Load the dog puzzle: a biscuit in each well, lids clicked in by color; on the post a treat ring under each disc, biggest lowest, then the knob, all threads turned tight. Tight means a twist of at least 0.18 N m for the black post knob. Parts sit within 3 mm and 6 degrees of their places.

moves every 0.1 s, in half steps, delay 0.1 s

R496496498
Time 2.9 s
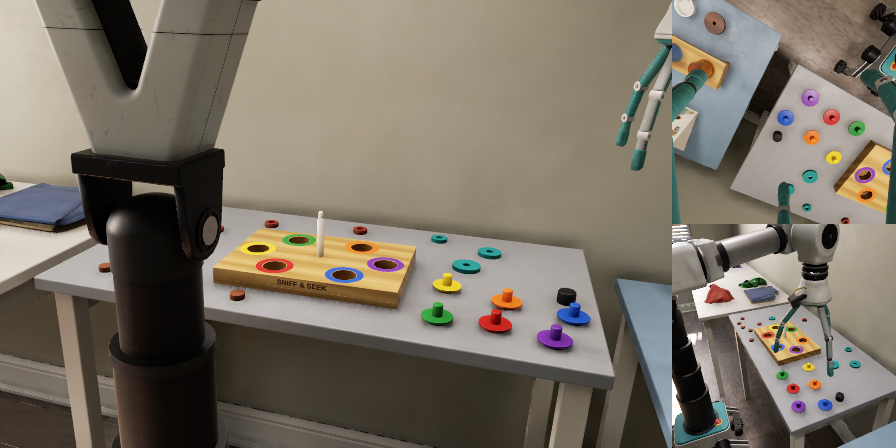C519 R616542453500600500405500532175t500404700i583548700m417548700e591480365

R496502498
R496514498e498510500
R498532498e498516498
R498538498e498520498
R498532498e498518498
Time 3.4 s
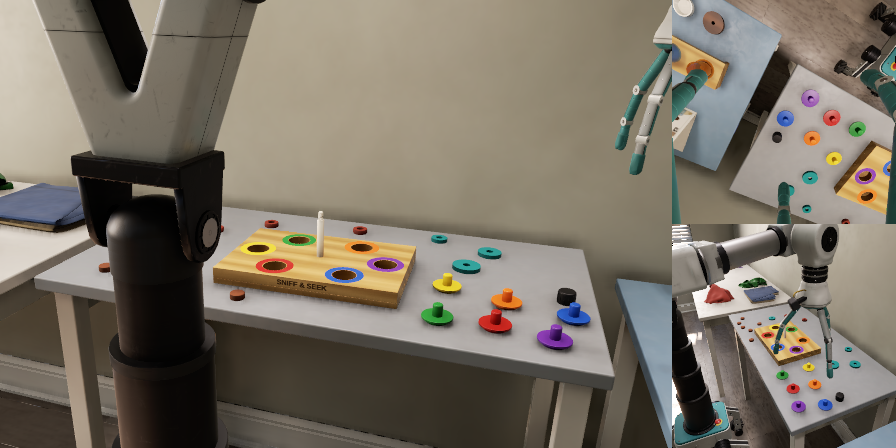C519 R616545453500600500405500532175t500404700i583548700m417548700e591481365

R496522500e498516500
R496514498e498516500
R496514498e498516500
R496514498e498516500
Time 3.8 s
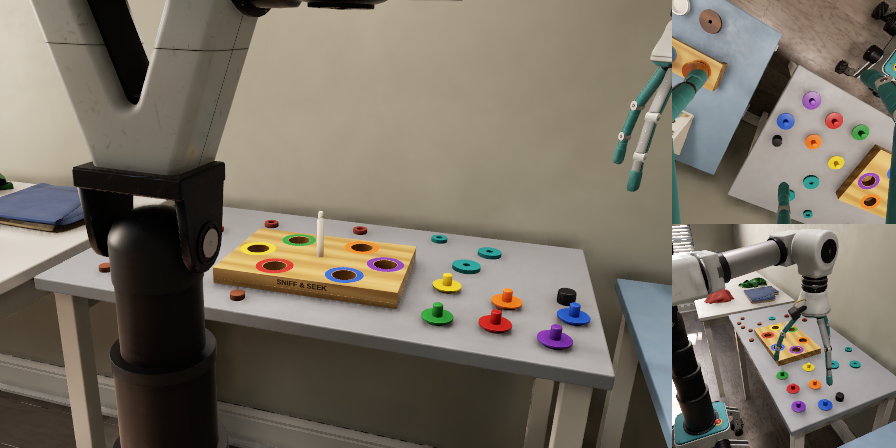C519 R616550453500600500405500532175t500404700i583548700m417548700e591483365

R496512498e498516500
R496516500e498516500
R496516498e498516500
R498516500e498516500
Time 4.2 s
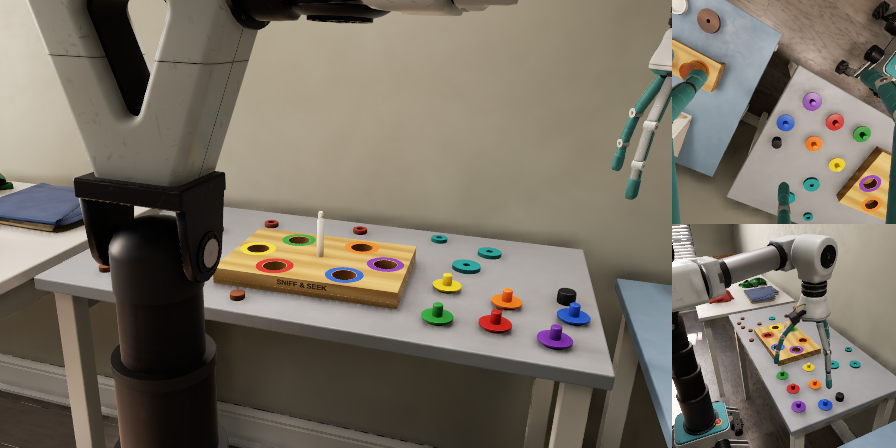C519 R616553453500600500405500532175t500404700i583548700m417548700e591486365

R498514498e498516500
R498516498e498516500
R496516498e498516500
R496516498e498516500
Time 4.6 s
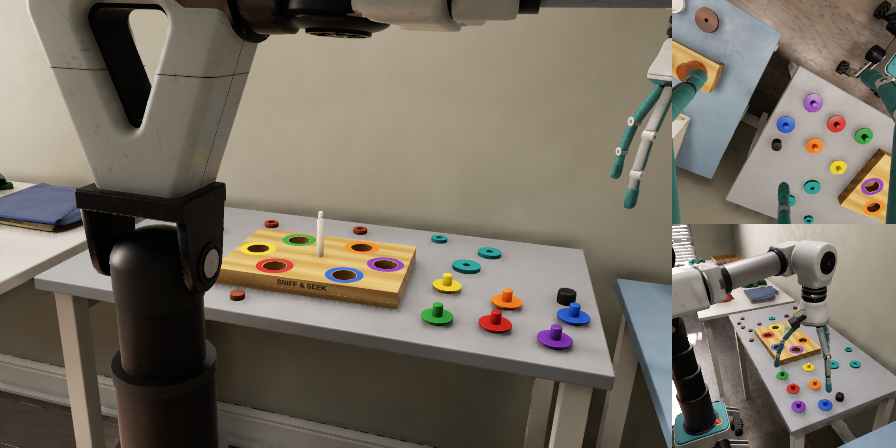C519 R616556453500600500405500532175t500404700i583548700m417548700e591489365

R496518500e498514500
R498516500e498512502
R498516500e498510502
R498512498e498512500
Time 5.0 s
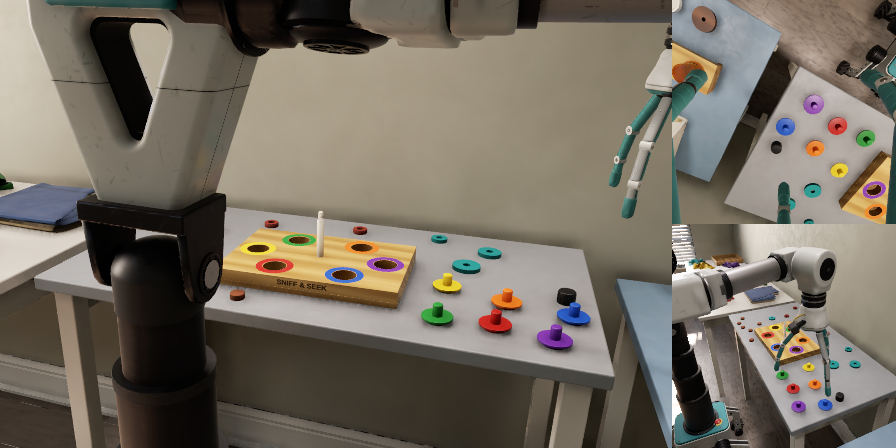C519 R616559453500600500405500532175t500404700i583548700m417548700e591491365

R496516498e498516500
R496522498e498520500
R496530498e498522500
R496534498e498524500
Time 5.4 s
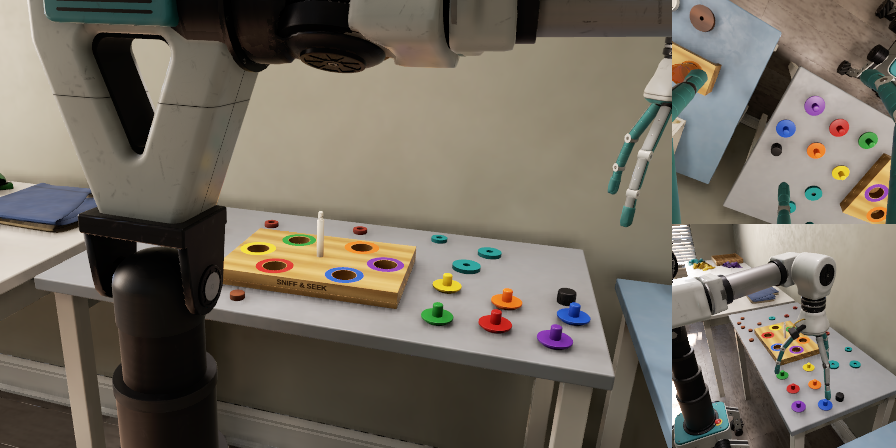C519 R616562453500600500405500532175t500404700i583548700m417548700e591493365

R496528498e498526500
hold
hold
hold
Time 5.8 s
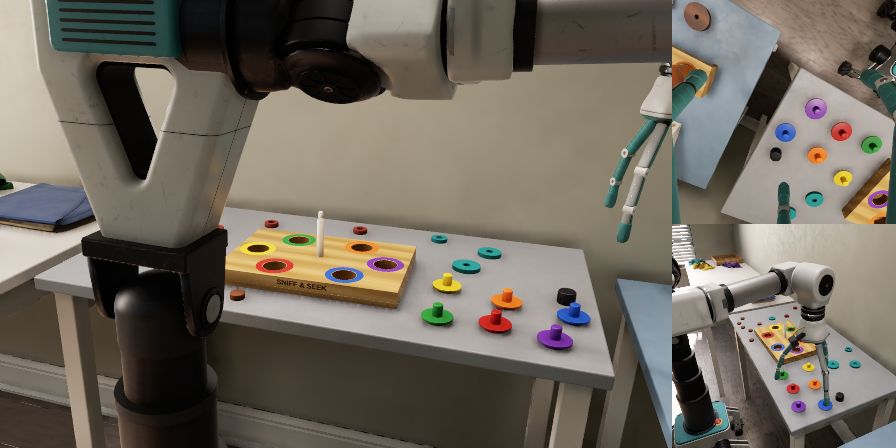C519 R616567453500600500405500532175t500404700i583548700m417548700e590497365

hold
hold
B500502502
R498498500 B501512510
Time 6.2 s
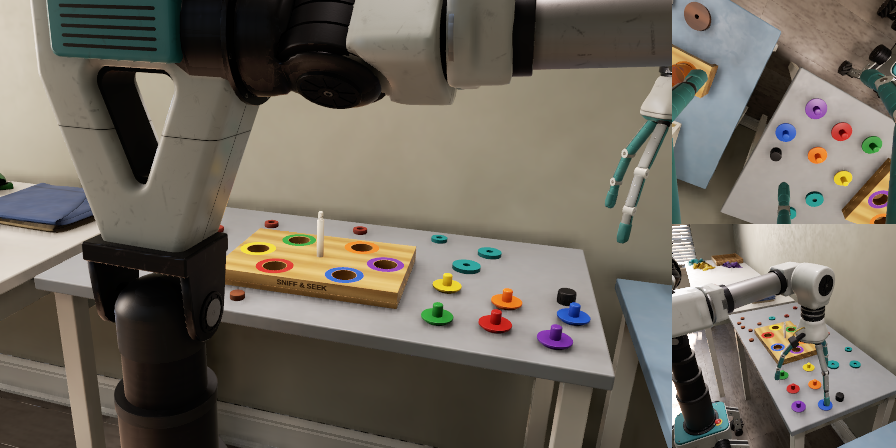C519 R616567453500600500405500532175t500404700i583548700m417548700e590497365

B502527522
B503542534
B503552542
B503554543
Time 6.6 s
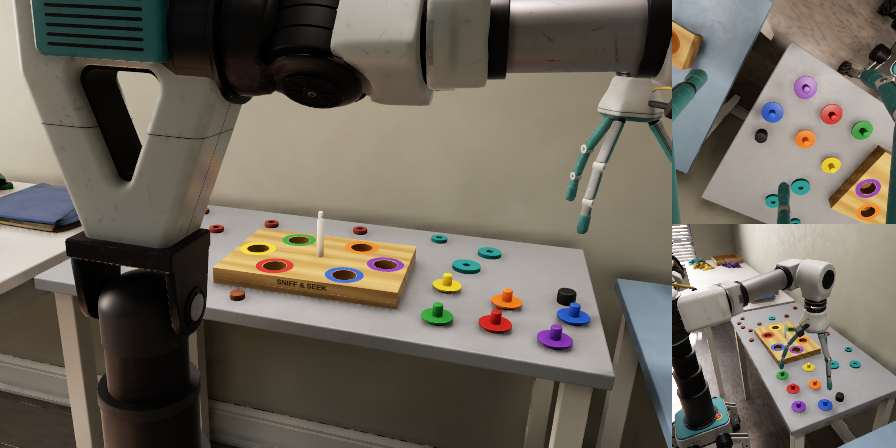C519 R602568470499600500403499525175t500404700i583548700m417548700e584498377

B503546538
B502532528
B501514515
hold
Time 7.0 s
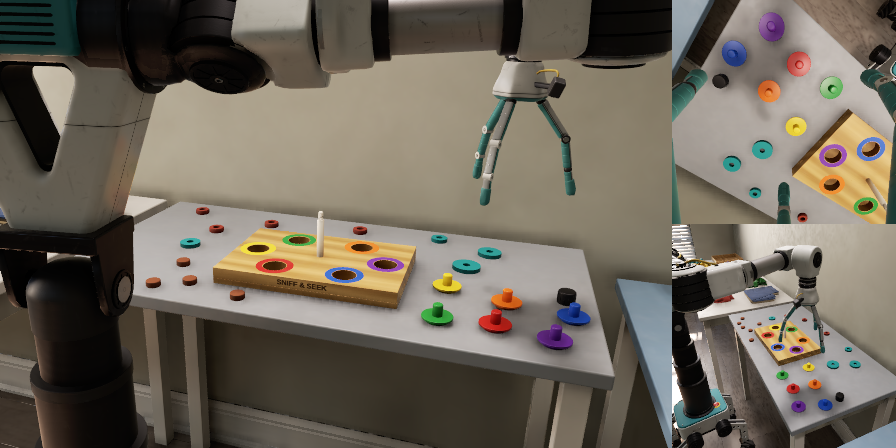C519 R573566492501600499401501515175t500404700i583548700m417548700e567498399

hold
hold
hold
hold
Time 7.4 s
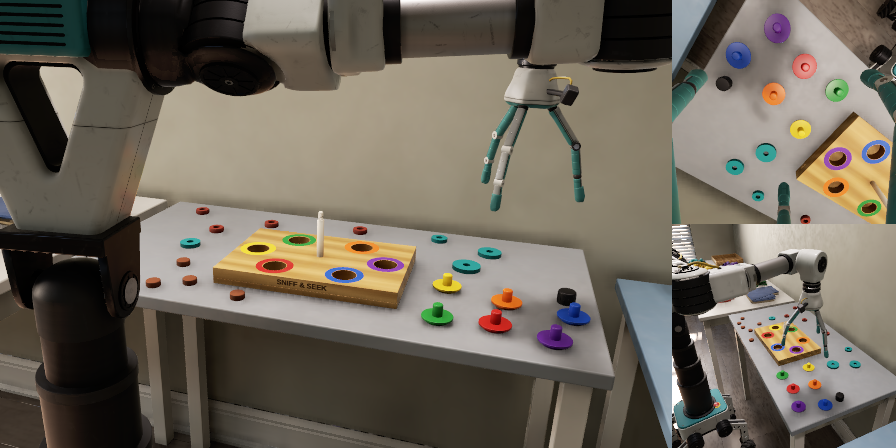C519 R579568491499600500401499515175t500404700i583548700m417548700e568497399

hold
hold
hold
hold
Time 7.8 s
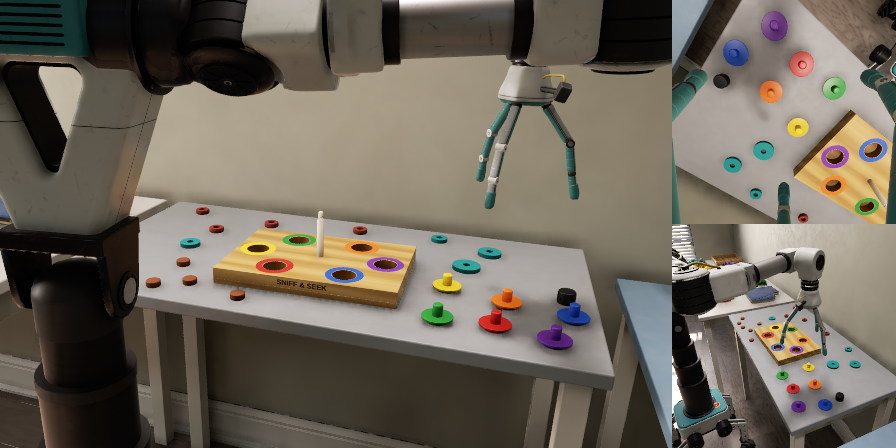C519 R576567491500600500401500515175t500404700i583548700m417548700e567498400

hold
R474504501t500504500i496498500m504498500 B500500500
R446510505t500510500i492495500m509495500
R424516508t500512500i490494500m510494500
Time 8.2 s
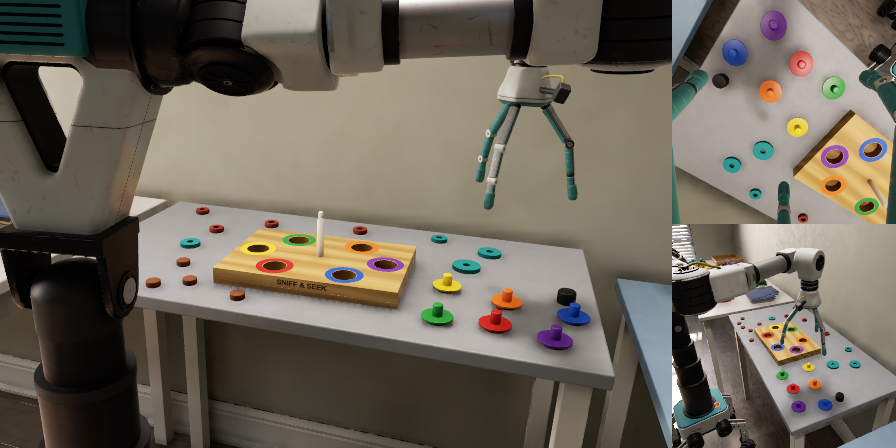C519 R575568491500600500401500515173t500407700i580546700m420546700e567498400

R414518508t500511500i490495500m509495500
R400522511t500511500i490495500m510495500
R382528512t500511500i491495500m509495500
R369532514t500511500i491494500m509494500
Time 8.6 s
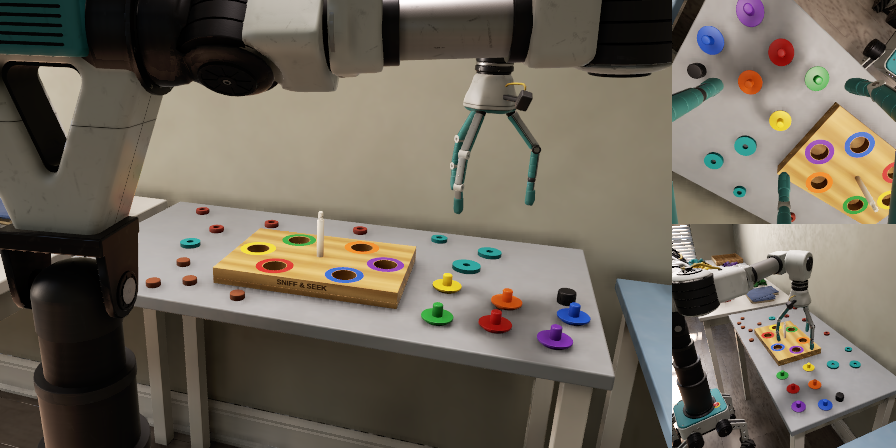C519 R561571493500600500401500515141t500423700i567539700m433539700e567499401

R361534517t500511500i491494500m509494500
R361534517t500511500i491494500m510494500
R361534517t500511500i490495500m510495500
R361534515t500511500i490495500m510495500
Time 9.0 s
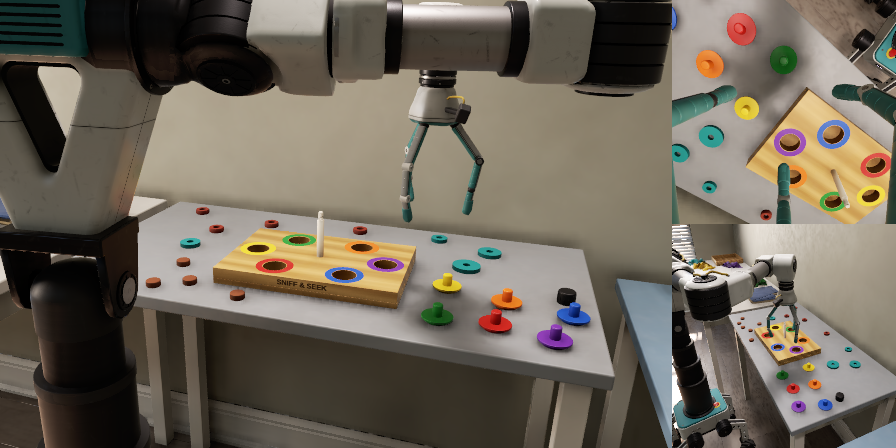C519 R539577496500600500401500515112t500438700i555531700m446531700e568504408

R361536515t500511500i490495500m510494500
R361536515t500511500i490494500m510494500
R361536517t500512500i490494500m510494500e486570589
R361534517t500512500i490494500m510494500
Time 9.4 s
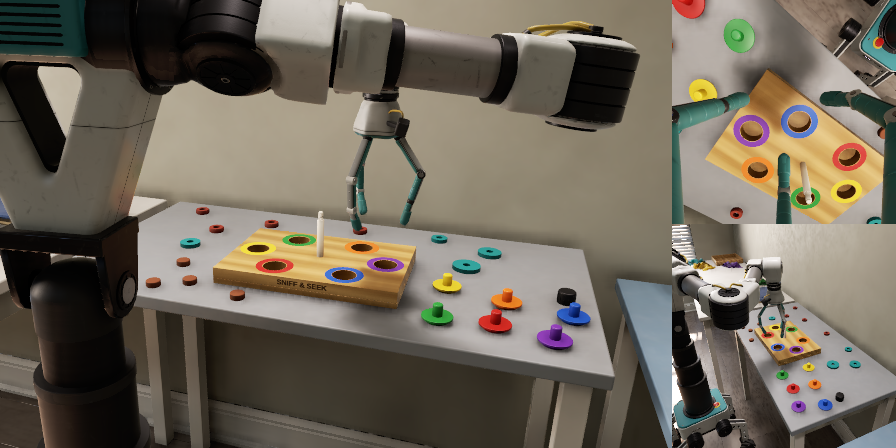C519 R517584498500600500401500515083t500453700i542524700m458524700e568515421

R361534517t500512500i490494500m511494500
R361536515t500505500i490494500m510494500
R361536515t500505500i495497500m505497500
R361536515i498499499m502499499
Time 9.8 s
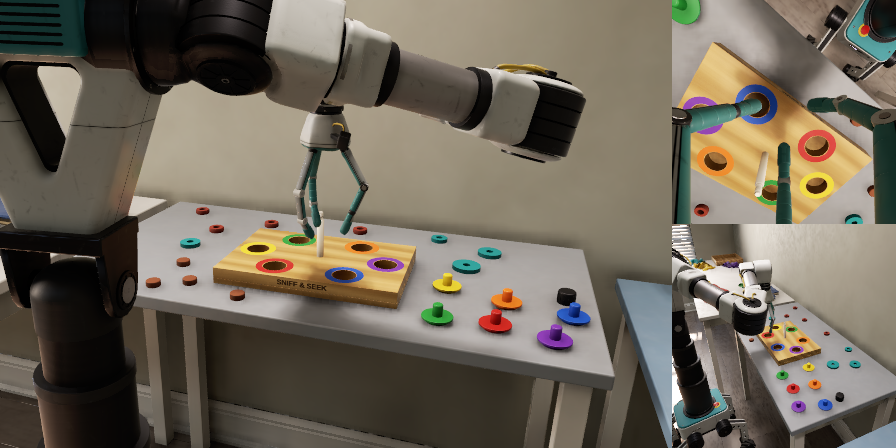C519 R494590501500600500401500515055t500465700i529517700m471517700e562528439

R361536515t500509498i492495498m508495498e433570601
R363536514t500501500i499499500m501499500e431546603
R363536516e431524605
R363536516e425514604
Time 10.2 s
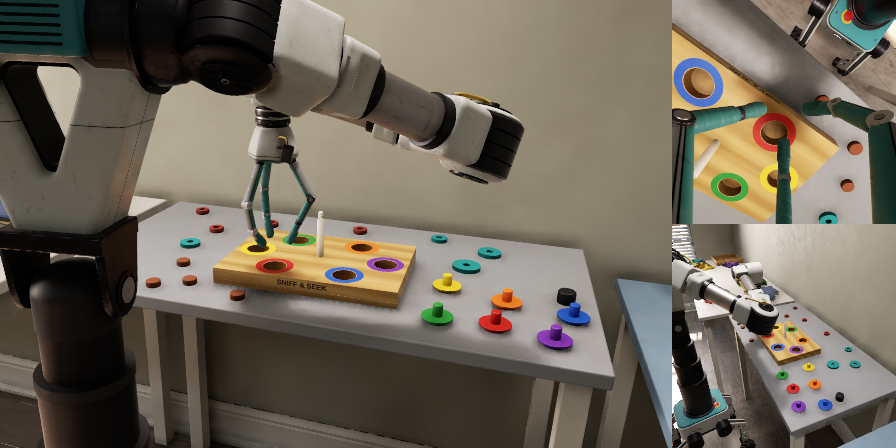C519 R472596504500600500401500515045t500470699i525515699m475514699e551541458

R363538514t500499500e414524596
R361538515m499501500e412522590
R363540514e406516587
R363540514e400518579
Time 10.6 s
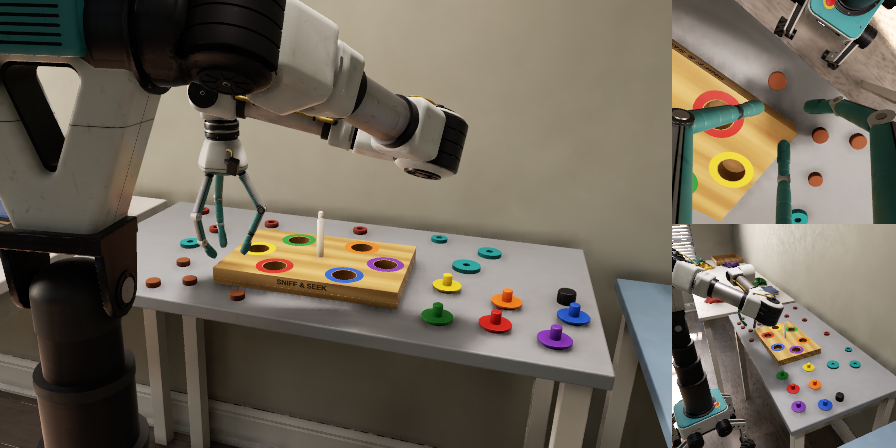C519 R450603507500600499401500515050t500468700i527516700m473515700e536544475

R365542514e395526567
R366544512
R375542514
R396540511
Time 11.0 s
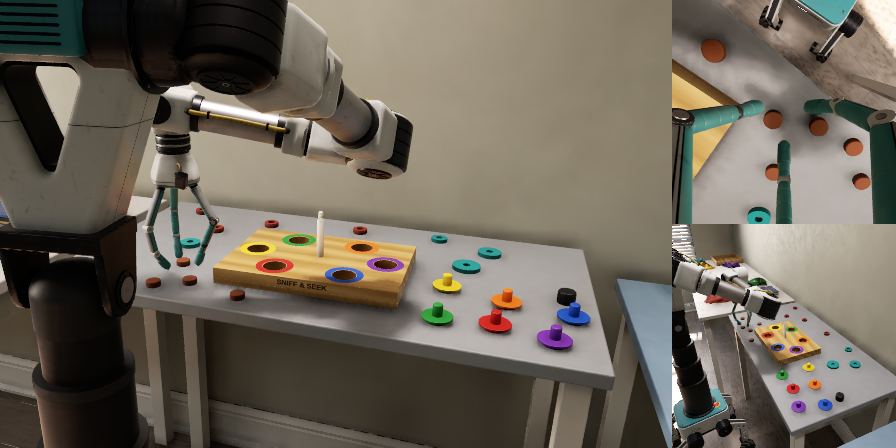C519 R428610509500600499401501515050t500468700i527516700m473516700e518548488

R424534508
R456524502
hold
hold
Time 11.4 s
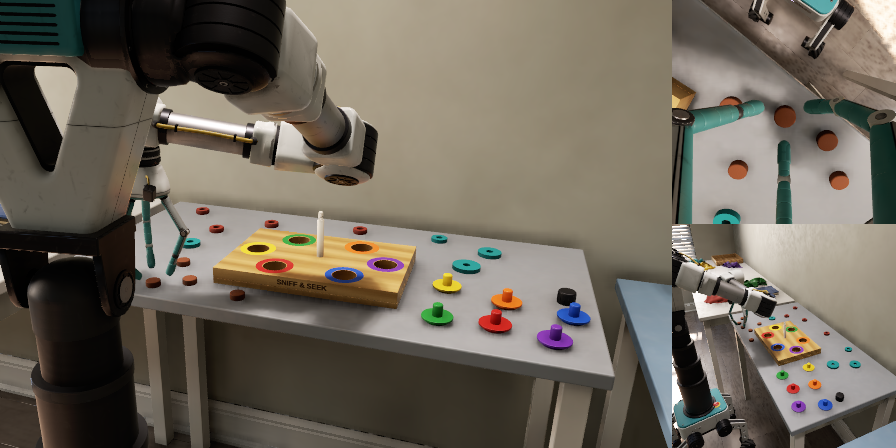C519 R416615511500600499401501515050t500468700i527516700m473516700e505552492

hold
R498498498
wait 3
R496496498
hold
R496496498
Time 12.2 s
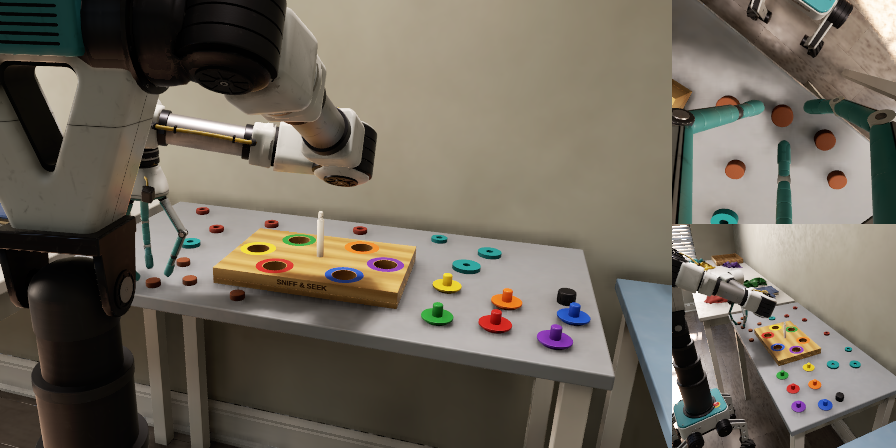C519 R415616511500600500401500515050t500468700i527516700m473516700e504553492

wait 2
R498500498
R500504500
R500508500
R502510502
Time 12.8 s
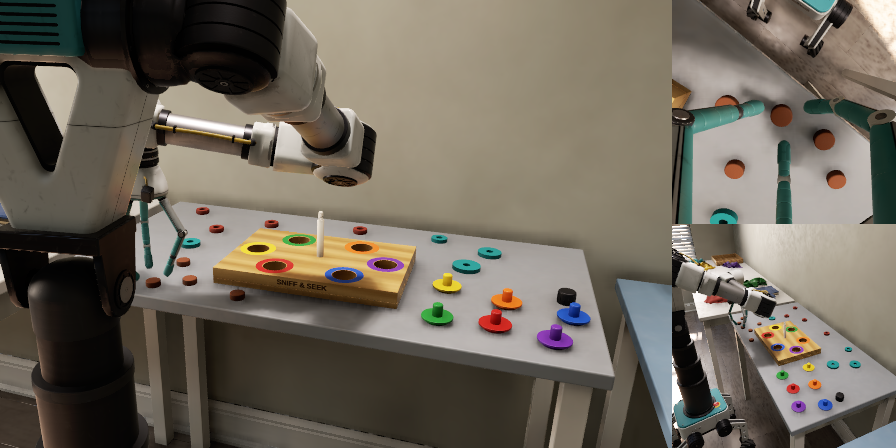C519 R415616511500600500401500515050t500468700i527516700m473516700e504553492

R500512502
R500512502
R498512500
R498512498
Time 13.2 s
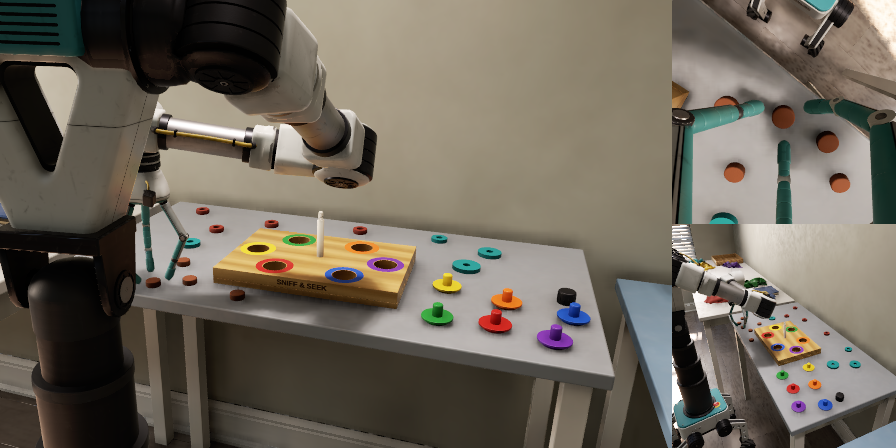C519 R416618511500600500401500515050t500468700i527516700m473516700e505553492

R498512498
R498512498
R498512498
R498512498
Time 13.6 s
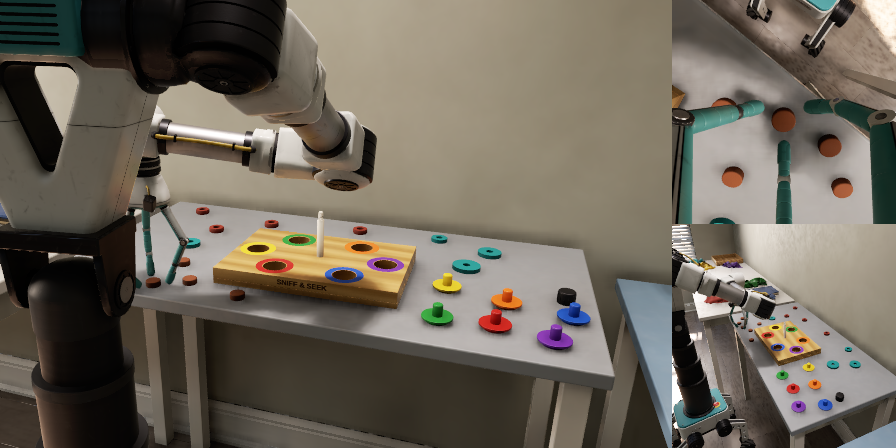C519 R416620511500600500401500515050t500468700i527516700m473516700e504554491

R498512498
R498512498
R498512498
R498498498
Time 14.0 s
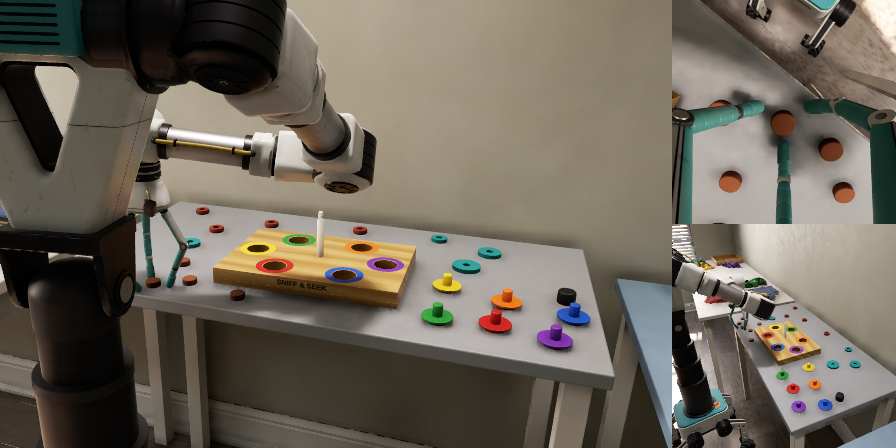C519 R415622511500600500401500515050t500468700i527515699m473516699e504555491

hold
hold
hold
hold
hold
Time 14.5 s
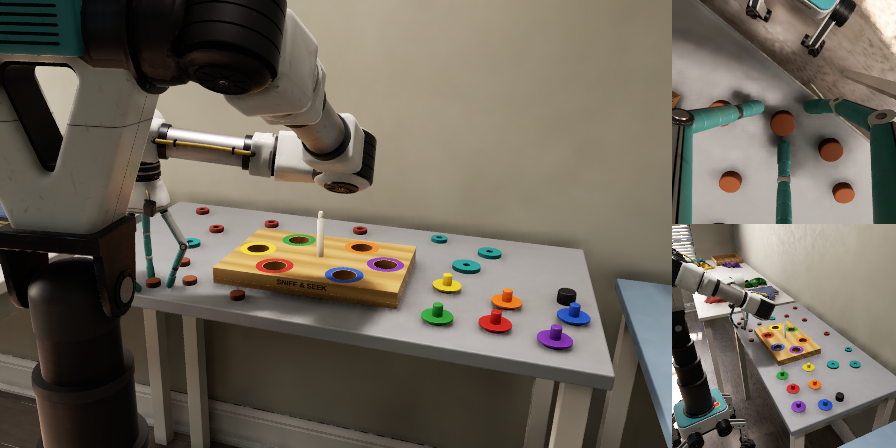C519 R416622511500600500401500515050t500468700i527516699m472516699e504555491

R500496500t500502500i498499500m502499500
R500496502502500500500t500505500i496498500m504498500
R500494502t500505500i496498500m504498500
Rt500505500i496498500m504498500
Rt500505500i496498500m504498500
Rt500505500i496498500m504498500
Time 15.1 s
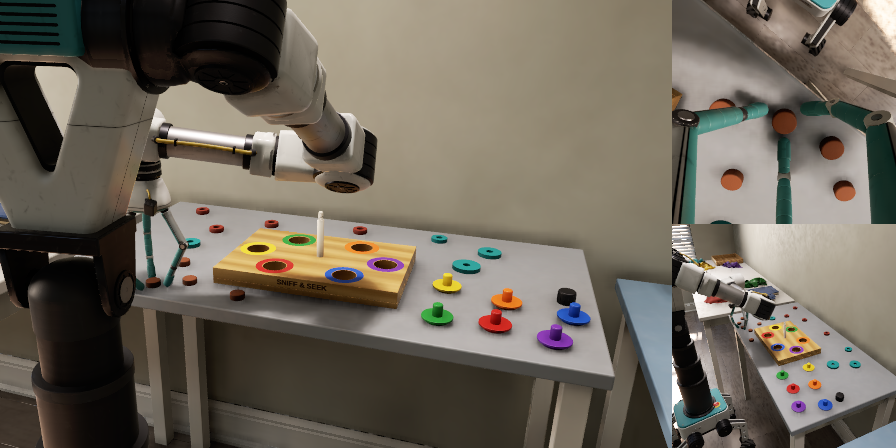C519 R416621511500600500401500515040t500474700i523513699m477513699e505555491

Rt500505500i496498500m504498500
Rt500505500i496498500m504498500
Rt500505500i496498500m504498500
Rt500505500i496498500m504498500
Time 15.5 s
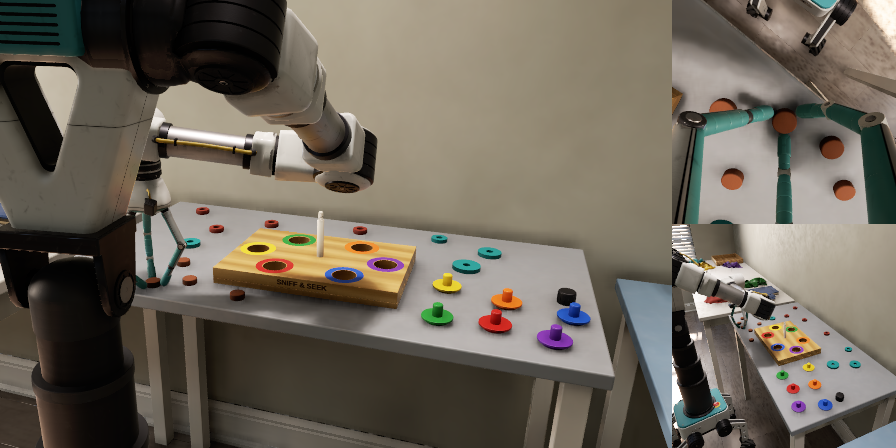C519 R416621511500600501401500515028t500481700i518511699m482511699e505555491

Rt500501500i496497500m500499500
Rt500503499i496498499m503497499
Rt500507498i492495497m509494497
Rt500507498i494496497m509496497
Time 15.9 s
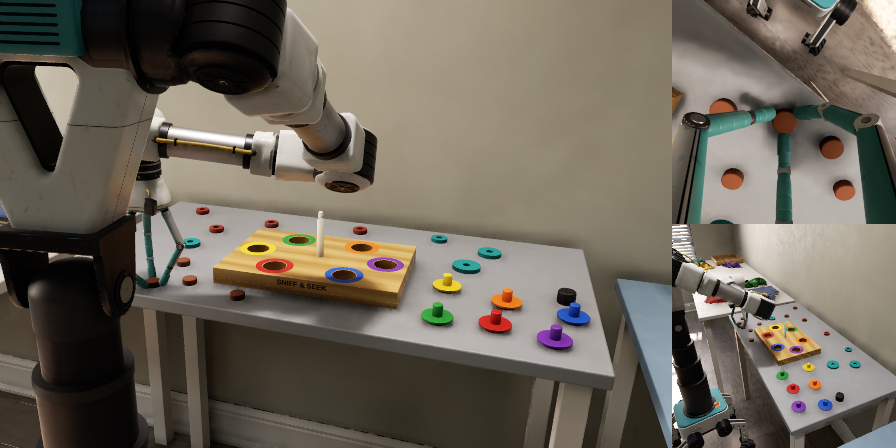C519 R416621511500600501401500515024t500483700i516509700m483510700e505555491

R502490500t500505498i496497498m507497498
R508474504i495497498
R527456515m506496498
R549446530i494496498
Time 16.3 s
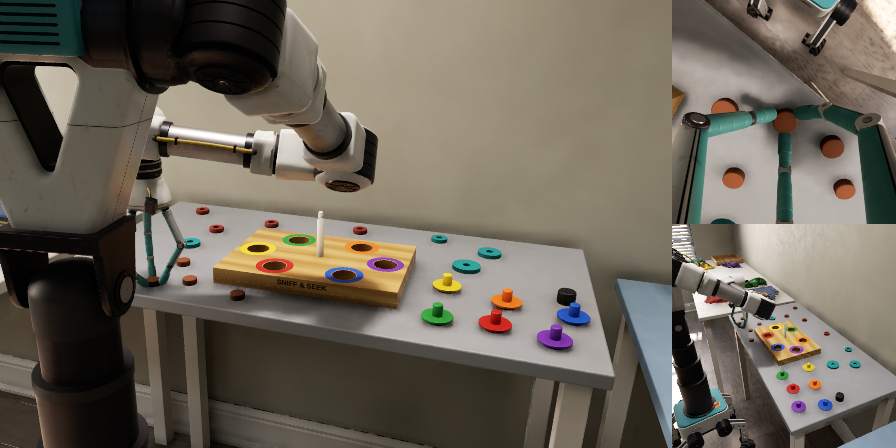C519 R416620512500600500401500515023t500484699i516509699m484510699e505554491

R574448545m506495498
R593454558i493496498
R603464561
R607470565m507496498
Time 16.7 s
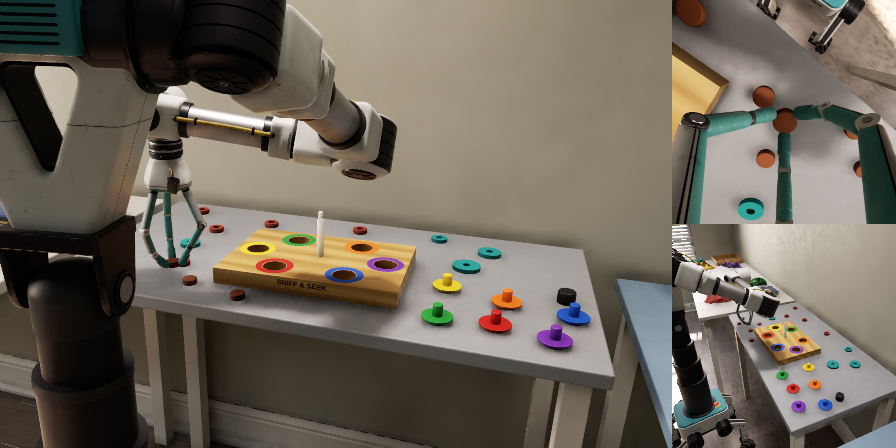C519 R427612518500600501401500515022t500484699i516509699m484510699e514549490

R609478565t500505499
R609482567
R607488565
R603496563t500506498m508495497
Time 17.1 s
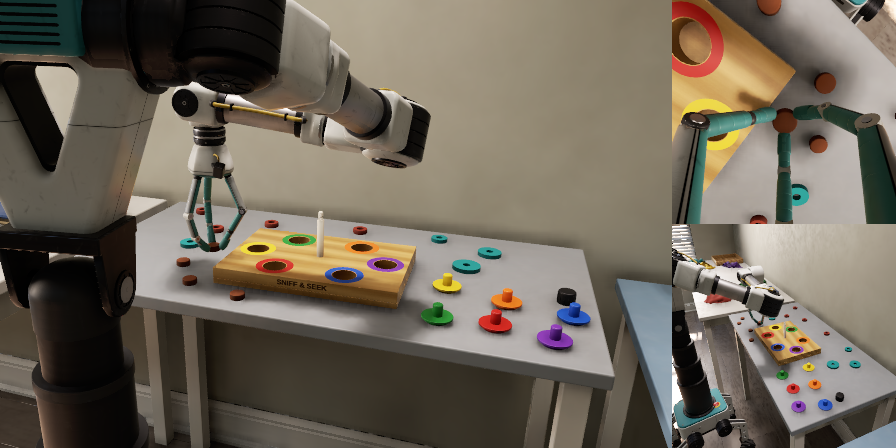C519 R445608529499600500401499515022t500484699i515509699m484510699e526543486

R589506552
R566516539i493496497
R539518522i492496497
R517512511m509495497
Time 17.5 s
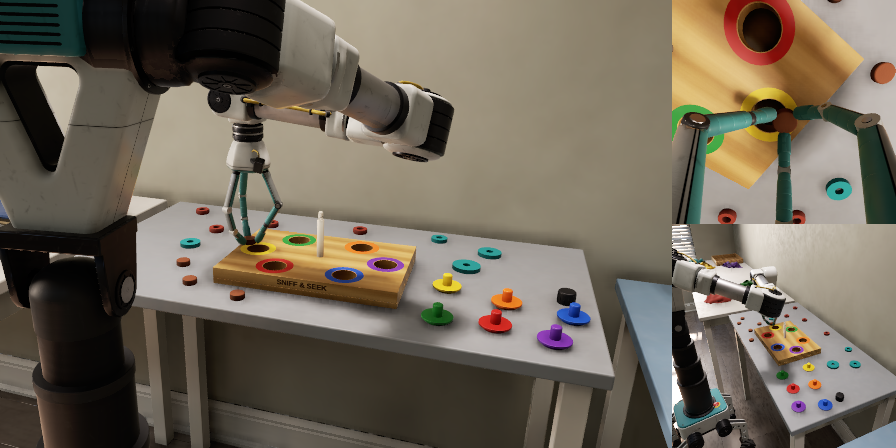C519 R460609539499600500401499515022t500484699i515509699m484510699e532539482

hold
hold
hold
R500506498
R502512498
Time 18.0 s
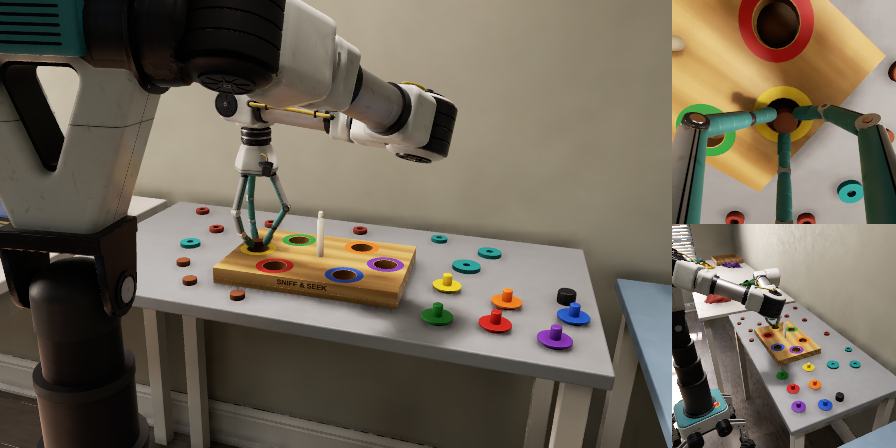C519 R462611540500600500401500515022t500484699i515509699m484510699e533540481

R502516500
R500514500
R498512500
hold
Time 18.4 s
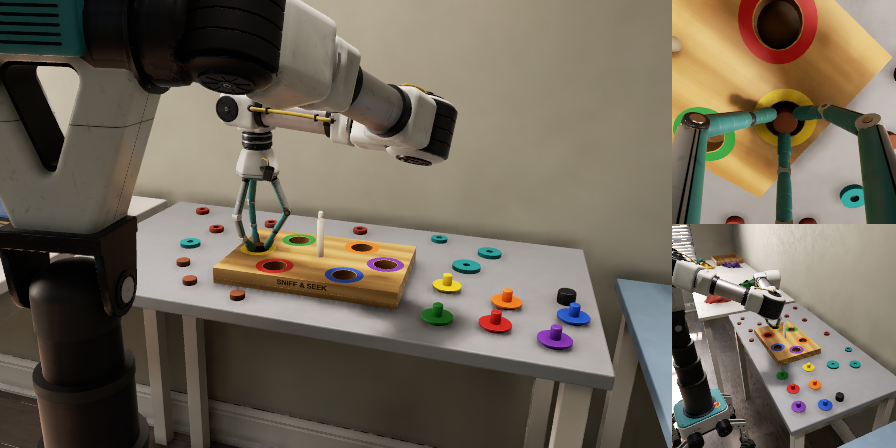C519 R463613540500600500401500515022t500484699i515509699m484510699e533541481

R498504498
hold
hold
R498500498t500503499i497498499m504498499
R498498498t500499500i500500501m500500501
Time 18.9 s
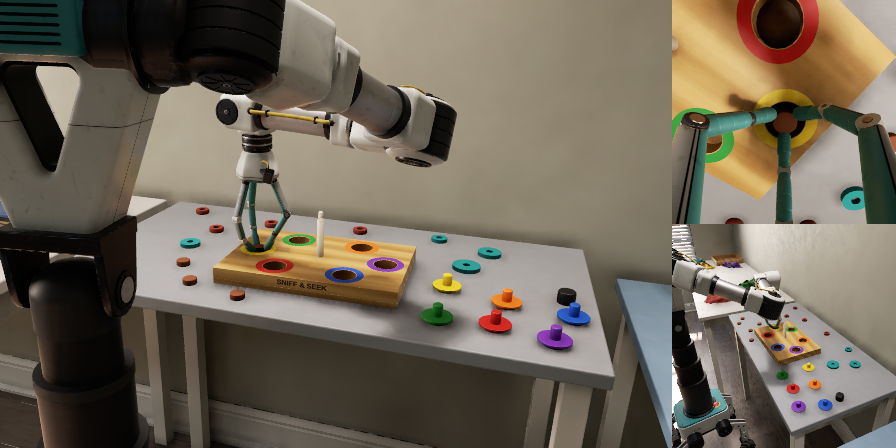C519 R463614540500600501401500515022t500484699i515509699m484510699e533541481

Ri501501500m499501500
R498496498t500498500i502501500m498501500
R498496498t500497500i502501500m498501500
R498492498t500496500i503502500m497502500
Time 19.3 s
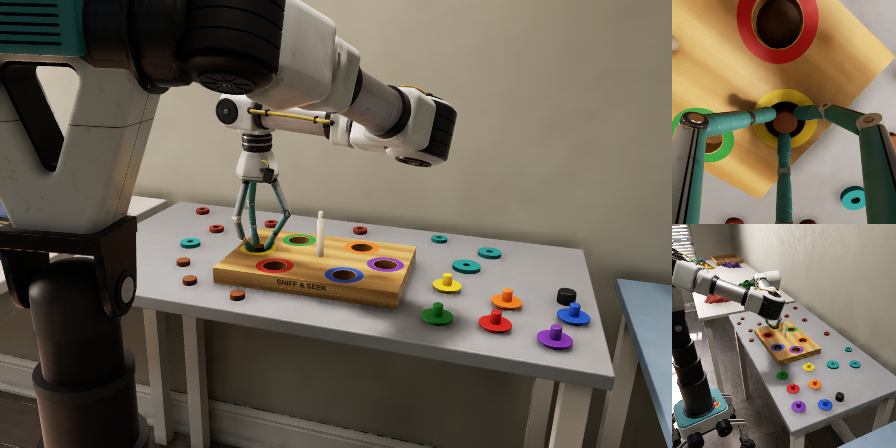C519 R463614540500600501401500515024t500483699i516510699m483510699e533541481

R498486498t500496500i504502500m496502500
R500482498t500496501i504502500m497502500
Ri501500500m500501500
R498490498t500498500m501499500
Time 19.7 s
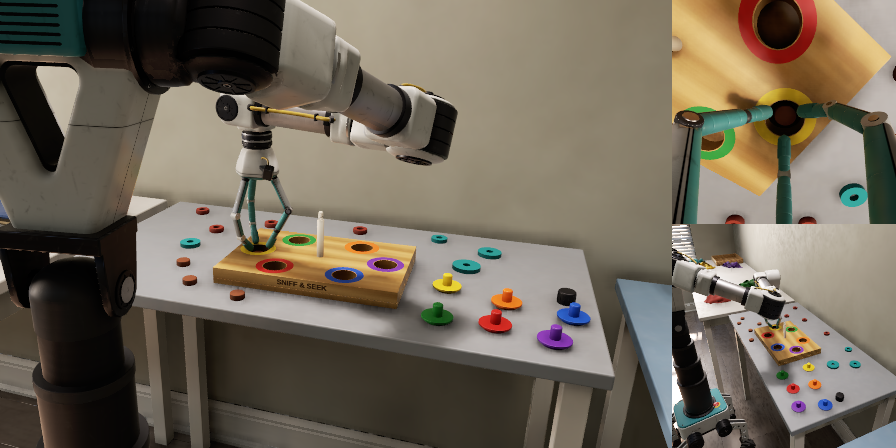C519 R463612540500600501401500515033t500478699i520512699m479512699e533540481

Rt500499500i500500501m501499500
hold
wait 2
R486486497t500494500i505503500m495503500
R470476495t500492500i507504500m493504500
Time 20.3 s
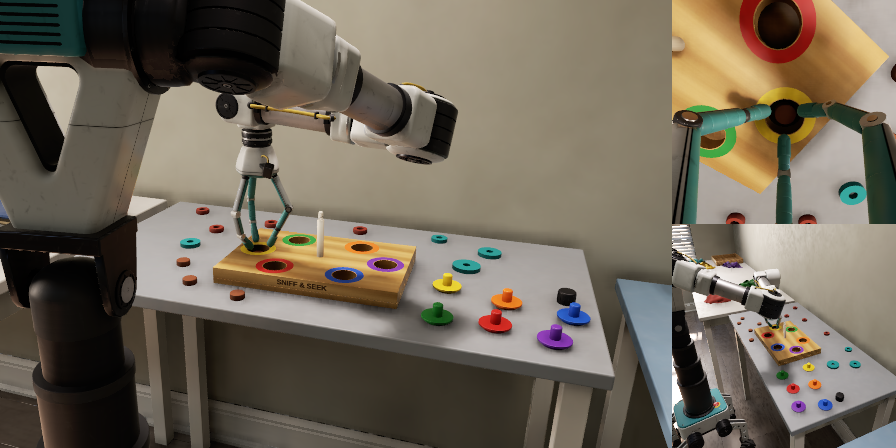C519 R463611540500600501401500515033t500477699i520512700m480512699e533540481

R433472489e467494532
R399478483t500497500
R371488480
R359494479
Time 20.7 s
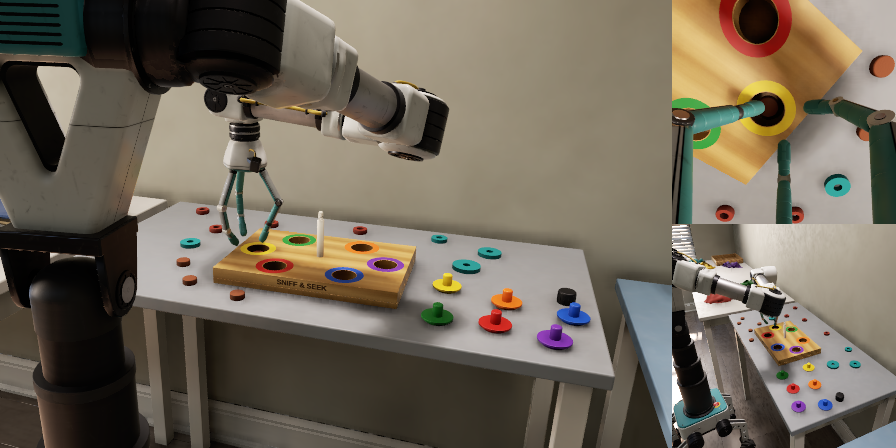C519 R455608539500600501401500515049t500469699i527516700m473515699e529539485

R353500477
R353504475
R353508475
R353510477500500500500
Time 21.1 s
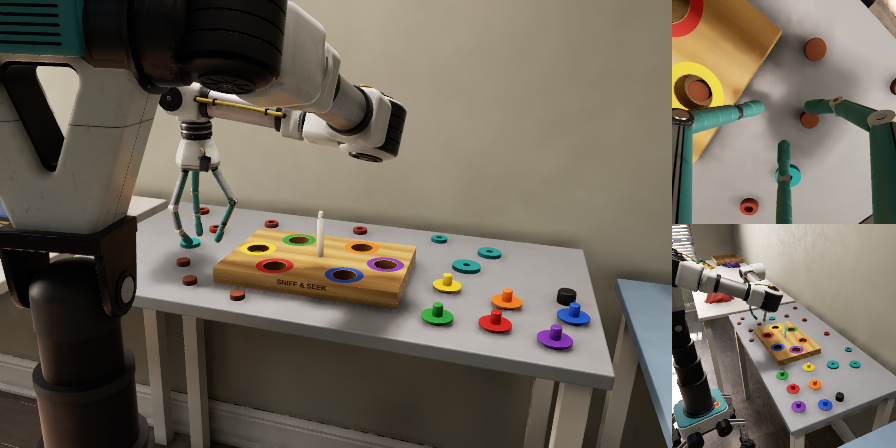C519 R432608535500600500401500515050t500469699i527516700m473516699e513543494

R353512475
R353516475
R357520475e381510522
R365526478
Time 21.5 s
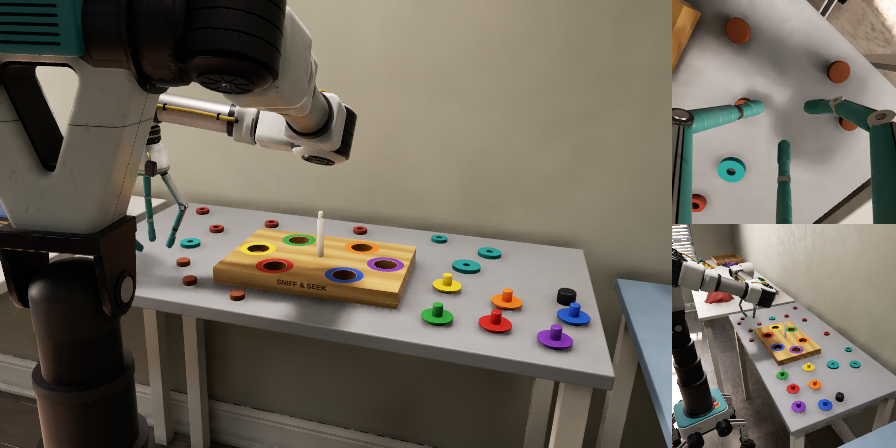C519 R408610532500600500401500515050t500469699i527516700m473516699e493546500

R391530481
R421532486
R456524492
hold
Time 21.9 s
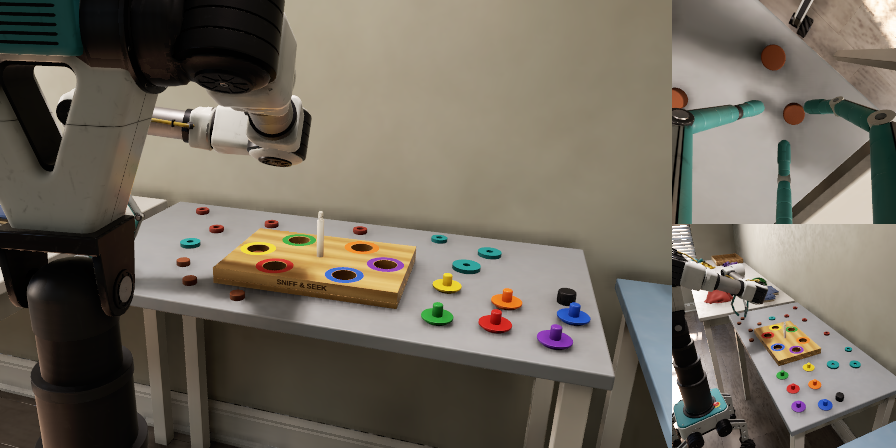C519 R389615529501600500401501515050t500469699i527516700m473516699e476548501

hold
hold
hold
R500508498t500505500i495497500m504498500
R500518500
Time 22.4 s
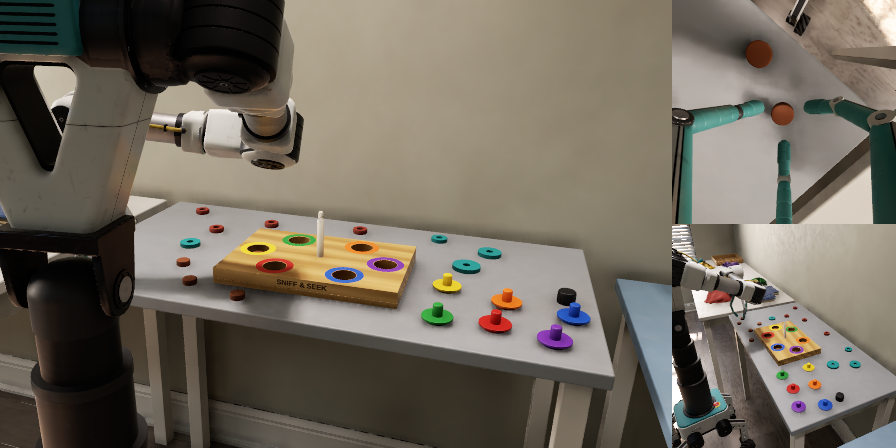C519 R386617528500600500401500515050t500469699i527516700m473516699e474549501

R502524500t500505500i495497500m504498500
R500522500t500505500i495497500m504498500
R500516498t500505500i495497500m504498500
Rt500505500i495497500m504498500
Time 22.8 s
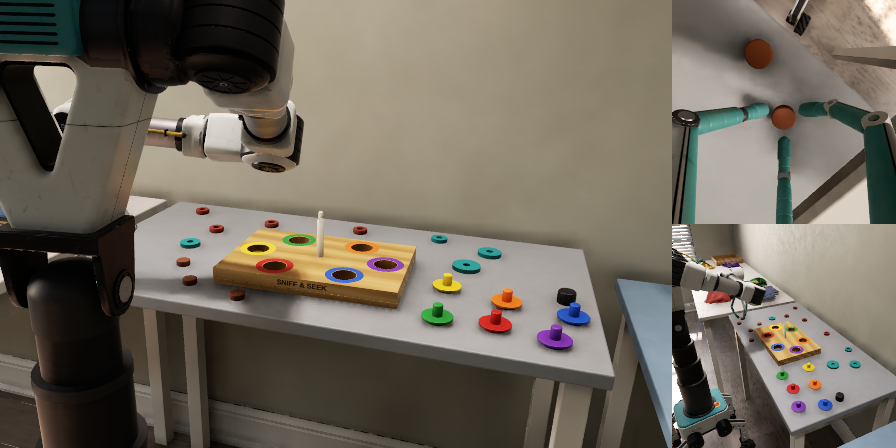C519 R387620529500600500401500515037t500475699i521512700m478513699e474550500

Rt500505500i495497500m504498500
Rt500505500i495497500m503498500
Rt500505500i495497500m503498500
Rt500501500i498499499m501499500
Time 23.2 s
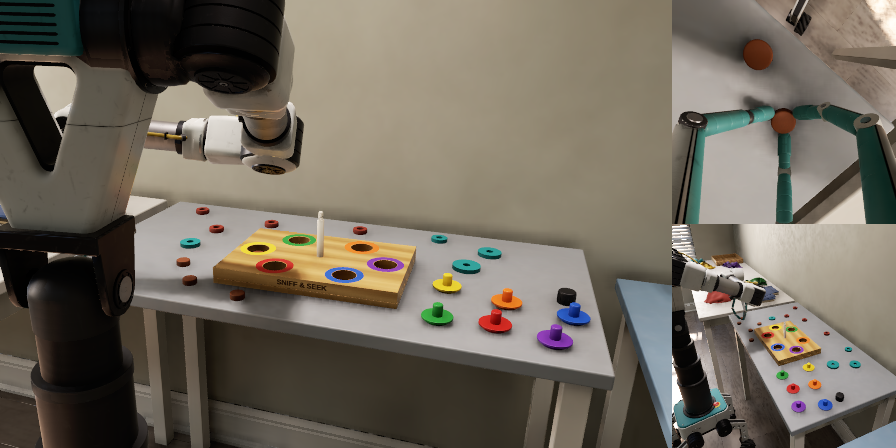C519 R387621528500600500401500515025t500482700i515509700m483511699e474551500

Rt500504498i493496497m506496498
Rt500507497i491494496m509494497
Rm509495497
Ri492495497
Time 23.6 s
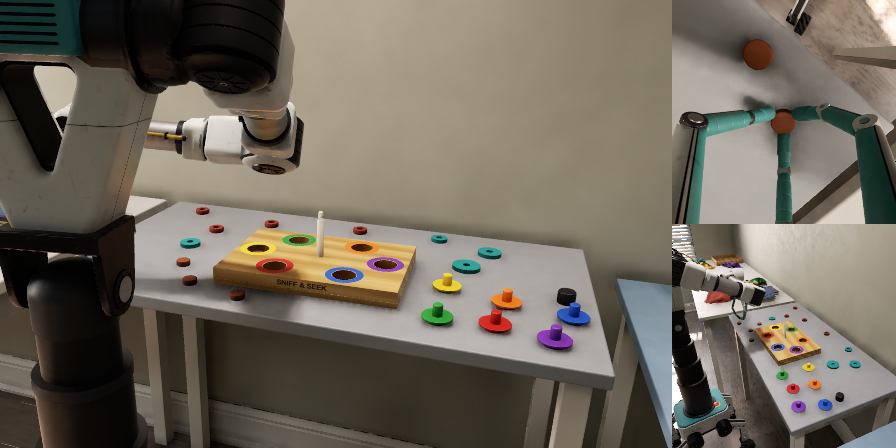C519 R387621528500600500401500515022t500483699i514508699m483510699e474551500

R504488502t500505499i493496498m507496498
R516472505t500503499i495496498m506497498
R545458514
R579454526t500504499
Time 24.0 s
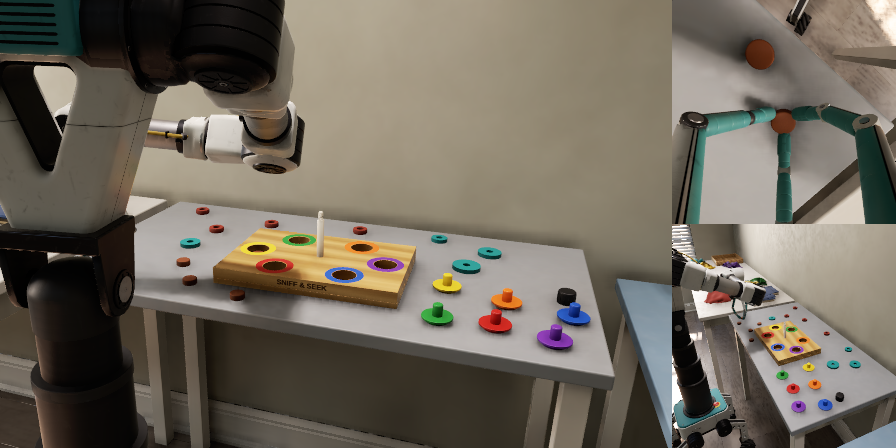C519 R388620529500600500401500515022t500483699i514508699m483510699e475550500

R610456535i494497498
R628462542
R634468544
R638474546
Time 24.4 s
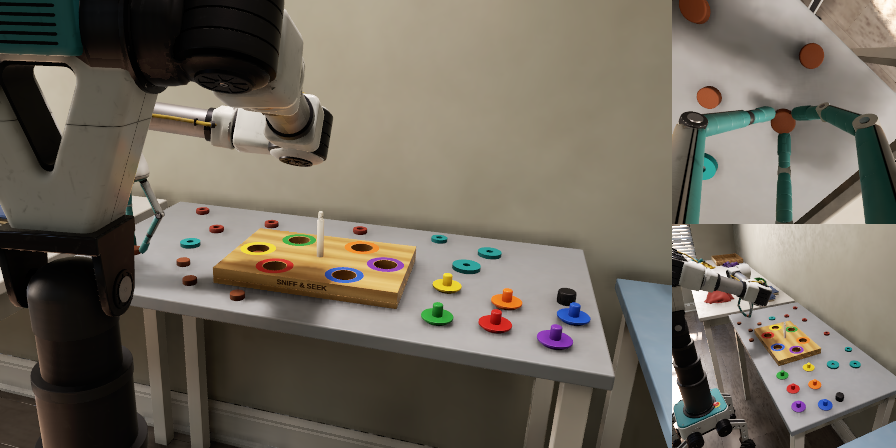C519 R403613534500600501401500514023t500482699i514508699m483510699e489547501

R638478546
R638482546e599470475
R636484544
R638484544
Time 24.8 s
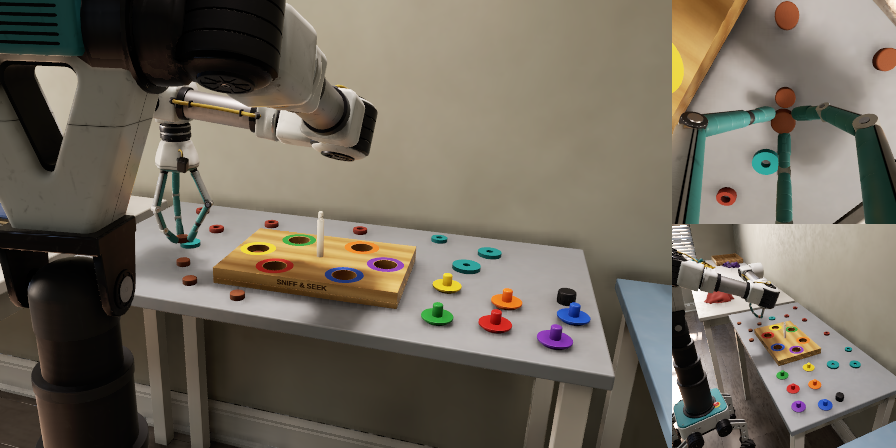C519 R426609542500600500401500515022t500482699i514508699m483510699e506543497

R638486542
R640486539
R642486537500500498500
R642484533
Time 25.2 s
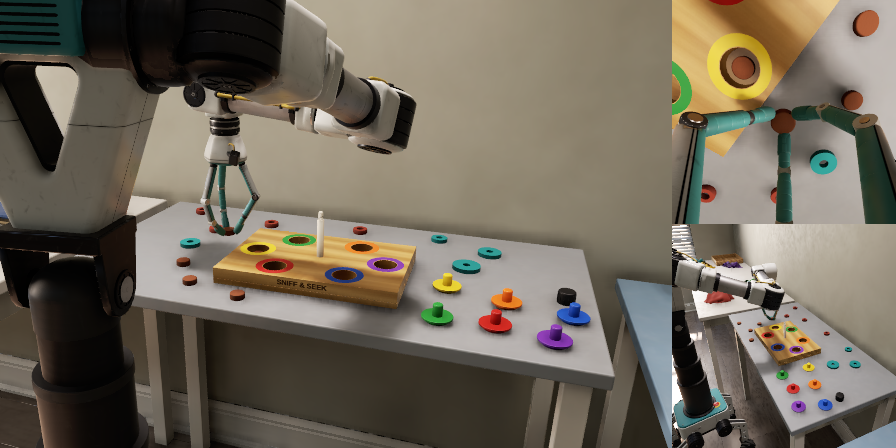C519 R449607549500600500401500515022t500482699i514508699m483510699e520538492

R641486527
R643486521
R645486511e570472449
R646486499e569470445
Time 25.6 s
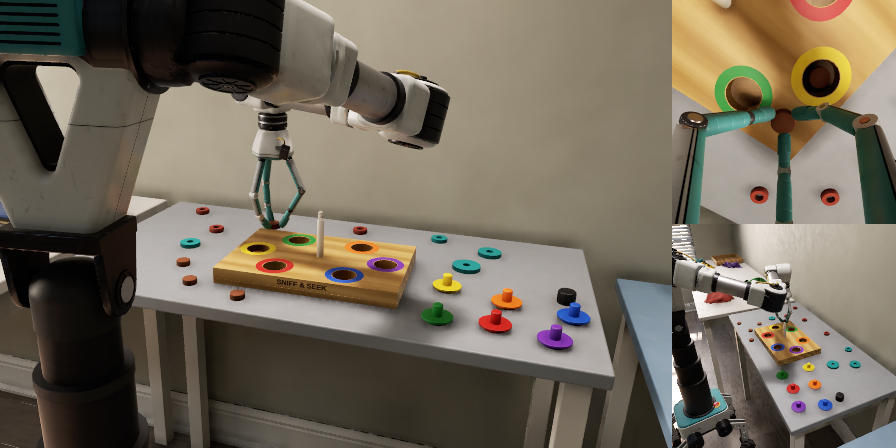C519 R472605555500600500401500515022t500482699i514508699m483510699e532535485

R643486485
R641488467
R632496454
R624510448
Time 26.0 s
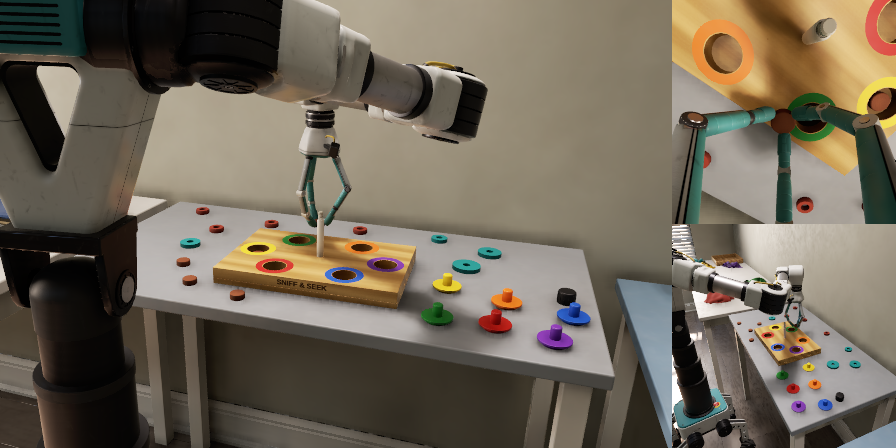C519 R496604554500600500401500514022t500482699i514508699m483510699e544530475

R600526453
R569540467
R537538480
R514526491
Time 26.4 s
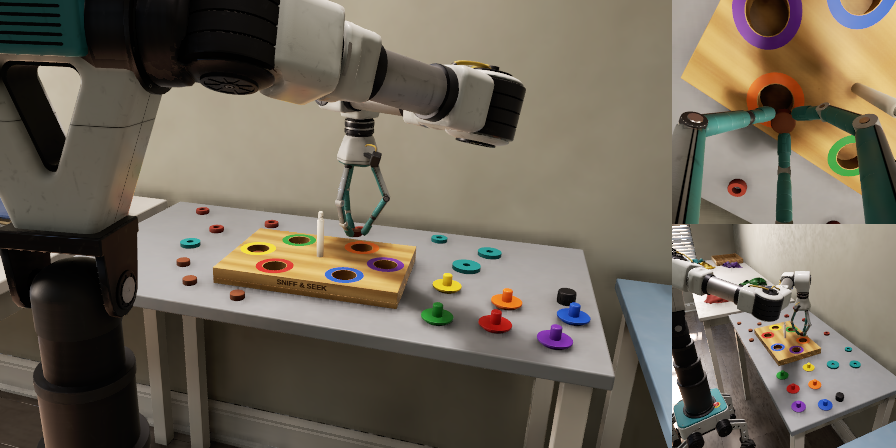C519 R515607546500600500401500514022t500482699i514508699m483510699e552529463

hold
hold
hold
R498498498
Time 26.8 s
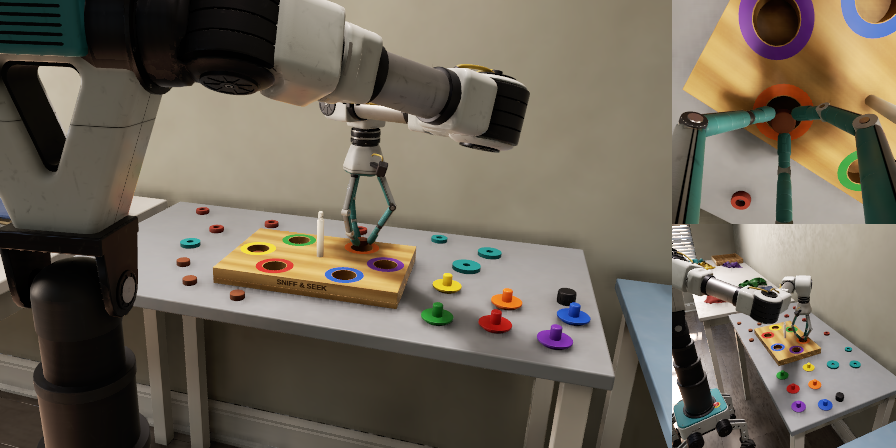C519 R517611545500600500401500514022t500482699i514508699m483510699e553530461

hold
R500504494
R502510492
R500514492
R500514496
R498510498
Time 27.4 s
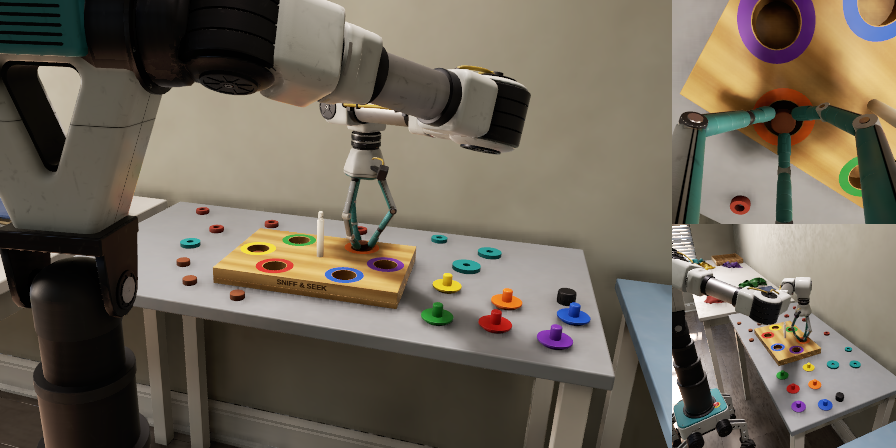C519 R517613545500600500401500514022t500482699i514508699m483510699e553531461

R498508498
hold
hold
R498500498t500503499i495497498m505497498
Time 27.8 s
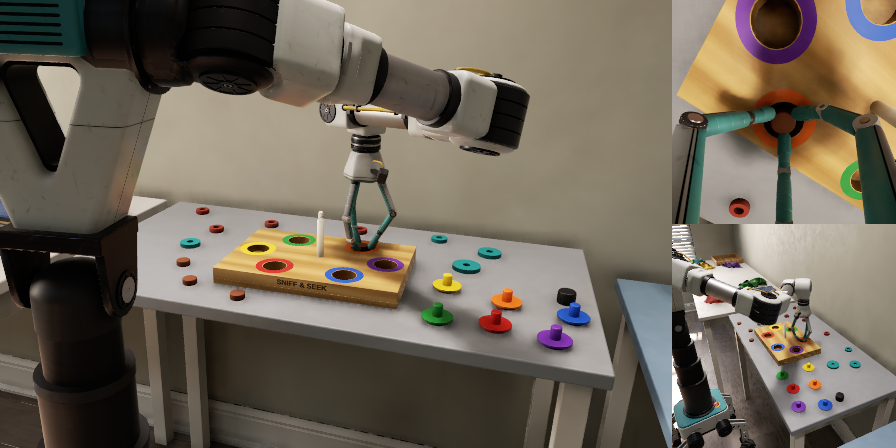C519 R517614545500600500401500514022t500483699i514508699m483510699e553532461

Rt500501500i498499500m502499500
R498498498t500499500i501500500m499500500
R498496498t500498500i501501500m499501500
R498494498t500497500i502501500m498501500
R498492498t500497500i503502500m497502500
R498486498t500496500i503502500m497502500
R498482498i503502500m497502500
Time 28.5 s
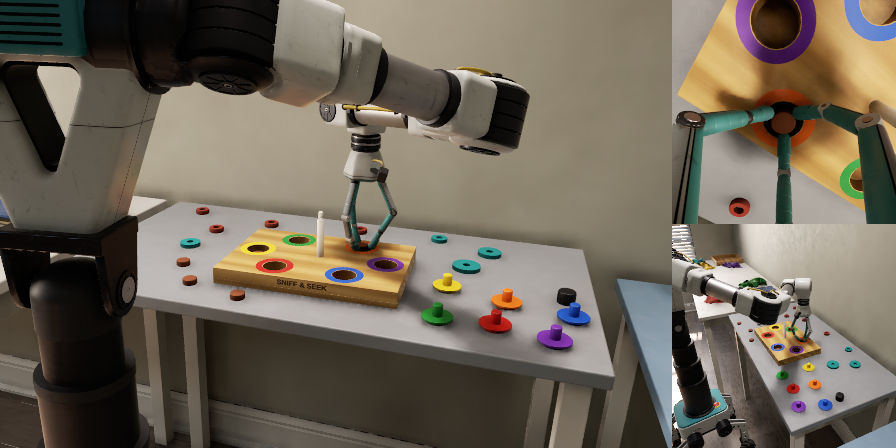C519 R517613545500600500401500514028t500480699i516509699m481511699e553531461

R498484498t500497500m500501500
Ri502501500m501499500
R498494498t500500501
Rt500500501
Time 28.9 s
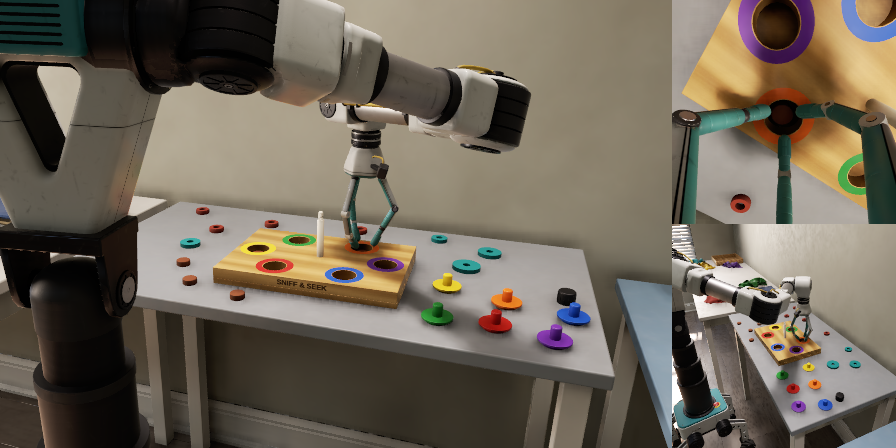C519 R517611545500600500401500514033t500477699i519511699m480512699e553531460

Rm500500501
hold
R494488502t500494500i506503500m495503500
R486474507t500492500i508504500m493504500
R465464524e485488531
R434466545
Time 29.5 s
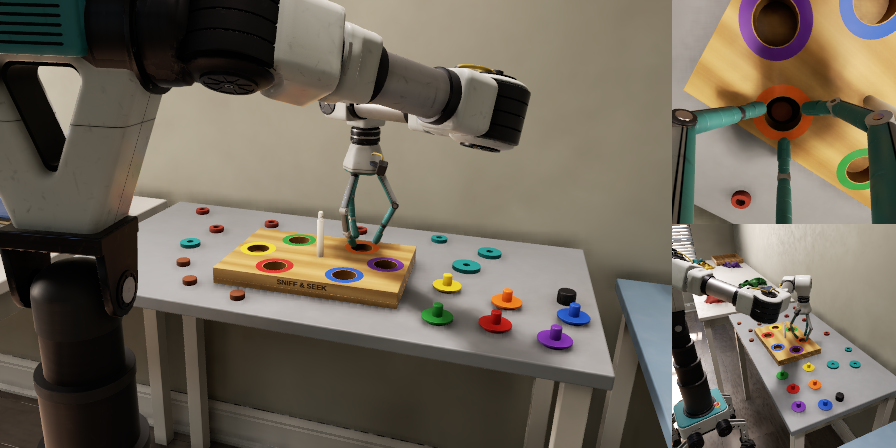C519 R516609545500600500401500515046t500470700i526515699m475515699e553530461

R405474561
R381488564
R368494550500500500500
R357500529
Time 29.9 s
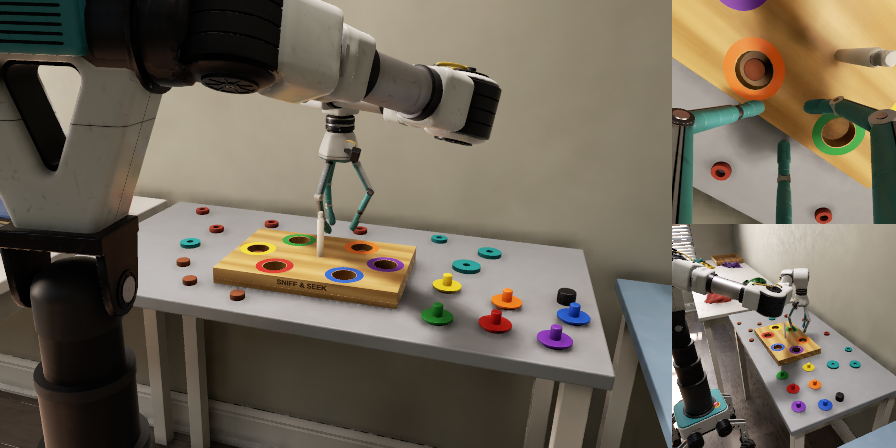C519 R501606555500600500401500514049t500469700i527515699m473515700e546530472

R354500505
R351502487e444518547
R353502473e448516540
R354502463
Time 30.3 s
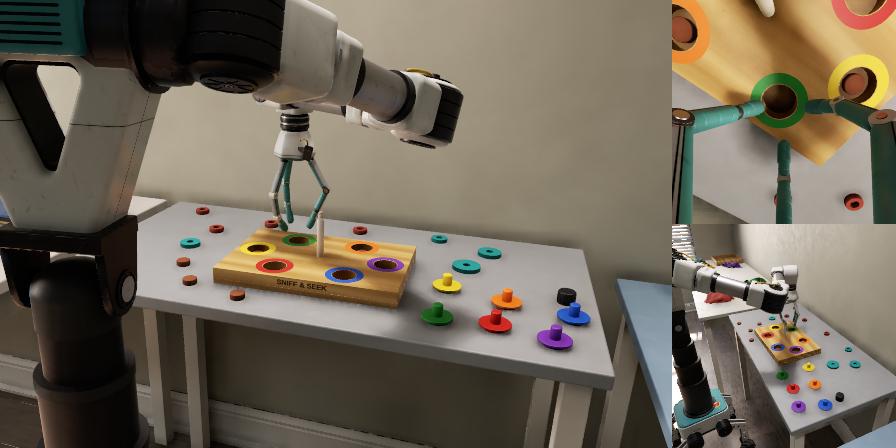C519 R478607556500600500401500515049t500469700i527515699m473515700e535534482

R356502455
R356502451
R357506449
R357510449
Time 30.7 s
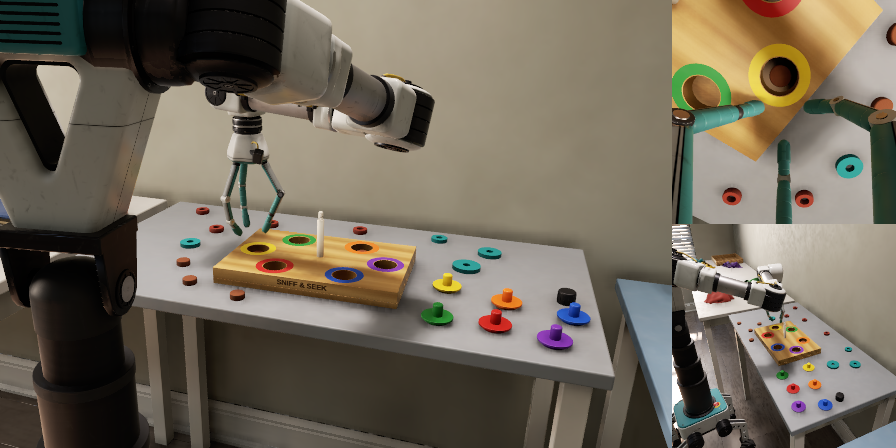C519 R454607549500600500401500515049t500469700i527515699m473515700e525537489

R361516448
R366526450
R384536457
R414544468
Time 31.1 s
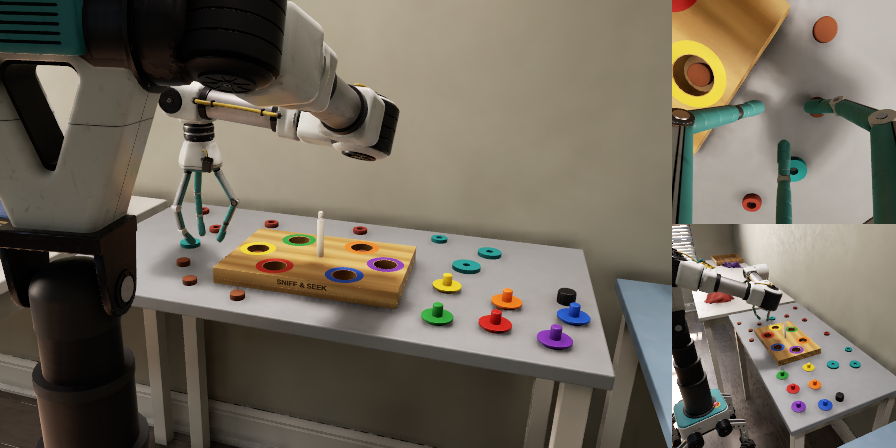C519 R432611541500600500401500514049t500469700i527515699m473515700e512542494

R449538480e470520505
R475526489
hold
hold
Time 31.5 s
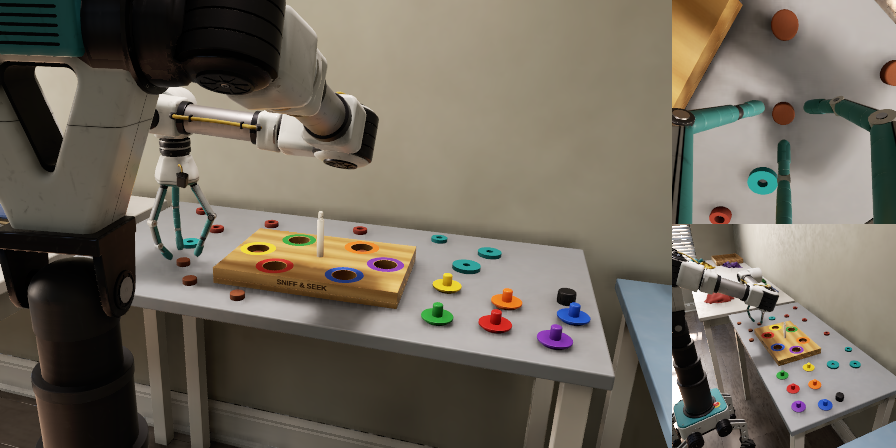C519 R423617538500600500401500515049t500469700i527515699m473515700e505546496

hold
hold
R500508500t500505500i496498500m505497500
R500518500
R500524500t500505500i496498500
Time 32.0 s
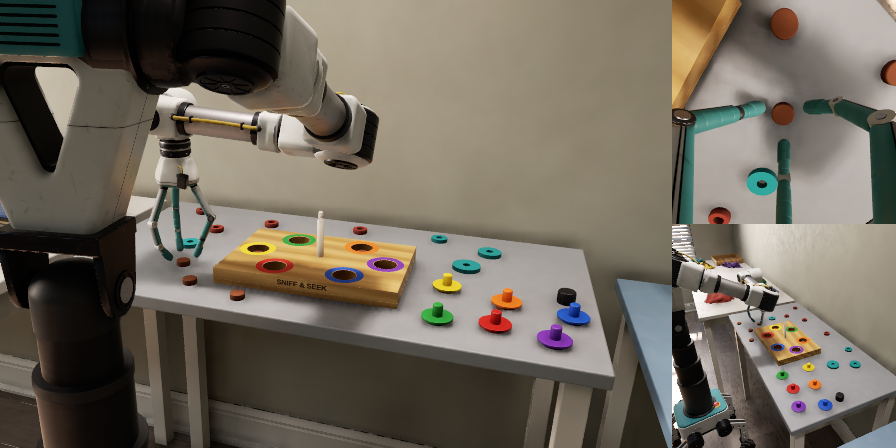C519 R423617538500600500401500515044t500472700i525514699m476514700e505547496

R500522500t500505500i496498500m505497500
Rt500505500i496498500
R498506498t500505500i496498500m504498500
Rt500505500i496498500m504498500
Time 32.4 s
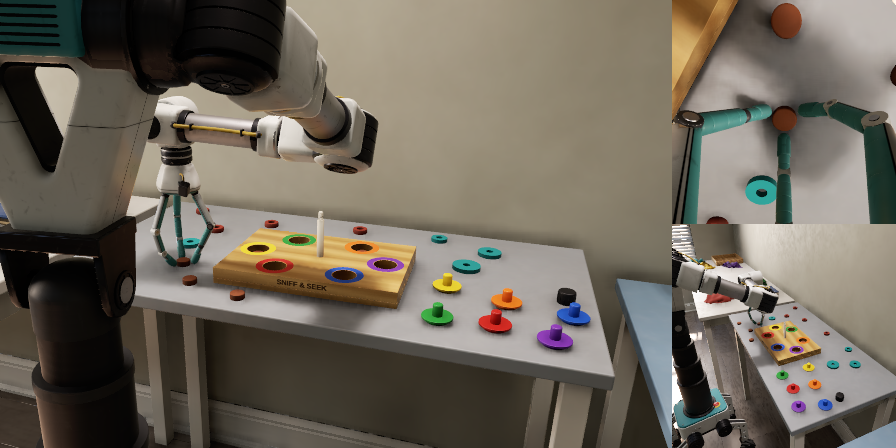C519 R424621538500600500401500514031t500478700i520512699m482511700e505548495

Rt500505500i496498500m504498500
Rt500505500i497498500m504497500
Rt500501500i501500500m501500500
Rt500504499i495497499m506497498
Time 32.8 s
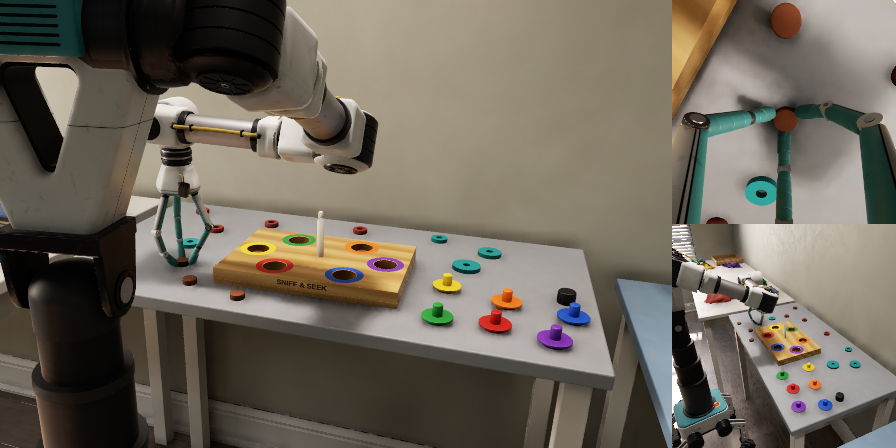C519 R424621538500600500401500515024t500483700i518510699m485509700e505548495

Rt500507497i491495497m509494496
hold
Rm508495497
R504488500
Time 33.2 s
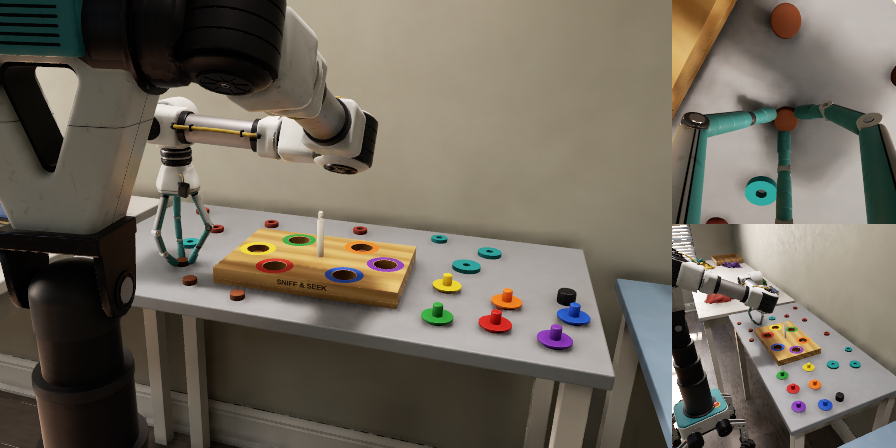C519 R424621538500600500401500515022t500484699i517510699m486508699e505548495

R514470503
R539452510
R573440519
R603442527
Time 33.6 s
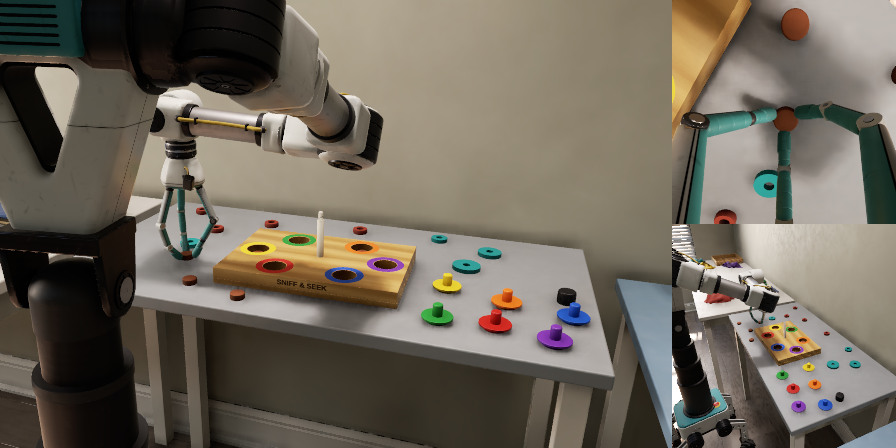C519 R427617539500600500401500515022t500484699i517510699m486509699e507547495

R624448532
R632458534
R636464536
R638472536
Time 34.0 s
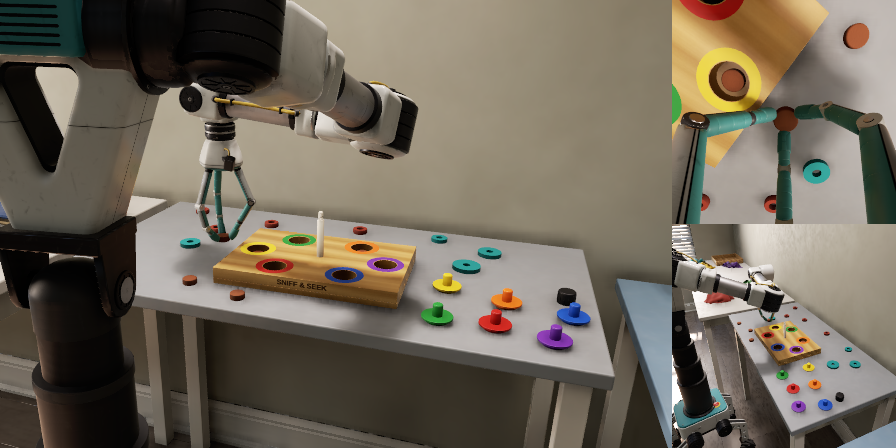C519 R447609545500600500401500514022t500484699i517510699m486509699e520541491

R638478538e572464459
R636488536
R632498536
R611514529
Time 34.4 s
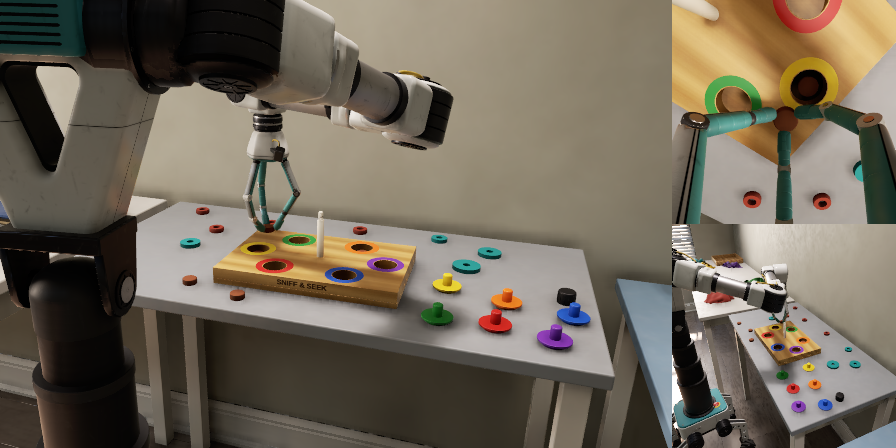C519 R470606551500600500401500514022t500484699i517510699m486509699e532535485

R579528520
R545530510
R520520503
hold
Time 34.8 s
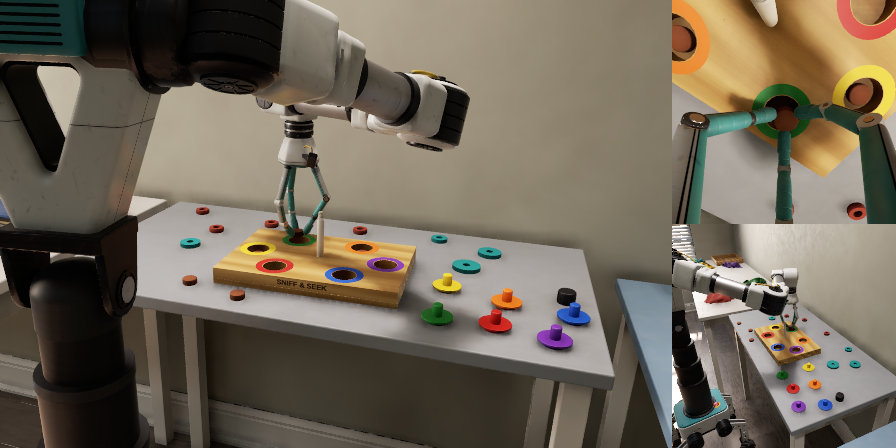C519 R483610554500600500401500514022t500484699i517510699m486509699e537535480

hold
hold
R498504500
R498510500
R498516500
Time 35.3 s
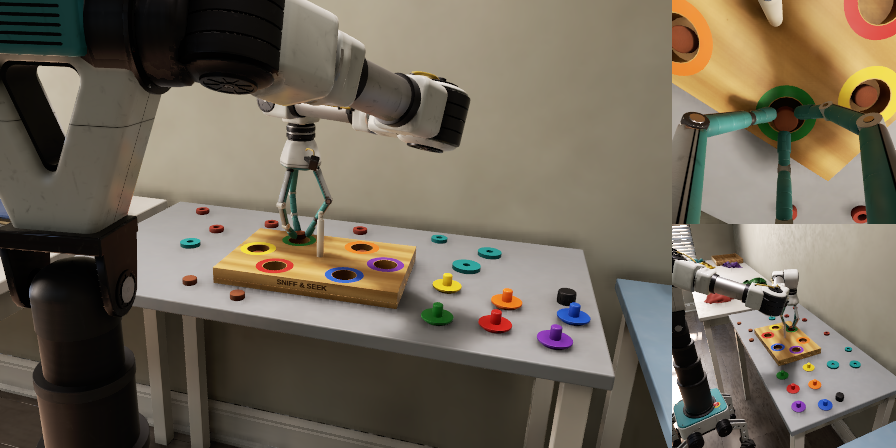C519 R484611555500600500401500515022t500484699i517510699m486509699e537535480

R498516500
R498512498
R498508498
hold
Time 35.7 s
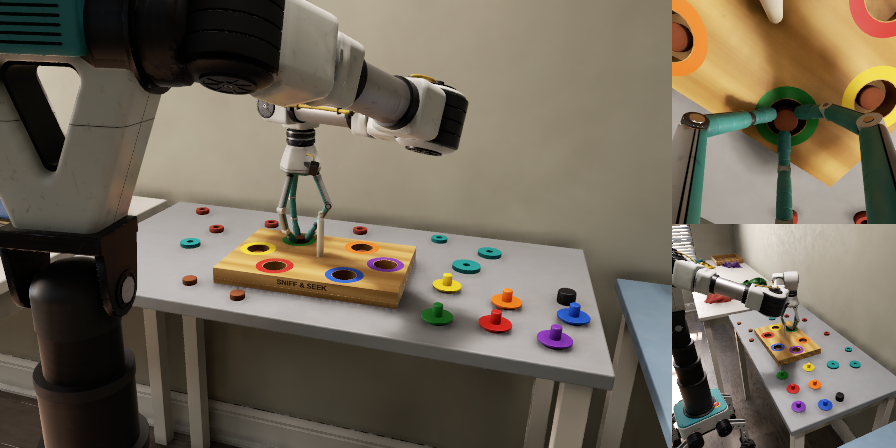C519 R484614555500600500401500514022t500484699i517510699m486509699e536536480

Rt500505499i491495497m508496498
hold
hold
Rt500503499i495498498m504498499
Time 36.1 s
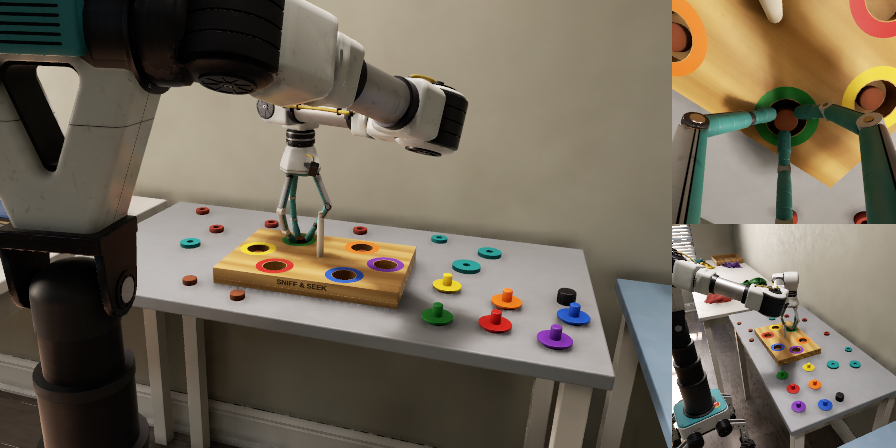C519 R484614555500600500401500514022t500484699i517510699m486508699e536536480

R498498498t500500499i500501500m500500499
Rt500499500i501500500m499501500
R500496498t500498500i501501500m498501500
R500494498t500497500i502501500m498501500
R500492498t500496500i503502500m497501500
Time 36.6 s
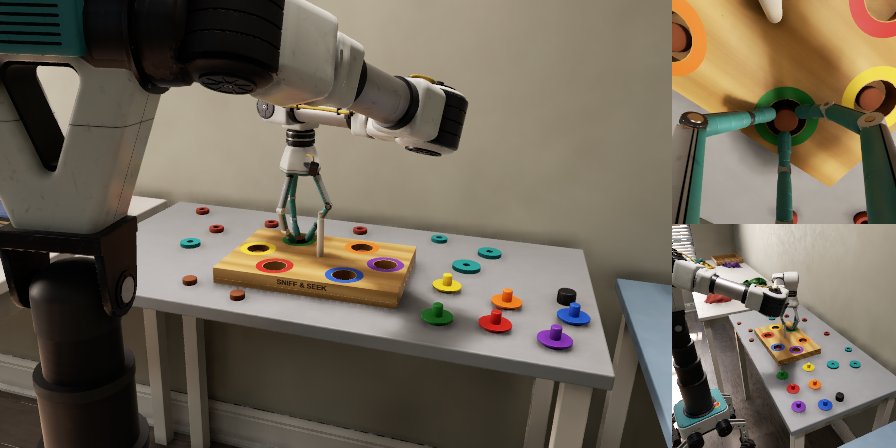C519 R484614555500600500401500514024t500483699i518510699m485509699e536536480

R498486498t500496500i504502500m497502500
R498482498t500496501m498501500
R498484498t500496501i500499500m498501500
Rt500498500i498499500
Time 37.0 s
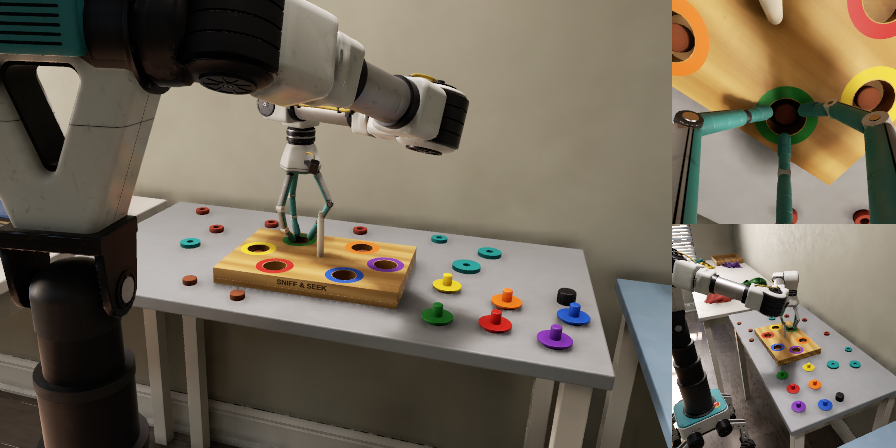C519 R484612555500600500401500515032t500479699i522513699m482511699e537536480

Rt500499500
hold
Rm499500501
Ri500500501
R492492496t500494500i506503500m494503500
R484482493t500492500i507504500m493504500
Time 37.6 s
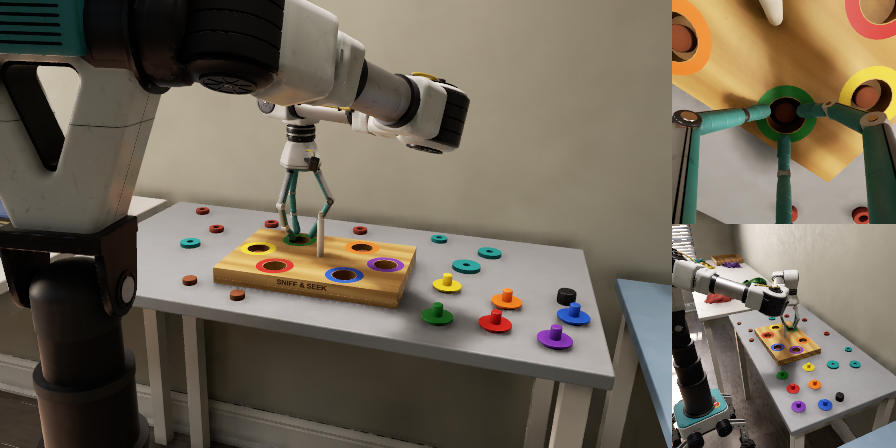C519 R484611555500600500401500515034t500476699i520512699m479512700e537535480

R461474482
R430474467
R404480454
R385488447e473510521
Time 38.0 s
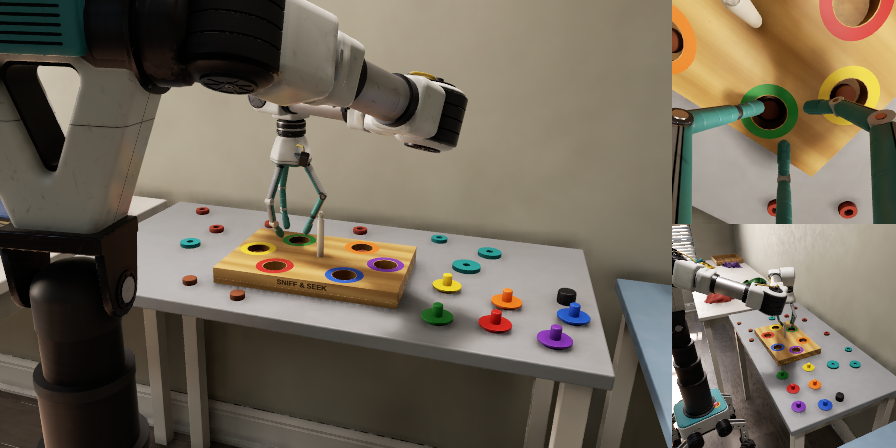C519 R477608552500600500401500514049t500469699i527515699m473515700e536535481

R377494442
R375498440
R373502440
R373504440
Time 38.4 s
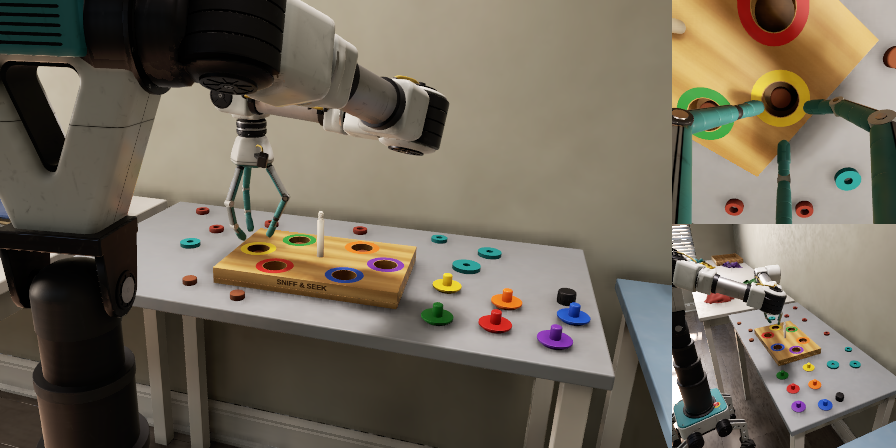C519 R458607543500600500401500515049t500469699i527515699m473515700e530537485

R373506440
R373506440
R373508440
R373508440
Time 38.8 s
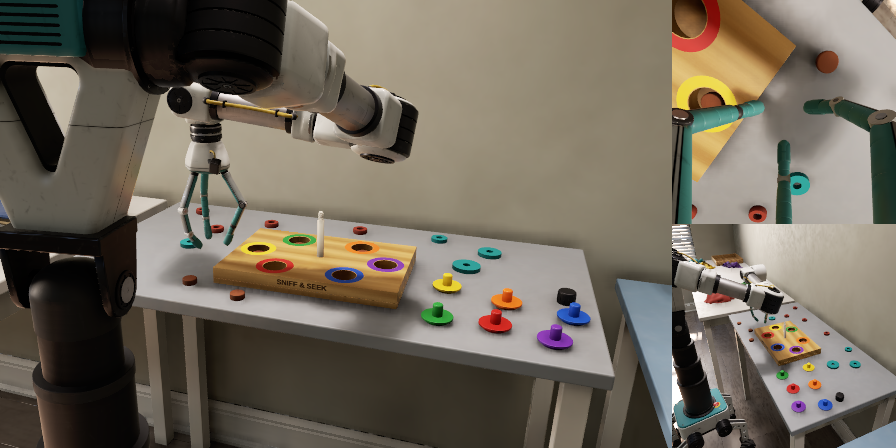C519 R437609533500600500401500515049t500469699i527515699m473515700e520542490

R373510440
R373514440
R377518442
R381522444
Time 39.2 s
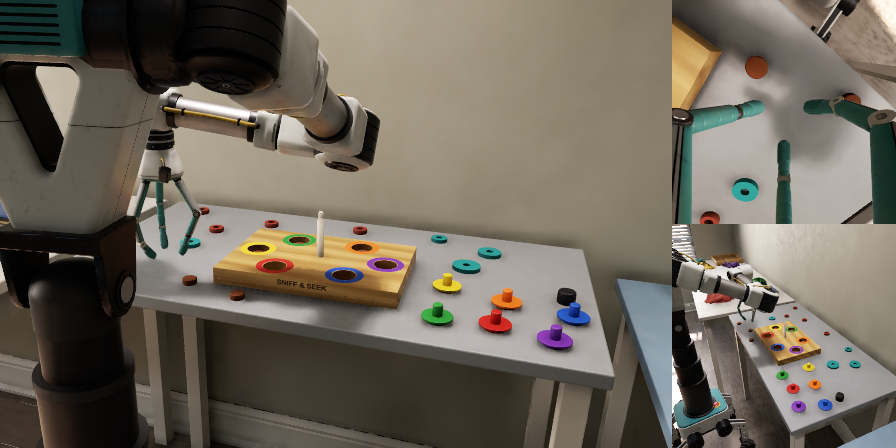C519 R417611523500600500401500515049t500469699i527515699m473515700e505547495

R395526449
R420528462
R449524474
R473516487
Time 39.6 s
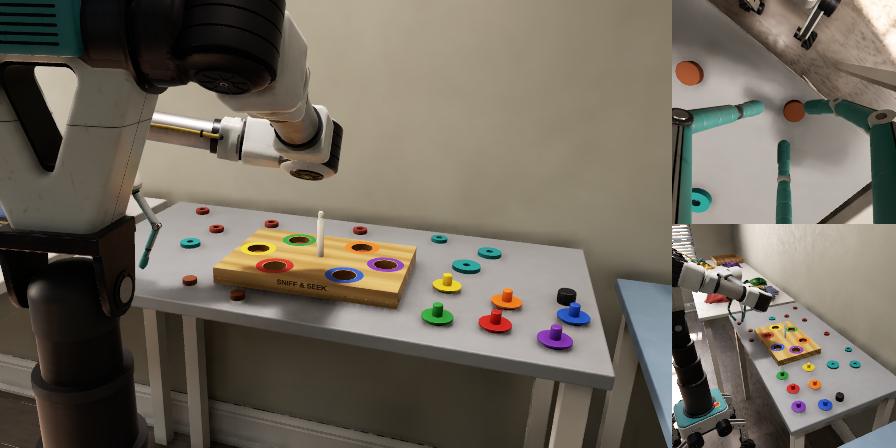C519 R401615516501600500401501514049t500469699i527515699m473515700e490552497

hold
hold
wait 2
R498508498t500504500i496498500m504498500
R498518500e504500498
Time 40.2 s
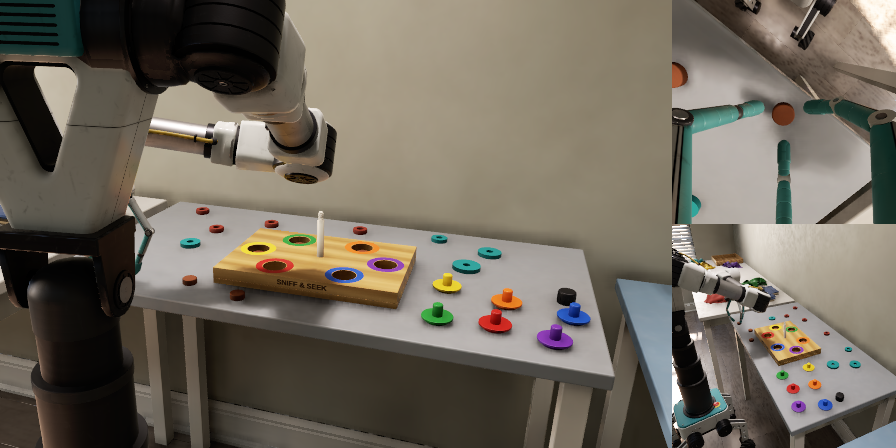C519 R399617515500600500401500515049t500469699i527515699m473515700e488553497

R498524500t500504500i496498500m504498500
R498520500t500504500i496498500m504498500
R498514498t500504500i496498500m504498500
Rt500504500i496498500m504497500
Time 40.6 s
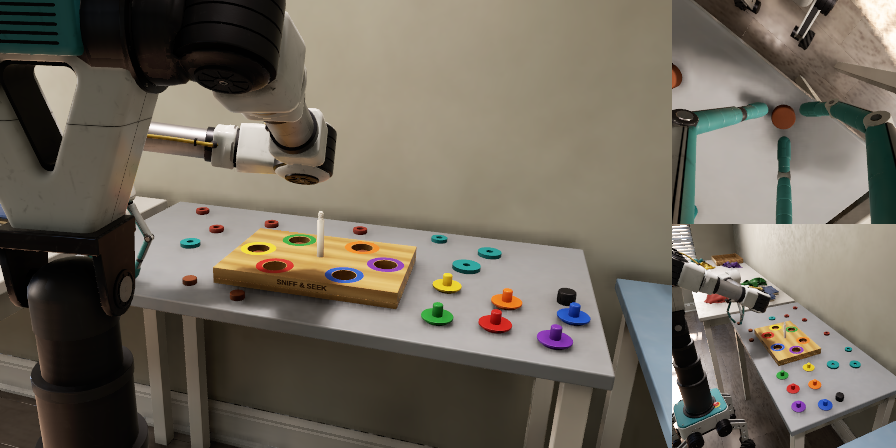C519 R399620515500600500401500514039t500474699i522513699m478513699e488554497

Rt500504500i496498500m504497500
Rt500504500i497498500m504498500
Rt500504500i497498500m504498500
Rt500504500i497498500m504498500
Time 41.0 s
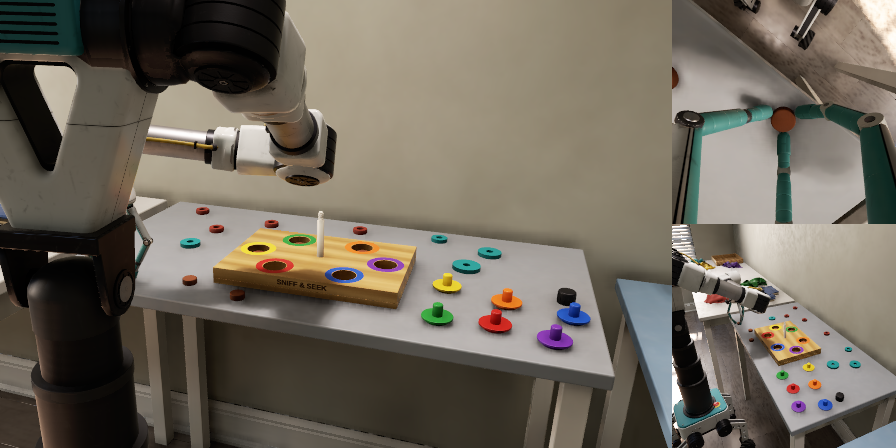C519 R399621515500600500401500514027t500480699i517510699m483510699e488554496

Rt500500501i496498500m501500500
Rt500502499i497498499m504498498
R498498500t500507498i492495497m509494497
hold
Rt500506498
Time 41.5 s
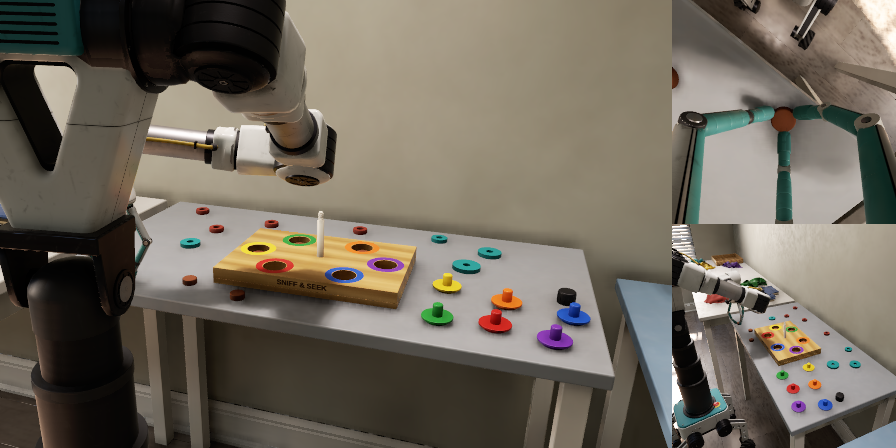C519 R399621515500600500401500515023t500481699i515509699m485509699e488554496

R500496498m508495497
R510480498
R526464499
R558452501
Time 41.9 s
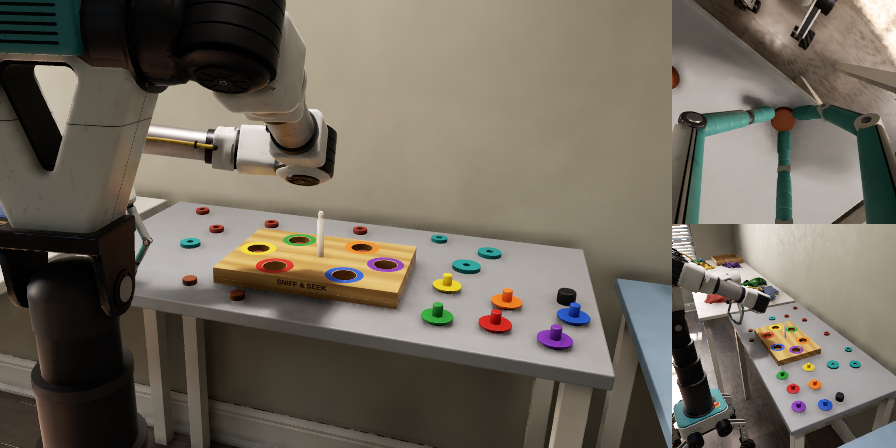C519 R399620515500600500401500514022t500482699i515509699m485509699e489554496

R590450504
R618454502
R632462504
R638470504
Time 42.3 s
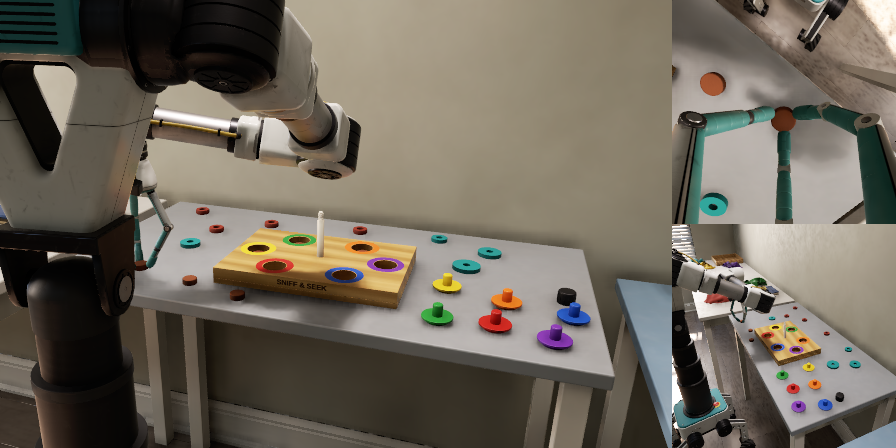C519 R412613515500600500401500515022t500482699i515509699m486509699e501550495

R638476504
R638482504
R640484503
R640488503
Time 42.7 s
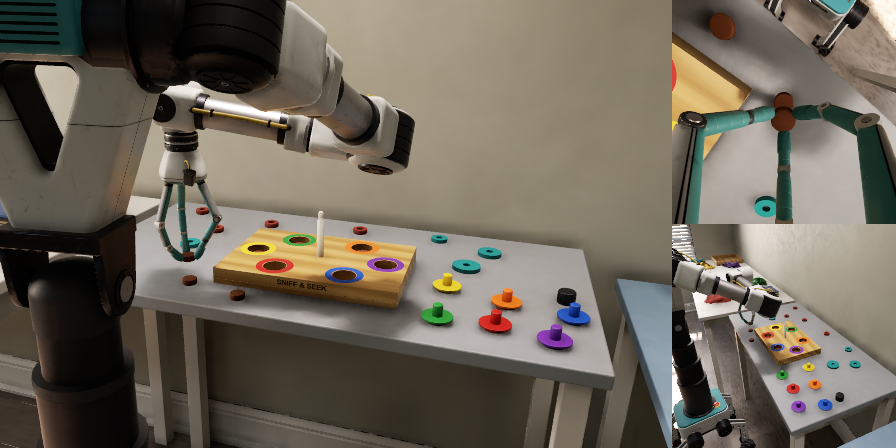C519 R435609517500600500401499515022t500482699i515509699m486509699e521546487

R640490503
R636496504
R630502504
R604512503
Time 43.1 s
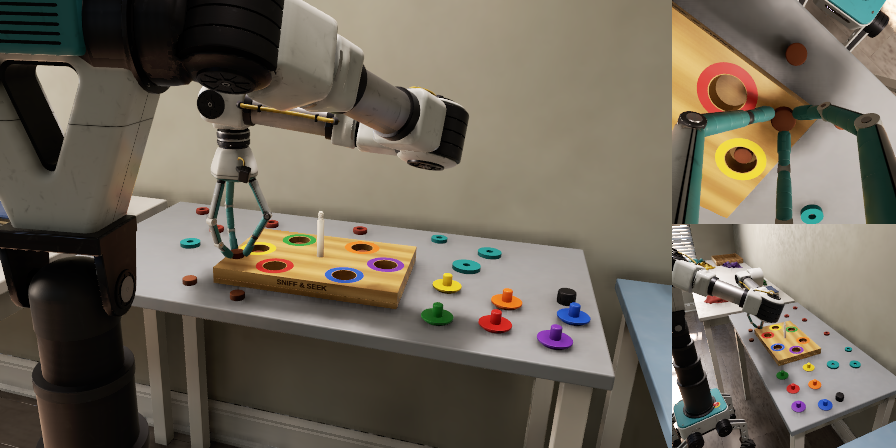C519 R458608518500600500401500515022t500482699i515509699m486509699e539541475

R576518502
R540516500
hold
R502502498
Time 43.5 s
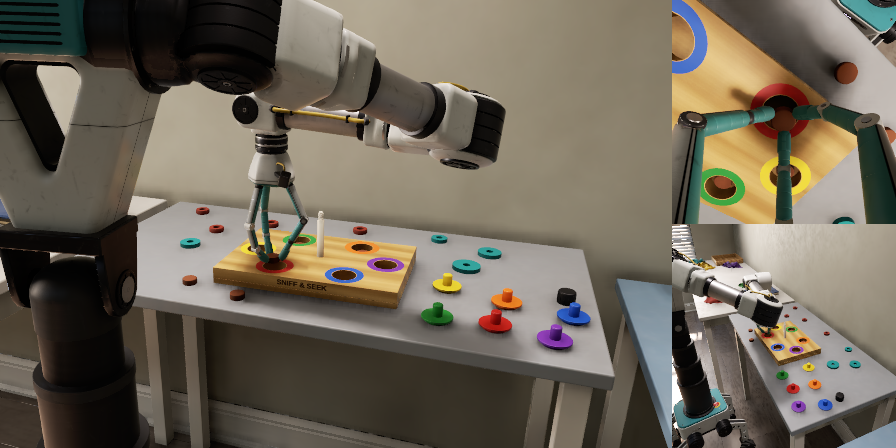C519 R473610518500600500401500515022t500482699i515509699m486508699e547538465

hold
hold
R496504498
R496510500
R496516500
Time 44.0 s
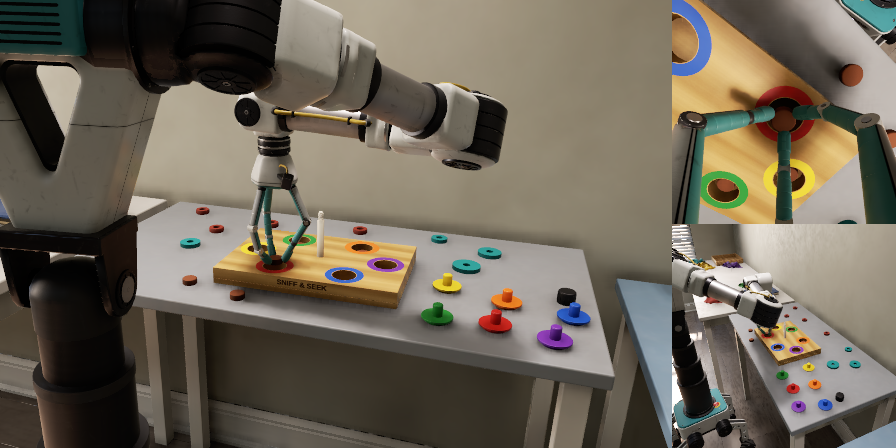C519 R474611518500600500401500515022t500482699i515509699m486508699e548538465

R496516500e504500496
R496512498
R498508498i492496497m507494497
R498504498
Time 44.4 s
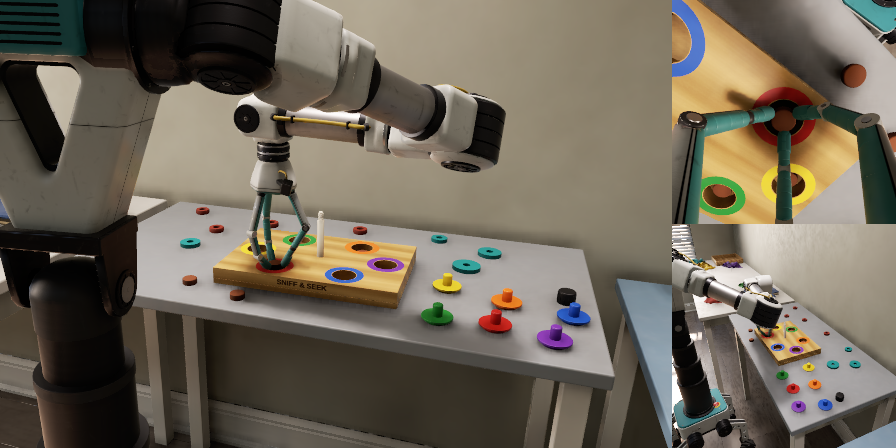C519 R473614518500600500401500514022t500482699i515509699m486508699e547539465

hold
hold
Rt500503499i496498499m504497499
R498498498t500501500i500500501m500500501
Rt500499500i501501500m499501500
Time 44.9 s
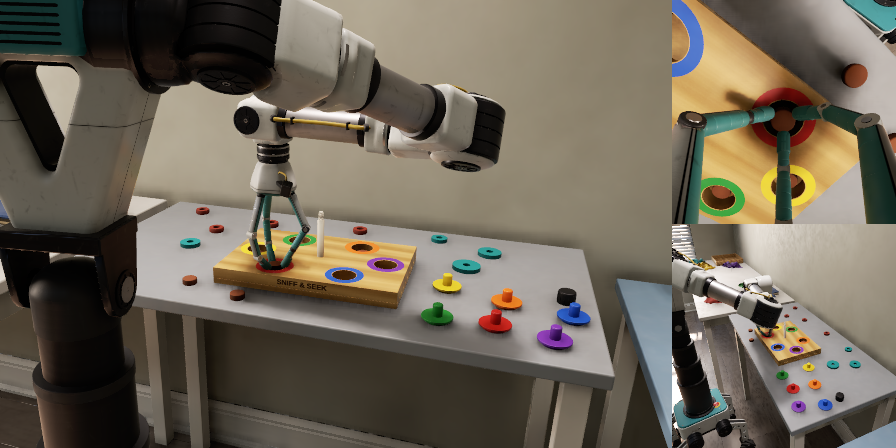C519 R473614518500600500401500514022t500481699i515508699m485508699e547539465

R498496498t500498500i502501500m498501500
R498494498t500497500i502501500m498501500
R498492498t500497500i503502500m497502500
R498486498t500497500
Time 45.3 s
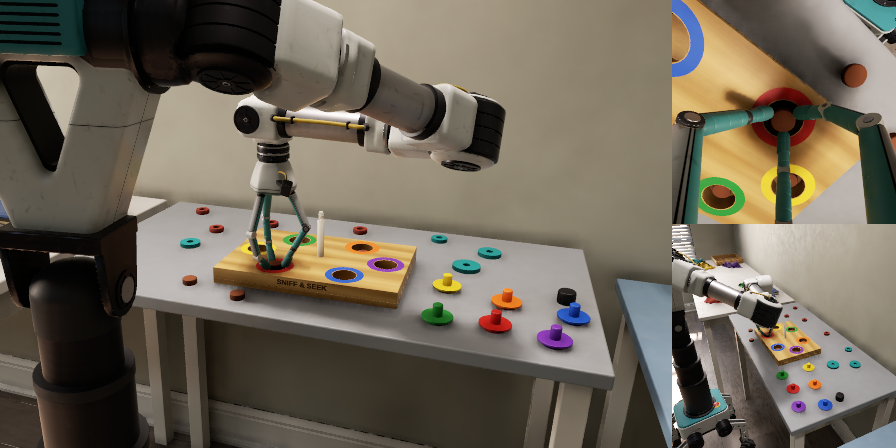C519 R473614518500600500401500514025t500480699i516509699m484509699e547538465

R498482498t500497500
Rt500499500i501500500m499501500
Ri501500500m499501500
R498496498m499501500
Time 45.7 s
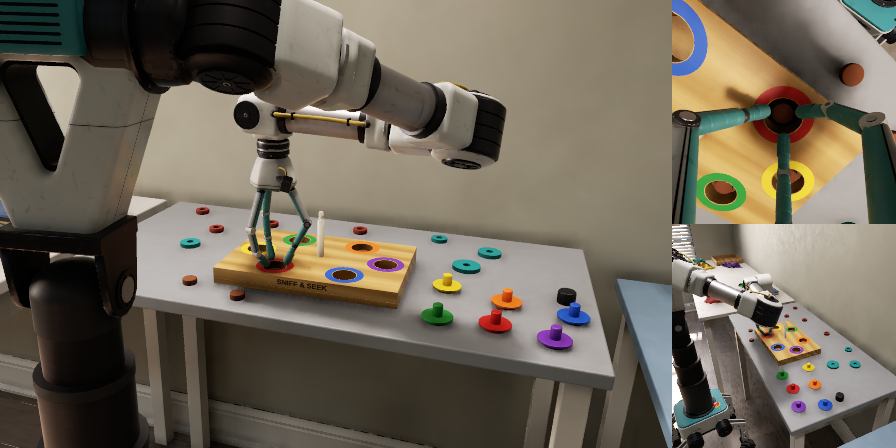C519 R473612518500600500401500515031t500476699i518511699m481510699e548538465

Ri501501500
Rt500500501i501501501
hold
R498486498t500493500i506504500m494504500
R498466498t500492500i507504500m493504500
R496434498
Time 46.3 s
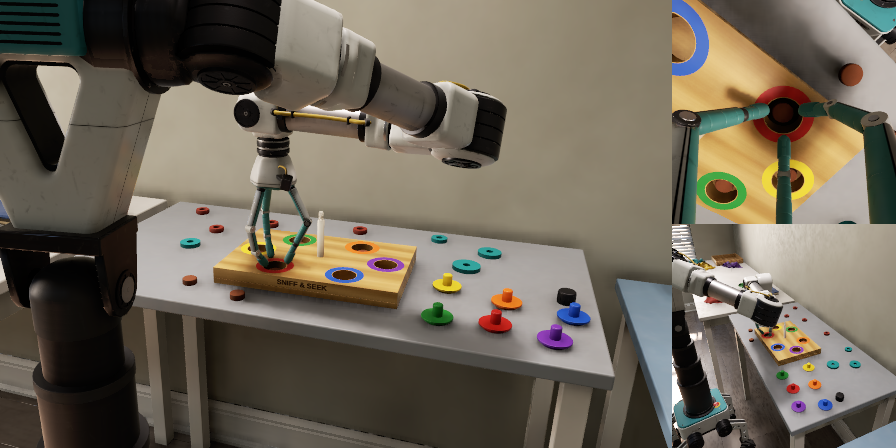C519 R473611518500600500401500515041t500473699i523514699m477513699e548537466

R492402498
R484380499
R474368497
R458370496
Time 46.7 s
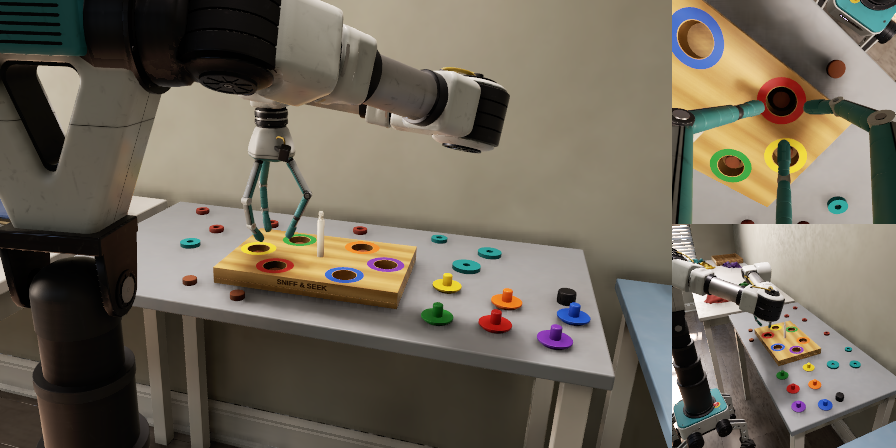C519 R472595518500600500401500515049t500469700i527516700m473515699e548532468

R438378495500502500500e477432557
R416402492500506500500e461428570
R395434491500512500500e444438579
R381476490498514500500e434450579
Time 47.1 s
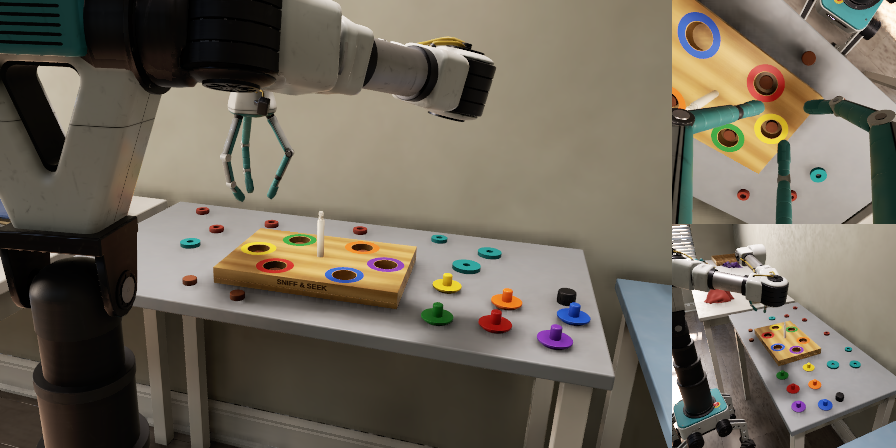C519 R462577518500600501401500516049t500469700i527516700m473515699e544522477

R375516490498516500500e423480576
R383554489498516500500
R399586491500514500500
R424610492500514502500
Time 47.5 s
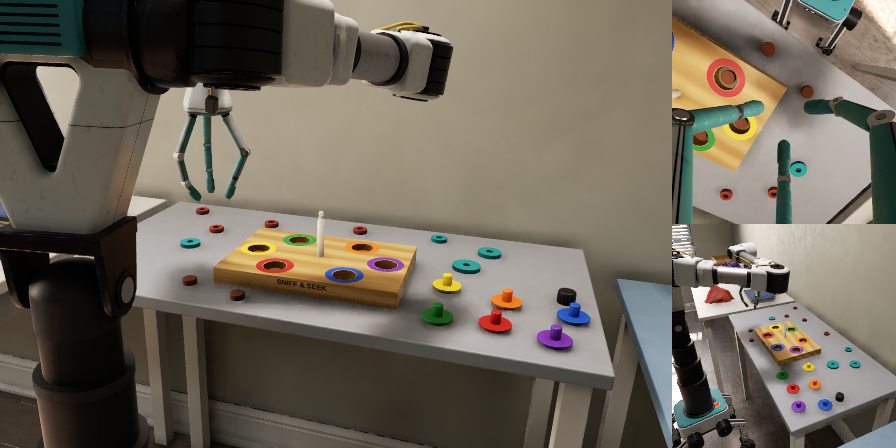C519 R443580516501600500403501525049t500469700i527516700m473515699e531517491

R444626493502516502500
R462632494502516502500
R474632495502516500500
R484618497500514500500
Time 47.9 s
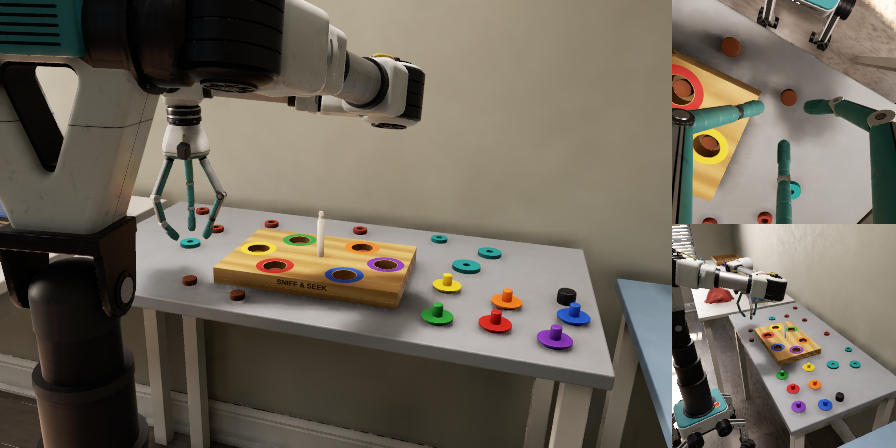C519 R434600515500600500406500533049t500469700i527516700m473515699e523529494

R490596498500510500500
R496566498502508502500
R496536496
hold
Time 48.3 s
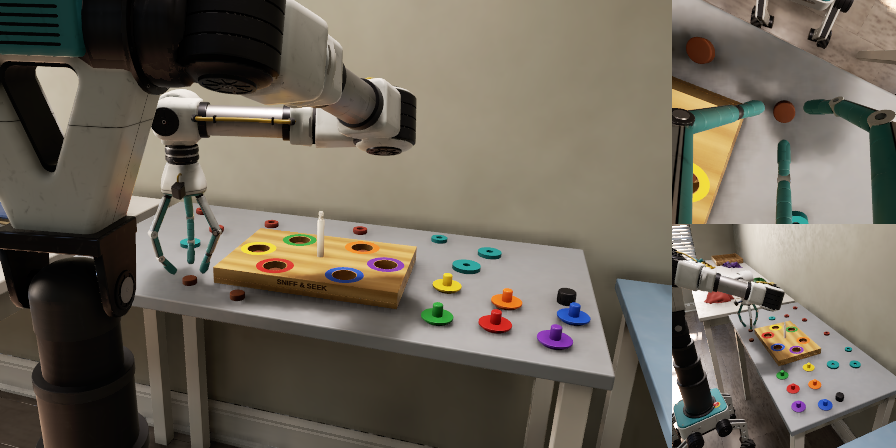C519 R432616515500600500408500539049t500469700i527516700m473515699e520539491

R498502498
hold
hold
R498508498t500505500i496497500m504498500
R498518498
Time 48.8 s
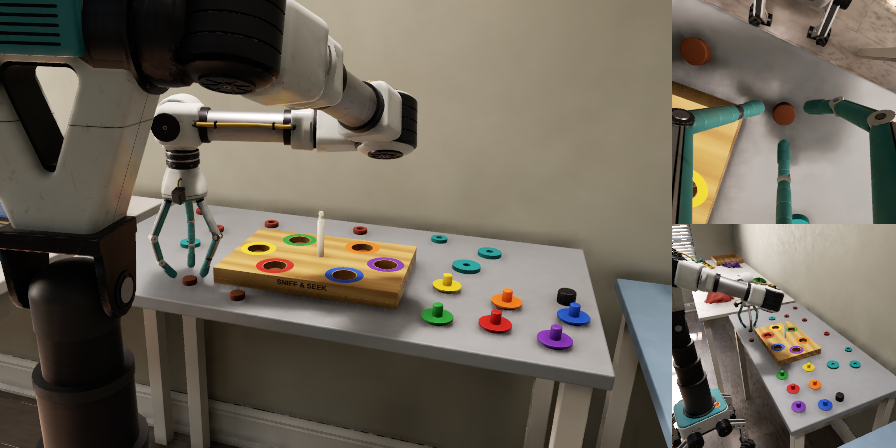C519 R432617515499600500408499540049t500469700i527516700m473515699e521541491

R498524498t500505500i496497500m504498500
R498522500500500498500t500505500i495498500m504498500
Rt500505500i495498500m504498500
Rt500505500i495498500m504498500
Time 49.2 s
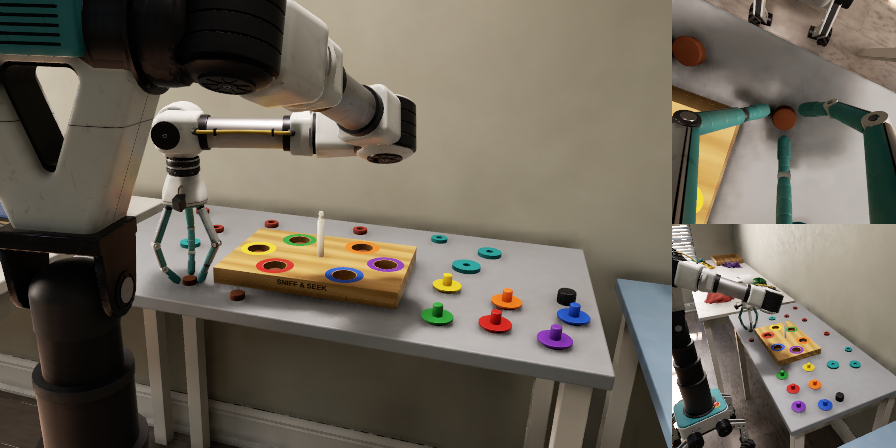C519 R432620515500600500408500540035t500477700i521512700m479512699e520542490

R498502498500500500500t500505500i496497500m504498500
Rt500505500i496497500m504498500
Rt500505500i496497500m504498500
R498498498t500500499i500499500m504497500
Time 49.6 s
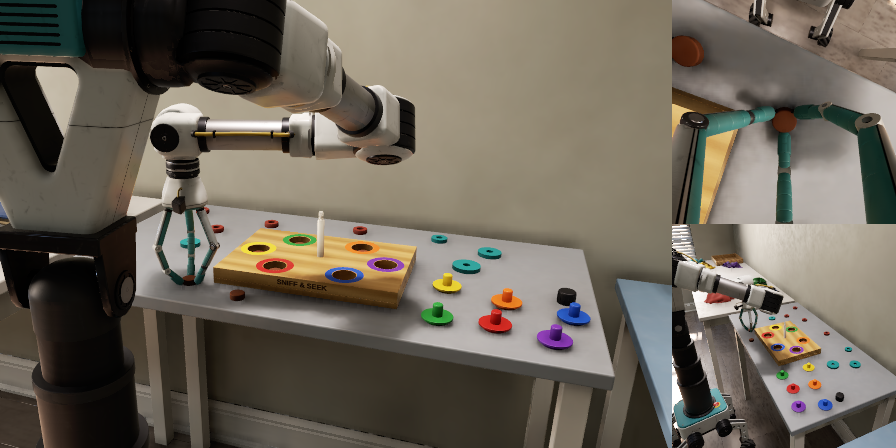C519 R432621515500600500408500540024t500483700i516509700m484510700e520543490

Rt500504499i495497498m504497499
Rt500508497i490494496m508495497
Rt500506499i493496498m504497498
Rm505497498
R498486498e504486504
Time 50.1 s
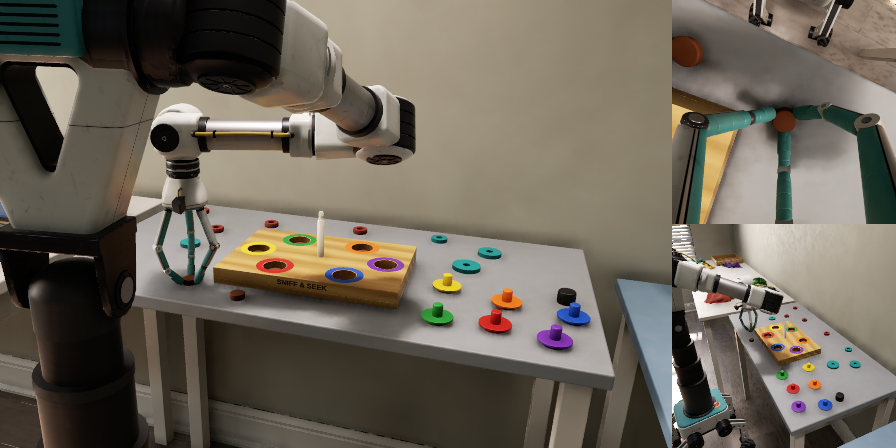C519 R432621515500600500408500540023t500483699i515509699m484509699e520543490

R500464498
R508434498
R522404497
R546390496
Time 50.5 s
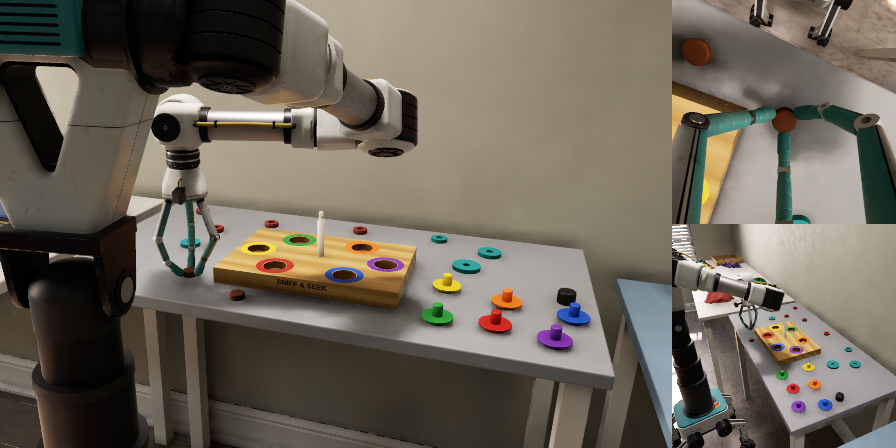C519 R433615515500600500408500540023t500483700i515509700m484509699e521540491

R576392492
R604414489
R623440486
R635468486
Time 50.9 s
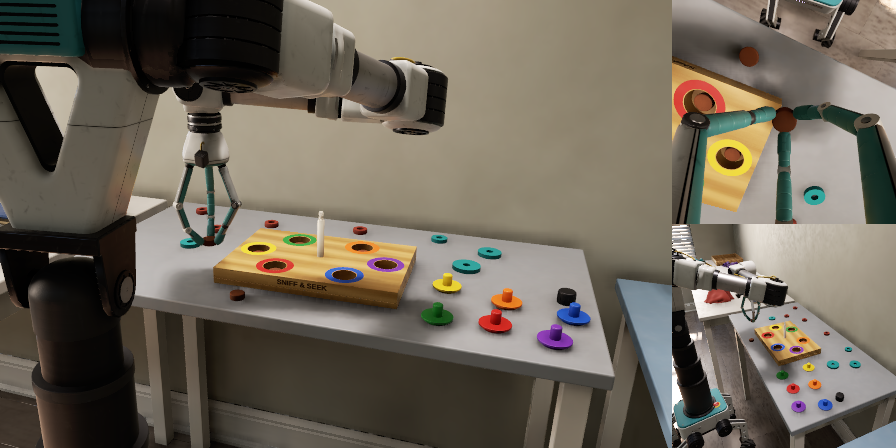C519 R446599514500600501408499540023t500483700i515509700m484509699e531530487

R639492485
R641508485e595472387
R641520485
R639526485
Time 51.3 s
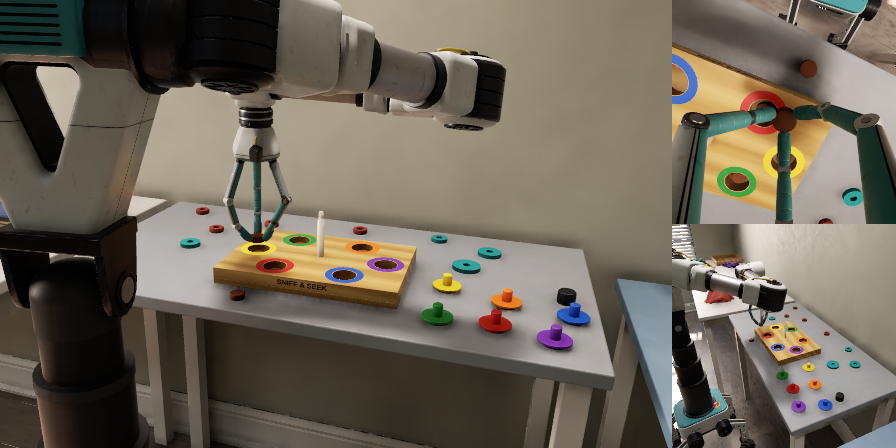C519 R469598512499600500408499540022t500483700i515509700m484509699e548525471

R639532485
R637536486500500498500
R634540488
R616542489
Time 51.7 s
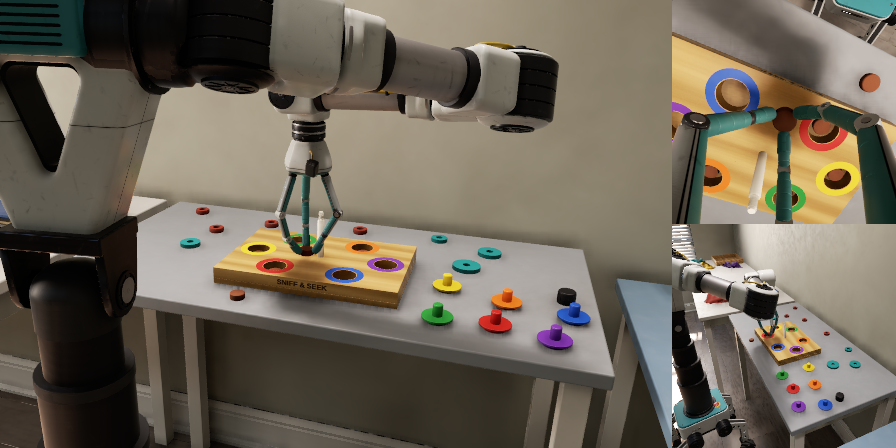C519 R492603510500600500408500540022t500483700i515509700m484509699e559522452

R588542492i494495498m506498498
R554534493
R526520497
R508508498
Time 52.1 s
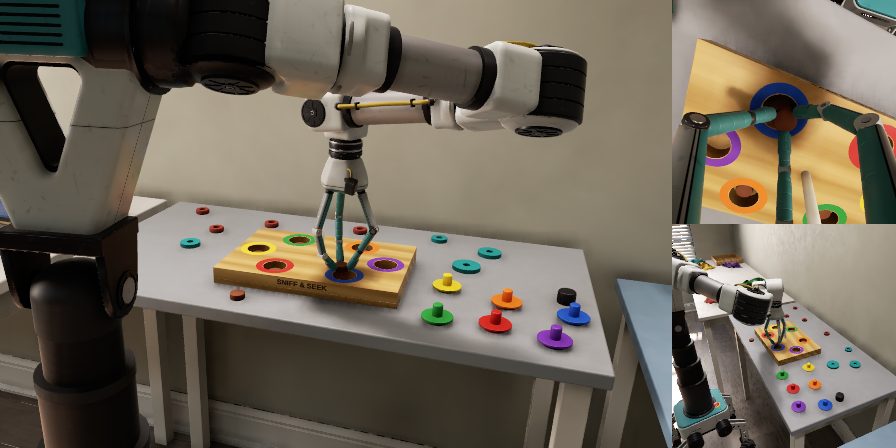C519 R506610509500600500408500540022t500483700i516509700m485510699e564521441

hold
hold
hold
R498504498i493497497
R498510496
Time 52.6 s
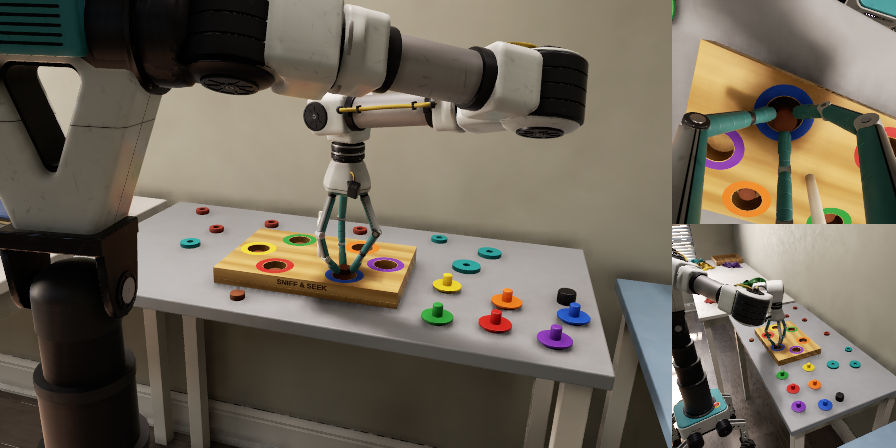C519 R507611509500600500408500540022t500483700i516509700m485510699e564521440

R500514496
R498514498
R498512498
R498510498
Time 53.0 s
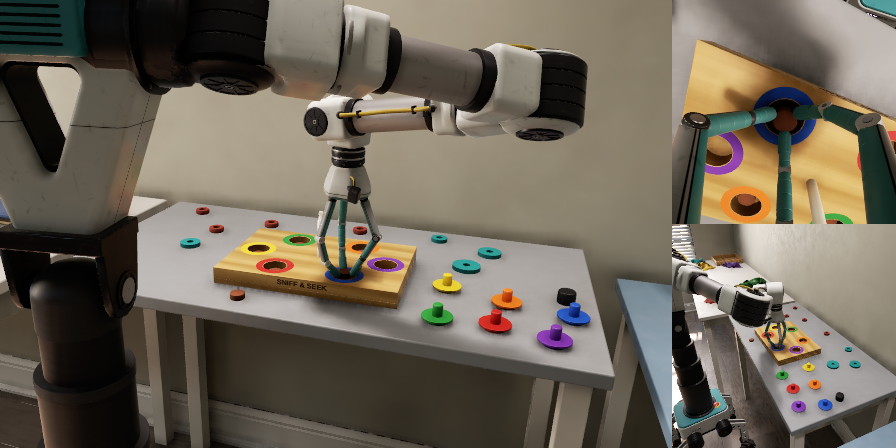C519 R507613509500600500408500540022t500484700i516509699m485510699e564522440

hold
hold
Rt500505498i492496498m506497498
Rt500506498i491495498m507496498
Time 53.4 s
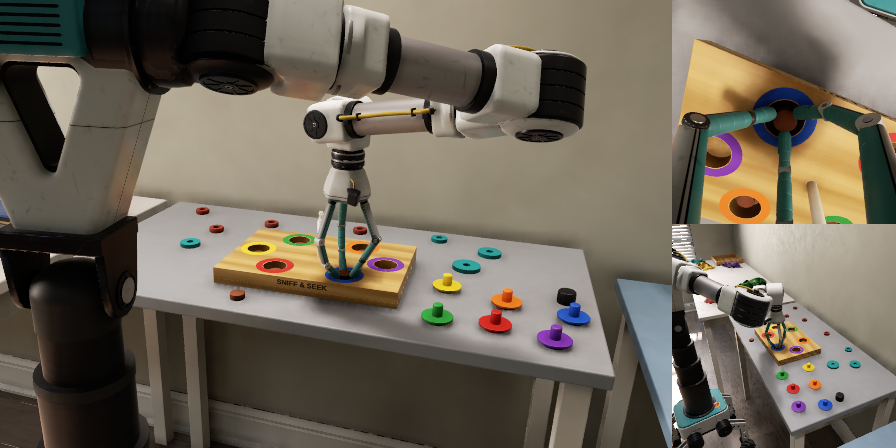C519 R507614509500600500408500540022t500484700i516509699m485509699e564522440

hold
hold
R498500498t500503499i496498499m504498499
R498498498t500500499i501500500m501500500
Rt500499500m499501500
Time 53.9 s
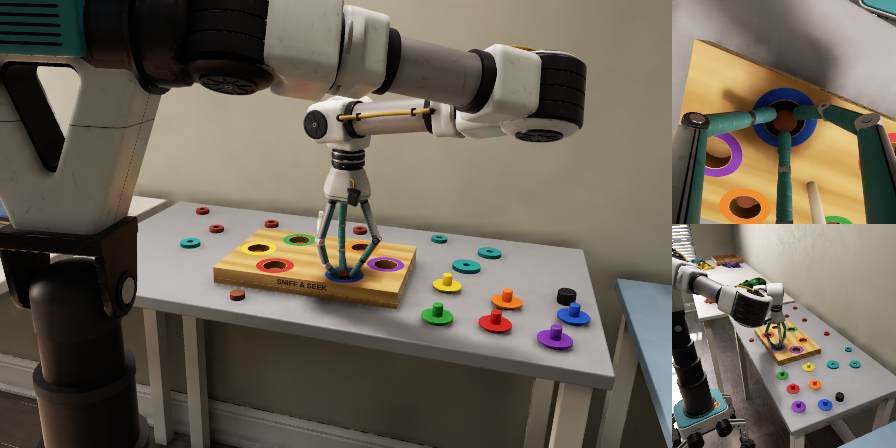C519 R507614509500600500408500540022t500484699i515509699m485509699e564522440

R498496496t500498500i502501500m498501500
R498494496t500498500i502502500m497501500
R498492498t500497500i503502500m497502500
R498486498t500496500i504502500m497502500
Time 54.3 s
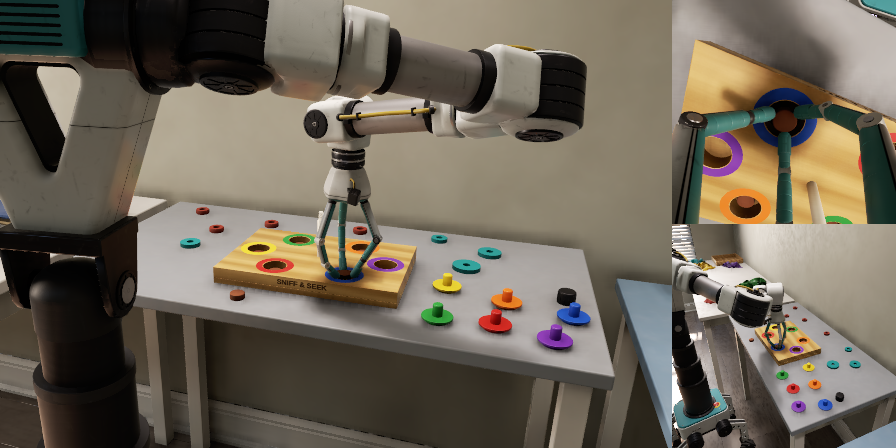C519 R507614509500600500408500540025t500482699i517510699m483510699e564522440

R498482498t500496501m499501500
R498484498i501500500m501500500
Rm500500501
Rt500499500
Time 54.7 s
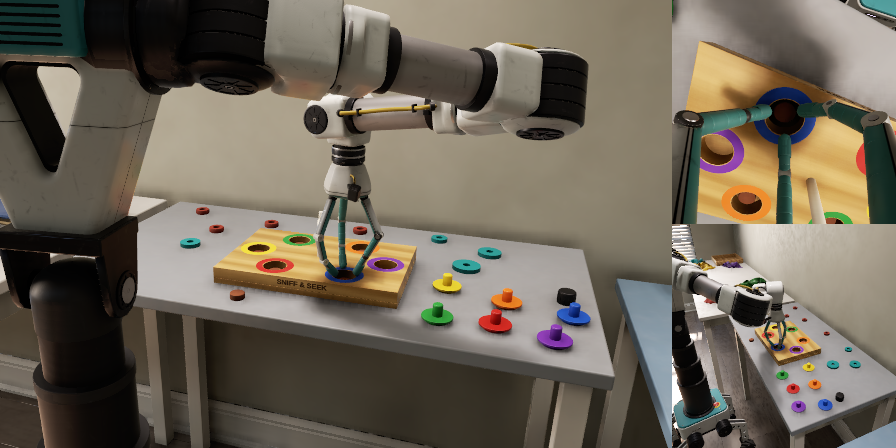C519 R507612509500600500408500540033t500477700i520512699m481512699e564521439

hold
Rm499500500
Ri500500501
R494492494t500495500i505503501m494502500
R487480489t500492500i507504500m493504500
R473472473i506504500e506486490
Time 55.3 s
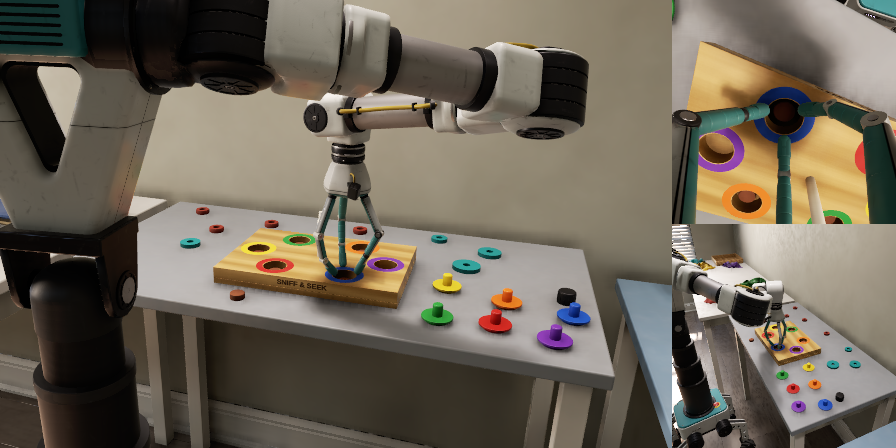C519 R507611509500600500408500540040t500473700i523513700m477513700e564521439

R452472452m497502500e504486492
R423480444
R397486447
R390488463500498500500
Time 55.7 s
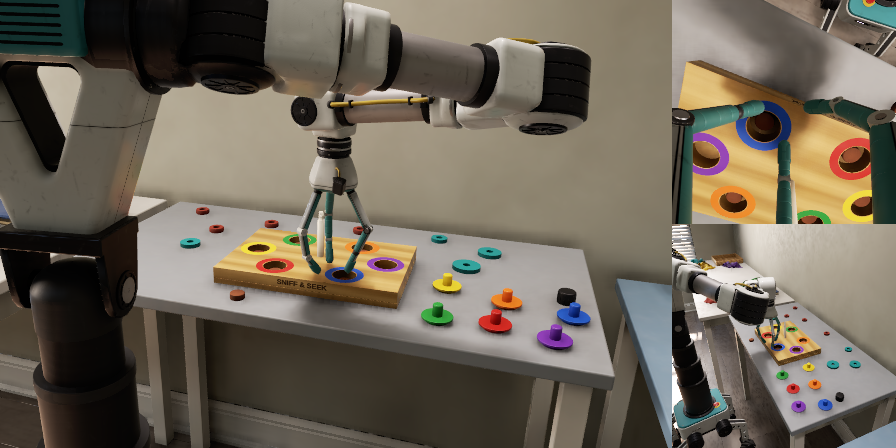C519 R499607502500600500408500540050t500469700i527516700m473516700e564520439

R405492480500492500500
R424494492500488500500
R438494497500484500500
R440494501498484500500e474554533
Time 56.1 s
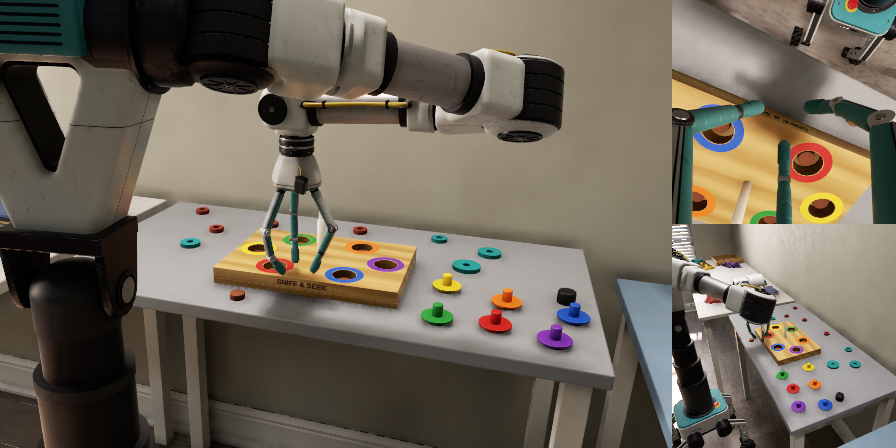C519 R484606499501600500407500536050t500469700i527516700m473516700e561524448

R428496501498472500500e464574538
R402502505500452502500
R388516507500434502500
R390534509500424500500
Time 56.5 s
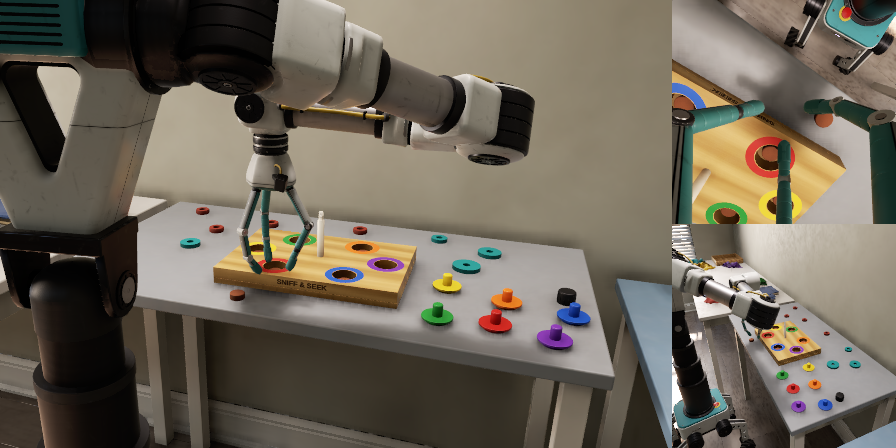C519 R472606499500600500402500517050t500469700i527516700m473516700e554534457

R414550506500428500500
R444556503502438500500
R472548499502456500500
hold
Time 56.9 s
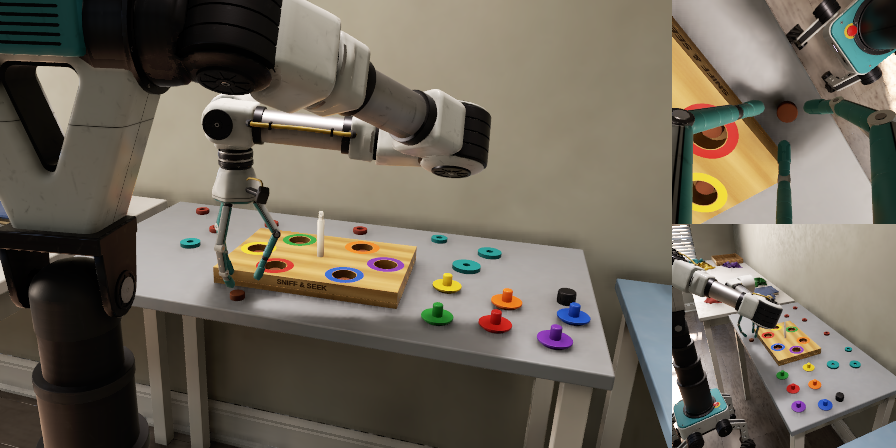C519 R458614500500600500402500478050t500469700i527516700m473516700e544542468

R496512498
hold
hold
R498498498500500500500
R498500498t500503500i497498500m503498500
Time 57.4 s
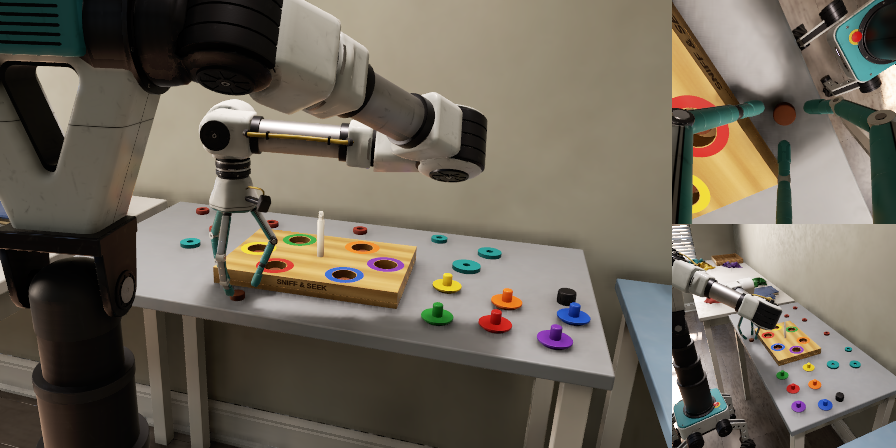C519 R458617500500600500404500472050t500469700i527516700m473516700e543543468

R498508498t500505500i495497500m504497500
R498518498t500505500m504497500
R498522498t500505500i495497500m505497500
R498520498t500505500i495497500m505498500
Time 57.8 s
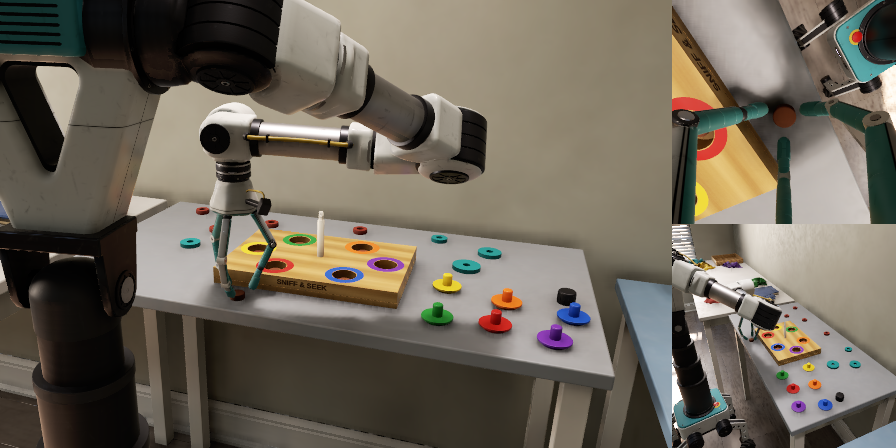C519 R458619500500600500404500472039t500474700i522513700m477513700e543544468

R498514498t500505500i495497500m505498500
Rt500505500i495497500m505497500
Rt500505500i495497500m504497500
Rt500505500i495497500m504497500
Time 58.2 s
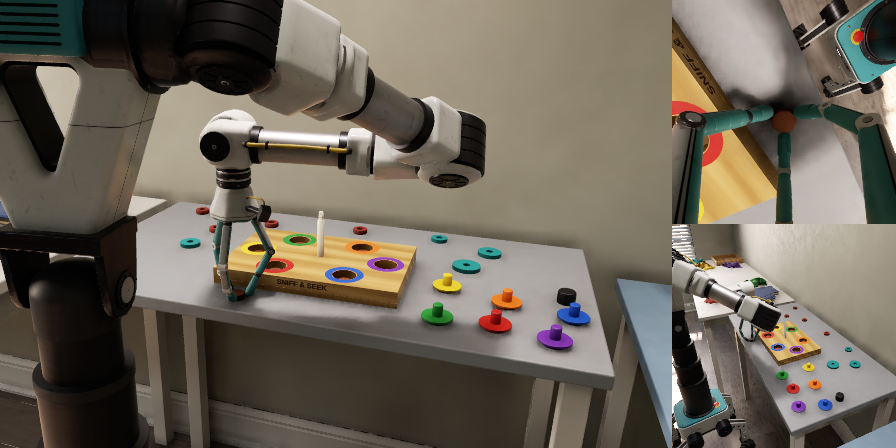C519 R458621500500600500404500472025t500481700i516509700m483510700e543545467

Rt500501499i498499499m502499499
Rt500505498i493496497m507496497
Rt500507497i491495496m510495496
Rt500507498m509495497
hold
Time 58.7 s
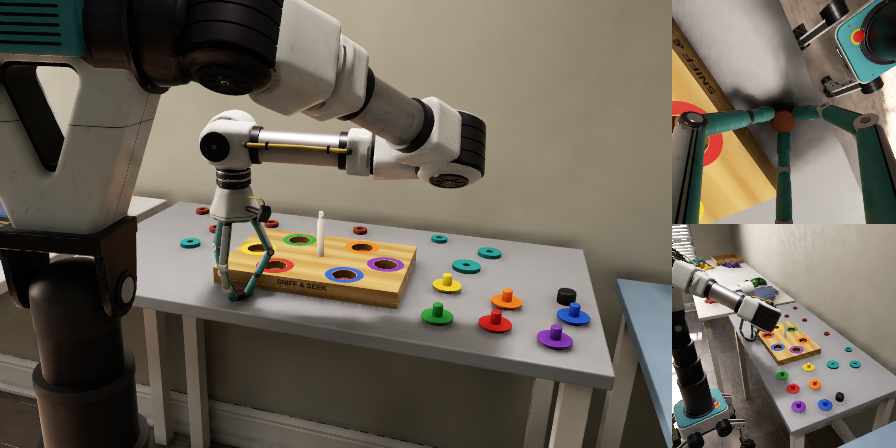C519 R458621500500600500404500472022t500482699i515508699m485509699e543545467

hold
R502478500
R510458500
R534440502
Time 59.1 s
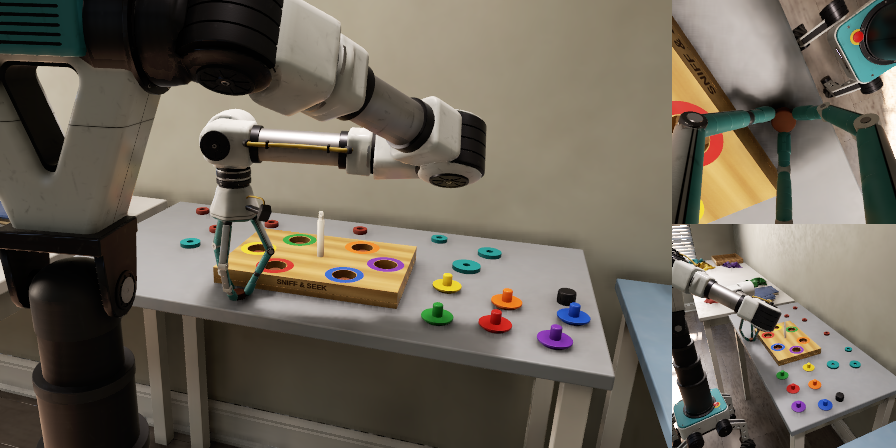C519 R458620500500600500404500472022t500482699i515509699m485509699e543545467

R560434505
R590440508
R611454509
R625470510
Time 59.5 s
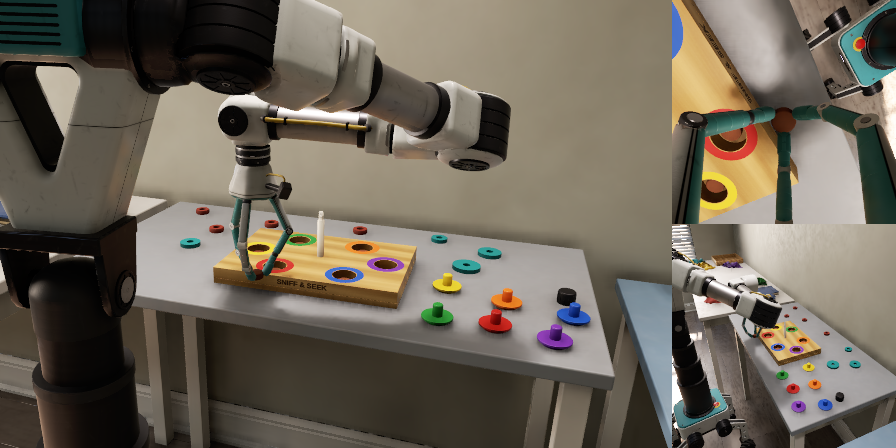C519 R469610501500600500404500472022t500482699i515509699m485509699e549538463

R631480514
R631486518e554440407
R629488522e544444416
R628490530
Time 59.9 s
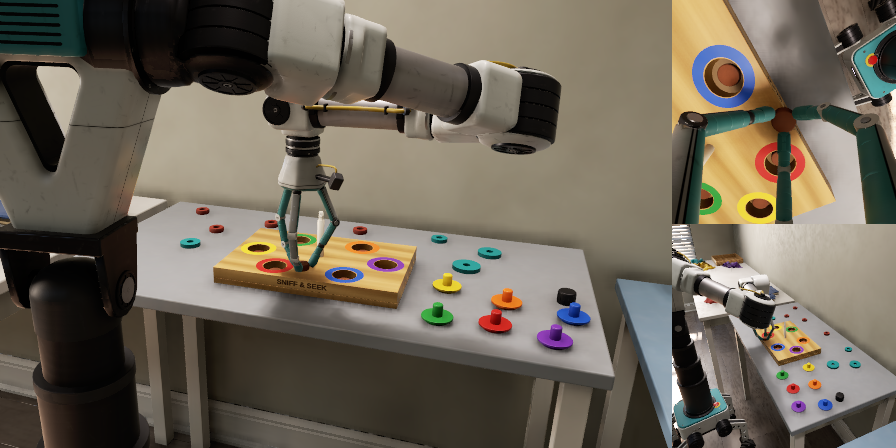C519 R490607504500600500404500472022t500482699i515509699m485509699e560528448

R626492540
R621492552
R615492563
R605498569
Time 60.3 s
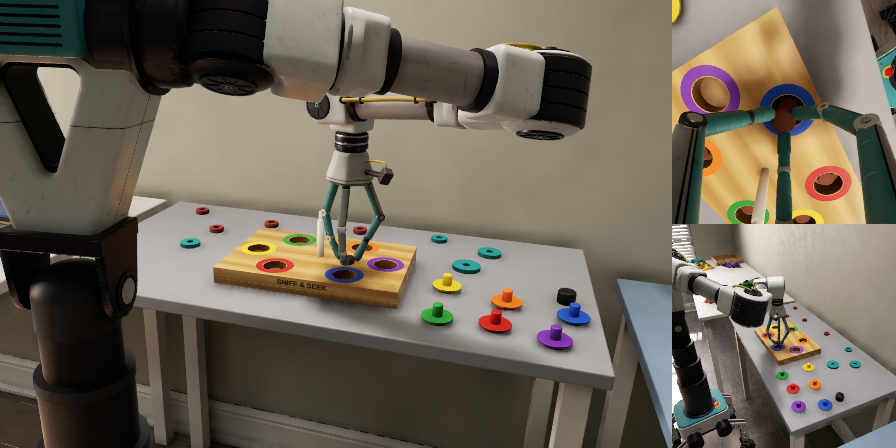C519 R511606511500600500404499472022t500482699i515509699m485509699e564521439

R595508568
R571520553
R544526534
R521522515
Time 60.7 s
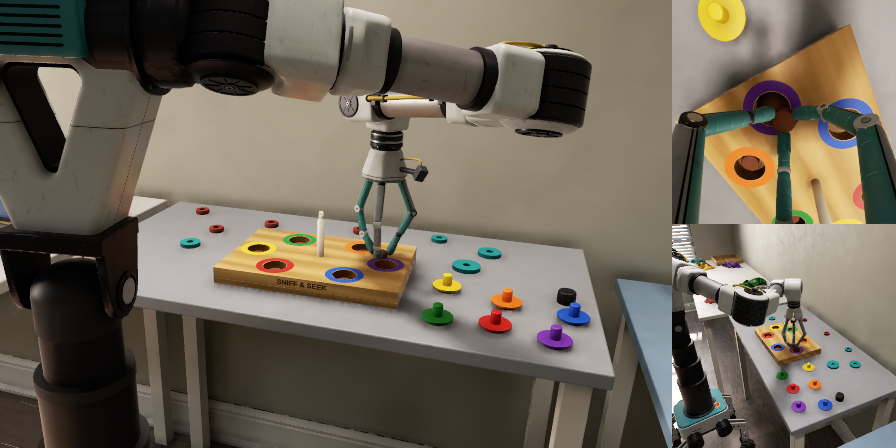C519 R526608522499600500404499472022t500482699i515509699m485509699e564521439

hold
hold
hold
hold
R498504498
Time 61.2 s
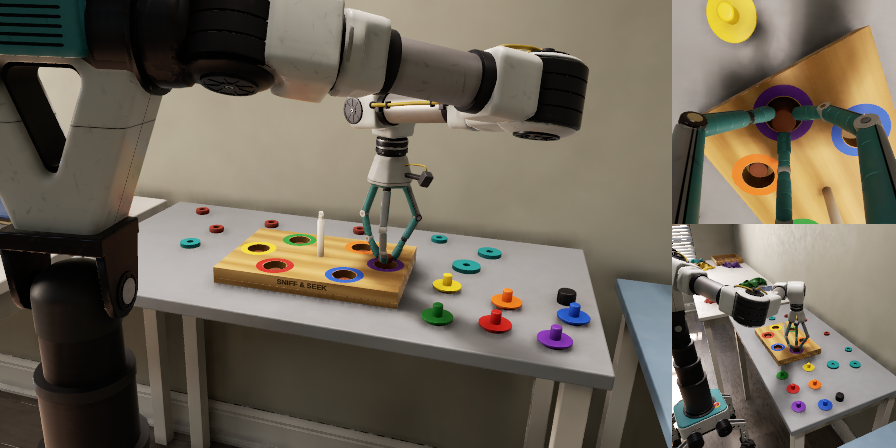C519 R528611523500600500404500472022t500482699i515509699m485509699e564522440

R500510498
R500514498
R498514498
R498512498
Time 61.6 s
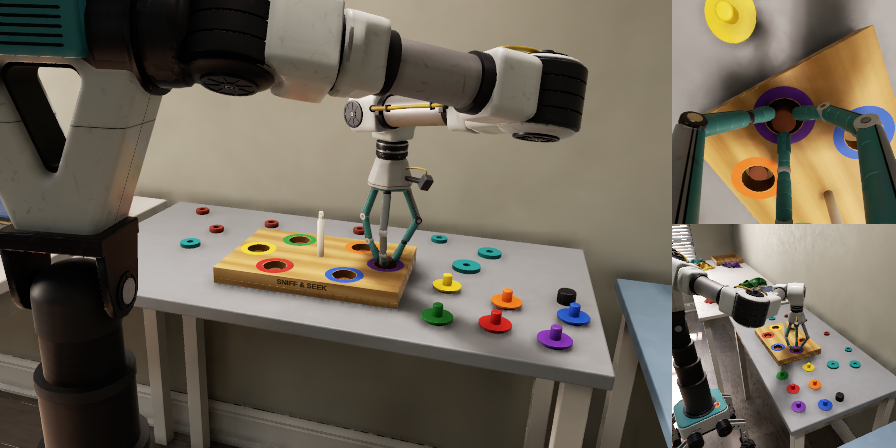C519 R528613523500600500404500472022t500482699i515509699m485509699e564522440

R498508498
R498504498
hold
hold
R498500498t500503500i496497499m504498499
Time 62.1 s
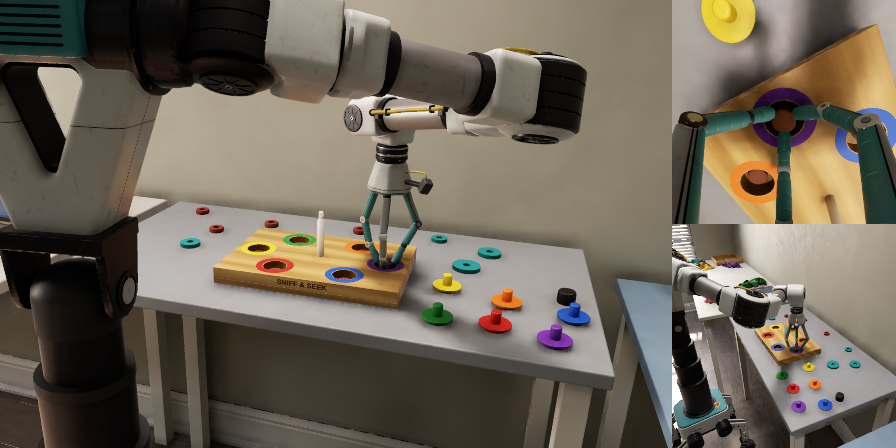C519 R528614523500600500404500472022t500482699i515508699m485509699e564523440

R498498498t500500501i500500501m500500501
Rt500499500i501501500m499501500
R498496498t500498500i502501500m498501500
R498494498t500497500i502501500m498501500
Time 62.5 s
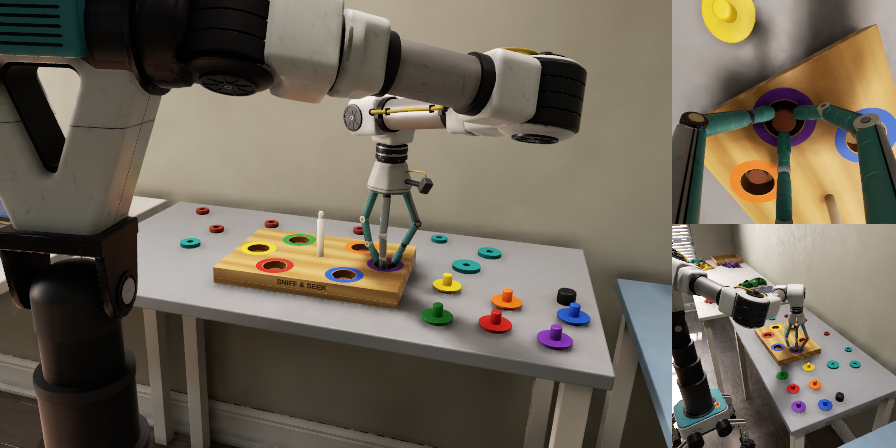C519 R528614523500600500404500472023t500482699i515509699m484509699e564523440

R498492498t500496500i503502500m497502500
R498486498t500496500i503502500m497502500
R498482498t500496500
hold
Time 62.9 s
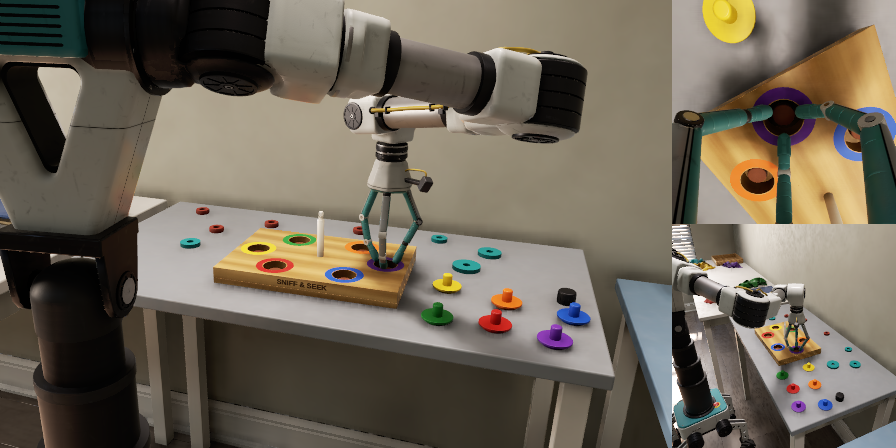C519 R528613523500600500404500472031t500478699i518511699m481511699e564523440

R498490498t500499500i501501500
Rt500501500
hold
Ri501500500
hold
R504492494t500496500i503501500m497502500
R513484485
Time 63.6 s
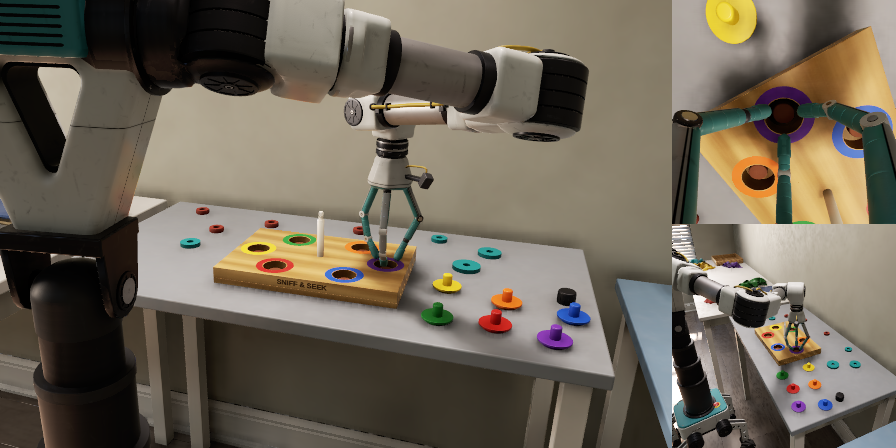C519 R528611523500600500404500472033t500477699i520512699m480511699e564522440

R532480466i502501500
R557478445
R579482424
R594486411
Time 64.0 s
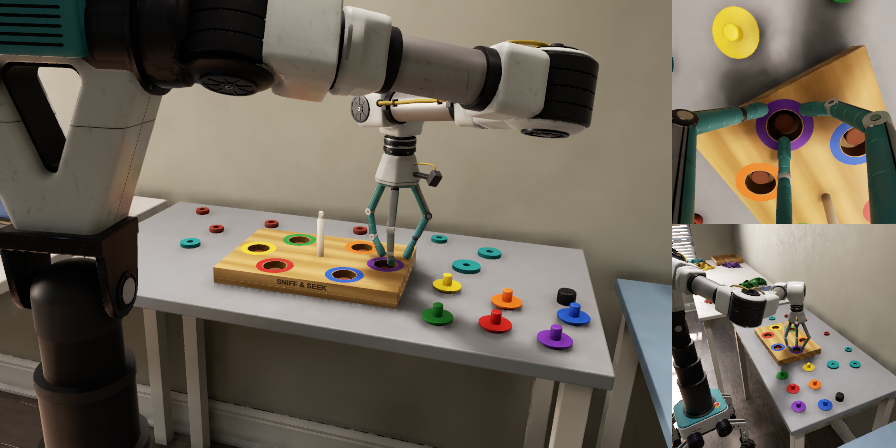C519 R532609519500600500404500472040t500473699i523513699m477513699e566520434

R600490405
R602490405500498500500
R602492403
R604492403
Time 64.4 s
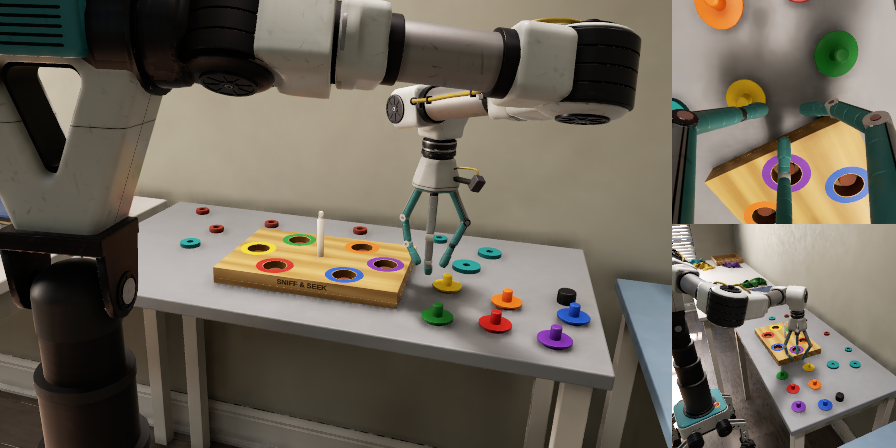C519 R549608504500600500404500471040t500473699i523513699m477513699e568512417

R604494403
R602496405
R602498405
R602500403e485464429
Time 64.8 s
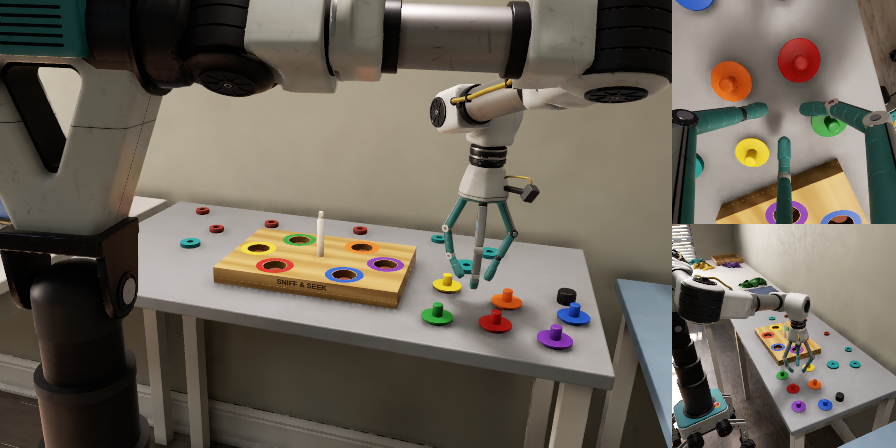C519 R566607489500600500404500471040t500473699i523513699m477513699e568504402

R602504405e485472439
R600508407e485478447
R586516418
R565522437
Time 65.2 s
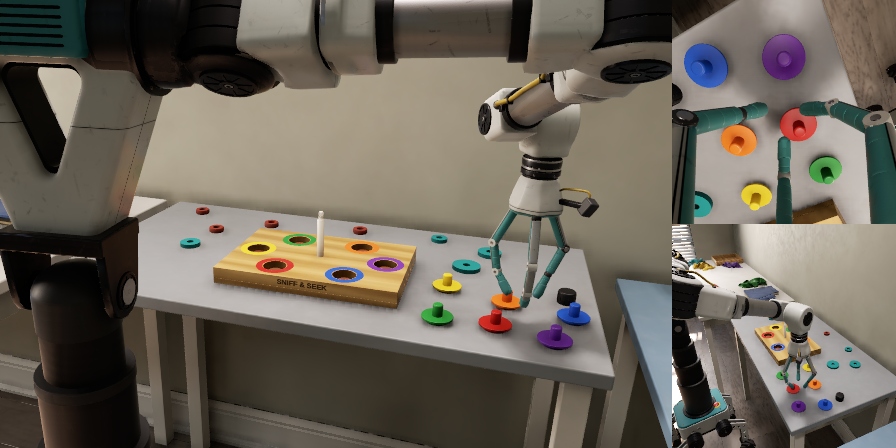C519 R583608474500600500404500471040t500473699i523513699m477513699e565498391

R540520460
R519512479
hold
R500500496
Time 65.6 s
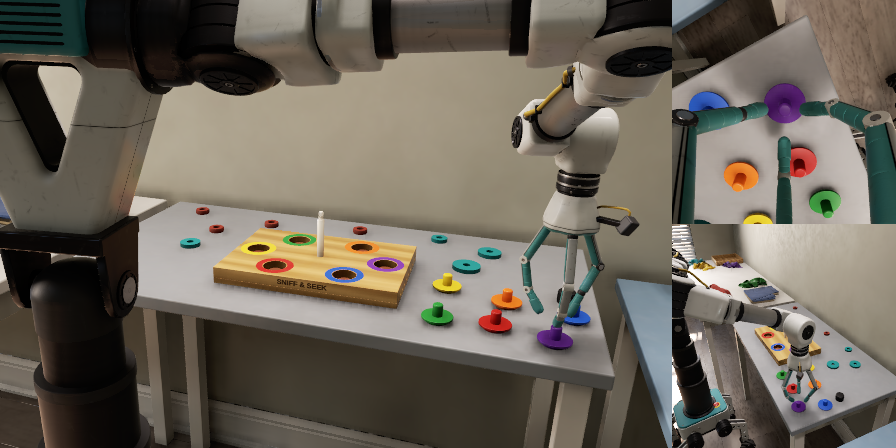C519 R592612466499600500404500471040t500473699i523513699m477513699e564496388

R498498498
hold
R498500498t500502500i498499500m502499500
R498514496t500504500i496498500m503498500
R498530496i496498500m503498500
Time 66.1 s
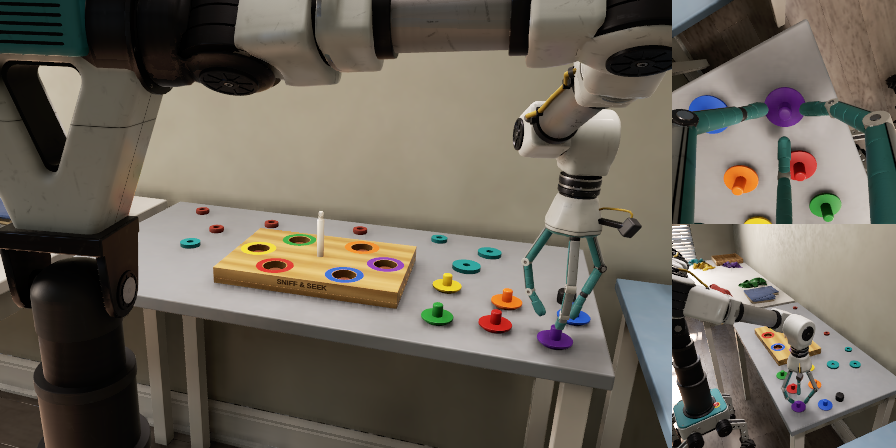C519 R592612465500600500404500471039t500474699i522513699m478513699e564496387

R498540496t500504500i496498500m503498500
R498538496t500504500i496498500m503498500
R498524496t500504500i496498500m503498500
Rt500504500i496497500m503498500
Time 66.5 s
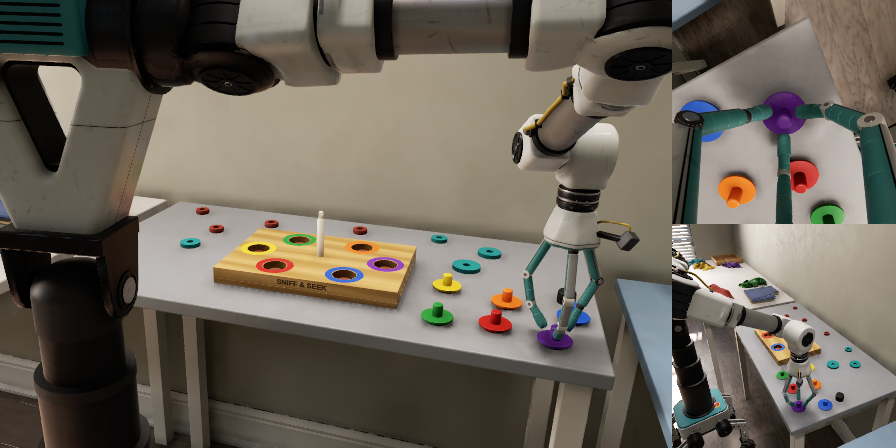C519 R592618465500600500404500471028t500479699i517510699m482511699e565497390

Rt500504500i496497500m503498500
Rt500504500i496498500m503498500
Rt500504500i496498500m503498500
Rt500504500i496498500m503498500
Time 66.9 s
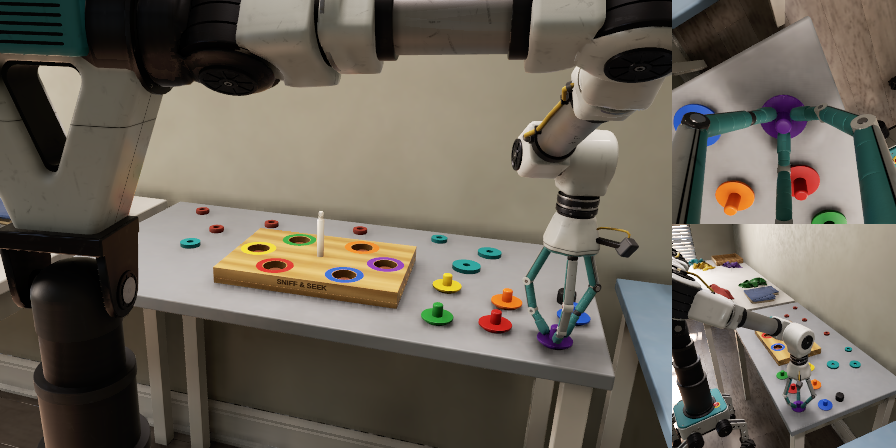C519 R593619465500600500404500471018t500485699i512507699m486508699e565498390

Rt500499500i500499500m499500500
Rt500503499i495497498m505498499
Rt500507497i490494495m510495496
Rt500506498i492496497m508496497
R494486502
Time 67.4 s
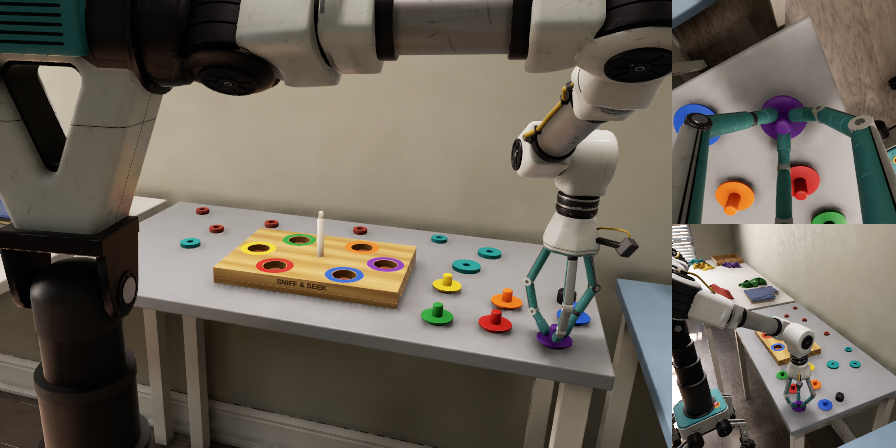C519 R593619465500600500404500471014t500486699i510506699m487507699e565498390

R488468509
R469448523t500505498i492496497m508495497
R444434547t500506498
R419434568i492495497
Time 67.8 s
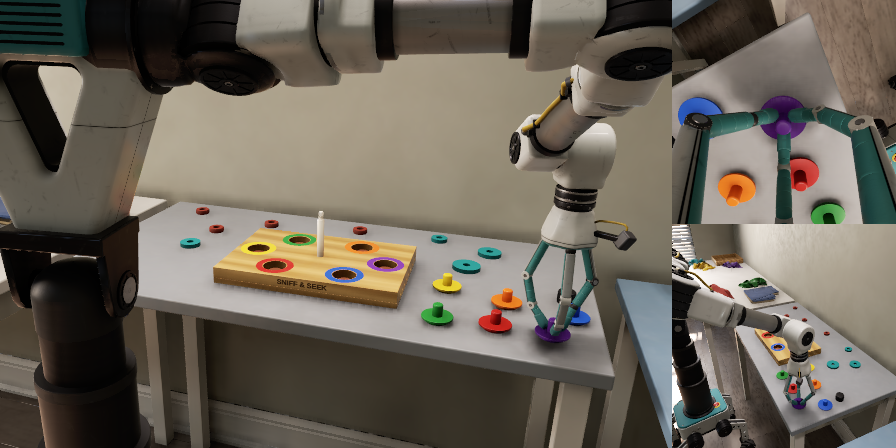C519 R591616466500600500404500471014t500487699i510506699m487507699e565497389

R404442585
R394456593
R390466595
R388474597
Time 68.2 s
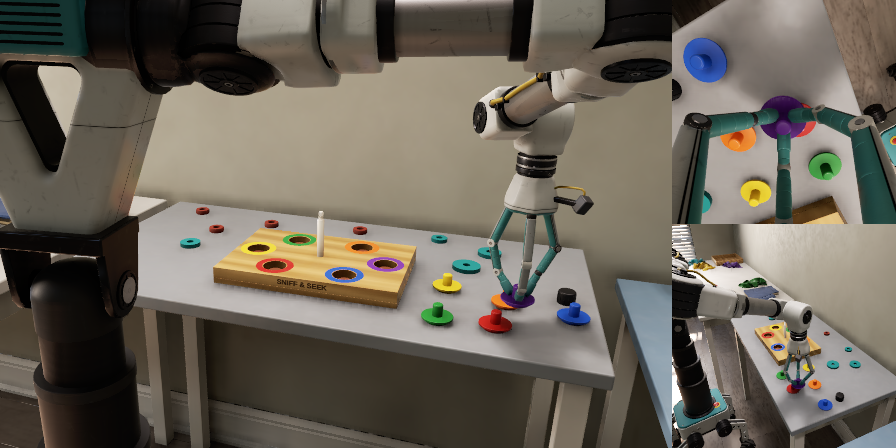C519 R577606479500600500404500471013t500487698i510506699m487507699e566499393

R388478597
R388482597
R386484597
R386488595
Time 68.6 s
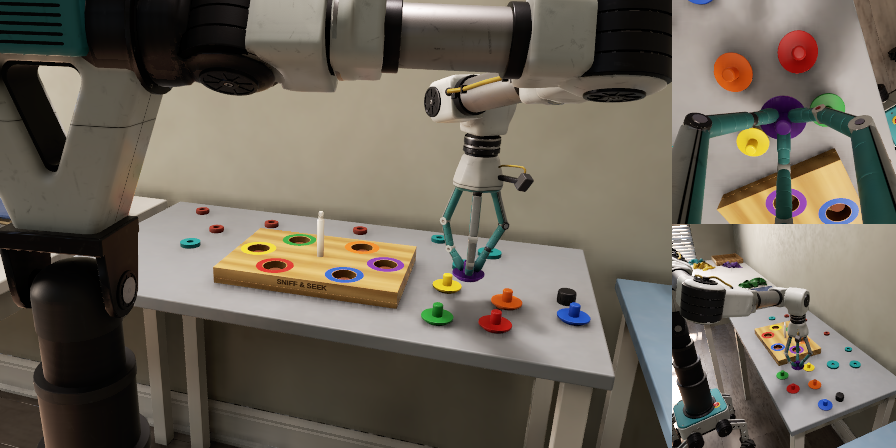C519 R559603495500600500404500471013t500487698i510506699m487507699e568506406

R386492597e495546612
R390500595
R392508593
R408520580
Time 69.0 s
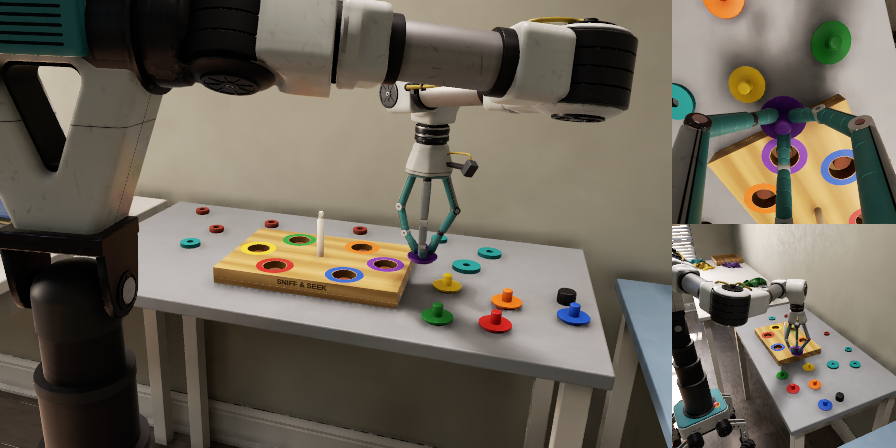C519 R541602511500600500404500471013t500487698i510506699m487507699e568514424

R429532557
R458530534
R477520515
hold
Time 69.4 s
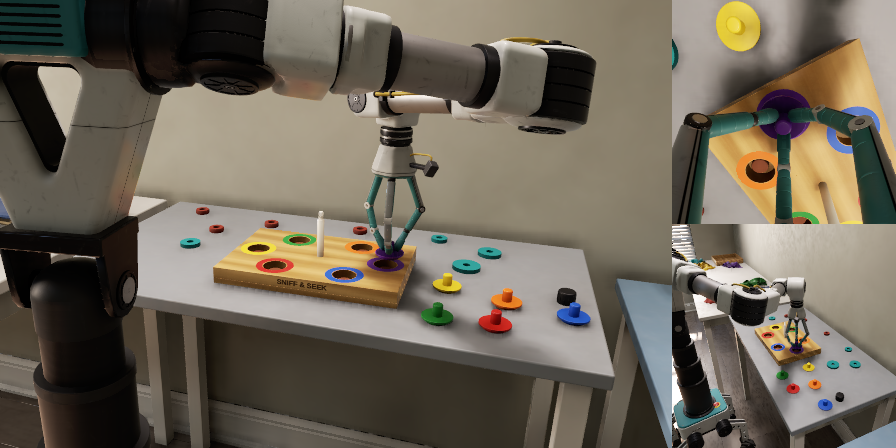C519 R529606522500600500404500471013t500487698i510506699m487507699e564520439

hold
R498498498
hold
hold
hold
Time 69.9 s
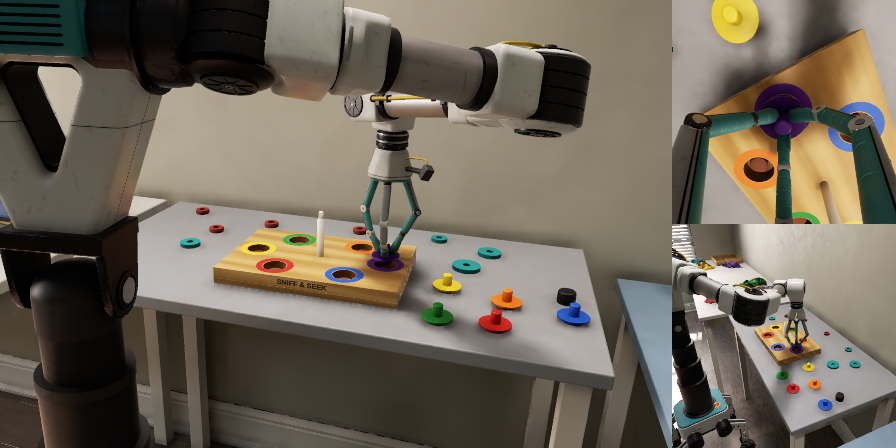C519 R528608523500600500404500471013t500487698i510506699m487507699e564521440

R498502498
R500508496500502500500
R500516496
R498522496
R498524498
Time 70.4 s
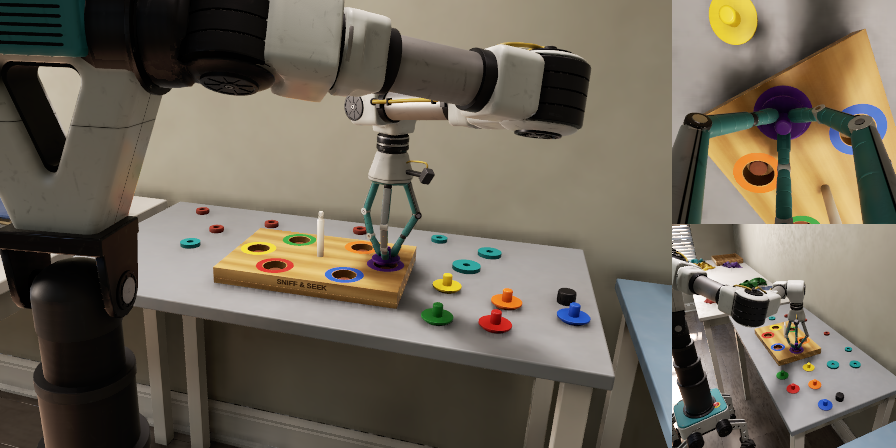C519 R528610522500600500404500472013t500487698i510506699m487507699e564521439

R498522498
R498522498
R498524498
R498528498
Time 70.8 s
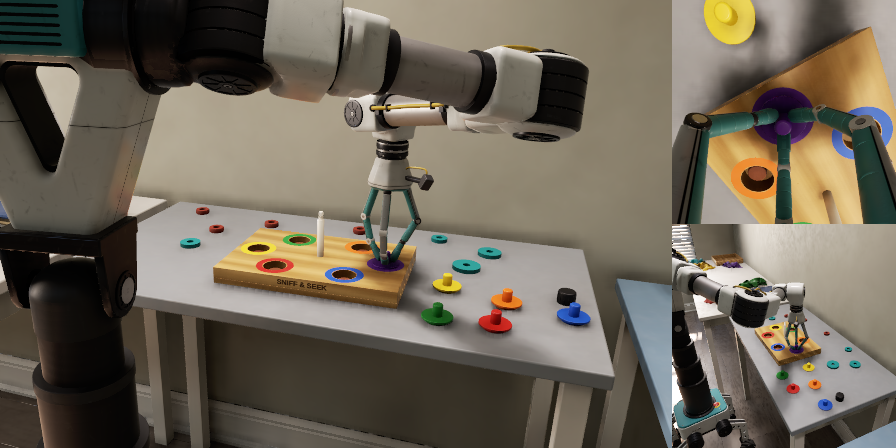C519 R528612523500600500404500472013t500487698i510506698m487507698e564522440

hold
hold
hold
R498518498t500503499i495497499m504498499
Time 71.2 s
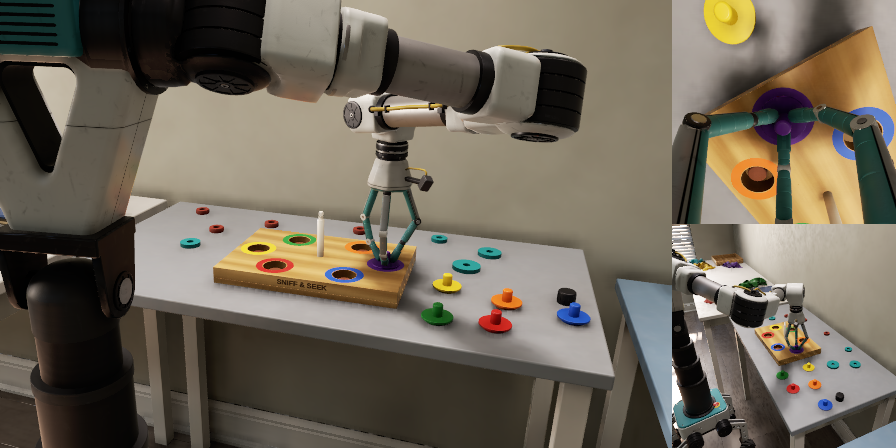C519 R528612523500600501404500472013t500487698i510506698m488507698e564523440

R498510498t500500501i500500501m500500501
R498504498t500499500i501501500m499501500
R498494496t500498500i502501500m498501500
R498476496t500497500i502501500m498501500
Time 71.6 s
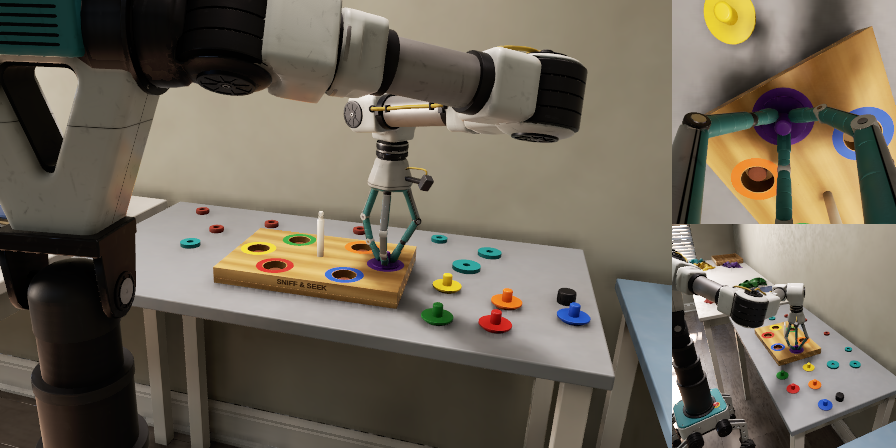C519 R528612523500600500404500472015t500486698i511506698m487508698e564523440

R500454496t500496500i503502500m497502500
R506420494t500491501i509505501m492505501
R516400489t500491501i509505501
R535398480i507504501m495503501
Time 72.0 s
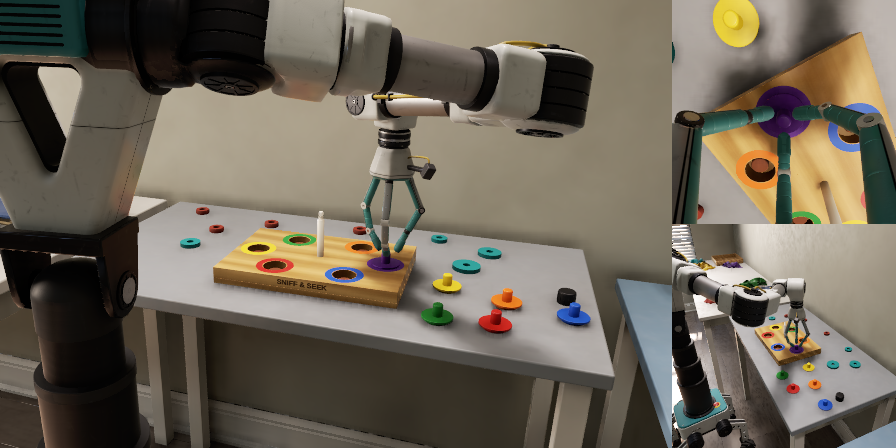C519 R529605522500600500404500472030t500478698i517510698m481511698e564521439

R557410469t500497501
R582436458i502501501
R602462451
R614488447
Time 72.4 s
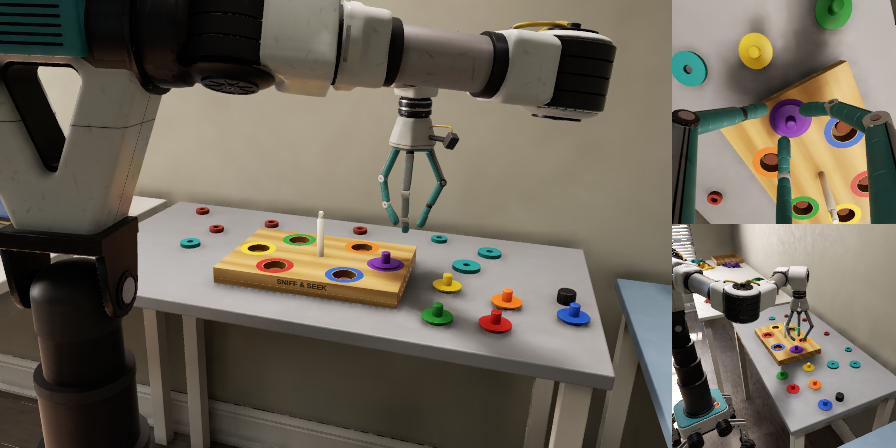C519 R539591518500600500404500472039t500474700i523513699m478513699e567515432

R618508444
R618522444
R616532447
R614540449
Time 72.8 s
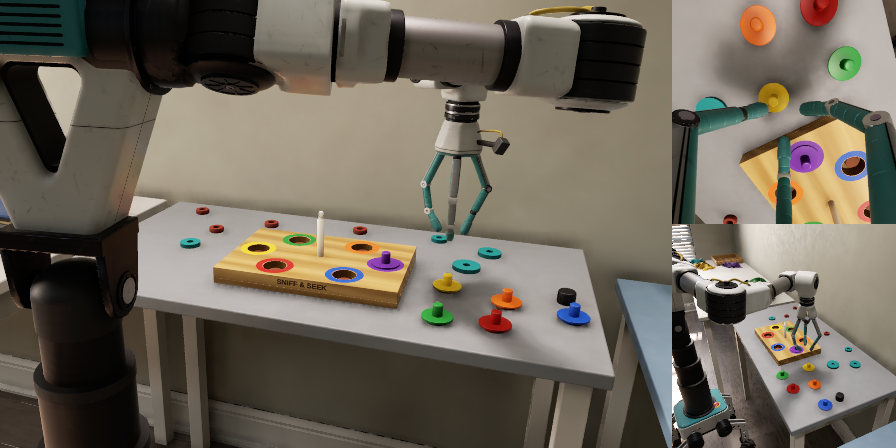C519 R558593509499600500404499472039t500474700i523513700m478513699e568510419

R608550449
R598562453
R584572458
R559570471
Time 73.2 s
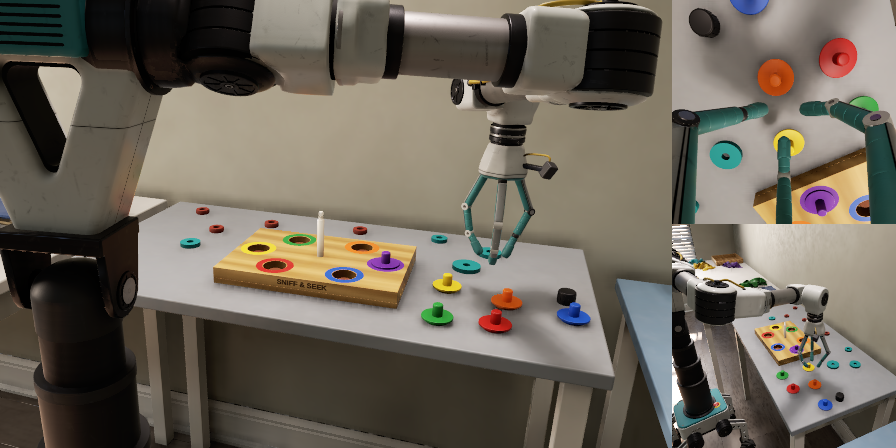C519 R576602501499600500404499472039t500474700i523513700m478513699e568508412

R533560482
R512538491
R502518496
hold
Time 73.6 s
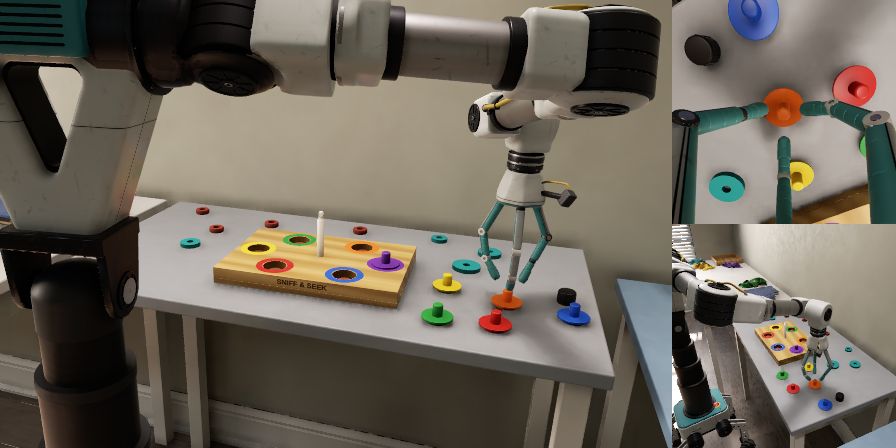C519 R582611498499600500404499472039t500474700i523513700m478513699e568509411

hold
hold
R496514498t500503500i497499500m501499501
R496530498t500505500i495497500m503498501
R498540498t500505500m504498500
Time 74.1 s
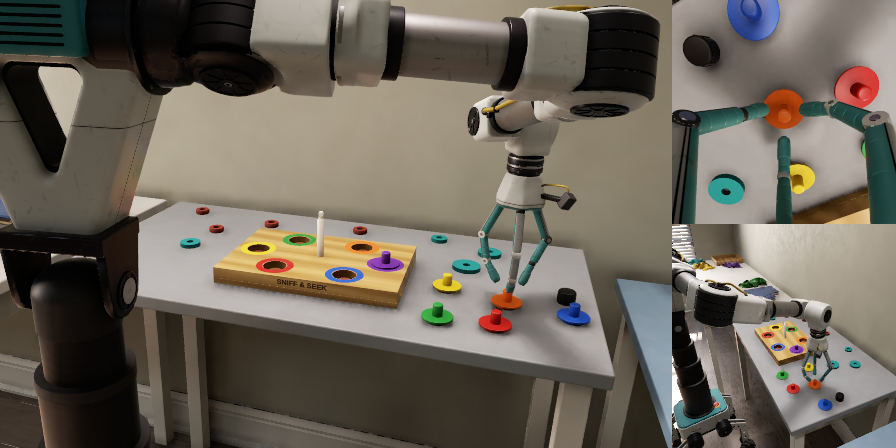C519 R582613498500600500404500472037t500476700i521512700m478513700e568510412

R498538500t500505500i496497500m505497500
R498526498t500505500i495497500m505497500
Rt500505500m504497500
Rt500505500i495498500m505497500
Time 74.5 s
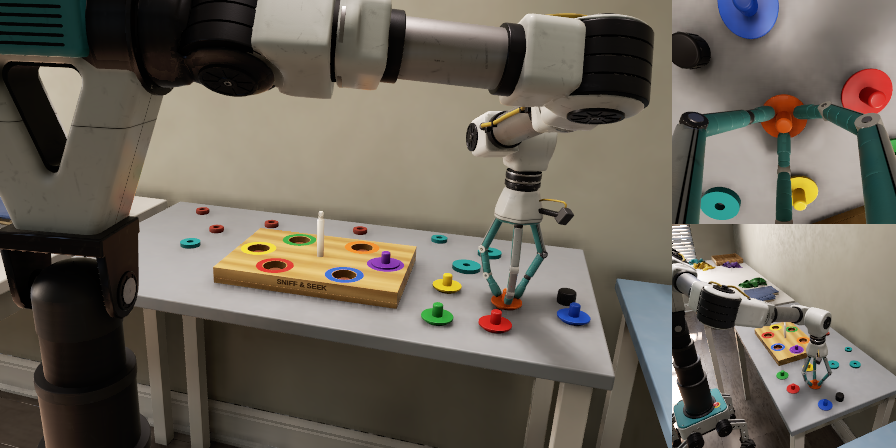C519 R582619498500600500404500472023t500483700i515509700m484509700e568511413

Rt500505500i495498500m505497500
Rt500505500i495497500m505498500
Rt500501500i499499500m501499500
Rt500505498i494496497m506496497
Rt500508496i490494495m511494495
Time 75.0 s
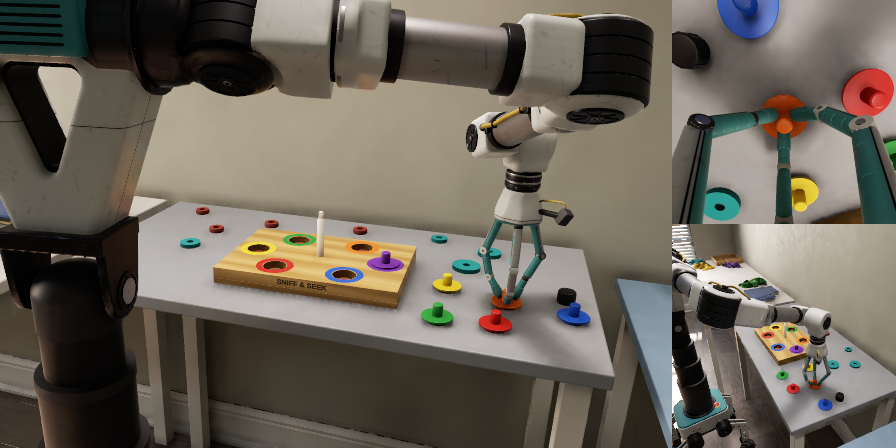C519 R582619499500600500404500472015t500486700i512507700m487507700e568512414

Ri490494496
hold
R494486500m509495497
R488468505t500507498
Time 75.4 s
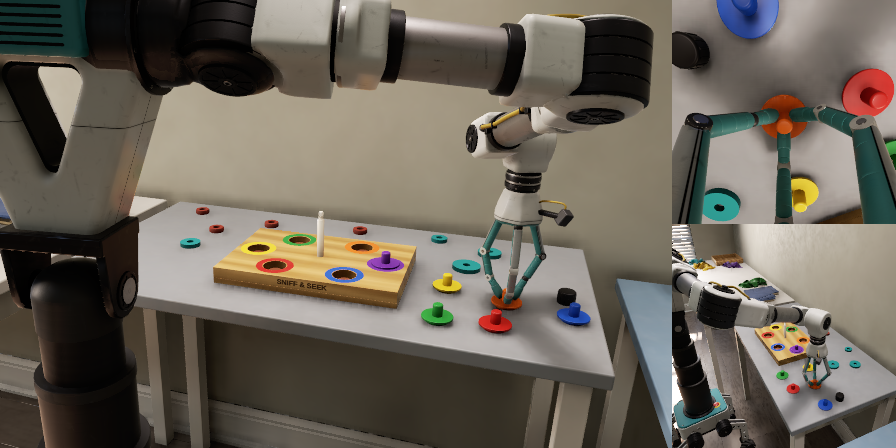C519 R582619499500600500404500472013t500487699i511507699m488507699e568512414

R473448517
R446436537
R420434554
R403442567e500508550
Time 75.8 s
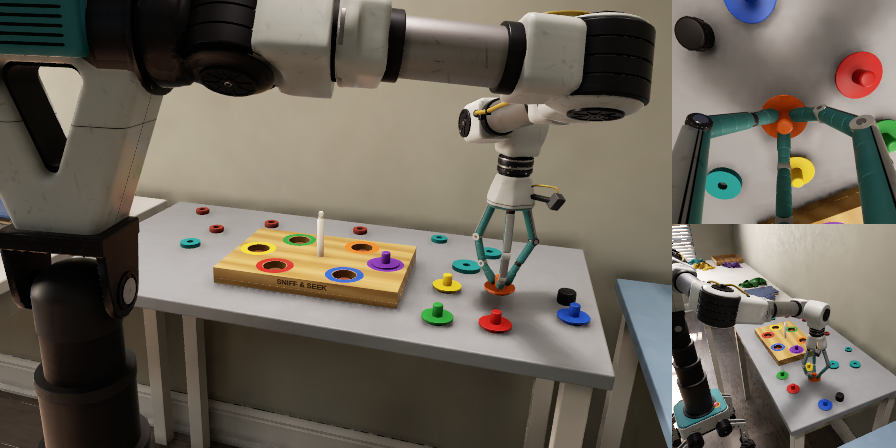C519 R577612502500600500404500472013t500487699i511507699m488507699e568511414

R393454573e497514562
R390462577
R388472577
R386478579
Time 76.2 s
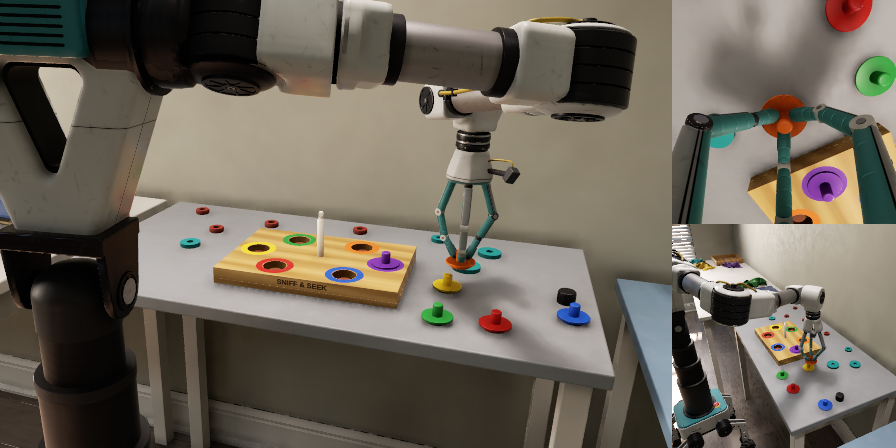C519 R560605514500600500404500472013t500487699i511506699m488507699e568513422

R386482579
R384484582
R386488579
R384492580i490496496m510494496
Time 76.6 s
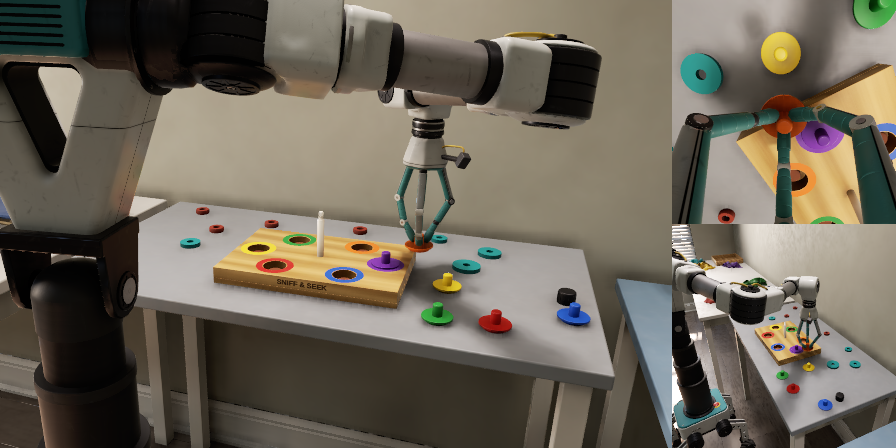C519 R542602528500600500404500472013t500487699i511506699m488507699e565518437

R386500577
R389510575e455526598
R407522564
R432530545
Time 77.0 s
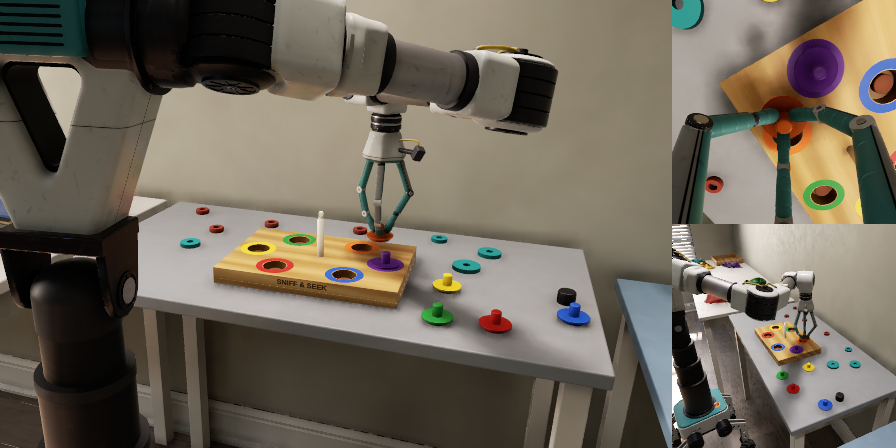C519 R524603540500600500404500472013t500487699i511506699m488507699e559523454

R459530526
hold
R492508502
hold
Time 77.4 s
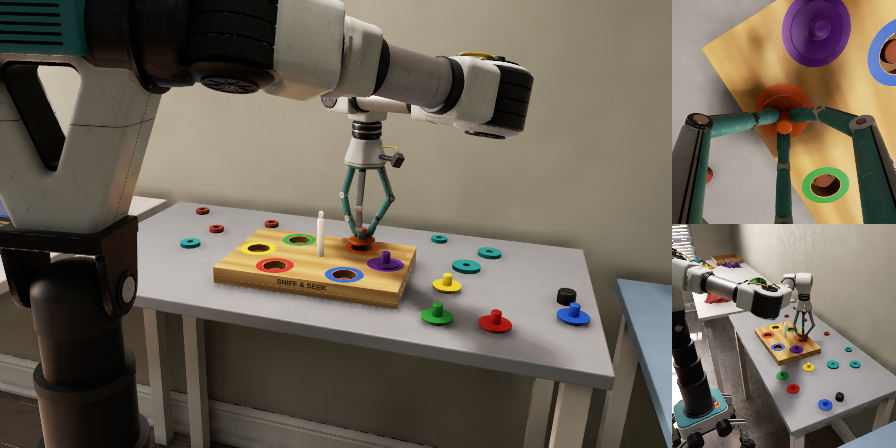C519 R517608545500600500404500472013t500487699i511506699m488507699e554526461

hold
Ri491497497
hold
hold
hold
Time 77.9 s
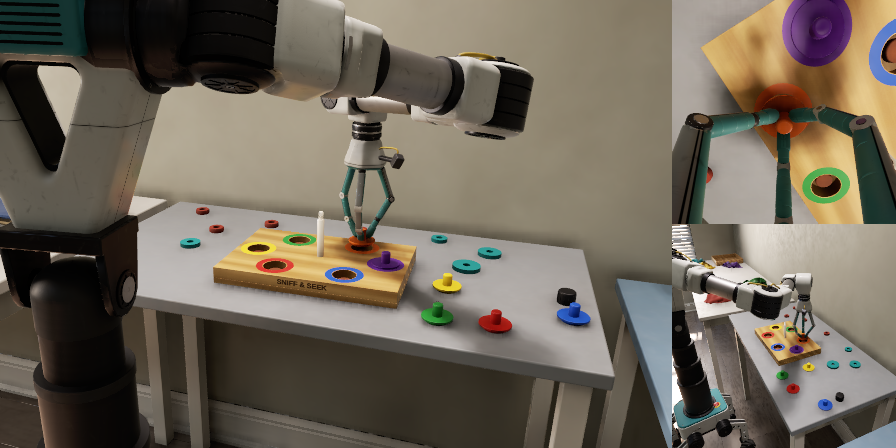C519 R517608545500600500404500472013t500488699i511507699m487507699e554526461

R498496498
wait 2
R498500496t500507498i491494497
R500508496
R500516496
R500522496
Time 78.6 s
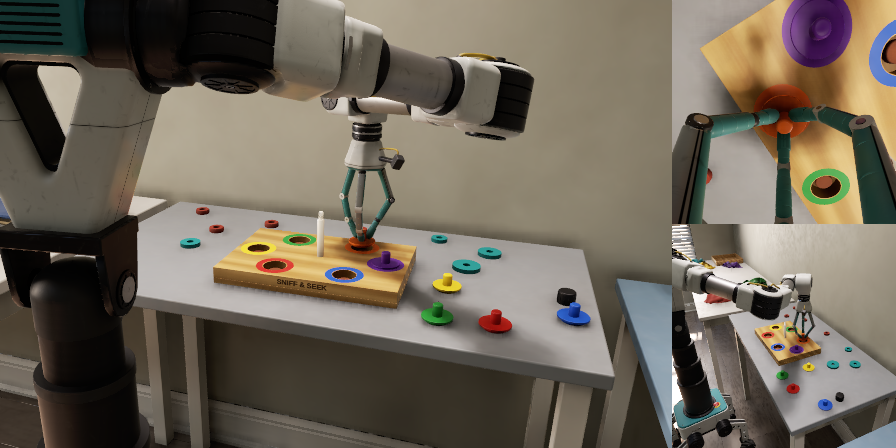C519 R517609545500600500404500472013t500488699i511506699m488507699e554526461

R498522498
R498522498
R498524496
R498526496
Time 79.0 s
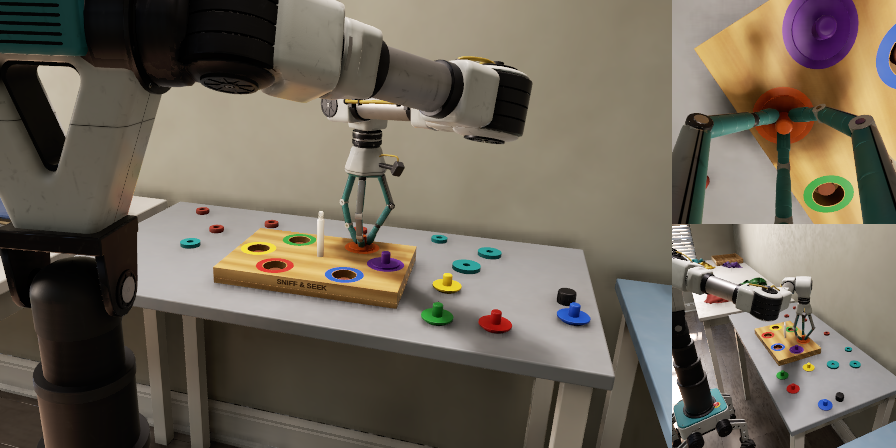C519 R517612545500600500404500472013t500488699i511506699m488506699e554528461

R498528498
hold
hold
hold
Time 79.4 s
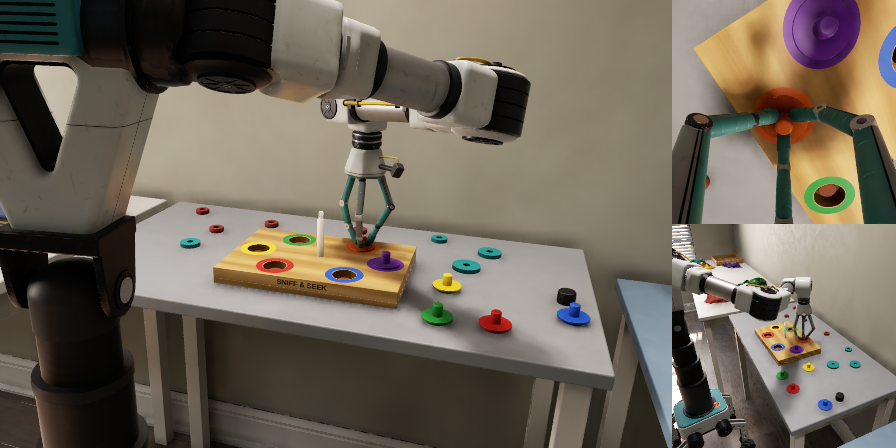C519 R517612545500600501404500472013t500488698i511506698m488507698e553528461

R498518496t500503499i495498499m505497499
R498510496t500499500i500500501m500500501
R498502496i501500500m499500500
R498492496t500498500i502501500m498501500
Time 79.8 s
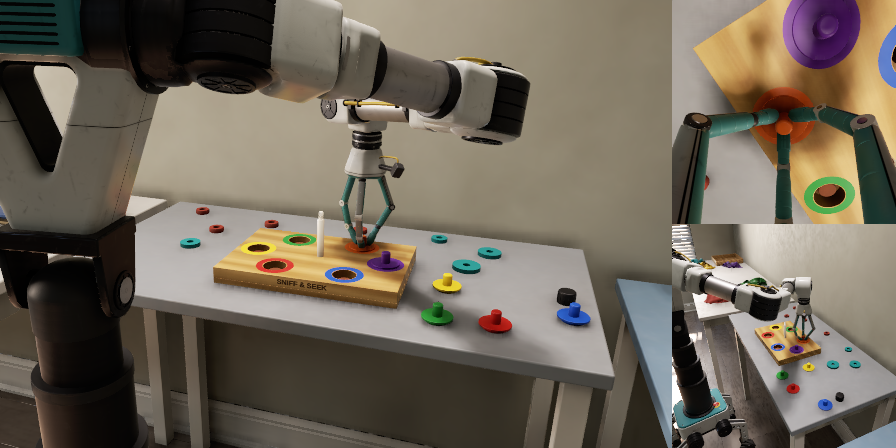C519 R517612545500600501404500472014t500487698i511506698m488507698e553528461

R498472494498498498500t500498500i502502500m498502500
R500446494t500497500i503502500m498502500
R508412490t500491501i508505501m492505501
R521390481500500500500t500490501i509505501m492505501
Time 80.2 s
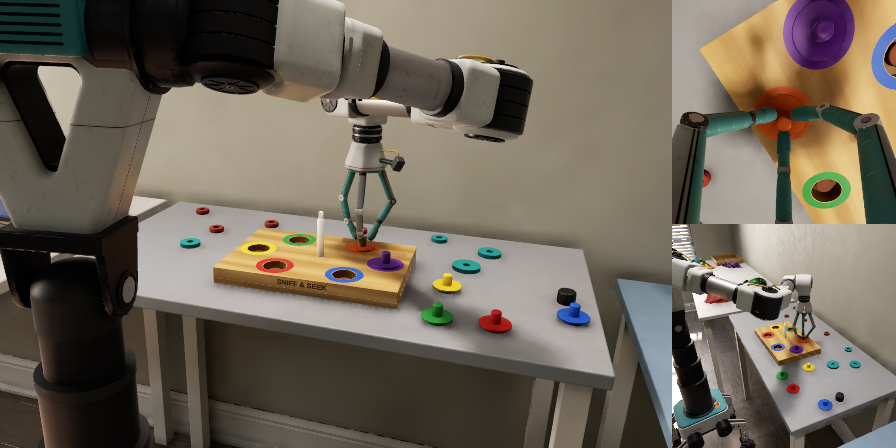C519 R518608545500600500404500471021t500483698i514508698m485509698e554527461

R544386466
R570400449t500497500m498501500
R593426434
R607452425t500499500i501501500
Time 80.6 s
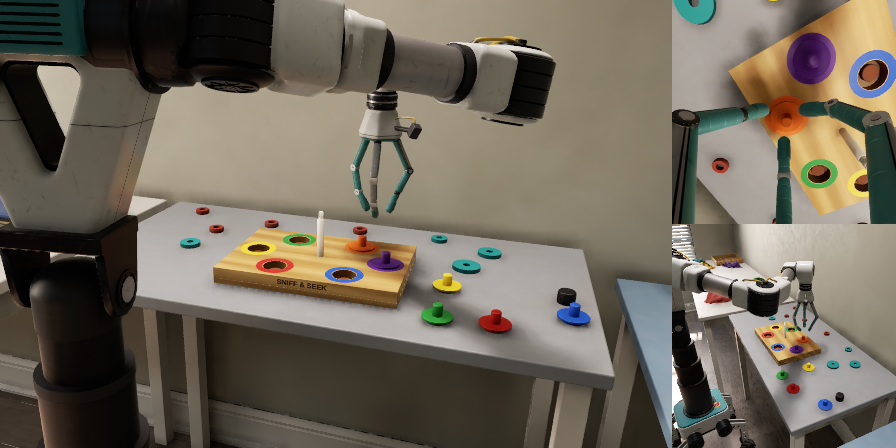C519 R526591539500600500404500471039t500474699i522513699m477513699e558520455

R614476421
R616496418
R618510418
R618520418
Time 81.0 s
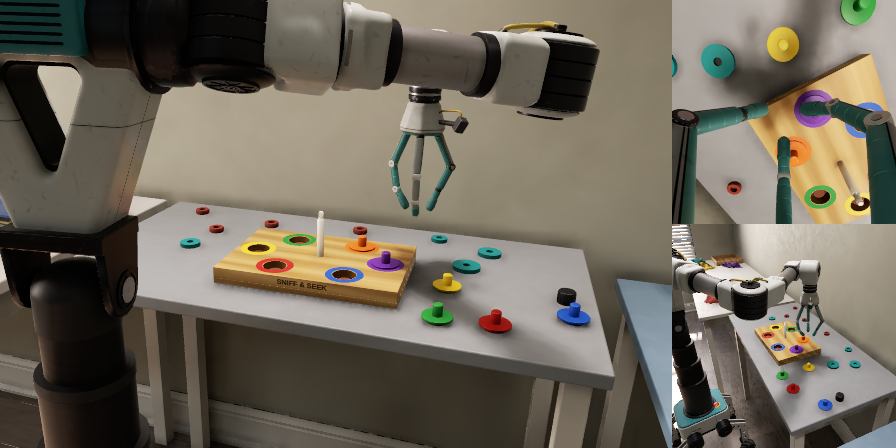C519 R544587527500600500404500471040t500474699i523513699m477513699e565515439

R616526418
R616532418
R614534419
R614536419
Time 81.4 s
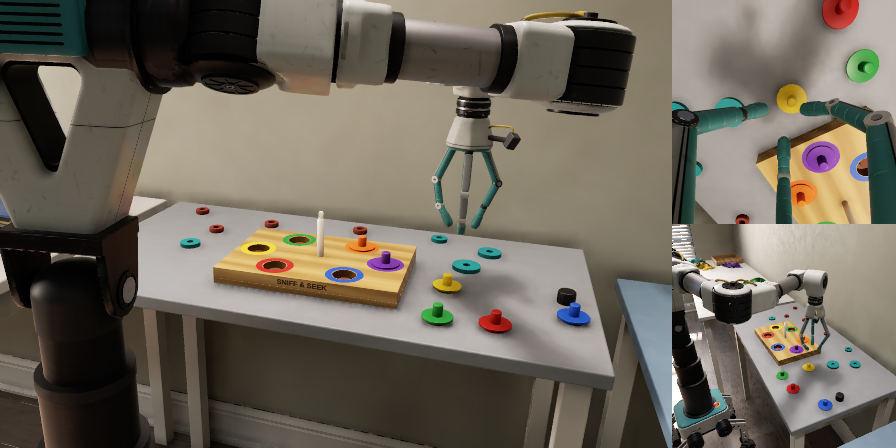C519 R564592514500600500404500471040t500474699i523513699m477513699e568512424

R614538419
R614538419
R614540419
R612542421
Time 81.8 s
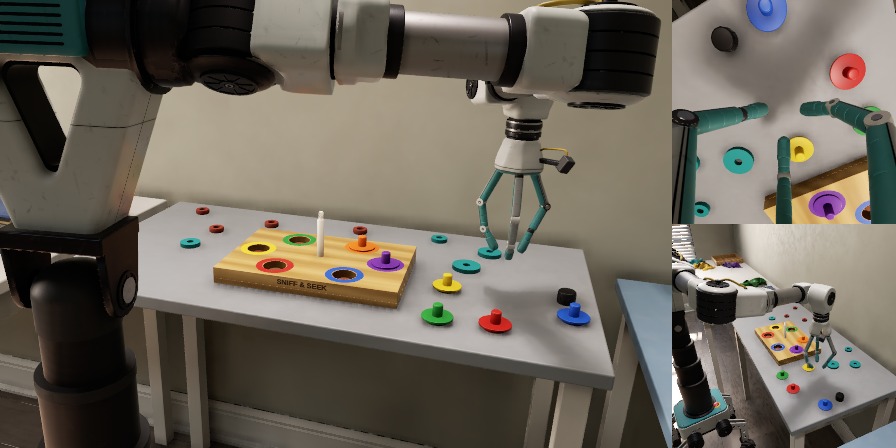C519 R583599501500600499404500471040t500474699i523513699m477513699e568508413

R608546423
R603548427
R583546442
R560542457
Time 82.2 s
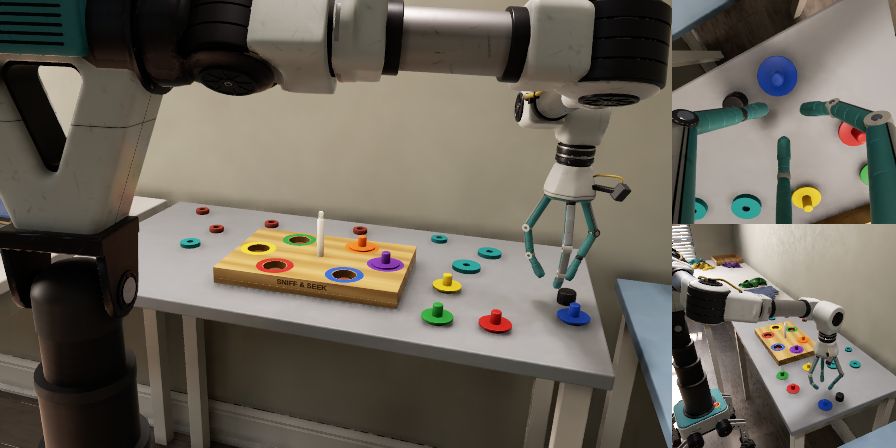C519 R601607489499600499404499471040t500474699i523513699m477513699e568506407

R533528476
R511514487
hold
hold
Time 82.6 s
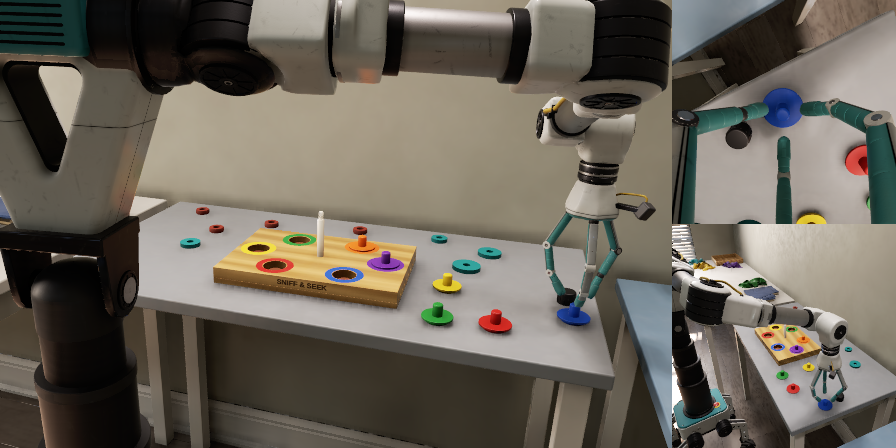C519 R608612485500600500404500471040t500474699i523513699m477513699e568507407

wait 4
R496496500
hold
hold
R498514500t500504500i496498500m504498500
R498530500
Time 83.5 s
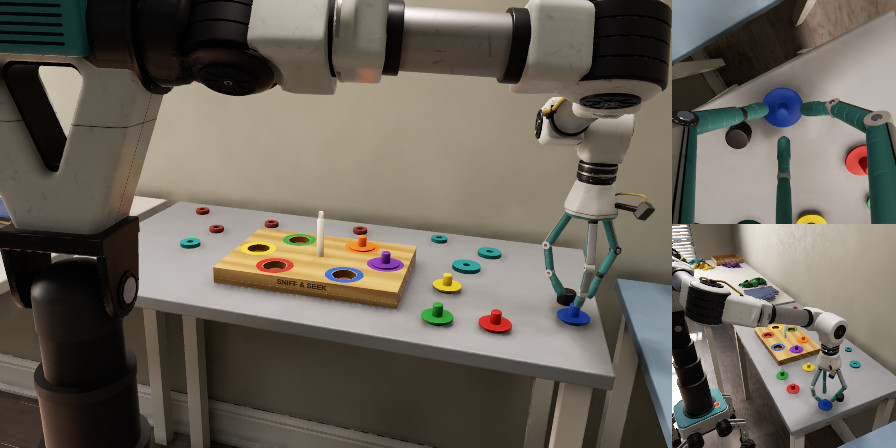C519 R607612485500600500404500471040t500474699i523513699m477513699e568507407

R498542500t500504500m504498500
R498538500t500504500i497498500m504498500
R498524500t500504500i497498500m504498500
R498510498t500504500i497498500m504498500
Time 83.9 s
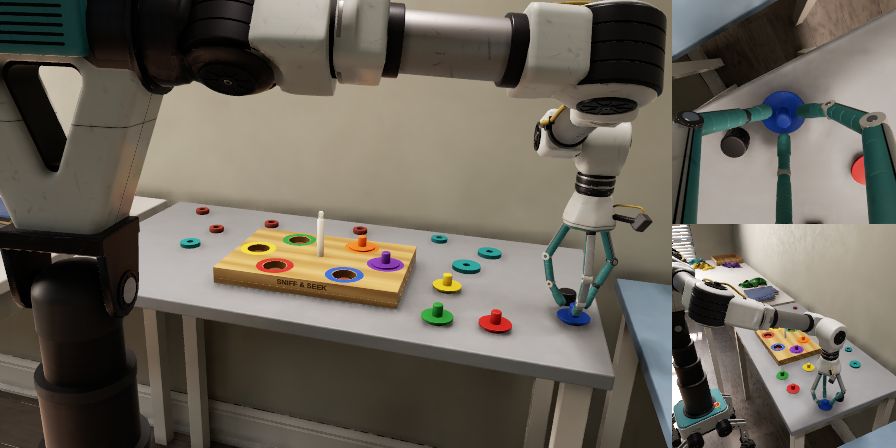C519 R608618485500600499404500471029t500479699i519511699m482510699e568508409

Rt500504500i497498500m504498500
Rt500504500i497498500m504498500
Rt500504500i497498500m504498500
Rt500504500i497498500m503498500
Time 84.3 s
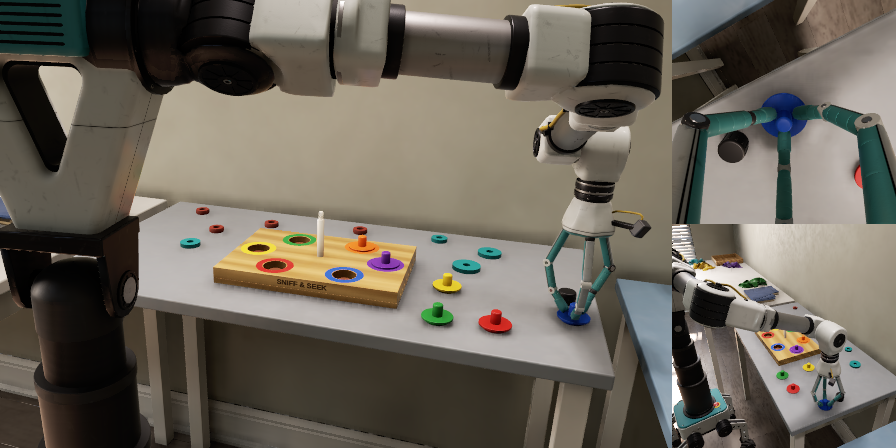C519 R608619485500600500404500471019t500485699i515508699m487508699e568509410

Rt500504500i496498500m504497500
Rt500502499i497499499m503498499
Rt500506498i492496497m508495497
Rt500507497i491495496m509494496
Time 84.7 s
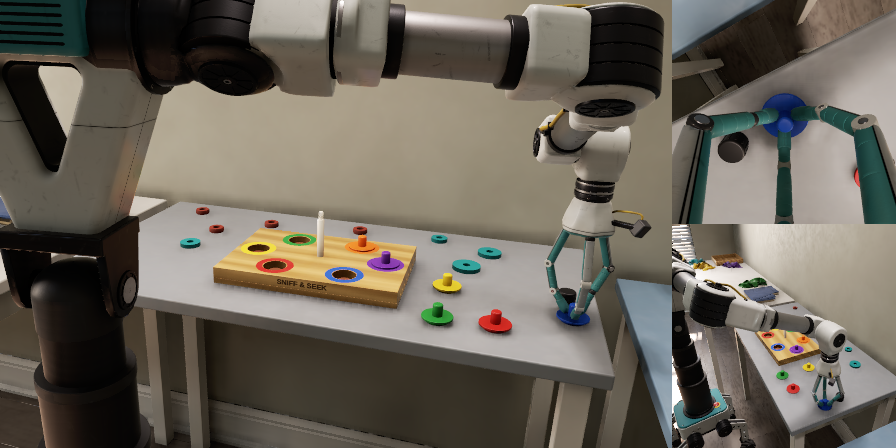C519 R608619485500600500404500471015t500487699i513508699m489507700e568509409

R490488500
R476472505m509495496
R451458512i492495497
R415450520
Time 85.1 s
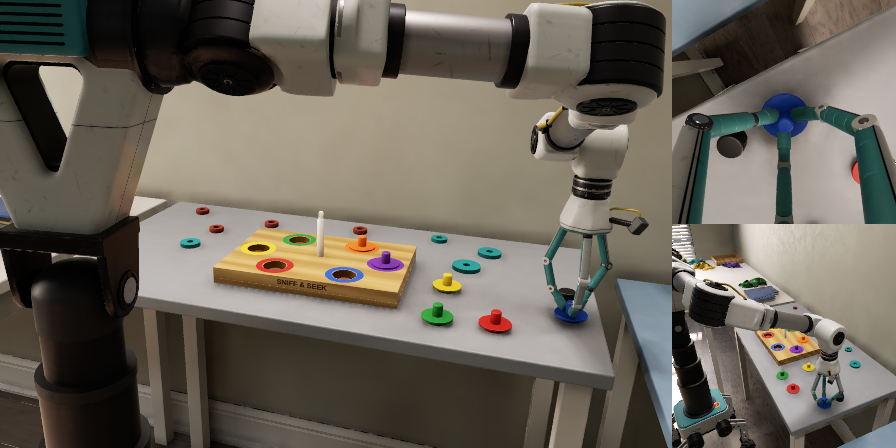C519 R606617486500600499404500471013t500487699i513507699m490506699e568508409

R385452527
R365458530
R357466533
R355474533
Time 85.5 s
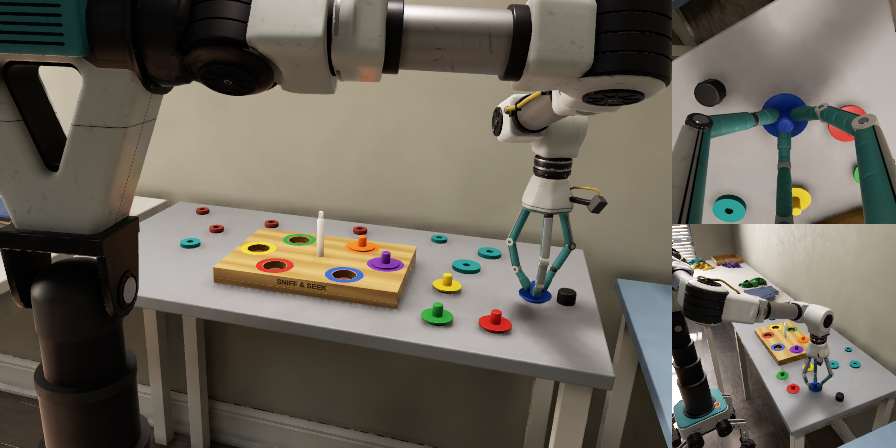C519 R588610490501600500404500471013t500487699i513507699m490506699e568506406

R353478533
R353482533
R353482535
R353484535
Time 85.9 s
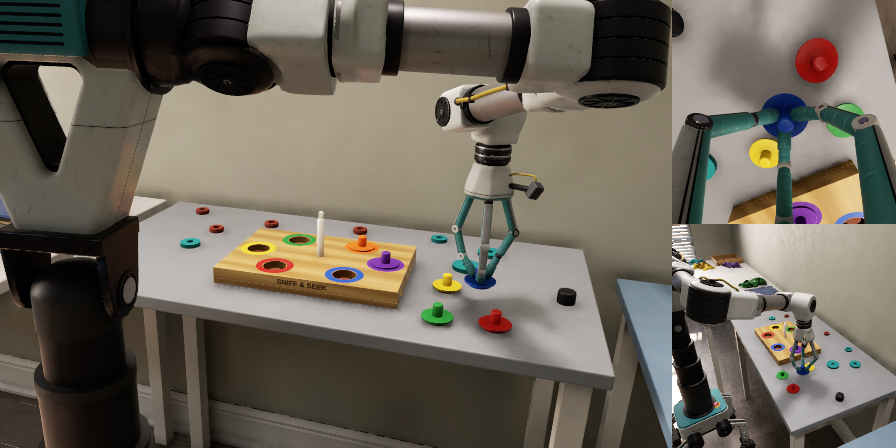C519 R565607496501600500404501471013t500487699i513507699m490506699e568506407

R353486535e502526552
R353488533e499528562
R353488533e497528568
R353492533e494530578
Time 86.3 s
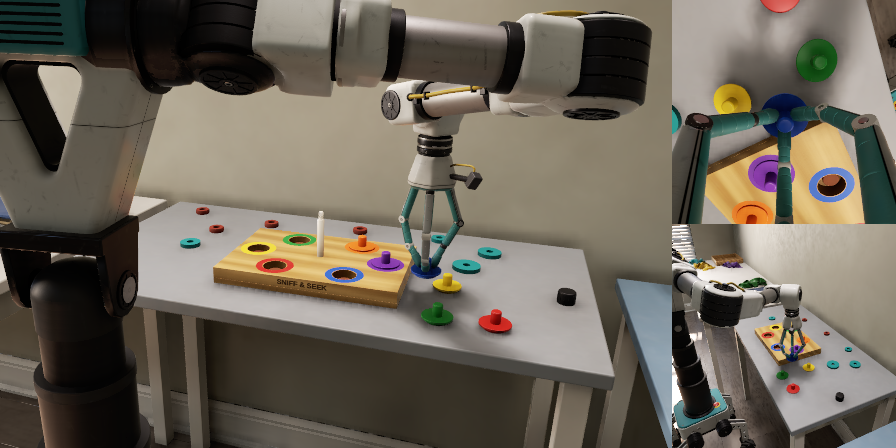C519 R541605502501600500404500471013t500487699i513507699m490506699e568511415

R355494533e490536583
R357500533
R373506528
R401516523
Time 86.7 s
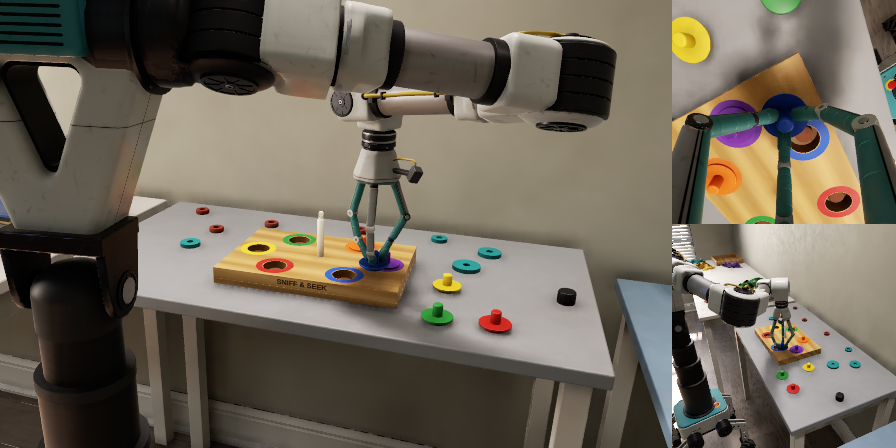C519 R518605507501600500404500471013t500487699i513507699m490506699e567517430

R435516513
R464512506
hold
hold
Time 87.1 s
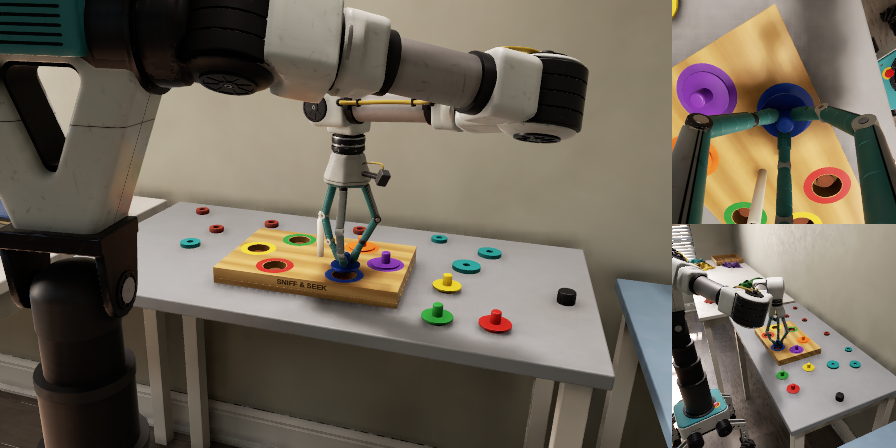C519 R507607510500600499404500471013t500487699i513507699m490506699e564522439

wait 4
R500498498
hold
hold
R498502498
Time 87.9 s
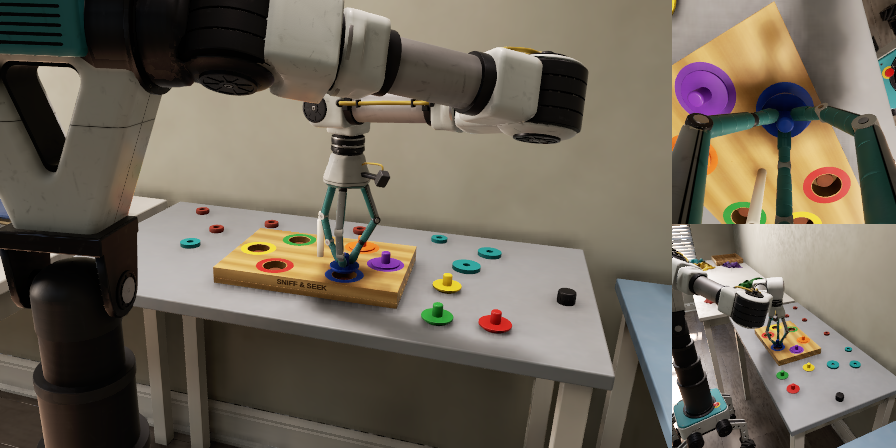C519 R507608510500600500404500471013t500487699i513507699m490506699e564523439

R496508500
R496516500
R496522500
R498524498
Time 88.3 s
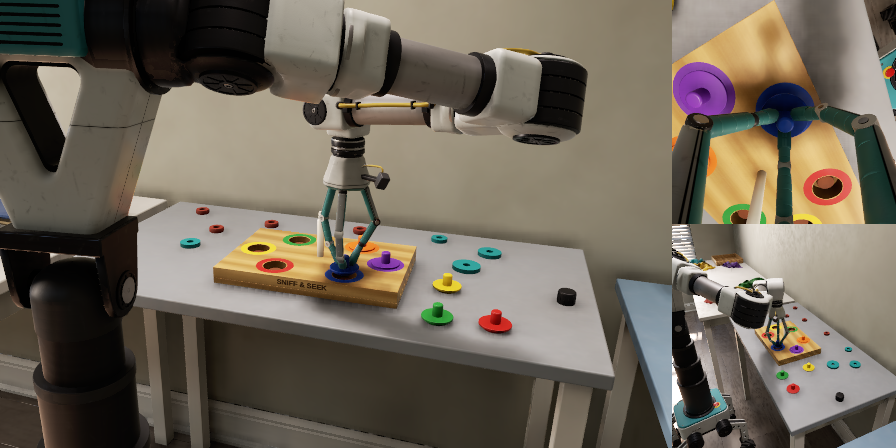C519 R507609510500600499404500471013t500487699i513507699m490506699e564523440

R498524498
R498522498
R498526498
R498528498
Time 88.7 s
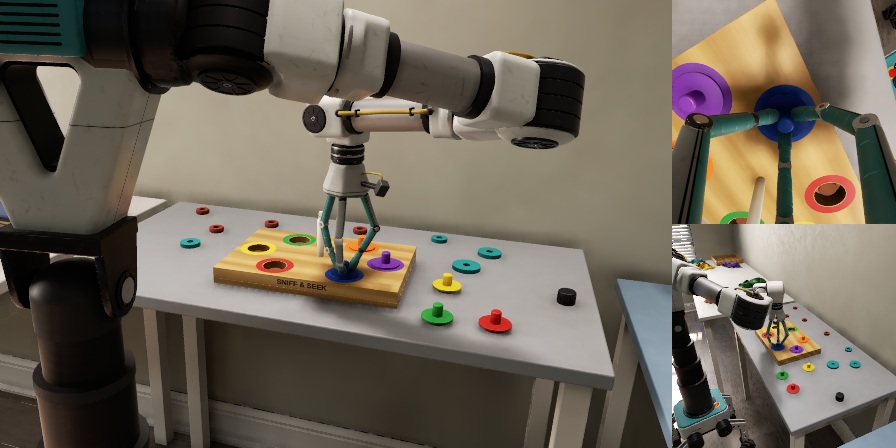C519 R507612510500600500404500471013t500488698i513507698m490506698e563524440

hold
hold
hold
R498518500t500503499i495498499m504497499
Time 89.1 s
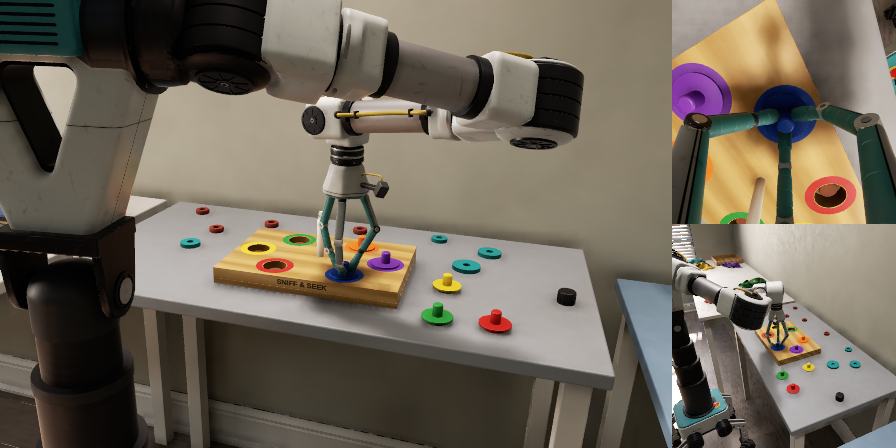C519 R507612510501600500404501471013t500488698i513507698m491507698e563525440

R498512498t500500501i500500501m500500501
R498504498t500499500i501501500m499501500
R498494498t500498500i502501500m498501500
R498476498t500497500i502501500m498501500
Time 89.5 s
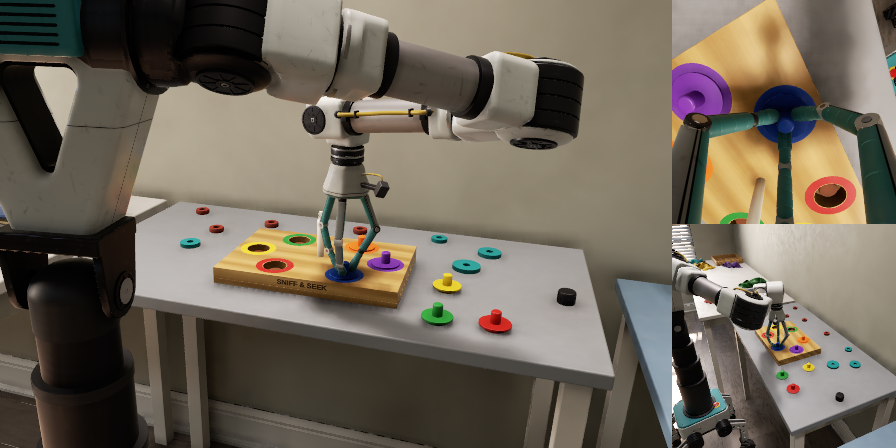C519 R507612510500600500404500471014t500488698i514508698m490507698e563525440

R500452498t500496500i503501500m497502500
R510428492t500490501i508504501m491505501
R527416481t500491501i507505501m490505501
R557424467t500493501i504503501m492503501
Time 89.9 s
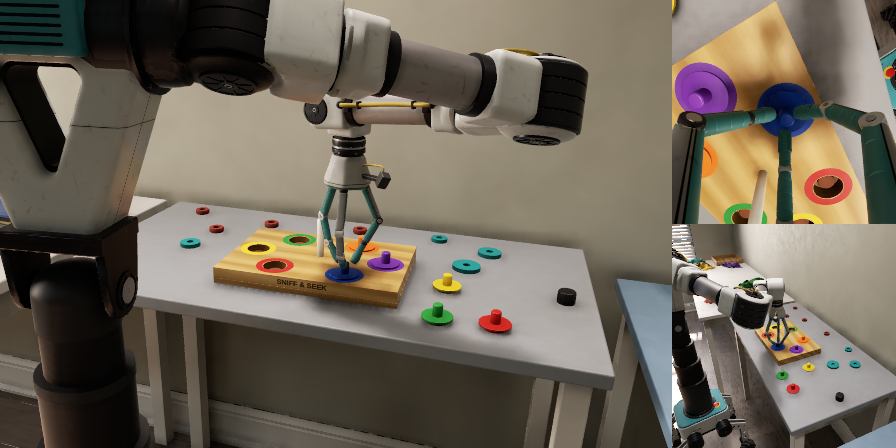C519 R508607510500600500404500471025t500481698i518510698m485510698e564523439

R584440454t500497501i501501501m496501501
R603466443
R615486437
R619504434
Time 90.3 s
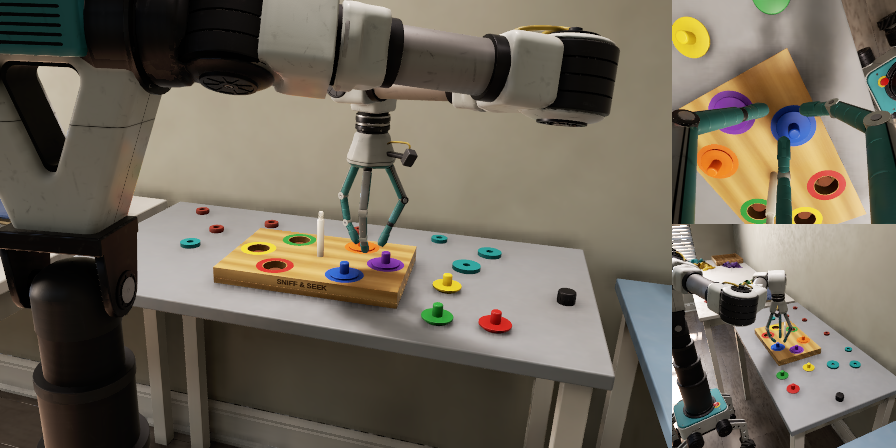C519 R519597504500600500404500471039t500474699i523513699m477513699e567515426

R621516434
R621524436
R619528436
R619530436
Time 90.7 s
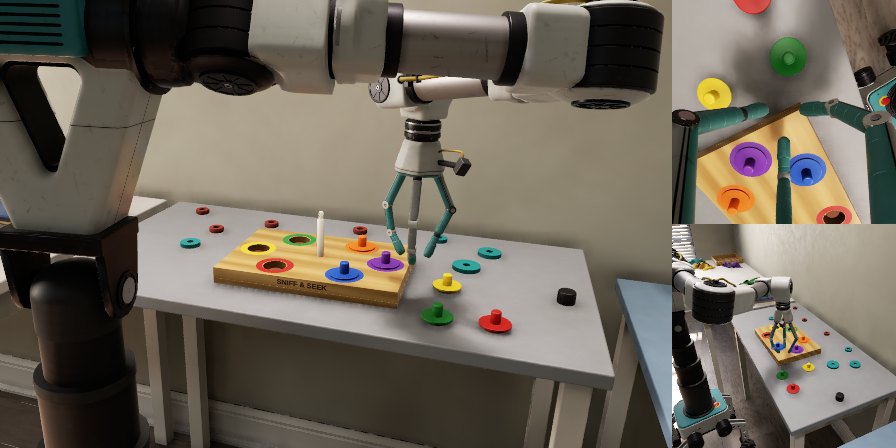C519 R539599493500600500404500471039t500474699i523513699m477513699e568507409

R617532436
R615538439e489474446
R607542443e492486456
R584542454e493490472
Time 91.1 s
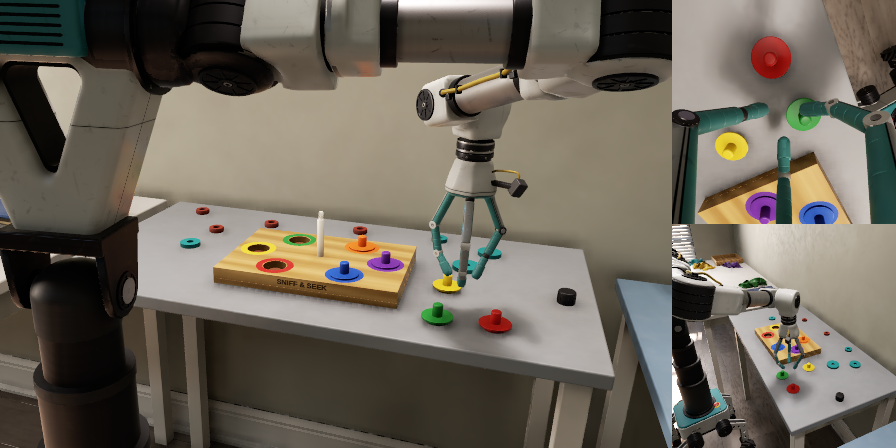C519 R559604483500600499404499471039t500474699i523513699m477513699e567501397

R559538467e497496488
R529528481
hold
hold
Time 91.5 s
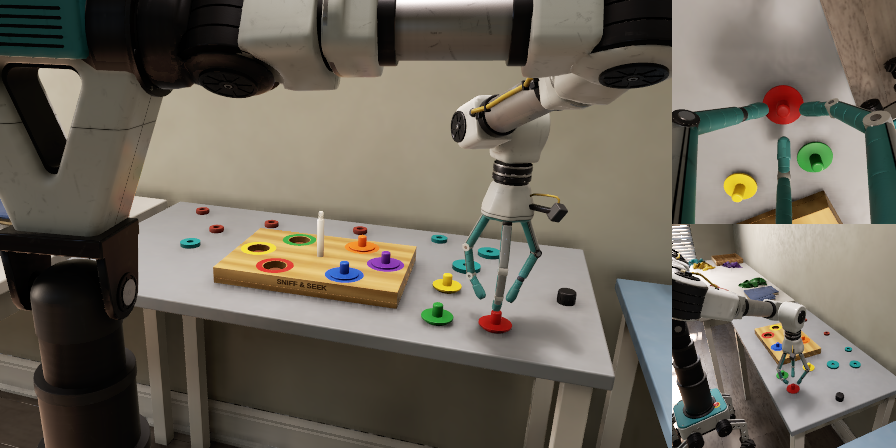C519 R571611477500600500404500471039t500474699i523513699m477513699e566500394

R498498498
hold
hold
R496514498t500505500i496498500m504498500
R494532498
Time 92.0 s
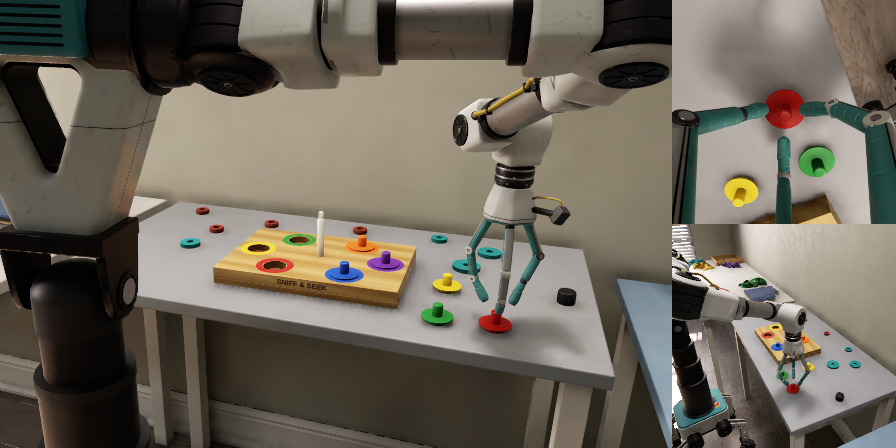C519 R572612477500600500404500471039t500474699i522513699m477513699e566500394

R494542498500502500500t500505500i496498500m504498500
R496538498t500505500i496498500m504498500
R496524498t500505500i496498500m504498500
Rt500505500i496498500m504498500
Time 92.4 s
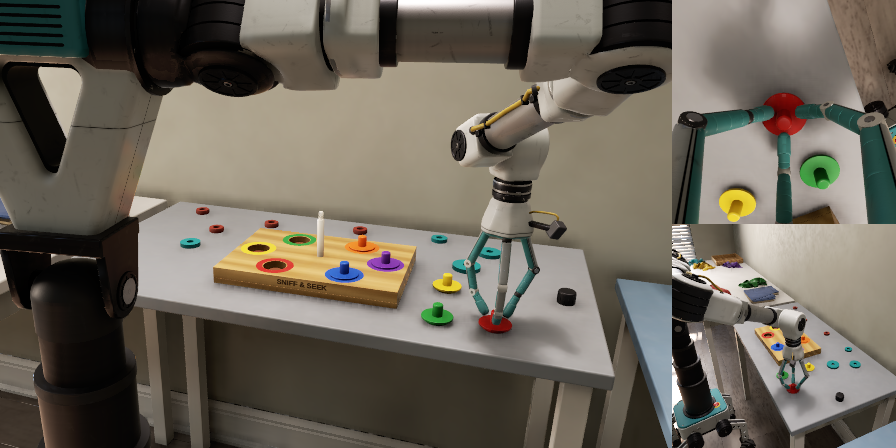C519 R571618477500600499404500472025t500482699i517510699m483510699e567501396

R498502498t500505500i496498500m504498500
Rt500505500i496498500m504498500
Rt500505500i496498500m504498500
Rt500501500i500499500m500499500
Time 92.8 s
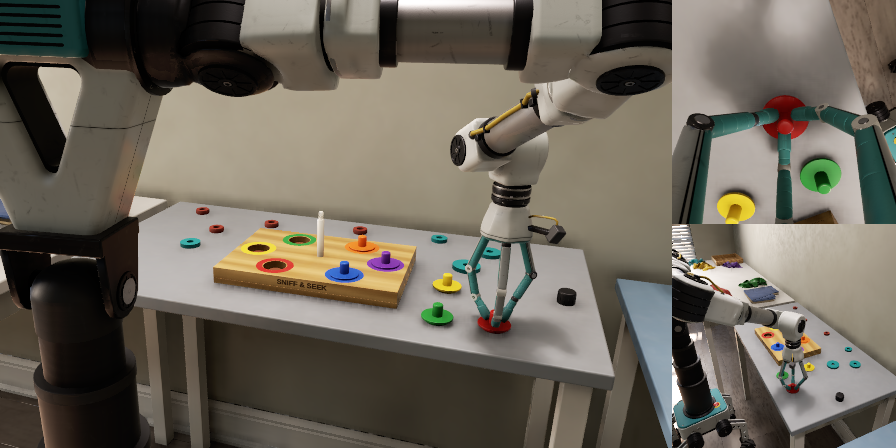C519 R571619477500600500404500472015t500488700i513508700m487508700e567501397

Rt500504498i495496498m505496498
Rt500507497i490494496m510494496
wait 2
R492476500m509495497
R482454505
R457430518
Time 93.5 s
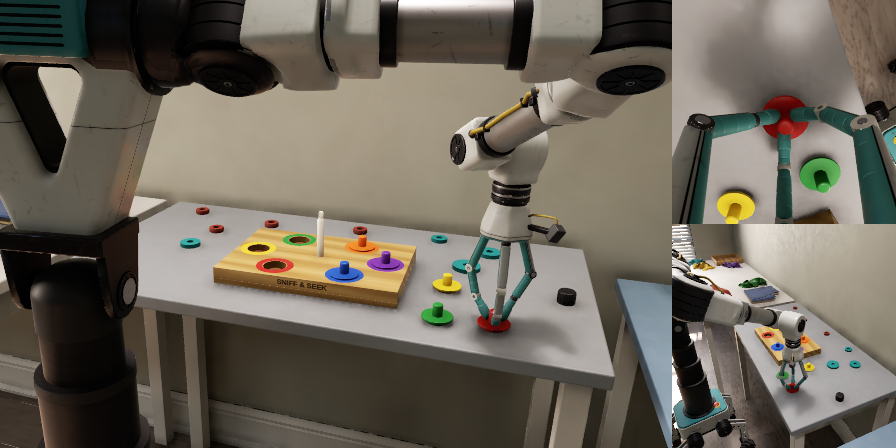C519 R571618477500600500404500472013t500489699i512507699m488507699e567501396

R427420529
R400424541
R382436548
R372450552
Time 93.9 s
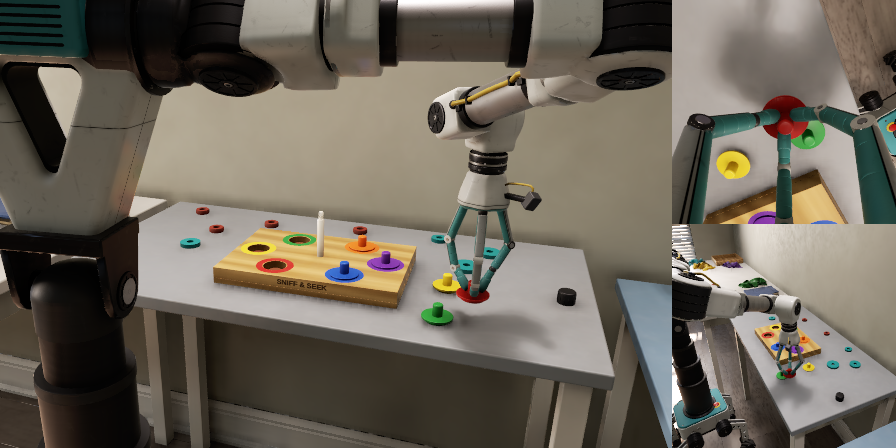C519 R560606482500600500404500472013t500489699i512507699m488507699e567500396

R368462554
R364470556
R364476556
R363482557
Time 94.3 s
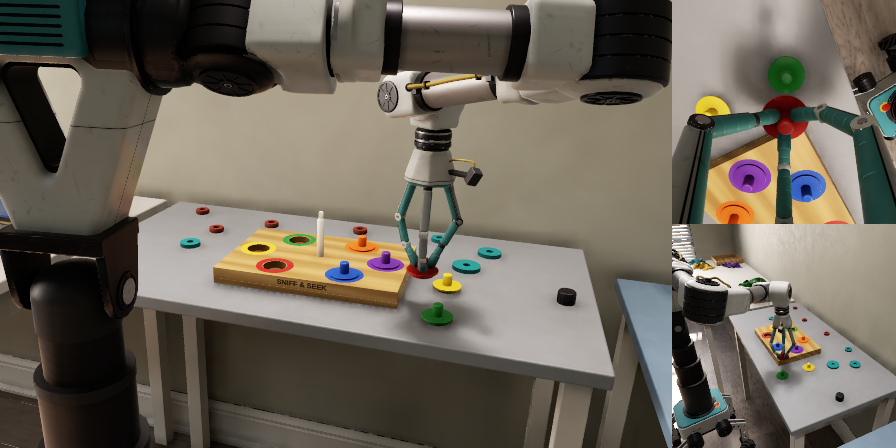C519 R538600491500600500404500472013t500489699i512507699m488507699e568506406

R362486555e497546606
R363488557
R363490557
R364494556
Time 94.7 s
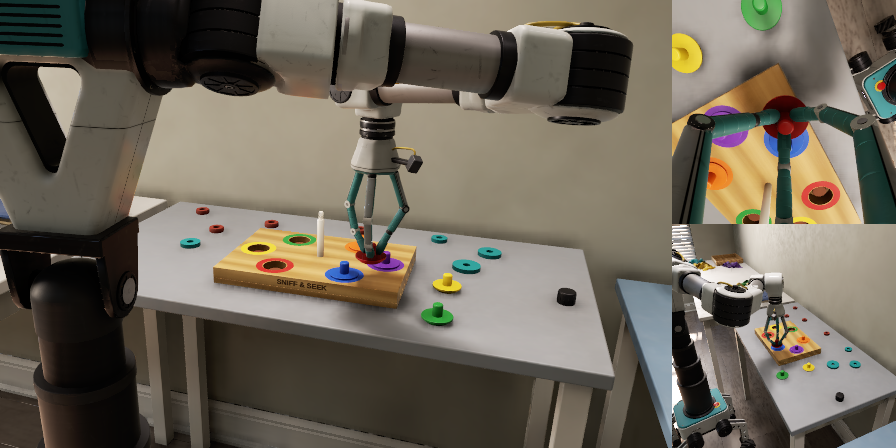C519 R516598501500600500404500472013t500489699i512507699m488507699e568514424

R364498556
R364502556
R362508555i490496497e446544625
R366522552
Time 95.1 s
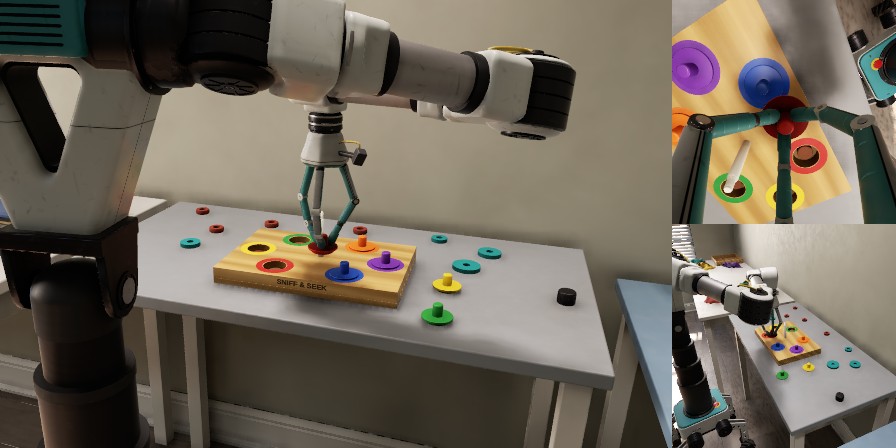C519 R494598510500600499404500472013t500489699i512507699m488507699e562523446

R378534548
R408544536
R439546523
R470534509502500502500
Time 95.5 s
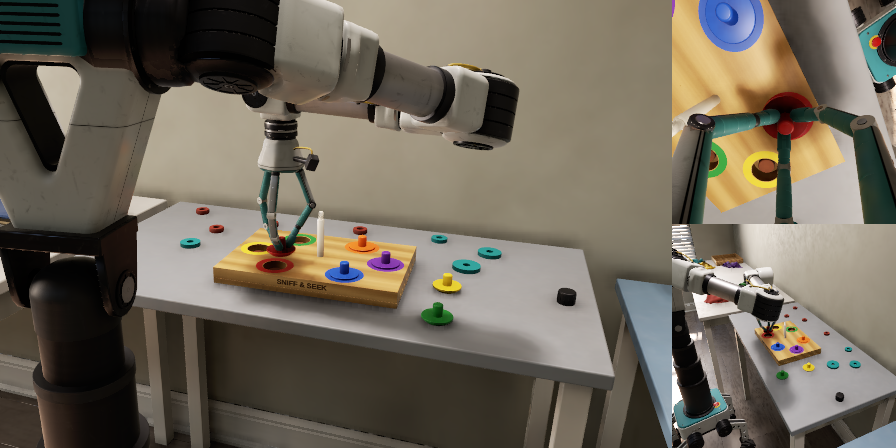C519 R476604518501600499404500472013t500489699i511507699m488507699e551530465

hold
hold
hold
R498498498
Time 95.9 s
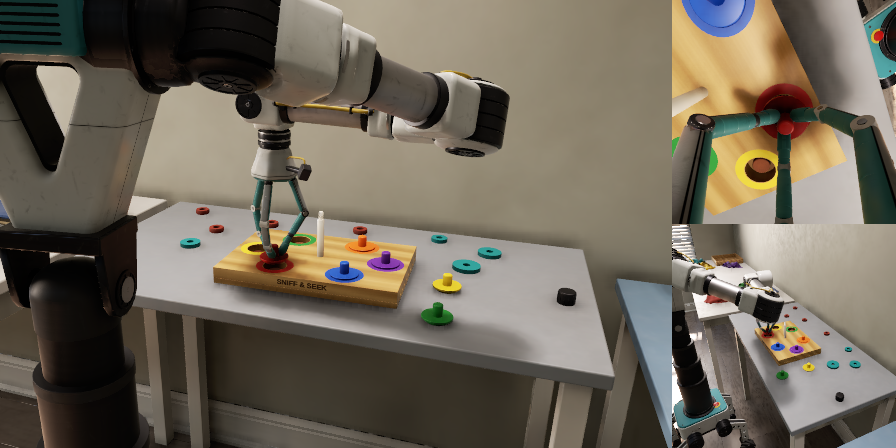C519 R473608519500600500404500472013t500489699i511507699m488507699e549533466

hold
R498502498i492494497
R498508498
R500516498500500498500
R498522498
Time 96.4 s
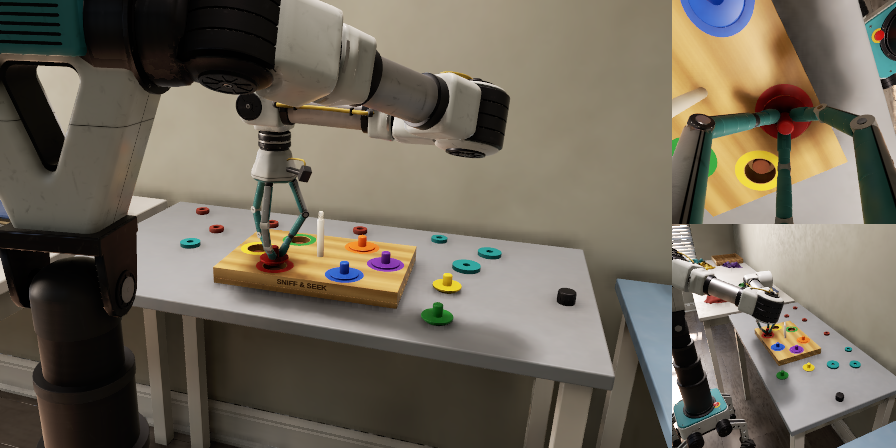C519 R474609519500600500404500472013t500489699i512507699m488507699e549534466

R498524496
R498524496
R498522498
R498526498
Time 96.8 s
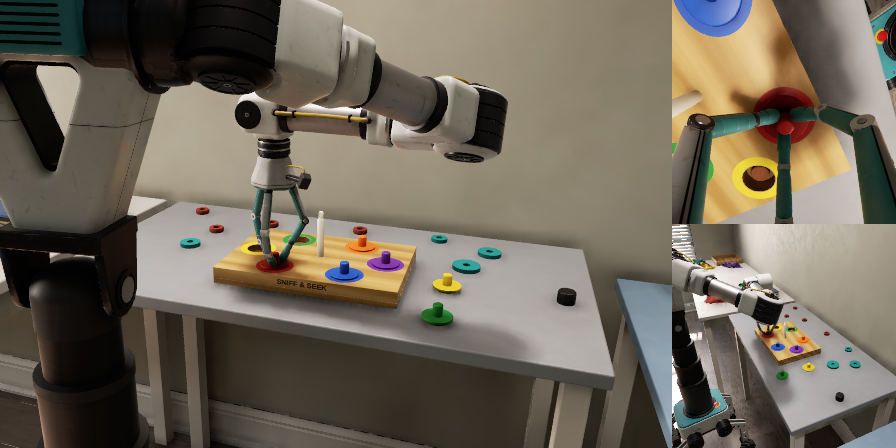C519 R474612518500600500404500472013t500488699i512506699m488507699e548535466

R498528498
hold
hold
hold
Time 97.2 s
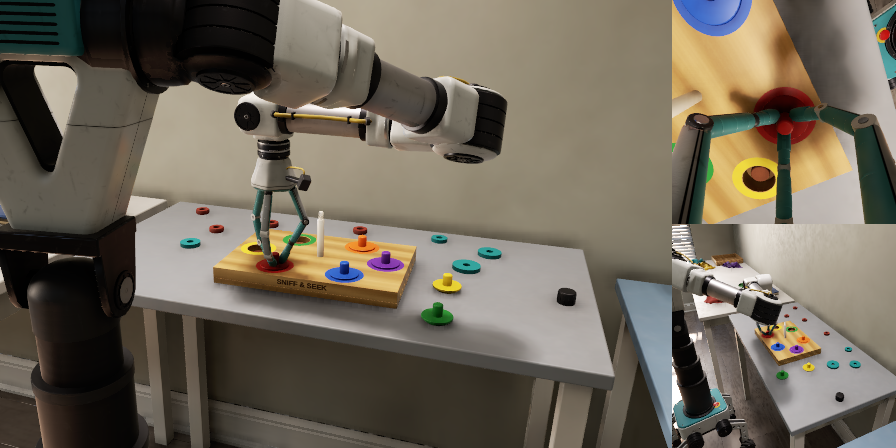C519 R474612519500600501404501472013t500488698i512506698m488507698e548536466

R498520498t500504499i496498499m504498499
R498512498t500500501i500500501m500500501
R498504496t500499500i501500500m499500500
R498494496t500498500i502501500m498501500
R498476496t500497500i503501500m498501500
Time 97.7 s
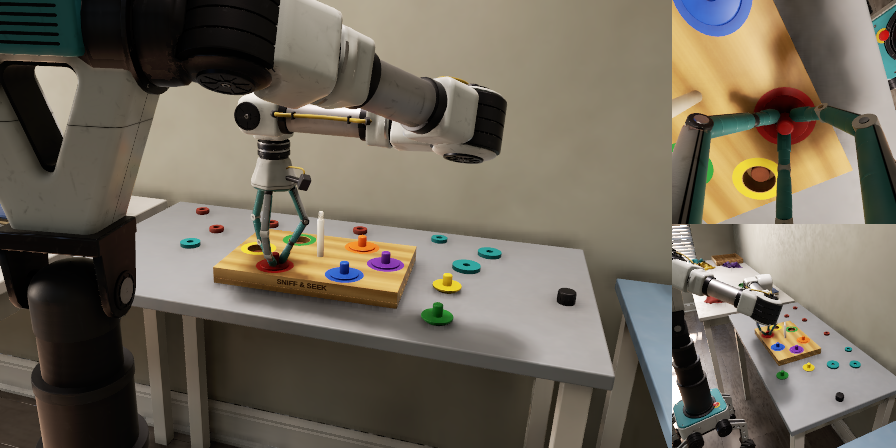C519 R474612519500600500404500472014t500488698i512507698m488507698e548536466

R500452496t500497500i503502500m497502500
R512426497t500490501i508505501m492505501
R528414497t500489501
R556428499
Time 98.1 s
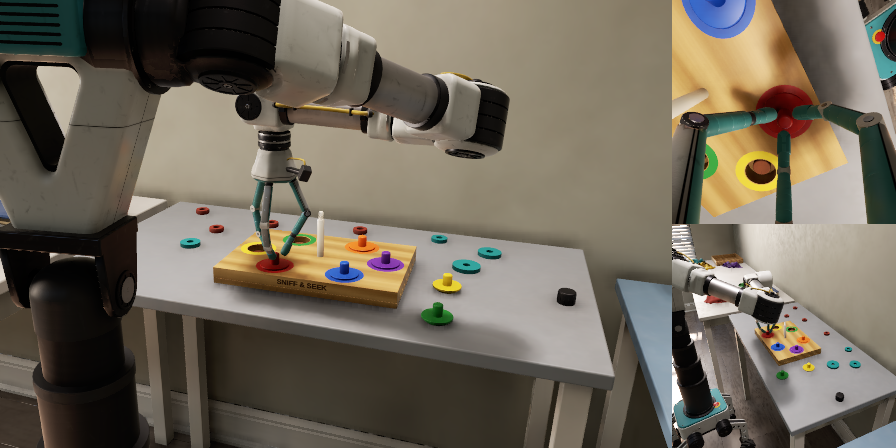C519 R474607518500600500404500472025t500482699i517509698m483510698e549533466

R582450496
R607480485t500499500i501501500
R623498472
R628512454
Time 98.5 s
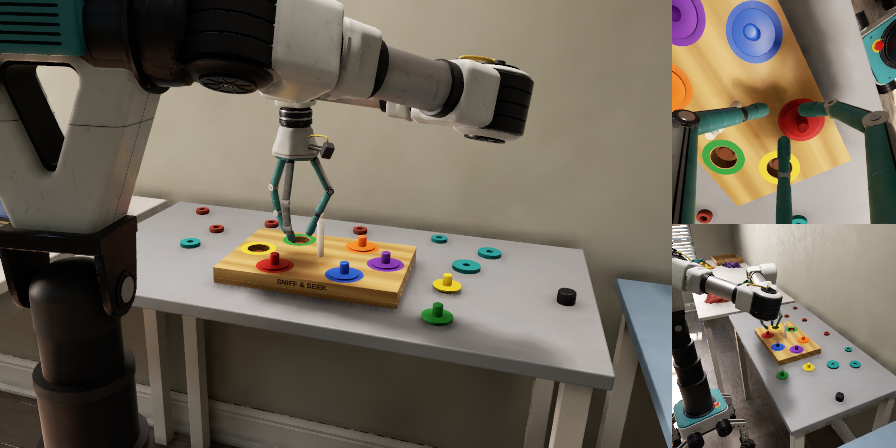C519 R486597518500600500404500472038t500474699i522512699m478513699e555527459

R627516442
R623518432
R619516428m499500500
R616516422
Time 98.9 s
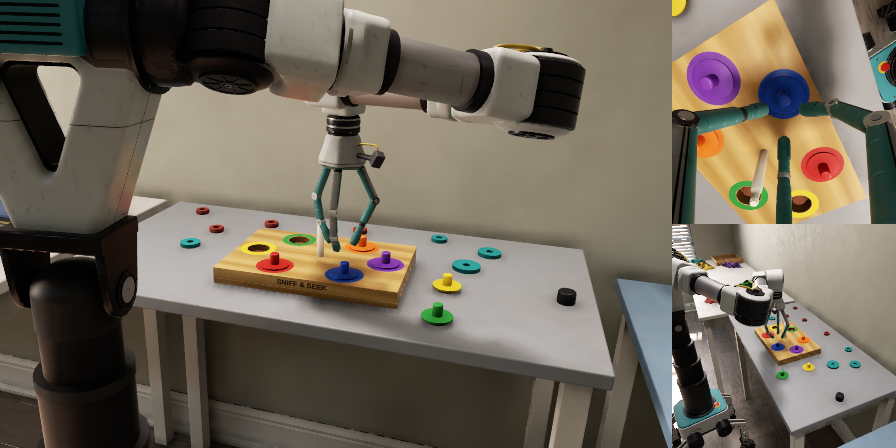C519 R507600510500600500404500472039t500474699i522513699m478513699e564521439

R614516421
R614518419
R612520417
R610526419
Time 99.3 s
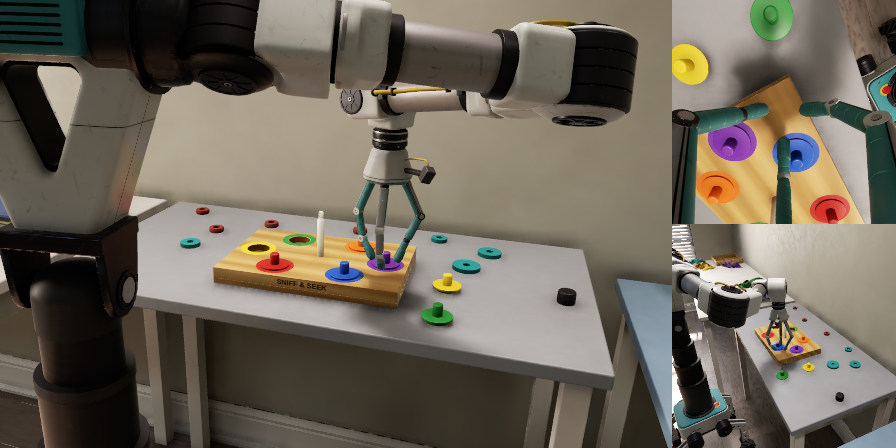C519 R527603498500600500404500472039t500474699i522513699m477513699e568513418

R603532423
R581536440
R556536457
R531526477
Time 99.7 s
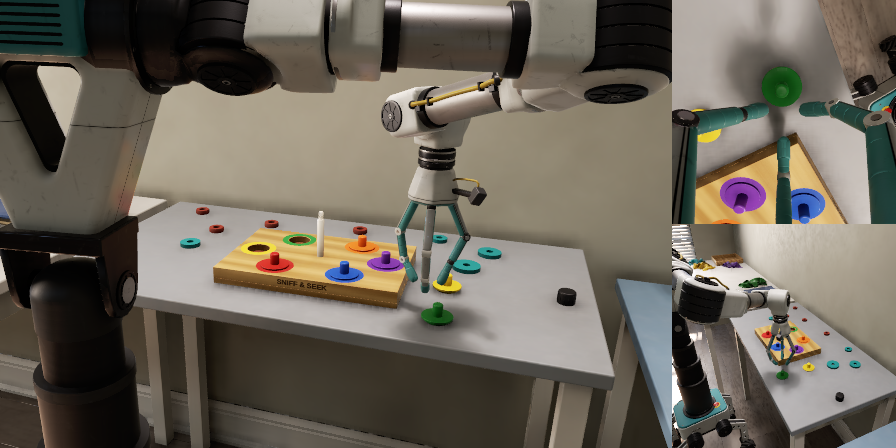C519 R544608485500600500404500472039t500474699i522513699m477513699e568504403

hold
hold
hold
hold
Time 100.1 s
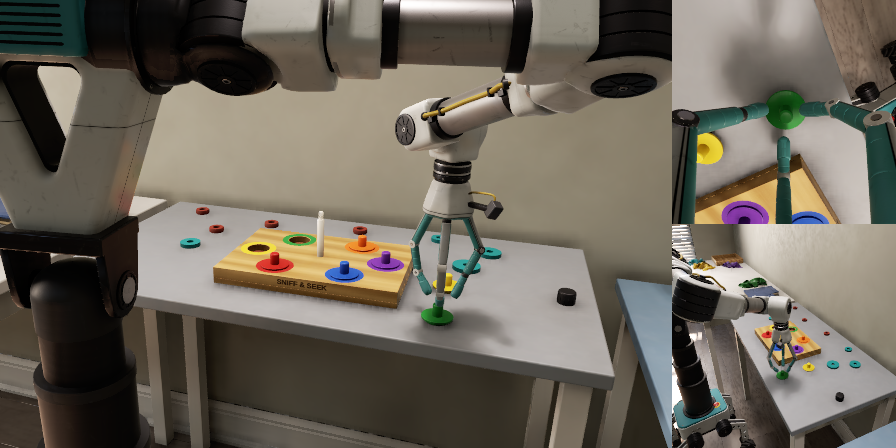C519 R548612483500600500404500472039t500474699i522513699m477513699e567503400

R494514498t500504500i497498500m504498500
R492530496
R492540496t500504500i497498500
R494538498t500504500i497498500m504498500
R496526498t500504500i497498500
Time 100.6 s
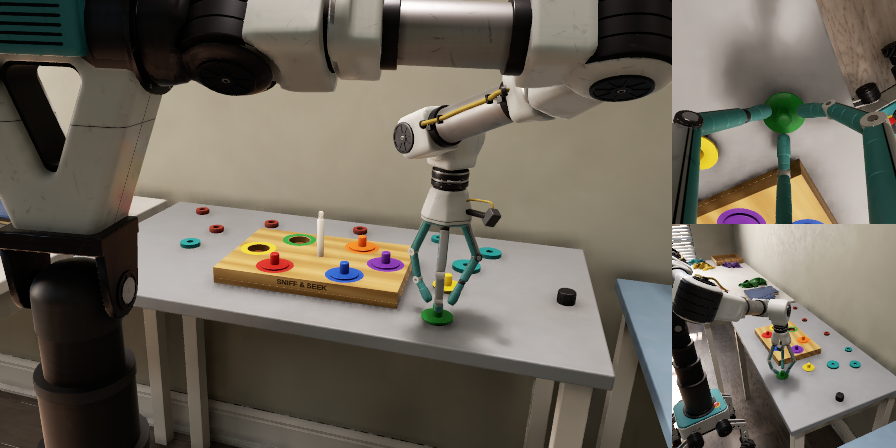C519 R548616482500600500404500472031t500478699i519511699m481511699e568504402

Rt500504500i497498500m503498500
Rt500504500i497498500m503498500
Rt500504500i497499500m503498500
Rt500504500i497499500m503498500
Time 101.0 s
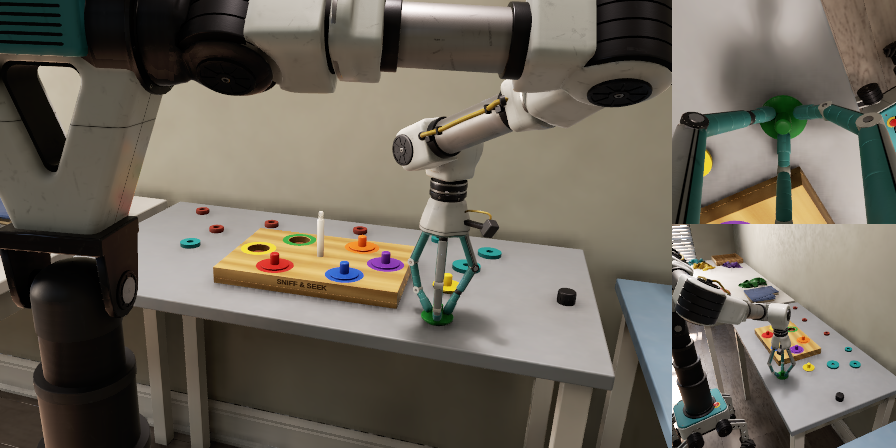C519 R547619482500600500404500472022t500483699i516509699m485509699e568505403

Rt500504500i497498500m503498500
Rt500499500m504498500
Rt500499500i497498501m499500500
Ri501501501
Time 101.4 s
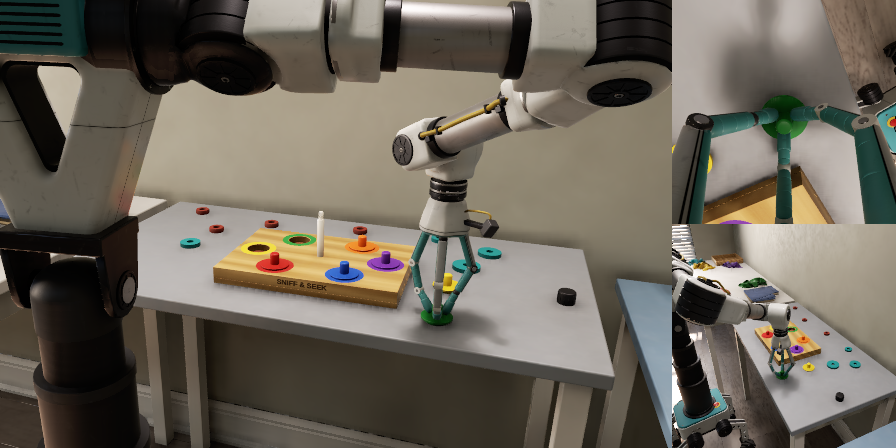C519 R547619482500600500404500472016t500486700i513507699m487507699e568505403

Rt500506498i496498498m505497498
R498486502t500507498i494497497m508496497
R494464506t500505499i495497498m506497498
R487438523i495497498m507496498
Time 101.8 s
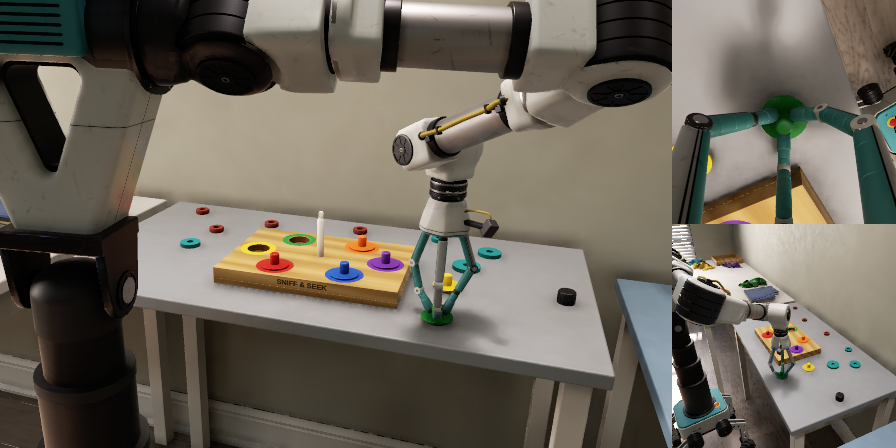C519 R547619482500600500404500472014t500487699i512507699m487507699e568505403

R474418547t500504499
R460416578
R447424603
R439442617e501552610
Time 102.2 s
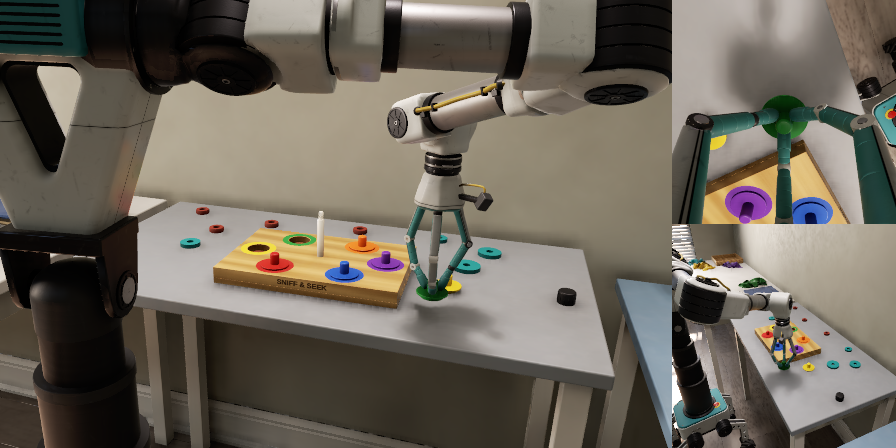C519 R544608489500600500404500472014t500487699i512506699m488507699e568506405

R436458627e496550624
R432470631
R430476633
R428482632
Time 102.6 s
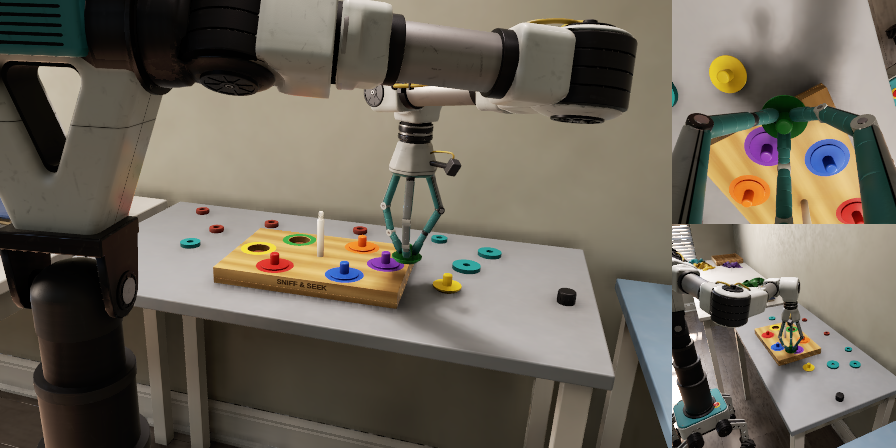C519 R535601509500600500404500472014t500487699i512506699m488507699e568514425

R424486628
R420486626
R414486620
R403486613
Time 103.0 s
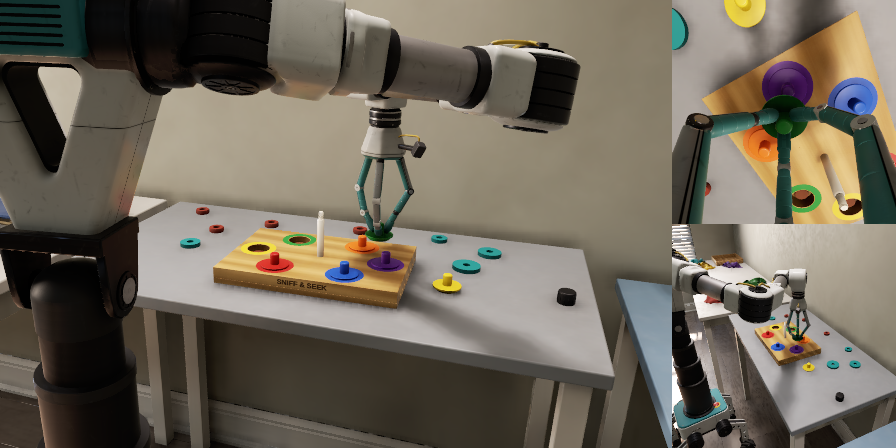C519 R523598531500600499404500472014t500487699i512506699m488507699e561521448

R393486601
R380490584e431512605
R367494562
R368508540
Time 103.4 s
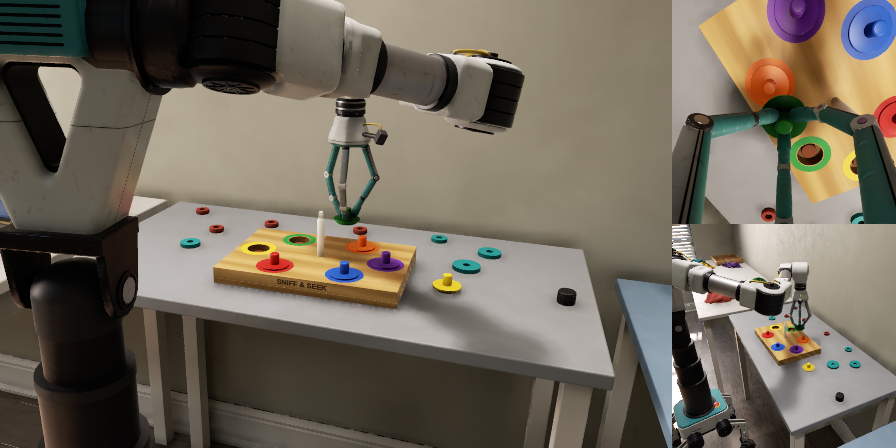C519 R506597548500600499404500472014t500487699i512506699m488507699e550525468

R381532526
R411550514
R442562507
R470552501
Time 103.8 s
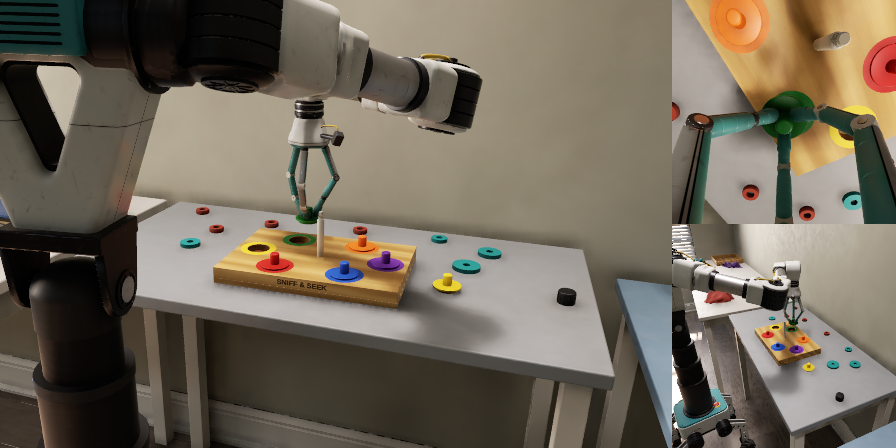C519 R487601554501600499404500472014t500487699i512506699m488507699e540529480

R488532499i495498499
hold
hold
hold
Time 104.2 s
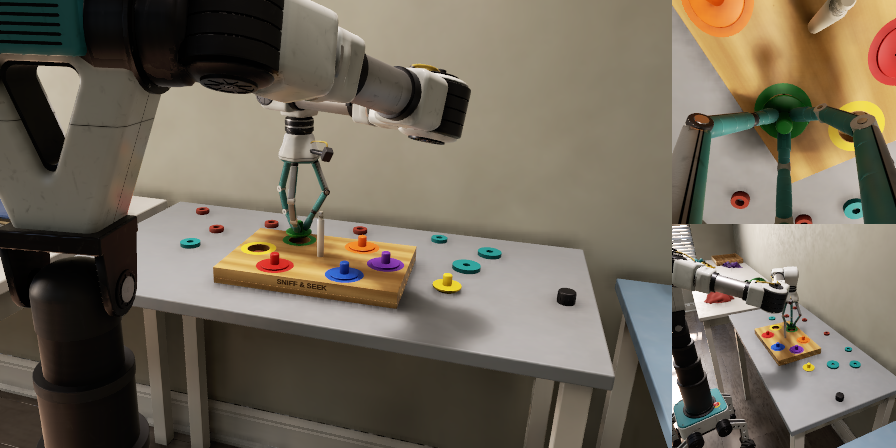C519 R483608555500600500404500472014t500487699i512507699m488507699e537532481

hold
R498500500
R500508498
R500516498
R500522498
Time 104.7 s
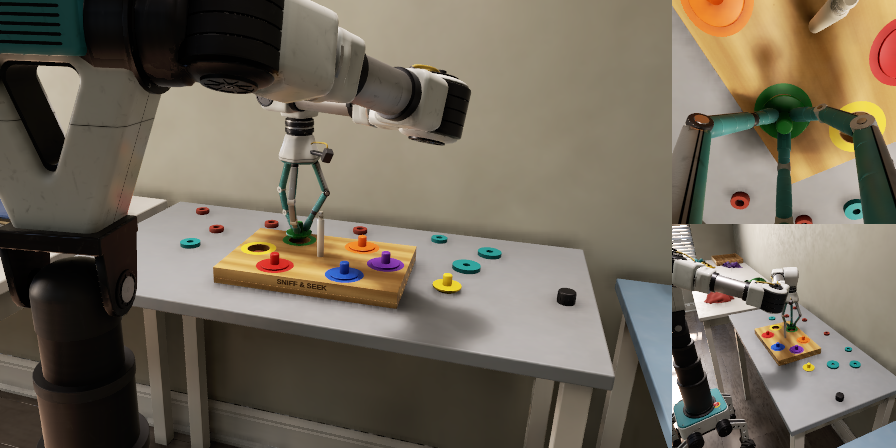C519 R483608555500600500404500472014t500487699i512507699m488507699e537532481

R500522498
R498522498
R498522498
R498526498t500505499i494497498
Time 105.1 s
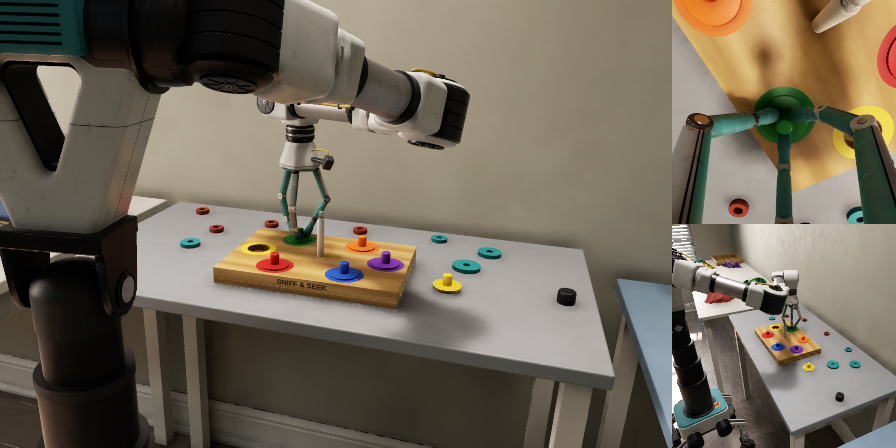C519 R484612555500600500404500472014t500487699i512507699m488507699e537534480

R498528498t500506498i493496497m508495497
R498528498t500507498i492496497
Rm509494497
Ri492495498
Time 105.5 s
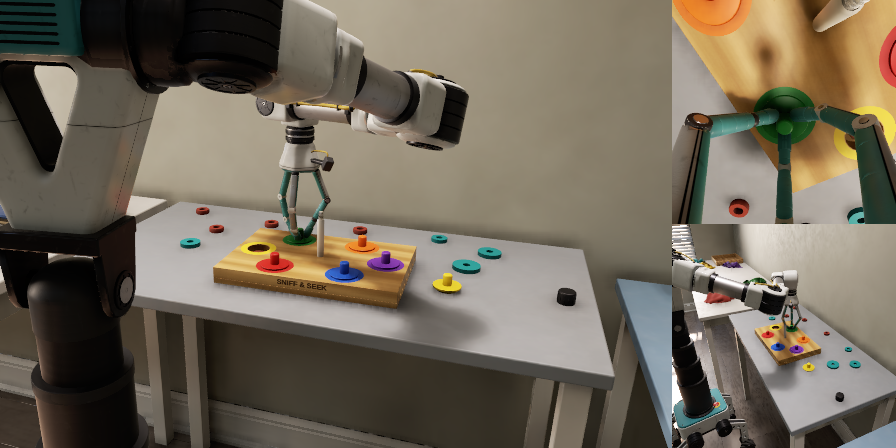C519 R484612555500600501404501472014t500488698i512507698m488508698e537534480

hold
hold
R498518496t500503499i496498499m504497499
R498512496t500501500i500500501m500500501
R498504496t500499500i501501500m499501500
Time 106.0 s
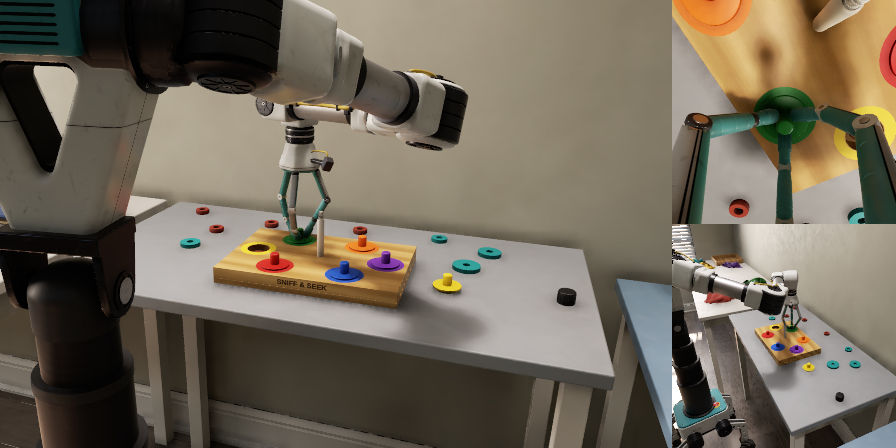C519 R484612555501600501404501472014t500488698i512507698m488507698e536535480

R498494496t500498500i502501500m498501500
R498474496t500497500i503502500m497502500
R500450496t500497500i503502500
R510424498t500490501i508505501m492505501
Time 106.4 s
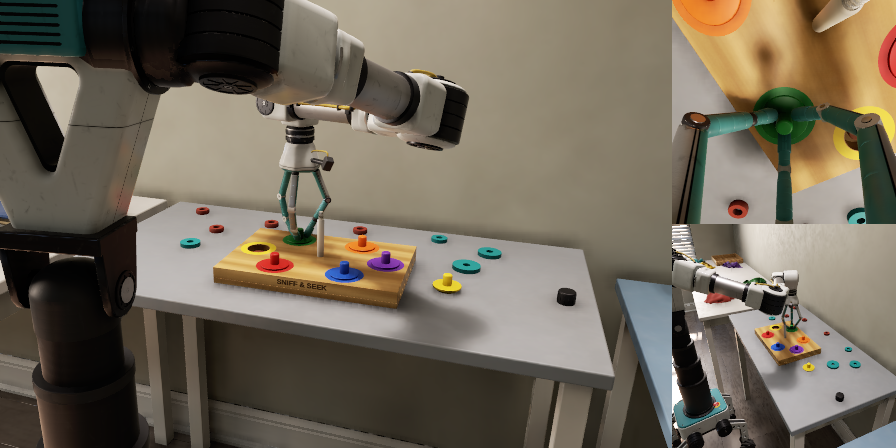C519 R483612555500600500404500472018t500485698i514508698m486508698e537534480

R528414495t500490501m493504501
R558426495m494503501
R586452490t500497501i502501501
R609480479
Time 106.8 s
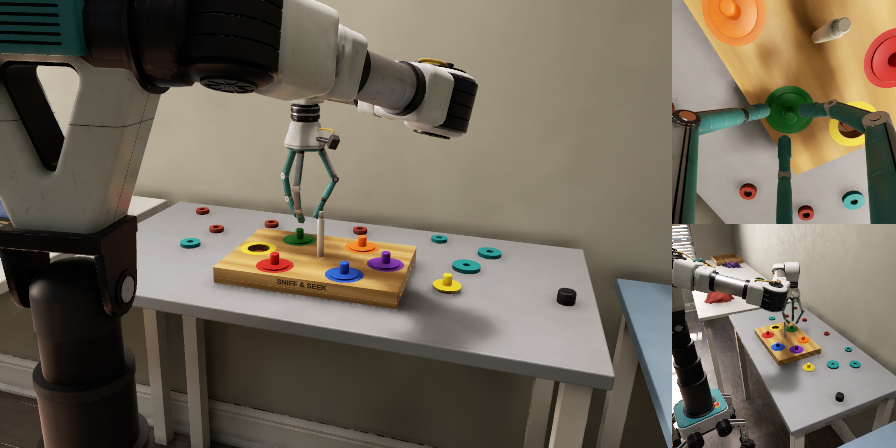C519 R488600555500600500404500472037t500475699i521513699m479513699e540529479

R622500464t500499500
R628512448m499500500e564484417
R625514436
R621516426
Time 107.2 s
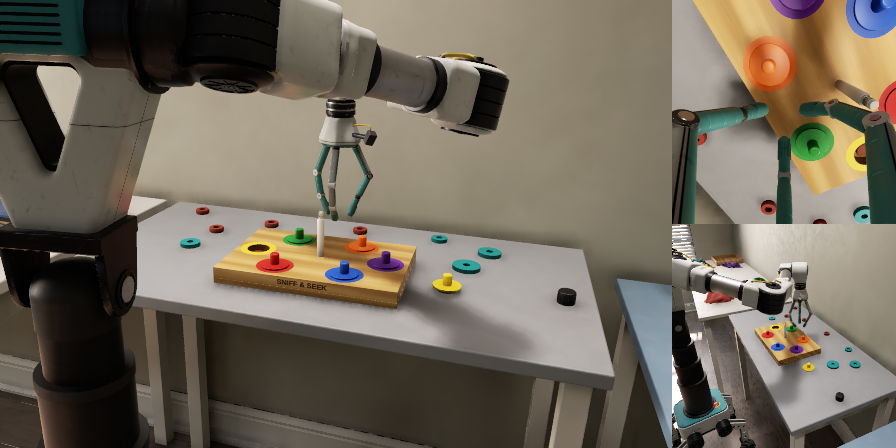C519 R507598550500600500404500472039t500474699i522513700m478513699e549526469

R616516420
R614518417
R612516413
R610518411
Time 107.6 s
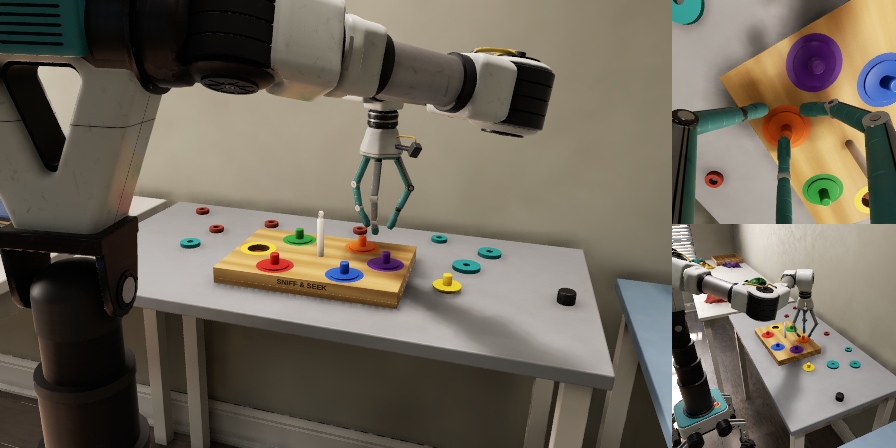C519 R527601538500600500404500472039t500474699i522513700m477513699e559523452

R610520411
R606526413
R600532419
R579536436
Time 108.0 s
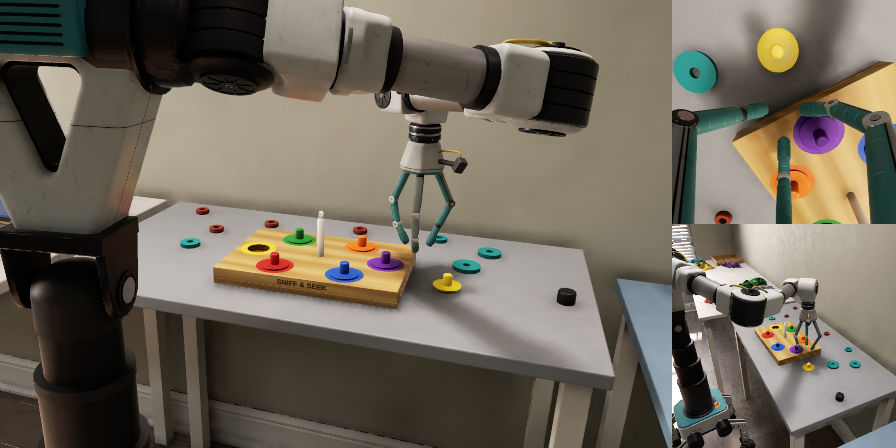C519 R545605524500600500404500472039t500474699i522513700m477513699e565519435

R556536453
R529524475
hold
hold
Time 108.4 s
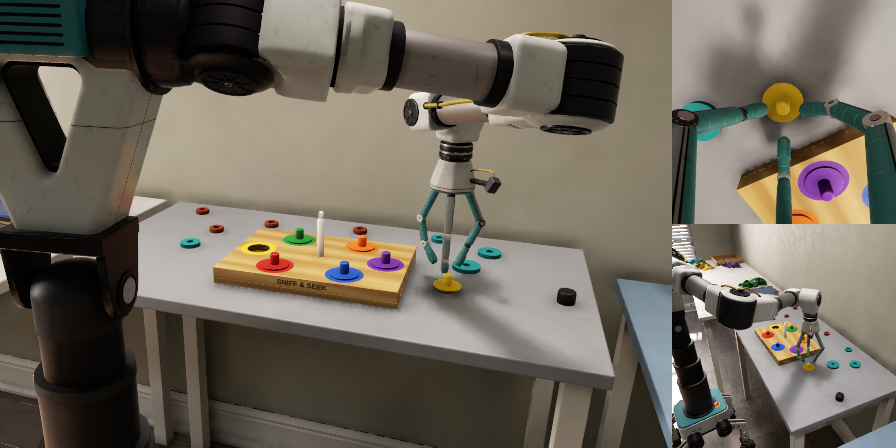C519 R556611515500600500404500472039t500474699i522513700m477513699e567517426

R498498498
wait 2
R498516498t500504500i496497500m504498500
R500532498
R500542496500498500500t500504500i496498500
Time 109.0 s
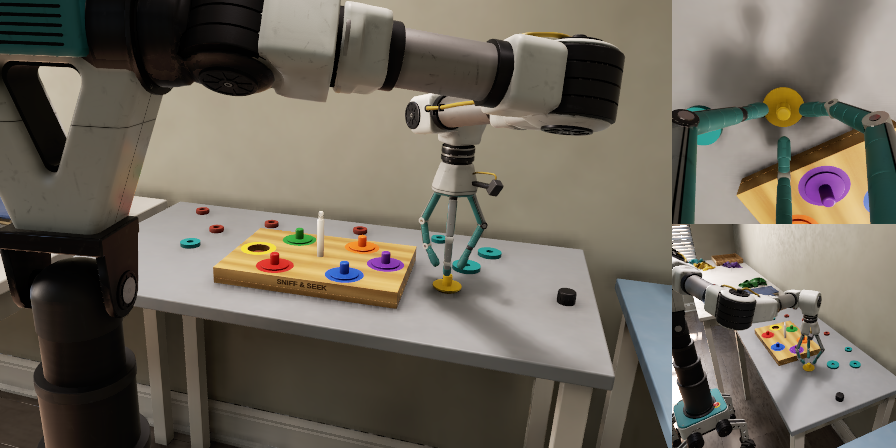C519 R557612515500600500404500472037t500475699i521512700m478513699e567517426

R500538496t500504500i496498500m503498500
R498524498t500504500i496498500m503498500
Rt500504500i496498500m503498500
R498502498t500504500i496498500m503498500
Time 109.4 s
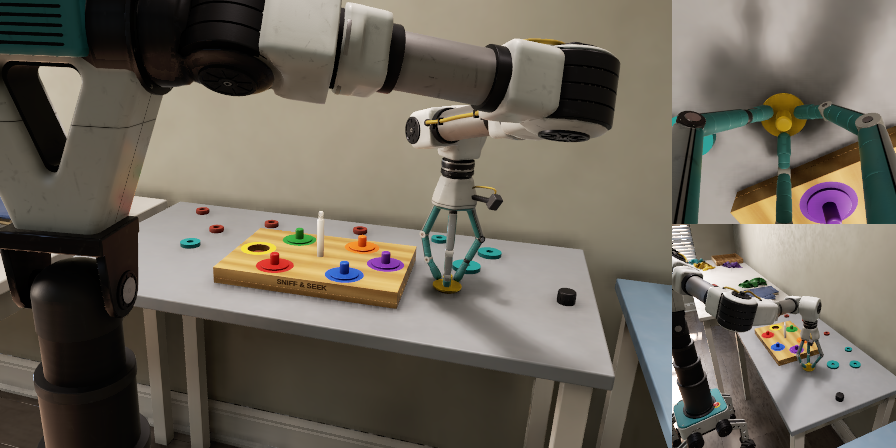C519 R557619515500600500404500471025t500481699i516509699m483510699e567519427

Rt500504500i496498500m503498500
Rt500504500i496498500m503498500
Rt500504500i496497500m503498500
Rt500499500i500499500m503498500
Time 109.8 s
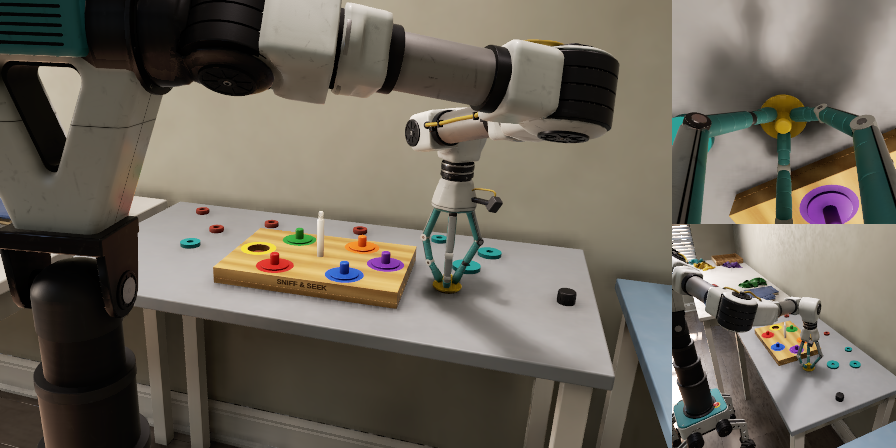C519 R557619515500600500404500471016t500485700i512507700m487508699e567520427

Rt500501499i498499499m501500499
Rt500506498i493496497m506497498
Rt500509497i489494496m508495497
R496486498
R494462498i491494497m508495497
R482432499t500507498m509495497
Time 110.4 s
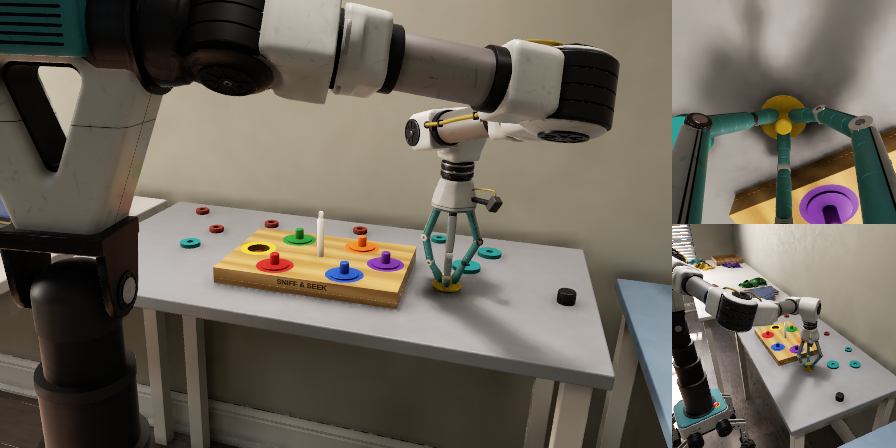C519 R557619515500600500404500471013t500487699i510507699m488507699e567520427

R460404498
R430396497e504472496
R400404497
R376428494
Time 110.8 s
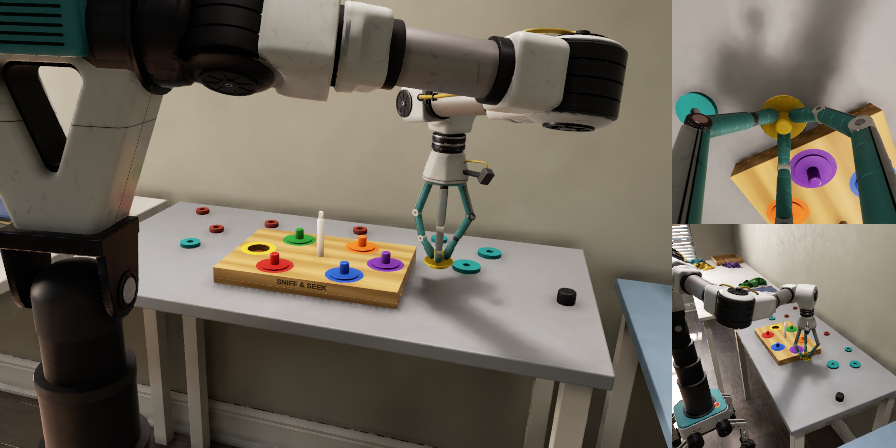C519 R550605515500600500404500471013t500487699i510506699m488507699e567516425

R360452495
R352472495
R350488495
R348498497
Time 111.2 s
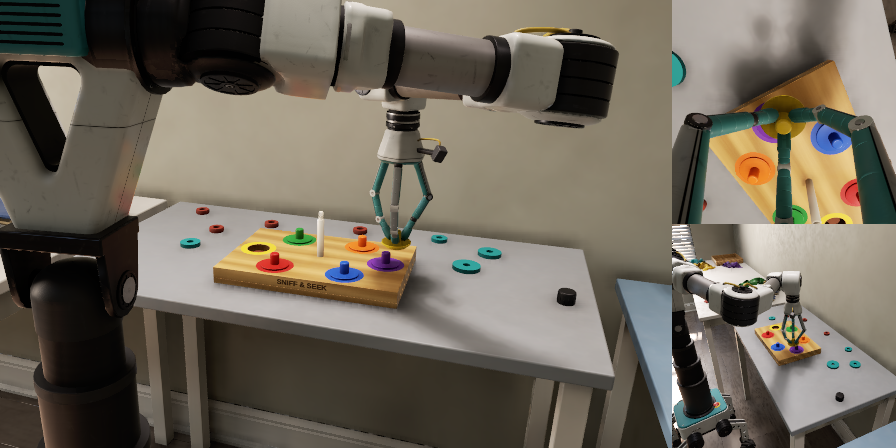C519 R528597514501600500404501471013t500487699i510506699m488507699e567516430

R348502503e478532577
R348502511e468534592
R349502521e459534604
R353502535e449538611
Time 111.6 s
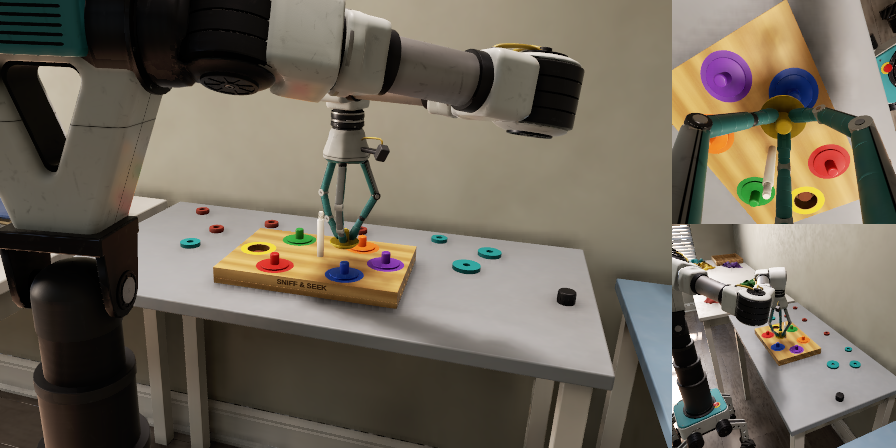C519 R504597515501600500404500471013t500487699i510506699m488507699e563522443

R358502549
R367504566
R376504582
R386512591
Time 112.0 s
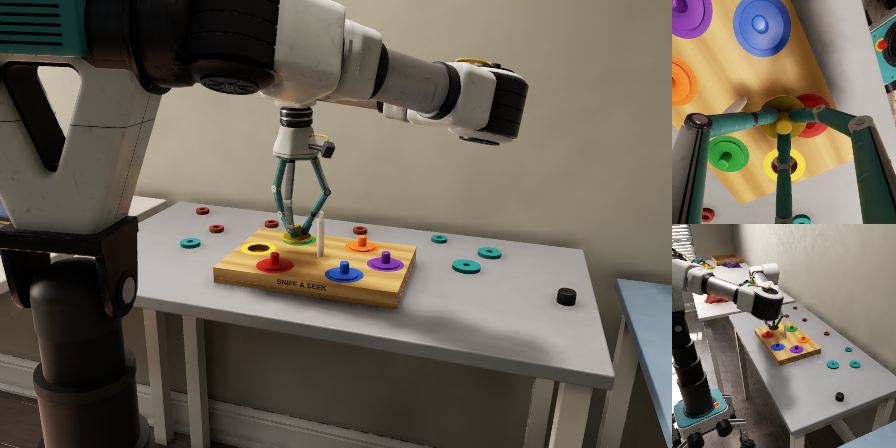C519 R481598523500600500404500471013t500487699i510506699m488507699e553528463

R398524593
R418538578
R443548555
R467544530
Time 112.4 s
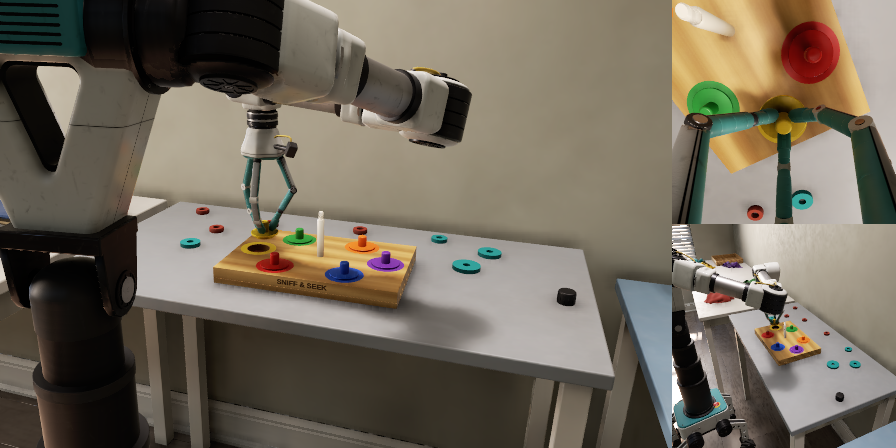C519 R465603538500600499404500471013t500487699i510506699m488507699e538533480

hold
hold
R498500500
R498498498502500500500
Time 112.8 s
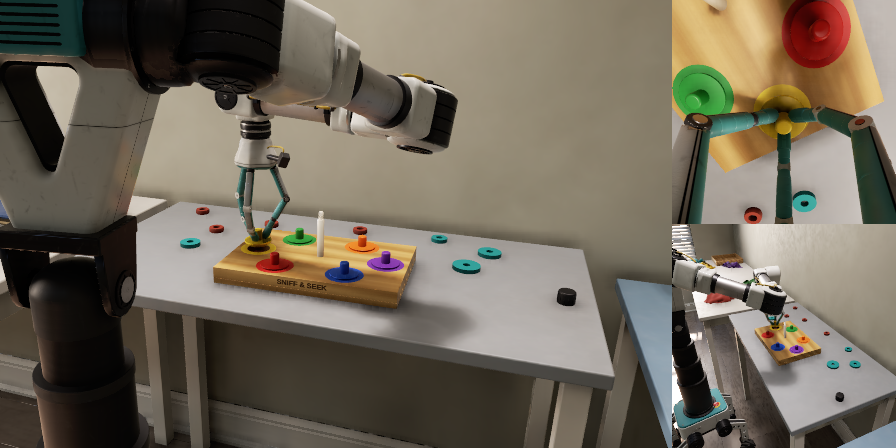C519 R463608540500600500404500471013t500487699i510506699m488507699e533536483

hold
R498498498
hold
R498506498
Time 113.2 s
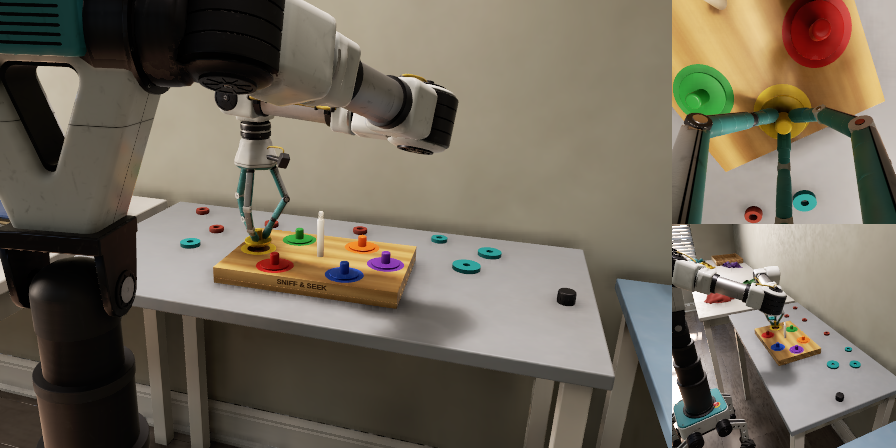C519 R463608540500600500404500471013t500487699i510506699m488507699e534537483

R498512498
R498520498
R498522498
R498524498
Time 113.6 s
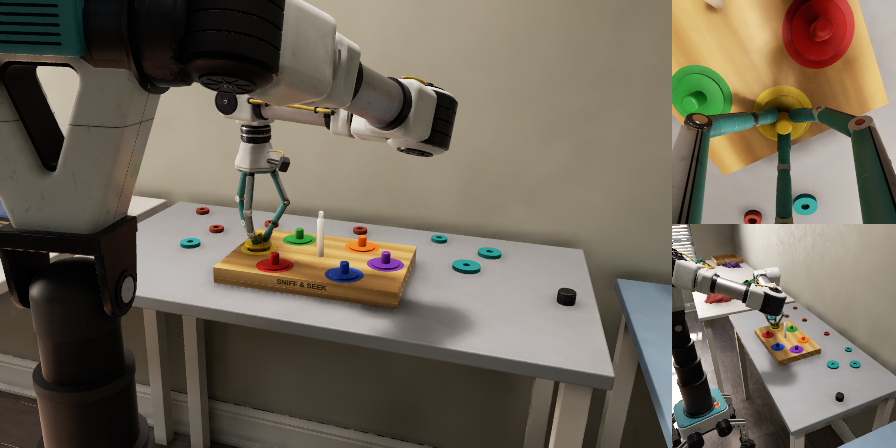C519 R463610540500600500404500471013t500487699i510506699m488507699e533537482

R498524498
R498522498
R498528498
R498528498
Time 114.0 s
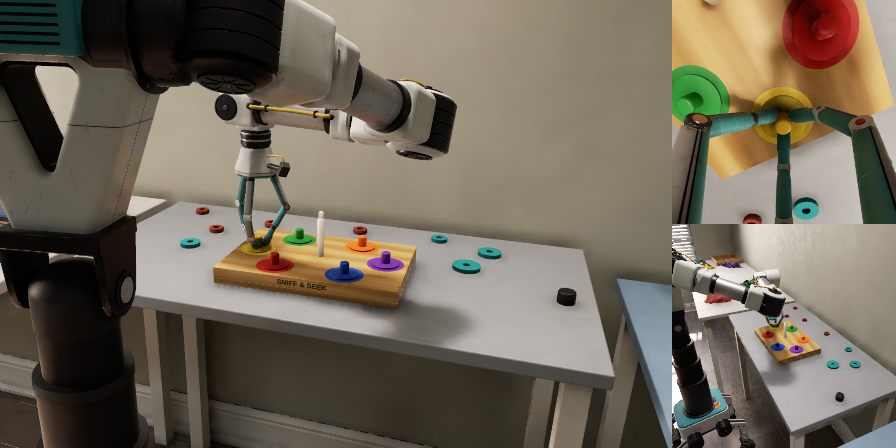C519 R463612541500600501404500471013t500486699i510506699m488507699e533539482

hold
hold
R500520498t500505499i493496498m506497498
R498512498498500500500t500502500i498499500m502499500
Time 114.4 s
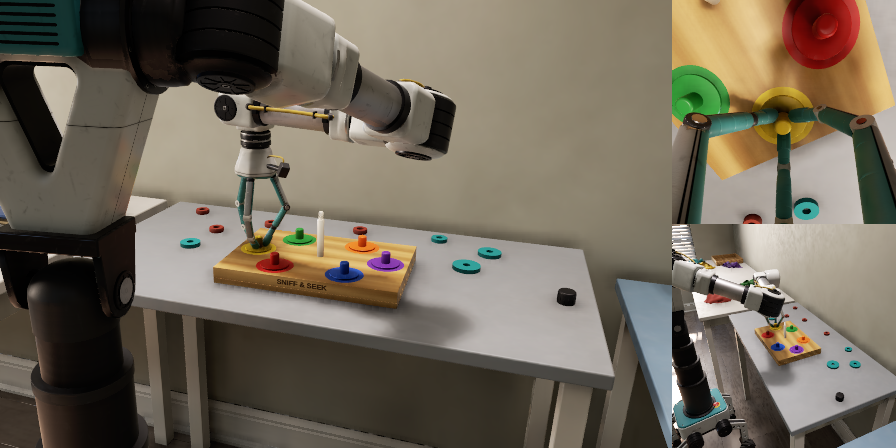C519 R463612541500600501404500471013t500486698i510506698m488507698e533539482

R498504498t500499500i501500500m499500500
R498496498t500498500i501500500m499500500
R498480496t500497500i502501500m498501500
R500460496t500497500i502501500m497501500
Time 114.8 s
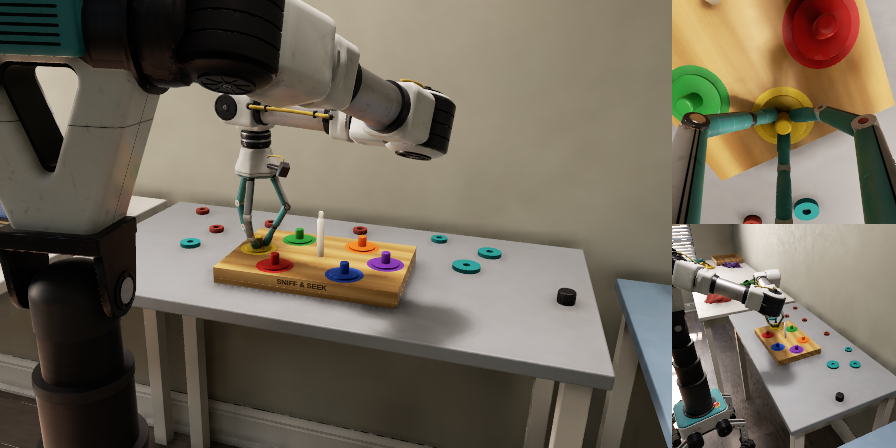C519 R463612541500600500404500471016t500485698i512507698m487507698e533539482

R512438495t500494501i506504501m495503501
R528424495t500489501i511506501m490506501
R548410494t500484501i515509501m486508501
R564402495i512507500m489507500
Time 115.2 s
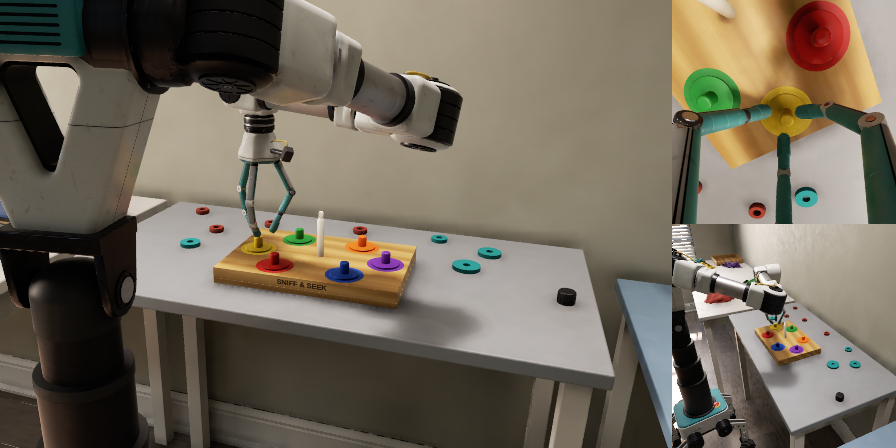C519 R465603540500600500404500471036t500475699i520512699m479512699e535535482

R576400494i507504500m494504500
R580408494t500498500
R572430495
R560454495
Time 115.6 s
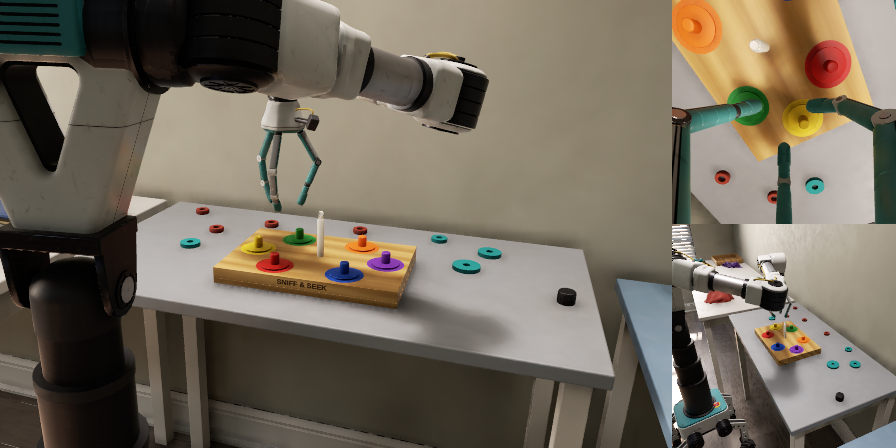C519 R478588540500600501404500471056t500466699i530517699m470517699e542527477

R538476496
hold
hold
hold
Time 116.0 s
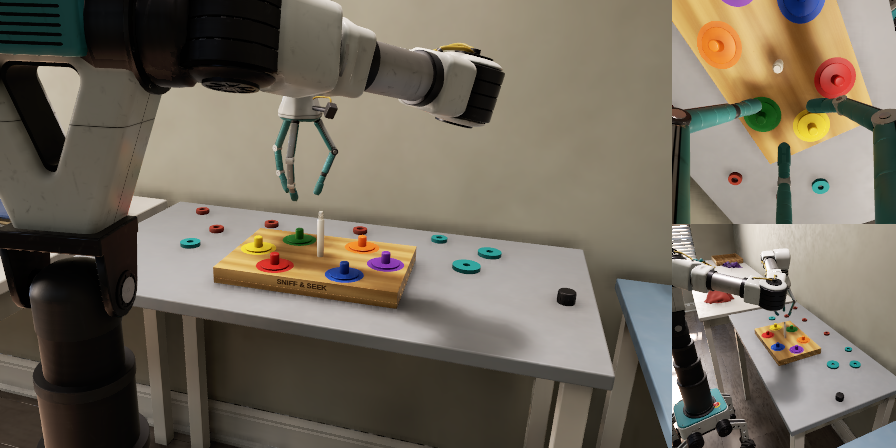C519 R484583540500600500404500471056t500465699i530517699m470517699e547524474

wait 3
R496498498
hold
hold
B503500504
B511501517
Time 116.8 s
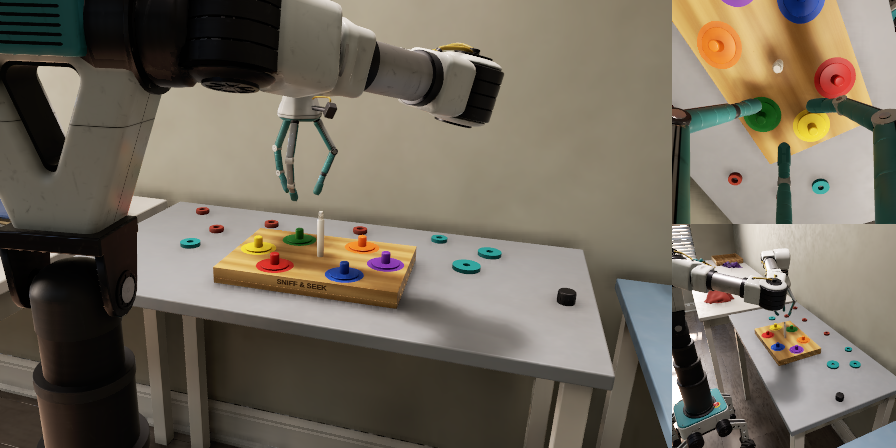C519 R484583540500600500404500471056t500465699i530517699m470517699e546524474

R496500500 B523503534
B534506550
B541508561
B545509567
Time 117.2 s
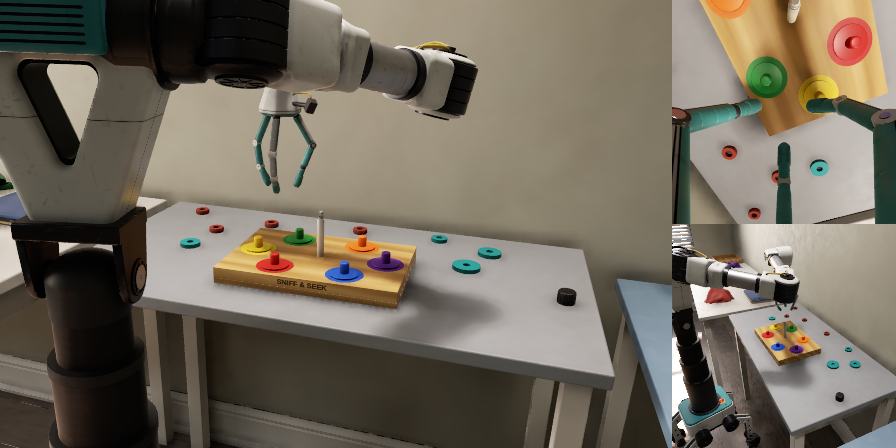C519 R470584556500600500408500461056t500465699i530517699m470517699e541524493

B545508567
B541507561
B533505550
B523503535
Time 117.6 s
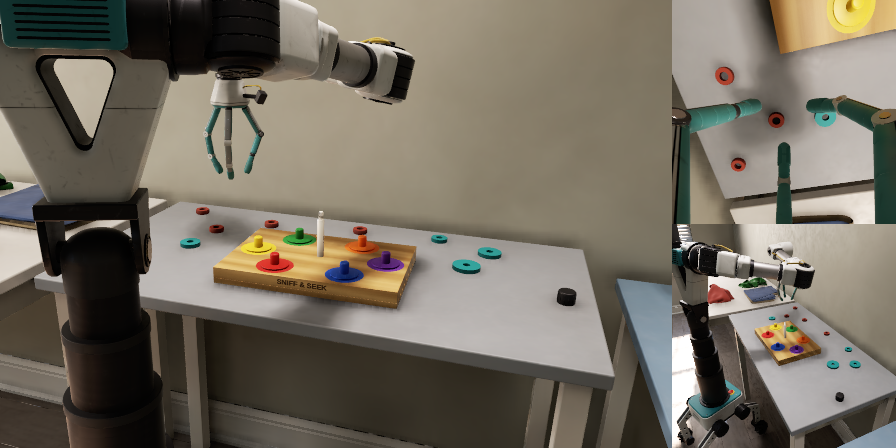C519 R441584582500600500417500444056t500465699i530517699m470517699e522524533

B512501518
R504496494
hold
hold
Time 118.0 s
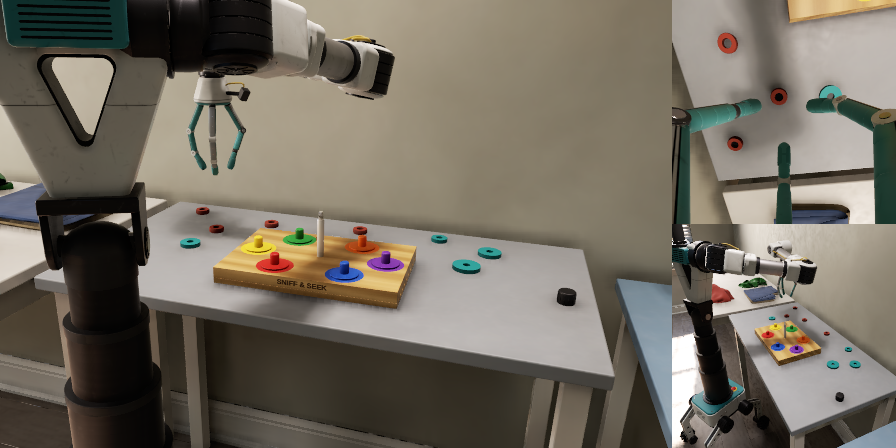C519 R434584586500600500420500440056t500465699i530517699m470517699e515524546

hold
hold
hold
hold
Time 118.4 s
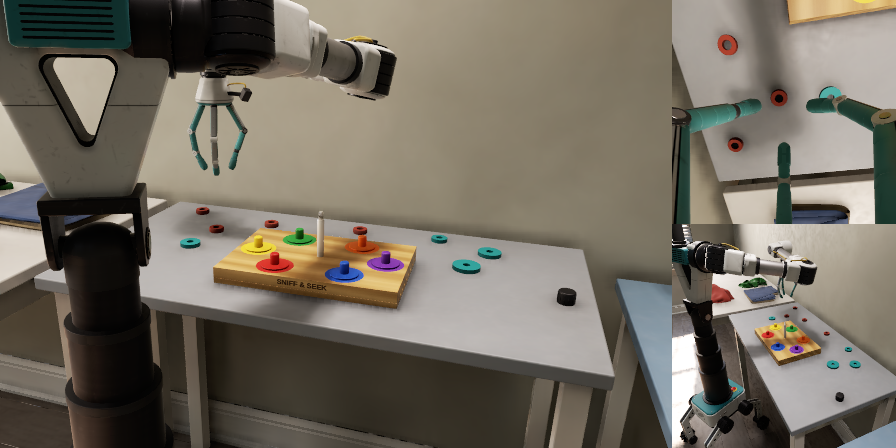C519 R434584586500600500420500440056t500465699i530517699m470517699e515524546

hold
R491510514
R482522533
R469542558
R460556578502500500500
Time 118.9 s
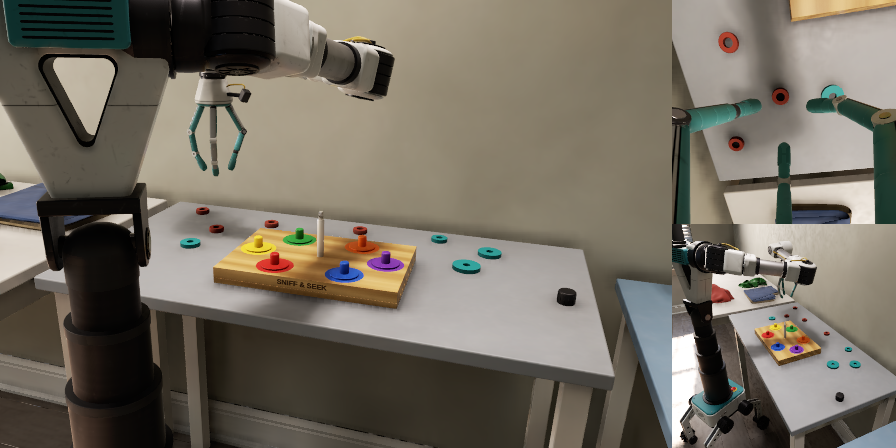C519 R433585588500600500420500440056t500465699i530517699m470517699e513525546

R452568592
R451574598504500500500
R449578601
R449578601504500498500
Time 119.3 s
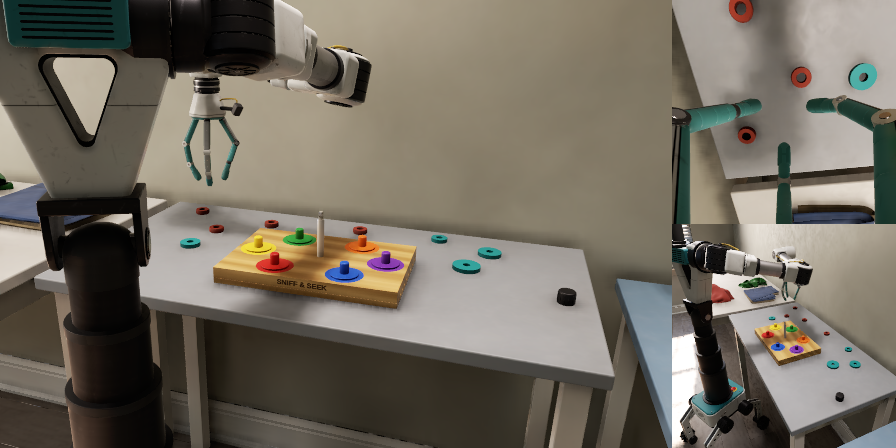C519 R426596602500600500420500440056t500465699i530517699m470517699e502529551

R452580596
R454580588504500500500
R465572570
R476558547
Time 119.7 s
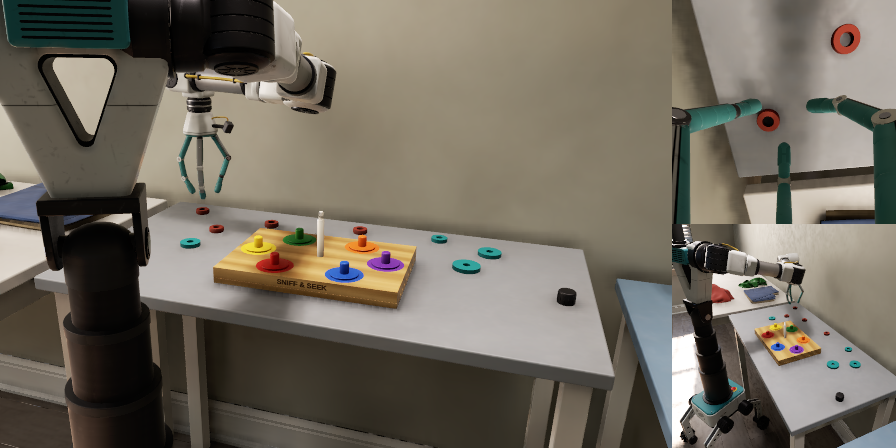C519 R418609619501600500420501440056t500465699i530517699m470517699e485533555

R487534527504500500500
R494516510
hold
hold
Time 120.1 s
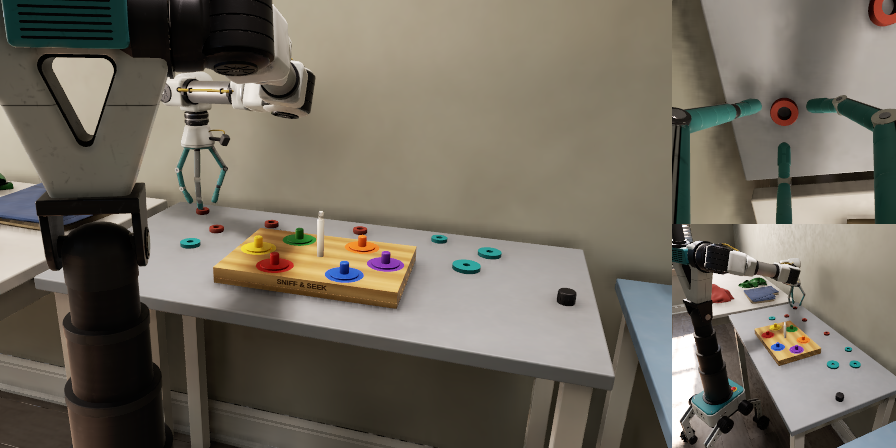C519 R415617625501600501420501440056t500465699i530517699m470517699e476536556

hold
R500508496t500503500i498499500m502499500
R502520494t500505500i496498500m504498500
R502526494t500505500e498508498
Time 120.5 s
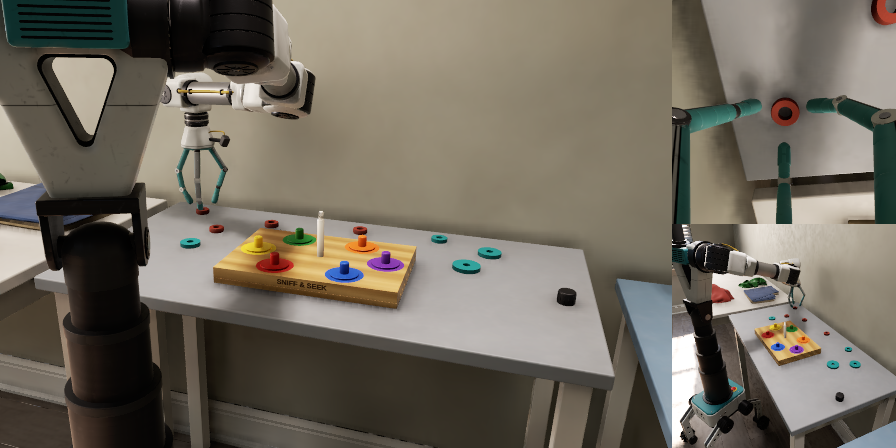C519 R415617625501600502420502440055t500466699i529517699m471517699e477536556

R502524496t500505500i496498500m504498500e498506498
R500514498t500505500i496498500m504498500
Rt500505500i496498500m504498500
Rt500505500i497498500m504498500
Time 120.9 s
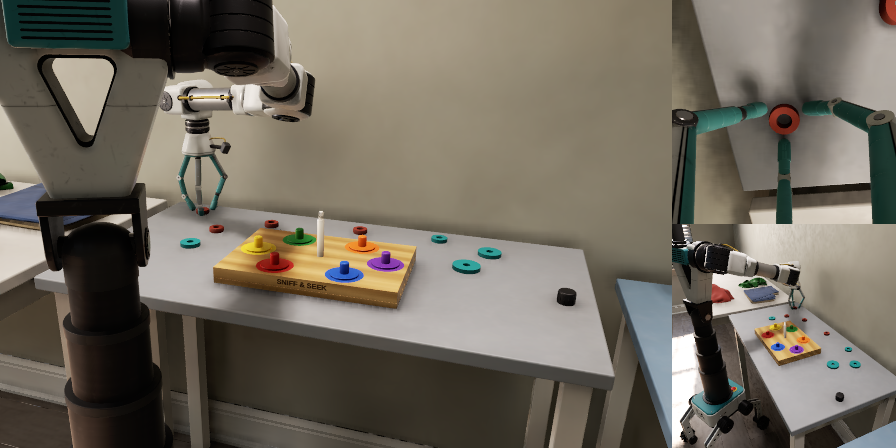C519 R415622625501600502420502440042t500473699i524514699m476514699e477537556

Rt500505500i497498500m503498500
Rt500505500i497498500m503497500
Rt500505500i497498500m503498500
Rt500501500i497498500m504498500
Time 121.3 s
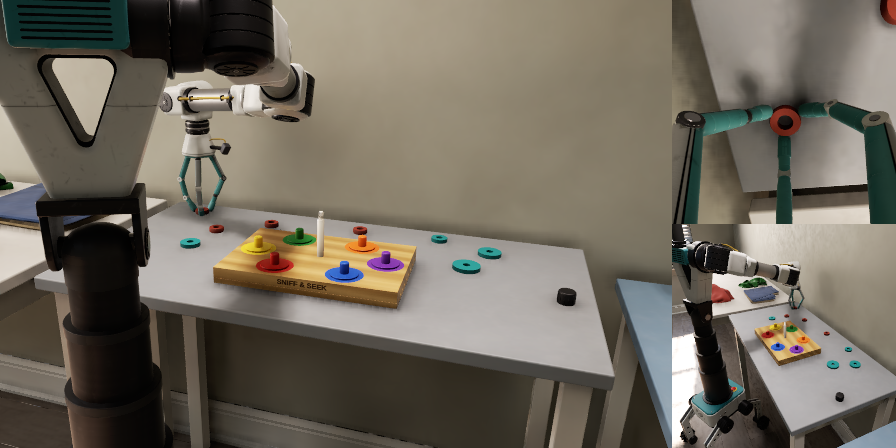C519 R415622625501600502420502440032t500480700i521512699m480512699e476537556

Rt500502499m503498499
Rt500505498i494496498m505496498
hold
R502490494t500505499
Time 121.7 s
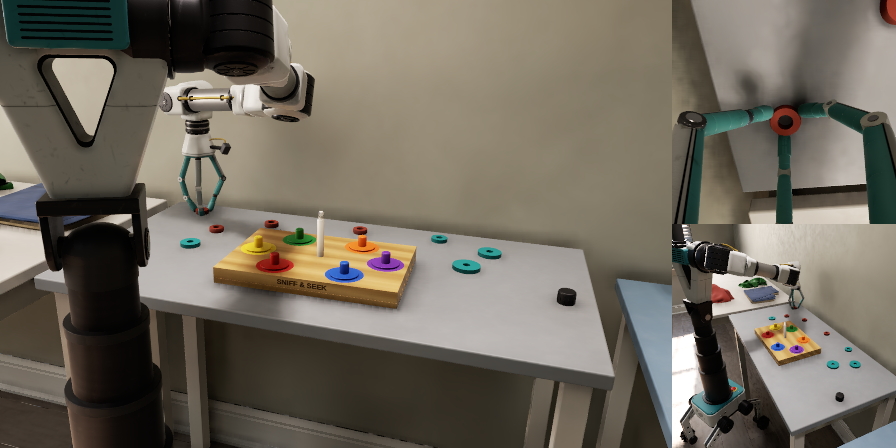C519 R415622625501600502420501440030t500481699i520512699m481511699e476537556

R503472486t500505499i495497499m505496499
R511450469
R519432445
R530424422
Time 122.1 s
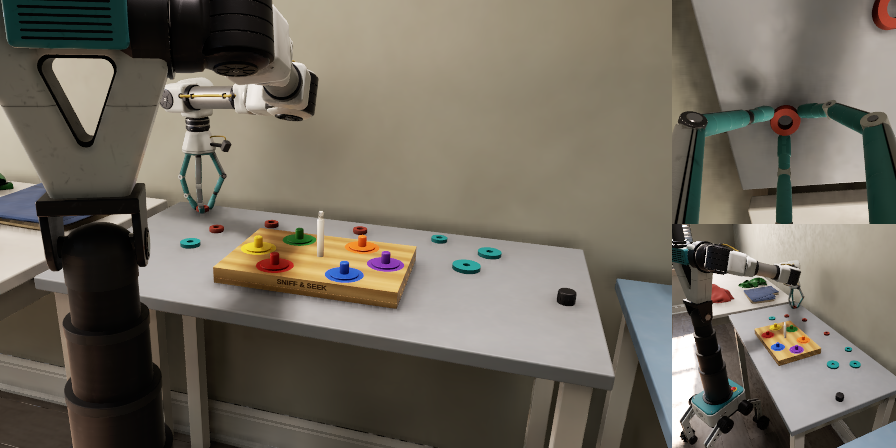C519 R416619623501600502420502440029t500481699i519512699m481511699e479536555

R538422404
R541426396
R543430390e595478472
R543434388e591476468
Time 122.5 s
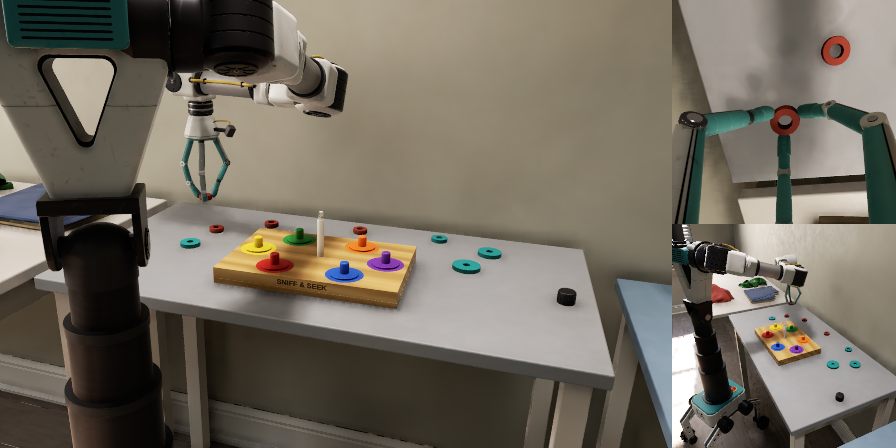C519 R422607610500600503420502440028t500482699i519512699m482511699e495534552

R545436386e588478464
R545440384e582478462
R545442384e580478460
R545444384e576476458
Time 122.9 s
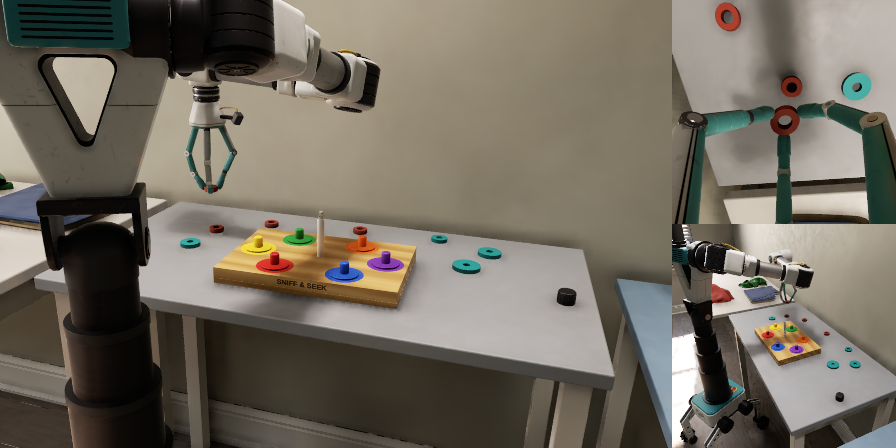C519 R429596592500600503420502440028t500482699i519512699m482511699e510530547

R545446384e574474456
R545450384
R543458388
R538472404
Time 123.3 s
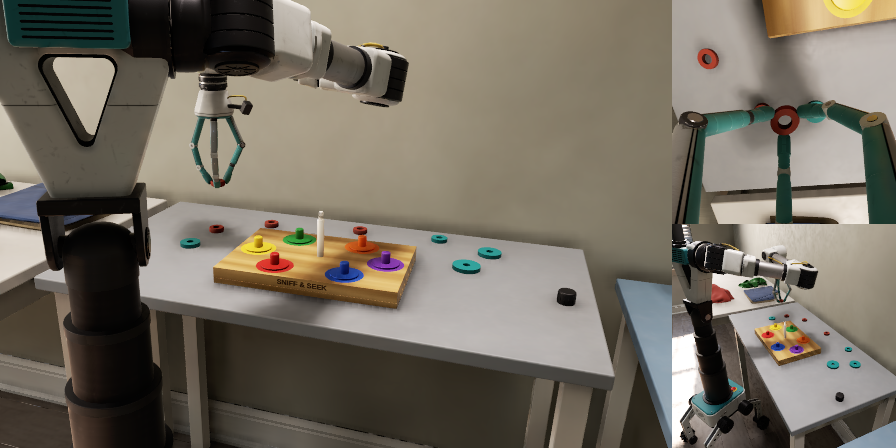C519 R437588573500600503420502440028t500482699i519512699m482511699e522526540

R529490427
R516500453
R507502476
hold
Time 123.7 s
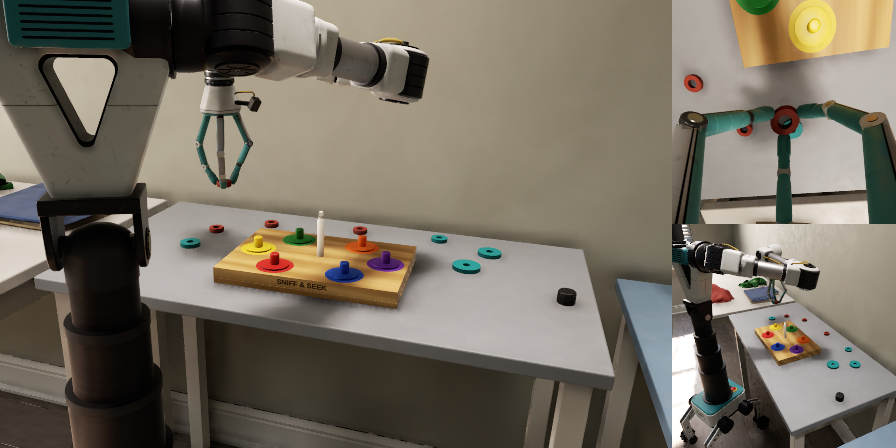C519 R443585560500600503420502440028t500482699i519511699m482510699e529524534

hold
hold
hold
B499499496
B496494484
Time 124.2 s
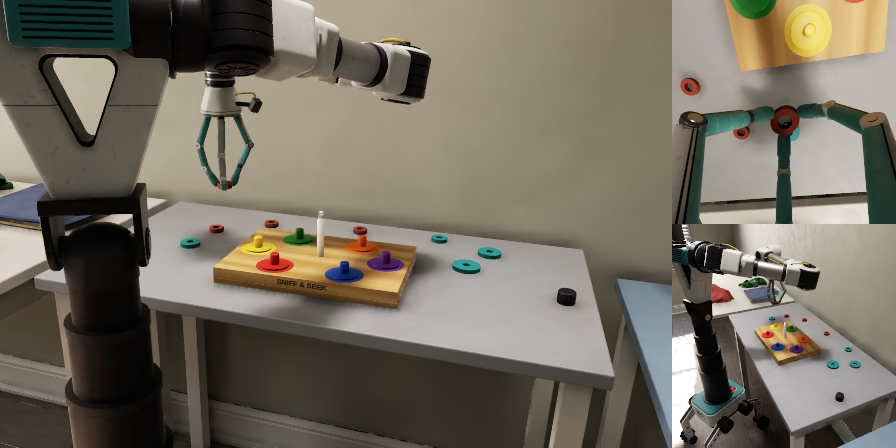C519 R443585559501600502420502440028t500482699i519511699m482510699e530524534

B492489467
Ri496496499m506497498 B488483451
B485479439
B483477433
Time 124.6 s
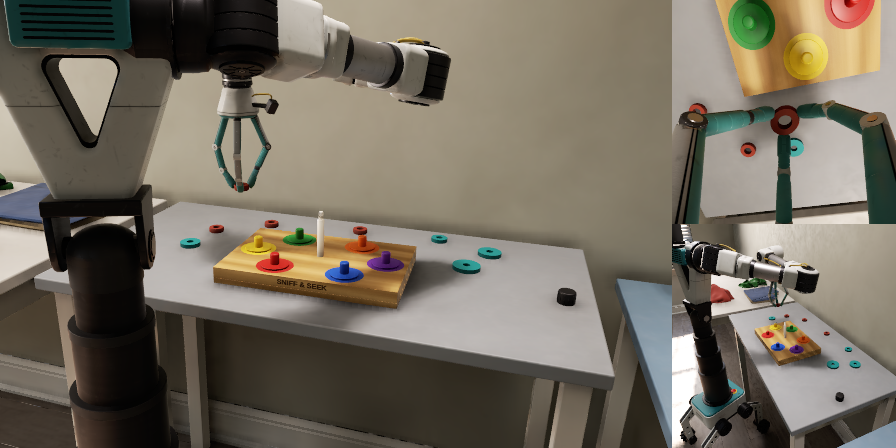C519 R456585554501600502415502447028t500482699i519511699m482511699e542524521

B483478432
B484481437
Ri494498498m504497498 B486484447
B490489462
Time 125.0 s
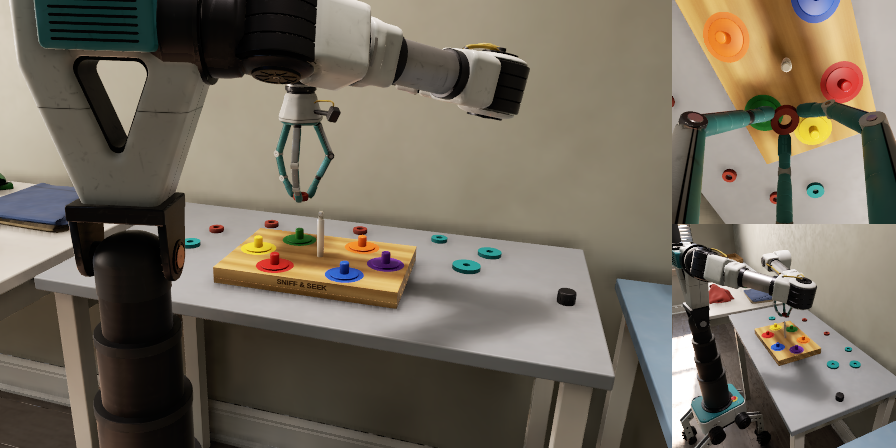C519 R488585539501600502406501465028t500482699i520511699m483511699e564524490

B495494480
hold
hold
hold
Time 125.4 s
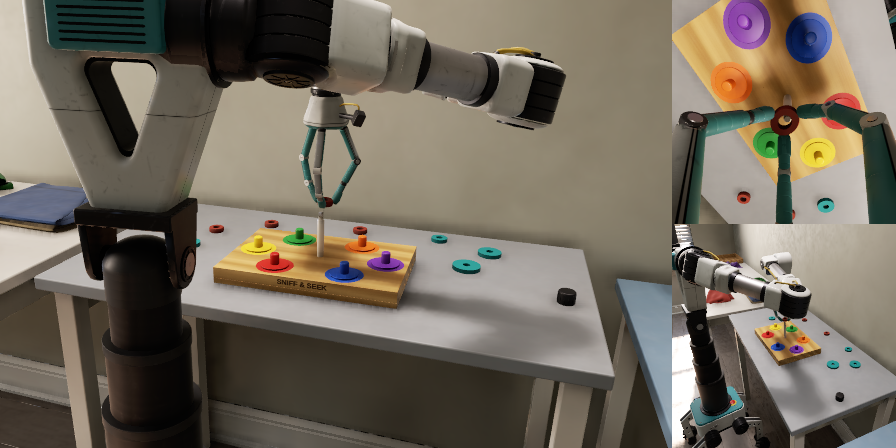C519 R497585532501600502404501472028t500482699i519511699m482511699e569524479

hold
hold
hold
hold
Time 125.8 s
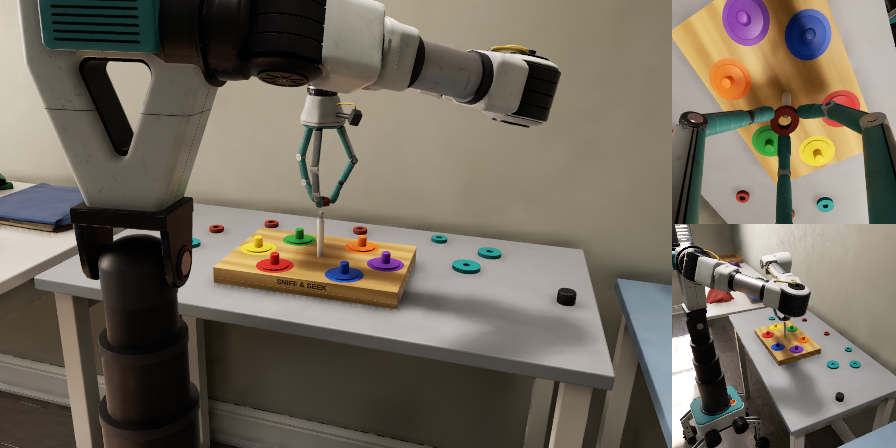C519 R496585532501600502404502472028t500482699i519511699m482511699e569524479

hold
hold
Ri496496499m504496499
R494504498
R490512498
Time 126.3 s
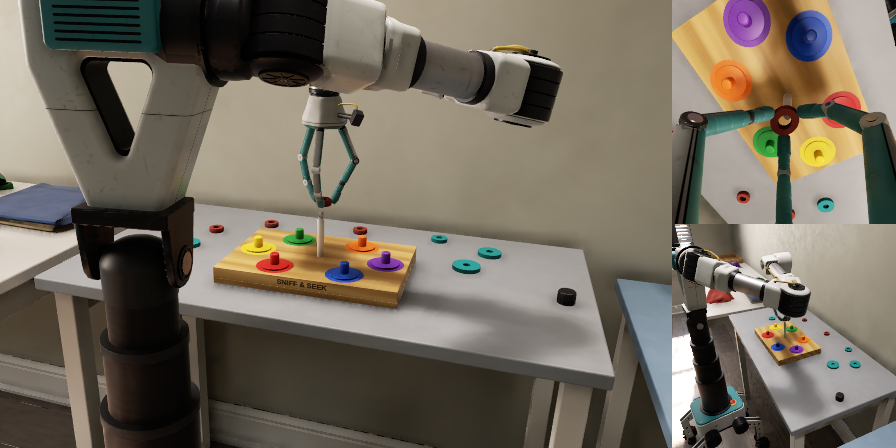C519 R497585532501600502404502472028t500482699i519511699m482510699e569524478

R488522501
R490530500
R494536498
R498538498
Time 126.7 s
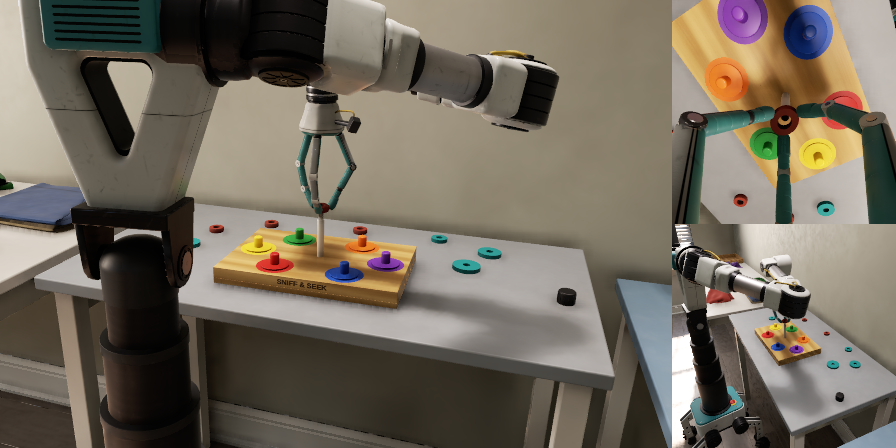C519 R495589532501600501404501472028t500482699i519511699m482510699e569526479

R498546498
R498556498
R498572498500500500500
R498586498
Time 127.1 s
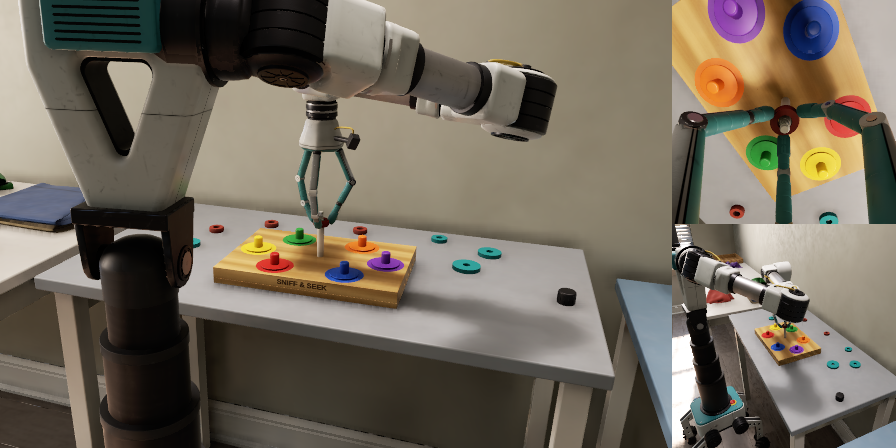C519 R495597532501600501404501472028t500482699i519511699m482510699e568529478

R498584498
R498570498500500500500
R498546498
hold
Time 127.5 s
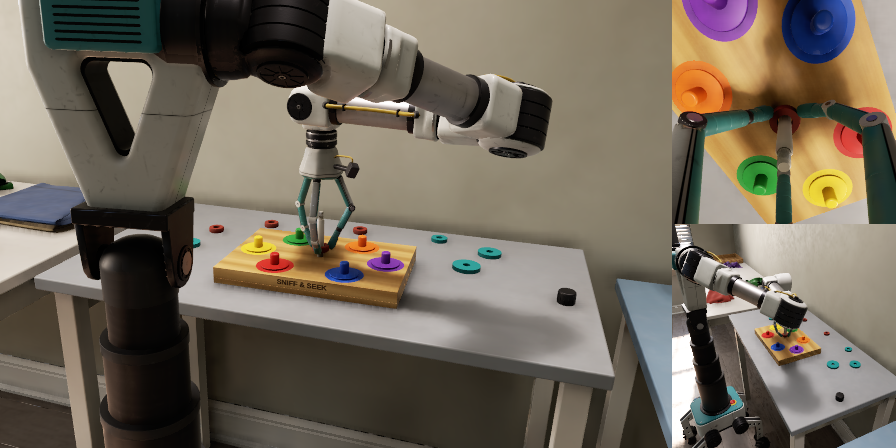C519 R495611532501600501404501472029t500481699i519511699m481511699e567535476

hold
hold
hold
Rt500504499i496498499m504498499
R498496498t500501500i499499500m501499500
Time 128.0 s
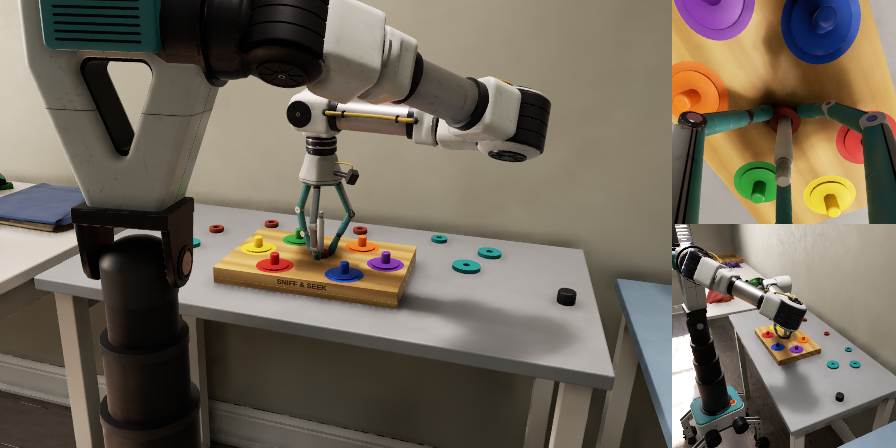C519 R495613532501600501404501472030t500481699i520511699m481511699e567537476

R498494498t500499500i501500500m499500500
R498490500t500498500i501500500m499500500
R498472500t500498500i502501500m498501500
R498450498t500498500i502501500m498501500
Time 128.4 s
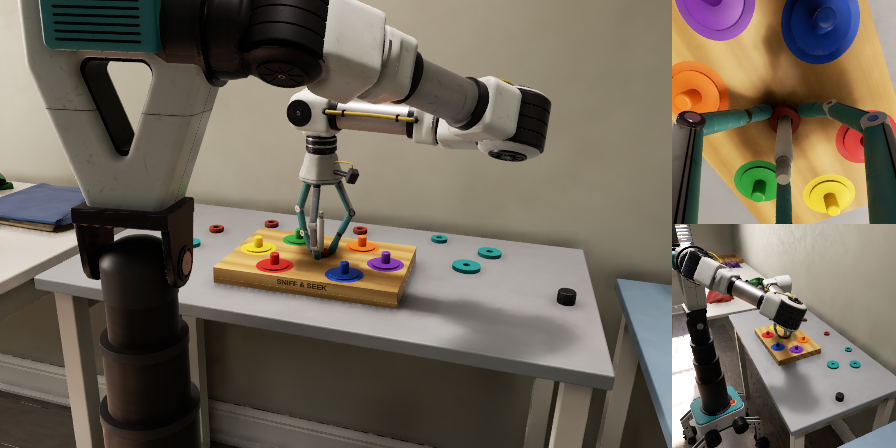C519 R495612532501600501404501472033t500479700i521512700m480511699e567537476

R498416498t500493500i505503500m495503500
R498394498t500488500i509505500m490506500
R500392498t500484500i513508500m487508500
R504408500t500483500i515509500m485509500
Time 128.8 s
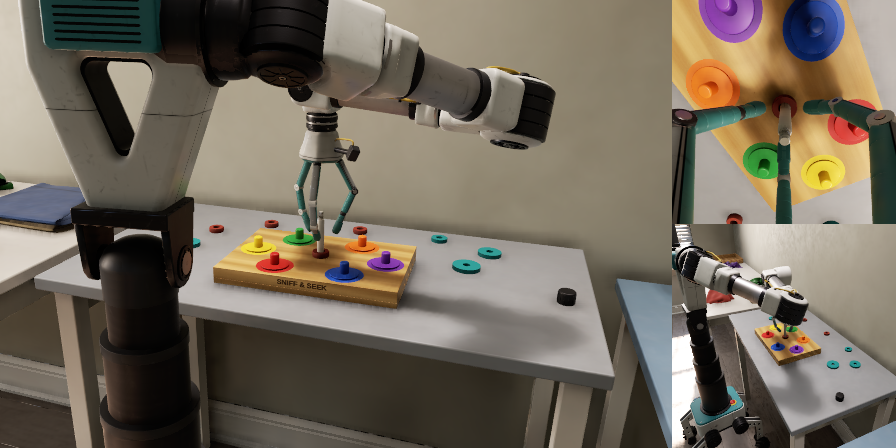C519 R495599532501600501404501472052t500468700i528516700m472516700e568532477

R528444501t500488500
R556478505i505503500
R590506508
R615522511
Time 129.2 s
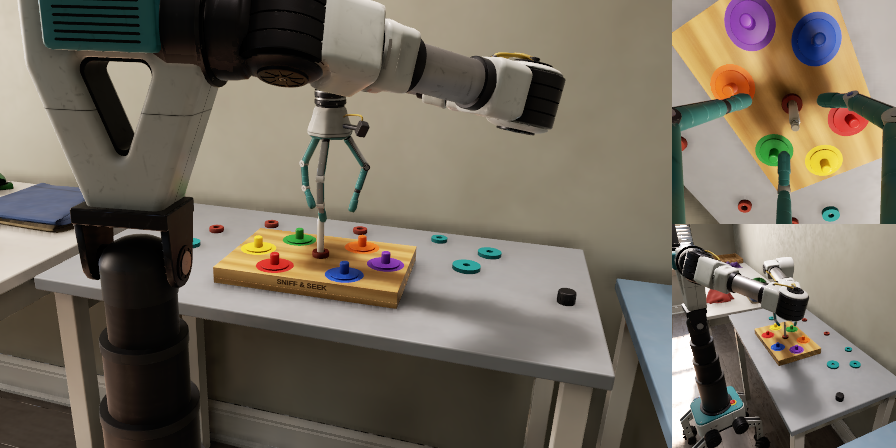C519 R501591533501600501404501472081t500454700i541524700m459523700e570527476

R631532512
R635538512
R637540512
R635540512
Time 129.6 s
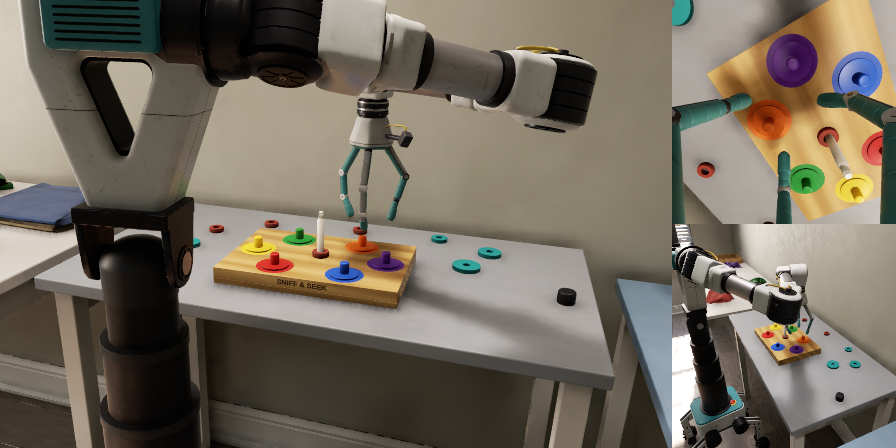C519 R522596535500600501404501472081t500453700i541524700m459524700e576523463

R635542514
R633544514e512480455
R633546514
R633546512
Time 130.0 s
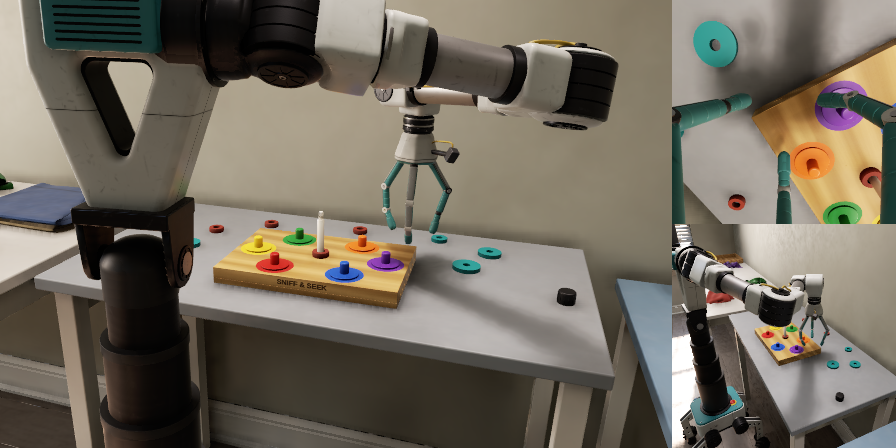C519 R544604538500600500404500472081t500453700i541524700m459524700e578521454

R629550510
R621554510
R594552508500500500500
R566546507498500500500
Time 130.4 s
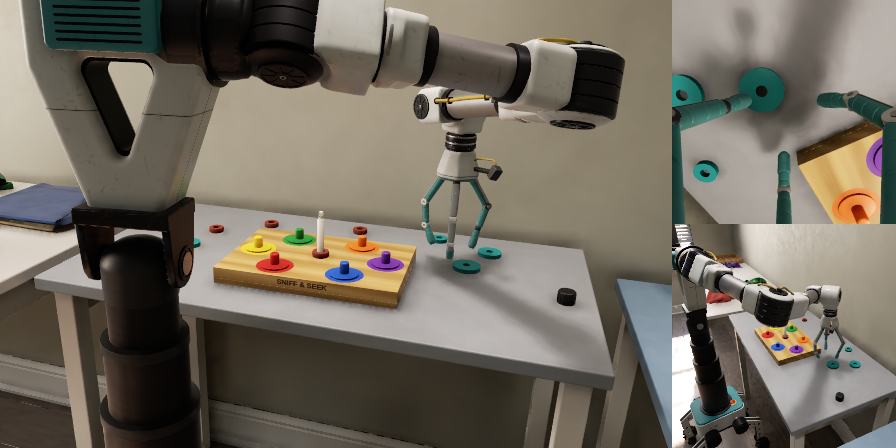C519 R565612540500600500404500472081t500453700i541524700m459524700e579520450

R534530502498500500500
hold
hold
R498498498
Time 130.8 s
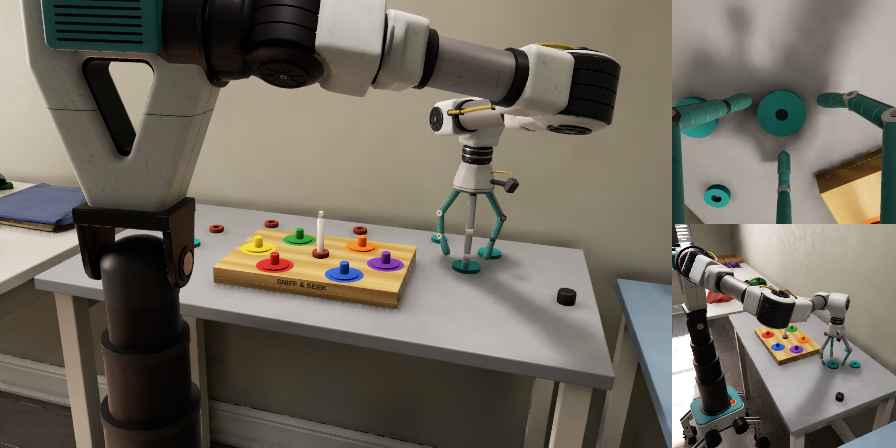C519 R572618541500600499404499472081t500453700i541524700m459524700e578522452

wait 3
R498496498
hold
hold
R500506500t500505500i496497500m504497500
R502516502
R502524500t500505500i496497500m504497500
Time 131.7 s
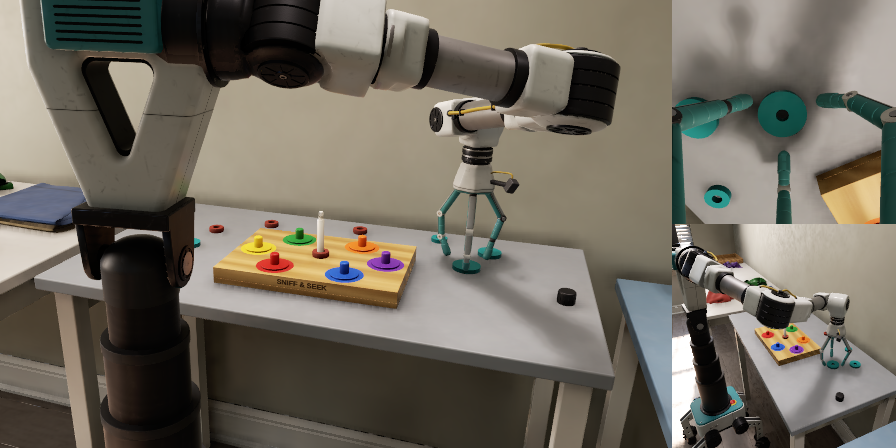C519 R572618541500600499404500472076t500456700i539522700m461522700e578522452

R500522500t500505500i495498500m505498500
Rt500505500i495498500m505498500
Rt500506500i495498500m505498500
Rt500506500i495497500m504497500
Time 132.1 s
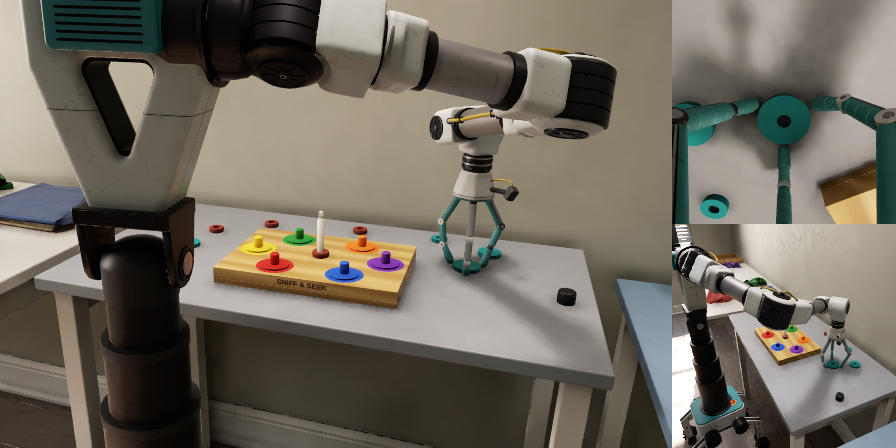C519 R572622541500600499404500472063t500463700i533519700m467519700e578523453

R498498498t500506500i495497500m504497500
Rt500506500i495497500m504497500
Rt500501500i499499500m501500500
Rt500505498i494496498m506496498
Rt500509497i488492497m512493497
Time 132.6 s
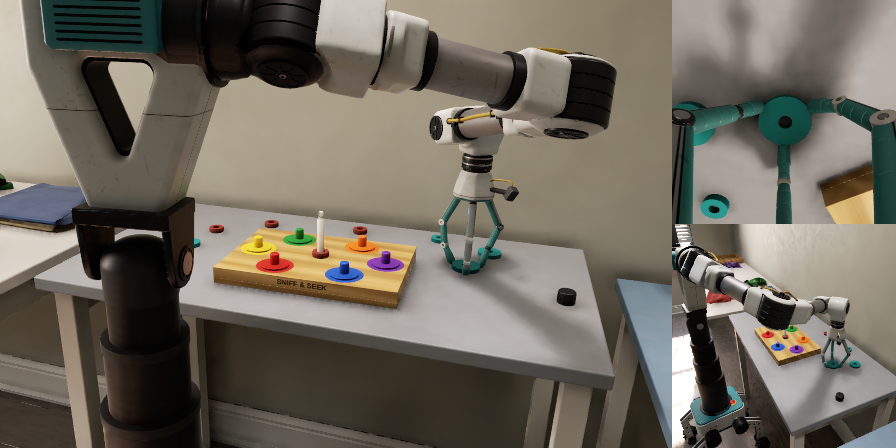C519 R572622541500600499404500472055t500468700i530518700m469518700e578523453

hold
hold
R488478499
R476458497
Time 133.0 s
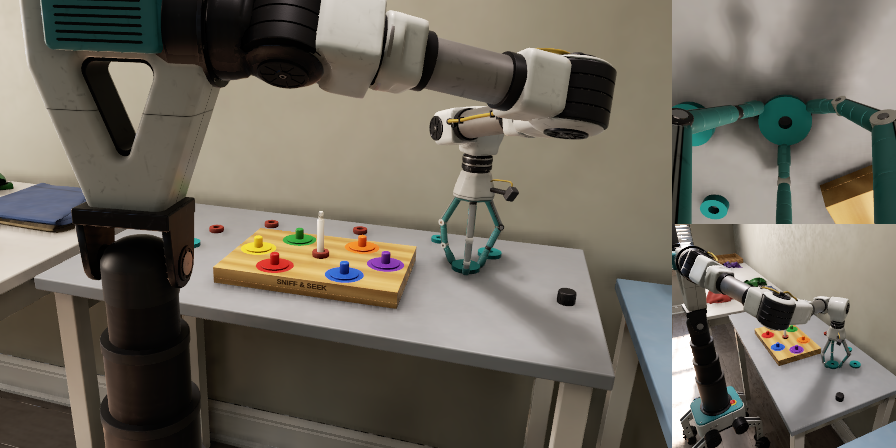C519 R572622541500600499404500472053t500469699i529517700m471517699e578523453

R448434494
R419422490
R395418487
R381420486
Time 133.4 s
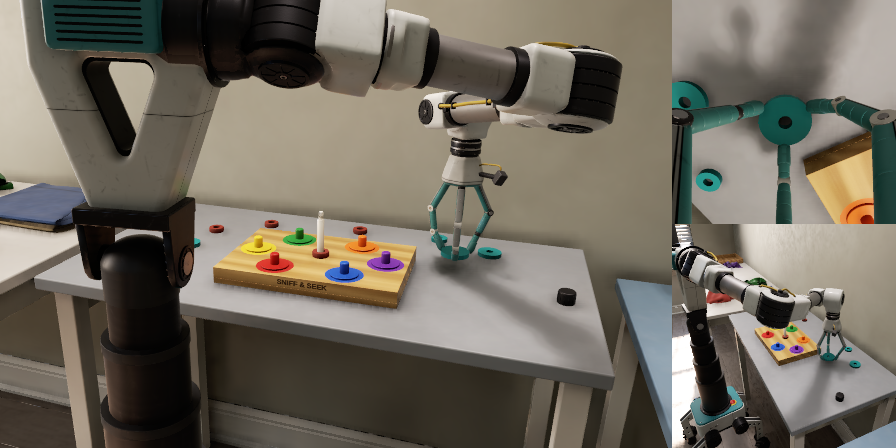C519 R564612540500600500404500472053t500469699i529517700m471517699e579521451

R375426484
R371430484e497492522
R369434484
R367436484
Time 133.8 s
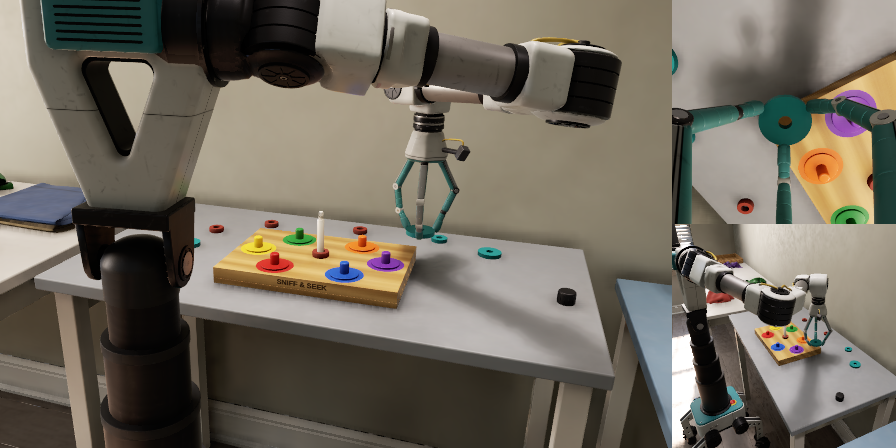C519 R544600538501600500404500472053t500469699i529517700m471517699e579520453

R367438484
R367442484
R365444482
R363450482
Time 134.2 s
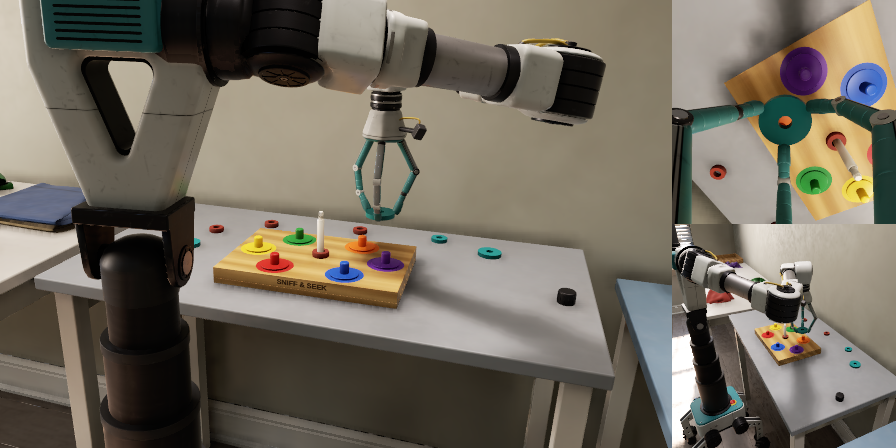C519 R522591535500600500404500472053t500469699i529517700m471517699e577520461

R367460484e472510577
R377472486
R405494488
R436510491
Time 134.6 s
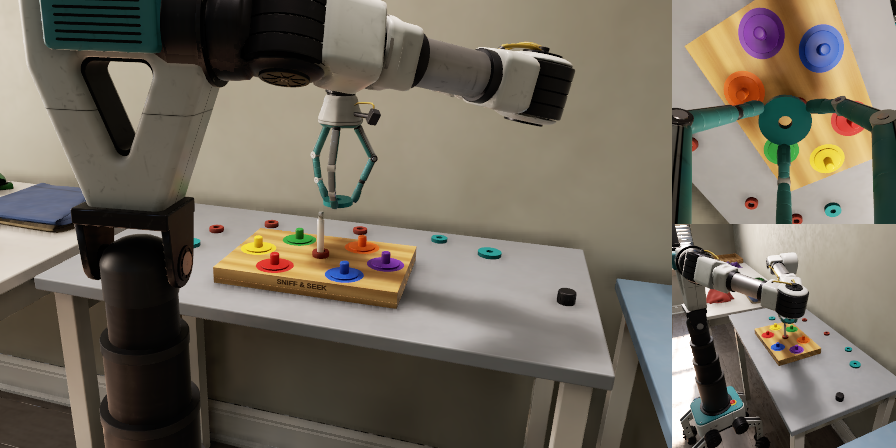C519 R502585533500600500404500472053t500469699i529517700m471517699e572523474

R466514494
R484508495500500502500
hold
R496500498
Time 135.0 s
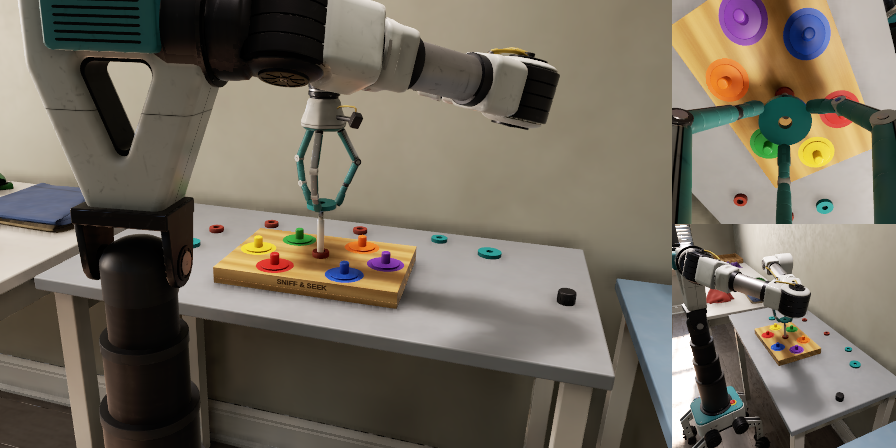C519 R496587532500600499404500472053t500469699i529517700m471517699e569525479

hold
hold
R498498498
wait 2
R498498498
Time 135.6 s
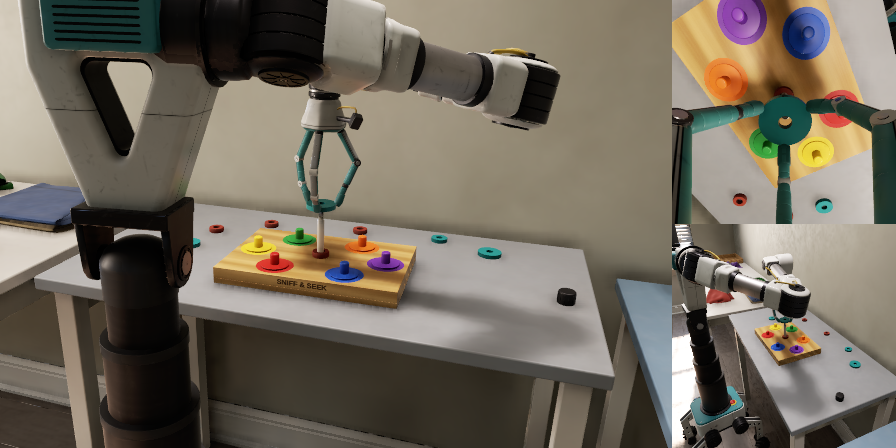C519 R496587532500600499404499472053t500469699i529517700m471517699e569525479

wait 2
R498504498
R498514498
R498526496
R498534498
R496540498
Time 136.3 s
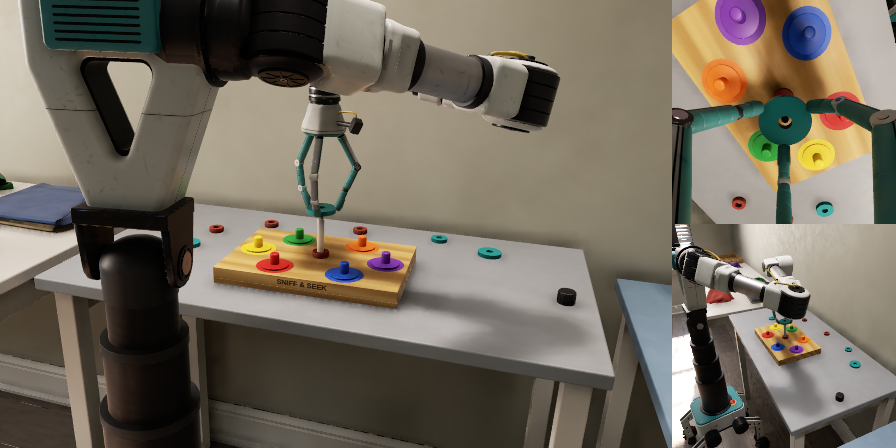C519 R496590532500600499404499472053t500469699i529517700m471517699e569526479

R496548498
R498558498
R498576498
R498578498
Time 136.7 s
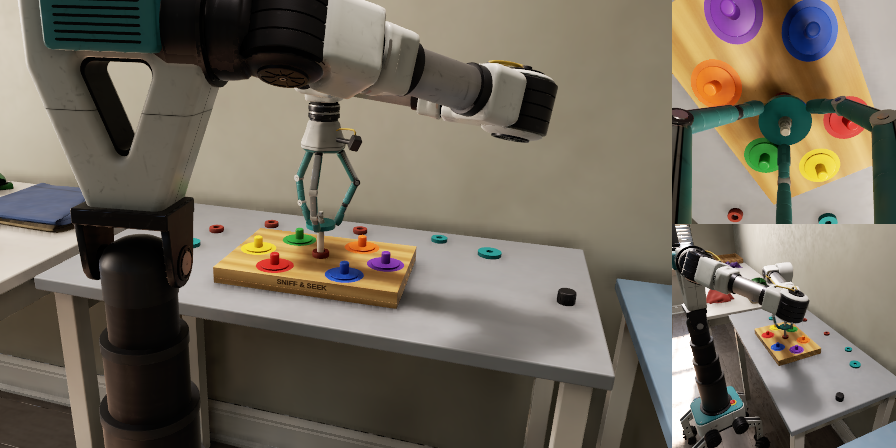C519 R496599532500600499404499472053t500469699i529517700m471517699e568530477

R498568498
R498546498
R498524498
hold
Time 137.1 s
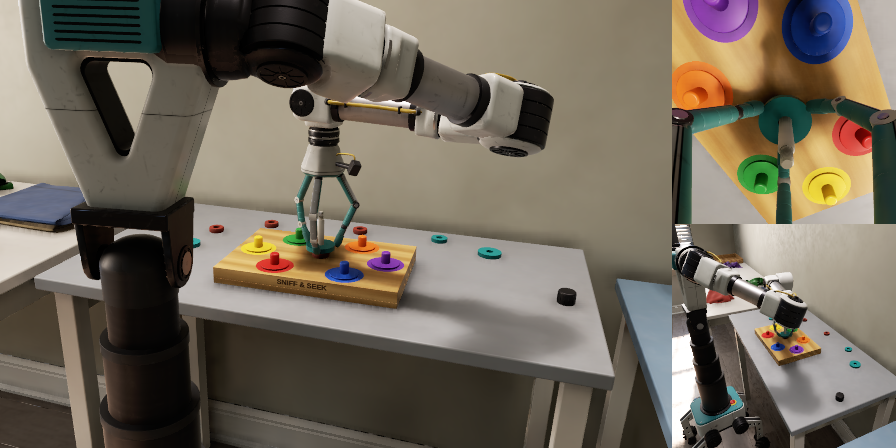C519 R496609532500600499404499472053t500469699i529517700m471517699e567535476

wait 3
Rt500504499i495497499m505497499
R498496498t500499500i500500501m500500501
R498494498i501500500m499500500
R498490498t500499500i501501500m499501500
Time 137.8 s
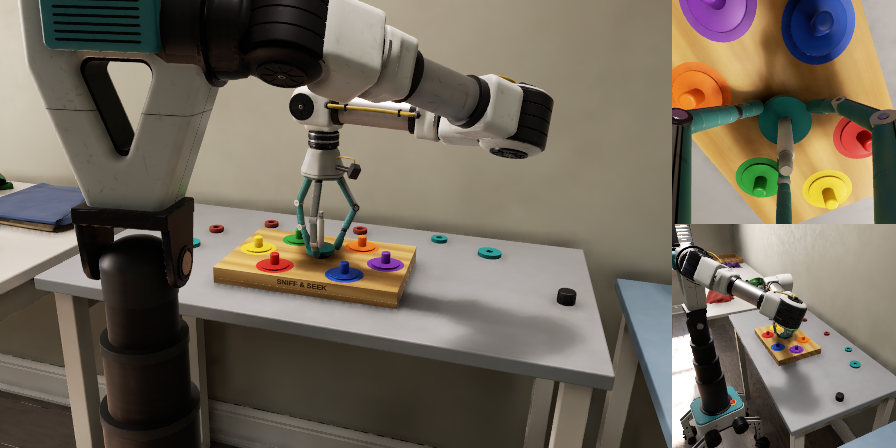C519 R496610532500600499404499472054t500468699i529518700m470517700e567535476

R498474500t500498500i502501499m498501499
R498452500t500497500i502501500m498501500
R498422500t500494500i504502500m496502500
R496402498t500494500m497502500
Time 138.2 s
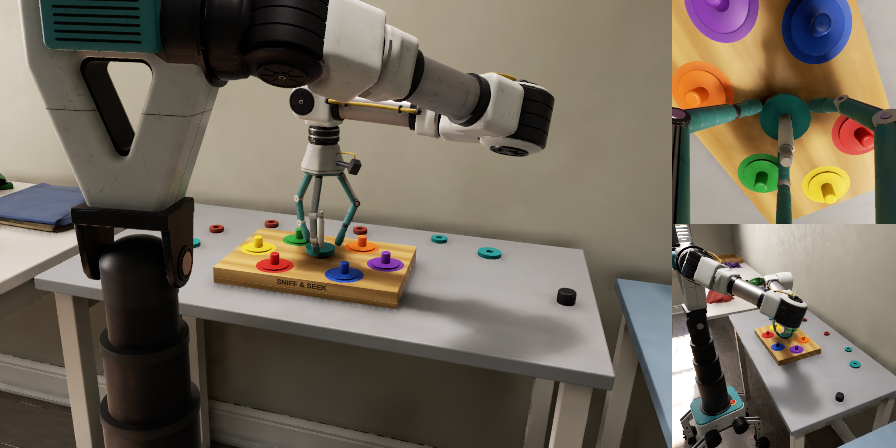C519 R496607532500600500404500472059t500465699i531519700m468519699e568534476

R494404500
R488422505
R469456523i501500500
R448482544
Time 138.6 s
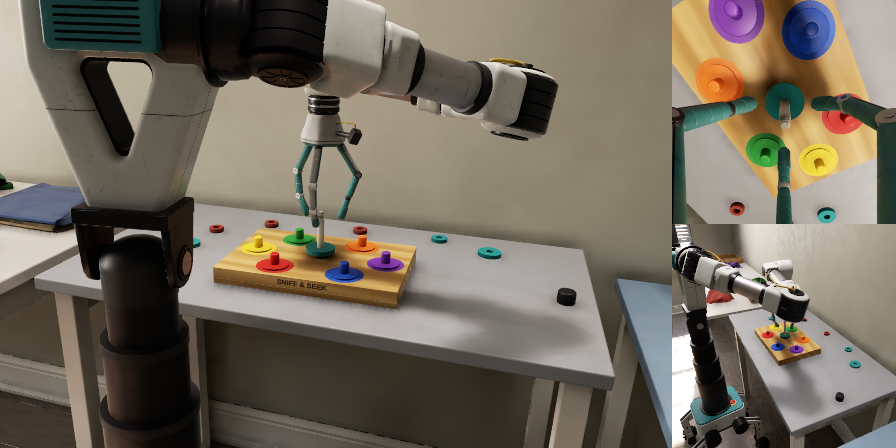C519 R495592532500600500404499472068t500460699i534520700m465520699e568529478

R425506566
R410520578
R400528585e415526598
R396530587
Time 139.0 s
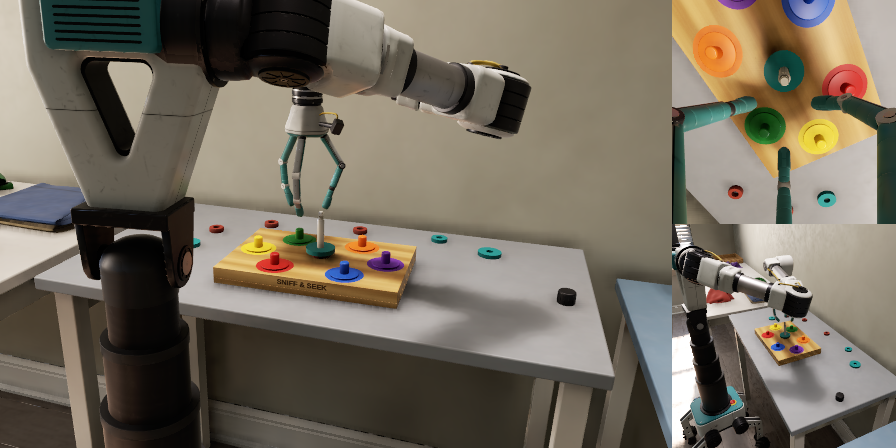C519 R485592541500600499404499472068t500460699i535520700m465520699e560531491

R396532589
R396534589
R398536587
R398536589
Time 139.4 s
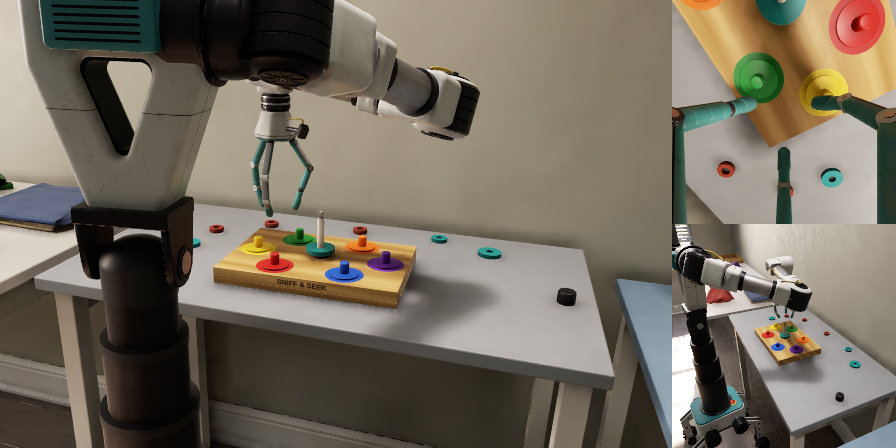C519 R469597556500600499404499472068t500460699i535520700m465520699e544535506

R398536587
R400538587
R400538587
R402542587
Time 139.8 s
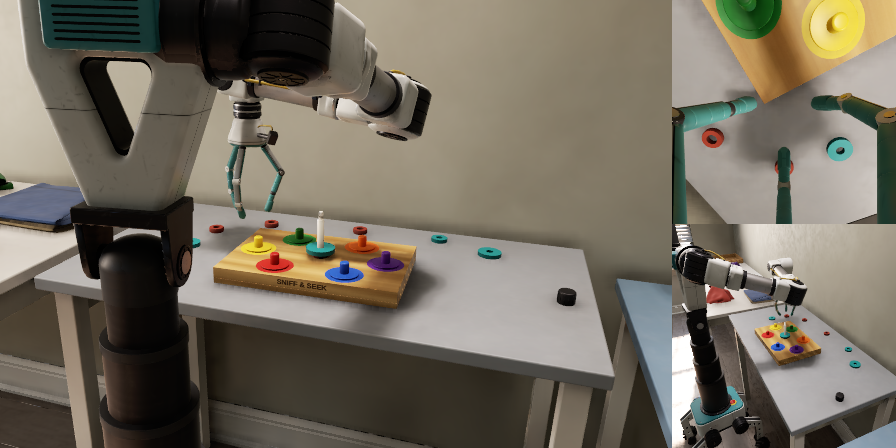C519 R452604571500600498404499472068t500460699i535520700m465520699e526538517

R404544585
R410548578
R427546562
R450542542
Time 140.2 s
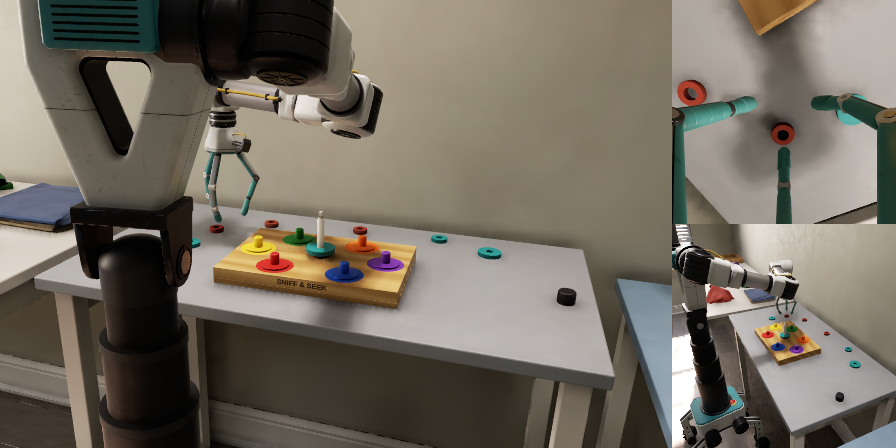C519 R437611585500600498404499472068t500460699i535520700m465520699e505539524

R471528521
hold
hold
hold
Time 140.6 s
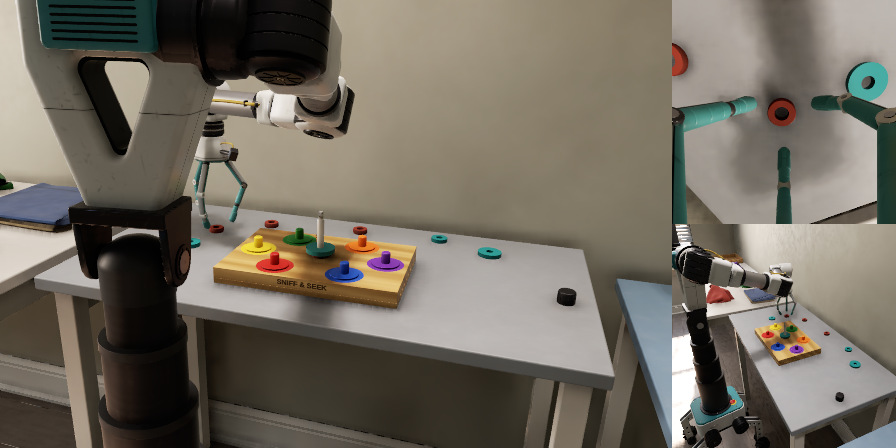C519 R430617590500600499404499472068t500460699i535520700m465520699e495540526

hold
R502510498t500504501i495497500m504498501
R506520498m504498501
R506528498t500505500m504497500
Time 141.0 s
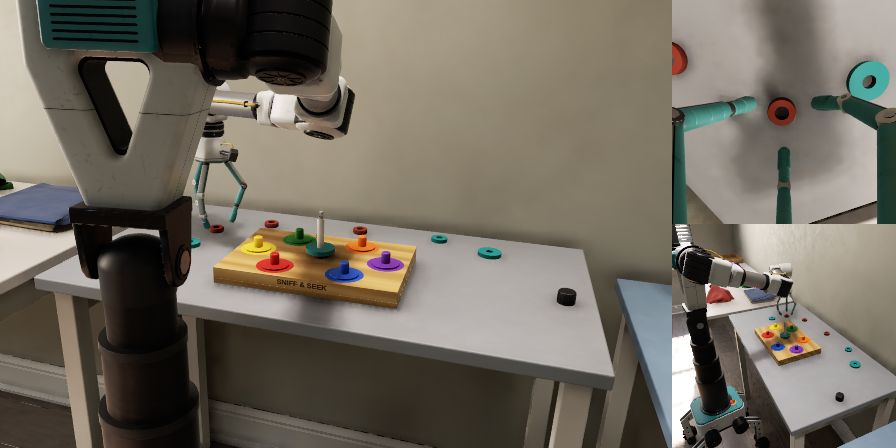C519 R430617591500600499404499472066t500461699i534520700m466520699e496540526

R504526498t500506500i495497500m505497500
Rt500506500i495497500m505497500
R498508498t500505500i495497500m505497500
Rt500506500i495497500m505497500
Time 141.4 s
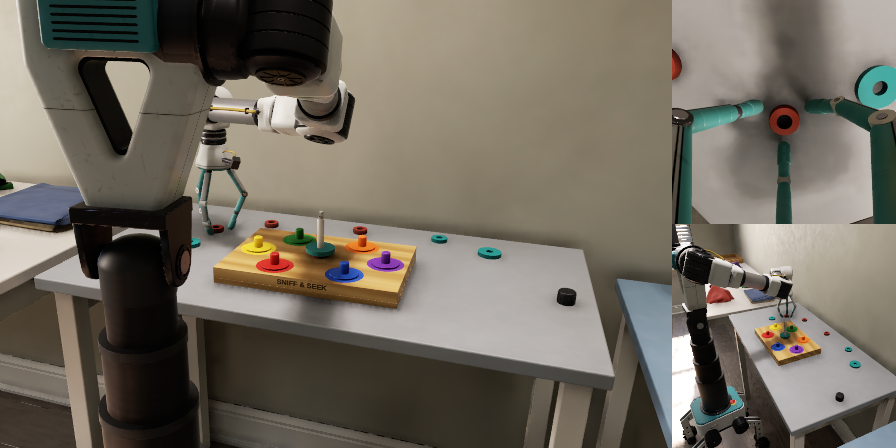C519 R431622590500600499404499472051t500469700i527516700m472516700e496542525

Rt500506500i495497500m505497500
R500500498500500498500t500505500i495497500m505497500
Rt500505500i495497500m505497500
Rt500505500i495497500m505497500
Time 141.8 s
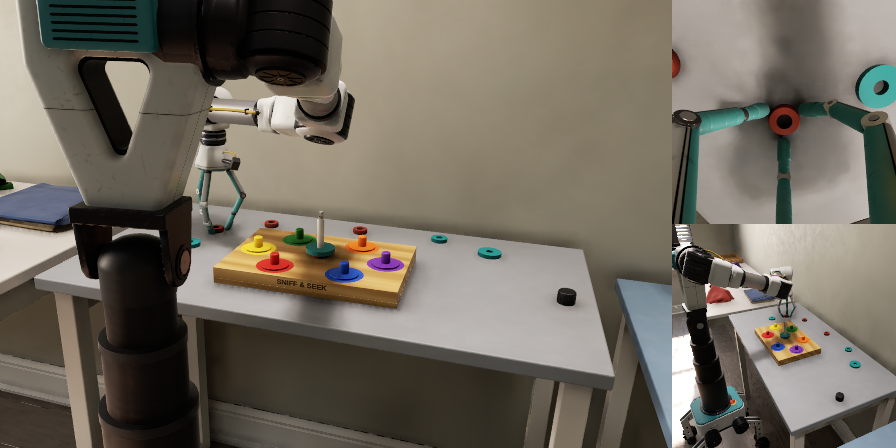C519 R431622591499600500404499472038t500476700i521512700m476514700e496542525

Rt500505500i495497500m505497500
Rt500501500i499499500m505497500
Rt500503499i497498499m503498499
Rt500506498i492495497m507496497
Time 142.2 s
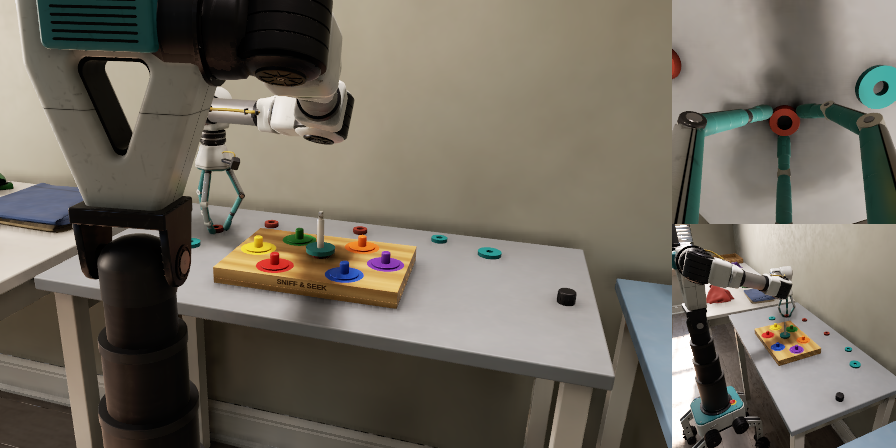C519 R431622591500600500404500472031t500479700i519511700m480512700e495542525

hold
R498500498m506497498
Ri494495498
R502490496
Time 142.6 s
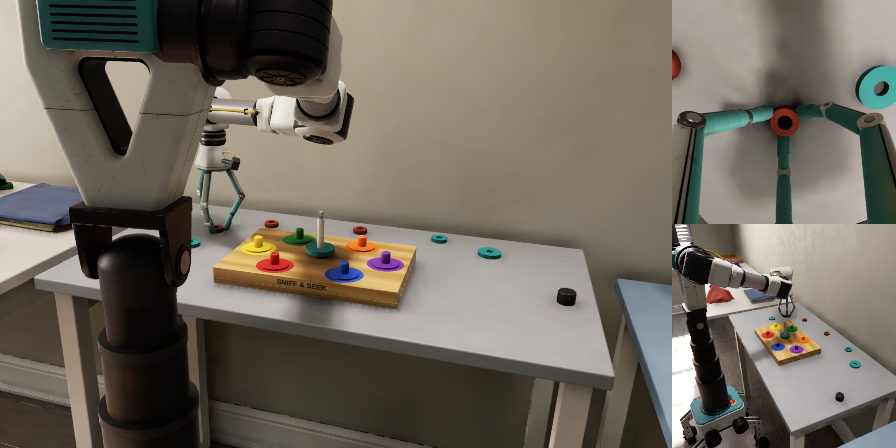C519 R431622591500600499404500472028t500480699i518511699m481511699e495542525

R510472490e524486503
R525452475
R546434454
R565428435
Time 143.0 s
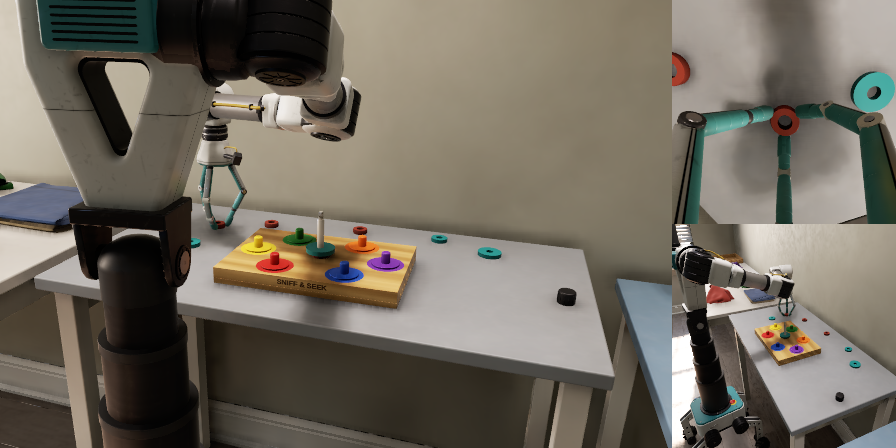C519 R433618589500600500404500472028t500481699i518510699m481511699e499541525

R579426424
R586430418
R590434414i493497498
R592438414
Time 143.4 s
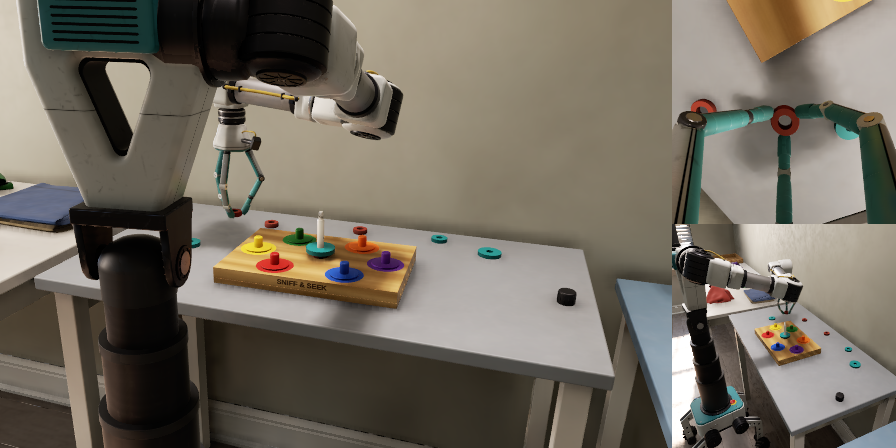C519 R446606577500600500404500472028t500481699i518510699m482511699e517539521

R592440412
R592444412e607474441
R592446412
R592448410
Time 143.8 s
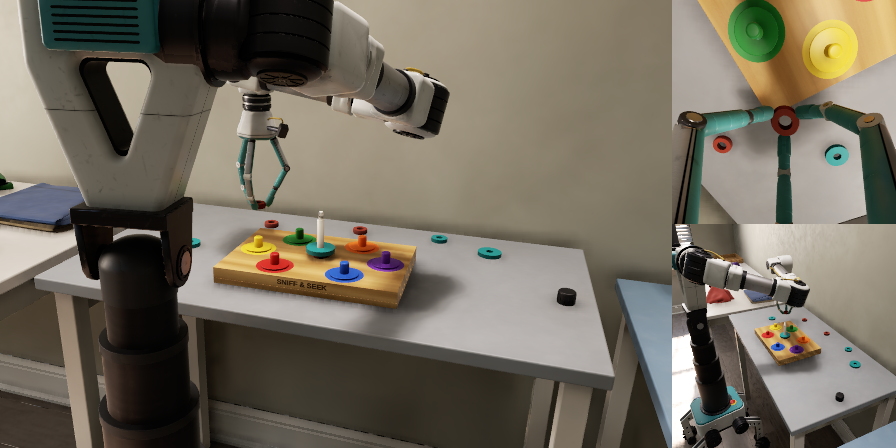C519 R462597563500600501404500472027t500481699i517510699m481511699e535536513

R592450410
R594452409
R596456407
R594462409
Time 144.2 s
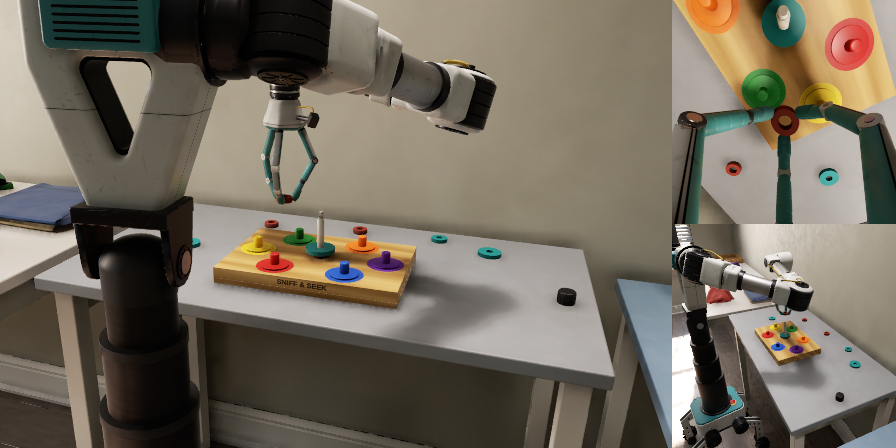C519 R478589548500600501404500472027t500481699i517510699m481511699e552531500

R590472412
R575488426
R553506445
R530516467
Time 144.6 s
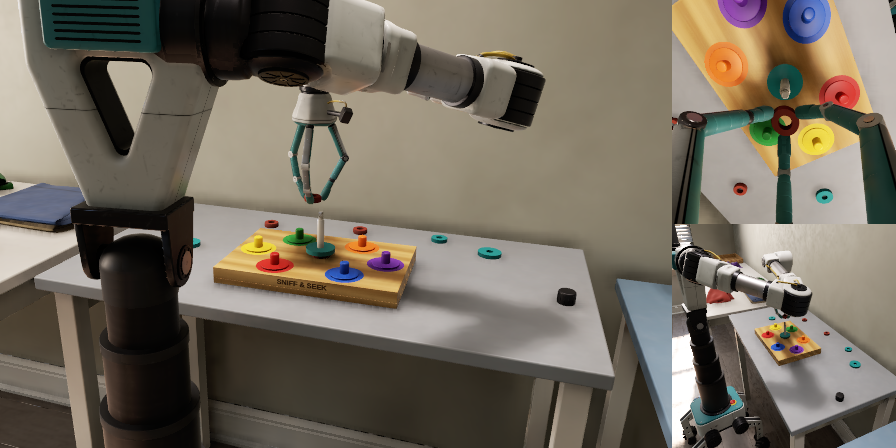C519 R493585535500600500404500472027t500481699i517510699m481511699e565527485

hold
R504506494
hold
hold
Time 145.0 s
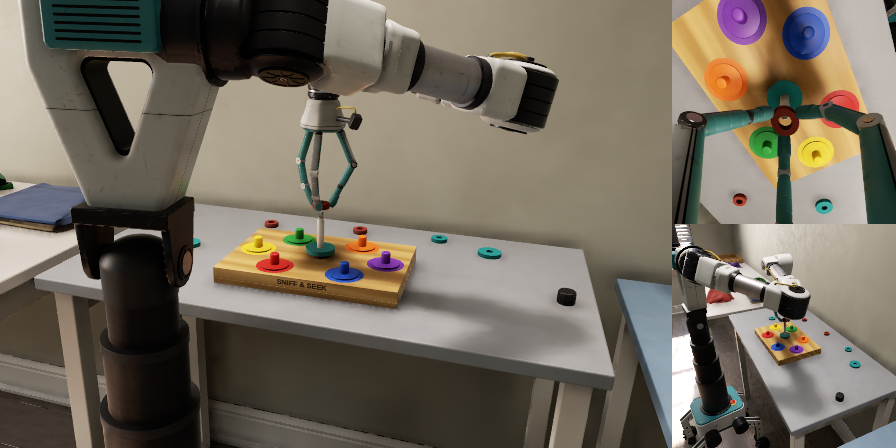C519 R496587532500600500404500472027t500481699i517510699m481511699e568527479

hold
R496500498
R496508498
R496518498
R498528500
R498534500
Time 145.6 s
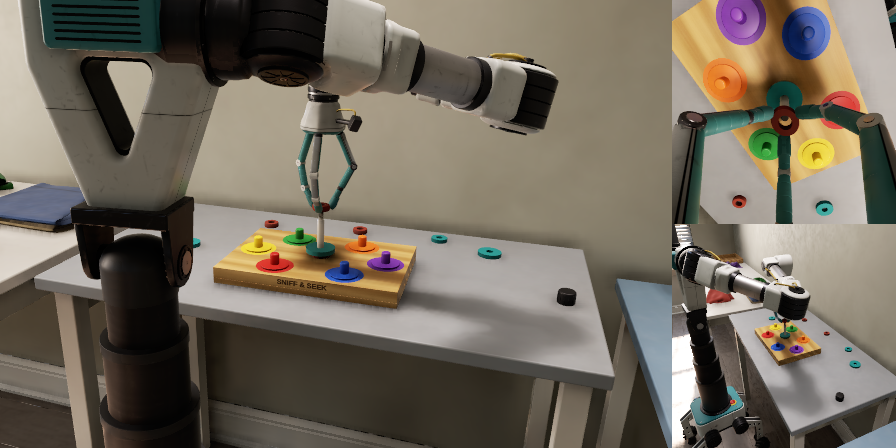C519 R495589532500600500404500472027t500481699i517510699m481511699e568527479

R498540500
R498546498
R498558498
R498568498
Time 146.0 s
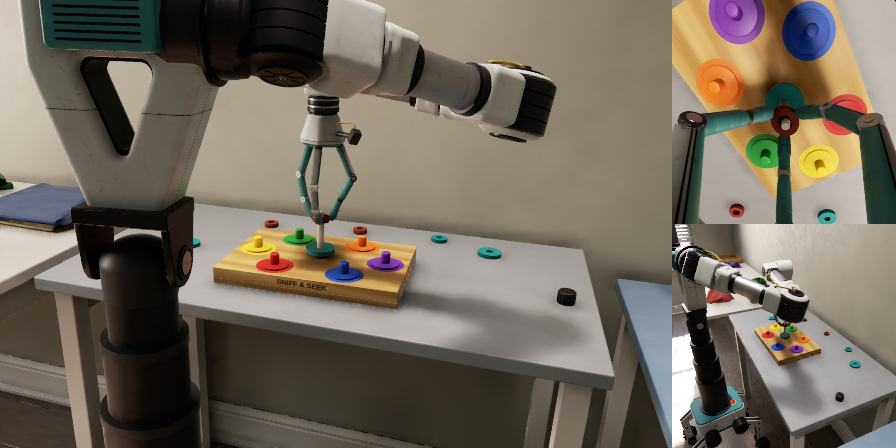C519 R496595532500600499404500472027t500481699i517510699m482511699e568530478

R498566498500500500500
R498554498
R498532498500500500500
hold
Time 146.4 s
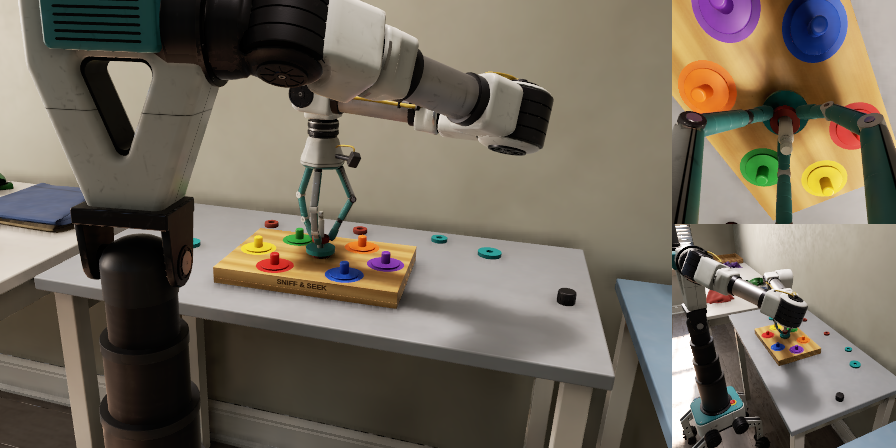C519 R496606532500600499404500472028t500481699i518511699m481511699e567535476

hold
hold
Rt500504499i495496499m505497499
R498496498t500501500i498499500m502499500
R498494498t500499500i501500500m499500500
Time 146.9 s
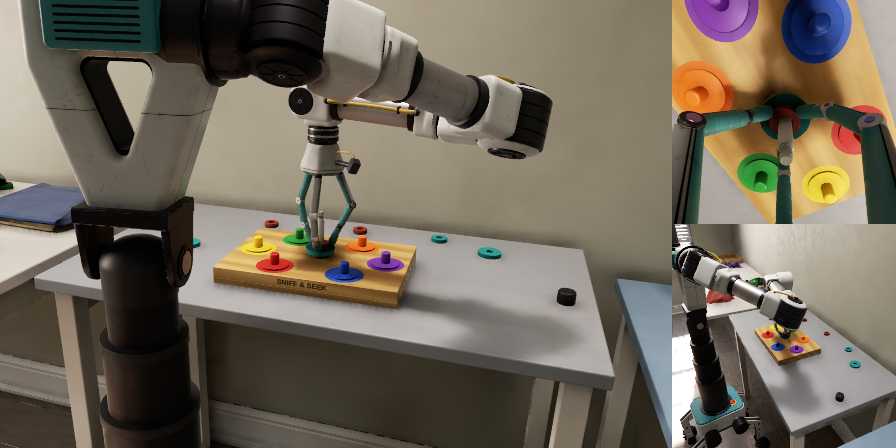C519 R496608532500600499404500472029t500480699i518511700m481511699e567536476

R498490498t500499500i501501500m499501500
R498472500t500498500i501501500m498501500
R498448498t500498500i502501500m498501500
R498420500t500494500i505502500m495503500
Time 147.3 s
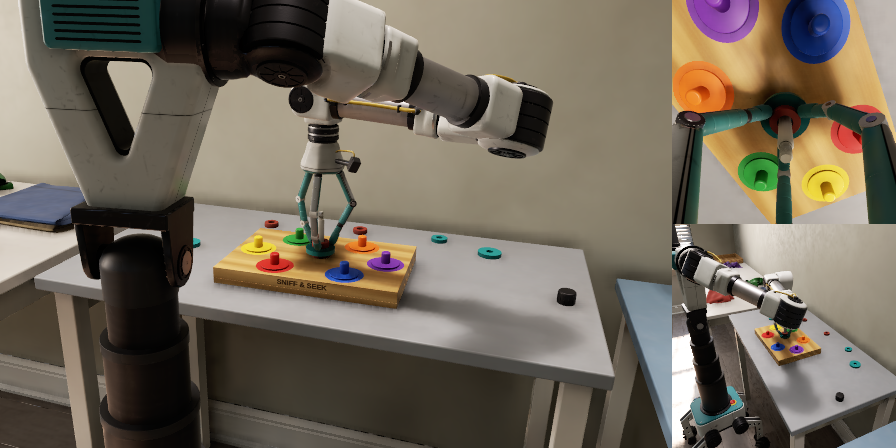C519 R496607532500600499404500472033t500479700i520512700m479512700e567535476

R500404500t500489500i509505500m491505500
R510416502t500485500i513507500m487507500
R524440505t500485500i513507500m487507500
R557474515m493504500
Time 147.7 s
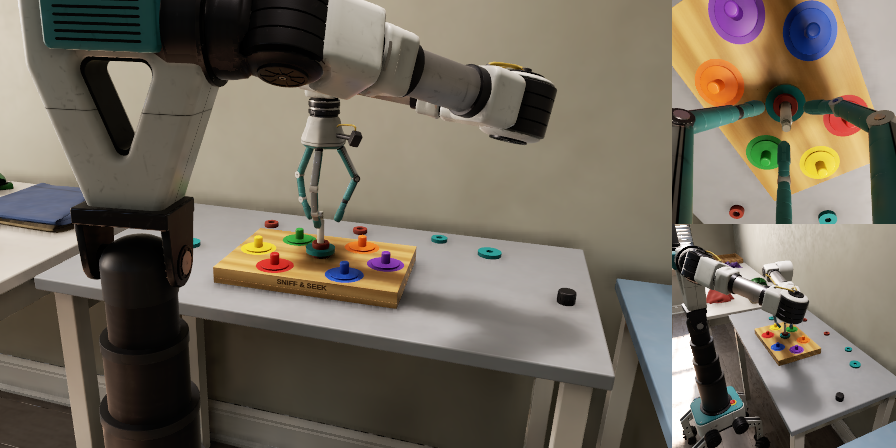C519 R496593532500600499404500472055t500466700i529517700m470517700e568530478

R587498526
R614516533
R628524536
R634528538
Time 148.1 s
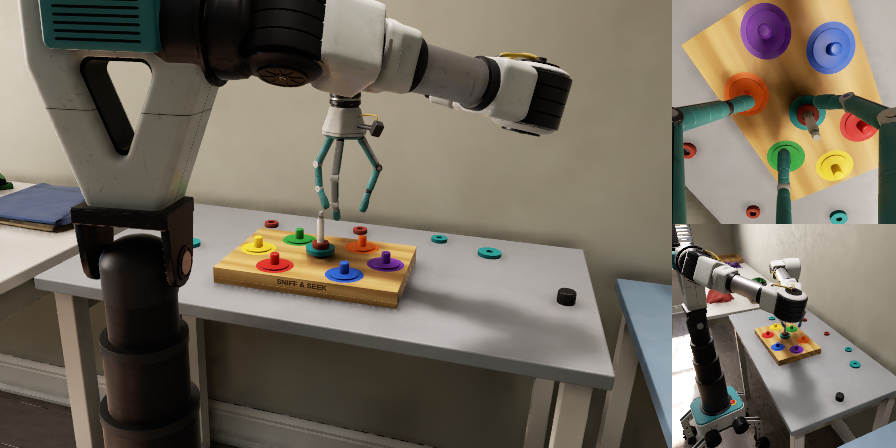C519 R508591536500600499404499472073t500457700i537522700m463521700e572526472

R636530540
R636532540
R636532540
R634534540e507490482
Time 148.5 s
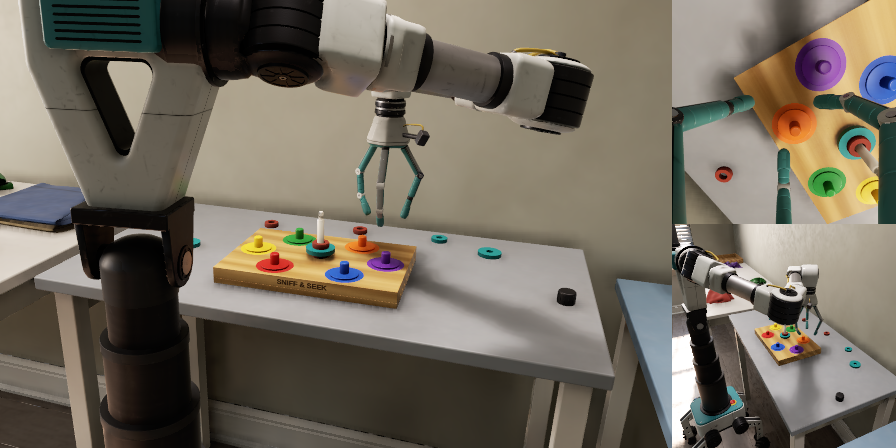C519 R530597543499600498404499472073t500457700i537522700m463521700e575524464

R634534538
R634536538
R634536538
R634538540
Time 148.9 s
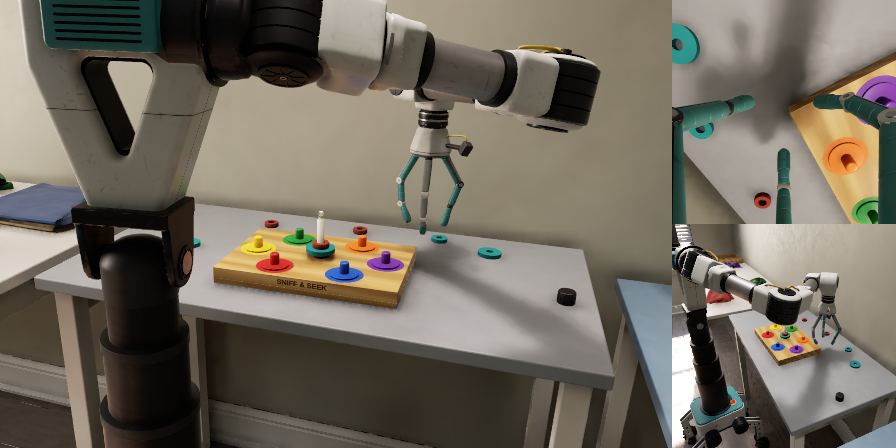C519 R553603550499600498404499472073t500457700i537522700m463521700e576523462

R632540540
R628544538
R620546534
R597546525
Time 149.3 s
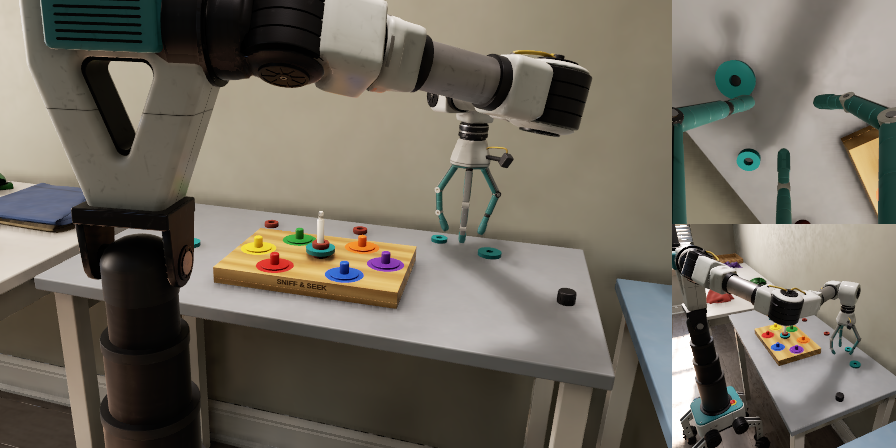C519 R575610556499600498404499471073t500457700i537522700m463521700e574525466

R569540517
R536528508
R516512503
R502502500
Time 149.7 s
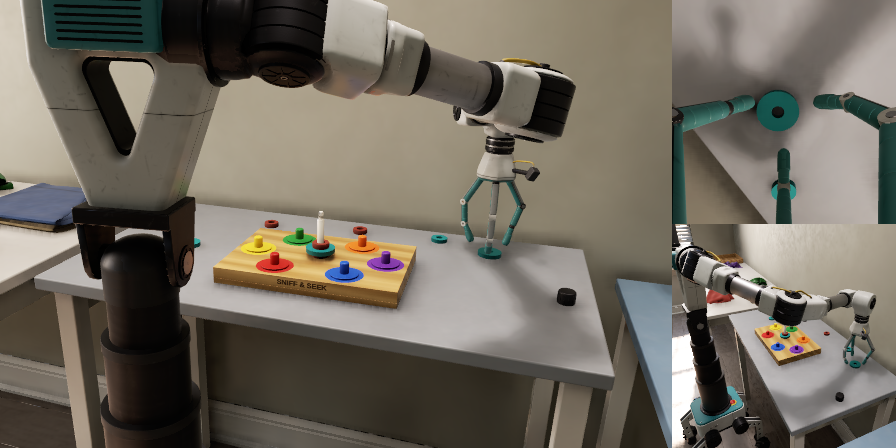C519 R589617560499600499404499472073t500457700i537522700m463521700e571528471

hold
hold
hold
hold
hold
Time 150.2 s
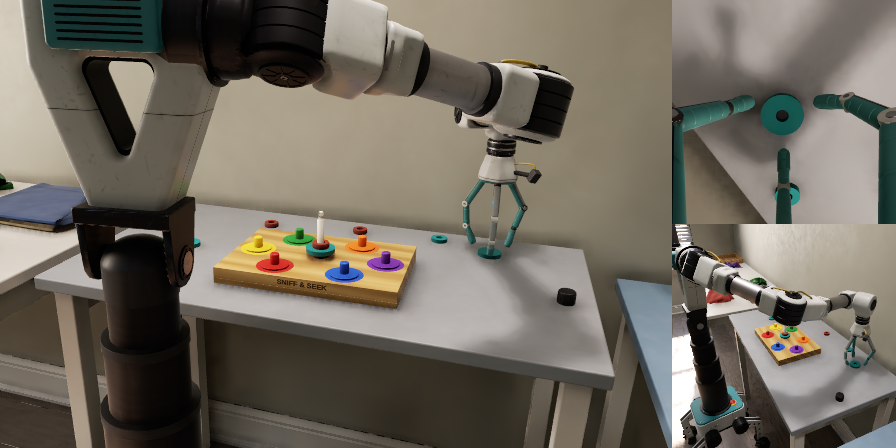C519 R589618561500600499404500472073t500457700i537522700m463521700e571529472

hold
R496496498
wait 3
R500506500t500503500i497498500m503499500
R500516502t500505500i495497500m505498500
R500522502t500505500
R498520500t500505500i495497500m504497500
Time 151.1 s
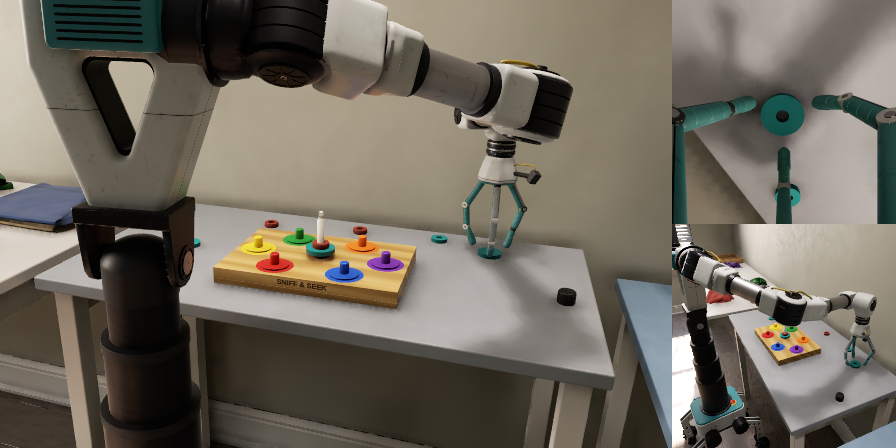C519 R589619561500600499404500472068t500460700i535520700m465520700e571529472

R498512498t500505500i495497500m504497500
Rt500505500i495497500m504497500
R498500498t500505500i495497500m505497500
Rt500505500i495497500
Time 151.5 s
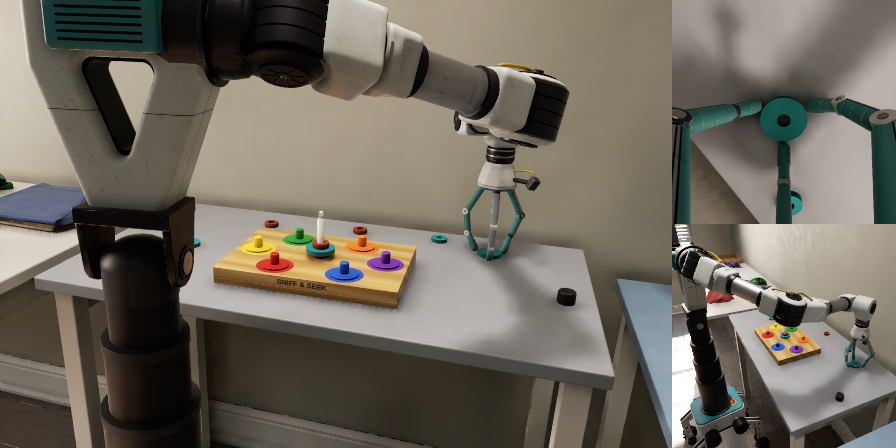C519 R589622561500600499404500472055t500466700i529517700m470517700e570530473

Rt500505500i495497500m505498500
Rt500501500i494497500m505497500
Rt500503499i496497499m504498499
Rt500507498i490494497m509495498
Rt500510497i488493496m511494497
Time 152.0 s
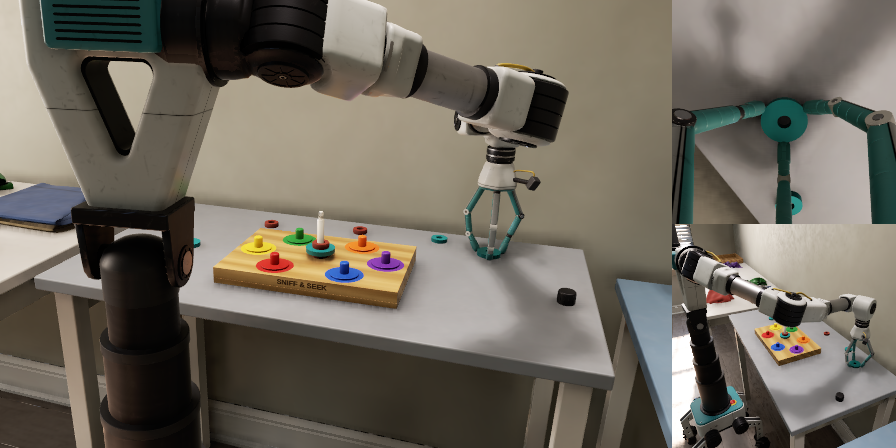C519 R589622561500600499404499472048t500470700i526515700m473516700e570531473

Rt500509498
R494490496
R484474493m510493497
R461452488m511493497e513480479
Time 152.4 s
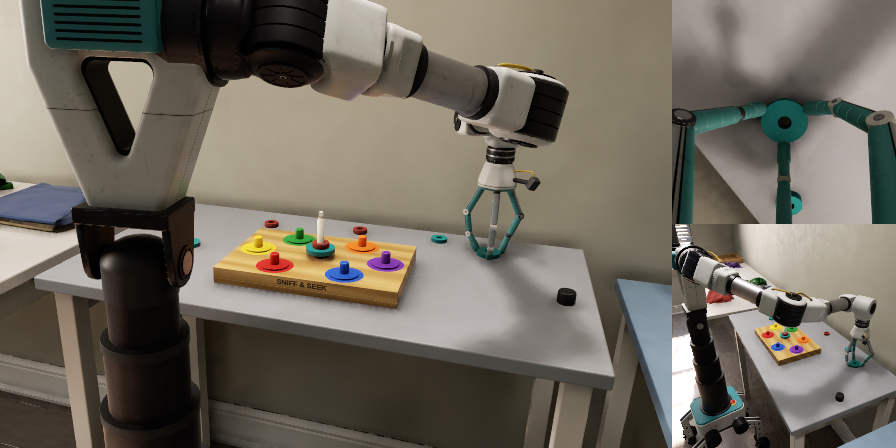C519 R589622561500600499404499472046t500472699i525515700m473515699e570531473

R435434479e520470467
R409428470
R392430465
R382436461
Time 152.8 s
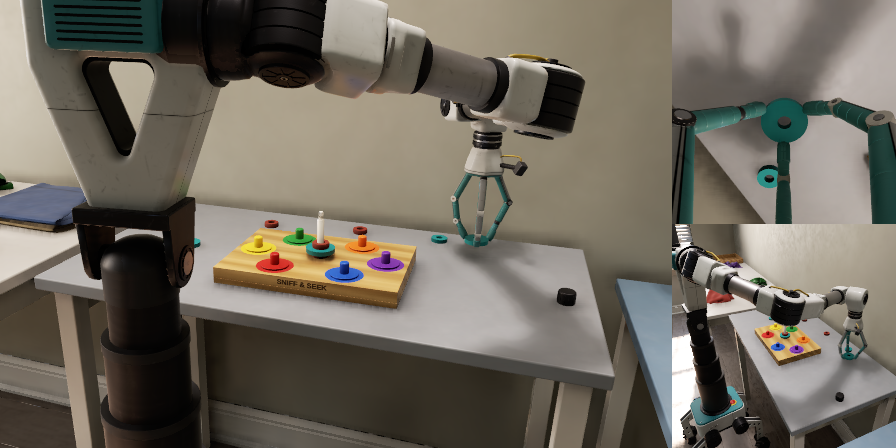C519 R579612558500600499404500472046t500471699i525515700m473515699e573526468

R378438462
R376442462
R374444462
R374448460
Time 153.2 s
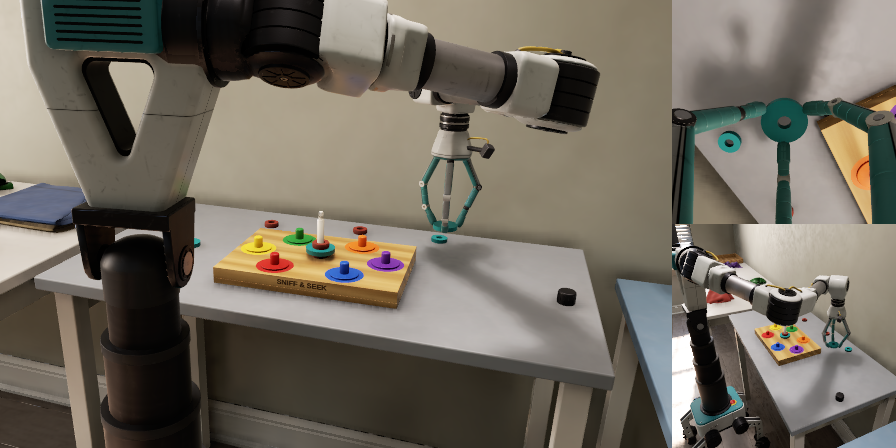C519 R559602552501600500404500472046t500471699i525515700m473515699e576523462

R374450460
R374452460e500490506
R372452462i490492497m511495497
R372454460
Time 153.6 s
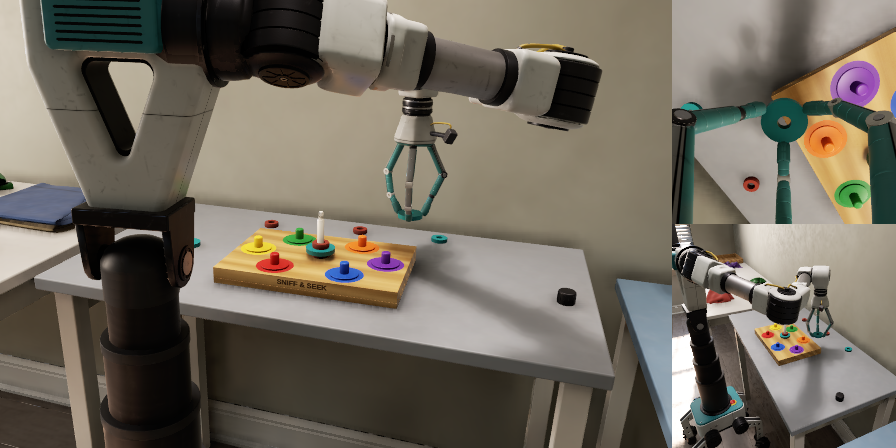C519 R539595546501600500404500472046t500471699i525515700m473515699e576522462

R370456460
R372458458
R370462458
R372468460
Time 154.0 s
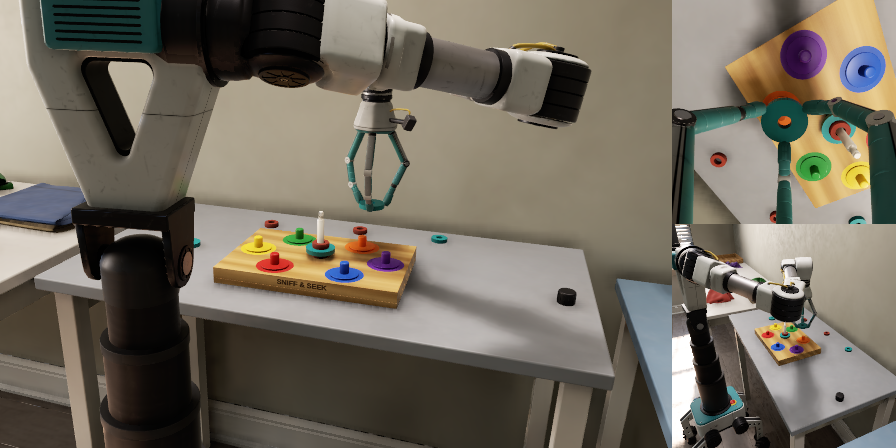C519 R518588539500600500404500472046t500471699i526515700m474516699e575522467

R376478462
R394492467
R423508476
R453516484i489493497m510493497
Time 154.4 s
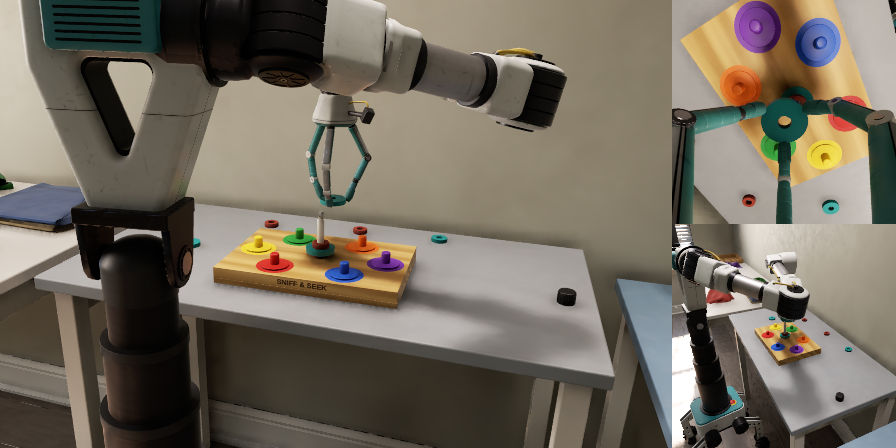C519 R499585533500600499404500472046t500471699i526515700m474516699e570525476

R476512491
R490506494500500502500
hold
hold
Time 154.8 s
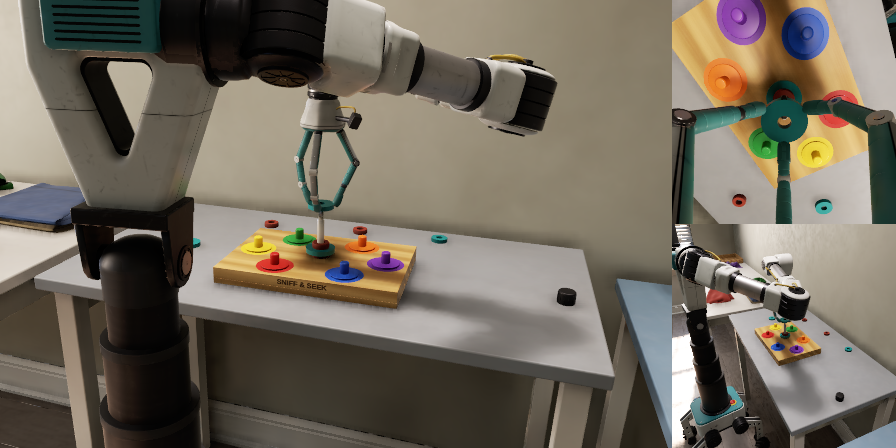C519 R495587532500600499404500472046t500471699i526515700m474515699e568528479

hold
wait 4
R498504498
R498514498
R498522498
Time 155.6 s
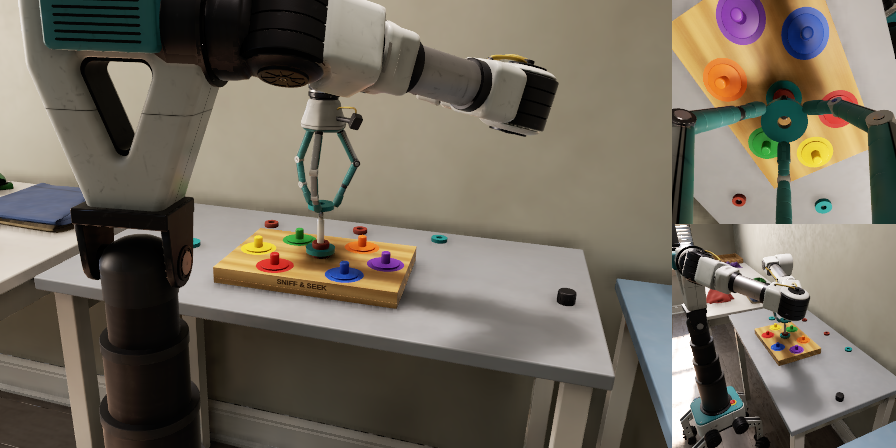C519 R495587532499600499404499472046t500471699i526515700m474515699e568528479

R496528500
R496532498
R496536498
R498544498502500498500
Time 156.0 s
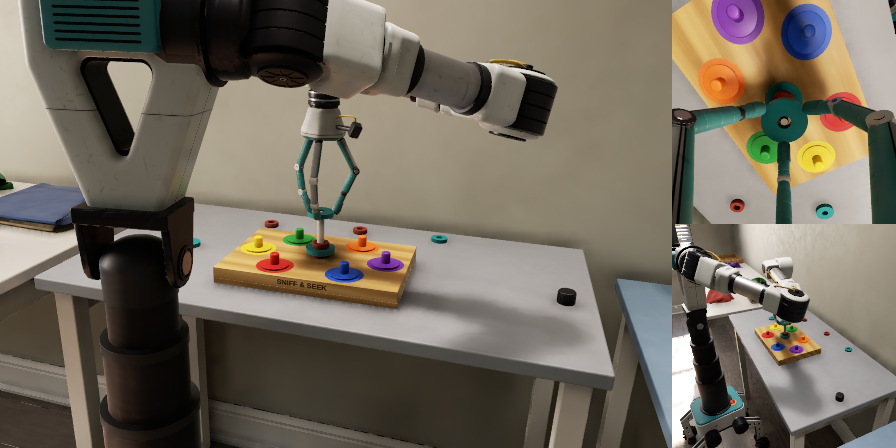C519 R495592532499600499404499472046t500471699i526515700m474515699e568530478

R498556498
R498558498
R498552498500500500500
R498536498
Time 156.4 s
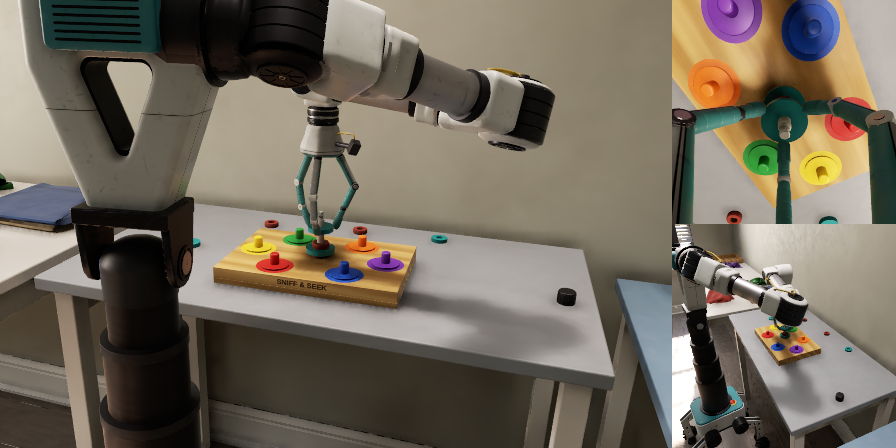C519 R495600532500600500404500472046t500471699i526515700m474515699e568534477

hold
hold
hold
hold
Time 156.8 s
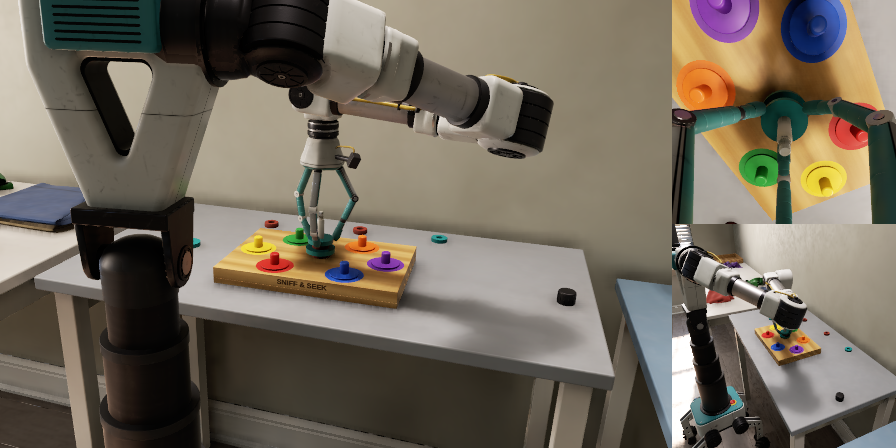C519 R495605532500600499404500472046t500471699i526515700m474515699e567536476

hold
Rt500506499i491495498m508496499
R498496498t500502500i497498500m503499500
R498494498t500499500i501500500m499500500
R498490500t500499500i501500500m499500500
R498474500t500498500i502501500m499501500
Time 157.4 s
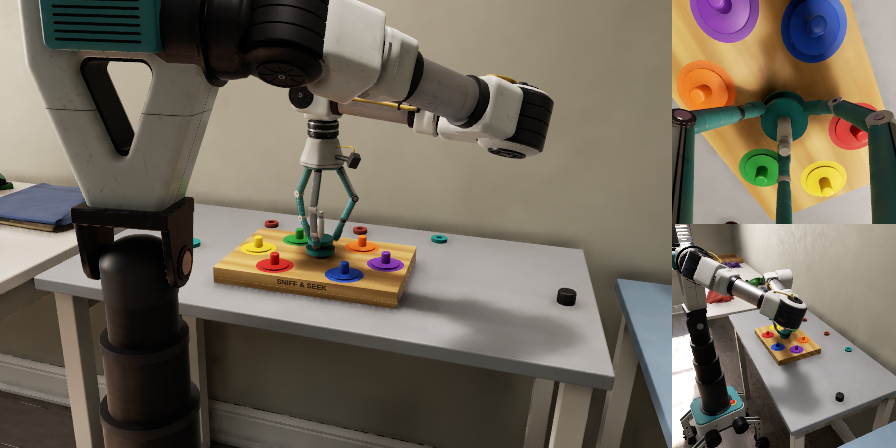C519 R495605532500600499404500472048t500470699i526515700m473516700e567535476

R498454498t500498500i502501500m498501500
R498428498t500495500i505503500m496503500
R496412500t500495500m497502500
R492416508
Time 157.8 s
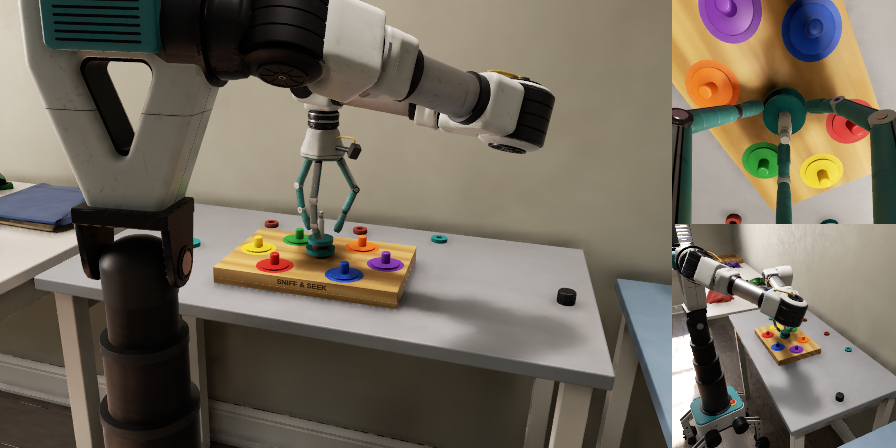C519 R495599532500600500404500472055t500467699i529517700m470517700e568533477

R485436525
R472464551
R460488580
R449510601
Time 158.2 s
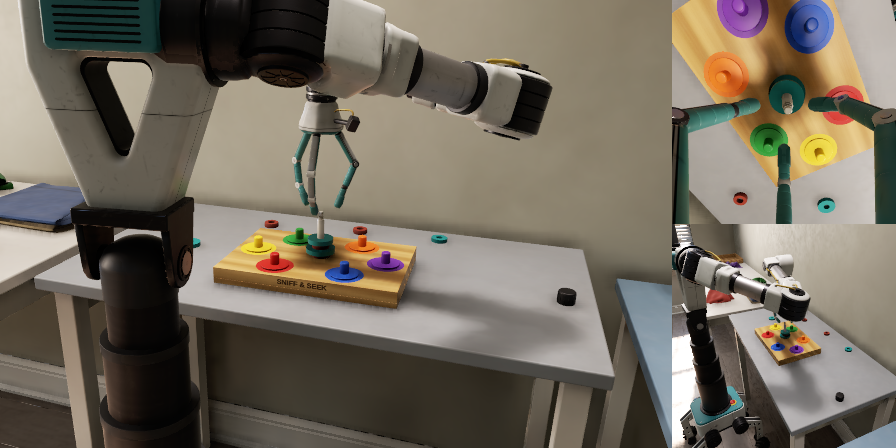C519 R494588536500600500404500472060t500464699i532518700m469518700e566529482

R443524613
R441534617
R441540617
R443544615
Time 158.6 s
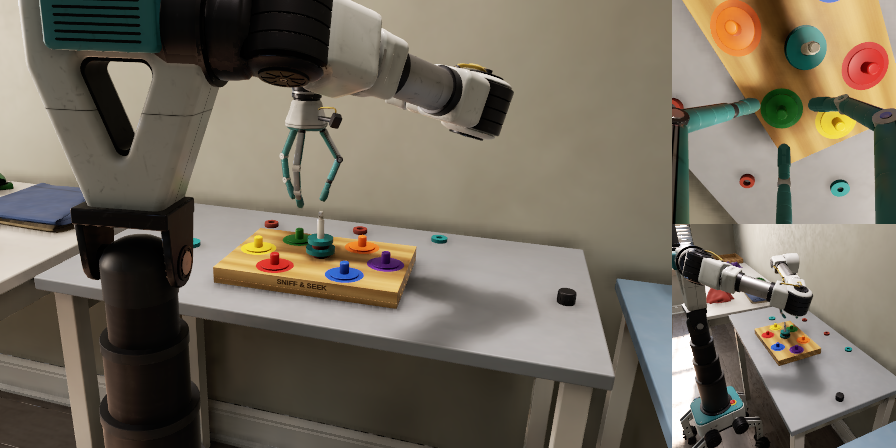C519 R486591553500600499404499472060t500464699i532518700m469518700e555533496

R443546615
R445548613e415510566
R443550613e411508564
R445552613e405506561
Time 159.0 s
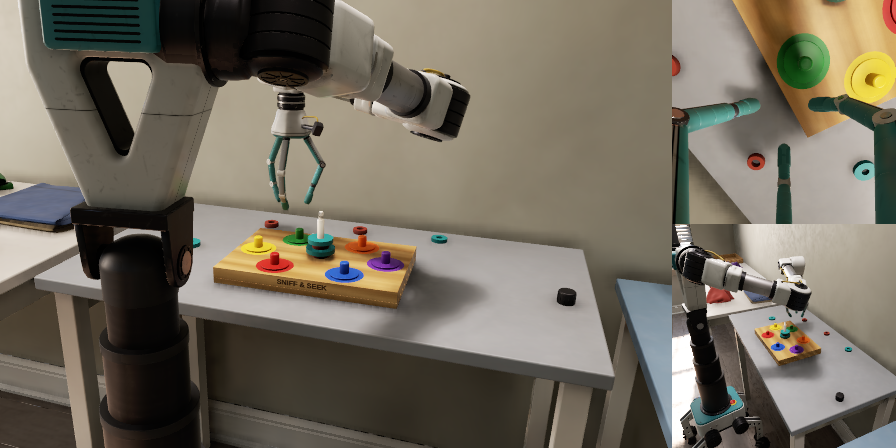C519 R476599572500600498404499472060t500464699i532518700m469518700e541536509

R445554611
R447556607
R451558598
R462556578
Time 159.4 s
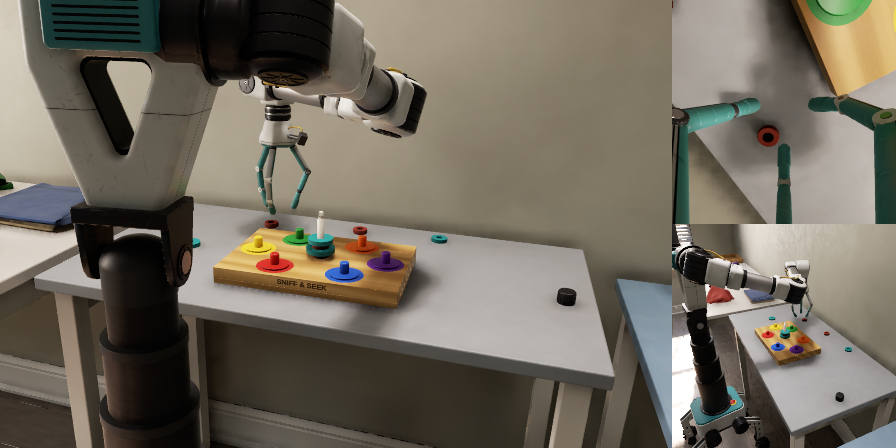C519 R468608591500600498404499472060t500464699i532518700m469518700e524537519

R472548553
R485530527
R492514510
hold
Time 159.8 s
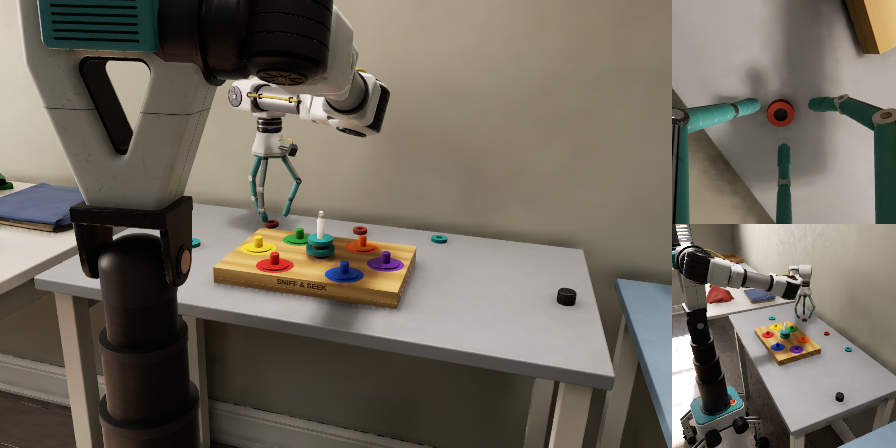C519 R462616602500600499404500472060t500464699i532518700m469518700e510538523

hold
hold
R502510498t500503500i497498500m502498500
R504520498t500505500i495497500m504497500
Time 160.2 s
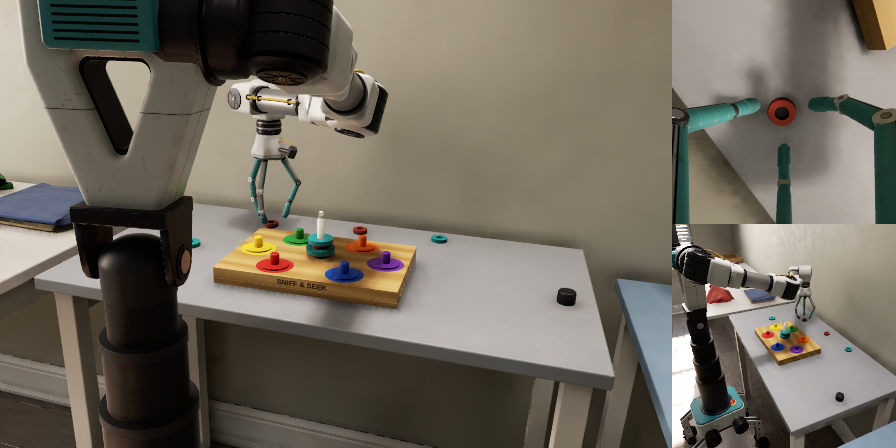C519 R462617602500600499404500472060t500464699i532518700m469518700e510538523

R506526498t500505500m504497500
R502524498t500505500i495497500m505498500
R500516498t500505500i495497500m505498500
Rt500505500i495497500m505498500
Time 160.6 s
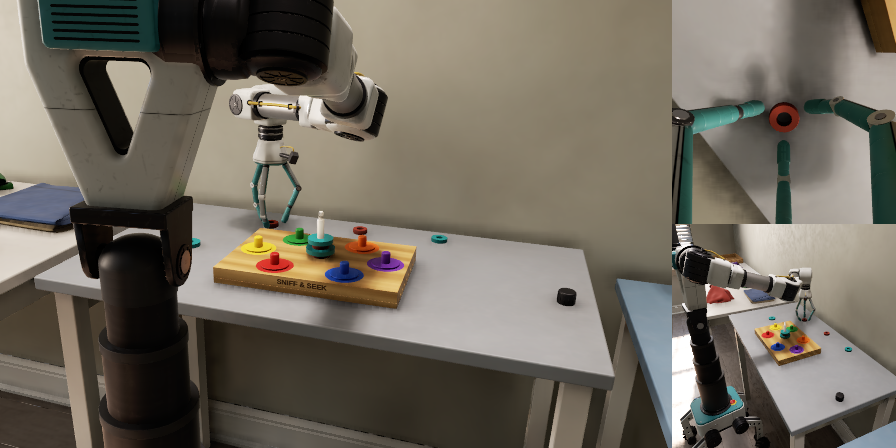C519 R463621602500600499404500472049t500470699i527515700m473515700e510540523

Rt500505500i495497500m504497500
Rt500505500i495497500m504497500
Rt500505500i495497500m504497500
Rt500505500i495497500m504498500
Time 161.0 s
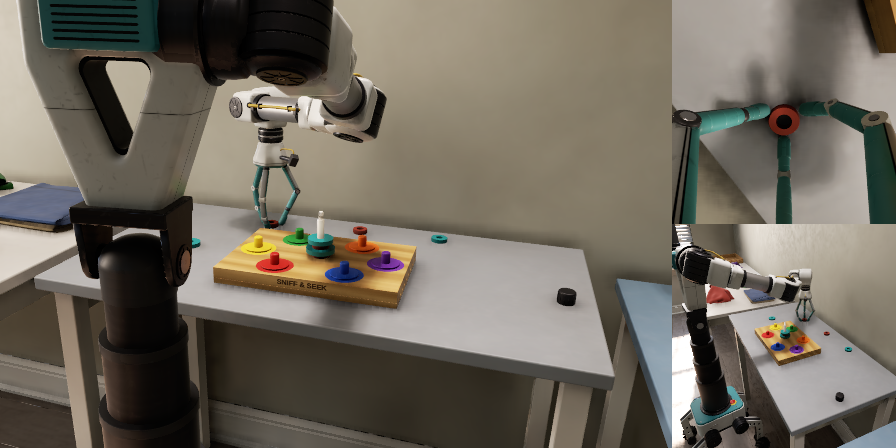C519 R463622602500600499404500472036t500476699i522512700m479512700e509540523

Rt500505500i495497500m505498500
Rt500502499i496498499m503498499
Rt500504498i493496497m507496497
hold
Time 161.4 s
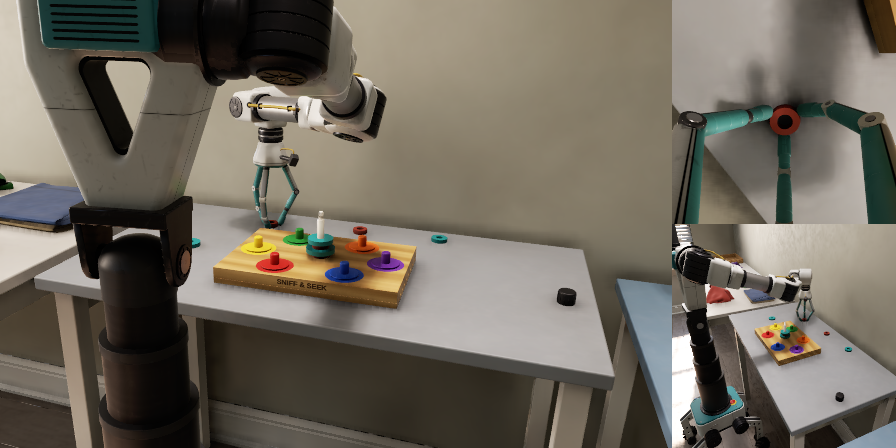C519 R463622602500600499404500472031t500480700i520511700m481511700e509540523

R502490494m505496498
R505470486
R512448465
R525428441
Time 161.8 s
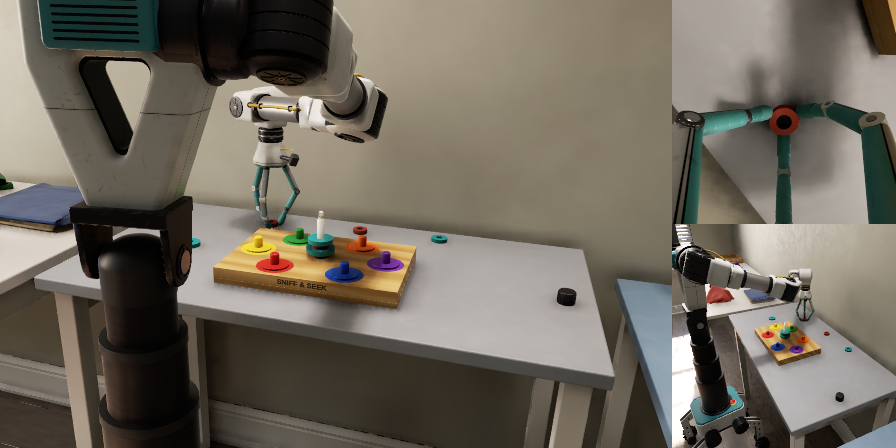C519 R463621601500600499404500472029t500480699i519511699m482510699e510540522

R536420414e602482465
R545418398
R549424388
R549428384
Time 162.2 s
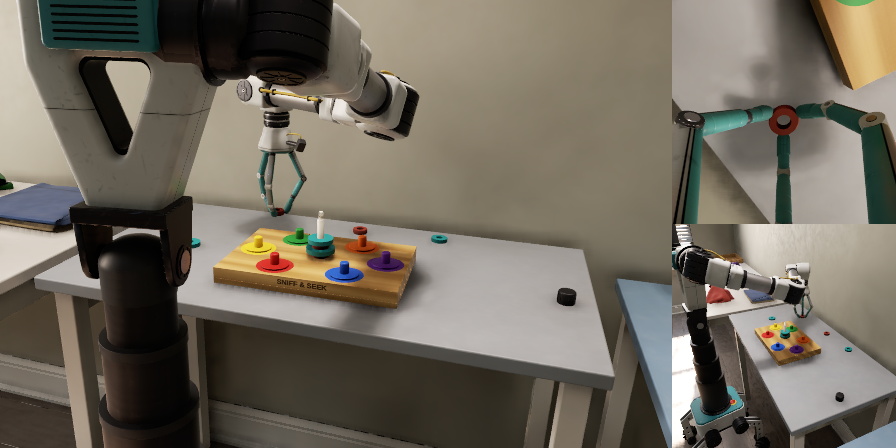C519 R469609590500600500404500472028t500480699i518511699m482510699e526538517

R548432382
R550436380
R552438379
R552440377
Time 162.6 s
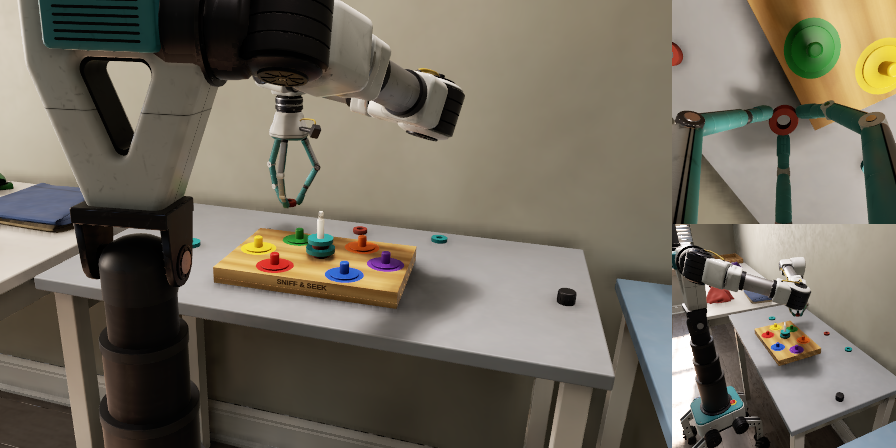C519 R477598572500600501404500472028t500480699i518510699m482510699e543536507

R552442377
R552446375
R550454378
R548466382t500504499i496497499m506498499
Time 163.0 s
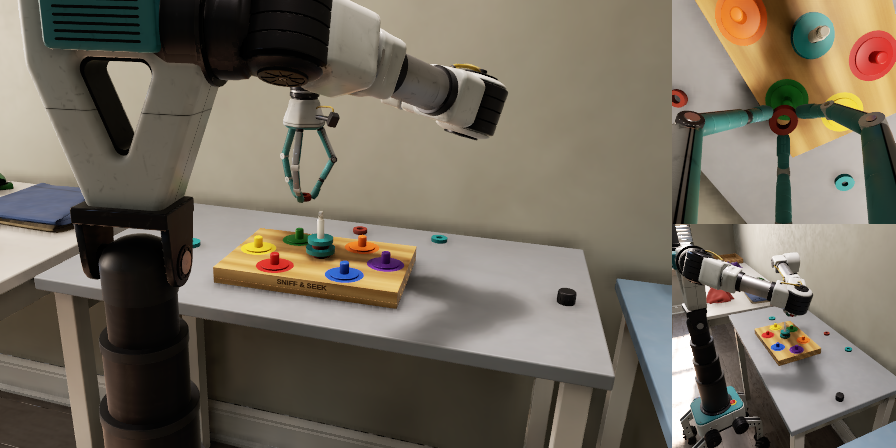C519 R487589552500600501404500472028t500480699i518510699m482510699e557532495

R541484400
R531504426
R516514457
R505514480
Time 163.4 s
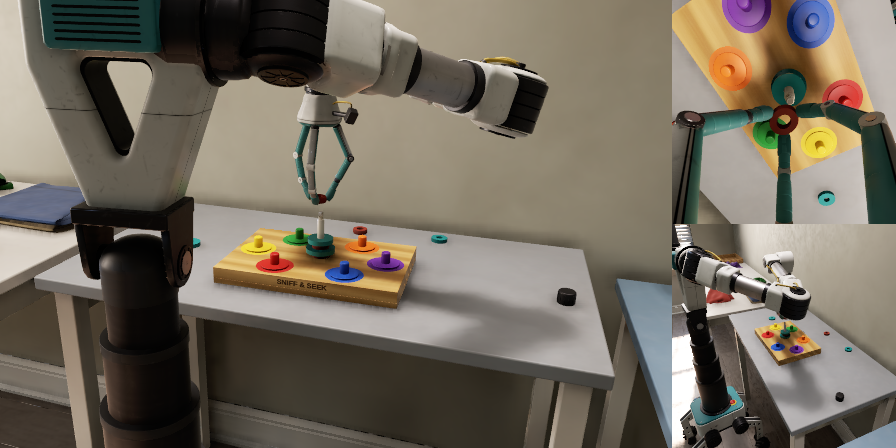C519 R494585535500600500404500472028t500480699i519510699m483510699e567529481

R500506492i495497499m504496498e509492488
hold
hold
hold
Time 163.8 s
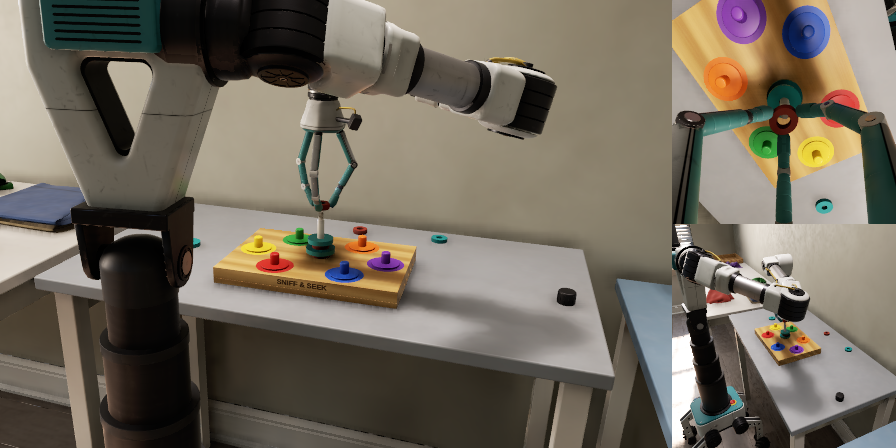C519 R495587532500600500404500472028t500480699i519510699m482510699e568528479

R498500498
R496510498
R496520498
R494532498
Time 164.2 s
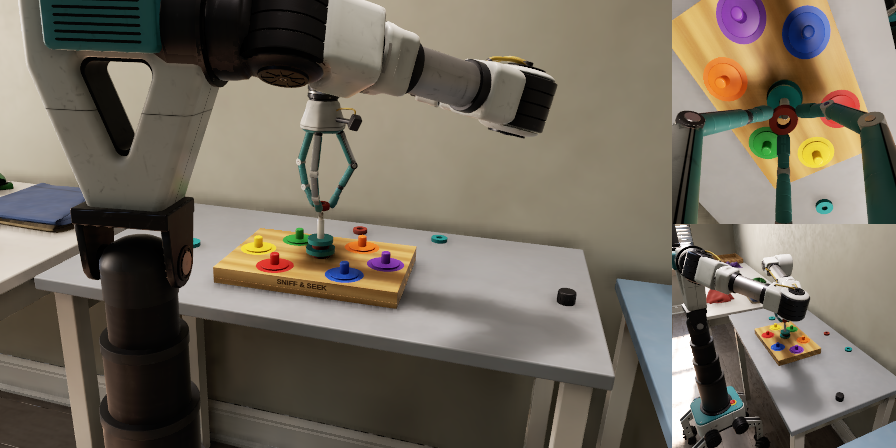C519 R495588532500600500404500472028t500480699i519510699m482509699e568528479

R496538498
R496546498
R498552498
R498554498
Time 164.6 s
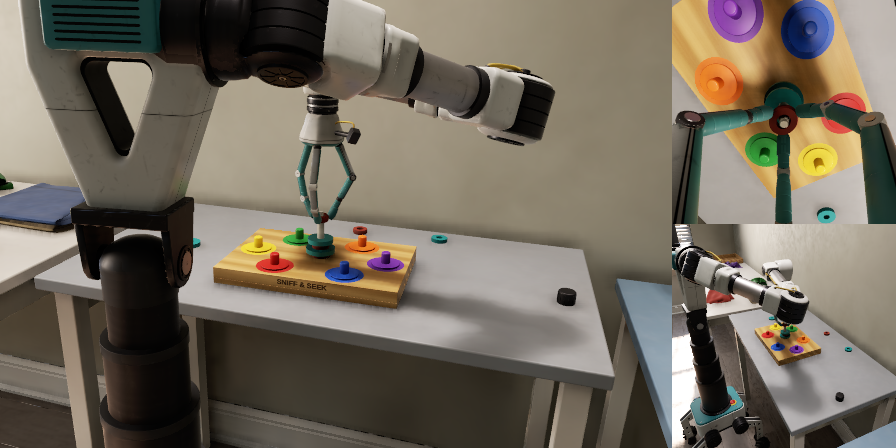C519 R495595532500600499404500472028t500480699i519510699m482509699e568531478

R498548498
R498532498
R498516498
hold
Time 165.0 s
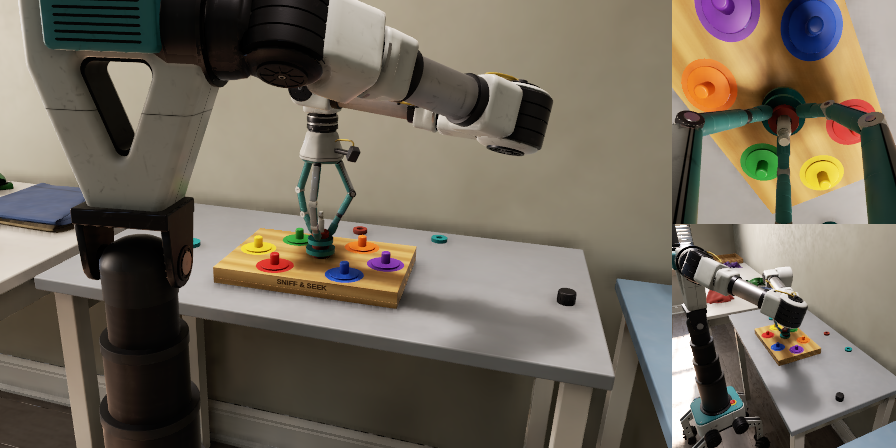C519 R495602532500600499404500472029t500480699i519510699m482510699e567535477

hold
hold
Rt500503499i495498498m504498499
R498496498t500501500i498499500m501499500
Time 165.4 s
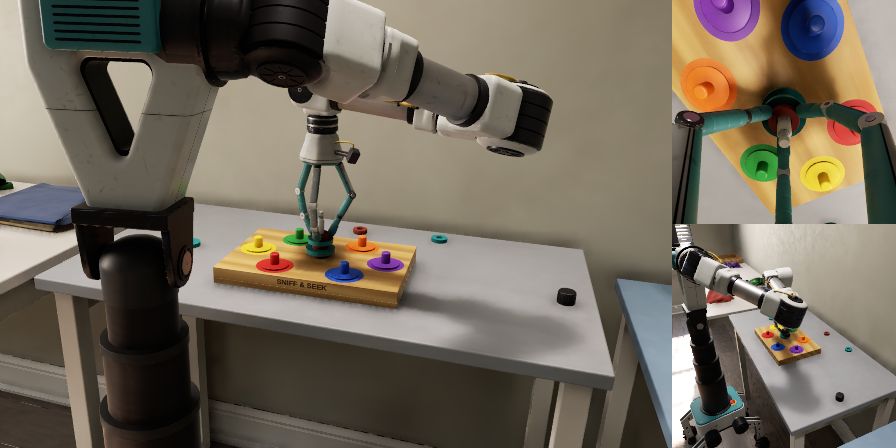C519 R495603532500600499404500472029t500479699i519510699m482510699e567535477

R496494498t500499500i501500500m499500500
R496490498t500499500i501500500m499500500
R496474498t500498500i502501500m499501500
R498454498t500498500i502501500m498501500
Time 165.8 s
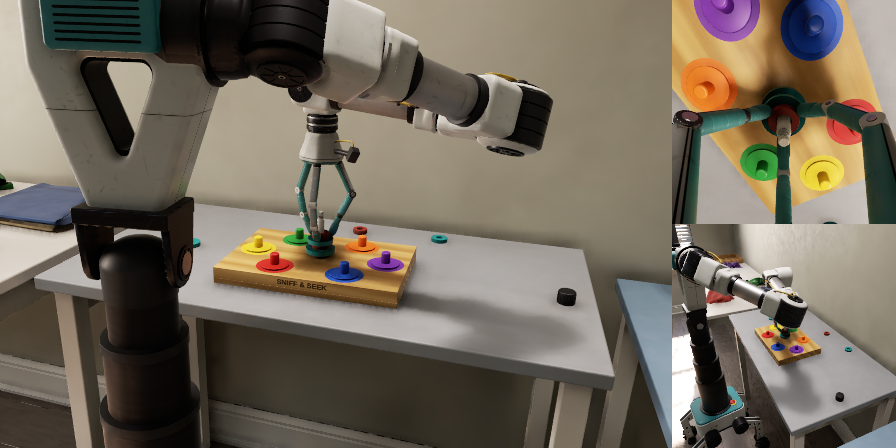C519 R495602532500600499404500472033t500478699i520511700m480511699e567535477

R498434498t500495500i505503500m495503500
R496428498t500489500i509505500m490506500
R478442507t500486500i512507500m488508500
R459468518t500489500m491506500
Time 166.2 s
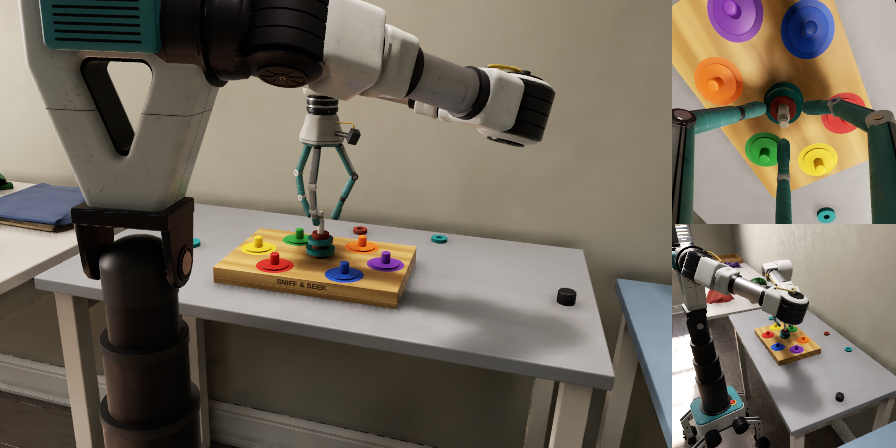C519 R495593532500600500404500472050t500468699i528516700m472515699e568531478

R427496531
R404514543
R386524549
R378530554
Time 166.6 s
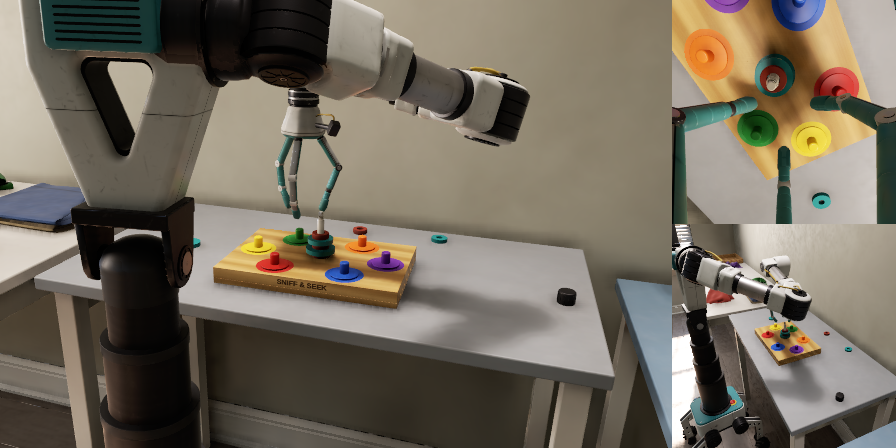C519 R484592537500600499404500472066t500460699i534519700m466520699e561533488

R376534554
R378536554
R378538552502500500500
R378538552
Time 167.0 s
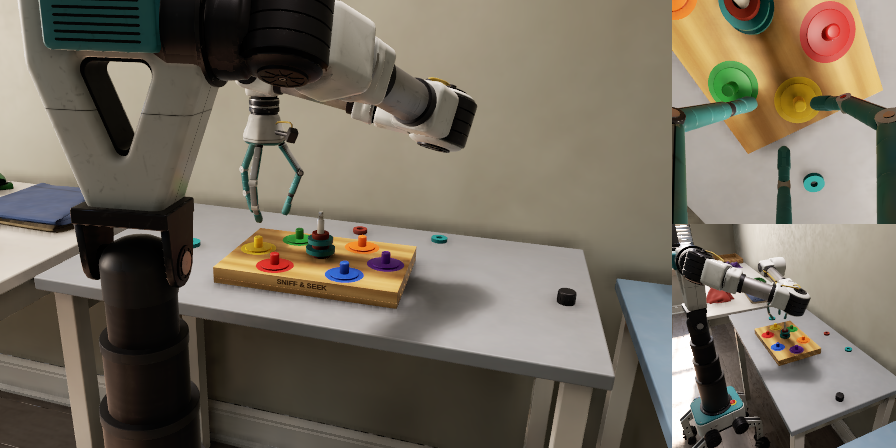C519 R464598547500600499404500472066t500460699i534519700m466520699e545540503

R378540552
R378540554
R380542554
R380544552
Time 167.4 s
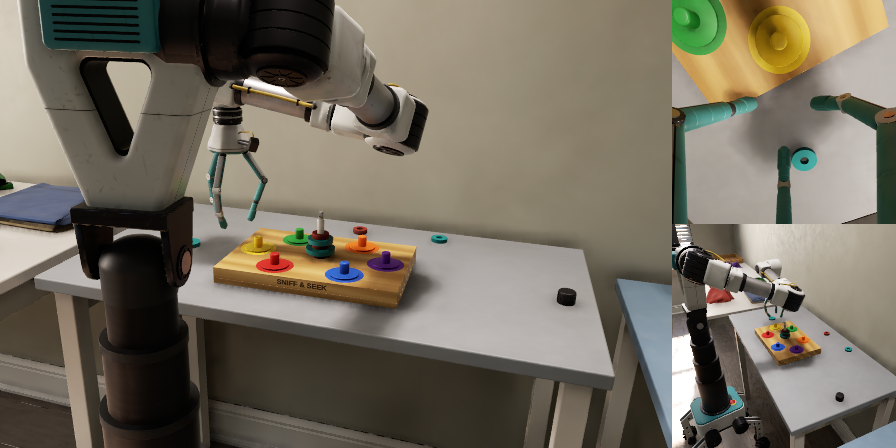C519 R444604555500600499404500472066t500460699i534519700m466520699e527544514

R384548549
R392552545
R416548536
R441544525
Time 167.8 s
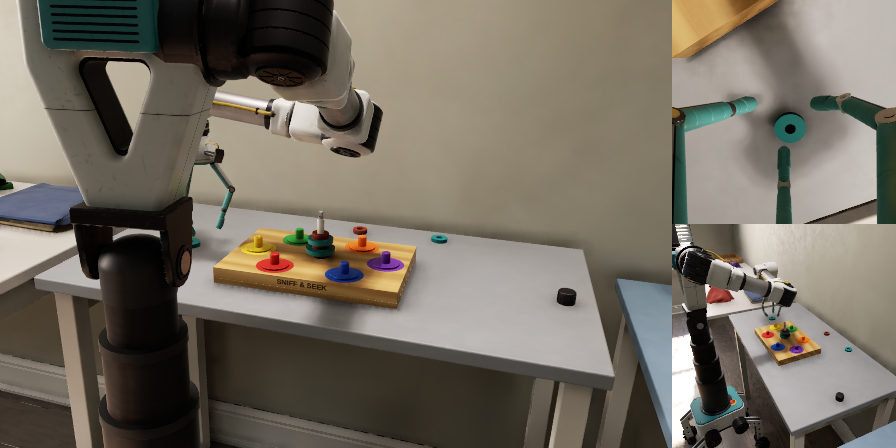C519 R426613564501600499404500472066t500460699i534519700m466520699e508547520

R469528513
hold
hold
hold
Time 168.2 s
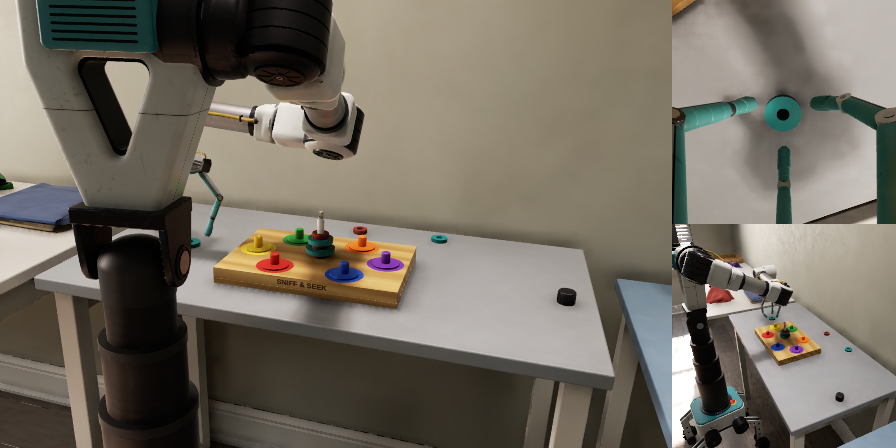C519 R420618566500600500404500472066t500460699i534519700m466520699e500548521

R498498498
hold
R498504498t500505500i495498500m504498500
R500514498e502500500
R500522498t500505500i495498500m504498500
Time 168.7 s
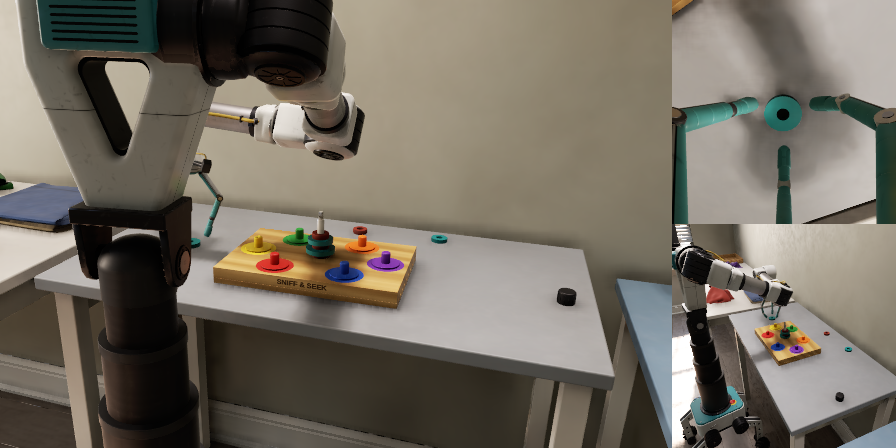C519 R420618566500600500404500472061t500463699i532518700m468519699e500548521

R500524498t500504500i496497500m504498500
R500518498t500504500i496497500m504498500
Rt500504500i496497500m504497500
R500504498t500504500i495497500m504497500
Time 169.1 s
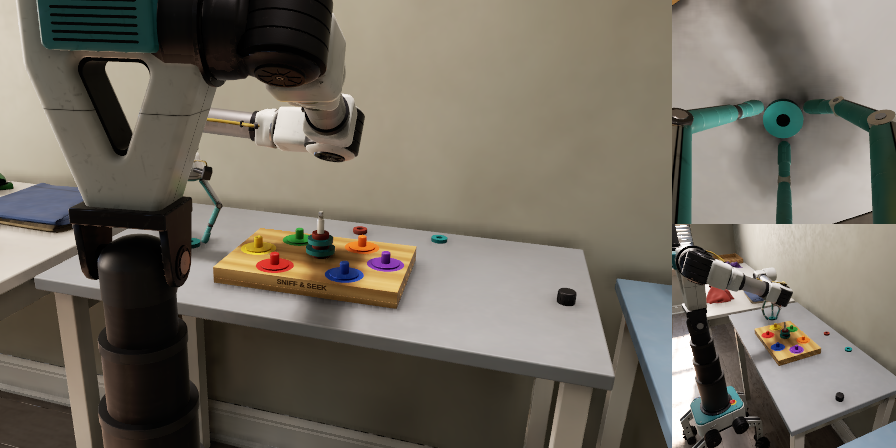C519 R421622566500600500404500472050t500469699i526515700m473516699e500549521

Rt500504500i495497500m504498500
Rt500504500i495497500m504498500
Rt500504500i495497500m504498500
Rt500501500i497499500m502499500
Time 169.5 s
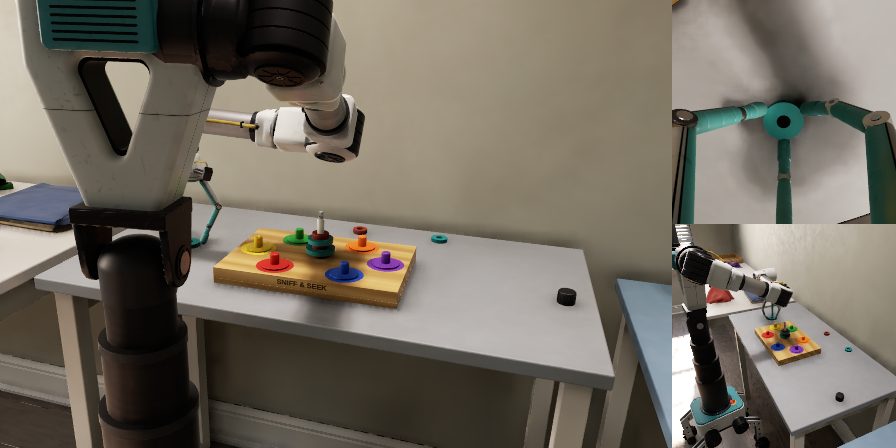C519 R421622566500600500404500472041t500473700i523513700m477514700e500549521

Rt500505499i492496498m507496498
Rt500508498i488493497m511493497
Rm510494497
R500498498i489494497
R508480496
R522460489
R547436476
R572422461
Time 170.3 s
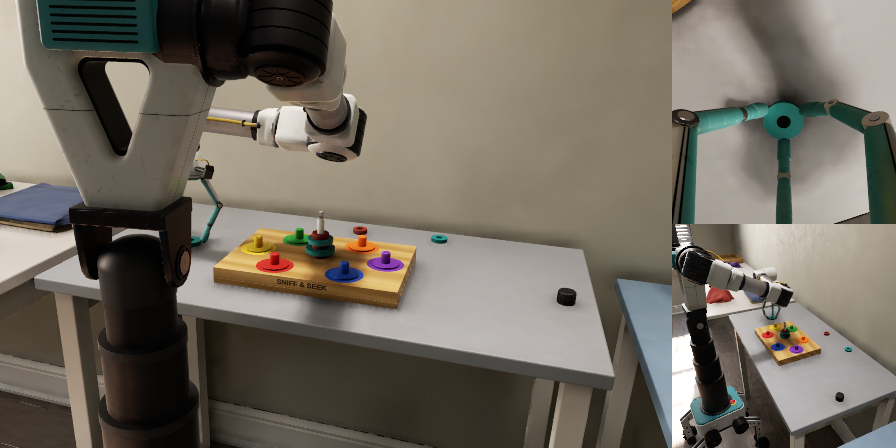C519 R422620566500600500404500472039t500474699i522513700m477513699e502549521

R598418451
R612422447
R615428443e620466462
R617432442e624440462
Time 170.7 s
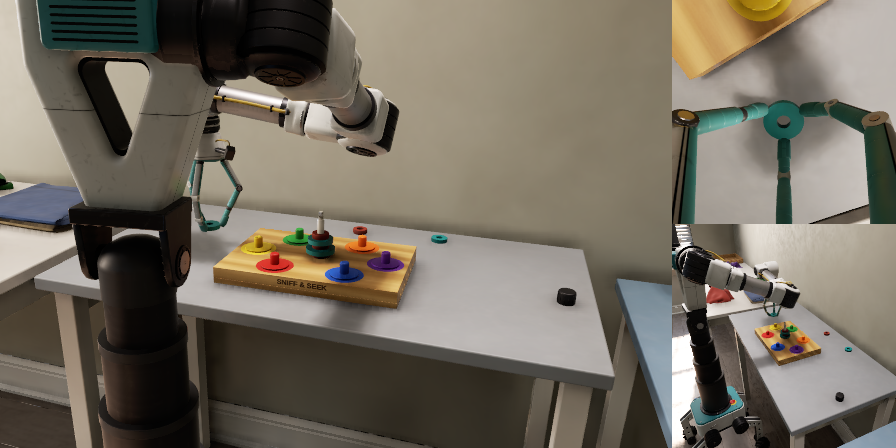C519 R436607559500600500404500472039t500474699i522513700m477513699e518545518

R619434440e624434454
R621436440e621440442
R621440438e615452431
R621444438
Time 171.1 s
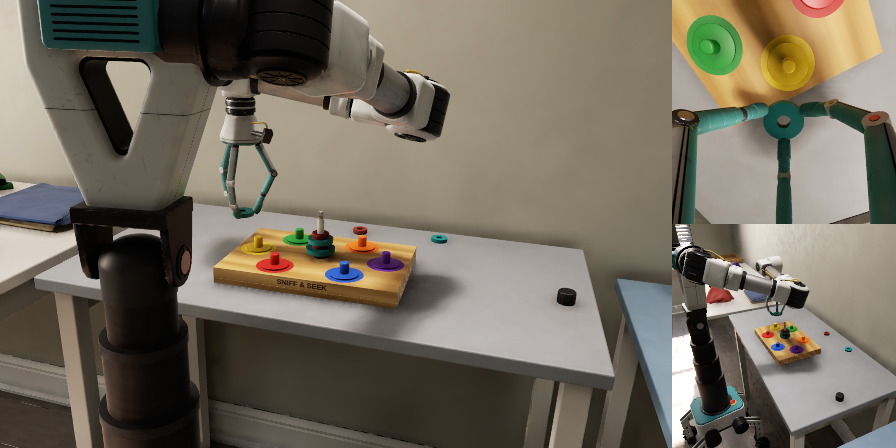C519 R456597550500600501404500472039t500474699i522513700m477513699e538536510

R623446440
R623450440
R623460440
R615472443
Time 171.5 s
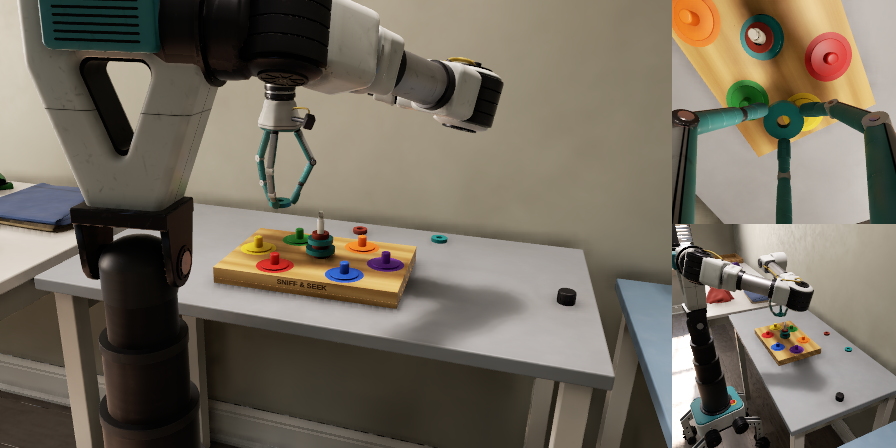C519 R477588540499600500404500472039t500474699i522513700m477513699e556529496

R590494454
R559510469
R529514485i490493497m510495497
hold
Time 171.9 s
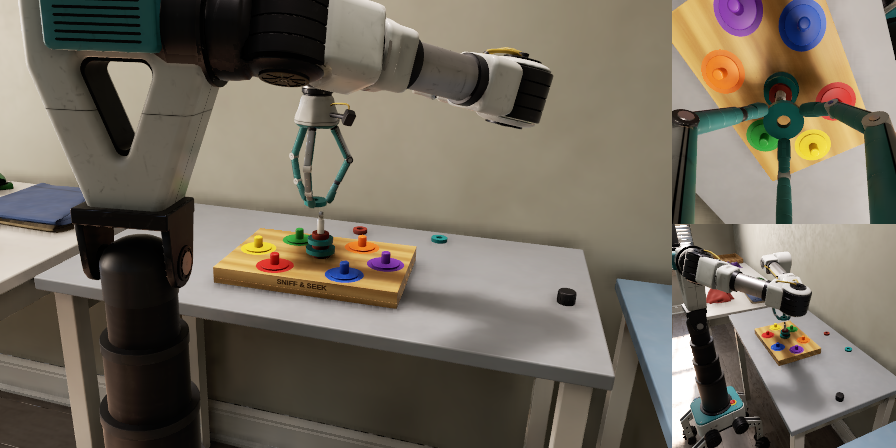C519 R493586533500600500404500472039t500474699i522513700m477513699e568525481

R502502496
hold
hold
hold
R496504498
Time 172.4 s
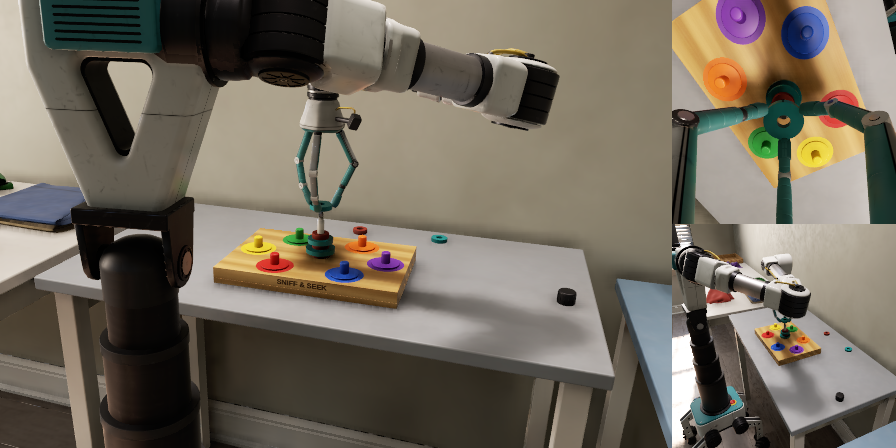C519 R495587532500600500404500472039t500474699i522512700m478513699e569525479

R496514498
R498524496
R498530498
R498534498
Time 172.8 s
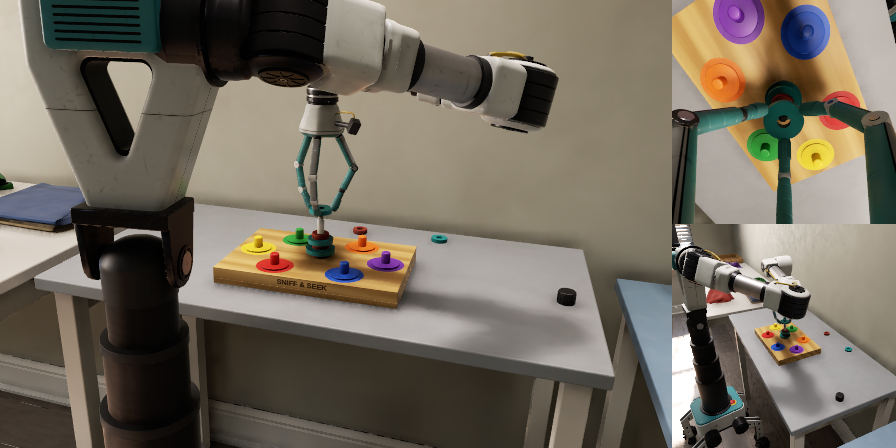C519 R495590532500600500404500472039t500474699i522512700m478513699e568526479

R498540498
R498542498
R498542498
R498532498
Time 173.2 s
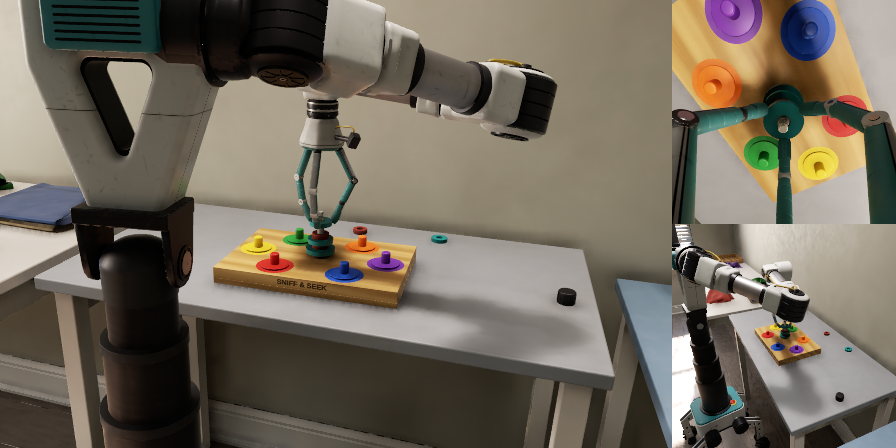C519 R495597532500600500404500472039t500474699i522512700m478513699e568529478

hold
R498506498
hold
hold
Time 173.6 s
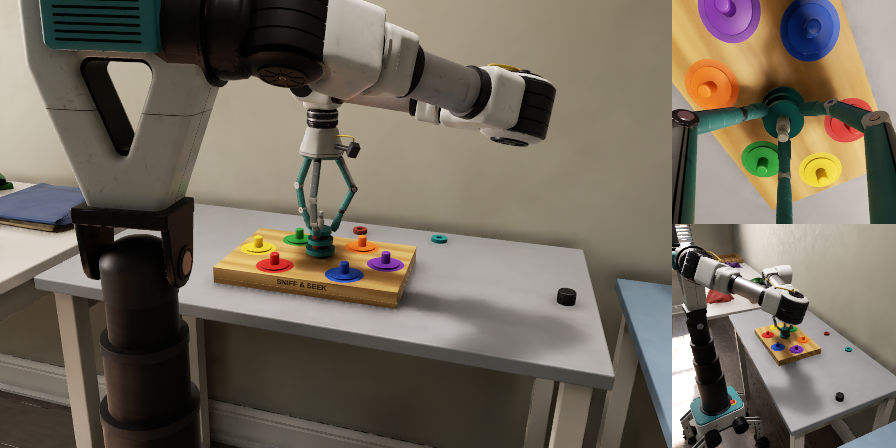C519 R495600532500600500404500472039t500474699i522512700m478514699e568531477

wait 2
Rt500504499i495497499m505497499
R498496498t500501500i500500501m500500501
R498494498t500499500i501500500m499501500
R498490498t500498500i501501500m499501500
R496472498t500498500i502501499m498501499
R498448500t500497500i502501500
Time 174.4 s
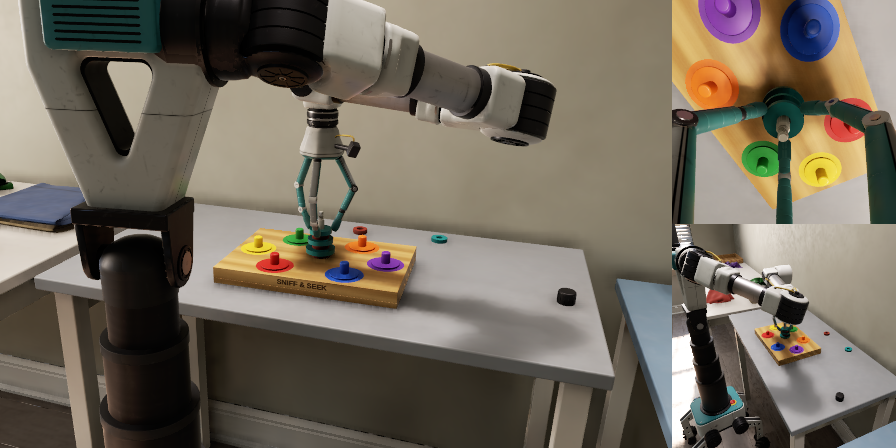C519 R495600532500600500404500472043t500472699i524513700m476515700e568531477

R500426504t500494500i506504500m495503500
R505416516m495502500
R514432541
R526454575t500499500
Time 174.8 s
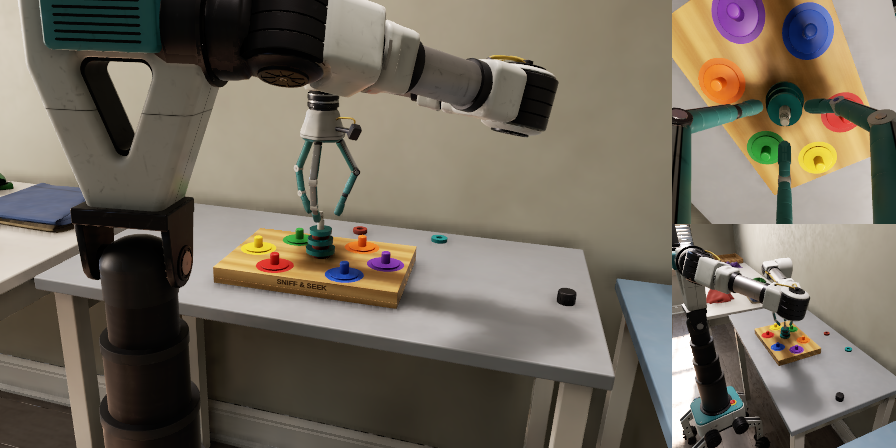C519 R496590532500600500404500472054t500466699i529517700m472517699e569527479

R537488604500500500500
R544512622
R548532630
R548544630e468512546
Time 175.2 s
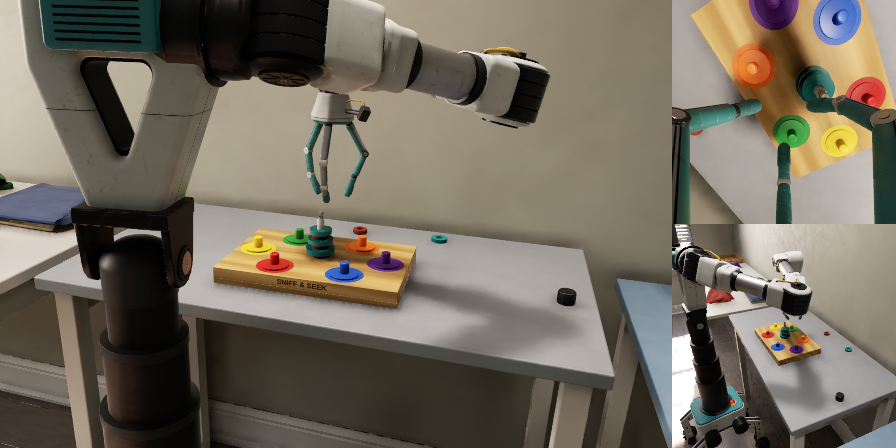C519 R501586547500600499404499472056t500465699i530517700m470517699e566525484

R548552628
R548558626
R548566624
R546572620
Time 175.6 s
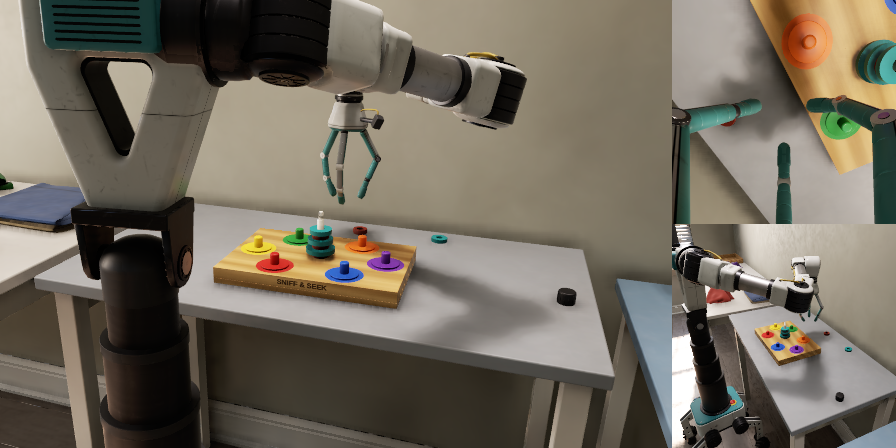C519 R509594569499600499404499472056t500465699i530517700m470517699e560528493

R541584610
R537590596
R527588569
R516574541
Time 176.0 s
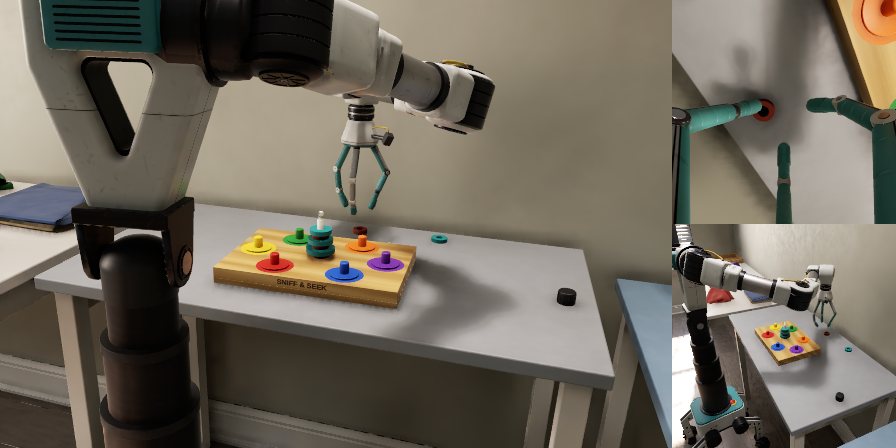C519 R516607588499600499404499472056t500465699i530517700m470517699e550532502

R507546518
hold
R498506500
hold
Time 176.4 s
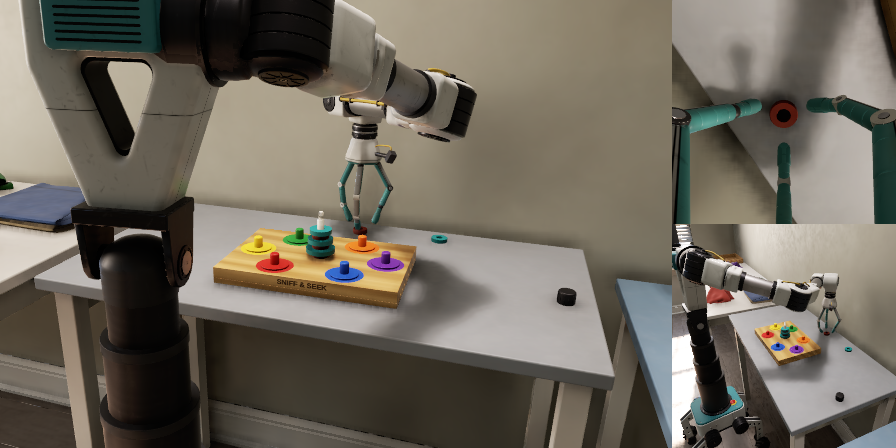C519 R518617593500600499404499472056t500465699i530517700m470517699e545536505

hold
hold
R498508498t500505500i495497499m504498500
R496520498
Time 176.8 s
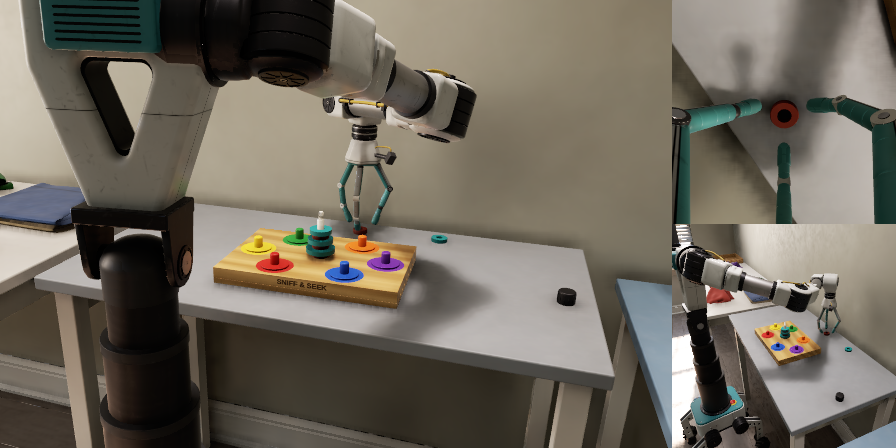C519 R518617593500600500404500472056t500465699i530517700m470517699e545536505

R496526498t500505500i495497500m504498500
R496524498t500505500i496498500m504498500
R498514498t500505500i496498500m504498500
Rt500505500i496498500m504498500
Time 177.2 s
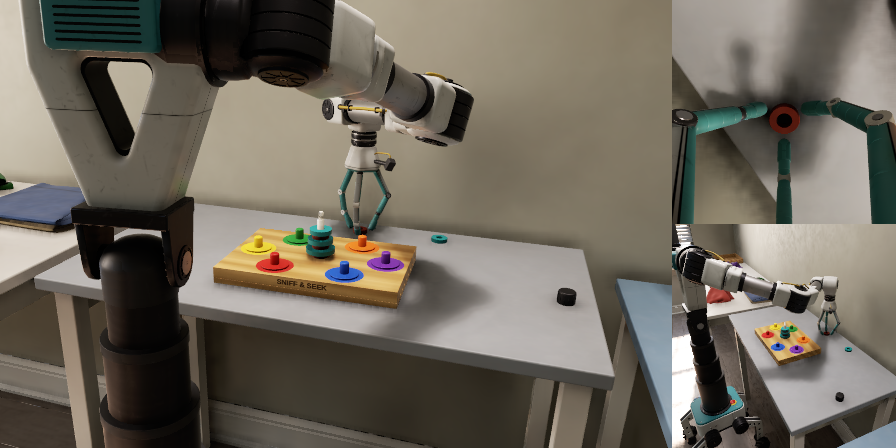C519 R518621593500600500404500472042t500473699i524514699m476514699e544537505

Rt500505500i496498500m503498500
Rt500505500i496498500m503498500
Rt500505500i496498500m503498500
Rt500505500i496498500m503498500
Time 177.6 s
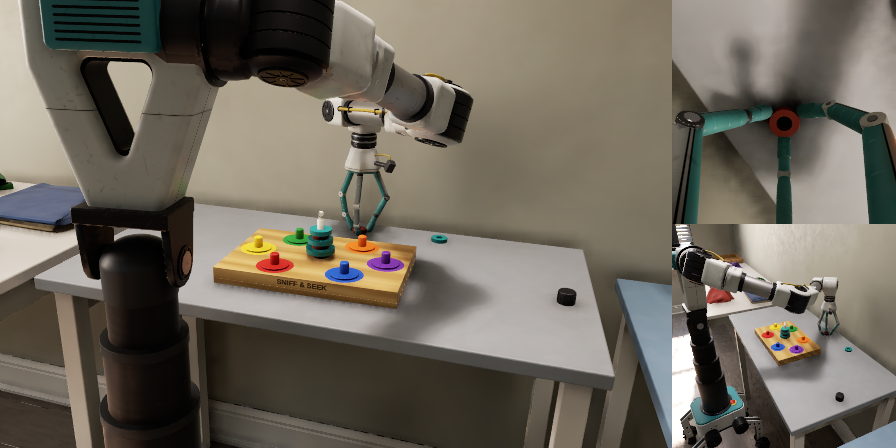C519 R518622593500600500404500472032t500479699i519511699m480512699e544538505

Rt500501500i499499500m501499500
Rt500504498i494496498m506496498
hold
Rt500505498i493496498m507496498
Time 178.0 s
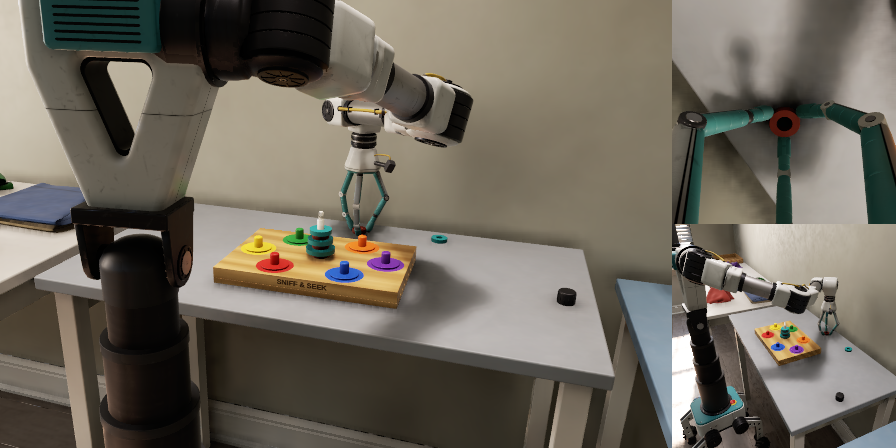C519 R518622593500600500404500472029t500481699i518511699m480511699e544538505

R496486494t500505499e506490500
R496466490
R489438473
R479414447
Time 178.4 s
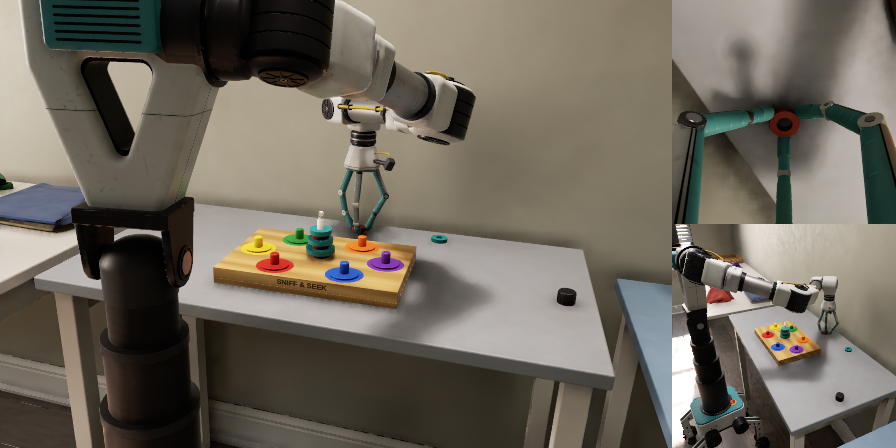C519 R518620593500600500404500472028t500481699i518510699m481511699e545537505

R470404421
R463404400t500503500i495498499m505497499
R459412388m506497499
R454418380t500504499
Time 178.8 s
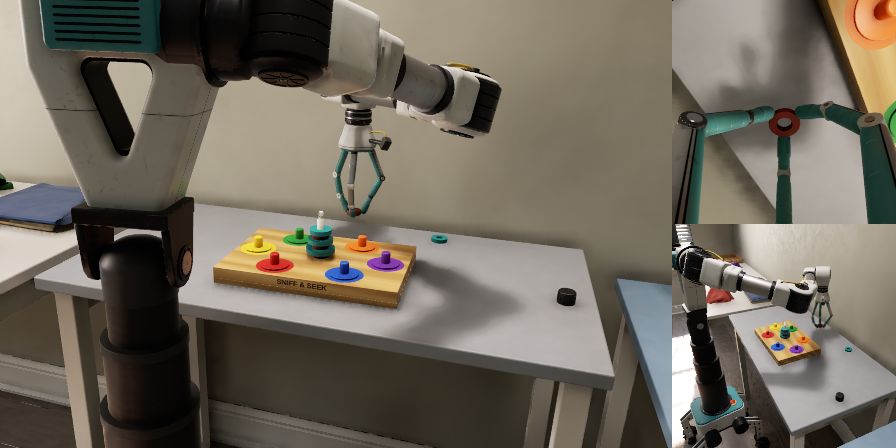C519 R513605580500600501404500472028t500481699i517510699m481511699e553532499

R452426376i495497498m506497498e551472444
R452432372
R452436370
R450440368
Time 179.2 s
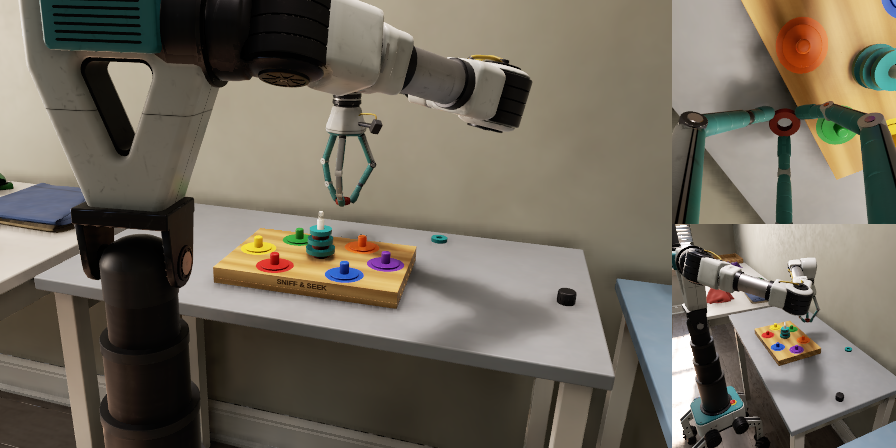C519 R506593560500600501404501472027t500482699i517510699m481511699e562528489

R450448370
R450460374
R457480392
R468504421
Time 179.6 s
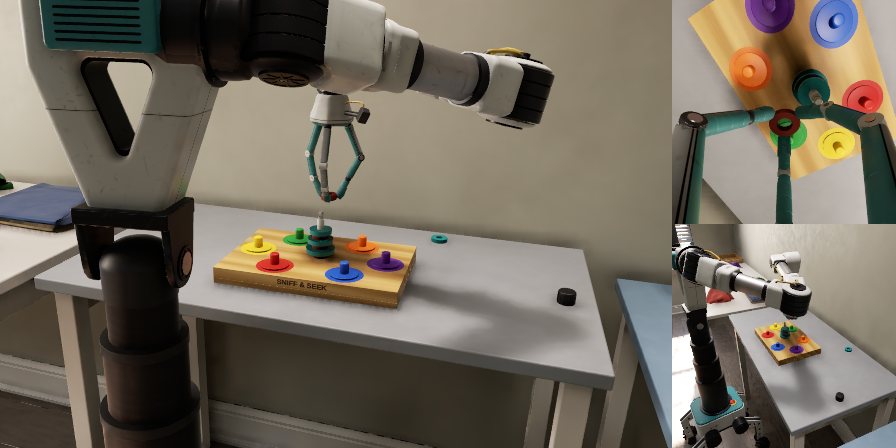C519 R499585540500600501404501472027t500482699i517510699m481511699e568525482

R480516453
hold
R496506490
hold
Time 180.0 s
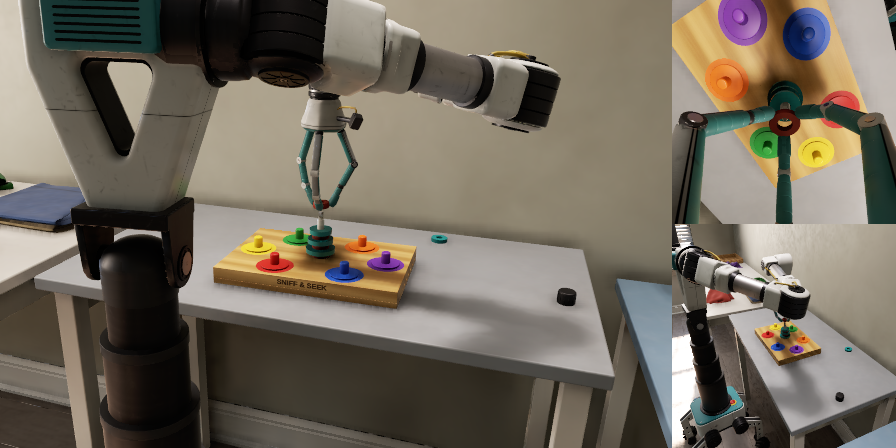C519 R496587532500600500404500472027t500482699i517510699m482511699e569526479

hold
hold
R496500500
R496506500
R496516500
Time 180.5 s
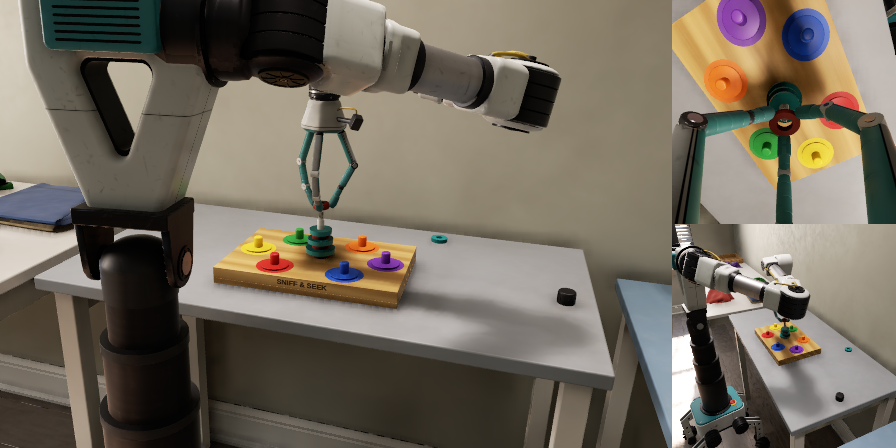C519 R496587532500600500404500472027t500482699i517510699m482511699e569526478

R498524498
R498528498
R498530498
R498532498
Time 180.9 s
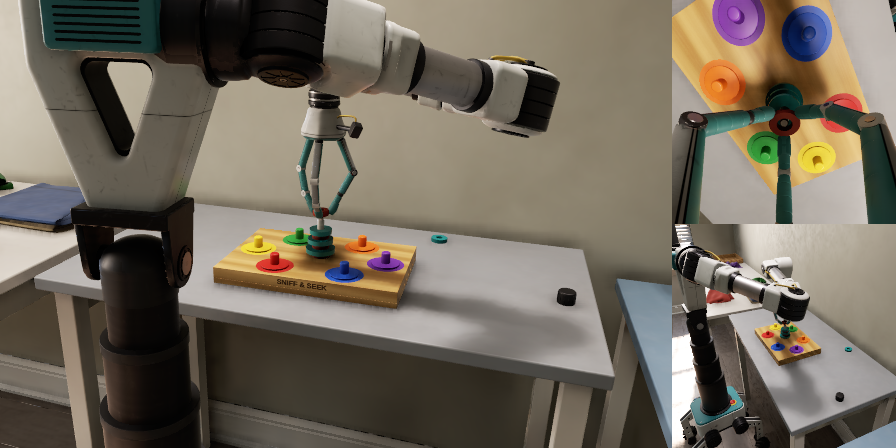C519 R496591532500600500404500472027t500482699i517510699m482511699e569528478

R496532498
R498530498
R498520498
hold
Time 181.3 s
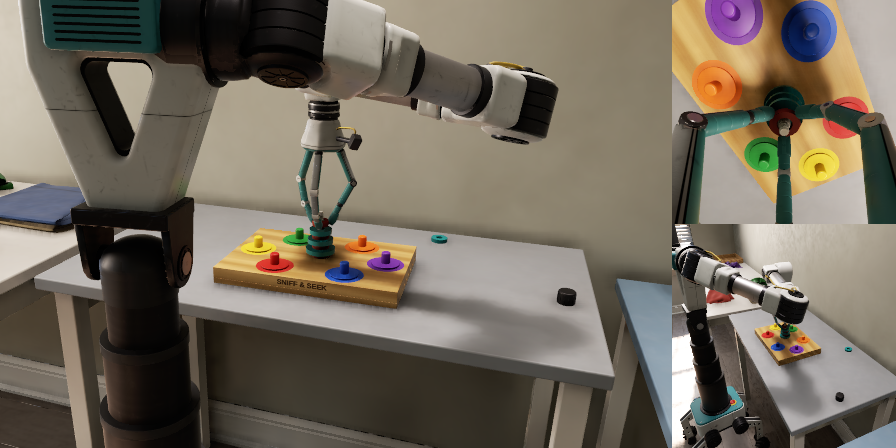C519 R496597532500600500404500472027t500482699i517510699m481511699e568530477

hold
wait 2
Rt500502499i497498499m503498499
R498494498t500501500i499500500m501500500
Rt500499500i501500500m499500500
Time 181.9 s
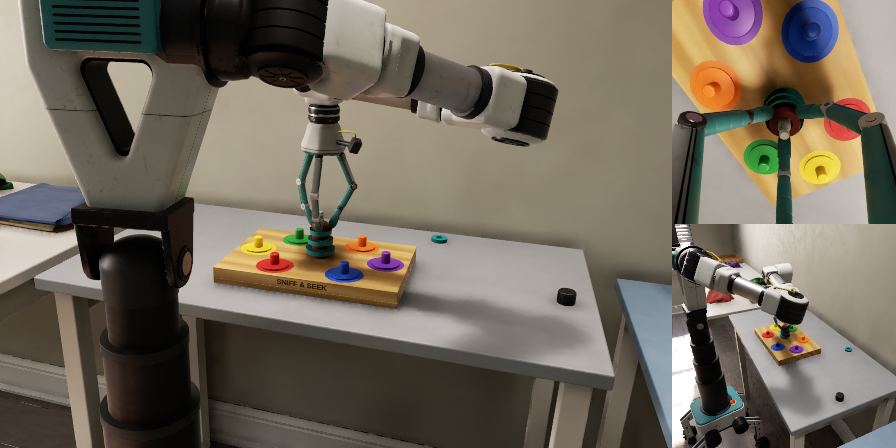C519 R496598532500600500404500472029t500481699i518511699m480512699e568531477

R498490500t500498500i501501500m499501500
R496474498t500498500i502501500m498501500
R498456500t500497500i502501500m498501500
R506452506t500490500i507504500m493504500
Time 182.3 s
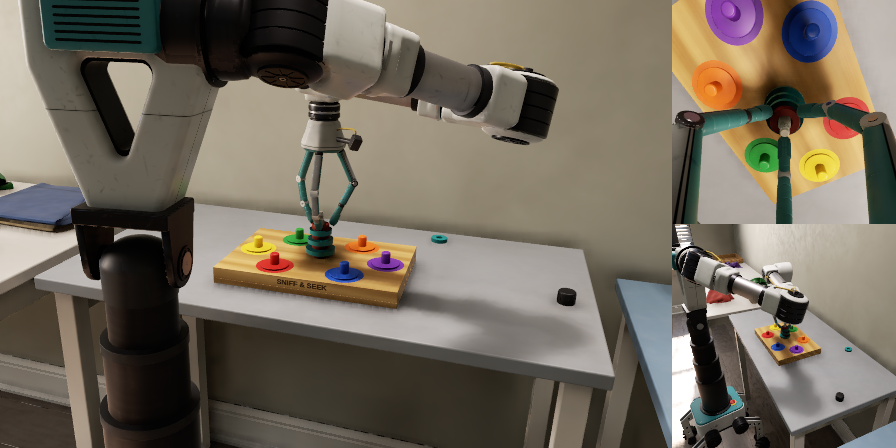C519 R496596532500600500404500472034t500479699i520512699m478513699e569530477

R521460515t500486500i511506500m489506500
R548482534t500489500m492504500
R573502553
R595518568
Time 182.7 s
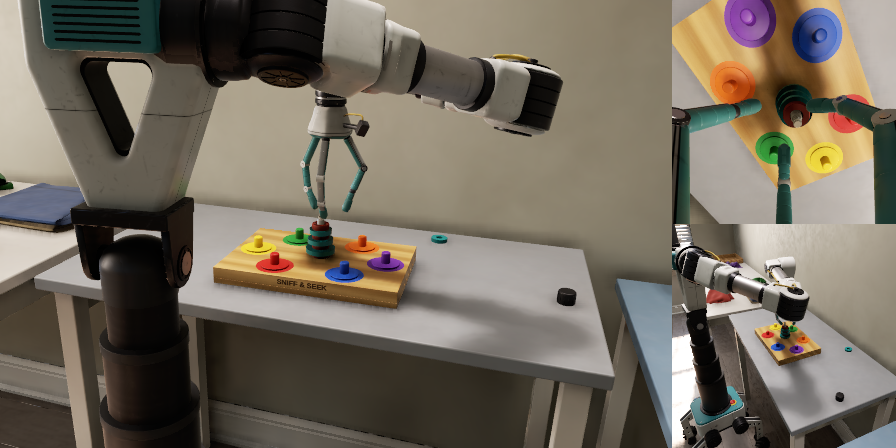C519 R500590535500600500404500472059t500465699i531518699m468518699e569527477

R608528577
R614534581
R614536581
R614538581
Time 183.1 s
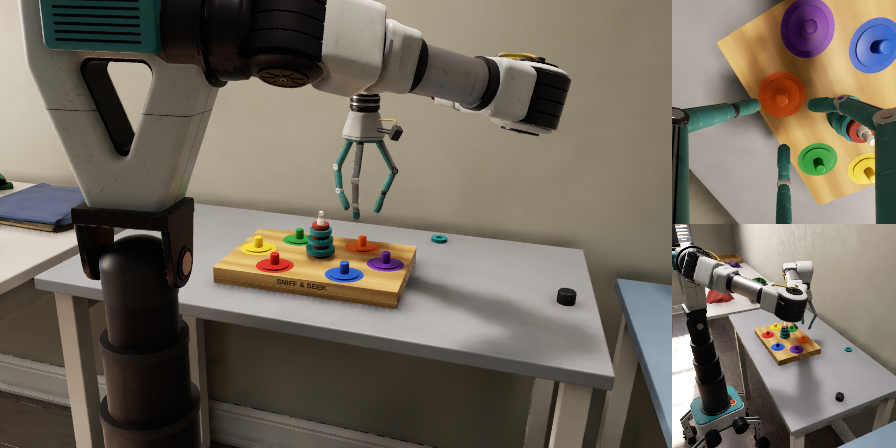C519 R518595548499600499404499472059t500464699i531518699m468518699e571526474

R614538581
R614540581e491504518
R612542581e485504529
R612542579
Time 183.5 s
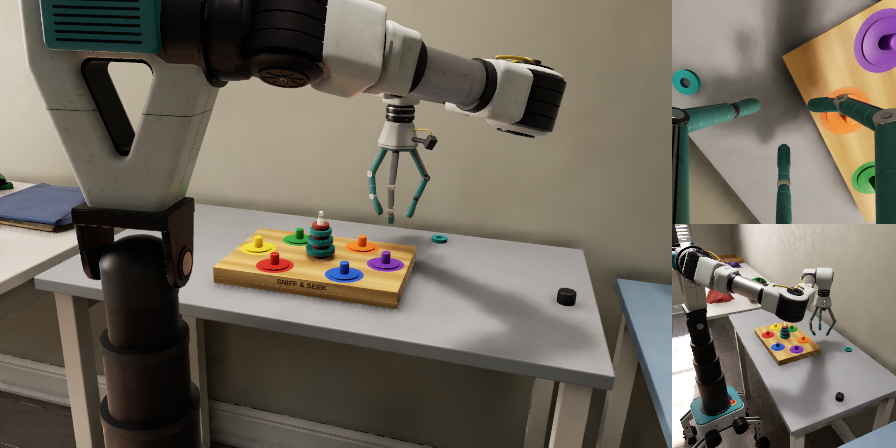C519 R537602562499600499404499472059t500464699i531518699m468518699e570527475

R612544579
R608548577
R602552573
R581550556
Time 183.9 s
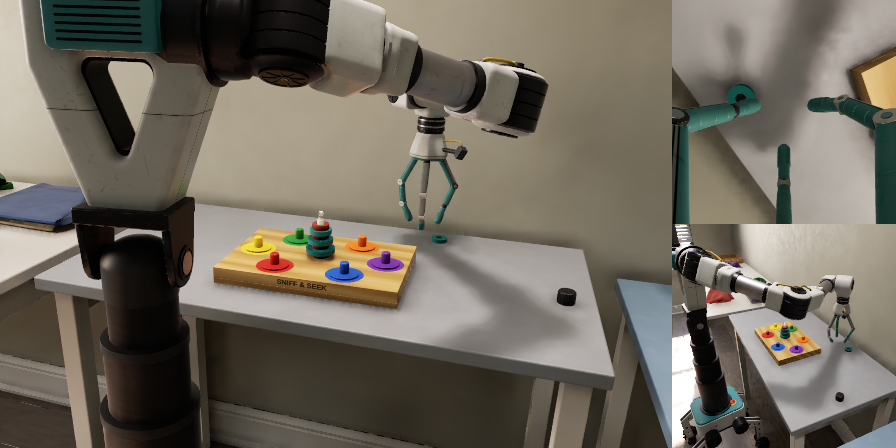C519 R555610575499600499404499472059t500464699i531518699m468518699e566529483

R556544539
R531530519
R512514507
hold
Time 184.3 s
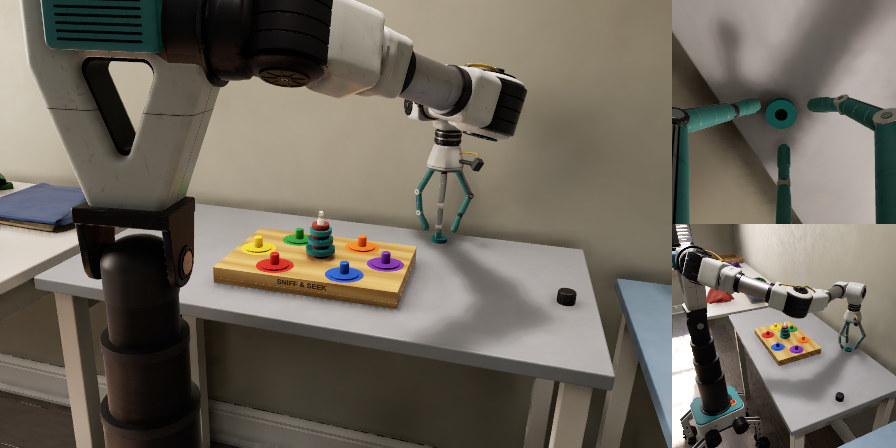C519 R565617582499600499404499472059t500464699i531518699m468518699e560532490

hold
hold
R498508500t500502500i498499500m502499500
R496516500t500505500i496498500m504498500
R496522500
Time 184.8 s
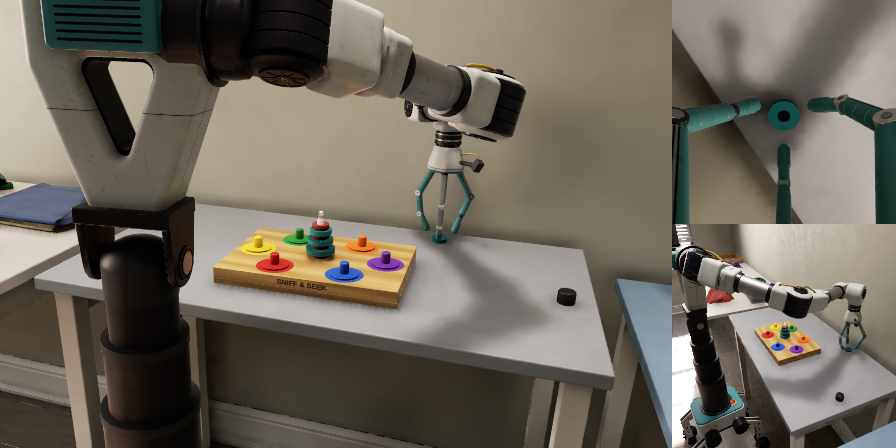C519 R565618582500600500404500472059t500464699i531518699m469518699e560532490

R498520500t500505500i496498500m504498500
R498512498t500505500i496498500m504498500
Rt500505500i496498500m504498500
R496500498t500505500i496498500m504497500
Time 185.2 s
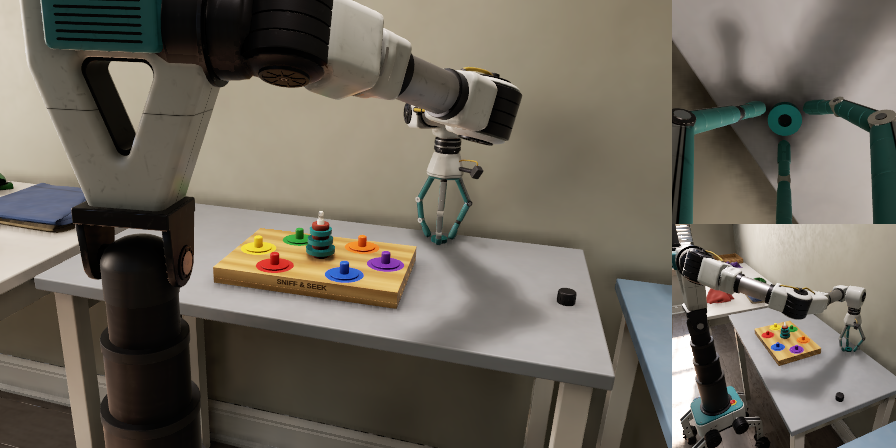C519 R565622582500600500404500472046t500471699i526515699m474515699e559534491

Rt500505500i496498500m504497500
Rt500505500i496498500m504498500
Rt500505500i496498500m504498500
Rt500505500i496497500m504498500
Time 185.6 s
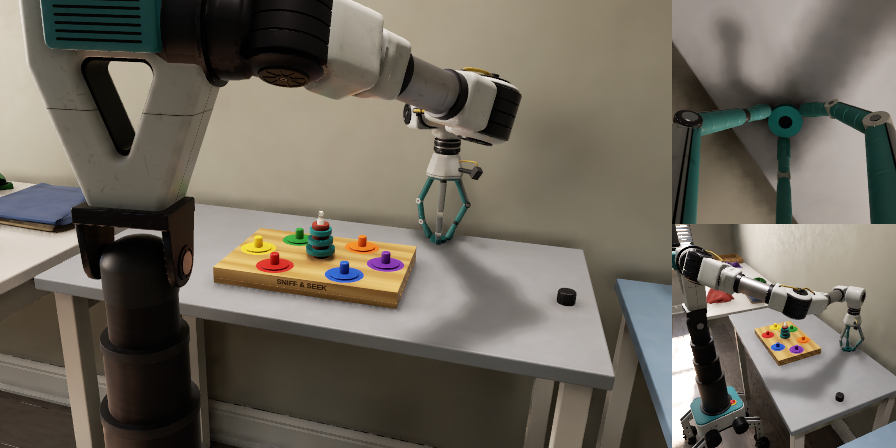C519 R565622582500600500404500472036t500478699i522513699m478513699e559534491

Rt500501500i498498500m502499500
Rt500505498i493495498m507496498
Rt500508497i489493496m511493496
R494490494
R487472489i490494497m510494497
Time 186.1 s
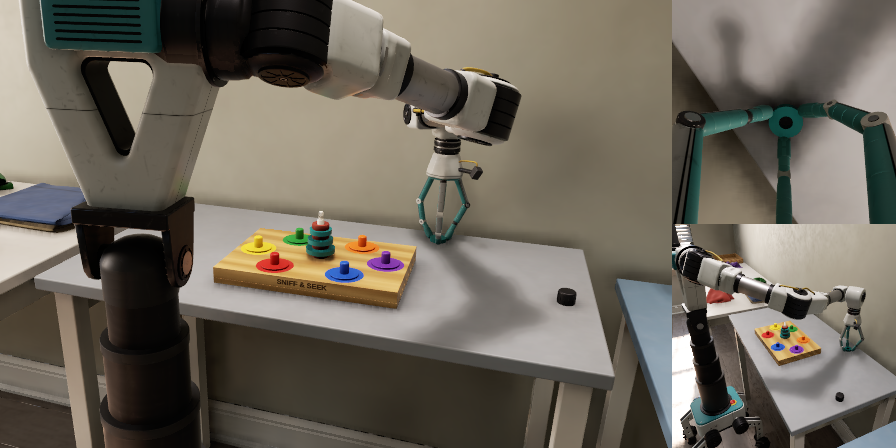C519 R565622582500600500404500472033t500480699i520512699m479512699e559534491

R471452477
R448432462
R425426447
R411424436e538472450
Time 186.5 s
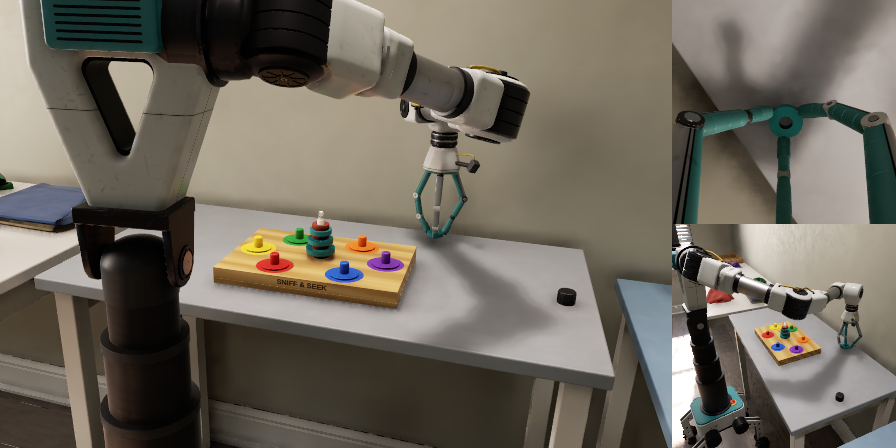C519 R561616580500600500404500472032t500480699i520512699m479512699e562532487

R403428428
R398432427
R396438425
R394440425
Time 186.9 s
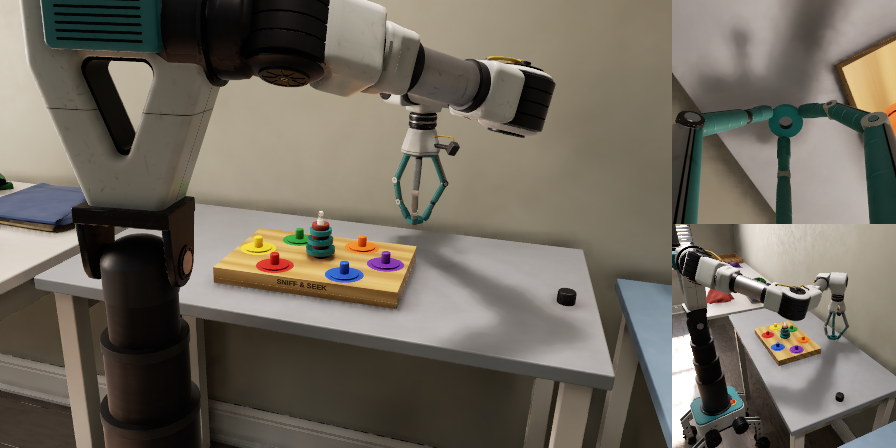C519 R546605569501600501404501472032t500480699i520512699m479512699e568528479

R394444423
R394444423
R394446423
R394448423
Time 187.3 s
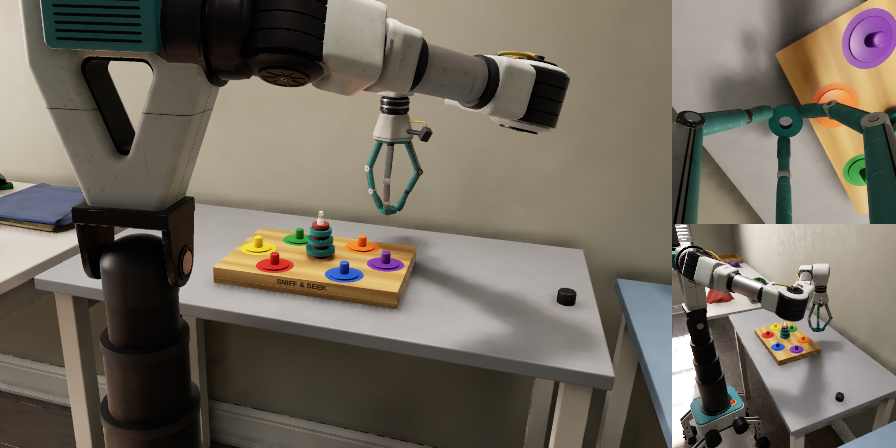C519 R530596557500600501404501472032t500480699i520512699m479512699e571526474

R392452423
R392456423
R392464423e495496514
R396474427e491498520
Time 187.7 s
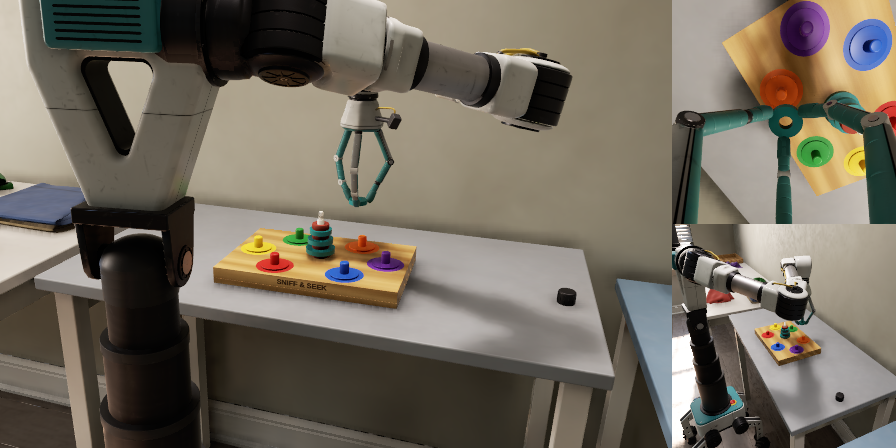C519 R512588544500600501404501472032t500480699i520512699m479512699e571525475

R413488436
R436506453
R461514472
hold
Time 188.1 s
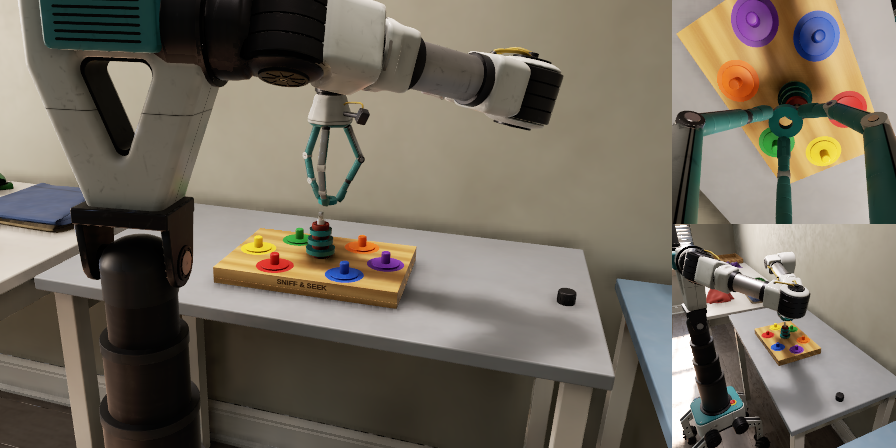C519 R498585534500600501404501472032t500480699i520512699m479512699e569525478

hold
hold
hold
R498500498
R498508498
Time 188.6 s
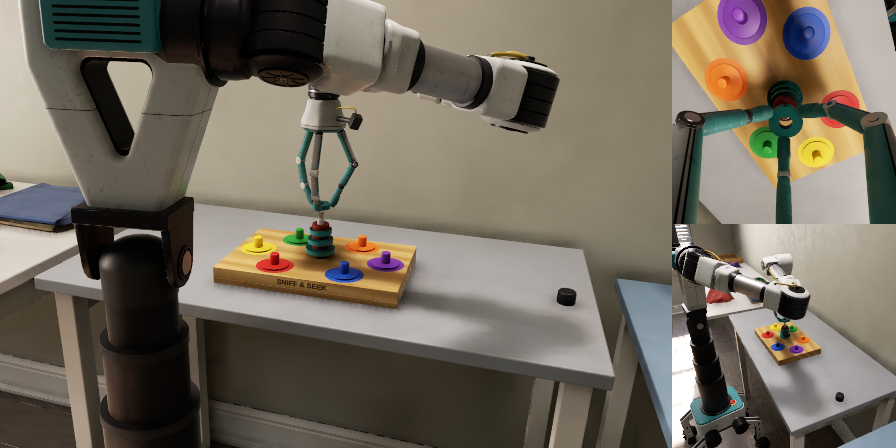C519 R496587532500600500404500472032t500480699i520512699m479512699e569526479

R496518498
R496528498
R496532498
R498530498
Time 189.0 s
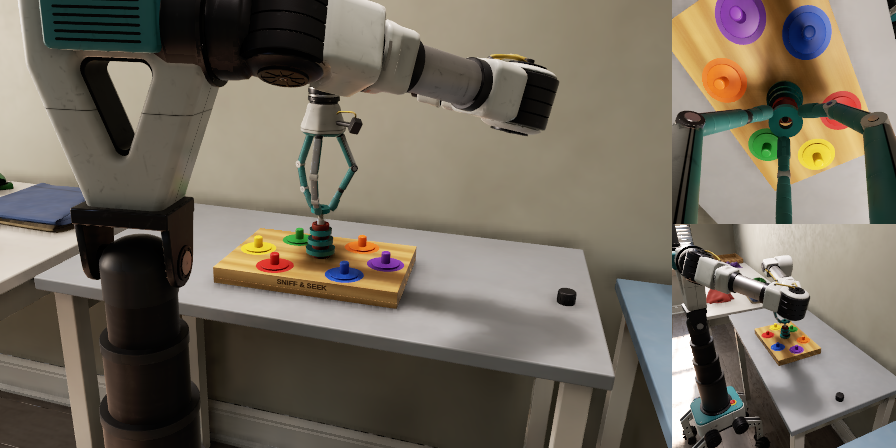C519 R495590532500600500404500472032t500480699i520512699m479512699e569528478

R498528498
R498518498
hold
R498502498
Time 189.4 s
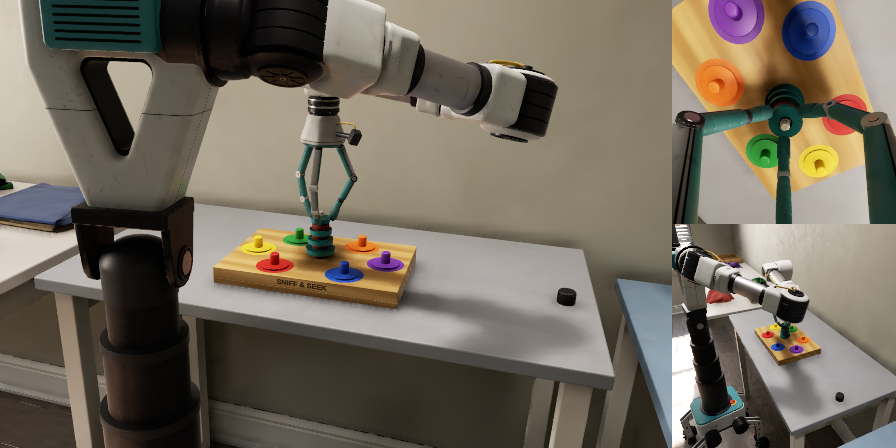C519 R496595532500600500404500472032t500480699i520512699m479512699e568530478

hold
hold
hold
R498496498t500504499i495497499m505497499
Rt500499500i500500501m500500501
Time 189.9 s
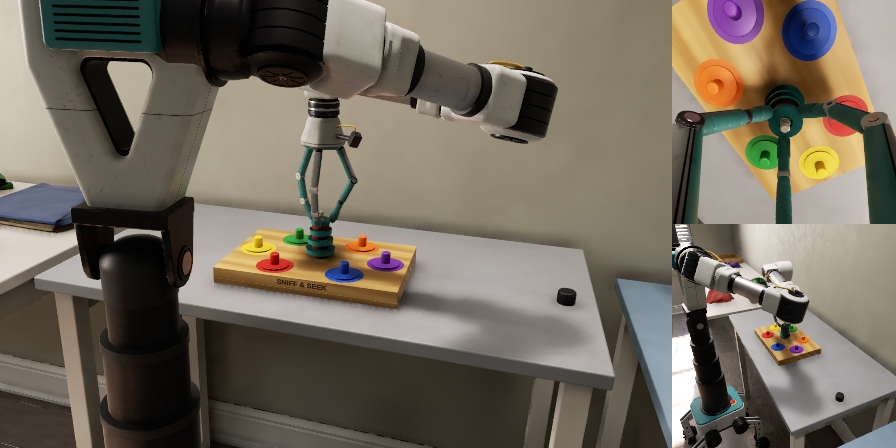C519 R496595532500600500404500472032t500480699i520512699m479512699e568530477

R498494498i501500500m499500500
R496490498t500498500i501501500m499501500
R496480498t500498500i502501499m498501499
R498468498t500497500i502501500
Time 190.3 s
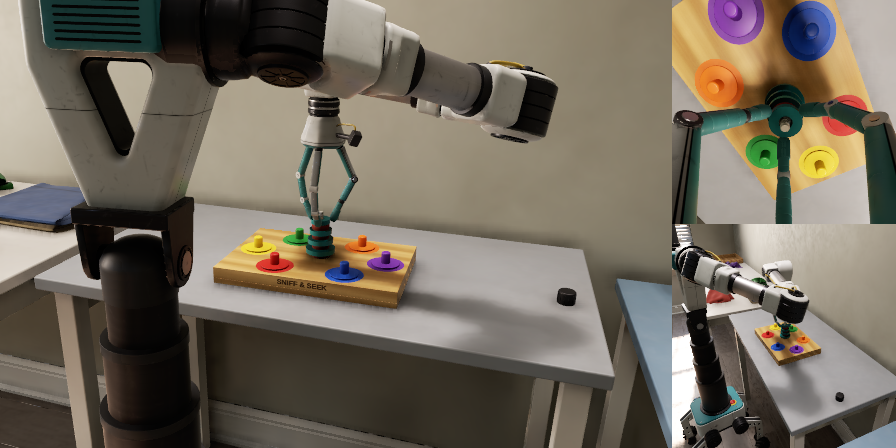C519 R496594532500600500404500472036t500477699i522513700m477513700e568530477

R508464500t500491500i507504500m493504500
R522466501t500491500i506503500m495503500
R548478502
R572492503m499501500
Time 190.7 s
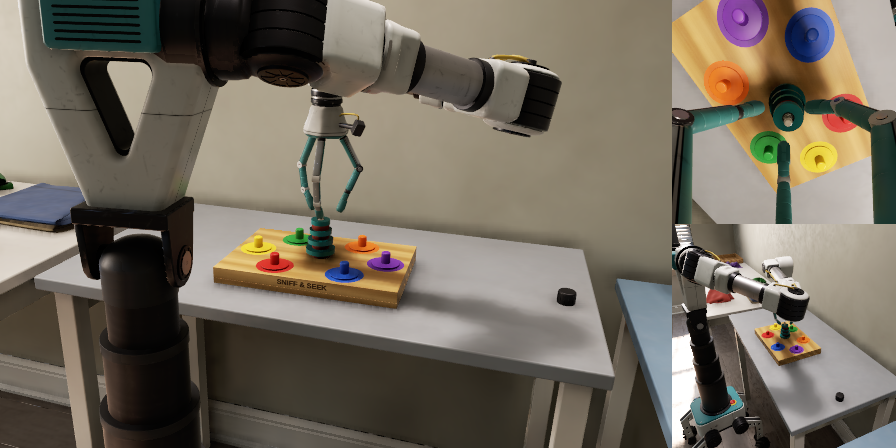C519 R498589532500600500404500472052t500468699i528517699m472516699e569528477

R596504503
R608512501
R616516497
R618518488
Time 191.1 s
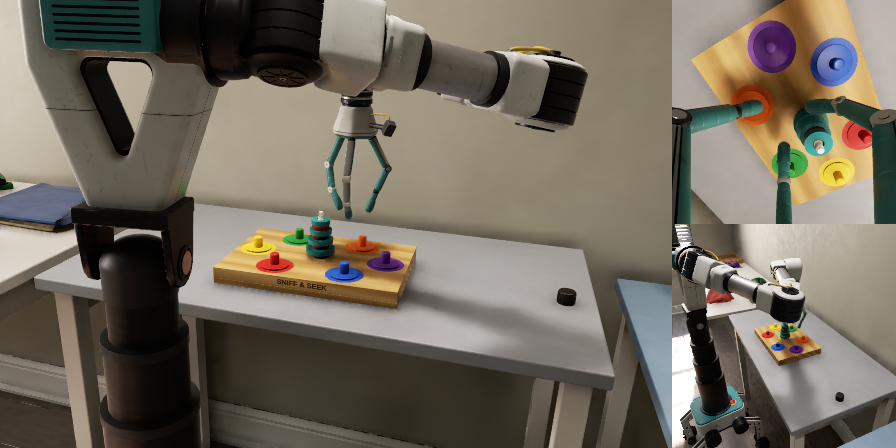C519 R513590533499600500404499472053t500467699i529517699m471517699e574524467

R617518480
R617518472
R615518469
R613518467
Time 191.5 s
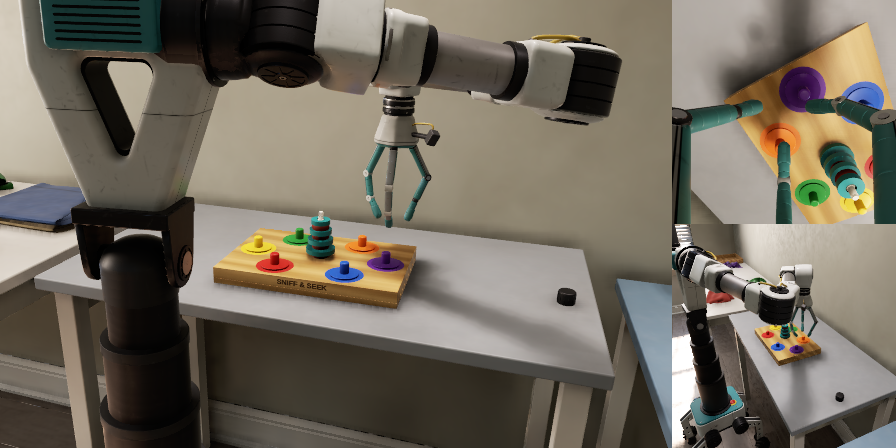C519 R533594530499600500404499472053t500467699i529517699m471517699e579519453

R612518465
R612518463
R612518459
R612518459
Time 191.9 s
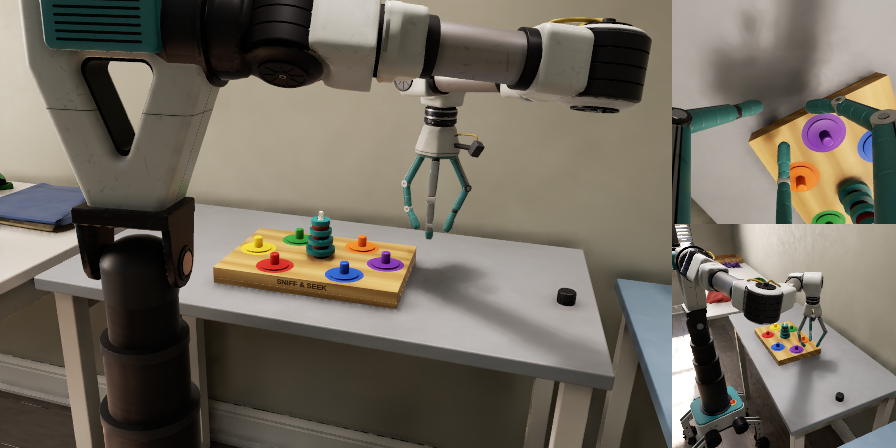C519 R552597525499600500404499472053t500467699i529517699m471517699e581513440

R610518457
R610518457
R610520455
R610520455500498498500
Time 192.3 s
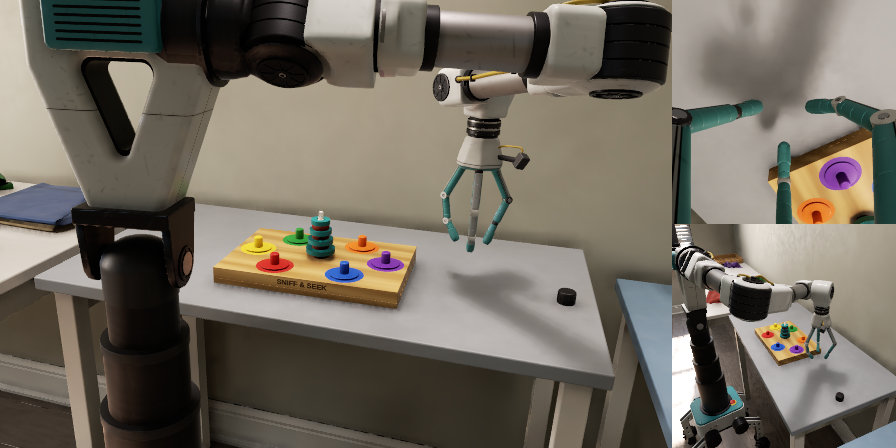C519 R570601518499600500404499472053t500467699i529517699m471517699e581507430

R610522455500490498500
R608522455500480498500
R610524457502466498500
R606526457502454498500
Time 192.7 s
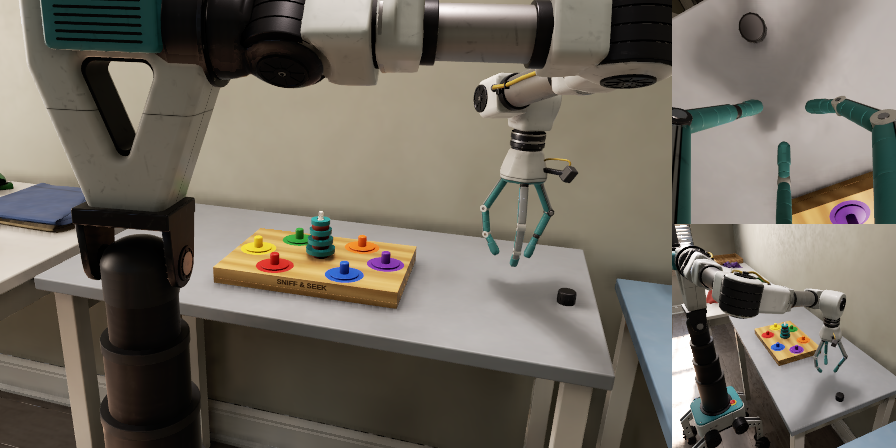C519 R589605511500600500406500465053t500467699i529517699m471517699e580503424

R602528457500446498500
R594532462500442498500
R573534469500450498500
R549530478500460498500
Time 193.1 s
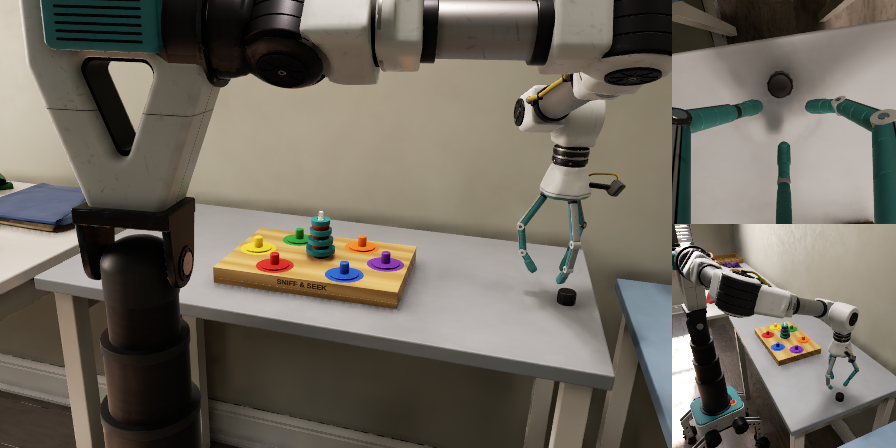C519 R606610505500600500420500439053t500467699i529517699m471517699e580502422

R523520487500476500500
hold
hold
hold
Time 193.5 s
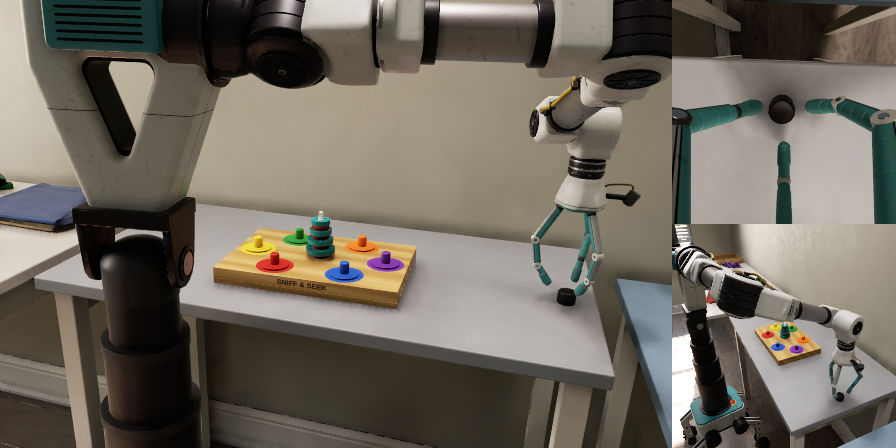C519 R610614503499600500430500429053t500467699i529517699m471517699e580503423

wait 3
R502512500t500504500i496497500m504498500
R504526502
R504536502500498498500t500504500i496498500m504498500
R500532500t500504500i496498500m504498500
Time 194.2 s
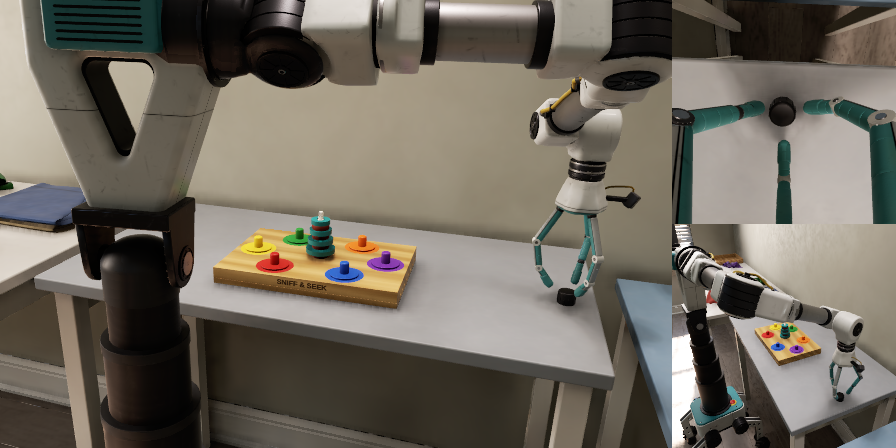C519 R611616503500600500430500429047t500470699i526515699m474515699e580504424

R498522498t500504500i496498500m504498500
Rt500504500i496498500m504498500
Rt500504500i496498500m503498500
Rt500504500i496498500m503498500
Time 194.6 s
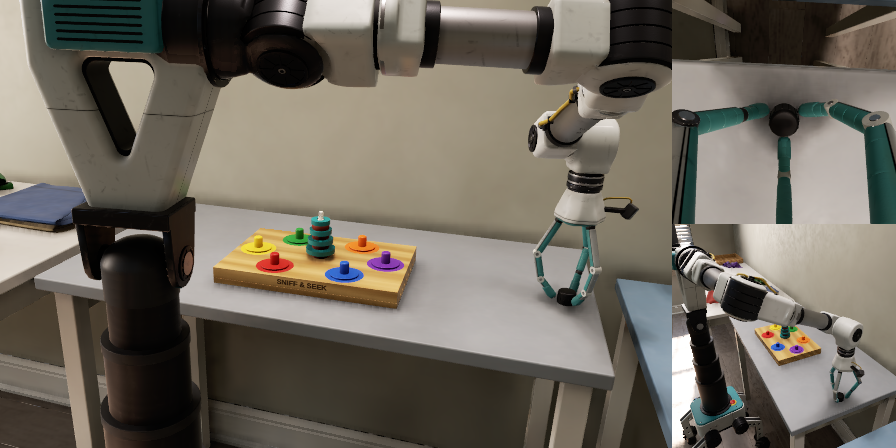C519 R611620503500600500430500428036t500475699i521512699m479513699e581505426

Rt500504500i496498500m503498500
Rt500504500i497498500m503498500
Rt500500501i501500500m504498500
Rt500502499i497498499m503498499
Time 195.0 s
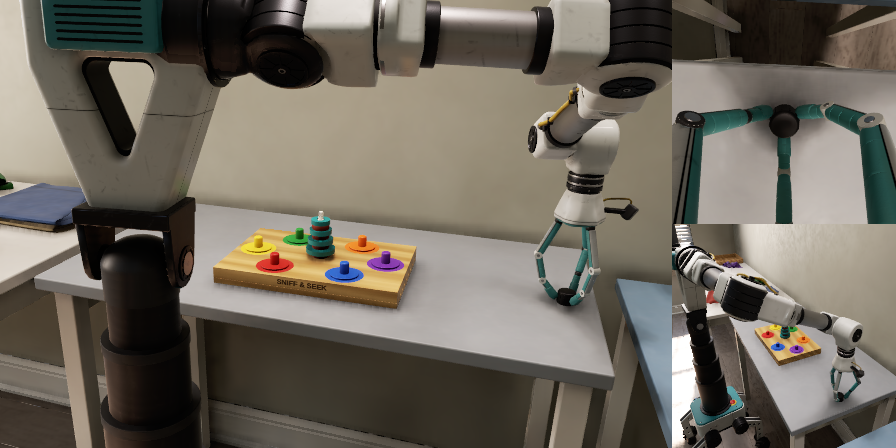C519 R611621503500600500430500428028t500480699i517511699m482511699e581505426

Rt500506498i491494497m508495497
Ri491495497m505497498
R492486500500496500500t500505499
R480470503500490500500i493496498
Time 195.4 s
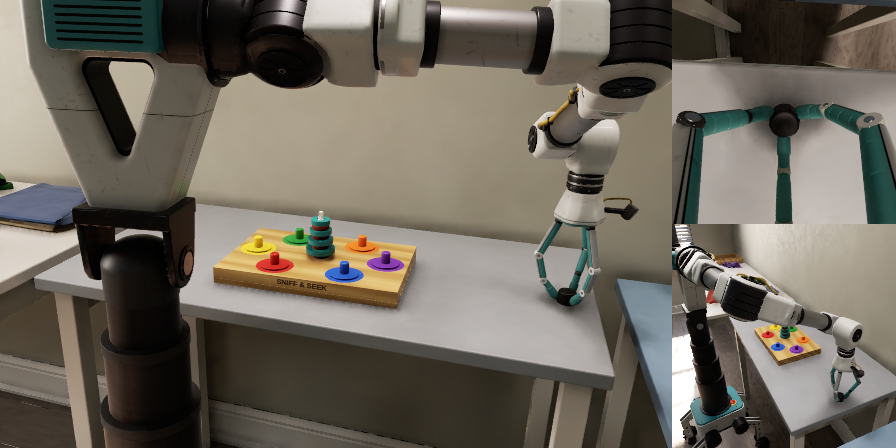C519 R611621503500600500430500428026t500480699i517510699m483509699e581505426

R454452510502478500500m506497498
R423438516502468500500
R393434523500458500500e499488482
R377436528500454500500i492495497e499496488
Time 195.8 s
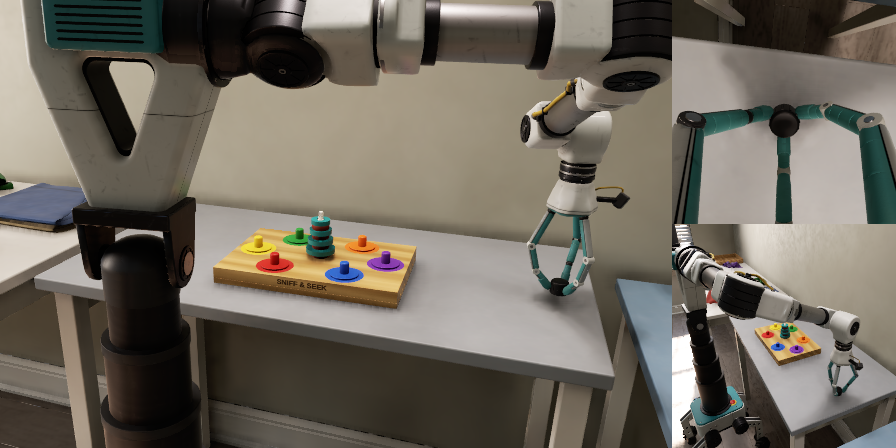C519 R606615505501600501438501422026t500480699i517510699m483510699e580503423

R369440532500452500500t500505498m507497498
R365446532500452502500
R363448532500452502500t500506498
R361452533498452502500
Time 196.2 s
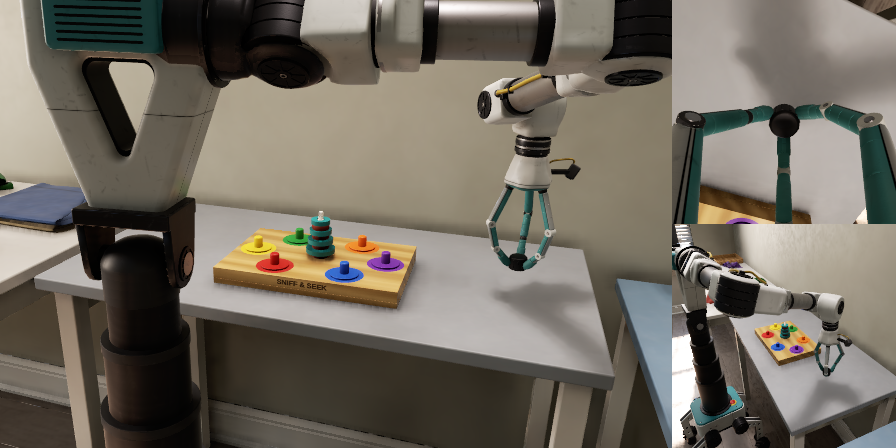C519 R586605510501600501460501408026t500480699i517510699m483510699e580502422

R361452533500454500500m508497498
R361454533500454500500i491494498
R361456533500454500500i491494497
R361456533500452502500
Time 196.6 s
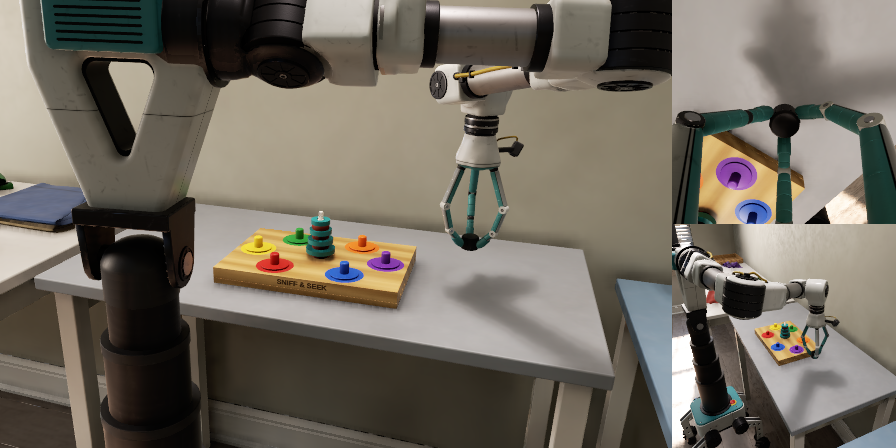C519 R563598515501600501486501401026t500481699i517510699m483510699e581505427

R361458533500452502500i490494497
R361458533500452502500
R361460533500452500500t500507498m509496497e492542594
R359464533498452500500e489540605
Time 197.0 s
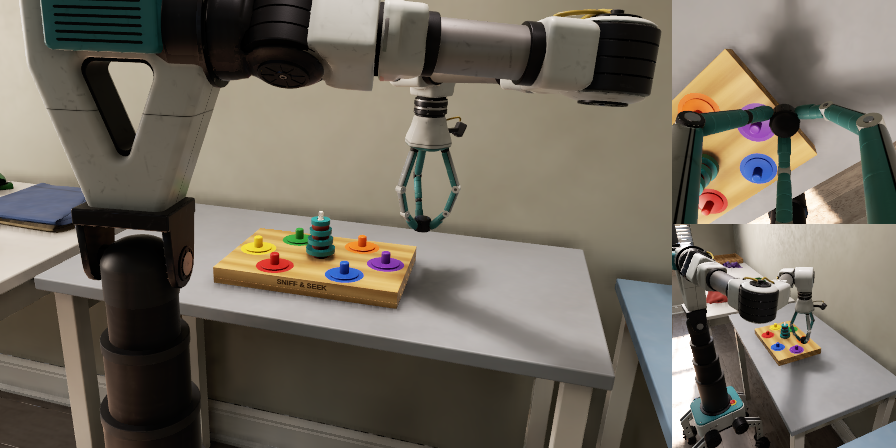C519 R541591521500600501513501401026t500481699i517510699m483510699e581511438

R359466533500452500500
R357468533500452500500
R359474533500452500500
R363480532500454502500i489494496
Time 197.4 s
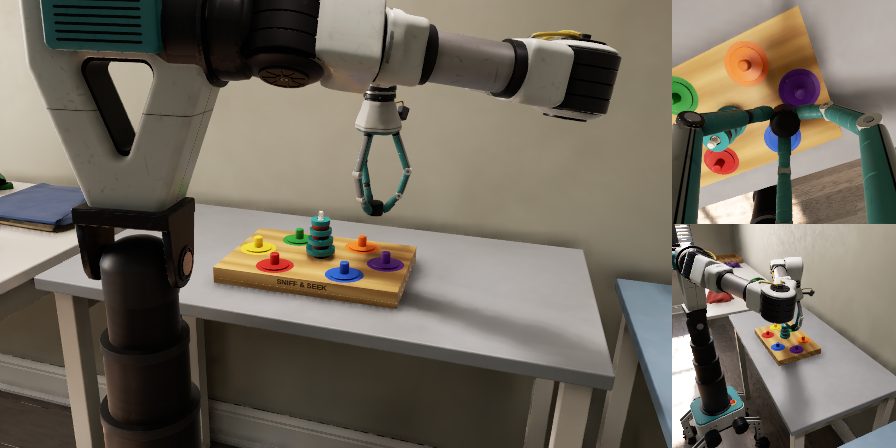C519 R518586526500600501539501408026t500481698i517510699m484510699e578519457

R381494528500458502500
R409508520500464502500
R442516511500474500500
hold
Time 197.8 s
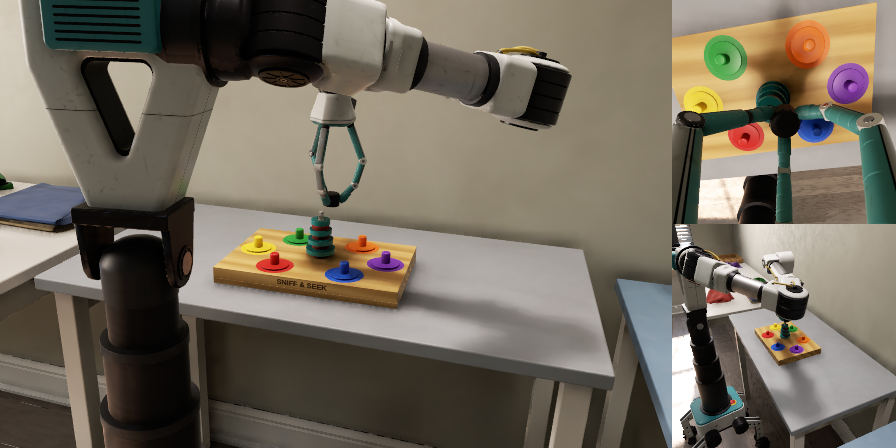C519 R498584531500600500561501420026t500481698i517510699m483510699e570525476

R488506501
hold
hold
R498498498
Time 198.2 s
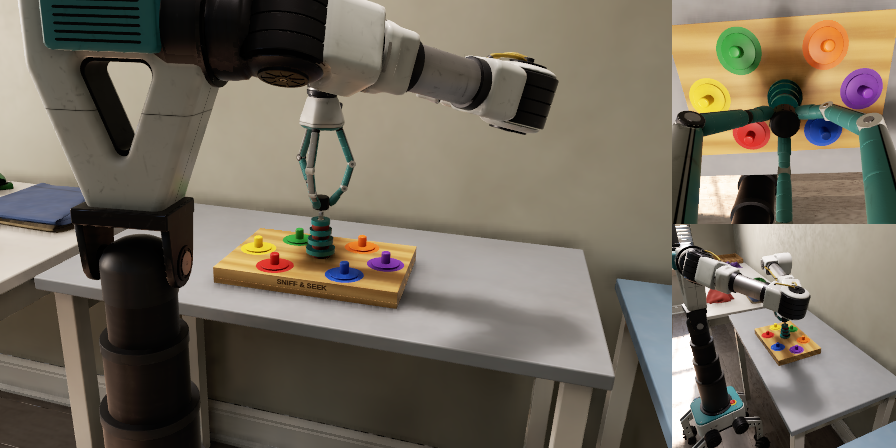C519 R495586532500600500566500424026t500481698i517510699m483510699e568527479

Rm509495497
R498502498
R498504500
R498508500
R498510500
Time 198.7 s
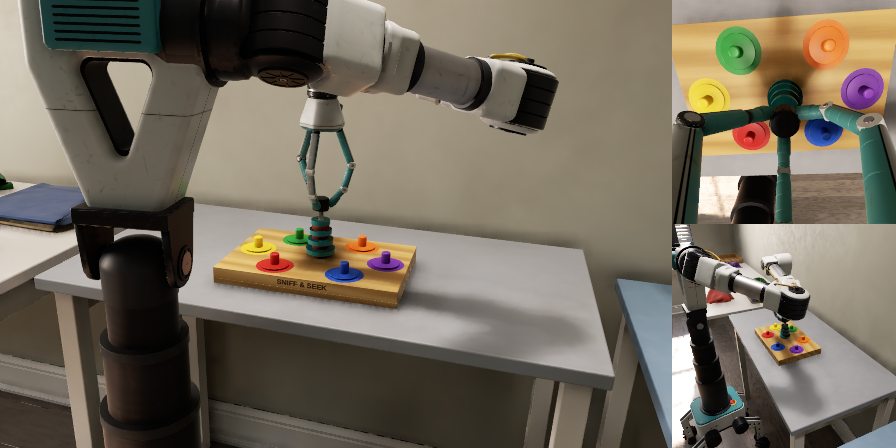C519 R495587532500600500565500424026t500481698i517510699m483510699e568527479

R498512498
R498510498
R498508498
R498506498
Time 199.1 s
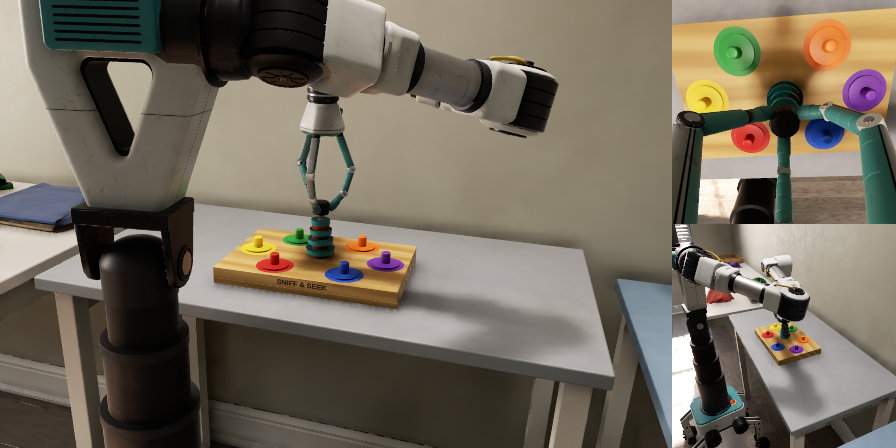C519 R495589532499600500565501424026t500481698i517510699m483510699e568528479

hold
hold
R496500498
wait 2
R498500498500548500500
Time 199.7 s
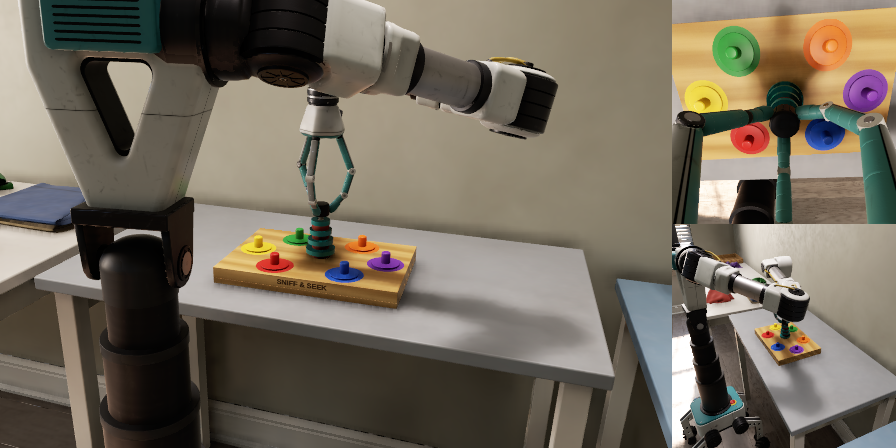C519 R495590532500600500565501424026t500481698i517510699m483510699e568529478

R498500498500594500500
R498500500500632500500
R498500500500646500500
R498500500500652500500
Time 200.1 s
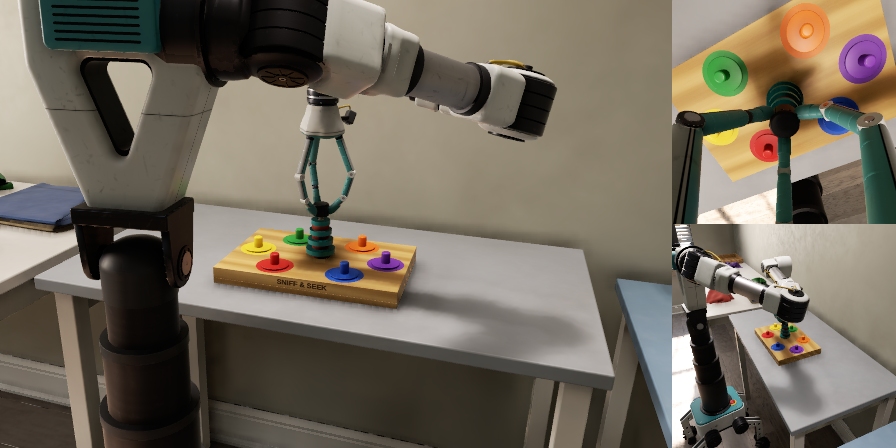C519 R495590532500600500522500402026t500481698i517510699m484510699e568530478

R498500498500652500500
R498500498500652500500i490495497m508494497
R498500498500652500500
R498500498500652500500
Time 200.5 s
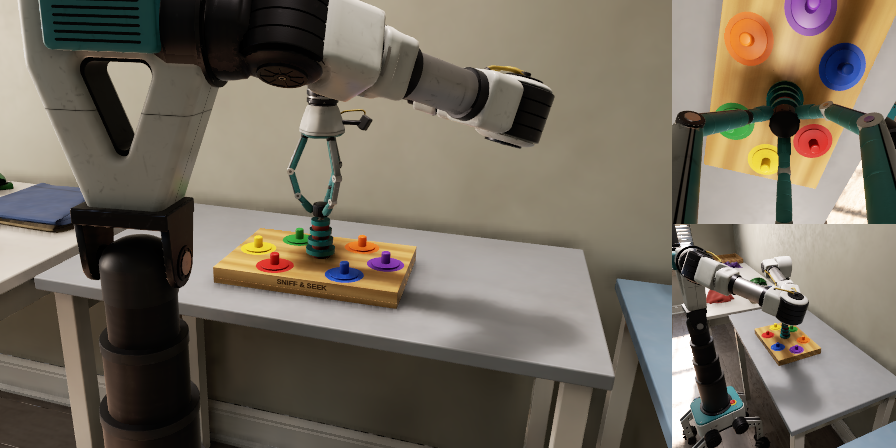C519 R495590532500600500441500419026t500481698i517510699m483509699e567532478

R498500498500652500500e500508494
R498500498500652500500
R498500496500652500500
R498500496500652500500
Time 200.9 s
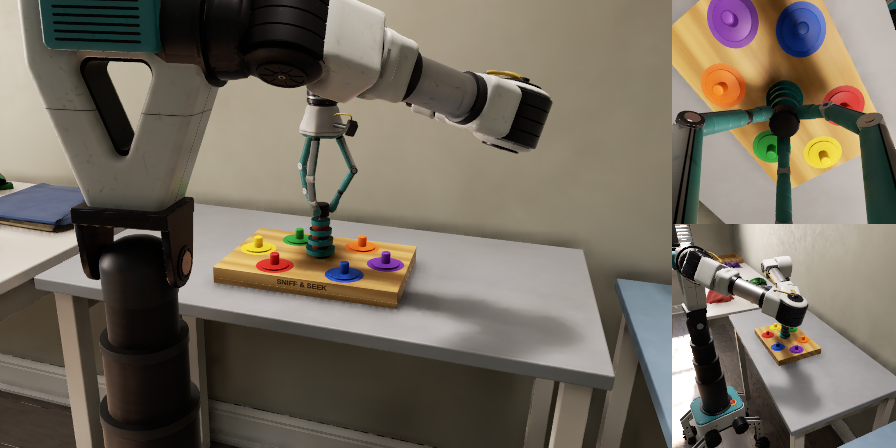C519 R495590532500600500400500491026t500481698i517510699m483509699e567534478

R498500496500652502500
R498500496500650500500
R498500496500650500500e506492494
R496500498500650500500e506484498
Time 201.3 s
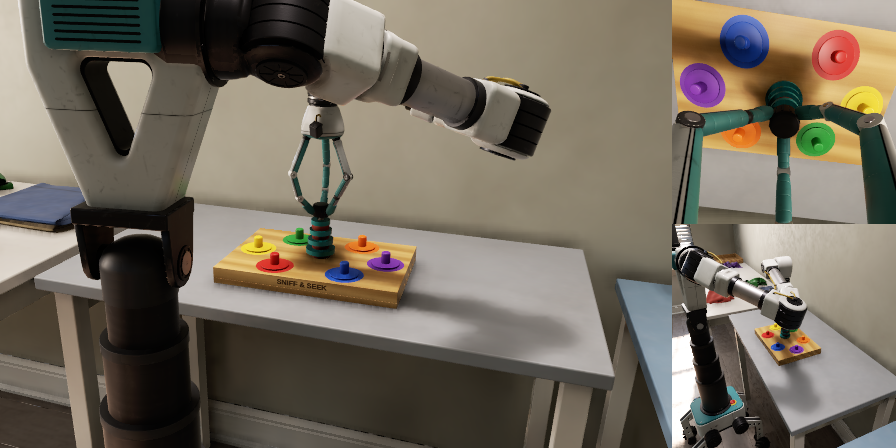C519 R495590532500600500428500569026t500481698i516510699m483509699e566536478

R496500498500652500500
R496500498500652502500
R496500498500652502500
R496500498500652500500
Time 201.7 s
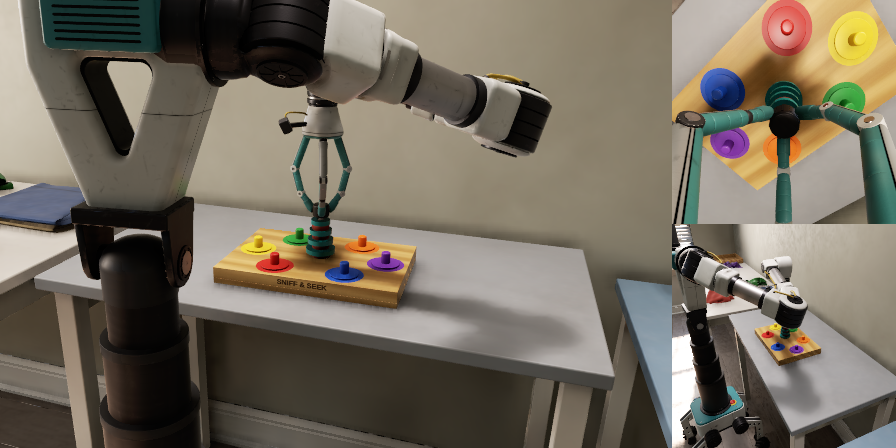C519 R495590532500600500504500600026t500481698i516510699m483509699e566535478

R496500498500652500500e502498496
R496500498500650500500e506484498
R496500498500650500500
R496500498500650500500
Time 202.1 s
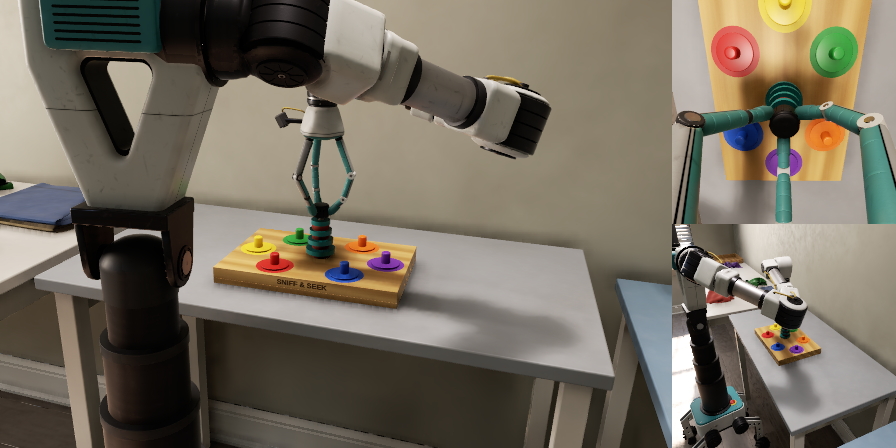C519 R495590532500600500578500563026t500481698i516510699m483509699e566536478

R496500498500644502500
R496500498500604502500
R498498498500560500500
hold
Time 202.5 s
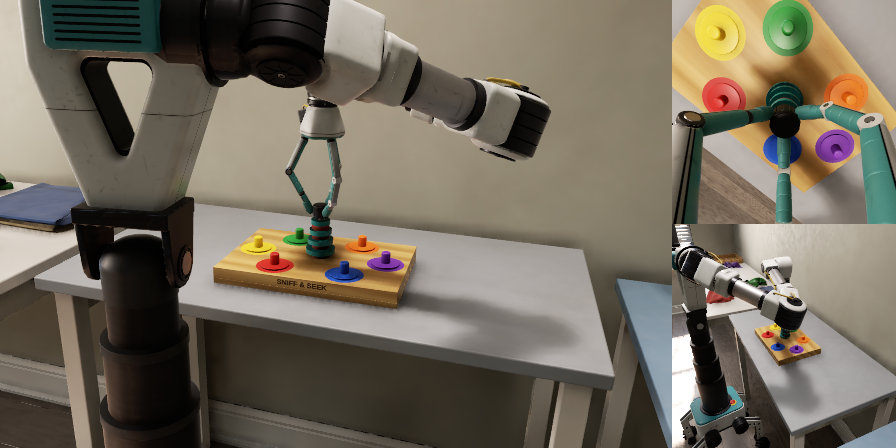C519 R495590532499600500600501496026t500481698i517510699m483510698e566537477

hold
hold
hold
R496500498500494500500t500503499i495497499m504498499
R496500498500486500500t500501500i500500501m500500501
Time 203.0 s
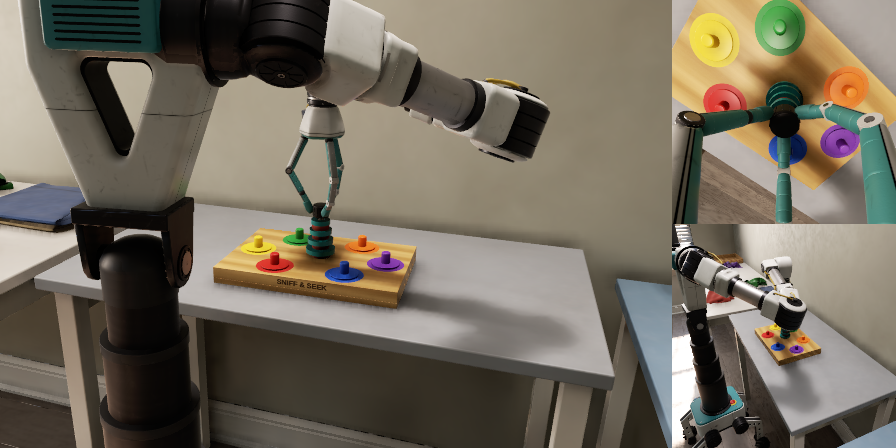C519 R495590532500600500599500490026t500481698i517510699m483510698e566537478

R496500498500472500500t500499500i501500500m499500500
R498500498500454500500t500498500i501500500m499501500
R498498500500420500500t500497500i502500499m498501499
R498496500500386500500
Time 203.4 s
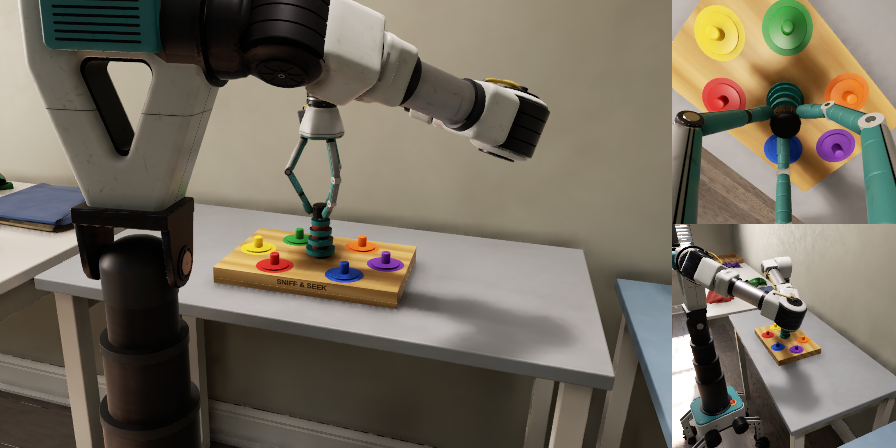C519 R495591532500600500600500503029t500480698i519512700m481510699e566537478

R498496500500362500500i501500500m499501500e508480498
R498496498500352500500
R498498498500350500500t500499500i501501500
R498498498500350500500t500498501i501501500m499501501
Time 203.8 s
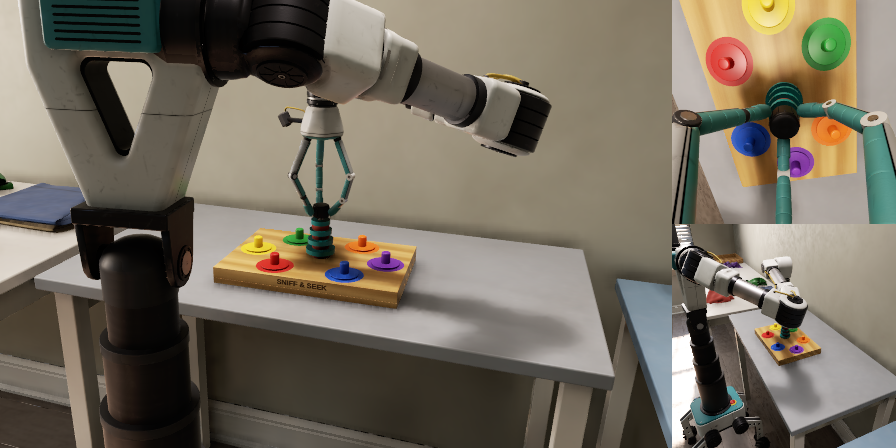C519 R495590532500600500575500566033t500477699i520512699m480511699e566535478

R498498498500350500500t500498501
R498498498500348500500i501500500m499501500
R498498498500348500500t500499500i501500500
R496496498500348500500e508480498
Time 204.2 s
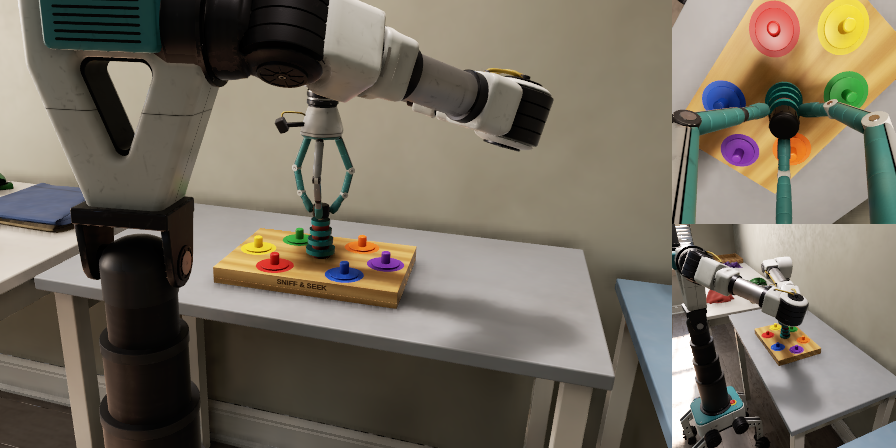C519 R495591532500600499501501600036t500475700i521512699m479512699e567533478

R496496498500348500500
R496498498500348500500
R498498498500348500500
R498498498500348500500
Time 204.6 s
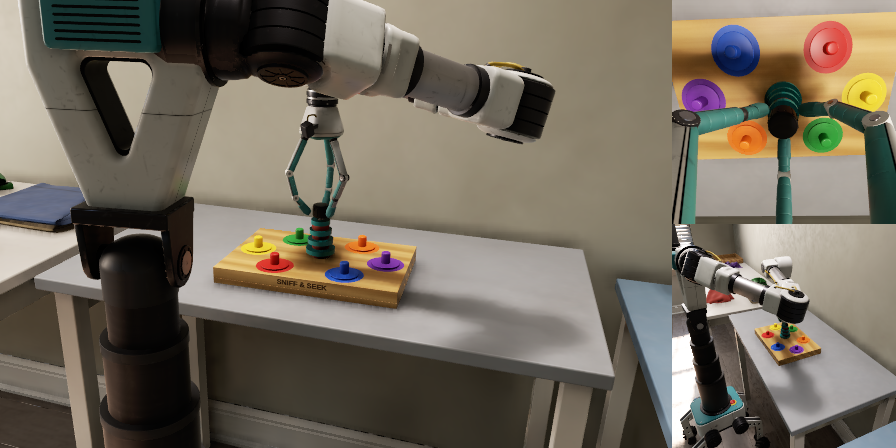C519 R495590532500600500425500566037t500475699i522512699m478513699e568530479

R498496500502348500500
R498496500502348500500
R498498498500348500500
R498498498500348498500e508484496
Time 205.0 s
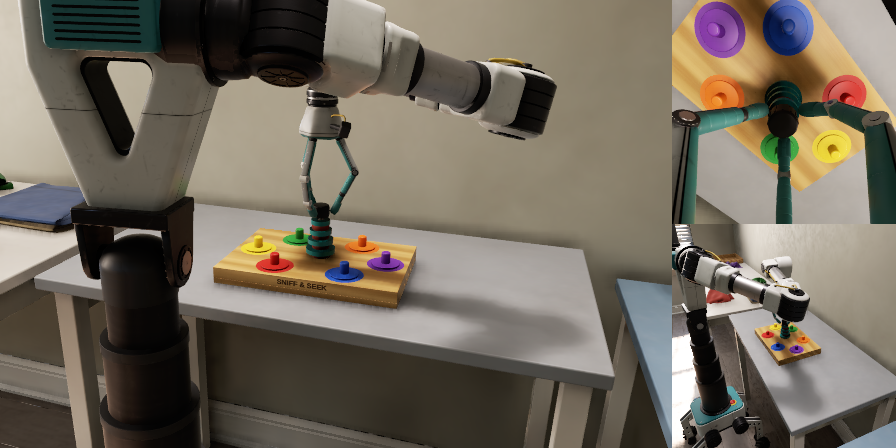C519 R495590532500600500401500487037t500475699i522512699m478513699e568529479

R498498498500350500500
R498496498500350500500
R498498498500348500500
R498498498502348500500
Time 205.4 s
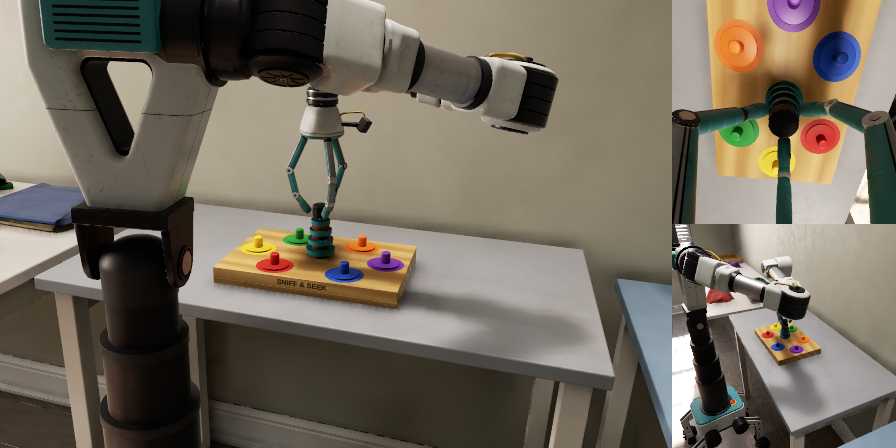C519 R495590532500600500445500417037t500475699i522512699m478513699e569527479

R498498498502348500500
R498496498500348500500
R496496498500348500500
R496498498500356500500e506484496
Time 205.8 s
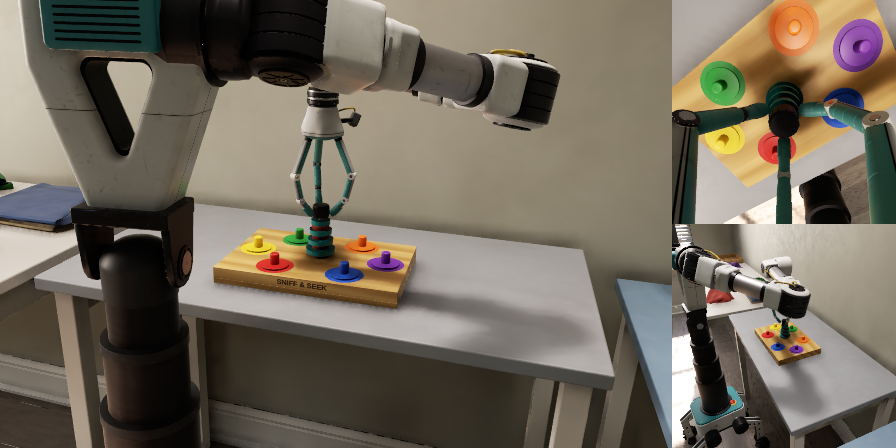C519 R495590532500600500527500404037t500475699i522512699m478513699e569525479

R496498498500396500500
R498498498500442500500
hold
hold
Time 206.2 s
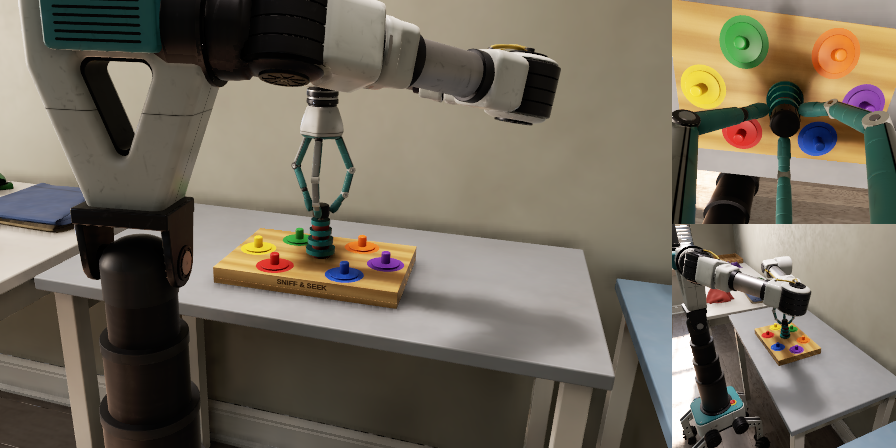C519 R495590532500600500579500439037t500475699i522512699m478513699e569523479

hold
hold
Rt500505500i496498500m503498500
hold
Rt500505500i496498500m503498500
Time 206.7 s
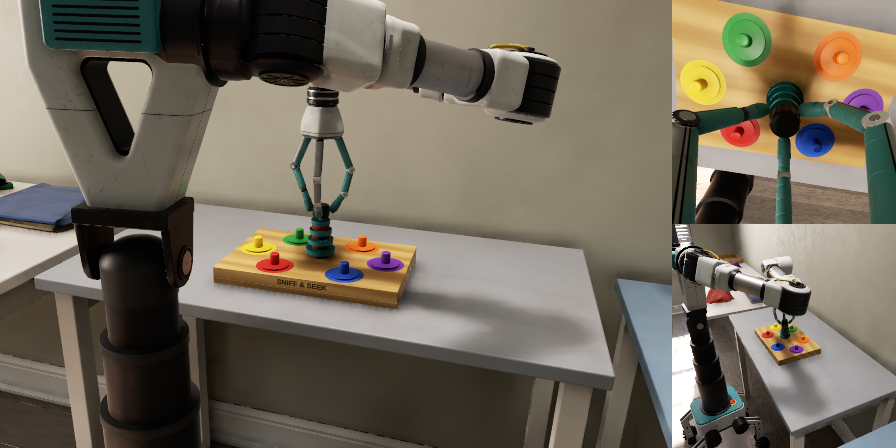C519 R495590532500600500581500441036t500476699i521512699m479512699e569523479

Rt500505500i501500500m503498500
Rt500505500i501500500m503498500
Rt500501500i499500500m499500500
Rt500504498i493496498m505497498
Rt500508497i488493497m510494497
R498498498500526500500i490494497m510494497
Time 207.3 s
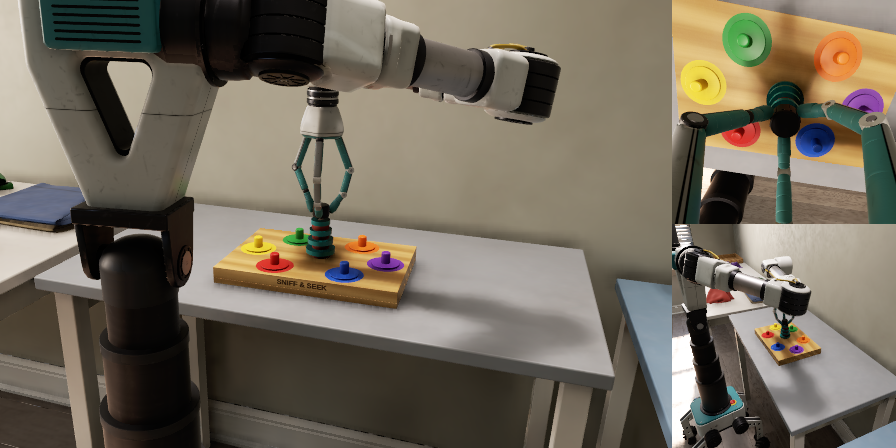C519 R495590532500600500581500441028t500481700i519511699m482510699e569523479

R498498498500572500500t500506498i494496498m506496498
R498498498500618500500
R498498498500644500500i494497498
R498498498500654498500m505495498
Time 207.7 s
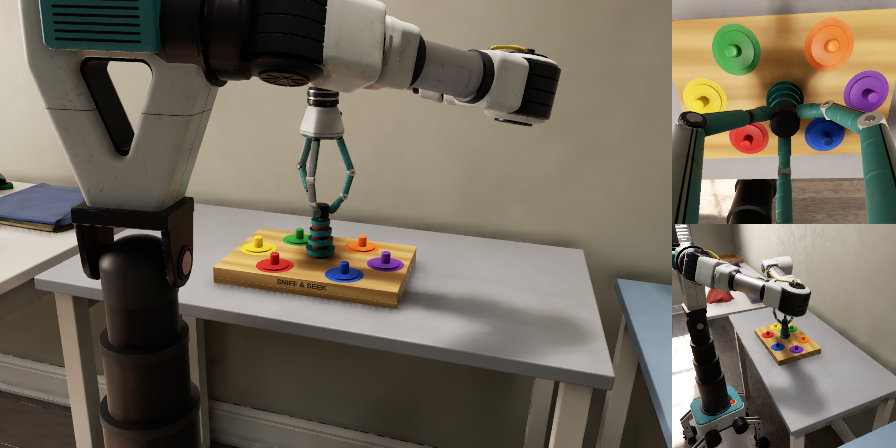C519 R495590532499600500559500419027t500481699i518510699m483510699e569524479

R498498498500656498500
R498498498500656498500
R498498498500658500500e502506494
R498498498500658500500
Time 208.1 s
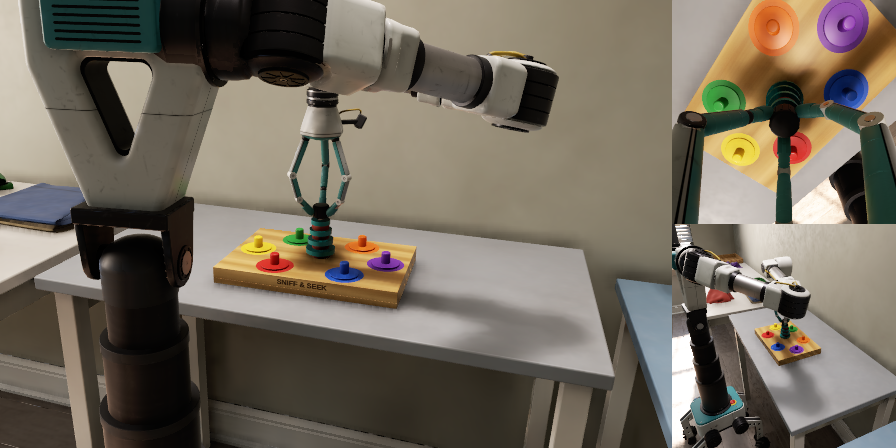C519 R495590532500600500477500403027t500481699i518510699m483510699e569527479

R498498496500658500500
R496498496500658500500
R496498496500656500500t500507498i493497498m506494498
R496498496500656500500t500508498i492497498m507494498
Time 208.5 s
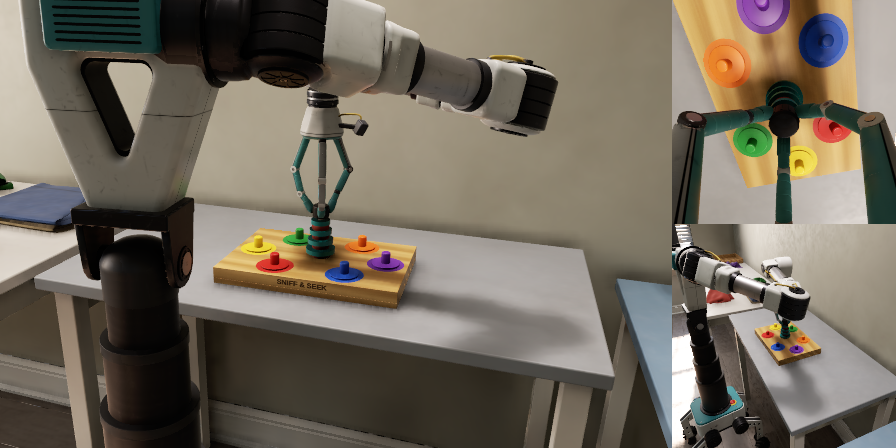C519 R495591532500600500410500456027t500481699i518510699m483509699e568528479

R496498498500656500500t500509497m508494497
R496498498500658500500i492496498m509494497e500506494
R496498498500658500500t500509498i493495498
R496496498500658500500t500508498
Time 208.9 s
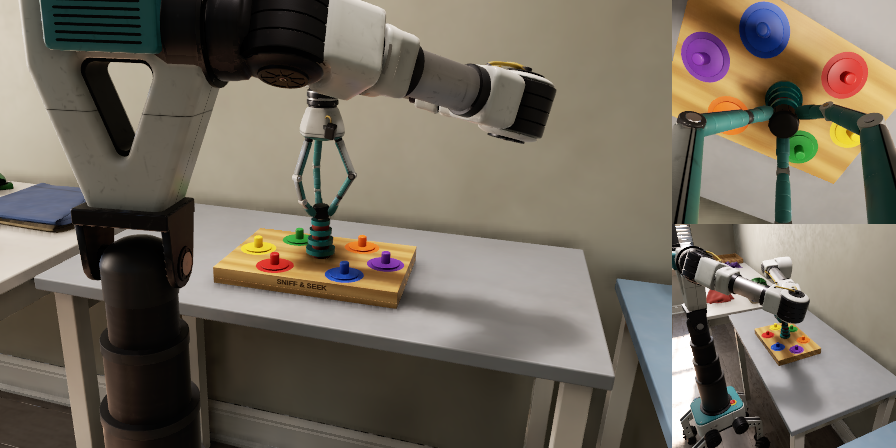C519 R495591532500600500409500542026t500481699i517510699m482509699e568530479

R496498498500658500500
R496498498500658500500
R496498498500658500500
R496498498500656500500e502506494
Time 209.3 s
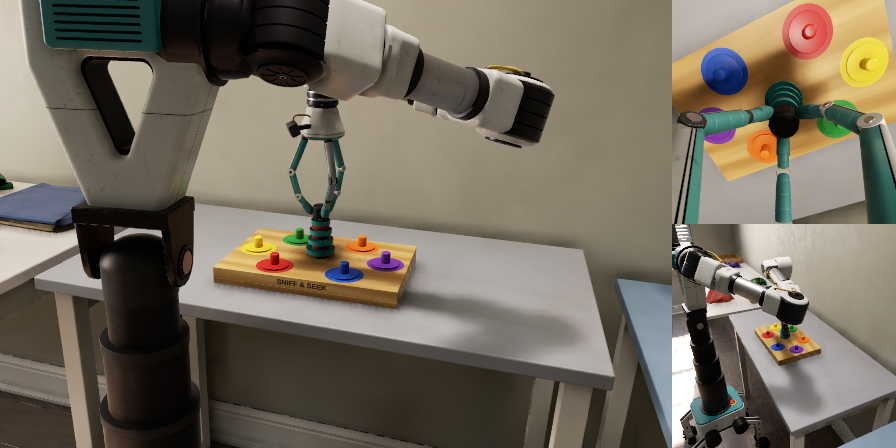C519 R495591532500600500475500597026t500481699i517510699m482509699e567532478

R496498498500656500500
R496498498500658500500
R496496498500658500500
R496498498500658500500
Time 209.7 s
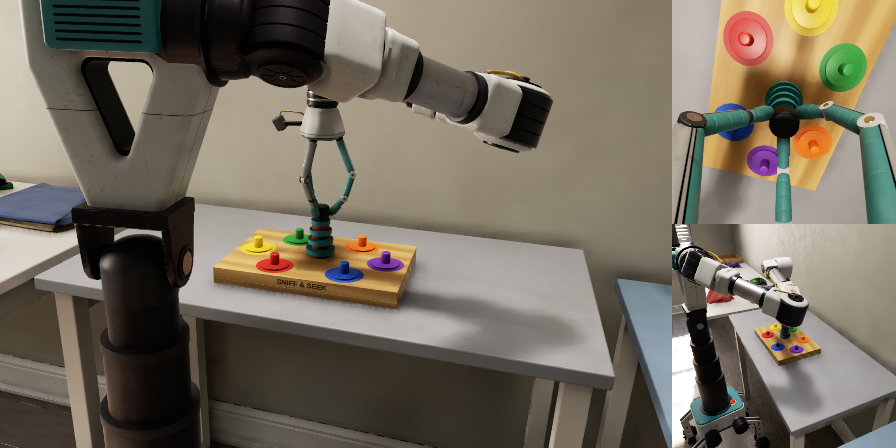C519 R495591532500600500559500581026t500481699i517510699m482509699e567534478

R496498498502658500500t500508498i493494498m509492497
R496498498502630500500
R496496498502584500500
hold
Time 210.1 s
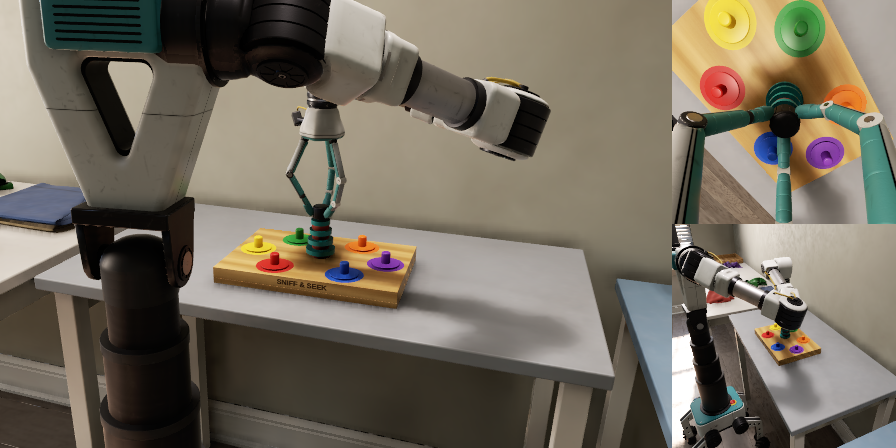C519 R495591532500600500600500508026t500482699i518510699m483510699e566537478

hold
hold
hold
R498498498500494500500t500506499i494495498m507494498
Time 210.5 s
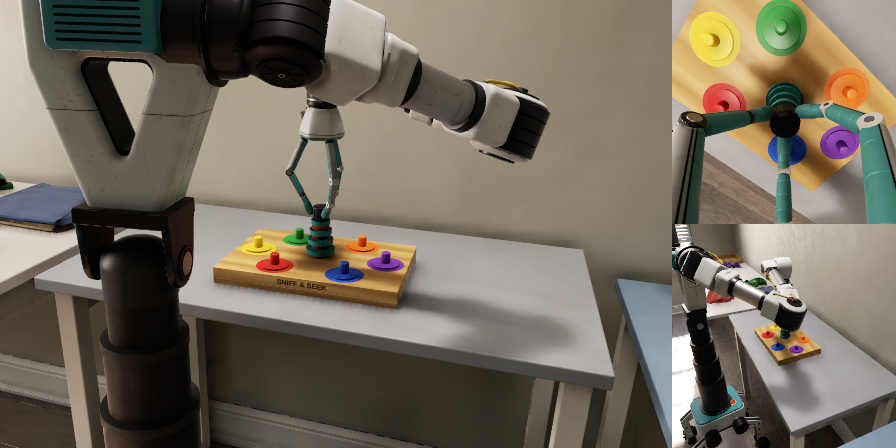C519 R495591532500600500600500491026t500482699i518510700m483510699e566537478

R498498498500486500500t500502499i498498499m502498499
R498498498500472500500t500499500i501500500m499500500
R498498498500454500500t500499500i501501500m499501500
R498498498500420500500t500498500i502500500m499501500
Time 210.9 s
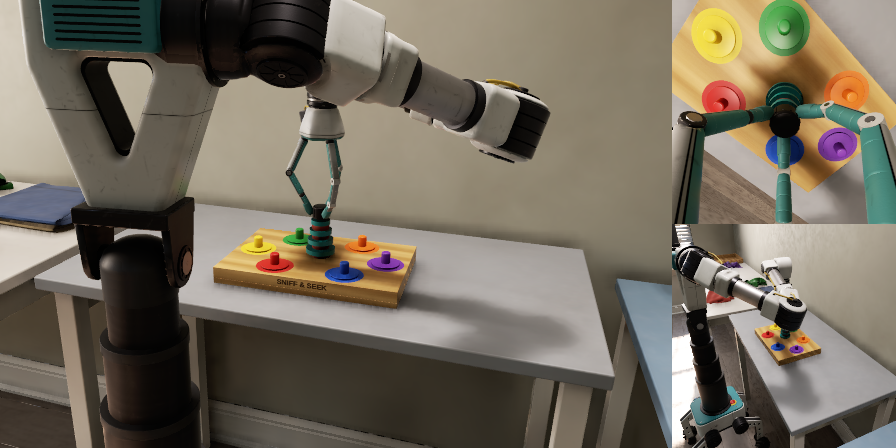C519 R495591532500600500600500497028t500481699i518511700m482510699e566537477

R498498498500388500500t500498500i502500500m498502500
R498498498500364500500t500497500i503501500e508480498
R498496500500354500500t500497500i502501500m498501500
R498496500500350500500t500497500
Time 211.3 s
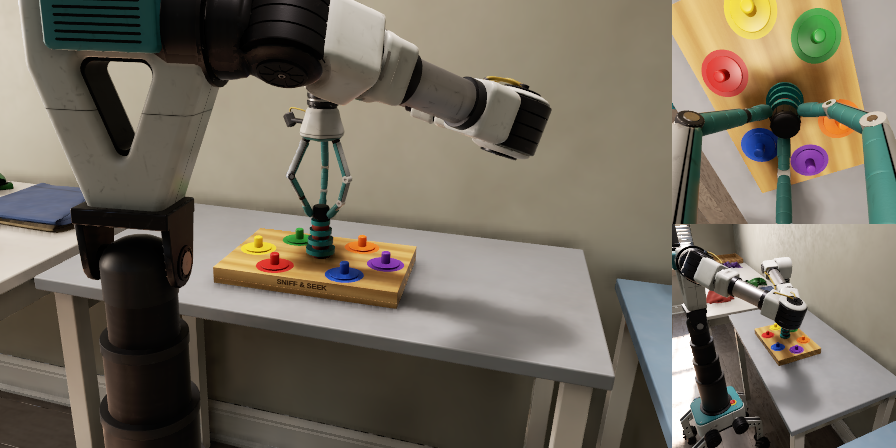C519 R495591532499600500587501549034t500478699i521512700m480512699e566536478

R498498498500350498500
R498498498500348498500
R498498498500348500500
R498496498500348500500
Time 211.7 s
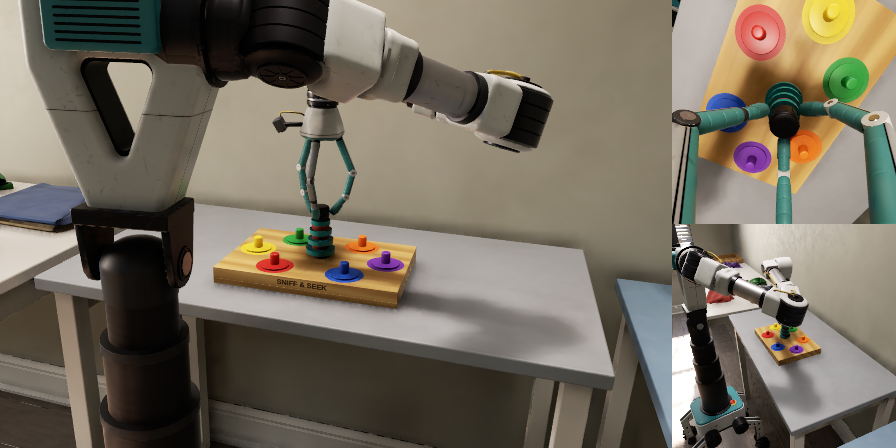C519 R495591532500600500521500598037t500475699i522513700m479512699e567533478

R498496498500350500500e508480496
R498498498500350500500m499501500
R498498498500348500500
R498498498500348500500
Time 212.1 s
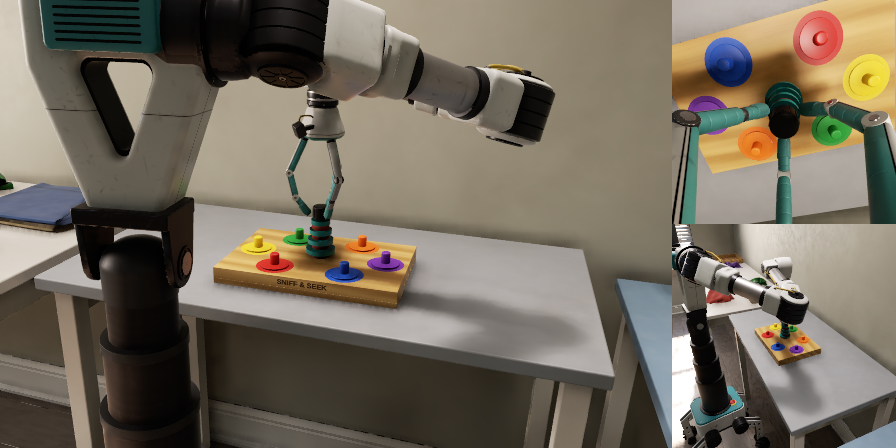C519 R495591532500600500440500580037t500475699i522513700m479512699e568531478

R498498498500348500500
R498498498500348500500
R498498498500348500500
R498498498500350500500e508482496
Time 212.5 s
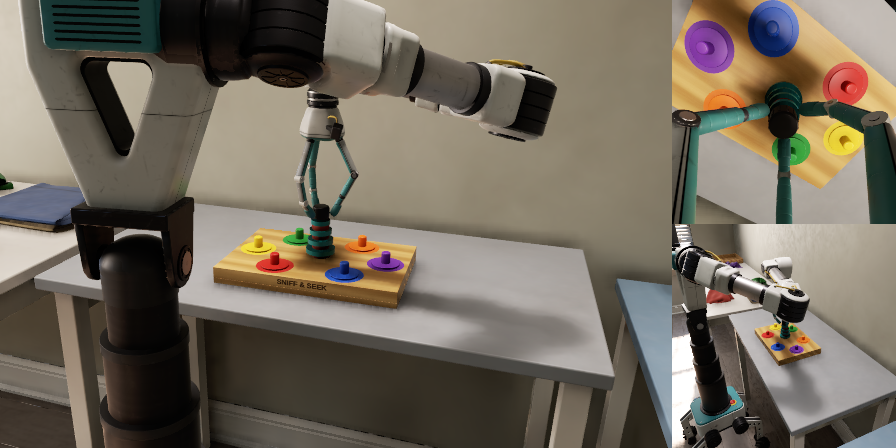C519 R495591532500600500400500508038t500475699i522513700m478513699e568529478

R498498498502350500500
R498498498502350500500
R498498498502348500500
R498496498500348500500
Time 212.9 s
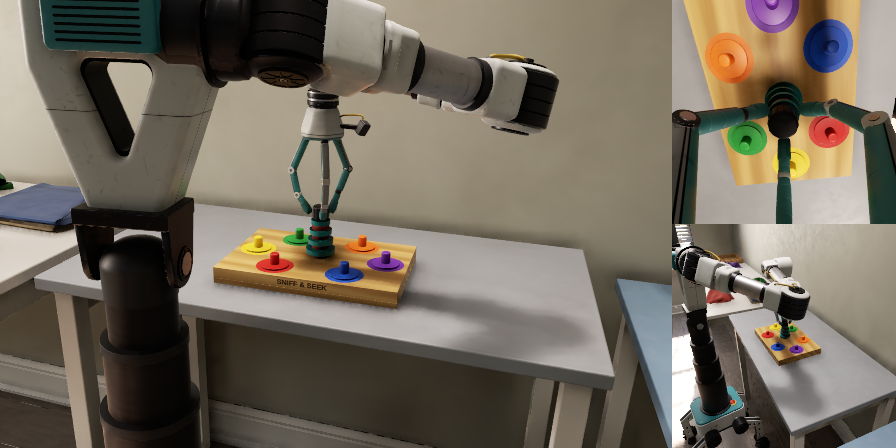C519 R495591532500600500428500430038t500475699i522513700m478513699e569527478

R498496498500348498500
R498498500500348498500
R498498498500348500500
R498498498500348500500e506484494
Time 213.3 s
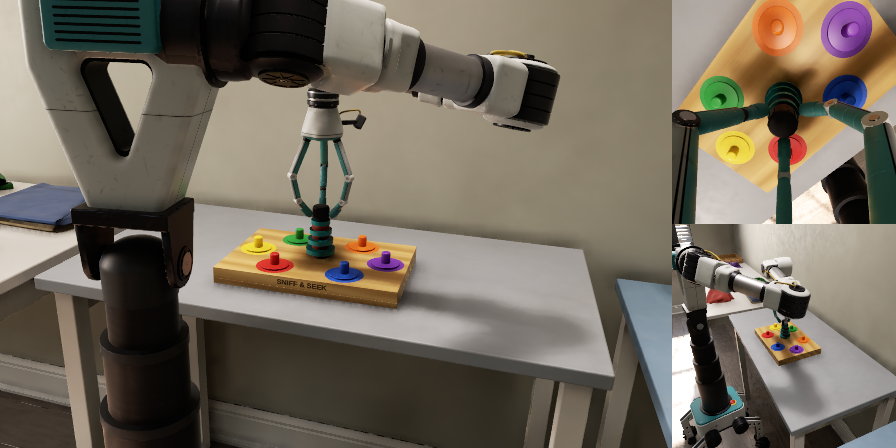C519 R495591532500600500506500400038t500475699i522513700m478513699e569526479

R498498498500356500500
R496498498500396500500
hold
R498498498500478500500
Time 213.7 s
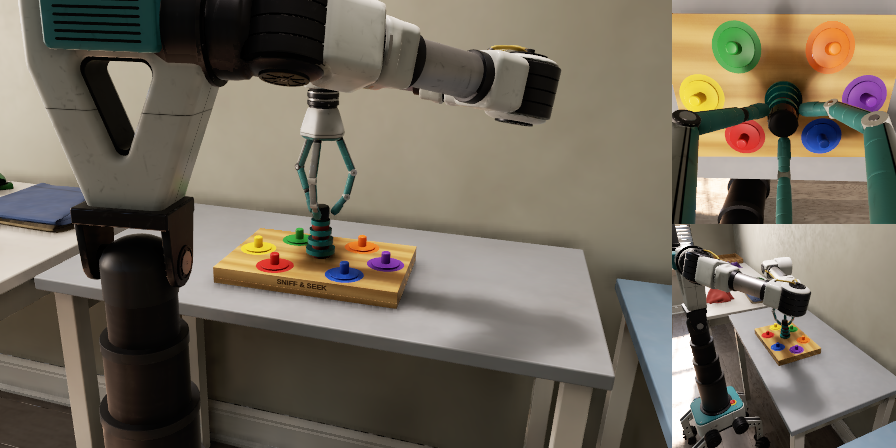C519 R495591532500600500575500434038t500475699i522513700m478513699e569524479

R498498498
hold
hold
Rt500505500i495497500m504498500
hold
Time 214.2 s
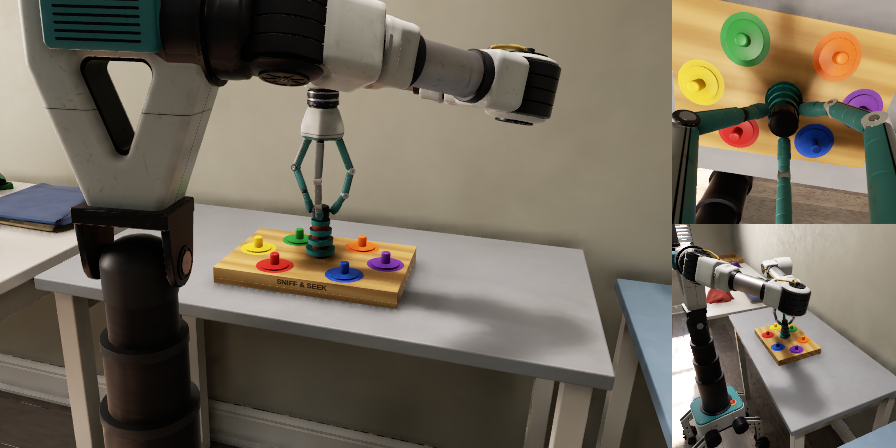C519 R495591532500600500581500442038t500475699i522513700m478513699e569524479

Rt500505500i495497500m504498500
Rt500499500i499500500m504497500
Rt500499500
Rm504497500
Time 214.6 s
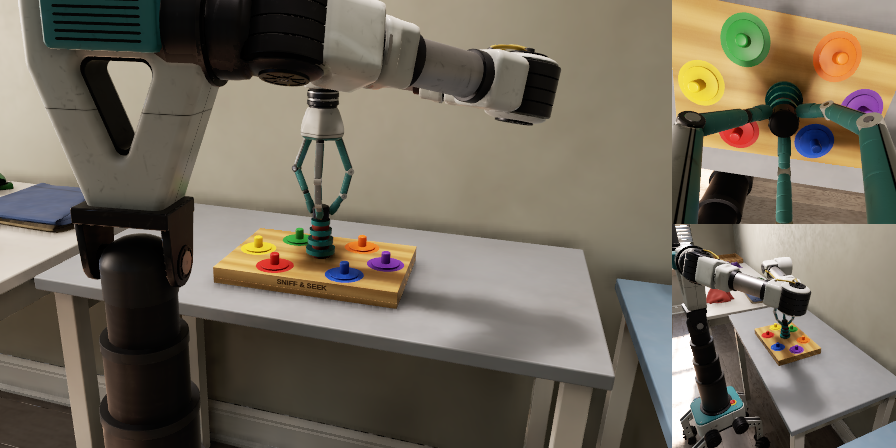C519 R495591532500600500581500441029t500478700i519511700m483510699e569524479

Rt500504499i494497498m504498499
Rt500509498i489494496m508495497
R498498498500526500500t500510497i487493496m510494496
R498498498500574500500t500506498i492495497m507496497
R498498498500618500500
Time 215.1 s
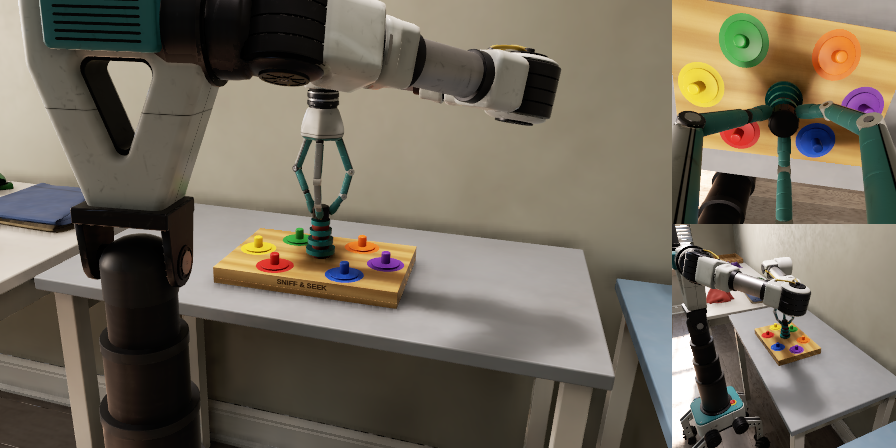C519 R495591532500600500577500436026t500480699i518510699m485509699e569524479

R498498498502644500500t500505499i491497498m506496498
R498498500502654500500
R498498498500656500500e502506494
R498498498500658500500
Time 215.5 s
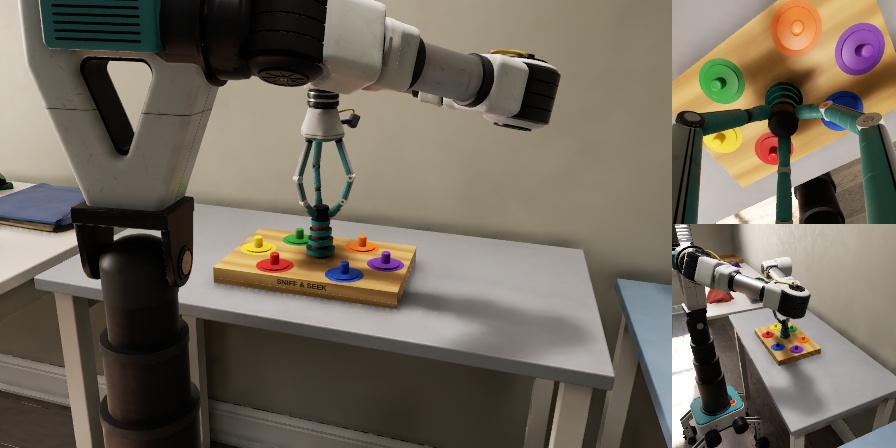C519 R495591532500600500510500400027t500479699i517510700m484510699e569526478

R498498498500658500500
R498498498500658500500
R498498498500656500500
R498498498500656500500
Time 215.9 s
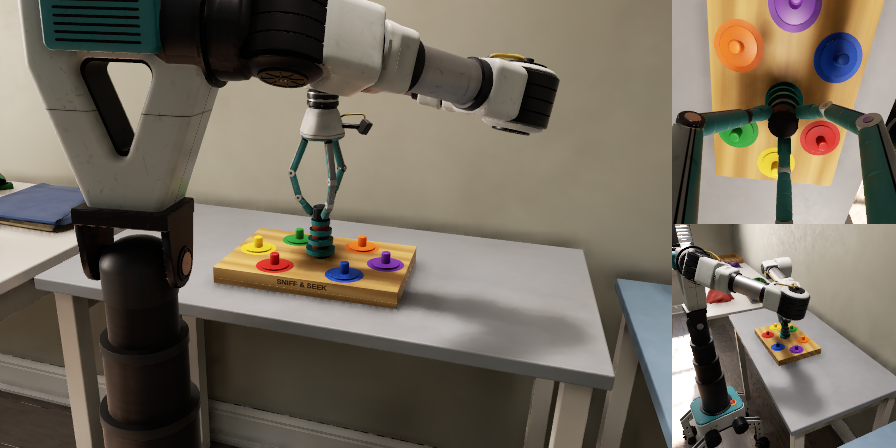C519 R495591532500600500429500430026t500480699i517510700m483510699e569527478

R498498498500658500500i492497498m508494497e498508496
R498498498500658500500
R498498498500658500500
R498498498500658500500
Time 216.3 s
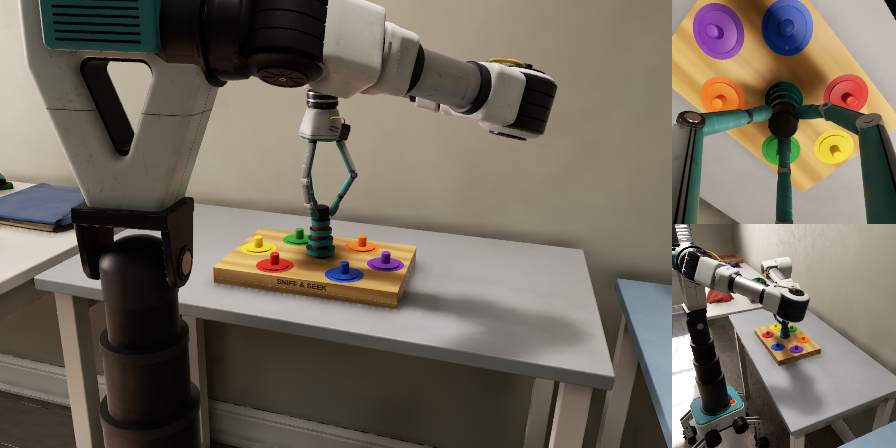C519 R495591532500600500401500510026t500480699i517510700m483510699e568529478

R500498498500658500500
R498498498500658500500e504506492
R498498498500658500500t500506499i490496497m509493497
R498498498500656500500t500506498i489495496m510492496
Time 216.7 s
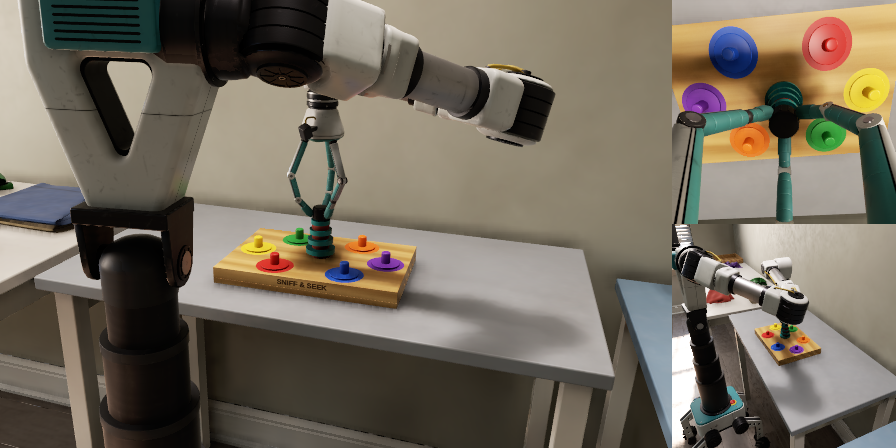C519 R495591532500600500445500584026t500480699i517511700m484510699e568531478

R498498498500656500500i488495496m511492496
R498498498500656500500t500504499i492497497m507494497
R498498496500658500500i490496497m508493497
R498498496500658500500t500505499i489495497m510492497
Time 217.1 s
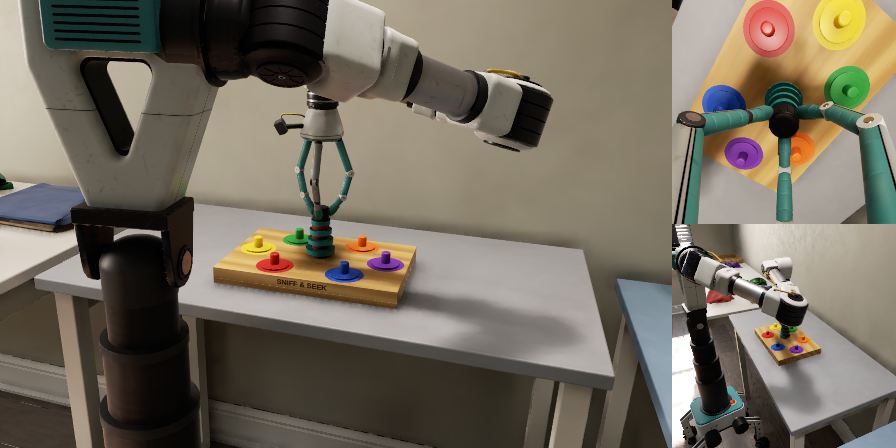C519 R495591532500600500529500596026t500480699i517511700m484510699e567533478

R498498496500658500500t500507498i488495496m511492496
R498498496500658500500e502508490
R498498496500658500500m510492496
R498498496500632500500m509492496
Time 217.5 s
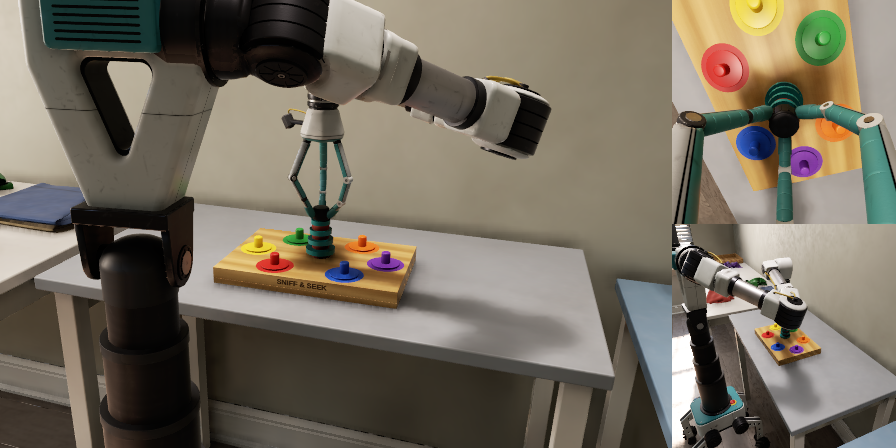C519 R495592532500600500593500537026t500481699i517511700m484510699e566536477

R498498498500584500500
hold
hold
Rt500504499i492498498m506495498
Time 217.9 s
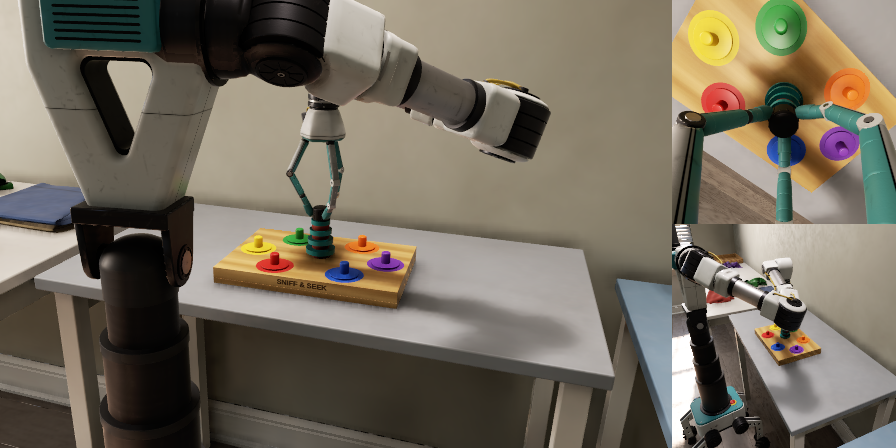C519 R495592532499600500600501491026t500480699i517511699m484510699e566537477

hold
Rt500503499i494498498m505496498
R498496496500494500500t500501500i498499500m502499500
R498496496500486500500t500499500i501500500m499500500
R498496498500472500500i501501500m499501500
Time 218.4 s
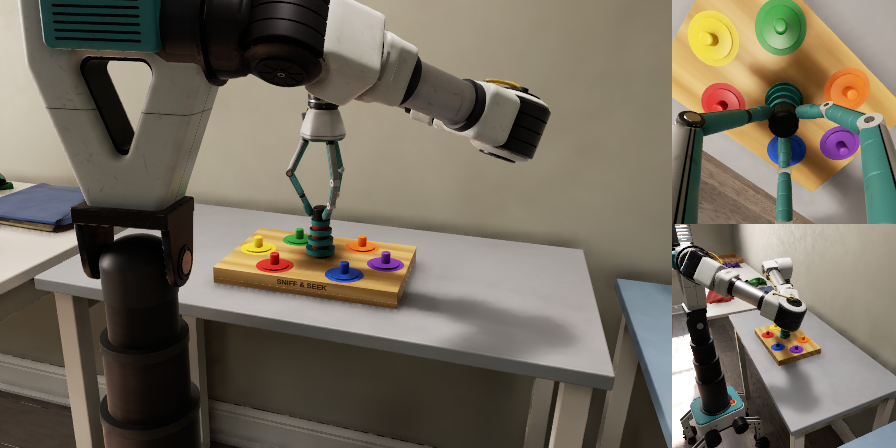C519 R495592532499600500600501492028t500479699i518511700m484510699e566537477

R496498498500454500500t500499500i501501500m498501500
R496498498500420500500t500498500i501501500m498501500
R498498498502388500500t500497500i502501500m497502500
R498498498502364500500i502501500m497502500
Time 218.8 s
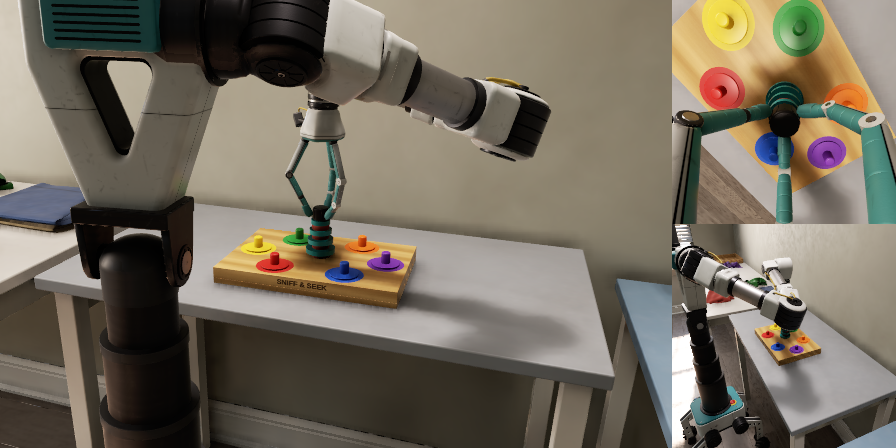C519 R495592532499600499597501522032t500477699i519512700m481511699e566537477

R498498500502354500500
R498498500500350500500i501500500
R498498500500350498500m499500500e508480500
R498498498500350498500
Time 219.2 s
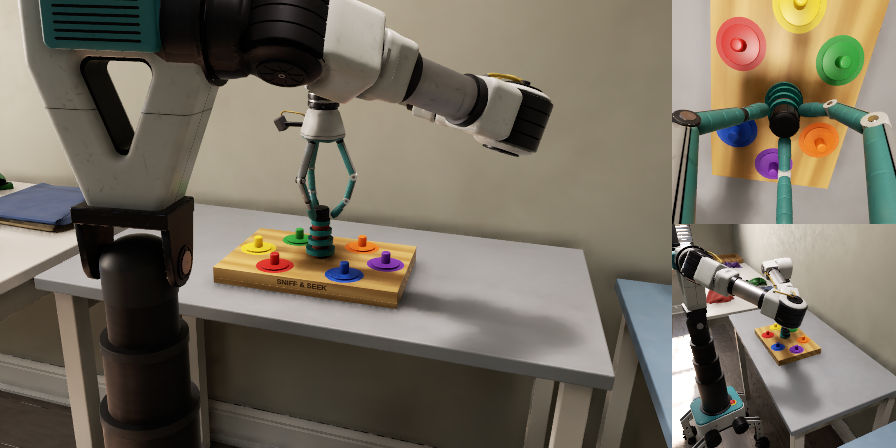C519 R495592532499600500551500586037t500475699i521513700m479513700e567535477

R498496498500350500500
R496496498500348500500
R498496500500348500500
R498498498500348500500
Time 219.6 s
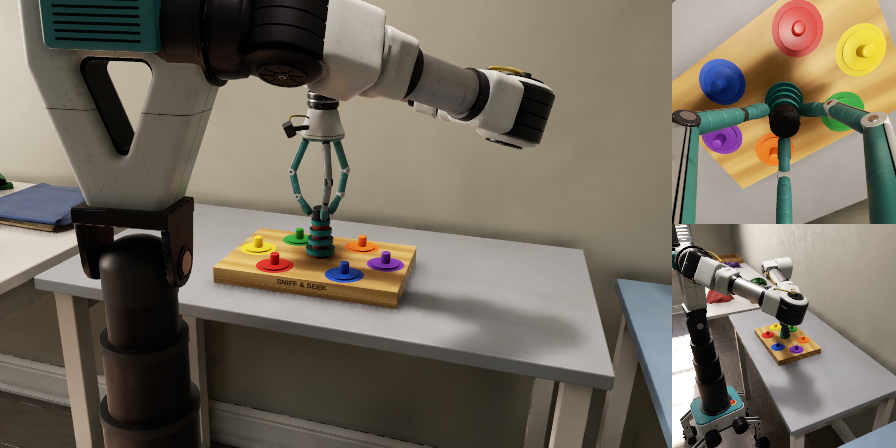C519 R495591532500600500469500595037t500475699i521513700m478513700e567532478

R498498498500350500500
R498498498500350500500
R496498498500350500500e508482498
R496498500500348500500
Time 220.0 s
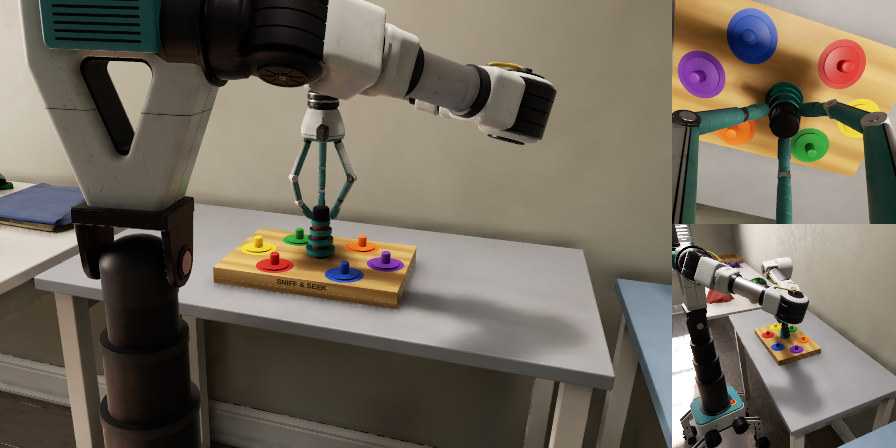C519 R495591532500600500408500540037t500475699i521513700m478513700e568531478

R498498498500348500500
R498498498502348500500
R498498498502350500500
R498498498502350500500
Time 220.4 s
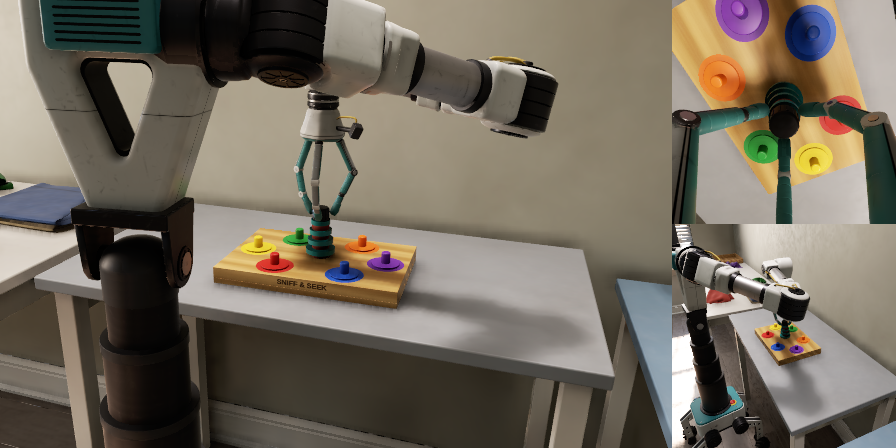C519 R495592532500600500410500457037t500475699i521513700m478513700e568528478

R498496500500348498500
R498496500500348498500e508482496
R498498498500348500500
R498498498500350500500
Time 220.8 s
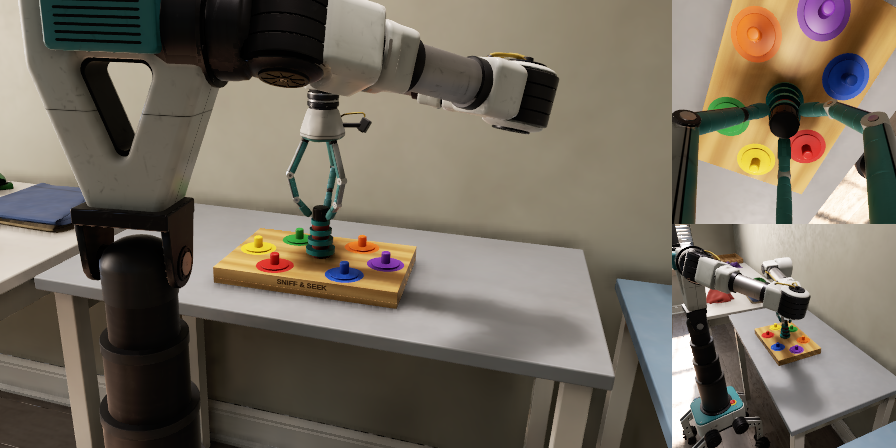C519 R495591532500600500473500404037t500475699i521513700m478513700e569527479

R498498498500350500500
R496498498500350500500
R496498498500356500500
R498498500502396500500
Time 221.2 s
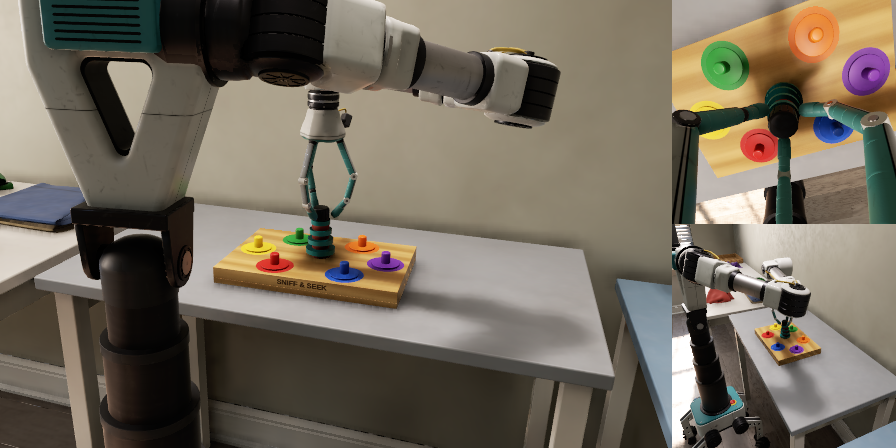C519 R495592532500600500554500416037t500475699i521513700m478513700e569525479

R498496500502442500500
hold
R498498498500494500500
hold
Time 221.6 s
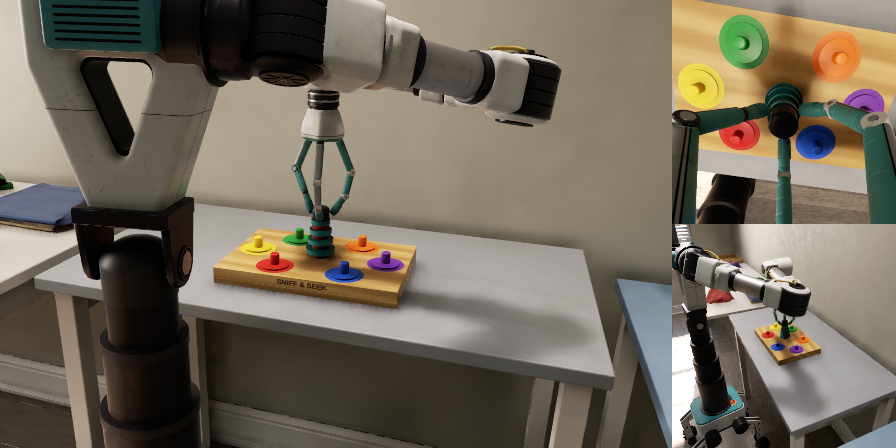C519 R495591532500600500580500440037t500475699i521513700m478513700e569524479

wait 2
Rt500505500i495497500m504497500
hold
Rt500505500i495497500m504497500
Rt500499500i495497500m504498500
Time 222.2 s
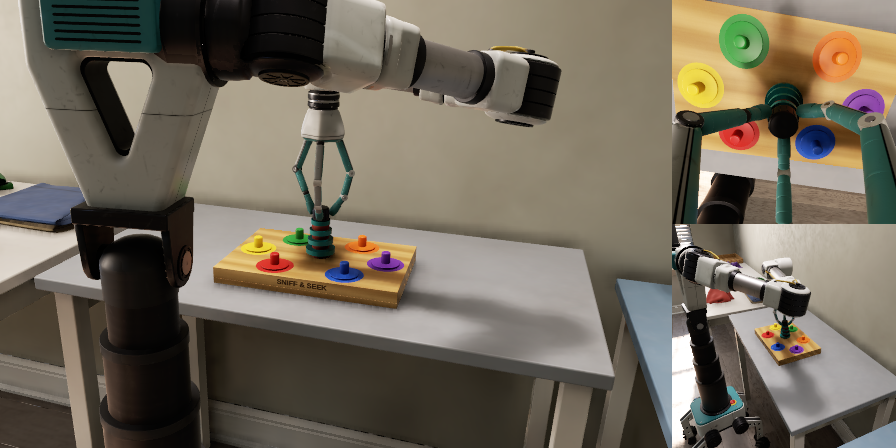C519 R495592532500600500580500440030t500478700i518511700m481511700e569524479

Rt500499500i499499500m501500500
Rt500509497i490494496m510495496
Rt500517494i480489491m519489492
Rt500522492i473484487m527485488
Rt500521493i474485488
Rt500520494
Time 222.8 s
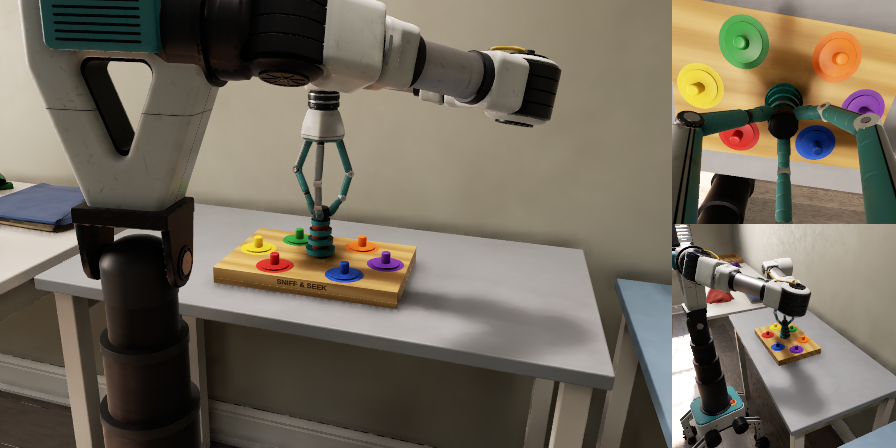C519 R495592532500600500580500440024t500481698i515508699m483510699e569524479

Rt500513496i482490493m519489493
hold
Ri481491493
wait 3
R498496498500538500500
R498496498500576500500
R498496498500608500500
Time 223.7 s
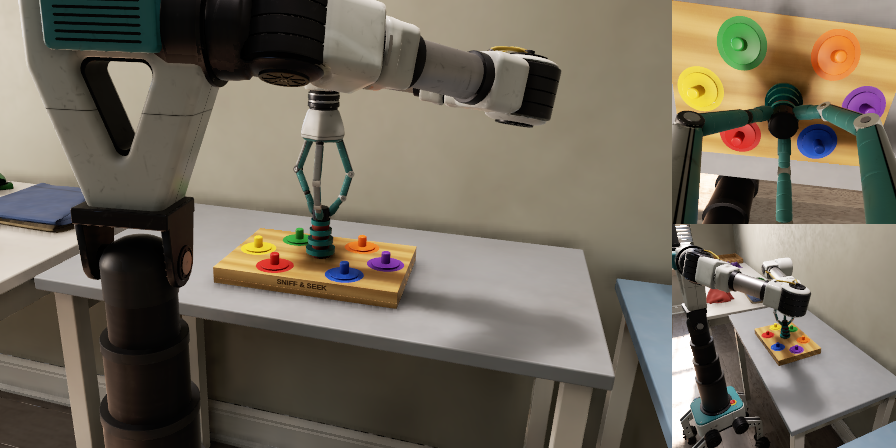C519 R495592532500600500574500433025t500481698i515508699m483510699e569524479

R496496498500618500500e504500494
R496496498500622500500
R496496498500622500500
R496496498500622500500i480492493m518488493
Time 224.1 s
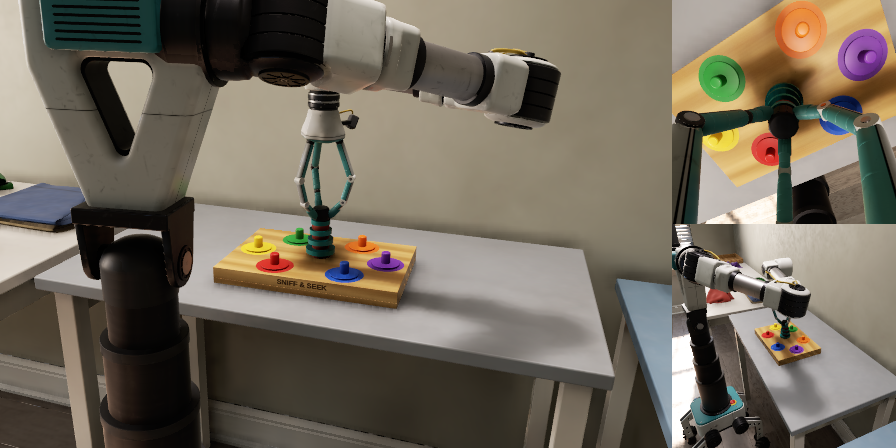C519 R495592532500600500518500402025t500481698i516508699m483511699e569525479

R496498498500620500500
R496496498500600500500
R496496500500580500500t500513497i479493493
R498496500500562500500t500515496i476491491m520486492
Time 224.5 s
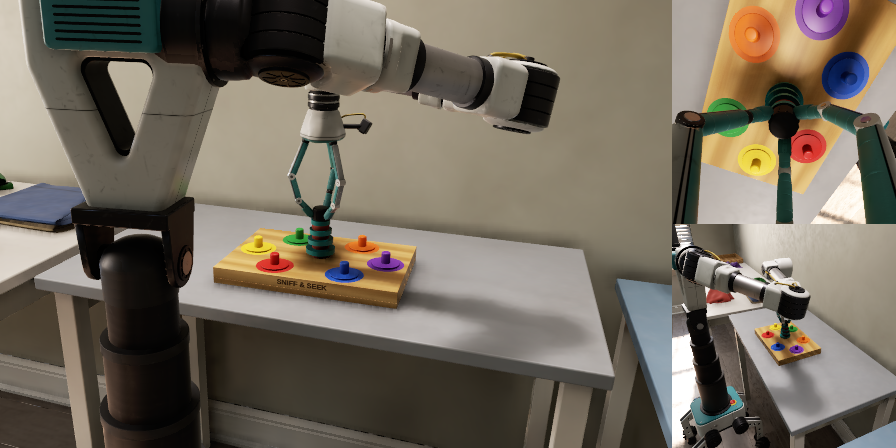C519 R495592532500600500456500410025t500481698i516508700m484511699e569527478

R498498500500554500500t500517495i474490489m523485490
R496498498500552498500t500519494i471488488m526483489
R496496500500552498500
R496496500500552500500
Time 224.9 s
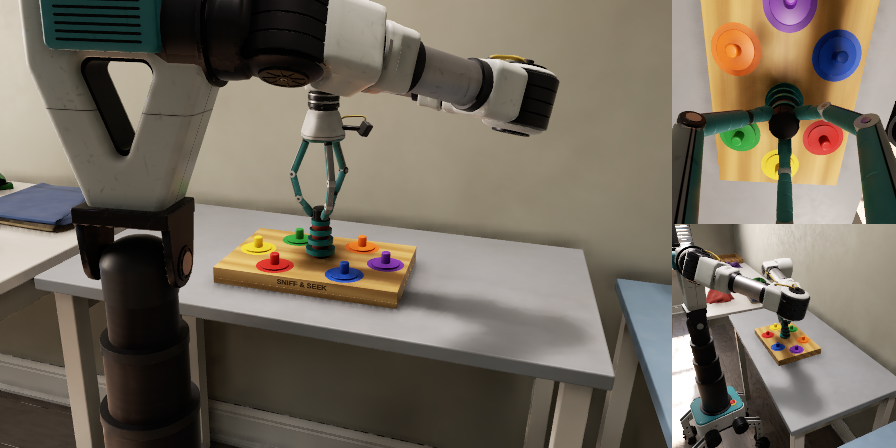C519 R495592532500600500430500428024t500482699i515509699m484511699e569528478

R496496500500550500500
R498496500502550500500
R496498500500550500500
R496498500500552500500i471489488
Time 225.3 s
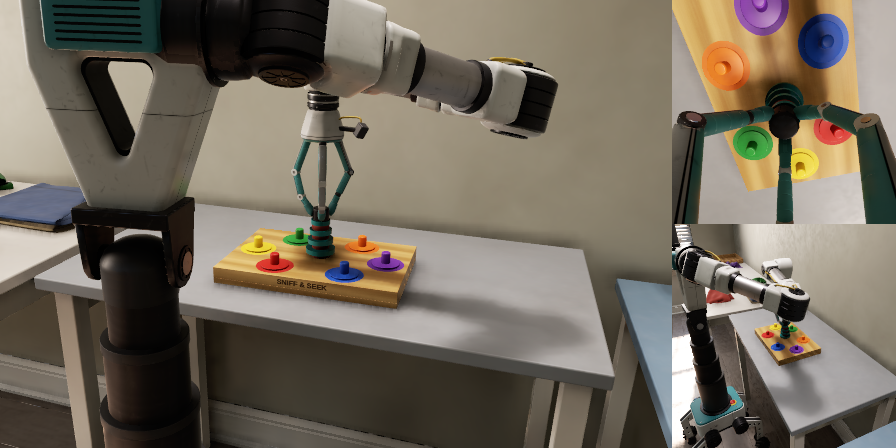C519 R495592532500600500413500451024t500482699i516509700m484511699e568528479

R498498500500552500500
R498496500500552500500
R498496500500552500500i470491488m525482489e504496494
R498498500500552500500
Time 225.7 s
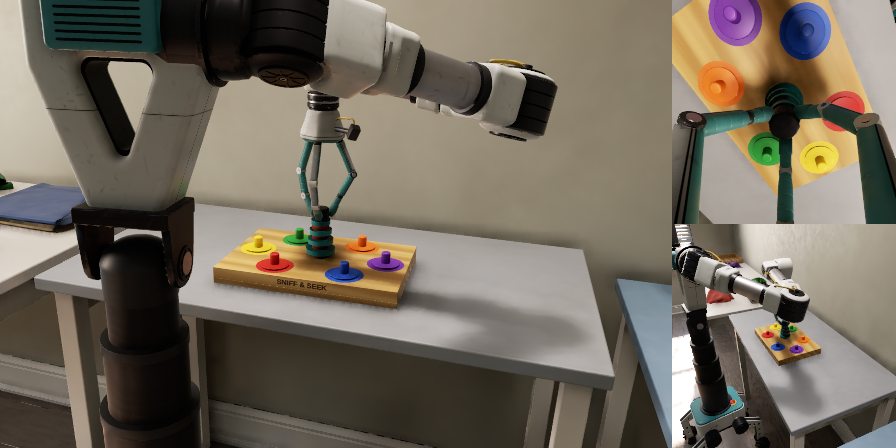C519 R495592532500600500402500478024t500482699i516508699m484511699e568529478

R498498500502550500500
R498498500502540500500
R498496500500530500500t500518494i468494488m522480489
R498498498500490500500
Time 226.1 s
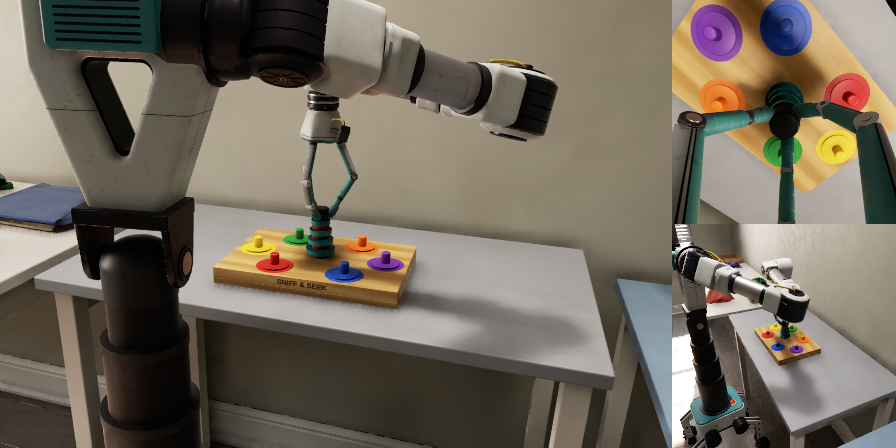C519 R495592532500600500400500504024t500482698i517507699m486513699e568529478

Ri467496488m521478489
hold
hold
hold
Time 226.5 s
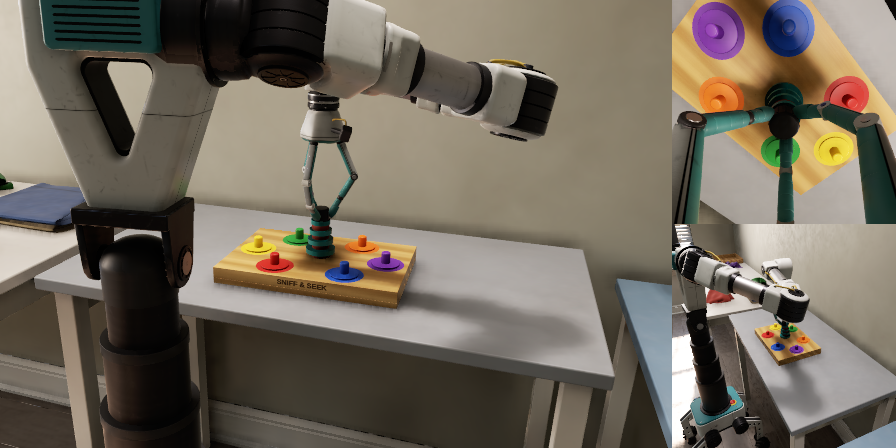C519 R495592532500600500400500497024t500482698i516508699m485512699e568529478

R498498500500508500500i468496488m522479489
R498498500500518500500
R498498500500526500500i468494487
R496498502500528500500
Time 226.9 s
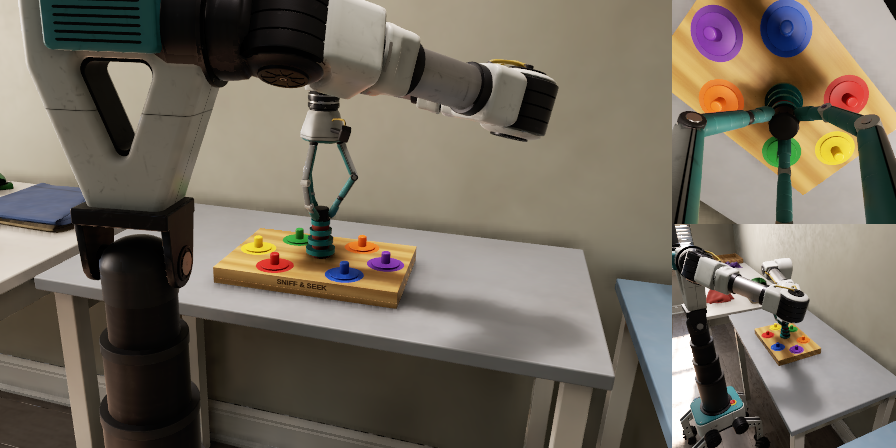C519 R495592532500600500400500502024t500482698i514510699m483510699e568529478

R496498502500528500500
R498498502500528500500i469494488
R498498502500528498500
R498498502500530498500i468496488m524479488
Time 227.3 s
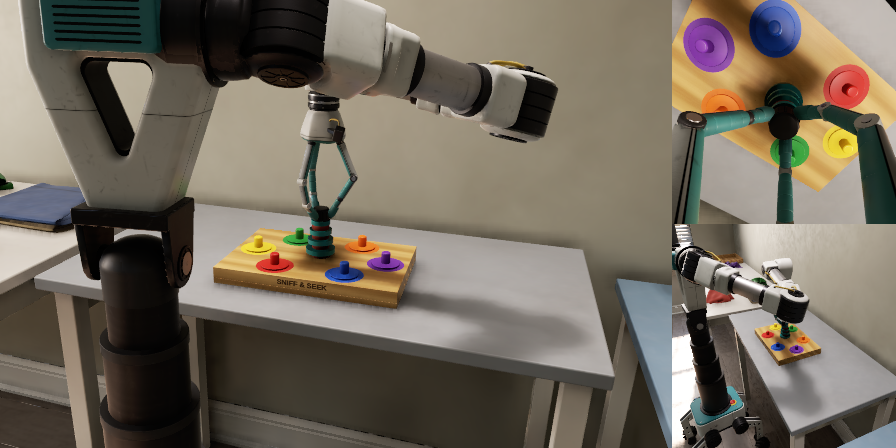C519 R495592532499600500402499517024t500482698i515509699m484512699e568530478

R498498500500530500500
R498498500500530500500
R498496500500524500500t500517495i466499488m522476489
R498496500500518500500m520475489
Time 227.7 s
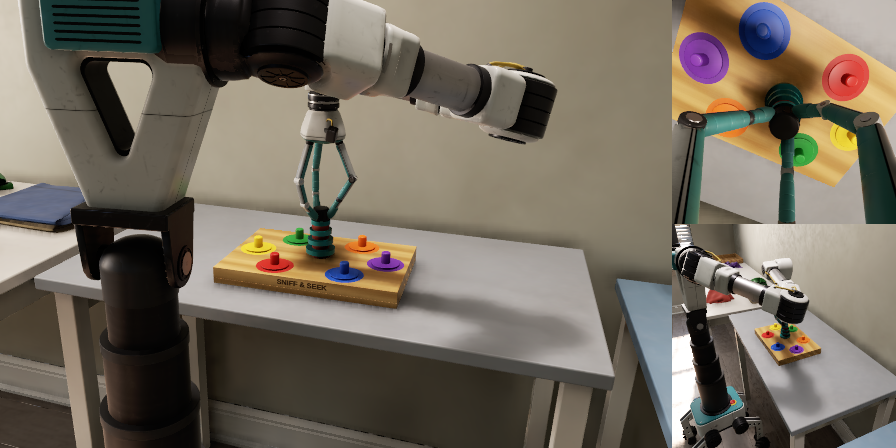C519 R495592532500600499405500532024t500483698i516507699m486514699e568530478

R498498502502514500500
R498498498500498500500m519473489
hold
hold
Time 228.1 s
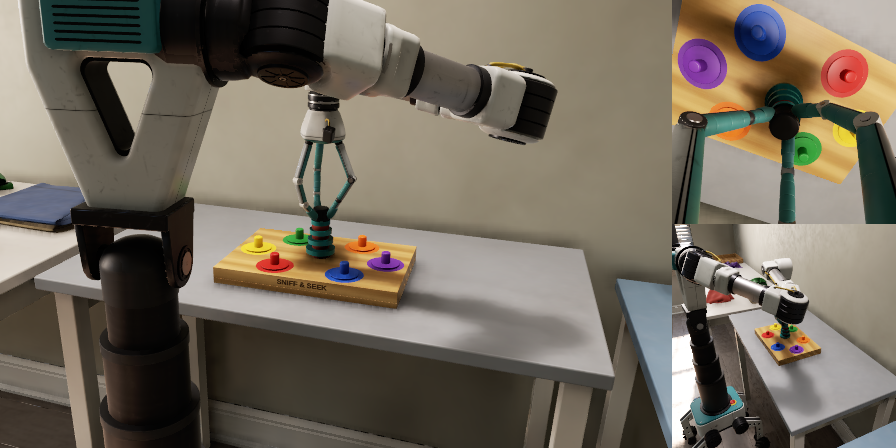C519 R495592531500600500407500536024t500483698i516506699m485514699e568531478

Rm519472489
hold
Rt500511497i480495494m515486494
R498496500502502498500t500503499i495500499m503496499
R498494500t500499500i500501500m499500500
R498486498t500499500i500501500m498500500
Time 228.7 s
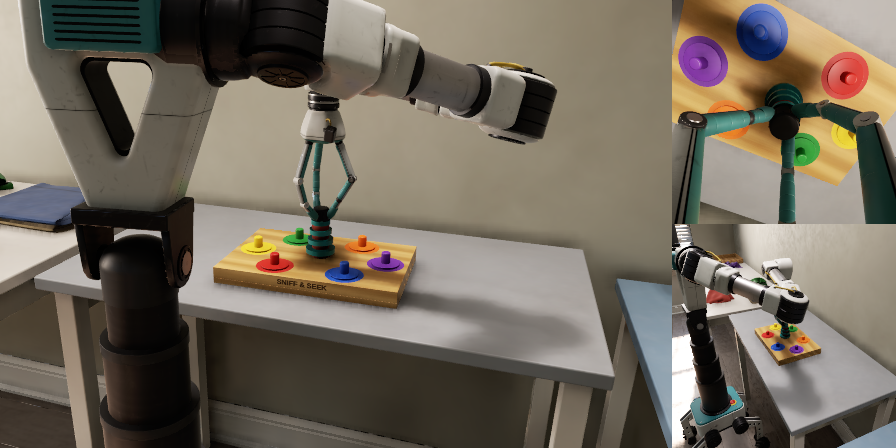C519 R495592532500600499406500534025t500482699i517506700m485514699e568530478

R496476498t500498500i500502500m498500500
R496458498t500498500i501502500m498500500
R496442498t500493500i506505499m494502500
R498422498t500487500i511508499m488504500
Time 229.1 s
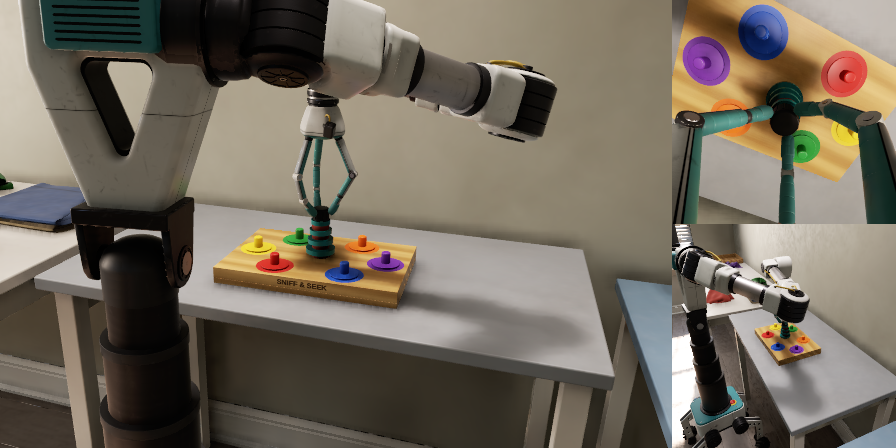C519 R495589532500600500406500535031t500479699i519508700m482515699e568529479

R498412498t500486501i511509500m488504500
R498410498m492502500
R498420498m497500500e506448508
R498436498e508448504
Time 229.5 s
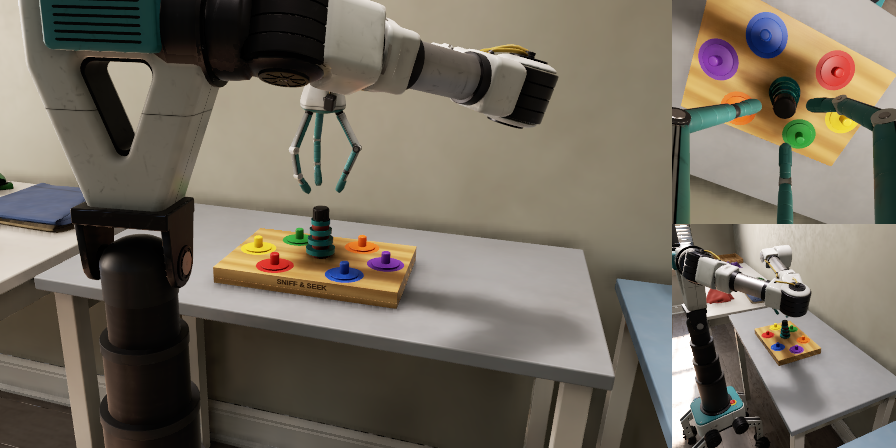C519 R495576532500600500406500535058t500464700i531518699m470519699e568524481

R498452498e508454500
R496472498
hold
R498494498
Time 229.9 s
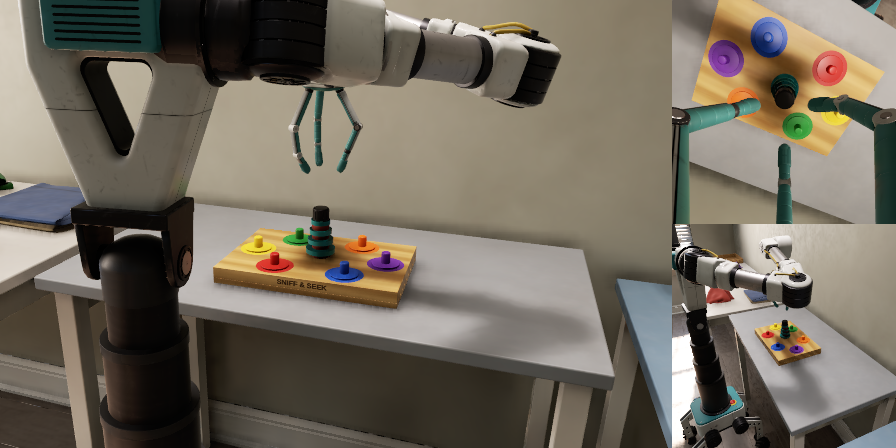C519 R495568532500600500406500535060t500464700i531518700m469519699e569516482

R498496498
hold
hold
hold
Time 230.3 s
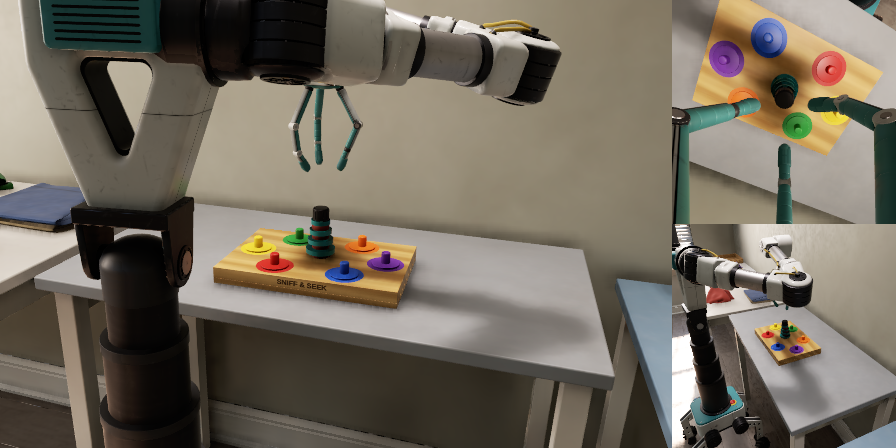C519 R495567532500600500406500535060t500464700i531518700m469519699e569516483

hold
hold
hold
hold
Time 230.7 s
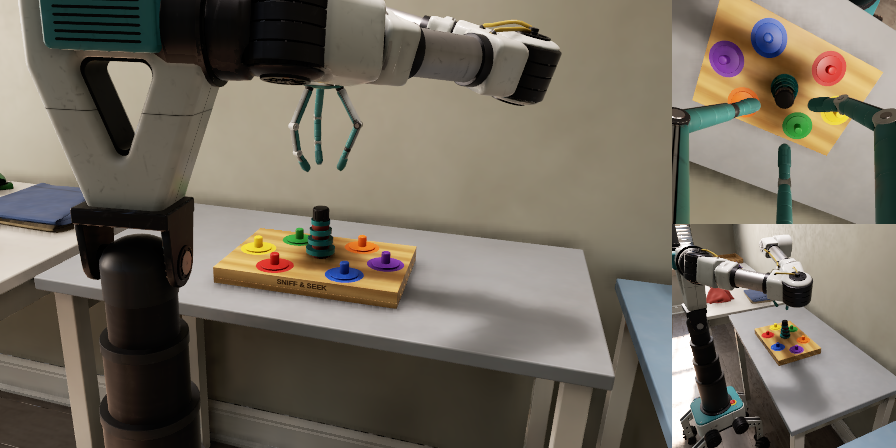C519 R495567532500600500406500535060t500464700i531518700m469519699e569516483

done
